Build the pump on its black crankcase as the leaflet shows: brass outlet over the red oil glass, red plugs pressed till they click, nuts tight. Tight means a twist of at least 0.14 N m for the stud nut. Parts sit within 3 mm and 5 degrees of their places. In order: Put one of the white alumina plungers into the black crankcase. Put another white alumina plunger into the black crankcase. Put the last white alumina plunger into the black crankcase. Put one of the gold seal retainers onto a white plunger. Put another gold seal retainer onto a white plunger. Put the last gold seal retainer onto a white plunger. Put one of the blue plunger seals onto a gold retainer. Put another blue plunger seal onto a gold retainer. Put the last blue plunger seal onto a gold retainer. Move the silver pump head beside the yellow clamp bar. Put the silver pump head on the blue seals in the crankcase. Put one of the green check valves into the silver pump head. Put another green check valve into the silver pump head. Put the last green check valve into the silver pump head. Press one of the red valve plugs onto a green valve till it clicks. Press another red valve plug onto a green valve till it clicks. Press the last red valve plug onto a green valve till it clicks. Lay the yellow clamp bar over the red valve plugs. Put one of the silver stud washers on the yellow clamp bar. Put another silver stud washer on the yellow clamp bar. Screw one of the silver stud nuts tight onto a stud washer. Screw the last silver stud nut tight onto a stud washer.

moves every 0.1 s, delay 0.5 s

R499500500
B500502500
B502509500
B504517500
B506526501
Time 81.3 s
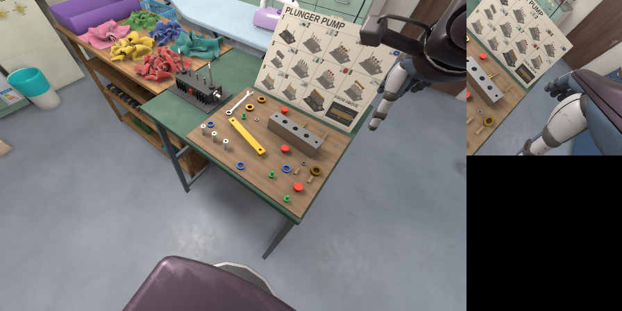C555 R559559312500600500553500585081t513490603i518589604m503590605r489590602l476588586e580495236 E532555

R496500503 B507535501
B509543501
B510549501
B511554501
B512560501
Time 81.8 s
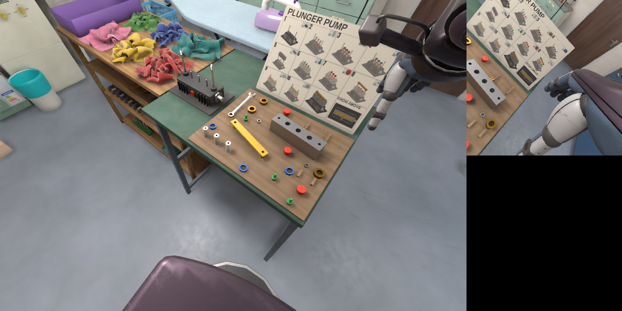C555 R558559312500600500553500585081t513490603i518589604m503590605r489590602l476588586e581495236 E532555

B513565501
B514568502
B515569502
B515570502
B514569501
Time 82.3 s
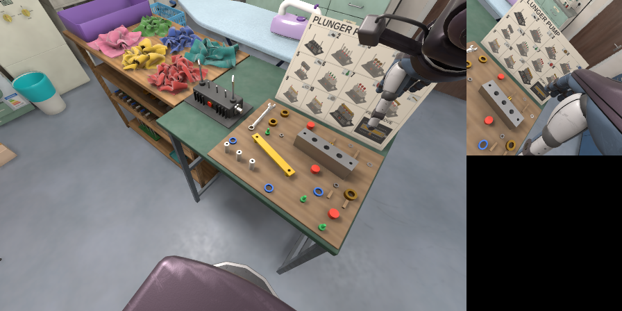C555 R558559312500600500553500585081t513490603i518589604m503590605r489590602l476588586e582495235 E532555

B514568501
B514565501
B513563502
B511557502
B511551501
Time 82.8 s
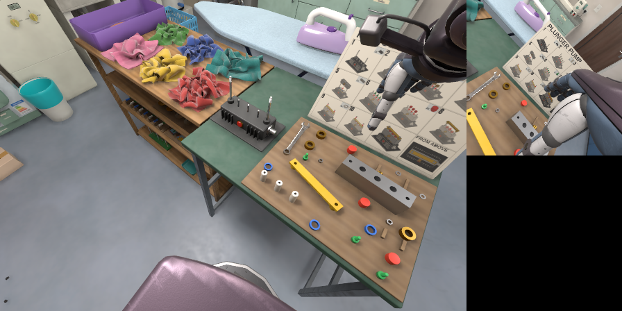C555 R559559312500600500553500585081t513490603i518589604m503590605r489590602l476588586e583495234 E532555

B510545501
B508538501
B506529501
B504520500
B502512500
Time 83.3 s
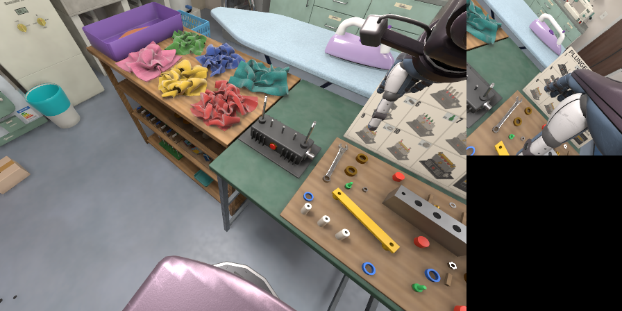C555 R559559312500600500553500585081t513490603i518589604m503590605r489590602l476588586e583495234 E532555

hold
hold
hold
hold
hold
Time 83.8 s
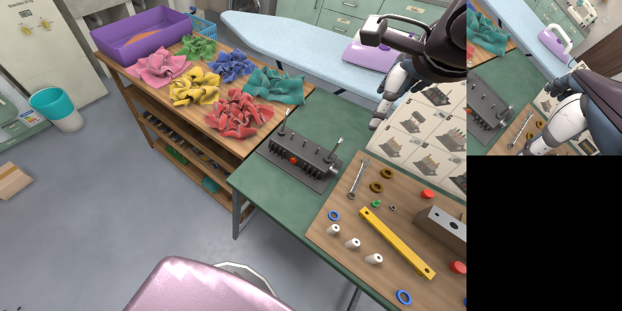C555 R559559312500600500553500585081t513490603i518589604m503590605r489590602l476588586e582495235 E532555

hold
E487499
E462496
E428492
E395488
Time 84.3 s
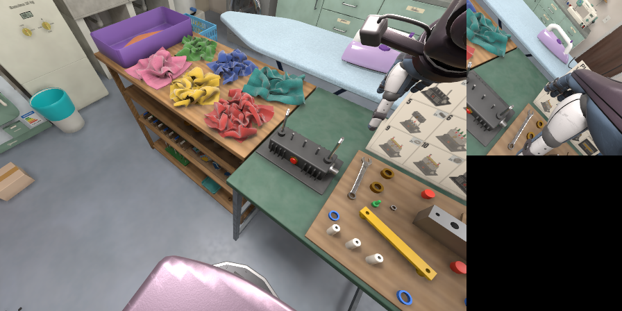C555 R559559312500600500553500585081t513490603i518589604m503590605r489590602l476588586e580495236 E532555

E372485
E361484
E364484
E381486
E411490
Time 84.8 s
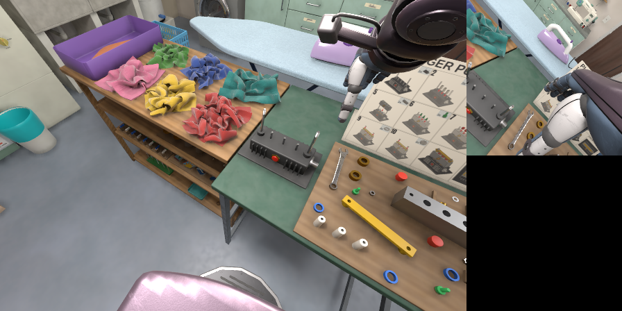C554 R543560321500600500537500593081t513490603i518589604m503590605r489590602l476588586e578495251 E522554

E446494
hold
hold
hold
hold
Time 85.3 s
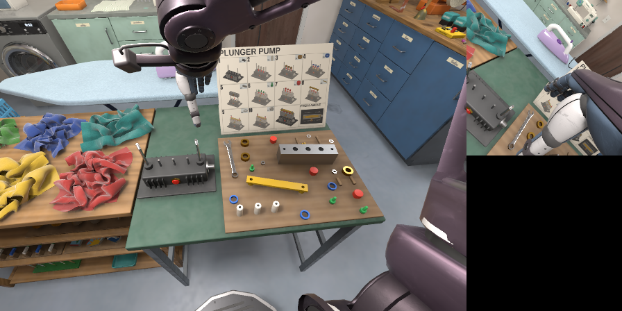C550 R474561327500600500469500595081t513490603i518589604m503590605r489590602l476588586e546497295 E482549

hold
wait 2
Rr500498500
Ri501500500m501500500r500479500l501492504
Ri502500500r501454487l503466504
Rm502500500r502450465l506447486
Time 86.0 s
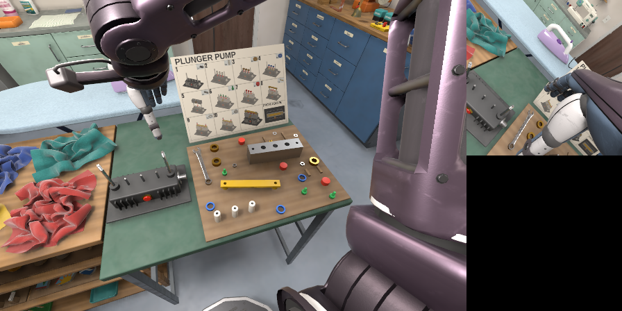C549 R461562322500600500457500590081t513490603i518589604m503590605r489590602l476588586e537497300 E475548

Rr502467454l505456465
Rr501489469l502478463
Rr501498486l500498478
Rr500500496l500500493
R500502498500498500500t500506501i500492501m500493500l501500496
R504512496500491500500t500512501i500485501m500488500
R509524494500483500500t500513501m500488500
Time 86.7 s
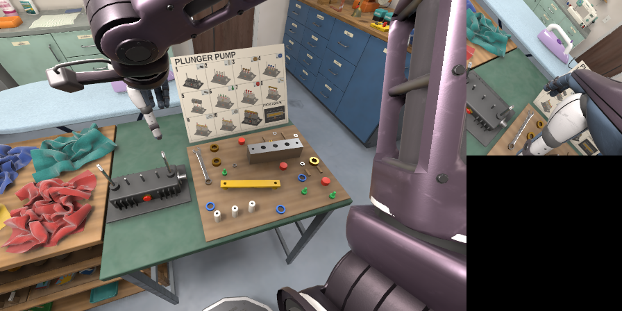C549 R461562322500600500457500590081t513490603i520589604m505590605r491535571l482536575e537497300 E475548

R514534492500476500500t500512500i500489500m500488500
R516540490500471500500t500512500i500489500m500488500e530533524
R517542489500469500500t500513500i500488500m500488500e532540526
R517542490500469500500t500513500i500489500m500488500e533547525
R517542490500470500500t500505500i500499500m500498500r500500499e531548520
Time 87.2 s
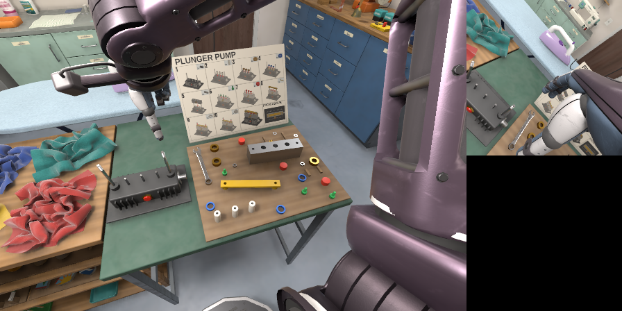C549 R462563322500600500452500588074t513495604i520581606m505583605r492534556l482532551e539498301 E475548

R517543489500469500500t501516497i500493499m500493498r500500498l500500498e530551516
R516542489500469500500t500502499i500497499m500498499r500499500l500501500e526547511
R517542490500469500500t501513497i499490498m500491498r500500499l500501499e521541506
R517542490500469500500t499496501i500501500m500501501r500500501l500500501e517539504
R516541490500470500500t500507499i500497500m500497500r500500499l500500499e514538503
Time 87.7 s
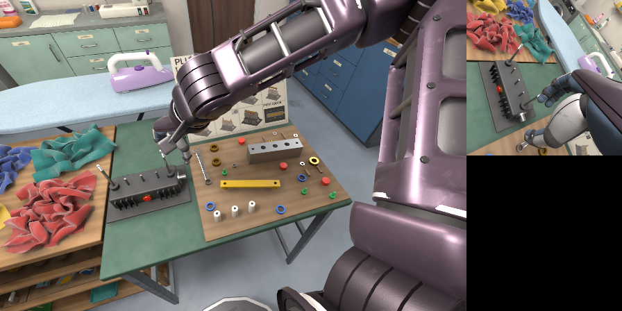C549 R470583317500600500416500554037t513514605i520563605m505565605r492534556l482532550e553516313 E475548

R516540490500470500500t499493502i501505501m500502501r500500501l500500501e509534502
R515538491500472500500
R512534493501478500500
R507528495501485500500
R503516497
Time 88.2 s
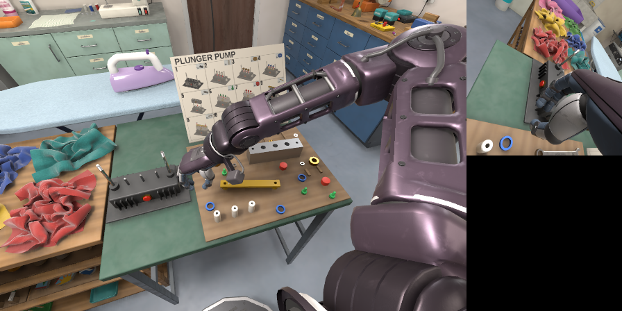C549 R479606312500600500400500501018t513526603i519555604m505557604r492534555l482533549e565539319 E475548

hold
hold
hold
hold
R499499499
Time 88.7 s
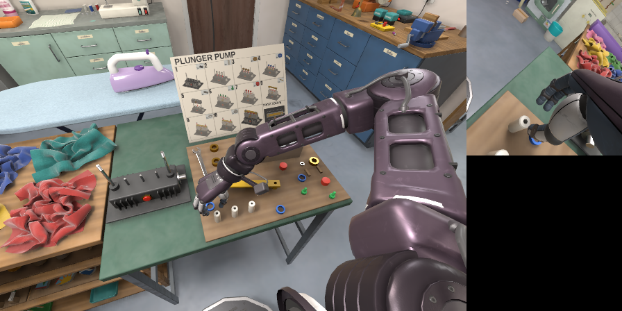C549 R486624309500600500408500460027t512520605i520560605m505559605r492534556l482533550e567552320 E475548

R499499498
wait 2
R499500499
R501504499
R502510498500499499500
R502514498
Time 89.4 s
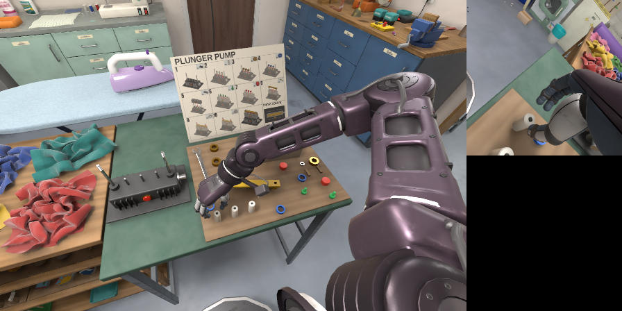C549 R487626309500600500409500459028t512519605i520560605m505559605r492534556l482533550e567553320 E475548

R500516499500500500500
R500511500
R500504499
hold
hold
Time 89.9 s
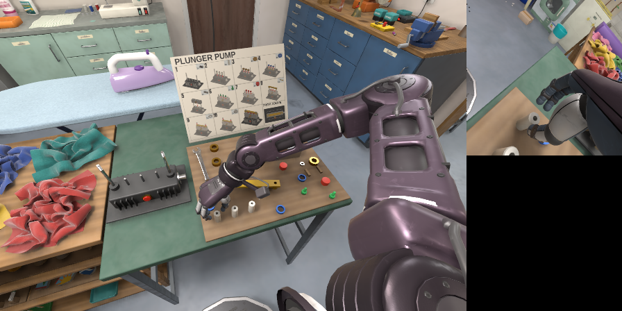C549 R487628308501600500409501458028t512519605i520560605m505559605r492534556l482533550e566554320 E475548

hold
Rt500506500i500496500m500496500
hold
Rt500506500i500496500m500496500
Rt500505500i500496500m500496500
Rt500505499i500496500m500496500
Rt500500499i500496500m500496500
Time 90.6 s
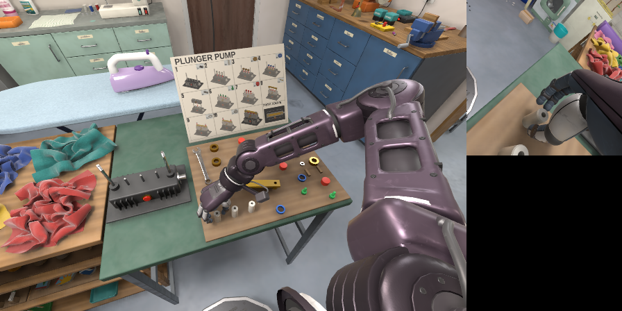C549 R488632308500600500409500458028t512519605i520560605m505559605r492534556l482533550e566557320 E475548

Ri500496500m500495500
Rt500499500i500495500m500501500
Rt500499500i500495500
Rm500502500
Rt501508498i499498499m500495499r500500499l500500499
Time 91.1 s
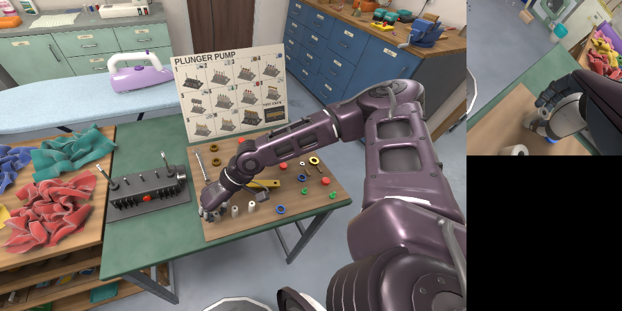C549 R488632308500600500409500458015t512526605i520554605m505553605r492534556l482533550e566557320 E475548

Rt502514496i499497498m500492498r500500497l501500498
R498495499t502511497m500494498
R497487500t501510497i499495498m499495498l501500498
R490480502500505500500t501511497i498493498m499494498r500500498l501500498e497487501
R479476504500514500500t501513496m499493497r500500498e490481504
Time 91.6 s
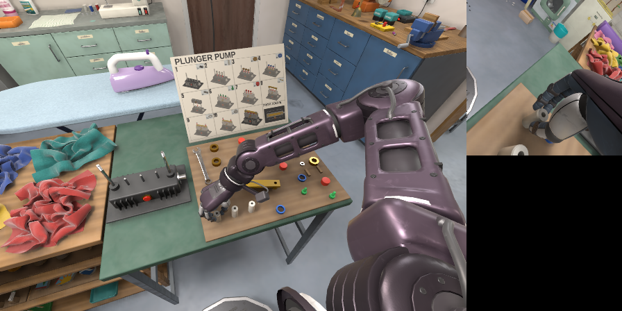C549 R488632308500600500409500458015t512523605i521549606m505553605r492534556l482533550e566556320 E475548

R469475507500523499500r500500498l500500498
R463477508500528499500t501514496i499493497r500500498l500500498
R459479510500530500500t501515495i499492497r500500498
R457480510501532501500t501517495i499491497m500493497r500500498l500500498
R457479511501532501500t501518493m500491496r500501498
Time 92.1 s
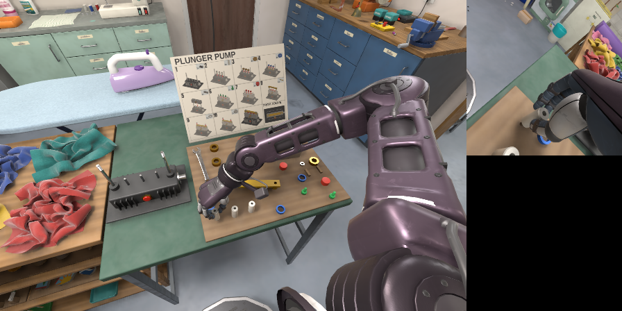C549 R486627309500600500408500461011t513526604i520549605m505550605r492534553l483533548e565554321 E475548

R457479511501533501500t501519493i498490496l500501498
R458480515500530501500
R460483521500525501500r500501499
R467487529500518500500
R475493535
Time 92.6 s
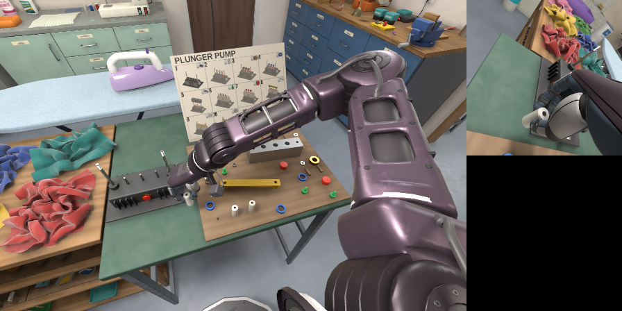C549 R468615313501600500400501507010t513527604i520549605m505549605r492534550l482533545e552547325 E475548

R484501535
R491510527r499501499l500501500e493507501
R495512516e496506501
R497507506e496502500
Rt502516494i498492497m500492496e501502500
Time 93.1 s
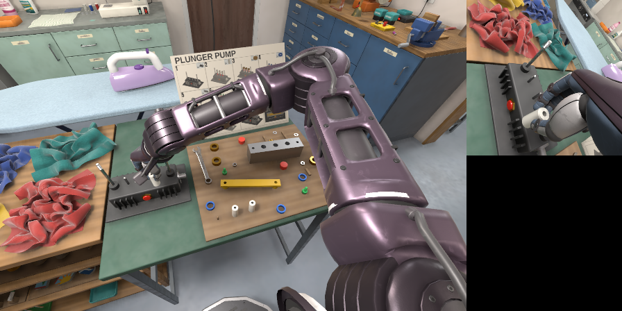C549 R447606323500600500415500552010t512527604i520549605m505550605r492535548l482534543e532546327 E475548

R500499499501501500500t502513496i499494498m500493497
hold
hold
hold
hold
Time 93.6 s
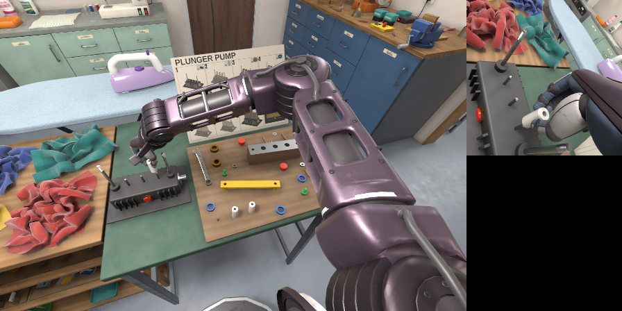C549 R442610335500600500416501554010t512527604i520549605m505550605r491536547l482535543e527549327 E475548

R500500498
hold
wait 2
R500500498
R501501498
R502502498
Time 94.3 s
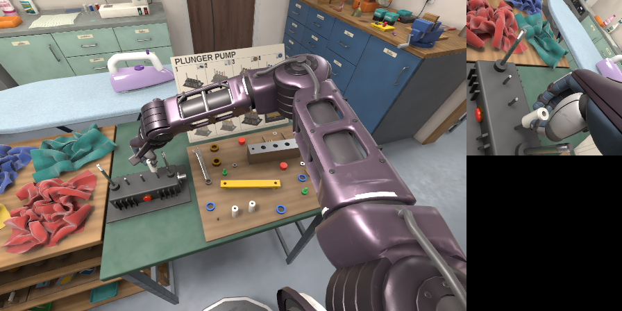C549 R442610335500600500416500554010t512526604i521549605m505550605r491536547l482535543e527549327 E475548

R501503498
R500504498
R499505498
R499505499
R499505499
R499505499
R500505498
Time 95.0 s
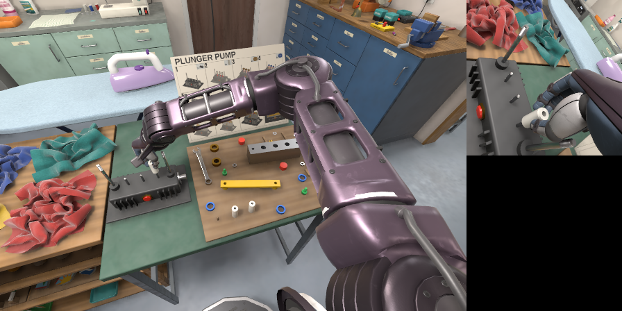C549 R443611335500600500416500554010t512526604i521549605m505550605r491536547l482535543e528550327 E475548

R500504498
R500504499
R499505499
R499505499
R499505499
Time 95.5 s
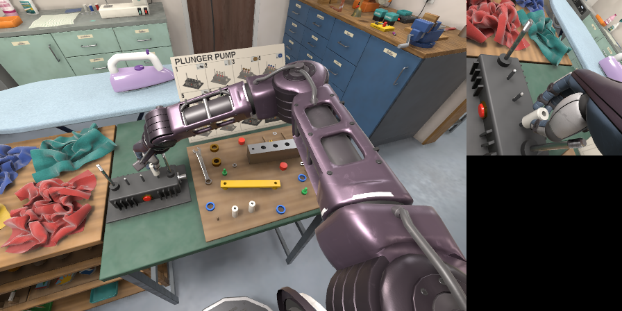C549 R443614335500600500416500554010t512526604i521549605m505550605r491536547l482535543e528552327 E475548

R500505499
R499505499
R499505499
R499504499
Ri498494498
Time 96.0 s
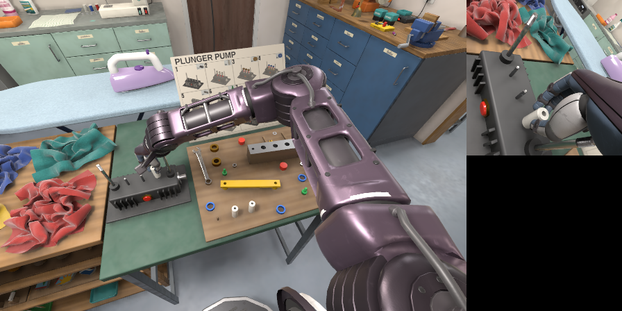C549 R443617335500600500416500554010t512526604i521549605m505550605r491536547l482535543e527554327 E475548

Rt501515495
Rt502517494i498493497m499493497
Rt502519493i498491497m499492496
Rt501516495i499493498m500493497
Rt500505499i500498499m500498499
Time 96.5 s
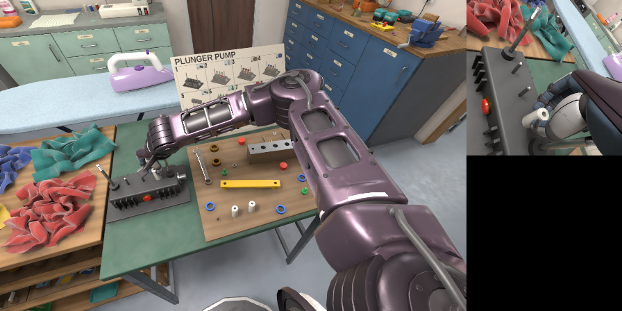C549 R443619335500600500416500554010t512526604i520548605m505549605r491536547l482535543e527556327 E475548

Rt500499500i500501500m501501500
Rt500497500i500504500m500504500
Rt500495500i500506500m500505500
Rt500492500i500510500m500510500r500499504l501498502
Rt501495500m500508500r500499503l501498503
Rt501498500i500505500m500505500r500498506l500499504
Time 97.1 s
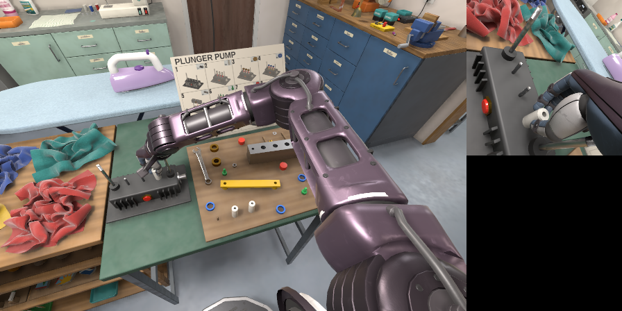C549 R443619335500600500416500554011t512526604i520548605m505549605r491536547l482535543e527556327 E475548

Rr500500503l500499503
Rt500501500r500500503
R500497498r500500502l500500501
R500486498l500500501
R500473497r500500502l501500501e502479499
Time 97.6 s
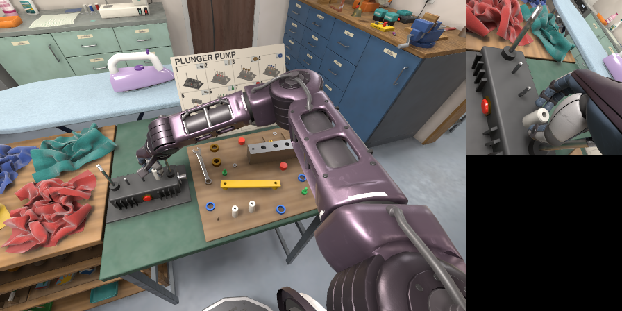C549 R443619335500600500416500554028t512518605i520558605m505558605r491535550l482533545e527556327 E475548

R502463488l501500501
R507461476500499500500r500500501l501500501
R519476463500497500500l500500501
R532495456500493500500l500500501
R544511464499484500500e542504498
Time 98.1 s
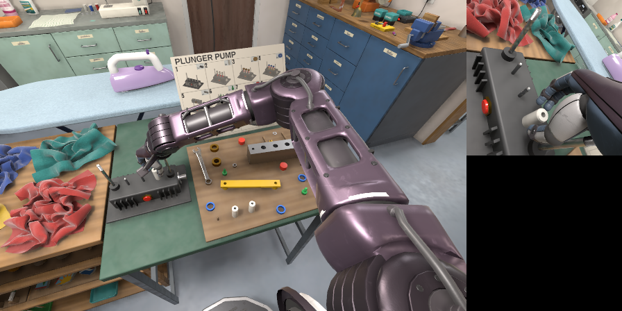C549 R443617335500600500416500554029t513519604i520560605m505560605r491534554l482533548e528555327 E475548

R551518477499474499500
R555521486499469499500
R556522489499467499500
R555521491499467499500
R553520492500468500500
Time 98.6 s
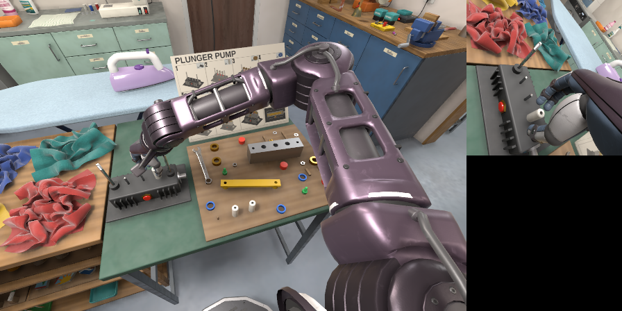C549 R450603322500600501414499550028t513519604i520560605m505560605r491534555l482533550e535545327 E475548

R550519492500470501500
R545518493499473500500e534512481
R534518495499480499500e522509487
R524519496500486499500
R512513497500492500500
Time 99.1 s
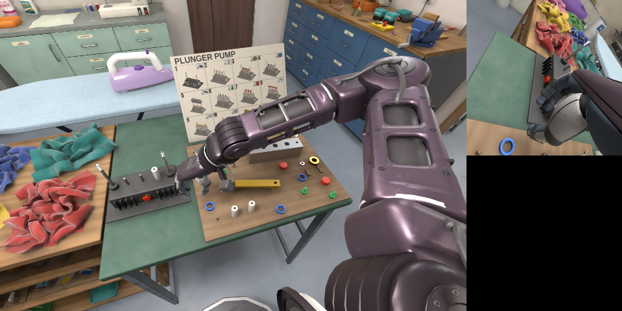C549 R478614315501600500400501501028t513519604i520560605m505560605r491534555l482533550e563548321 E475548

hold
hold
hold
hold
R500500500
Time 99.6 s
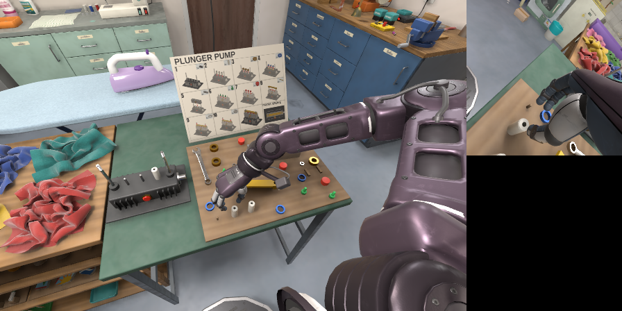C549 R498623312500600500408500461028t513519604i520560605m505560605r491534555l482533550e578553313 E475548

hold
R500500500
hold
hold
R499505499
R499511499
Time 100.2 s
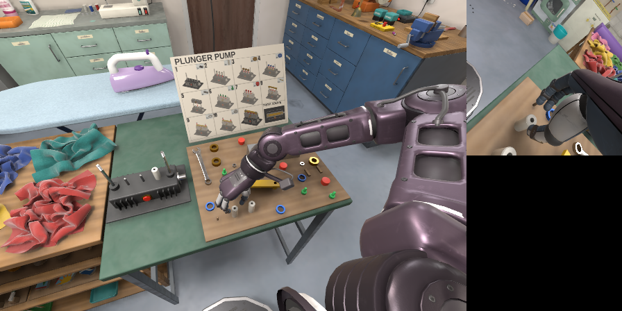C549 R500625312500600500409500458028t513519604i520560605m505560605r491534555l482533550e579554313 E475548

R499515499
R499515500
R500510499
R500504499
hold
hold
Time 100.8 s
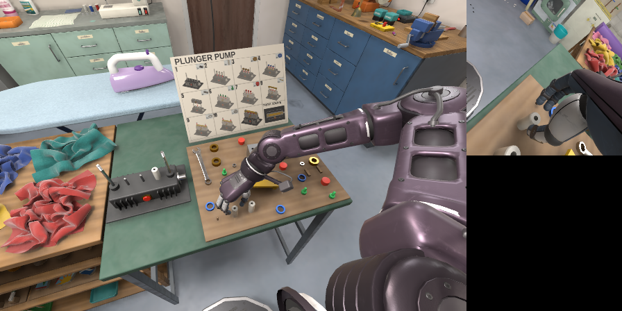C549 R500628312500600500409500458028t513519604i520560605m505560605r491534555l482533550e578555313 E475548

Rt500505500i500496500m500496500
hold
Rt500505500i500496500m500496500
Rt500504500i500495500m500496500
Rt500504500m500496500
Rt500504500i500495500m500496500
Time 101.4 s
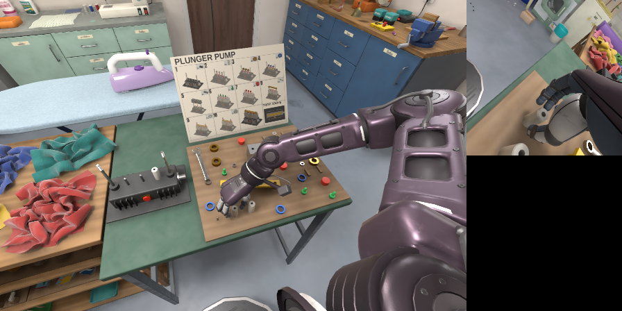C549 R500631312500600500409500458028t513519604i520560605m505560605r491534555l482533550e577557314 E475548

Rt500504500i500495500m500496500
Rt499500500i500495500m500500501
Rt500505498i499498499m500499499
Rt501513496i499496498m500495498r500500498l500500499
Rt503520493i498493497m500492496l501500498
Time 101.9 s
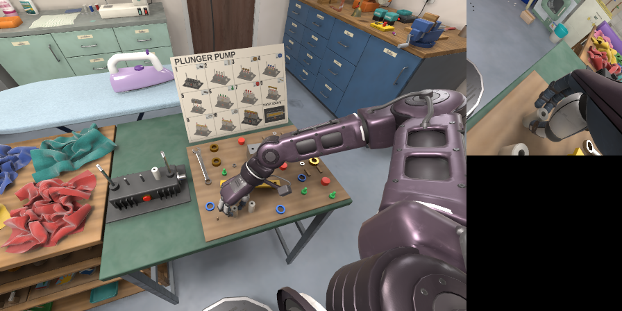C549 R500631312500600500409500458016t513525605i520553605m505554605r491534555l482533550e577557314 E475548

Rt502515495i499494497m500494497r500500497
R498498499i499492497m499493497l501500498
R497491499t501514495r500500498l501500498
R493483499500501500500t501515495r500500498l500500498
R480479500500509499500r500500498l500500498
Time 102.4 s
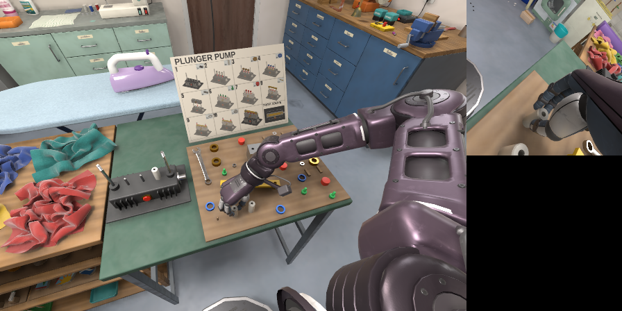C549 R500631312500600500409500458012t512527604i520551605m505552605r491534555l482533550e577557314 E475548

R466479502500517499500m500493497r500500498l500500498
R455482502500523500500t502516494i498492497r500500498e472492516
R448485502500526500500t502518493i498490497m500491496r500501498l500501498e467506518
R442485502500530500500t502519492r500501498e460516520
R438484503501533501500e448514520
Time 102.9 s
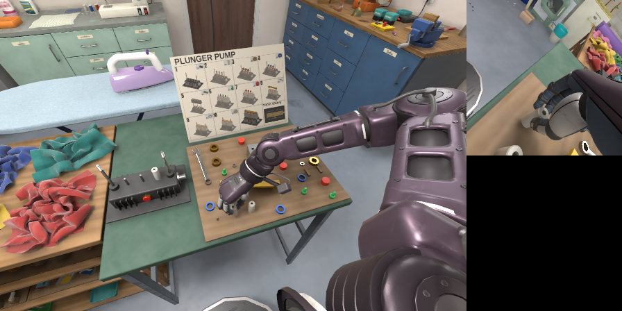C549 R499628312500600500409500459010t513528604i521550605m505552605r492534552l483533546e577556314 E475548

R436484503501534501500i497489496r500501499l500501499e438507518
R437483503501533501500t502518493r500501499
R438484507501533501500
R441486513501532501500
R451489522501523501500
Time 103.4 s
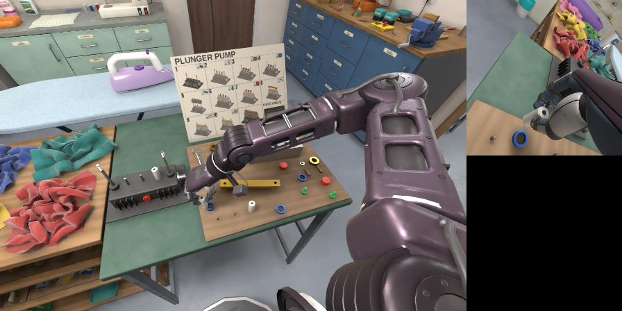C549 R476619313502600500400502497009t513529604i521550605m505552605r492535549l482534544e562555322 E475548

R465493531500511500500
R478496535e484497498
R486498532e491498499
R493500521e496499500
hold
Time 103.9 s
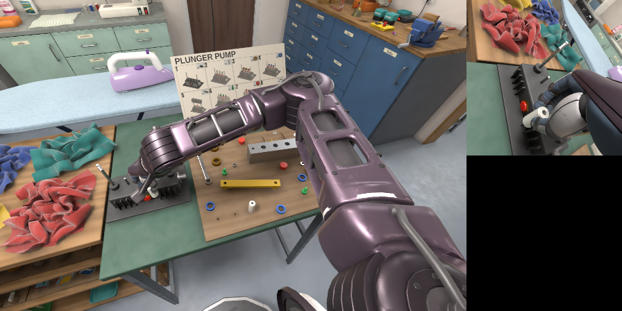C549 R444611317500600500415500553010t513529604i520551605m505552605r492536547l482534543e528556327 E475548

hold
hold
R500500499501500500500
hold
R501500498500500501500
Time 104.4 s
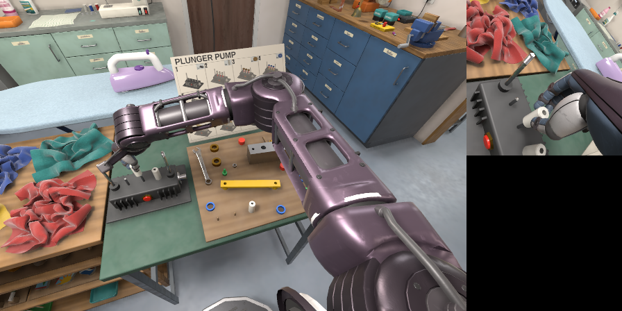C549 R432609331500600499421501561010t513529604i520551605m505552605r492536547l482534543e518556326 E475548

R503501497499500503500
R503503498
R501505499
R499505499t501518493l500501500
R499505498500500500500
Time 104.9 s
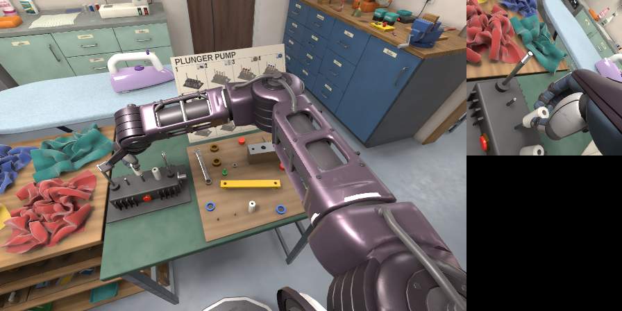C549 R432609332500600500421500561010t513529604i520551605m505552605r492536547l482534543e518556326 E475548

R500505498
R500505499
R500504499
R499504499
R499505499
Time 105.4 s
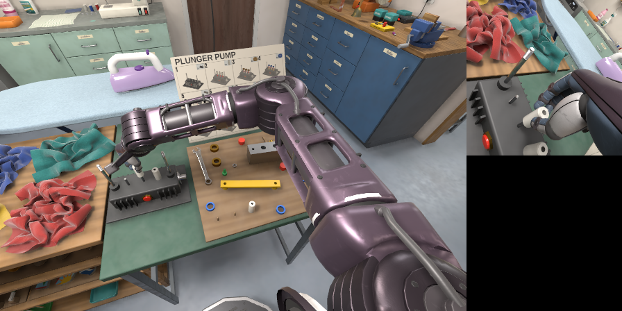C549 R433611332497600499421498561010t513529604i520551605m505552605r492536547l482535543e520558326 E475548

R499505499
R500505499
R500505499
R499505499
R499505499
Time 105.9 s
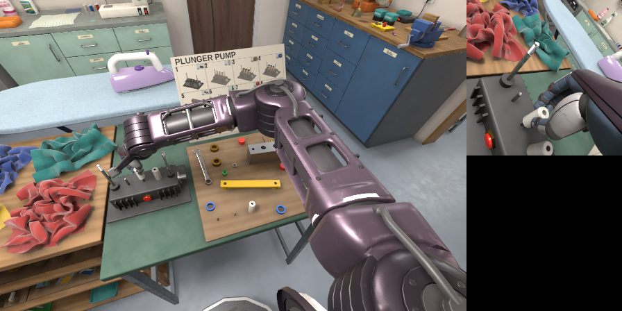C549 R433614332497600499421498561010t513529604i520551605m505552605r492536547l482535543e520560326 E475548

R499505499
R499505499
R499504499
hold
hold
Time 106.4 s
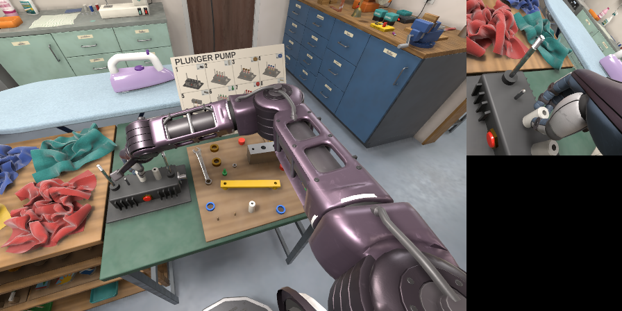C549 R433617332497600499421498561010t513529604i520550605m505552605r492536547l482535543e520562326 E475548

Rt501516494i498490496m500493497
Rt500507498i499496499m500497499
Rt500499500i500501500m500501500
Rt500498500i500503500m500503500
Rt500496500i500505500m500505500
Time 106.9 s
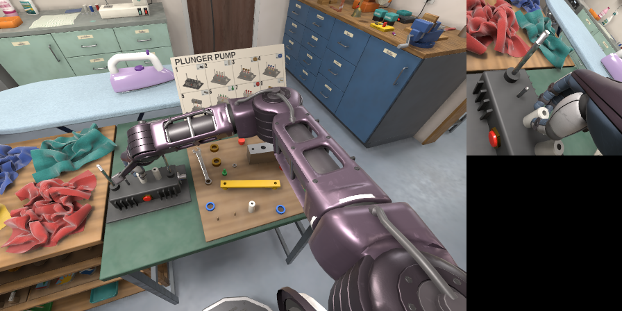C549 R433619332497600499421498561010t513529604i520550605m505551605r492536547l482535543e519563326 E475548

R500500499t500492500i500509500m500509500r500500501l500499503
Ri500507500m500505500r500498505l500499502
Rl501498505
Rt500499500r500499503l500499502
R500489498r500500502l501498503
R500476496r500500502l500499502
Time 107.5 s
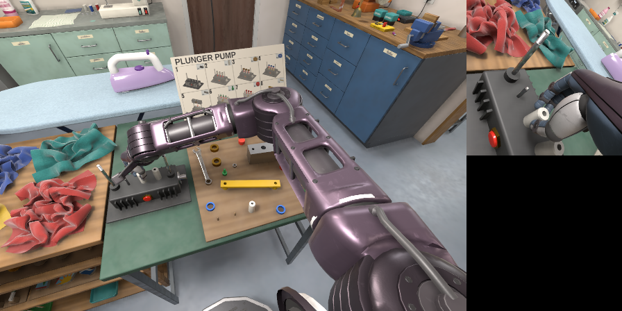C549 R433619332497600499421498561016t512525604i520553605m505554605r492536547l482535543e519563326 E475548

R503470485l501499502
R509471471r500500502e506480502
R523483462500497500500r500500502l500500501e516485502
R538497462500492500500m501500501
R552509473500485499500
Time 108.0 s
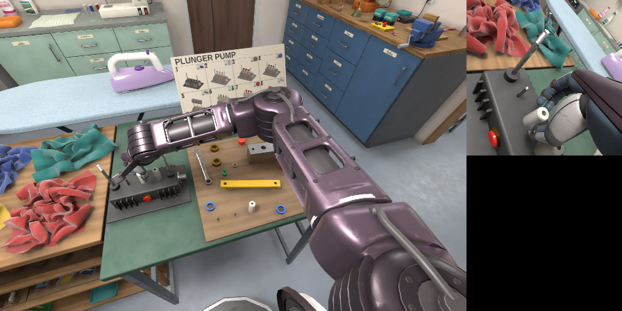C549 R433618331497600499421498561028t512519604i520560605m505559605r492534552l482533547e520562326 E475548

R560512487500479499500
R565515495500476499500e574500491
R566515498500475498500
R565514498500474498500
R564515499500474499500
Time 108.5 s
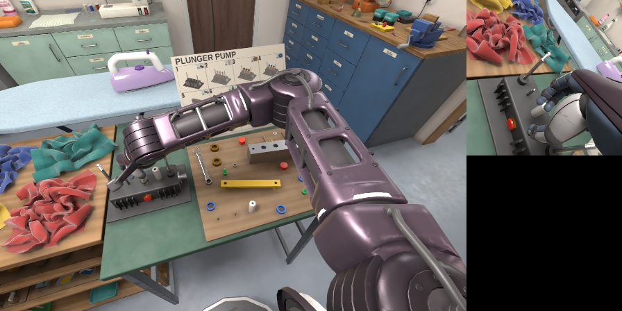C549 R443607318497600500418498557028t512519604i520560605m505559605r492534555l482532549e528555327 E475548

R563514499500475499500
R560513500500477499500
R554512500500479499500
R547512500500481499500
R536513500500485500500
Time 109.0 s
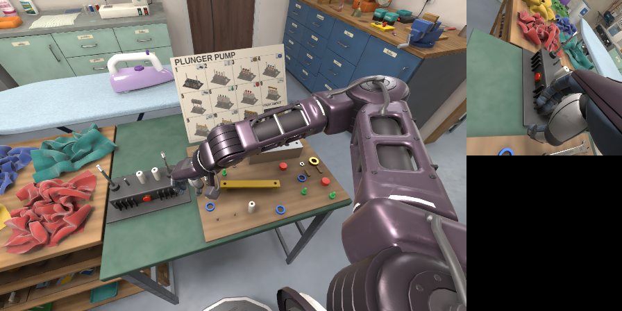C549 R475614315499600500402499520028t512519604i520560605m506559606r492534555l482532550e563556322 E475548

R526514500500490500500
R515511500500494499500
hold
hold
R500500499
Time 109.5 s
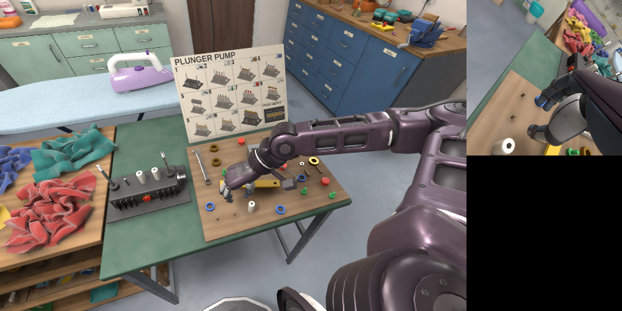C549 R504621316500600500402500481028t512519604i520560605m506559606r492534555l482532550e587557306 E475548

R500500499
R500502499
R499507499
R499512499
R499515499
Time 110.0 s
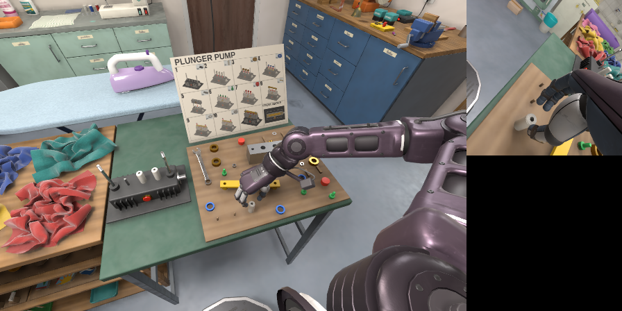C549 R512625316500600500404500471028t512519604i520560605m506559606r492534555l482532550e590558302 E475548

R499514500
R499509500
hold
hold
hold
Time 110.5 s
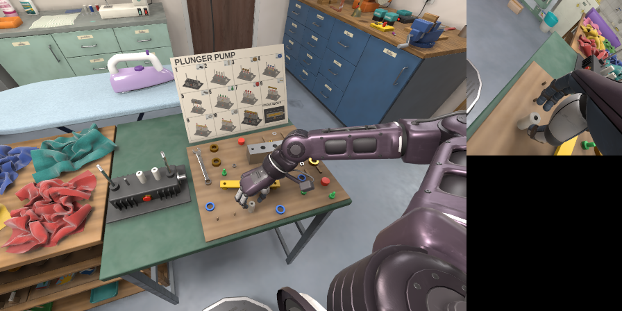C549 R512628316500600500404500471028t512519604i520560605m506559606r492534555l482532550e590559303 E475548

Rt500505500i500495500m500494500
hold
Ri500495500m500494499
Rt500504500i500495500m500494499
Rt500504500i500495500m500494500
Ri500495500
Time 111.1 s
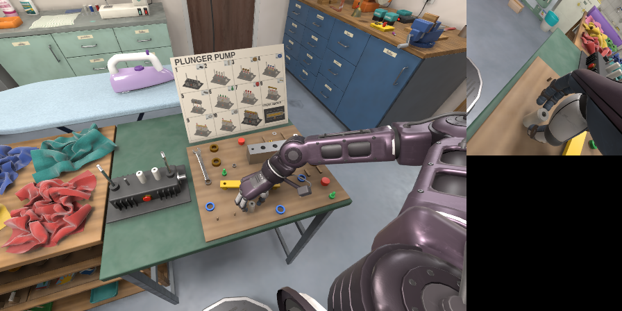C549 R512632316500600500404500471028t512519604i520560605m506559606r492534555l482532550e589560304 E475548

Rt500499500i500495500m500501500
Ri500495500
Rt500505499i500499499m499496498
Rt501513497i499496498m499492498r500500498l500501499
Rt502518495i499494497m499490497l501500498
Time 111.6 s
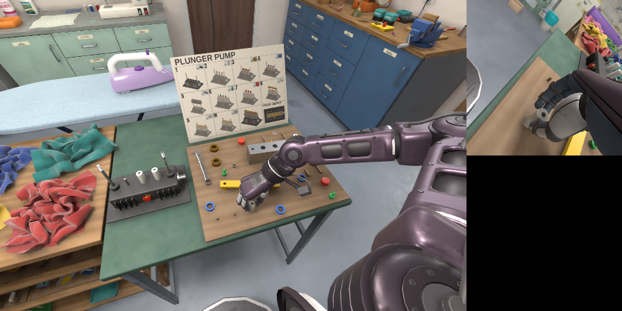C549 R512632316500600500404500471015t512525605i520552605m506551606r492534555l482532550e589560304 E475548

Rt501516495i499493497r500500497l501501498
R499496499l501501498
R498489499m500490495r500500498l501500498
R494480500500501500500r500500498l500500498
R485473501500503500500
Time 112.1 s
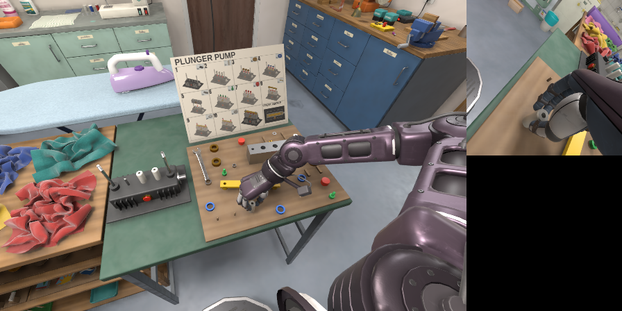C549 R512632316500600500404500471012t513525605i520549605m505550606r492534555l482532549e589560304 E475548

R473471504500507500500i499495499r500500498l500500498e488489513
R457475506500513500500e475488523
R445480508500517500500t500515495r500500498l500501498e464486531
R439482508500519500500t500516495i498494498r500501498
R437482509500520500500t500518494i498493497m499489495
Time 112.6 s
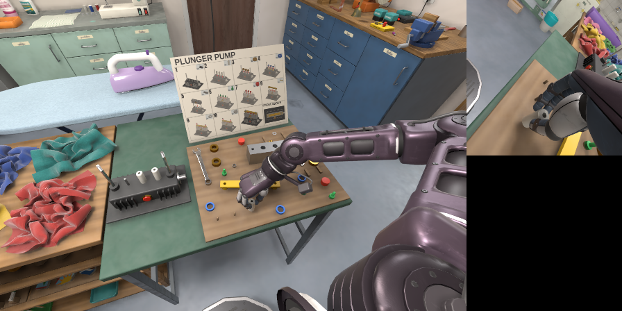C549 R511628316500600500404500471010t513526605i520548604m505550606r492534552l483533546e590559303 E475548

R436482509500521501500t501520493m499488494l500501499
R435482509500521501500t501521492i499492497m499487494r499501499
R435482509501520501500i499493497
R436483509501520501500e437491513
R436483509501521500500e434490507
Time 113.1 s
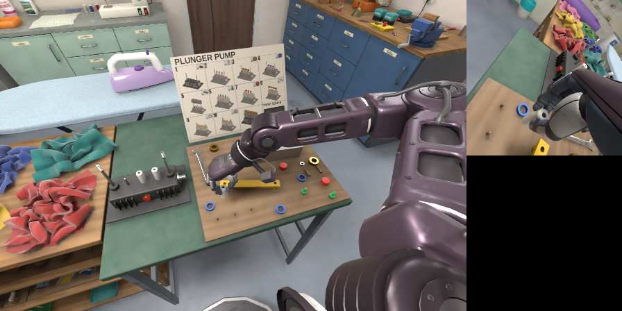C549 R489615319501600500400501494010t513526605i520548605m505550606r492534549l482534544e575553315 E475548

R437483508501521500500e434491501
R439483508501520501500e436492495
R444489508501517501500
R453502506500513501500
R467516504500509500500
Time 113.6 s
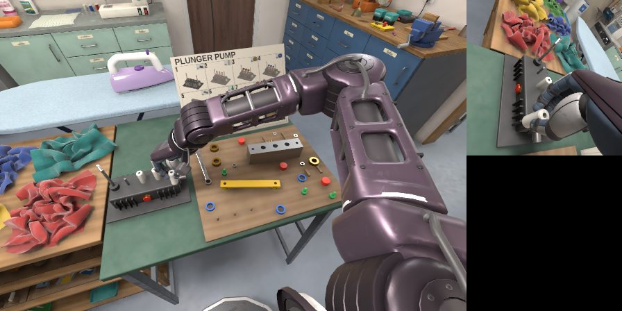C549 R456606324500600500404501530009t513527604i520547605m505550606r491535547l482535543e544548326 E475548

R483525502
R494525500
R499514499t500518493i498494498m500487493r500501499
R500504499t499514496i499496499m500489495
hold
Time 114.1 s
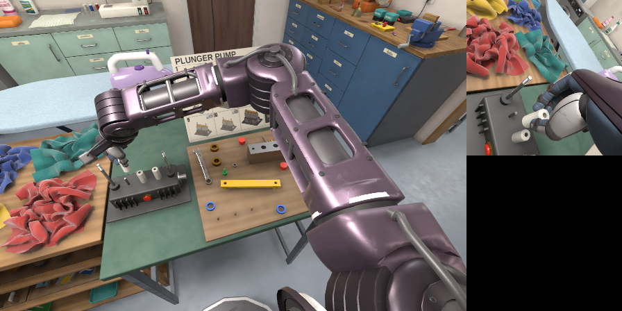C549 R427601328500600499418501558009t513527604i520547605m505550606r491535547l482535543e513545324 E475548

Rt499514495
Rt500515495i499497499
R500501499501500499500
R499502499501500498500
R499503498501500498500
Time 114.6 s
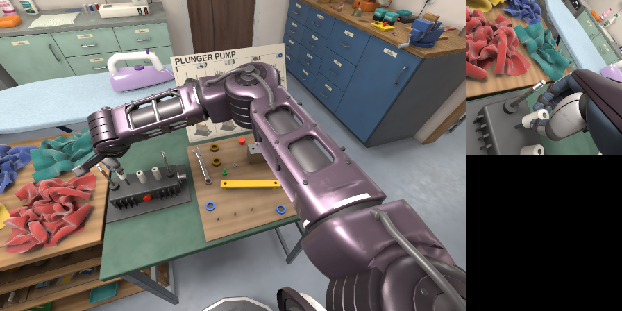C549 R423609329500600500421501561010t513527604i520548605m506550606r491536547l482535543e507551323 E475548

R499504499
R500504499500500499500
R500505499
R500505499
R500505499
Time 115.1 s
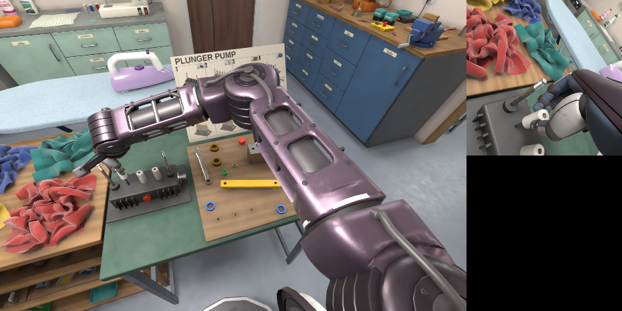C549 R423610329502600500421501561010t512526605i520547605m506550606r491536547l482535543e507551322 E475548

R500505499
R500505499
R500505499
R499505499
R499505499
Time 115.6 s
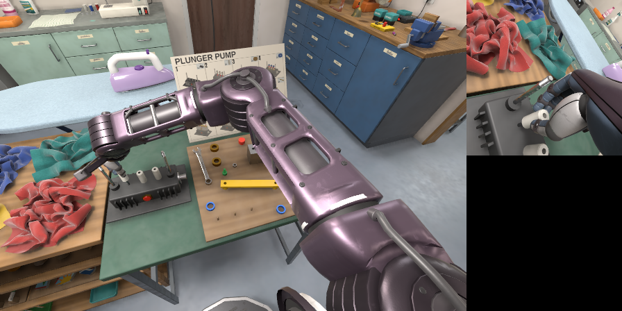C549 R422612329503600500421502561010t512526605i520547605m506550606r491536547l482535543e506553322 E475548

R500505499t502516495m499488494
R500506500t502519493i499496498m499487493
R499506500t502518493
R499505500t500517494i499497499m499489494
R499505500t500519493i499496499m499488494e499500500
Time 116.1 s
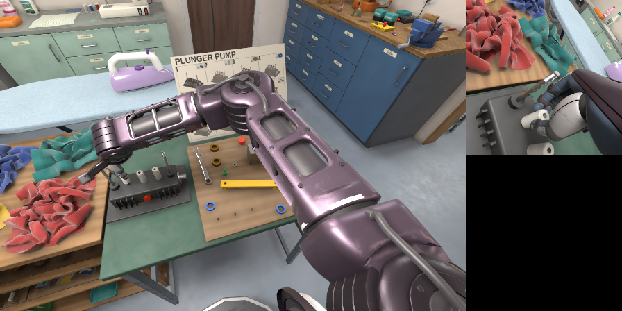C549 R423615329503600500421502561010t512526605i520547605m506550606r491536547l482535543e506554322 E475548

Rt500521492i499495498
R500501500t500522492i499494498m499487493
Ri499495498
hold
hold
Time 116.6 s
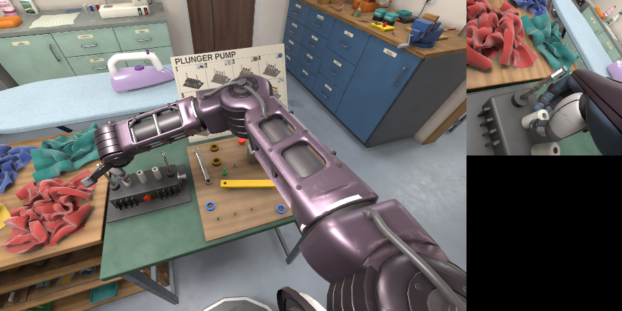C549 R422618329503600500421502561010t513526604i520547605m505549605r491536547l482535543e505556322 E475548

Rt500513496i499497499m501492496
Rt500502500i500499500m501499500
Rt500498500i500502500m500502500
Rt500497500i500504500m499504500
Rt499493499i500510500m499509500r500499501l500500501
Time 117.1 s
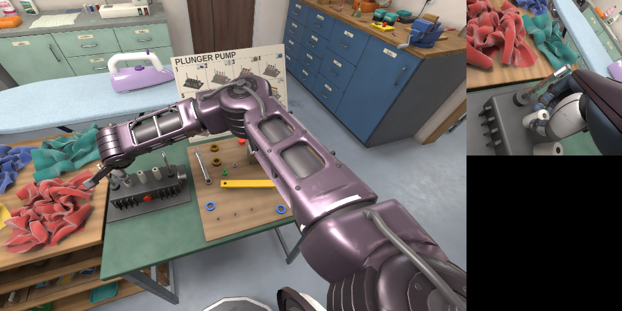C549 R423619329503600500421502561009t513526604i520547605m503549605r491536547l482535543e505556322 E475548

R499500499t499485499i500518500m500516500
Rt499488499i500514500m501513500r500498505l500499503
Rt500494500m502508500r500499504l501498505
Ri500502500
Rt500502500r500501503l500500503
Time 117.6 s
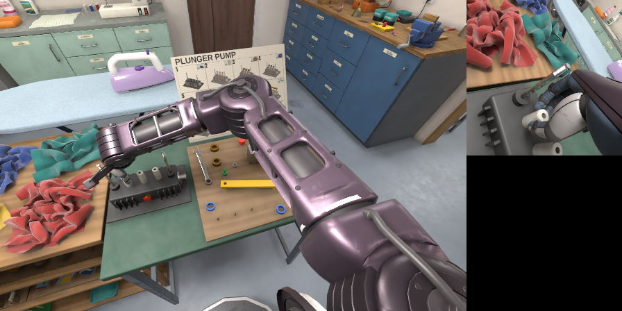C549 R423619329503600501421502561016t514523605i520550605m504552605r491536547l482535543e505556322 E475548

R500494499t500501500r500501503l500500501
R500481499r500500502l500500501
R500466499r500500501l500500501
R500453498r500499501
R502445499l500500501e506465498
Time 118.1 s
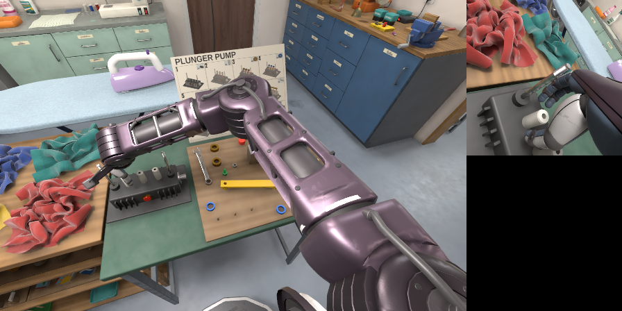C549 R423619329503600500421502561042t513511604i520566605m505566605r491534552l482533548e505556322 E475548

R508440503
R520450509500499499500r500500501
R539479518500497499500
R554507526500496498500
R560522529500495498500e557512510
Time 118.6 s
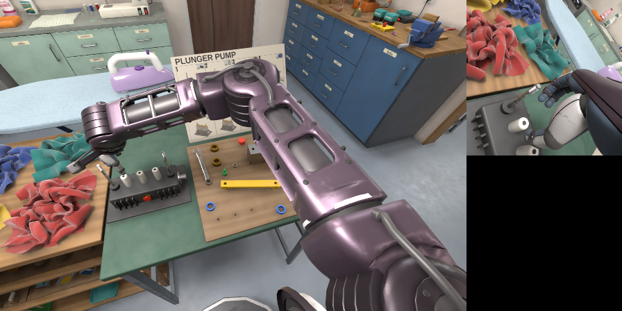C549 R423604329503600501421502561041t513512604i520566605m505566605r492534555l482533549e507549322 E475548

R559524528500495498500e556511505
R558524527500495497500
R557524527501495497500
R558524528501495497500
R556527526500496498500
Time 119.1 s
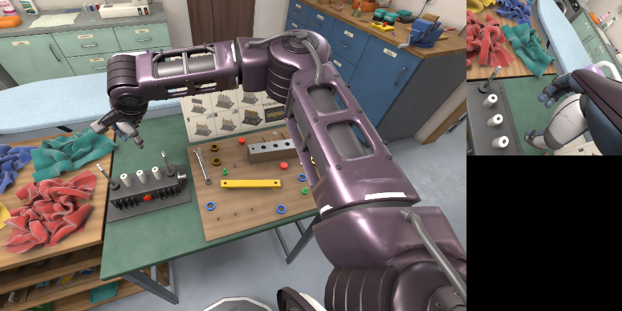C549 R440591338505600501418503558041t513512604i520566605m505566605r492534556l482533550e522540325 E475548

R549535523500497498500
R536542517500497499500e521517494
R519546509
R506545503
R500540499
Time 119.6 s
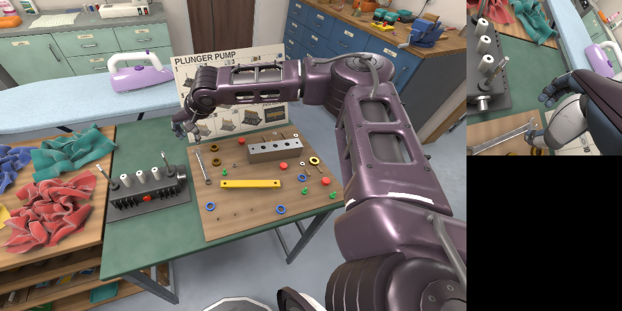C549 R471604353508600503413506550041t513512604i520566605m505566605r492534556l482533550e549548325 E475548

R500529499
R500514499
hold
hold
hold
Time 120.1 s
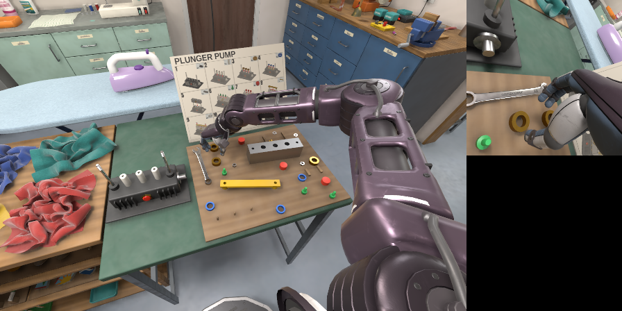C549 R483626360509600502412507547041t513512604i520566605m505566605r492534556l482533550e558558323 E475548

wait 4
R500503499
R500507499
R499511498
R499512498
R499508499
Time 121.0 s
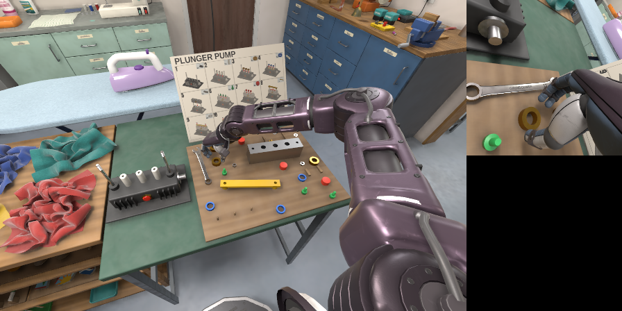C549 R483632360509600503412507547041t513512604i520566605m505566605r492534556l482533550e557562323 E475548

R500503499
hold
hold
hold
hold
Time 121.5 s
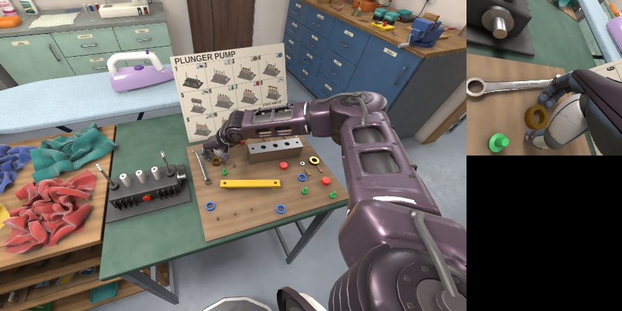C549 R483636359509600503412507547041t513512604i520566605m505566605r492534556l482533550e556564323 E475548

R500500499
Ri500501501
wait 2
Rt500505500i500494500m500495500
hold
Rt500505500m500495500
R500501499t500504500i500493499m500495500
Rt500504500i500493499m500495500
Ri500494500m500495500
Rt500499500i500498500m500498500
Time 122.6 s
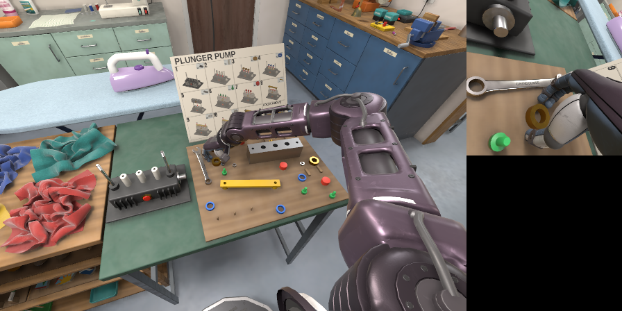C549 R484636360509600503412506547037t513514604i520565606m505564605r492534556l482533550e556564324 E475548

Rt500508498i500497499m500497498r500500499
Rt501518496i499493498m500493497r500500497l501500498
Rt502525493i499490497m500490496
R499495498t502522493
R498486496t502523493i498488497m499488496r500500498l501500498
R492478488t502522493r500500498
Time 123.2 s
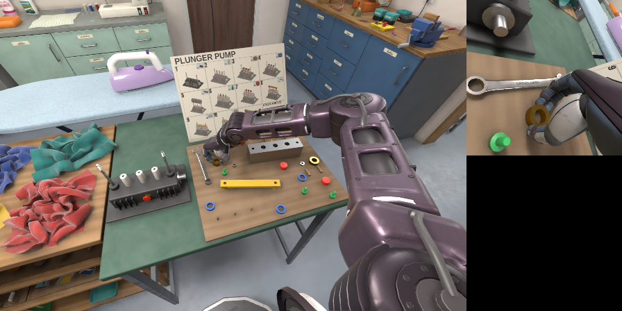C549 R484636360509600503412507547027t513518605i520557606m505557606r492534556l482533550e556564324 E475548

R484476475r500500498l500500498
R476477462t501515496i499492498m500491497r500500498l500500498e493488503
R469479450t501518495i499491498m500490497r500500498
R466480444500500499500t502520494i499490497m500489496r500500498l500500498
R464479441t502523492i499488496m500488495r500501498
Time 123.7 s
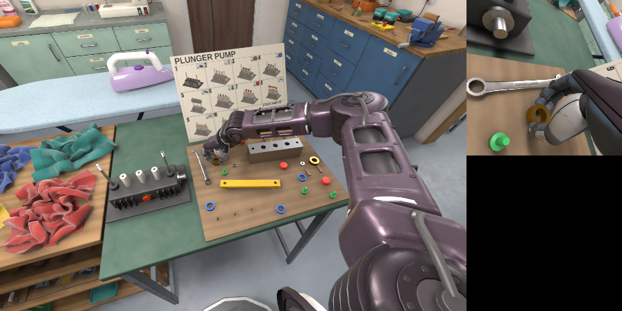C549 R483634359509600503412507547023t513521604i520556605m505557605r492534553l482533548e557563323 E475548

R463479441l500501499
R463479440l500501499
R462481456500499500500r500501499e454491504
R460483485
R463488515
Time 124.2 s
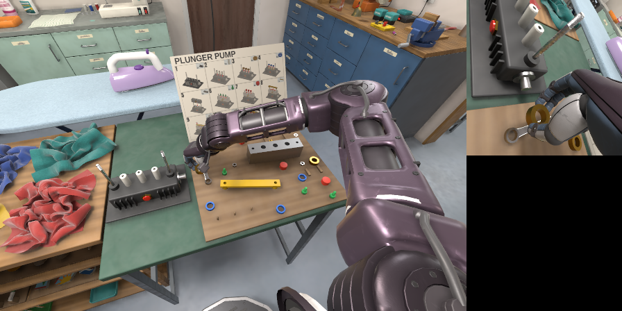C549 R471623339510599503412507547023t513521604i520556605m505557605r492534550l482533545e552559325 E475548

R474494535t502520494i498491497m500489496r499501499l500501499
R484498542t502523492i498489496m500488495
R489499538
R492499527
R496499512
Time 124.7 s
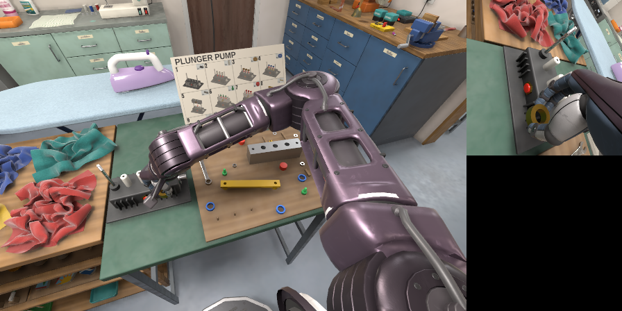C549 R452614317510599504412507547022t513521604i521555605m505557605r492535548l482534543e531556328 E475548

hold
Rt501516496i498493498m499492497
R500500499
hold
R500501499
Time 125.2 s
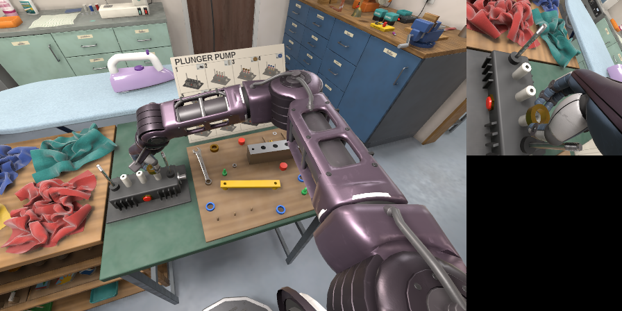C549 R443612334510599503412508546023t513521604i521555605m506557605r491536547l482535542e526556327 E475548

R501502498
R501504498
R500505499
R499505499
R499505498
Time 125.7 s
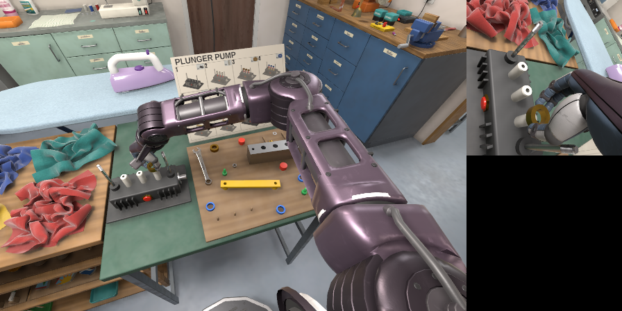C549 R443612335510599503412507546023t513520604i520555605m505557605r491536547l482535542e526556327 E475548

R499506498t502518495m500491497
R499497499t502517495m500492497
hold
R500495499
hold
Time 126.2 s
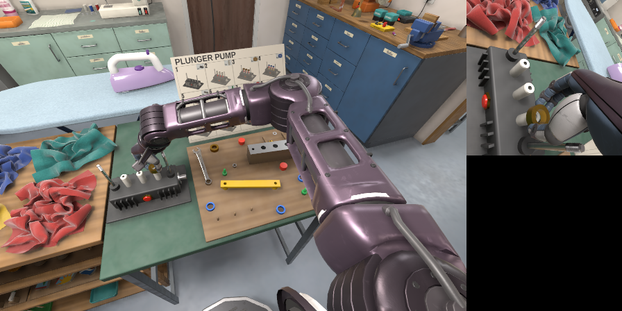C549 R443614335510599503412507546023t513520604i520555605m505557605r491536547l482535542e526557327 E475548

hold
hold
R499500497
hold
R500500497
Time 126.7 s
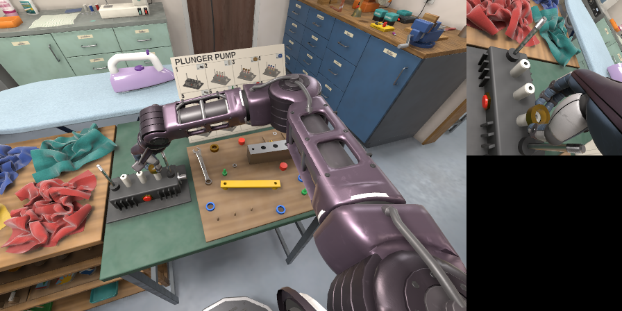C549 R443614335510599503412507546023t513520604i520556605m505557605r491536547l482535542e526558327 E475548

R502500498
R502500499
R502500501
R500500501t501518495i498490498m500490497
R499500502t501517496i498491498
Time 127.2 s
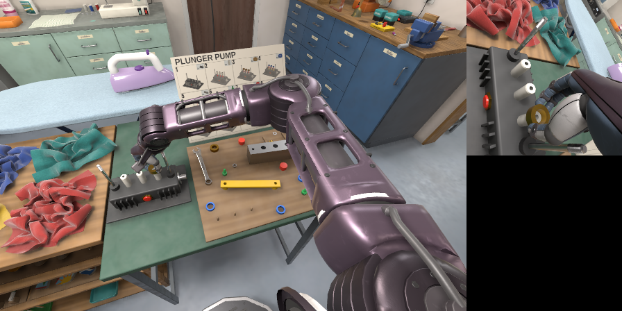C549 R443615334510599503412507546023t513520604i520556605m505557605r491536547l482535542e526558327 E475548

R498500501t501519494i498490497m500489496
R497500500t500517495i499491497m500491496
R497500498t500520494i499490497m500490496
R498500497t501523493i499490497m500489496
R499500497t501521494i499491498m500491497
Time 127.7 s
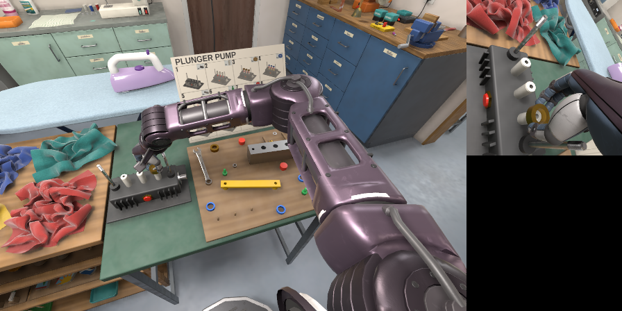C549 R443615335510599503412507546023t513521604i520556605m505557605r491536547l482535542e527558327 E475548

R500499497t501517495i499493498m500492497
R501499498
R501499499
hold
hold
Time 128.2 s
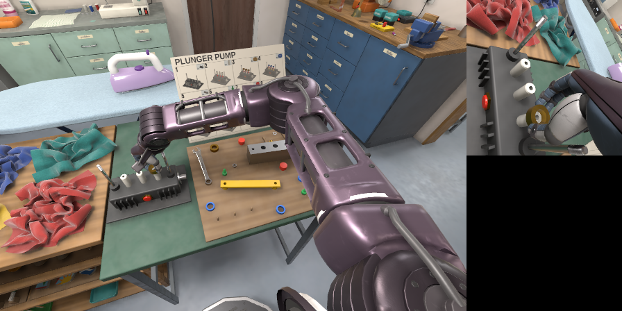C549 R442615335510599503412507546023t513520604i520555605m505556605r491536547l482535542e526558327 E475548

hold
hold
hold
hold
hold
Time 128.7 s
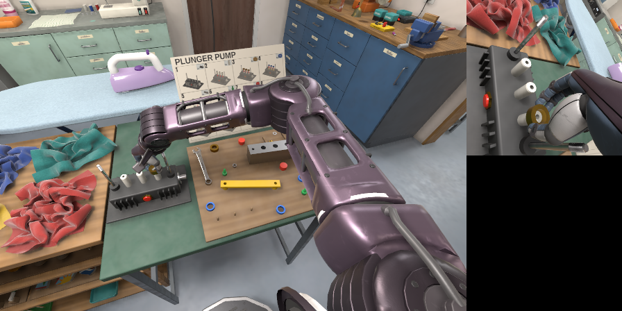C549 R443615335510599503412507546023t513520604i520556605m505557606r491536547l482535542e526558327 E475548

R499500498
R499503498
R499505499
R499505499
R500505498
R500505498
R500505499
R499505499
R499505498
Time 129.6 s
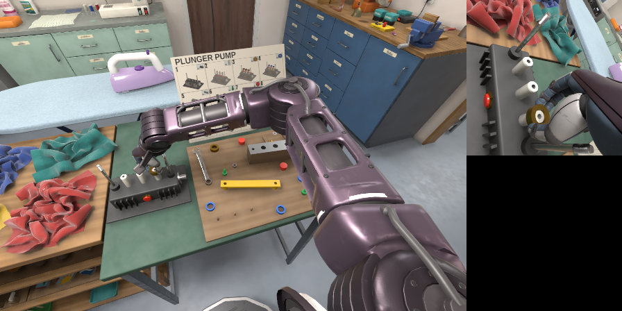C549 R443617335510599503412507546023t513521604i520556605m505557606r491536547l482535542e526559327 E475548

R499505498
R499505499
R500505499
R500505499
R500505499
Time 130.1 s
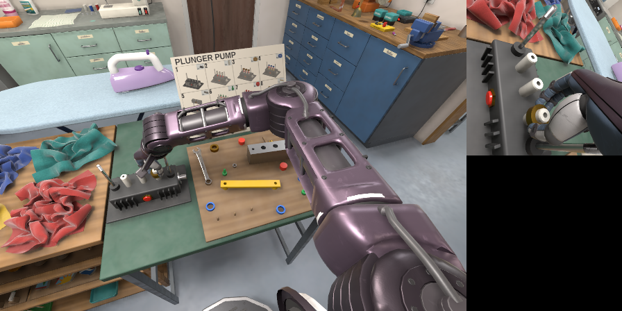C549 R443620335510599503412507546023t513521604i520556605m505557606r491536547l482535542e526561327 E475548

R499504499
hold
hold
hold
hold
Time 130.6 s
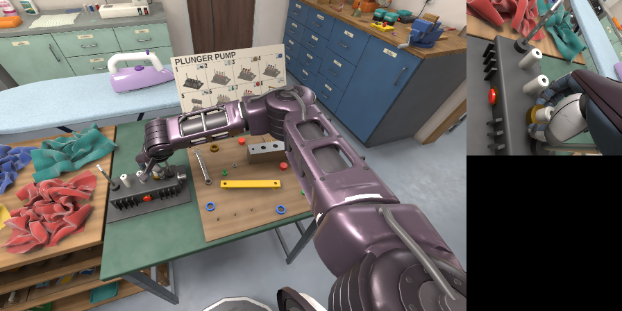C549 R443623335510599503412507546023t513520604i520556605m505557606r491536547l482535542e526563327 E475548

Rt500508498i499496499m500495498
Rt500501500i500499500m500499500
Rt500498500i500502500m500502500
Rt500496500i500504500m500504500
Rt500492500i500510500m500510500r500500501l500500501
R500500498r501497503l501498504
Rt500496500i500506500m500505500r500498505l500499503
Rr500499503l501498505
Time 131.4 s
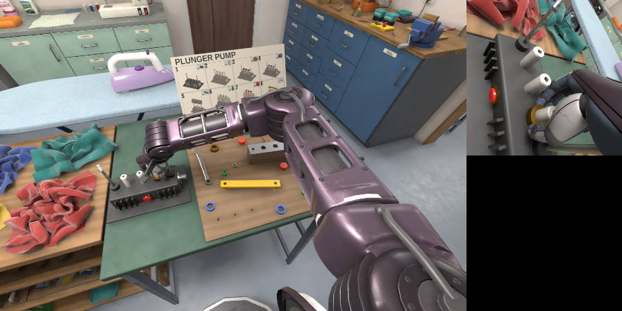C549 R443624335510599503412507546025t513519605i520556605m505557606r491536547l482535542e525563327 E475548

Rt500501500r500500502
Rr500500502l501499503
R499492499
R499480499r500500502l500500501
R499466499r500500502l500500501
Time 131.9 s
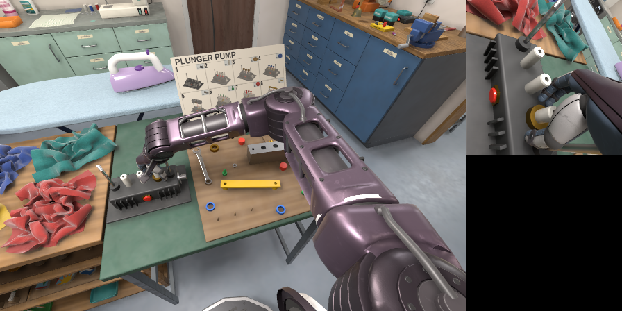C549 R443624335510599503412507546042t513512605i520566605m505567606r492534551l482534546e525563327 E475548

R500456498
R501447499r500500502e505466500
R503440502e505461498
R511456512500501500500
R524490526499502502500
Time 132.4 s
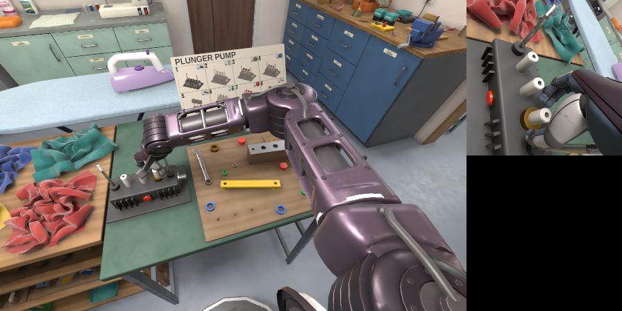C549 R443618335510599503412507546042t513512605i520566605m505567606r492534553l482533549e526562327 E475548

R535519537499503503500
R538534540499504503500
R537538539500504502500
R535539538500504502500e525522497
R535538537500504502500e522519496
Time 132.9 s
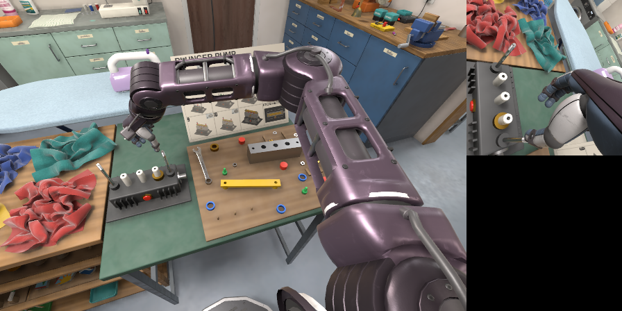C549 R446594339509600503412506547041t513512605i520566605m505567606r492534556l482533550e529546327 E475548

R534536536500504503500e517519496
R532533533500504503500e512518497
R528529529500504502500
R522526523500503501500
R515523516500502501500
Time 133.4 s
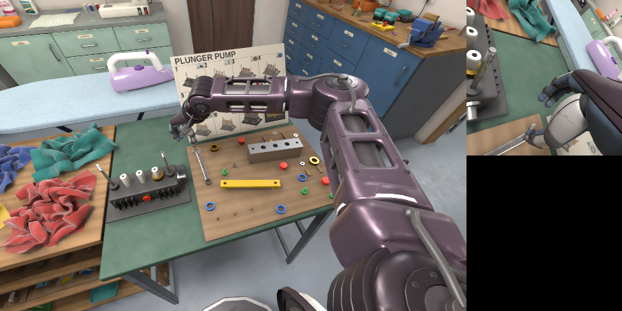C549 R465612359504600501415503553041t513512605i520566605m505567606r492534556l482533550e545558326 E475548

R509517509
R504508503
hold
R499499499
hold
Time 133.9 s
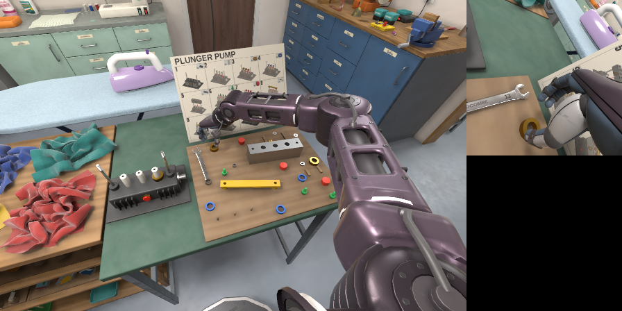C549 R479628375501600500418501558041t513512605i520566605m505567606r492534556l482533550e551566325 E475548

R499500499
R499503499
R499507499
R499511498
R500512498
R500508499
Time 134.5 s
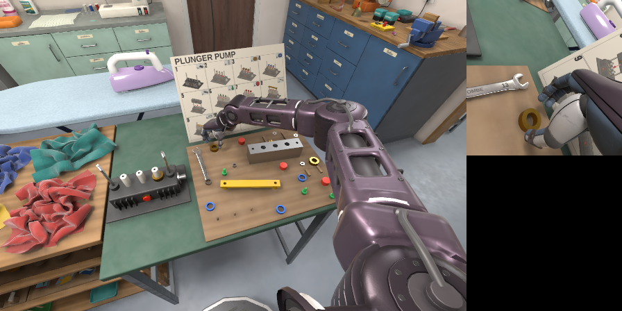C549 R481632376500600500419500558041t513512605i520566605m505567606r492534556l482533550e550569324 E475548

hold
hold
hold
R500500498t500505500i500495500m500494500
hold
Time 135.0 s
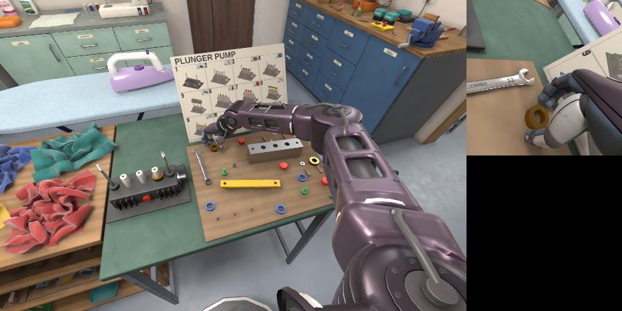C549 R481637376500600500419500558041t513512605i520566605m505567606r492534556l482533550e549571324 E475548

Rt500505500i500495500m500494500
Rt500504500i500495500m500494500
Rt500504500i500495500m500494500
Rt500504500i500495500m500494500
Rt500499500i500494500m500499499
Rt500502500i500499500m500498499
Rt501512498i499496499m500494498r500500499
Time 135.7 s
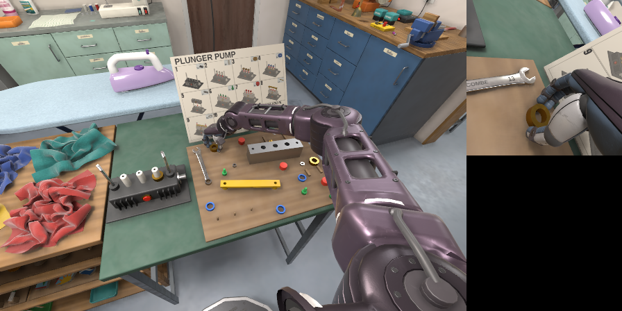C549 R480637376500600500419500558032t513517605i520562605m505561606r492534556l482533550e549572324 E475548

Rt502521495i499493498m500490497r500500497l501500498
R499499499
Ri499491497m500489496
R499494499r500500498l501500498
R499485499t500518494r500500498
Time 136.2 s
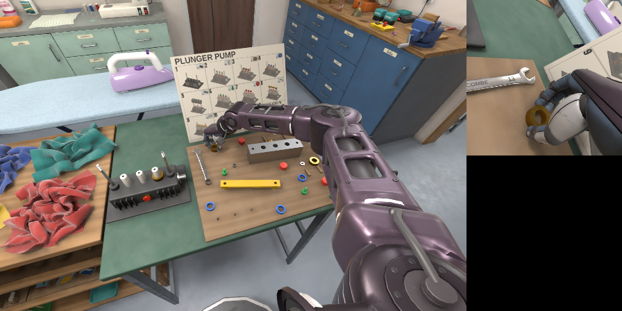C549 R481637376500600500419500558027t513517605i520556606m505557606r492534556l482533550e549572324 E475548

R500473499r500500498l500500498
R500462499
R500452498t500519495i499493498r500500498l500500498e507475502
R499442498e509470500
R492440492t501520495i499492498r500500498l500501498e504470501
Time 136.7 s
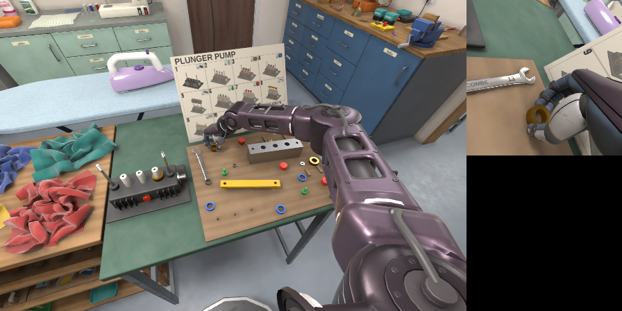C549 R480637376500600500419500558023t514520605i520555605m505556606r492534553l483533548e549572324 E475548

R480446481500500500500t501522493i498491497m499488495r500501498
R467458469t502525492i498490497m499487495
R457475459500501500500i498489497m500486495l500501499
R451486454r500501499
R449490453500501500500e467490505
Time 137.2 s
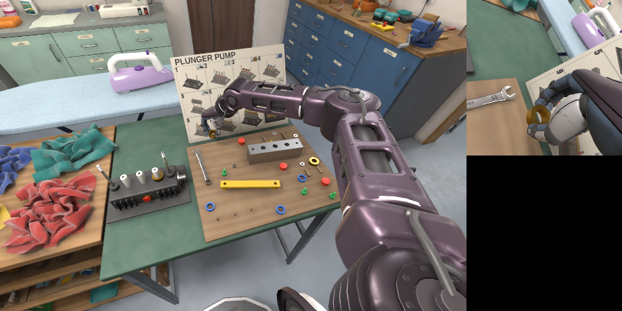C549 R480616376500600500419500558023t513520604i520555605m505556606r492533550l482533545e553561325 E475548

R449490453500501500500e461489504
R448491451e457490502
R450495452499501500500t502525491m499486494r499501500l500501500e456492499
R454502456e455498497
R464515466500501500500e465507497
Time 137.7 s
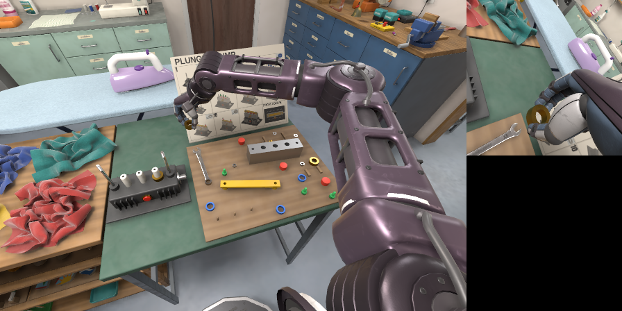C549 R464598360500600500419500559023t513520605i520555605m506556606r492534548l482534543e546552326 E475548

R479531480e476516498
R492539492
R498537497500500501500
R500525498
R500512498
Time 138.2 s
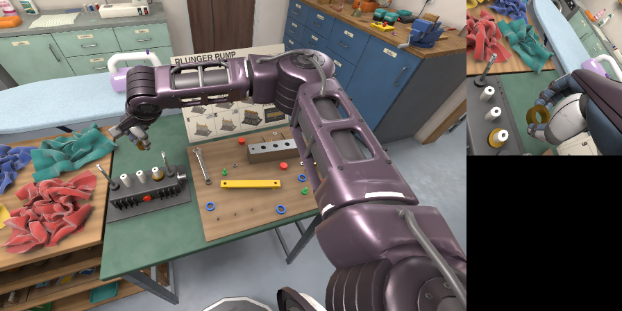C549 R438595337501600500420501561022t513521604i520555605m506556606r491535547l482535543e525547326 E475548

hold
hold
hold
R500500499
R500501499
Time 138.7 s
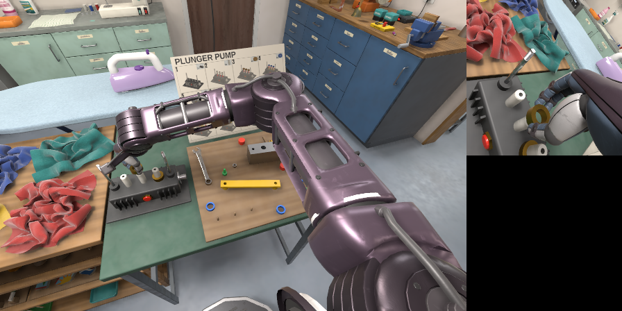C549 R433612331500600500421500561022t513521604i520555605m506556606r491536547l482535543e518557326 E475548

R500502499
R500503499
R500504499
R500505499
R500505498
R499505498
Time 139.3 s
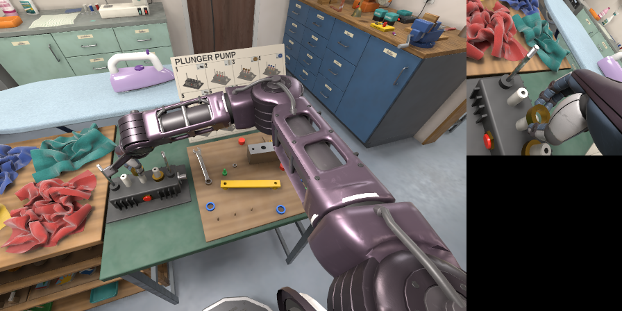C549 R433613332500600500421500561022t513521604i520555605m506556606r491536547l482535543e518558326 E475548

R499505498
R499505499
R500504499
R500504499
R500505499
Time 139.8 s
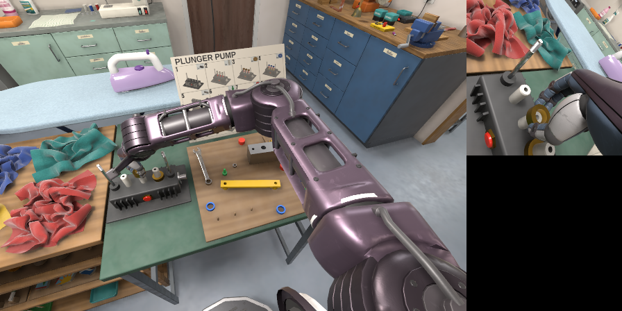C549 R433615332500600500421500561022t513521604i520555605m506556606r491536547l482535543e518559326 E475548

R499505498
R499505498
R500505499
R500505499
R500504499
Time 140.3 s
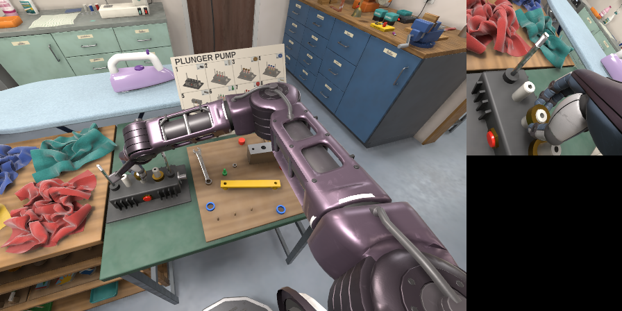C549 R433618332500600500421500561022t513521604i520555605m506556606r491536547l482535543e518561326 E475548

R500504499
R500505499
R500505499e499499500
R499505498
R499503498
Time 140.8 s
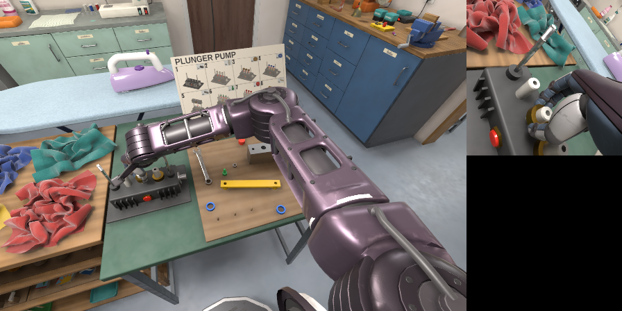C549 R433621332500600500421500561022t513521604i520555605m506556606r491536547l482535543e518563325 E475548

hold
R500500499
hold
hold
Rt501513497i499495498m499492497
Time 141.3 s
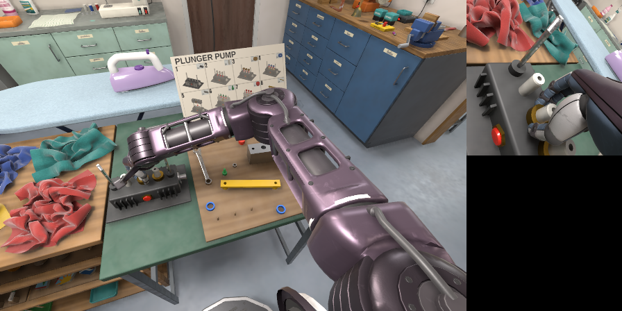C549 R433623332500600500421500561022t513521604i520555605m506556606r491536547l482535543e517563325 E475548

Rt501500500i500499500m500499500
Rt500498500i500502500m500502500
Rt500496500i500504500m501504500
Rt499492499i500511499m500511499r500500501l500500501
Rt499492500i500510500m500511499r500499504l500498504
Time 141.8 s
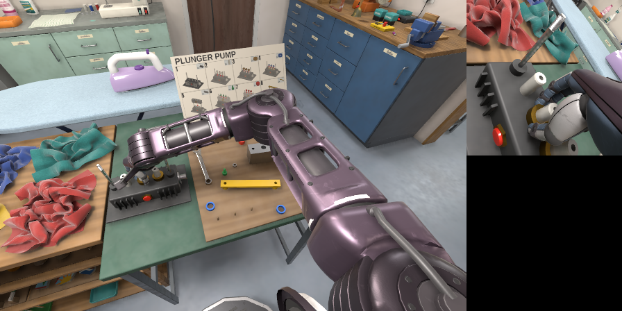C549 R433624332500600500421500561022t513521604i520555605m506556606r491536547l482535543e517564325 E475548

Rt499496500m500506499r500499503l500499503
Ri499502500m500501500r500499505l501498504
R500492499t500502500r500499504l501499503
R500478498m500499500r500499504
R502466491t500501500r500500502
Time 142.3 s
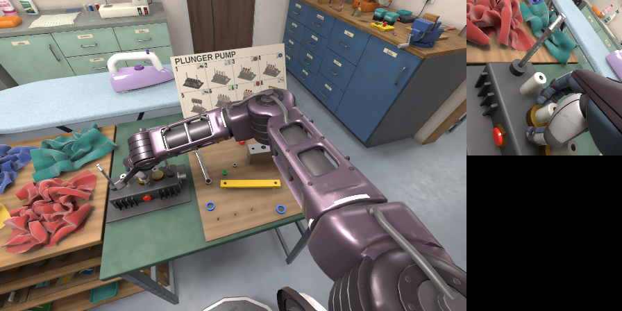C549 R433624332500600500421500561036t513514604i521562605m506564606r491536548l481535543e517564325 E475548

R505460479l500500501
R518468469500502500500r500500501l500500501
R536484466500505499500e523487503
R553499478500510499500e535487503
R563506499500516499500e546483502
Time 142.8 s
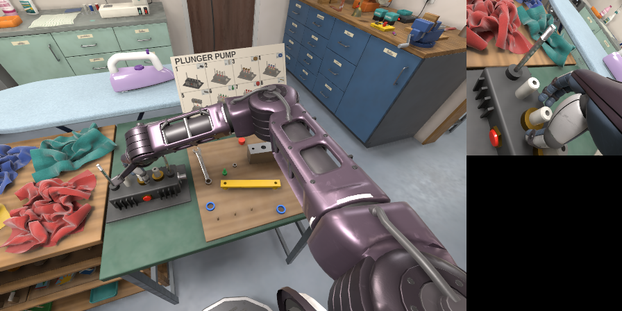C549 R433618331500600500421500561041t513512604i520566605m505567605r491534554l482533549e518562325 E475548

R566507515499521500500e553487499
R568508521499522500500
R568509522500522499500
R569508523500522499500
R568508522500522499500e559506480
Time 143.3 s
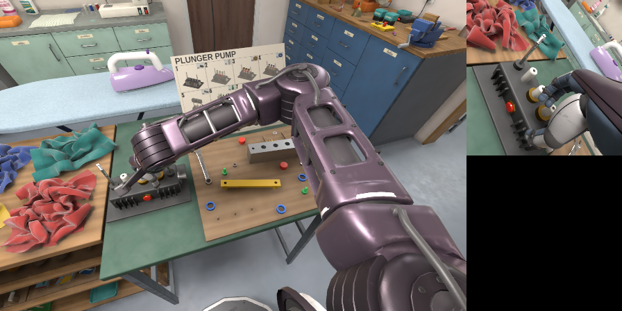C549 R450609320500600501427499569041t513513604i520566605m506566605r491534556l482533550e528553327 E475548

R568508522500522499500e557504475
R568507522500523499500e552504472
R567507522500522499500
R568507523500522499500
R568508523500522499500
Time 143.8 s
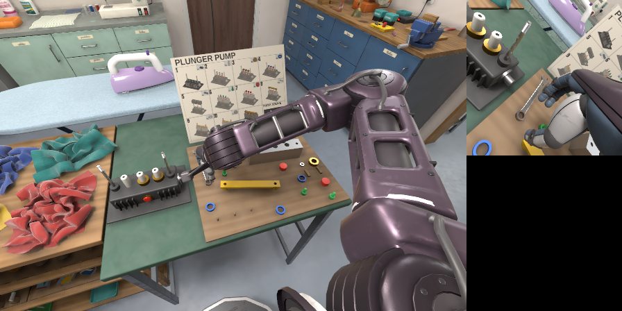C549 R485614331499600500459499591041t513513604i520566605m506566605r491534556l482533550e557554324 E475548

R568507523500522500500
R567507523500522500500
R565507522500522499500
R564506521500521499500
R558509520501519499500
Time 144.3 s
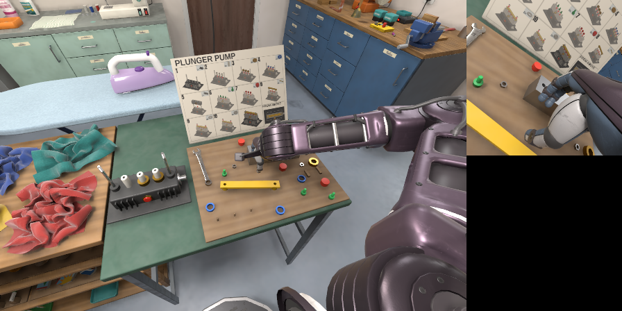C549 R520618344500600500497500600041t513513604i520566605m506566605r491534556l482533550e584557309 E475548

R549515517501516499500
R535522512500511499500
R519527507500505500500
R508523503
R502512500
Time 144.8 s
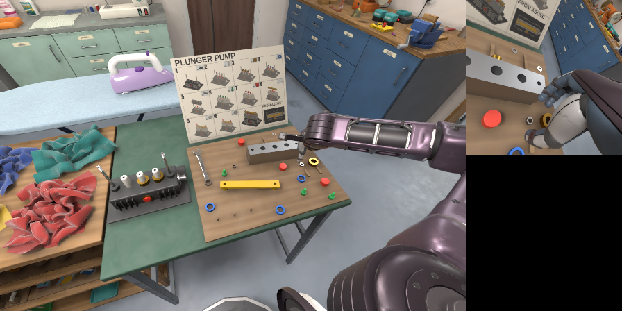C549 R554622356499600500535501594041t513513604i520566605m506566605r491534556l482533550e597558294 E475548

hold
hold
hold
hold
R499500500
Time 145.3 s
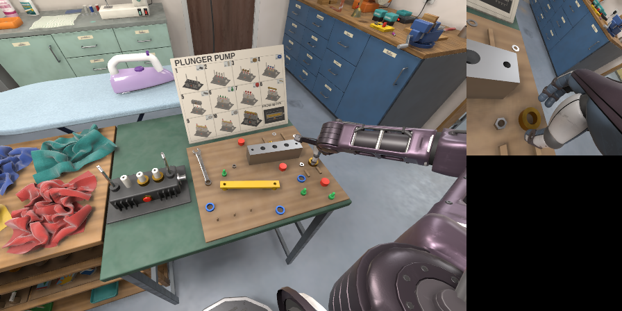C549 R568633361499600500547501588041t513513604i520566605m506566605r491534556l482533550e598560293 E475548

R499502501
R500506502
R500509502
R499512501
R499511500
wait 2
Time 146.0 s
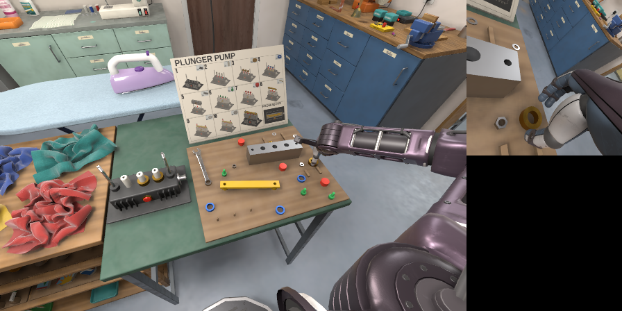C549 R568633361500600500547500588041t513513604i520566605m506566605r491534556l482533550e597560293 E475548

hold
hold
hold
R499499500
hold
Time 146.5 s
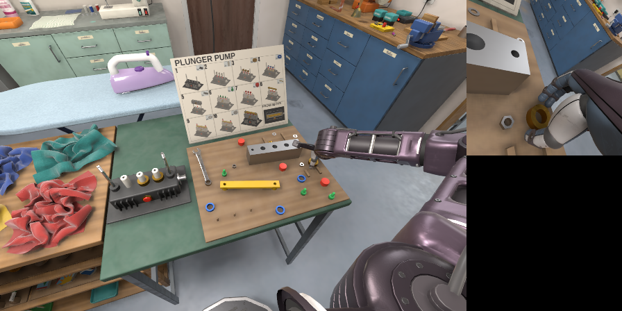C549 R568638362500600500547500588041t513513604i520566605m506566605r491534556l482533550e596561295 E475548

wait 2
Rt500505500i500495500m500495500
hold
Rm500495500
Rt500504500i500496500m500495500
R500500500t500504500i500496500m500495500
Rt500504500i500496500m500495500
Rt500499500i500496500m500495500
Rt500499500i500496500m499500500
Ri500496500m500501500
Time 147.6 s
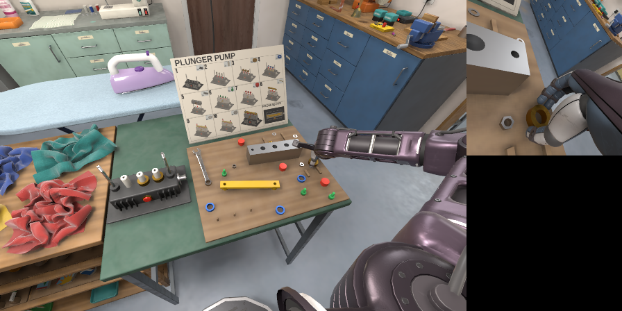C549 R568638362500600500547500588032t513517604i520562605m505562605r491534556l482533550e596561295 E475548

Ri500496500
Rt500506499i500499500m500496499
Rt501512498i500497499m500493498r500500498l500500498
Rt501513497i499496498l501500498
Rt501514497i499494498m500493498r500500497
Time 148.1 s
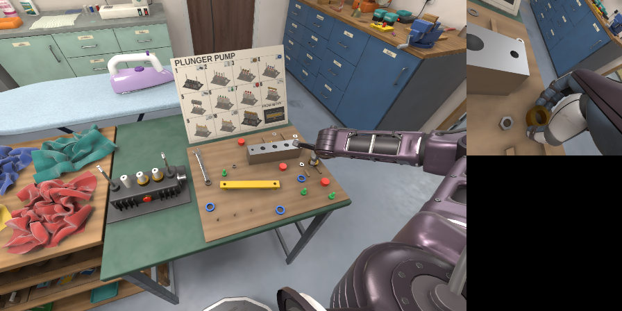C549 R568638362500600500547500588027t513517605i520556605m505557606r491534556l482533550e596561295 E475548

R499494499t501516496i499493498m500492497l501501498
R499485499r500500498
R495474498t501516496m499491497r500500498l500500498
R488465497500499500500r500500498l500500498
R474465493500495499500r500500498
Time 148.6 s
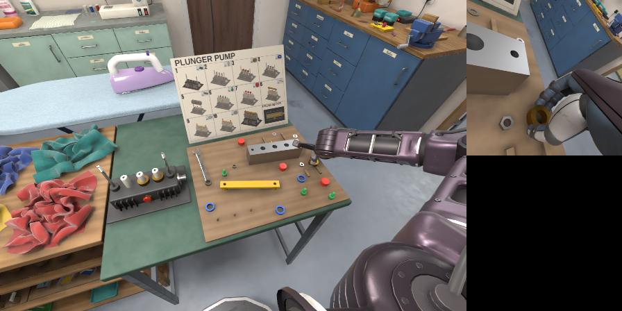C549 R568638362500600500547500588024t513519604i520555605m505557605r491534554l482533548e596561295 E475548

R456472489500489499500t501518495i499492498r500500498l500500498
R441479486500485500500t501521494i499491497m500489496r500501498l500501498
R435483484500483500500t501523493i498490497m500488495r500501498
R433485483500483500500e480498526
R432486482500483500500r500501499l500501499e474495530
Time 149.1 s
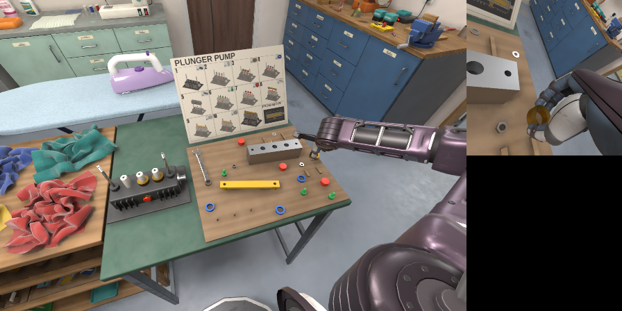C549 R565627361500600500546500589023t513520604i520554605m505556605r492534551l482534545e598559293 E475548

R430485482499483500500r500501499e469493533
R430486481499483501500
R430486479500482501500
R430486477500482500500
R429484477500483500500e436442528
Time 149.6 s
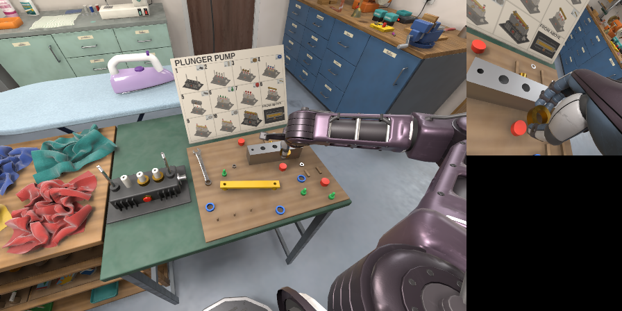C549 R534617353500600501520499598022t513520604i519554605m505556605r492534548l482535543e592559301 E475548

R430484476500483500500e429434520
R433483476500484500500e437457512
R433485473499483500500e442482508
R434485473500483500500e444488504
R434485472500483501500e445490499
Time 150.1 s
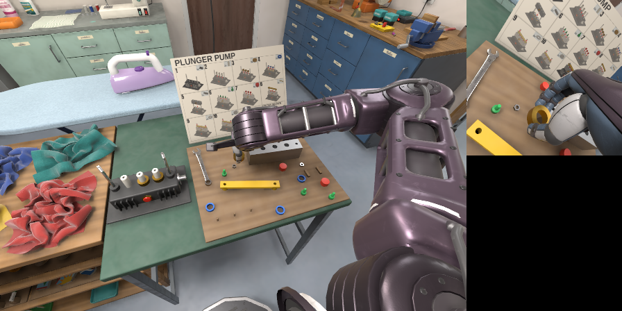C549 R498610342500600500488500599022t513520604i519554605m505556605r492535547l482535543e571554318 E475548

R434485471500483501500e447492496
R435484472500482501500e449492492
R437485476500483500500
R437485482500484501500e455505490
R446492500500488501500
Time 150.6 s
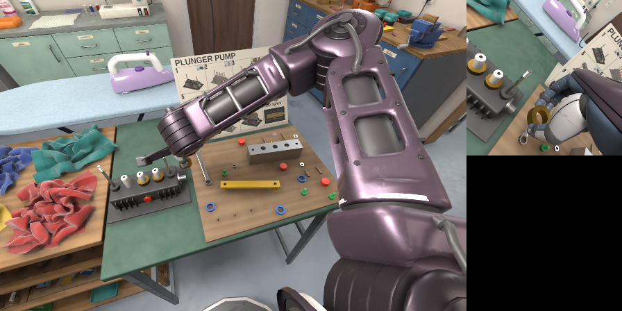C549 R463602329501600501460500591022t513520604i519554605m505556605r492535547l482535542e537534324 E475548

R463502527500494501500
R480517537
R492534527
R498542512
R500539503e497524503
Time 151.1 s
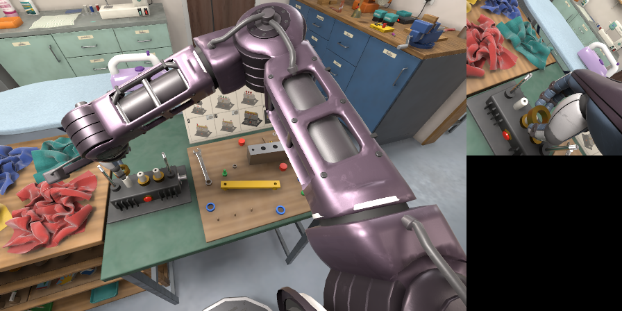C549 R431595317501600500435500576022t513520604i519554605m505556605r492535547l482535542e511532320 E475548

R501527500e497514501
R501513500
Rt500522493r500501499
hold
hold
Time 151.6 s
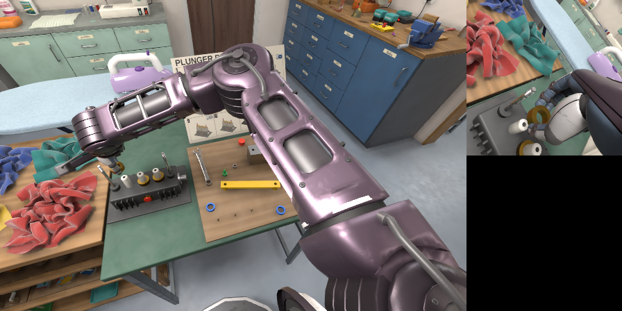C549 R422608329500600500432500574022t513520604i519554605m505556605r492535547l482535542e504544320 E475548

Rt500519494i499492497m500490496
R499499497t500515496i499494498m500491497
R499500496
R499502496
R500504498
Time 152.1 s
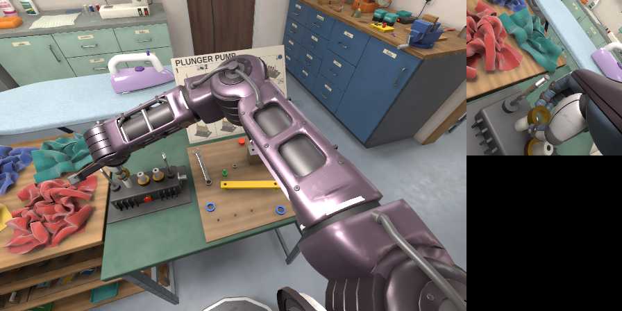C549 R423614329500600500432500574022t512520604i519554605m505556605r492536547l482535542e503548320 E475548

R500505499
R500505499
R500505499
R500505499
R500504499
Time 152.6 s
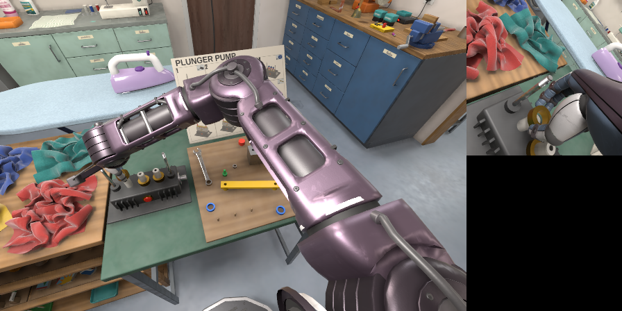C549 R422615328500600500432500574023t512520604i519554605m505556605r492536547l482535542e502548320 E475548

R500504499
R500505499
R500505499
R500505498t502516496m500491496
R500505498
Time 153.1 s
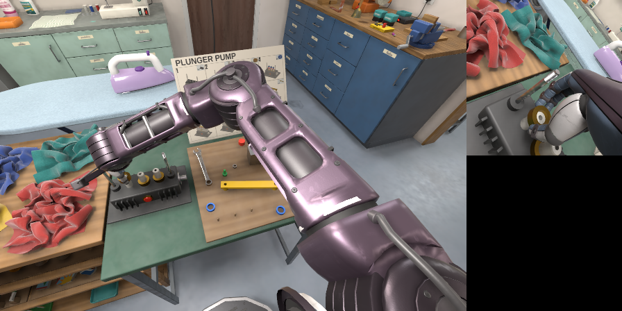C549 R423617328500600500432500574023t512520604i519554605m505556605r492536547l482535542e502550320 E475548

R500505499
R500505499
R500504499
R500504499
R500505499
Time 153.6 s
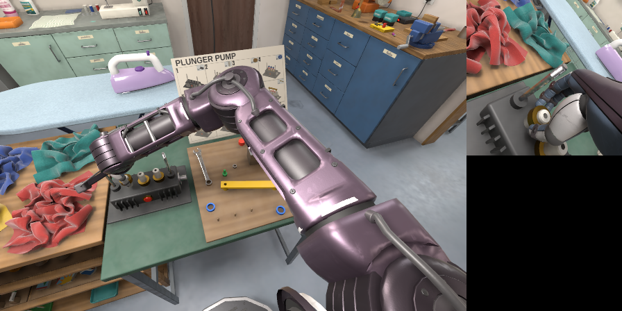C549 R423620328500600500432500574023t512520604i519554605m505556605r492536547l482535542e502552320 E475548

R500505498
R500505498
R500504499
R500502499
hold
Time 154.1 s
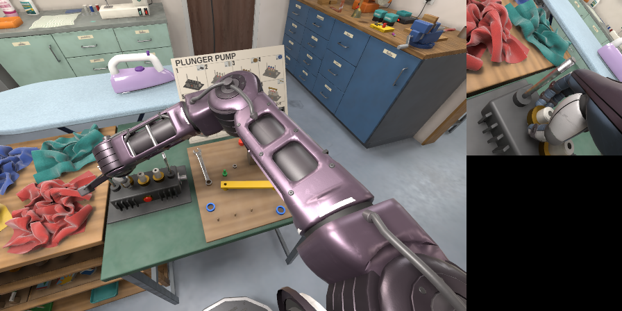C549 R423623328500600500432500574023t513520604i519554605m505556605r492536547l482535542e502554320 E475548

hold
hold
hold
R500500498
hold
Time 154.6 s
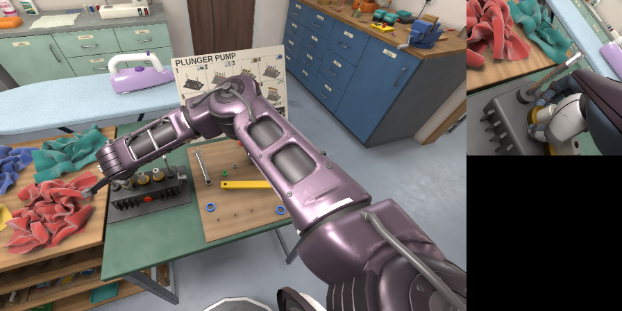C549 R423625328500600500432500574023t513520604i519554605m505556605r492536547l482535542e501556320 E475548

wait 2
Rt500508498i500497499m500496498
Rt500499500i500499500m500499500
Rt500498500i500502500m500502500
Rt500496500i500504500m500504500
Rt500494500i500509500m500508500r500500501l500500501
Ri500509500r500498505l500498504
Rt500498500i500506500m500504500r500499504l500499503
Rr500498506l501498505
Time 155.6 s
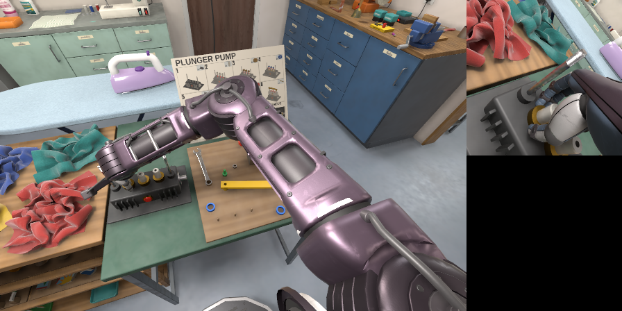C549 R423625328500600500432500574024t513519604i520555605m505557605r492536547l482535542e501556320 E475548

R500492499l500500503
R500478499m501500500r500499504e501483500
R501463496l500500501e504473500
R502452492l501499502e506467499
R508456480
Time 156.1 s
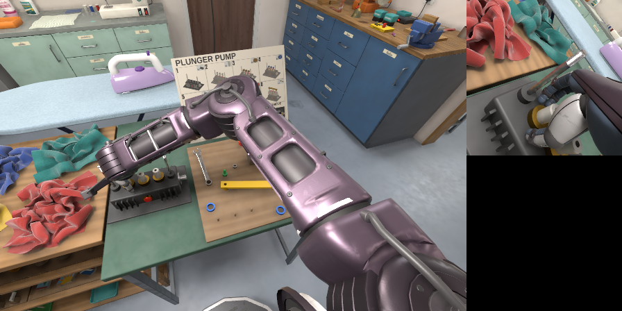C549 R423625328500600500432500574039t513513605i520564605m505565605r492535550l481534545e501556320 E475548

R519472461
R536491460500498500500
R553505480500496499500e540493511
R565512500499496499500e557499514
R568515511499495500500e568505512
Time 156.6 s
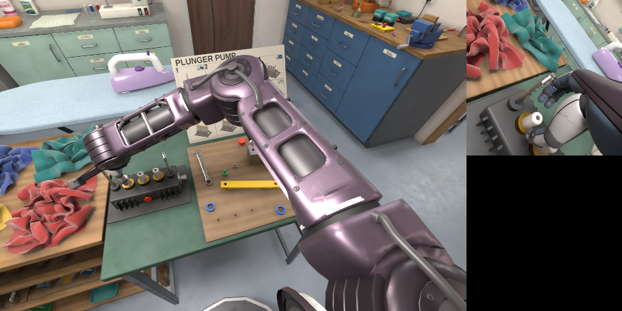C549 R423612327500600500433499574038t513514604i520565605m506565605r492533555l482533549e503546320 E475548

R568516515499495500500e572509506
R568516515500495499500e575510499
R566514514500495499500e575510491
R566514514500495499500
R566515515499494499500e579521473
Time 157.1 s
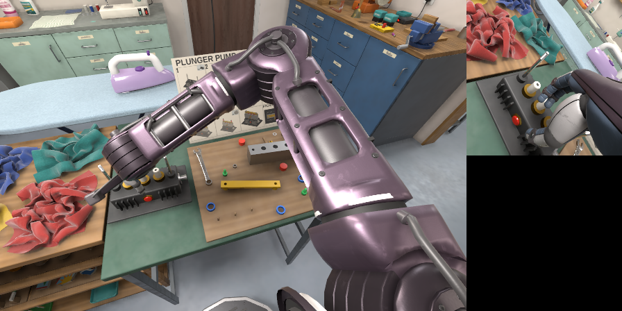C549 R444607316500600501430499571038t513514604i520565605m506565605r492533555l482533550e520539324 E475548

R567515515499494499500e578527463
R567515516500495500500e573527454
R566514516500495500500e561523451
R566514516500495499500
R566514516501495499500
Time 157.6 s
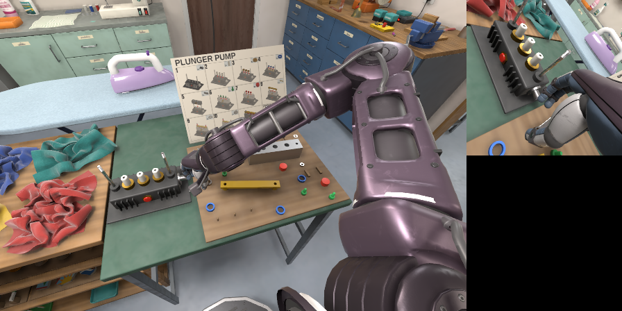C549 R478615324499600501423499564038t513514604i520565605m506565605r492533555l482533550e558544323 E475548

R565514516501495499500
R564514515500495499500
R558513514500495499500
R552511513500495499500
R542512510500496499500
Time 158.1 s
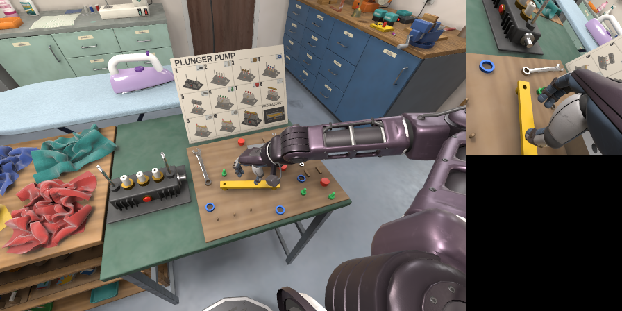C549 R513622333499600499417500556038t513514604i520565605m506565605r492533555l482533550e592556300 E475548

R531514507501497500500
R519512505
hold
hold
R498500499
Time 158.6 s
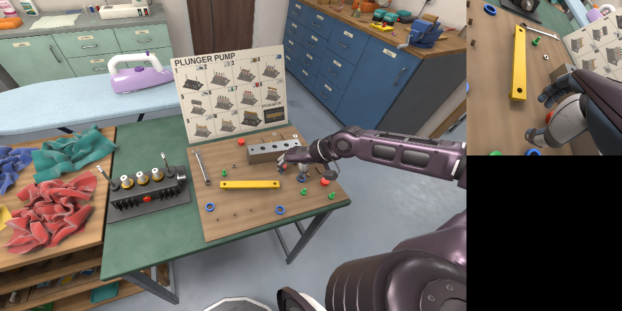C549 R545629341500600500413500550038t513514604i520565605m506565605r492533555l482533550e603560283 E475548

R499500499
hold
hold
R499502500
R499504500
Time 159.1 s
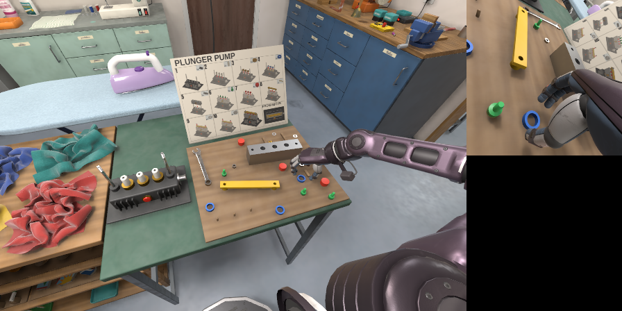C549 R554634344499600501412499547038t513514604i520565605m506565605r492533555l482533550e604561282 E475548

R499506500
R499506500
R499505501
R500505500
R499505500
R499506499
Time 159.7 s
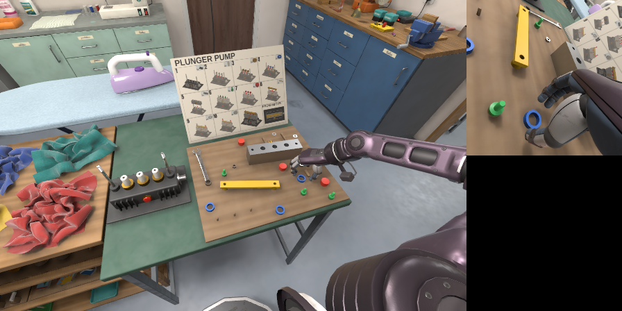C549 R554635344500600501412499547038t513514604i520565605m506565605r492533555l482533550e603561283 E475548

R499506500
R499499499
hold
hold
hold
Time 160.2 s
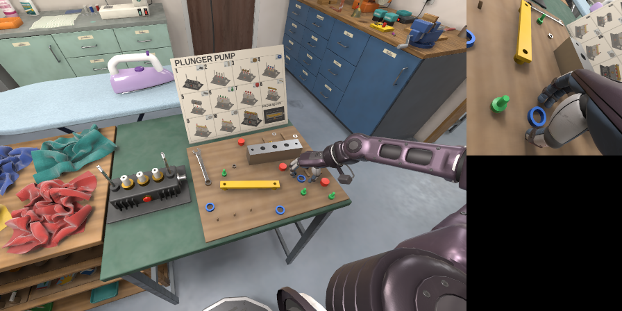C549 R554638344500600501412499547038t513514604i520565605m506565605r492533555l482533550e602560284 E475548

hold
hold
Rt500504500i500497500m500496500
Rt500505500i500496500m500495500
R499500500499499500500t500505500i500496500m500495500
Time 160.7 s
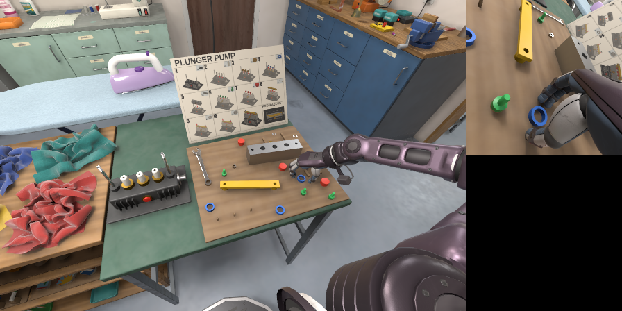C549 R554638344500600501412499547038t513514604i520565605m506565605r492533555l482533550e602560285 E475548

Rt500504500i500496500m500495500
Rt500504500i500496500m500495500
Rt500505500i500496500m500495500
Rt500505500i500496500m500495500
Rt500505500i500496500m500495500
Rt500501500i500496501m499500500
Ri500496500
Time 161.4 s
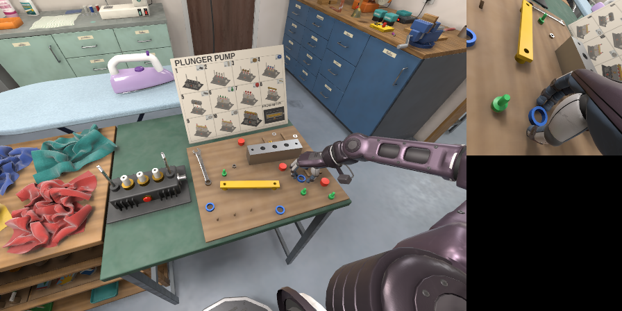C549 R554638344500600500412500547028t513518605i520560605m506558605r492533555l482533550e602560285 E475548

Rt500504499i500499500m500498499
Rt500512497i500497498m500494498r500500499l500500499
Rt501518495i499494498m500491497r500500498l500500498
Rt502521493i499492497m500490496r500500497
R498499499t502520494l501500498
R497492499r500500498l501500498
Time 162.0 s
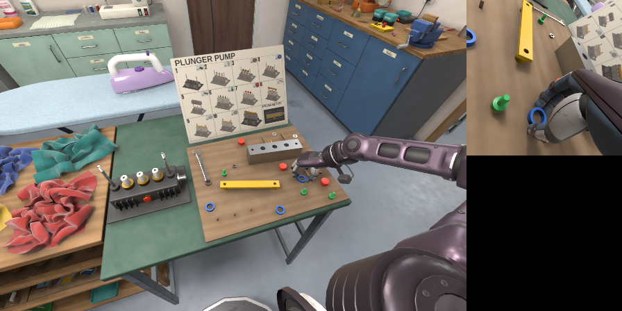C549 R554638344500600500412500547022t513520605i520554606m505555606r492533555l482533550e602560285 E475548

R494483498m499490496r500500498
R482479495t501518494r500500498l500500498
R467479492
R451482489500499499500r500500498l500500498
R440483486500498500500
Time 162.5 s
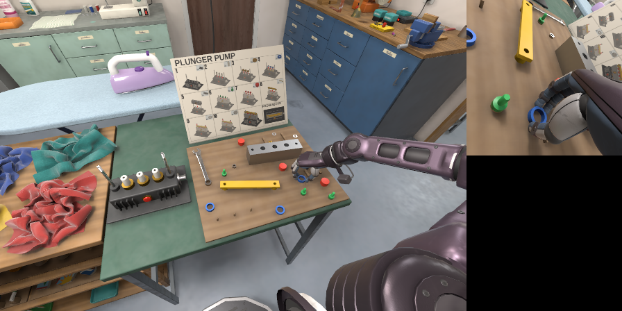C549 R554638344500600500411500547018t513523604i520554605m506553605r492533553l482533548e602560285 E475548

R434483484
R431483484500499500500t501518495i498492498r500501498l500501499
R430483483500498500500
R430483483
R431483483500499501500
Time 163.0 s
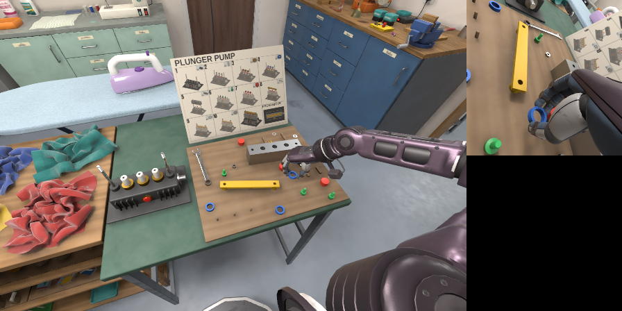C549 R542629341500600500411500546018t513523604i520554605m505553605r492533550l482533545e602560285 E475548

R432484483500499501500i499491497r499501499l500501499e451495541
R431483483500498501500e443492540
R431483484e439493535
R431483483500499500500e434493530
R433483484500498500500e434492522
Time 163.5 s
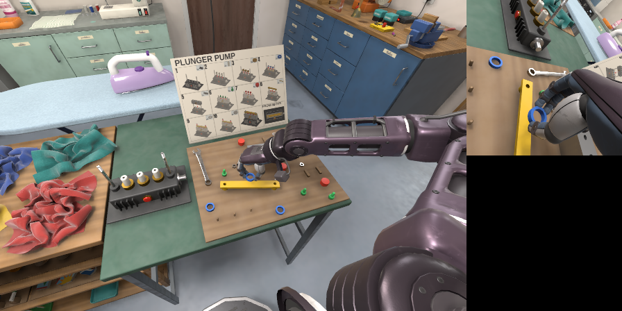C549 R507621332501600500410501543018t513523604i520554605m505553605r492534548l482534544e589557304 E475548

R434484491e435491515
R438487501e440493508
R451491519500499501500
R470500534
R486512533
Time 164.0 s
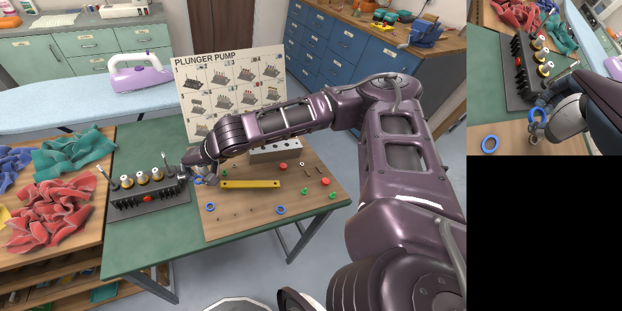C549 R472612324501600500409501541018t513522605i520554605m505553605r491535547l482535543e559554323 E475548

R494521522
R498519510
R499509503
hold
hold
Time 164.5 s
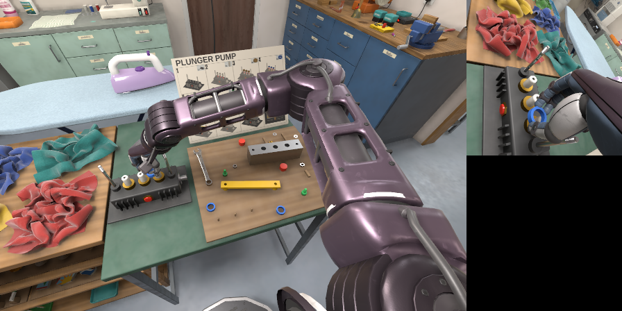C549 R445607328501600499408501539018t513522605i520554605m505553605r491535547l482535543e533551327 E475548

hold
R501501500
R501502501
R501504501
R500505500
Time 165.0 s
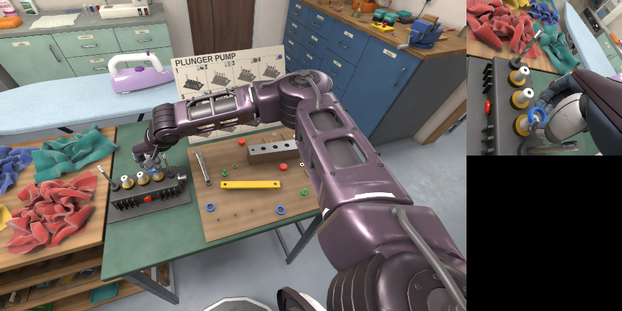C549 R443614334500600500408500539018t513522605i520554605m505553605r491535547l482535543e530556327 E475548

R500505500
R500505499
R500505499
R499505498
R499505499
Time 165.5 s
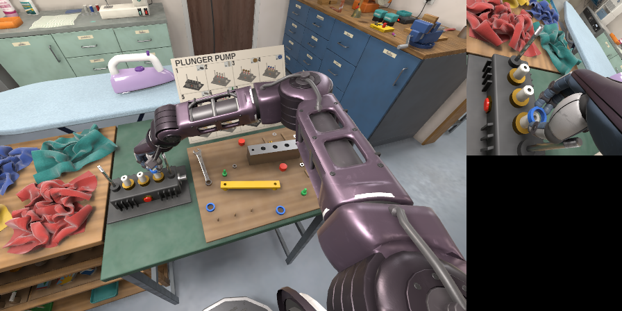C549 R443615335500600500408500539018t513522605i520554605m505553605r491535547l482535543e531557327 E475548

R500505499
R500505499
R500506499
R499506499
R499505498
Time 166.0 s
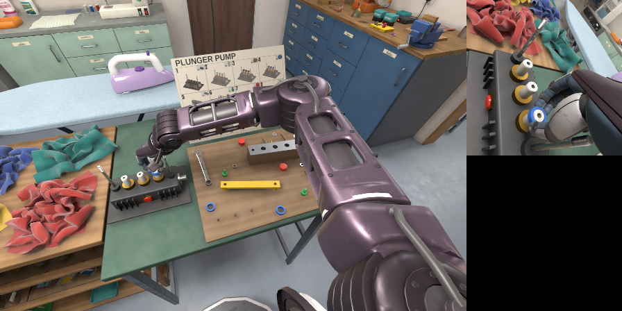C549 R443618335500600500408500539018t513522605i520554605m505553605r491535547l482535543e531558327 E475548

R500505498t500518494r500501500e498500500
R500505499
R499503499
hold
hold
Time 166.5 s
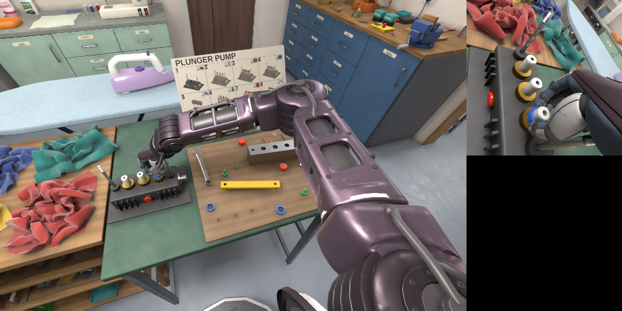C549 R443621335500600500408500539018t513522605i520554605m505553605r491535547l482535543e530560327 E475548

Rt500511498i499495499m500494498
Rt500502500i500499500m500499500
Rt500498500i500502500m500502500
Rt500497500i500504500m500504500
Rt500493500i500508500m500510500r500499501l500500501
Rt500493499i500508500m500511500r500498503l501498502
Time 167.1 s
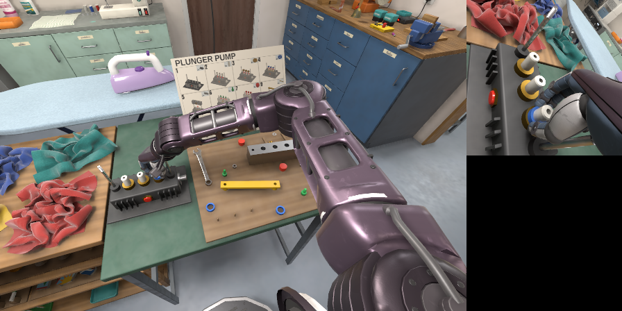C549 R443623335500600500408500539018t513522604i520553605m505553605r491536547l482535543e530561327 E475548

Rt500497499i500505500r500499505l500499504
Rm500502500l500499503
R500494498t500501500r500500502
R500481497r500500502l500500501
R503471490l500500501
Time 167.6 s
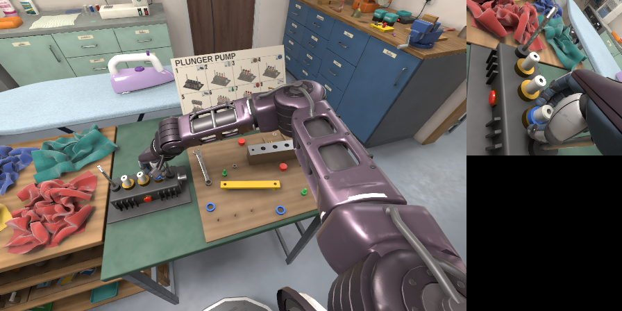C549 R443623335500600500408500539026t513518605i520558605m505557605r491535547l482535543e530561327 E475548

R508470473r500500502
R518481461500499500500r500500502l501500501
R534502461500495499500l501500501e531500499
R548521469500491499500l500500501e543509495
R555532482500487500500r500500501l500500501e553512492
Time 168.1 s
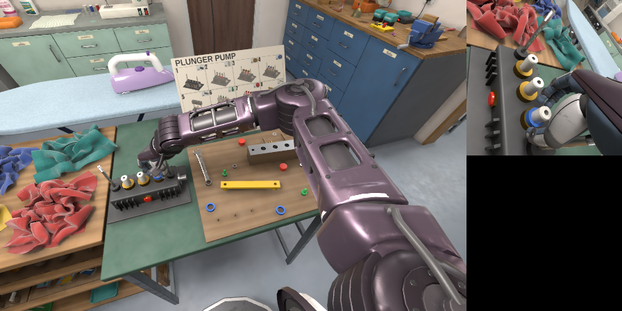C549 R443620335500600500408500539036t513515604i520563605m505564605r492534552l482533547e530559327 E475548

R555534492499486500500l500500501
R549531496499486499500
R540528497500488499500l500500501
R529526498500491500500
R519522499500495500500
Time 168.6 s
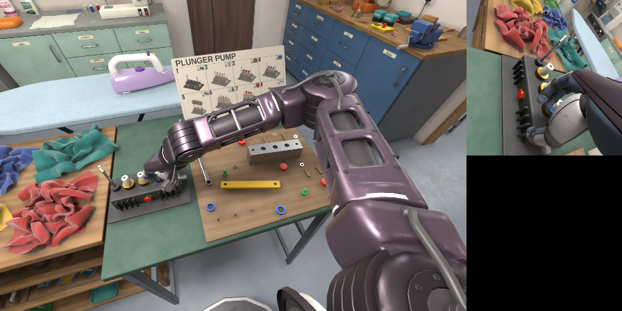C549 R457616320500600501406500533035t513515604i520563605m505564605r492534555l482533548e543557327 E475548

R509512499
hold
R499500499500500499500
hold
hold
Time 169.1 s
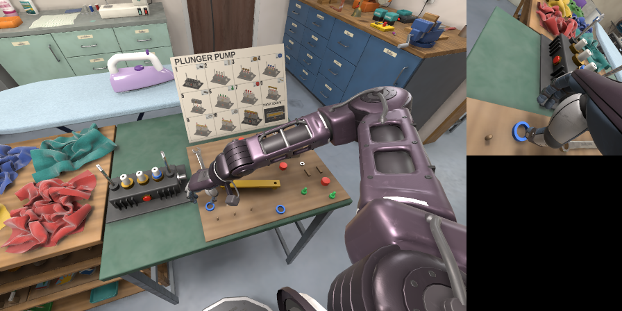C549 R479630318499600501401499511035t513515604i520563605m505564605r492534555l482533550e564561321 E475548

R500502500
R499505499
R499509499
R499512499
R499509499
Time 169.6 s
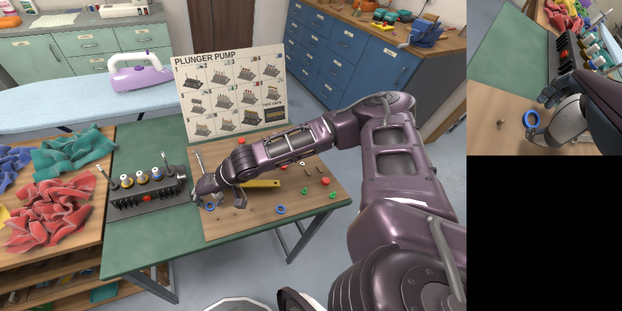C549 R482633318500600500400500510035t513515604i520563605m505564605r492534555l482533550e566562320 E475548

hold
hold
R500500499i500501500
hold
Rt500505500i500496500m500495500
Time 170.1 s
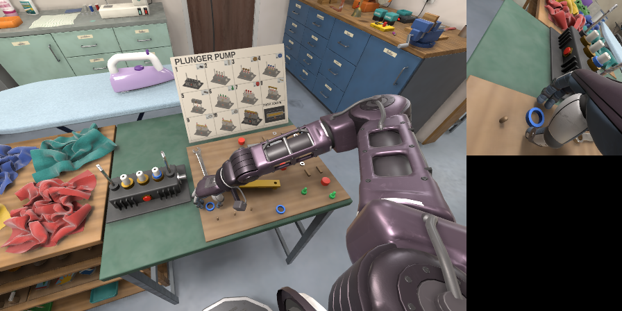C549 R482637318500600500400500510035t513515604i520563605m505564605r492534555l482533550e565564320 E475548

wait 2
Rt499504500i500495500m500495500
hold
Rt500503500i500495500m500495500
Rt500504500i500495500m500495500
Rt500499500i500495500m501500500
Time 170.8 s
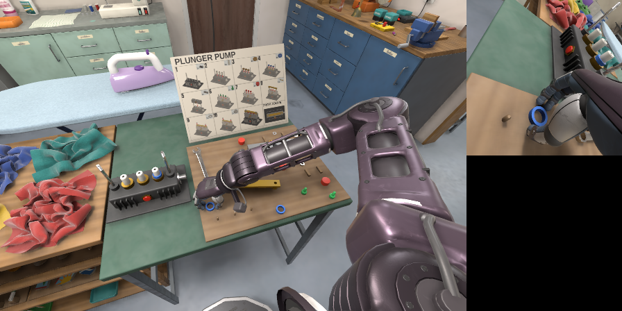C549 R482637318500600500400500510028t513519604i520560605m505559605r492534555l482533550e565565320 E475548

Rt500502500i499499500m500499500
Rt501509498i499497499m500496498r500500499l501500499
Rt502517496i499494498m500493497r500500497l501500498
Rt502519494i499492497m500492496
R498497499l501500498
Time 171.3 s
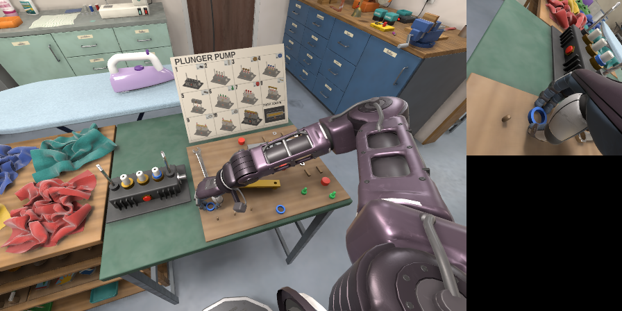C549 R482637318500600500400500510021t513521605i520554606m505554606r492534555l482533550e565564320 E475548

R496488498t501518495i498491497m499491497r500500498l500500498
R490479496500502500500r500500498
R478475491500506500500r500500498l500500498
R463473486500511500500
R450473482500515500500r500500498l500501498e452502515
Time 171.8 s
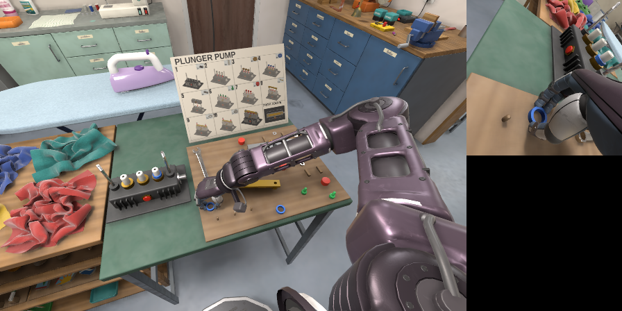C549 R482637318500600500400500510018t513523604i520553605m505554605r492534553l482533548e565564320 E475548

R441472479500517500500e436501515
R438471479500518500500e428497511
R440474489500519500500r500501498l500501499e429494504
R446479512501519501500e443492499
R457486533501517501500
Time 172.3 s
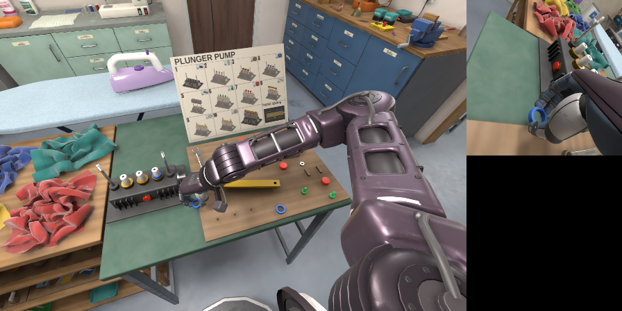C549 R471626314500600500402500521018t513523604i520553605m504554605r492534551l482533545e559563323 E475548

R471493545500516500500
R482498546500513500500
R488500541501511501500t500518494r500501499l500500499
R492500530501508501500
R496500516
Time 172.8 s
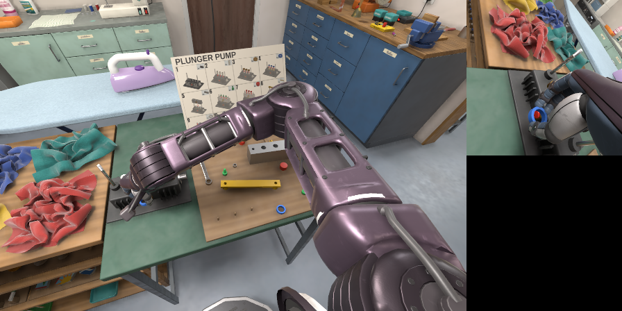C549 R442614312500600500414500551018t513523604i520553605m504554605r492535548l482535544e526561327 E475548

hold
hold
hold
hold
hold
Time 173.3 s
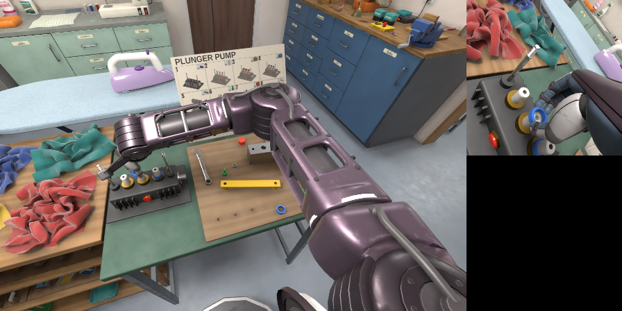C549 R433613331500600499426501567018t512523604i520553605m504554605r492536547l482535543e518561326 E475548

hold
R500501499
R500503499
R500505499e499499500
R499506499
R499505499
R500505499
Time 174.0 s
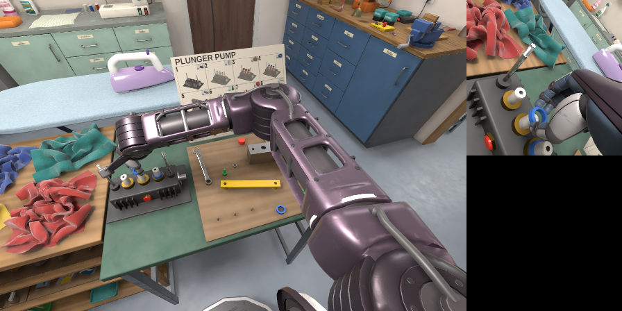C549 R433613332500600500426500567018t512523604i520553605m504554605r492536547l482535543e518561326 E475548

R500505499
R500505499
R499505498
R499505498
R500505499
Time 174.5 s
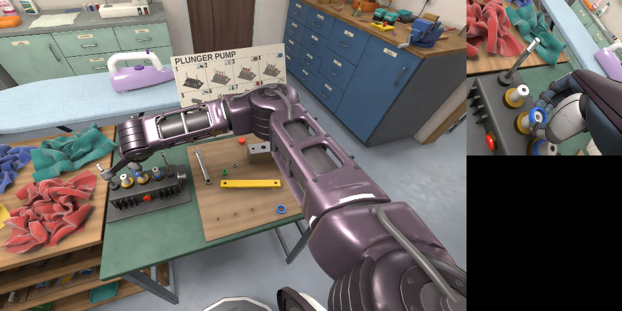C549 R433615332500600500426500567018t512523604i520553605m504554605r492536547l482535543e518561326 E475548

R500505499
R500505499
R499506499
R499506499
R499504499
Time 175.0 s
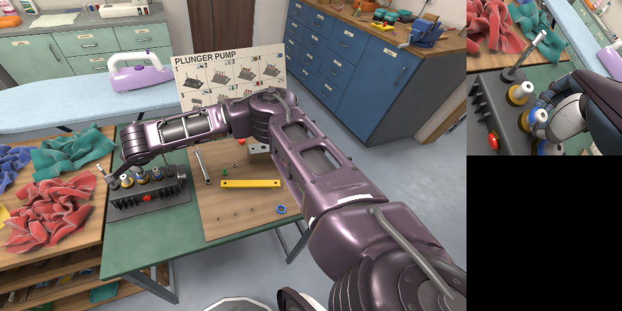C549 R433618332500600500426500567018t512523604i520553605m504554605r492536547l482535543e517563325 E475548

hold
R500501498
hold
hold
Rt501515496i499492498m500492497
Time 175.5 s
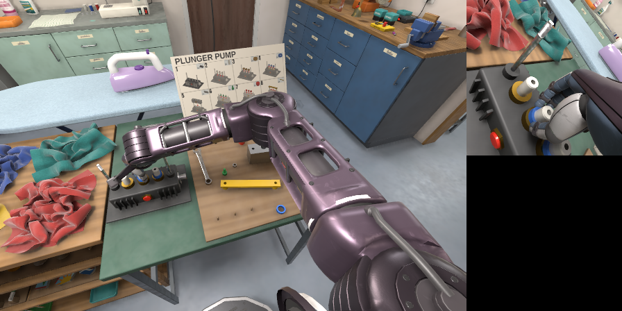C549 R433621332500600500426500567018t512523604i520553605m504554605r492536547l482535543e517565325 E475548

Rt500506499i500497499m500497499
Rt500499500i500501500m500501500
R500501499t500497500i500503500m500503500
Rt500496500i500505500m500505500
Rt500493500i500509500m500510500r500500502l500499503
Rt501495500i500507500m501511501r500499503
Rt501497500m501505500r500499506l501498505
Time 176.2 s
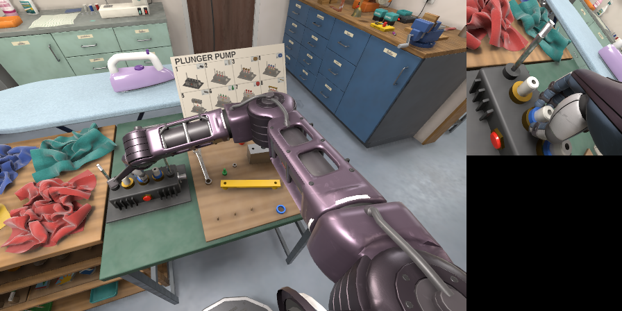C549 R433621332500600500426500567019t512522605i520553605m504554605r492536547l482535543e517565325 E475548

Rt501500500m501500500r500499505l500499502
hold
Rl500500501
R500488498r500500502
R500475495
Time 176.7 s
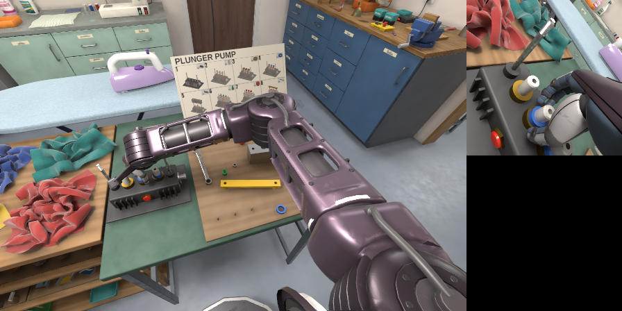C549 R433622332500600500426500567036t512515605i520562605m505564605r492535549l481534545e517566325 E475548

R505469482l501500501
R511472467l500500501e504476502
R527485461500498500500l500500501e517476504
R544500463500494499500l500500502e533487504
R559511476500489499500e554500504
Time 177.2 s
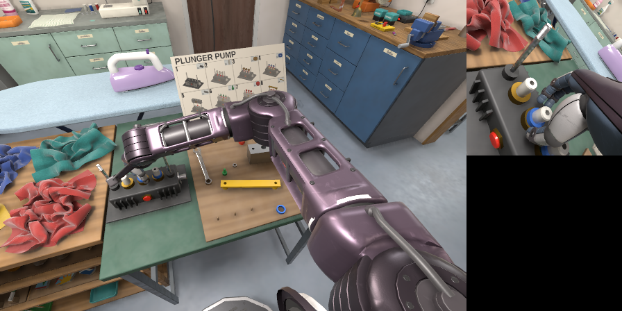C549 R433619332500600500426500567035t513515605i520563605m505563605r492534554l482533548e518565325 E475548

R566514489499485499500e570507499
R570515497499484499500e580510491
R570516498499483499500e583506482
R570517498500483500500
R568516498500483500500
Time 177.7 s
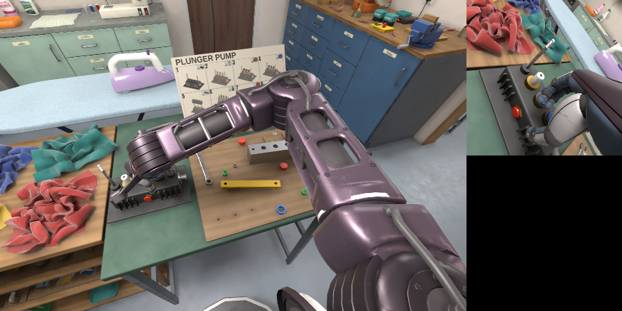C549 R447611317500600501422499563035t513515605i520563605m505563605r492534555l482533550e525556327 E475548

R568516498499483499500
R568515499499483499500
R566515499500484500500
R565515500500485500500
R559513500500486499500
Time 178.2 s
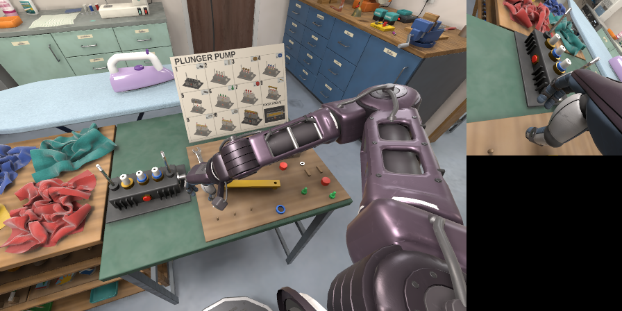C549 R482619316499600501408499538035t513515605i520563605m505563605r492534555l482533550e564559321 E475548

R551512500499487499500
R539513499499489500500
R529515500500493500500
R517512500500496499500
hold
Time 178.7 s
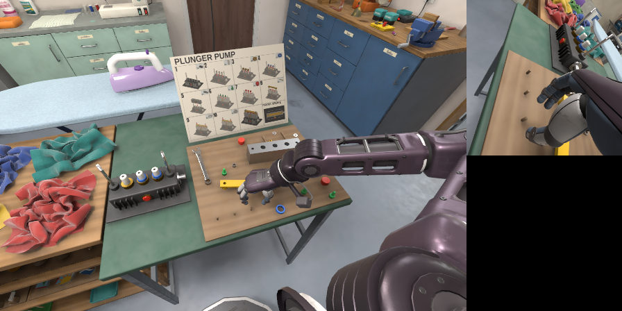C549 R517627316499600501401499511035t513515605i520563605m505563605r492534555l482533550e596559296 E475548

hold
hold
hold
hold
R499500501
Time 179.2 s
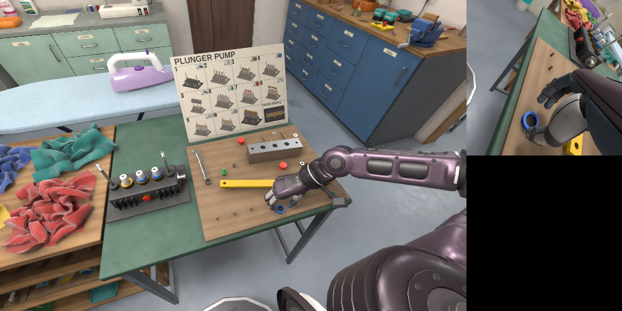C549 R533633316499600500400499497035t513515605i520563605m505563605r492534555l482533550e603560283 E475548

hold
R498500501
hold
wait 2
R500503498
R501507498
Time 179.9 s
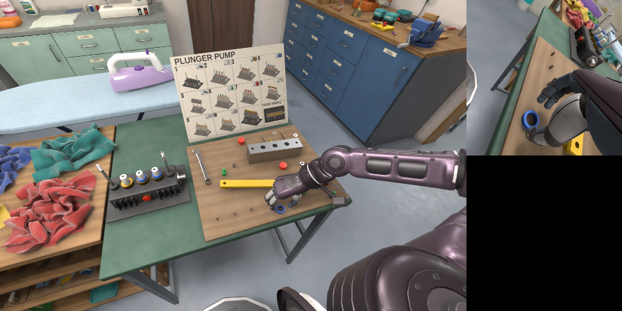C549 R533633316500600500400500496035t513515605i520563605m505563605r492534555l482533550e603560284 E475548

R501511499
R500511499
R499507499
hold
hold
Rt500505500i500495500m500495500
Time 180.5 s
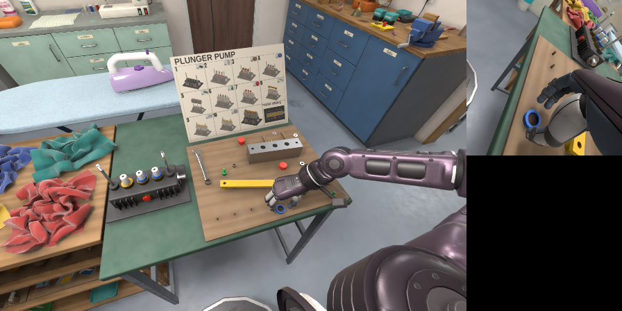C549 R533634316500600500400500496035t513515605i520563605m505563605r492534555l482533550e603560284 E475548

hold
Rt500505500i500495500m500495500
Rt500505500i500495500m500495500
Rt500505500i500495500m500495500
Rt500505500i500495500m500495500
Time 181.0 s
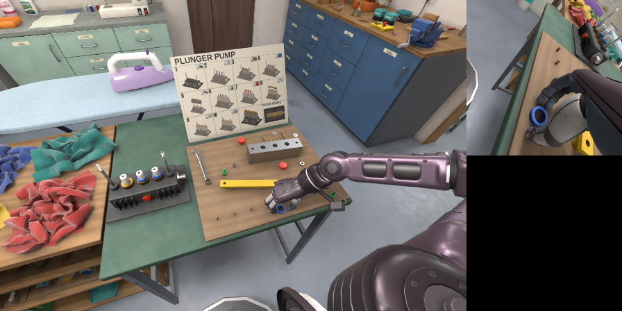C549 R533637316500600500400500496035t513515605i520563605m505563605r492534555l482533550e602560286 E475548

Rt500501500i500495500m500497500
Rt500505499i500498500
Rt501512497i499496499m500496498r500500499l500500498
R499501500t501519495i498494498m500493497r500500497l501500498
R498500500t501516496m500494497
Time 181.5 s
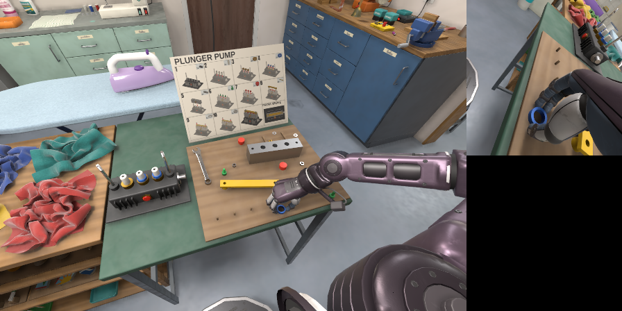C549 R533637316500600500400500496022t513520605i520555605m505555605r492534555l482533550e602560286 E475548

R497492500t501514496l501500498
R493484500500501500500t501513496i499495498r500500498
R483479501500503500500r500500498l500500498
R471478503500506500500r500500498l500500498
R457478505500508500500
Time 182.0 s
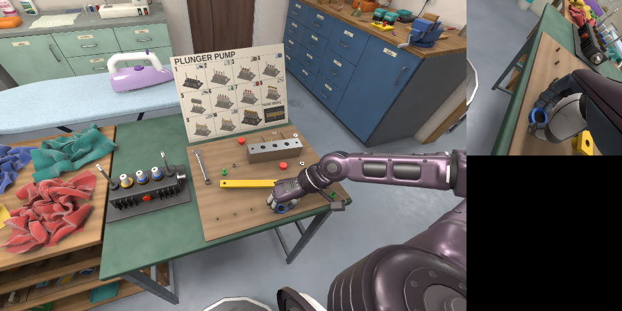C549 R533637316500600500400500496019t513522605i520553606m506554605r492534553l482533549e602560286 E475548

R446479507500511500500r499500498l500500498
R439479507500512500500
R437479507500513500500m499493497r500500498l500501498e461491548
R437478507500513500500t501515496i499493498m499492497r500501498
R437478507500513501500t501517495i499492497
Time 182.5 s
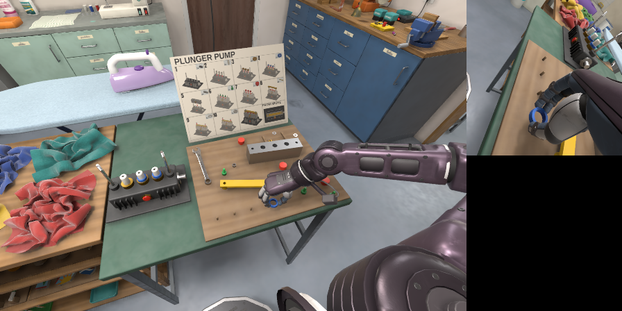C549 R524629317500600500400500503019t513522604i520554605m506555605r492534551l482533546e601560287 E475548

R436478507500514501500m500491497l500501499
R436477507500514501500r500501499
R437478507500513500500i499493498
R437478507501513500500e436487521
R438478506501513500500e436486514
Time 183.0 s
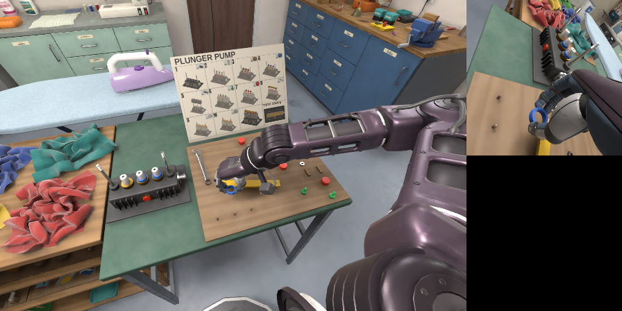C549 R494618320501600500403501523019t513523604i520553605m505555605r492535548l482534544e583556310 E475548

R437477506501514501500e434485507
R437478507500514501500
R439479507500513500500
R441486507500512500500
R447498505501510500500
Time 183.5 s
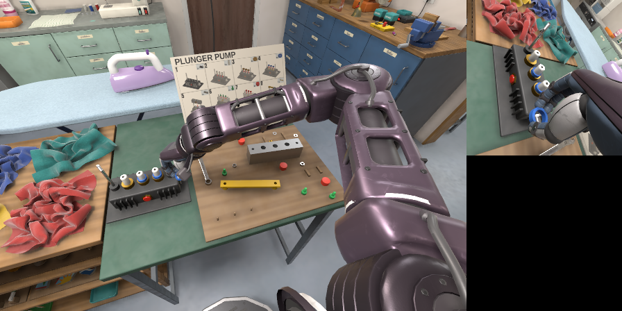C549 R461607324500600500411500545018t513523604i520553605m505554605r492536547l482535543e551552325 E475548

R465518503501506500500
R484534502
R497538501e495521500
R501532500e497517500
R501519499t499512497i499495499m500493497e499510500
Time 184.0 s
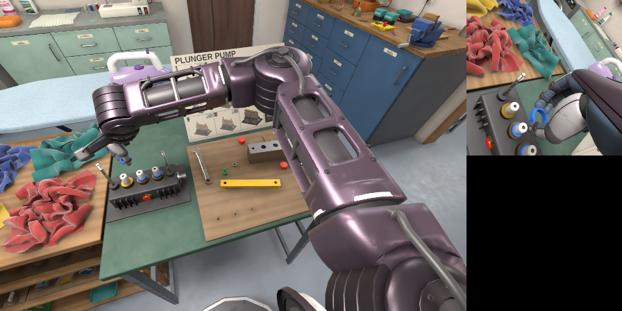C549 R430596328500600499423501564018t513523604i520553605m505554605r492536547l482535543e518546325 E475548

Re499505500
hold
hold
R500500499
hold
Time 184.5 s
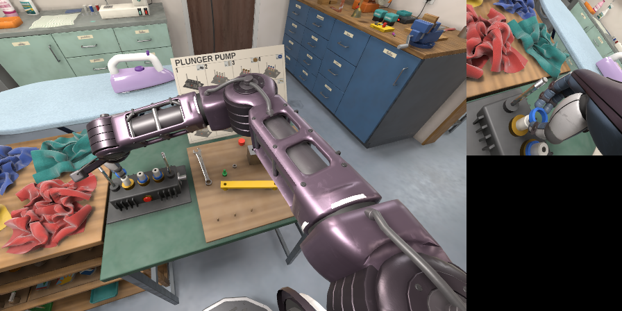C549 R423612328501600500426500567018t513523604i520553605m505554605r492536547l482535543e507555323 E475548

hold
hold
R500499498
hold
Rt502512497
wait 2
R500500499
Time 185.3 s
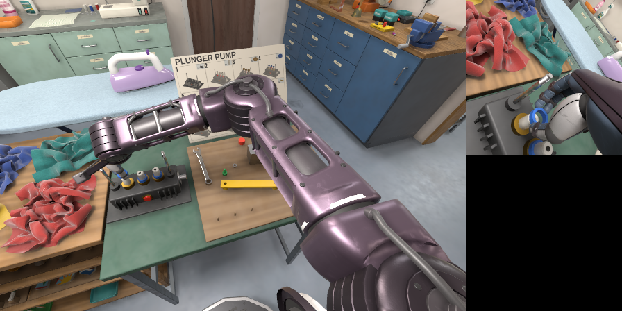C549 R423613329500600500426500567019t512522604i520553605m505555605r492536547l482535543e507556323 E475548

R499501498
R499502498
R499504498
R500505499
R500505499
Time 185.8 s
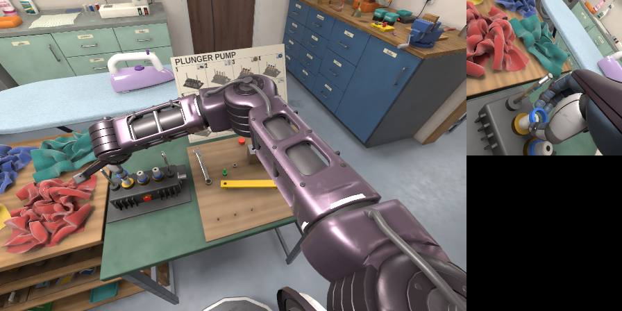C549 R423613328500600500426500567019t513522604i520553605m505554605r492536547l482535543e507556323 E475548

R500505498
R500506498
R500506498
R500505499
R500505499
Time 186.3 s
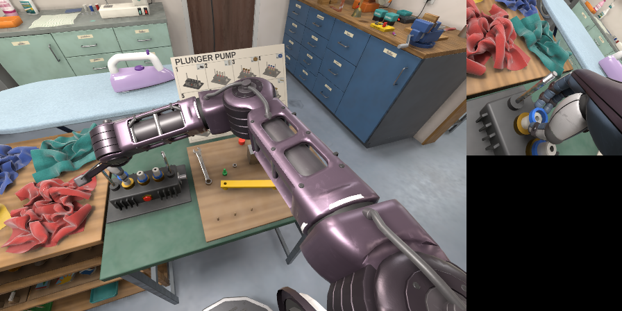C549 R423615328500600500426500567019t513522604i520553605m505554605r492536547l482535543e507557322 E475548

R500505499
R500505498
R500505498
R499506499
R500506499
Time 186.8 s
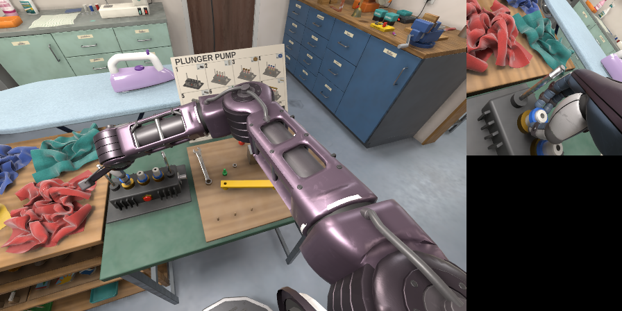C549 R423618328500600500426500567019t513522604i520553605m505554605r492536547l482535543e506559322 E475548

R500504499
hold
hold
Rt500509498i500496499m500495498
Rt500503500i500499500m500498500
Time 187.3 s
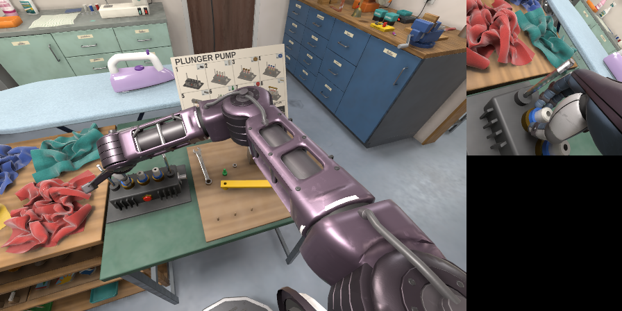C549 R423621328500600500426500567019t513522604i520553605m505554605r492536547l482535543e506561322 E475548

Rt500499500i500501500m500501500
Rt500497500i500503500m500503500
Rt500495500i500505500m500505500
Rt500494500i500509500m500507500r500500503l500500502
Rt500497500i500506500m500505500r500499503l500499502
Rr500498506l500498505
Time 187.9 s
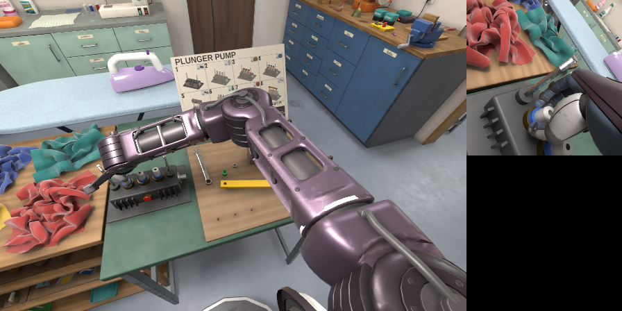C549 R423622328500600500426500567021t513521605i520554605m505555605r492536547l482535543e506562322 E475548

R500498499t500501500r500500504l500499503
R503490500r500500503
R507481501r500500502l501500501
R516479504r500499503l501500501e516483507
R523482506r500500502
R525486508r500500501l500500501
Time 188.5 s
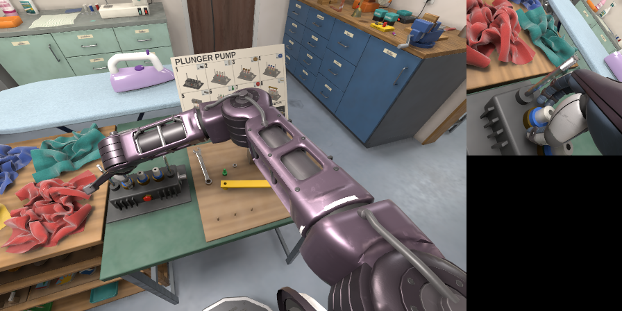C549 R423622328500600500426500567034t512516605i520562605m505562605r492534550l482534545e506562322 E475548

R521489507l500500502
R512495503
R504498500
R499499498500500500500
hold
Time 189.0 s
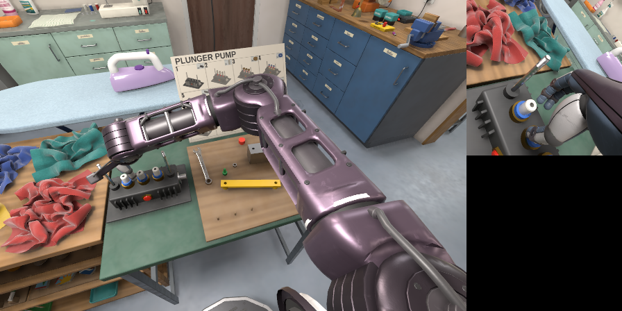C549 R429614330500600500426500567033t513516605i520562605m505562605r492534555l482533548e513556325 E475548

hold
R500500499
hold
Rt500497500i500504501m500502500r500500501
Rt500489501i499512501m500508501r500498510l501498505
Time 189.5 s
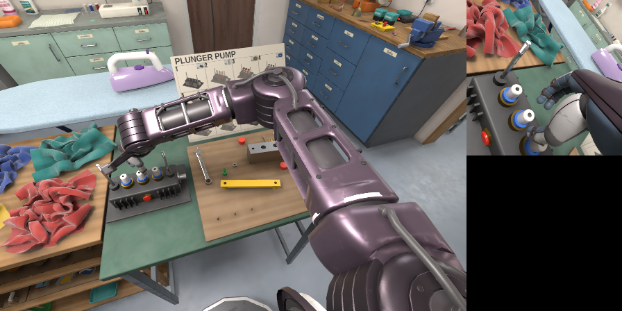C549 R435611332500600500426500567033t513516605i520562605m505562605r492534555l482533550e519554326 E475548

Rt500480500i498522500m499518501r498509534l501500521
Rt500477499i498521499m498521501r497538545l497520538
Rt500483497m498519499r497552536l493549533
Rt500491498i499506498r499544514l493554514
Rr501523501l496534499
Rr501511498l500513495
R501498499t500506501i500496500m500494500r500497499l501494503
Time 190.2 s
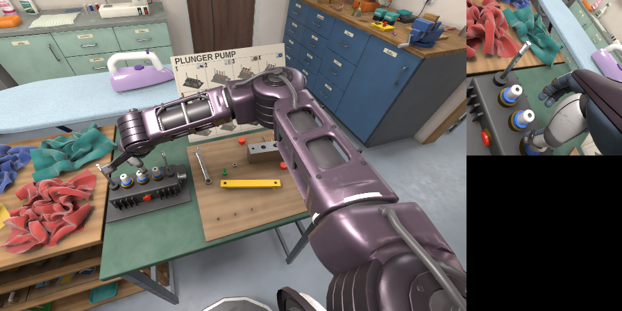C549 R435611332500600500426500567053t512507606i519574607m505570606r492532568l483531557e519554326 E475548

R509493502500502500500t500512501i500490500m500488500r500491499
R520489506500504500500t500514501m500488500r500490499l501492504
R536493512500507500500t500505500m500494500r500496500e534494504
R549501516500509500500t500504500m500495500r500496500e545498503
R560506520500511500500t500502500i500501500m500499500e553500500
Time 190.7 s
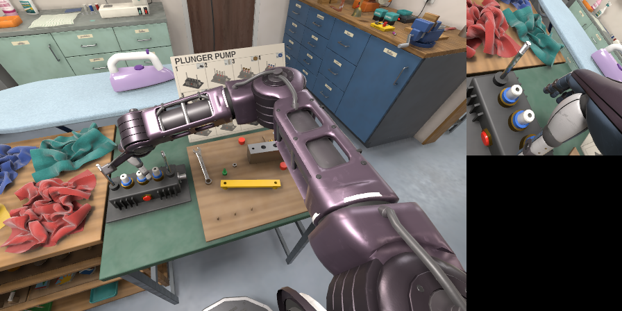C549 R435611332500600500426500567081t512490603i517586605m503589605r490587603l476585588e519554326 E475548

R565508522500512499500t500509500i500497500m500498500r500497500e557503496
R567506523500512499500t500503500i500498500e558501491
R566507522500513499500t500509500i500494500m500497500e557503488
R566507521500513500500t500497500i501500500m500499500e554504483
R567507522500513500500i500501500m500499500
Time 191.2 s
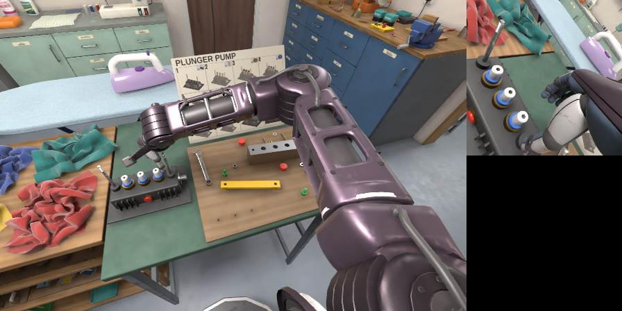C549 R448610337499600500432500573061t513502605i517575605m503577605r490577602l477574592e531554327 E475548

R566508522500512499500i500502500
R566506523500512499500
R564507522500512499500
R561507521500512500500
R556506519500511500500e526500479
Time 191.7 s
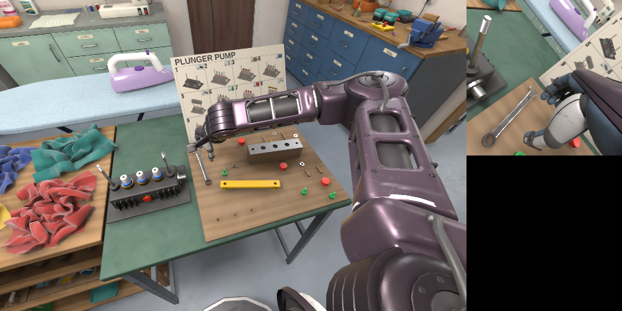C549 R482614350499600500450500587050t513510605i518572605m503574605r490574602l478574592e561555322 E475548

R549505517500510499500
R537508513500507499500
R526511508500505499500
R514508504
R504503501501501500500
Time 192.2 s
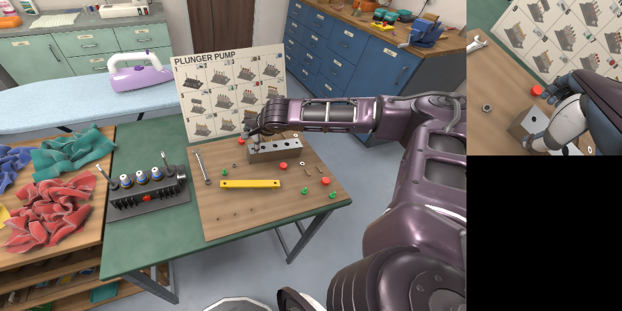C549 R516617362499600500470500595056t512505605i518573605m503574605r490574602l477574592e582557310 E475548

hold
hold
hold
R499503499
R498508499
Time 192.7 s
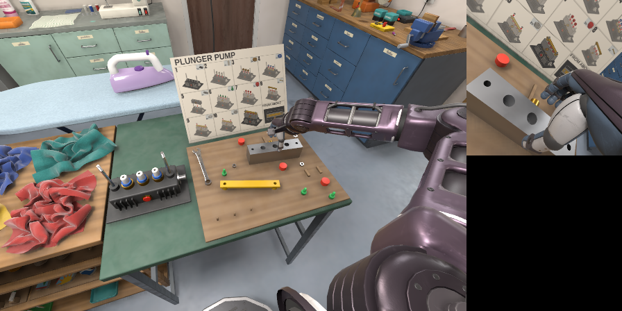C549 R534622368500600499481501598056t512505605i518573605m503574605r490574602l477574592e589558304 E475548

R498513500
R498514500
R499509499
hold
hold
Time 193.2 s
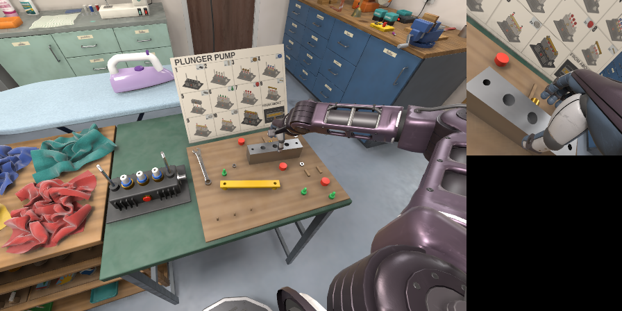C549 R534623368500600500481500598056t512505605i518573605m503574605r490574602l477574592e589558304 E475548

hold
R499499500
Rt500504500i500496500m500495500r500495500l499496500
Rl499496500
Rt500504500i500496500m500495500r500495500l500497500
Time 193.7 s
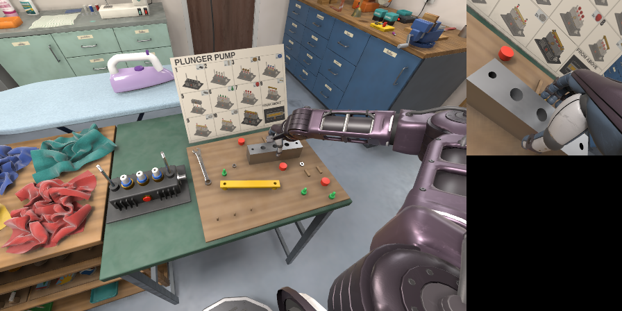C549 R534628368500600500481500598056t512505605i518573605m503574605r490574602l477574592e588560305 E475548

Rt500504500i500495500m500495500r500495500l500501499
Rt500504500m500495500r500495500l499503498
Rt500504500i500495500m500495500r500495500l499504498
Rt500504500i500495500m500499500r500495500l499508498
Rt500499500i500495500r499500500
Rt501512498i500494499m500496499r500498500
Rt502525494i500488497m500493498r500497499l500501500
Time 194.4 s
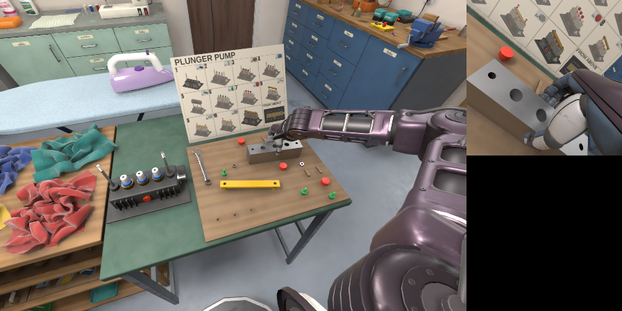C549 R534628368500600500481500598046t513510605i518569606m503568605r490568602l478568594e588560305 E475548

Rt503535489i500482495m500490497r501495499
hold
R499495499t503534489i499479495m500488497
R497487498r500495499
R493478494
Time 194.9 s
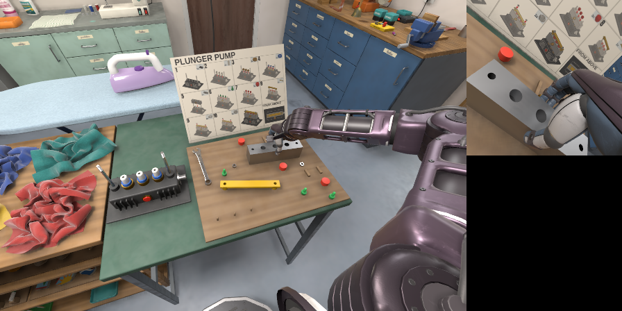C549 R534628368500600500481500598040t513512605i518565606m503565605r489565602l477575592e588560305 E475548

R485470487500501500500t502533489r500495499
R477473477500502500500
R470478471500503500500
R466486467500503500500e491497510
R464491466500503500500e485496515
R464494466500503500500t500534489i500481495m501489497e481497517
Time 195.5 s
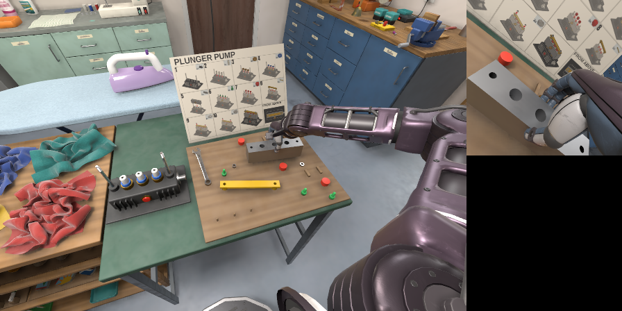C549 R532623366500600500481500598038t514514605i517564605m503564605r490564602l477574592e588559304 E475548

R464494466500503500500e476498519
R464495465500503500500
R464495465500503500500
R464495465500503500500e453464525
R464494465500503500500e439450523
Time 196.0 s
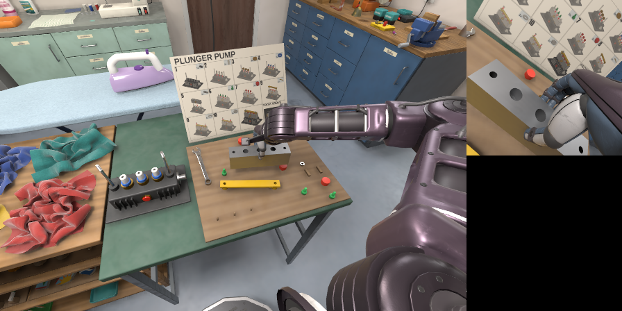C549 R516616351500600500486500599038t514513605i517564605m503564605r490564602l477574592e584557308 E475548

R466495467500504499500e435453517
R468499467499504499500e432465509
R473506472500503500500e437475504
R480515479e445488500
R489520488e461497499
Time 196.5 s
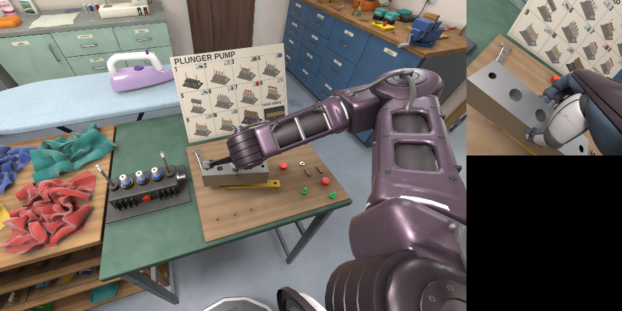C549 R498616334500600500492500600038t513513605i517564605m503564606r490564602l477574592e567552319 E475548

R495518494e475503499
R499511497e490505500
R500503498e495503499
hold
hold
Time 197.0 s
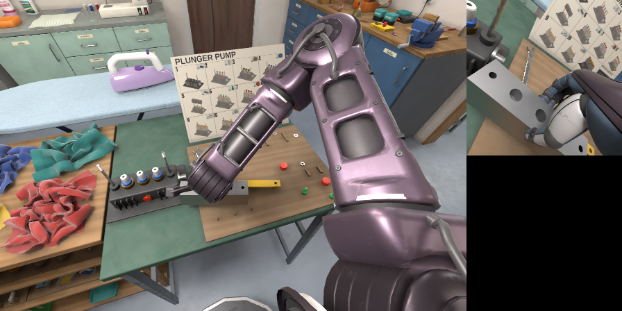C549 R485621321500600500496500600038t513513605i517564605m503564606r490564602l477574592e534536325 E475548

Rt500534489
hold
R500498499
R500500499
R500501498
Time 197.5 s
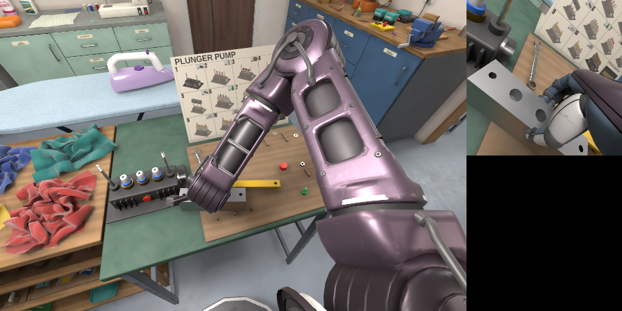C549 R484626320500600500497500600038t513513605i517564605m503564606r490564602l477574592e527538325 E475548

R500501498
R500503498
R500497499
hold
R499497499
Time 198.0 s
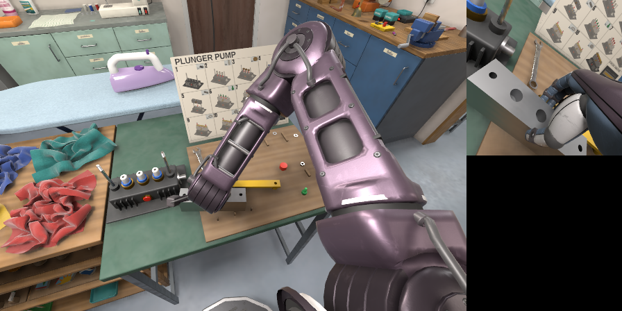C549 R484627320500600500496500600038t512513605i517564605m503564606r490564602l477574592e527538325 E475548

hold
hold
hold
R500500498t500520496i500490498m500494498r500497500
Rt500502500i500499500m500499500r500499500
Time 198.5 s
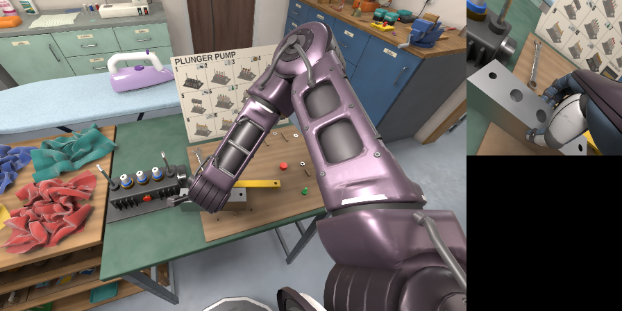C549 R484627320500600500496500600038t512513605i517564605m503564606r489564602l477574592e527538325 E475548

R500499498t500498500i500502500m500502500r500502500l500502499
Rt500496500i500504500m500504500r500504500l500504499
Rt500491499i500509500m500509500r500508500l500508497
Rt500491499i500511500m500510499r500510500
Rt501495500i500505500m500505500r500505500l500502499
Rt501499500l500497501
R499498499t500502500l500494502
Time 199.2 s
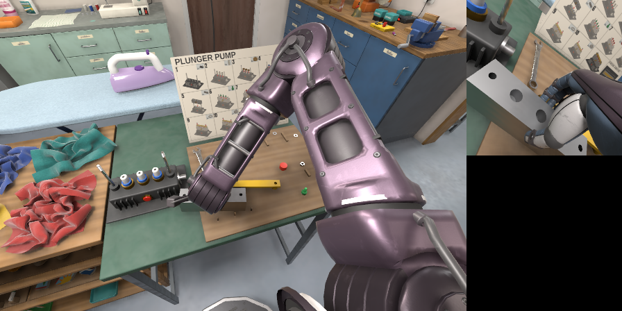C549 R484627320500600500496500600042t512511605i517566605m503566606r489566602l477575592e527539325 E475548

R500493499t500502500l500496502
R500488499
R500485499
R499487499499492500500
R499493499499476500500e521488497
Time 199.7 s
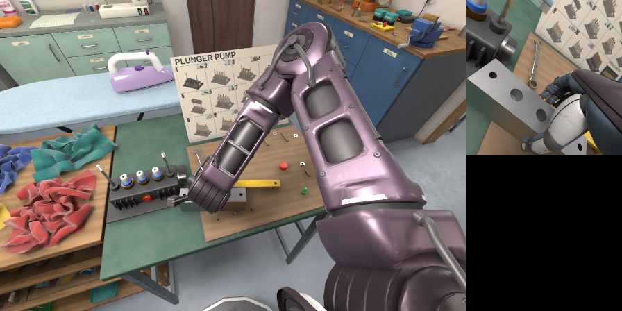C549 R484627320500600500496500600058t513503604i517574605m503574606r489574602l477579590e527539325 E475548

R500498499500462500500e540500499
R500499498500457500500e556516499
R500500499500457500500e564524497
R500499500500456500500e557524491
R500499500500456501500e547518488
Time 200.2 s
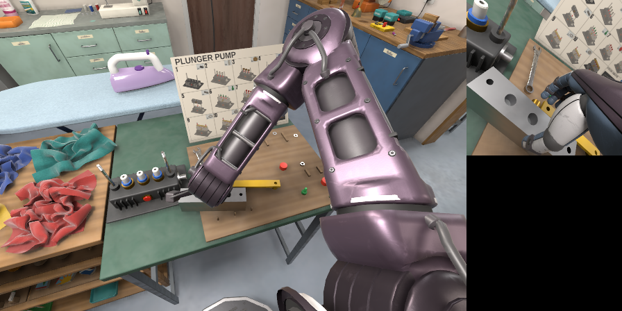C549 R484621320500600499488501599056t513505604i517574605m503574606r489574602l477576591e530534324 E475548

R499500499500456501500e532508490
R499499499500460501500e517499493
R499499499500469501500e503492497
R499500499499478501500
R499500500500481500500e485480501
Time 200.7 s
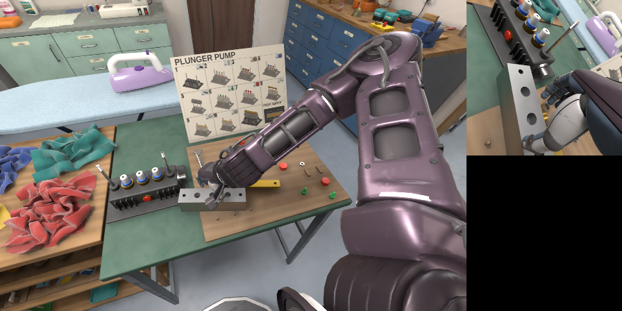C549 R484621320501600499423501563056t513505604i517574605m503574606r489574602l477576591e555540323 E475548

R499500500500481500500e490486500
R499499500500481500500e496500501
R499499500501481500500
R499500499500480500500
R500500498500480500500
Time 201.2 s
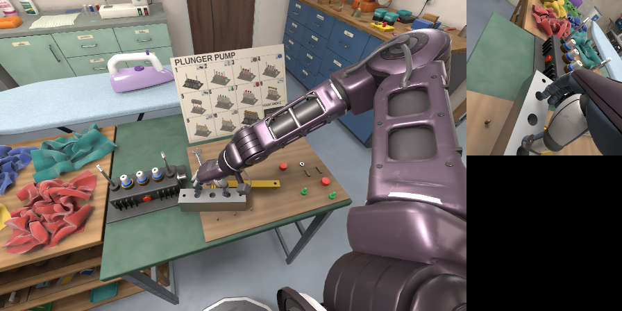C549 R484621320500600499401500511056t513505604i517574605m503574606r489574602l477576591e561539320 E475548

R500499498500475500500
R500499499500466500500
R499500499499460501500
R499500499500457501500e478516509
R499500499500456500500
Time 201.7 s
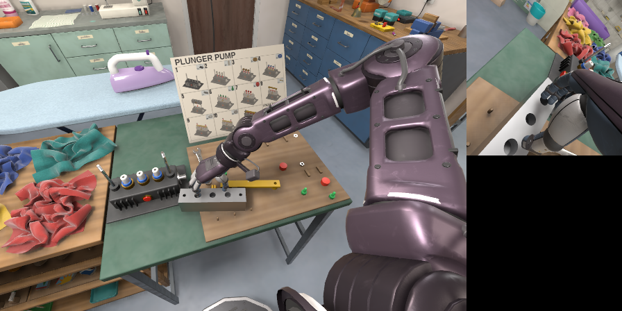C549 R484621321501600500403501477056t513505604i517574605m503574606r489574602l477576591e561541321 E475548

R499500499500456500500e467504509
R499500499500456500500
R499500499501456500500e462494506
R499500499501464500500e465489504
R500499499501481500500
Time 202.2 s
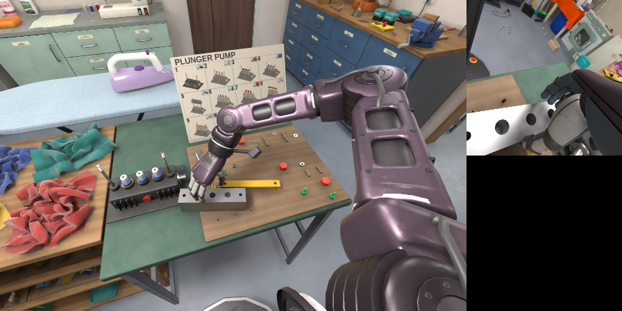C549 R484621320500600500437500423056t513505604i517574605m503574606r489574602l477576591e557552323 E475548

hold
hold
R499500499500500499500
hold
R499500499
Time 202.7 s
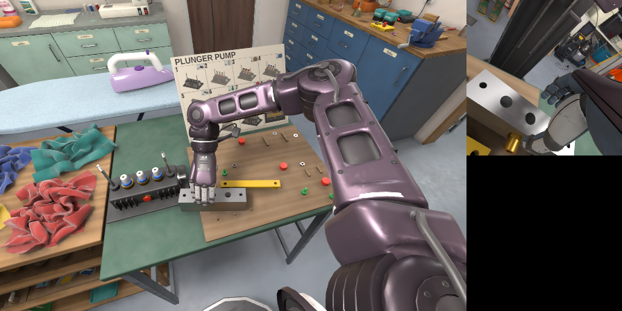C549 R484621320500600499502499400056t513505604i517574605m503574606r489574602l477576591e540552327 E475548

hold
R501504499
R500510498501501500500
R500515498
R500515499
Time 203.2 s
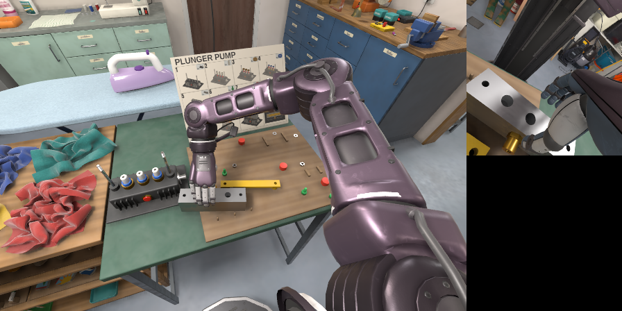C549 R484621320500600499504499400056t513505604i517574605m503574606r489574602l477576591e538551327 E475548

R500510499e498503500
hold
hold
hold
Rt500505500i500495500m500495499r500496500l500497500
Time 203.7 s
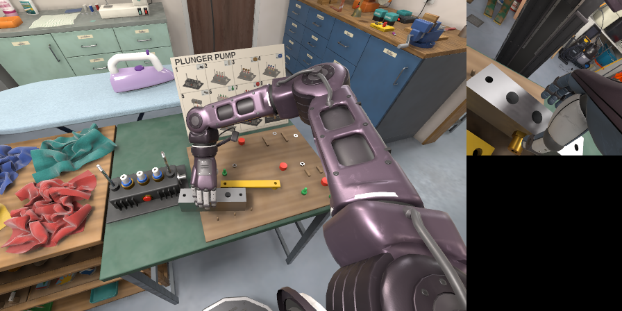C549 R485626320500600500503500400056t513505604i517574605m503574606r489574602l477576591e538553327 E475548

Rt500506500r500495500l500495500
Ri500495500m500495500r500495500l500495500
Rt500501500i500495500m500495500r500495500l500495500
Ri500495500m500495500r500495500l500495500
Ri500495500m500495500r500495500l500495500
Ri500498500m500498500r500495500l500495500
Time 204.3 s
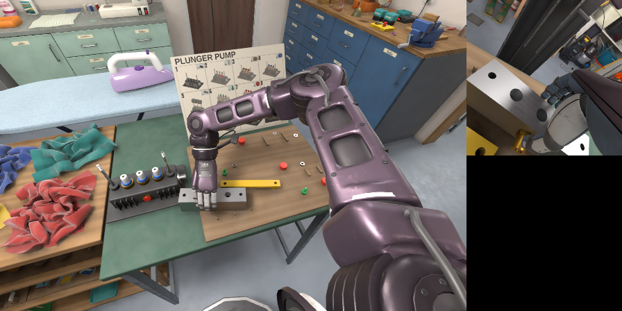C549 R485627320500600500503500400053t513506604i517572605m503572605r489572602l477574592e537554327 E475548

Rt500514499i500495499r500499500
Rt502527496i500489498m501495499r500497499
Rt503536491i500484497m501492498r500495499
R499500499t502530492i500484497
R499492499t502533490i499480495m500488497l500496500
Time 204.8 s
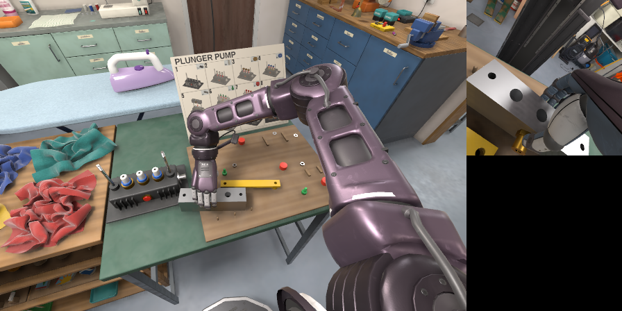C549 R485627320500600500503500400046t513507604i517565605m503565605r489565602l477565592e537554327 E475548

R500482499t502534490i499479495m500487497
R499467499t502534489l500496500
R499453498i500479495r501495499e506471497
R498445496e503462495
R498446495500501500500e503461493
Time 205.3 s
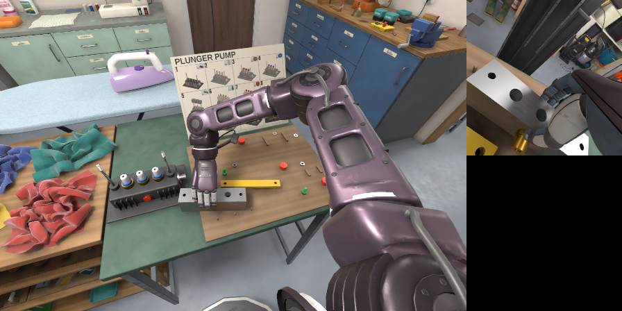C549 R485627320500600501503501400039t513513604i518564605m504565605r489565602l477563592e537553327 E475548

R496457494500505500500e504473494
R495470494500511500500e507483495
R495481494500516500500e510490496
R495486494500518500500e513496497
R495489494500519500500e513499498
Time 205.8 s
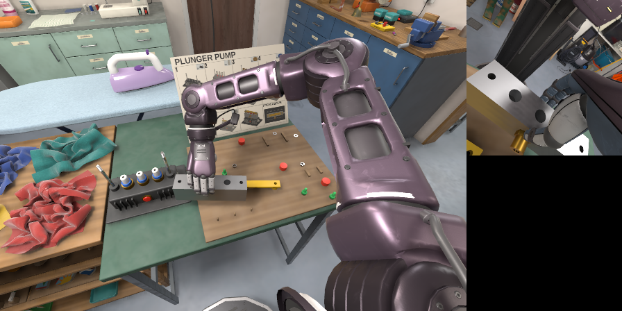C549 R484608320500600500503500400038t514513605i517563606m503564606r490564602l477558592e539543326 E475548

R495491494500519500500e514497497
R495491494500519501500e513494496
R495492494500519501500e514497496
R494492494500519500500e514501497
R494492495500519500500e514505498
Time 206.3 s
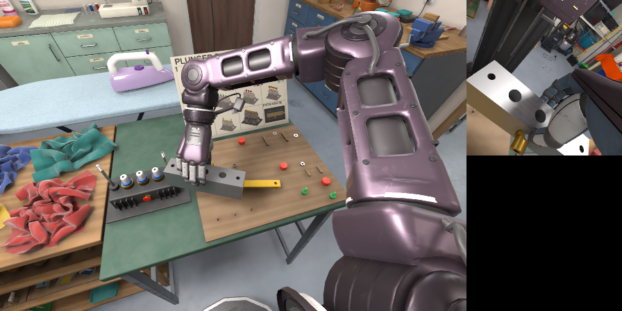C549 R482597317500600500479500402038t514513605i517563606m503564606r490564602l477558592e544535323 E475548

R494492496500519500500e512501497
R494492496500520500500e512499496
R493492496500519500500e510499497
R492492497501519501500e509496496
R492493497501519500500e507491495
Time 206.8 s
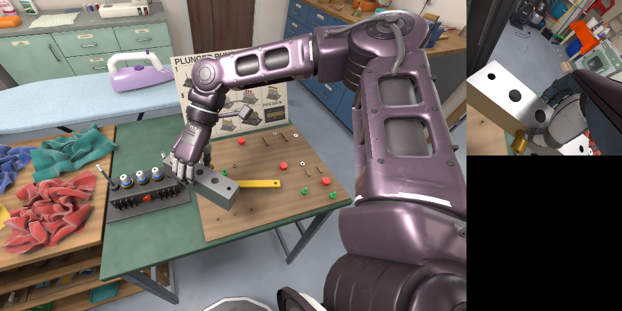C549 R479594315500600500447500415038t514513605i517563606m503564606r490564602l477558592e550534322 E475548

R493492498500519500500t500535488e503490495
R492491498500519500500e502486494
R492492499500519500500e500484494
R491492499500519500500e499484494
R490492500501519500500e498488496
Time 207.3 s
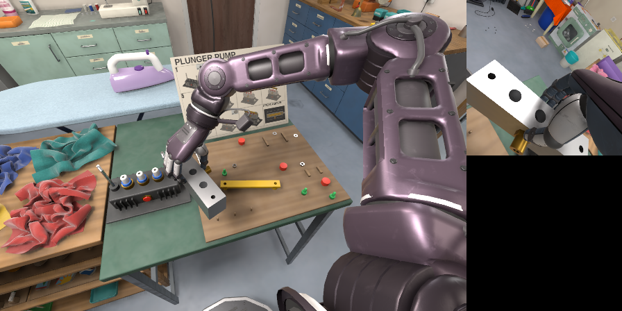C549 R476592314500600500421500438038t514513605i517563606m503564606r490564602l477558592e556534321 E475548

R490492500501519500500e496489496
R489492501500520501500e494486495
R489492502500519501500e492485495
R488492502500519500500e489485495
R488492502500519500500e487486495
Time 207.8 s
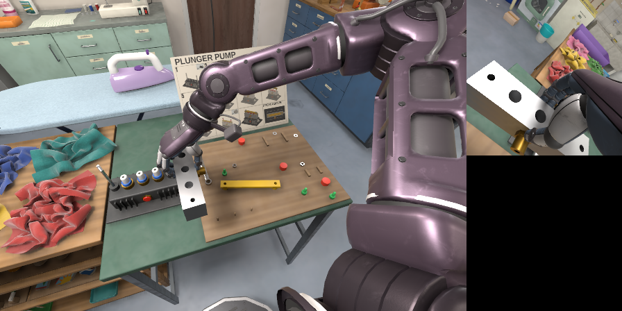C549 R472590314500600499405500468038t513513605i517563606m503564606r490564602l477558592e556527318 E475548

R487492503500520500500e486489497
R486491503501520500500e486492499
R486492503501520500500e485496501
R485493504500520500500e483495500
R485492505500519500500e481493498
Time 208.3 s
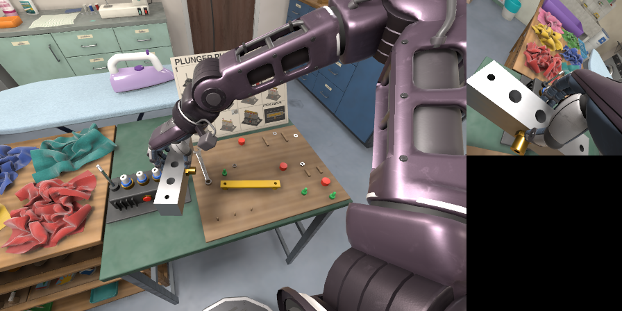C549 R466588316500600500400500502038t513513605i517563606m503564606r490564602l477558592e552520316 E475548

R484491505500519500500e479491497
R484491505501520501500e477491496
R484492505501520501500e476492496
R484492506500519500500e474493495
R483492507500519500500e473493494
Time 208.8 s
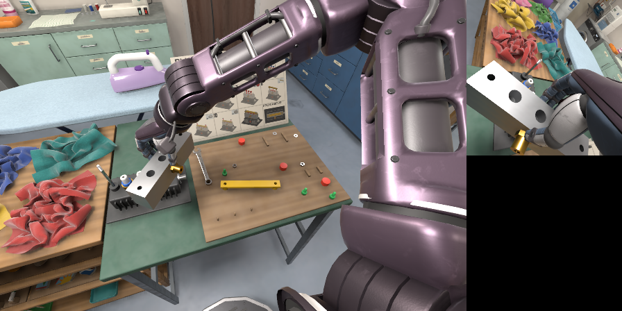C549 R459586319500600500407500536038t513513605i517563606m503564606r490564602l477558592e544517316 E475548

R482492507500519500500e472494494
R482492506501519500500e471495493
R482493506501519500500e471497493
R481493507500519500500e472503495
R481494508500519500500e472509499
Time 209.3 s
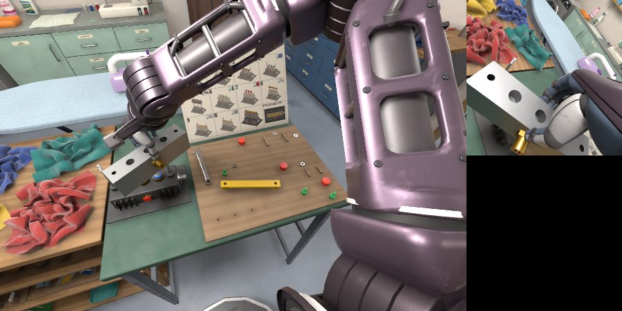C549 R451584323500600500425500566038t513513605i517563606m503564606r490564602l477558592e532513314 E475548

R480498508501517500500e472515502
R480502508501515500500e472518503
R483508506500510500500
R489511504
R496508501
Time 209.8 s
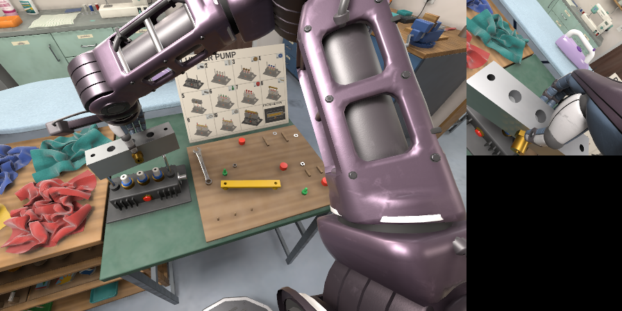C549 R441581328500600499452500588038t513513605i517563606m503564606r490564602l477558592e518512311 E475548

hold
Rt502535488r500496500
R500496498
hold
hold
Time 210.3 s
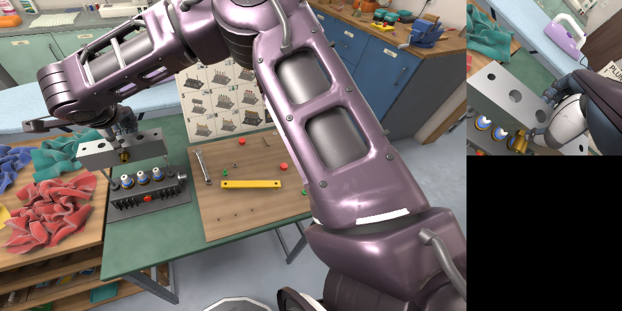C549 R434587331500600499469501595038t513513605i517563606m503564606r490564602l477558592e506520312 E475548

R500496499
R499496500499500500500
R499496500498500501500
hold
R500496499
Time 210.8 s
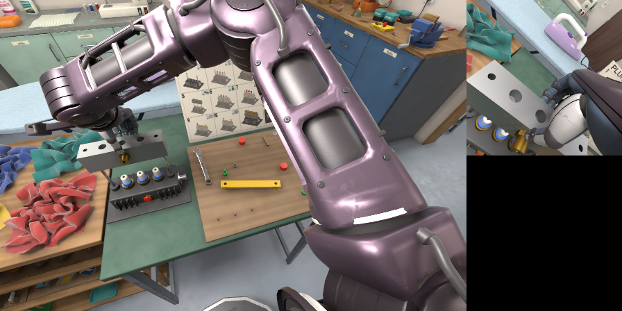C549 R433587331500600500469500595038t513513605i517563606m503564606r489564603l477558592e506521312 E475548

hold
hold
hold
hold
hold
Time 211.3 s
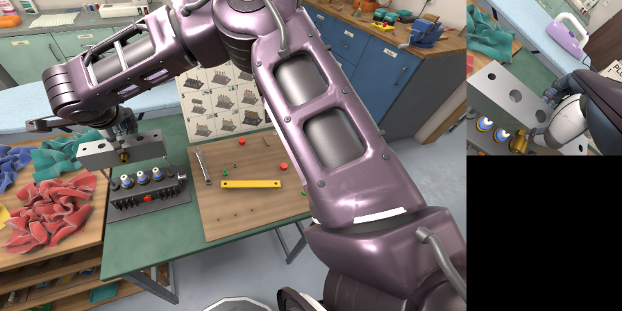C549 R433587332499600498469502595038t513513605i517563606m503564606r489564603l477558592e506521313 E475548

R501496497
hold
hold
hold
hold
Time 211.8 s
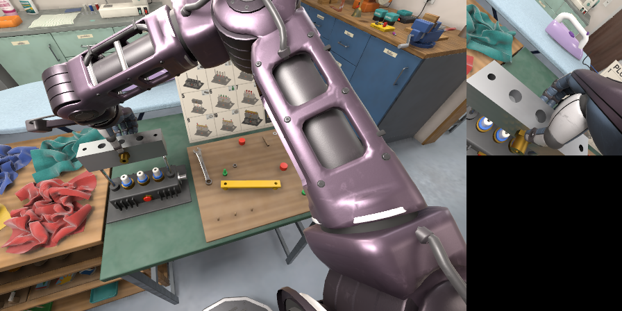C549 R433587332499600498469502595038t513513605i517563606m503564606r489564603l477558592e506521313 E475548

R500496498500501499500
R501497498
R500499498
R500501499
R500502498
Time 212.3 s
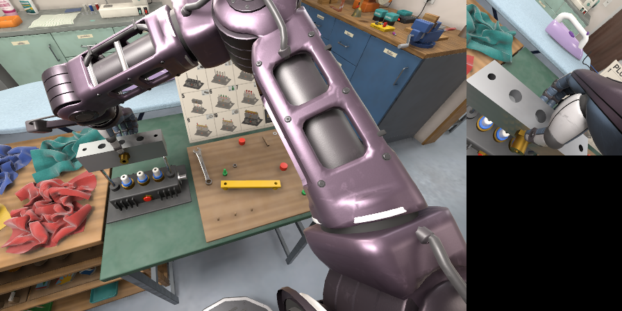C549 R433587332499600498469502595038t513513605i517563606m503564606r489564603l477558592e506521313 E475548

R501502498
R501502498
R500502498
R500502498
R500501499
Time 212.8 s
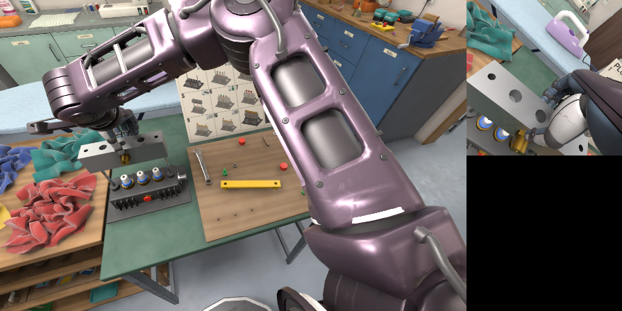C549 R433589332500600498470502595038t513513605i517563606m503564606r489564603l477558592e505522313 E475548

hold
hold
hold
R500502498
R500509498
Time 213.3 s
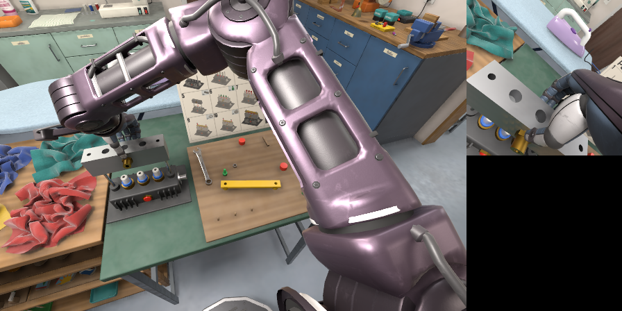C549 R433592332500600498470502595038t513513605i517563606m503564606r489564603l477558592e505523314 E475548

R500514498
R500513498
R500512498e500517507
R500512498e501517507
R500513499e498513504
R500512498e496508501
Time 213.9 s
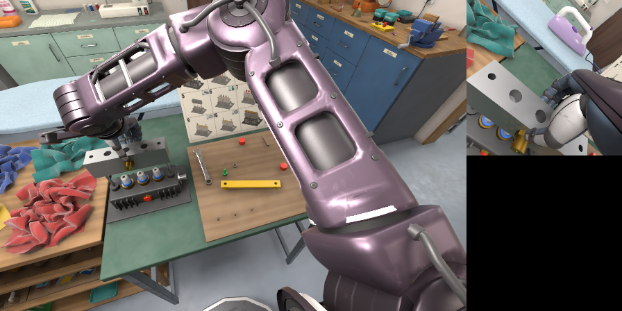C549 R433595332500600497470502595038t513513605i517563606m503564606r489564603l477558592e504525314 E475548

R500512498e497507501
R501512498e497507501
R500508499e498506501
R500503498e498505501
R500502498t503535488m500488496r500495499e499504501
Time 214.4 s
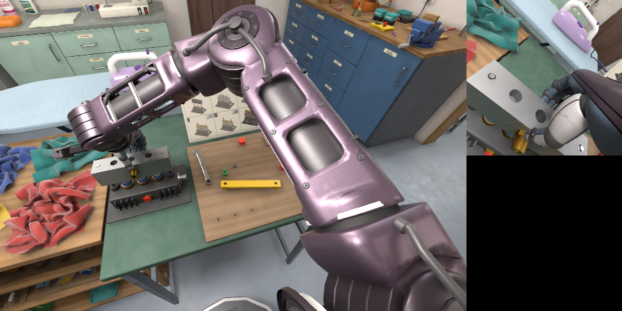C549 R433603332500600498470502595038t513513605i517563606m503564606r489564603l477558592e503532317 E475548

R499503498e498502500
R499503498e498503500
Re498503500
hold
hold
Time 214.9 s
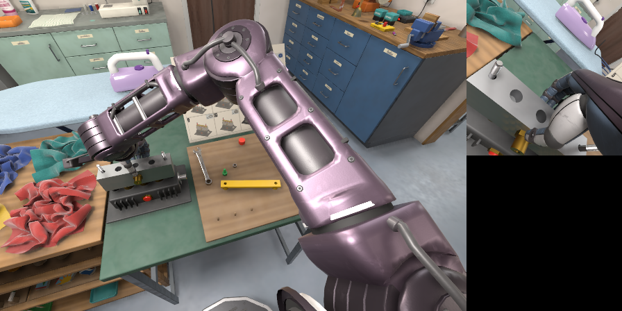C549 R433609332500600498470502595038t513513605i517563606m503564606r489564603l477558592e502536318 E475548

R500498498
R500494498
R500492498
R500490498e500493498
Re500494498
hold
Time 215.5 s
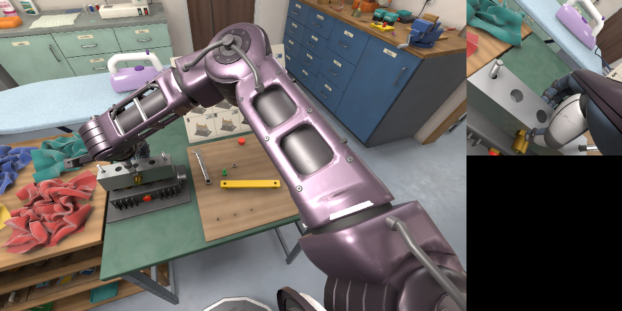C549 R433610332500600498470502595038t513513605i517563606m503564606r489564603l477558592e502537318 E475548

hold
hold
hold
hold
R500497499
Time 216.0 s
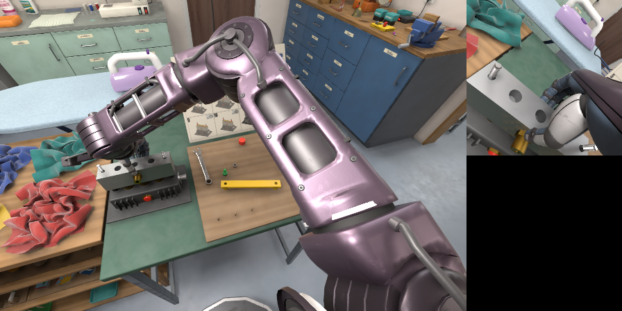C549 R433608332500600498470502595038t513513605i517563606m503564606r489564603l477558592e503535317 E475548

R500498499
R500499499
R500499499500500500500
R500499499
R501500498
R501500498
R500500498
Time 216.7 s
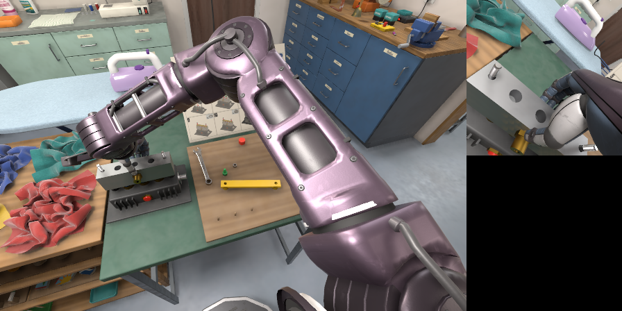C549 R433608332500600498470502595038t513513605i517563606m503564606r489564603l477558592e503535317 E475548

R500501499
R500496499
hold
hold
hold
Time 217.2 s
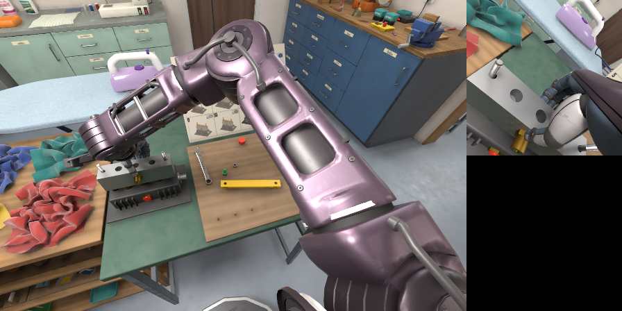C549 R433609332500600498469502595038t513513605i517563606m503564606r489564603l477558592e503536318 E475548

hold
hold
hold
R500495498
R500493497
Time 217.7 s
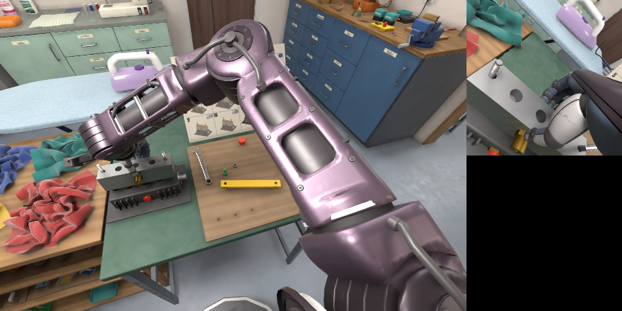C549 R433609332500600497469503595038t513513605i517563606m503564606r489564603l477558592e503536318 E475548

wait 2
R500497498
R500499498
R500500498
R500501498
R500500498
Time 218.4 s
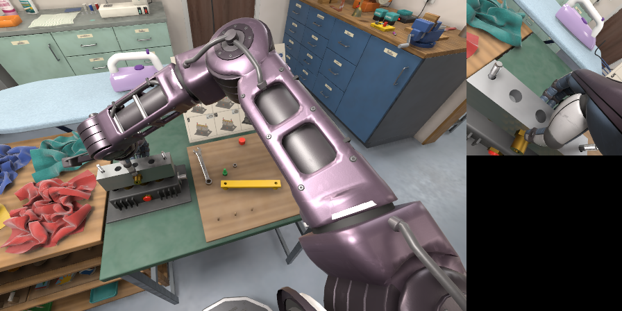C549 R433608332500600497469502595038t513513605i517563606m503564606r489564603l477558592e503535317 E475548

R501500498
R501500498
R501500498
R500500498
hold
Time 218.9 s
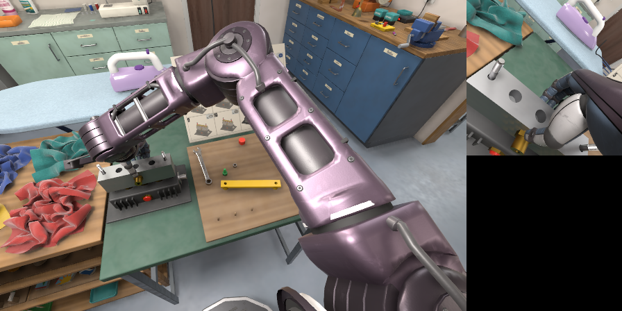C549 R433610332500600498469502595038t513513605i517563606m503564606r489564603l477558592e503536317 E475548

hold
R500497499
hold
R500497499500500500500
hold
hold
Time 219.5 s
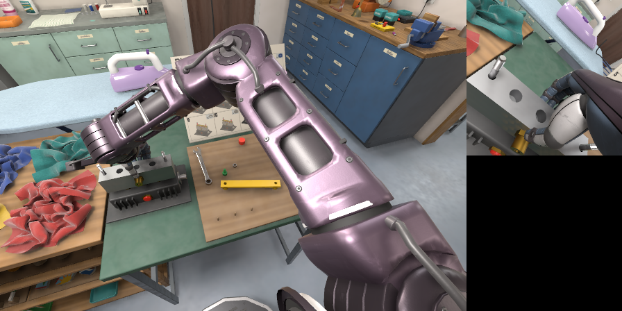C549 R433611332500600498469502595038t513513605i517563606m503564606r489564603l477558592e502537318 E475548

hold
R500500498500500500500t500520496i500488498m500494499r500497500
Rt500502500i500499500m500499500r500499500
Rt500498500i500502500m500502500r500502500l500502500
Rt500496500i500504500m500504500r500504500l500505500
Rt500492499i500509499m500509499r500509500l500513500
Rt500492499i500509499m500509499r500508499l500514500
Rt500496500i500504500m501504500r500504499
Rt500501500m501500500
R501495499i500498500
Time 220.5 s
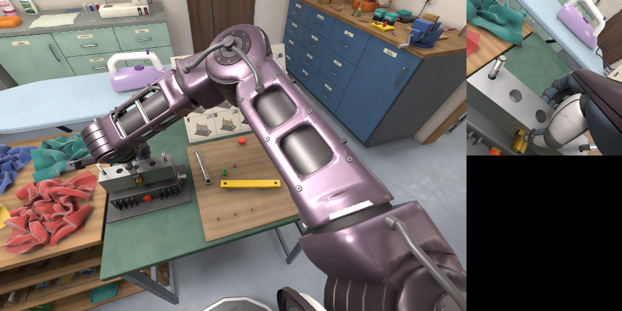C549 R433611332500600498469502595041t513511605i517565606m503565606r489565603l477559592e502537318 E475548

R505486500t500503500m500499500
R511480502m500499500
R520480504
R525484505
R525487505r501500500
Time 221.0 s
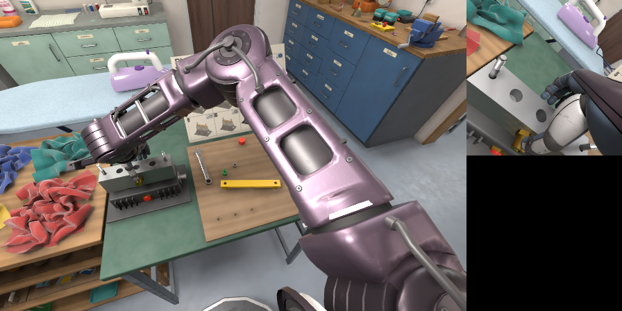C549 R433611332500600497469502595056t513504604i517573605m503573605r489573602l477574592e502537318 E475548

R518491504
R509496501e509494500
hold
hold
hold
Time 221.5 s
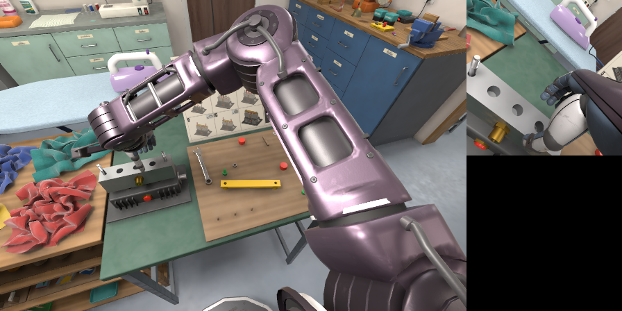C549 R440603334500600498469502595052t513507604i517572605m503572605r489572602l477574592e511532320 E475548

hold
hold
R499499499
hold
hold
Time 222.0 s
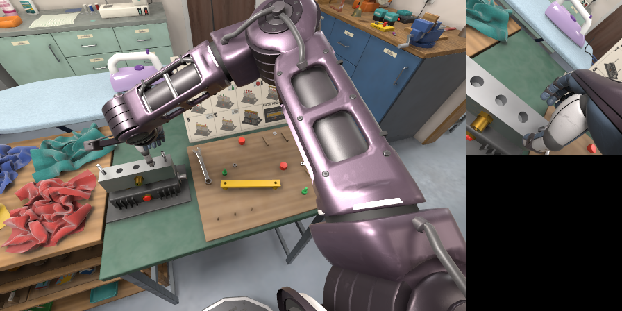C549 R445601335500600497469502595052t513507604i517572605m503572605r490573602l477574592e516529320 E475548

R499500499
Rt499499501i501502501m500501500r500499500
Rt499494501i501508501m500505500r500488497l501495501
Rt500488500i502512500m501511500r501468483l503476497
Rt500485498i502511499m502515500r501465467l506460480
Rt500488498i502510498m502513500r501475459l505465462
Rl502483465
Rr501499486l500498477
Ri500501500
R500498499t500505501i500495501m500496499r500500498
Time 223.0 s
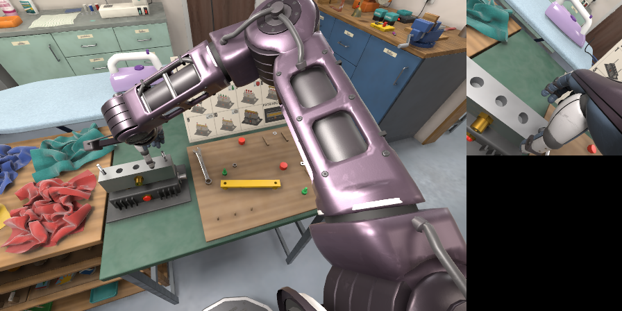C549 R445601335500600497469502595069t513499605i519581606m504579606r491550593l479558592e515530320 E475548

R501488499t500512501i500485501m500488499
R505479500500499500500t500513501m500488500
R518483504500495500500t500513500i500489500m500487500
R532495508501489500500t500512500i500488500m500488500
R544512511501483500500t500513500i500488500m500488500e553506507
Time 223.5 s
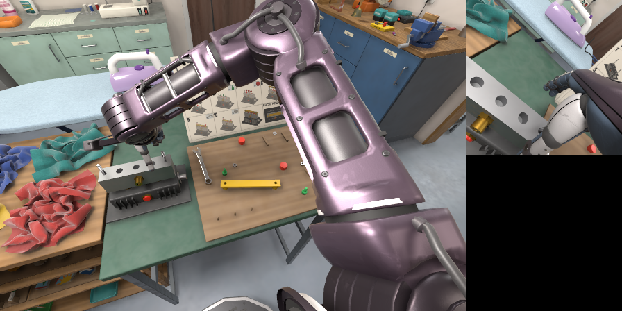C549 R445601335500600497469502595081t512489603i520589604m506589606r492534556l482532551e515530320 E475548

R550525512501480500500t500513500i500488500m500488500e560514506
R552531512500478500500t500511500i500489500m500488500e564525504
R551531511500478500500t500509500i500495500m500493500e567533499
R549531511501479500500t500503500i500496500m500495500e561537494
R546530511501480500500t500503500m500497500e554535489
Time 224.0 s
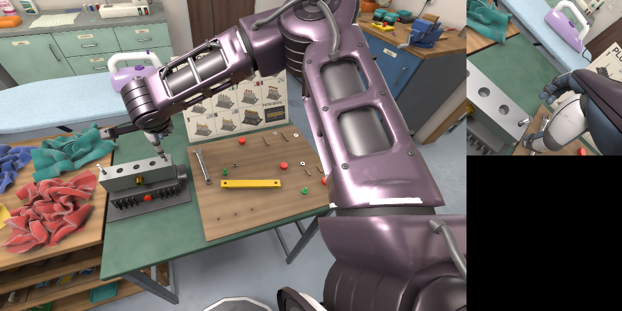C549 R454596338500600498459501591049t512508604i520569606m505570605r491533555l482532551e525527321 E475548

R537531509501484500500t501505499i499495499m500496499l500501499e539530489
R527532506501489500500t500502500i500499500m500499500e524524492
R515531503501494500500
R507528502500497500500
R502518500i500501500
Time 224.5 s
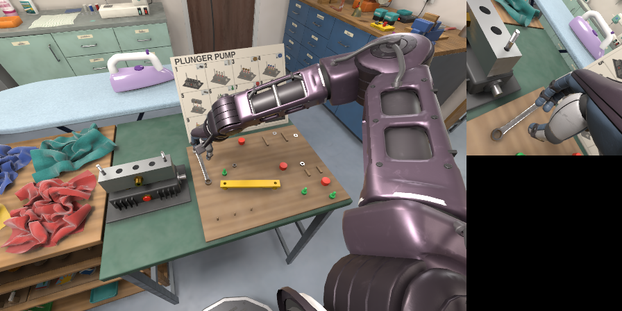C549 R480612345500600499428500569023t512521605i520557605m505557605r491533555l482532551e557541322 E475548

hold
R500500499
hold
hold
R499503499
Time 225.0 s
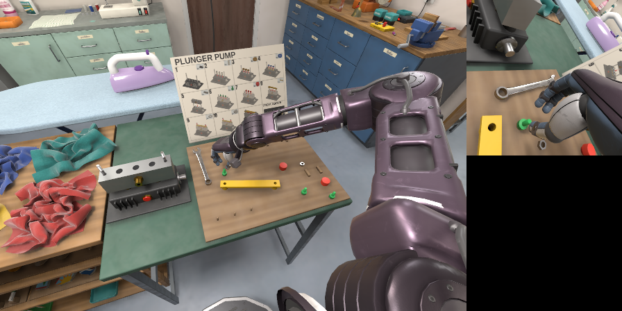C549 R491627348500600500418500558019t512523604i520555605m506556605r491533555l482533550e568552319 E475548

R500507499
R500511499500501500500
R500512499
R499508499
hold
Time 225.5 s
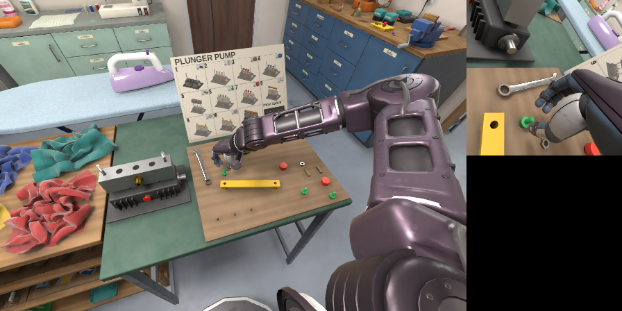C549 R491628348500600500418500558020t512523605i520556605m506556605r491533555l482533550e568554319 E475548

hold
hold
Rt500505500i500495500m500495500
hold
Rt500505500i500495500m500495500
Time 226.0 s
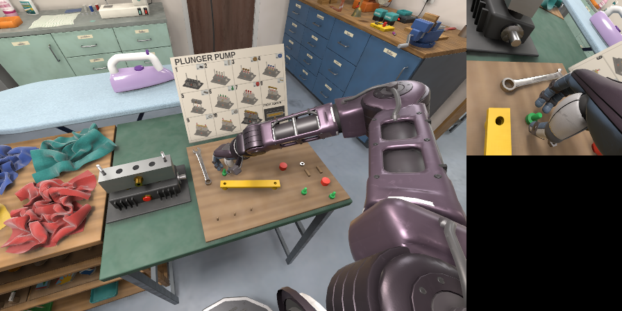C549 R491633348500600500419500558020t512523605i520556605m506556605r491533555l482533550e567557320 E475548

Rt500505500i500495500m500495500
Rt500505500i500495500m500495500
Rt500505500i500494500m500495500
Rt500505500i500494500m500495500
Rt500502499i500497499m500499499
Rt501505498i499498499m499498499r500500499l501500499
Ri499500499r500500498l501500498
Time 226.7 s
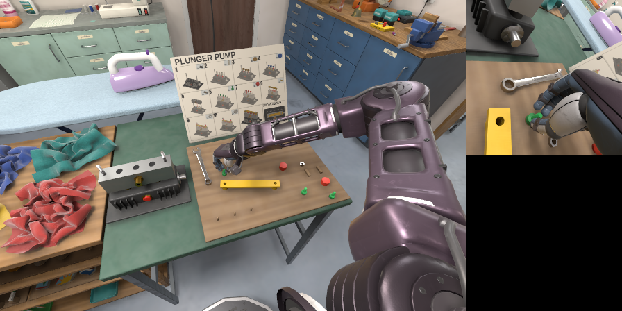C549 R491633348500600500419500558009t512529605i520550605m506550605r491533555l482533550e567557320 E475548

R499495499t501507498i499498499m500496499r500500497
R497487498i499496499l500500498
R492479494
R484475488
R474473482r500501499e485485506
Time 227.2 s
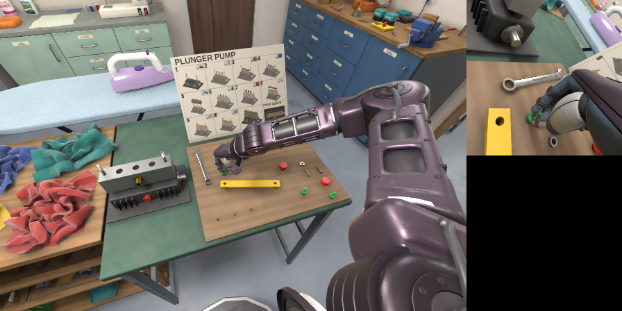C549 R491633348500600500419500558001t513532605i520545605m505546605r491533555l482533549e567557320 E475548

R464472476500501499500
R457470471
R453469468500501500500
R453469467500501500500
R453469467500501500500e454480507
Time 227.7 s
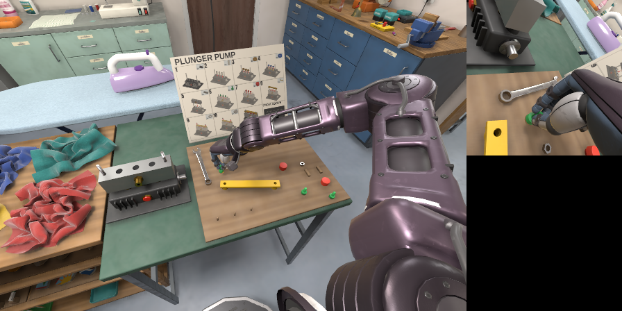C549 R488626346500600500419500558000t513533604i520545606m506546606r492533552l482533547e567553320 E475548

R452469472500501500500e451477503
R452470482500501500500e451479499
R459478499e463487498
R471487520e479496499
R483499530e488503500
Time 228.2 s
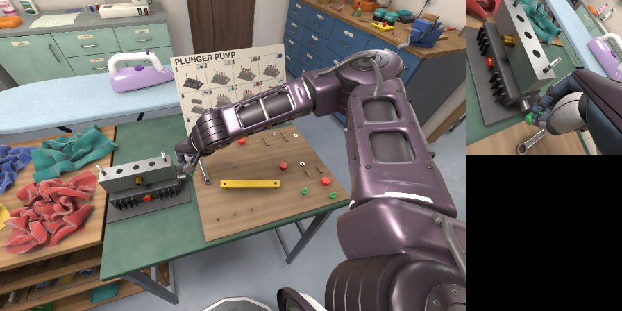C549 R467611331500600500420500560000t513533604i520545606m506546606r492534552l482533547e550546325 E475548

R491510526
R496512515
R498507506
hold
hold
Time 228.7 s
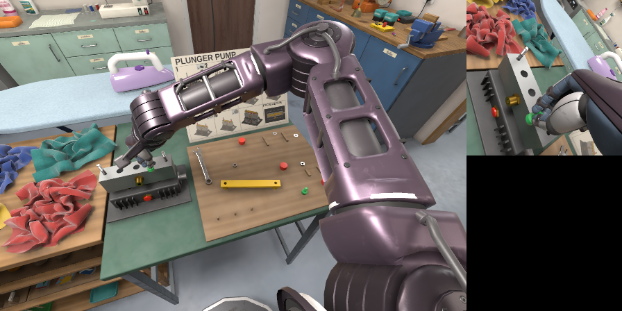C549 R446598327501600500421501561000t513533604i520545606m506546606r492534552l482533547e530538325 E475548

hold
R500501497507500497500
R500502496513500495500
R498502495514500494500
R497502495511500493500
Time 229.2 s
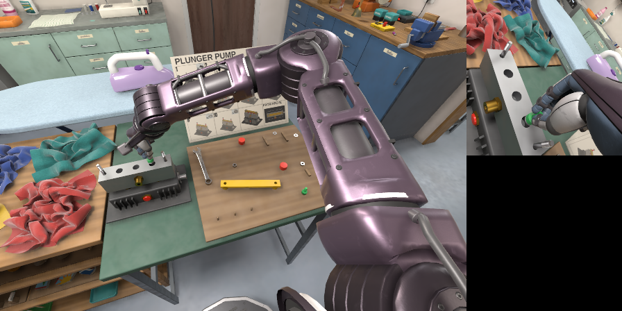C549 R443601335500600500421500561000t513533604i520545606m506546606r492534552l482533547e527540326 E475548

R497503496
R498503497502500498500
R499502498
R499501498
R498501497
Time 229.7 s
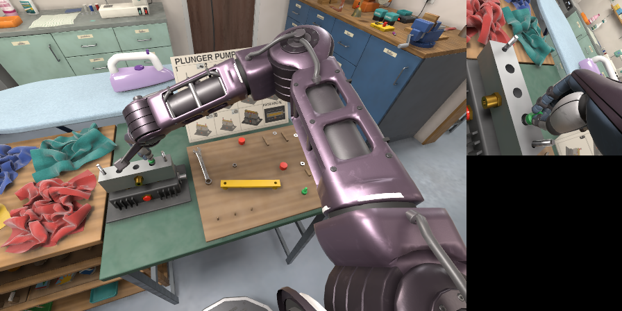C549 R443602334507599515421496561000t513533604i520545606m506545606r492534552l482533547e524539325 E475548

R499501498498500501500
R500501500495500504500
R502501502492500507500
R503501503490500508500
R504501503490500508500
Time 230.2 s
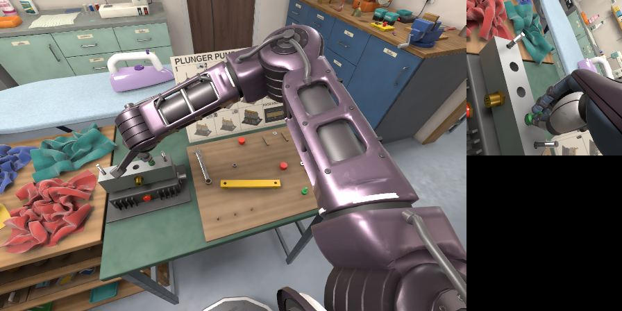C549 R443604334510598518420497560000t513533604i520545606m506546606r492534552l482533547e520539324 E475548

R502500502494500506500
hold
hold
hold
hold
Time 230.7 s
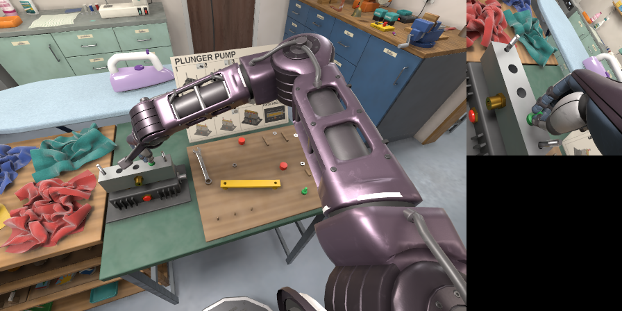C549 R443604334501600506421497561000t513533604i520545606m506545606r492534552l482533547e525542326 E475548

R500500499
R500502498
R499504498
R499505498
R499504499
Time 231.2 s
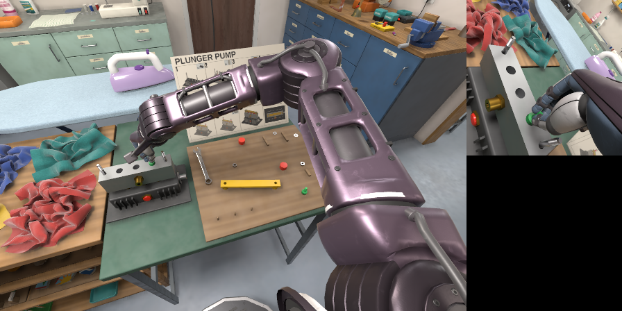C549 R443605335497600503421496561000t513533604i520545606m506545606r492534552l482533547e529544326 E475548

R500504499e499500500
R500504499e499500500
R499504498e498501500
R499503498
R500499499
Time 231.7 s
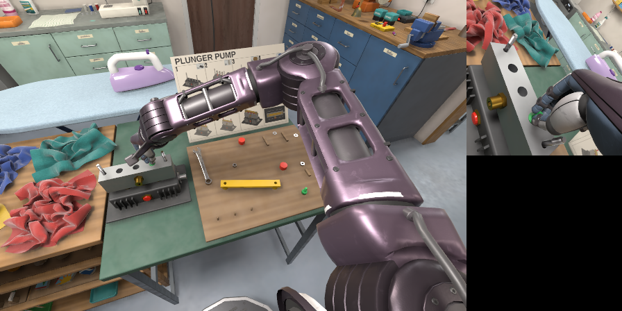C549 R443606335497600503421496561000t513533604i520545606m506545606r492534552l482533547e529545326 E475548

hold
hold
R499500499
hold
hold
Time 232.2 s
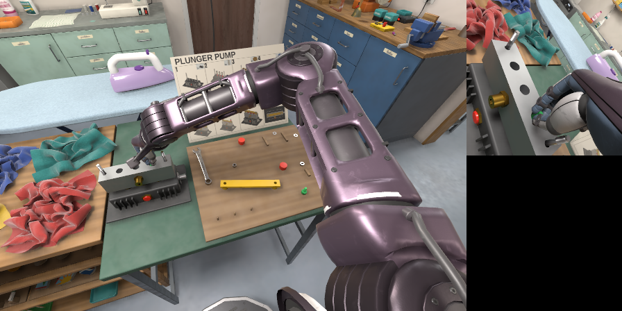C549 R443608335497600503421496561000t512533604i520545606m506546606r492534552l482533547e528545327 E475548

Rt500505499i499497499
Rt500501499i500501499m500501499r500500501
Rt500494500i500508500m500507500r500500502l500500501
Rt500491500m500510500r500501503l500499503
Rt500490500i500510500m500509500r500500502
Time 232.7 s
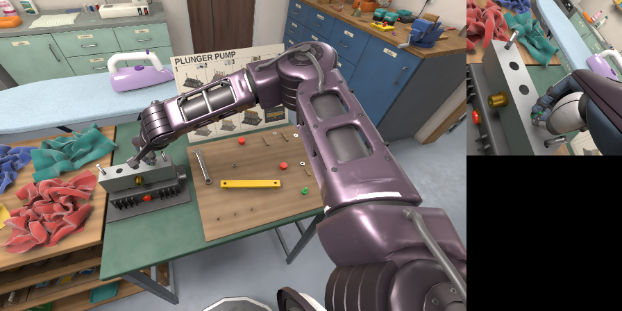C549 R443608335497600503421496561000t513533604i520545606m506546606r492534552l482533547e528545326 E475548

Rt500491500i500505500r500500502l500500501
Rt500493500m500501500l500500501
hold
R500495498
R500482498
R504470498t500501501
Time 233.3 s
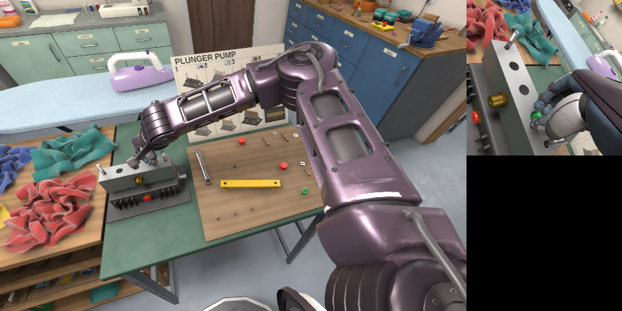C549 R443608335497600503421496561015t513526604i520553606m506554606r492535554l482532549e528545326 E475548

R519467498t500503500
R537475497499500499500
R554494496
R564512495499499499500e561506491
R569521495
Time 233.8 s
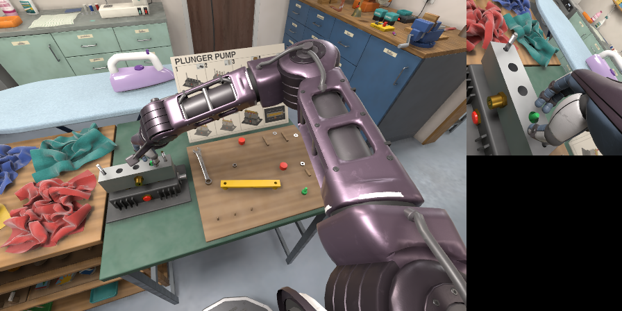C549 R444605335497600503421496561023t513520604i520555606m506555605r492534555l482532550e529543326 E475548

R569522495
R569522495500499499500
R568522495
R568522495499499498500
R569521495
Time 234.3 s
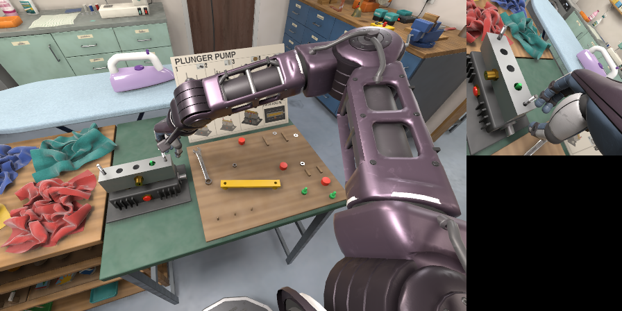C549 R464598334497600502421497561020t513522604i520556606m506555605r492534555l482532550e550539324 E475548

R568521495
R567521495499499499500
R566521496
R563520497
R557518497
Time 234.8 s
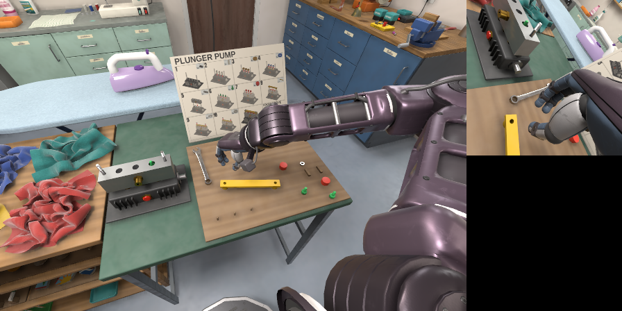C549 R500609332498600502420497560020t513523604i520556606m506555605r492534555l482532550e585550308 E475548

R547516497500499498500
R536517498
R523516499e502505488
R511510500
hold
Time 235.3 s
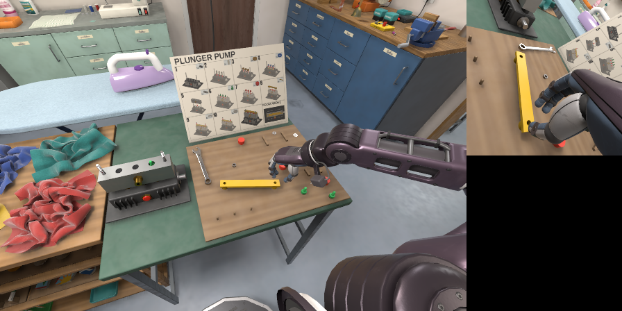C549 R535620331498600500419498559020t513523604i520556606m506555605r492534555l482532550e605562277 E475548

hold
hold
hold
hold
R498500501
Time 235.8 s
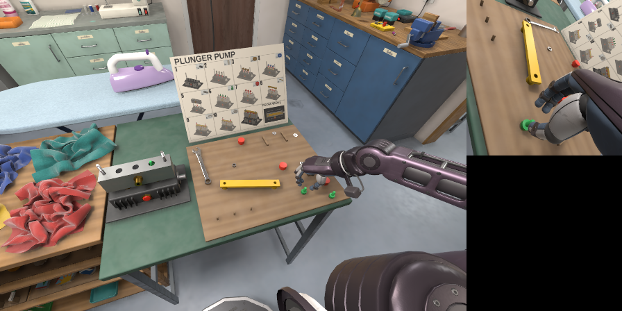C549 R552627330500600501419499558020t513523604i520556606m506555605r492534555l482532550e608564266 E475548

hold
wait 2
R500503500
R501508500
R501512500
R500513500
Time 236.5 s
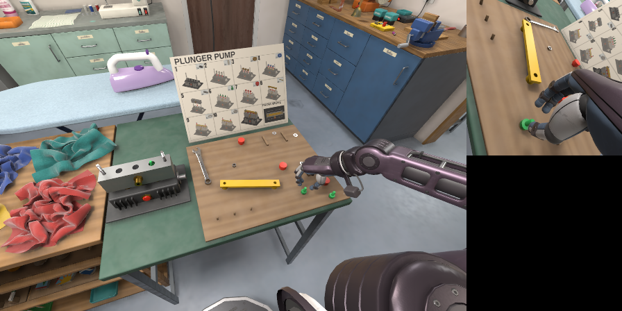C549 R552627330500600500419500558020t513523604i520556606m506555605r492534555l482532550e608564267 E475548

R499508500
R499503500
hold
hold
hold
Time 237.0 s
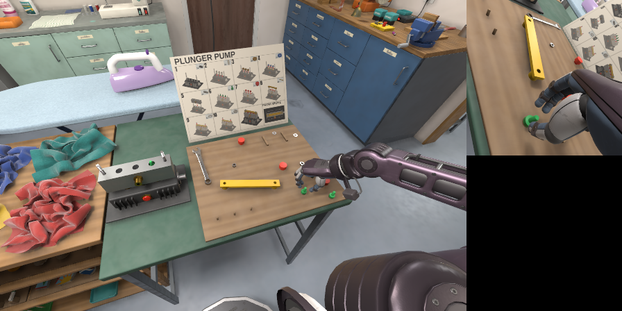C549 R552631330500600500419500558020t513523604i520556606m506555605r492534555l482532550e608564268 E475548

Rt500504500i500494500m500494500
hold
Ri500494500m500494500
Rt500504500i500494499m500494499
Rt500504500i500494499m500494499
Rt500504500i500494500m500494500
Rt500504500m500495500
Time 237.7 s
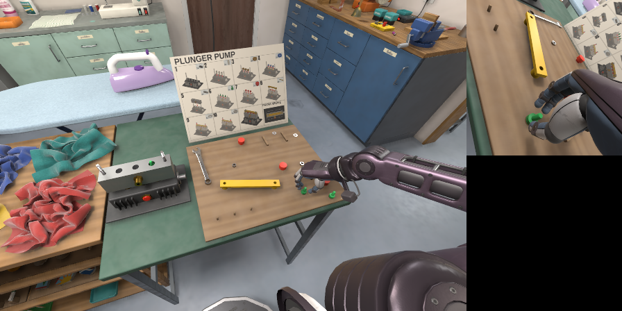C549 R552633330500600501419500558016t513524604i520553606m506553606r492534555l482532550e608564269 E475548

Rt500502500i499500500m499500500
Rt500504499i499500499m499499499r500500498l501501498
Rt500504498m499499498
R497495500t500506498i500497499m500496498r500500498
R495486500r500500498l500500498
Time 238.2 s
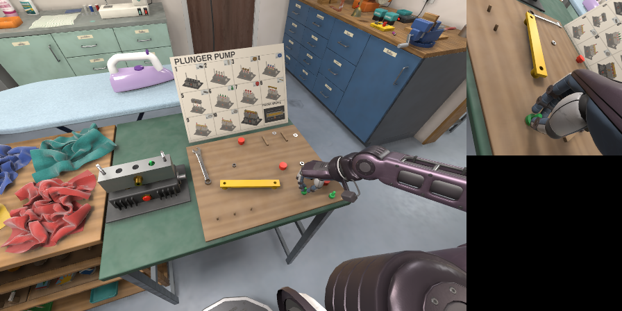C549 R552633330500600501419500558003t513529605i520544606m506545606r492534555l482532550e608564269 E475548

R487480500m500496499r500500498
R474480499
R457483499
R443485499
R433485499500501500500
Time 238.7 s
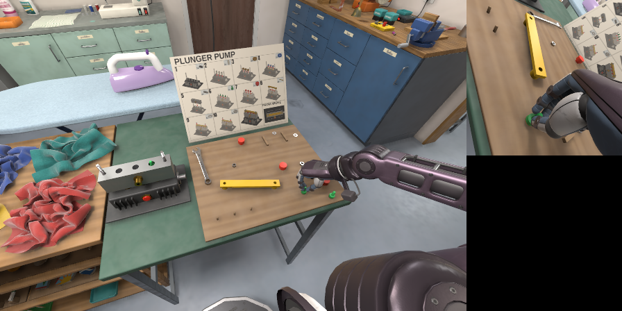C549 R552631330500600500419500558001t513531604i520544605m505544605r492534553l482533548e608564268 E475548

R427485497
R424484494
R423485490e449482565
R423485487e436481562
R423484485500501501500
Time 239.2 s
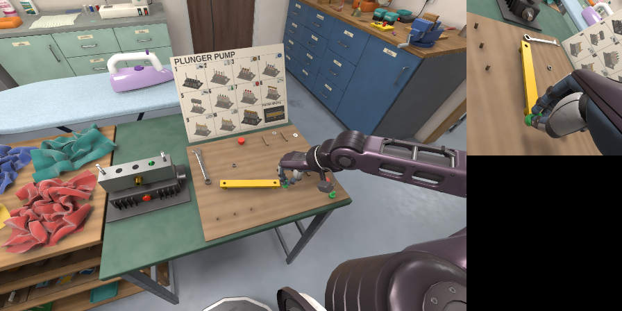C549 R533622330501600500419500558000t513531604i520543605m505544605r492534552l482533547e605561278 E475548

R423485482
R426485479e422490534
R429485476500501501500e421488524
R432484475e421488513
R434484476e427489505
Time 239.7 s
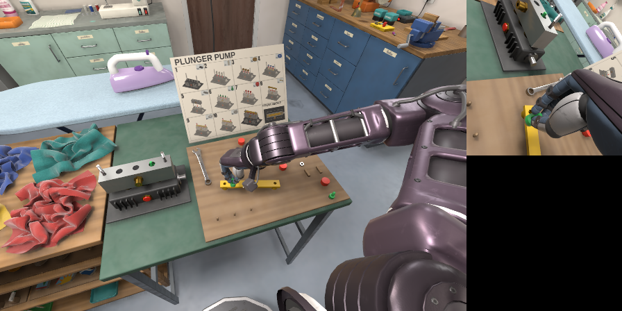C549 R494615325501600501419500559000t513531604i520543605m505544605r492534552l482533547e582553310 E475548

R436485478500500500500
R445487493
R457490516
R472494534500500501500
R486497541500501501500
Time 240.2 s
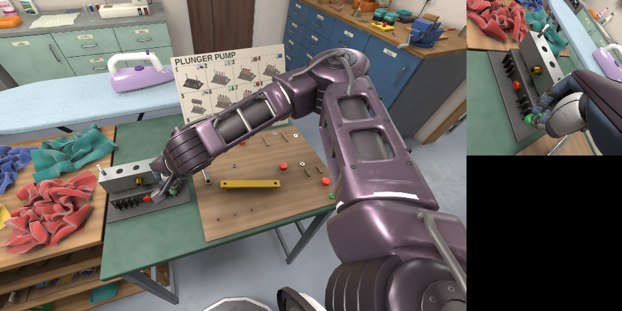C549 R457607314500600500420500560000t513531604i520543605m505544605r492534552l482533547e541547327 E475548

R495499539e504501501
R497500533
R498500523
hold
R500499502
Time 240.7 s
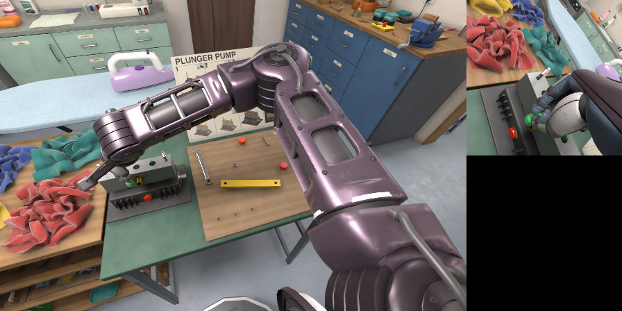C549 R434601319501600499421501561000t513531604i520543605m505544605r492534552l482533547e517544325 E475548

hold
hold
hold
hold
R500500498
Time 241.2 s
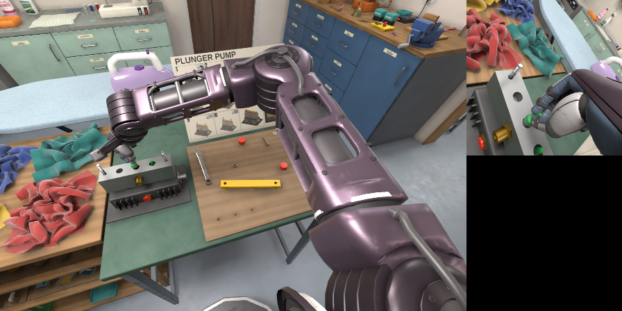C549 R433601331500600500421500561000t513531604i520543605m505544605r492534552l482533547e518545325 E475548

R500500497
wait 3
R499500499506500496500
R499501498512500493500
R497501497513500492500
R497502496510500493500
R498503497506500495500
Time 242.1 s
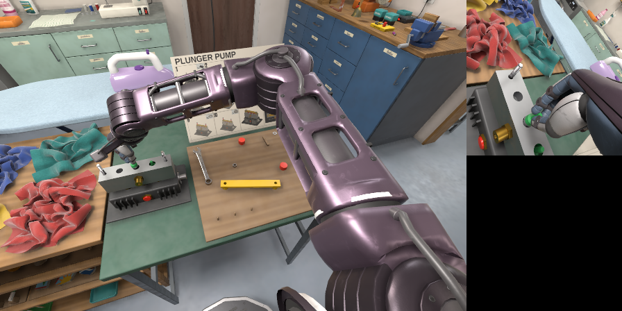C549 R433602331500600500421500561000t513531604i520543605m505544605r492534552l482533547e518545325 E475548

R499503497
R499502497
R499501497
R499501498
R499501498498500502500
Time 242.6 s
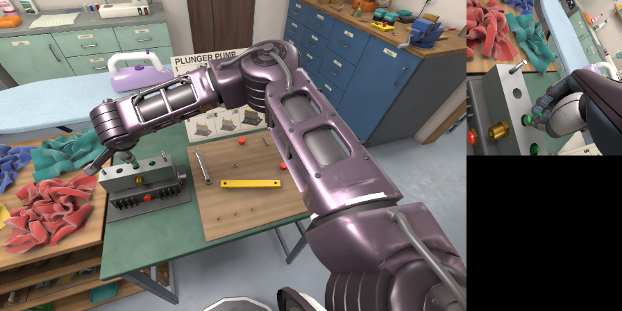C549 R433602331510598515421498561000t513531604i520543605m505544605r492534552l482533547e513543323 E475548

R500501500495500504500
R502501502492500506500
R503501503490500508500
R504500503490500509500e518505505
R503500502494500506500e512503503
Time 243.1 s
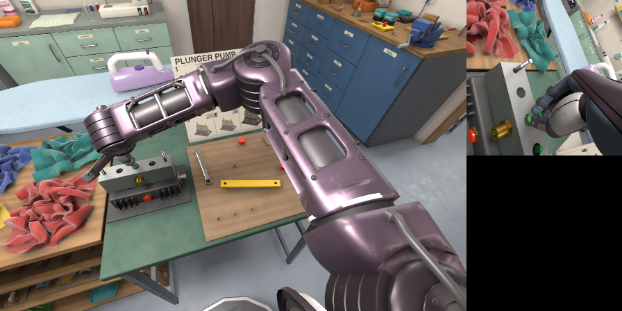C549 R433603331512598517421499561000t513531604i520543605m505544605r492534552l482533547e511543323 E475548

hold
R499500498499500500500
hold
hold
hold
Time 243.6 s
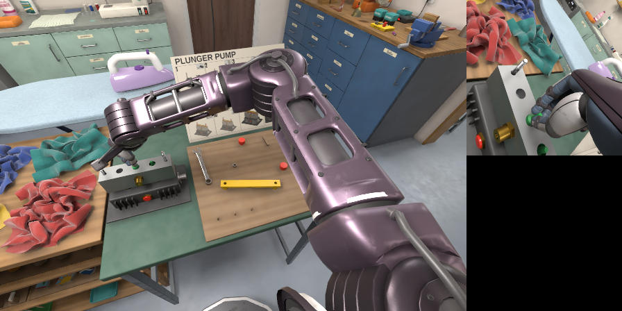C549 R433604331501600503421498561000t513531604i520543605m505544605r492534552l482533547e518547325 E475548

R500500499
R499502499
R499504499
R499505498
R500504498
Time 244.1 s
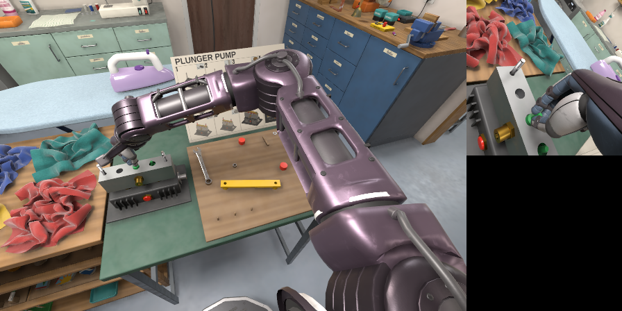C549 R433604332499600501421499561000t513531604i520543605m505544605r492534552l482533547e519547325 E475548

R500504498
R500504499
R500504499
R499503499
hold
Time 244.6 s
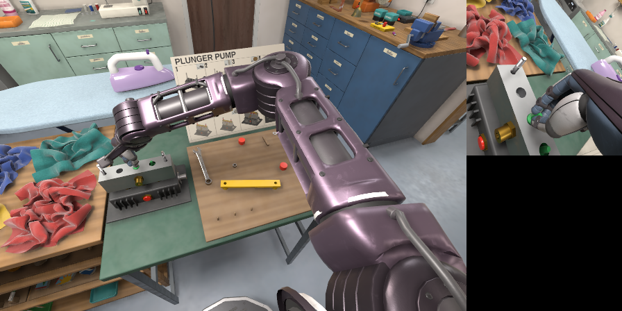C549 R433606332499600501421498561000t513531604i520543605m505544605r492534552l482533547e519548325 E475548

R500499498
hold
hold
R499500499
hold
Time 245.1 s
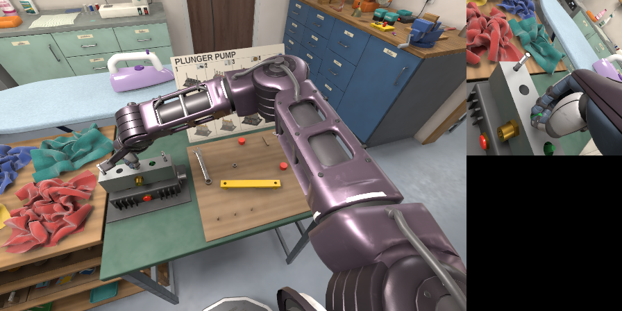C549 R433608332499600501421498561000t513531604i520543605m505544605r492534552l482533547e518549326 E475548

hold
Rt500504499i499499500m500498499
Rt500499500i500505501m500504500r500500501l500500501
Rt500494500i500509500m500510500r500499502l500499502
Rt499493501m500511500r500500504
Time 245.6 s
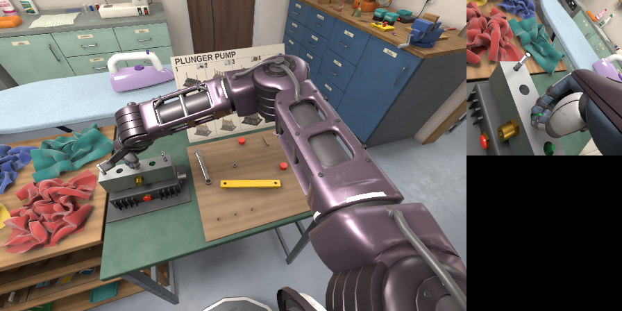C549 R433608332499600501421499561000t513531604i520543605m505544605r492534552l482533547e518549326 E475548

Rt499492500i501511500m500509500r500500502l501499502
Rt499493500i500506500m500504500r500500502
Rl500500501
Rt500496500l500501501
R500492499
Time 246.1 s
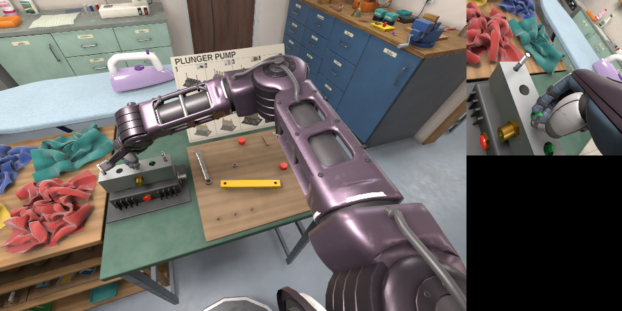C549 R433608332499600501421499561005t513530604i520546605m505547605r492534553l482533548e518549326 E475548

R500478499
R508467498t500501500
R524465497t500503500
R543477497
R559497496500499500500e559496501
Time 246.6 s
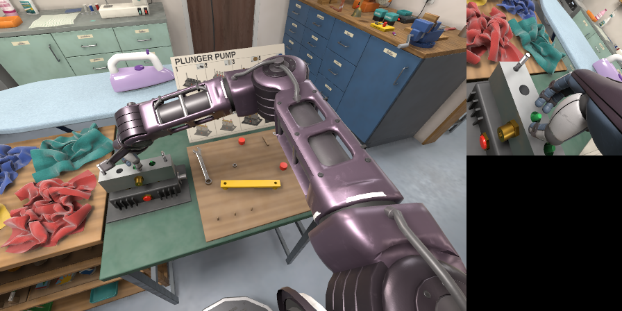C549 R433608332499600501421499561021t512522604i520556605m505556605r492534556l482532550e518549326 E475548

R567511496e566503497
R571517495
R571517495
R570517495499499498500
R570518495
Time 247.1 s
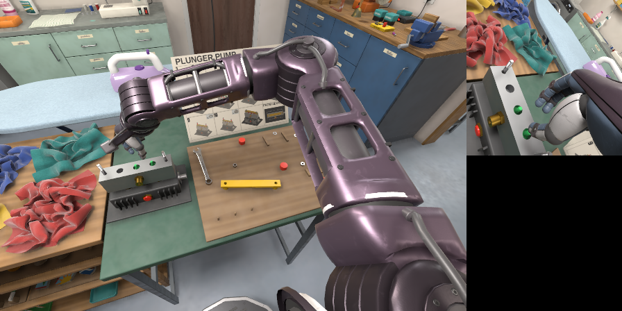C549 R443595332499600501421498561021t512522604i520556605m505556605r492534556l482533550e529542326 E475548

R570518495
R570517495
R570517495
R570517495500499499500
R569517496
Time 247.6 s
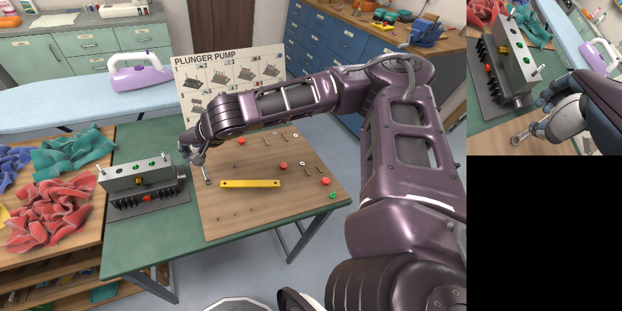C549 R478602330498600501420498560020t512523604i520556605m505556605r492534556l482533550e564547320 E475548

R569517496e535515431
R570517496499499499500e525514435
R568517496e517513441
R567517497e510508451
R562515498e505507462
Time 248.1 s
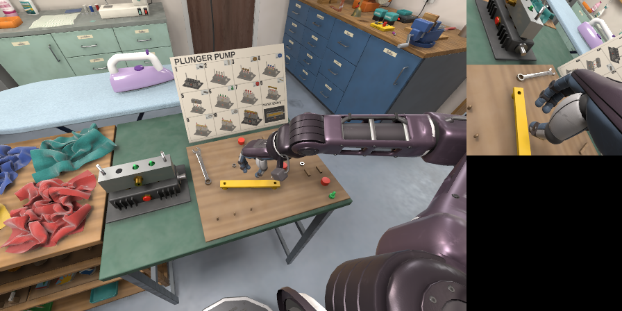C549 R515611329499600501420499560020t512523604i520556605m505556605r492534556l482533550e597557294 E475548

R555513498500499499500e502506473
R544513498e501506480
R533516498e500506489
R520513499
R508506500
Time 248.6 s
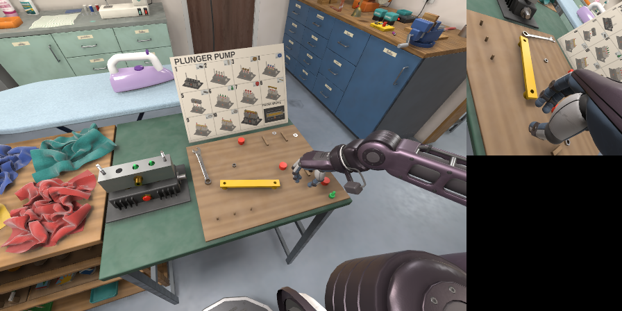C549 R551620327499600500419499559020t512523604i520556605m505556605r492534556l482533550e609563263 E475548

R501501500
hold
hold
hold
R499500501
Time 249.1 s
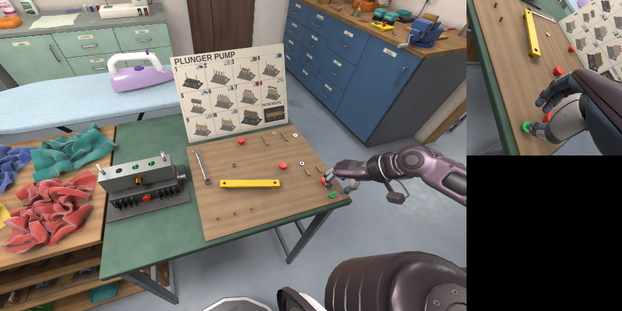C549 R572627326499600500419499558020t512523604i520556605m505556605r492534556l482533550e610566253 E475548

R498500502
hold
R498499502
hold
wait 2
R500504500
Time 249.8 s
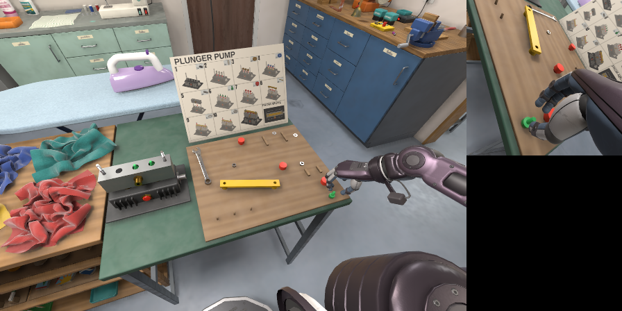C549 R573628326500600500419500558020t512523604i520556605m505556605r492534556l482533550e610566253 E475548

R500509501
R500512501
R500513501
R499508500
R499503500
hold
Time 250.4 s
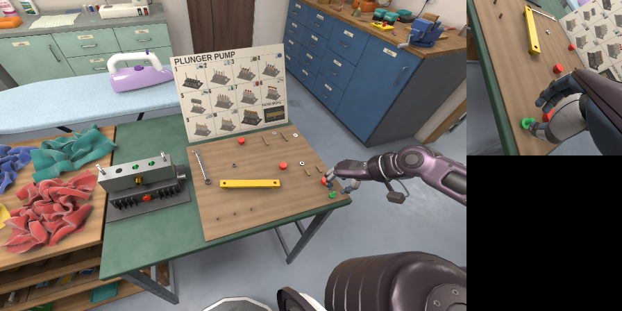C549 R573628327500600500419500558020t512523604i520556605m505556605r492534556l482533550e610566254 E475548

hold
hold
Rt500504500i500496500m500495500
hold
Ri500495500m500495500
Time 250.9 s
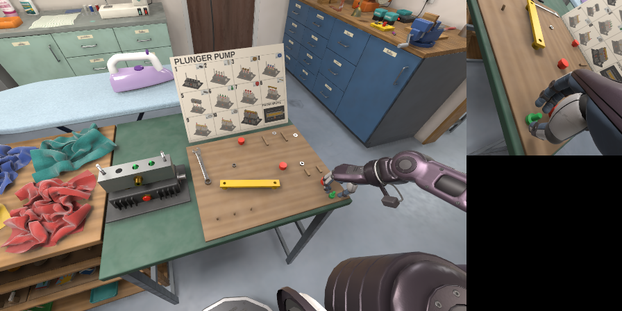C549 R573633327500600500419500558020t512523604i520556605m505556605r492534556l482533550e610567256 E475548

Rt500503500i500495500m500495500
Rt500503500i500495500m500495500
Rt500503500i500495500m500495500
Rt500503500i500495500m500495500
Rt500503500i500495500m500495500
Rt500504501i500495500
Rt500503499i499498499m500498499r500500499l500500499
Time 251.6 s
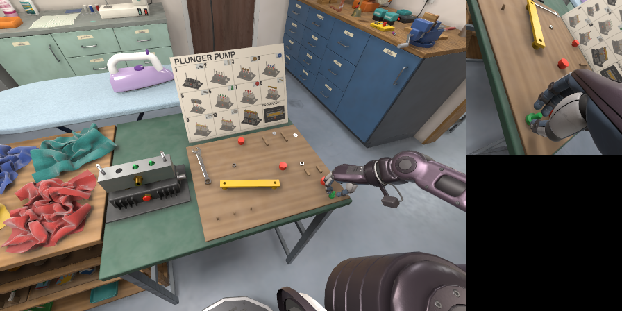C549 R573633327500600500419500558011t513527604i520551605m505550605r492534556l482533550e610567256 E475548

R498495500t500504498i499499499m500499498r500500498l500500498
R496488500t500508497i499496498m500495498r500500497
R487482500l500500498
R474480500t501508499i500499500r500500498l500500498
R460480501e500494511
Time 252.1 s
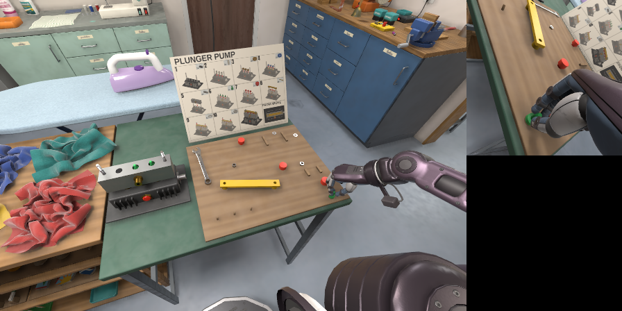C549 R573633327500600500419500558002t513530605i521544606m505544606r492534556l482533550e610567256 E475548

R448483501e498496521
R440484501m499495498r500501499l500501499e497494529
R435484501500501500500e493493540
R433483501e489493547
R433483501
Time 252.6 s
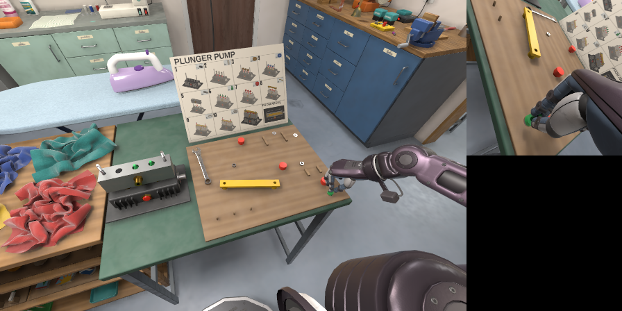C549 R568626327500600500419500558000t512530605i520541605m506543606r492534553l482533548e610565256 E475548

R434484501i499496499
R434484501
R434484500
R434484500500501501500
R433483500
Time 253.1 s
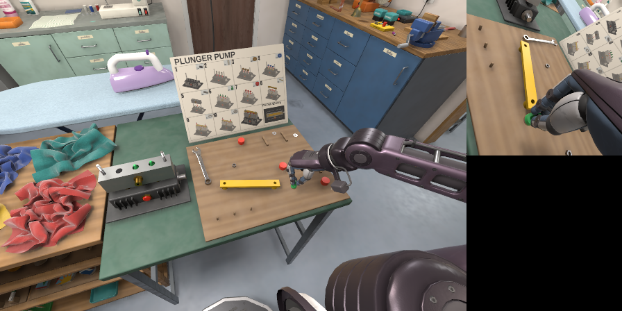C549 R538618328501600500419500559000t513531605i520543606m506543607r492534551l482534546e607562273 E475548

R434483500e441481546
R434483500500501500500
R434483500
R433484500
R434484500e434486516
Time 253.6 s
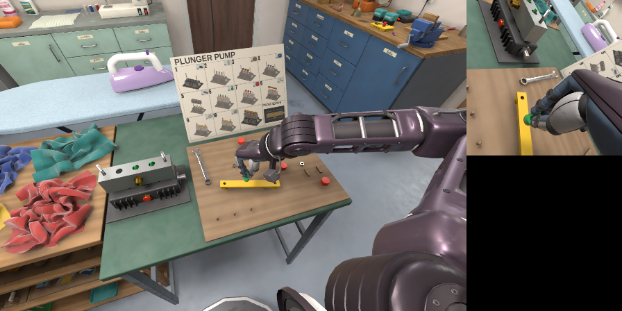C549 R504610328501600500419500559000t513531605i521542606m506543606r492534551l482534546e588554304 E475548

R435484500e437488510
R435483500501501501500e438489504
R436483500e440491499
R438484500e442492494
R446493500
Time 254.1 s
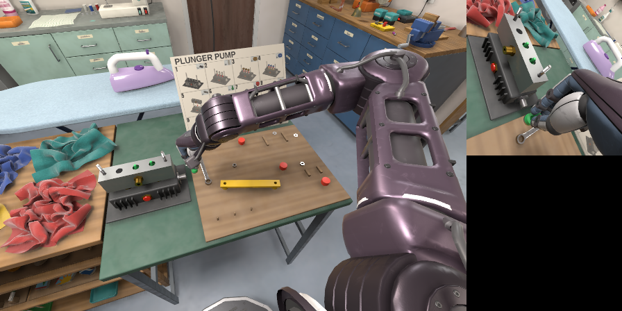C549 R470601328501600500420501560000t513531605i521542606m506543606r492534551l482534546e555545324 E475548

R455505500
R469518501
R485526501
R496523501
R500512500
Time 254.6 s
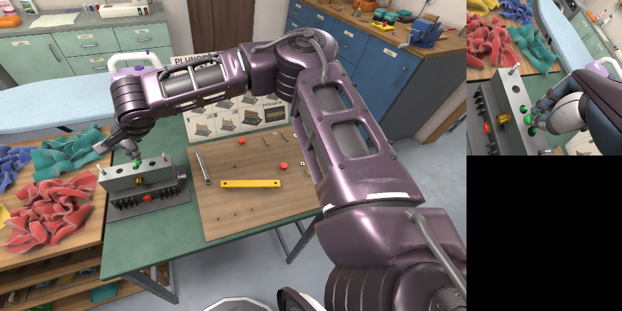C549 R437593328501600500421501561000t513531605i521542606m506543606r492534551l482534546e522539325 E475548

R501503499
hold
hold
hold
hold
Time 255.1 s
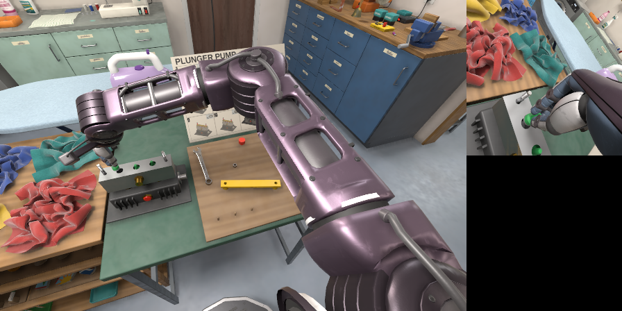C549 R423601328500600500421500561000t513531605i521542606m506543606r492534551l482534546e508546322 E475548

R500499498
R501499498
R501499498
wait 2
R498500499506500496500
R497501500512500491500
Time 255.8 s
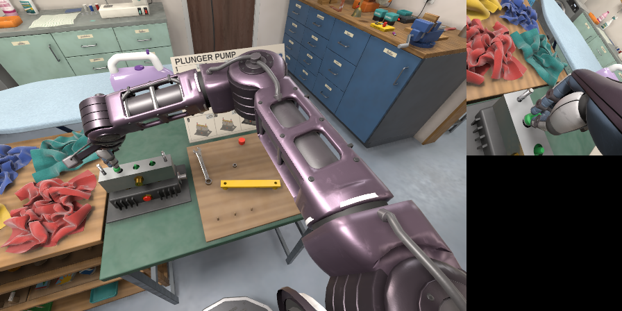C549 R423602328500600500421500561000t513531605i521542606m506543606r492534551l482534546e509546323 E475548

R497501498513500490500
R497502496511500492500e482492491
R498502496507500496500e489494494
R499502497
R499502498
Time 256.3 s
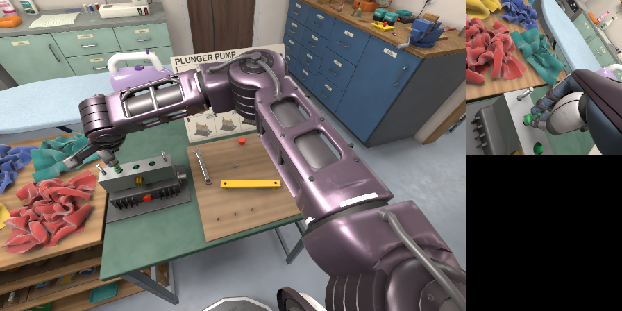C549 R423602328502600503421500561000t513531605i521542606m506543606r492534551l482534546e508546322 E475548

R499502498
R499501497499500500500
R499501498498500501500
R501501500495500504500
R503501502492500506500
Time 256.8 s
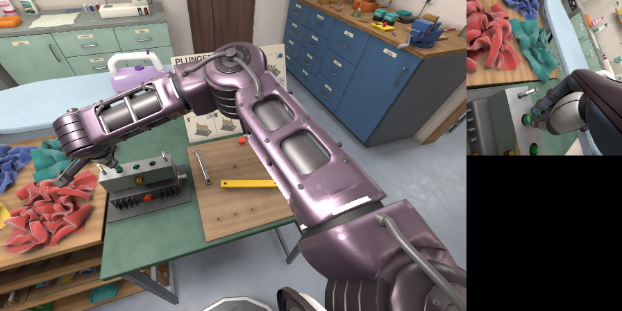C549 R423603328513597519421499561000t513531605i521542606m506543606r492534551l482534546e501543319 E475548

R504501503490500508500
R503501504490500508500
R502500502493500506500
hold
hold
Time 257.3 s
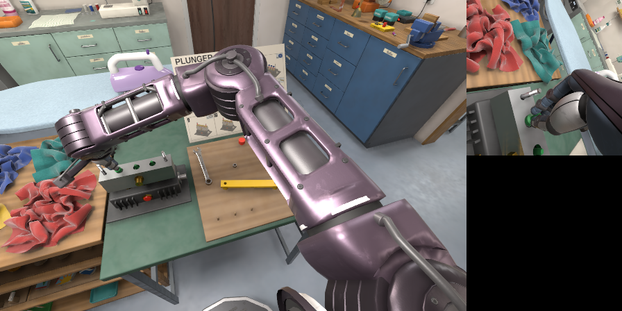C549 R422604328510598515421499561000t513531605i521542606m506543606r492534551l482534546e502544320 E475548

hold
hold
R500501499
R500503499
R500504498
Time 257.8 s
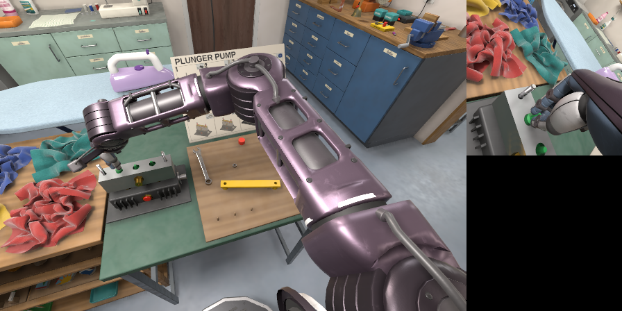C549 R423604329500600502421499561000t513531605i521542606m506543606r492534551l482534546e508548323 E475548

R500504498
R499504499
R499504499
R500504499
R500504499
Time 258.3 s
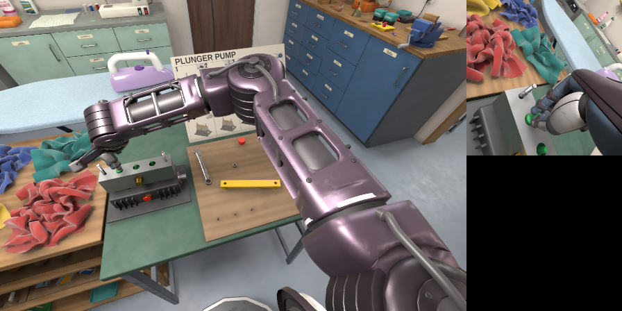C549 R423605329500600502421499561000t513531605i521542606m506543606r492534551l482534546e508548323 E475548

R500503499
R500499499
hold
hold
hold
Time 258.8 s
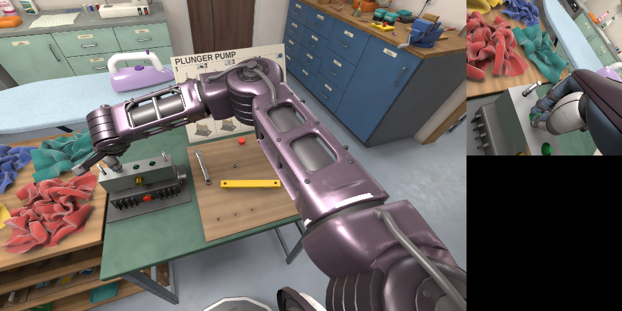C549 R423607329500600502421499561000t513531605i521542606m506543606r492534551l482534546e508549323 E475548

hold
hold
Rt500507498
Rt500502498i500502500m500501498l501500501
R500500498t500493499i501511501m500512500r500500502l500500501
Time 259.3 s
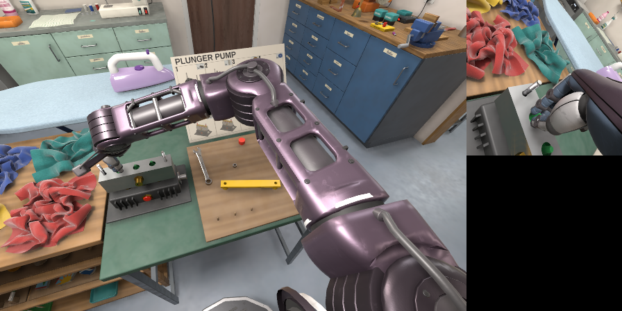C549 R423608329500600502421499561000t513530605i521542606m506543606r492534551l482534546e508550323 E475548

Rt500486500i500519501m500516500l500500502
Rt500485500i500516500m500518500
Rt500490500i499512499m499511499r500500502
Ri499507498l500500501
Ri499503499
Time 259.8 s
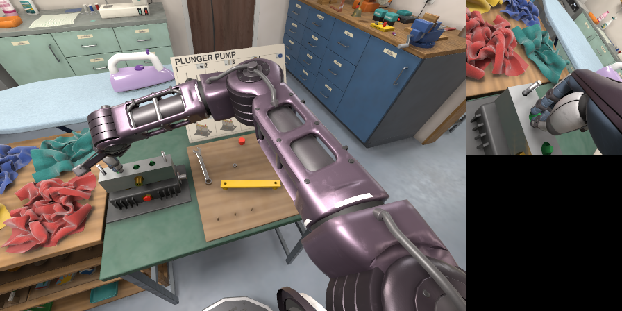C549 R423608329500600502421499561000t513530605i521543606m506543606r492534551l482534546e508550323 E475548

Rr500499501l501499502
hold
R499498499
R499486499
R500471499
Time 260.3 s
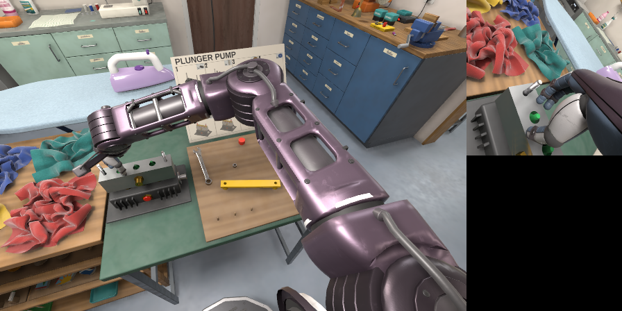C549 R423608329500600502421499561034t513516605i520562605m505563605r492534554l482534548e508550323 E475548

R506458502
R513455507
R529474518e531484505
R546500530
R556518536
R558524537499499499500
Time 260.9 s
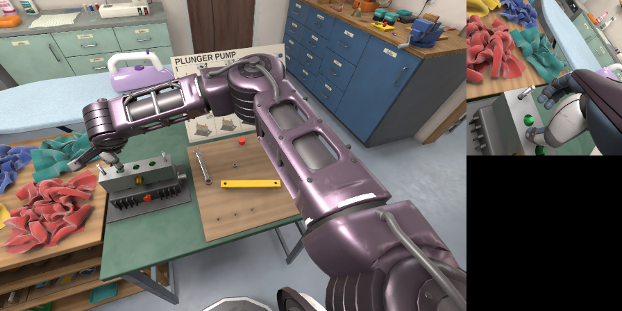C549 R423602329500600502421499561035t513515605i520563605m505563605r492533555l483533550e509547323 E475548

R557525536e552515502
R555525534500499500500e549514498
R555525534500499500500e546515495
R556525536e541516493
R556525537e536516492
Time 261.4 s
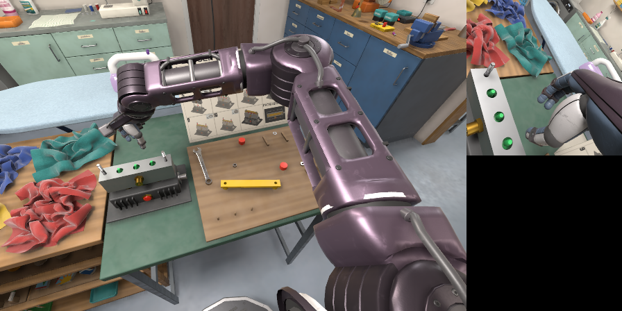C549 R441594341500600502421499561035t513515605i520563605m505563605r492533555l483533550e527543326 E475548

R555524536e531514491
R555524535500499500500
R553523534
R547522530500499500500
R541522526
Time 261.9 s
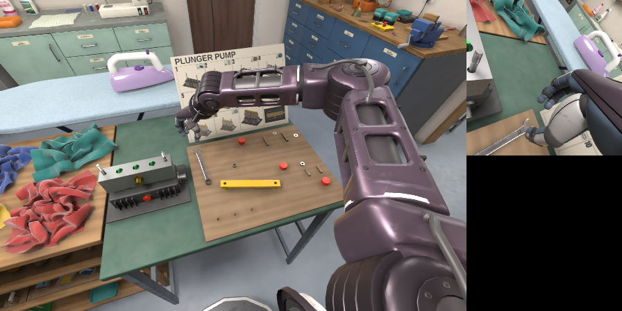C549 R470607360500600501419499559035t513515605i520563605m505563605r492533555l483533550e552551325 E475548

R528524518
R516525510
R506517503
R501507500
hold
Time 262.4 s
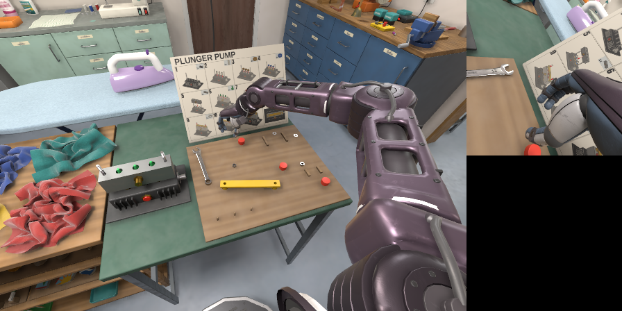C549 R497620378500600500419500558035t513515605i520563605m505563605r492533555l483533550e563560321 E475548

hold
hold
hold
hold
R499498498
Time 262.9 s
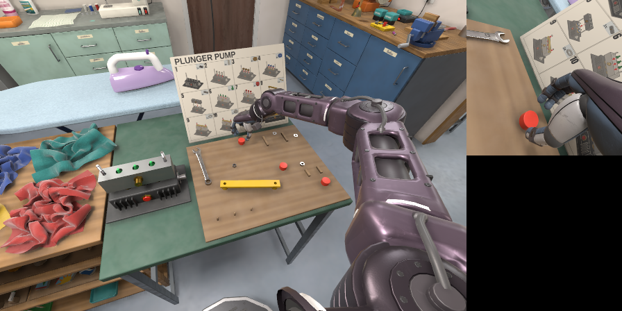C549 R506630384500600500419500558035t513515605i520563605m505563605r492533555l483533550e563566321 E475548

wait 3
R500504498
R500508498
R500512498
R499513498
R499509498
hold
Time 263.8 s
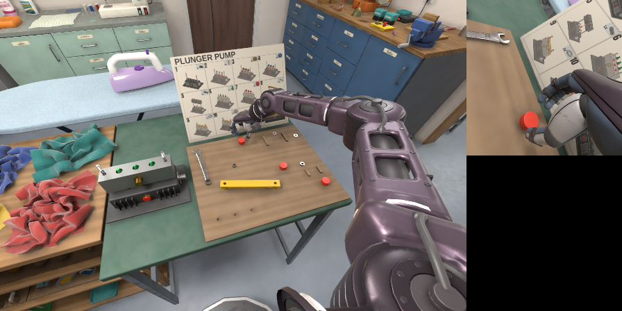C549 R505630384500600500419500558035t513515605i520563605m505563605r492533555l483533550e563566321 E475548

hold
hold
Rt500505500i500496500m500495500
hold
Rt500505500i500496500m500495500
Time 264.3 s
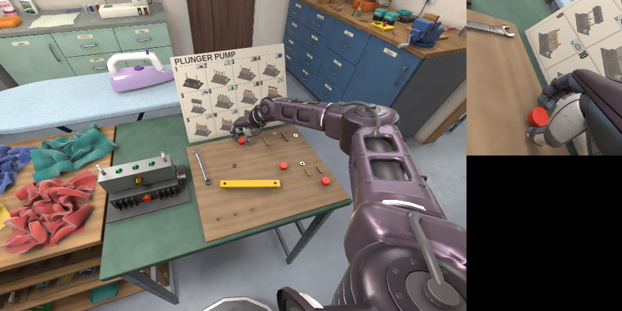C549 R506635383500600500419500558035t513515605i520563605m505563605r492533555l483533550e562569321 E475548

Rt500505500i500496500m500495500
Ri500496500m500495500
Rt500504500i500496500m500495500
Rt500499500i500496500m501500500
Ri500496501m500501500
R500499499i500496500
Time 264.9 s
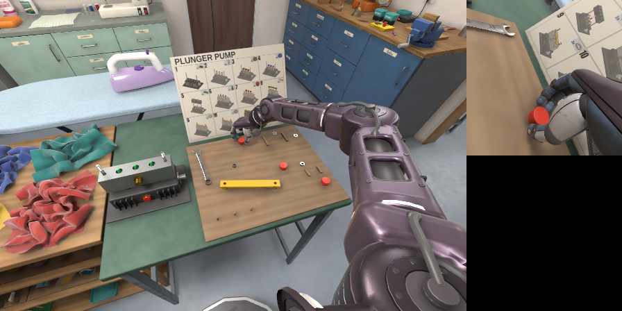C549 R506635383500600500419500558026t513520605i520559605m505558605r492533555l483533550e562569321 E475548

Ri500495500
Rt500501500i500493500
Rt500509498i500496499m500496499l500500499
Rt501515497i499495498m500494498r500500498l500500498
Rm500494498
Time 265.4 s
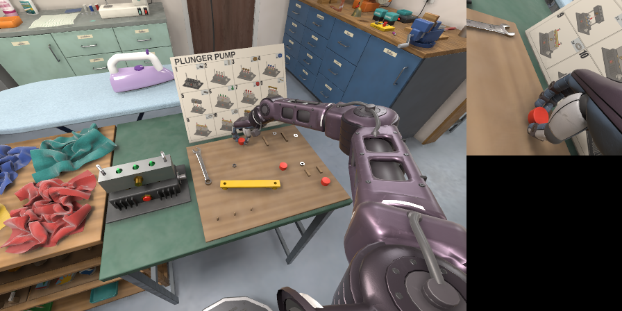C549 R506635383500600500419500558022t513521605i520554606m505556606r492533555l483533550e562569321 E475548

R499494499t502514497i499493498m500493498r500500497l500500498e500494501
R499486499t502515495i498491497m500492497l500500498
R499476498t502518494i498490496m500490496r500500498
R498467497r500500498l501500498
R491461492r500500498
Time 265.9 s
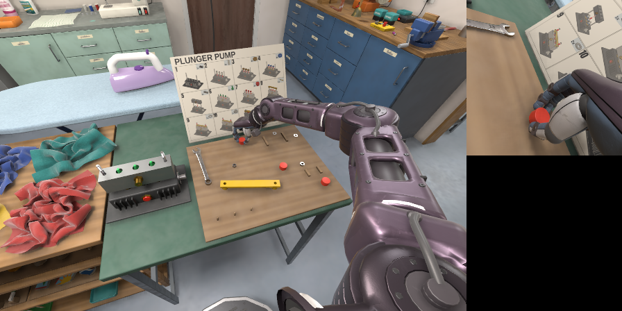C549 R506635384500600500419500558017t513523604i520551606m505554605r492533554l482533549e562569321 E475548

R478459482r500500498l500501498
R465463473t502519494r500500498l500500498
R456470466t502521492i498490496m499490495l500500498
R452476462499501500500t503524491i498488496m499488495r499501499l500501499e487480505
R450478461r499501499l500501499
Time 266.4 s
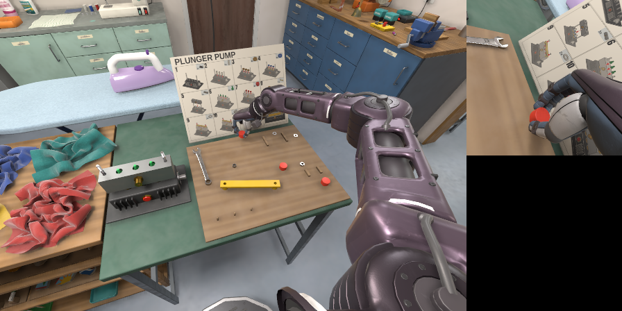C549 R505625383500600500419500558015t513524604i520550605m506554605r492533551l483533546e564564320 E475548

R451478461i498488495
R451477461500501500500r500501499l500501499
R450477461
R450478461e463484507
R451479462499501500500e461482505
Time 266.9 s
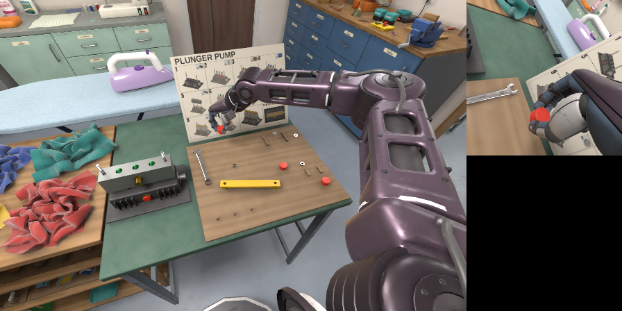C549 R485608368500600500419500559015t513524604i520550605m505554605r492534549l482534544e563553322 E475548

R453479464e458484503
R459488467r500501499e462490501
R467503473e466497500
R477516481e477507501
R488524490t501518494i498492497m500491496r500501500e487514502
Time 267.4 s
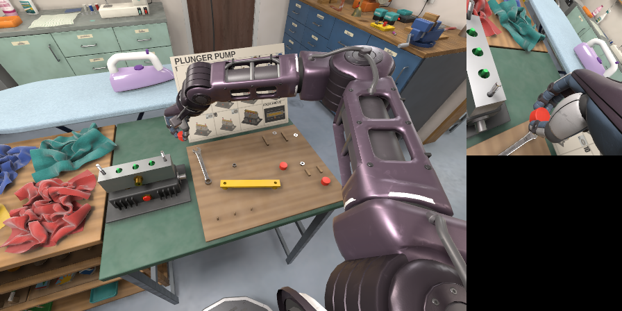C549 R460597348500600500420500560015t513524604i520549605m505554605r492535547l482535543e548546325 E475548

R496521496
R499511498
hold
hold
hold
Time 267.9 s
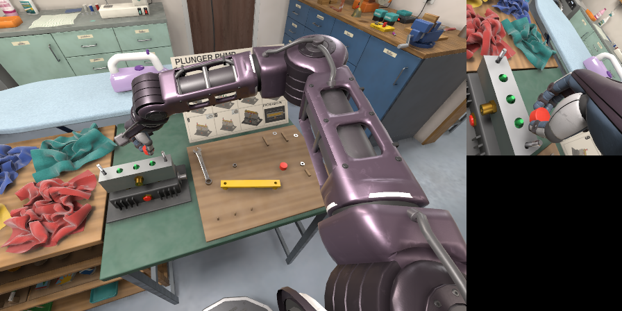C549 R443597335500600500420501561015t513524604i520549605m505554605r492535547l482535543e530542326 E475548

R500500499
R500501499
R499503498501501500500
R499504498
R499505498
R499505499
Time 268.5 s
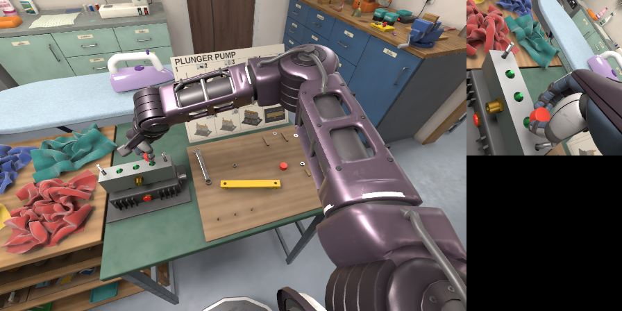C549 R443602334500600499420500561015t513524604i520550605m506554605r492536547l482535543e528546327 E475548

R499505499
R500505499
R500505498
R500505498
R499504498
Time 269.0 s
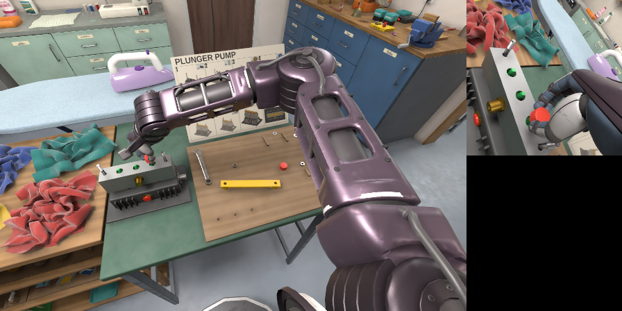C549 R443604334500600500421500561015t513524604i520550605m506554605r492536547l482535543e528547327 E475548

R499499499t502518494m499491496
Rt502520493i498490497m499490496
hold
hold
hold
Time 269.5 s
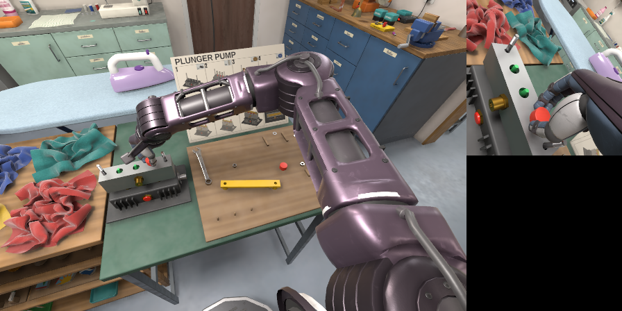C549 R443606334500600500421500561015t513524604i520550605m506554605r492536547l482535543e528548327 E475548

hold
R499500498t502518494i499491497
R499501497
hold
R501500497
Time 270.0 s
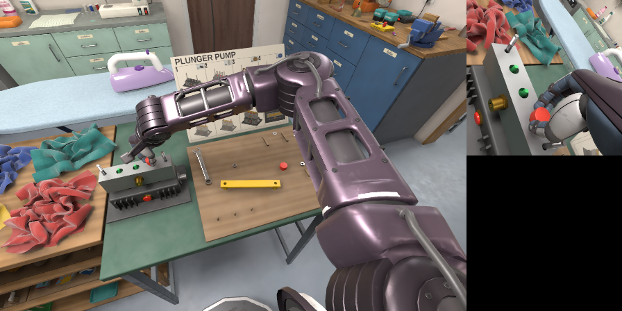C549 R443606334500600500421500561015t513524604i520550606m505554605r492536547l482535543e528548327 E475548

R502500498
R502501500
R501501501t502521493i498489496m499489496
R500501502t502523491i497488495m499488495
R499501501t502524491
R498501500
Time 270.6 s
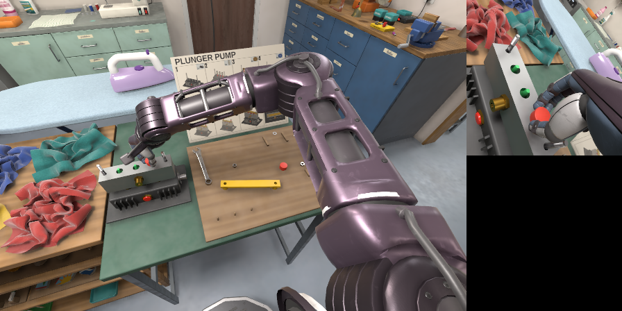C549 R443606334500600500421500561015t513524604i520550606m505554605r492536547l482535543e528549327 E475548

R497501499i498488495
R497501498
R498501498
R500501498
hold
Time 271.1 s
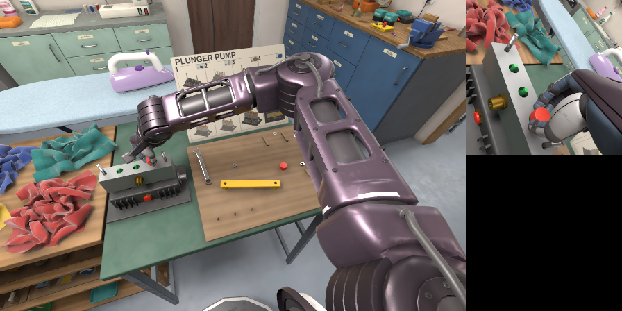C549 R443606335500600500421500561015t514524604i520550605m504553605r492536547l482535543e528549327 E475548

R501501499t501525490
hold
R500501499
hold
Rt500524490
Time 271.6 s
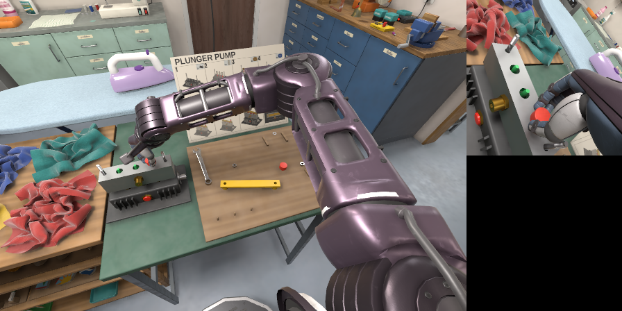C549 R442607334500600500421500561014t514524604i520550605m504553604r492536547l482535543e527549327 E475548

hold
R500501500
hold
R501501500
R502501499
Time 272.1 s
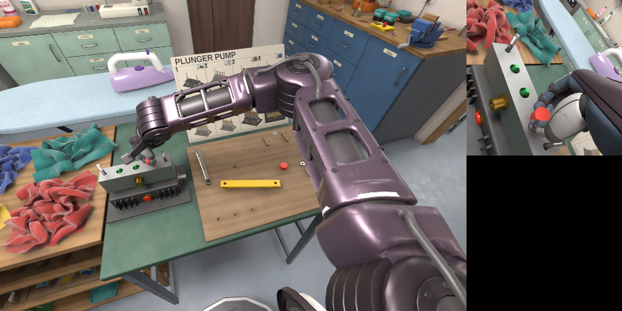C549 R443607334500600500421500561014t514525604i520550605m504553605r492536547l482535543e528549327 E475548

R502501498
R500502497
R498502497
R497502498t501523491m500487495
hold
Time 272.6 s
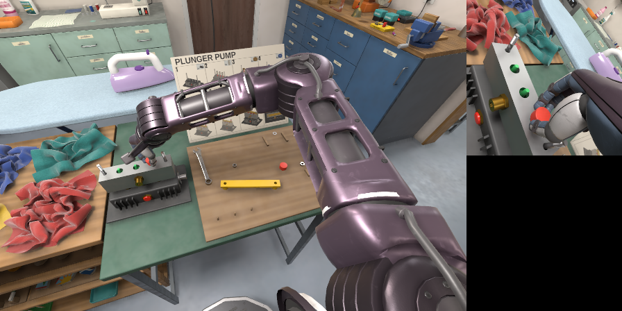C549 R443607335500600500421500561014t513525604i520550605m504554605r492536547l482535543e528549327 E475548

R498501501
R498501502
R499502502
R501502502
R502502501
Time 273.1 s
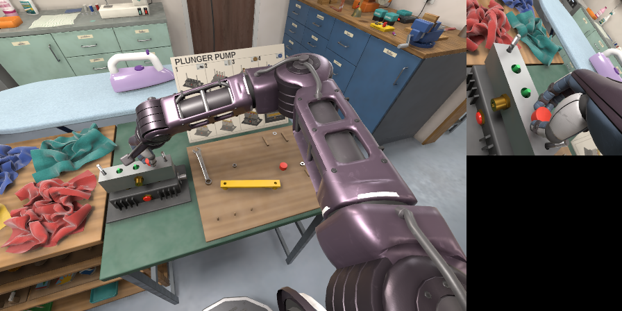C549 R443607334500600500421500561014t512525604i520550605m504554605r492536547l482535543e527549327 E475548

R501502500
hold
R500502499
hold
hold
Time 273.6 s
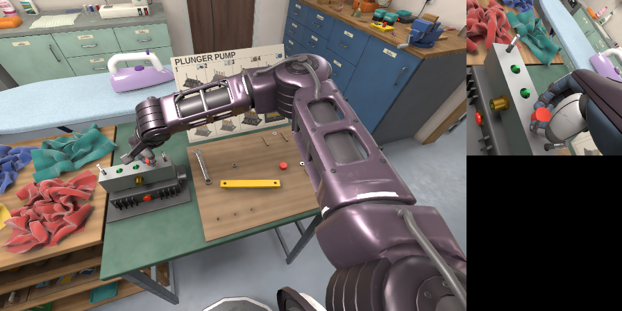C549 R442607335500600500421500561014t512525604i520550605m504554605r492536547l482535543e527549327 E475548

R500497500
R500492500
R500489499
R500488498t502516495i499492497m500490496
R499492498
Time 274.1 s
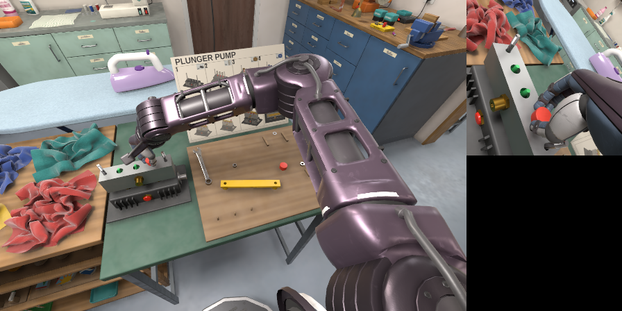C549 R443607334500600500421500561014t512525604i520550605m504554605r492536547l482535543e528549327 E475548

R499496499
hold
hold
hold
hold
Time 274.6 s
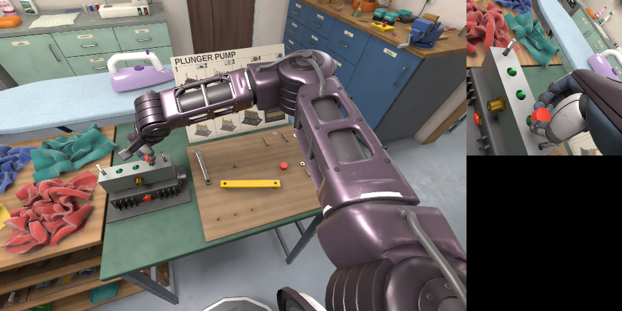C549 R443603334500600500421500561015t512525604i520550605m504554605r492536547l482535543e528547327 E475548

hold
R499500498
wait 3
R499501499
R499501498
R499502498
R499504498
R499505499
R499505499
R499505499t503517495
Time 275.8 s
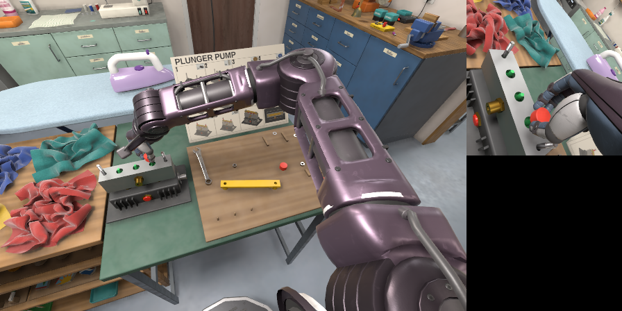C549 R443603334500600500421500561015t512524604i520549605m504554605r492536547l482535543e528547327 E475548

R500505498
R500505498
R500505499e499500500
R499499499t502520493i498491497m500490496
Rt502521492i498490496m500489495
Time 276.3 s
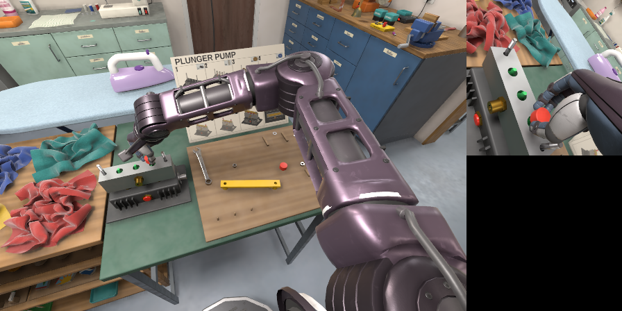C549 R442605334500600500421500561015t512524604i520549605m504554605r492536547l482535543e528548327 E475548

hold
hold
hold
hold
R500500499t501517494i498492497m500491496
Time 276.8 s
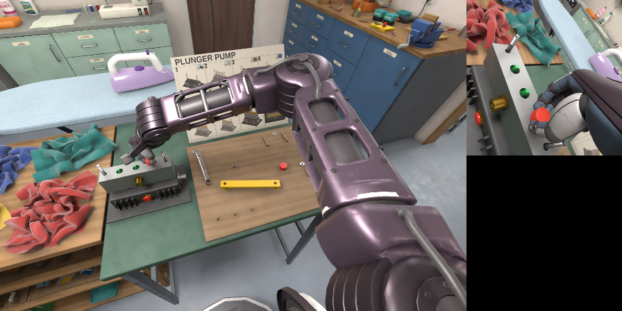C549 R442607334500600500421500561015t513524604i520549605m504553605r492536547l482535543e527549327 E475548

R501501500t501517495
R501501499
R501500497
R500500496
R499500496t501518494i498491497m500490496
R498500496t501521492i498490496m500489495
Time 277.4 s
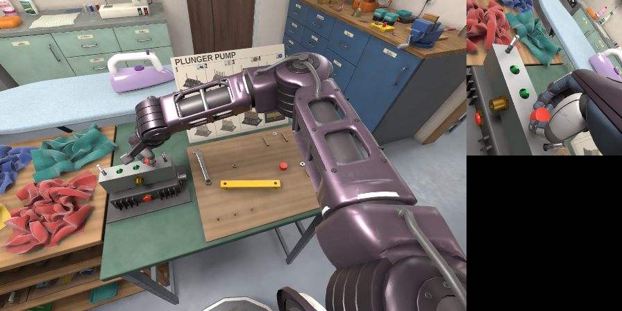C549 R442606334500600500421500561015t513524604i520549605m505553605r492536547l482535543e527549327 E475548

R497500497t502523492i498488496m500488495
R497500499t503524491m500487494
R498500501
Rt502517494i498492497m500490496
R500500501
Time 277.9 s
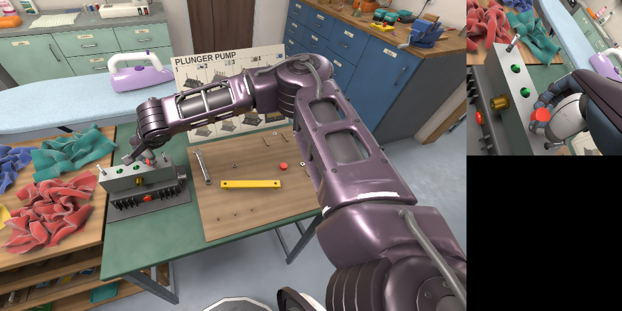C549 R443607334500600500421500561015t513524604i520550605m505554605r492536547l482535543e528549327 E475548

R501500500m499491496
Ri498493497
R501500498
R500499498
R499499498
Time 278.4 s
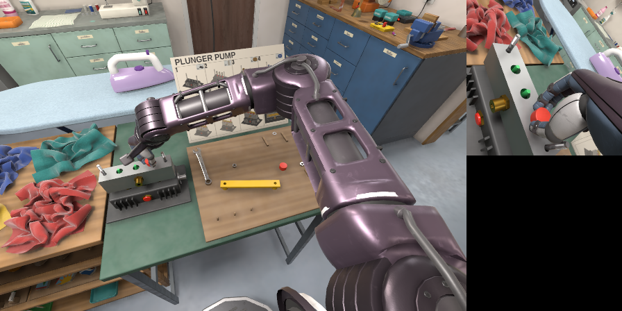C549 R442607334500600500421500561015t512524604i520549605m506554605r492536547l482535543e527549327 E475548

hold
hold
R499502498t503520493i499490497m500490496
R499505498t503523492i499489496m500488495
R500507499
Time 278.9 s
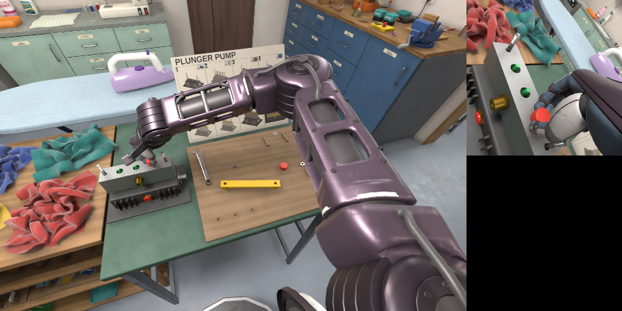C549 R443607334500600500421500561015t513524604i519550605m505554605r492536547l482535543e528549327 E475548

R500507499t503525490i498489495
R500509499t503528488i497487495m499486494
R500512499t504531486i497486494m499485493
Rt504532485i498485493m499484492
R500511500i498484493m500485493
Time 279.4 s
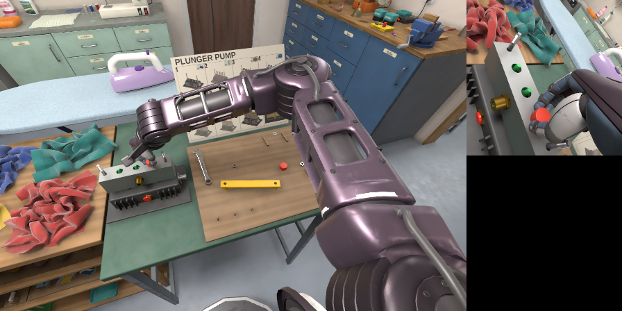C549 R442608334500600500421500561015t513524604i520549605m505553605r492536547l482535543e527550327 E475548

R499507500
R499502500
hold
hold
R500502500
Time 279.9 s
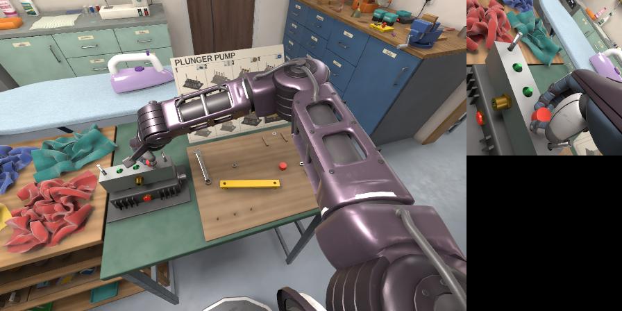C549 R442609335499600501421499561014t512525604i519549605m504553604r492536547l482535543e527551328 E475548

hold
hold
R499500499
hold
hold
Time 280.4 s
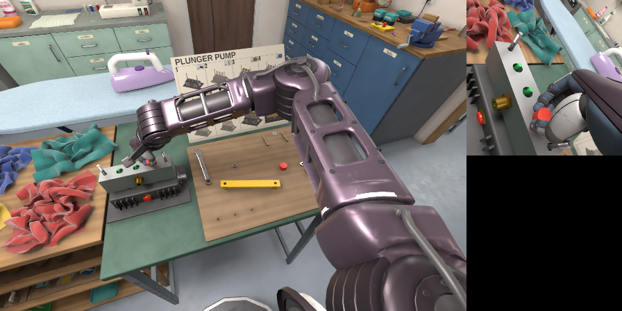C549 R442608334500600500421500561012t513526604i520547604m504554605r492536547l482535543e527551327 E475548

hold
R499500499
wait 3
Rt502522491i498491496m501489495
Rt500507498i499497499m500496499
Rt500499500i500501500m500501500
Rt500497500i500503500m500503500
Rt500496500i500506500m500505500
Rt500491500i500515500m501511500r500499501l500499501
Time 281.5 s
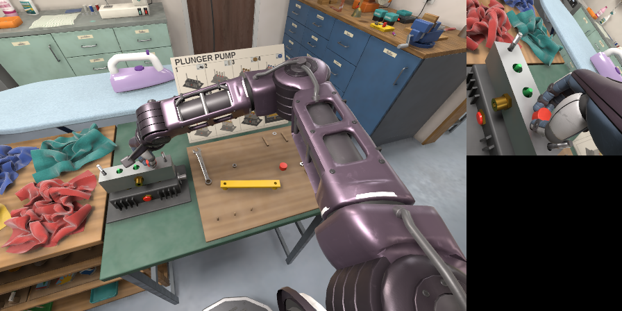C549 R442608334500600500421500561012t513526604i520547604m504554605r492536547l482535543e527550327 E475548

Rt500491500m501508500r500498505l500498505
Rt500495500i500508500m501503500r500499504l500499504
Rr500499503l501498503
Rr500500502l500499503
R500498499t500501501l500499503
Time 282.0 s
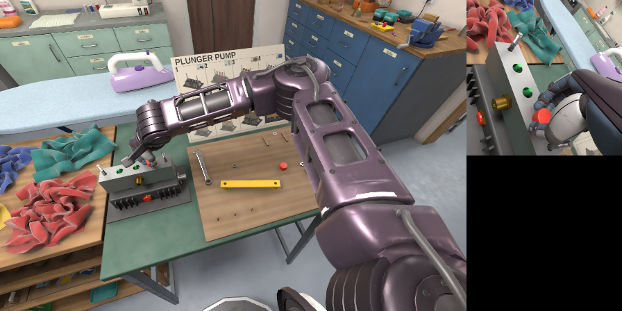C549 R442608334500600500421500561019t513522604i520551605m504557605r492536547l482535543e527550327 E475548

R501494500r500500502
R501490500
R501487500r500500502
R500486500
R500491499
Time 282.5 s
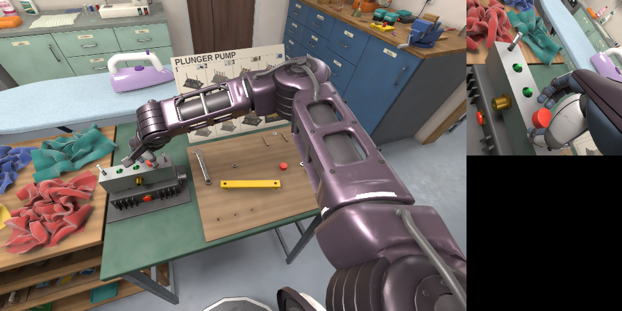C549 R442608334500600500421500561036t512515604i520563605m505563605r492534552l482532548e527550327 E475548

Rr500500501
hold
hold
Rt500506500i500496501m501496501
hold
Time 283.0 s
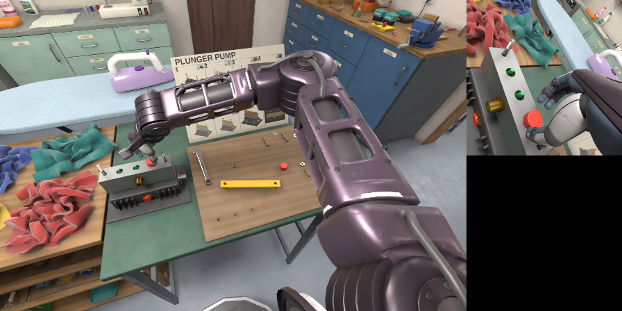C549 R443603335500600500421500561035t512516605i520563605m505563605r492534554l482532550e528548327 E475548

Rt500506500i500496500m500495500
Rt500505500i500494500m500494500
Rt500505500i500494500m500494500
Rt500505500i500495500m500495500
Rt500505500i500494500m500494500
Rt500505500i500494500m500494500
Rt500506500i500494500m500494500
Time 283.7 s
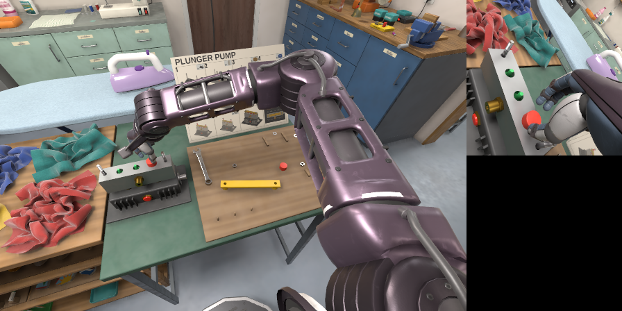C549 R443603335500600500421500561026t512521605i520559606m506559606r492534555l482532550e528547327 E475548

Rt500506500i500493500m500494500
Rt500506500i500493500m500494500
Rt500503499i499497499m500498499
Rt501508497i499495498m500496498r500500499l501501499
Rt501511496i498495498m499494497r500500497l501500498
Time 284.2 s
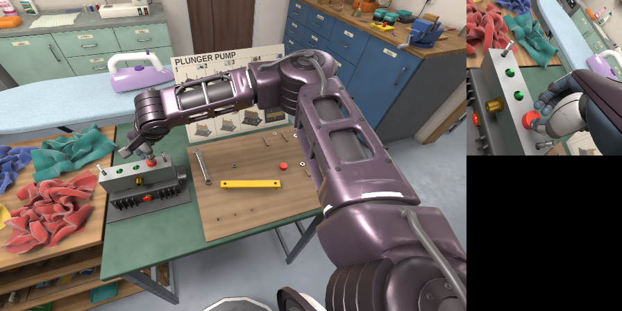C549 R443603335500600500421500561010t513528605i520551606m505551606r492534555l482532550e529547327 E475548

Rl501500498
Rt500504499i499497499m500497499l500500498
Rr500500498l500500498
Rl500501499
R499501499r499501498l500501499
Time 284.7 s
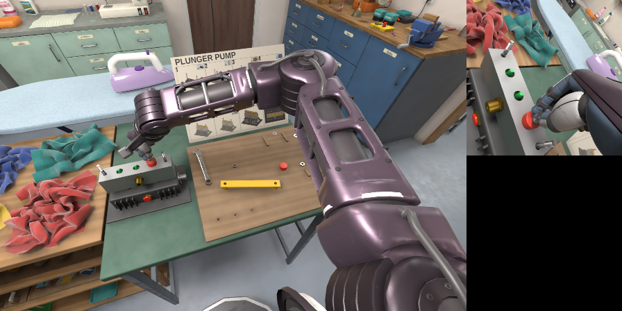C549 R443603335500600500421500561000t513535604i520543605m505544605r492534555l482532549e529548327 E475548

R499504499
R499507499
R499507499
R500507499
R500509499t501507498i499497499m499497499
R500512499t501510497i499495499m499496499r500500499l500500499
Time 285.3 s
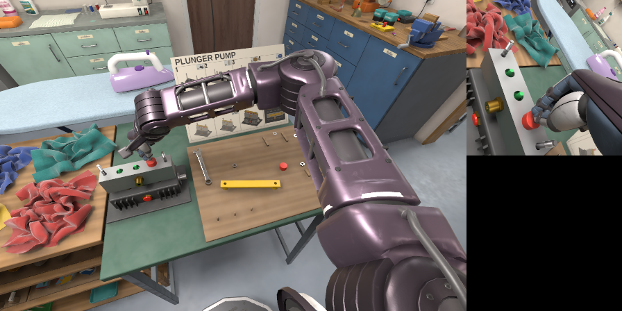C549 R443603335500600500421500561000t513536604i520543605m506543605r492535551l482534546e528548327 E475548

R499514499t501509497m499496498r500501498l500501498
R499516500
Rt501506498i499497499m500497499
R499509501l501500500
R499499501t502506498m500496499r500499501
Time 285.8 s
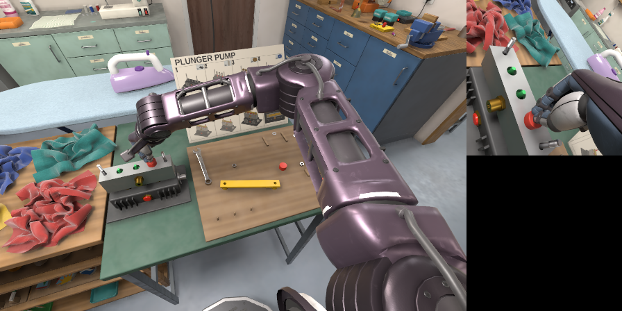C549 R442605335499600501421499561000t512536604i520543605m505543605r491535550l482534546e528549328 E475548

R499495500l500499501
Rm500497499
R500497498500499500500t501505499r500500502l500499502
Rr500500502
R500499499500500500500l501500502
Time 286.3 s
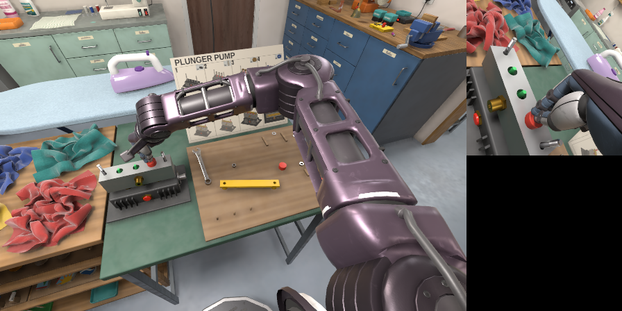C549 R442605335500600501421499561000t512537604i520542606m505542605r491536549l482535544e528550328 E475548

Rt500504499i500498499m500498499r500499502
Rt500503499m500499499r500499502l500500502
Ri500499499r500499502
Rt500502499r500500502l500499502
Rt501503499
hold
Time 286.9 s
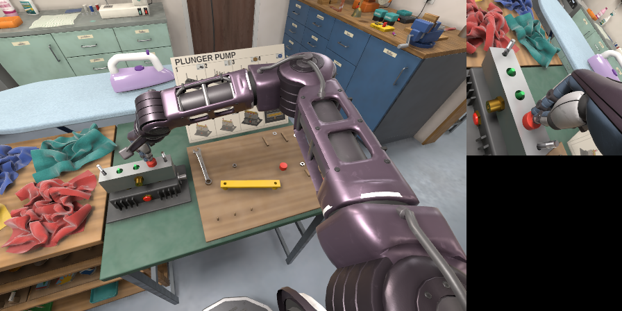C549 R443604335500600500421500561000t513536605i520542606m505542606r491535551l482533547e528549327 E475548

Rt501504499
hold
hold
hold
hold
hold
hold
Rt500503499i500501500
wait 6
R499486499e501489499
R502472499t500500499i501504501m500502500e505482498
R513467501t500491500i502513502m500511501e515479497
R528473504t500482500i502520501m501519500r500500501l500500501
R546492508t500482500i502521500m500516500
R557512510500499500500t501488499i499514498m500512499
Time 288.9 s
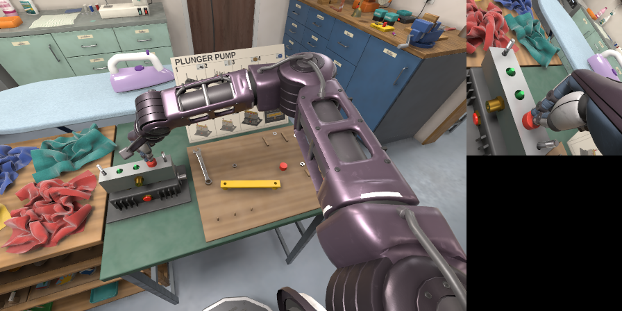C549 R443603335500600500421500561000t512535605i519540605m505542605r492534554l482533549e529549327 E475548

R562523511
R562525511e561515485
R562526511t500499500e558515480
R562525511500499499500e554516476
R561525510e551515472
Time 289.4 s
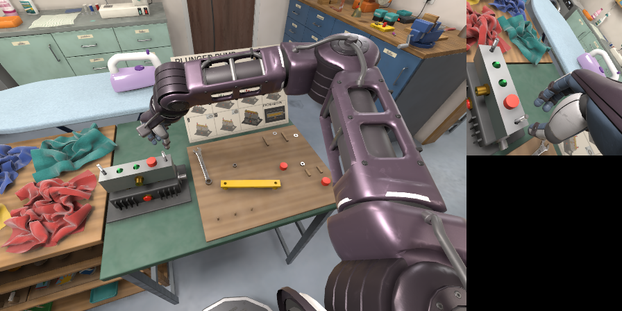C549 R457593338500600500421500561028t512519605i521559606m506559605r492534555l482532550e540541326 E475548

R562526511e547514469
R562526511e541513467
R562525511500499500500e536511467
R560524511e530510469
R558523511e524507473
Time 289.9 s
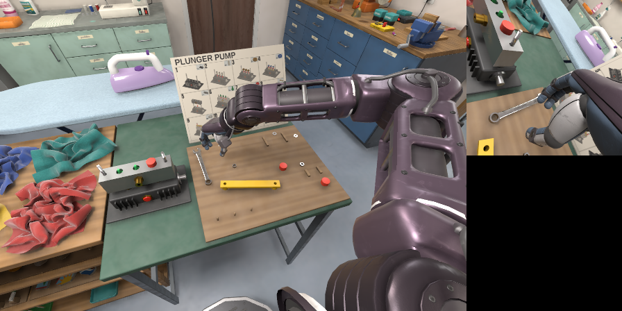C549 R489606344500600500420500559036t513515604i520563605m506564605r492534555l482532550e571551318 E475548

R552521510
R544519508500499499500
R533519506
R523518504
R512511502
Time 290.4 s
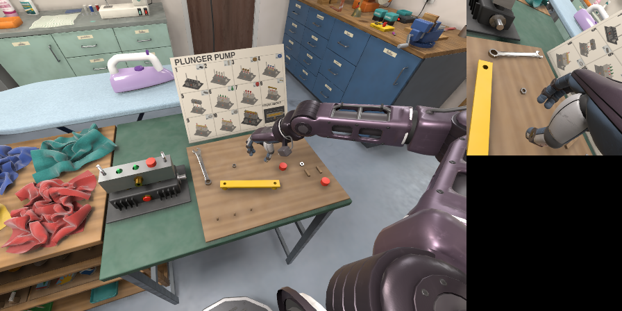C549 R521620351499600500419499559036t513515604i520563605m506564605r492534555l482533550e591557302 E475548

R504504500
hold
hold
hold
hold
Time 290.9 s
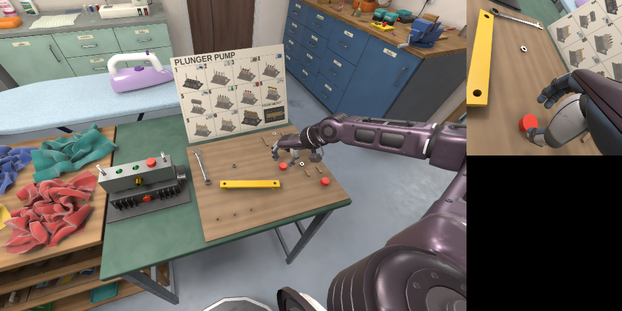C549 R540630354500600500419500558036t513515604i520563605m506564605r492534555l482533550e597559294 E475548

hold
R498499500
hold
hold
R499500500
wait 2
R498504498
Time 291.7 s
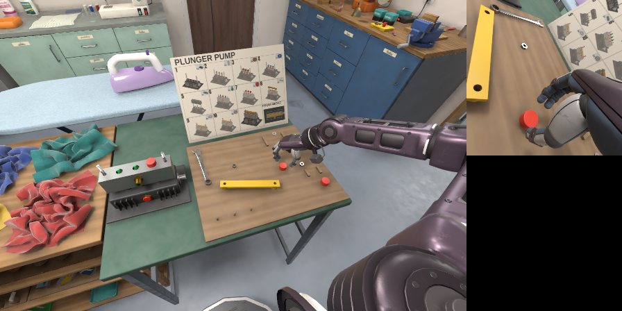C549 R540630354500600500418500558036t513515604i520563605m506564605r492534555l482532550e597559294 E475548

R498508497
R499512498
R499513499
R499509499
hold
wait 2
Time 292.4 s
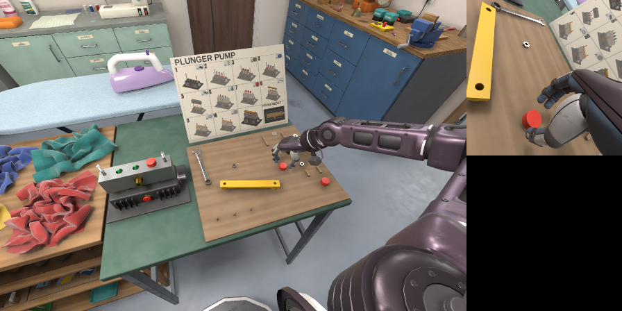C549 R540632354500600500418500558036t513515604i520563605m506564605r492534555l482533550e596559295 E475548

hold
Rt500505500i500495500m500496500
hold
Ri500495500m500496500
Rt500504500i500494500m500496500
Ri500495500m500496500
Rt500503500i500494500m500496500
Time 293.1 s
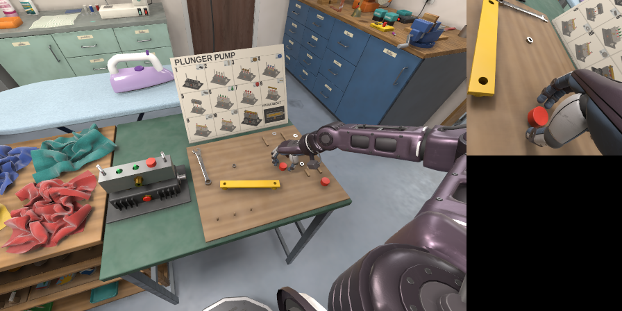C549 R540635354500600500418500558036t513515604i520563605m506564605r492534555l482533550e595560296 E475548

Rt500504500i500494500m500496500
Rt500499500i500499499m500496500
Rt500501500i500498499m499500500
Rt501511497i499494498m500497498r500500499l501500499
Rt502521494i498490497m500494497r500500497l501500498
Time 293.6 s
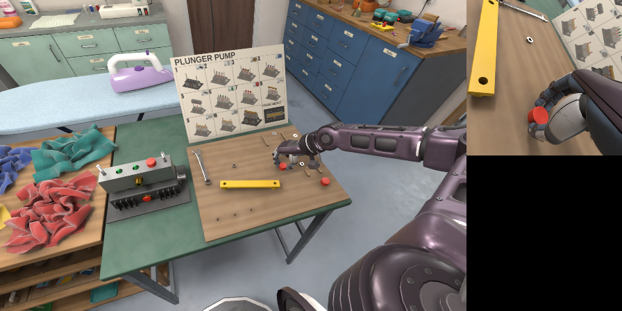C549 R540635354500600500418500558022t513521604i520555606m505557605r492534555l482533550e596560296 E475548

Rt503527490i498487495m500489495
R498498499t503524491i498487495l501500498
R497491498i498486495m499489495r500500498l501500498
R493483497r500500498
R481479493r500500498l500500498
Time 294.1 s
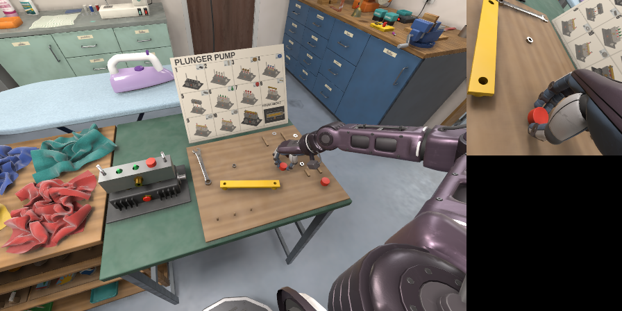C549 R540635354500600500418500558019t512522604i520552605m505554604r492534555l482532550e595560296 E475548

R468479488r500500498l500500498
R454481483500501500500
R444483479r500500498l500501498
R438484477e479495527
R436484476e472493531
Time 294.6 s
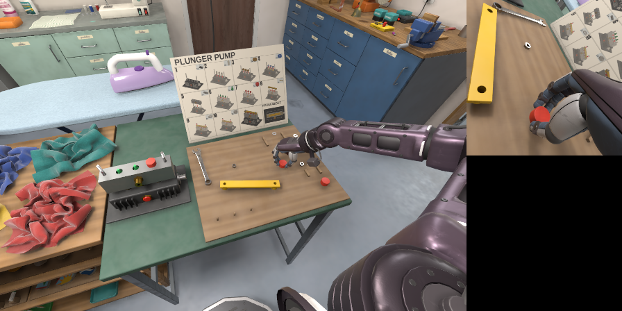C549 R538631353500600500419500558016t512524604i521551605m505554604r492534551l483533547e596560295 E475548

R437483476t504523492r500501499l500501499
R436483475499501501500
R436483475
R436483476500501500500
R436483476500501500500t505523491m500489496r499501499l500501499e440492529
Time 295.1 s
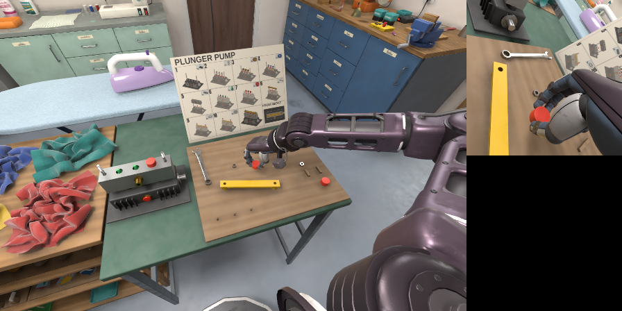C549 R512622344500600500419500559016t512524604i521551605m505554604r492534549l482533544e590558302 E475548

R436483476e437489524
R437483475500501501500e433490517
R437484475
R438484480
R440484488
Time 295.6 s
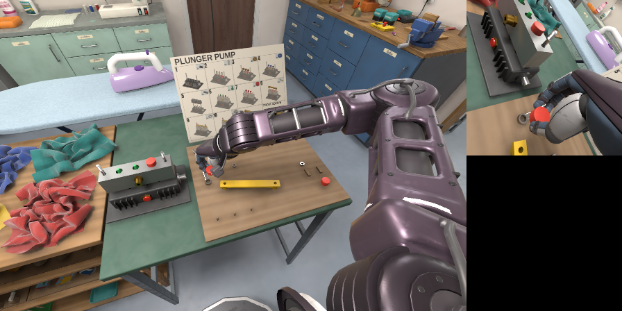C549 R479613331500600500420501560016t512524604i521551605m505554604r492535548l482534543e568556319 E475548

R451489505501501500500
R464492522e471495496
R478496530
R487498529
R495500519
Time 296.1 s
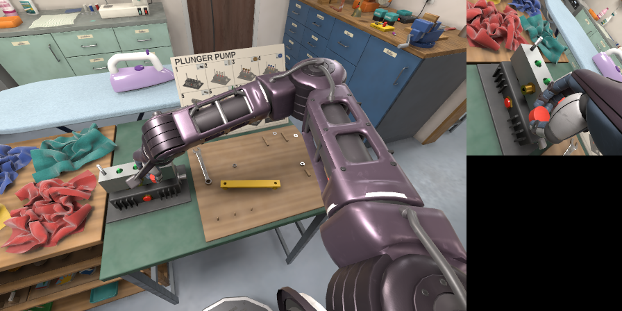C549 R447604320500600499420500561016t514524604i521551605m506554604r491535547l482535542e533551327 E475548

hold
hold
hold
hold
hold
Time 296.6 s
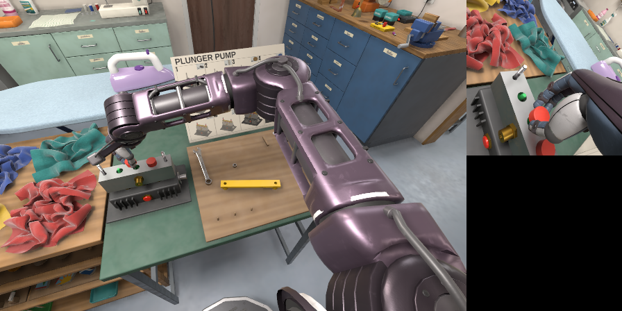C549 R433602331500600500421500561016t514524604i521551605m506554605r491535547l482535542e518549326 E475548

hold
hold
R500500498
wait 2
R500499499
hold
R500499498499500500500
R500501498498500502500
R501502498498500502500
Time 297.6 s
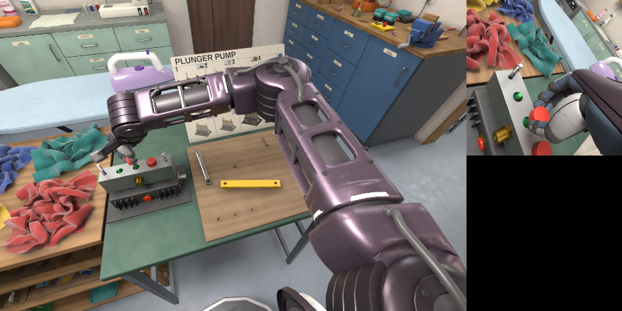C549 R433602331500600500421500561016t514524604i521551605m506554605r491535547l482535542e519550326 E475548

R501504499
R500504499t502523491r500501500
R499505499
R499505498
R499505498
R500505498
R500505499
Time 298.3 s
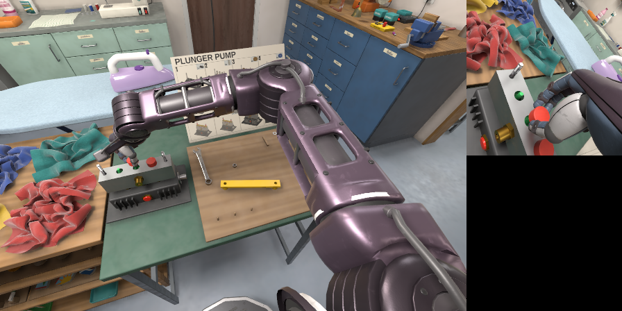C549 R433603331498600498421500561016t514524604i521551605m506554605r491535547l482535542e520551326 E475548

R500504499
R500499499
R500499499
hold
hold
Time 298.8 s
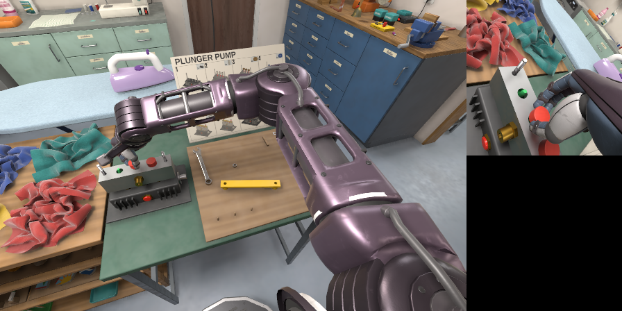C549 R433606331498600498421500561016t513524604i521551605m506554605r491536547l482535542e520553326 E475548

hold
hold
R499500498
R498501497
R499501497
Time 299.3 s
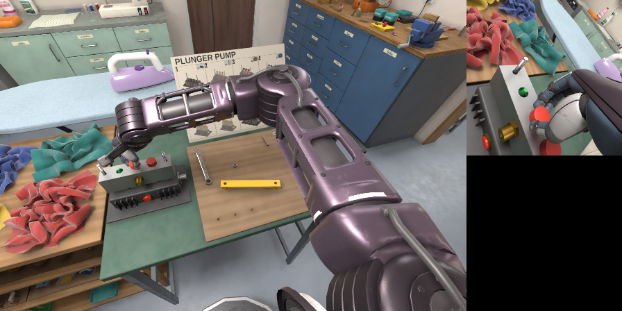C549 R433606331498600498421500561016t513525604i521551605m506554605r491536547l482535542e520553326 E475548

R501501497t505523491m499488495
R502501499
R502501500
R502501501
R501501501
R499501501
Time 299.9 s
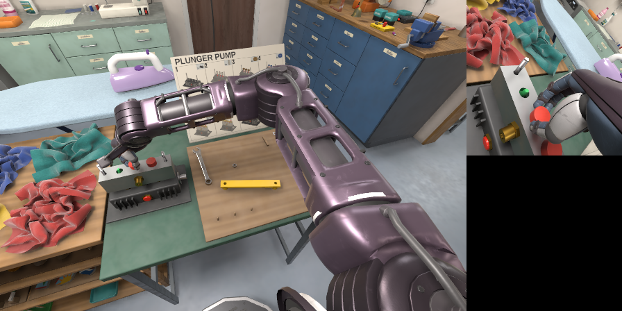C549 R433606331498600498421500561015t512525604i521551605m506554605r491536547l482535542e519553326 E475548

R497501500
R497501499
R498501498
R499501497t501523491m500490495
hold
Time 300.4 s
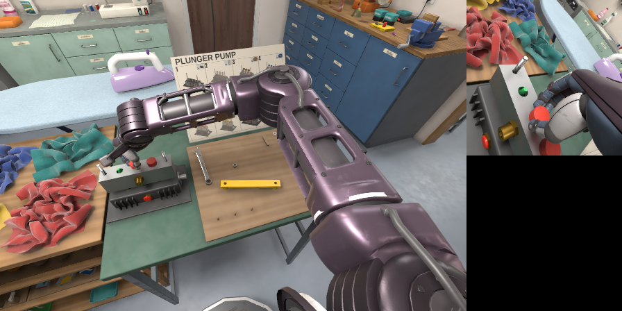C549 R434606332498600498421500561015t514525604i521552605m505554605r491536547l482535542e520553326 E475548

R500501498
hold
R500501499
hold
hold
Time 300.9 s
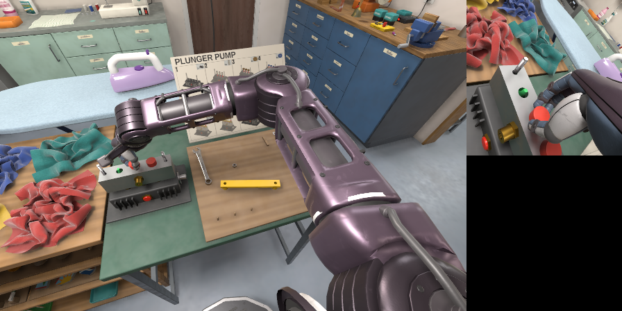C549 R433606331498600498421500561015t515525604i521552605m505553604r491536547l482535542e519554326 E475548

R501501500
hold
R502501499
hold
R501502497
R499502496
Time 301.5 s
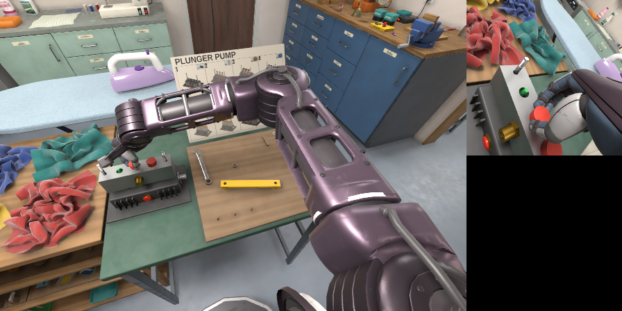C549 R433606331498600498421500561015t513525604i521552605m505554604r491536547l482535542e520554326 E475548

R498502497
R497502498
R497501499
R498501501
R499501502
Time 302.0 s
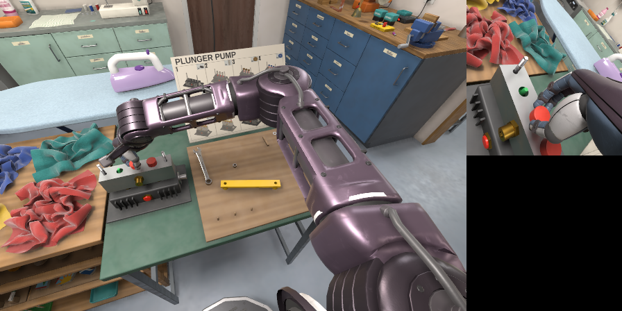C549 R434606331498600498421500561015t513525604i521552605m506554604r491536547l482535542e520554326 E475548

R500502501
R501501500
R502500499
hold
R500500498
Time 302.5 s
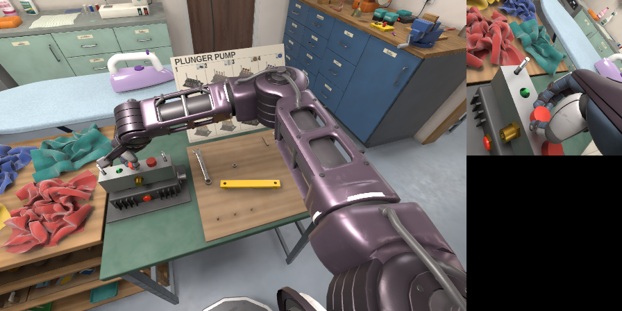C549 R433606331498600498421500561015t513525604i521551605m506554604r491536547l482535542e519554326 E475548

hold
hold
hold
R500502499t504528488i496483493m499485494
R500504499t504529487i496482493
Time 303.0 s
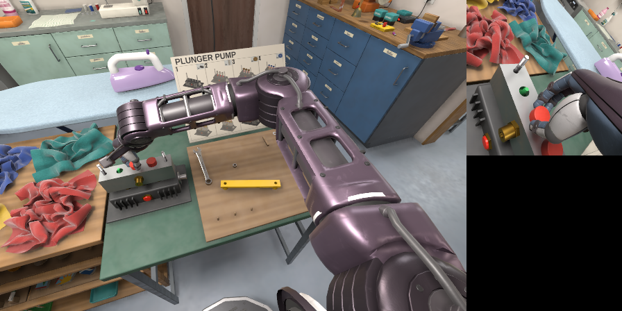C549 R433607331498600498421500561015t513525604i521551605m506554604r491536547l482535542e520554326 E475548

R500505499t504530486i496482492
R500507498m499485493
R500509499
R500510499
R500510499
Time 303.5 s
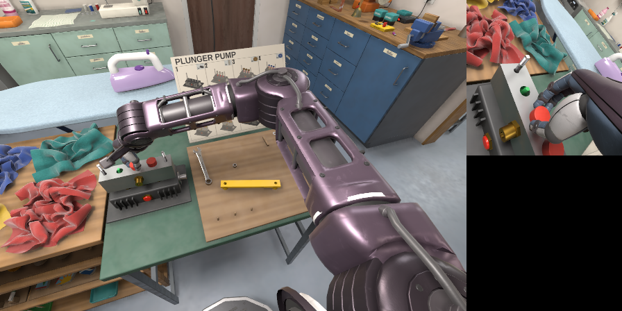C549 R433608331498600498421500561015t513525604i521551605m506554604r491536547l482535542e520554326 E475548

R500509499499500499500
R500505499
R500501499
R500500499
Rt504530486i497484493m499486494
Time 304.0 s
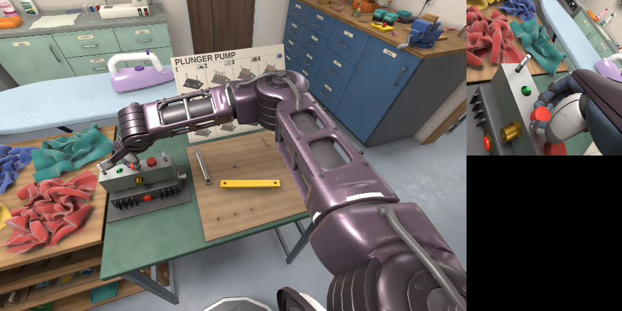C549 R433608332497600498421499561015t513525604i520551605m505554604r491536547l482535542e519556327 E475548

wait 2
Rt502516495i499491497m501493497
Rt501500500i500499500m501500500
Rt500498500i500502500m501502500
Rt500496500i500504500m500504500
Rt500492500i500511500m500509500r500500501l500500501
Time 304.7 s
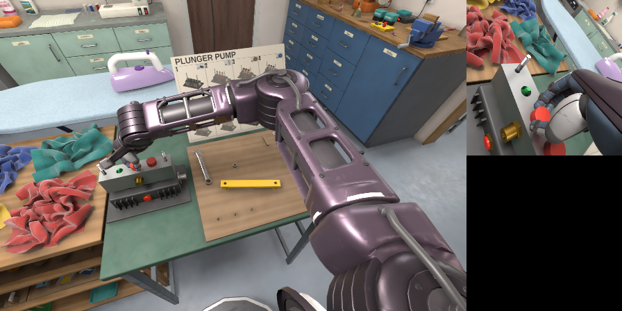C549 R433608331498600498421500561015t512525604i520551605m504554604r491536547l482535542e520555326 E475548

R500500499t501491500i500512499m500510500r500500503l500498504
Ri499512500m500505501r500499504l500499503
Rt500497501r500497504l501498505
R499493499t500501500i500500501r500498504l500500503
R500480499i500497500r500499504
R506469499l500500501e507479500
R518464499m500499500l501499502
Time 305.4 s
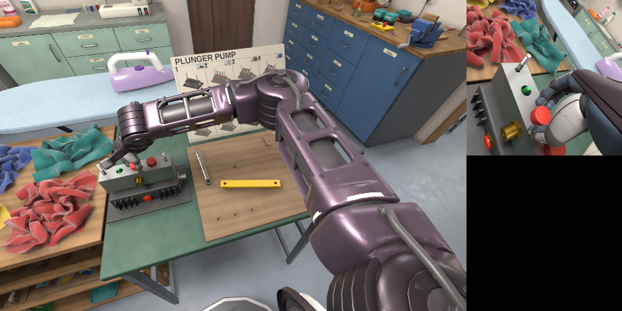C549 R433608331498600497421500561032t512517604i520560605m505563604r491536548l481535544e520555326 E475548

R534474500r500500501
R551493501
R562508502500499499500
R565514502e565506493
R565515501500499499500e566506487
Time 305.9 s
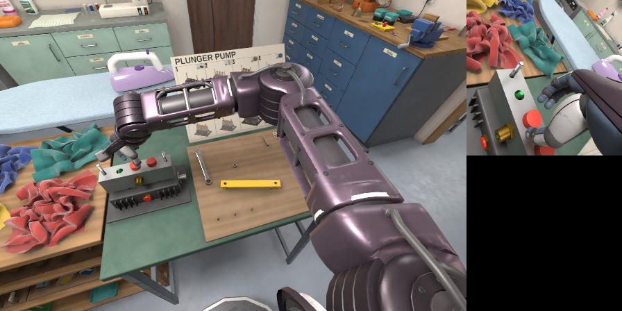C549 R434601331498600497421500561036t513515604i520564605m505564605r491534554l481534548e521551326 E475548

R565515501
R565515502
R565516502500499499500
R565515501
R565515501
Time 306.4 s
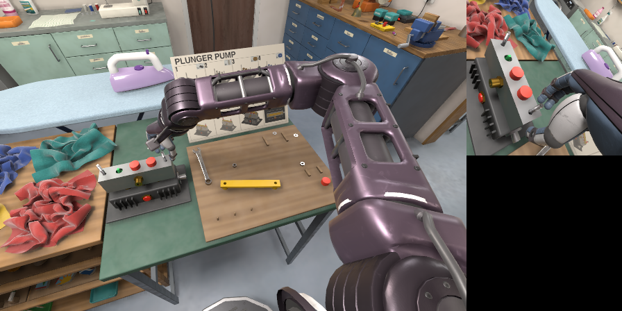C549 R460597333498600498421500561035t513516604i520563605m505563605r491534555l482533550e547548326 E475548

R563515502500500499500
R563515502
R565515502501499499500
R564515503
R564515503
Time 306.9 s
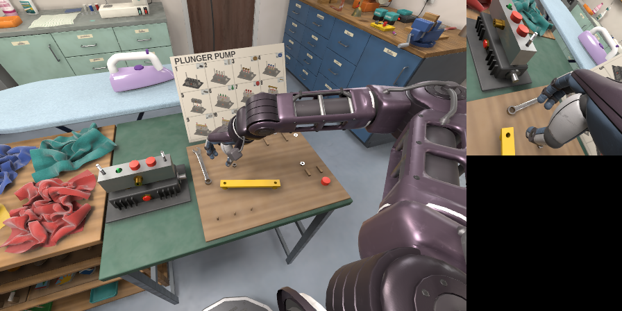C549 R494605335498600499420499560035t513516604i520563605m505563605r491534555l482533550e580554312 E475548

R564515503
R563514503500499499500e513503463
R561514503e509505470
R555514503e506507477
R547514502e503505486
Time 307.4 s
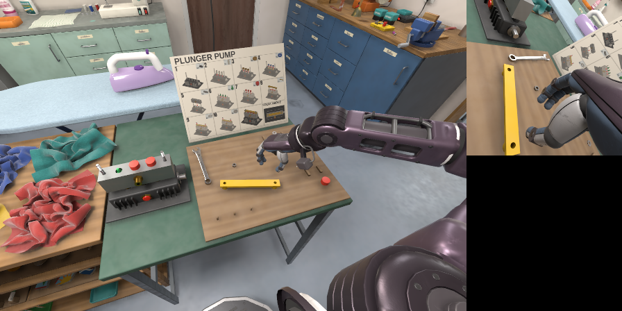C549 R527613336499600499419499559035t513516604i520563605m505563605r491534555l482533550e601558287 E475548

R536517501501499498500
R522522501
R510520501500500499500
R503510500
hold
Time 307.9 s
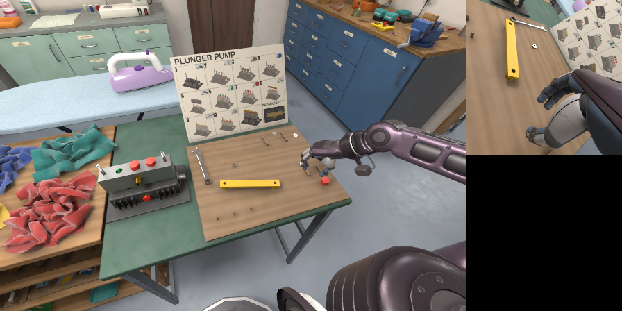C549 R560621338499600499419499559035t513516604i520563605m505563605r491534555l482533550e608560269 E475548

hold
hold
hold
hold
R498500501
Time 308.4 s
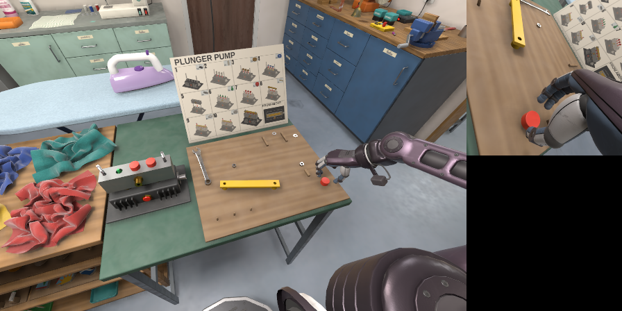C549 R571630339500600500419500558035t513516604i520563605m505563605r491534555l482533550e608561268 E475548

R497500502
hold
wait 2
R499503499
R500507499
R500511500
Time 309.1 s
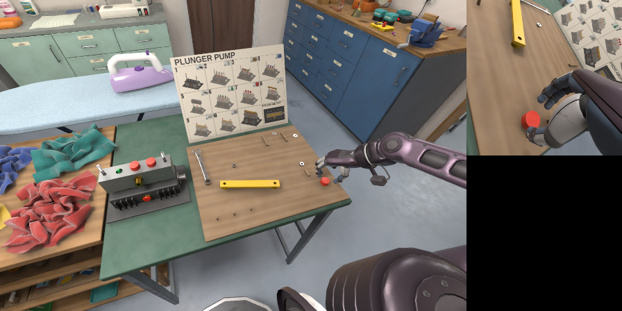C549 R571630339500600500419500558035t513516604i520563605m505563605r491534555l482533550e608561269 E475548

R499512500
R499508500
R499503500
hold
hold
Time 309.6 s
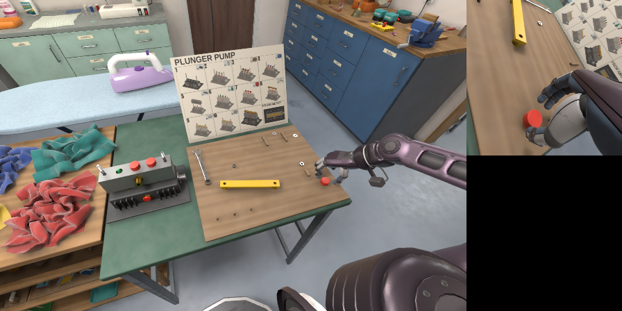C549 R571632339500600500419500558035t513516604i520563605m505563605r491534555l482533550e608561269 E475548

Rt500504501i500496501m500495500
hold
Rt500504500i500495500m500495500
Rt500505500i500493500m500495500
Rt500505500i500493500m500495500
Ri500494500m500495500
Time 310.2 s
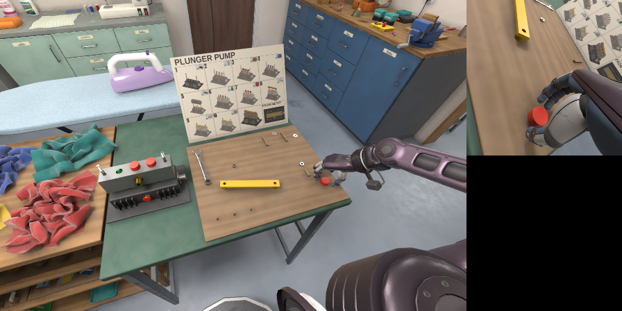C549 R571635339500600500419500558035t513516604i520563605m505563605r491534555l482533550e608562271 E475548

Rt499500500i500493500m500499500
Rt500507498i500496498m500497498
Rt501517495i499492497m500493497r500500498l500500498
Rt503527490i498490495m500489495
R498498499t503526490i498488496r500500497l501500498
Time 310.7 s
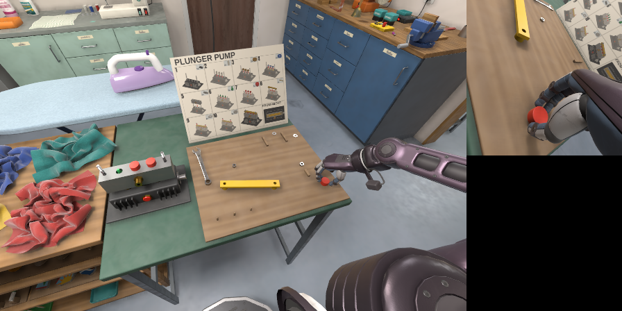C549 R571635339500600500419500558021t513522605i520555606m505555606r491534555l482533550e608562271 E475548

R496490499i498487495m500489495l501501498
R492482498m499488495r500500498
R478480496t503517495i498489497m499491497r500500498l500500498
R462482493i497490497r500500498l500500498
R446484491t503519494i497489497r500500498
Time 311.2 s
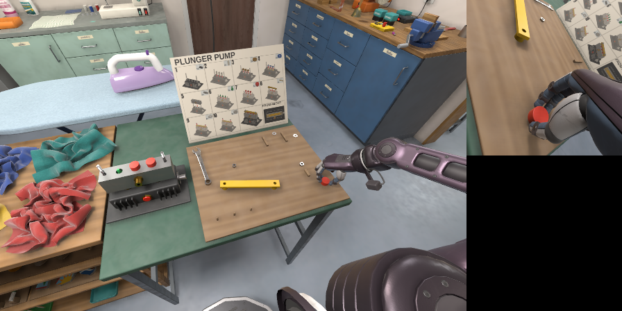C549 R571635339500600500419500558017t512524604i520553605m505553605r491534554l482533548e608562271 E475548

R436486489t503522492i497488496m500491496r500500498l500501498e495497518
R431487488500501500500t503524491i498486495m500490495r500501498e492501525
R429486487t503525490m500489495r500501498l500501498
R430486487
R429487487r500501499l500501499
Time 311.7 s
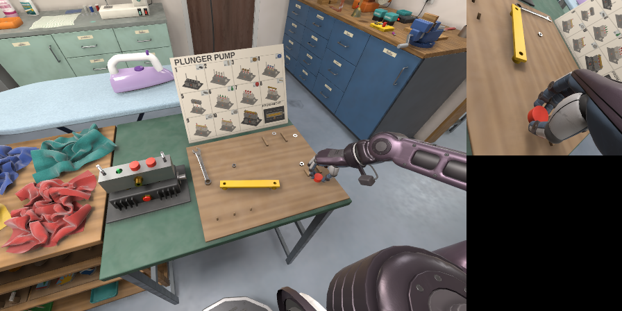C549 R560627337500600500419500558017t513523604i520553606m505553605r492533551l482533545e608560270 E475548

R429487487500501501500
R429487487
R430487487e447495556
R430486487t502524491r500501499e438493553
R429486487500501500500e431493547
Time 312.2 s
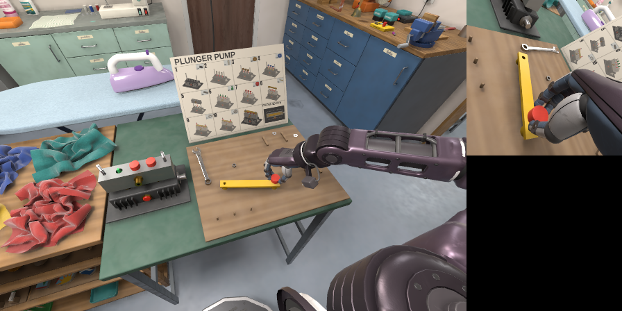C549 R525620330501600500419501559016t514524604i521553606m505553605r492534548l482534543e602559285 E475548

R429486486e427496539
R430487487500501501500e425495528
R429487486e424492520
R429486486
R430485486
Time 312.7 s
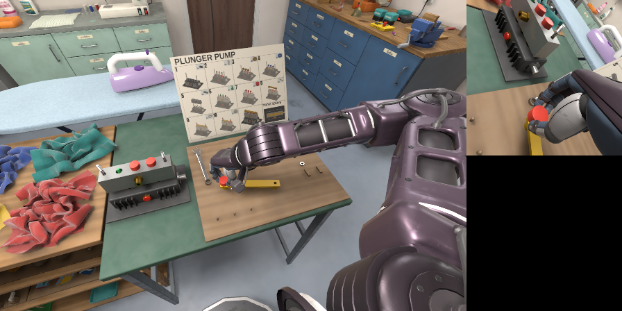C549 R489613323500600500419500559016t514524604i521553606m505553605r492536547l482535543e577556314 E475548

R432487490500501500500
R435488496
R447491512e456496491
R461494526e474497493
R476497534
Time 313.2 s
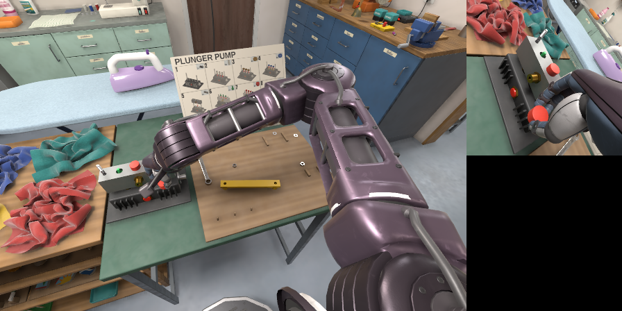C549 R452606317500600500420500560016t513524604i521553606m505553605r492536547l482535543e538553327 E475548

R487499531
R495500520i497485495m500490496
hold
Rt502521492i497487495m500491496
Rt501517495i498488496m500493498
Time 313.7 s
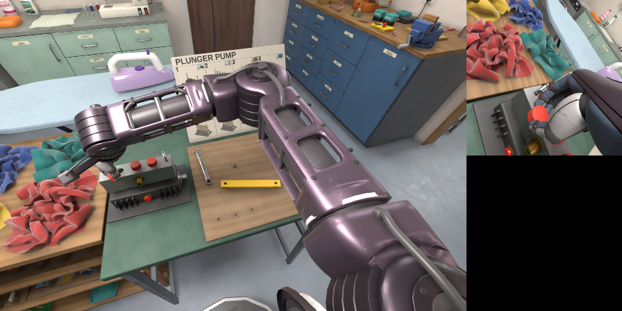C549 R425602321501600499421501561016t513524604i521553606m505553605r492536547l482535543e511551324 E475548

hold
Rm500493497
Rt502518494i498489496
R501499498
hold
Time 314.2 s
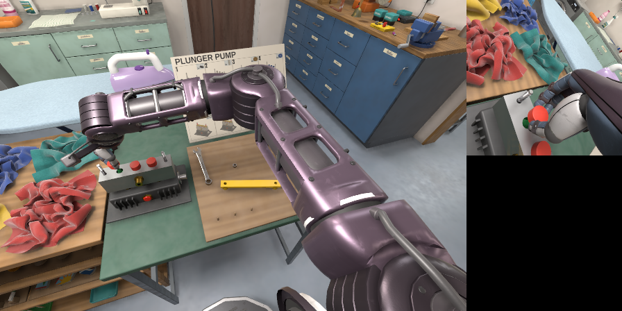C549 R423601328500600500421500561017t513524604i520553606m505553605r492536547l482535543e509552323 E475548

hold
hold
R499501498
R500502498
R500503499
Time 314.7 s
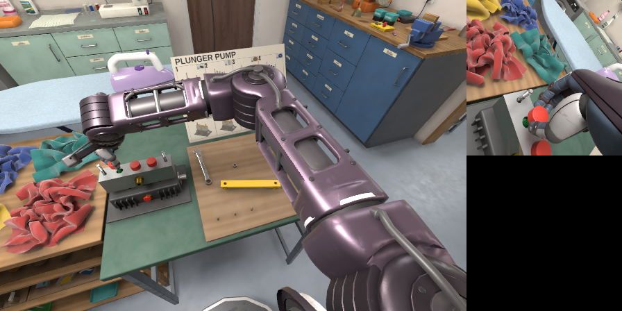C549 R423602328500600500421500561017t513523604i520553606m505553605r492536547l482535543e509552323 E475548

R500504499
R500505499
R500505499
R500504499
R499505498
R499505498
R500505499
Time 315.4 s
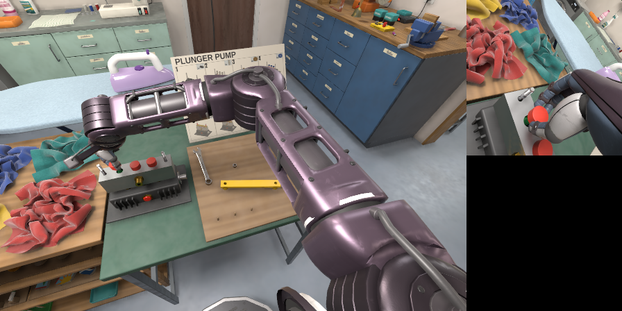C549 R423603328500600500421500561017t513523604i520553606m505553605r492536547l482535543e509553323 E475548

R500504499
R500499498t503520493i498488496
Rt503520493m500492497
hold
hold
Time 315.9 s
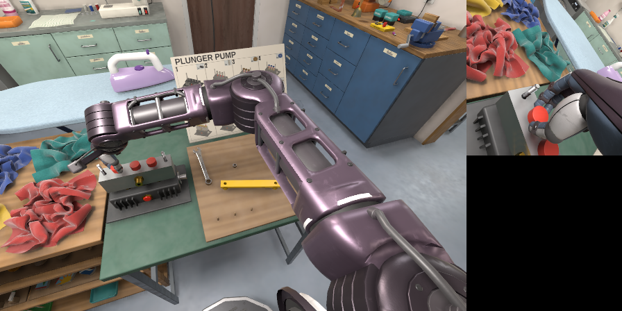C549 R423606328500600500421500561017t513523604i520553606m505553605r492536547l482535543e509555323 E475548

hold
hold
R499500499t502517495i498488496m500493498
R499501498
R500501497
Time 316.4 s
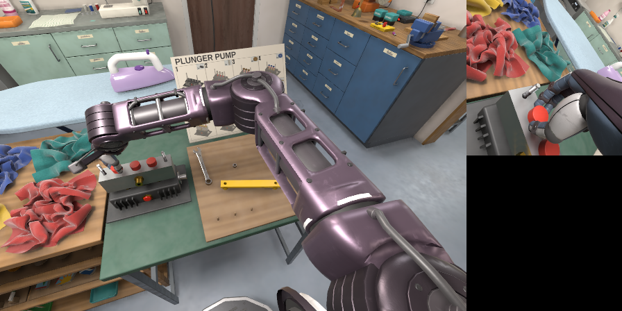C549 R423606328500600500421500561017t513524604i520553606m505553605r492536547l482535543e509555323 E475548

R501501497t503519494m499492497
R502501498t503522492i497487495m499491496
R502501500t503524491i497485494m499490495
R501501501t503525490
R500501502
R498501501
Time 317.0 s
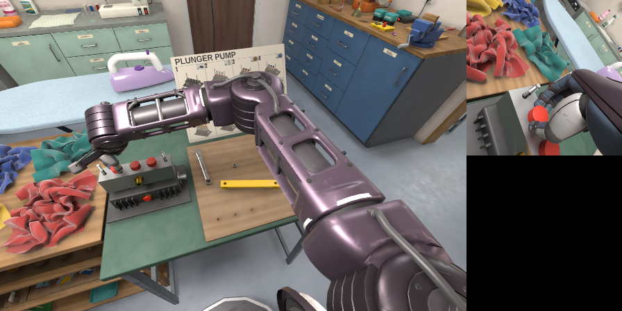C549 R423606328500600500421500561017t513524604i521553606m506553605r492536547l482535543e509555323 E475548

R497501500
R496500499
R497499497t502517495i498488496m501494498
R499499496
Rt502520493i498487495m500493497
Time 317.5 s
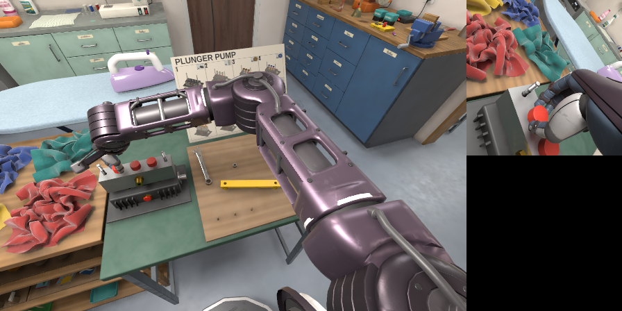C549 R424606329500600500421500561016t514524604i520553605m504552605r492536547l482535543e510555324 E475548

R500500498t502523491i498486495m500491496
R501500499t502521493i498487496m500493497
Rt502518494i498489496
Ri498488496
Rm500494498
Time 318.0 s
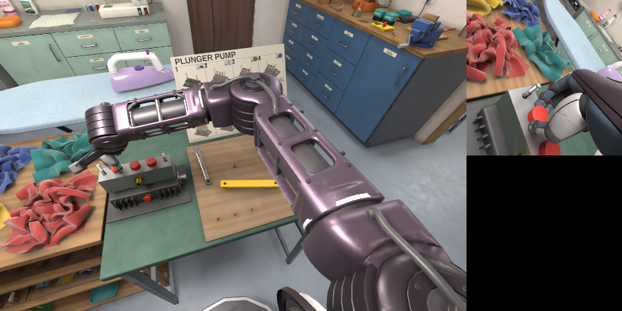C549 R423606328500600500421500561017t513523604i520553605m505553605r492536547l482535543e508555323 E475548

hold
hold
R500502499t503522492i497486495m499491496
R500504498t503523492
R499506498t503524491
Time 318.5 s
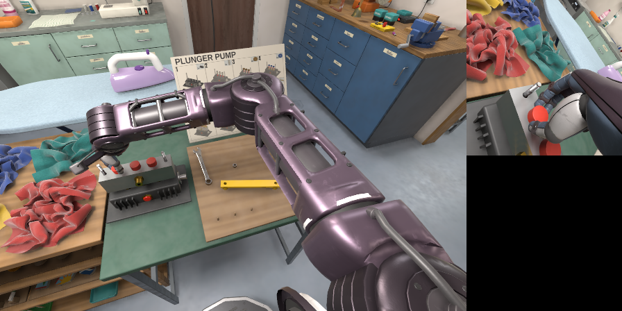C549 R423607328500600500421500561017t513524604i520553606m505553605r492536547l482535543e509555323 E475548

R499507498m500491496
R499509498t504527489i498484494m500490496
R499510498t504529487i498482493m500488495
R499510498t505532485i498481492m500486494
R499509498
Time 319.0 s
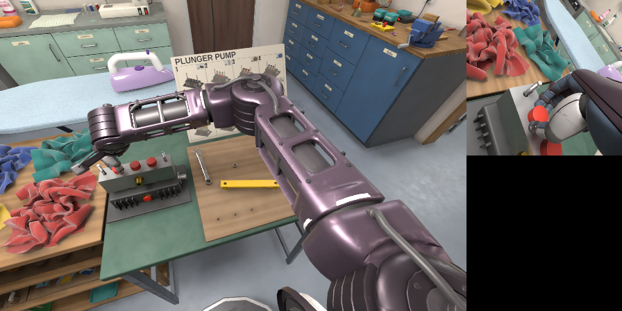C549 R423607328500600500421500561016t513524604i520553606m505553605r492536547l482535543e509556323 E475548

R499505498t504532485i497483493m500485493
R499500498
hold
R499500497
hold
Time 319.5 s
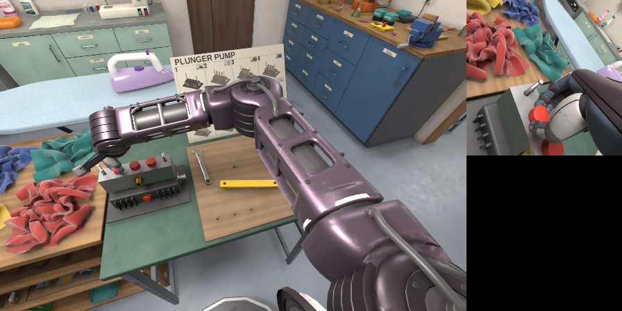C549 R423608329499600500421499561016t513524604i520553605m505553605r492536547l482535543e508557324 E475548

hold
R499499498500500500500
hold
hold
hold
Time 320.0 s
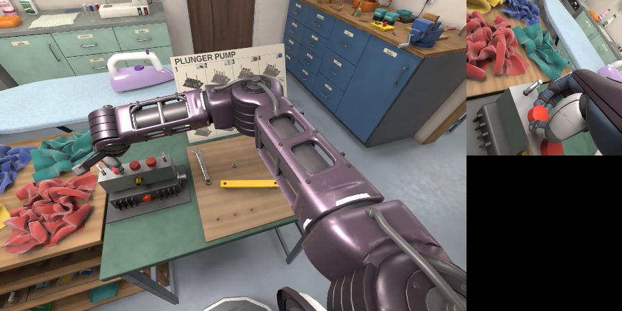C549 R423608328500600500421500561016t513524604i521553605m506553605r492536547l482535543e509556323 E475548

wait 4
Rt504531486i496484494
Rt502516495i498492498m499493497
Rt500499500i501500500m500501500
R500500499t500498500i501502500m500502500
Rt500496500i500504500m501504500
R500500499t500491500i500510500m500510500r500500501l500499502
Rt500491500i499509500m500510500r500499503l500499503
Rt500495500m499506500r500497504l500498505
Rt500499500i499502500r500498505l500500503
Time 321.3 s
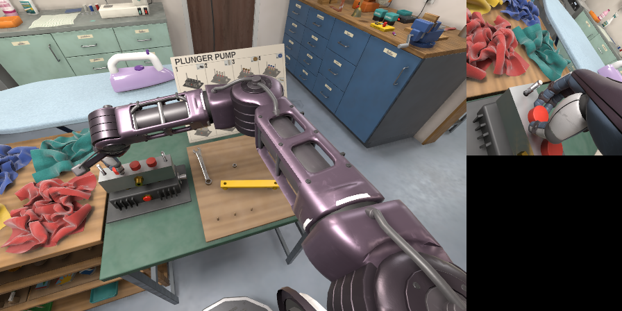C549 R423608329500600500421500561019t513522604i521554606m506554605r492536547l482535543e509556323 E475548

Rt500501500r500500503l500500502
Rr500500503l501500501
R499494502500501500500r500500503l500500501
R499485509500503500500r500500502l500500501
R502485522500508500500l500500501
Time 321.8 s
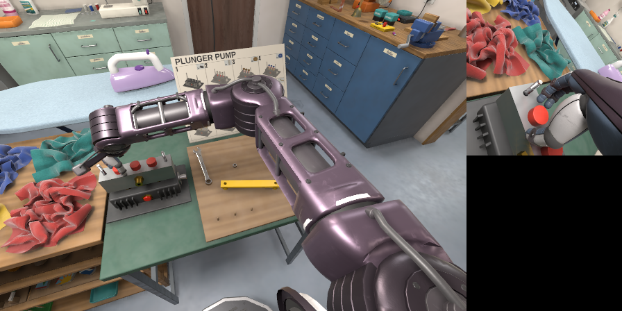C549 R423608329500600500421500561038t513514604i520564606m506564605r492534550l482533547e509556323 E475548

R506493536501513500500r500500501l501499502
R515500547501517500500
R527503551500520500500
R545503546500522500500e529497507
R562503536501522500500
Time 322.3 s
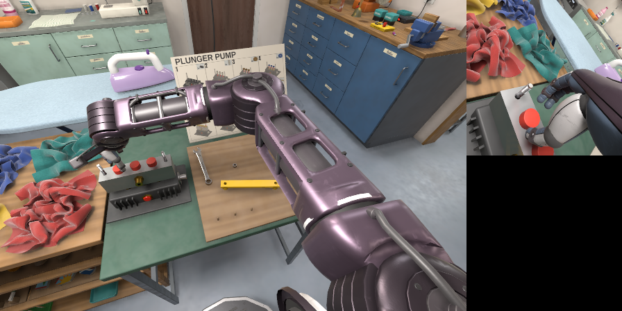C549 R423604332500600500423500564037t513515604i520564606m505564605r492534555l482534548e509555323 E475548

R579502520501521500500
R594502504500521500500e577486502
R604502484500521499500e582467492
R612503464500522499500e587464480
R606509449499520499500e581478472
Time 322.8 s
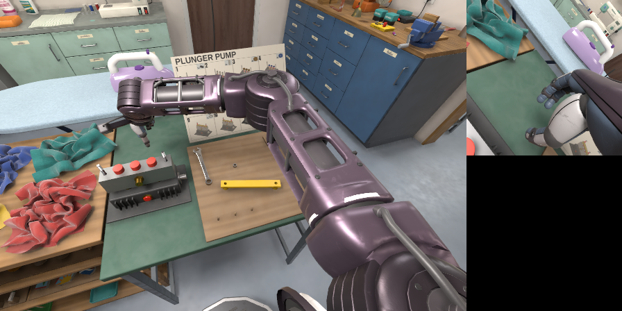C549 R438605355500600500448500586037t513515604i520564606m505564605r492534556l482533550e516555325 E475548

R593520442498518499500e574500468
R564532453498512499500e549516476
R532543473499506499500e519525491
R508545491e500525503
R500540498e493521506
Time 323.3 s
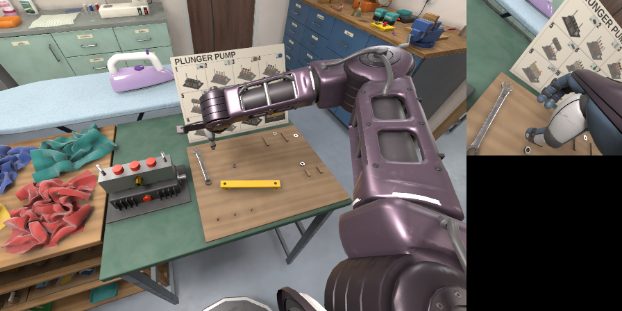C549 R489607351499600502484498599037t513515604i520564606m505564605r492534556l482533550e554545324 E475548

R499526499
R500511498
hold
hold
hold
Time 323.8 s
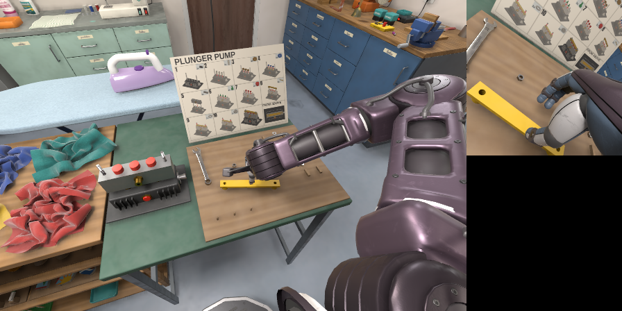C549 R511625336499600500499500600037t513515604i520564606m505564605r492534556l482533550e574552316 E475548

hold
R499500499
R499504500
R499508500
R499511500
R499512500
R500509499
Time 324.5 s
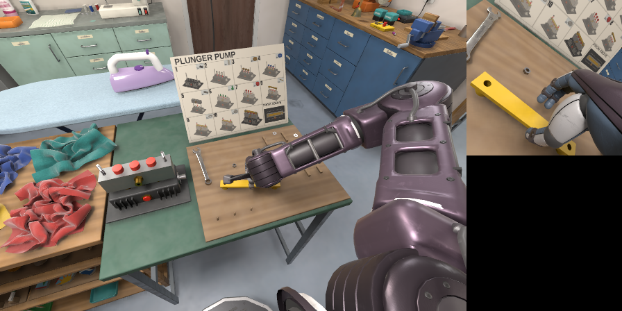C549 R512629335500600500498500600037t513515604i520564606m505564605r492534556l482533550e573555317 E475548

hold
hold
hold
hold
R499499500
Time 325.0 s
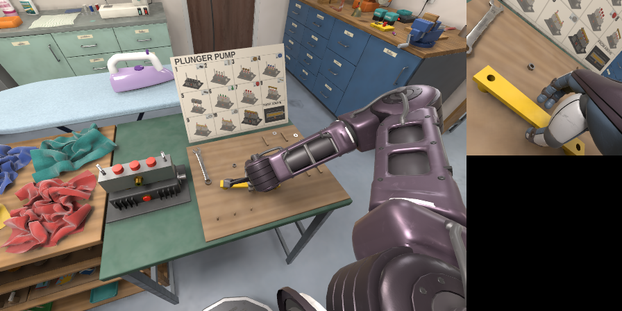C549 R511634336500600500498500600037t513515604i520564606m505564605r492534556l482533550e572557317 E475548

R498499500
R498499500
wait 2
Rt500505500i500494500m500495500
hold
Ri500493500m500495500
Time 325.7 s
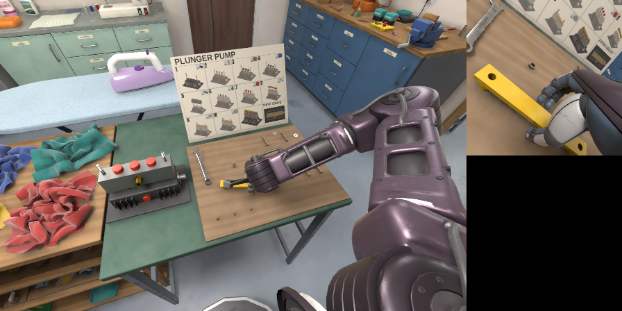C549 R511635336500600500498500600037t513515604i520564606m505564605r492534556l482533550e571558318 E475548

Rt500504500i500493500m500495500
Rt500504500i500493500m500495500
Rt500504500m500495500
Rt500499500i500499499m500495500
Rt500505499i499494498m500498499
Rt501516496i498490497m500494497r500500498l500500498
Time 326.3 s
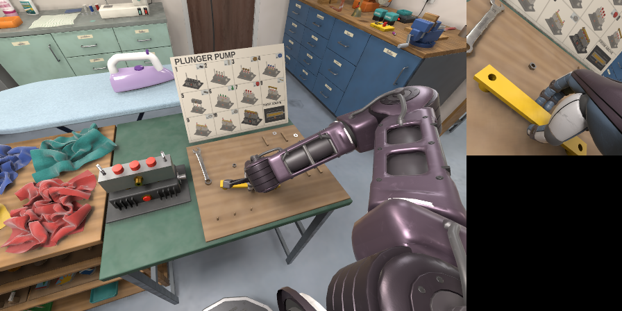C549 R511634336500600500498500600026t513519604i520557606m505559605r492534556l482533550e571558318 E475548

Rt502526491i498486496m500490495
R500494499t503528490i498485495m499489495r500500497
R500486499i498484494m499489495l501500498
R497474501m499488495r500500498
R494462504r500500498l501500498e503479497
R478457518500499499500t504527489i496485495r500500498l500500498
R451459539500497499500
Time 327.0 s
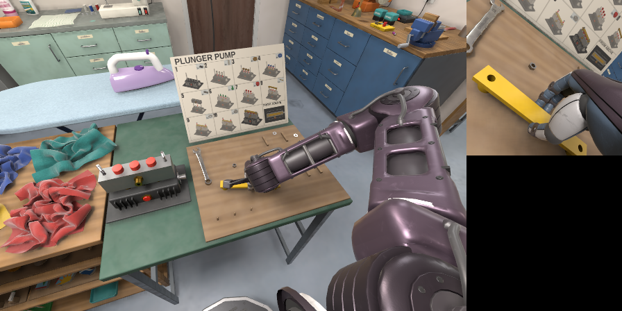C549 R511635336500600500498500600019t513522604i520553606m505554605r492534554l482533549e571558318 E475548

R423465553500495500500t504528489r500500498l500500498e435476525
R403470555500493500500e413483524
R397474542500493500500e408489515
R398476524501493501500i497484494r500501498l500501499e409497505
R408475503502493501500e421497495
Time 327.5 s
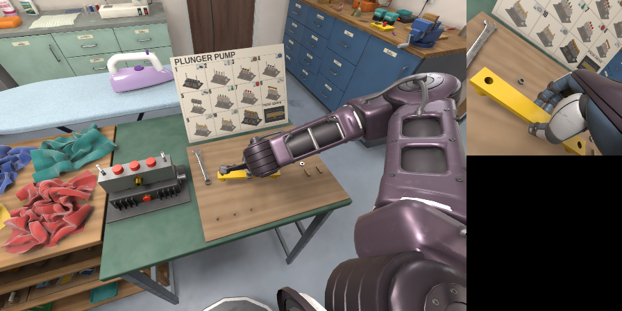C549 R508621339500600500498500600018t512522605i521552606m505553605r492533551l483533546e571551318 E475548

R422476483501492501500e435495489
R440476467501492501500e453490487
R458478456501493501500t504527490r499501499l500501499e469483487
R474479451501494501500e480476487
R487481452501494500500e489471487
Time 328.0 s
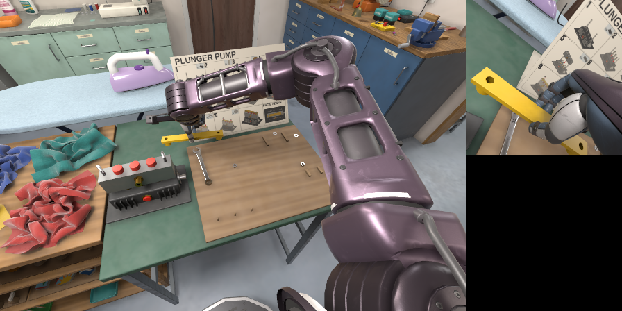C549 R462606361501600499487501599018t512523604i520553606m505554605r492533549l482533544e530543326 E475548

R496488459e494475489
R500499469500497500500e496485493
R501506481e497495497
hold
hold
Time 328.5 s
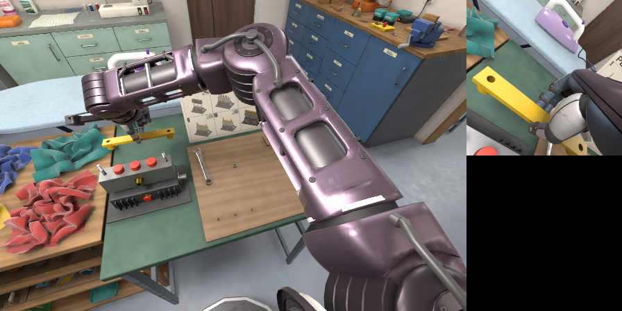C549 R434595345500600500475500597018t513522604i520553606m505554605r492535547l482535543e507536320 E475548

R500498498
R500498498
hold
hold
hold
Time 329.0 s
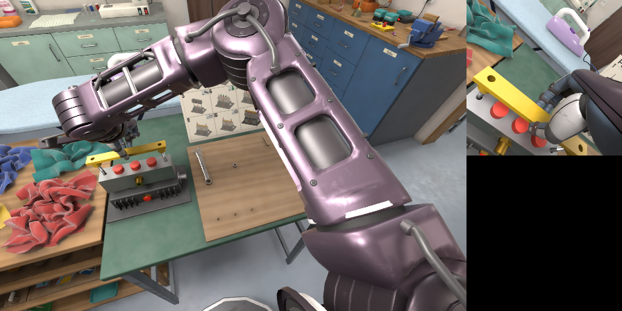C549 R433594332500600500470500595018t513522604i520553606m505554605r491535547l482535543e505529316 E475548

R500499498
hold
hold
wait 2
R499499500
R499501500501501500500
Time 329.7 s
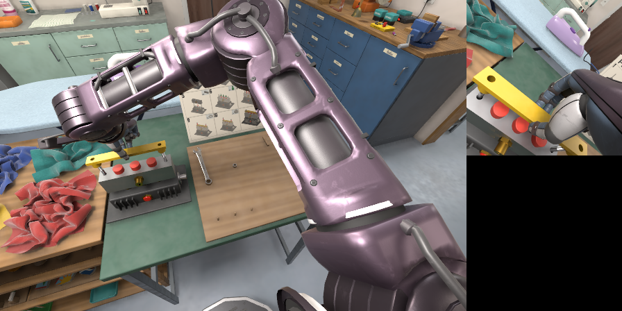C549 R433594331500600500470500596018t513522604i520553606m505554605r491535547l482535543e505529316 E475548

R499503500
R500504499
R500504499
R500504498
R500504498
R500504499
R500504499
R500504499
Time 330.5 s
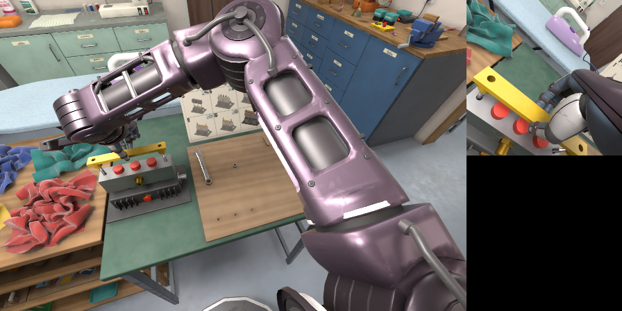C549 R433596332500600501471499596018t513522604i520553606m505554605r491535547l482535543e504530316 E475548

R500504498
R500504498
R500504499
R500504499
R500504499
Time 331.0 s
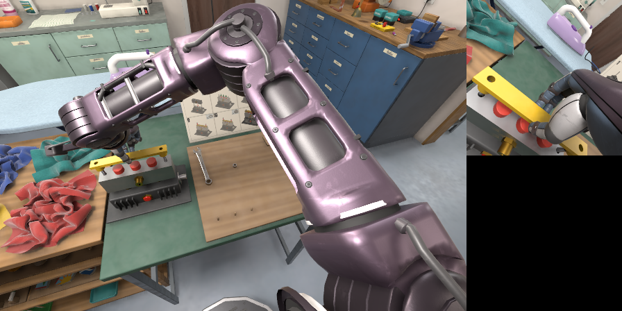C549 R433599332500600501471499596018t513522604i520553606m505554605r491535547l482535543e504532317 E475548

R500504498
R500504498
R500504499
R500504499
R500503499
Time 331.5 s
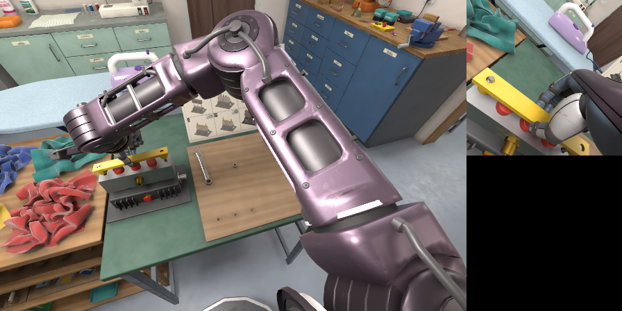C549 R433602332500600501471499596018t513522604i520553606m505554605r491535547l482535543e503533317 E475548

hold
hold
R500500499t502521493i499488496m500491496r500501500
Rt501507498i500496499m500497499
Rt500499500i500501500m500501500r500499500
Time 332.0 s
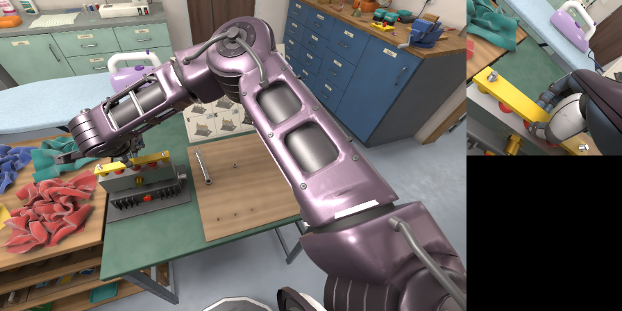C549 R433605332500600501471499596018t513522604i520553606m505554605r491535547l482535543e503535318 E475548

Rt500497500i499503500m500503500r500499500
Rt500496500i499505500m500505500
R500500498t500493500i500511499m500510500r500499503l500500502
Rt500495500i500508499m500506500l500499502
Rt500498500i500504499r500499506l500498505
R499497499l500499503
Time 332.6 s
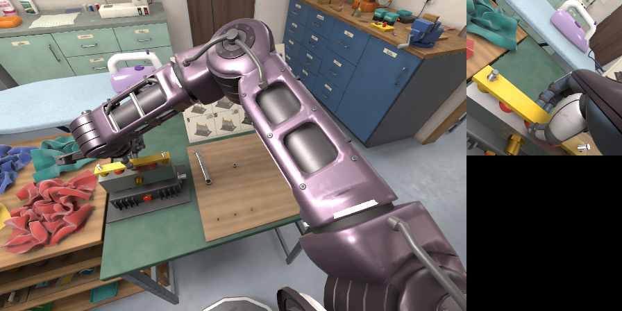C549 R433605332500600501471499596022t513520605i520554606m505555605r492535547l482535543e503536318 E475548

R499487499t500501500
R500478499r500501503l500500501e504485497
R500482498r500500502l500500501
hold
R500499499l501500501
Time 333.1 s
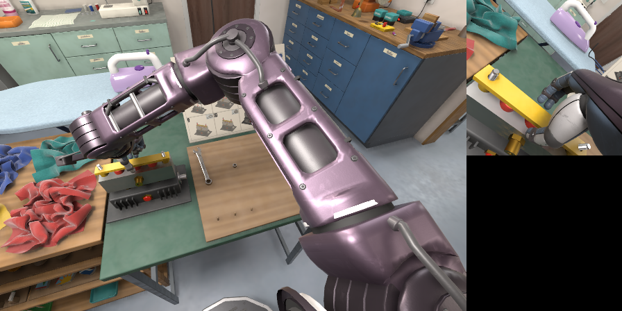C549 R433605332500600501471499596036t513515605i520563605m505563605r492533552l482533546e503536318 E475548

Rl501500502
hold
Ri500501500m500499500
Rt500494501i499507502m499493497
Rt500485501i497516501m499481483
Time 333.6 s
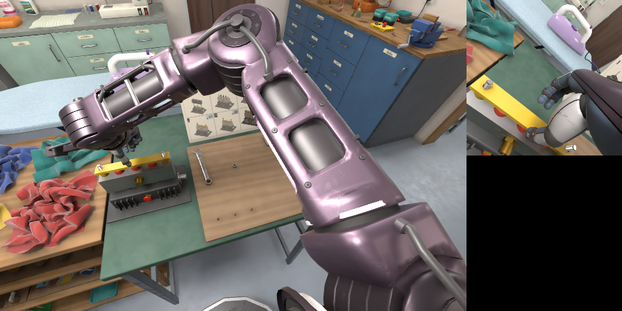C549 R433599332500600501471499596035t513516605i519563605m505563605r492533555l482533548e503532317 E475548

Rt500478499i495519499m500476467
Rt500480498i495518497m501482463
Rt500487498i496511498m501493476
hold
Rm500500496
hold
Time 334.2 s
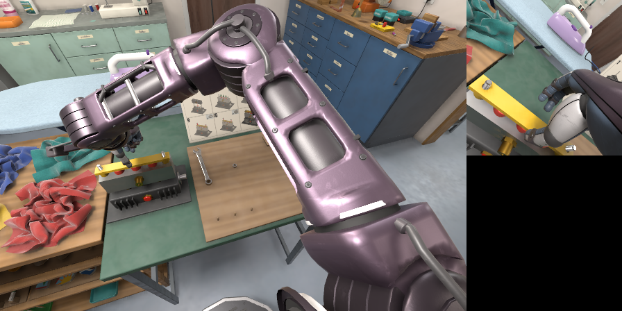C549 R433599332500600501471499596040t513510606i519571607m505554600r492533555l482533550e504532317 E475548

R503493500t500508500i499492500
R509483503t500513496i499488494
R521484509t500515490i500487490
R537498517t500513487i501489487
R550511524500501500500t500511490i501490491e547502513
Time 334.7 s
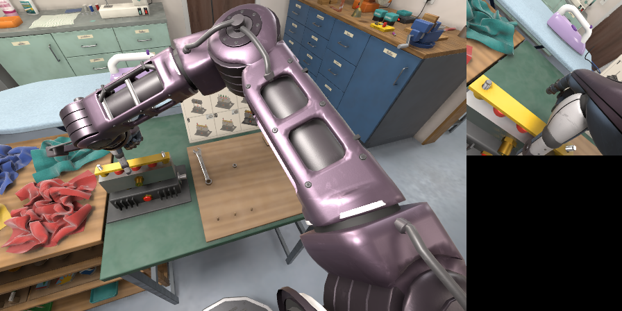C549 R433599332500600501471499596059t513490603i513588604m505537564r492533555l482533550e504532317 E475548

R558518528500502500500t501511495i501490496e551504511
R560520529500502500500t501510498i501491499e555508509
R561521528499502500500t501505499i501495500e555512506
R560521528499502500500i500497500e556518503
R560520528500502499500t500499500e558525500
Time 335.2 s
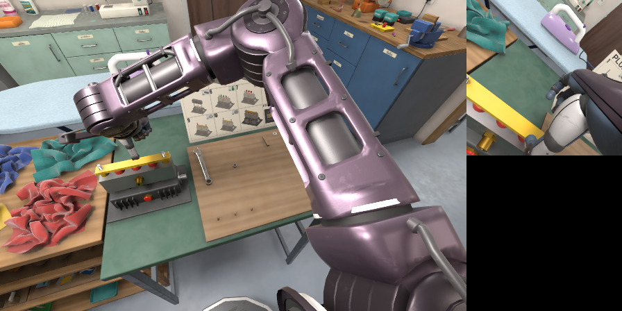C549 R441595336500600501471499596035t513507596i513571595m505537562r492533555l482533550e513529320 E475548

R560520529500502499500t500500501i500499500e555529496
R561521529500502500500t499499500e555528490
R562521529501502500500t500504499i501495499m500500499r500501499l500500499
R560520529501502500500t500502500i500499500m499500500r500501500l500499500
R560520529500502499500t500504499i500497499m500500499r500500499l500500499e535521485
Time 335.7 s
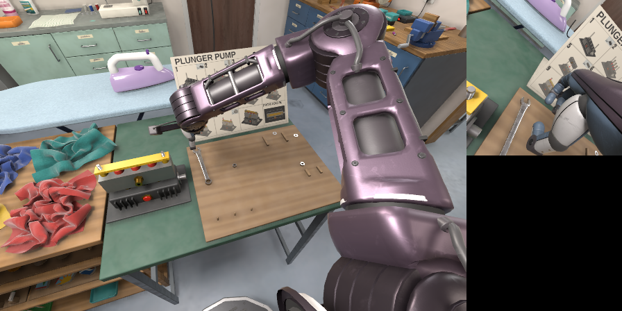C549 R472605352499600500474500597017t514518590i514560591m505537562r492533555l482533550e541534324 E475548

R561521529500502499500t500500501i499502500m500500501r500500501l500500501
R561520529500502500500
R561520530501502500500
R559520529501502500500t500499500i500501501
R559520528500502500500
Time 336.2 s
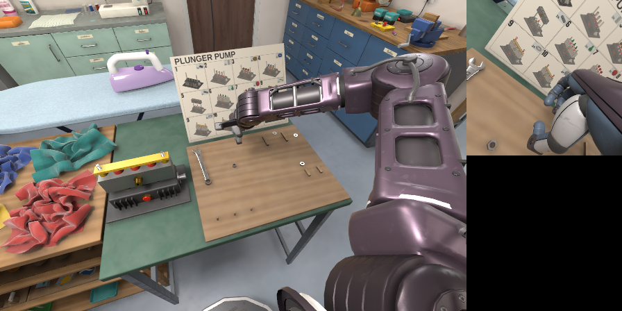C549 R503616368499600500477500597014t514520590i515556591m505537562r492534555l482533549e567547319 E475548

R555518526500502500500
R548516523501502499500
R539515519
R528516514
R517513508501501500500
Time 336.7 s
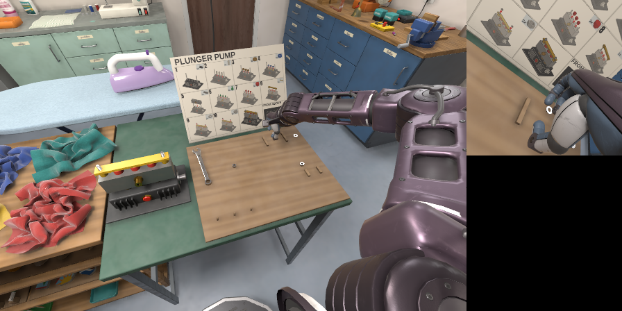C549 R535627384500600500480500598015t514520591i514558591m505536563r492534556l482533550e578555313 E475548

R507507503
hold
hold
hold
hold
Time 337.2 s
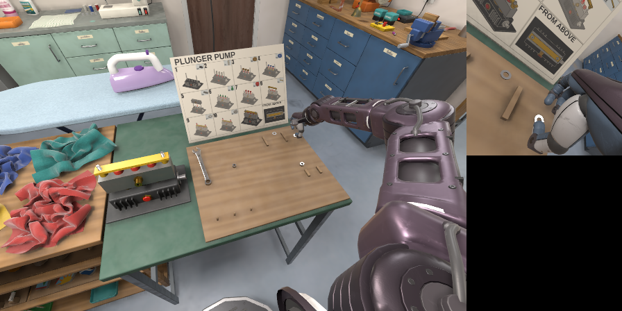C549 R558636395500600500483500599015t514520591i514559592m505537563r492534556l482533550e576563314 E475548

hold
R497499499
hold
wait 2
R500500498
R500502497
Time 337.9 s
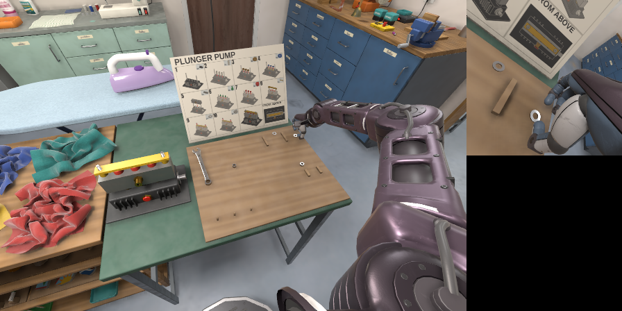C549 R560639396500600500484500599015t514520591i514559592m505537563r492534556l482533550e575565314 E475548

R499504496
R499505496
R499505498
R499505499
R499505499
R499499498
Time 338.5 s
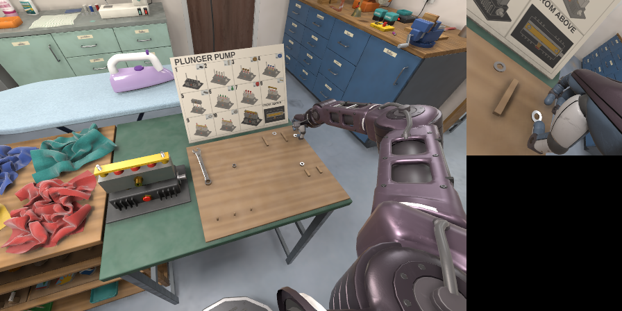C549 R560639396500600500484500599015t514520591i514559592m505537563r492534556l482533550e575565314 E475548

hold
hold
hold
hold
hold
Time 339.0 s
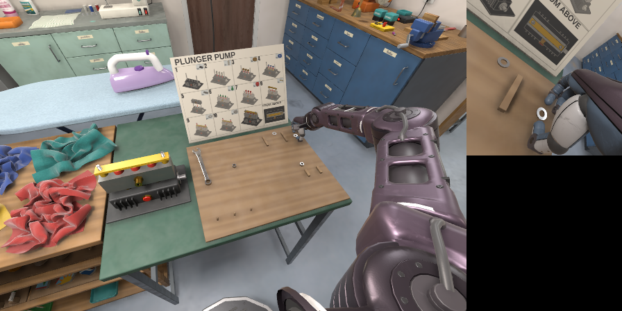C549 R560641396500600501484499599015t514520590i514558591m505537563r492534556l482533550e575566315 E475548

Rt501505500i500495500
hold
Ri501495500
Ri500495500
Rt500502500i501495500
Ri500495500
Rt500503500i501495500
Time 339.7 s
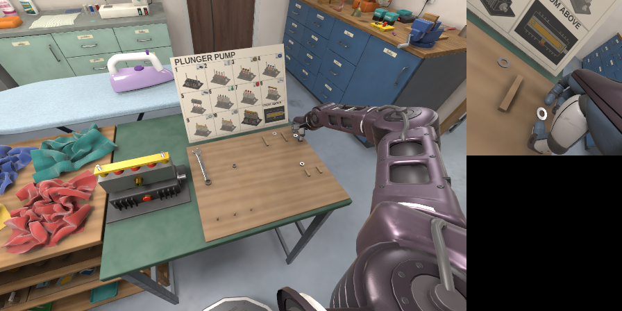C549 R560641396500600500484499599014t514520591i514558592m505537563r492534556l482533550e575566315 E475548

Rt500503500i500495500
Rt500501499i500498499m500500499r500500499l500500499
Rt501504497i501496497m500500497r500500497l500500498
Rl501500498
Rt500506497i501494497m500500497l501500498
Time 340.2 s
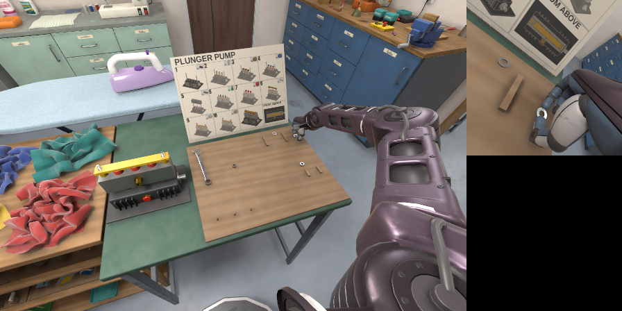C549 R560641396500600500484500599005t515526591i515550592m505536563r492534556l482533550e575566315 E475548

Rm500500497r500500498l501500498
Rr500500498
Rm500500497r500500498l500500498
hold
R498495498t501506498m500500497r500500498l500500498
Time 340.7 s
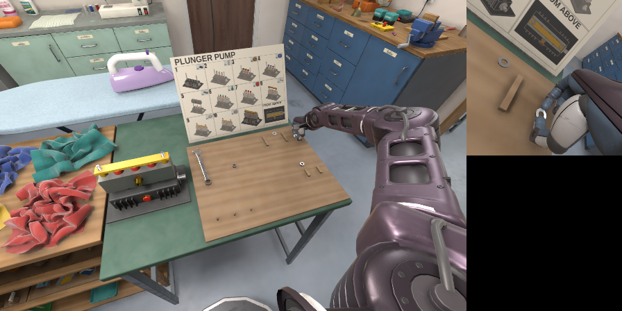C549 R560641396500600500484500599005t515525591i515549592m505537560r492534554l482533549e575566314 E475548

R496486497
R488479493499498500500
R476477486499495500500m500501498r500501498l500501498
R462478479500492500500
R450478473500490500500
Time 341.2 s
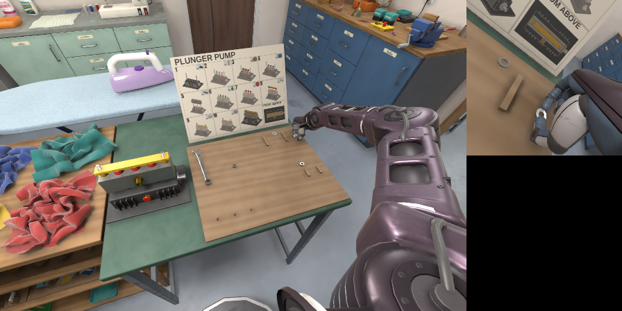C549 R560641396500600500484500599005t514525591i515549592m505537556r492534551l482533546e575566315 E475548

R443479469500489500500
R440480468500489500500t500507497r499501499l500501500
R439480468500488500500
R438479468499487500500e488488508
R438479467499488500500e484485511
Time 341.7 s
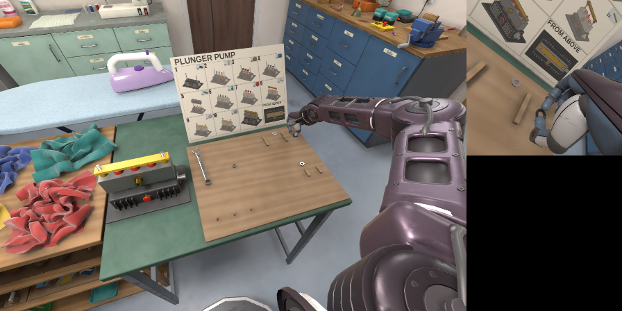C549 R551632391500600500478500597005t515525591i515549592m505537553r492534548l482534544e579559312 E475548

R439480468499488500500
R439480468499488500500
R439480468500488500500
R439479467500487501500e468486515
R439479467499487501500
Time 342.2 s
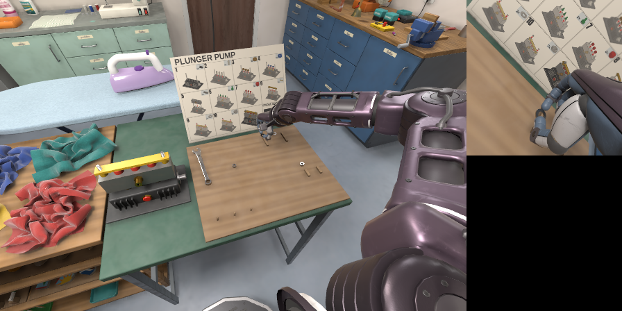C549 R520622375500600500458500591005t514525591i515549592m505538553r491535547l482535543e579555313 E475548

R440480468499488500500
R441480469500489500500
R446481471500489500500
R452483474500490501500t501506498i501495498r500501500e463487505
R459486478500492501500t501505498
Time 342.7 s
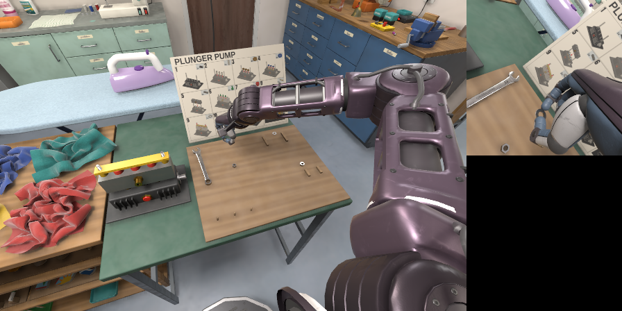C549 R489611358500600500440500580005t514525591i515549592m505538553r491535547l482535543e566548320 E475548

R467488482500494500500t501504498i501497499m500500502r500500501l500500501
R477492487500495500500m500500503r500499502l500499502
R489496493m500499503
Rr500499502
hold
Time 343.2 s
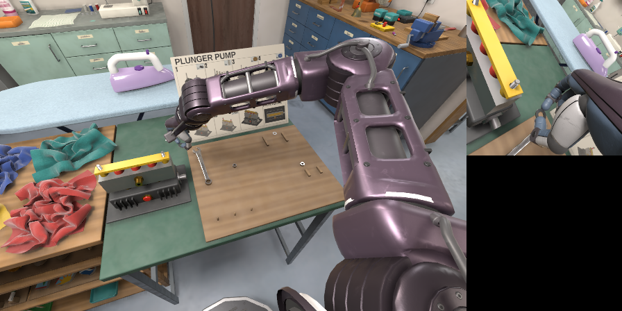C549 R461601343500600500425500566005t514525591i515549592m505538553r491535547l482535543e545542325 E475548

hold
hold
hold
R500500499
hold
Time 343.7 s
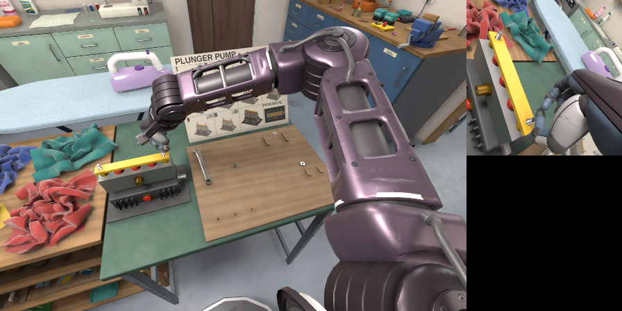C549 R451598338500600500420500561005t515526591i516549593m505537556r491535550l482534545e536539326 E475548

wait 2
R499503498508500497500
R499507497515500494500
R498508496518500492500
R498506496517500490500
R498504497514500489500
R498504498512500491500
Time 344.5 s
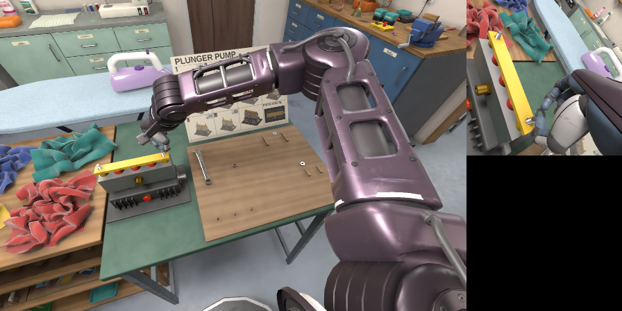C549 R451598338500600501421500561005t515526591i516549593m505537556r491534550l482534545e536540326 E475548

R499503499507500494500
R500502499t500503499i500496497m500500501l501500501
hold
R501501500
R501501500499500501500
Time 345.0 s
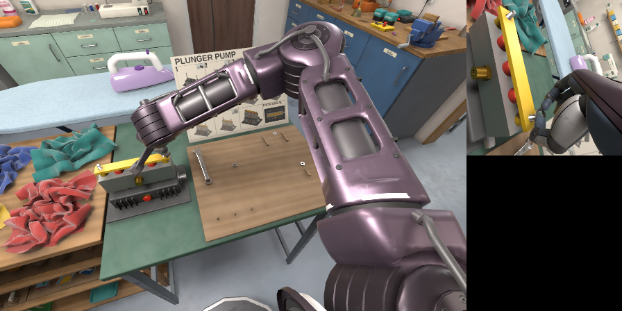C549 R451601338516595528420495560005t515526591i516549593m505537556r491534550l482534545e527538325 E475548

R501501501497500503500
R501500501494500506500e513502502
R501500501490500508500
R501501500488500509500
R501502500487500510500
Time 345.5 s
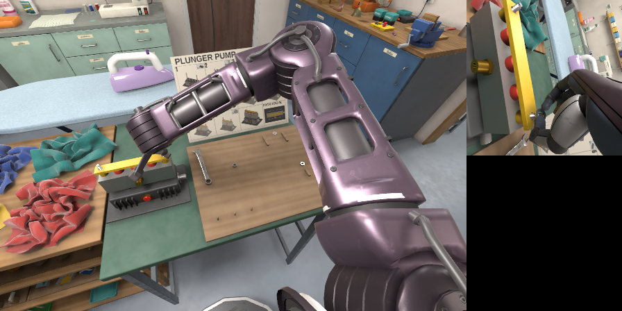C549 R452602338519593532420496559005t515525591i515549592m505537557r491534551l482534546e524538325 E475548

R500502500487500511500
R500502499487500510500
R500500499492500506500
Ri500497499
hold
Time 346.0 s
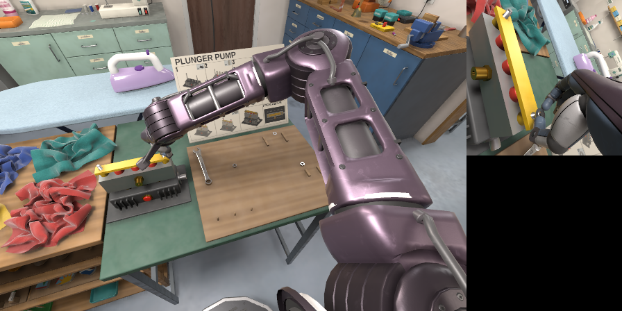C549 R452604339507598517420495560005t515525591i515549591m505537557r491534551l482534546e531540326 E475548

R499500498
hold
hold
R499502498
R499503499
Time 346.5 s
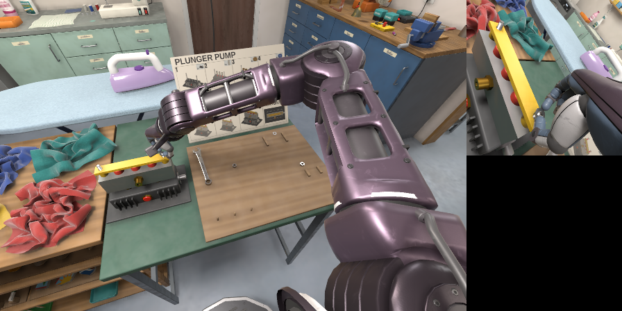C549 R452604339496600503421495561005t515525591i515548591m505537557r491534551l482534546e538544326 E475548

R500504499
hold
hold
hold
Rt500502499i500498499
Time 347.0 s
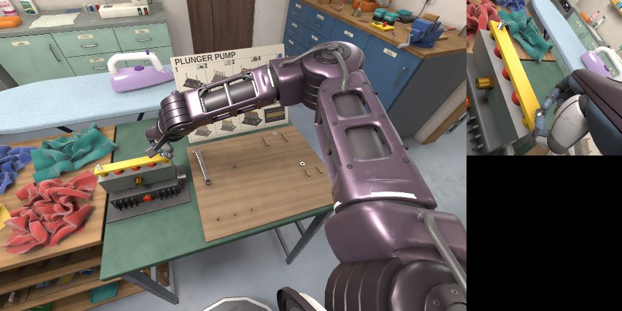C549 R451605338496600503421495561004t514525591i515548592m505537557r491534551l482534546e537545326 E475548

R499500499t499500500i500499500
Rt500498500i500502500
Rt500495501i499505500
Rt500492500i499510500m500500501r500500501l500500501
Rt500496500m500500502r500499502l500499502
Rt500498499m500500504r500499504l500499502
Rm500500504l500499502
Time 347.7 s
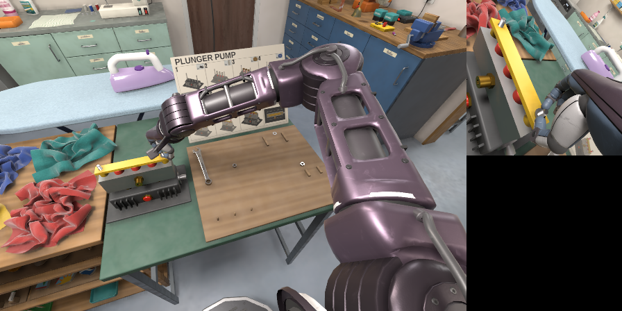C549 R452606339496600503421495561004t514525591i515548592m505537557r491534551l482534546e537545327 E475548

R503496501500501500500m500500503
R510489505500504500500l500500501
R521491512500509500500t500501500m500500501r500500501l501500501e517491497
R532502520500515500500
R541513527499521500500
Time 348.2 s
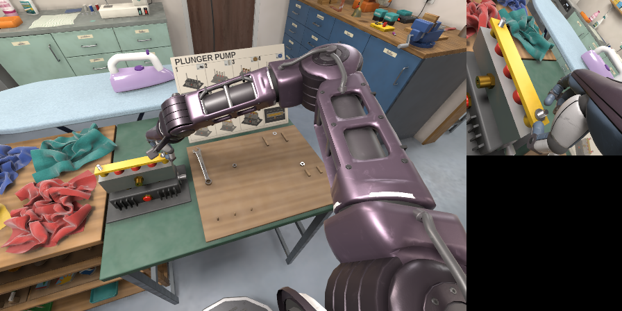C549 R451606339496600503421495561015t514519591i514558592m505536559r491534553l482533548e537545327 E475548

R548519532499525500500l500500501
R552521534499526499500
R552521534499527499500e526510494
R552520534500527499500e522509494
R552520534500527499500e520509494
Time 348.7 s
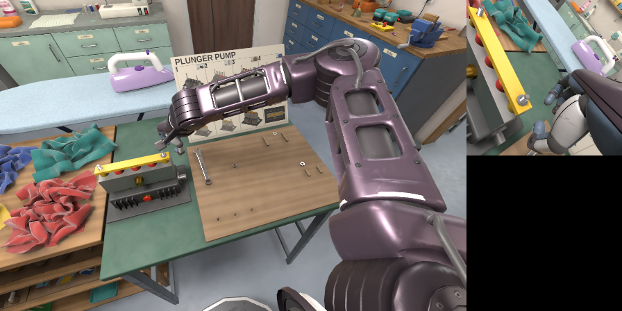C549 R460604344496600503429495570015t514520590i514558592m505536562r491533555l482533549e544544326 E475548

R552520534499527499500e516511495
R553520535499527500500e512512496
R552520534500527500500e509512497
R552520534500527499500e502511499
R551520534500526499500e499511500
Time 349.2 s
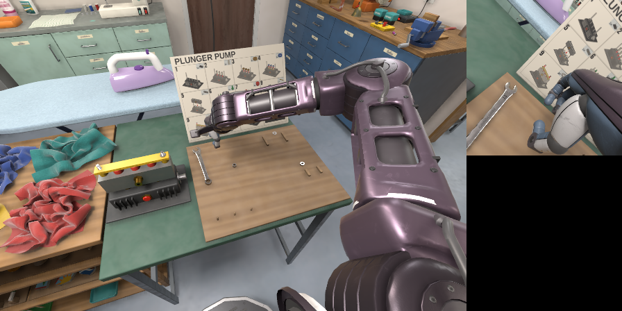C549 R486614362498600502468497595014t514520590i514558592m505536562r492533555l482533550e557550323 E475548

R550520533500525499500e493513503
R545517530500523499500
R539514526500521499500
R531515521500517500500
R522516515500512500500
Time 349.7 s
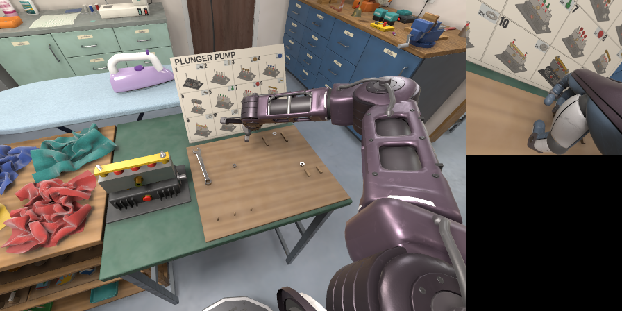C549 R513625380499600501516499599014t514520590i514558592m505536562r492533555l482533550e563556322 E475548

R514513509500507499500
hold
R500500500501501500500
hold
hold
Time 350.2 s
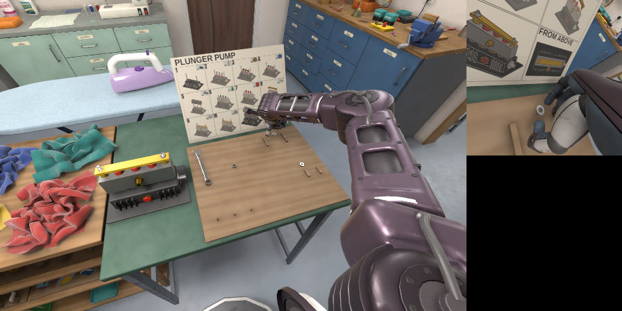C549 R536635396500600500553500585014t514520590i514558592m505536562r492533555l482533550e558564323 E475548

R499500498
R498502498
R499504499
R499504499
R499505499
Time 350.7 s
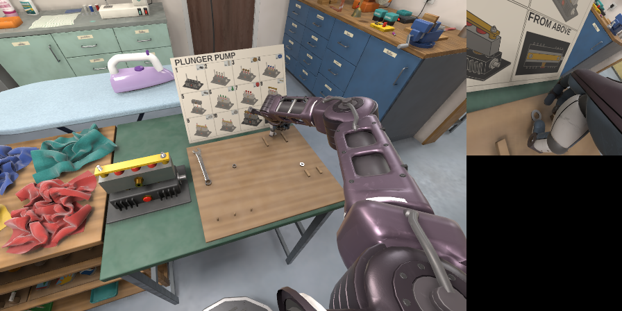C549 R540639398500600500559500581014t514520590i514558592m505536562r492533555l482533550e555567324 E475548

R499505498
R499505498
R500499499
hold
hold
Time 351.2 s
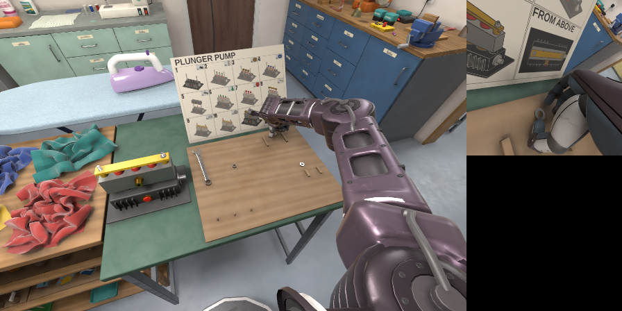C549 R539641398500600500558500581014t514520590i514558592m505536562r492533555l482533550e554568323 E475548

hold
R499499498
Ri499501500
Rt500505500i500495500
hold
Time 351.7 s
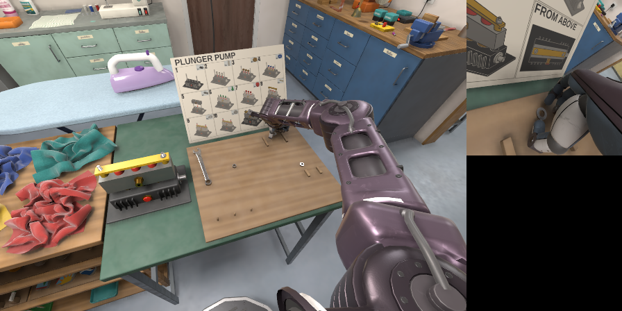C549 R539642398500600500558500581014t514521590i514558591m505536562r492533555l482533550e554569324 E475548

hold
Ri501495500
Ri501495500
Rt501501500i501495500
Rt500502500i500495500
Rt500503500i500495500
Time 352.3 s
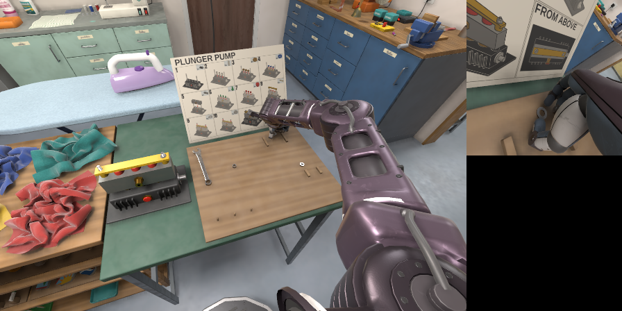C549 R539642398500600500558500581010t514524590i514555592m505536562r492533555l482533550e554568324 E475548

Rt500501499i500498499
Rt501504497i501496497m500500498r500501498l500500498
R499501499t501505497m500500497r500500497l501500498
Rt501507497i501494497
Rt501506498m500500497r500500498l501500498
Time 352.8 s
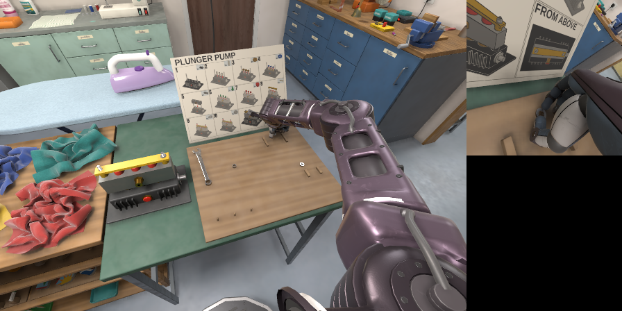C549 R539642398500600500558500581005t514526591i515549592m505536562r492533555l482533550e554568324 E475548

Rm500500497r500500498
Rr500500498l500500498
Rm500500497r500500498l500500498
hold
Rm500500498r500500498l500500498
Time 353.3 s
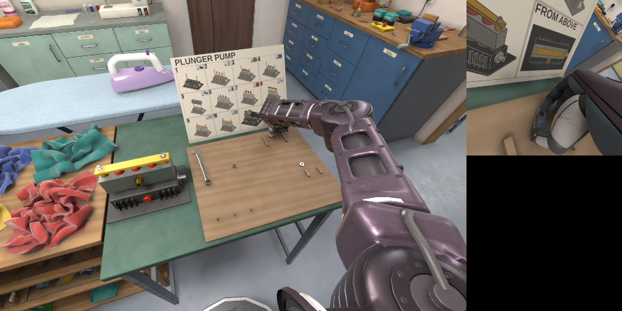C549 R539642398500600500558500581004t514526590i515549591m505536560r492534553l483533548e554569324 E475548

Rm500500498r500500498
hold
R499495498
R498486498m500501499r500501499l500501499
R492475495500498500500
R482469489500494500500
R468468481500489500500
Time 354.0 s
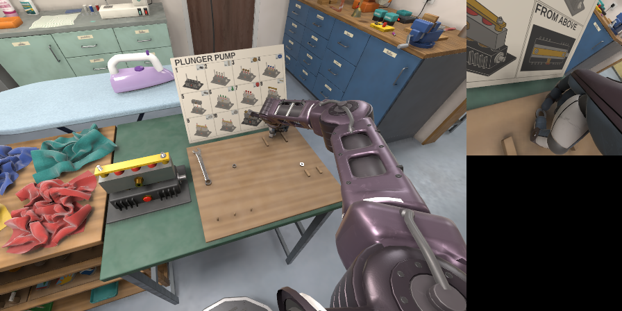C549 R539642398500600500558500581004t514526591i515549592m505537555r492533549l482533545e554569324 E475548

R454472473500484500500e509480498
R444476467500480500500t501507497r500501499l500501499
R440478465499479500500
R439478465499479500500
R439478465500478500500e485487505
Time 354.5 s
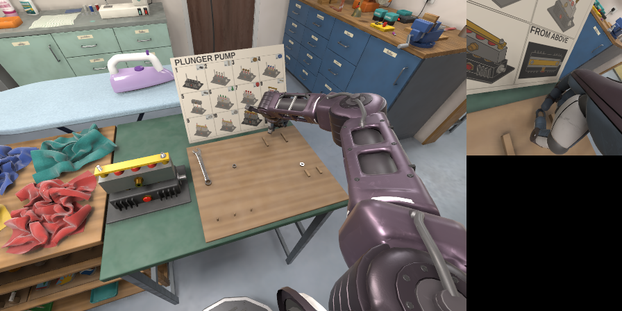C549 R536633396500600500555500583005t514525591i515548592m505538553r492534548l482534543e558563323 E475548

R438478465500477500500r499501500e483487505
R438478465499478500500e477487506
R438478464499478500500e473489506
R439477465499478501500e471488505
R439478464499478501500e468489504
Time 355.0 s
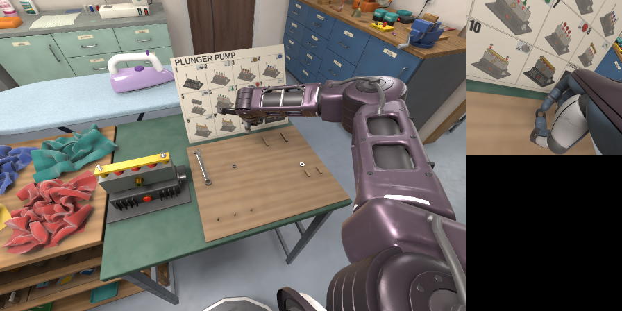C549 R509621381500600500525500597005t514525591i515548592m505538553r492535547l482535543e558556323 E475548

R440477465500479500500e465486502
R439478465500478500500e462488501
R440478465500478500500e461489499
R440478465500478501500e459491497
R440478465500479501500e458491494
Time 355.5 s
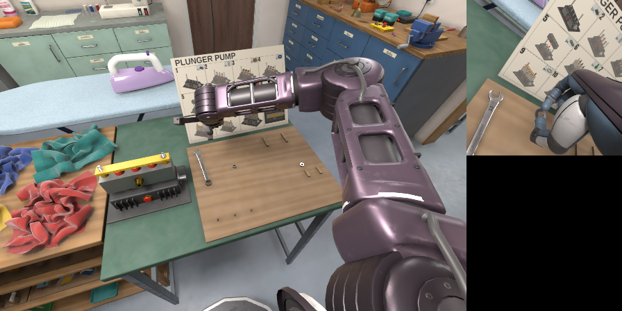C549 R477610363500600500486500599005t514525591i515548592m505538553r491536547l482535543e546549326 E475548

R441478466500479500500e457491491
R441478466500479500500e456492488
R446486469500481501500e458497487
R454499473500485501500
R468513481500491501500
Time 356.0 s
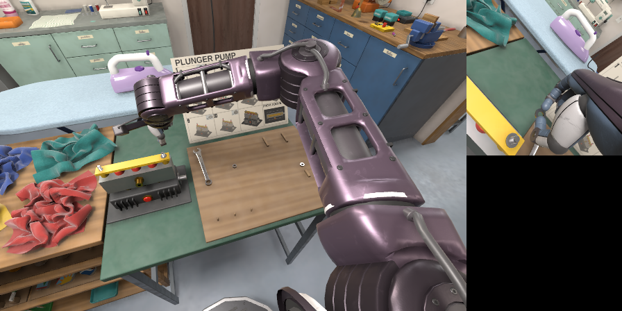C549 R446598345500600500449500586005t514525591i515548592m505538553r491536547l482535543e526543326 E475548

R484525490500496501500
R496524497
R500513498
hold
hold
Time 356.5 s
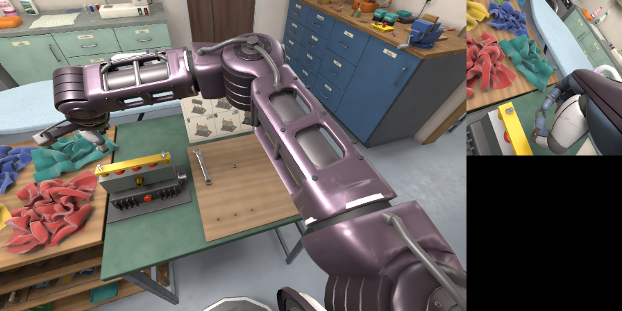C549 R418590329501600500423500564005t514525591i515548592m505538553r491536547l482535543e504541320 E475548

hold
hold
hold
R500499500
R501499500
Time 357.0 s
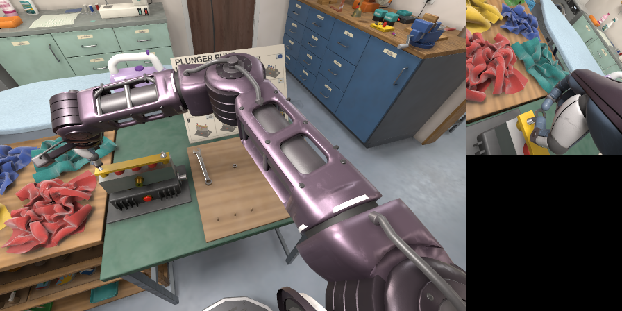C549 R414599326500600500421500561005t514525591i515548592m505538553r491536547l482535543e500546319 E475548

hold
hold
hold
R498502497507500494500
R497505496514500488500
R497506495517500486500
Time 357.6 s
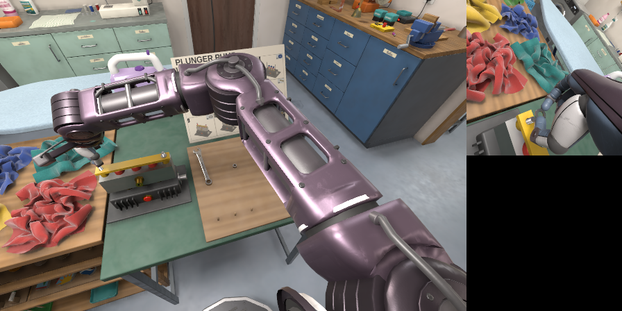C549 R414599327500600500421500561005t514525591i515548592m505538553r491536547l482535543e500546319 E475548

R498505495516500487500e478502487
R498504497514500489500e481508489
R499504498512500491500e484511491
R500503498508500494500e492509495
R500502498503500498500
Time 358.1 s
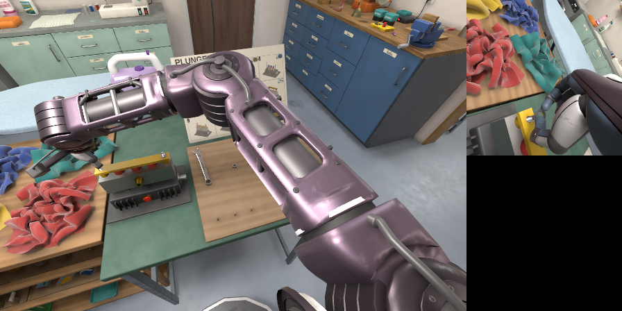C549 R414600326510599512421501561005t514525591i515548592m505538553r491536547l482535543e496545317 E475548

R501501499
R501501501
R502501501499500501500
R502501501497500503500i501495498
R502500501493500505500
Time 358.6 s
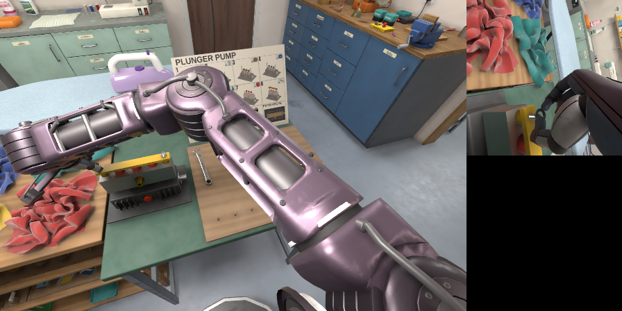C549 R414602326525592531421501561005t514525591i515548592m505538553r491536547l482535543e488548312 E475548

R502501501490500508500
R501501500488500510500
R501501500487500510500
R501501500487500510500e517507510
R500501500488500510500
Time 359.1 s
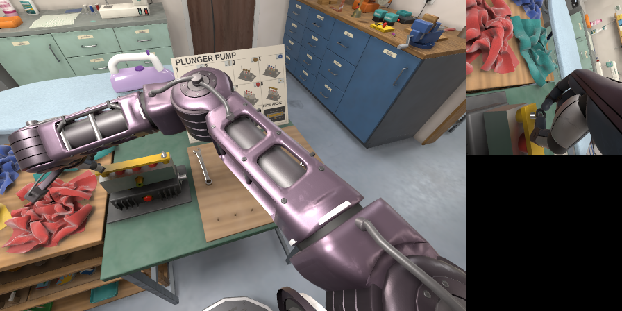C549 R415603327522593528421500561005t514526591i515548592m505538553r491536547l482535543e489549313 E475548

R500501499492500507500
hold
hold
hold
hold
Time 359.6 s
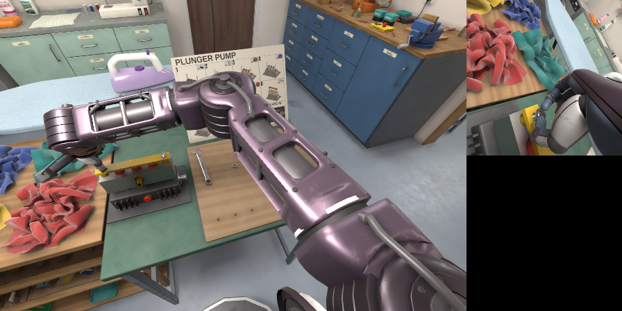C549 R415604327506600507421501561004t514526591i515549592m505538553r491536547l482535543e497553318 E475548

hold
R499500497
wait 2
R499502497
R499503498
R499504498
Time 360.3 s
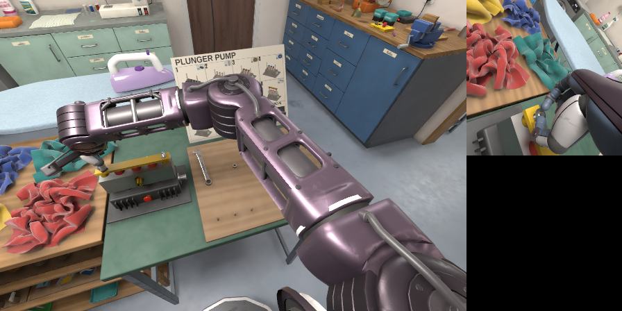C549 R414604327502600502421500561004t514526591i515549593m505538553r491536547l482535543e500554320 E475548

R499504498
hold
hold
hold
Rt501503499i501497498
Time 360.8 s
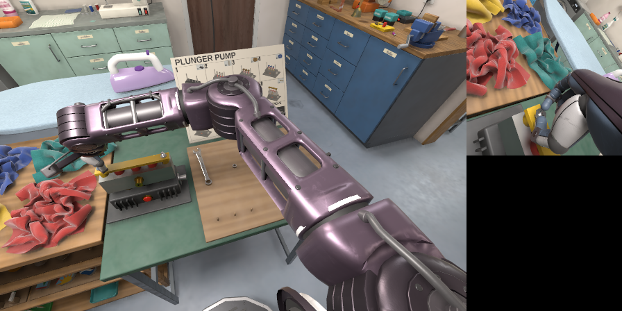C549 R414605326502600502421500561004t514526591i515549593m505538553r491536547l482535543e500555319 E475548

Rt500499500i500499500
Rt500498500i500502500
Rt500495501i499505500
Rt500494500i499510499m500499502r500500501l500500501
Rt500496500i499508499m500500505r500499504l501499504
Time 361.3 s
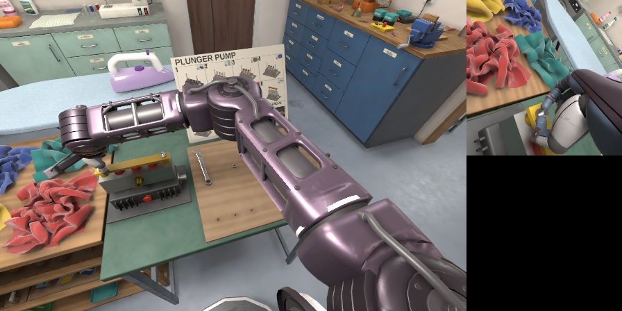C549 R414606326502600502421500561004t514526591i515549593m505538553r491536547l482535543e500555319 E475548

Rt500499499m500500505r500499503l500499503
Ri500501500m500500505r500499505l501499505
R500492499m500500505r500500503
R500479499l501499503
R502465499r500500502
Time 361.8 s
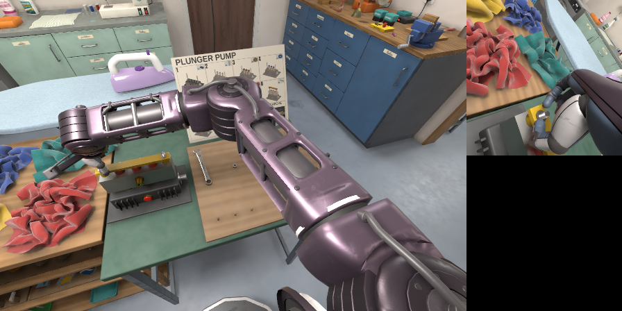C549 R414606326502600502421500561013t514521591i515556592m505537554r491536548l481535543e500555320 E475548

R506456500m500500501l500500501e505472500
R520462505500501500500l500500501e519476506
R540483513500504500500e538488513
R556504519499506500500r500499501
R561517521499506500500
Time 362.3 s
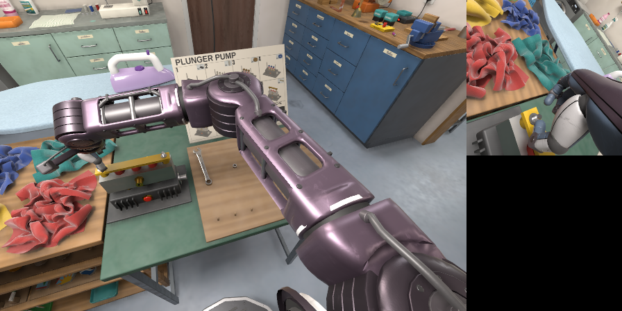C549 R414601326502600502421500561014t514521590i514558592m505537562r491535553l482533549e500553319 E475548

R562521521499507500500
R561522520499507500500
R561522519500507500500e558512501
R561522519500506499500e556511496
R560522519499506500500e556509491
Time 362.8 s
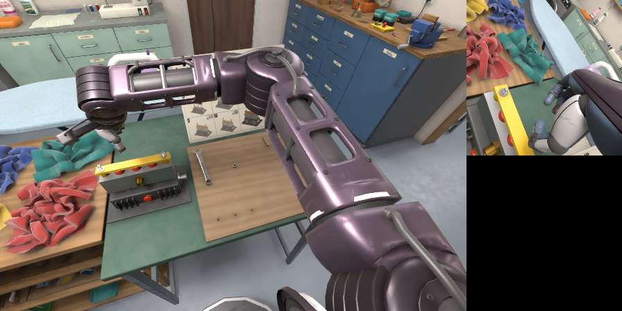C549 R432591332501600502424500566014t514521590i514558592m505537562r491534555l482533550e514545324 E475548

R560522520499507500500
R559520520500507500500
R560521519500507500500
R555526518500506500500
R546535515500505500500
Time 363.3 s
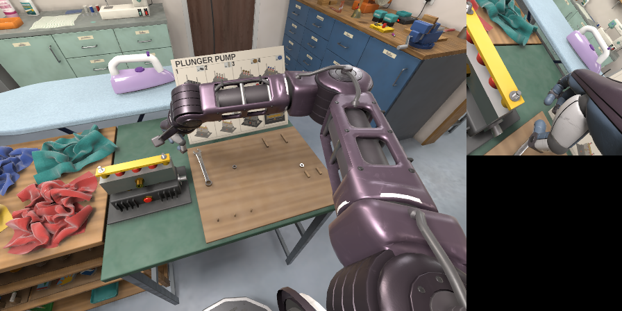C549 R464603344501600501433500574014t514521590i514558592m505537562r491534555l482533550e544553327 E475548

R531543510e517513489
R515545504
R504542501
R499537499
R499525499
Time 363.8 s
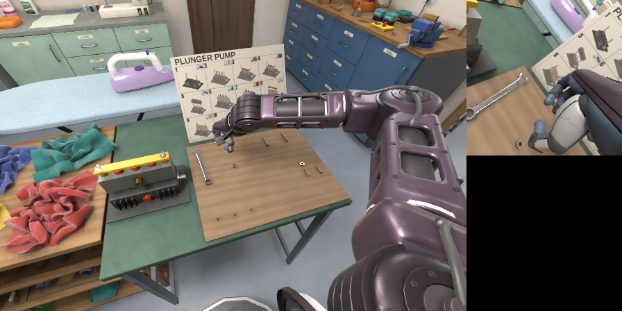C549 R493614354500600500442500581014t514521590i514558592m505537562r491534555l482533550e570558318 E475548

R499511499
hold
hold
hold
hold
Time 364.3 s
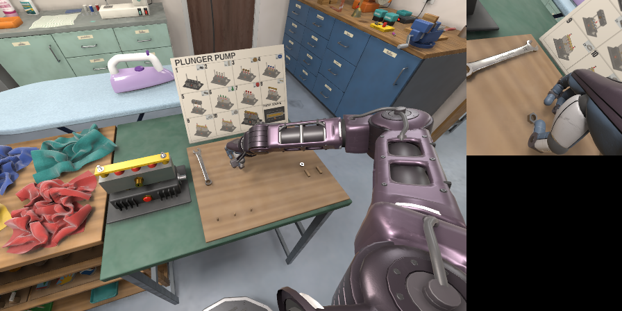C549 R499636356500600500443500582014t514521590i514558592m505537562r491534555l482533550e573567316 E475548

R500499500
hold
R499499500
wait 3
R500501499
R500503499
R500505499
R500505500
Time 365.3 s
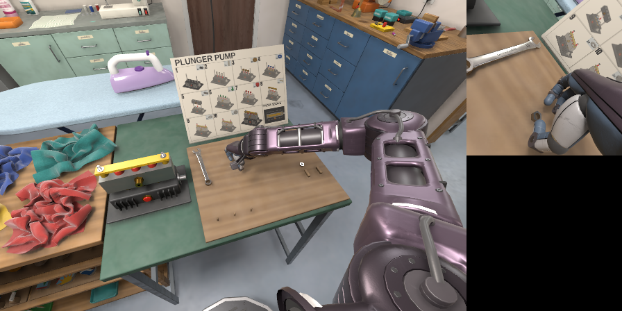C549 R499638357500600500443500582014t514521590i514558592m505537562r491534555l482533550e572568316 E475548

R500505500
R500505499
R500505499
R500505499
R499506499
R499499499
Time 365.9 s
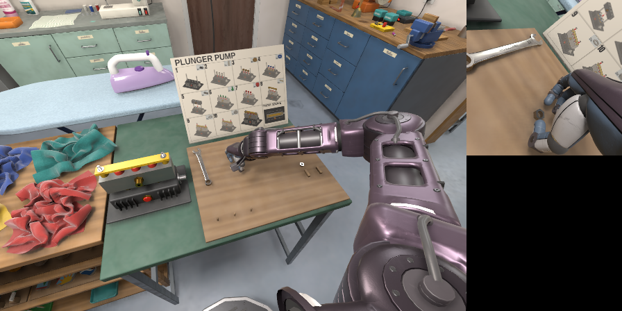C549 R500640357500600500443500582014t514521590i514558592m505537562r491534555l482533550e572569316 E475548

hold
hold
hold
hold
hold
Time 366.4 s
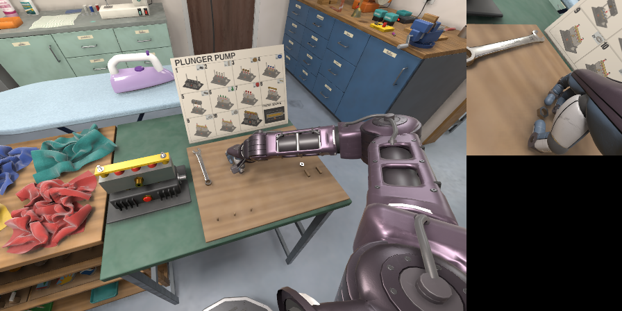C549 R500642357500600500443499582014t514521590i515557591m505537562r491534555l482533550e571571316 E475548

Rt501501501i500499500
Rt501505501i500495500
hold
Rt500504500i500495500
Ri501495500
Ri501495500
Rt500496500i501495500
hold
R500500499t501502499i500498499
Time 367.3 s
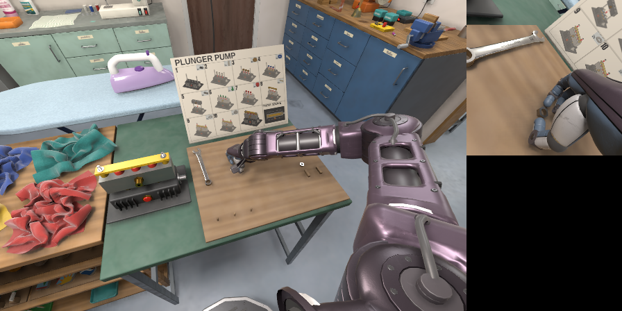C549 R500642357500600500443500582009t514524591i514554592m505537562r491534555l482533550e571570316 E475548

R500501499t501507498i501496497m500500497r500500498l500500498
Rl501500498
R499501499i500496498r500500497
Rt500505498i500495498m500500497l501501498
R499501499r500500498
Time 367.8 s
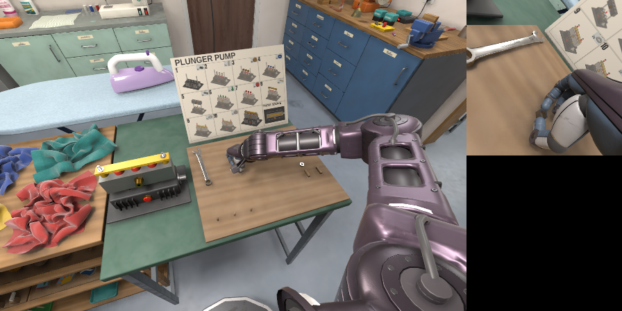C549 R500642357500600500443500582007t514523591i516548592m505537562r491534555l482533550e571570316 E475548

Rm500500497r500500498l500500498
Rm500500497r500500498l500500498
hold
Rm500500498r500500498l500500498
hold
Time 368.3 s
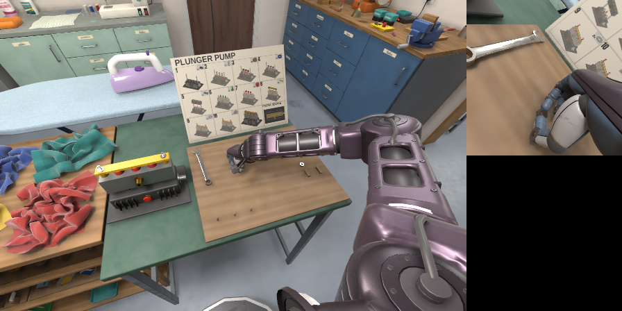C549 R500642357500600500443500582004t515526590i515548591m506537559r491534553l483533548e571571316 E475548

Rm500501498r500501498l500501498
R499499499
R498492499
R495483498
R486474494500498500500r500501499l500501500
R476469490500495500500
R463466485500493500500
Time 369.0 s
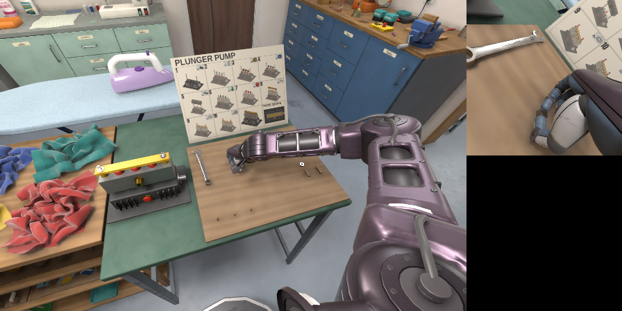C549 R500642357500600500443500582004t515526590i515548591m506537554r492534549l482534544e571571316 E475548

R455464482500492499500
R450462481500491499500e469483516
R449461480500491500500e466481515
R450462480500491500500e464483513
R453464481499491500500e463484511
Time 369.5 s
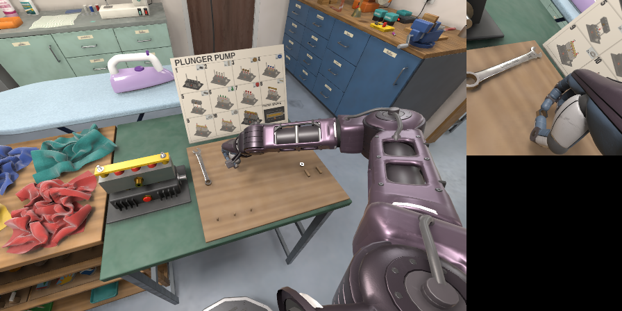C549 R494633355500600500440500580004t514526590i515548592m506538553r492535548l482535543e570567317 E475548

R457468483500492500500e466484509
R463472485500493500500
R469476487500495501500
R477482490500496501500
R487490494
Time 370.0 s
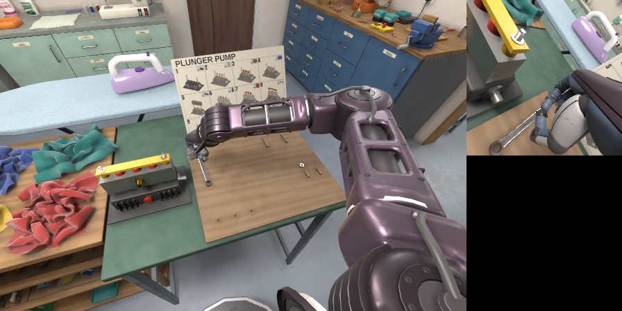C549 R470615345500600500429500570004t514526590i515548592m506538553r492535547l482535543e554561324 E475548

hold
hold
hold
R499502500499500499500
R498505501497500498500
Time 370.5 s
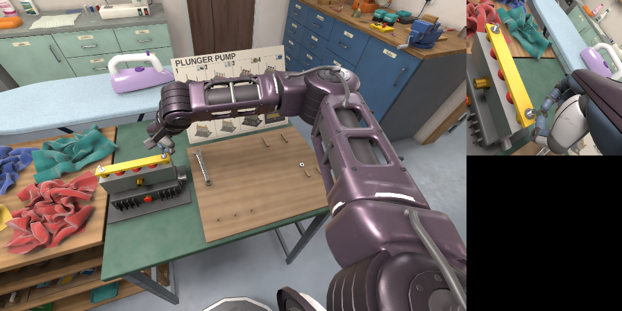C549 R453601338500600500421500562004t514526590i515548592m506538553r492535547l482535543e539554327 E475548

R497507501496500496500
R498506501495500494500
R499505500494500492500
R499504499494500492500
R499503499
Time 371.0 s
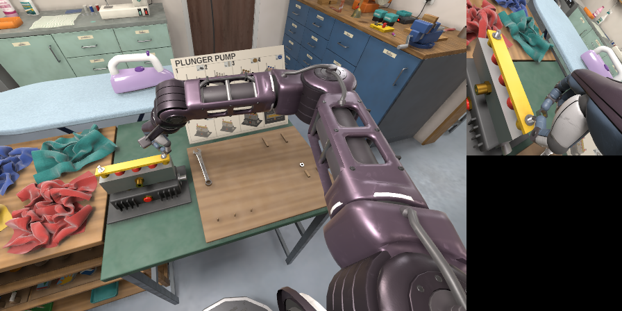C549 R451600338500600499421501561004t514526590i515548592m506538553r492535547l482535543e538553327 E475548

hold
R500501498
R501501498
R501501498
R501501498502500502500
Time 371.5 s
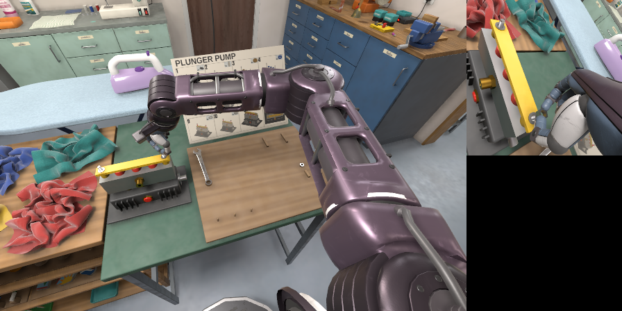C549 R451603339511599490422515560004t514526590i515548592m506538553r492535547l482535543e533553327 E475548

R500501498504500505500e508500500
R501501498506500508500
R501501498508500510500
R500502498508500510500
R499501498506500507500
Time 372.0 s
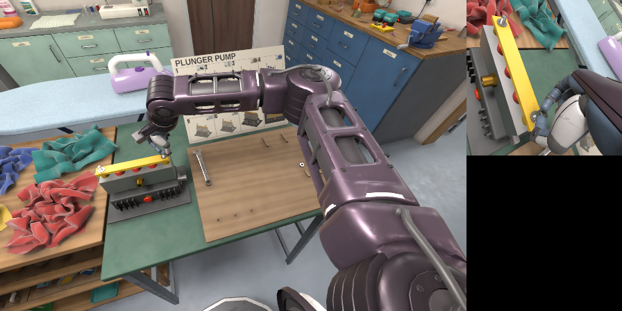C549 R451604338512599489422516560004t514526590i515548592m506538553r492535547l482535543e532554327 E475548

hold
hold
hold
R500501498499500498500t500502499i501497498
R502502496498500496500t501500500i500499500
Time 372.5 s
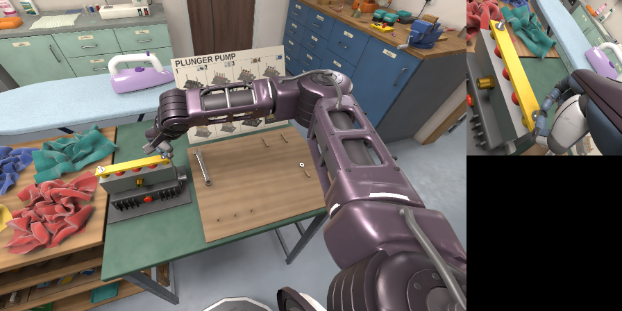C549 R451605338498600500421499561004t514526590i515548592m506538553r492535547l482535543e538556327 E475548

R506502493498500496500t500498500i500502500
R510501491t500496500i500503500
R510501499t500498500i500501499
R506501509
R496501512t500501500i500493497
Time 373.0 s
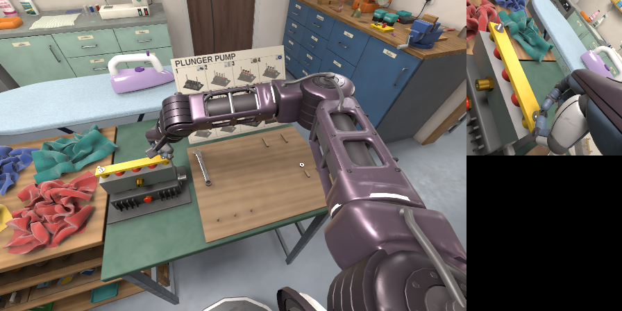C549 R451606338497600501421496561004t514526590i515548592m506538553r492535547l482535543e539557327 E475548

R486500508
R482500497i500501499m500499503r500499503l500499502
R486500488t500501500i500503500m500498506
R495499482m500499506
R501499481t506503499r500500502l500500501
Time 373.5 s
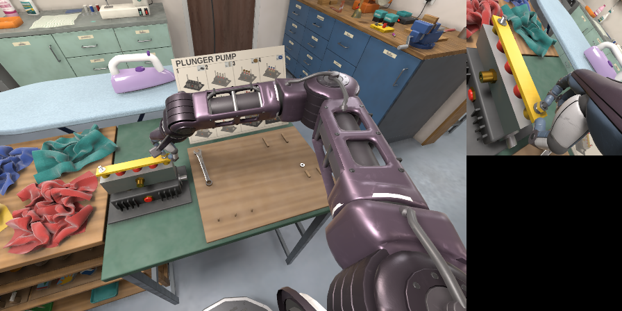C549 R455606339500600500421500561011t514523590i515555593m506538553r492535547l482535543e541556327 E475548

R510500490t504503499l500500501
R517500500t501501500m500500502r500500503
R514500510m500500502r500499504l501498503
R506500516m500500502r500499502
R497500517i499495499r500500502
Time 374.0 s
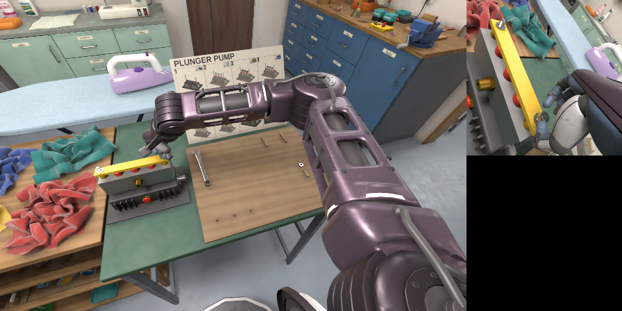C549 R449606337500600499421500561009t512523591i515554591m506536558r492534550l481534545e535557327 E475548

R487499509l500500501
R482499497i500499500l500500501
R485500487m500500501l500500501
R494499481
R501500480
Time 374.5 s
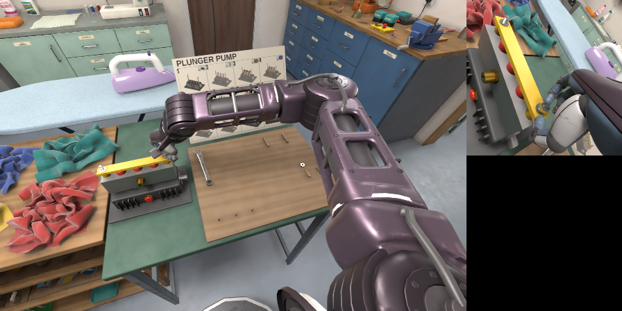C549 R455607339500600500421500561008t515525590i515556592m506537561r492533554l482533548e541557327 E475548

R510500489t505503498
R517500500t501501499l500500501
R514499510
R506500516
R497501517
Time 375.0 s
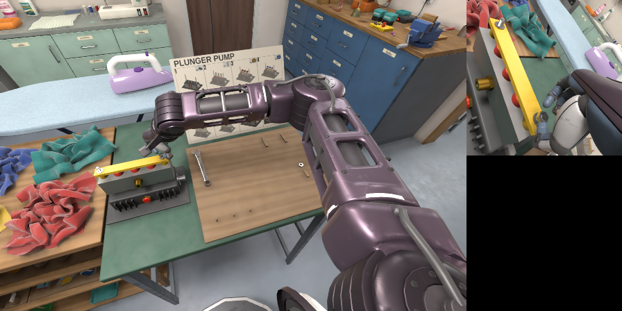C549 R449606337500600499421500561010t511523592i515553591m506537562r492534555l482532549e535558327 E475548

R488500509t499499501i500497499
R483499497
R485499487
R494499481i500501500
R501500480t506503499
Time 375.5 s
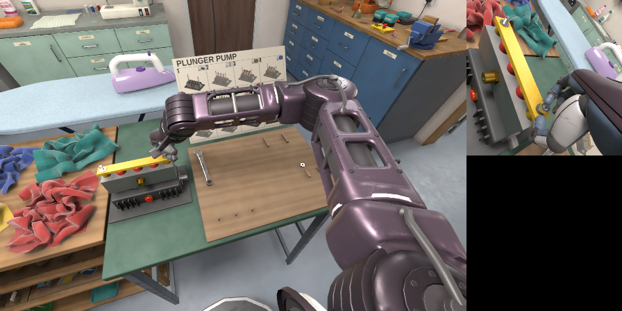C549 R455607339500600500421500561008t515526590i515556592m506537562r492534555l482532550e542558327 E475548

R510500489t505504498
R517500500t501501499
R514499511
R506500517i500498500
R497500517
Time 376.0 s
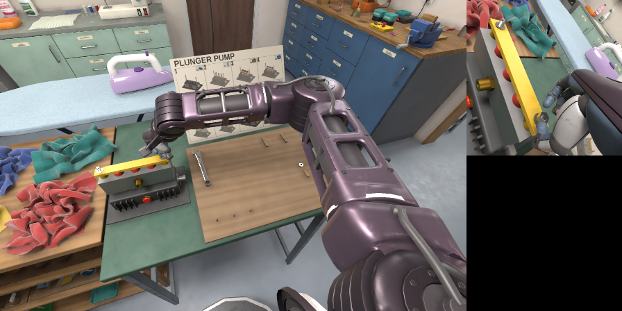C549 R449607337500600499421500561010t511522592i515553591m506537562r492534555l482532550e535558327 E475548

R487500508i500496499
R482499496i500499500
R485500487
R494499482i500501500
R501500480t506502499
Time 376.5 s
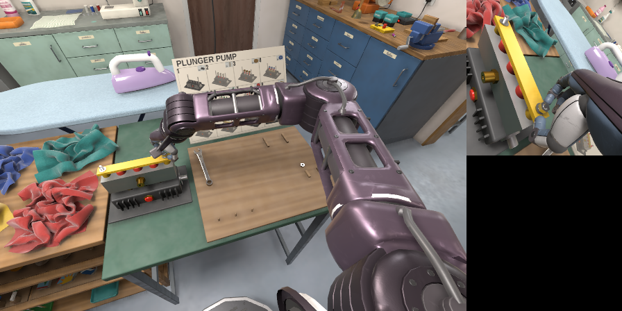C549 R455607339500600500421500561009t515525590i515556592m506537562r492534555l482532550e542559327 E475548

R509499489t505503499
R516500500t501501500
R514499511
R506500516
R497501516i499495499
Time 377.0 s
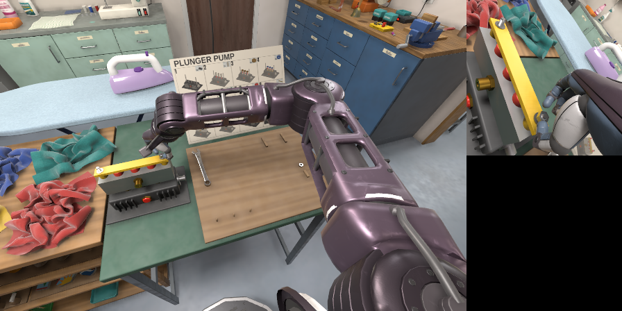C549 R449607337500600499421500561009t511523591i515553592m506537562r492534555l482532550e535559327 E475548

R487500509
R482499497i500499500
R485499487
R494499481
R501499480
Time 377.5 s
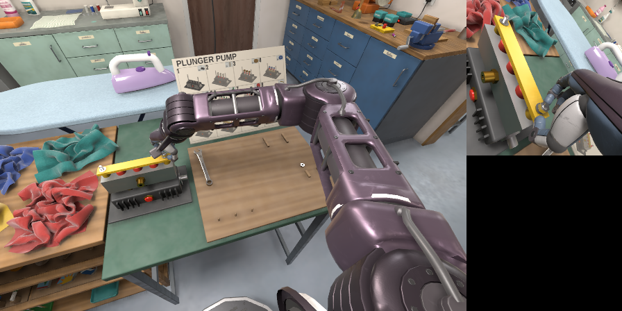C549 R455607339500600500421500561008t515525590i515556592m506537562r492534555l482532550e541559327 E475548

R510500489t505503498
R517500500t501501499
R514500510
R506500517
R497500517
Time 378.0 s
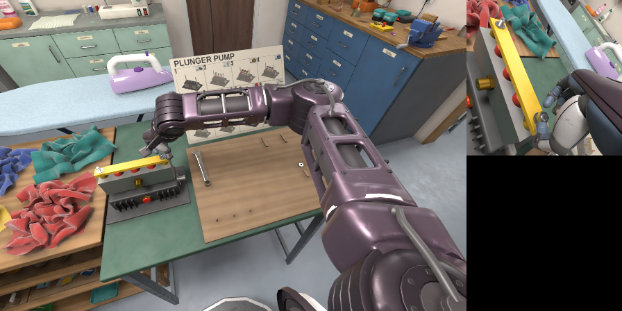C549 R449607337500600499421500561010t512523592i515553592m506537562r492534555l482532550e535560327 E475548

R488500509i500497499
R483500496i500499500
R485500487
R493499481t502501500
R500499480
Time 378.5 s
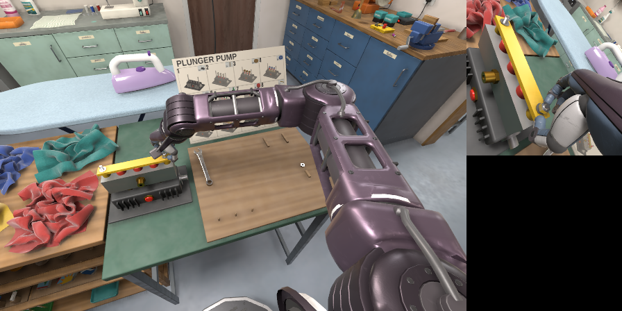C549 R455607339500600500421500561008t515525590i515556592m506537562r492534555l482532550e542560327 E475548

R509499489t505502499
R517500500t501501500
R514500510
R506500516t499500500i500499499
R497501517
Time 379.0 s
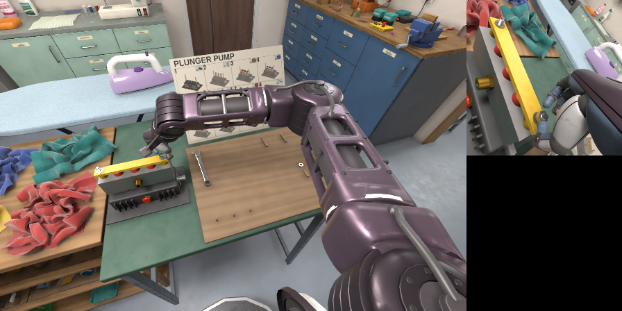C549 R449607337500600499421500561009t511523591i515553592m506537562r492534555l482532550e535561327 E475548

R488500509i500497499
R483499497i500499500
R486499488
R496499488
R504499491t506502499
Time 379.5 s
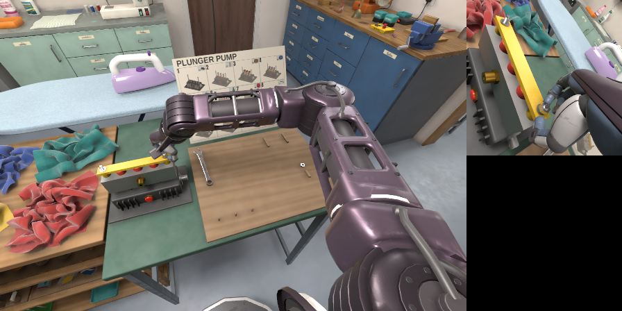C549 R455607339500600500421500561009t515525591i515556592m506537562r492534555l482532550e542561327 E475548

R505499496t506503499
hold
Rt500501500
Rt499500500
hold
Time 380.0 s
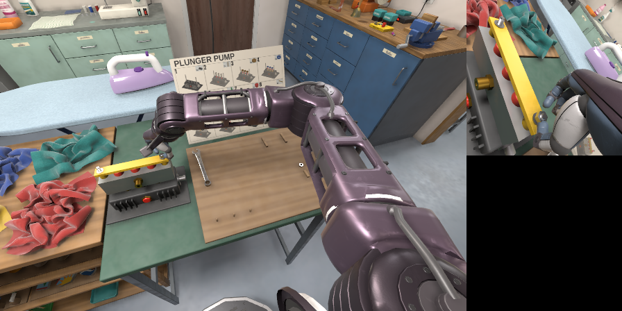C549 R450607338500600499421500561009t510523591i515553592m506537562r492534555l482532550e535561327 E475548

R502500496
R508500492
R510500496
R507500507i500498499
R500500513
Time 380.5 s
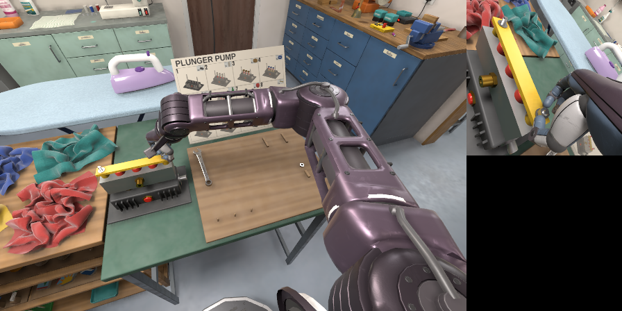C549 R452607338500600500421500561007t515526590i515553592m506537562r492534555l482532550e538561327 E475548

R491500512i501495498
R483500503i500498500
R482500491i500500501
R490499484i500501501
R498499480i500501500
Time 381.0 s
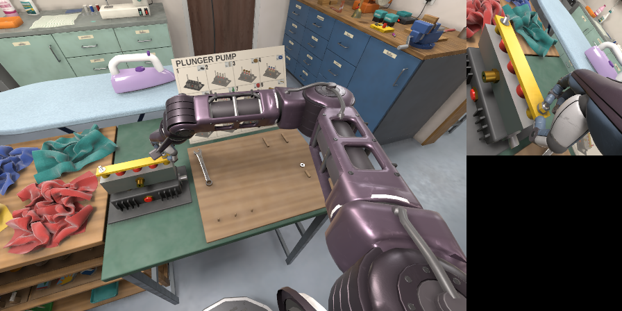C549 R455607338500600500421500561009t515525590i514557593m506537562r492534555l482532550e542562327 E475548

R505500484t507503499
R514500494t503502499
R517500506t500501500
R510499514t499500500
R502500518e501497500
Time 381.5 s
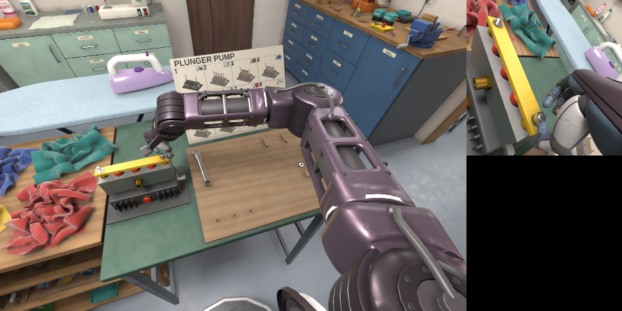C549 R449607338500600500421500561010t509523591i515554592m506537562r492534555l482532550e535562327 E475548

R492500513i500495499e491497501
R484500503e485499501
R482499491i500499500e484501501
R489499484e493499501
R498499480i500501500
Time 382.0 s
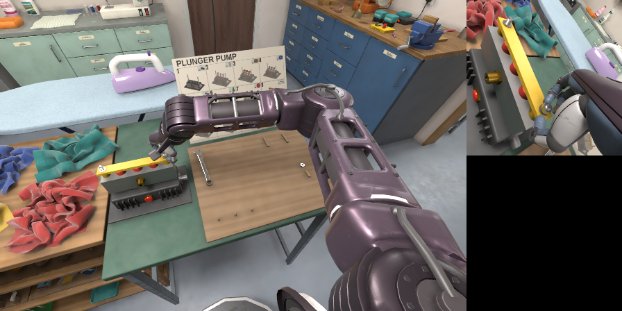C549 R455607338500600500421500561009t515526591i515558593m506537562r492534555l482532550e542562327 E475548

R505499484t507503499
R514499494
R516500505t501500500
R510500514t499500500
R503501520i499497499
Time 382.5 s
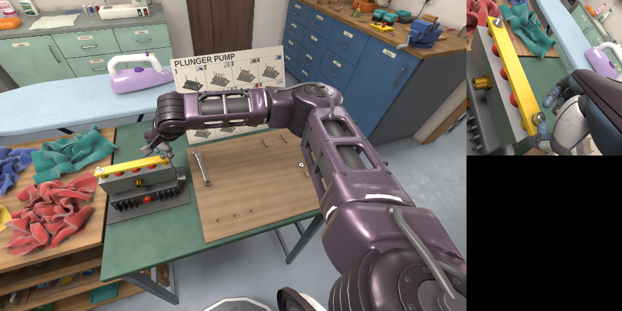C549 R449606339500600500421500561009t509523591i515553592m506537562r492534555l482532550e535561327 E475548

R493501515i499495498
R485499503i500498499
R482499491
R489499484
R498499479t505502499
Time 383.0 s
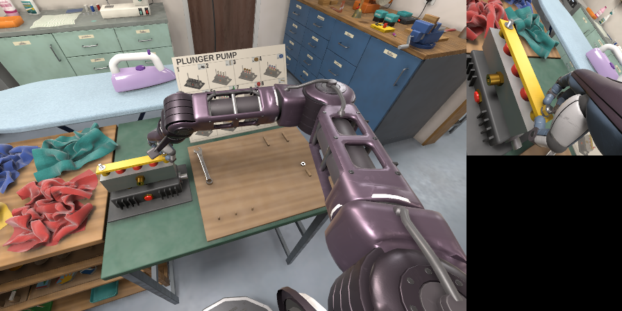C549 R454605338500600500421500561009t515525590i515558593m506537562r492534555l482532550e542560328 E475548

R506499483t507503499
R514500494t504502499
R516500506t501500500
R510500515
R503500520i499498500e500495500
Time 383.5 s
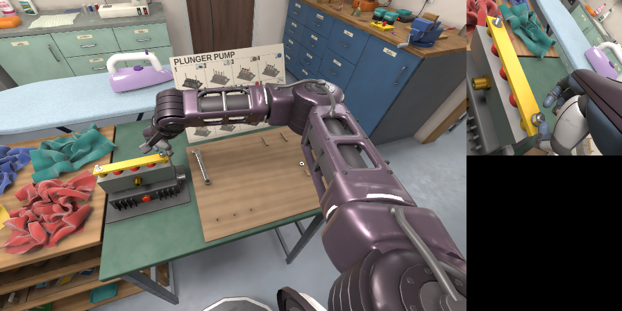C549 R449606339500600500421500561009t508523591i515553591m506537562r492534555l482532550e535560327 E475548

R495501518t499500500
R486499504
R483500490
R489499483
R498499480t505502500
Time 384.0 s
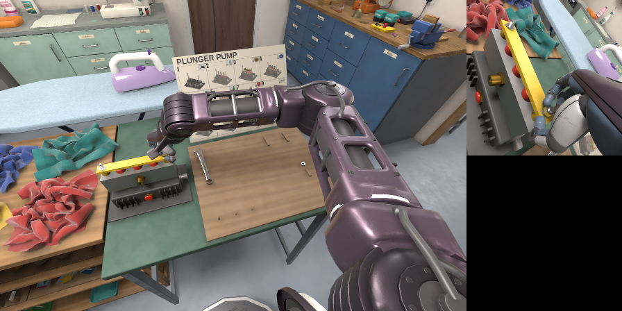C549 R454605337500600500420500560009t515525590i515557592m506537562r492534555l482532550e542561328 E475548

R506499484t507503499
R514499494
R516499506
R510500515t499500500
R503500520
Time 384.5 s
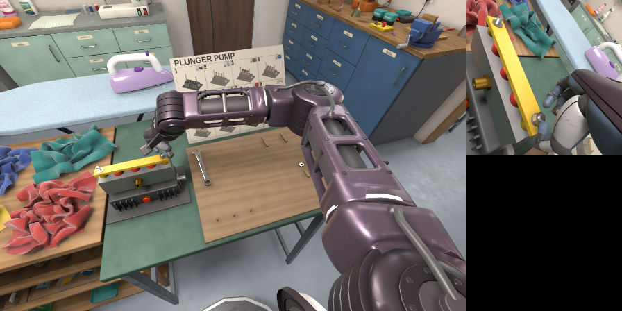C549 R449607338500600499421501561010t508523591i515554592m506537562r492534555l482532550e535561327 E475548

R494501515
R485499504
R482499491
R489499483t501500500
R498500479
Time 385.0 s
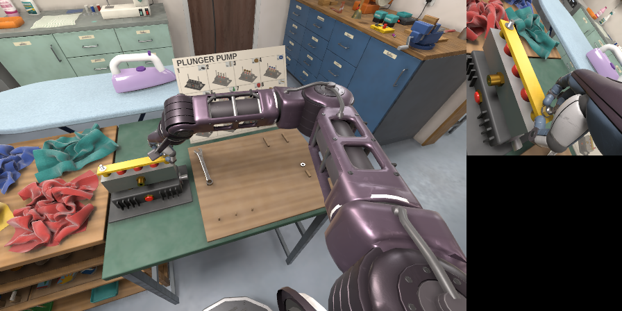C549 R454606338500600500421500561009t515526590i515557593m506537562r492534555l482532550e542561328 E475548

R505500482t510502499
R514500493e516496499
R516500506t501501500
R510499515
R503500521
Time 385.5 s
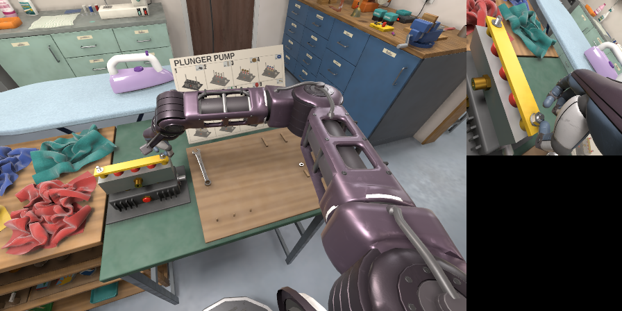C549 R449607339500600500421500561009t507524591i515554592m506537562r492534555l482532550e535561327 E475548

R495500517
R486499504
R482499491
R489499483
R497500479
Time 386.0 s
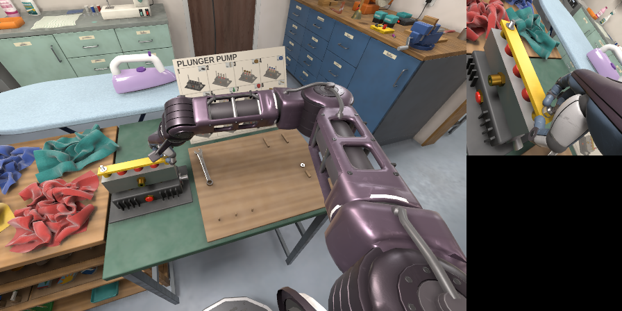C549 R454607337500600500420500560009t516525590i515557593m506537562r492534555l482532550e542561328 E475548

R505500482
R514500494t504502499
R516500506t501500500
R510500514
R504500520t499500500
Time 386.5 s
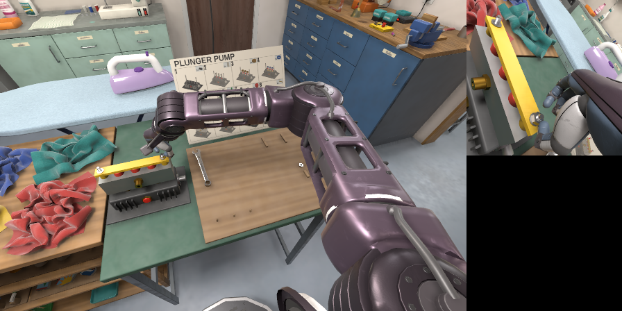C549 R449607339500600500421500561009t507523591i515554592m506537562r492534555l482532550e535561327 E475548

R496501519
R486500504
R482499490
R490499486e493496501
R501500489t506502499e504497500
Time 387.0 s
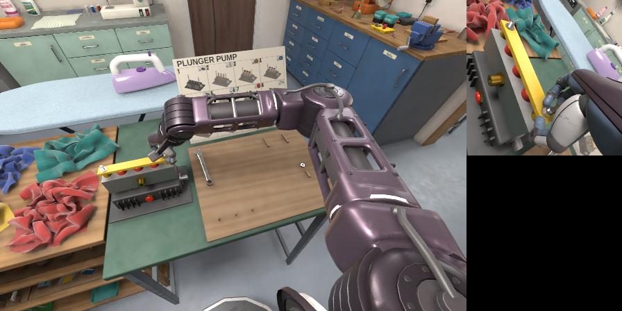C549 R454607337500600500420500560009t515525591i515556593m506537562r492534555l482532550e542562328 E475548

R506500494t508503499
R504499497t507503499
Rt502501500
R501499499t499500500
hold
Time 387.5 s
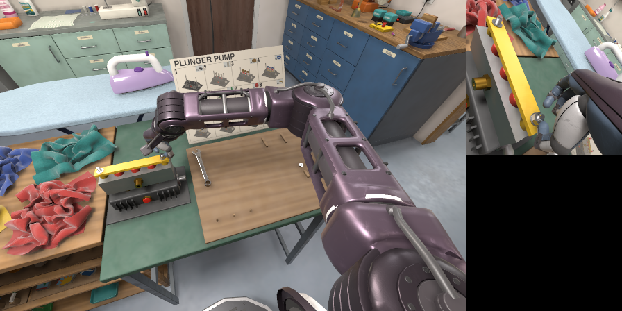C549 R449606339500600500421500561010t508523591i515554592m506537562r492534555l482532550e535561327 E475548

hold
hold
R499500499501500501500t500498500i500502500
R500500499503500503500
R500501499504500504500
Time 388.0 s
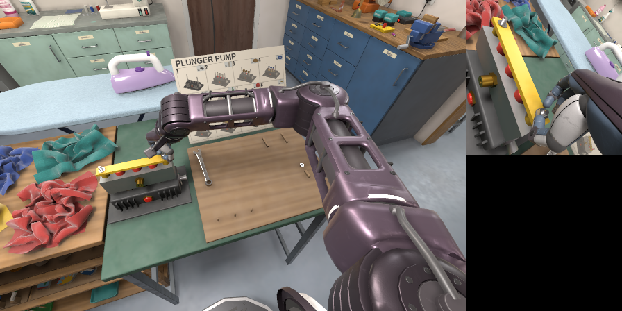C549 R452607338500600500421500561007t516525591i515554592m506537562r492534555l482532550e538561327 E475548

R500501499
R499502498
R499503498
R499500499
R500499499
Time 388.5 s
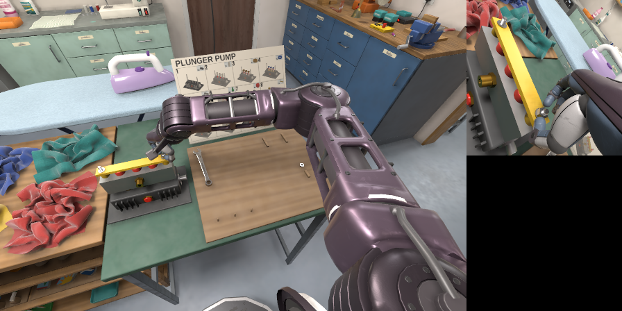C549 R452607338497600502421497561010t515524590i515555592m506537562r492534555l482532550e539562327 E475548

hold
hold
hold
hold
R499500499500501500500
R499499499500509500500
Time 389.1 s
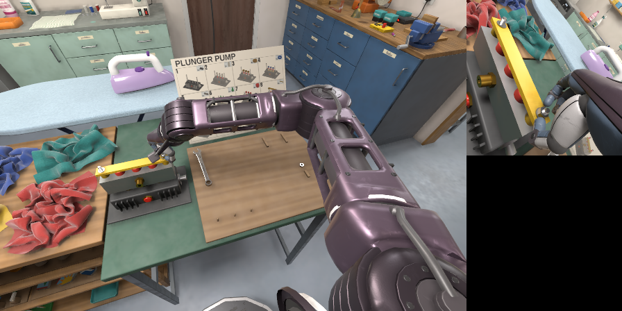C549 R452608338496600503421495561010t514524590i515556592m506537562r492534555l482532550e540563327 E475548

R500498499500517500500
R500498499500514500500
hold
hold
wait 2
Rt500505500i500495500
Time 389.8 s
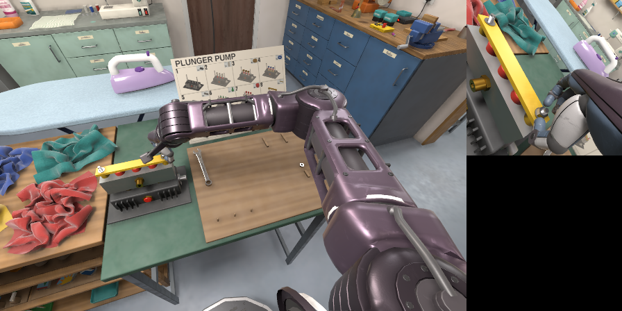C549 R452607338496600504431495572010t515523590i515556592m506537562r492534555l482532550e538563327 E475548

R499500498
Ri501495500
Rt500501500i501495500
Rt500497500i501495500
Rt501503497i501494496m500500499l501500499
Rt501512494i502488492m500500497r500500498l501500498
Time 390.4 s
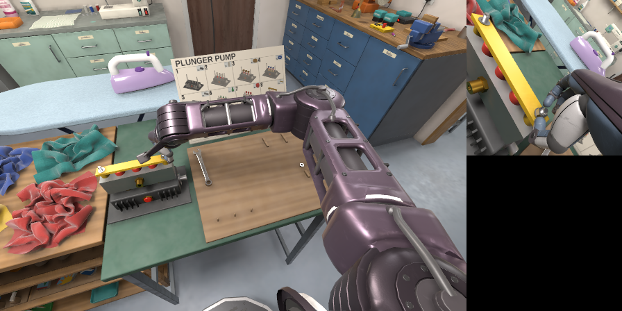C549 R452607338497600504432495573007t515525590i515553592m506537562r492534555l482532550e537563327 E475548

Rt502518490i503484487
Rt502516491i503484489m500500497r500500498l501500498
Rt502518490i502482488m500500497r500500498l501500498
Rr500500498
Rm500500497r500500498l500500498
R500500499500501500500r500500498l500500498
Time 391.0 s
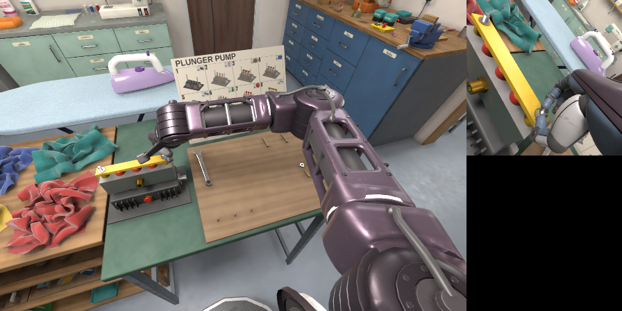C549 R452607338497600504432495574003t515527590i516549591m506537561r492534555l482532549e537563327 E475548

R500500499500503500500e497496500
R500500499500508500500m500500498r500500498l500501498e494489501
R499500499501514500500e487484501
R499500499500518500500e483481501
R499500499500520500500t504518489m500501499r500501498l500501499
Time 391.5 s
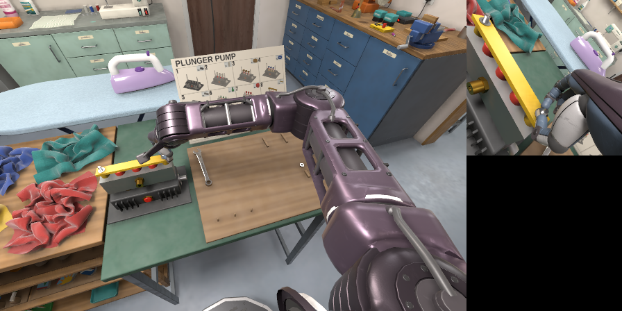C549 R452607338497600504432495573002t514528590i516549592m506537557r492534552l483532546e537563327 E475548

R499500499500521500500
R499500499500521500500
R499500499500519500500e473463495
R499500500500517499500m500500499r499501499l500501499e475463494
R499500500500516499500e478473493
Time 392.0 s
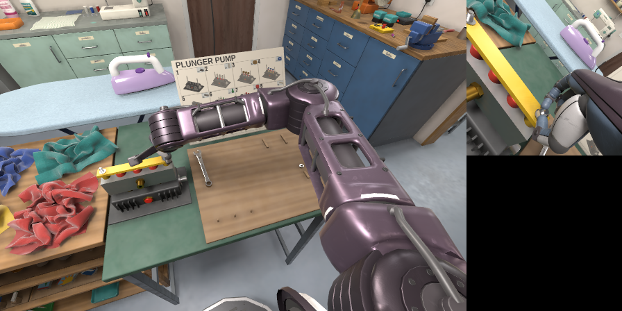C549 R452608338497600504446495584002t513528590i516549592m506537554r492534549l482533544e533558327 E475548

R499500500500515500500e480479493
R499500500500515500500e480481492
R499500500500515500500e479482491
R499500500500515499500e480485491
R499500500500515499500e481487491
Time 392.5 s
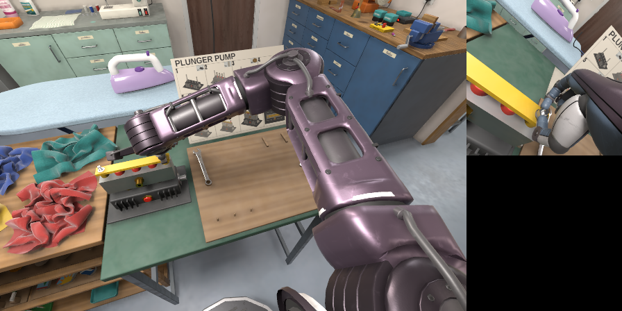C549 R452607339499600505478495597003t513528590i516549592m506538553r492535547l482534543e522546326 E475548

R499500500500513500500e483489491
R499500500501511500500e486491492
R499500500500508500500
Rt506519489r500501500
R500500500500501500500
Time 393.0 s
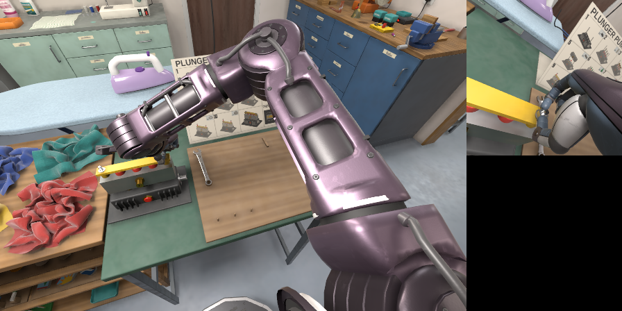C549 R452607339500600505505495600003t513527590i516548592m506538552r491535547l482535542e512536322 E475548

hold
hold
R500500498500497500500t504510495i501490494e499495498
R501500497500494500500t500499500i500499500e501493498
R501500497500493500500t500498500i500502500
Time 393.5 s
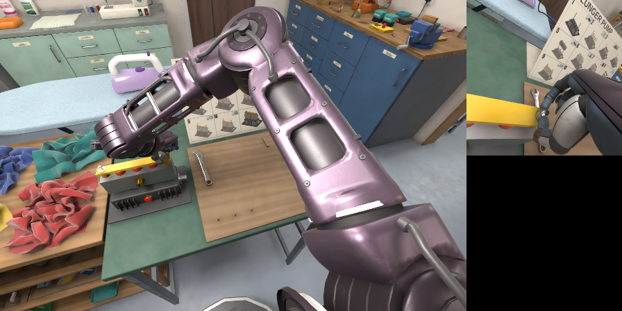C549 R452607339501600505521495598003t512527590i516548592m506538552r491536547l482535542e507533319 E475548

R501500497499493500500t499495501i500504500
R500500497499492500500t500494501i500507499m500499502r500500501l500499501
R499500498500490500500t502498500i499506499m500499506r500500503l500498504
R499499500500479500500i499503499m500499507r500499503l500499503e515495503
R499499500500467500500t502502499m500499506r500498506l501498503
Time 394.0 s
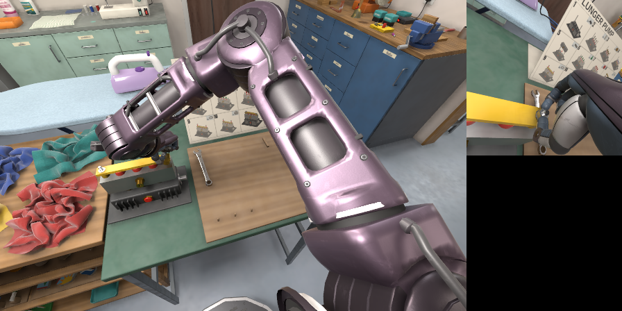C549 R452607338501600506517494598003t512527590i515549592m506538552r491536547l482535542e507531318 E475548

R500499499500460500500i500499500m500500504l501499504
R500500499500459500500t501501500m500500503r500500503e539510511
R499500499500459500500r500500502e541515511
R499500500500459501500l500500501
R499499500500459501500l500500501e530510504
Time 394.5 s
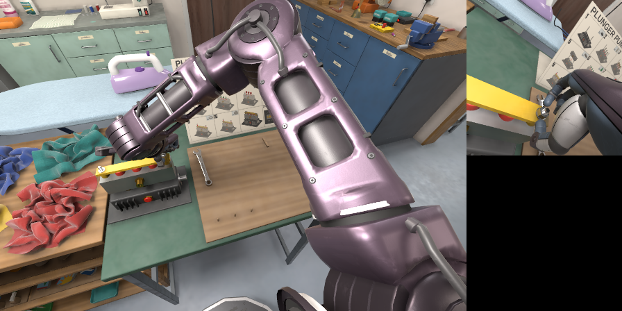C549 R452607338500600505497495600011t513522591i515556591m506536557r491536549l482534545e512530319 E475548

R499499499500462500500r500499501e524511503
R499499500500476501500
R499499500
hold
R499500498500500500500
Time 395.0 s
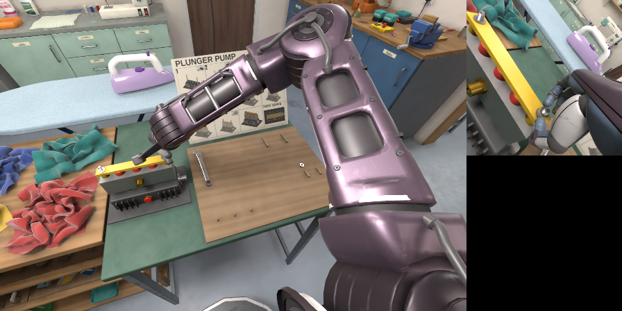C549 R452607338497600504431495573009t514524590i515555591m506536562r492534555l482532549e529533324 E475548

hold
R500500499500496500500e503504501
R500499499500489499500e505507502
R499499499500488500500
R499499499500493500500
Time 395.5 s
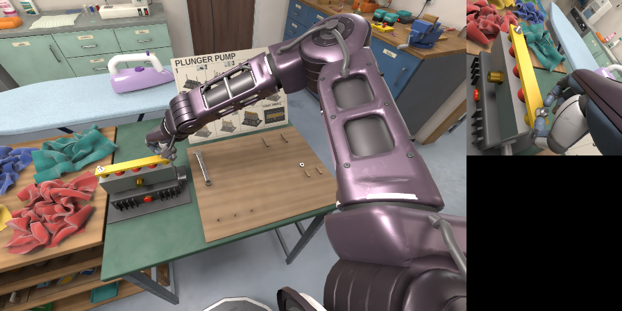C549 R452607338495600502410495544009t514524590i515555591m506536562r492533556l482532550e536536325 E475548

R499500499500498500500
hold
hold
Rt500504500i500495500
hold
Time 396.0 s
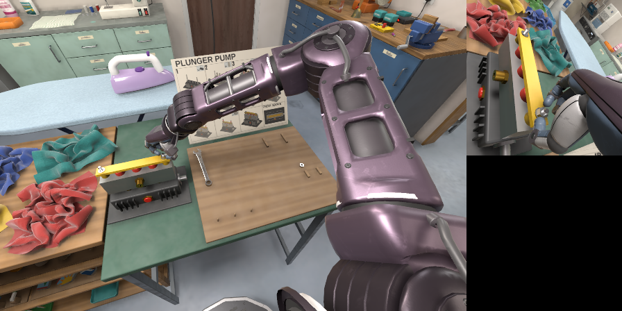C549 R452607338495600502406495533009t514524590i515555591m506536562r492533556l482532550e537538325 E475548

Rt500504500i500495500
Rt500498500i501495500
Ri500499500
Rt501506496i501493496m500500499r500501499l500501499
Rt502514493i503488492m500500497r500500497l501500498
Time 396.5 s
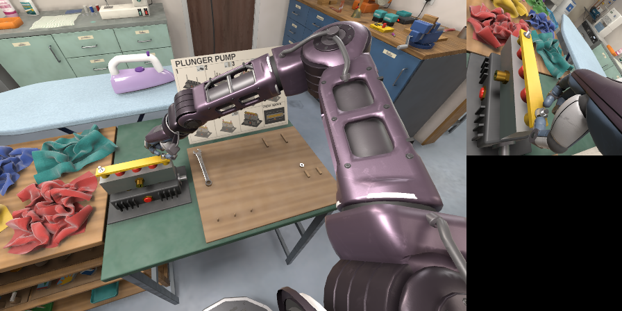C549 R451607338495600502405495532006t514525591i515553592m506536562r492533556l482532550e537538325 E475548

Rt503518490i504484489
Rt502517491m500500497r500500498l501500498
R500499498t502519490i504483489m500500497r500500498l500500498
Rr500500498
Rm500500497r500500498l500500498
R500500499i504482488r500500498
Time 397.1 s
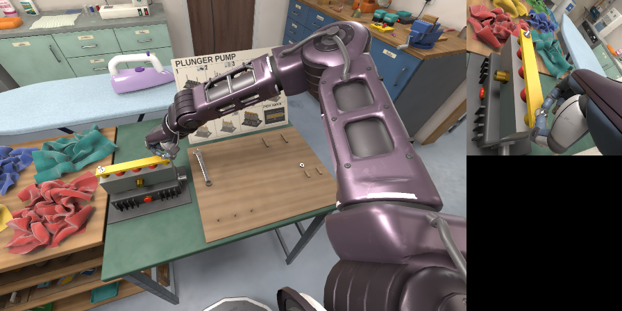C549 R452607338495600502405495532003t515527590i515549591m506536561r492534554l482533549e537538325 E475548

R500500499500502500500
R500500499500505500500m500500498r500500498l500501498
R499501498500511500500
R499501498500516500500
R499500499500519500500m500501499r500501499l500501499
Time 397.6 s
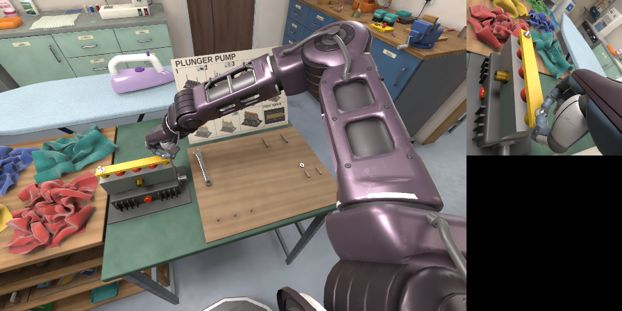C549 R452607338495600502405495532002t514528590i515549592m506536557r492533551l482533546e537538325 E475548

R499500499500521500500
R499500499501521500500
R499500499500520500500
R499500500500520500500t507518489r500501499l500501500
R499500500500520500500e485498499
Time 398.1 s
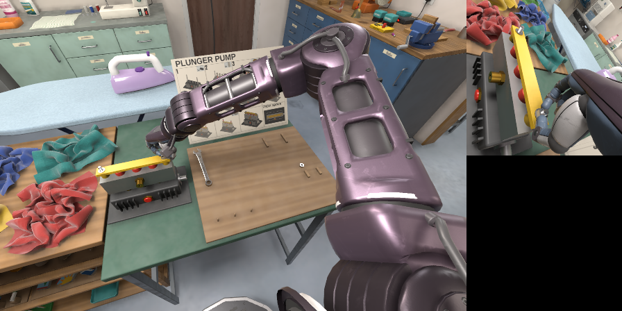C549 R451607338496600502411495545002t513528591i515549592m506536554r492533549l482534544e537539325 E475548

R499500500500519500500
R500500500500517500500
R500500499500515500500
R500500499500514500500
R500500499500515500500
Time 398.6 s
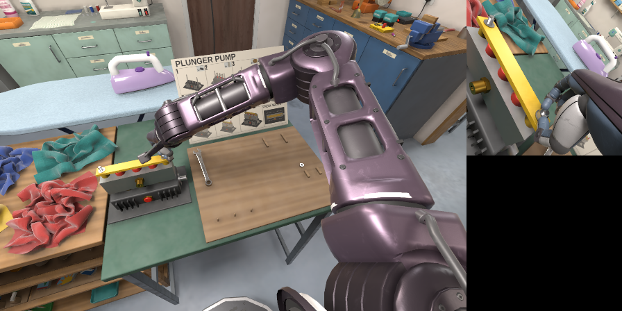C549 R451607338496600504432495573003t511527591i516548592m506537553r492535548l482535543e532541326 E475548

R500500499500515499500t508519488r499501499e484494497
R500500499500515499500e482488495
R500500499501514500500e482487494
R500500499501512500500e484488494
R500500499500510500500
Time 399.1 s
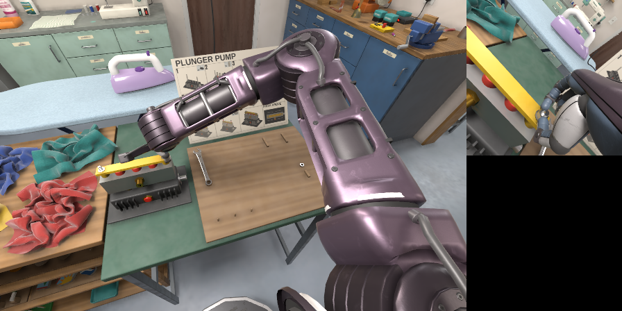C549 R452607338497600504457495590003t511527591i516548592m506537553r492535547l482535543e527540325 E475548

hold
Re496497498
R500500499500501500500
hold
Rt509520488i504484488
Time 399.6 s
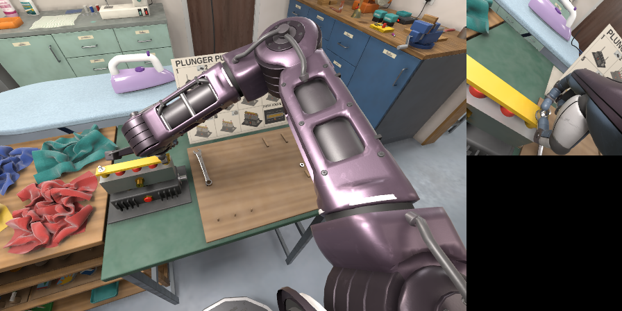C549 R452607339499600505480494598003t511527591i516548592m506537553r491536547l482535543e519536323 E475548

R500500498500499500500t505511495i501491495
R501500497500496500500t499500500i501500500
R501500497500493500500t499498500i500502500
R501500497500492500500t499495500i500504500
R501499498500493500500t500494500i499506499m500500502r500500501l500500501
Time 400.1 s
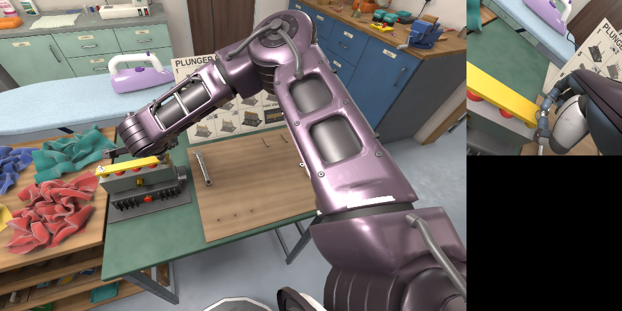C549 R452607339499600505485495599003t511527591i516548592m506537553r491536547l482535543e517534322 E475548

R500499499500493500500t502498500i499506499m500500505r500498505l501498504
R499499499500484500500t503501500i499504500r500499504l500499503
R498500499500470500500i500501500m499500505r501498504l501498505e524499503
R499500499500459500500i500499500m499500505r500499504
R500499499500455500500r500499504
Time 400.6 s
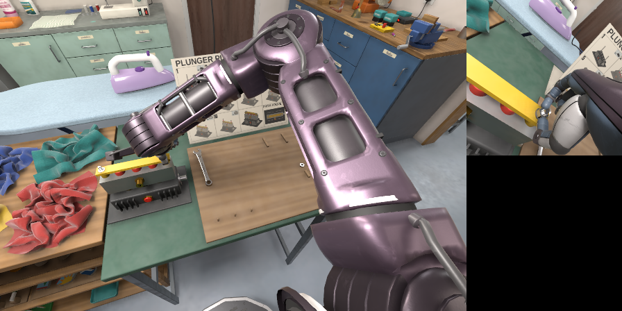C549 R452607338499600505476495597006t511525591i515551592m506537553r491536547l482536543e519534323 E475548

R500499499500457500500t501500500r500500503e525502501
R499499499500463501500m500500501l500500501
R498499499500467501500
R498499500500470501500e503499500
R498498501500473501500e510519505
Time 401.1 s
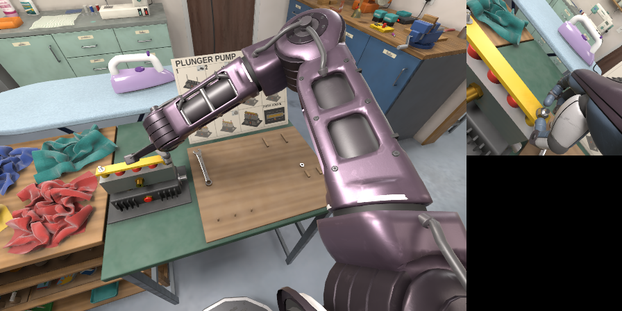C549 R452607338498600504440496580010t514524591i515556592m505537560r492534552l482533548e528534324 E475548

R499500500500474500500e514540509
R500500499500475500500
R500500499500483500500e506529504
hold
hold
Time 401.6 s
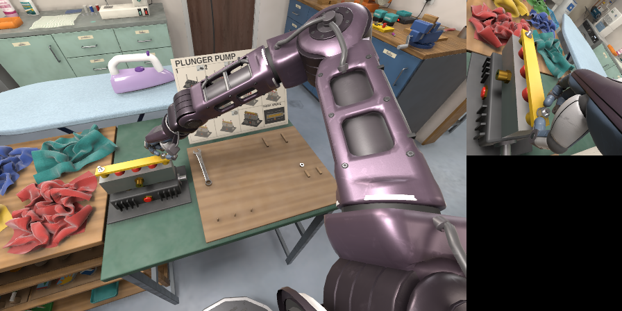C549 R452607338496600501404495527010t515524590i515555591m505537562r492534555l482533550e535533324 E475548

hold
hold
hold
R500499499500506500500t500504500i500495500
R500499499500512500500
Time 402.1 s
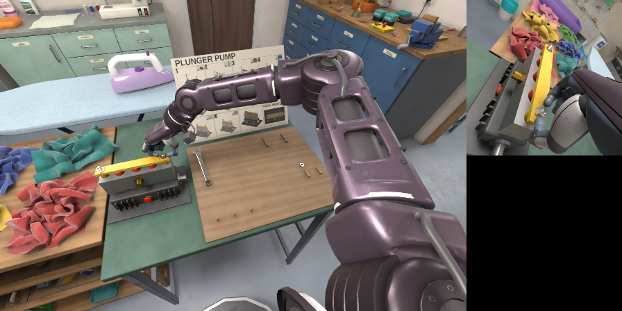C549 R451607338495600499400495494010t515524590i515555591m505537562r492534555l482533550e539548327 E475548

R500499498501510500500t500504500i501495500
Ri501495500
Rt500497500i500499500
R499500499500500500500t501504497i501493496m500500499r500500499l500500499
R499500498500502500500t501512493i502487492m500500497r500500498l500500498
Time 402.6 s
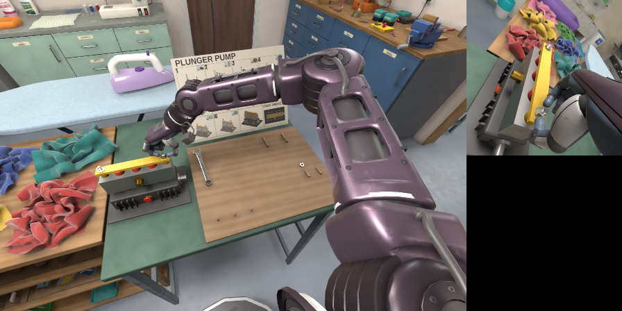C549 R452607338495600499400495500007t515525591i515553592m505537562r492534555l482533550e539547327 E475548

R500500498500504500500t502518490i504483488r500500497l501500498
R499499498500510500500i502485490m500500497l501500498
R499499497500516500500t502518490i501482488m500500497r500500498l501500498
R499499498500520500500i503483489r500500498
R499500498500520500500m500500497r500500498l500500498
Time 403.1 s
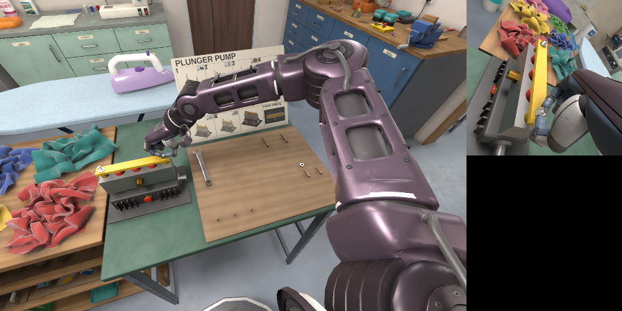C549 R451607338495600500400495507003t515527590i515549591m505537561r492534555l482533549e539544326 E475548

R499500499500518500500t505518489r500500498l500500498
R499500499500516500500
R499500500500516500500t507519489m500500498r500500498l500501498
R499500500500516500500
R499500500500515500500e496502501
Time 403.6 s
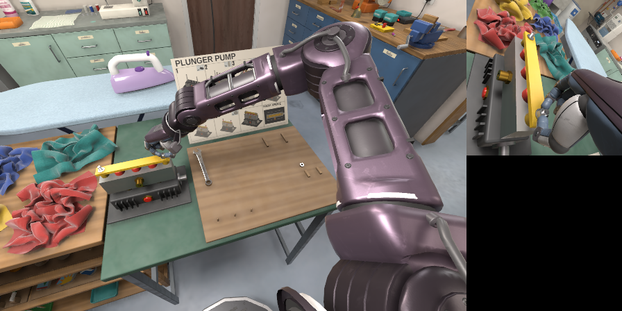C549 R451607338495600501405495530002t512528590i516549592m505537557r492533551l483533546e537538325 E475548

R499500500500515500500m500501499r500501499l500501499
R499500500500515500500
R500500500500515500500
R500500500500515500500t510519488r499501499e492500500
R500500500500515500500
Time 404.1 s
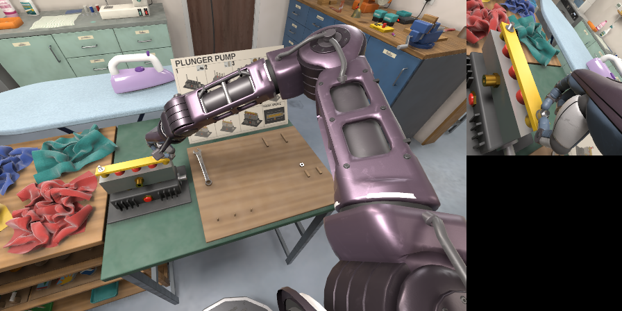C549 R451607338496600503417495556003t510527591i515549592m505537554r492533549l482534544e536539326 E475548

R500500500500512500500
R500500500500509500500
R500500500501506500500
Rt512520487r500501500
hold
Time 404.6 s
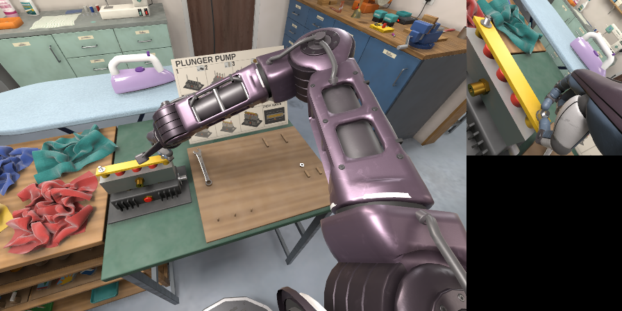C549 R451607338496600504434495575003t509527591i516549592m505538553r492535547l482535543e532540326 E475548

hold
R501500499500497500500t508516491i502487492
R502500498500494500500t503506498i501495498
R502500498500493500500t499499500i500501500
R501500498500493499500t498496500i499503500
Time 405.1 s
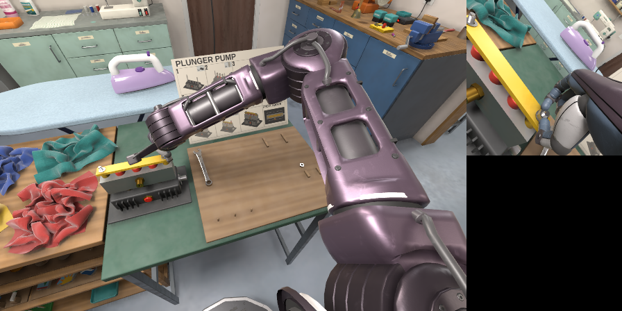C549 R451607338497600505443494582004t509527591i516548592m505538553r491535547l482535543e530540326 E475548

R501500498500493499500t498494500i499505500
R500500499500493500500
Rt499498500e502496499
Rt502500500i499502500m500499503r500500501l500499502
Rt503501500i499501499m500499506r500500503l500498504
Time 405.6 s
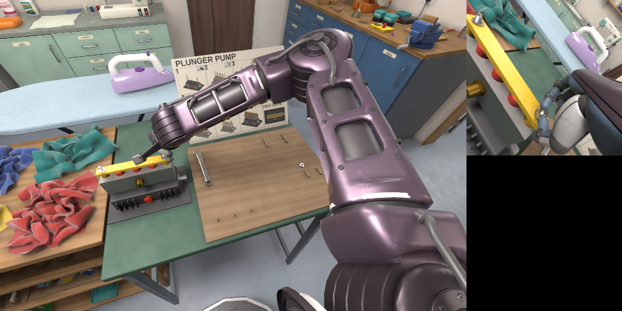C549 R452607338496600505437494577004t510527591i516549592m505538553r491536547l482535543e532540326 E475548

R499499498t504502500m500499506r500499503l500499503
Rm500500505r500498505
Rt502501500m500500504r500499504l500500501
Rm500500502r500499504l500500501
R499500498t501500500m500500502r500500502
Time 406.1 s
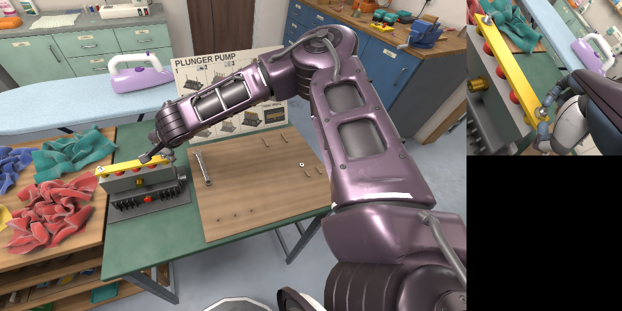C549 R452607338496600504431494572011t510522591i515554592m505537555r491536548l482534544e533539326 E475548

Rt501500500r500500502l501500501
Rl501500501
Rl500500501
Rl500500501
Rl500500501
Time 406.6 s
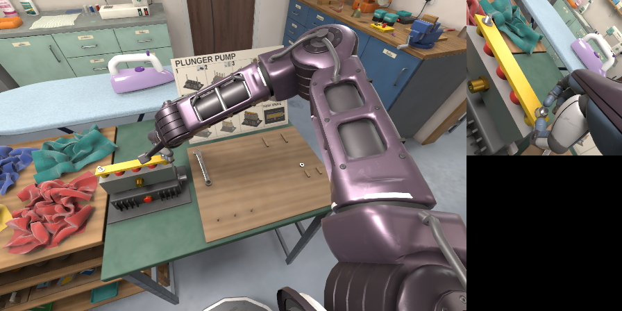C549 R452607338496600504431494572009t514524591i515555591m505536561r492534554l481533547e533539325 E475548

Rt500497500i500503500l500500501
hold
Rl500500501
hold
R504496499500499500500
R512489501
R525491504500497500500
R539502506499495499500
R550513509499493499500
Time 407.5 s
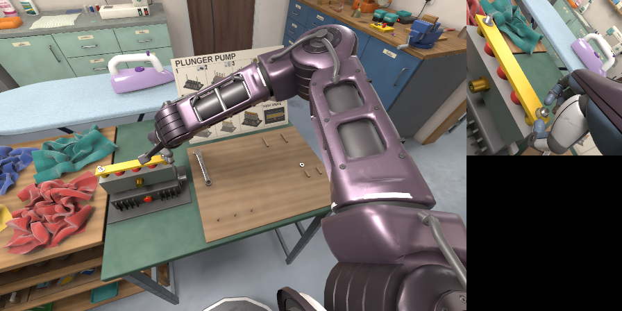C549 R452607338496600504431494572013t514521591i514558591m505536562r491534556l482533549e533539326 E475548

R558518510499492499500
R562520510500491499500
R563520510500491499500e562523477
R563520511499491499500e558527473
R563520512499492499500e551525470
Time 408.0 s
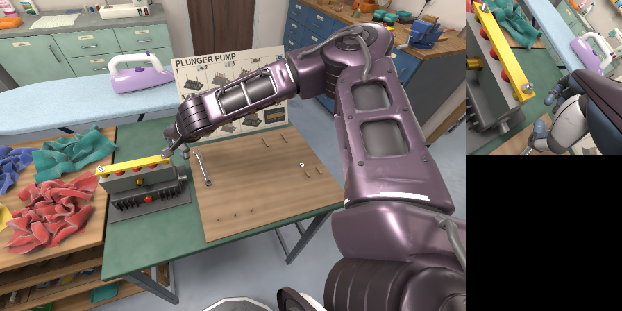C549 R464606340497600503427496568014t514521591i514558591m505536562r491534556l482533550e544538325 E475548

R562519512500491499500e544520468
R563520511500491498500
R563520511500491498500
R562520512500491499500
R560519512500491499500
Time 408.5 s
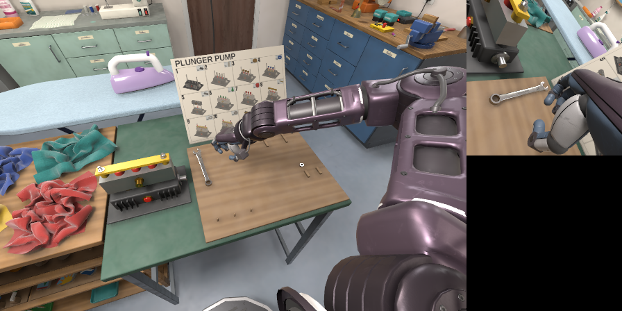C549 R496617347497600502417497556014t514521591i514558591m505536562r491534556l482533550e574549315 E475548

R558518511500491499500
R554517510499491499500
R548515509500493499500
R538515507500494499500
R528516505500496499500
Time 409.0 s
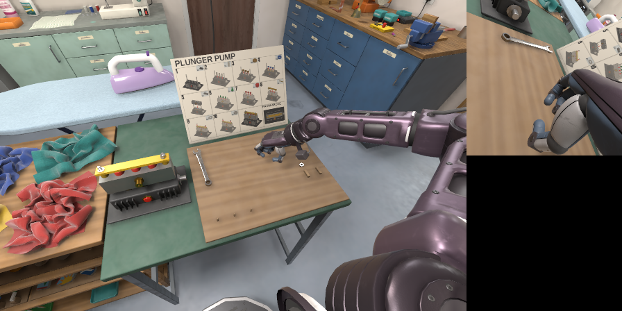C549 R529627354498600501410498543014t514521591i514558591m505536562r492534556l482533550e592557301 E475548

R517513503500497499500
R507506501
hold
hold
hold
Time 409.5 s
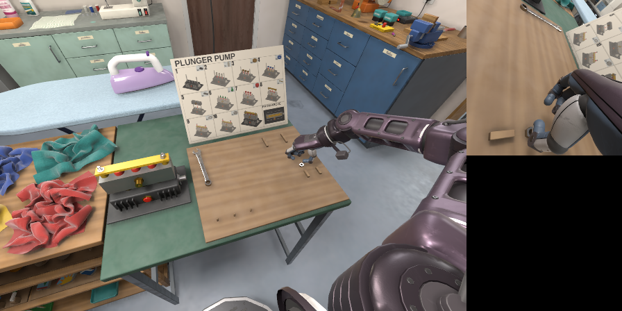C549 R554636359499600500405499532014t514521591i514558591m505536562r492534556l482533550e594560298 E475548

hold
R499500500
hold
hold
hold
R499501499
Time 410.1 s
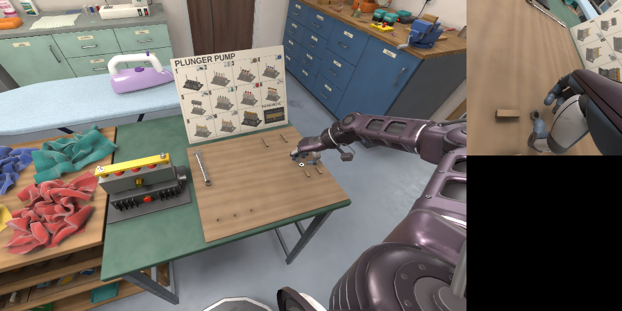C549 R558638359500600500405500530014t514521591i514558591m505536562r491534556l482533550e593561299 E475548

R499503499
R499504499500499500500
R499505499
R499505498
R499506498
R499505499
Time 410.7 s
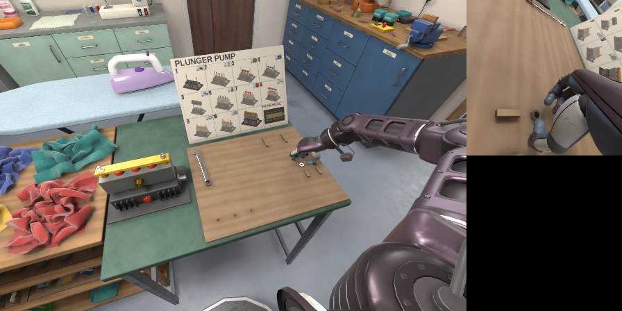C549 R558639359500600500405500530014t514521591i514558591m505536562r492534556l482533550e593562299 E475548

R499505500
R499505499
R499499499
hold
Ri499500501
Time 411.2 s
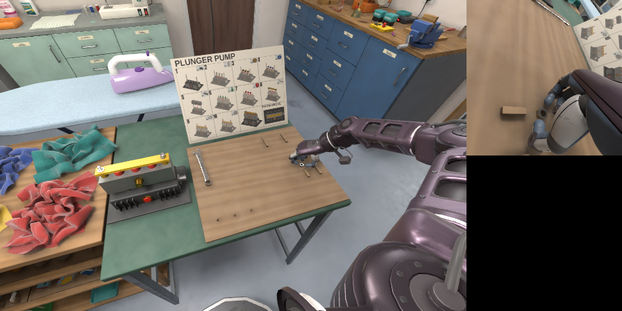C549 R558642359500600500404500529014t514521591i514558591m505536562r491534556l482533550e592563300 E475548

hold
hold
hold
Rt500504500i500496500
R500500499t500505500i500495500
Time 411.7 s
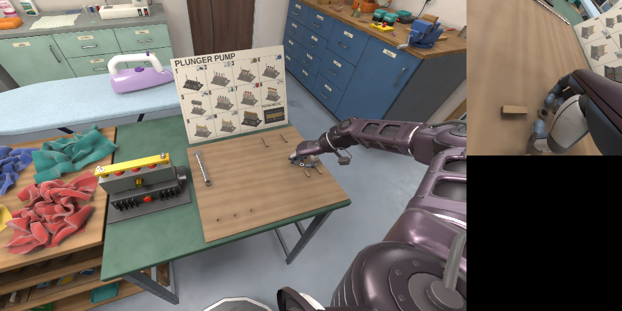C549 R557642359500600500404500529014t514521591i515558591m505536562r492534556l482533550e592563300 E475548

hold
Ri500495500
Rt500502500i500495500
Ri500495500
Rt500497500i501495500
Rt500499499i500499499
Rt501503498i501498498m500500498r500500498l501500499
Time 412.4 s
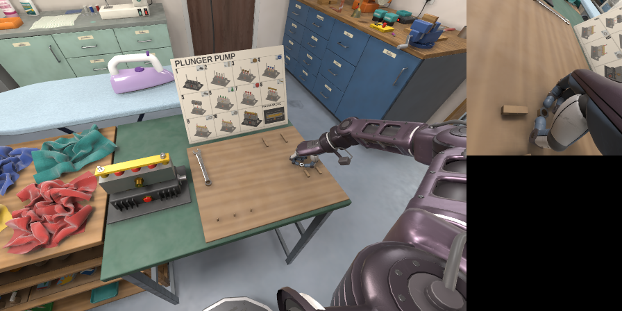C549 R558642359500600500404500529007t514525591i515553592m505536562r491534556l482533550e592563300 E475548

Rt501506497i500498498m500500497l501500498
Rt501505498r500500497
R499500499t500505499i500496499m500500497l501500498
Rm500500497r500500498l500500498
R499501499r500500498
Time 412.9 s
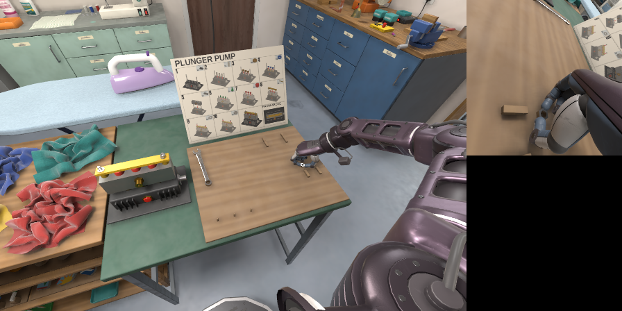C549 R558643359500600500404500529005t514524590i515549591m505536562r492534556l482533550e592563300 E475548

Ri501495498m500500497r500500498l500500498
hold
Rm500500498r500500498l500501498
Rm500500498r500500498
hold
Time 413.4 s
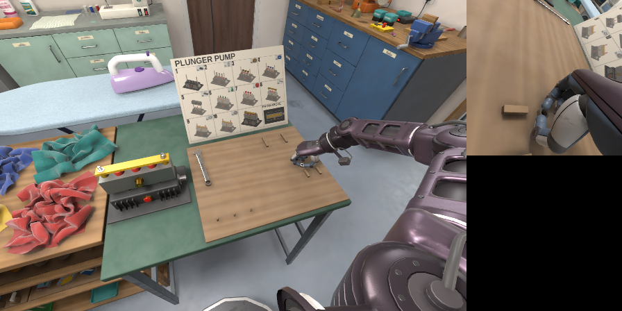C549 R558643359500600500404500529003t514527590i515549591m505537557r492534552l482533547e592563300 E475548

hold
R497492499m500501499r500501499l500501499
R493484497
R482479493
R470479489500502500500
R455481485500504500500t501505498r500501499
R446483481500504500500
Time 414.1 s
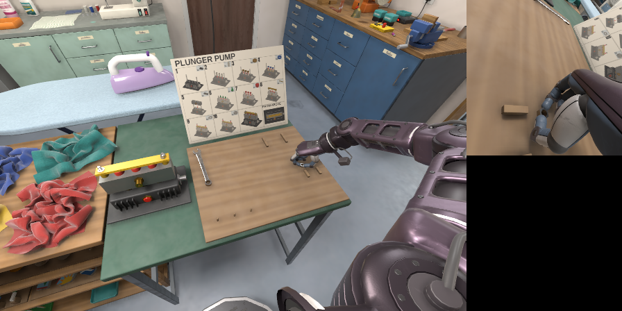C549 R558643359500600500404500529003t514527590i515549591m505537554r492534549l482534544e592563300 E475548

R439483479500504500500
R437483478500505500500
R437483477500505500500e486493518
R437483477500505501500e481491523
R437483478500505501500
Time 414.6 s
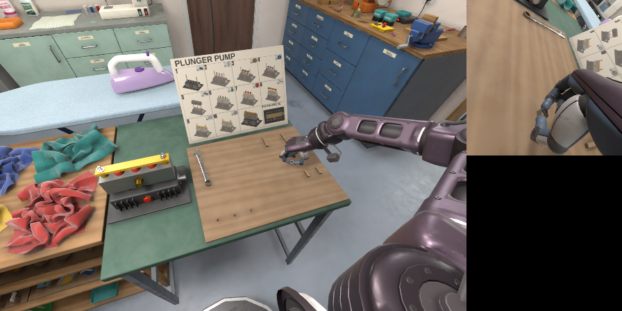C549 R543633354500600500405500532004t514527590i515548591m505538553r492535548l482535543e595560297 E475548

R437484478500506500500
R437483478500506500500
R437483478500505501500
R437483478500505501500e451497529
R437483477500505501500e444494527
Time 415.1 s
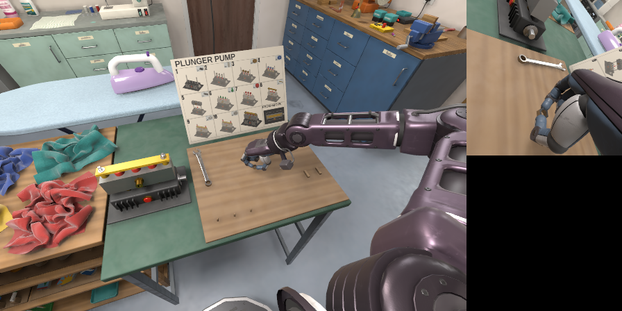C549 R511625343500600500408500539004t515527590i515548591m505538553r492535547l482535543e589557304 E475548

R437483477500505500500e437494523
R438483477500505500500e437492518
R437484477500505500500e432492512
R437483477500505501500
R438484477500505501500
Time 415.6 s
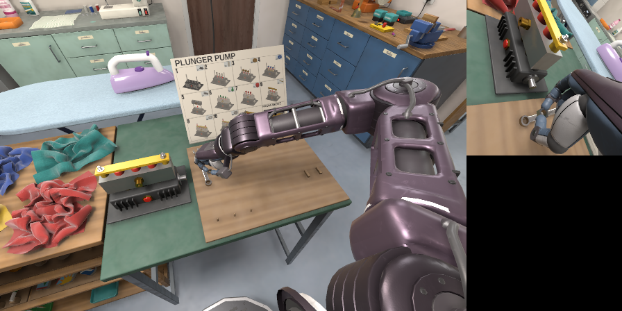C549 R479615331500600500412500548004t515527590i515548591m505538553r492535547l482535543e568555319 E475548

R438483479500505500500
R439484483500505500500e436490487
R442485490501504501500
R454489507501502501500
R467493523
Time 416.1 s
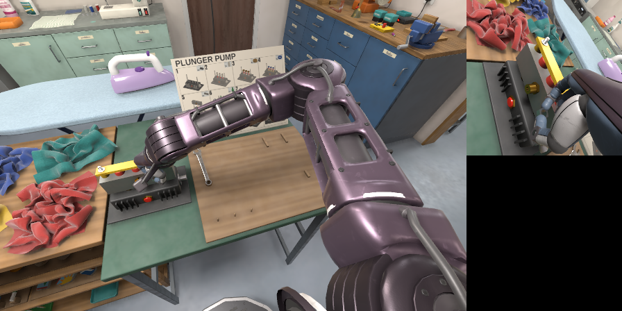C549 R447607319500600500417500555004t515527590i515548591m505538553r492535547l482535543e534551327 E475548

R479496532
R488498530
R495500519
hold
hold
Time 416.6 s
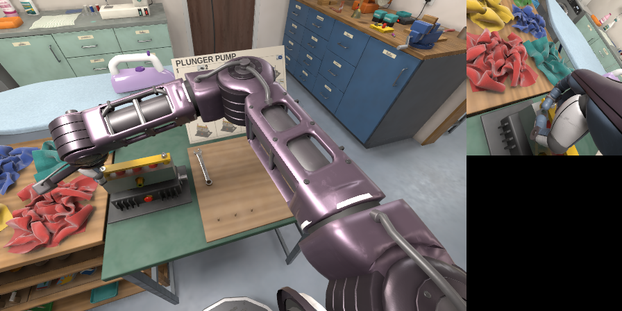C549 R419600316501600500421501561003t515527590i515548591m505538553r492535547l482535543e504548321 E475548

hold
hold
R500500499500501500500
R501500499
hold
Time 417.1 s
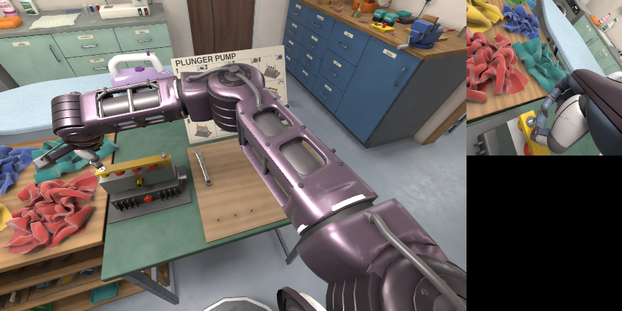C549 R414600326500600500420500561004t515527590i515548591m505538553r492535547l482535543e500550319 E475548

hold
hold
R500501500498500497500
R500504501496500494500
R499505500494500492500
R498505500494500492500
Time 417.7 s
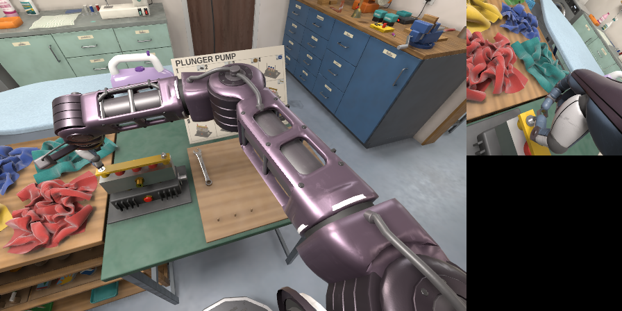C549 R414600326500600500421500561004t515527590i515548592m505538553r492535547l482535543e501550320 E475548

R498504499494500492500
R499503499495500493500
R500503499497500496500
hold
R501502498
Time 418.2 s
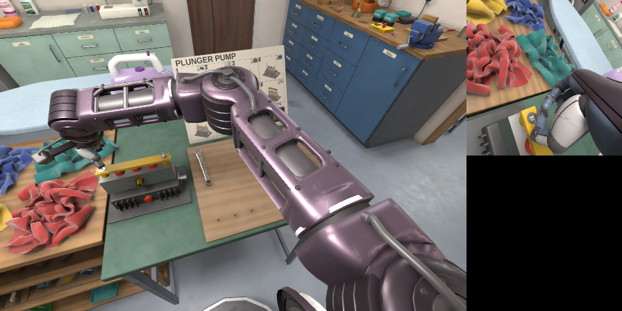C549 R414602327508599493421511561004t515527590i515548592m505538553r492535547l482535543e498551318 E475548

R501501498
R501501498e502496500
R501500498501500502500
R501500498504500505500
R501501498507500508500
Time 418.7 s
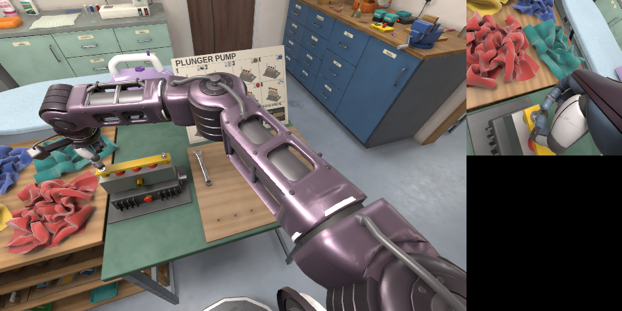C549 R414603327516598487423520560004t515527590i515548592m505538553r492535547l482535543e494552316 E475548

R501502498508500510500
R501502498508500510500
R501502498505500507500
hold
Rt501504499i501495497r500501499
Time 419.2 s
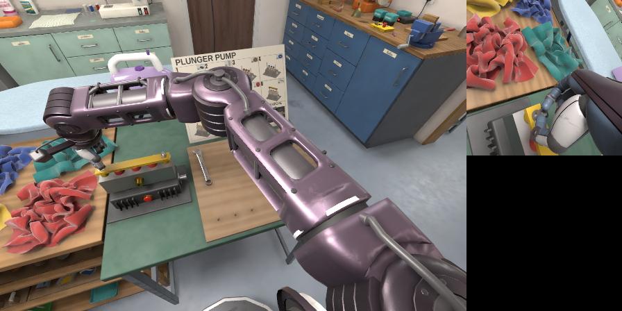C549 R415603326512599491422515561004t515527590i515549592m505538553r492535547l482535543e495550317 E475548

hold
hold
R500501498t500502499i500497498
R502502497t499500500i500500501r500499500
R506502493t500498500i500502500
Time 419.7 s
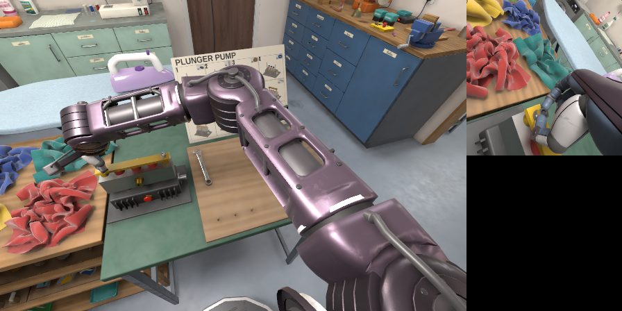C549 R415604326500600500421500561003t515527590i515549592m505538553r492535547l482535543e501551320 E475548

R511501492t500496501i500502500
R510500500t500498500
R505500510
R496500512i501493497
R487500508i501495498
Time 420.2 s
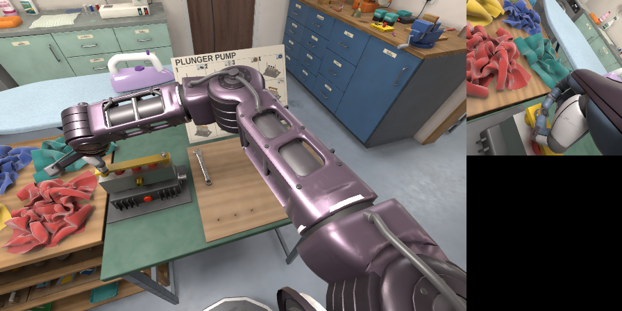C549 R415605326500600500421500561005t515527590i515551593m505538553r492536547l482535543e501551320 E475548

R483500497i500500499m500499503r500499503l500499502
R486500488i499502500m500499506
R495500482m500500505
R502500481t506503499m500500503r500500502l500500501
R510500490t504502499l500500501e511495505
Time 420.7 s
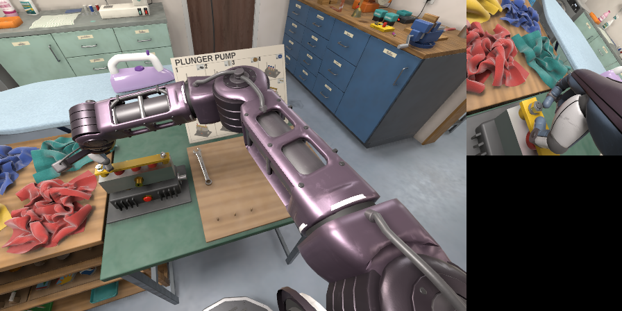C549 R416605329500600500421500561007t515525590i515552591m505538553r492535547l482535543e502552321 E475548

R517500500t501501500m500500502r500499502l500500501e516494507
R514499510t499500500m500500503r500499503l501498503
R507500518i500498500r500500504l501499503
R500500521l501499503
R493501517i499497500
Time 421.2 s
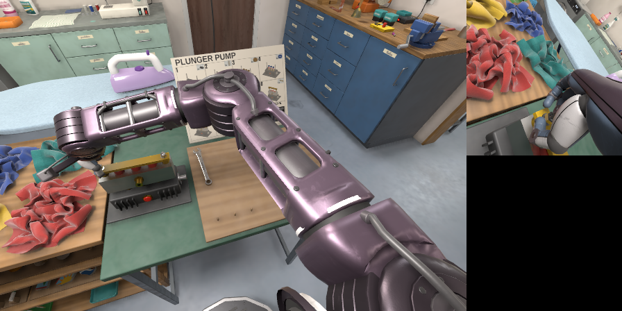C549 R414605323500600500421500561008t515525591i515554591m505537558r492534550l481534545e499552319 E475548

R486500499
R486499486m500500501
R494499480
R502499480t506502499
R511500490t504502499
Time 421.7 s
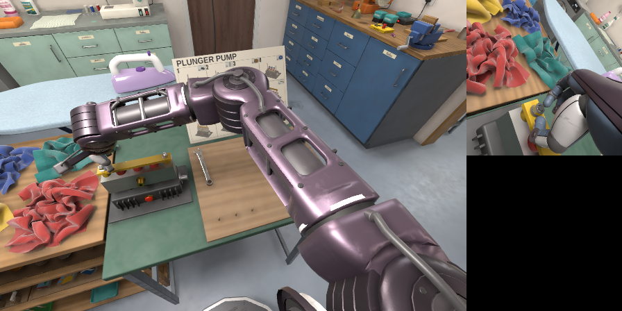C549 R416606329500600500421500561008t515525590i515554592m505537561r492534555l482533549e502552321 E475548

R517500501t501501500
R513500511
R507500518t499500500i500498499
R500501520e498500499
R491500512i500497498e489500495
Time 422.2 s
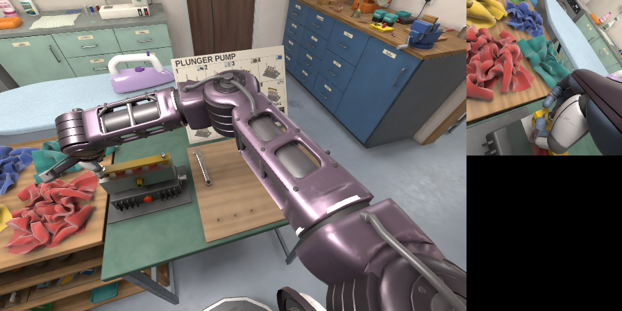C549 R414606323500600500421500561008t515525591i515554592m505536562r492534555l482533549e499552319 E475548

R484499497i500499499l500500501e484498492
R485499486e486499493
R494499481
R502499480t506502499
R511500489t505503499
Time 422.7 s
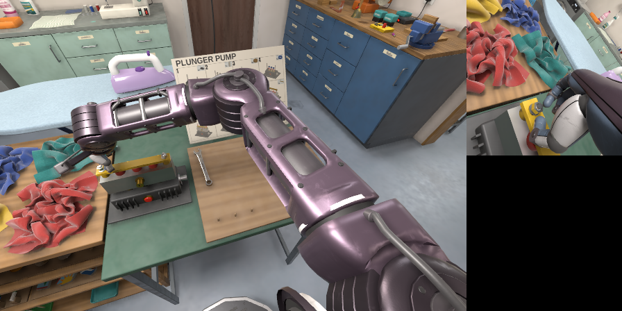C549 R416606329500600500421500561008t515525590i515554592m505537562r492534555l482533549e502552320 E475548

R517500500t501501500
R513500511
R507500519
R499500522i499500501
R494500520
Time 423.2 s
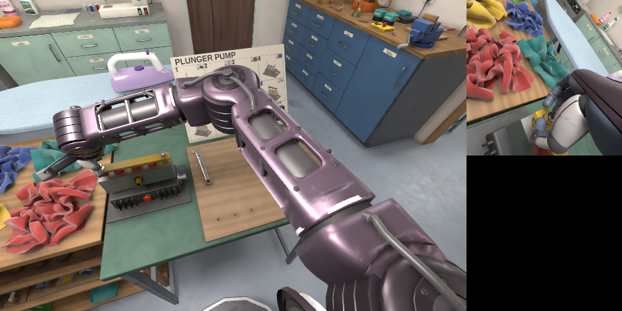C549 R414605323500600500421500561008t514525591i515554591m505537562r492534555l482533550e499551319 E475548

R491501508i498501501
R487499490
R493499480i500500499
R501499479t503503498
R511500489t503503498e510495505
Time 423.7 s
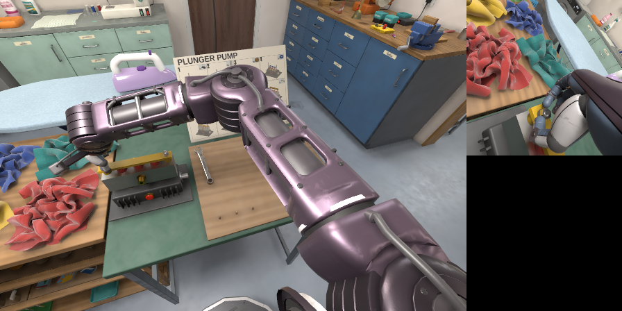C549 R416605329500600500421500561007t515525591i515553591m505537562r492534555l482533550e503551322 E475548

R517500501t501501499e515495507
R513499511e511496505
R507501518i500498500
R499500521t500499501
R494500520i498501501
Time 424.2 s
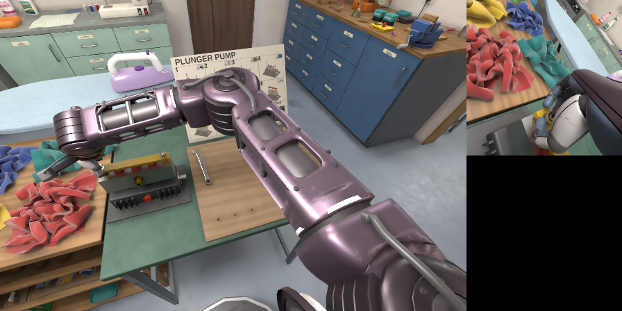C549 R414605323500600500421500561007t514525590i515554591m505537562r492534555l482533550e499552319 E475548

R491501508
R487500490
R493499480t500502499
R501500479t503502498
R510500489t503503498
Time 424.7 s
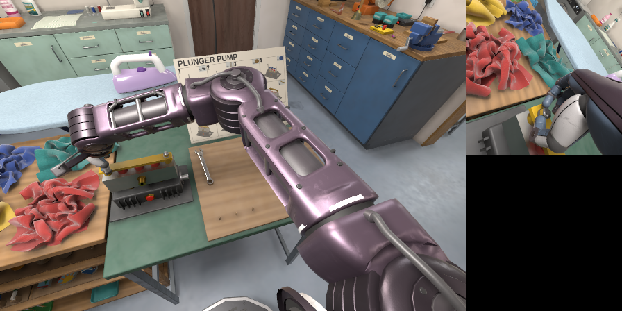C549 R416606329500600500421500561007t515525590i515553591m505537562r492534555l482533550e502552322 E475548

R517500500t501501500
R514499511
R507500518t500499500
R499500521
R493499520
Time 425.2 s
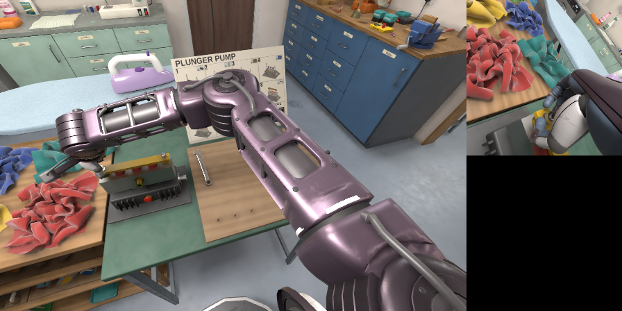C549 R414607323500600500421500561008t514525590i515553592m505537562r492534555l482533550e499552319 E475548

R492500511i499503501
R489500491t500501500e486496493
R493499481e495496497
R501499480t502502499e502497501
R511500490e510498505
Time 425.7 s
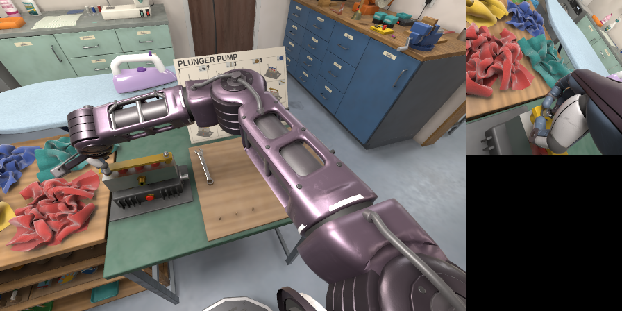C548 R416606328500600500420500561007t515525590i515553591m505537562r492534555l482533550e503553322 E475548

R518501501e516497507
R513499511
R506500517
R498500519i499496499
R491500511
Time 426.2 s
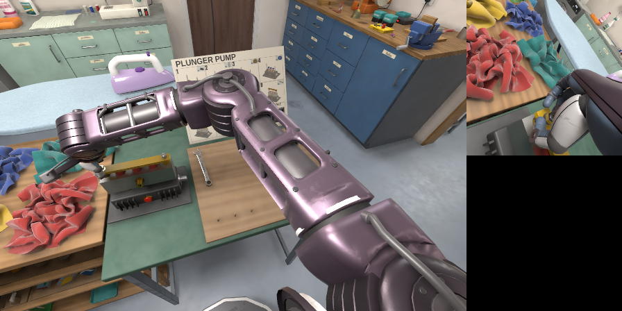C549 R414607323500600500421500561008t514525590i515554592m505537562r492534555l482533550e499552319 E475548

R485499497
R486499488i500500499
R496500487t502502500i500501500
R505500492t505503499
R507500498
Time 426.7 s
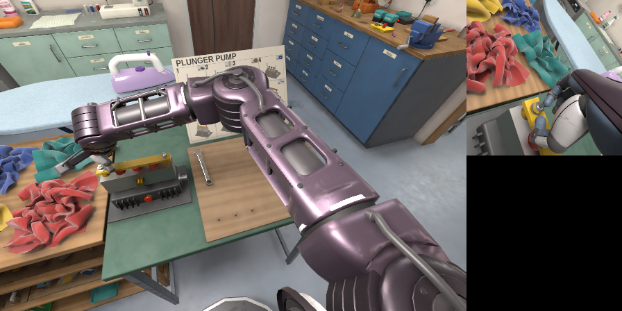C549 R416606329500600500421500561008t515525590i515554592m505537562r492534555l482533550e502551320 E475548

Rt501500500
hold
R500500498t499500500
Rt499500500
R503500497
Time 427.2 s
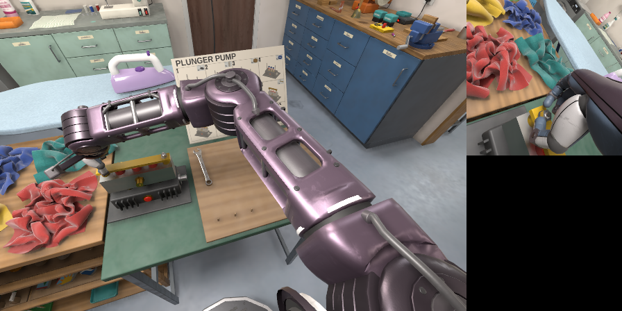C549 R415606326500600500421500561008t515525590i515554592m505537562r492534555l482533550e500552320 E475548

R509499493
R510499496i500499500
R507500506
R500500512i501492498
R491499511i501492497
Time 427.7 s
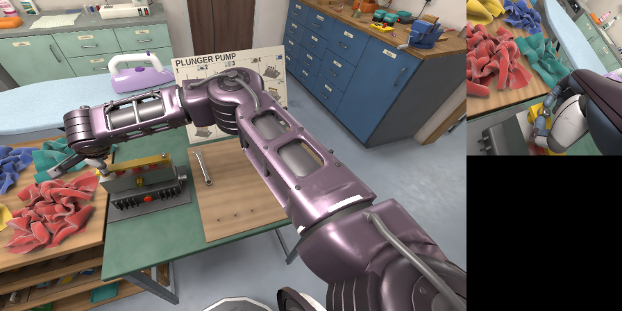C549 R415606326500600500421500561008t515525590i515554592m505537562r492534555l482533550e501552320 E475548

R484499502i500497499
R483500492i500501500e483497492
R490500484e490497495
R498500480t504503499e499496499
R507500485t504503498e506496503
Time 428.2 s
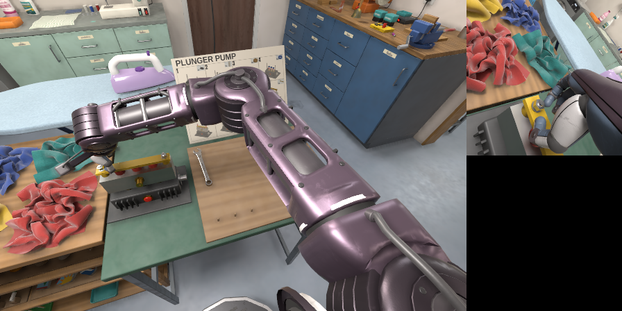C549 R417606328500600500421500561008t514525590i515554592m505537562r492534555l482533550e503552321 E475548

R516499496t501501499e515497507
R516499506
R510499514
R503500521t499500501i499499500
R495499522
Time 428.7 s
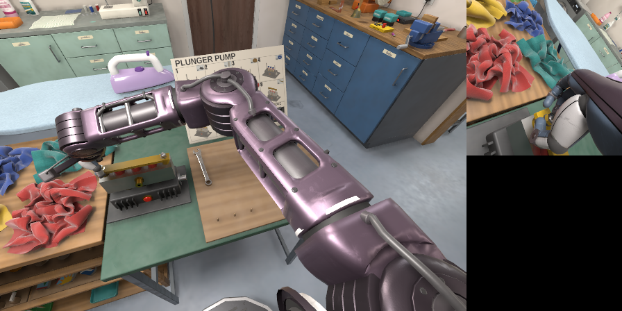C549 R413607324500600500421500561008t514525591i515554591m505537562r492534555l482533550e498552319 E475548

R491500516
R490501502i498502501
R491500487t500502499
R498500481i500501500
R507500485i500500499
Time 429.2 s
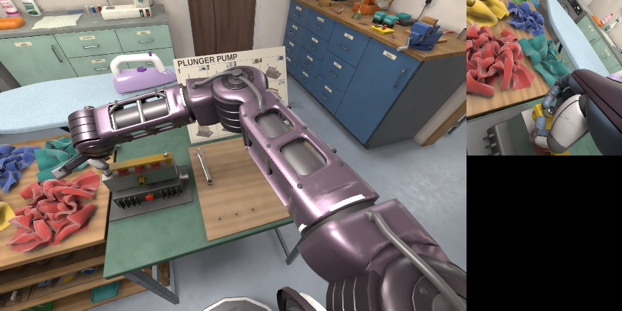C548 R416606327500600500420500560006t515525590i516551590m505537562r492534555l482533550e503552322 E475548

R516500495
R516499506i500499500e514495506
R510500514i500499500
R502500520i499498500
R495500521
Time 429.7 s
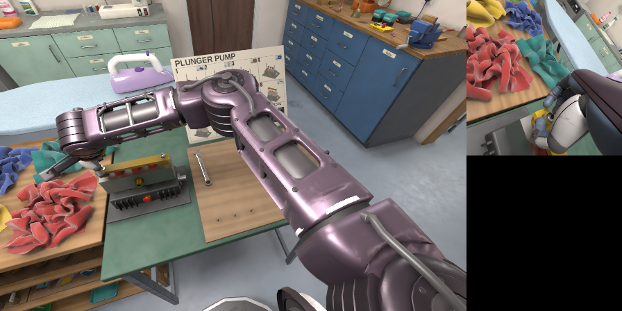C549 R413606324500600500421500561008t514525590i515554592m505537562r492534555l482533550e499552319 E475548

R492499516
R490501502
R491500486i500501500
R497500480t501503499
R506501485
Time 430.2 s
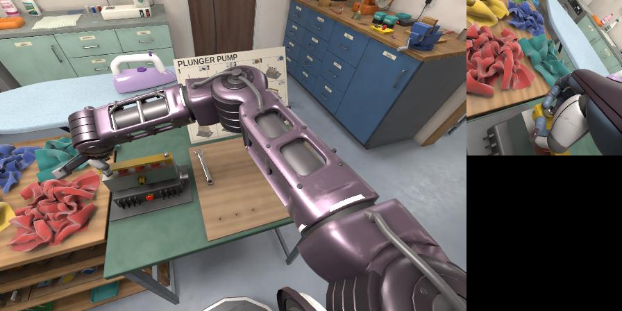C548 R416607327500600500420500560006t514525590i516551590m505537562r492534555l482533550e503552322 E475548

R516500496
R516499506
R510499514
R503500520t500499500e503499501
R495500521i498498499e494500497
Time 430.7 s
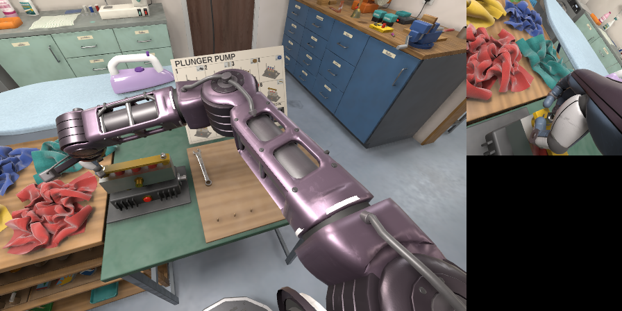C549 R413607324500600500421500561008t514525590i515554591m505537562r492534555l482533550e499552319 E475548

R491499516i498500500e488498494
R488500498e486499493
R490499484t501501500i500500501e490499495
R497498479e498498499
R506499484t503503499
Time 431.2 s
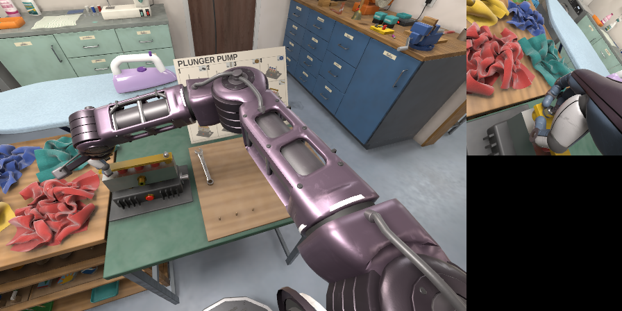C548 R416607327500600500420500560007t514525590i516554591m505537562r492534555l482533550e503552322 E475548

R516500495t501501500
R516499506
R510500514i500500499
R502500520i499499499
R495499521
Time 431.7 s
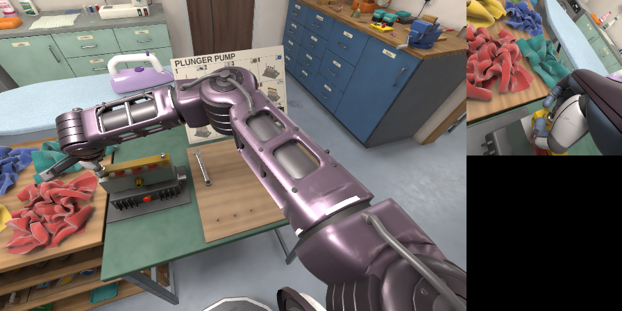C549 R413606324500600500421500561008t515524591i515554592m505537562r492534555l482533550e498551319 E475548

R491499516i498503501
R491500505i498504501
R492500488t499501499
R499500482t499502499
R507500485t499502499
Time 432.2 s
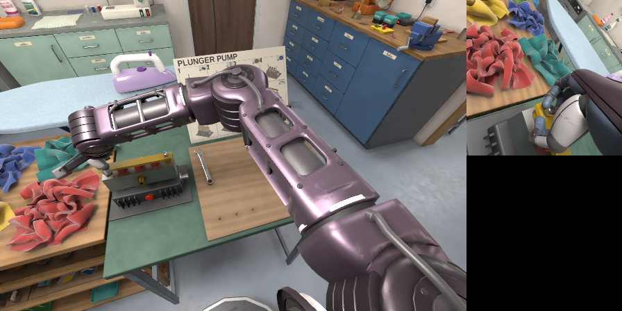C548 R416607327500600500420500560006t515525591i516550590m505537562r492534555l482533550e503551322 E475548

R516499495t500501500i500499500
R516499506
R510500515e510497504
R502500520
R495500521
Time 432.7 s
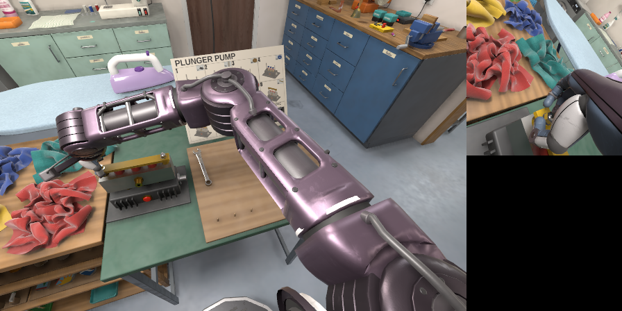C549 R413606324500600500421500561008t515525591i515555591m505537562r492534555l482533550e499552319 E475548

R491500516
R491501506i498506503
R493500489i499502501
R499499482
R507499485
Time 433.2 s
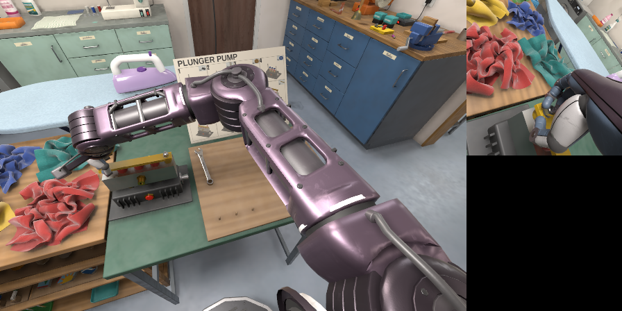C548 R416606327500600500420500560005t515525591i516549590m505537562r492534555l482533550e503551322 E475548

R516499495
R516500506
R510500515i500499499
R503500520i500497499
R496500521e494499497
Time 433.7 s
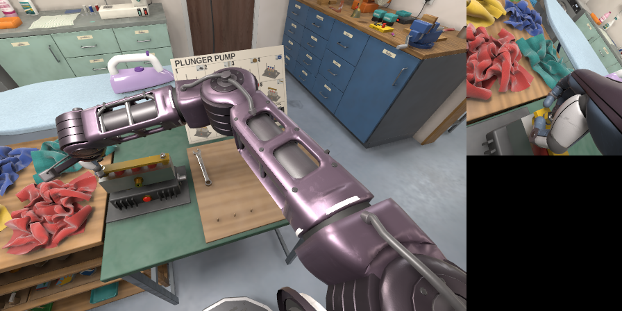C549 R413606324500600500421500561008t515525591i514554592m505537562r492534555l482533550e498551319 E475548

R492500514
R487499496i499499499
R491499487
R502499490
R508500496i500500501
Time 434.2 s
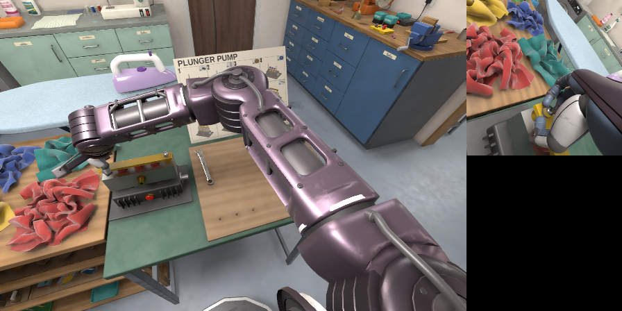C548 R417606328500600500420500560008t515525591i516555592m505537562r492534555l482533550e503552322 E475548

R507500499
hold
hold
Ri500499499
hold
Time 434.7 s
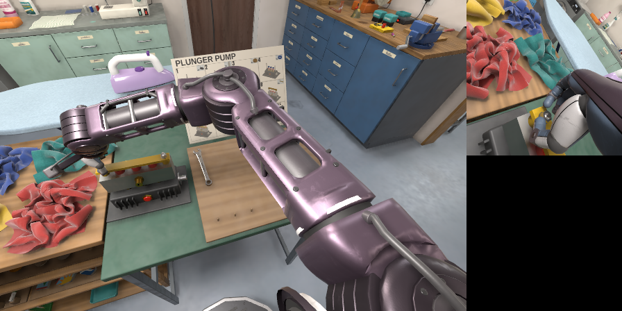C549 R414606326500600500421500561007t514525591i515553591m505537562r492534555l482533550e499551319 E475548

hold
R505499496
R509499495t500499500
R509499503
R505500511i501493498
R496500512i501492497
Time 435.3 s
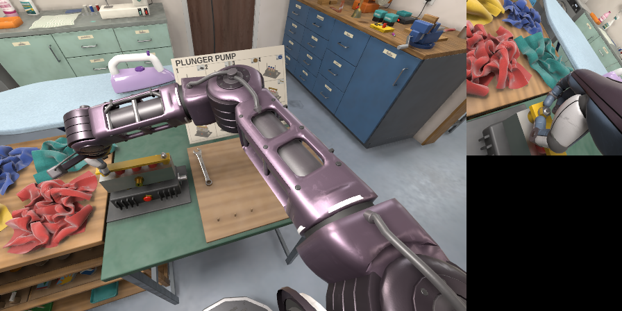C549 R415606326500600500421500561007t515526591i515555592m505537562r492534555l482533550e501551320 E475548

R487500508i501494498
R483500497i500499500
R486500488i500502501
R495500482t503503499e494495497
R502500481t505504498
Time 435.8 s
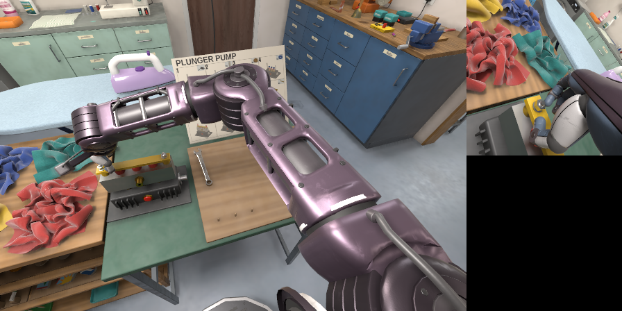C549 R417606328500600500421500561008t515525591i515554592m505537562r492534555l482533550e503551321 E475548

R511500490
R517500501t501501500
R514499511t500499500
R508500518
R500500521
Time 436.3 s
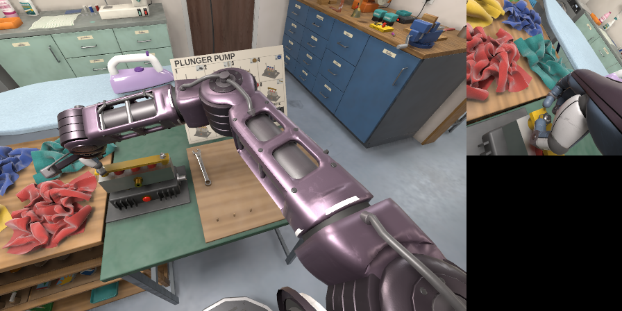C549 R412607325500600500421500561008t514524591i515553591m505537562r492534555l482533550e498552318 E475548

R494501518i498498499
R486500500
R486499487
R493499480t502501500
R501499478t506502500
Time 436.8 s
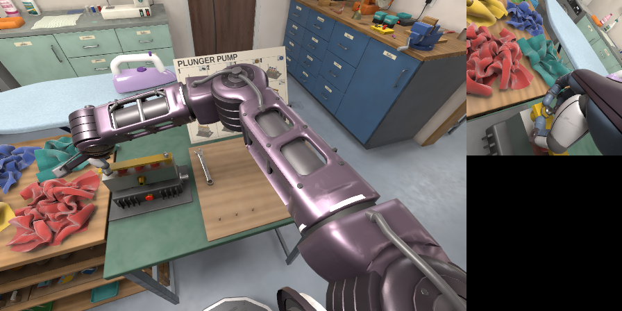C549 R417606328500600500421500561009t515525590i516556592m505537562r492534555l482533550e503551322 E475548

R510500488t505502499
R517500501t501501500e516495507
R514499511e511496505
R507499519t499500500i500499500e507500503
R499500522i499499500e498502499
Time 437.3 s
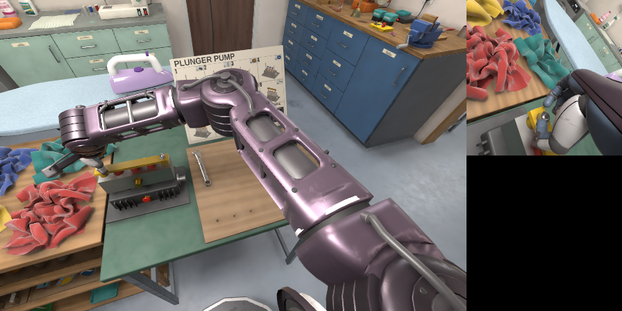C549 R412607325500600500421500561009t513524591i515554591m505537562r492534555l482533550e498552318 E475548

R494500521
R491501507
R487499489
R493499480
R501500479t504502499
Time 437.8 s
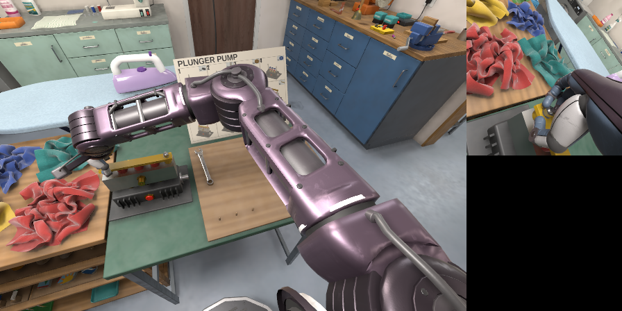C548 R416607327500600499420500560007t515525591i516552591m505537562r492534555l482533550e503551322 E475548

R511500489t504502499
R516500500t501501500
R508499507
R498500511
R497500510
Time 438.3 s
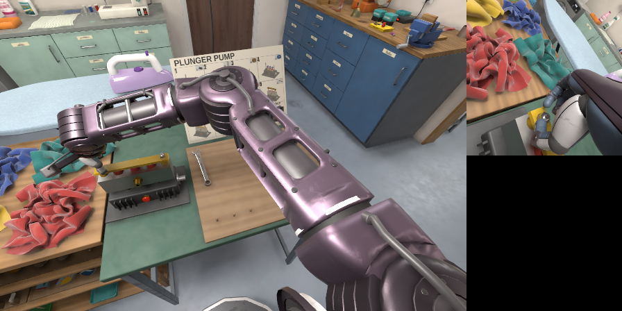C549 R412606325500600500421500561008t513524591i515554591m505537562r492534555l482533550e498551319 E475548

R500500507
hold
hold
hold
hold
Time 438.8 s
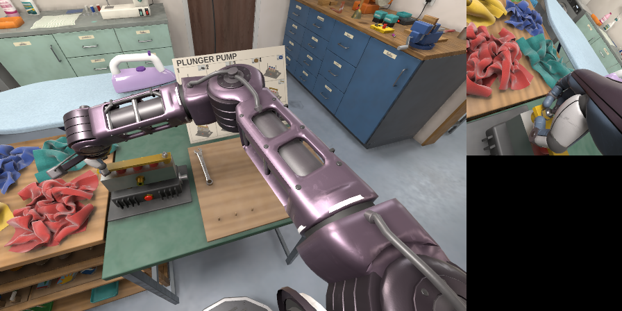C549 R415606327500600500421500561007t515525591i515553591m505537562r492534555l482533550e501551321 E475548

hold
R499499498
hold
hold
hold
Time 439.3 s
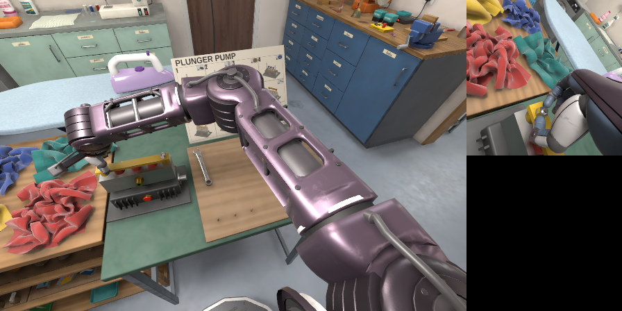C549 R415606327500600500421500561007t515525591i515554592m505537562r492534555l482533550e501551320 E475548

Rt500498500i500502500
R500500499502500502500
R500500498504500504500
R500501498
R500502499
R500503499e501499500
R500503499e501499500
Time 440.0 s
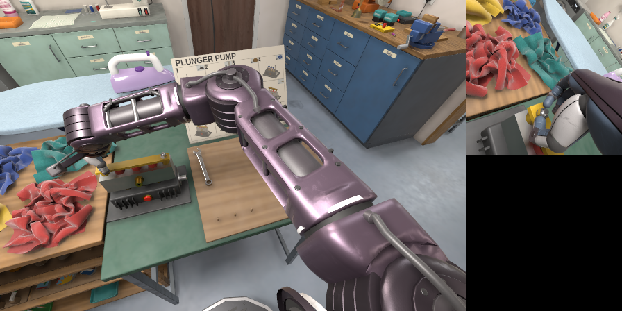C549 R415606327500600500421500561008t515525591i515554592m505537562r492534555l482533550e500551320 E475548

R500502499
R500499499
hold
Rt500499500
hold
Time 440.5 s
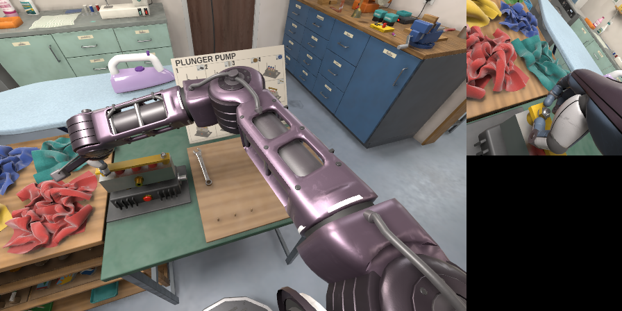C549 R414607327496600503421495561010t515524591i515556592m505537562r492534555l482533550e501551320 E475548

hold
hold
R499500499500482500500
R499500499500465500500
R500499500500458501500
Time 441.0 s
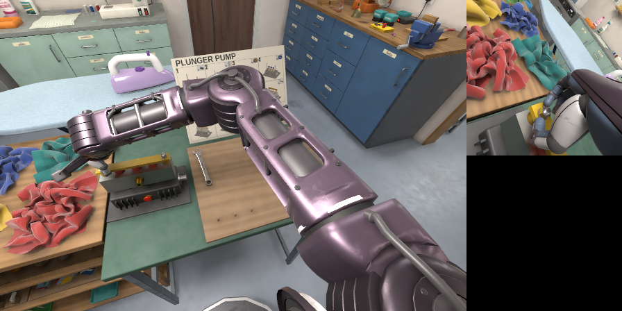C549 R415607327496600503421495561010t515523590i515556592m505537562r492534555l482533550e501551320 E475548

R500498500500458501500
R499498500500458500500
R498499500500459500500
R498500499500471501500
R499500498500487501500
hold
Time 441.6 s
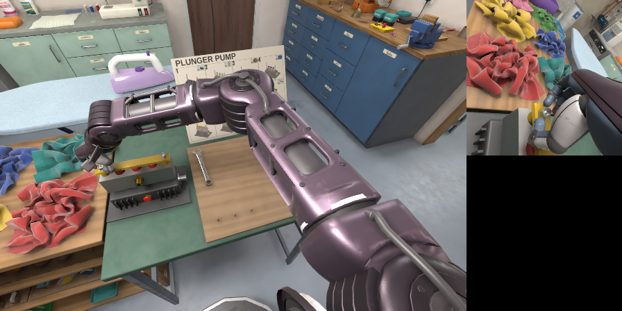C549 R414607327496600501402495520010t515523590i515556592m505537562r492534555l482533550e505553322 E475548

hold
hold
hold
hold
hold
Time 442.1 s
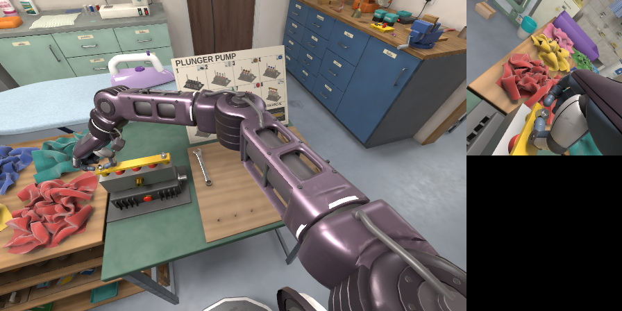C549 R414607327495600498404495472010t515523590i515556592m505537562r492534555l482533550e502562320 E475548

R501499499
hold
R500500499
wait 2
Rt500505500i501495500
R500499499
Ri500495500
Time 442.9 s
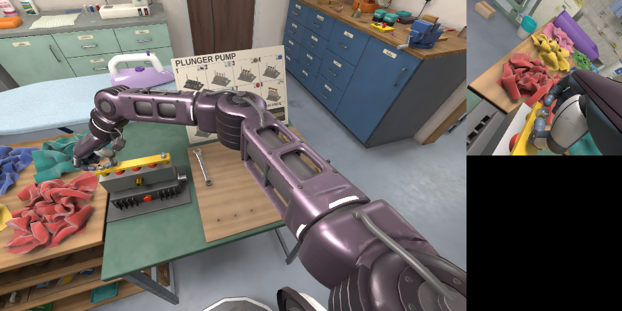C549 R414607327495600499404495473010t515523590i515556592m505537562r492534555l482533550e502562320 E475548

Ri500495500
Rt500498499i500499499
Rt500506496i501492495m500500499r500500499l500500498
Rt501513493i503486491m500500497r500500497
Rt502516491i504484489
Rm500500497l501500498
Rt502517491i504482489m500500497r500500498
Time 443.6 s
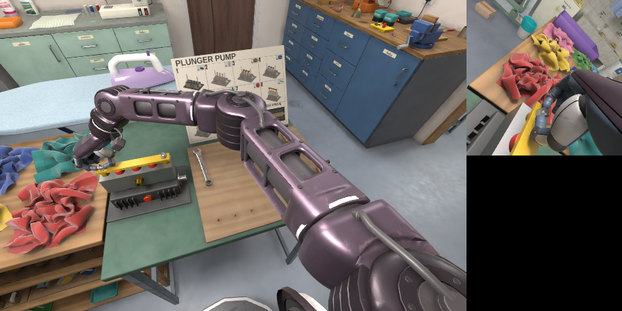C549 R414607327495600499404495473004t515527591i515550592m505537562r492534555l482533550e502562320 E475548

Rr500500498l501500498
Rm500500497r500500498l500500498
Rt502517490r499500498
R500501499500502500500
R500501499500506500500m500500498r500500498l500500498
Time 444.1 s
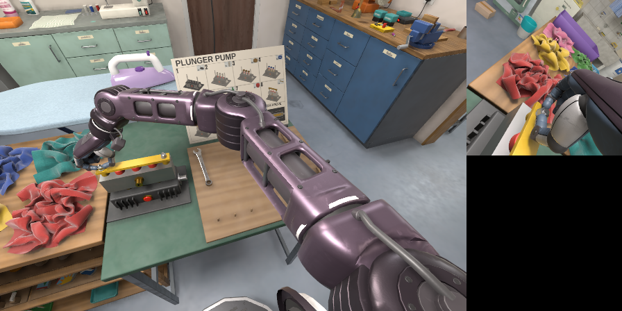C549 R414607327495600499404495473003t515528589i515549591m505537559r492534552l482533548e502562320 E475548

R500501499500513500500
R499501499500518500500e507485504
R499501499500520500500m500501499r500501499l500501499
R499501499500521500500
R499501498500521500500
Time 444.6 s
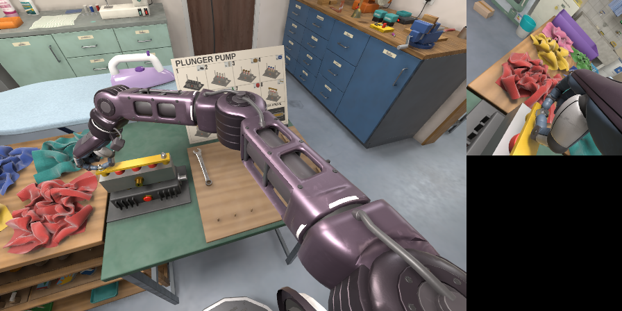C549 R414607327495600499403495475003t515528590i515549592m505537555r491534549l482533545e502562321 E475548

R499501498500519500500
R499501498500517500500t504518489m500500499r499501499l500501499
R499500499500516500500
R499500499500515500500
R499501499500514500500
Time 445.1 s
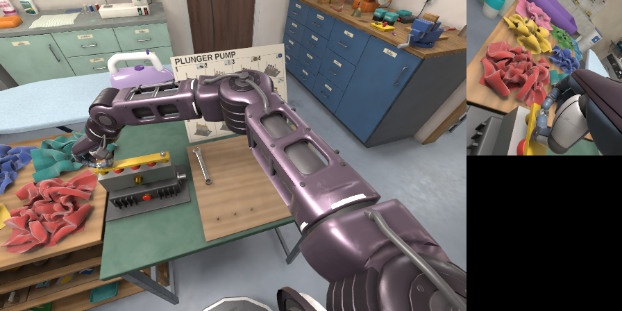C549 R414605327495600500400495507003t514527590i515549592m505538553r492535548l482534543e505554322 E475548

R499501499500514500500
R499501499500515500500
R499501498500515500500
R499500499500514500500
R499500499500511500500
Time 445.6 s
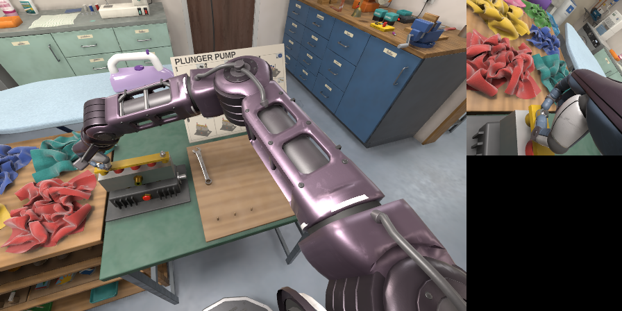C549 R414605327495600502407495536003t514527590i515548592m505538552r491536547l482535543e504548321 E475548

R499500499501508500500
hold
R499500499500502500500
hold
hold
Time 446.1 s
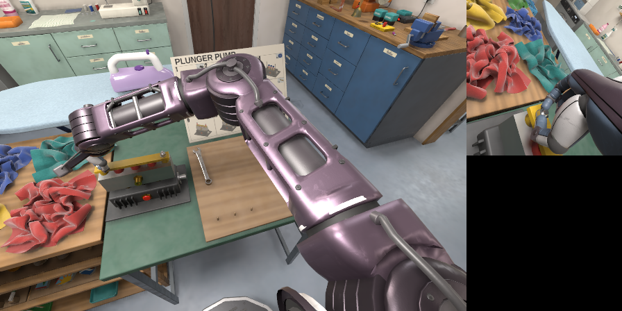C549 R414605328495600503419495558003t514527590i515548592m505538552r491536547l482535542e501547320 E475548

R500500498500497500500t502512494i502489493
R501500498500494500500t500502499i500498499
R501500498500492500500t500498500i500502500
R501500498500492499500t500495501i497504500
R501500499500493500500t500494501i499504500
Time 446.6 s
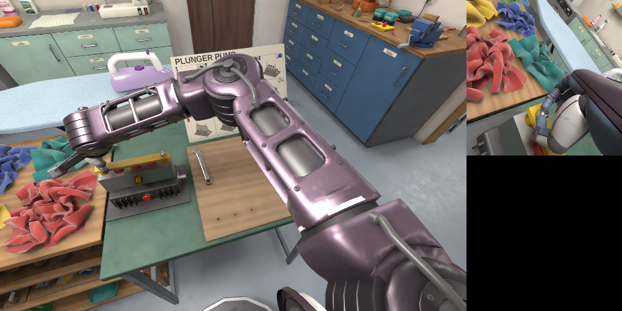C549 R414605328495600503423494563003t514527590i515548592m505538552r491536547l482535542e500547319 E475548

R500500499500493500500t500497500
R500499499500489500500i499502500
R499499499500485500500t500501500i499502500m500499504r500500503l500499503
R500500499500489500500m500499505r500499503
R500500499t500501500m500500505r500498506l501499505
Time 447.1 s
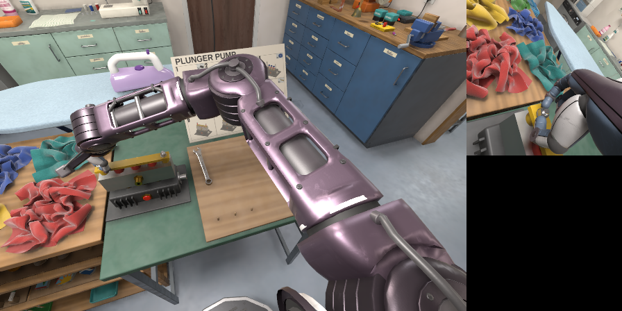C549 R415605327496600503416495554007t514525590i516552592m505538552r491536547l482535542e502547320 E475548

Rm500500505r500500504l501499502
Rm500500505r500500503l500500501
Rr500500502l500500501
Rt501505500i501494499r500499503l500500503
R500499499501499500500m500500501
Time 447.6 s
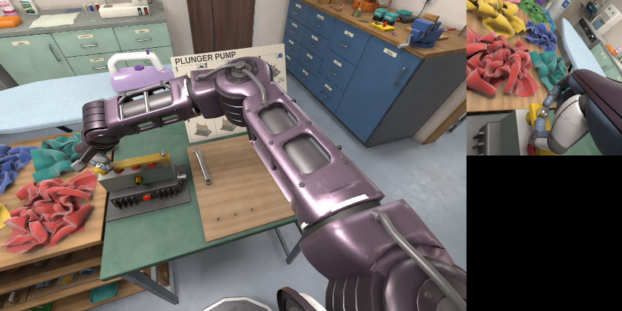C549 R414606327495600502408495538010t514523590i514555592m505537556r491535549l481534545e504548321 E475548

Rt500504500
Ri499500500
R500500499t500503498i501494497m500500499r500500499l501500500
Rt501511494i502487493m500500497r500500497l501500498
R500500499500501500500t502516490i504482488
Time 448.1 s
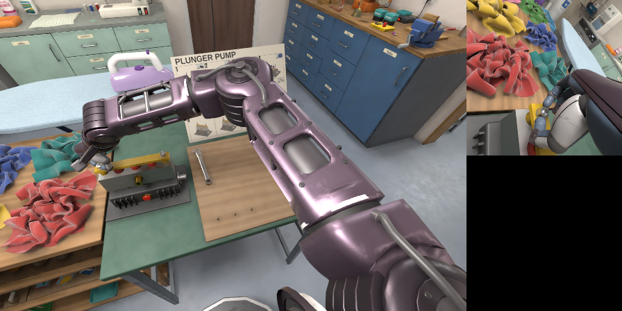C549 R414606327495600502408495538006t515526590i515552592m505537562r491534555l482533549e504548321 E475548

R500500498500503500500i504484489m500500497
R500499498500507500500t502517490i504482489m500500497r500500498l500500498
R500499498500514500500r500500498e495495497
R499499498500519500500m500500497r500500498l500500498
R499499498500520500500t502517489r500500498l501501498
R499500498500520500500
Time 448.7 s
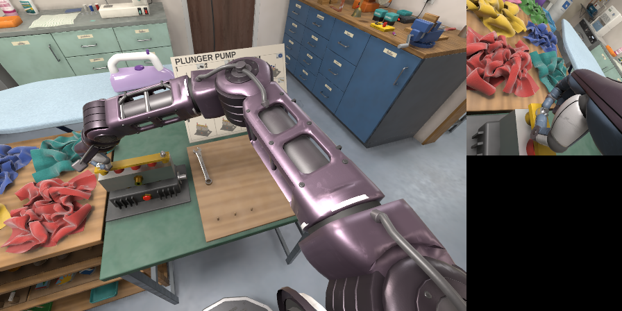C549 R414606328495600502408495538002t515529590i515549591m505536560r491533553l482533548e504548321 E475548

R499500498500520500500m500500498r500500498l500501498
R498500498500521500500e484496491
R498499499500521500500
R499499499500519500500m500501499r500501499l500501499
R499500498500516499500
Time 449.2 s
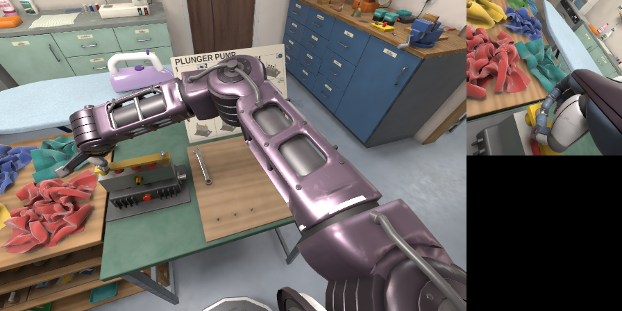C549 R414606328496600503420495559001t515529590i515549591m506537555r492533551l482534546e501547320 E475548

R499500498500515499500e488508494
R499500499500515500500e491514496
R499500499499515500500r500501499
R499499499499514500500
R499500499500514500500e487498491
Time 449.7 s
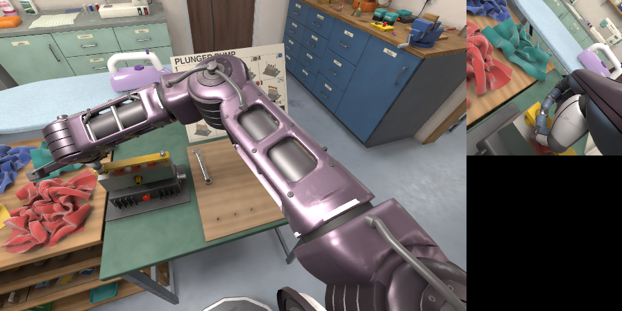C549 R414605328497600505446494584002t515528590i515548592m506537553r492533549l482535544e494546316 E475548

R499500499500515500500e485491488
R499500499500514499500e486489487
R499500499500511499500e489491489
R499500499500507500500
hold
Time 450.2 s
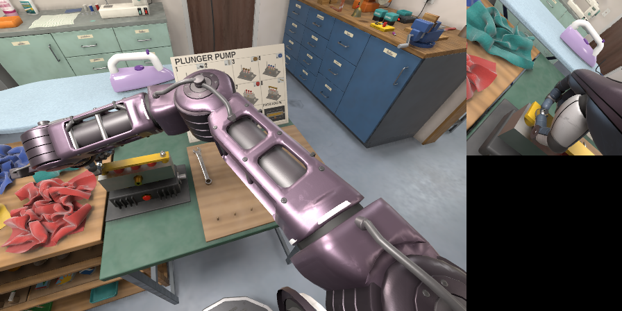C549 R415605328498600505470495595002t515528590i515548592m506538553r492535548l482535543e489550313 E475548

Re498497498
hold
hold
R500499498499497500500t502514492i503487492r500501500
R501499497499494500500t501505498i501495498
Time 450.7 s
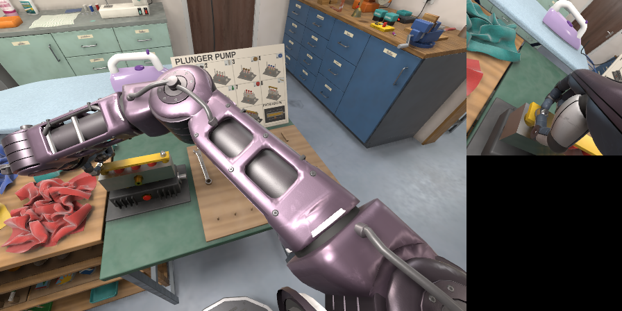C549 R415605328500600506490494599002t515528590i515548592m506538553r492535547l482535543e483546308 E475548

R501499497499492500500t500499500i500501500r500499500e507502507
R500499497500492500500t500497500i500503500r500499500e507506507
R500499498500493500500t499494500i499504500
R500500498500490500500e509507508
R500500499500477500500t500498500i500502499e521515517
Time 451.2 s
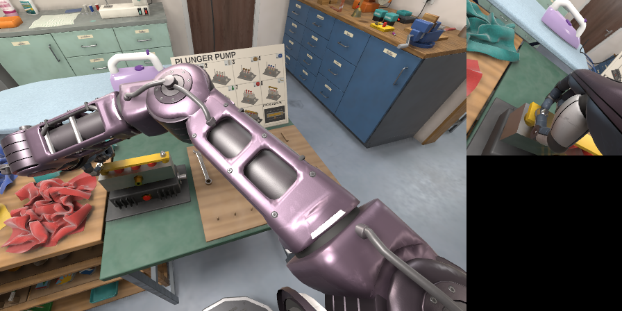C549 R415606328499600506490494599002t515528590i515548592m506538553r492535547l482535543e483545308 E475548

R500500500500463500500
R500500501500455500500t500501500
R500499500500453500500i500501500m500500502r500500501l500500501
R500500499500453500500m500500505r500499503l500499503
R499500499499453500500m500499506l501498505
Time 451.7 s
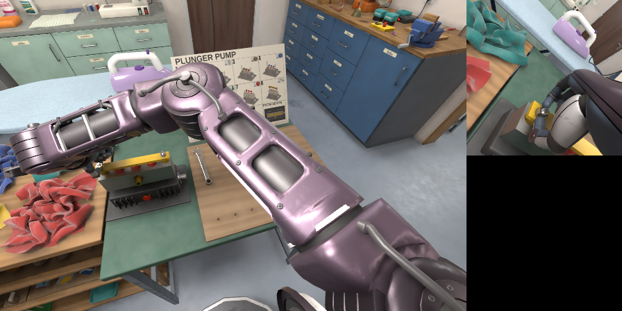C549 R415605327499600505475495597010t515523590i515553592m506538553r492535548l482535543e488547311 E475548

R499499500499455501500m500499506r500499506l500499503
R499499501499457501500m500500504
R499499500500471501500m500500503l500500501
R499499499500487501500r500501502l501499503
R499499498
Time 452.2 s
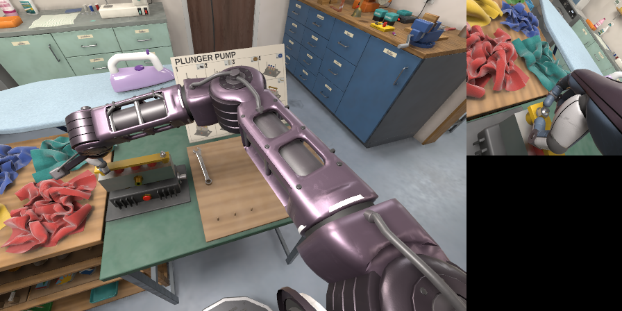C549 R415606327497600503415495553010t515524590i515554591m506537555r492534549l482535544e503552321 E475548

hold
hold
R500500499500511500500
R500500499500522500500
R500499499500527500500e499480499
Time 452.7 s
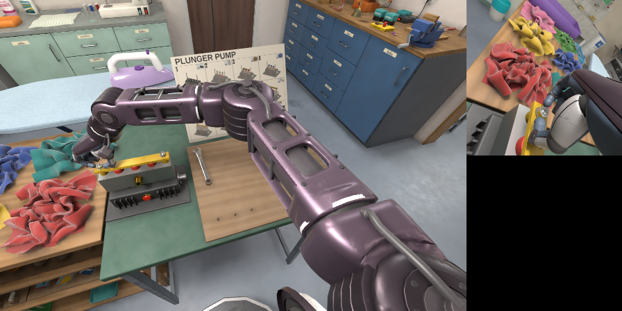C549 R414606327495600500400495498009t515524590i515555591m506537562r492533555l482534548e506558322 E475548

R500499499500525500500
R500499499501516500500
hold
R500500498500501500500
hold
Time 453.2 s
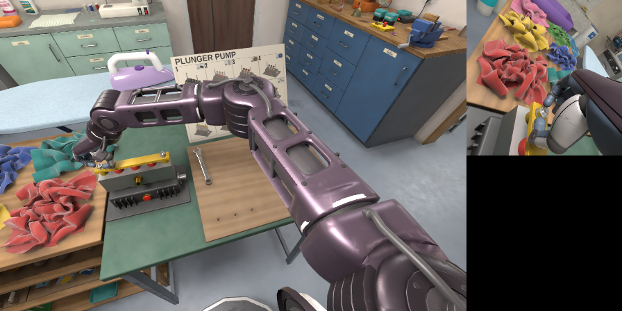C549 R414606327495600501401495512009t515524590i515555591m506537562r492534555l482533550e506555322 E475548

hold
R500499499
Rt500505500i500495500
hold
hold
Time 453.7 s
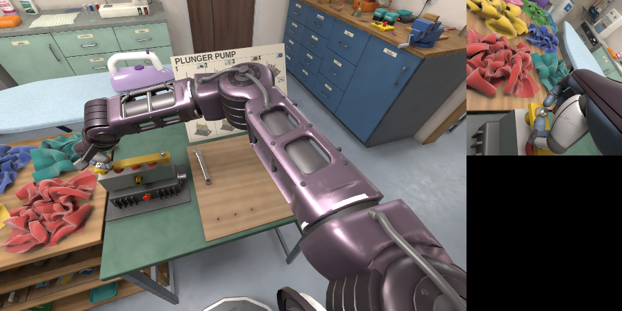C549 R414605328495600502407495535009t515524590i515555591m506536562r492534555l482533550e505551322 E475548

Rt499500500i501495500
Rt500501498i501496498
Rt501509495i502490494m500500498r500500498l500500498
R500500498t502516491i503485489m500500497
Rt502517491i503485490r500500497
Rt503518490i504483489m500500497l500500498
Rm500500497r500500498
Rr500500498l501500498
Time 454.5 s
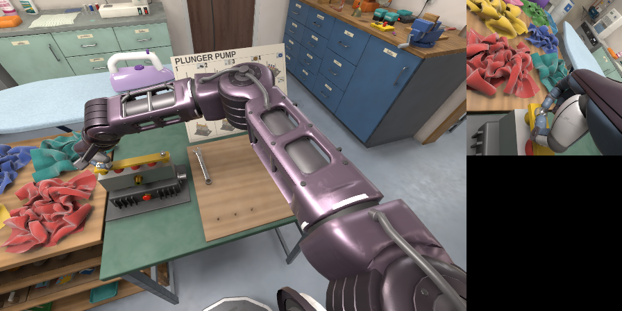C549 R414605328495600502407495535004t515527590i515550592m506536562r492534555l482533550e505551322 E475548

Rm500500497r500500498l501501498
hold
R500500498500502500500m500500498r499500498l500500498
R500500498500505500500
R500500498500511500500m500501498r500500498l500500498
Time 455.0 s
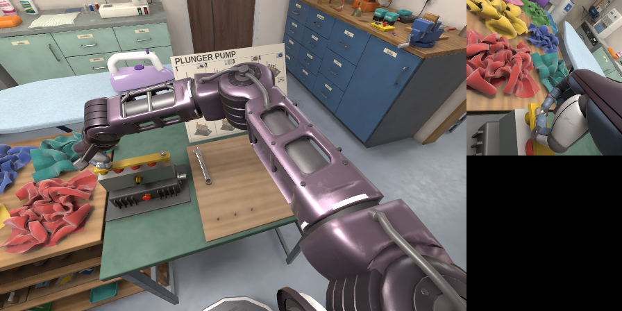C549 R414605328495600502407495535002t514528590i515549591m506537557r492534552l482533547e505551322 E475548

R499500498500517500500
R499500498500520500500
R499500498501521500500r500501499l500501499
R498500498501521500500
R498500499500521500500
R498500499500521500500e485496492
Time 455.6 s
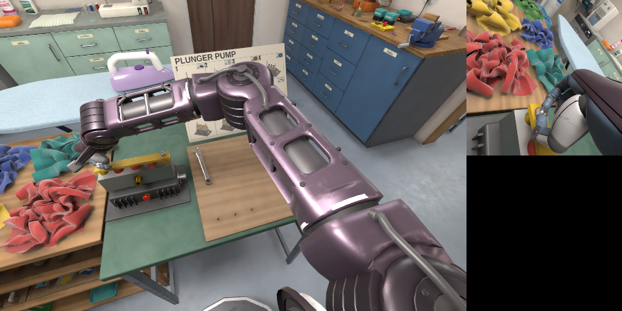C549 R414605327495600502411495545003t514528590i515549591m506537553r492534549l482534544e504550321 E475548

R498500499500520500500r499501499
R498500499501518500500
R498500499501516500500
R498500499500515500500
R499500499500515500500e489507494
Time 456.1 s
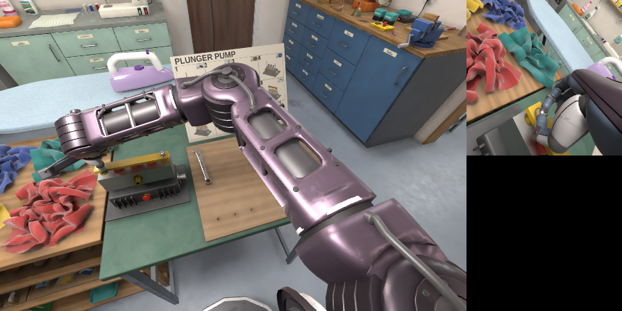C549 R414605328496600503433495574003t514528590i515549591m506538553r492535548l482535543e499550319 E475548

R499500499500515500500
R499500499500515500500e489500492
R499500499500515500500e485492489
R499501499501515500500e484488487
R499500500501512500500e487490489
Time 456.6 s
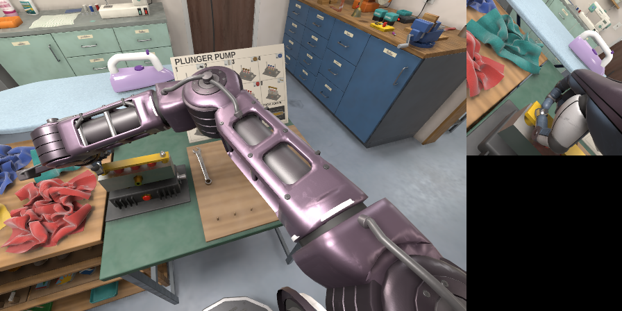C549 R414605328498600504458495591003t514528590i515549592m506538553r491535547l482535543e492549315 E475548

R499500500500509500500e490491491
R499500500500505500500
hold
hold
R500500499500497500500t504514492i503487492
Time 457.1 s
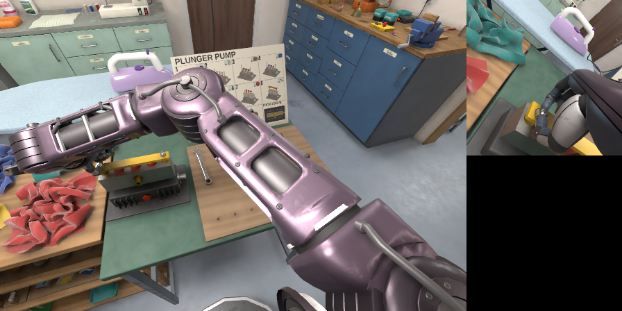C549 R415605328499600505483495598003t514528590i515549592m506538553r491535547l482535543e486548311 E475548

R500500498500494500500t501505498i501495498
R500500498500493500500t500499500i500501500e507503506
R500500498500493500500t499496500i499503500
R500500498500493500500t499495501i499504500e509507507
R500499499501490500500t500496500
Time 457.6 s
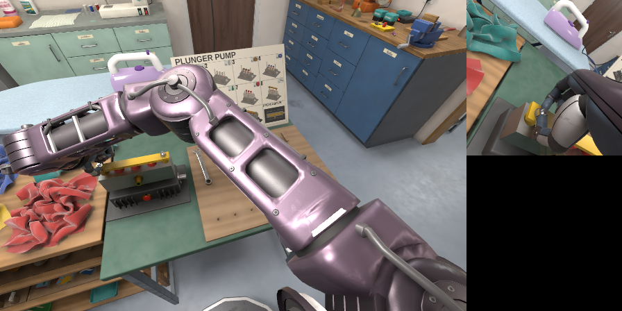C549 R415606328499600505488495599003t514528590i515549592m506538553r491535547l482535543e484546308 E475548

R500500499500477500500t500499500e520516516
R500499500500463500500i500502500m500500501r500500501l500500501
R501500501500455500500m500499504r500498502l500498502
R500499500500453501500r500498502
R499499499500453501500m500500505r500499505l500499504
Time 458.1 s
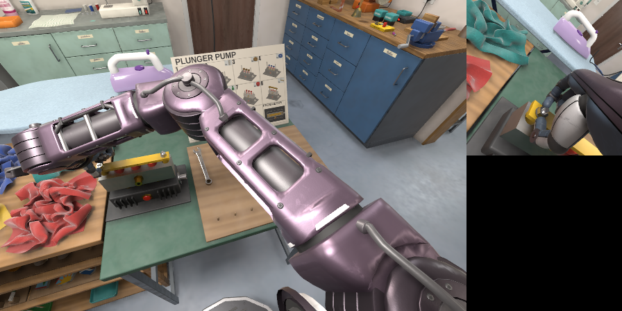C549 R415606327499600505475495597009t514524591i515553592m506538553r491535547l482535543e487547311 E475548

R499500499500454500500m500500505
R499499500499455500500t501500500m500500505r500500503
R499499501499458501500r500500502l501500501
R499499500500471502500r500500502l501500501
R499499499500487501500l500500501
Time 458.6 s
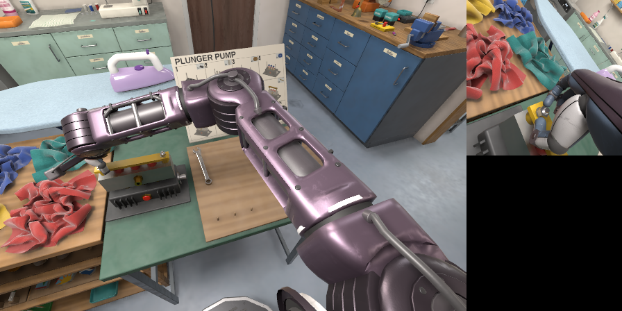C549 R414606327496600503419495559009t514524590i515555592m506537556r491534549l482533544e500552320 E475548

Rr500500502l500500501
Rl500500501
hold
R500500499500506500500l501500501
R500500499500521500500
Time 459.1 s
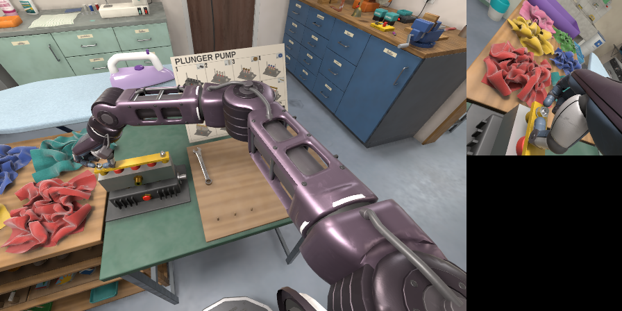C549 R414605327495600500400495497010t515524590i515555592m506537562r491534554l482533548e506558322 E475548

R500499498500530500500e500480500
R500499498501521501500
hold
hold
hold
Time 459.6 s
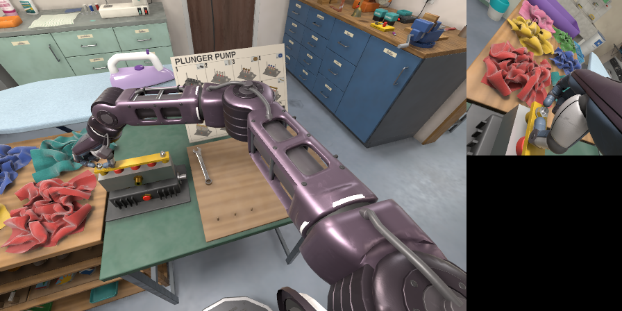C549 R414606327495600500400495503010t515524590i515555592m506537562r491534555l482533549e506558322 E475548

Rt500502500i500497499
Rt500505500i501495500
Ri501495500
Ri501495500
Rt500498500i500499499
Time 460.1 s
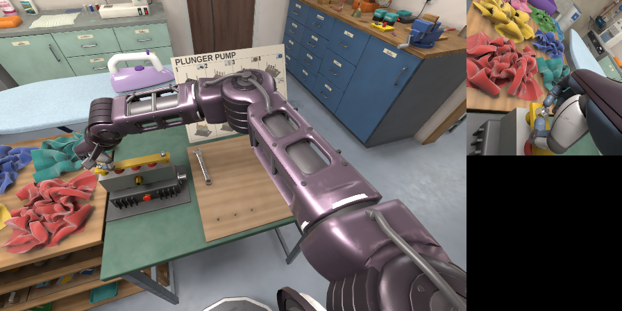C549 R414606327495600502404494527010t515524590i515555592m506537562r491534555l482533550e506553322 E475548

Rt500505496i501492495m500500499r500500499l500500499
Rt502513492i503486491m500500497r500500497l500500498
Rt502517490i503483489
Ri503485490m500500497l501500498
Rt503518490i504483489m500500497r500500498l501500498
Rr500500498
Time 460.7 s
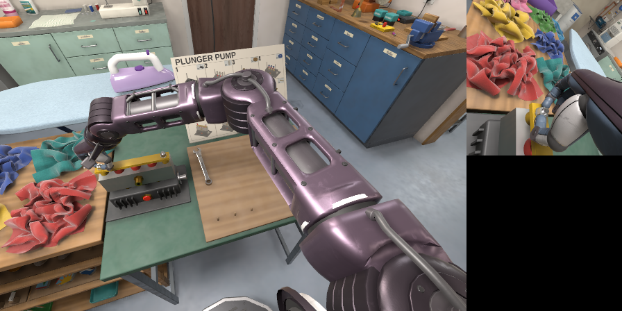C549 R414606327495600502404494527004t515527590i515551592m506537562r491534555l482533550e506553322 E475548

Rm500500497r500500498l500500498
Rr500500498l500500498
R500500499500502500500
R500500499500504500500m500500498r500500498l500501498
R500500499500509500500
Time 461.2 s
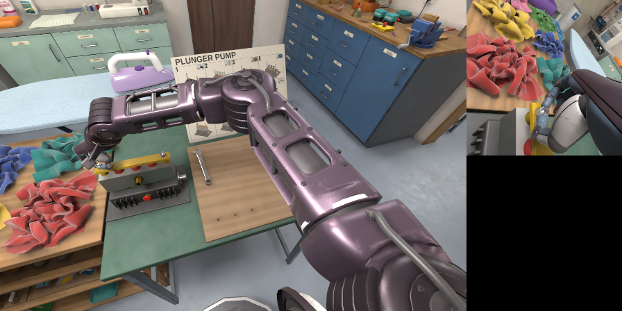C549 R414606327495600502404494527002t514528590i516550591m506537557r492533552l483533546e506553322 E475548

R499500499500515500500
R499500498500519500500m500501499r500501499l500501499e491492496
R499500498500520500500
R499500499500520500500
R498499499500521500500
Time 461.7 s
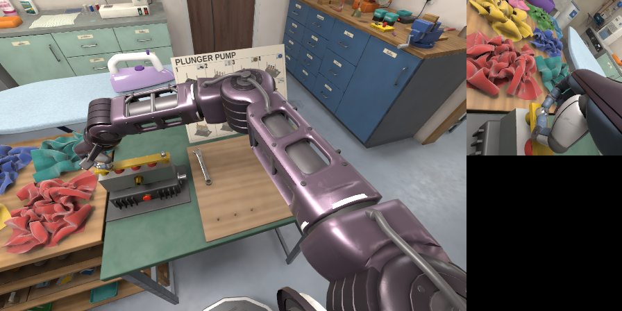C549 R414606327495600502405495531002t514528590i515550591m506537554r492533549l482534544e506553322 E475548

R498499499500521500500i504483489r500501499
R498500499500520500500
R499500499500518500500
R499500499500516500500
R499500499500515500500
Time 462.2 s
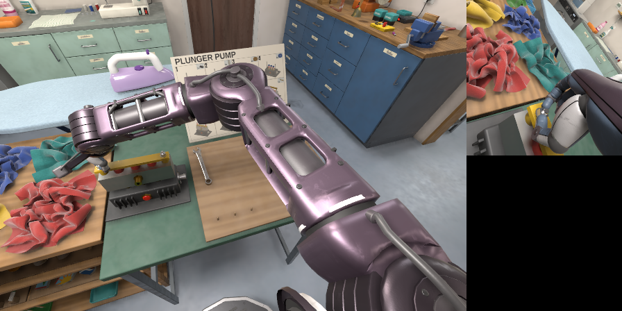C549 R414606328496600503421495561003t514528590i515549591m506538553r492534548l482535543e502550320 E475548

R499500499500515500500
R499500499500515500500
R499500499500514499500e488498492
R499500499500514499500
R499500499500514500500
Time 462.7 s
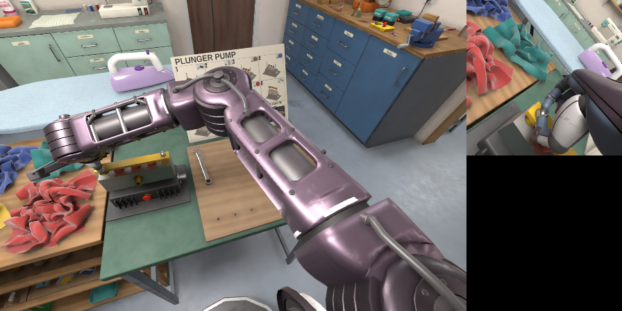C549 R414605328497600504445495583003t513528590i515549592m506538553r492535547l482535543e496550317 E475548

R499500499500513500500e490497492
R499500499500510500500e491492492
R499500499500506499500
hold
R499500500500501500500t505519488r499501500
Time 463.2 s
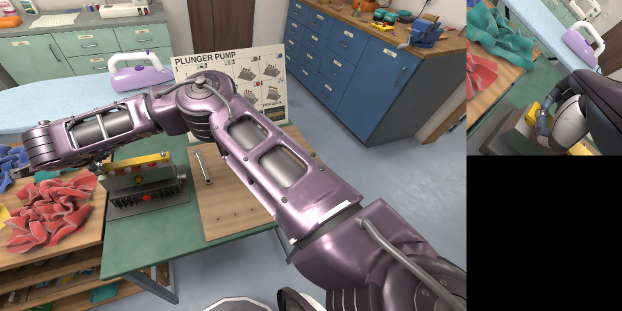C549 R414605328498600505468495595003t513528590i515549592m506538553r492535547l482535543e490550314 E475548

hold
hold
R500500498500497500500t504517490i503485490
R501499498500494500500t502508496i501493496
R501499498500492500500t500499500i499500500
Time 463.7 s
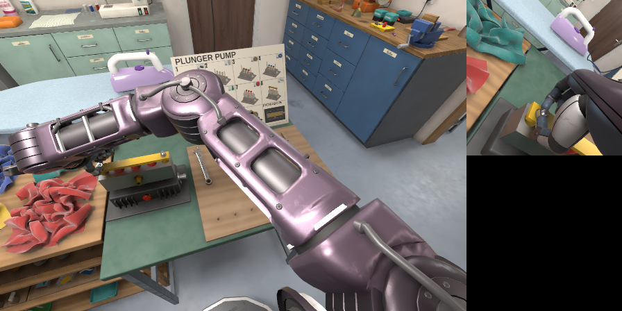C549 R415605328499600505481495598003t513528590i515549592m506538553r492535547l482535543e486549311 E475548

R501499498500493499500t499497500i499502500
R501499498500493500500t499495500i500505500e505505505
R501500498500490500500
R500500499500477500500i500502499
R499500500500463500500i499502500m500500501r500499501l500500501
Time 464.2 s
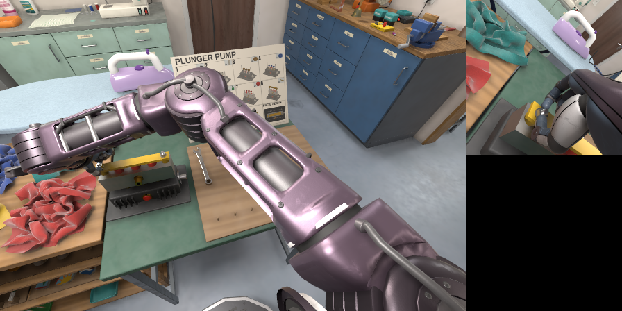C549 R415605327498600505476494597003t514528590i515549592m506538553r491536547l482535543e487548311 E475548

R500500500499456500500t501501500m500499504r501498503l500499503
R500499500499454500500i500501500m500500505r500499505l501498503
R500499499500454500500m500500505r500499505l500499503
R499499499500455501500m500500505r500500503
R498499499499456501500r500500502l500500501
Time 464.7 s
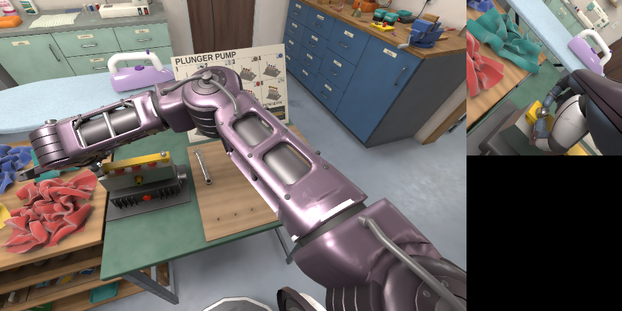C549 R415605327498600505451495587010t513523590i515554592m506538553r491536547l482535543e493549315 E475548

R498500500499458501500m499499503r500500502l500500501
R499499500500471501500l500500501
Rm500500501r500500502l500500501
R500499499500497500500l501500501
Rl501500501
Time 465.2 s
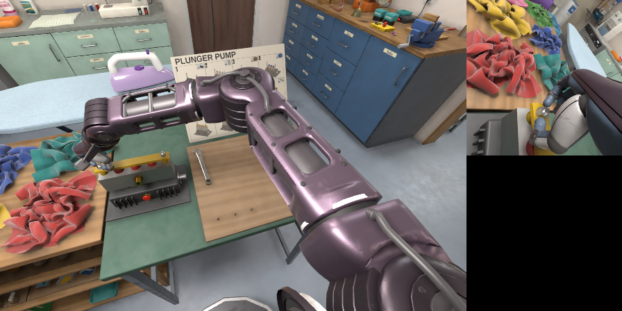C549 R414605327496600502403496525010t514524590i515555592m506537560r492534553l481533547e505553322 E475548

Rl500500501
Rl500500501
R500500498501506500500l500500501e502491501
R500500498501522500500
R501500498500533500500e502484501
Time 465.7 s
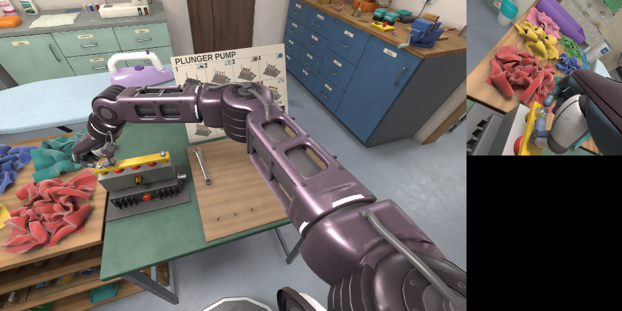C549 R414605327495600499401495491009t514524590i515555592m505537562r492534555l482533548e505559322 E475548

R500499499500524500500
R500499500500510500500
hold
R500500498
hold
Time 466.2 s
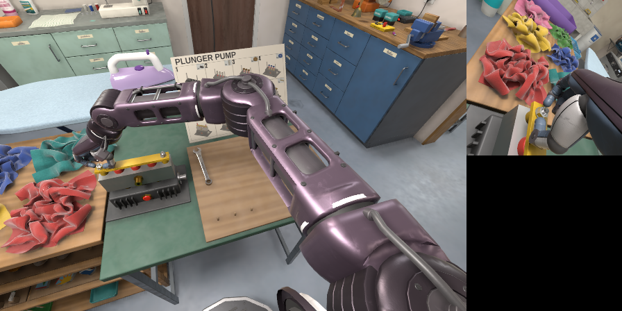C549 R414606327495600501401495511009t514524590i515555592m506537562r492534556l482533549e506555322 E475548

Rt500505500i500495500l500499501
hold
Ri500495500
Ri500495500
Rt501503498i501494497m500500499r500500499l501501499
Rt502510494i503488492m500500497r500500497l501500498
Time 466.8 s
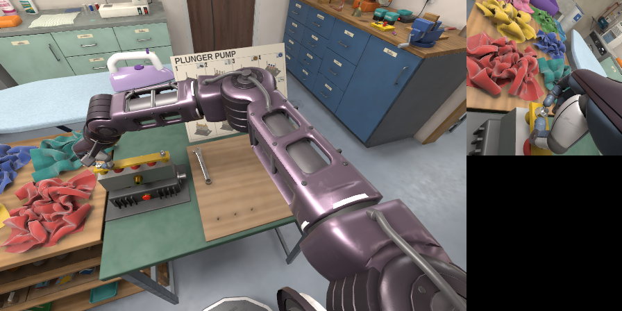C549 R414605327495600501403495526009t514524590i515555592m506537562r492534556l482533549e506553322 E475548

Rt503516490i504483488
Rt502516490i502484489m500500497l501500498
Rt503517490i500483489m500500497r500500498l501500498
Ri502482488r500500498
Rm500500497r500500498l500500498
Rr500500498l500500498
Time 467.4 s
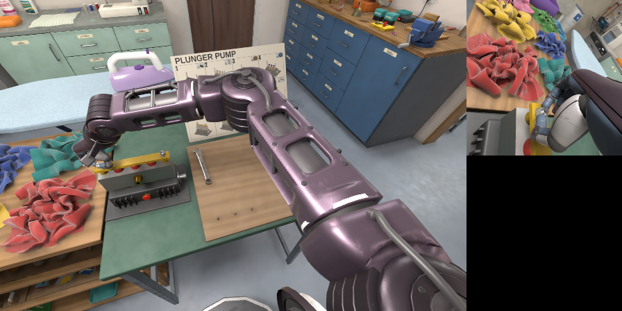C549 R414605328495600501403495526003t515528590i516550592m506537561r492534555l482533549e506553322 E475548

R500500499500501500500
R500500499500503500500m500500498r500500498l500500498
R500500499500508500500
R500500499501514500500
R499500499501519500500m500501499r500501499l500501499
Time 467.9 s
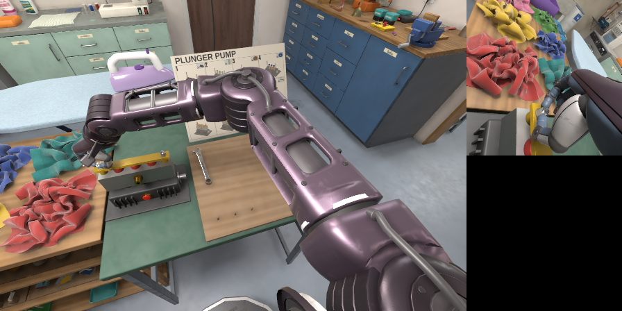C549 R414605327495600501403495525002t513529590i516550592m506537556r492534551l483533546e506553322 E475548

R499500499500520500500
R499500499500520501500
R499500499500520500500
R498500499500521500500r500501499l500501500
R499500499500521500500
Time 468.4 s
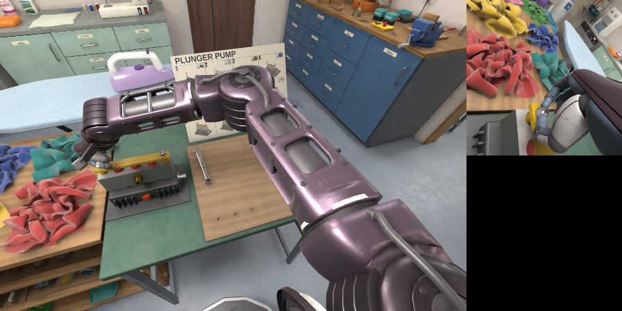C549 R414605327496600502408495539002t514529590i516550592m506537554r492534549l482533544e505552322 E475548

R499500499500519500500
R499500499500517500500t505518489r499501499
R499500499500515500500
R499500499500514500500e487496493
R499500499500514500500
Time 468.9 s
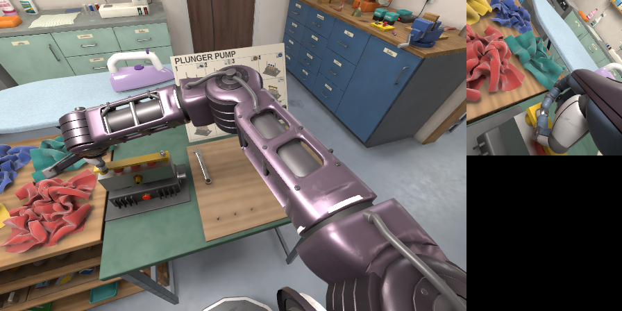C549 R414605328496600503429495570003t513528590i516549592m506538553r492535548l482534543e500551320 E475548

R499500499501514500500
R499500499500514499500
R499500499500515499500
R499500499500513500500e488499492
R499500499500511500500e490494492
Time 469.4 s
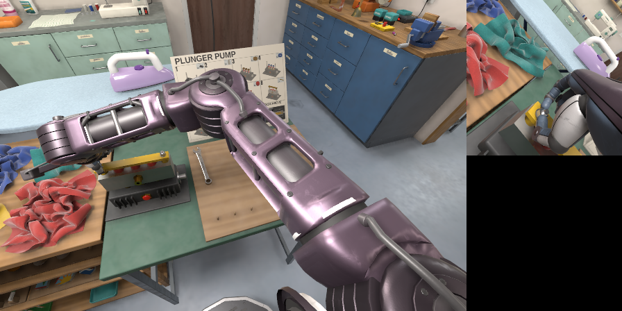C549 R414605328497600504452495587003t513528590i516549592m506538553r491536547l482535543e494551316 E475548

R500500499500507500500
hold
hold
R500500499500497500500t504514492i502487491e502496501
R501500498500494500500t501505498i500495498
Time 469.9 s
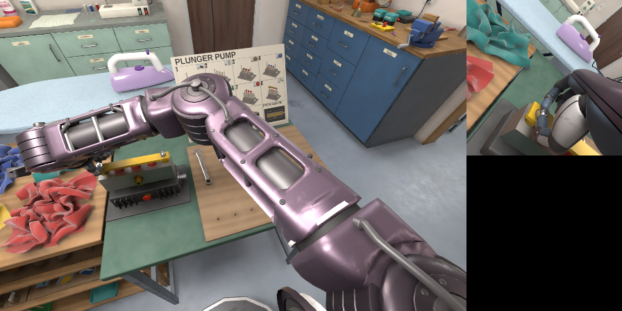C549 R414605328498600505475495597003t513528590i516549592m506538553r491536547l482535543e488551313 E475548

R501500497500493500500t500499500i500501500
R501500498500493499500t499496500i500503500e508503505
R501499498500492500500t499494501i500505500
R501499498500490500500t499495500
R500499499500478500500t500499500
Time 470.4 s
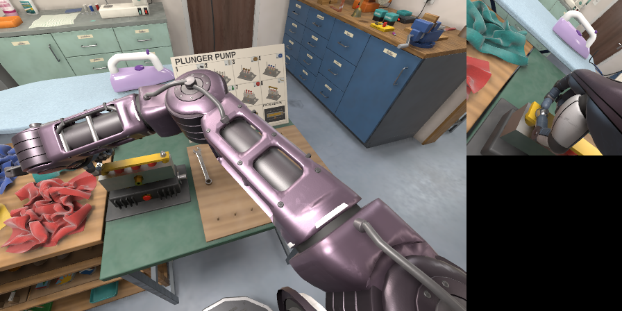C549 R415606327498600505476495597003t514528590i516549592m506538553r491536547l482535543e487549312 E475548

R499500500500464500500i500501500m500499502r500500501l500500501
R499500500500456500500t501501500m500500505r500500503l500499503
R500499500500454500500i499500499m500500505r500499503
R500499499500454500500m500500505r500498505l501499504
R499500499499454501500m500499504r500499503l500500503
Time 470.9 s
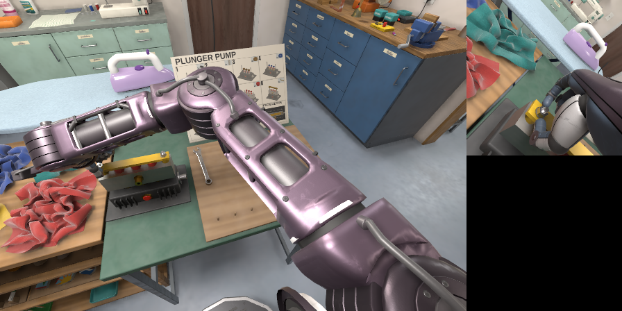C549 R415605327498600505460495592011t513523590i515554592m506538553r491536547l482535543e491549314 E475548

R498499500499456501500m500499504r500500503
R498499501500459501500r500500502
R499499500500472501500l501500501
R499500498500487501500
Rr500500501
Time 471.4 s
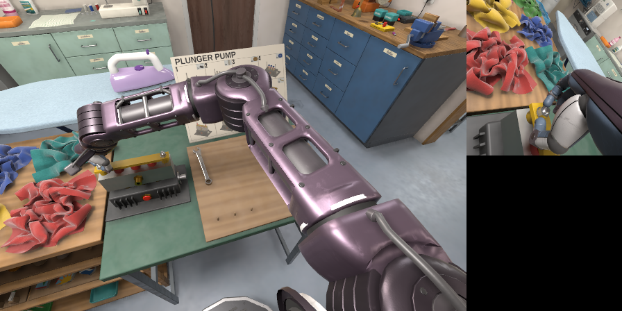C549 R415606327496600502408496538010t514524590i515554591m506537559r491534552l482533547e504551321 E475548

hold
Rl500499501
R500500499500506499500r500499501
R501500499500522499500
R501499499500533500500e505486502
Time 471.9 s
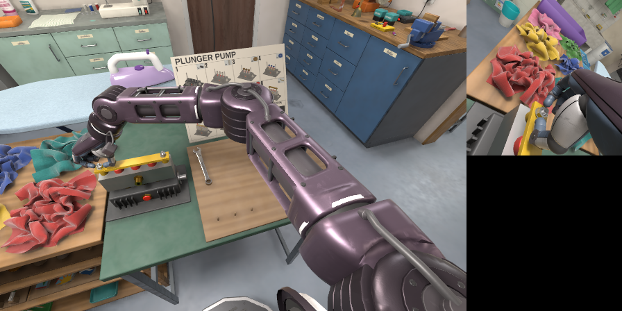C549 R414606327495600500401495490009t514524590i515555591m506536562r491534554l482534549e505559322 E475548

R501498499500524501500
R500499499500510501500
R499500499500502500500
hold
hold
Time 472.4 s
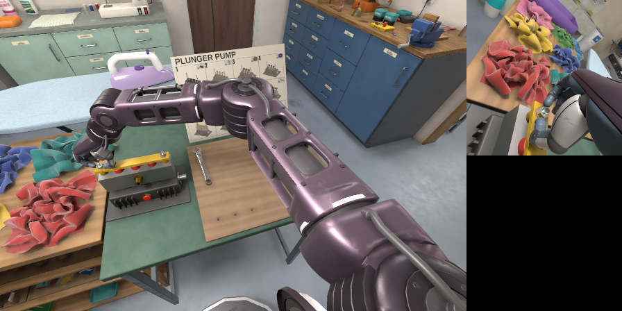C549 R414606327496600501401496509009t514524590i515555591m506536562r491533556l482533550e505557322 E475548

hold
hold
R500499499
hold
hold
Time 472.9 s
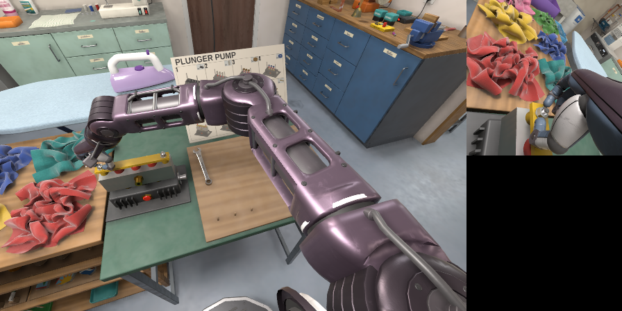C549 R414606327495600501403495524009t514524590i515555591m506536562r491533556l482533550e506555322 E475548

Rt501505500i501495500
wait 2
Rt500502500i500499500
Rt500500499i500497499
Rt501507495i502490494m500500498r500500498l501501498
Rt502514491i503484490m500500497
Rt502516491i503484489r500500497
Rt502517491i503482489m500500497l500500498
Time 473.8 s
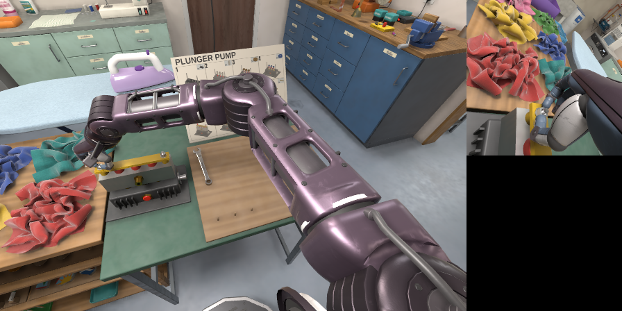C549 R414606327495600501403495524003t515528591i515551592m506536562r491533556l482533550e506555322 E475548

Rm500500497r500500498
Rt502517490r500500498l500500498
Rm500500497r500500498l500500498
R501501498500501500500
R501501498500503500500m500500497r500500498l500501498
R500501498500508500500
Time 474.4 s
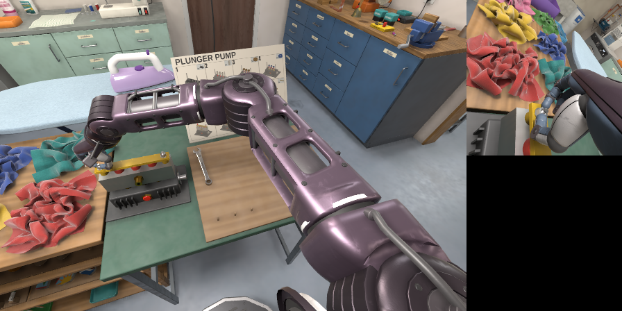C549 R414606327495600501403495524002t515528590i516550592m506536559r491533553l482533547e506555322 E475548

R500501498500514500500
R500501498501519500500m500501499r500501498l500501499
R500501498501520500500
R499501498500520500500
R499500498500521500500
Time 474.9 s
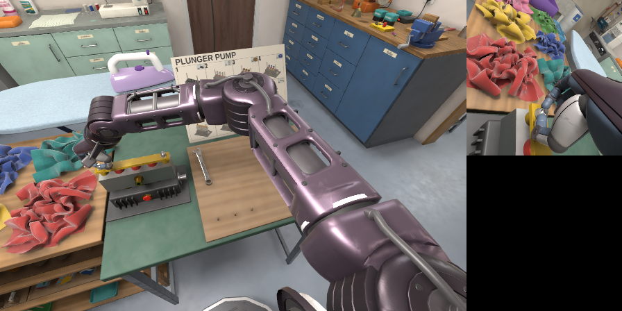C549 R414606327495600501404495527002t514528590i515550592m506536554r492533550l482534545e506555322 E475548

R499500499500520500500e487495494
R499500499500517500500i504482487r500501499l500500499
R499500499500515500500
R499500499500515499500
R500500499500515499500
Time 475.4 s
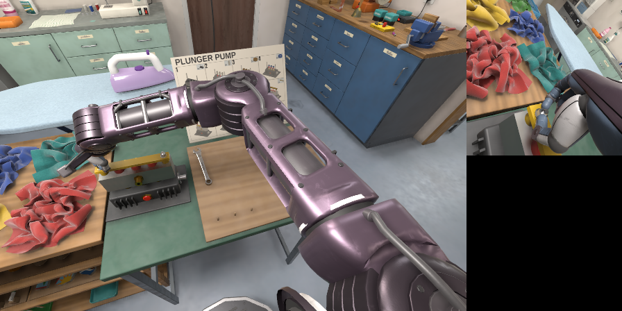C549 R414606327495600503418494557002t514528590i515549592m506537553r492534548l481535543e503553321 E475548

R500500499501515500500e489497494
R500500499501515500500
R500500499500514500500e488496493
R500500499500513500500
R500500499500511500500
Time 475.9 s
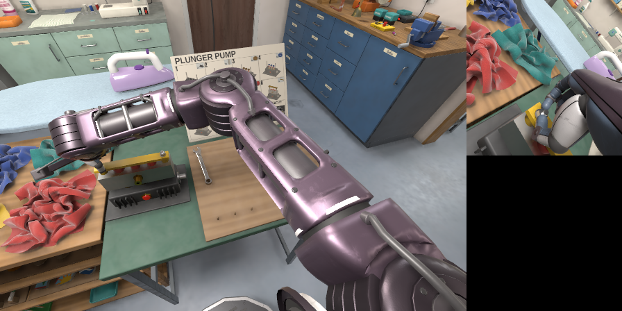C549 R414605327497600504438495578003t513528590i515549592m506537553r492535547l481535542e498551318 E475548

R500500499500508500500
hold
hold
hold
hold
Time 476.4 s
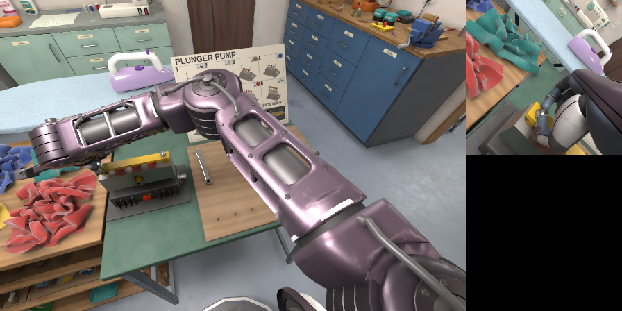C549 R414605328498600505459495591003t513528590i515549592m506537553r492535547l481535542e492550315 E475548

R500501499
R500501500
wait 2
R501501499500497500500t503510496i502490495
R502501498500494500500t500501500i500499500
R502501498500493500500t500498500i500502500e505495503
R502501498500493500500t499495500i499504500
R501500499501493500500t499495500i499504499
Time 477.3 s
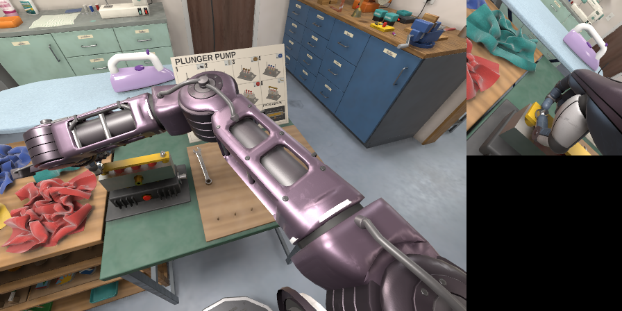C549 R414605328498600505464495593003t513528590i515549592m506537553r492535547l481535542e491551314 E475548

R500499499500490500500
R499499499500479500500t500499500i500502500m500500501r500500501l500500501e514499508
R500499499500467500500t501500500m500499505l501498502
R500499500500461500500i500501500m500499506r500499505l500499503
R500500500500459500500m500499506r500499504l501498505e522503510
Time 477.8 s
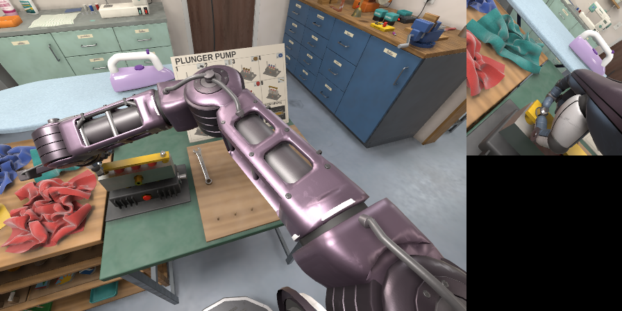C549 R415605327497600504454495589007t514525590i515552592m506537553r492535547l481535542e493549316 E475548

R499500499500459500500m500500505r500498504
R499499499500459501500r500500504l500500503
R498499500499459501500l500500501
R498499500500461501500r500501503l500500501
R499499499500475501500
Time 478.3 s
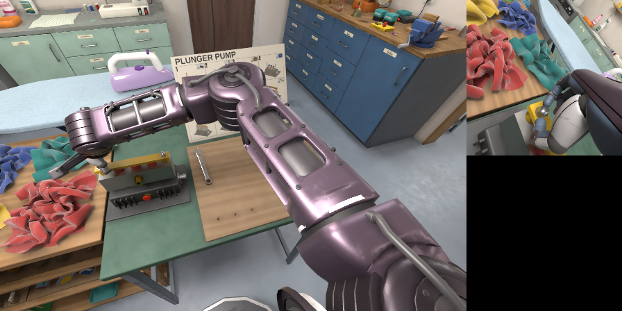C549 R415606327496600503418495557010t514523590i515555592m506536558r492534550l481534545e501550320 E475548

Rr500500501l500500501
R500499498500498500500
R500500498
Rl501500501
R499500499501498500500t500505500i500495500
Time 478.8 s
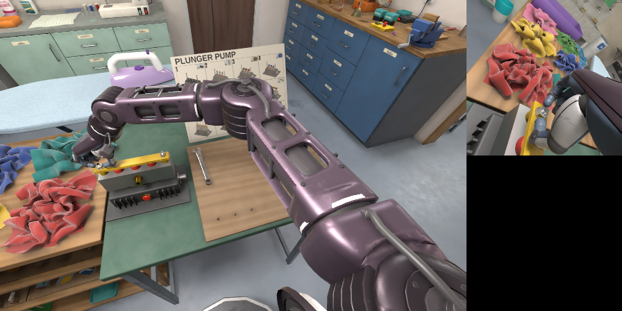C549 R414606327495600499401495491010t514523590i515555592m506536562r492534555l482533549e505557322 E475548

R499500499501494500500
R500500498500493500500
R500500499500495500500t501500500i501495500
Rt501501499i501496498
R500500499500500499500t501508496i502490494m500500498r500500498l500500498
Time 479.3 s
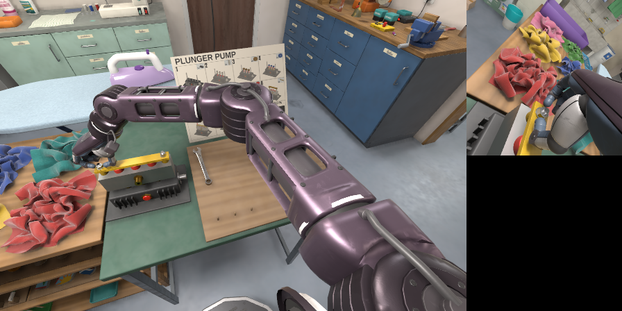C549 R414605327495600499401494487010t514524590i515555592m506536562r492534556l482533550e505559322 E475548

R501500499500502499500t501516491i503485489m500500497
R500500499500503500500t502517490i504484489r500500497
R500500499500507500500t503518490i504482489m500500497l501500498
R500499498500514500500m500500497r500500498
R500500498501519500500r500500498l501500498e506484503
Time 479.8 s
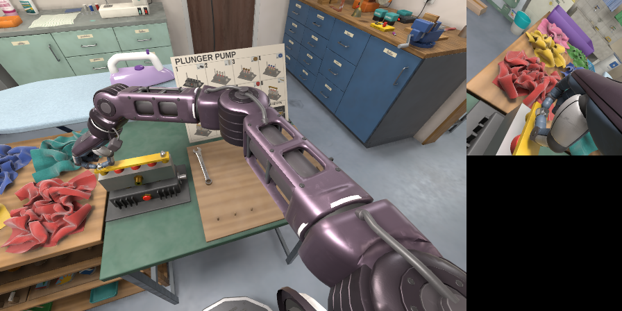C549 R414606327494600499402494479004t515527590i515550592m506536562r492534556l482533550e504560321 E475548

R500500498501520500500t504518489m500500497r500500498l500500498
R499500499500520500500
R499500499500521500500m500500498r500500498l500500498
R499500499500521500500e496485497
R499500499500521501500m500501498r500500498
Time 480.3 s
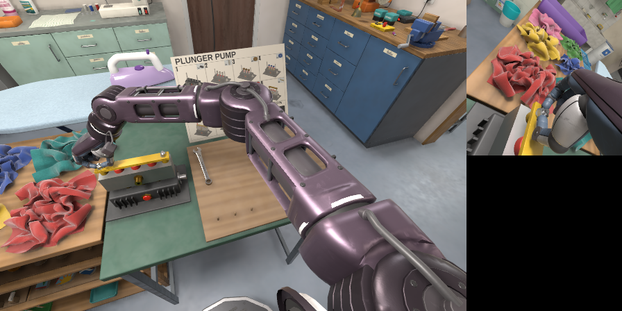C549 R414606327495600499400495494002t513528590i515549592m506536557r492534552l483533547e505558322 E475548

R500500499500519501500
R500500499500517500500
R500500499500515500500
R500500499500515500500
R500500499500515500500
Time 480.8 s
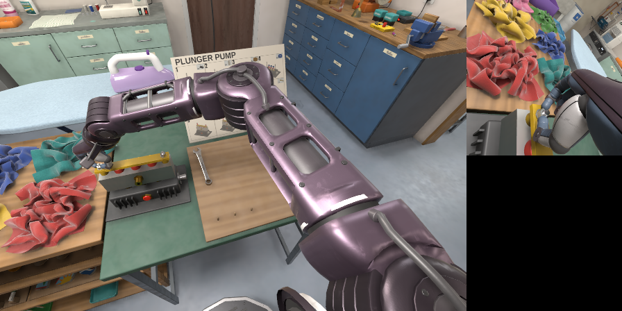C549 R414605327495600502405495530002t512528590i515549592m506536554r492534549l482533544e504550322 E475548

R500500499500515500500t507519489r499501499l500501499
R500500499500514500500
R500500499500514500500
R500500499500513499500e492496495
R500500499500511499500
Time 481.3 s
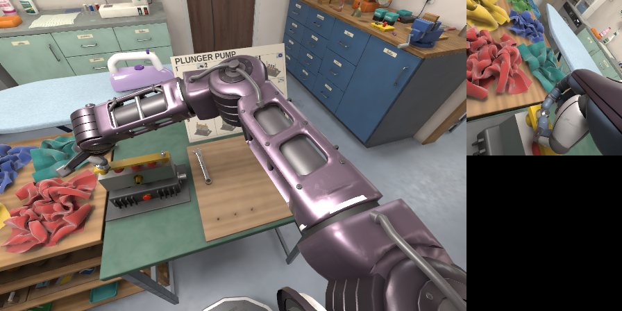C549 R414605327495600503417494556003t512528590i515549592m506537553r492534549l483533544e502547320 E475548

R500500499500508500500t507519488i504484489r500501499l500501499
hold
hold
hold
R501500499500497500500t504510495i502491495
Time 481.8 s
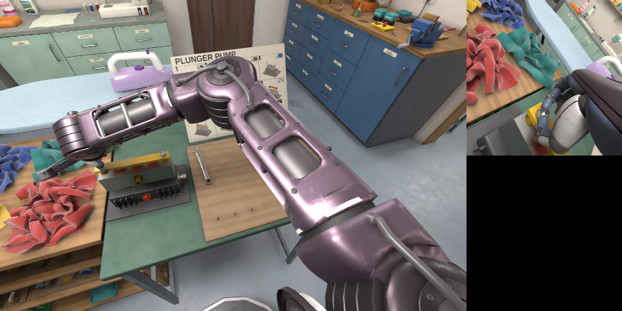C549 R414606327497600504433495574003t512528590i515549592m506537553r491534548l482534543e498547318 E475548

R502500499500494500500t499500500i500499500
R502500499500493500500t500498500i500502500
R502500498500493500500t499495500i499504500
R501499499500493500500t499495500i499504499
R500499499500491500500t500497500
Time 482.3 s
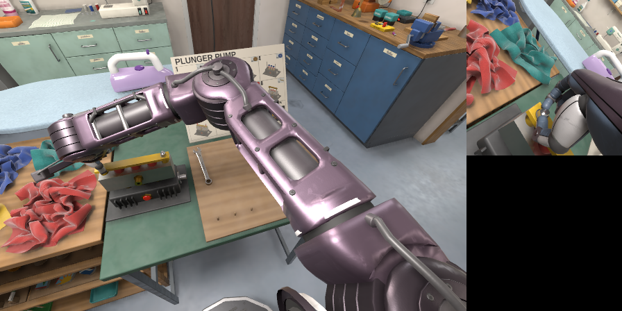C549 R414606328497600504437494577003t513528590i515549592m506537553r491535547l482535542e496547317 E475548

R500499499500481500500i500503500r500500501l500500501
R500500499500470500500t501501500i500502500m500499504r500498502l500499502e514502507
R500500499500464500500i500501500m500500505r500499505l501498503
R499500500500466500500t502501500m500500505r500499504l500499503
R499499500500478501500m499500505
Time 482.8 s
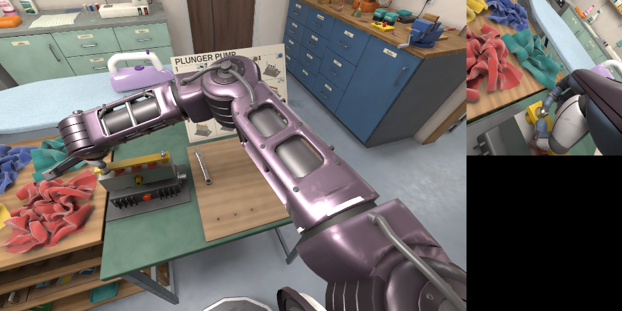C549 R415606327496600504427495568010t512523590i515553592m506537553r491535547l482535542e499547319 E475548

Rm499500504r500500502l500500502
Rm500500504
Rm500500502r500500502
Rr500500502l500500501
R499500499500493500500l500500501
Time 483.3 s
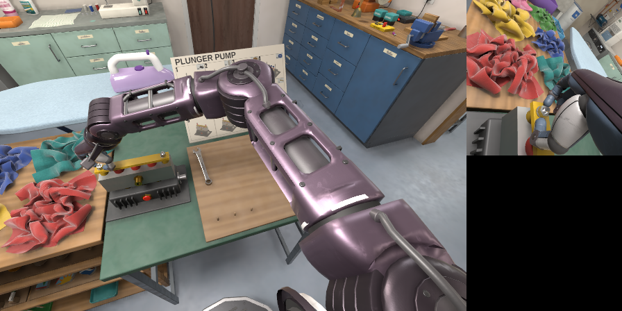C549 R414606327495600501403495524010t514524590i515555592m506537558r492534551l482533546e505550321 E475548

R499500498500480499500r500500502l500500501
R499500499500471499500l500500501
R499500499500468500500l501500501
R499499498500474501500
R499499498500486501500
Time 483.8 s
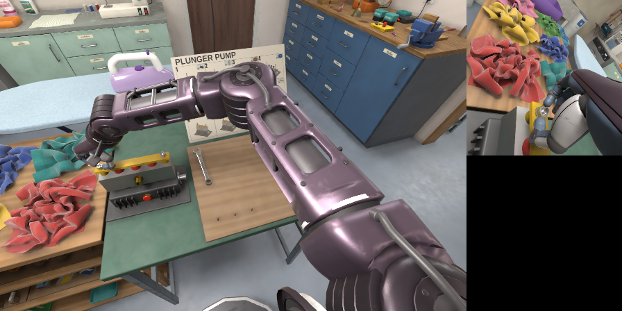C549 R414606328495600501402494520009t515524590i515555592m505537562r492534554l482533548e506551322 E475548

R500500498l500500501
hold
hold
Rt500504500i500495500
hold
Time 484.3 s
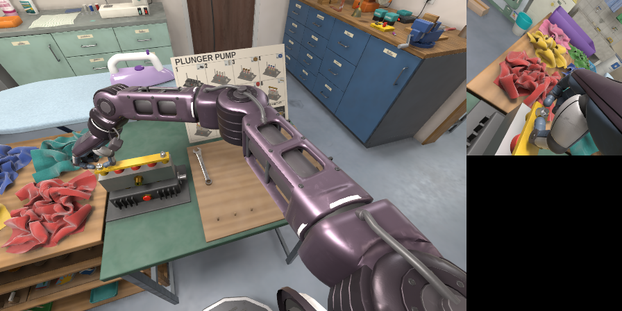C549 R414606327495600498403494475009t515524590i515555592m505537562r492534556l482533549e503560321 E475548

R500499499t500504500i501495500
Ri501495500
Rt500497500i500499500
Rt501504497i501493496m500500499r500500499l500500499
Rt502512493i503487491m500500497r500500497l500500498
Rt502517490i504483488l501500498
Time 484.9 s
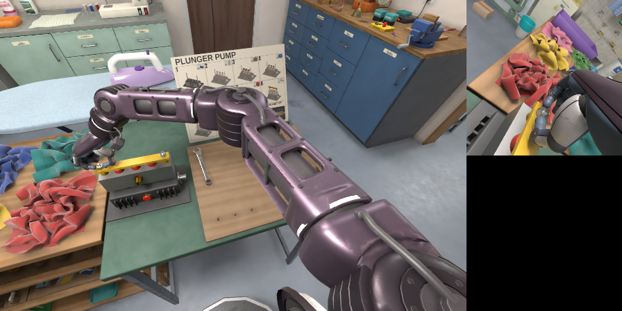C549 R414606327495600498404494474005t515526590i515552592m505537562r492534556l482533550e503560321 E475548

Rm500500497l501500498
Rt502518490i504482488m500500497r500500498l501500498
Rr500500498
Rm500500497r500500498l500500498
R500500499r500500498l500500498
R500500499500502499500
R500500499500505500500m500500498r500500498l500500498
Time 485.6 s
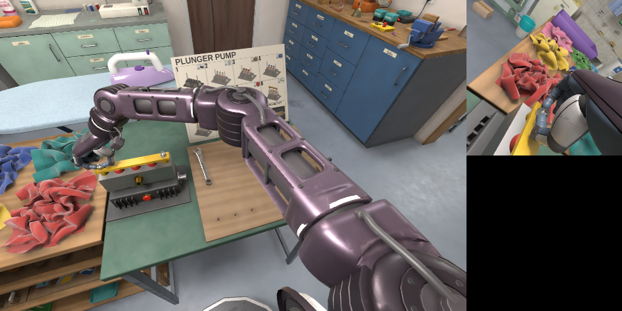C549 R414606327495600498404494474003t515528590i515549591m505537559r492534553l482533548e503560321 E475548

R500500499501511500500
R500500499500517500500
R499500499500520500500m500501499r500501499l500501499
R499500499500520500500e503479500
R499500499500520500500
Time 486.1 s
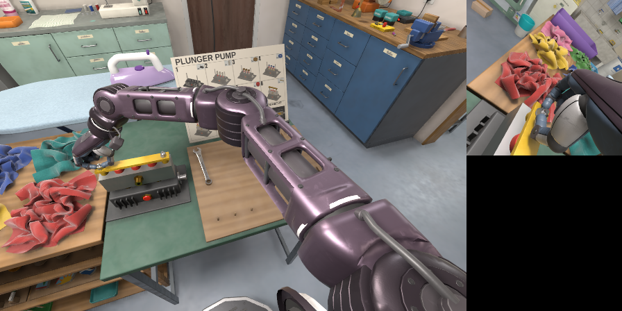C549 R414606327495600498403495476002t515528590i515549592m505537555r492533550l482533545e503560321 E475548

R499500499500521500500
R499500500500521500500t506518489r500501499l500501500
R499501500500521500500
R499500501500519500500
R500500501500517500500
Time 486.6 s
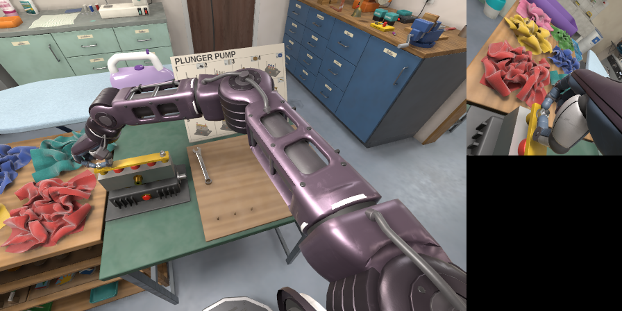C549 R414604327495600501400495506003t512528590i516549592m505538553r492534548l482534543e505552322 E475548

R500500502500515500500t510519488i503483488r499501499
R500500502500515500500
R501500502500515500500
R501500502500515500500
R502500503500516500500
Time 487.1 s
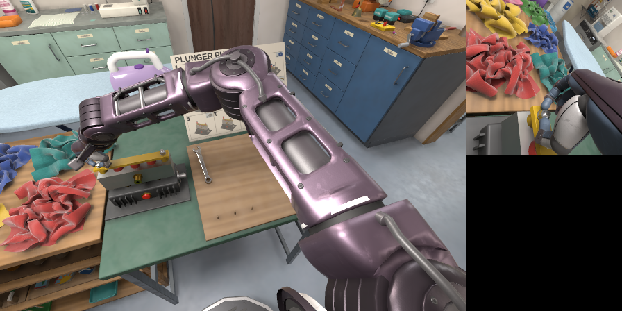C549 R414604327495600502408495539003t509527590i516548592m505538553r492535547l482535543e503544320 E475548

R502500503500515500500t503518490i503485490
R503500504500513500500
R505500503500510500500t500512494i503485490
R505500503t500513494i503485491
Rt500513493
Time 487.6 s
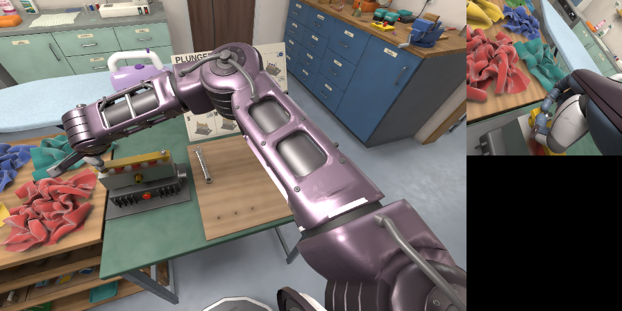C549 R414604327496600504421494561001t515528590i516547591m505538553r491536547l482535543e500543319 E475548

R505501503500501499500t500514492i503485489
Ri503484488
hold
R506502503499499500500t500512492i503486490r500500501
R507501502499496500500t499503498i501496496m500499504r500499503l500500501
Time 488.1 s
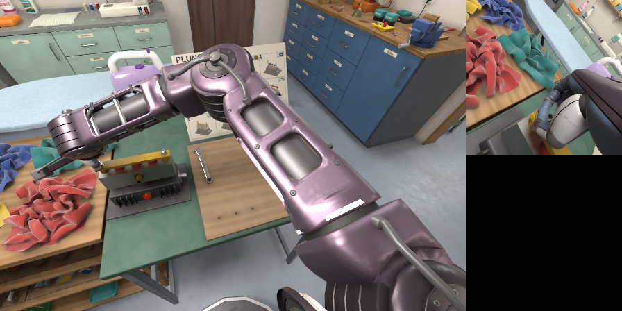C549 R413604327496600505432494573000t517535588i516543590m505538553r491536547l482535543e497543317 E475548

R508501502499493499500t497492502i499508500m500500505r500498507l500499504
R508501502500492499500t497489502i498512501m500498507r500499505l501498504
R506501503500493500500t497488503i497512501m500500506l500499503
R504501503500493500500t497490502i498509501r500500502
R501500500499487500500t498496501i499502501l500500501
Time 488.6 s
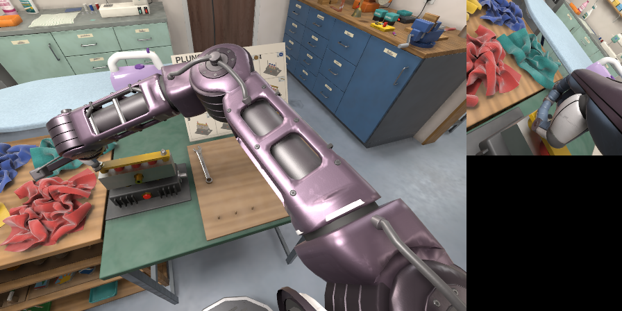C549 R414604327496600504432494573000t517535588i516543591m505538553r491536547l482535543e497542317 E475548

R499500498499476500500t499500500i500499500m500500501r500500502l500500501
R499500499500469500500t500501500l501500501
R499499500500466500500r500500501l501500501
R499499499500473501500i500499500e507509504
R499499499500486501500l500500501
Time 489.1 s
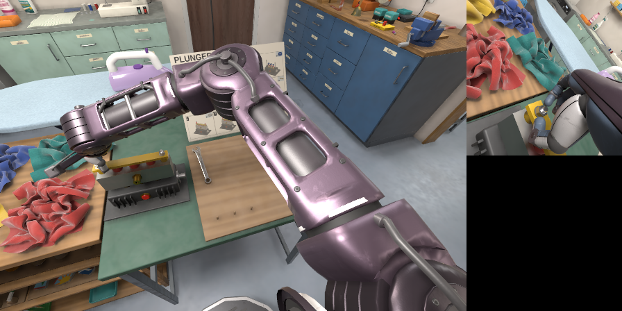C549 R415604327496600504422495563011t515523591i514557591m505537562r491534553l481534547e499543318 E475548

hold
hold
Rl500499501
R500500499500498500500
R500500499500486500500
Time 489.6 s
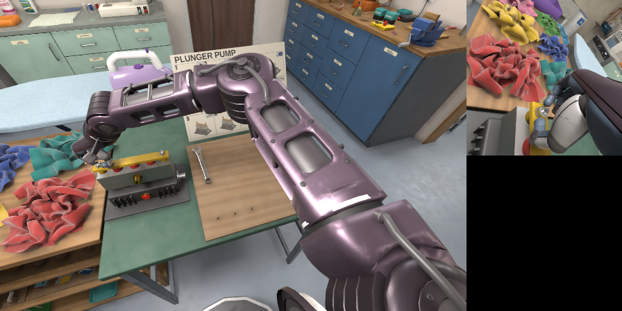C549 R414604327495600501402495519010t514524591i514555592m505537562r491534555l482534549e505547321 E475548

R500501499500474499500l501500500
R499501499500467500500
R499500498500467500500
R499500498500478501500
hold
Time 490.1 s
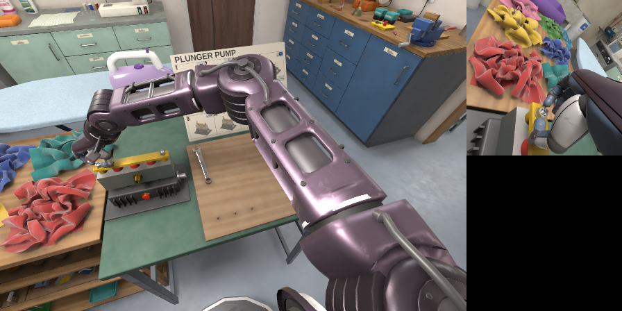C549 R414604328495600501401495515010t514524591i514555592m505537562r491534555l482533550e505548321 E475548

hold
hold
R500499500t500505500i500495500
R500499500501500499500
Ri500495500
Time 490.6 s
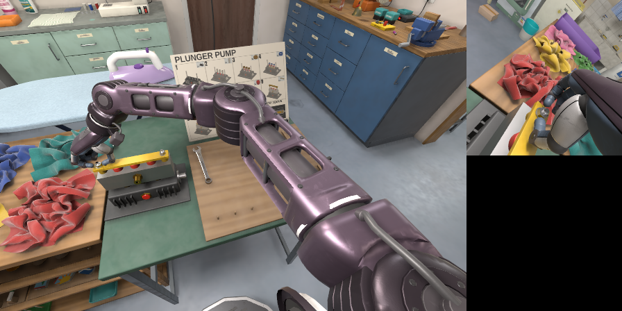C549 R414604327495600498405494469010t514524591i514555592m505537562r491534555l482533550e502559320 E475548

Ri501495500
Rt501500498i501496498
Rt501508495i502490494m500500498r500500498l500500498
R500500499500502500500t502515491i503484489m500500497
R500500498500505500500t502516491i504484489r500500497
R500500498500511500500t502518490i504482489m500500497l501500498
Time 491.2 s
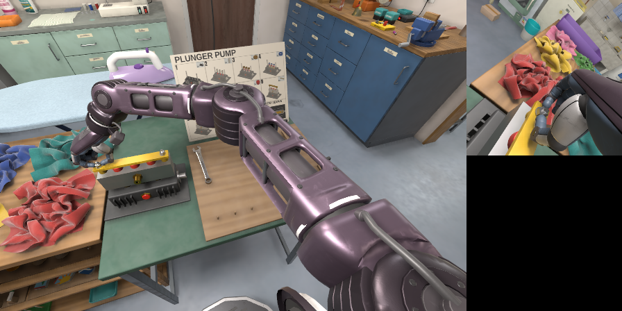C549 R414604327495600499405495469004t514527591i515551592m505537562r491534555l482533550e501559320 E475548

R500500498500517500500m500500497r500500498
R500500498500520500500r500500498l501500498e508483503
R500500499500520500500m500500497r500500498l500500498
R499500499500520500500
R499500499500520500500t505518489i504482488m500500498r500500498l500500498
R499500499500521500500m500500498r500501498e497479496
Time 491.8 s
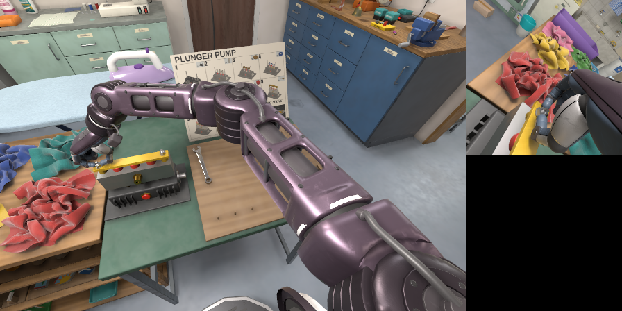C549 R414604327495600499403495477002t514528590i515549591m505537559r491534553l482533548e503558321 E475548

R499500499500521500500
R500500499500519500500
R500501500500516500500t507519488m500501499r500501499l500501499
R500501500500515500500
R500501500500515500500
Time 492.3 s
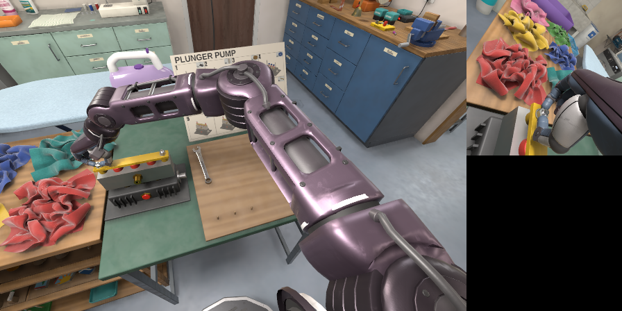C549 R414604327495600501401495512002t512528590i515549592m505537555r492534550l482533545e504549321 E475548

R500501500500516500500
R501501501500516500500t510519488r500501499l500501500e492494495
R501501500500515500500
R501501500500515500500
R500501500500513500500
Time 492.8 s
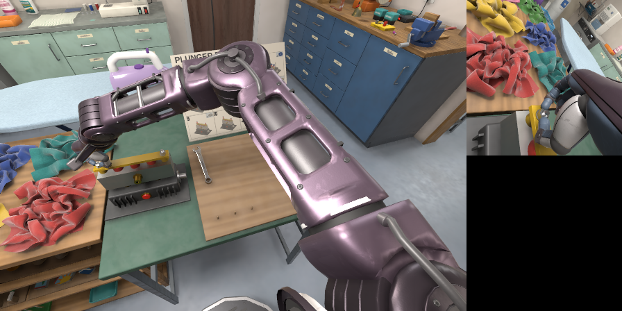C549 R414604327495600503409495541003t509527590i516549592m505537553r492535548l482534543e502542320 E475548

R501500500500510500500
R501500500500506500500
hold
hold
hold
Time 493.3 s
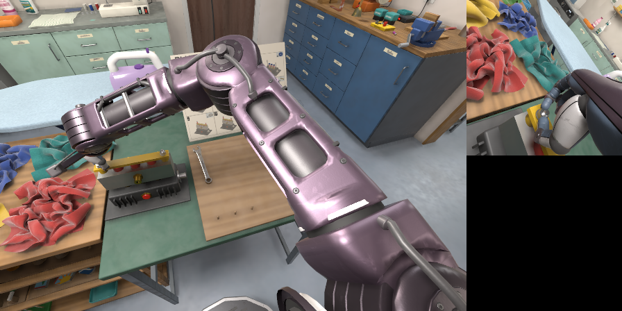C549 R414604328496600504423494564003t511527590i516549592m505538553r492536547l482535543e499540317 E475548

R502500500499497499500t505511495i501491495
R503500499499494499500t499500500i500499500
R503500499500493500500t499498500i500502500
R503500499500493500500t499495500i500504500
R501500499500493500500t500494500i500505499
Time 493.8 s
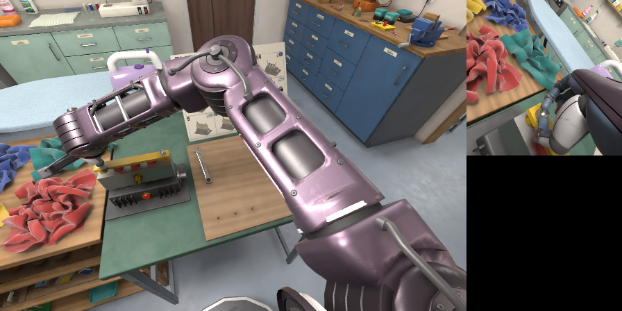C549 R414604328496600504429494570003t511527590i516549592m505538553r492536547l482535543e497540316 E475548

R500500499500491500500t500497500
R499500499500482500500i500503500
R499499499500473500500t502501500m500499504r500500503l500499503
R499499499499469500500t503501500i499500500m500500505r500498505
R499499499499470501500m500500505r500499503l501498505
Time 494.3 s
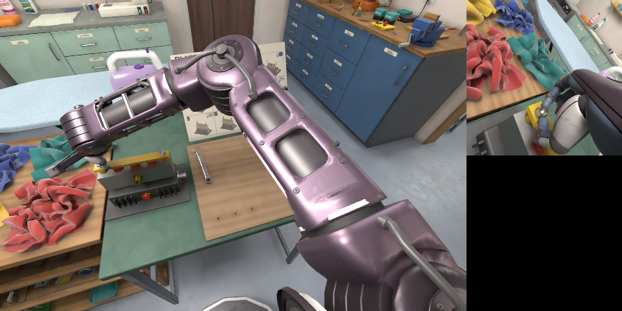C549 R415604328496600504423495563006t511526590i516551593m505538553r492536547l482535543e499540317 E475548

R499499499500480501500m500500505r500498503e506511504
Rt501501500m500499504r500498503l501499503
Rm500499503
Rm500500502r500500502
Rl500500501
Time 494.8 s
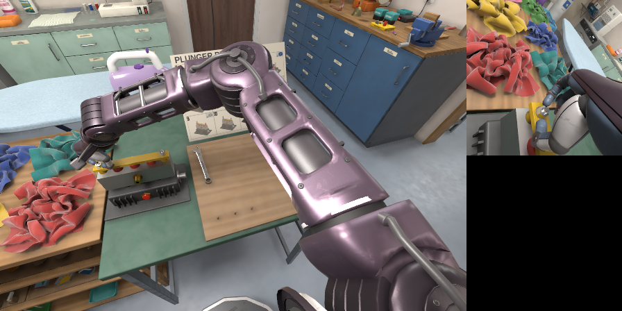C549 R415604328496600502405496532011t512523590i515556592m505537556r492536550l482534545e503544320 E475548

R500500499500502500500t501504500i501495500r500501501
R500500499500504500500
R500499499501505500500t500504500i500495500r500500501
Ri500500499
Rt500500499i500496498
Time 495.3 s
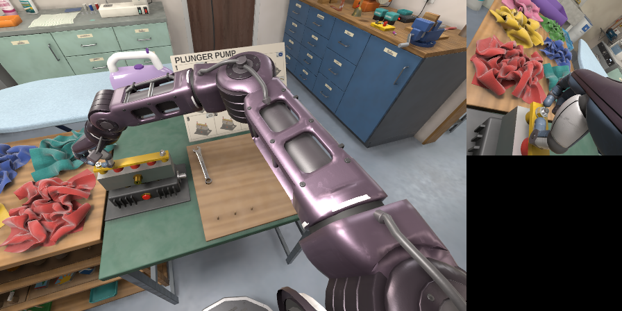C549 R414604328495600501401495515009t514524590i515555592m505536562r492533554l482533549e505547321 E475548

R500500499t501508495i502489494m500500498r500501498l500501498
R500500499500501499500t502514491i503483490m500500497r500500497l500500498
R500500498500503500500t502516491i504483489l501500498
R500500498500508500500t502517490i504482488m500500497r500500498l501500498
R500500498500514500500r500500498e494488495
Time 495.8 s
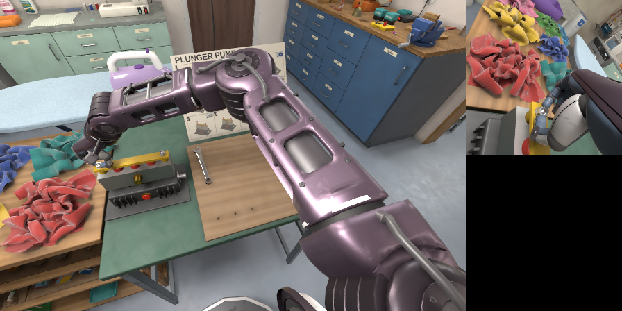C549 R414604328495600502402495521004t514527591i515552592m505537562r492533555l482533550e505545321 E475548

R499500498500518500500t503517490i504482489m500500497r500500498l500500498
R499500498500520500500r500500498l500500498
R499500498500521500500
R499500499500521500500m500500498r500500498l500500498
R500500499500519500500
R500500499500517500500
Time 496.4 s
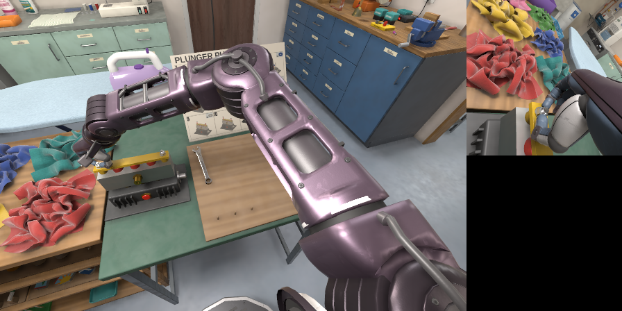C549 R414604328495600502405495532002t514528590i515550591m505537558r492534552l483533547e503542320 E475548

R500500499500516500500t508518489m500501498r499501499l500501499
R501500499501515500500e489496493
R501500499501514500500
R501500500500515500500e492506497
R501500499500515500500r500501499l500501499e492513499
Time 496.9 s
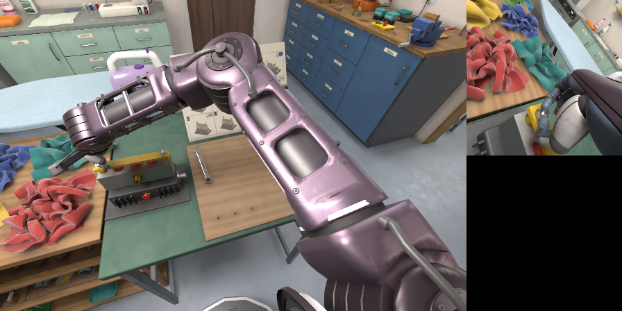C549 R414604328496600503422495562002t510528590i516549592m505537555r492534549l482533544e499539317 E475548

R501500500500515500500e493514499
R500500498500515500500e492514498
R498501497500514500500t507519488i504484489r500501499e491514497
R497500497500511500500e491513497
R496500497500507500500
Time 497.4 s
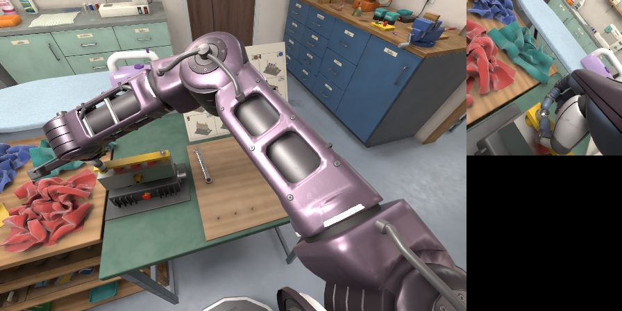C549 R414604328497600505441494581003t509528590i516549592m505538553r491534548l482534543e494539314 E475548

Re496508499
hold
hold
hold
R496500496500497500500t505514492i502490493
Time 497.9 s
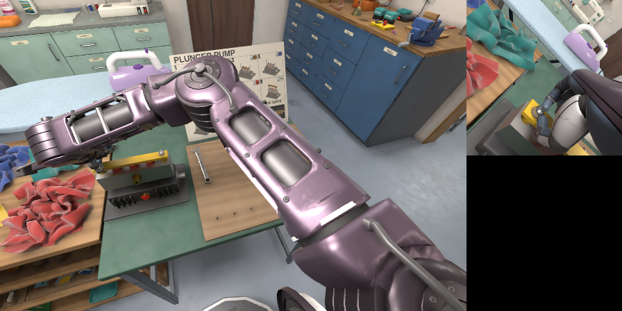C549 R415604328498600505463495593002t513528590i515547592m505538553r492536547l482535543e490546314 E475548

R497500495500494500500t502504498i501497498e506504504
R497500495500492500500t500498500i500501500e506502504
R497500495500492500500t500496500i499503500e505498503
R497499496500492500500t500493501i499506500e504495502
R499499497500492500500t501494500i499506499m500499504r500500501l500499501e505498503
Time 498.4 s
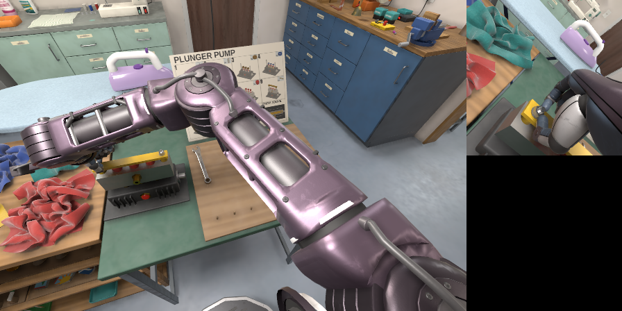C549 R415604328498600505466495594002t513528590i515547592m505538553r492536547l482535542e490548314 E475548

Rt501498500i499505499m500500505r500498505l500498504
R500499499500498500500t501501500i499502500m500500505r500499504l500499503
Rt501502500m500500505r500499506l501499505
Ri500499500m500499504
R500500499m500499503r500499504l501500503
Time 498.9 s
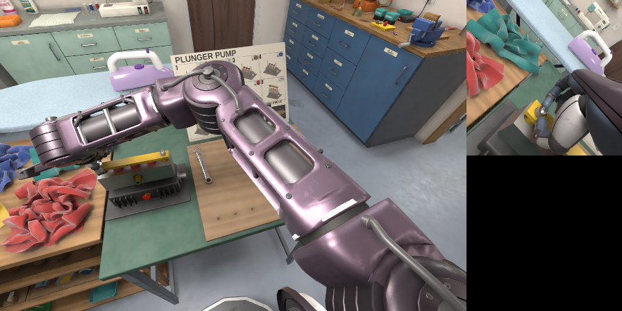C549 R415604327498600505455494589009t513524590i515553592m505538553r492536547l482535542e493547315 E475548

R500500499500492500500i500499500r500500502
R499500499500478500500l500500501
R499499500500468500500
R500499500500465500500
R500500499500464500500e519502509
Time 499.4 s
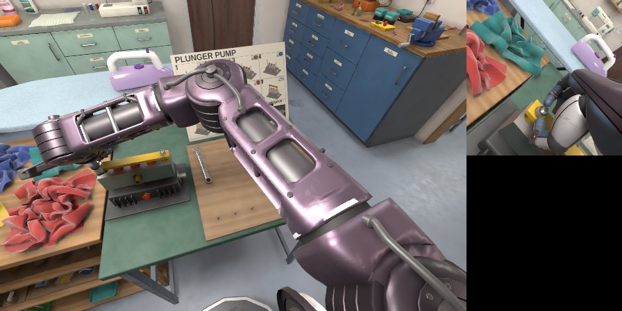C549 R415604327498600505452495588010t514524590i514556592m505537561r492534554l482533548e494547316 E475548

R499500499499464500500
R498499499500472500500
R499499499500485501500
hold
hold
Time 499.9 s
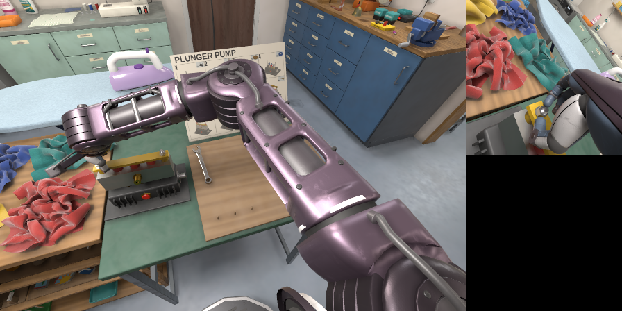C549 R415604327496600503419495558009t514524590i514555592m505536562r492534555l482533550e501549320 E475548

hold
Rt500504500i500495500
hold
R499499499i500495500
Rt500502500i500499500
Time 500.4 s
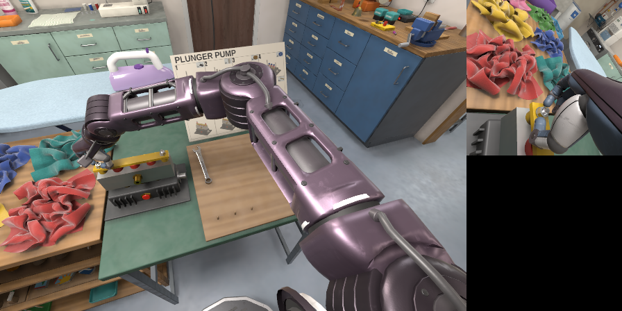C549 R414604327495600502404495529009t514524590i514555592m505536562r492534555l482533550e505550322 E475548

Rt501501499i501496498
Rt501508495i502490494m500500498r500500498l500500499
Rt502515491i504484489m500500497l500500498
Rt502517490i504484489r500500497l501500498
Rt502518490i504483489m500500497l501500498
Rm500500497r500500498l501501498
Rr500500498l500500498
Rt502518489m500500497r500500498l500500498
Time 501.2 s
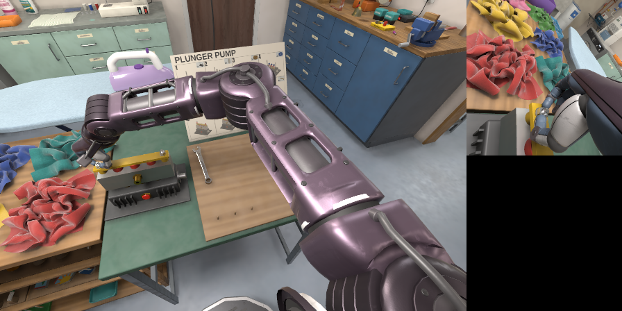C549 R414604327495600502404495529003t515527590i515550591m506536561r492534555l482533549e505551322 E475548

R500500498
R500500498500502500500m500500498r500500498l500500498
R500500498500505500500
R500500499500511500500m500501499r500501498l500501499
R499500499500516500500
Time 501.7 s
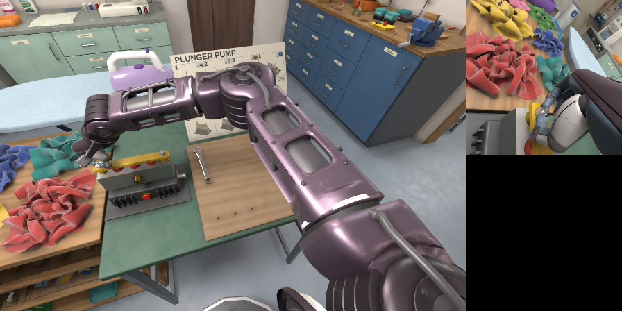C549 R414604327495600502404495529003t515528590i515549592m506536557r492534551l483534546e505550322 E475548

R499500499500520500500
R499500499501520500500
R499500499501520500500t505518489i504483489m500501499r500501499l500501499e488494494
R499500499500520500500
R500500500500519500500
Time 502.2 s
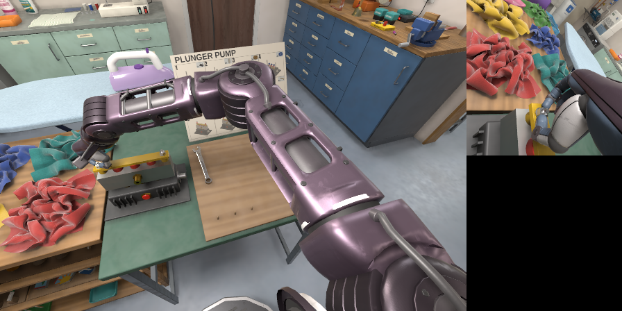C549 R414604327495600502407495537002t514528590i515549592m506536554r492534549l482533544e505550321 E475548

R500500500500517500500
R500500500500515500500
R501500500500515500500t510519489
R501500500500515499500
R501500500500515499500
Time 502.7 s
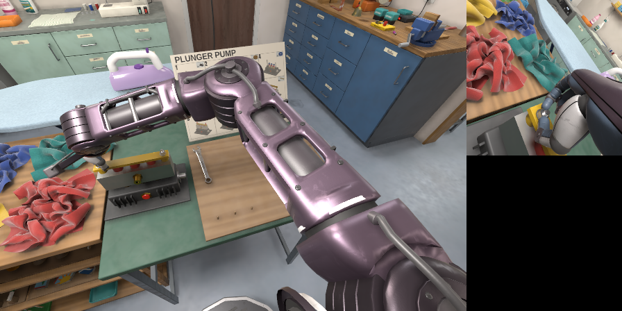C549 R414604327496600504425495566003t510528590i515549592m506538553r492535547l482535543e500547319 E475548

R501500500500515500500
R501500500500515500500t511519488e491508495
R502500499501513500500
R502500499501510500500t513520487i503484489
R502500499500506500500
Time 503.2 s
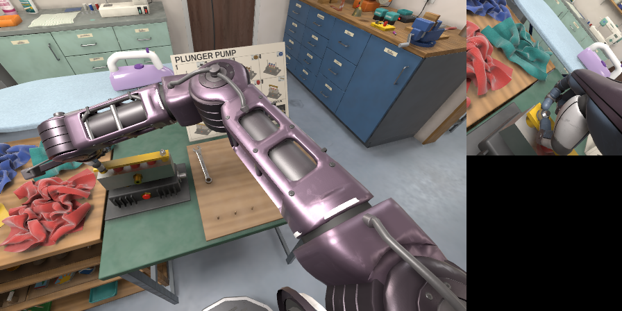C549 R414604328497600504446495584003t508527590i516549592m506538553r492536547l482535543e495547316 E475548

hold
hold
R503500499500498500500t509516491i501487492
R503500498500494500500t504506498i500495498
R503500498500492500500t499499500i499501500
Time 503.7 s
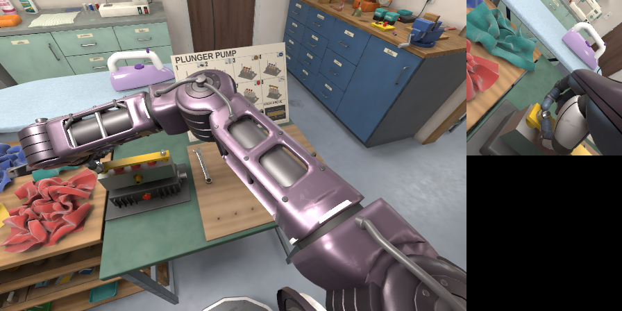C549 R414604328499600505467495594003t507527590i516549592m506538553r492536547l482535543e490550314 E475548

R502500498500492500500t498496500i499503500
R501500498500493501500t498493501i500505500
R500499498500493501500t503495500i499506499m500499504r500500501l500499503e504494502
R500499498500495500500t505499500m500498506r500498505
Rt505501500i498502500m500498506r500500504l500498505
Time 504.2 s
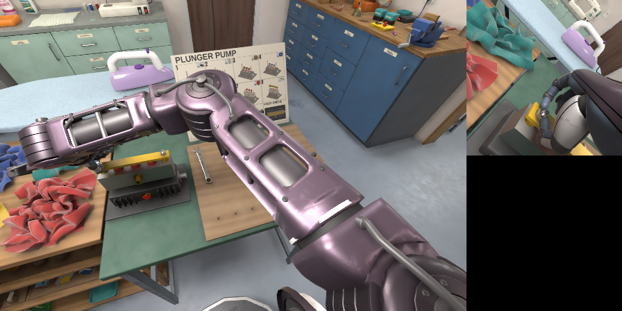C549 R415604328499600505465495594003t509528591i518549592m506538553r492536547l482535543e491550314 E475548

Rt504501500i499499500m500500505r500499503l500500503
Rm500500504r500500502l500500502
Ri500499500l500500501
R500494499t500491500i499511500r500500502l500500501
R501485498r500500503l501499502e501483498
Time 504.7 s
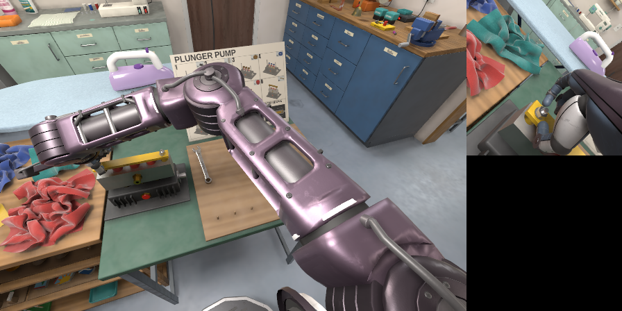C549 R415604327498600505454495589011t510522591i516556591m506537556r492535549l482534545e493548315 E475548

R509478494500501500500t499491500e506470498
R522478487500503500500e513462499
R535482481499504500500e520456498
R546487475498506499500e524453495
R552489472498507498500e526455493
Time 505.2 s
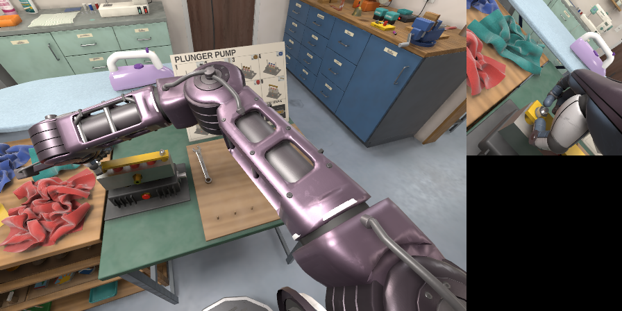C549 R415603327498600505454495589012t514522591i514557592m506536562r492534553l482534548e493548315 E475548

R553490472498508498500e526462492
R549491474498507498500e524467491
R543493477498506498500e520469488
R536494480498505499500e517476490
R530495483498505499500
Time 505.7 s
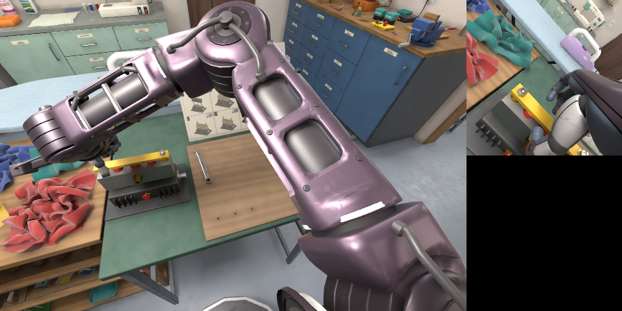C549 R428594320498600504459495591025t513513591i514566592m506536562r492534555l482533550e501528314 E475548

R520496488
R509498494
hold
R499500499500501499500
hold
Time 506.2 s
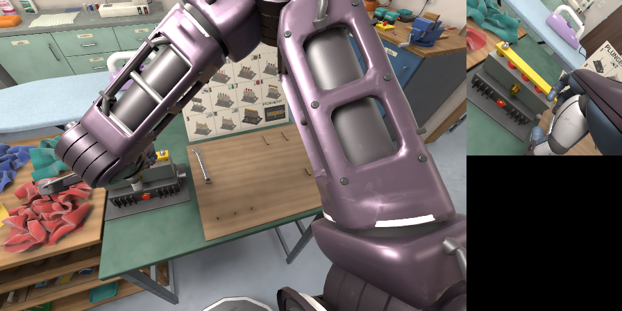C549 R452590309499600501470498595025t513513591i514566592m506536562r492534555l482533550e513511310 E475548

hold
hold
hold
hold
hold
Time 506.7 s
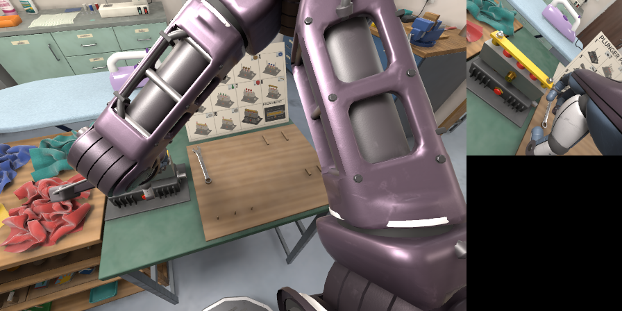C549 R457589306500600500472500596025t513513591i514566592m506536562r492534555l482533550e515510309 E475548

hold
hold
hold
hold
hold
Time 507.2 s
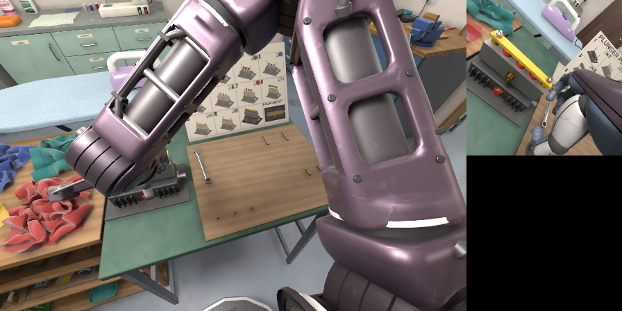C549 R457589306500600500473500596025t513513591i514566592m506536562r492534555l482533550e515509309 E475548

hold
hold
hold
hold
hold
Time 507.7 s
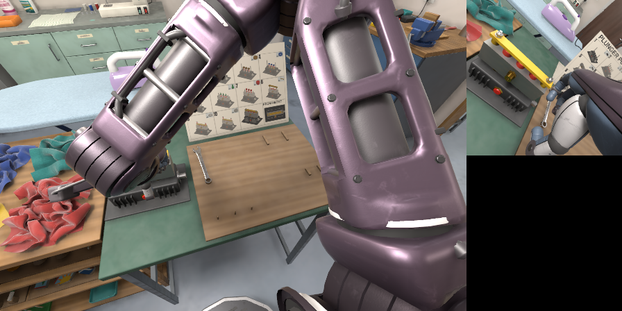C549 R457589306500600500473500596025t513513591i514566592m506536562r492534555l482533550e515510309 E475548

done
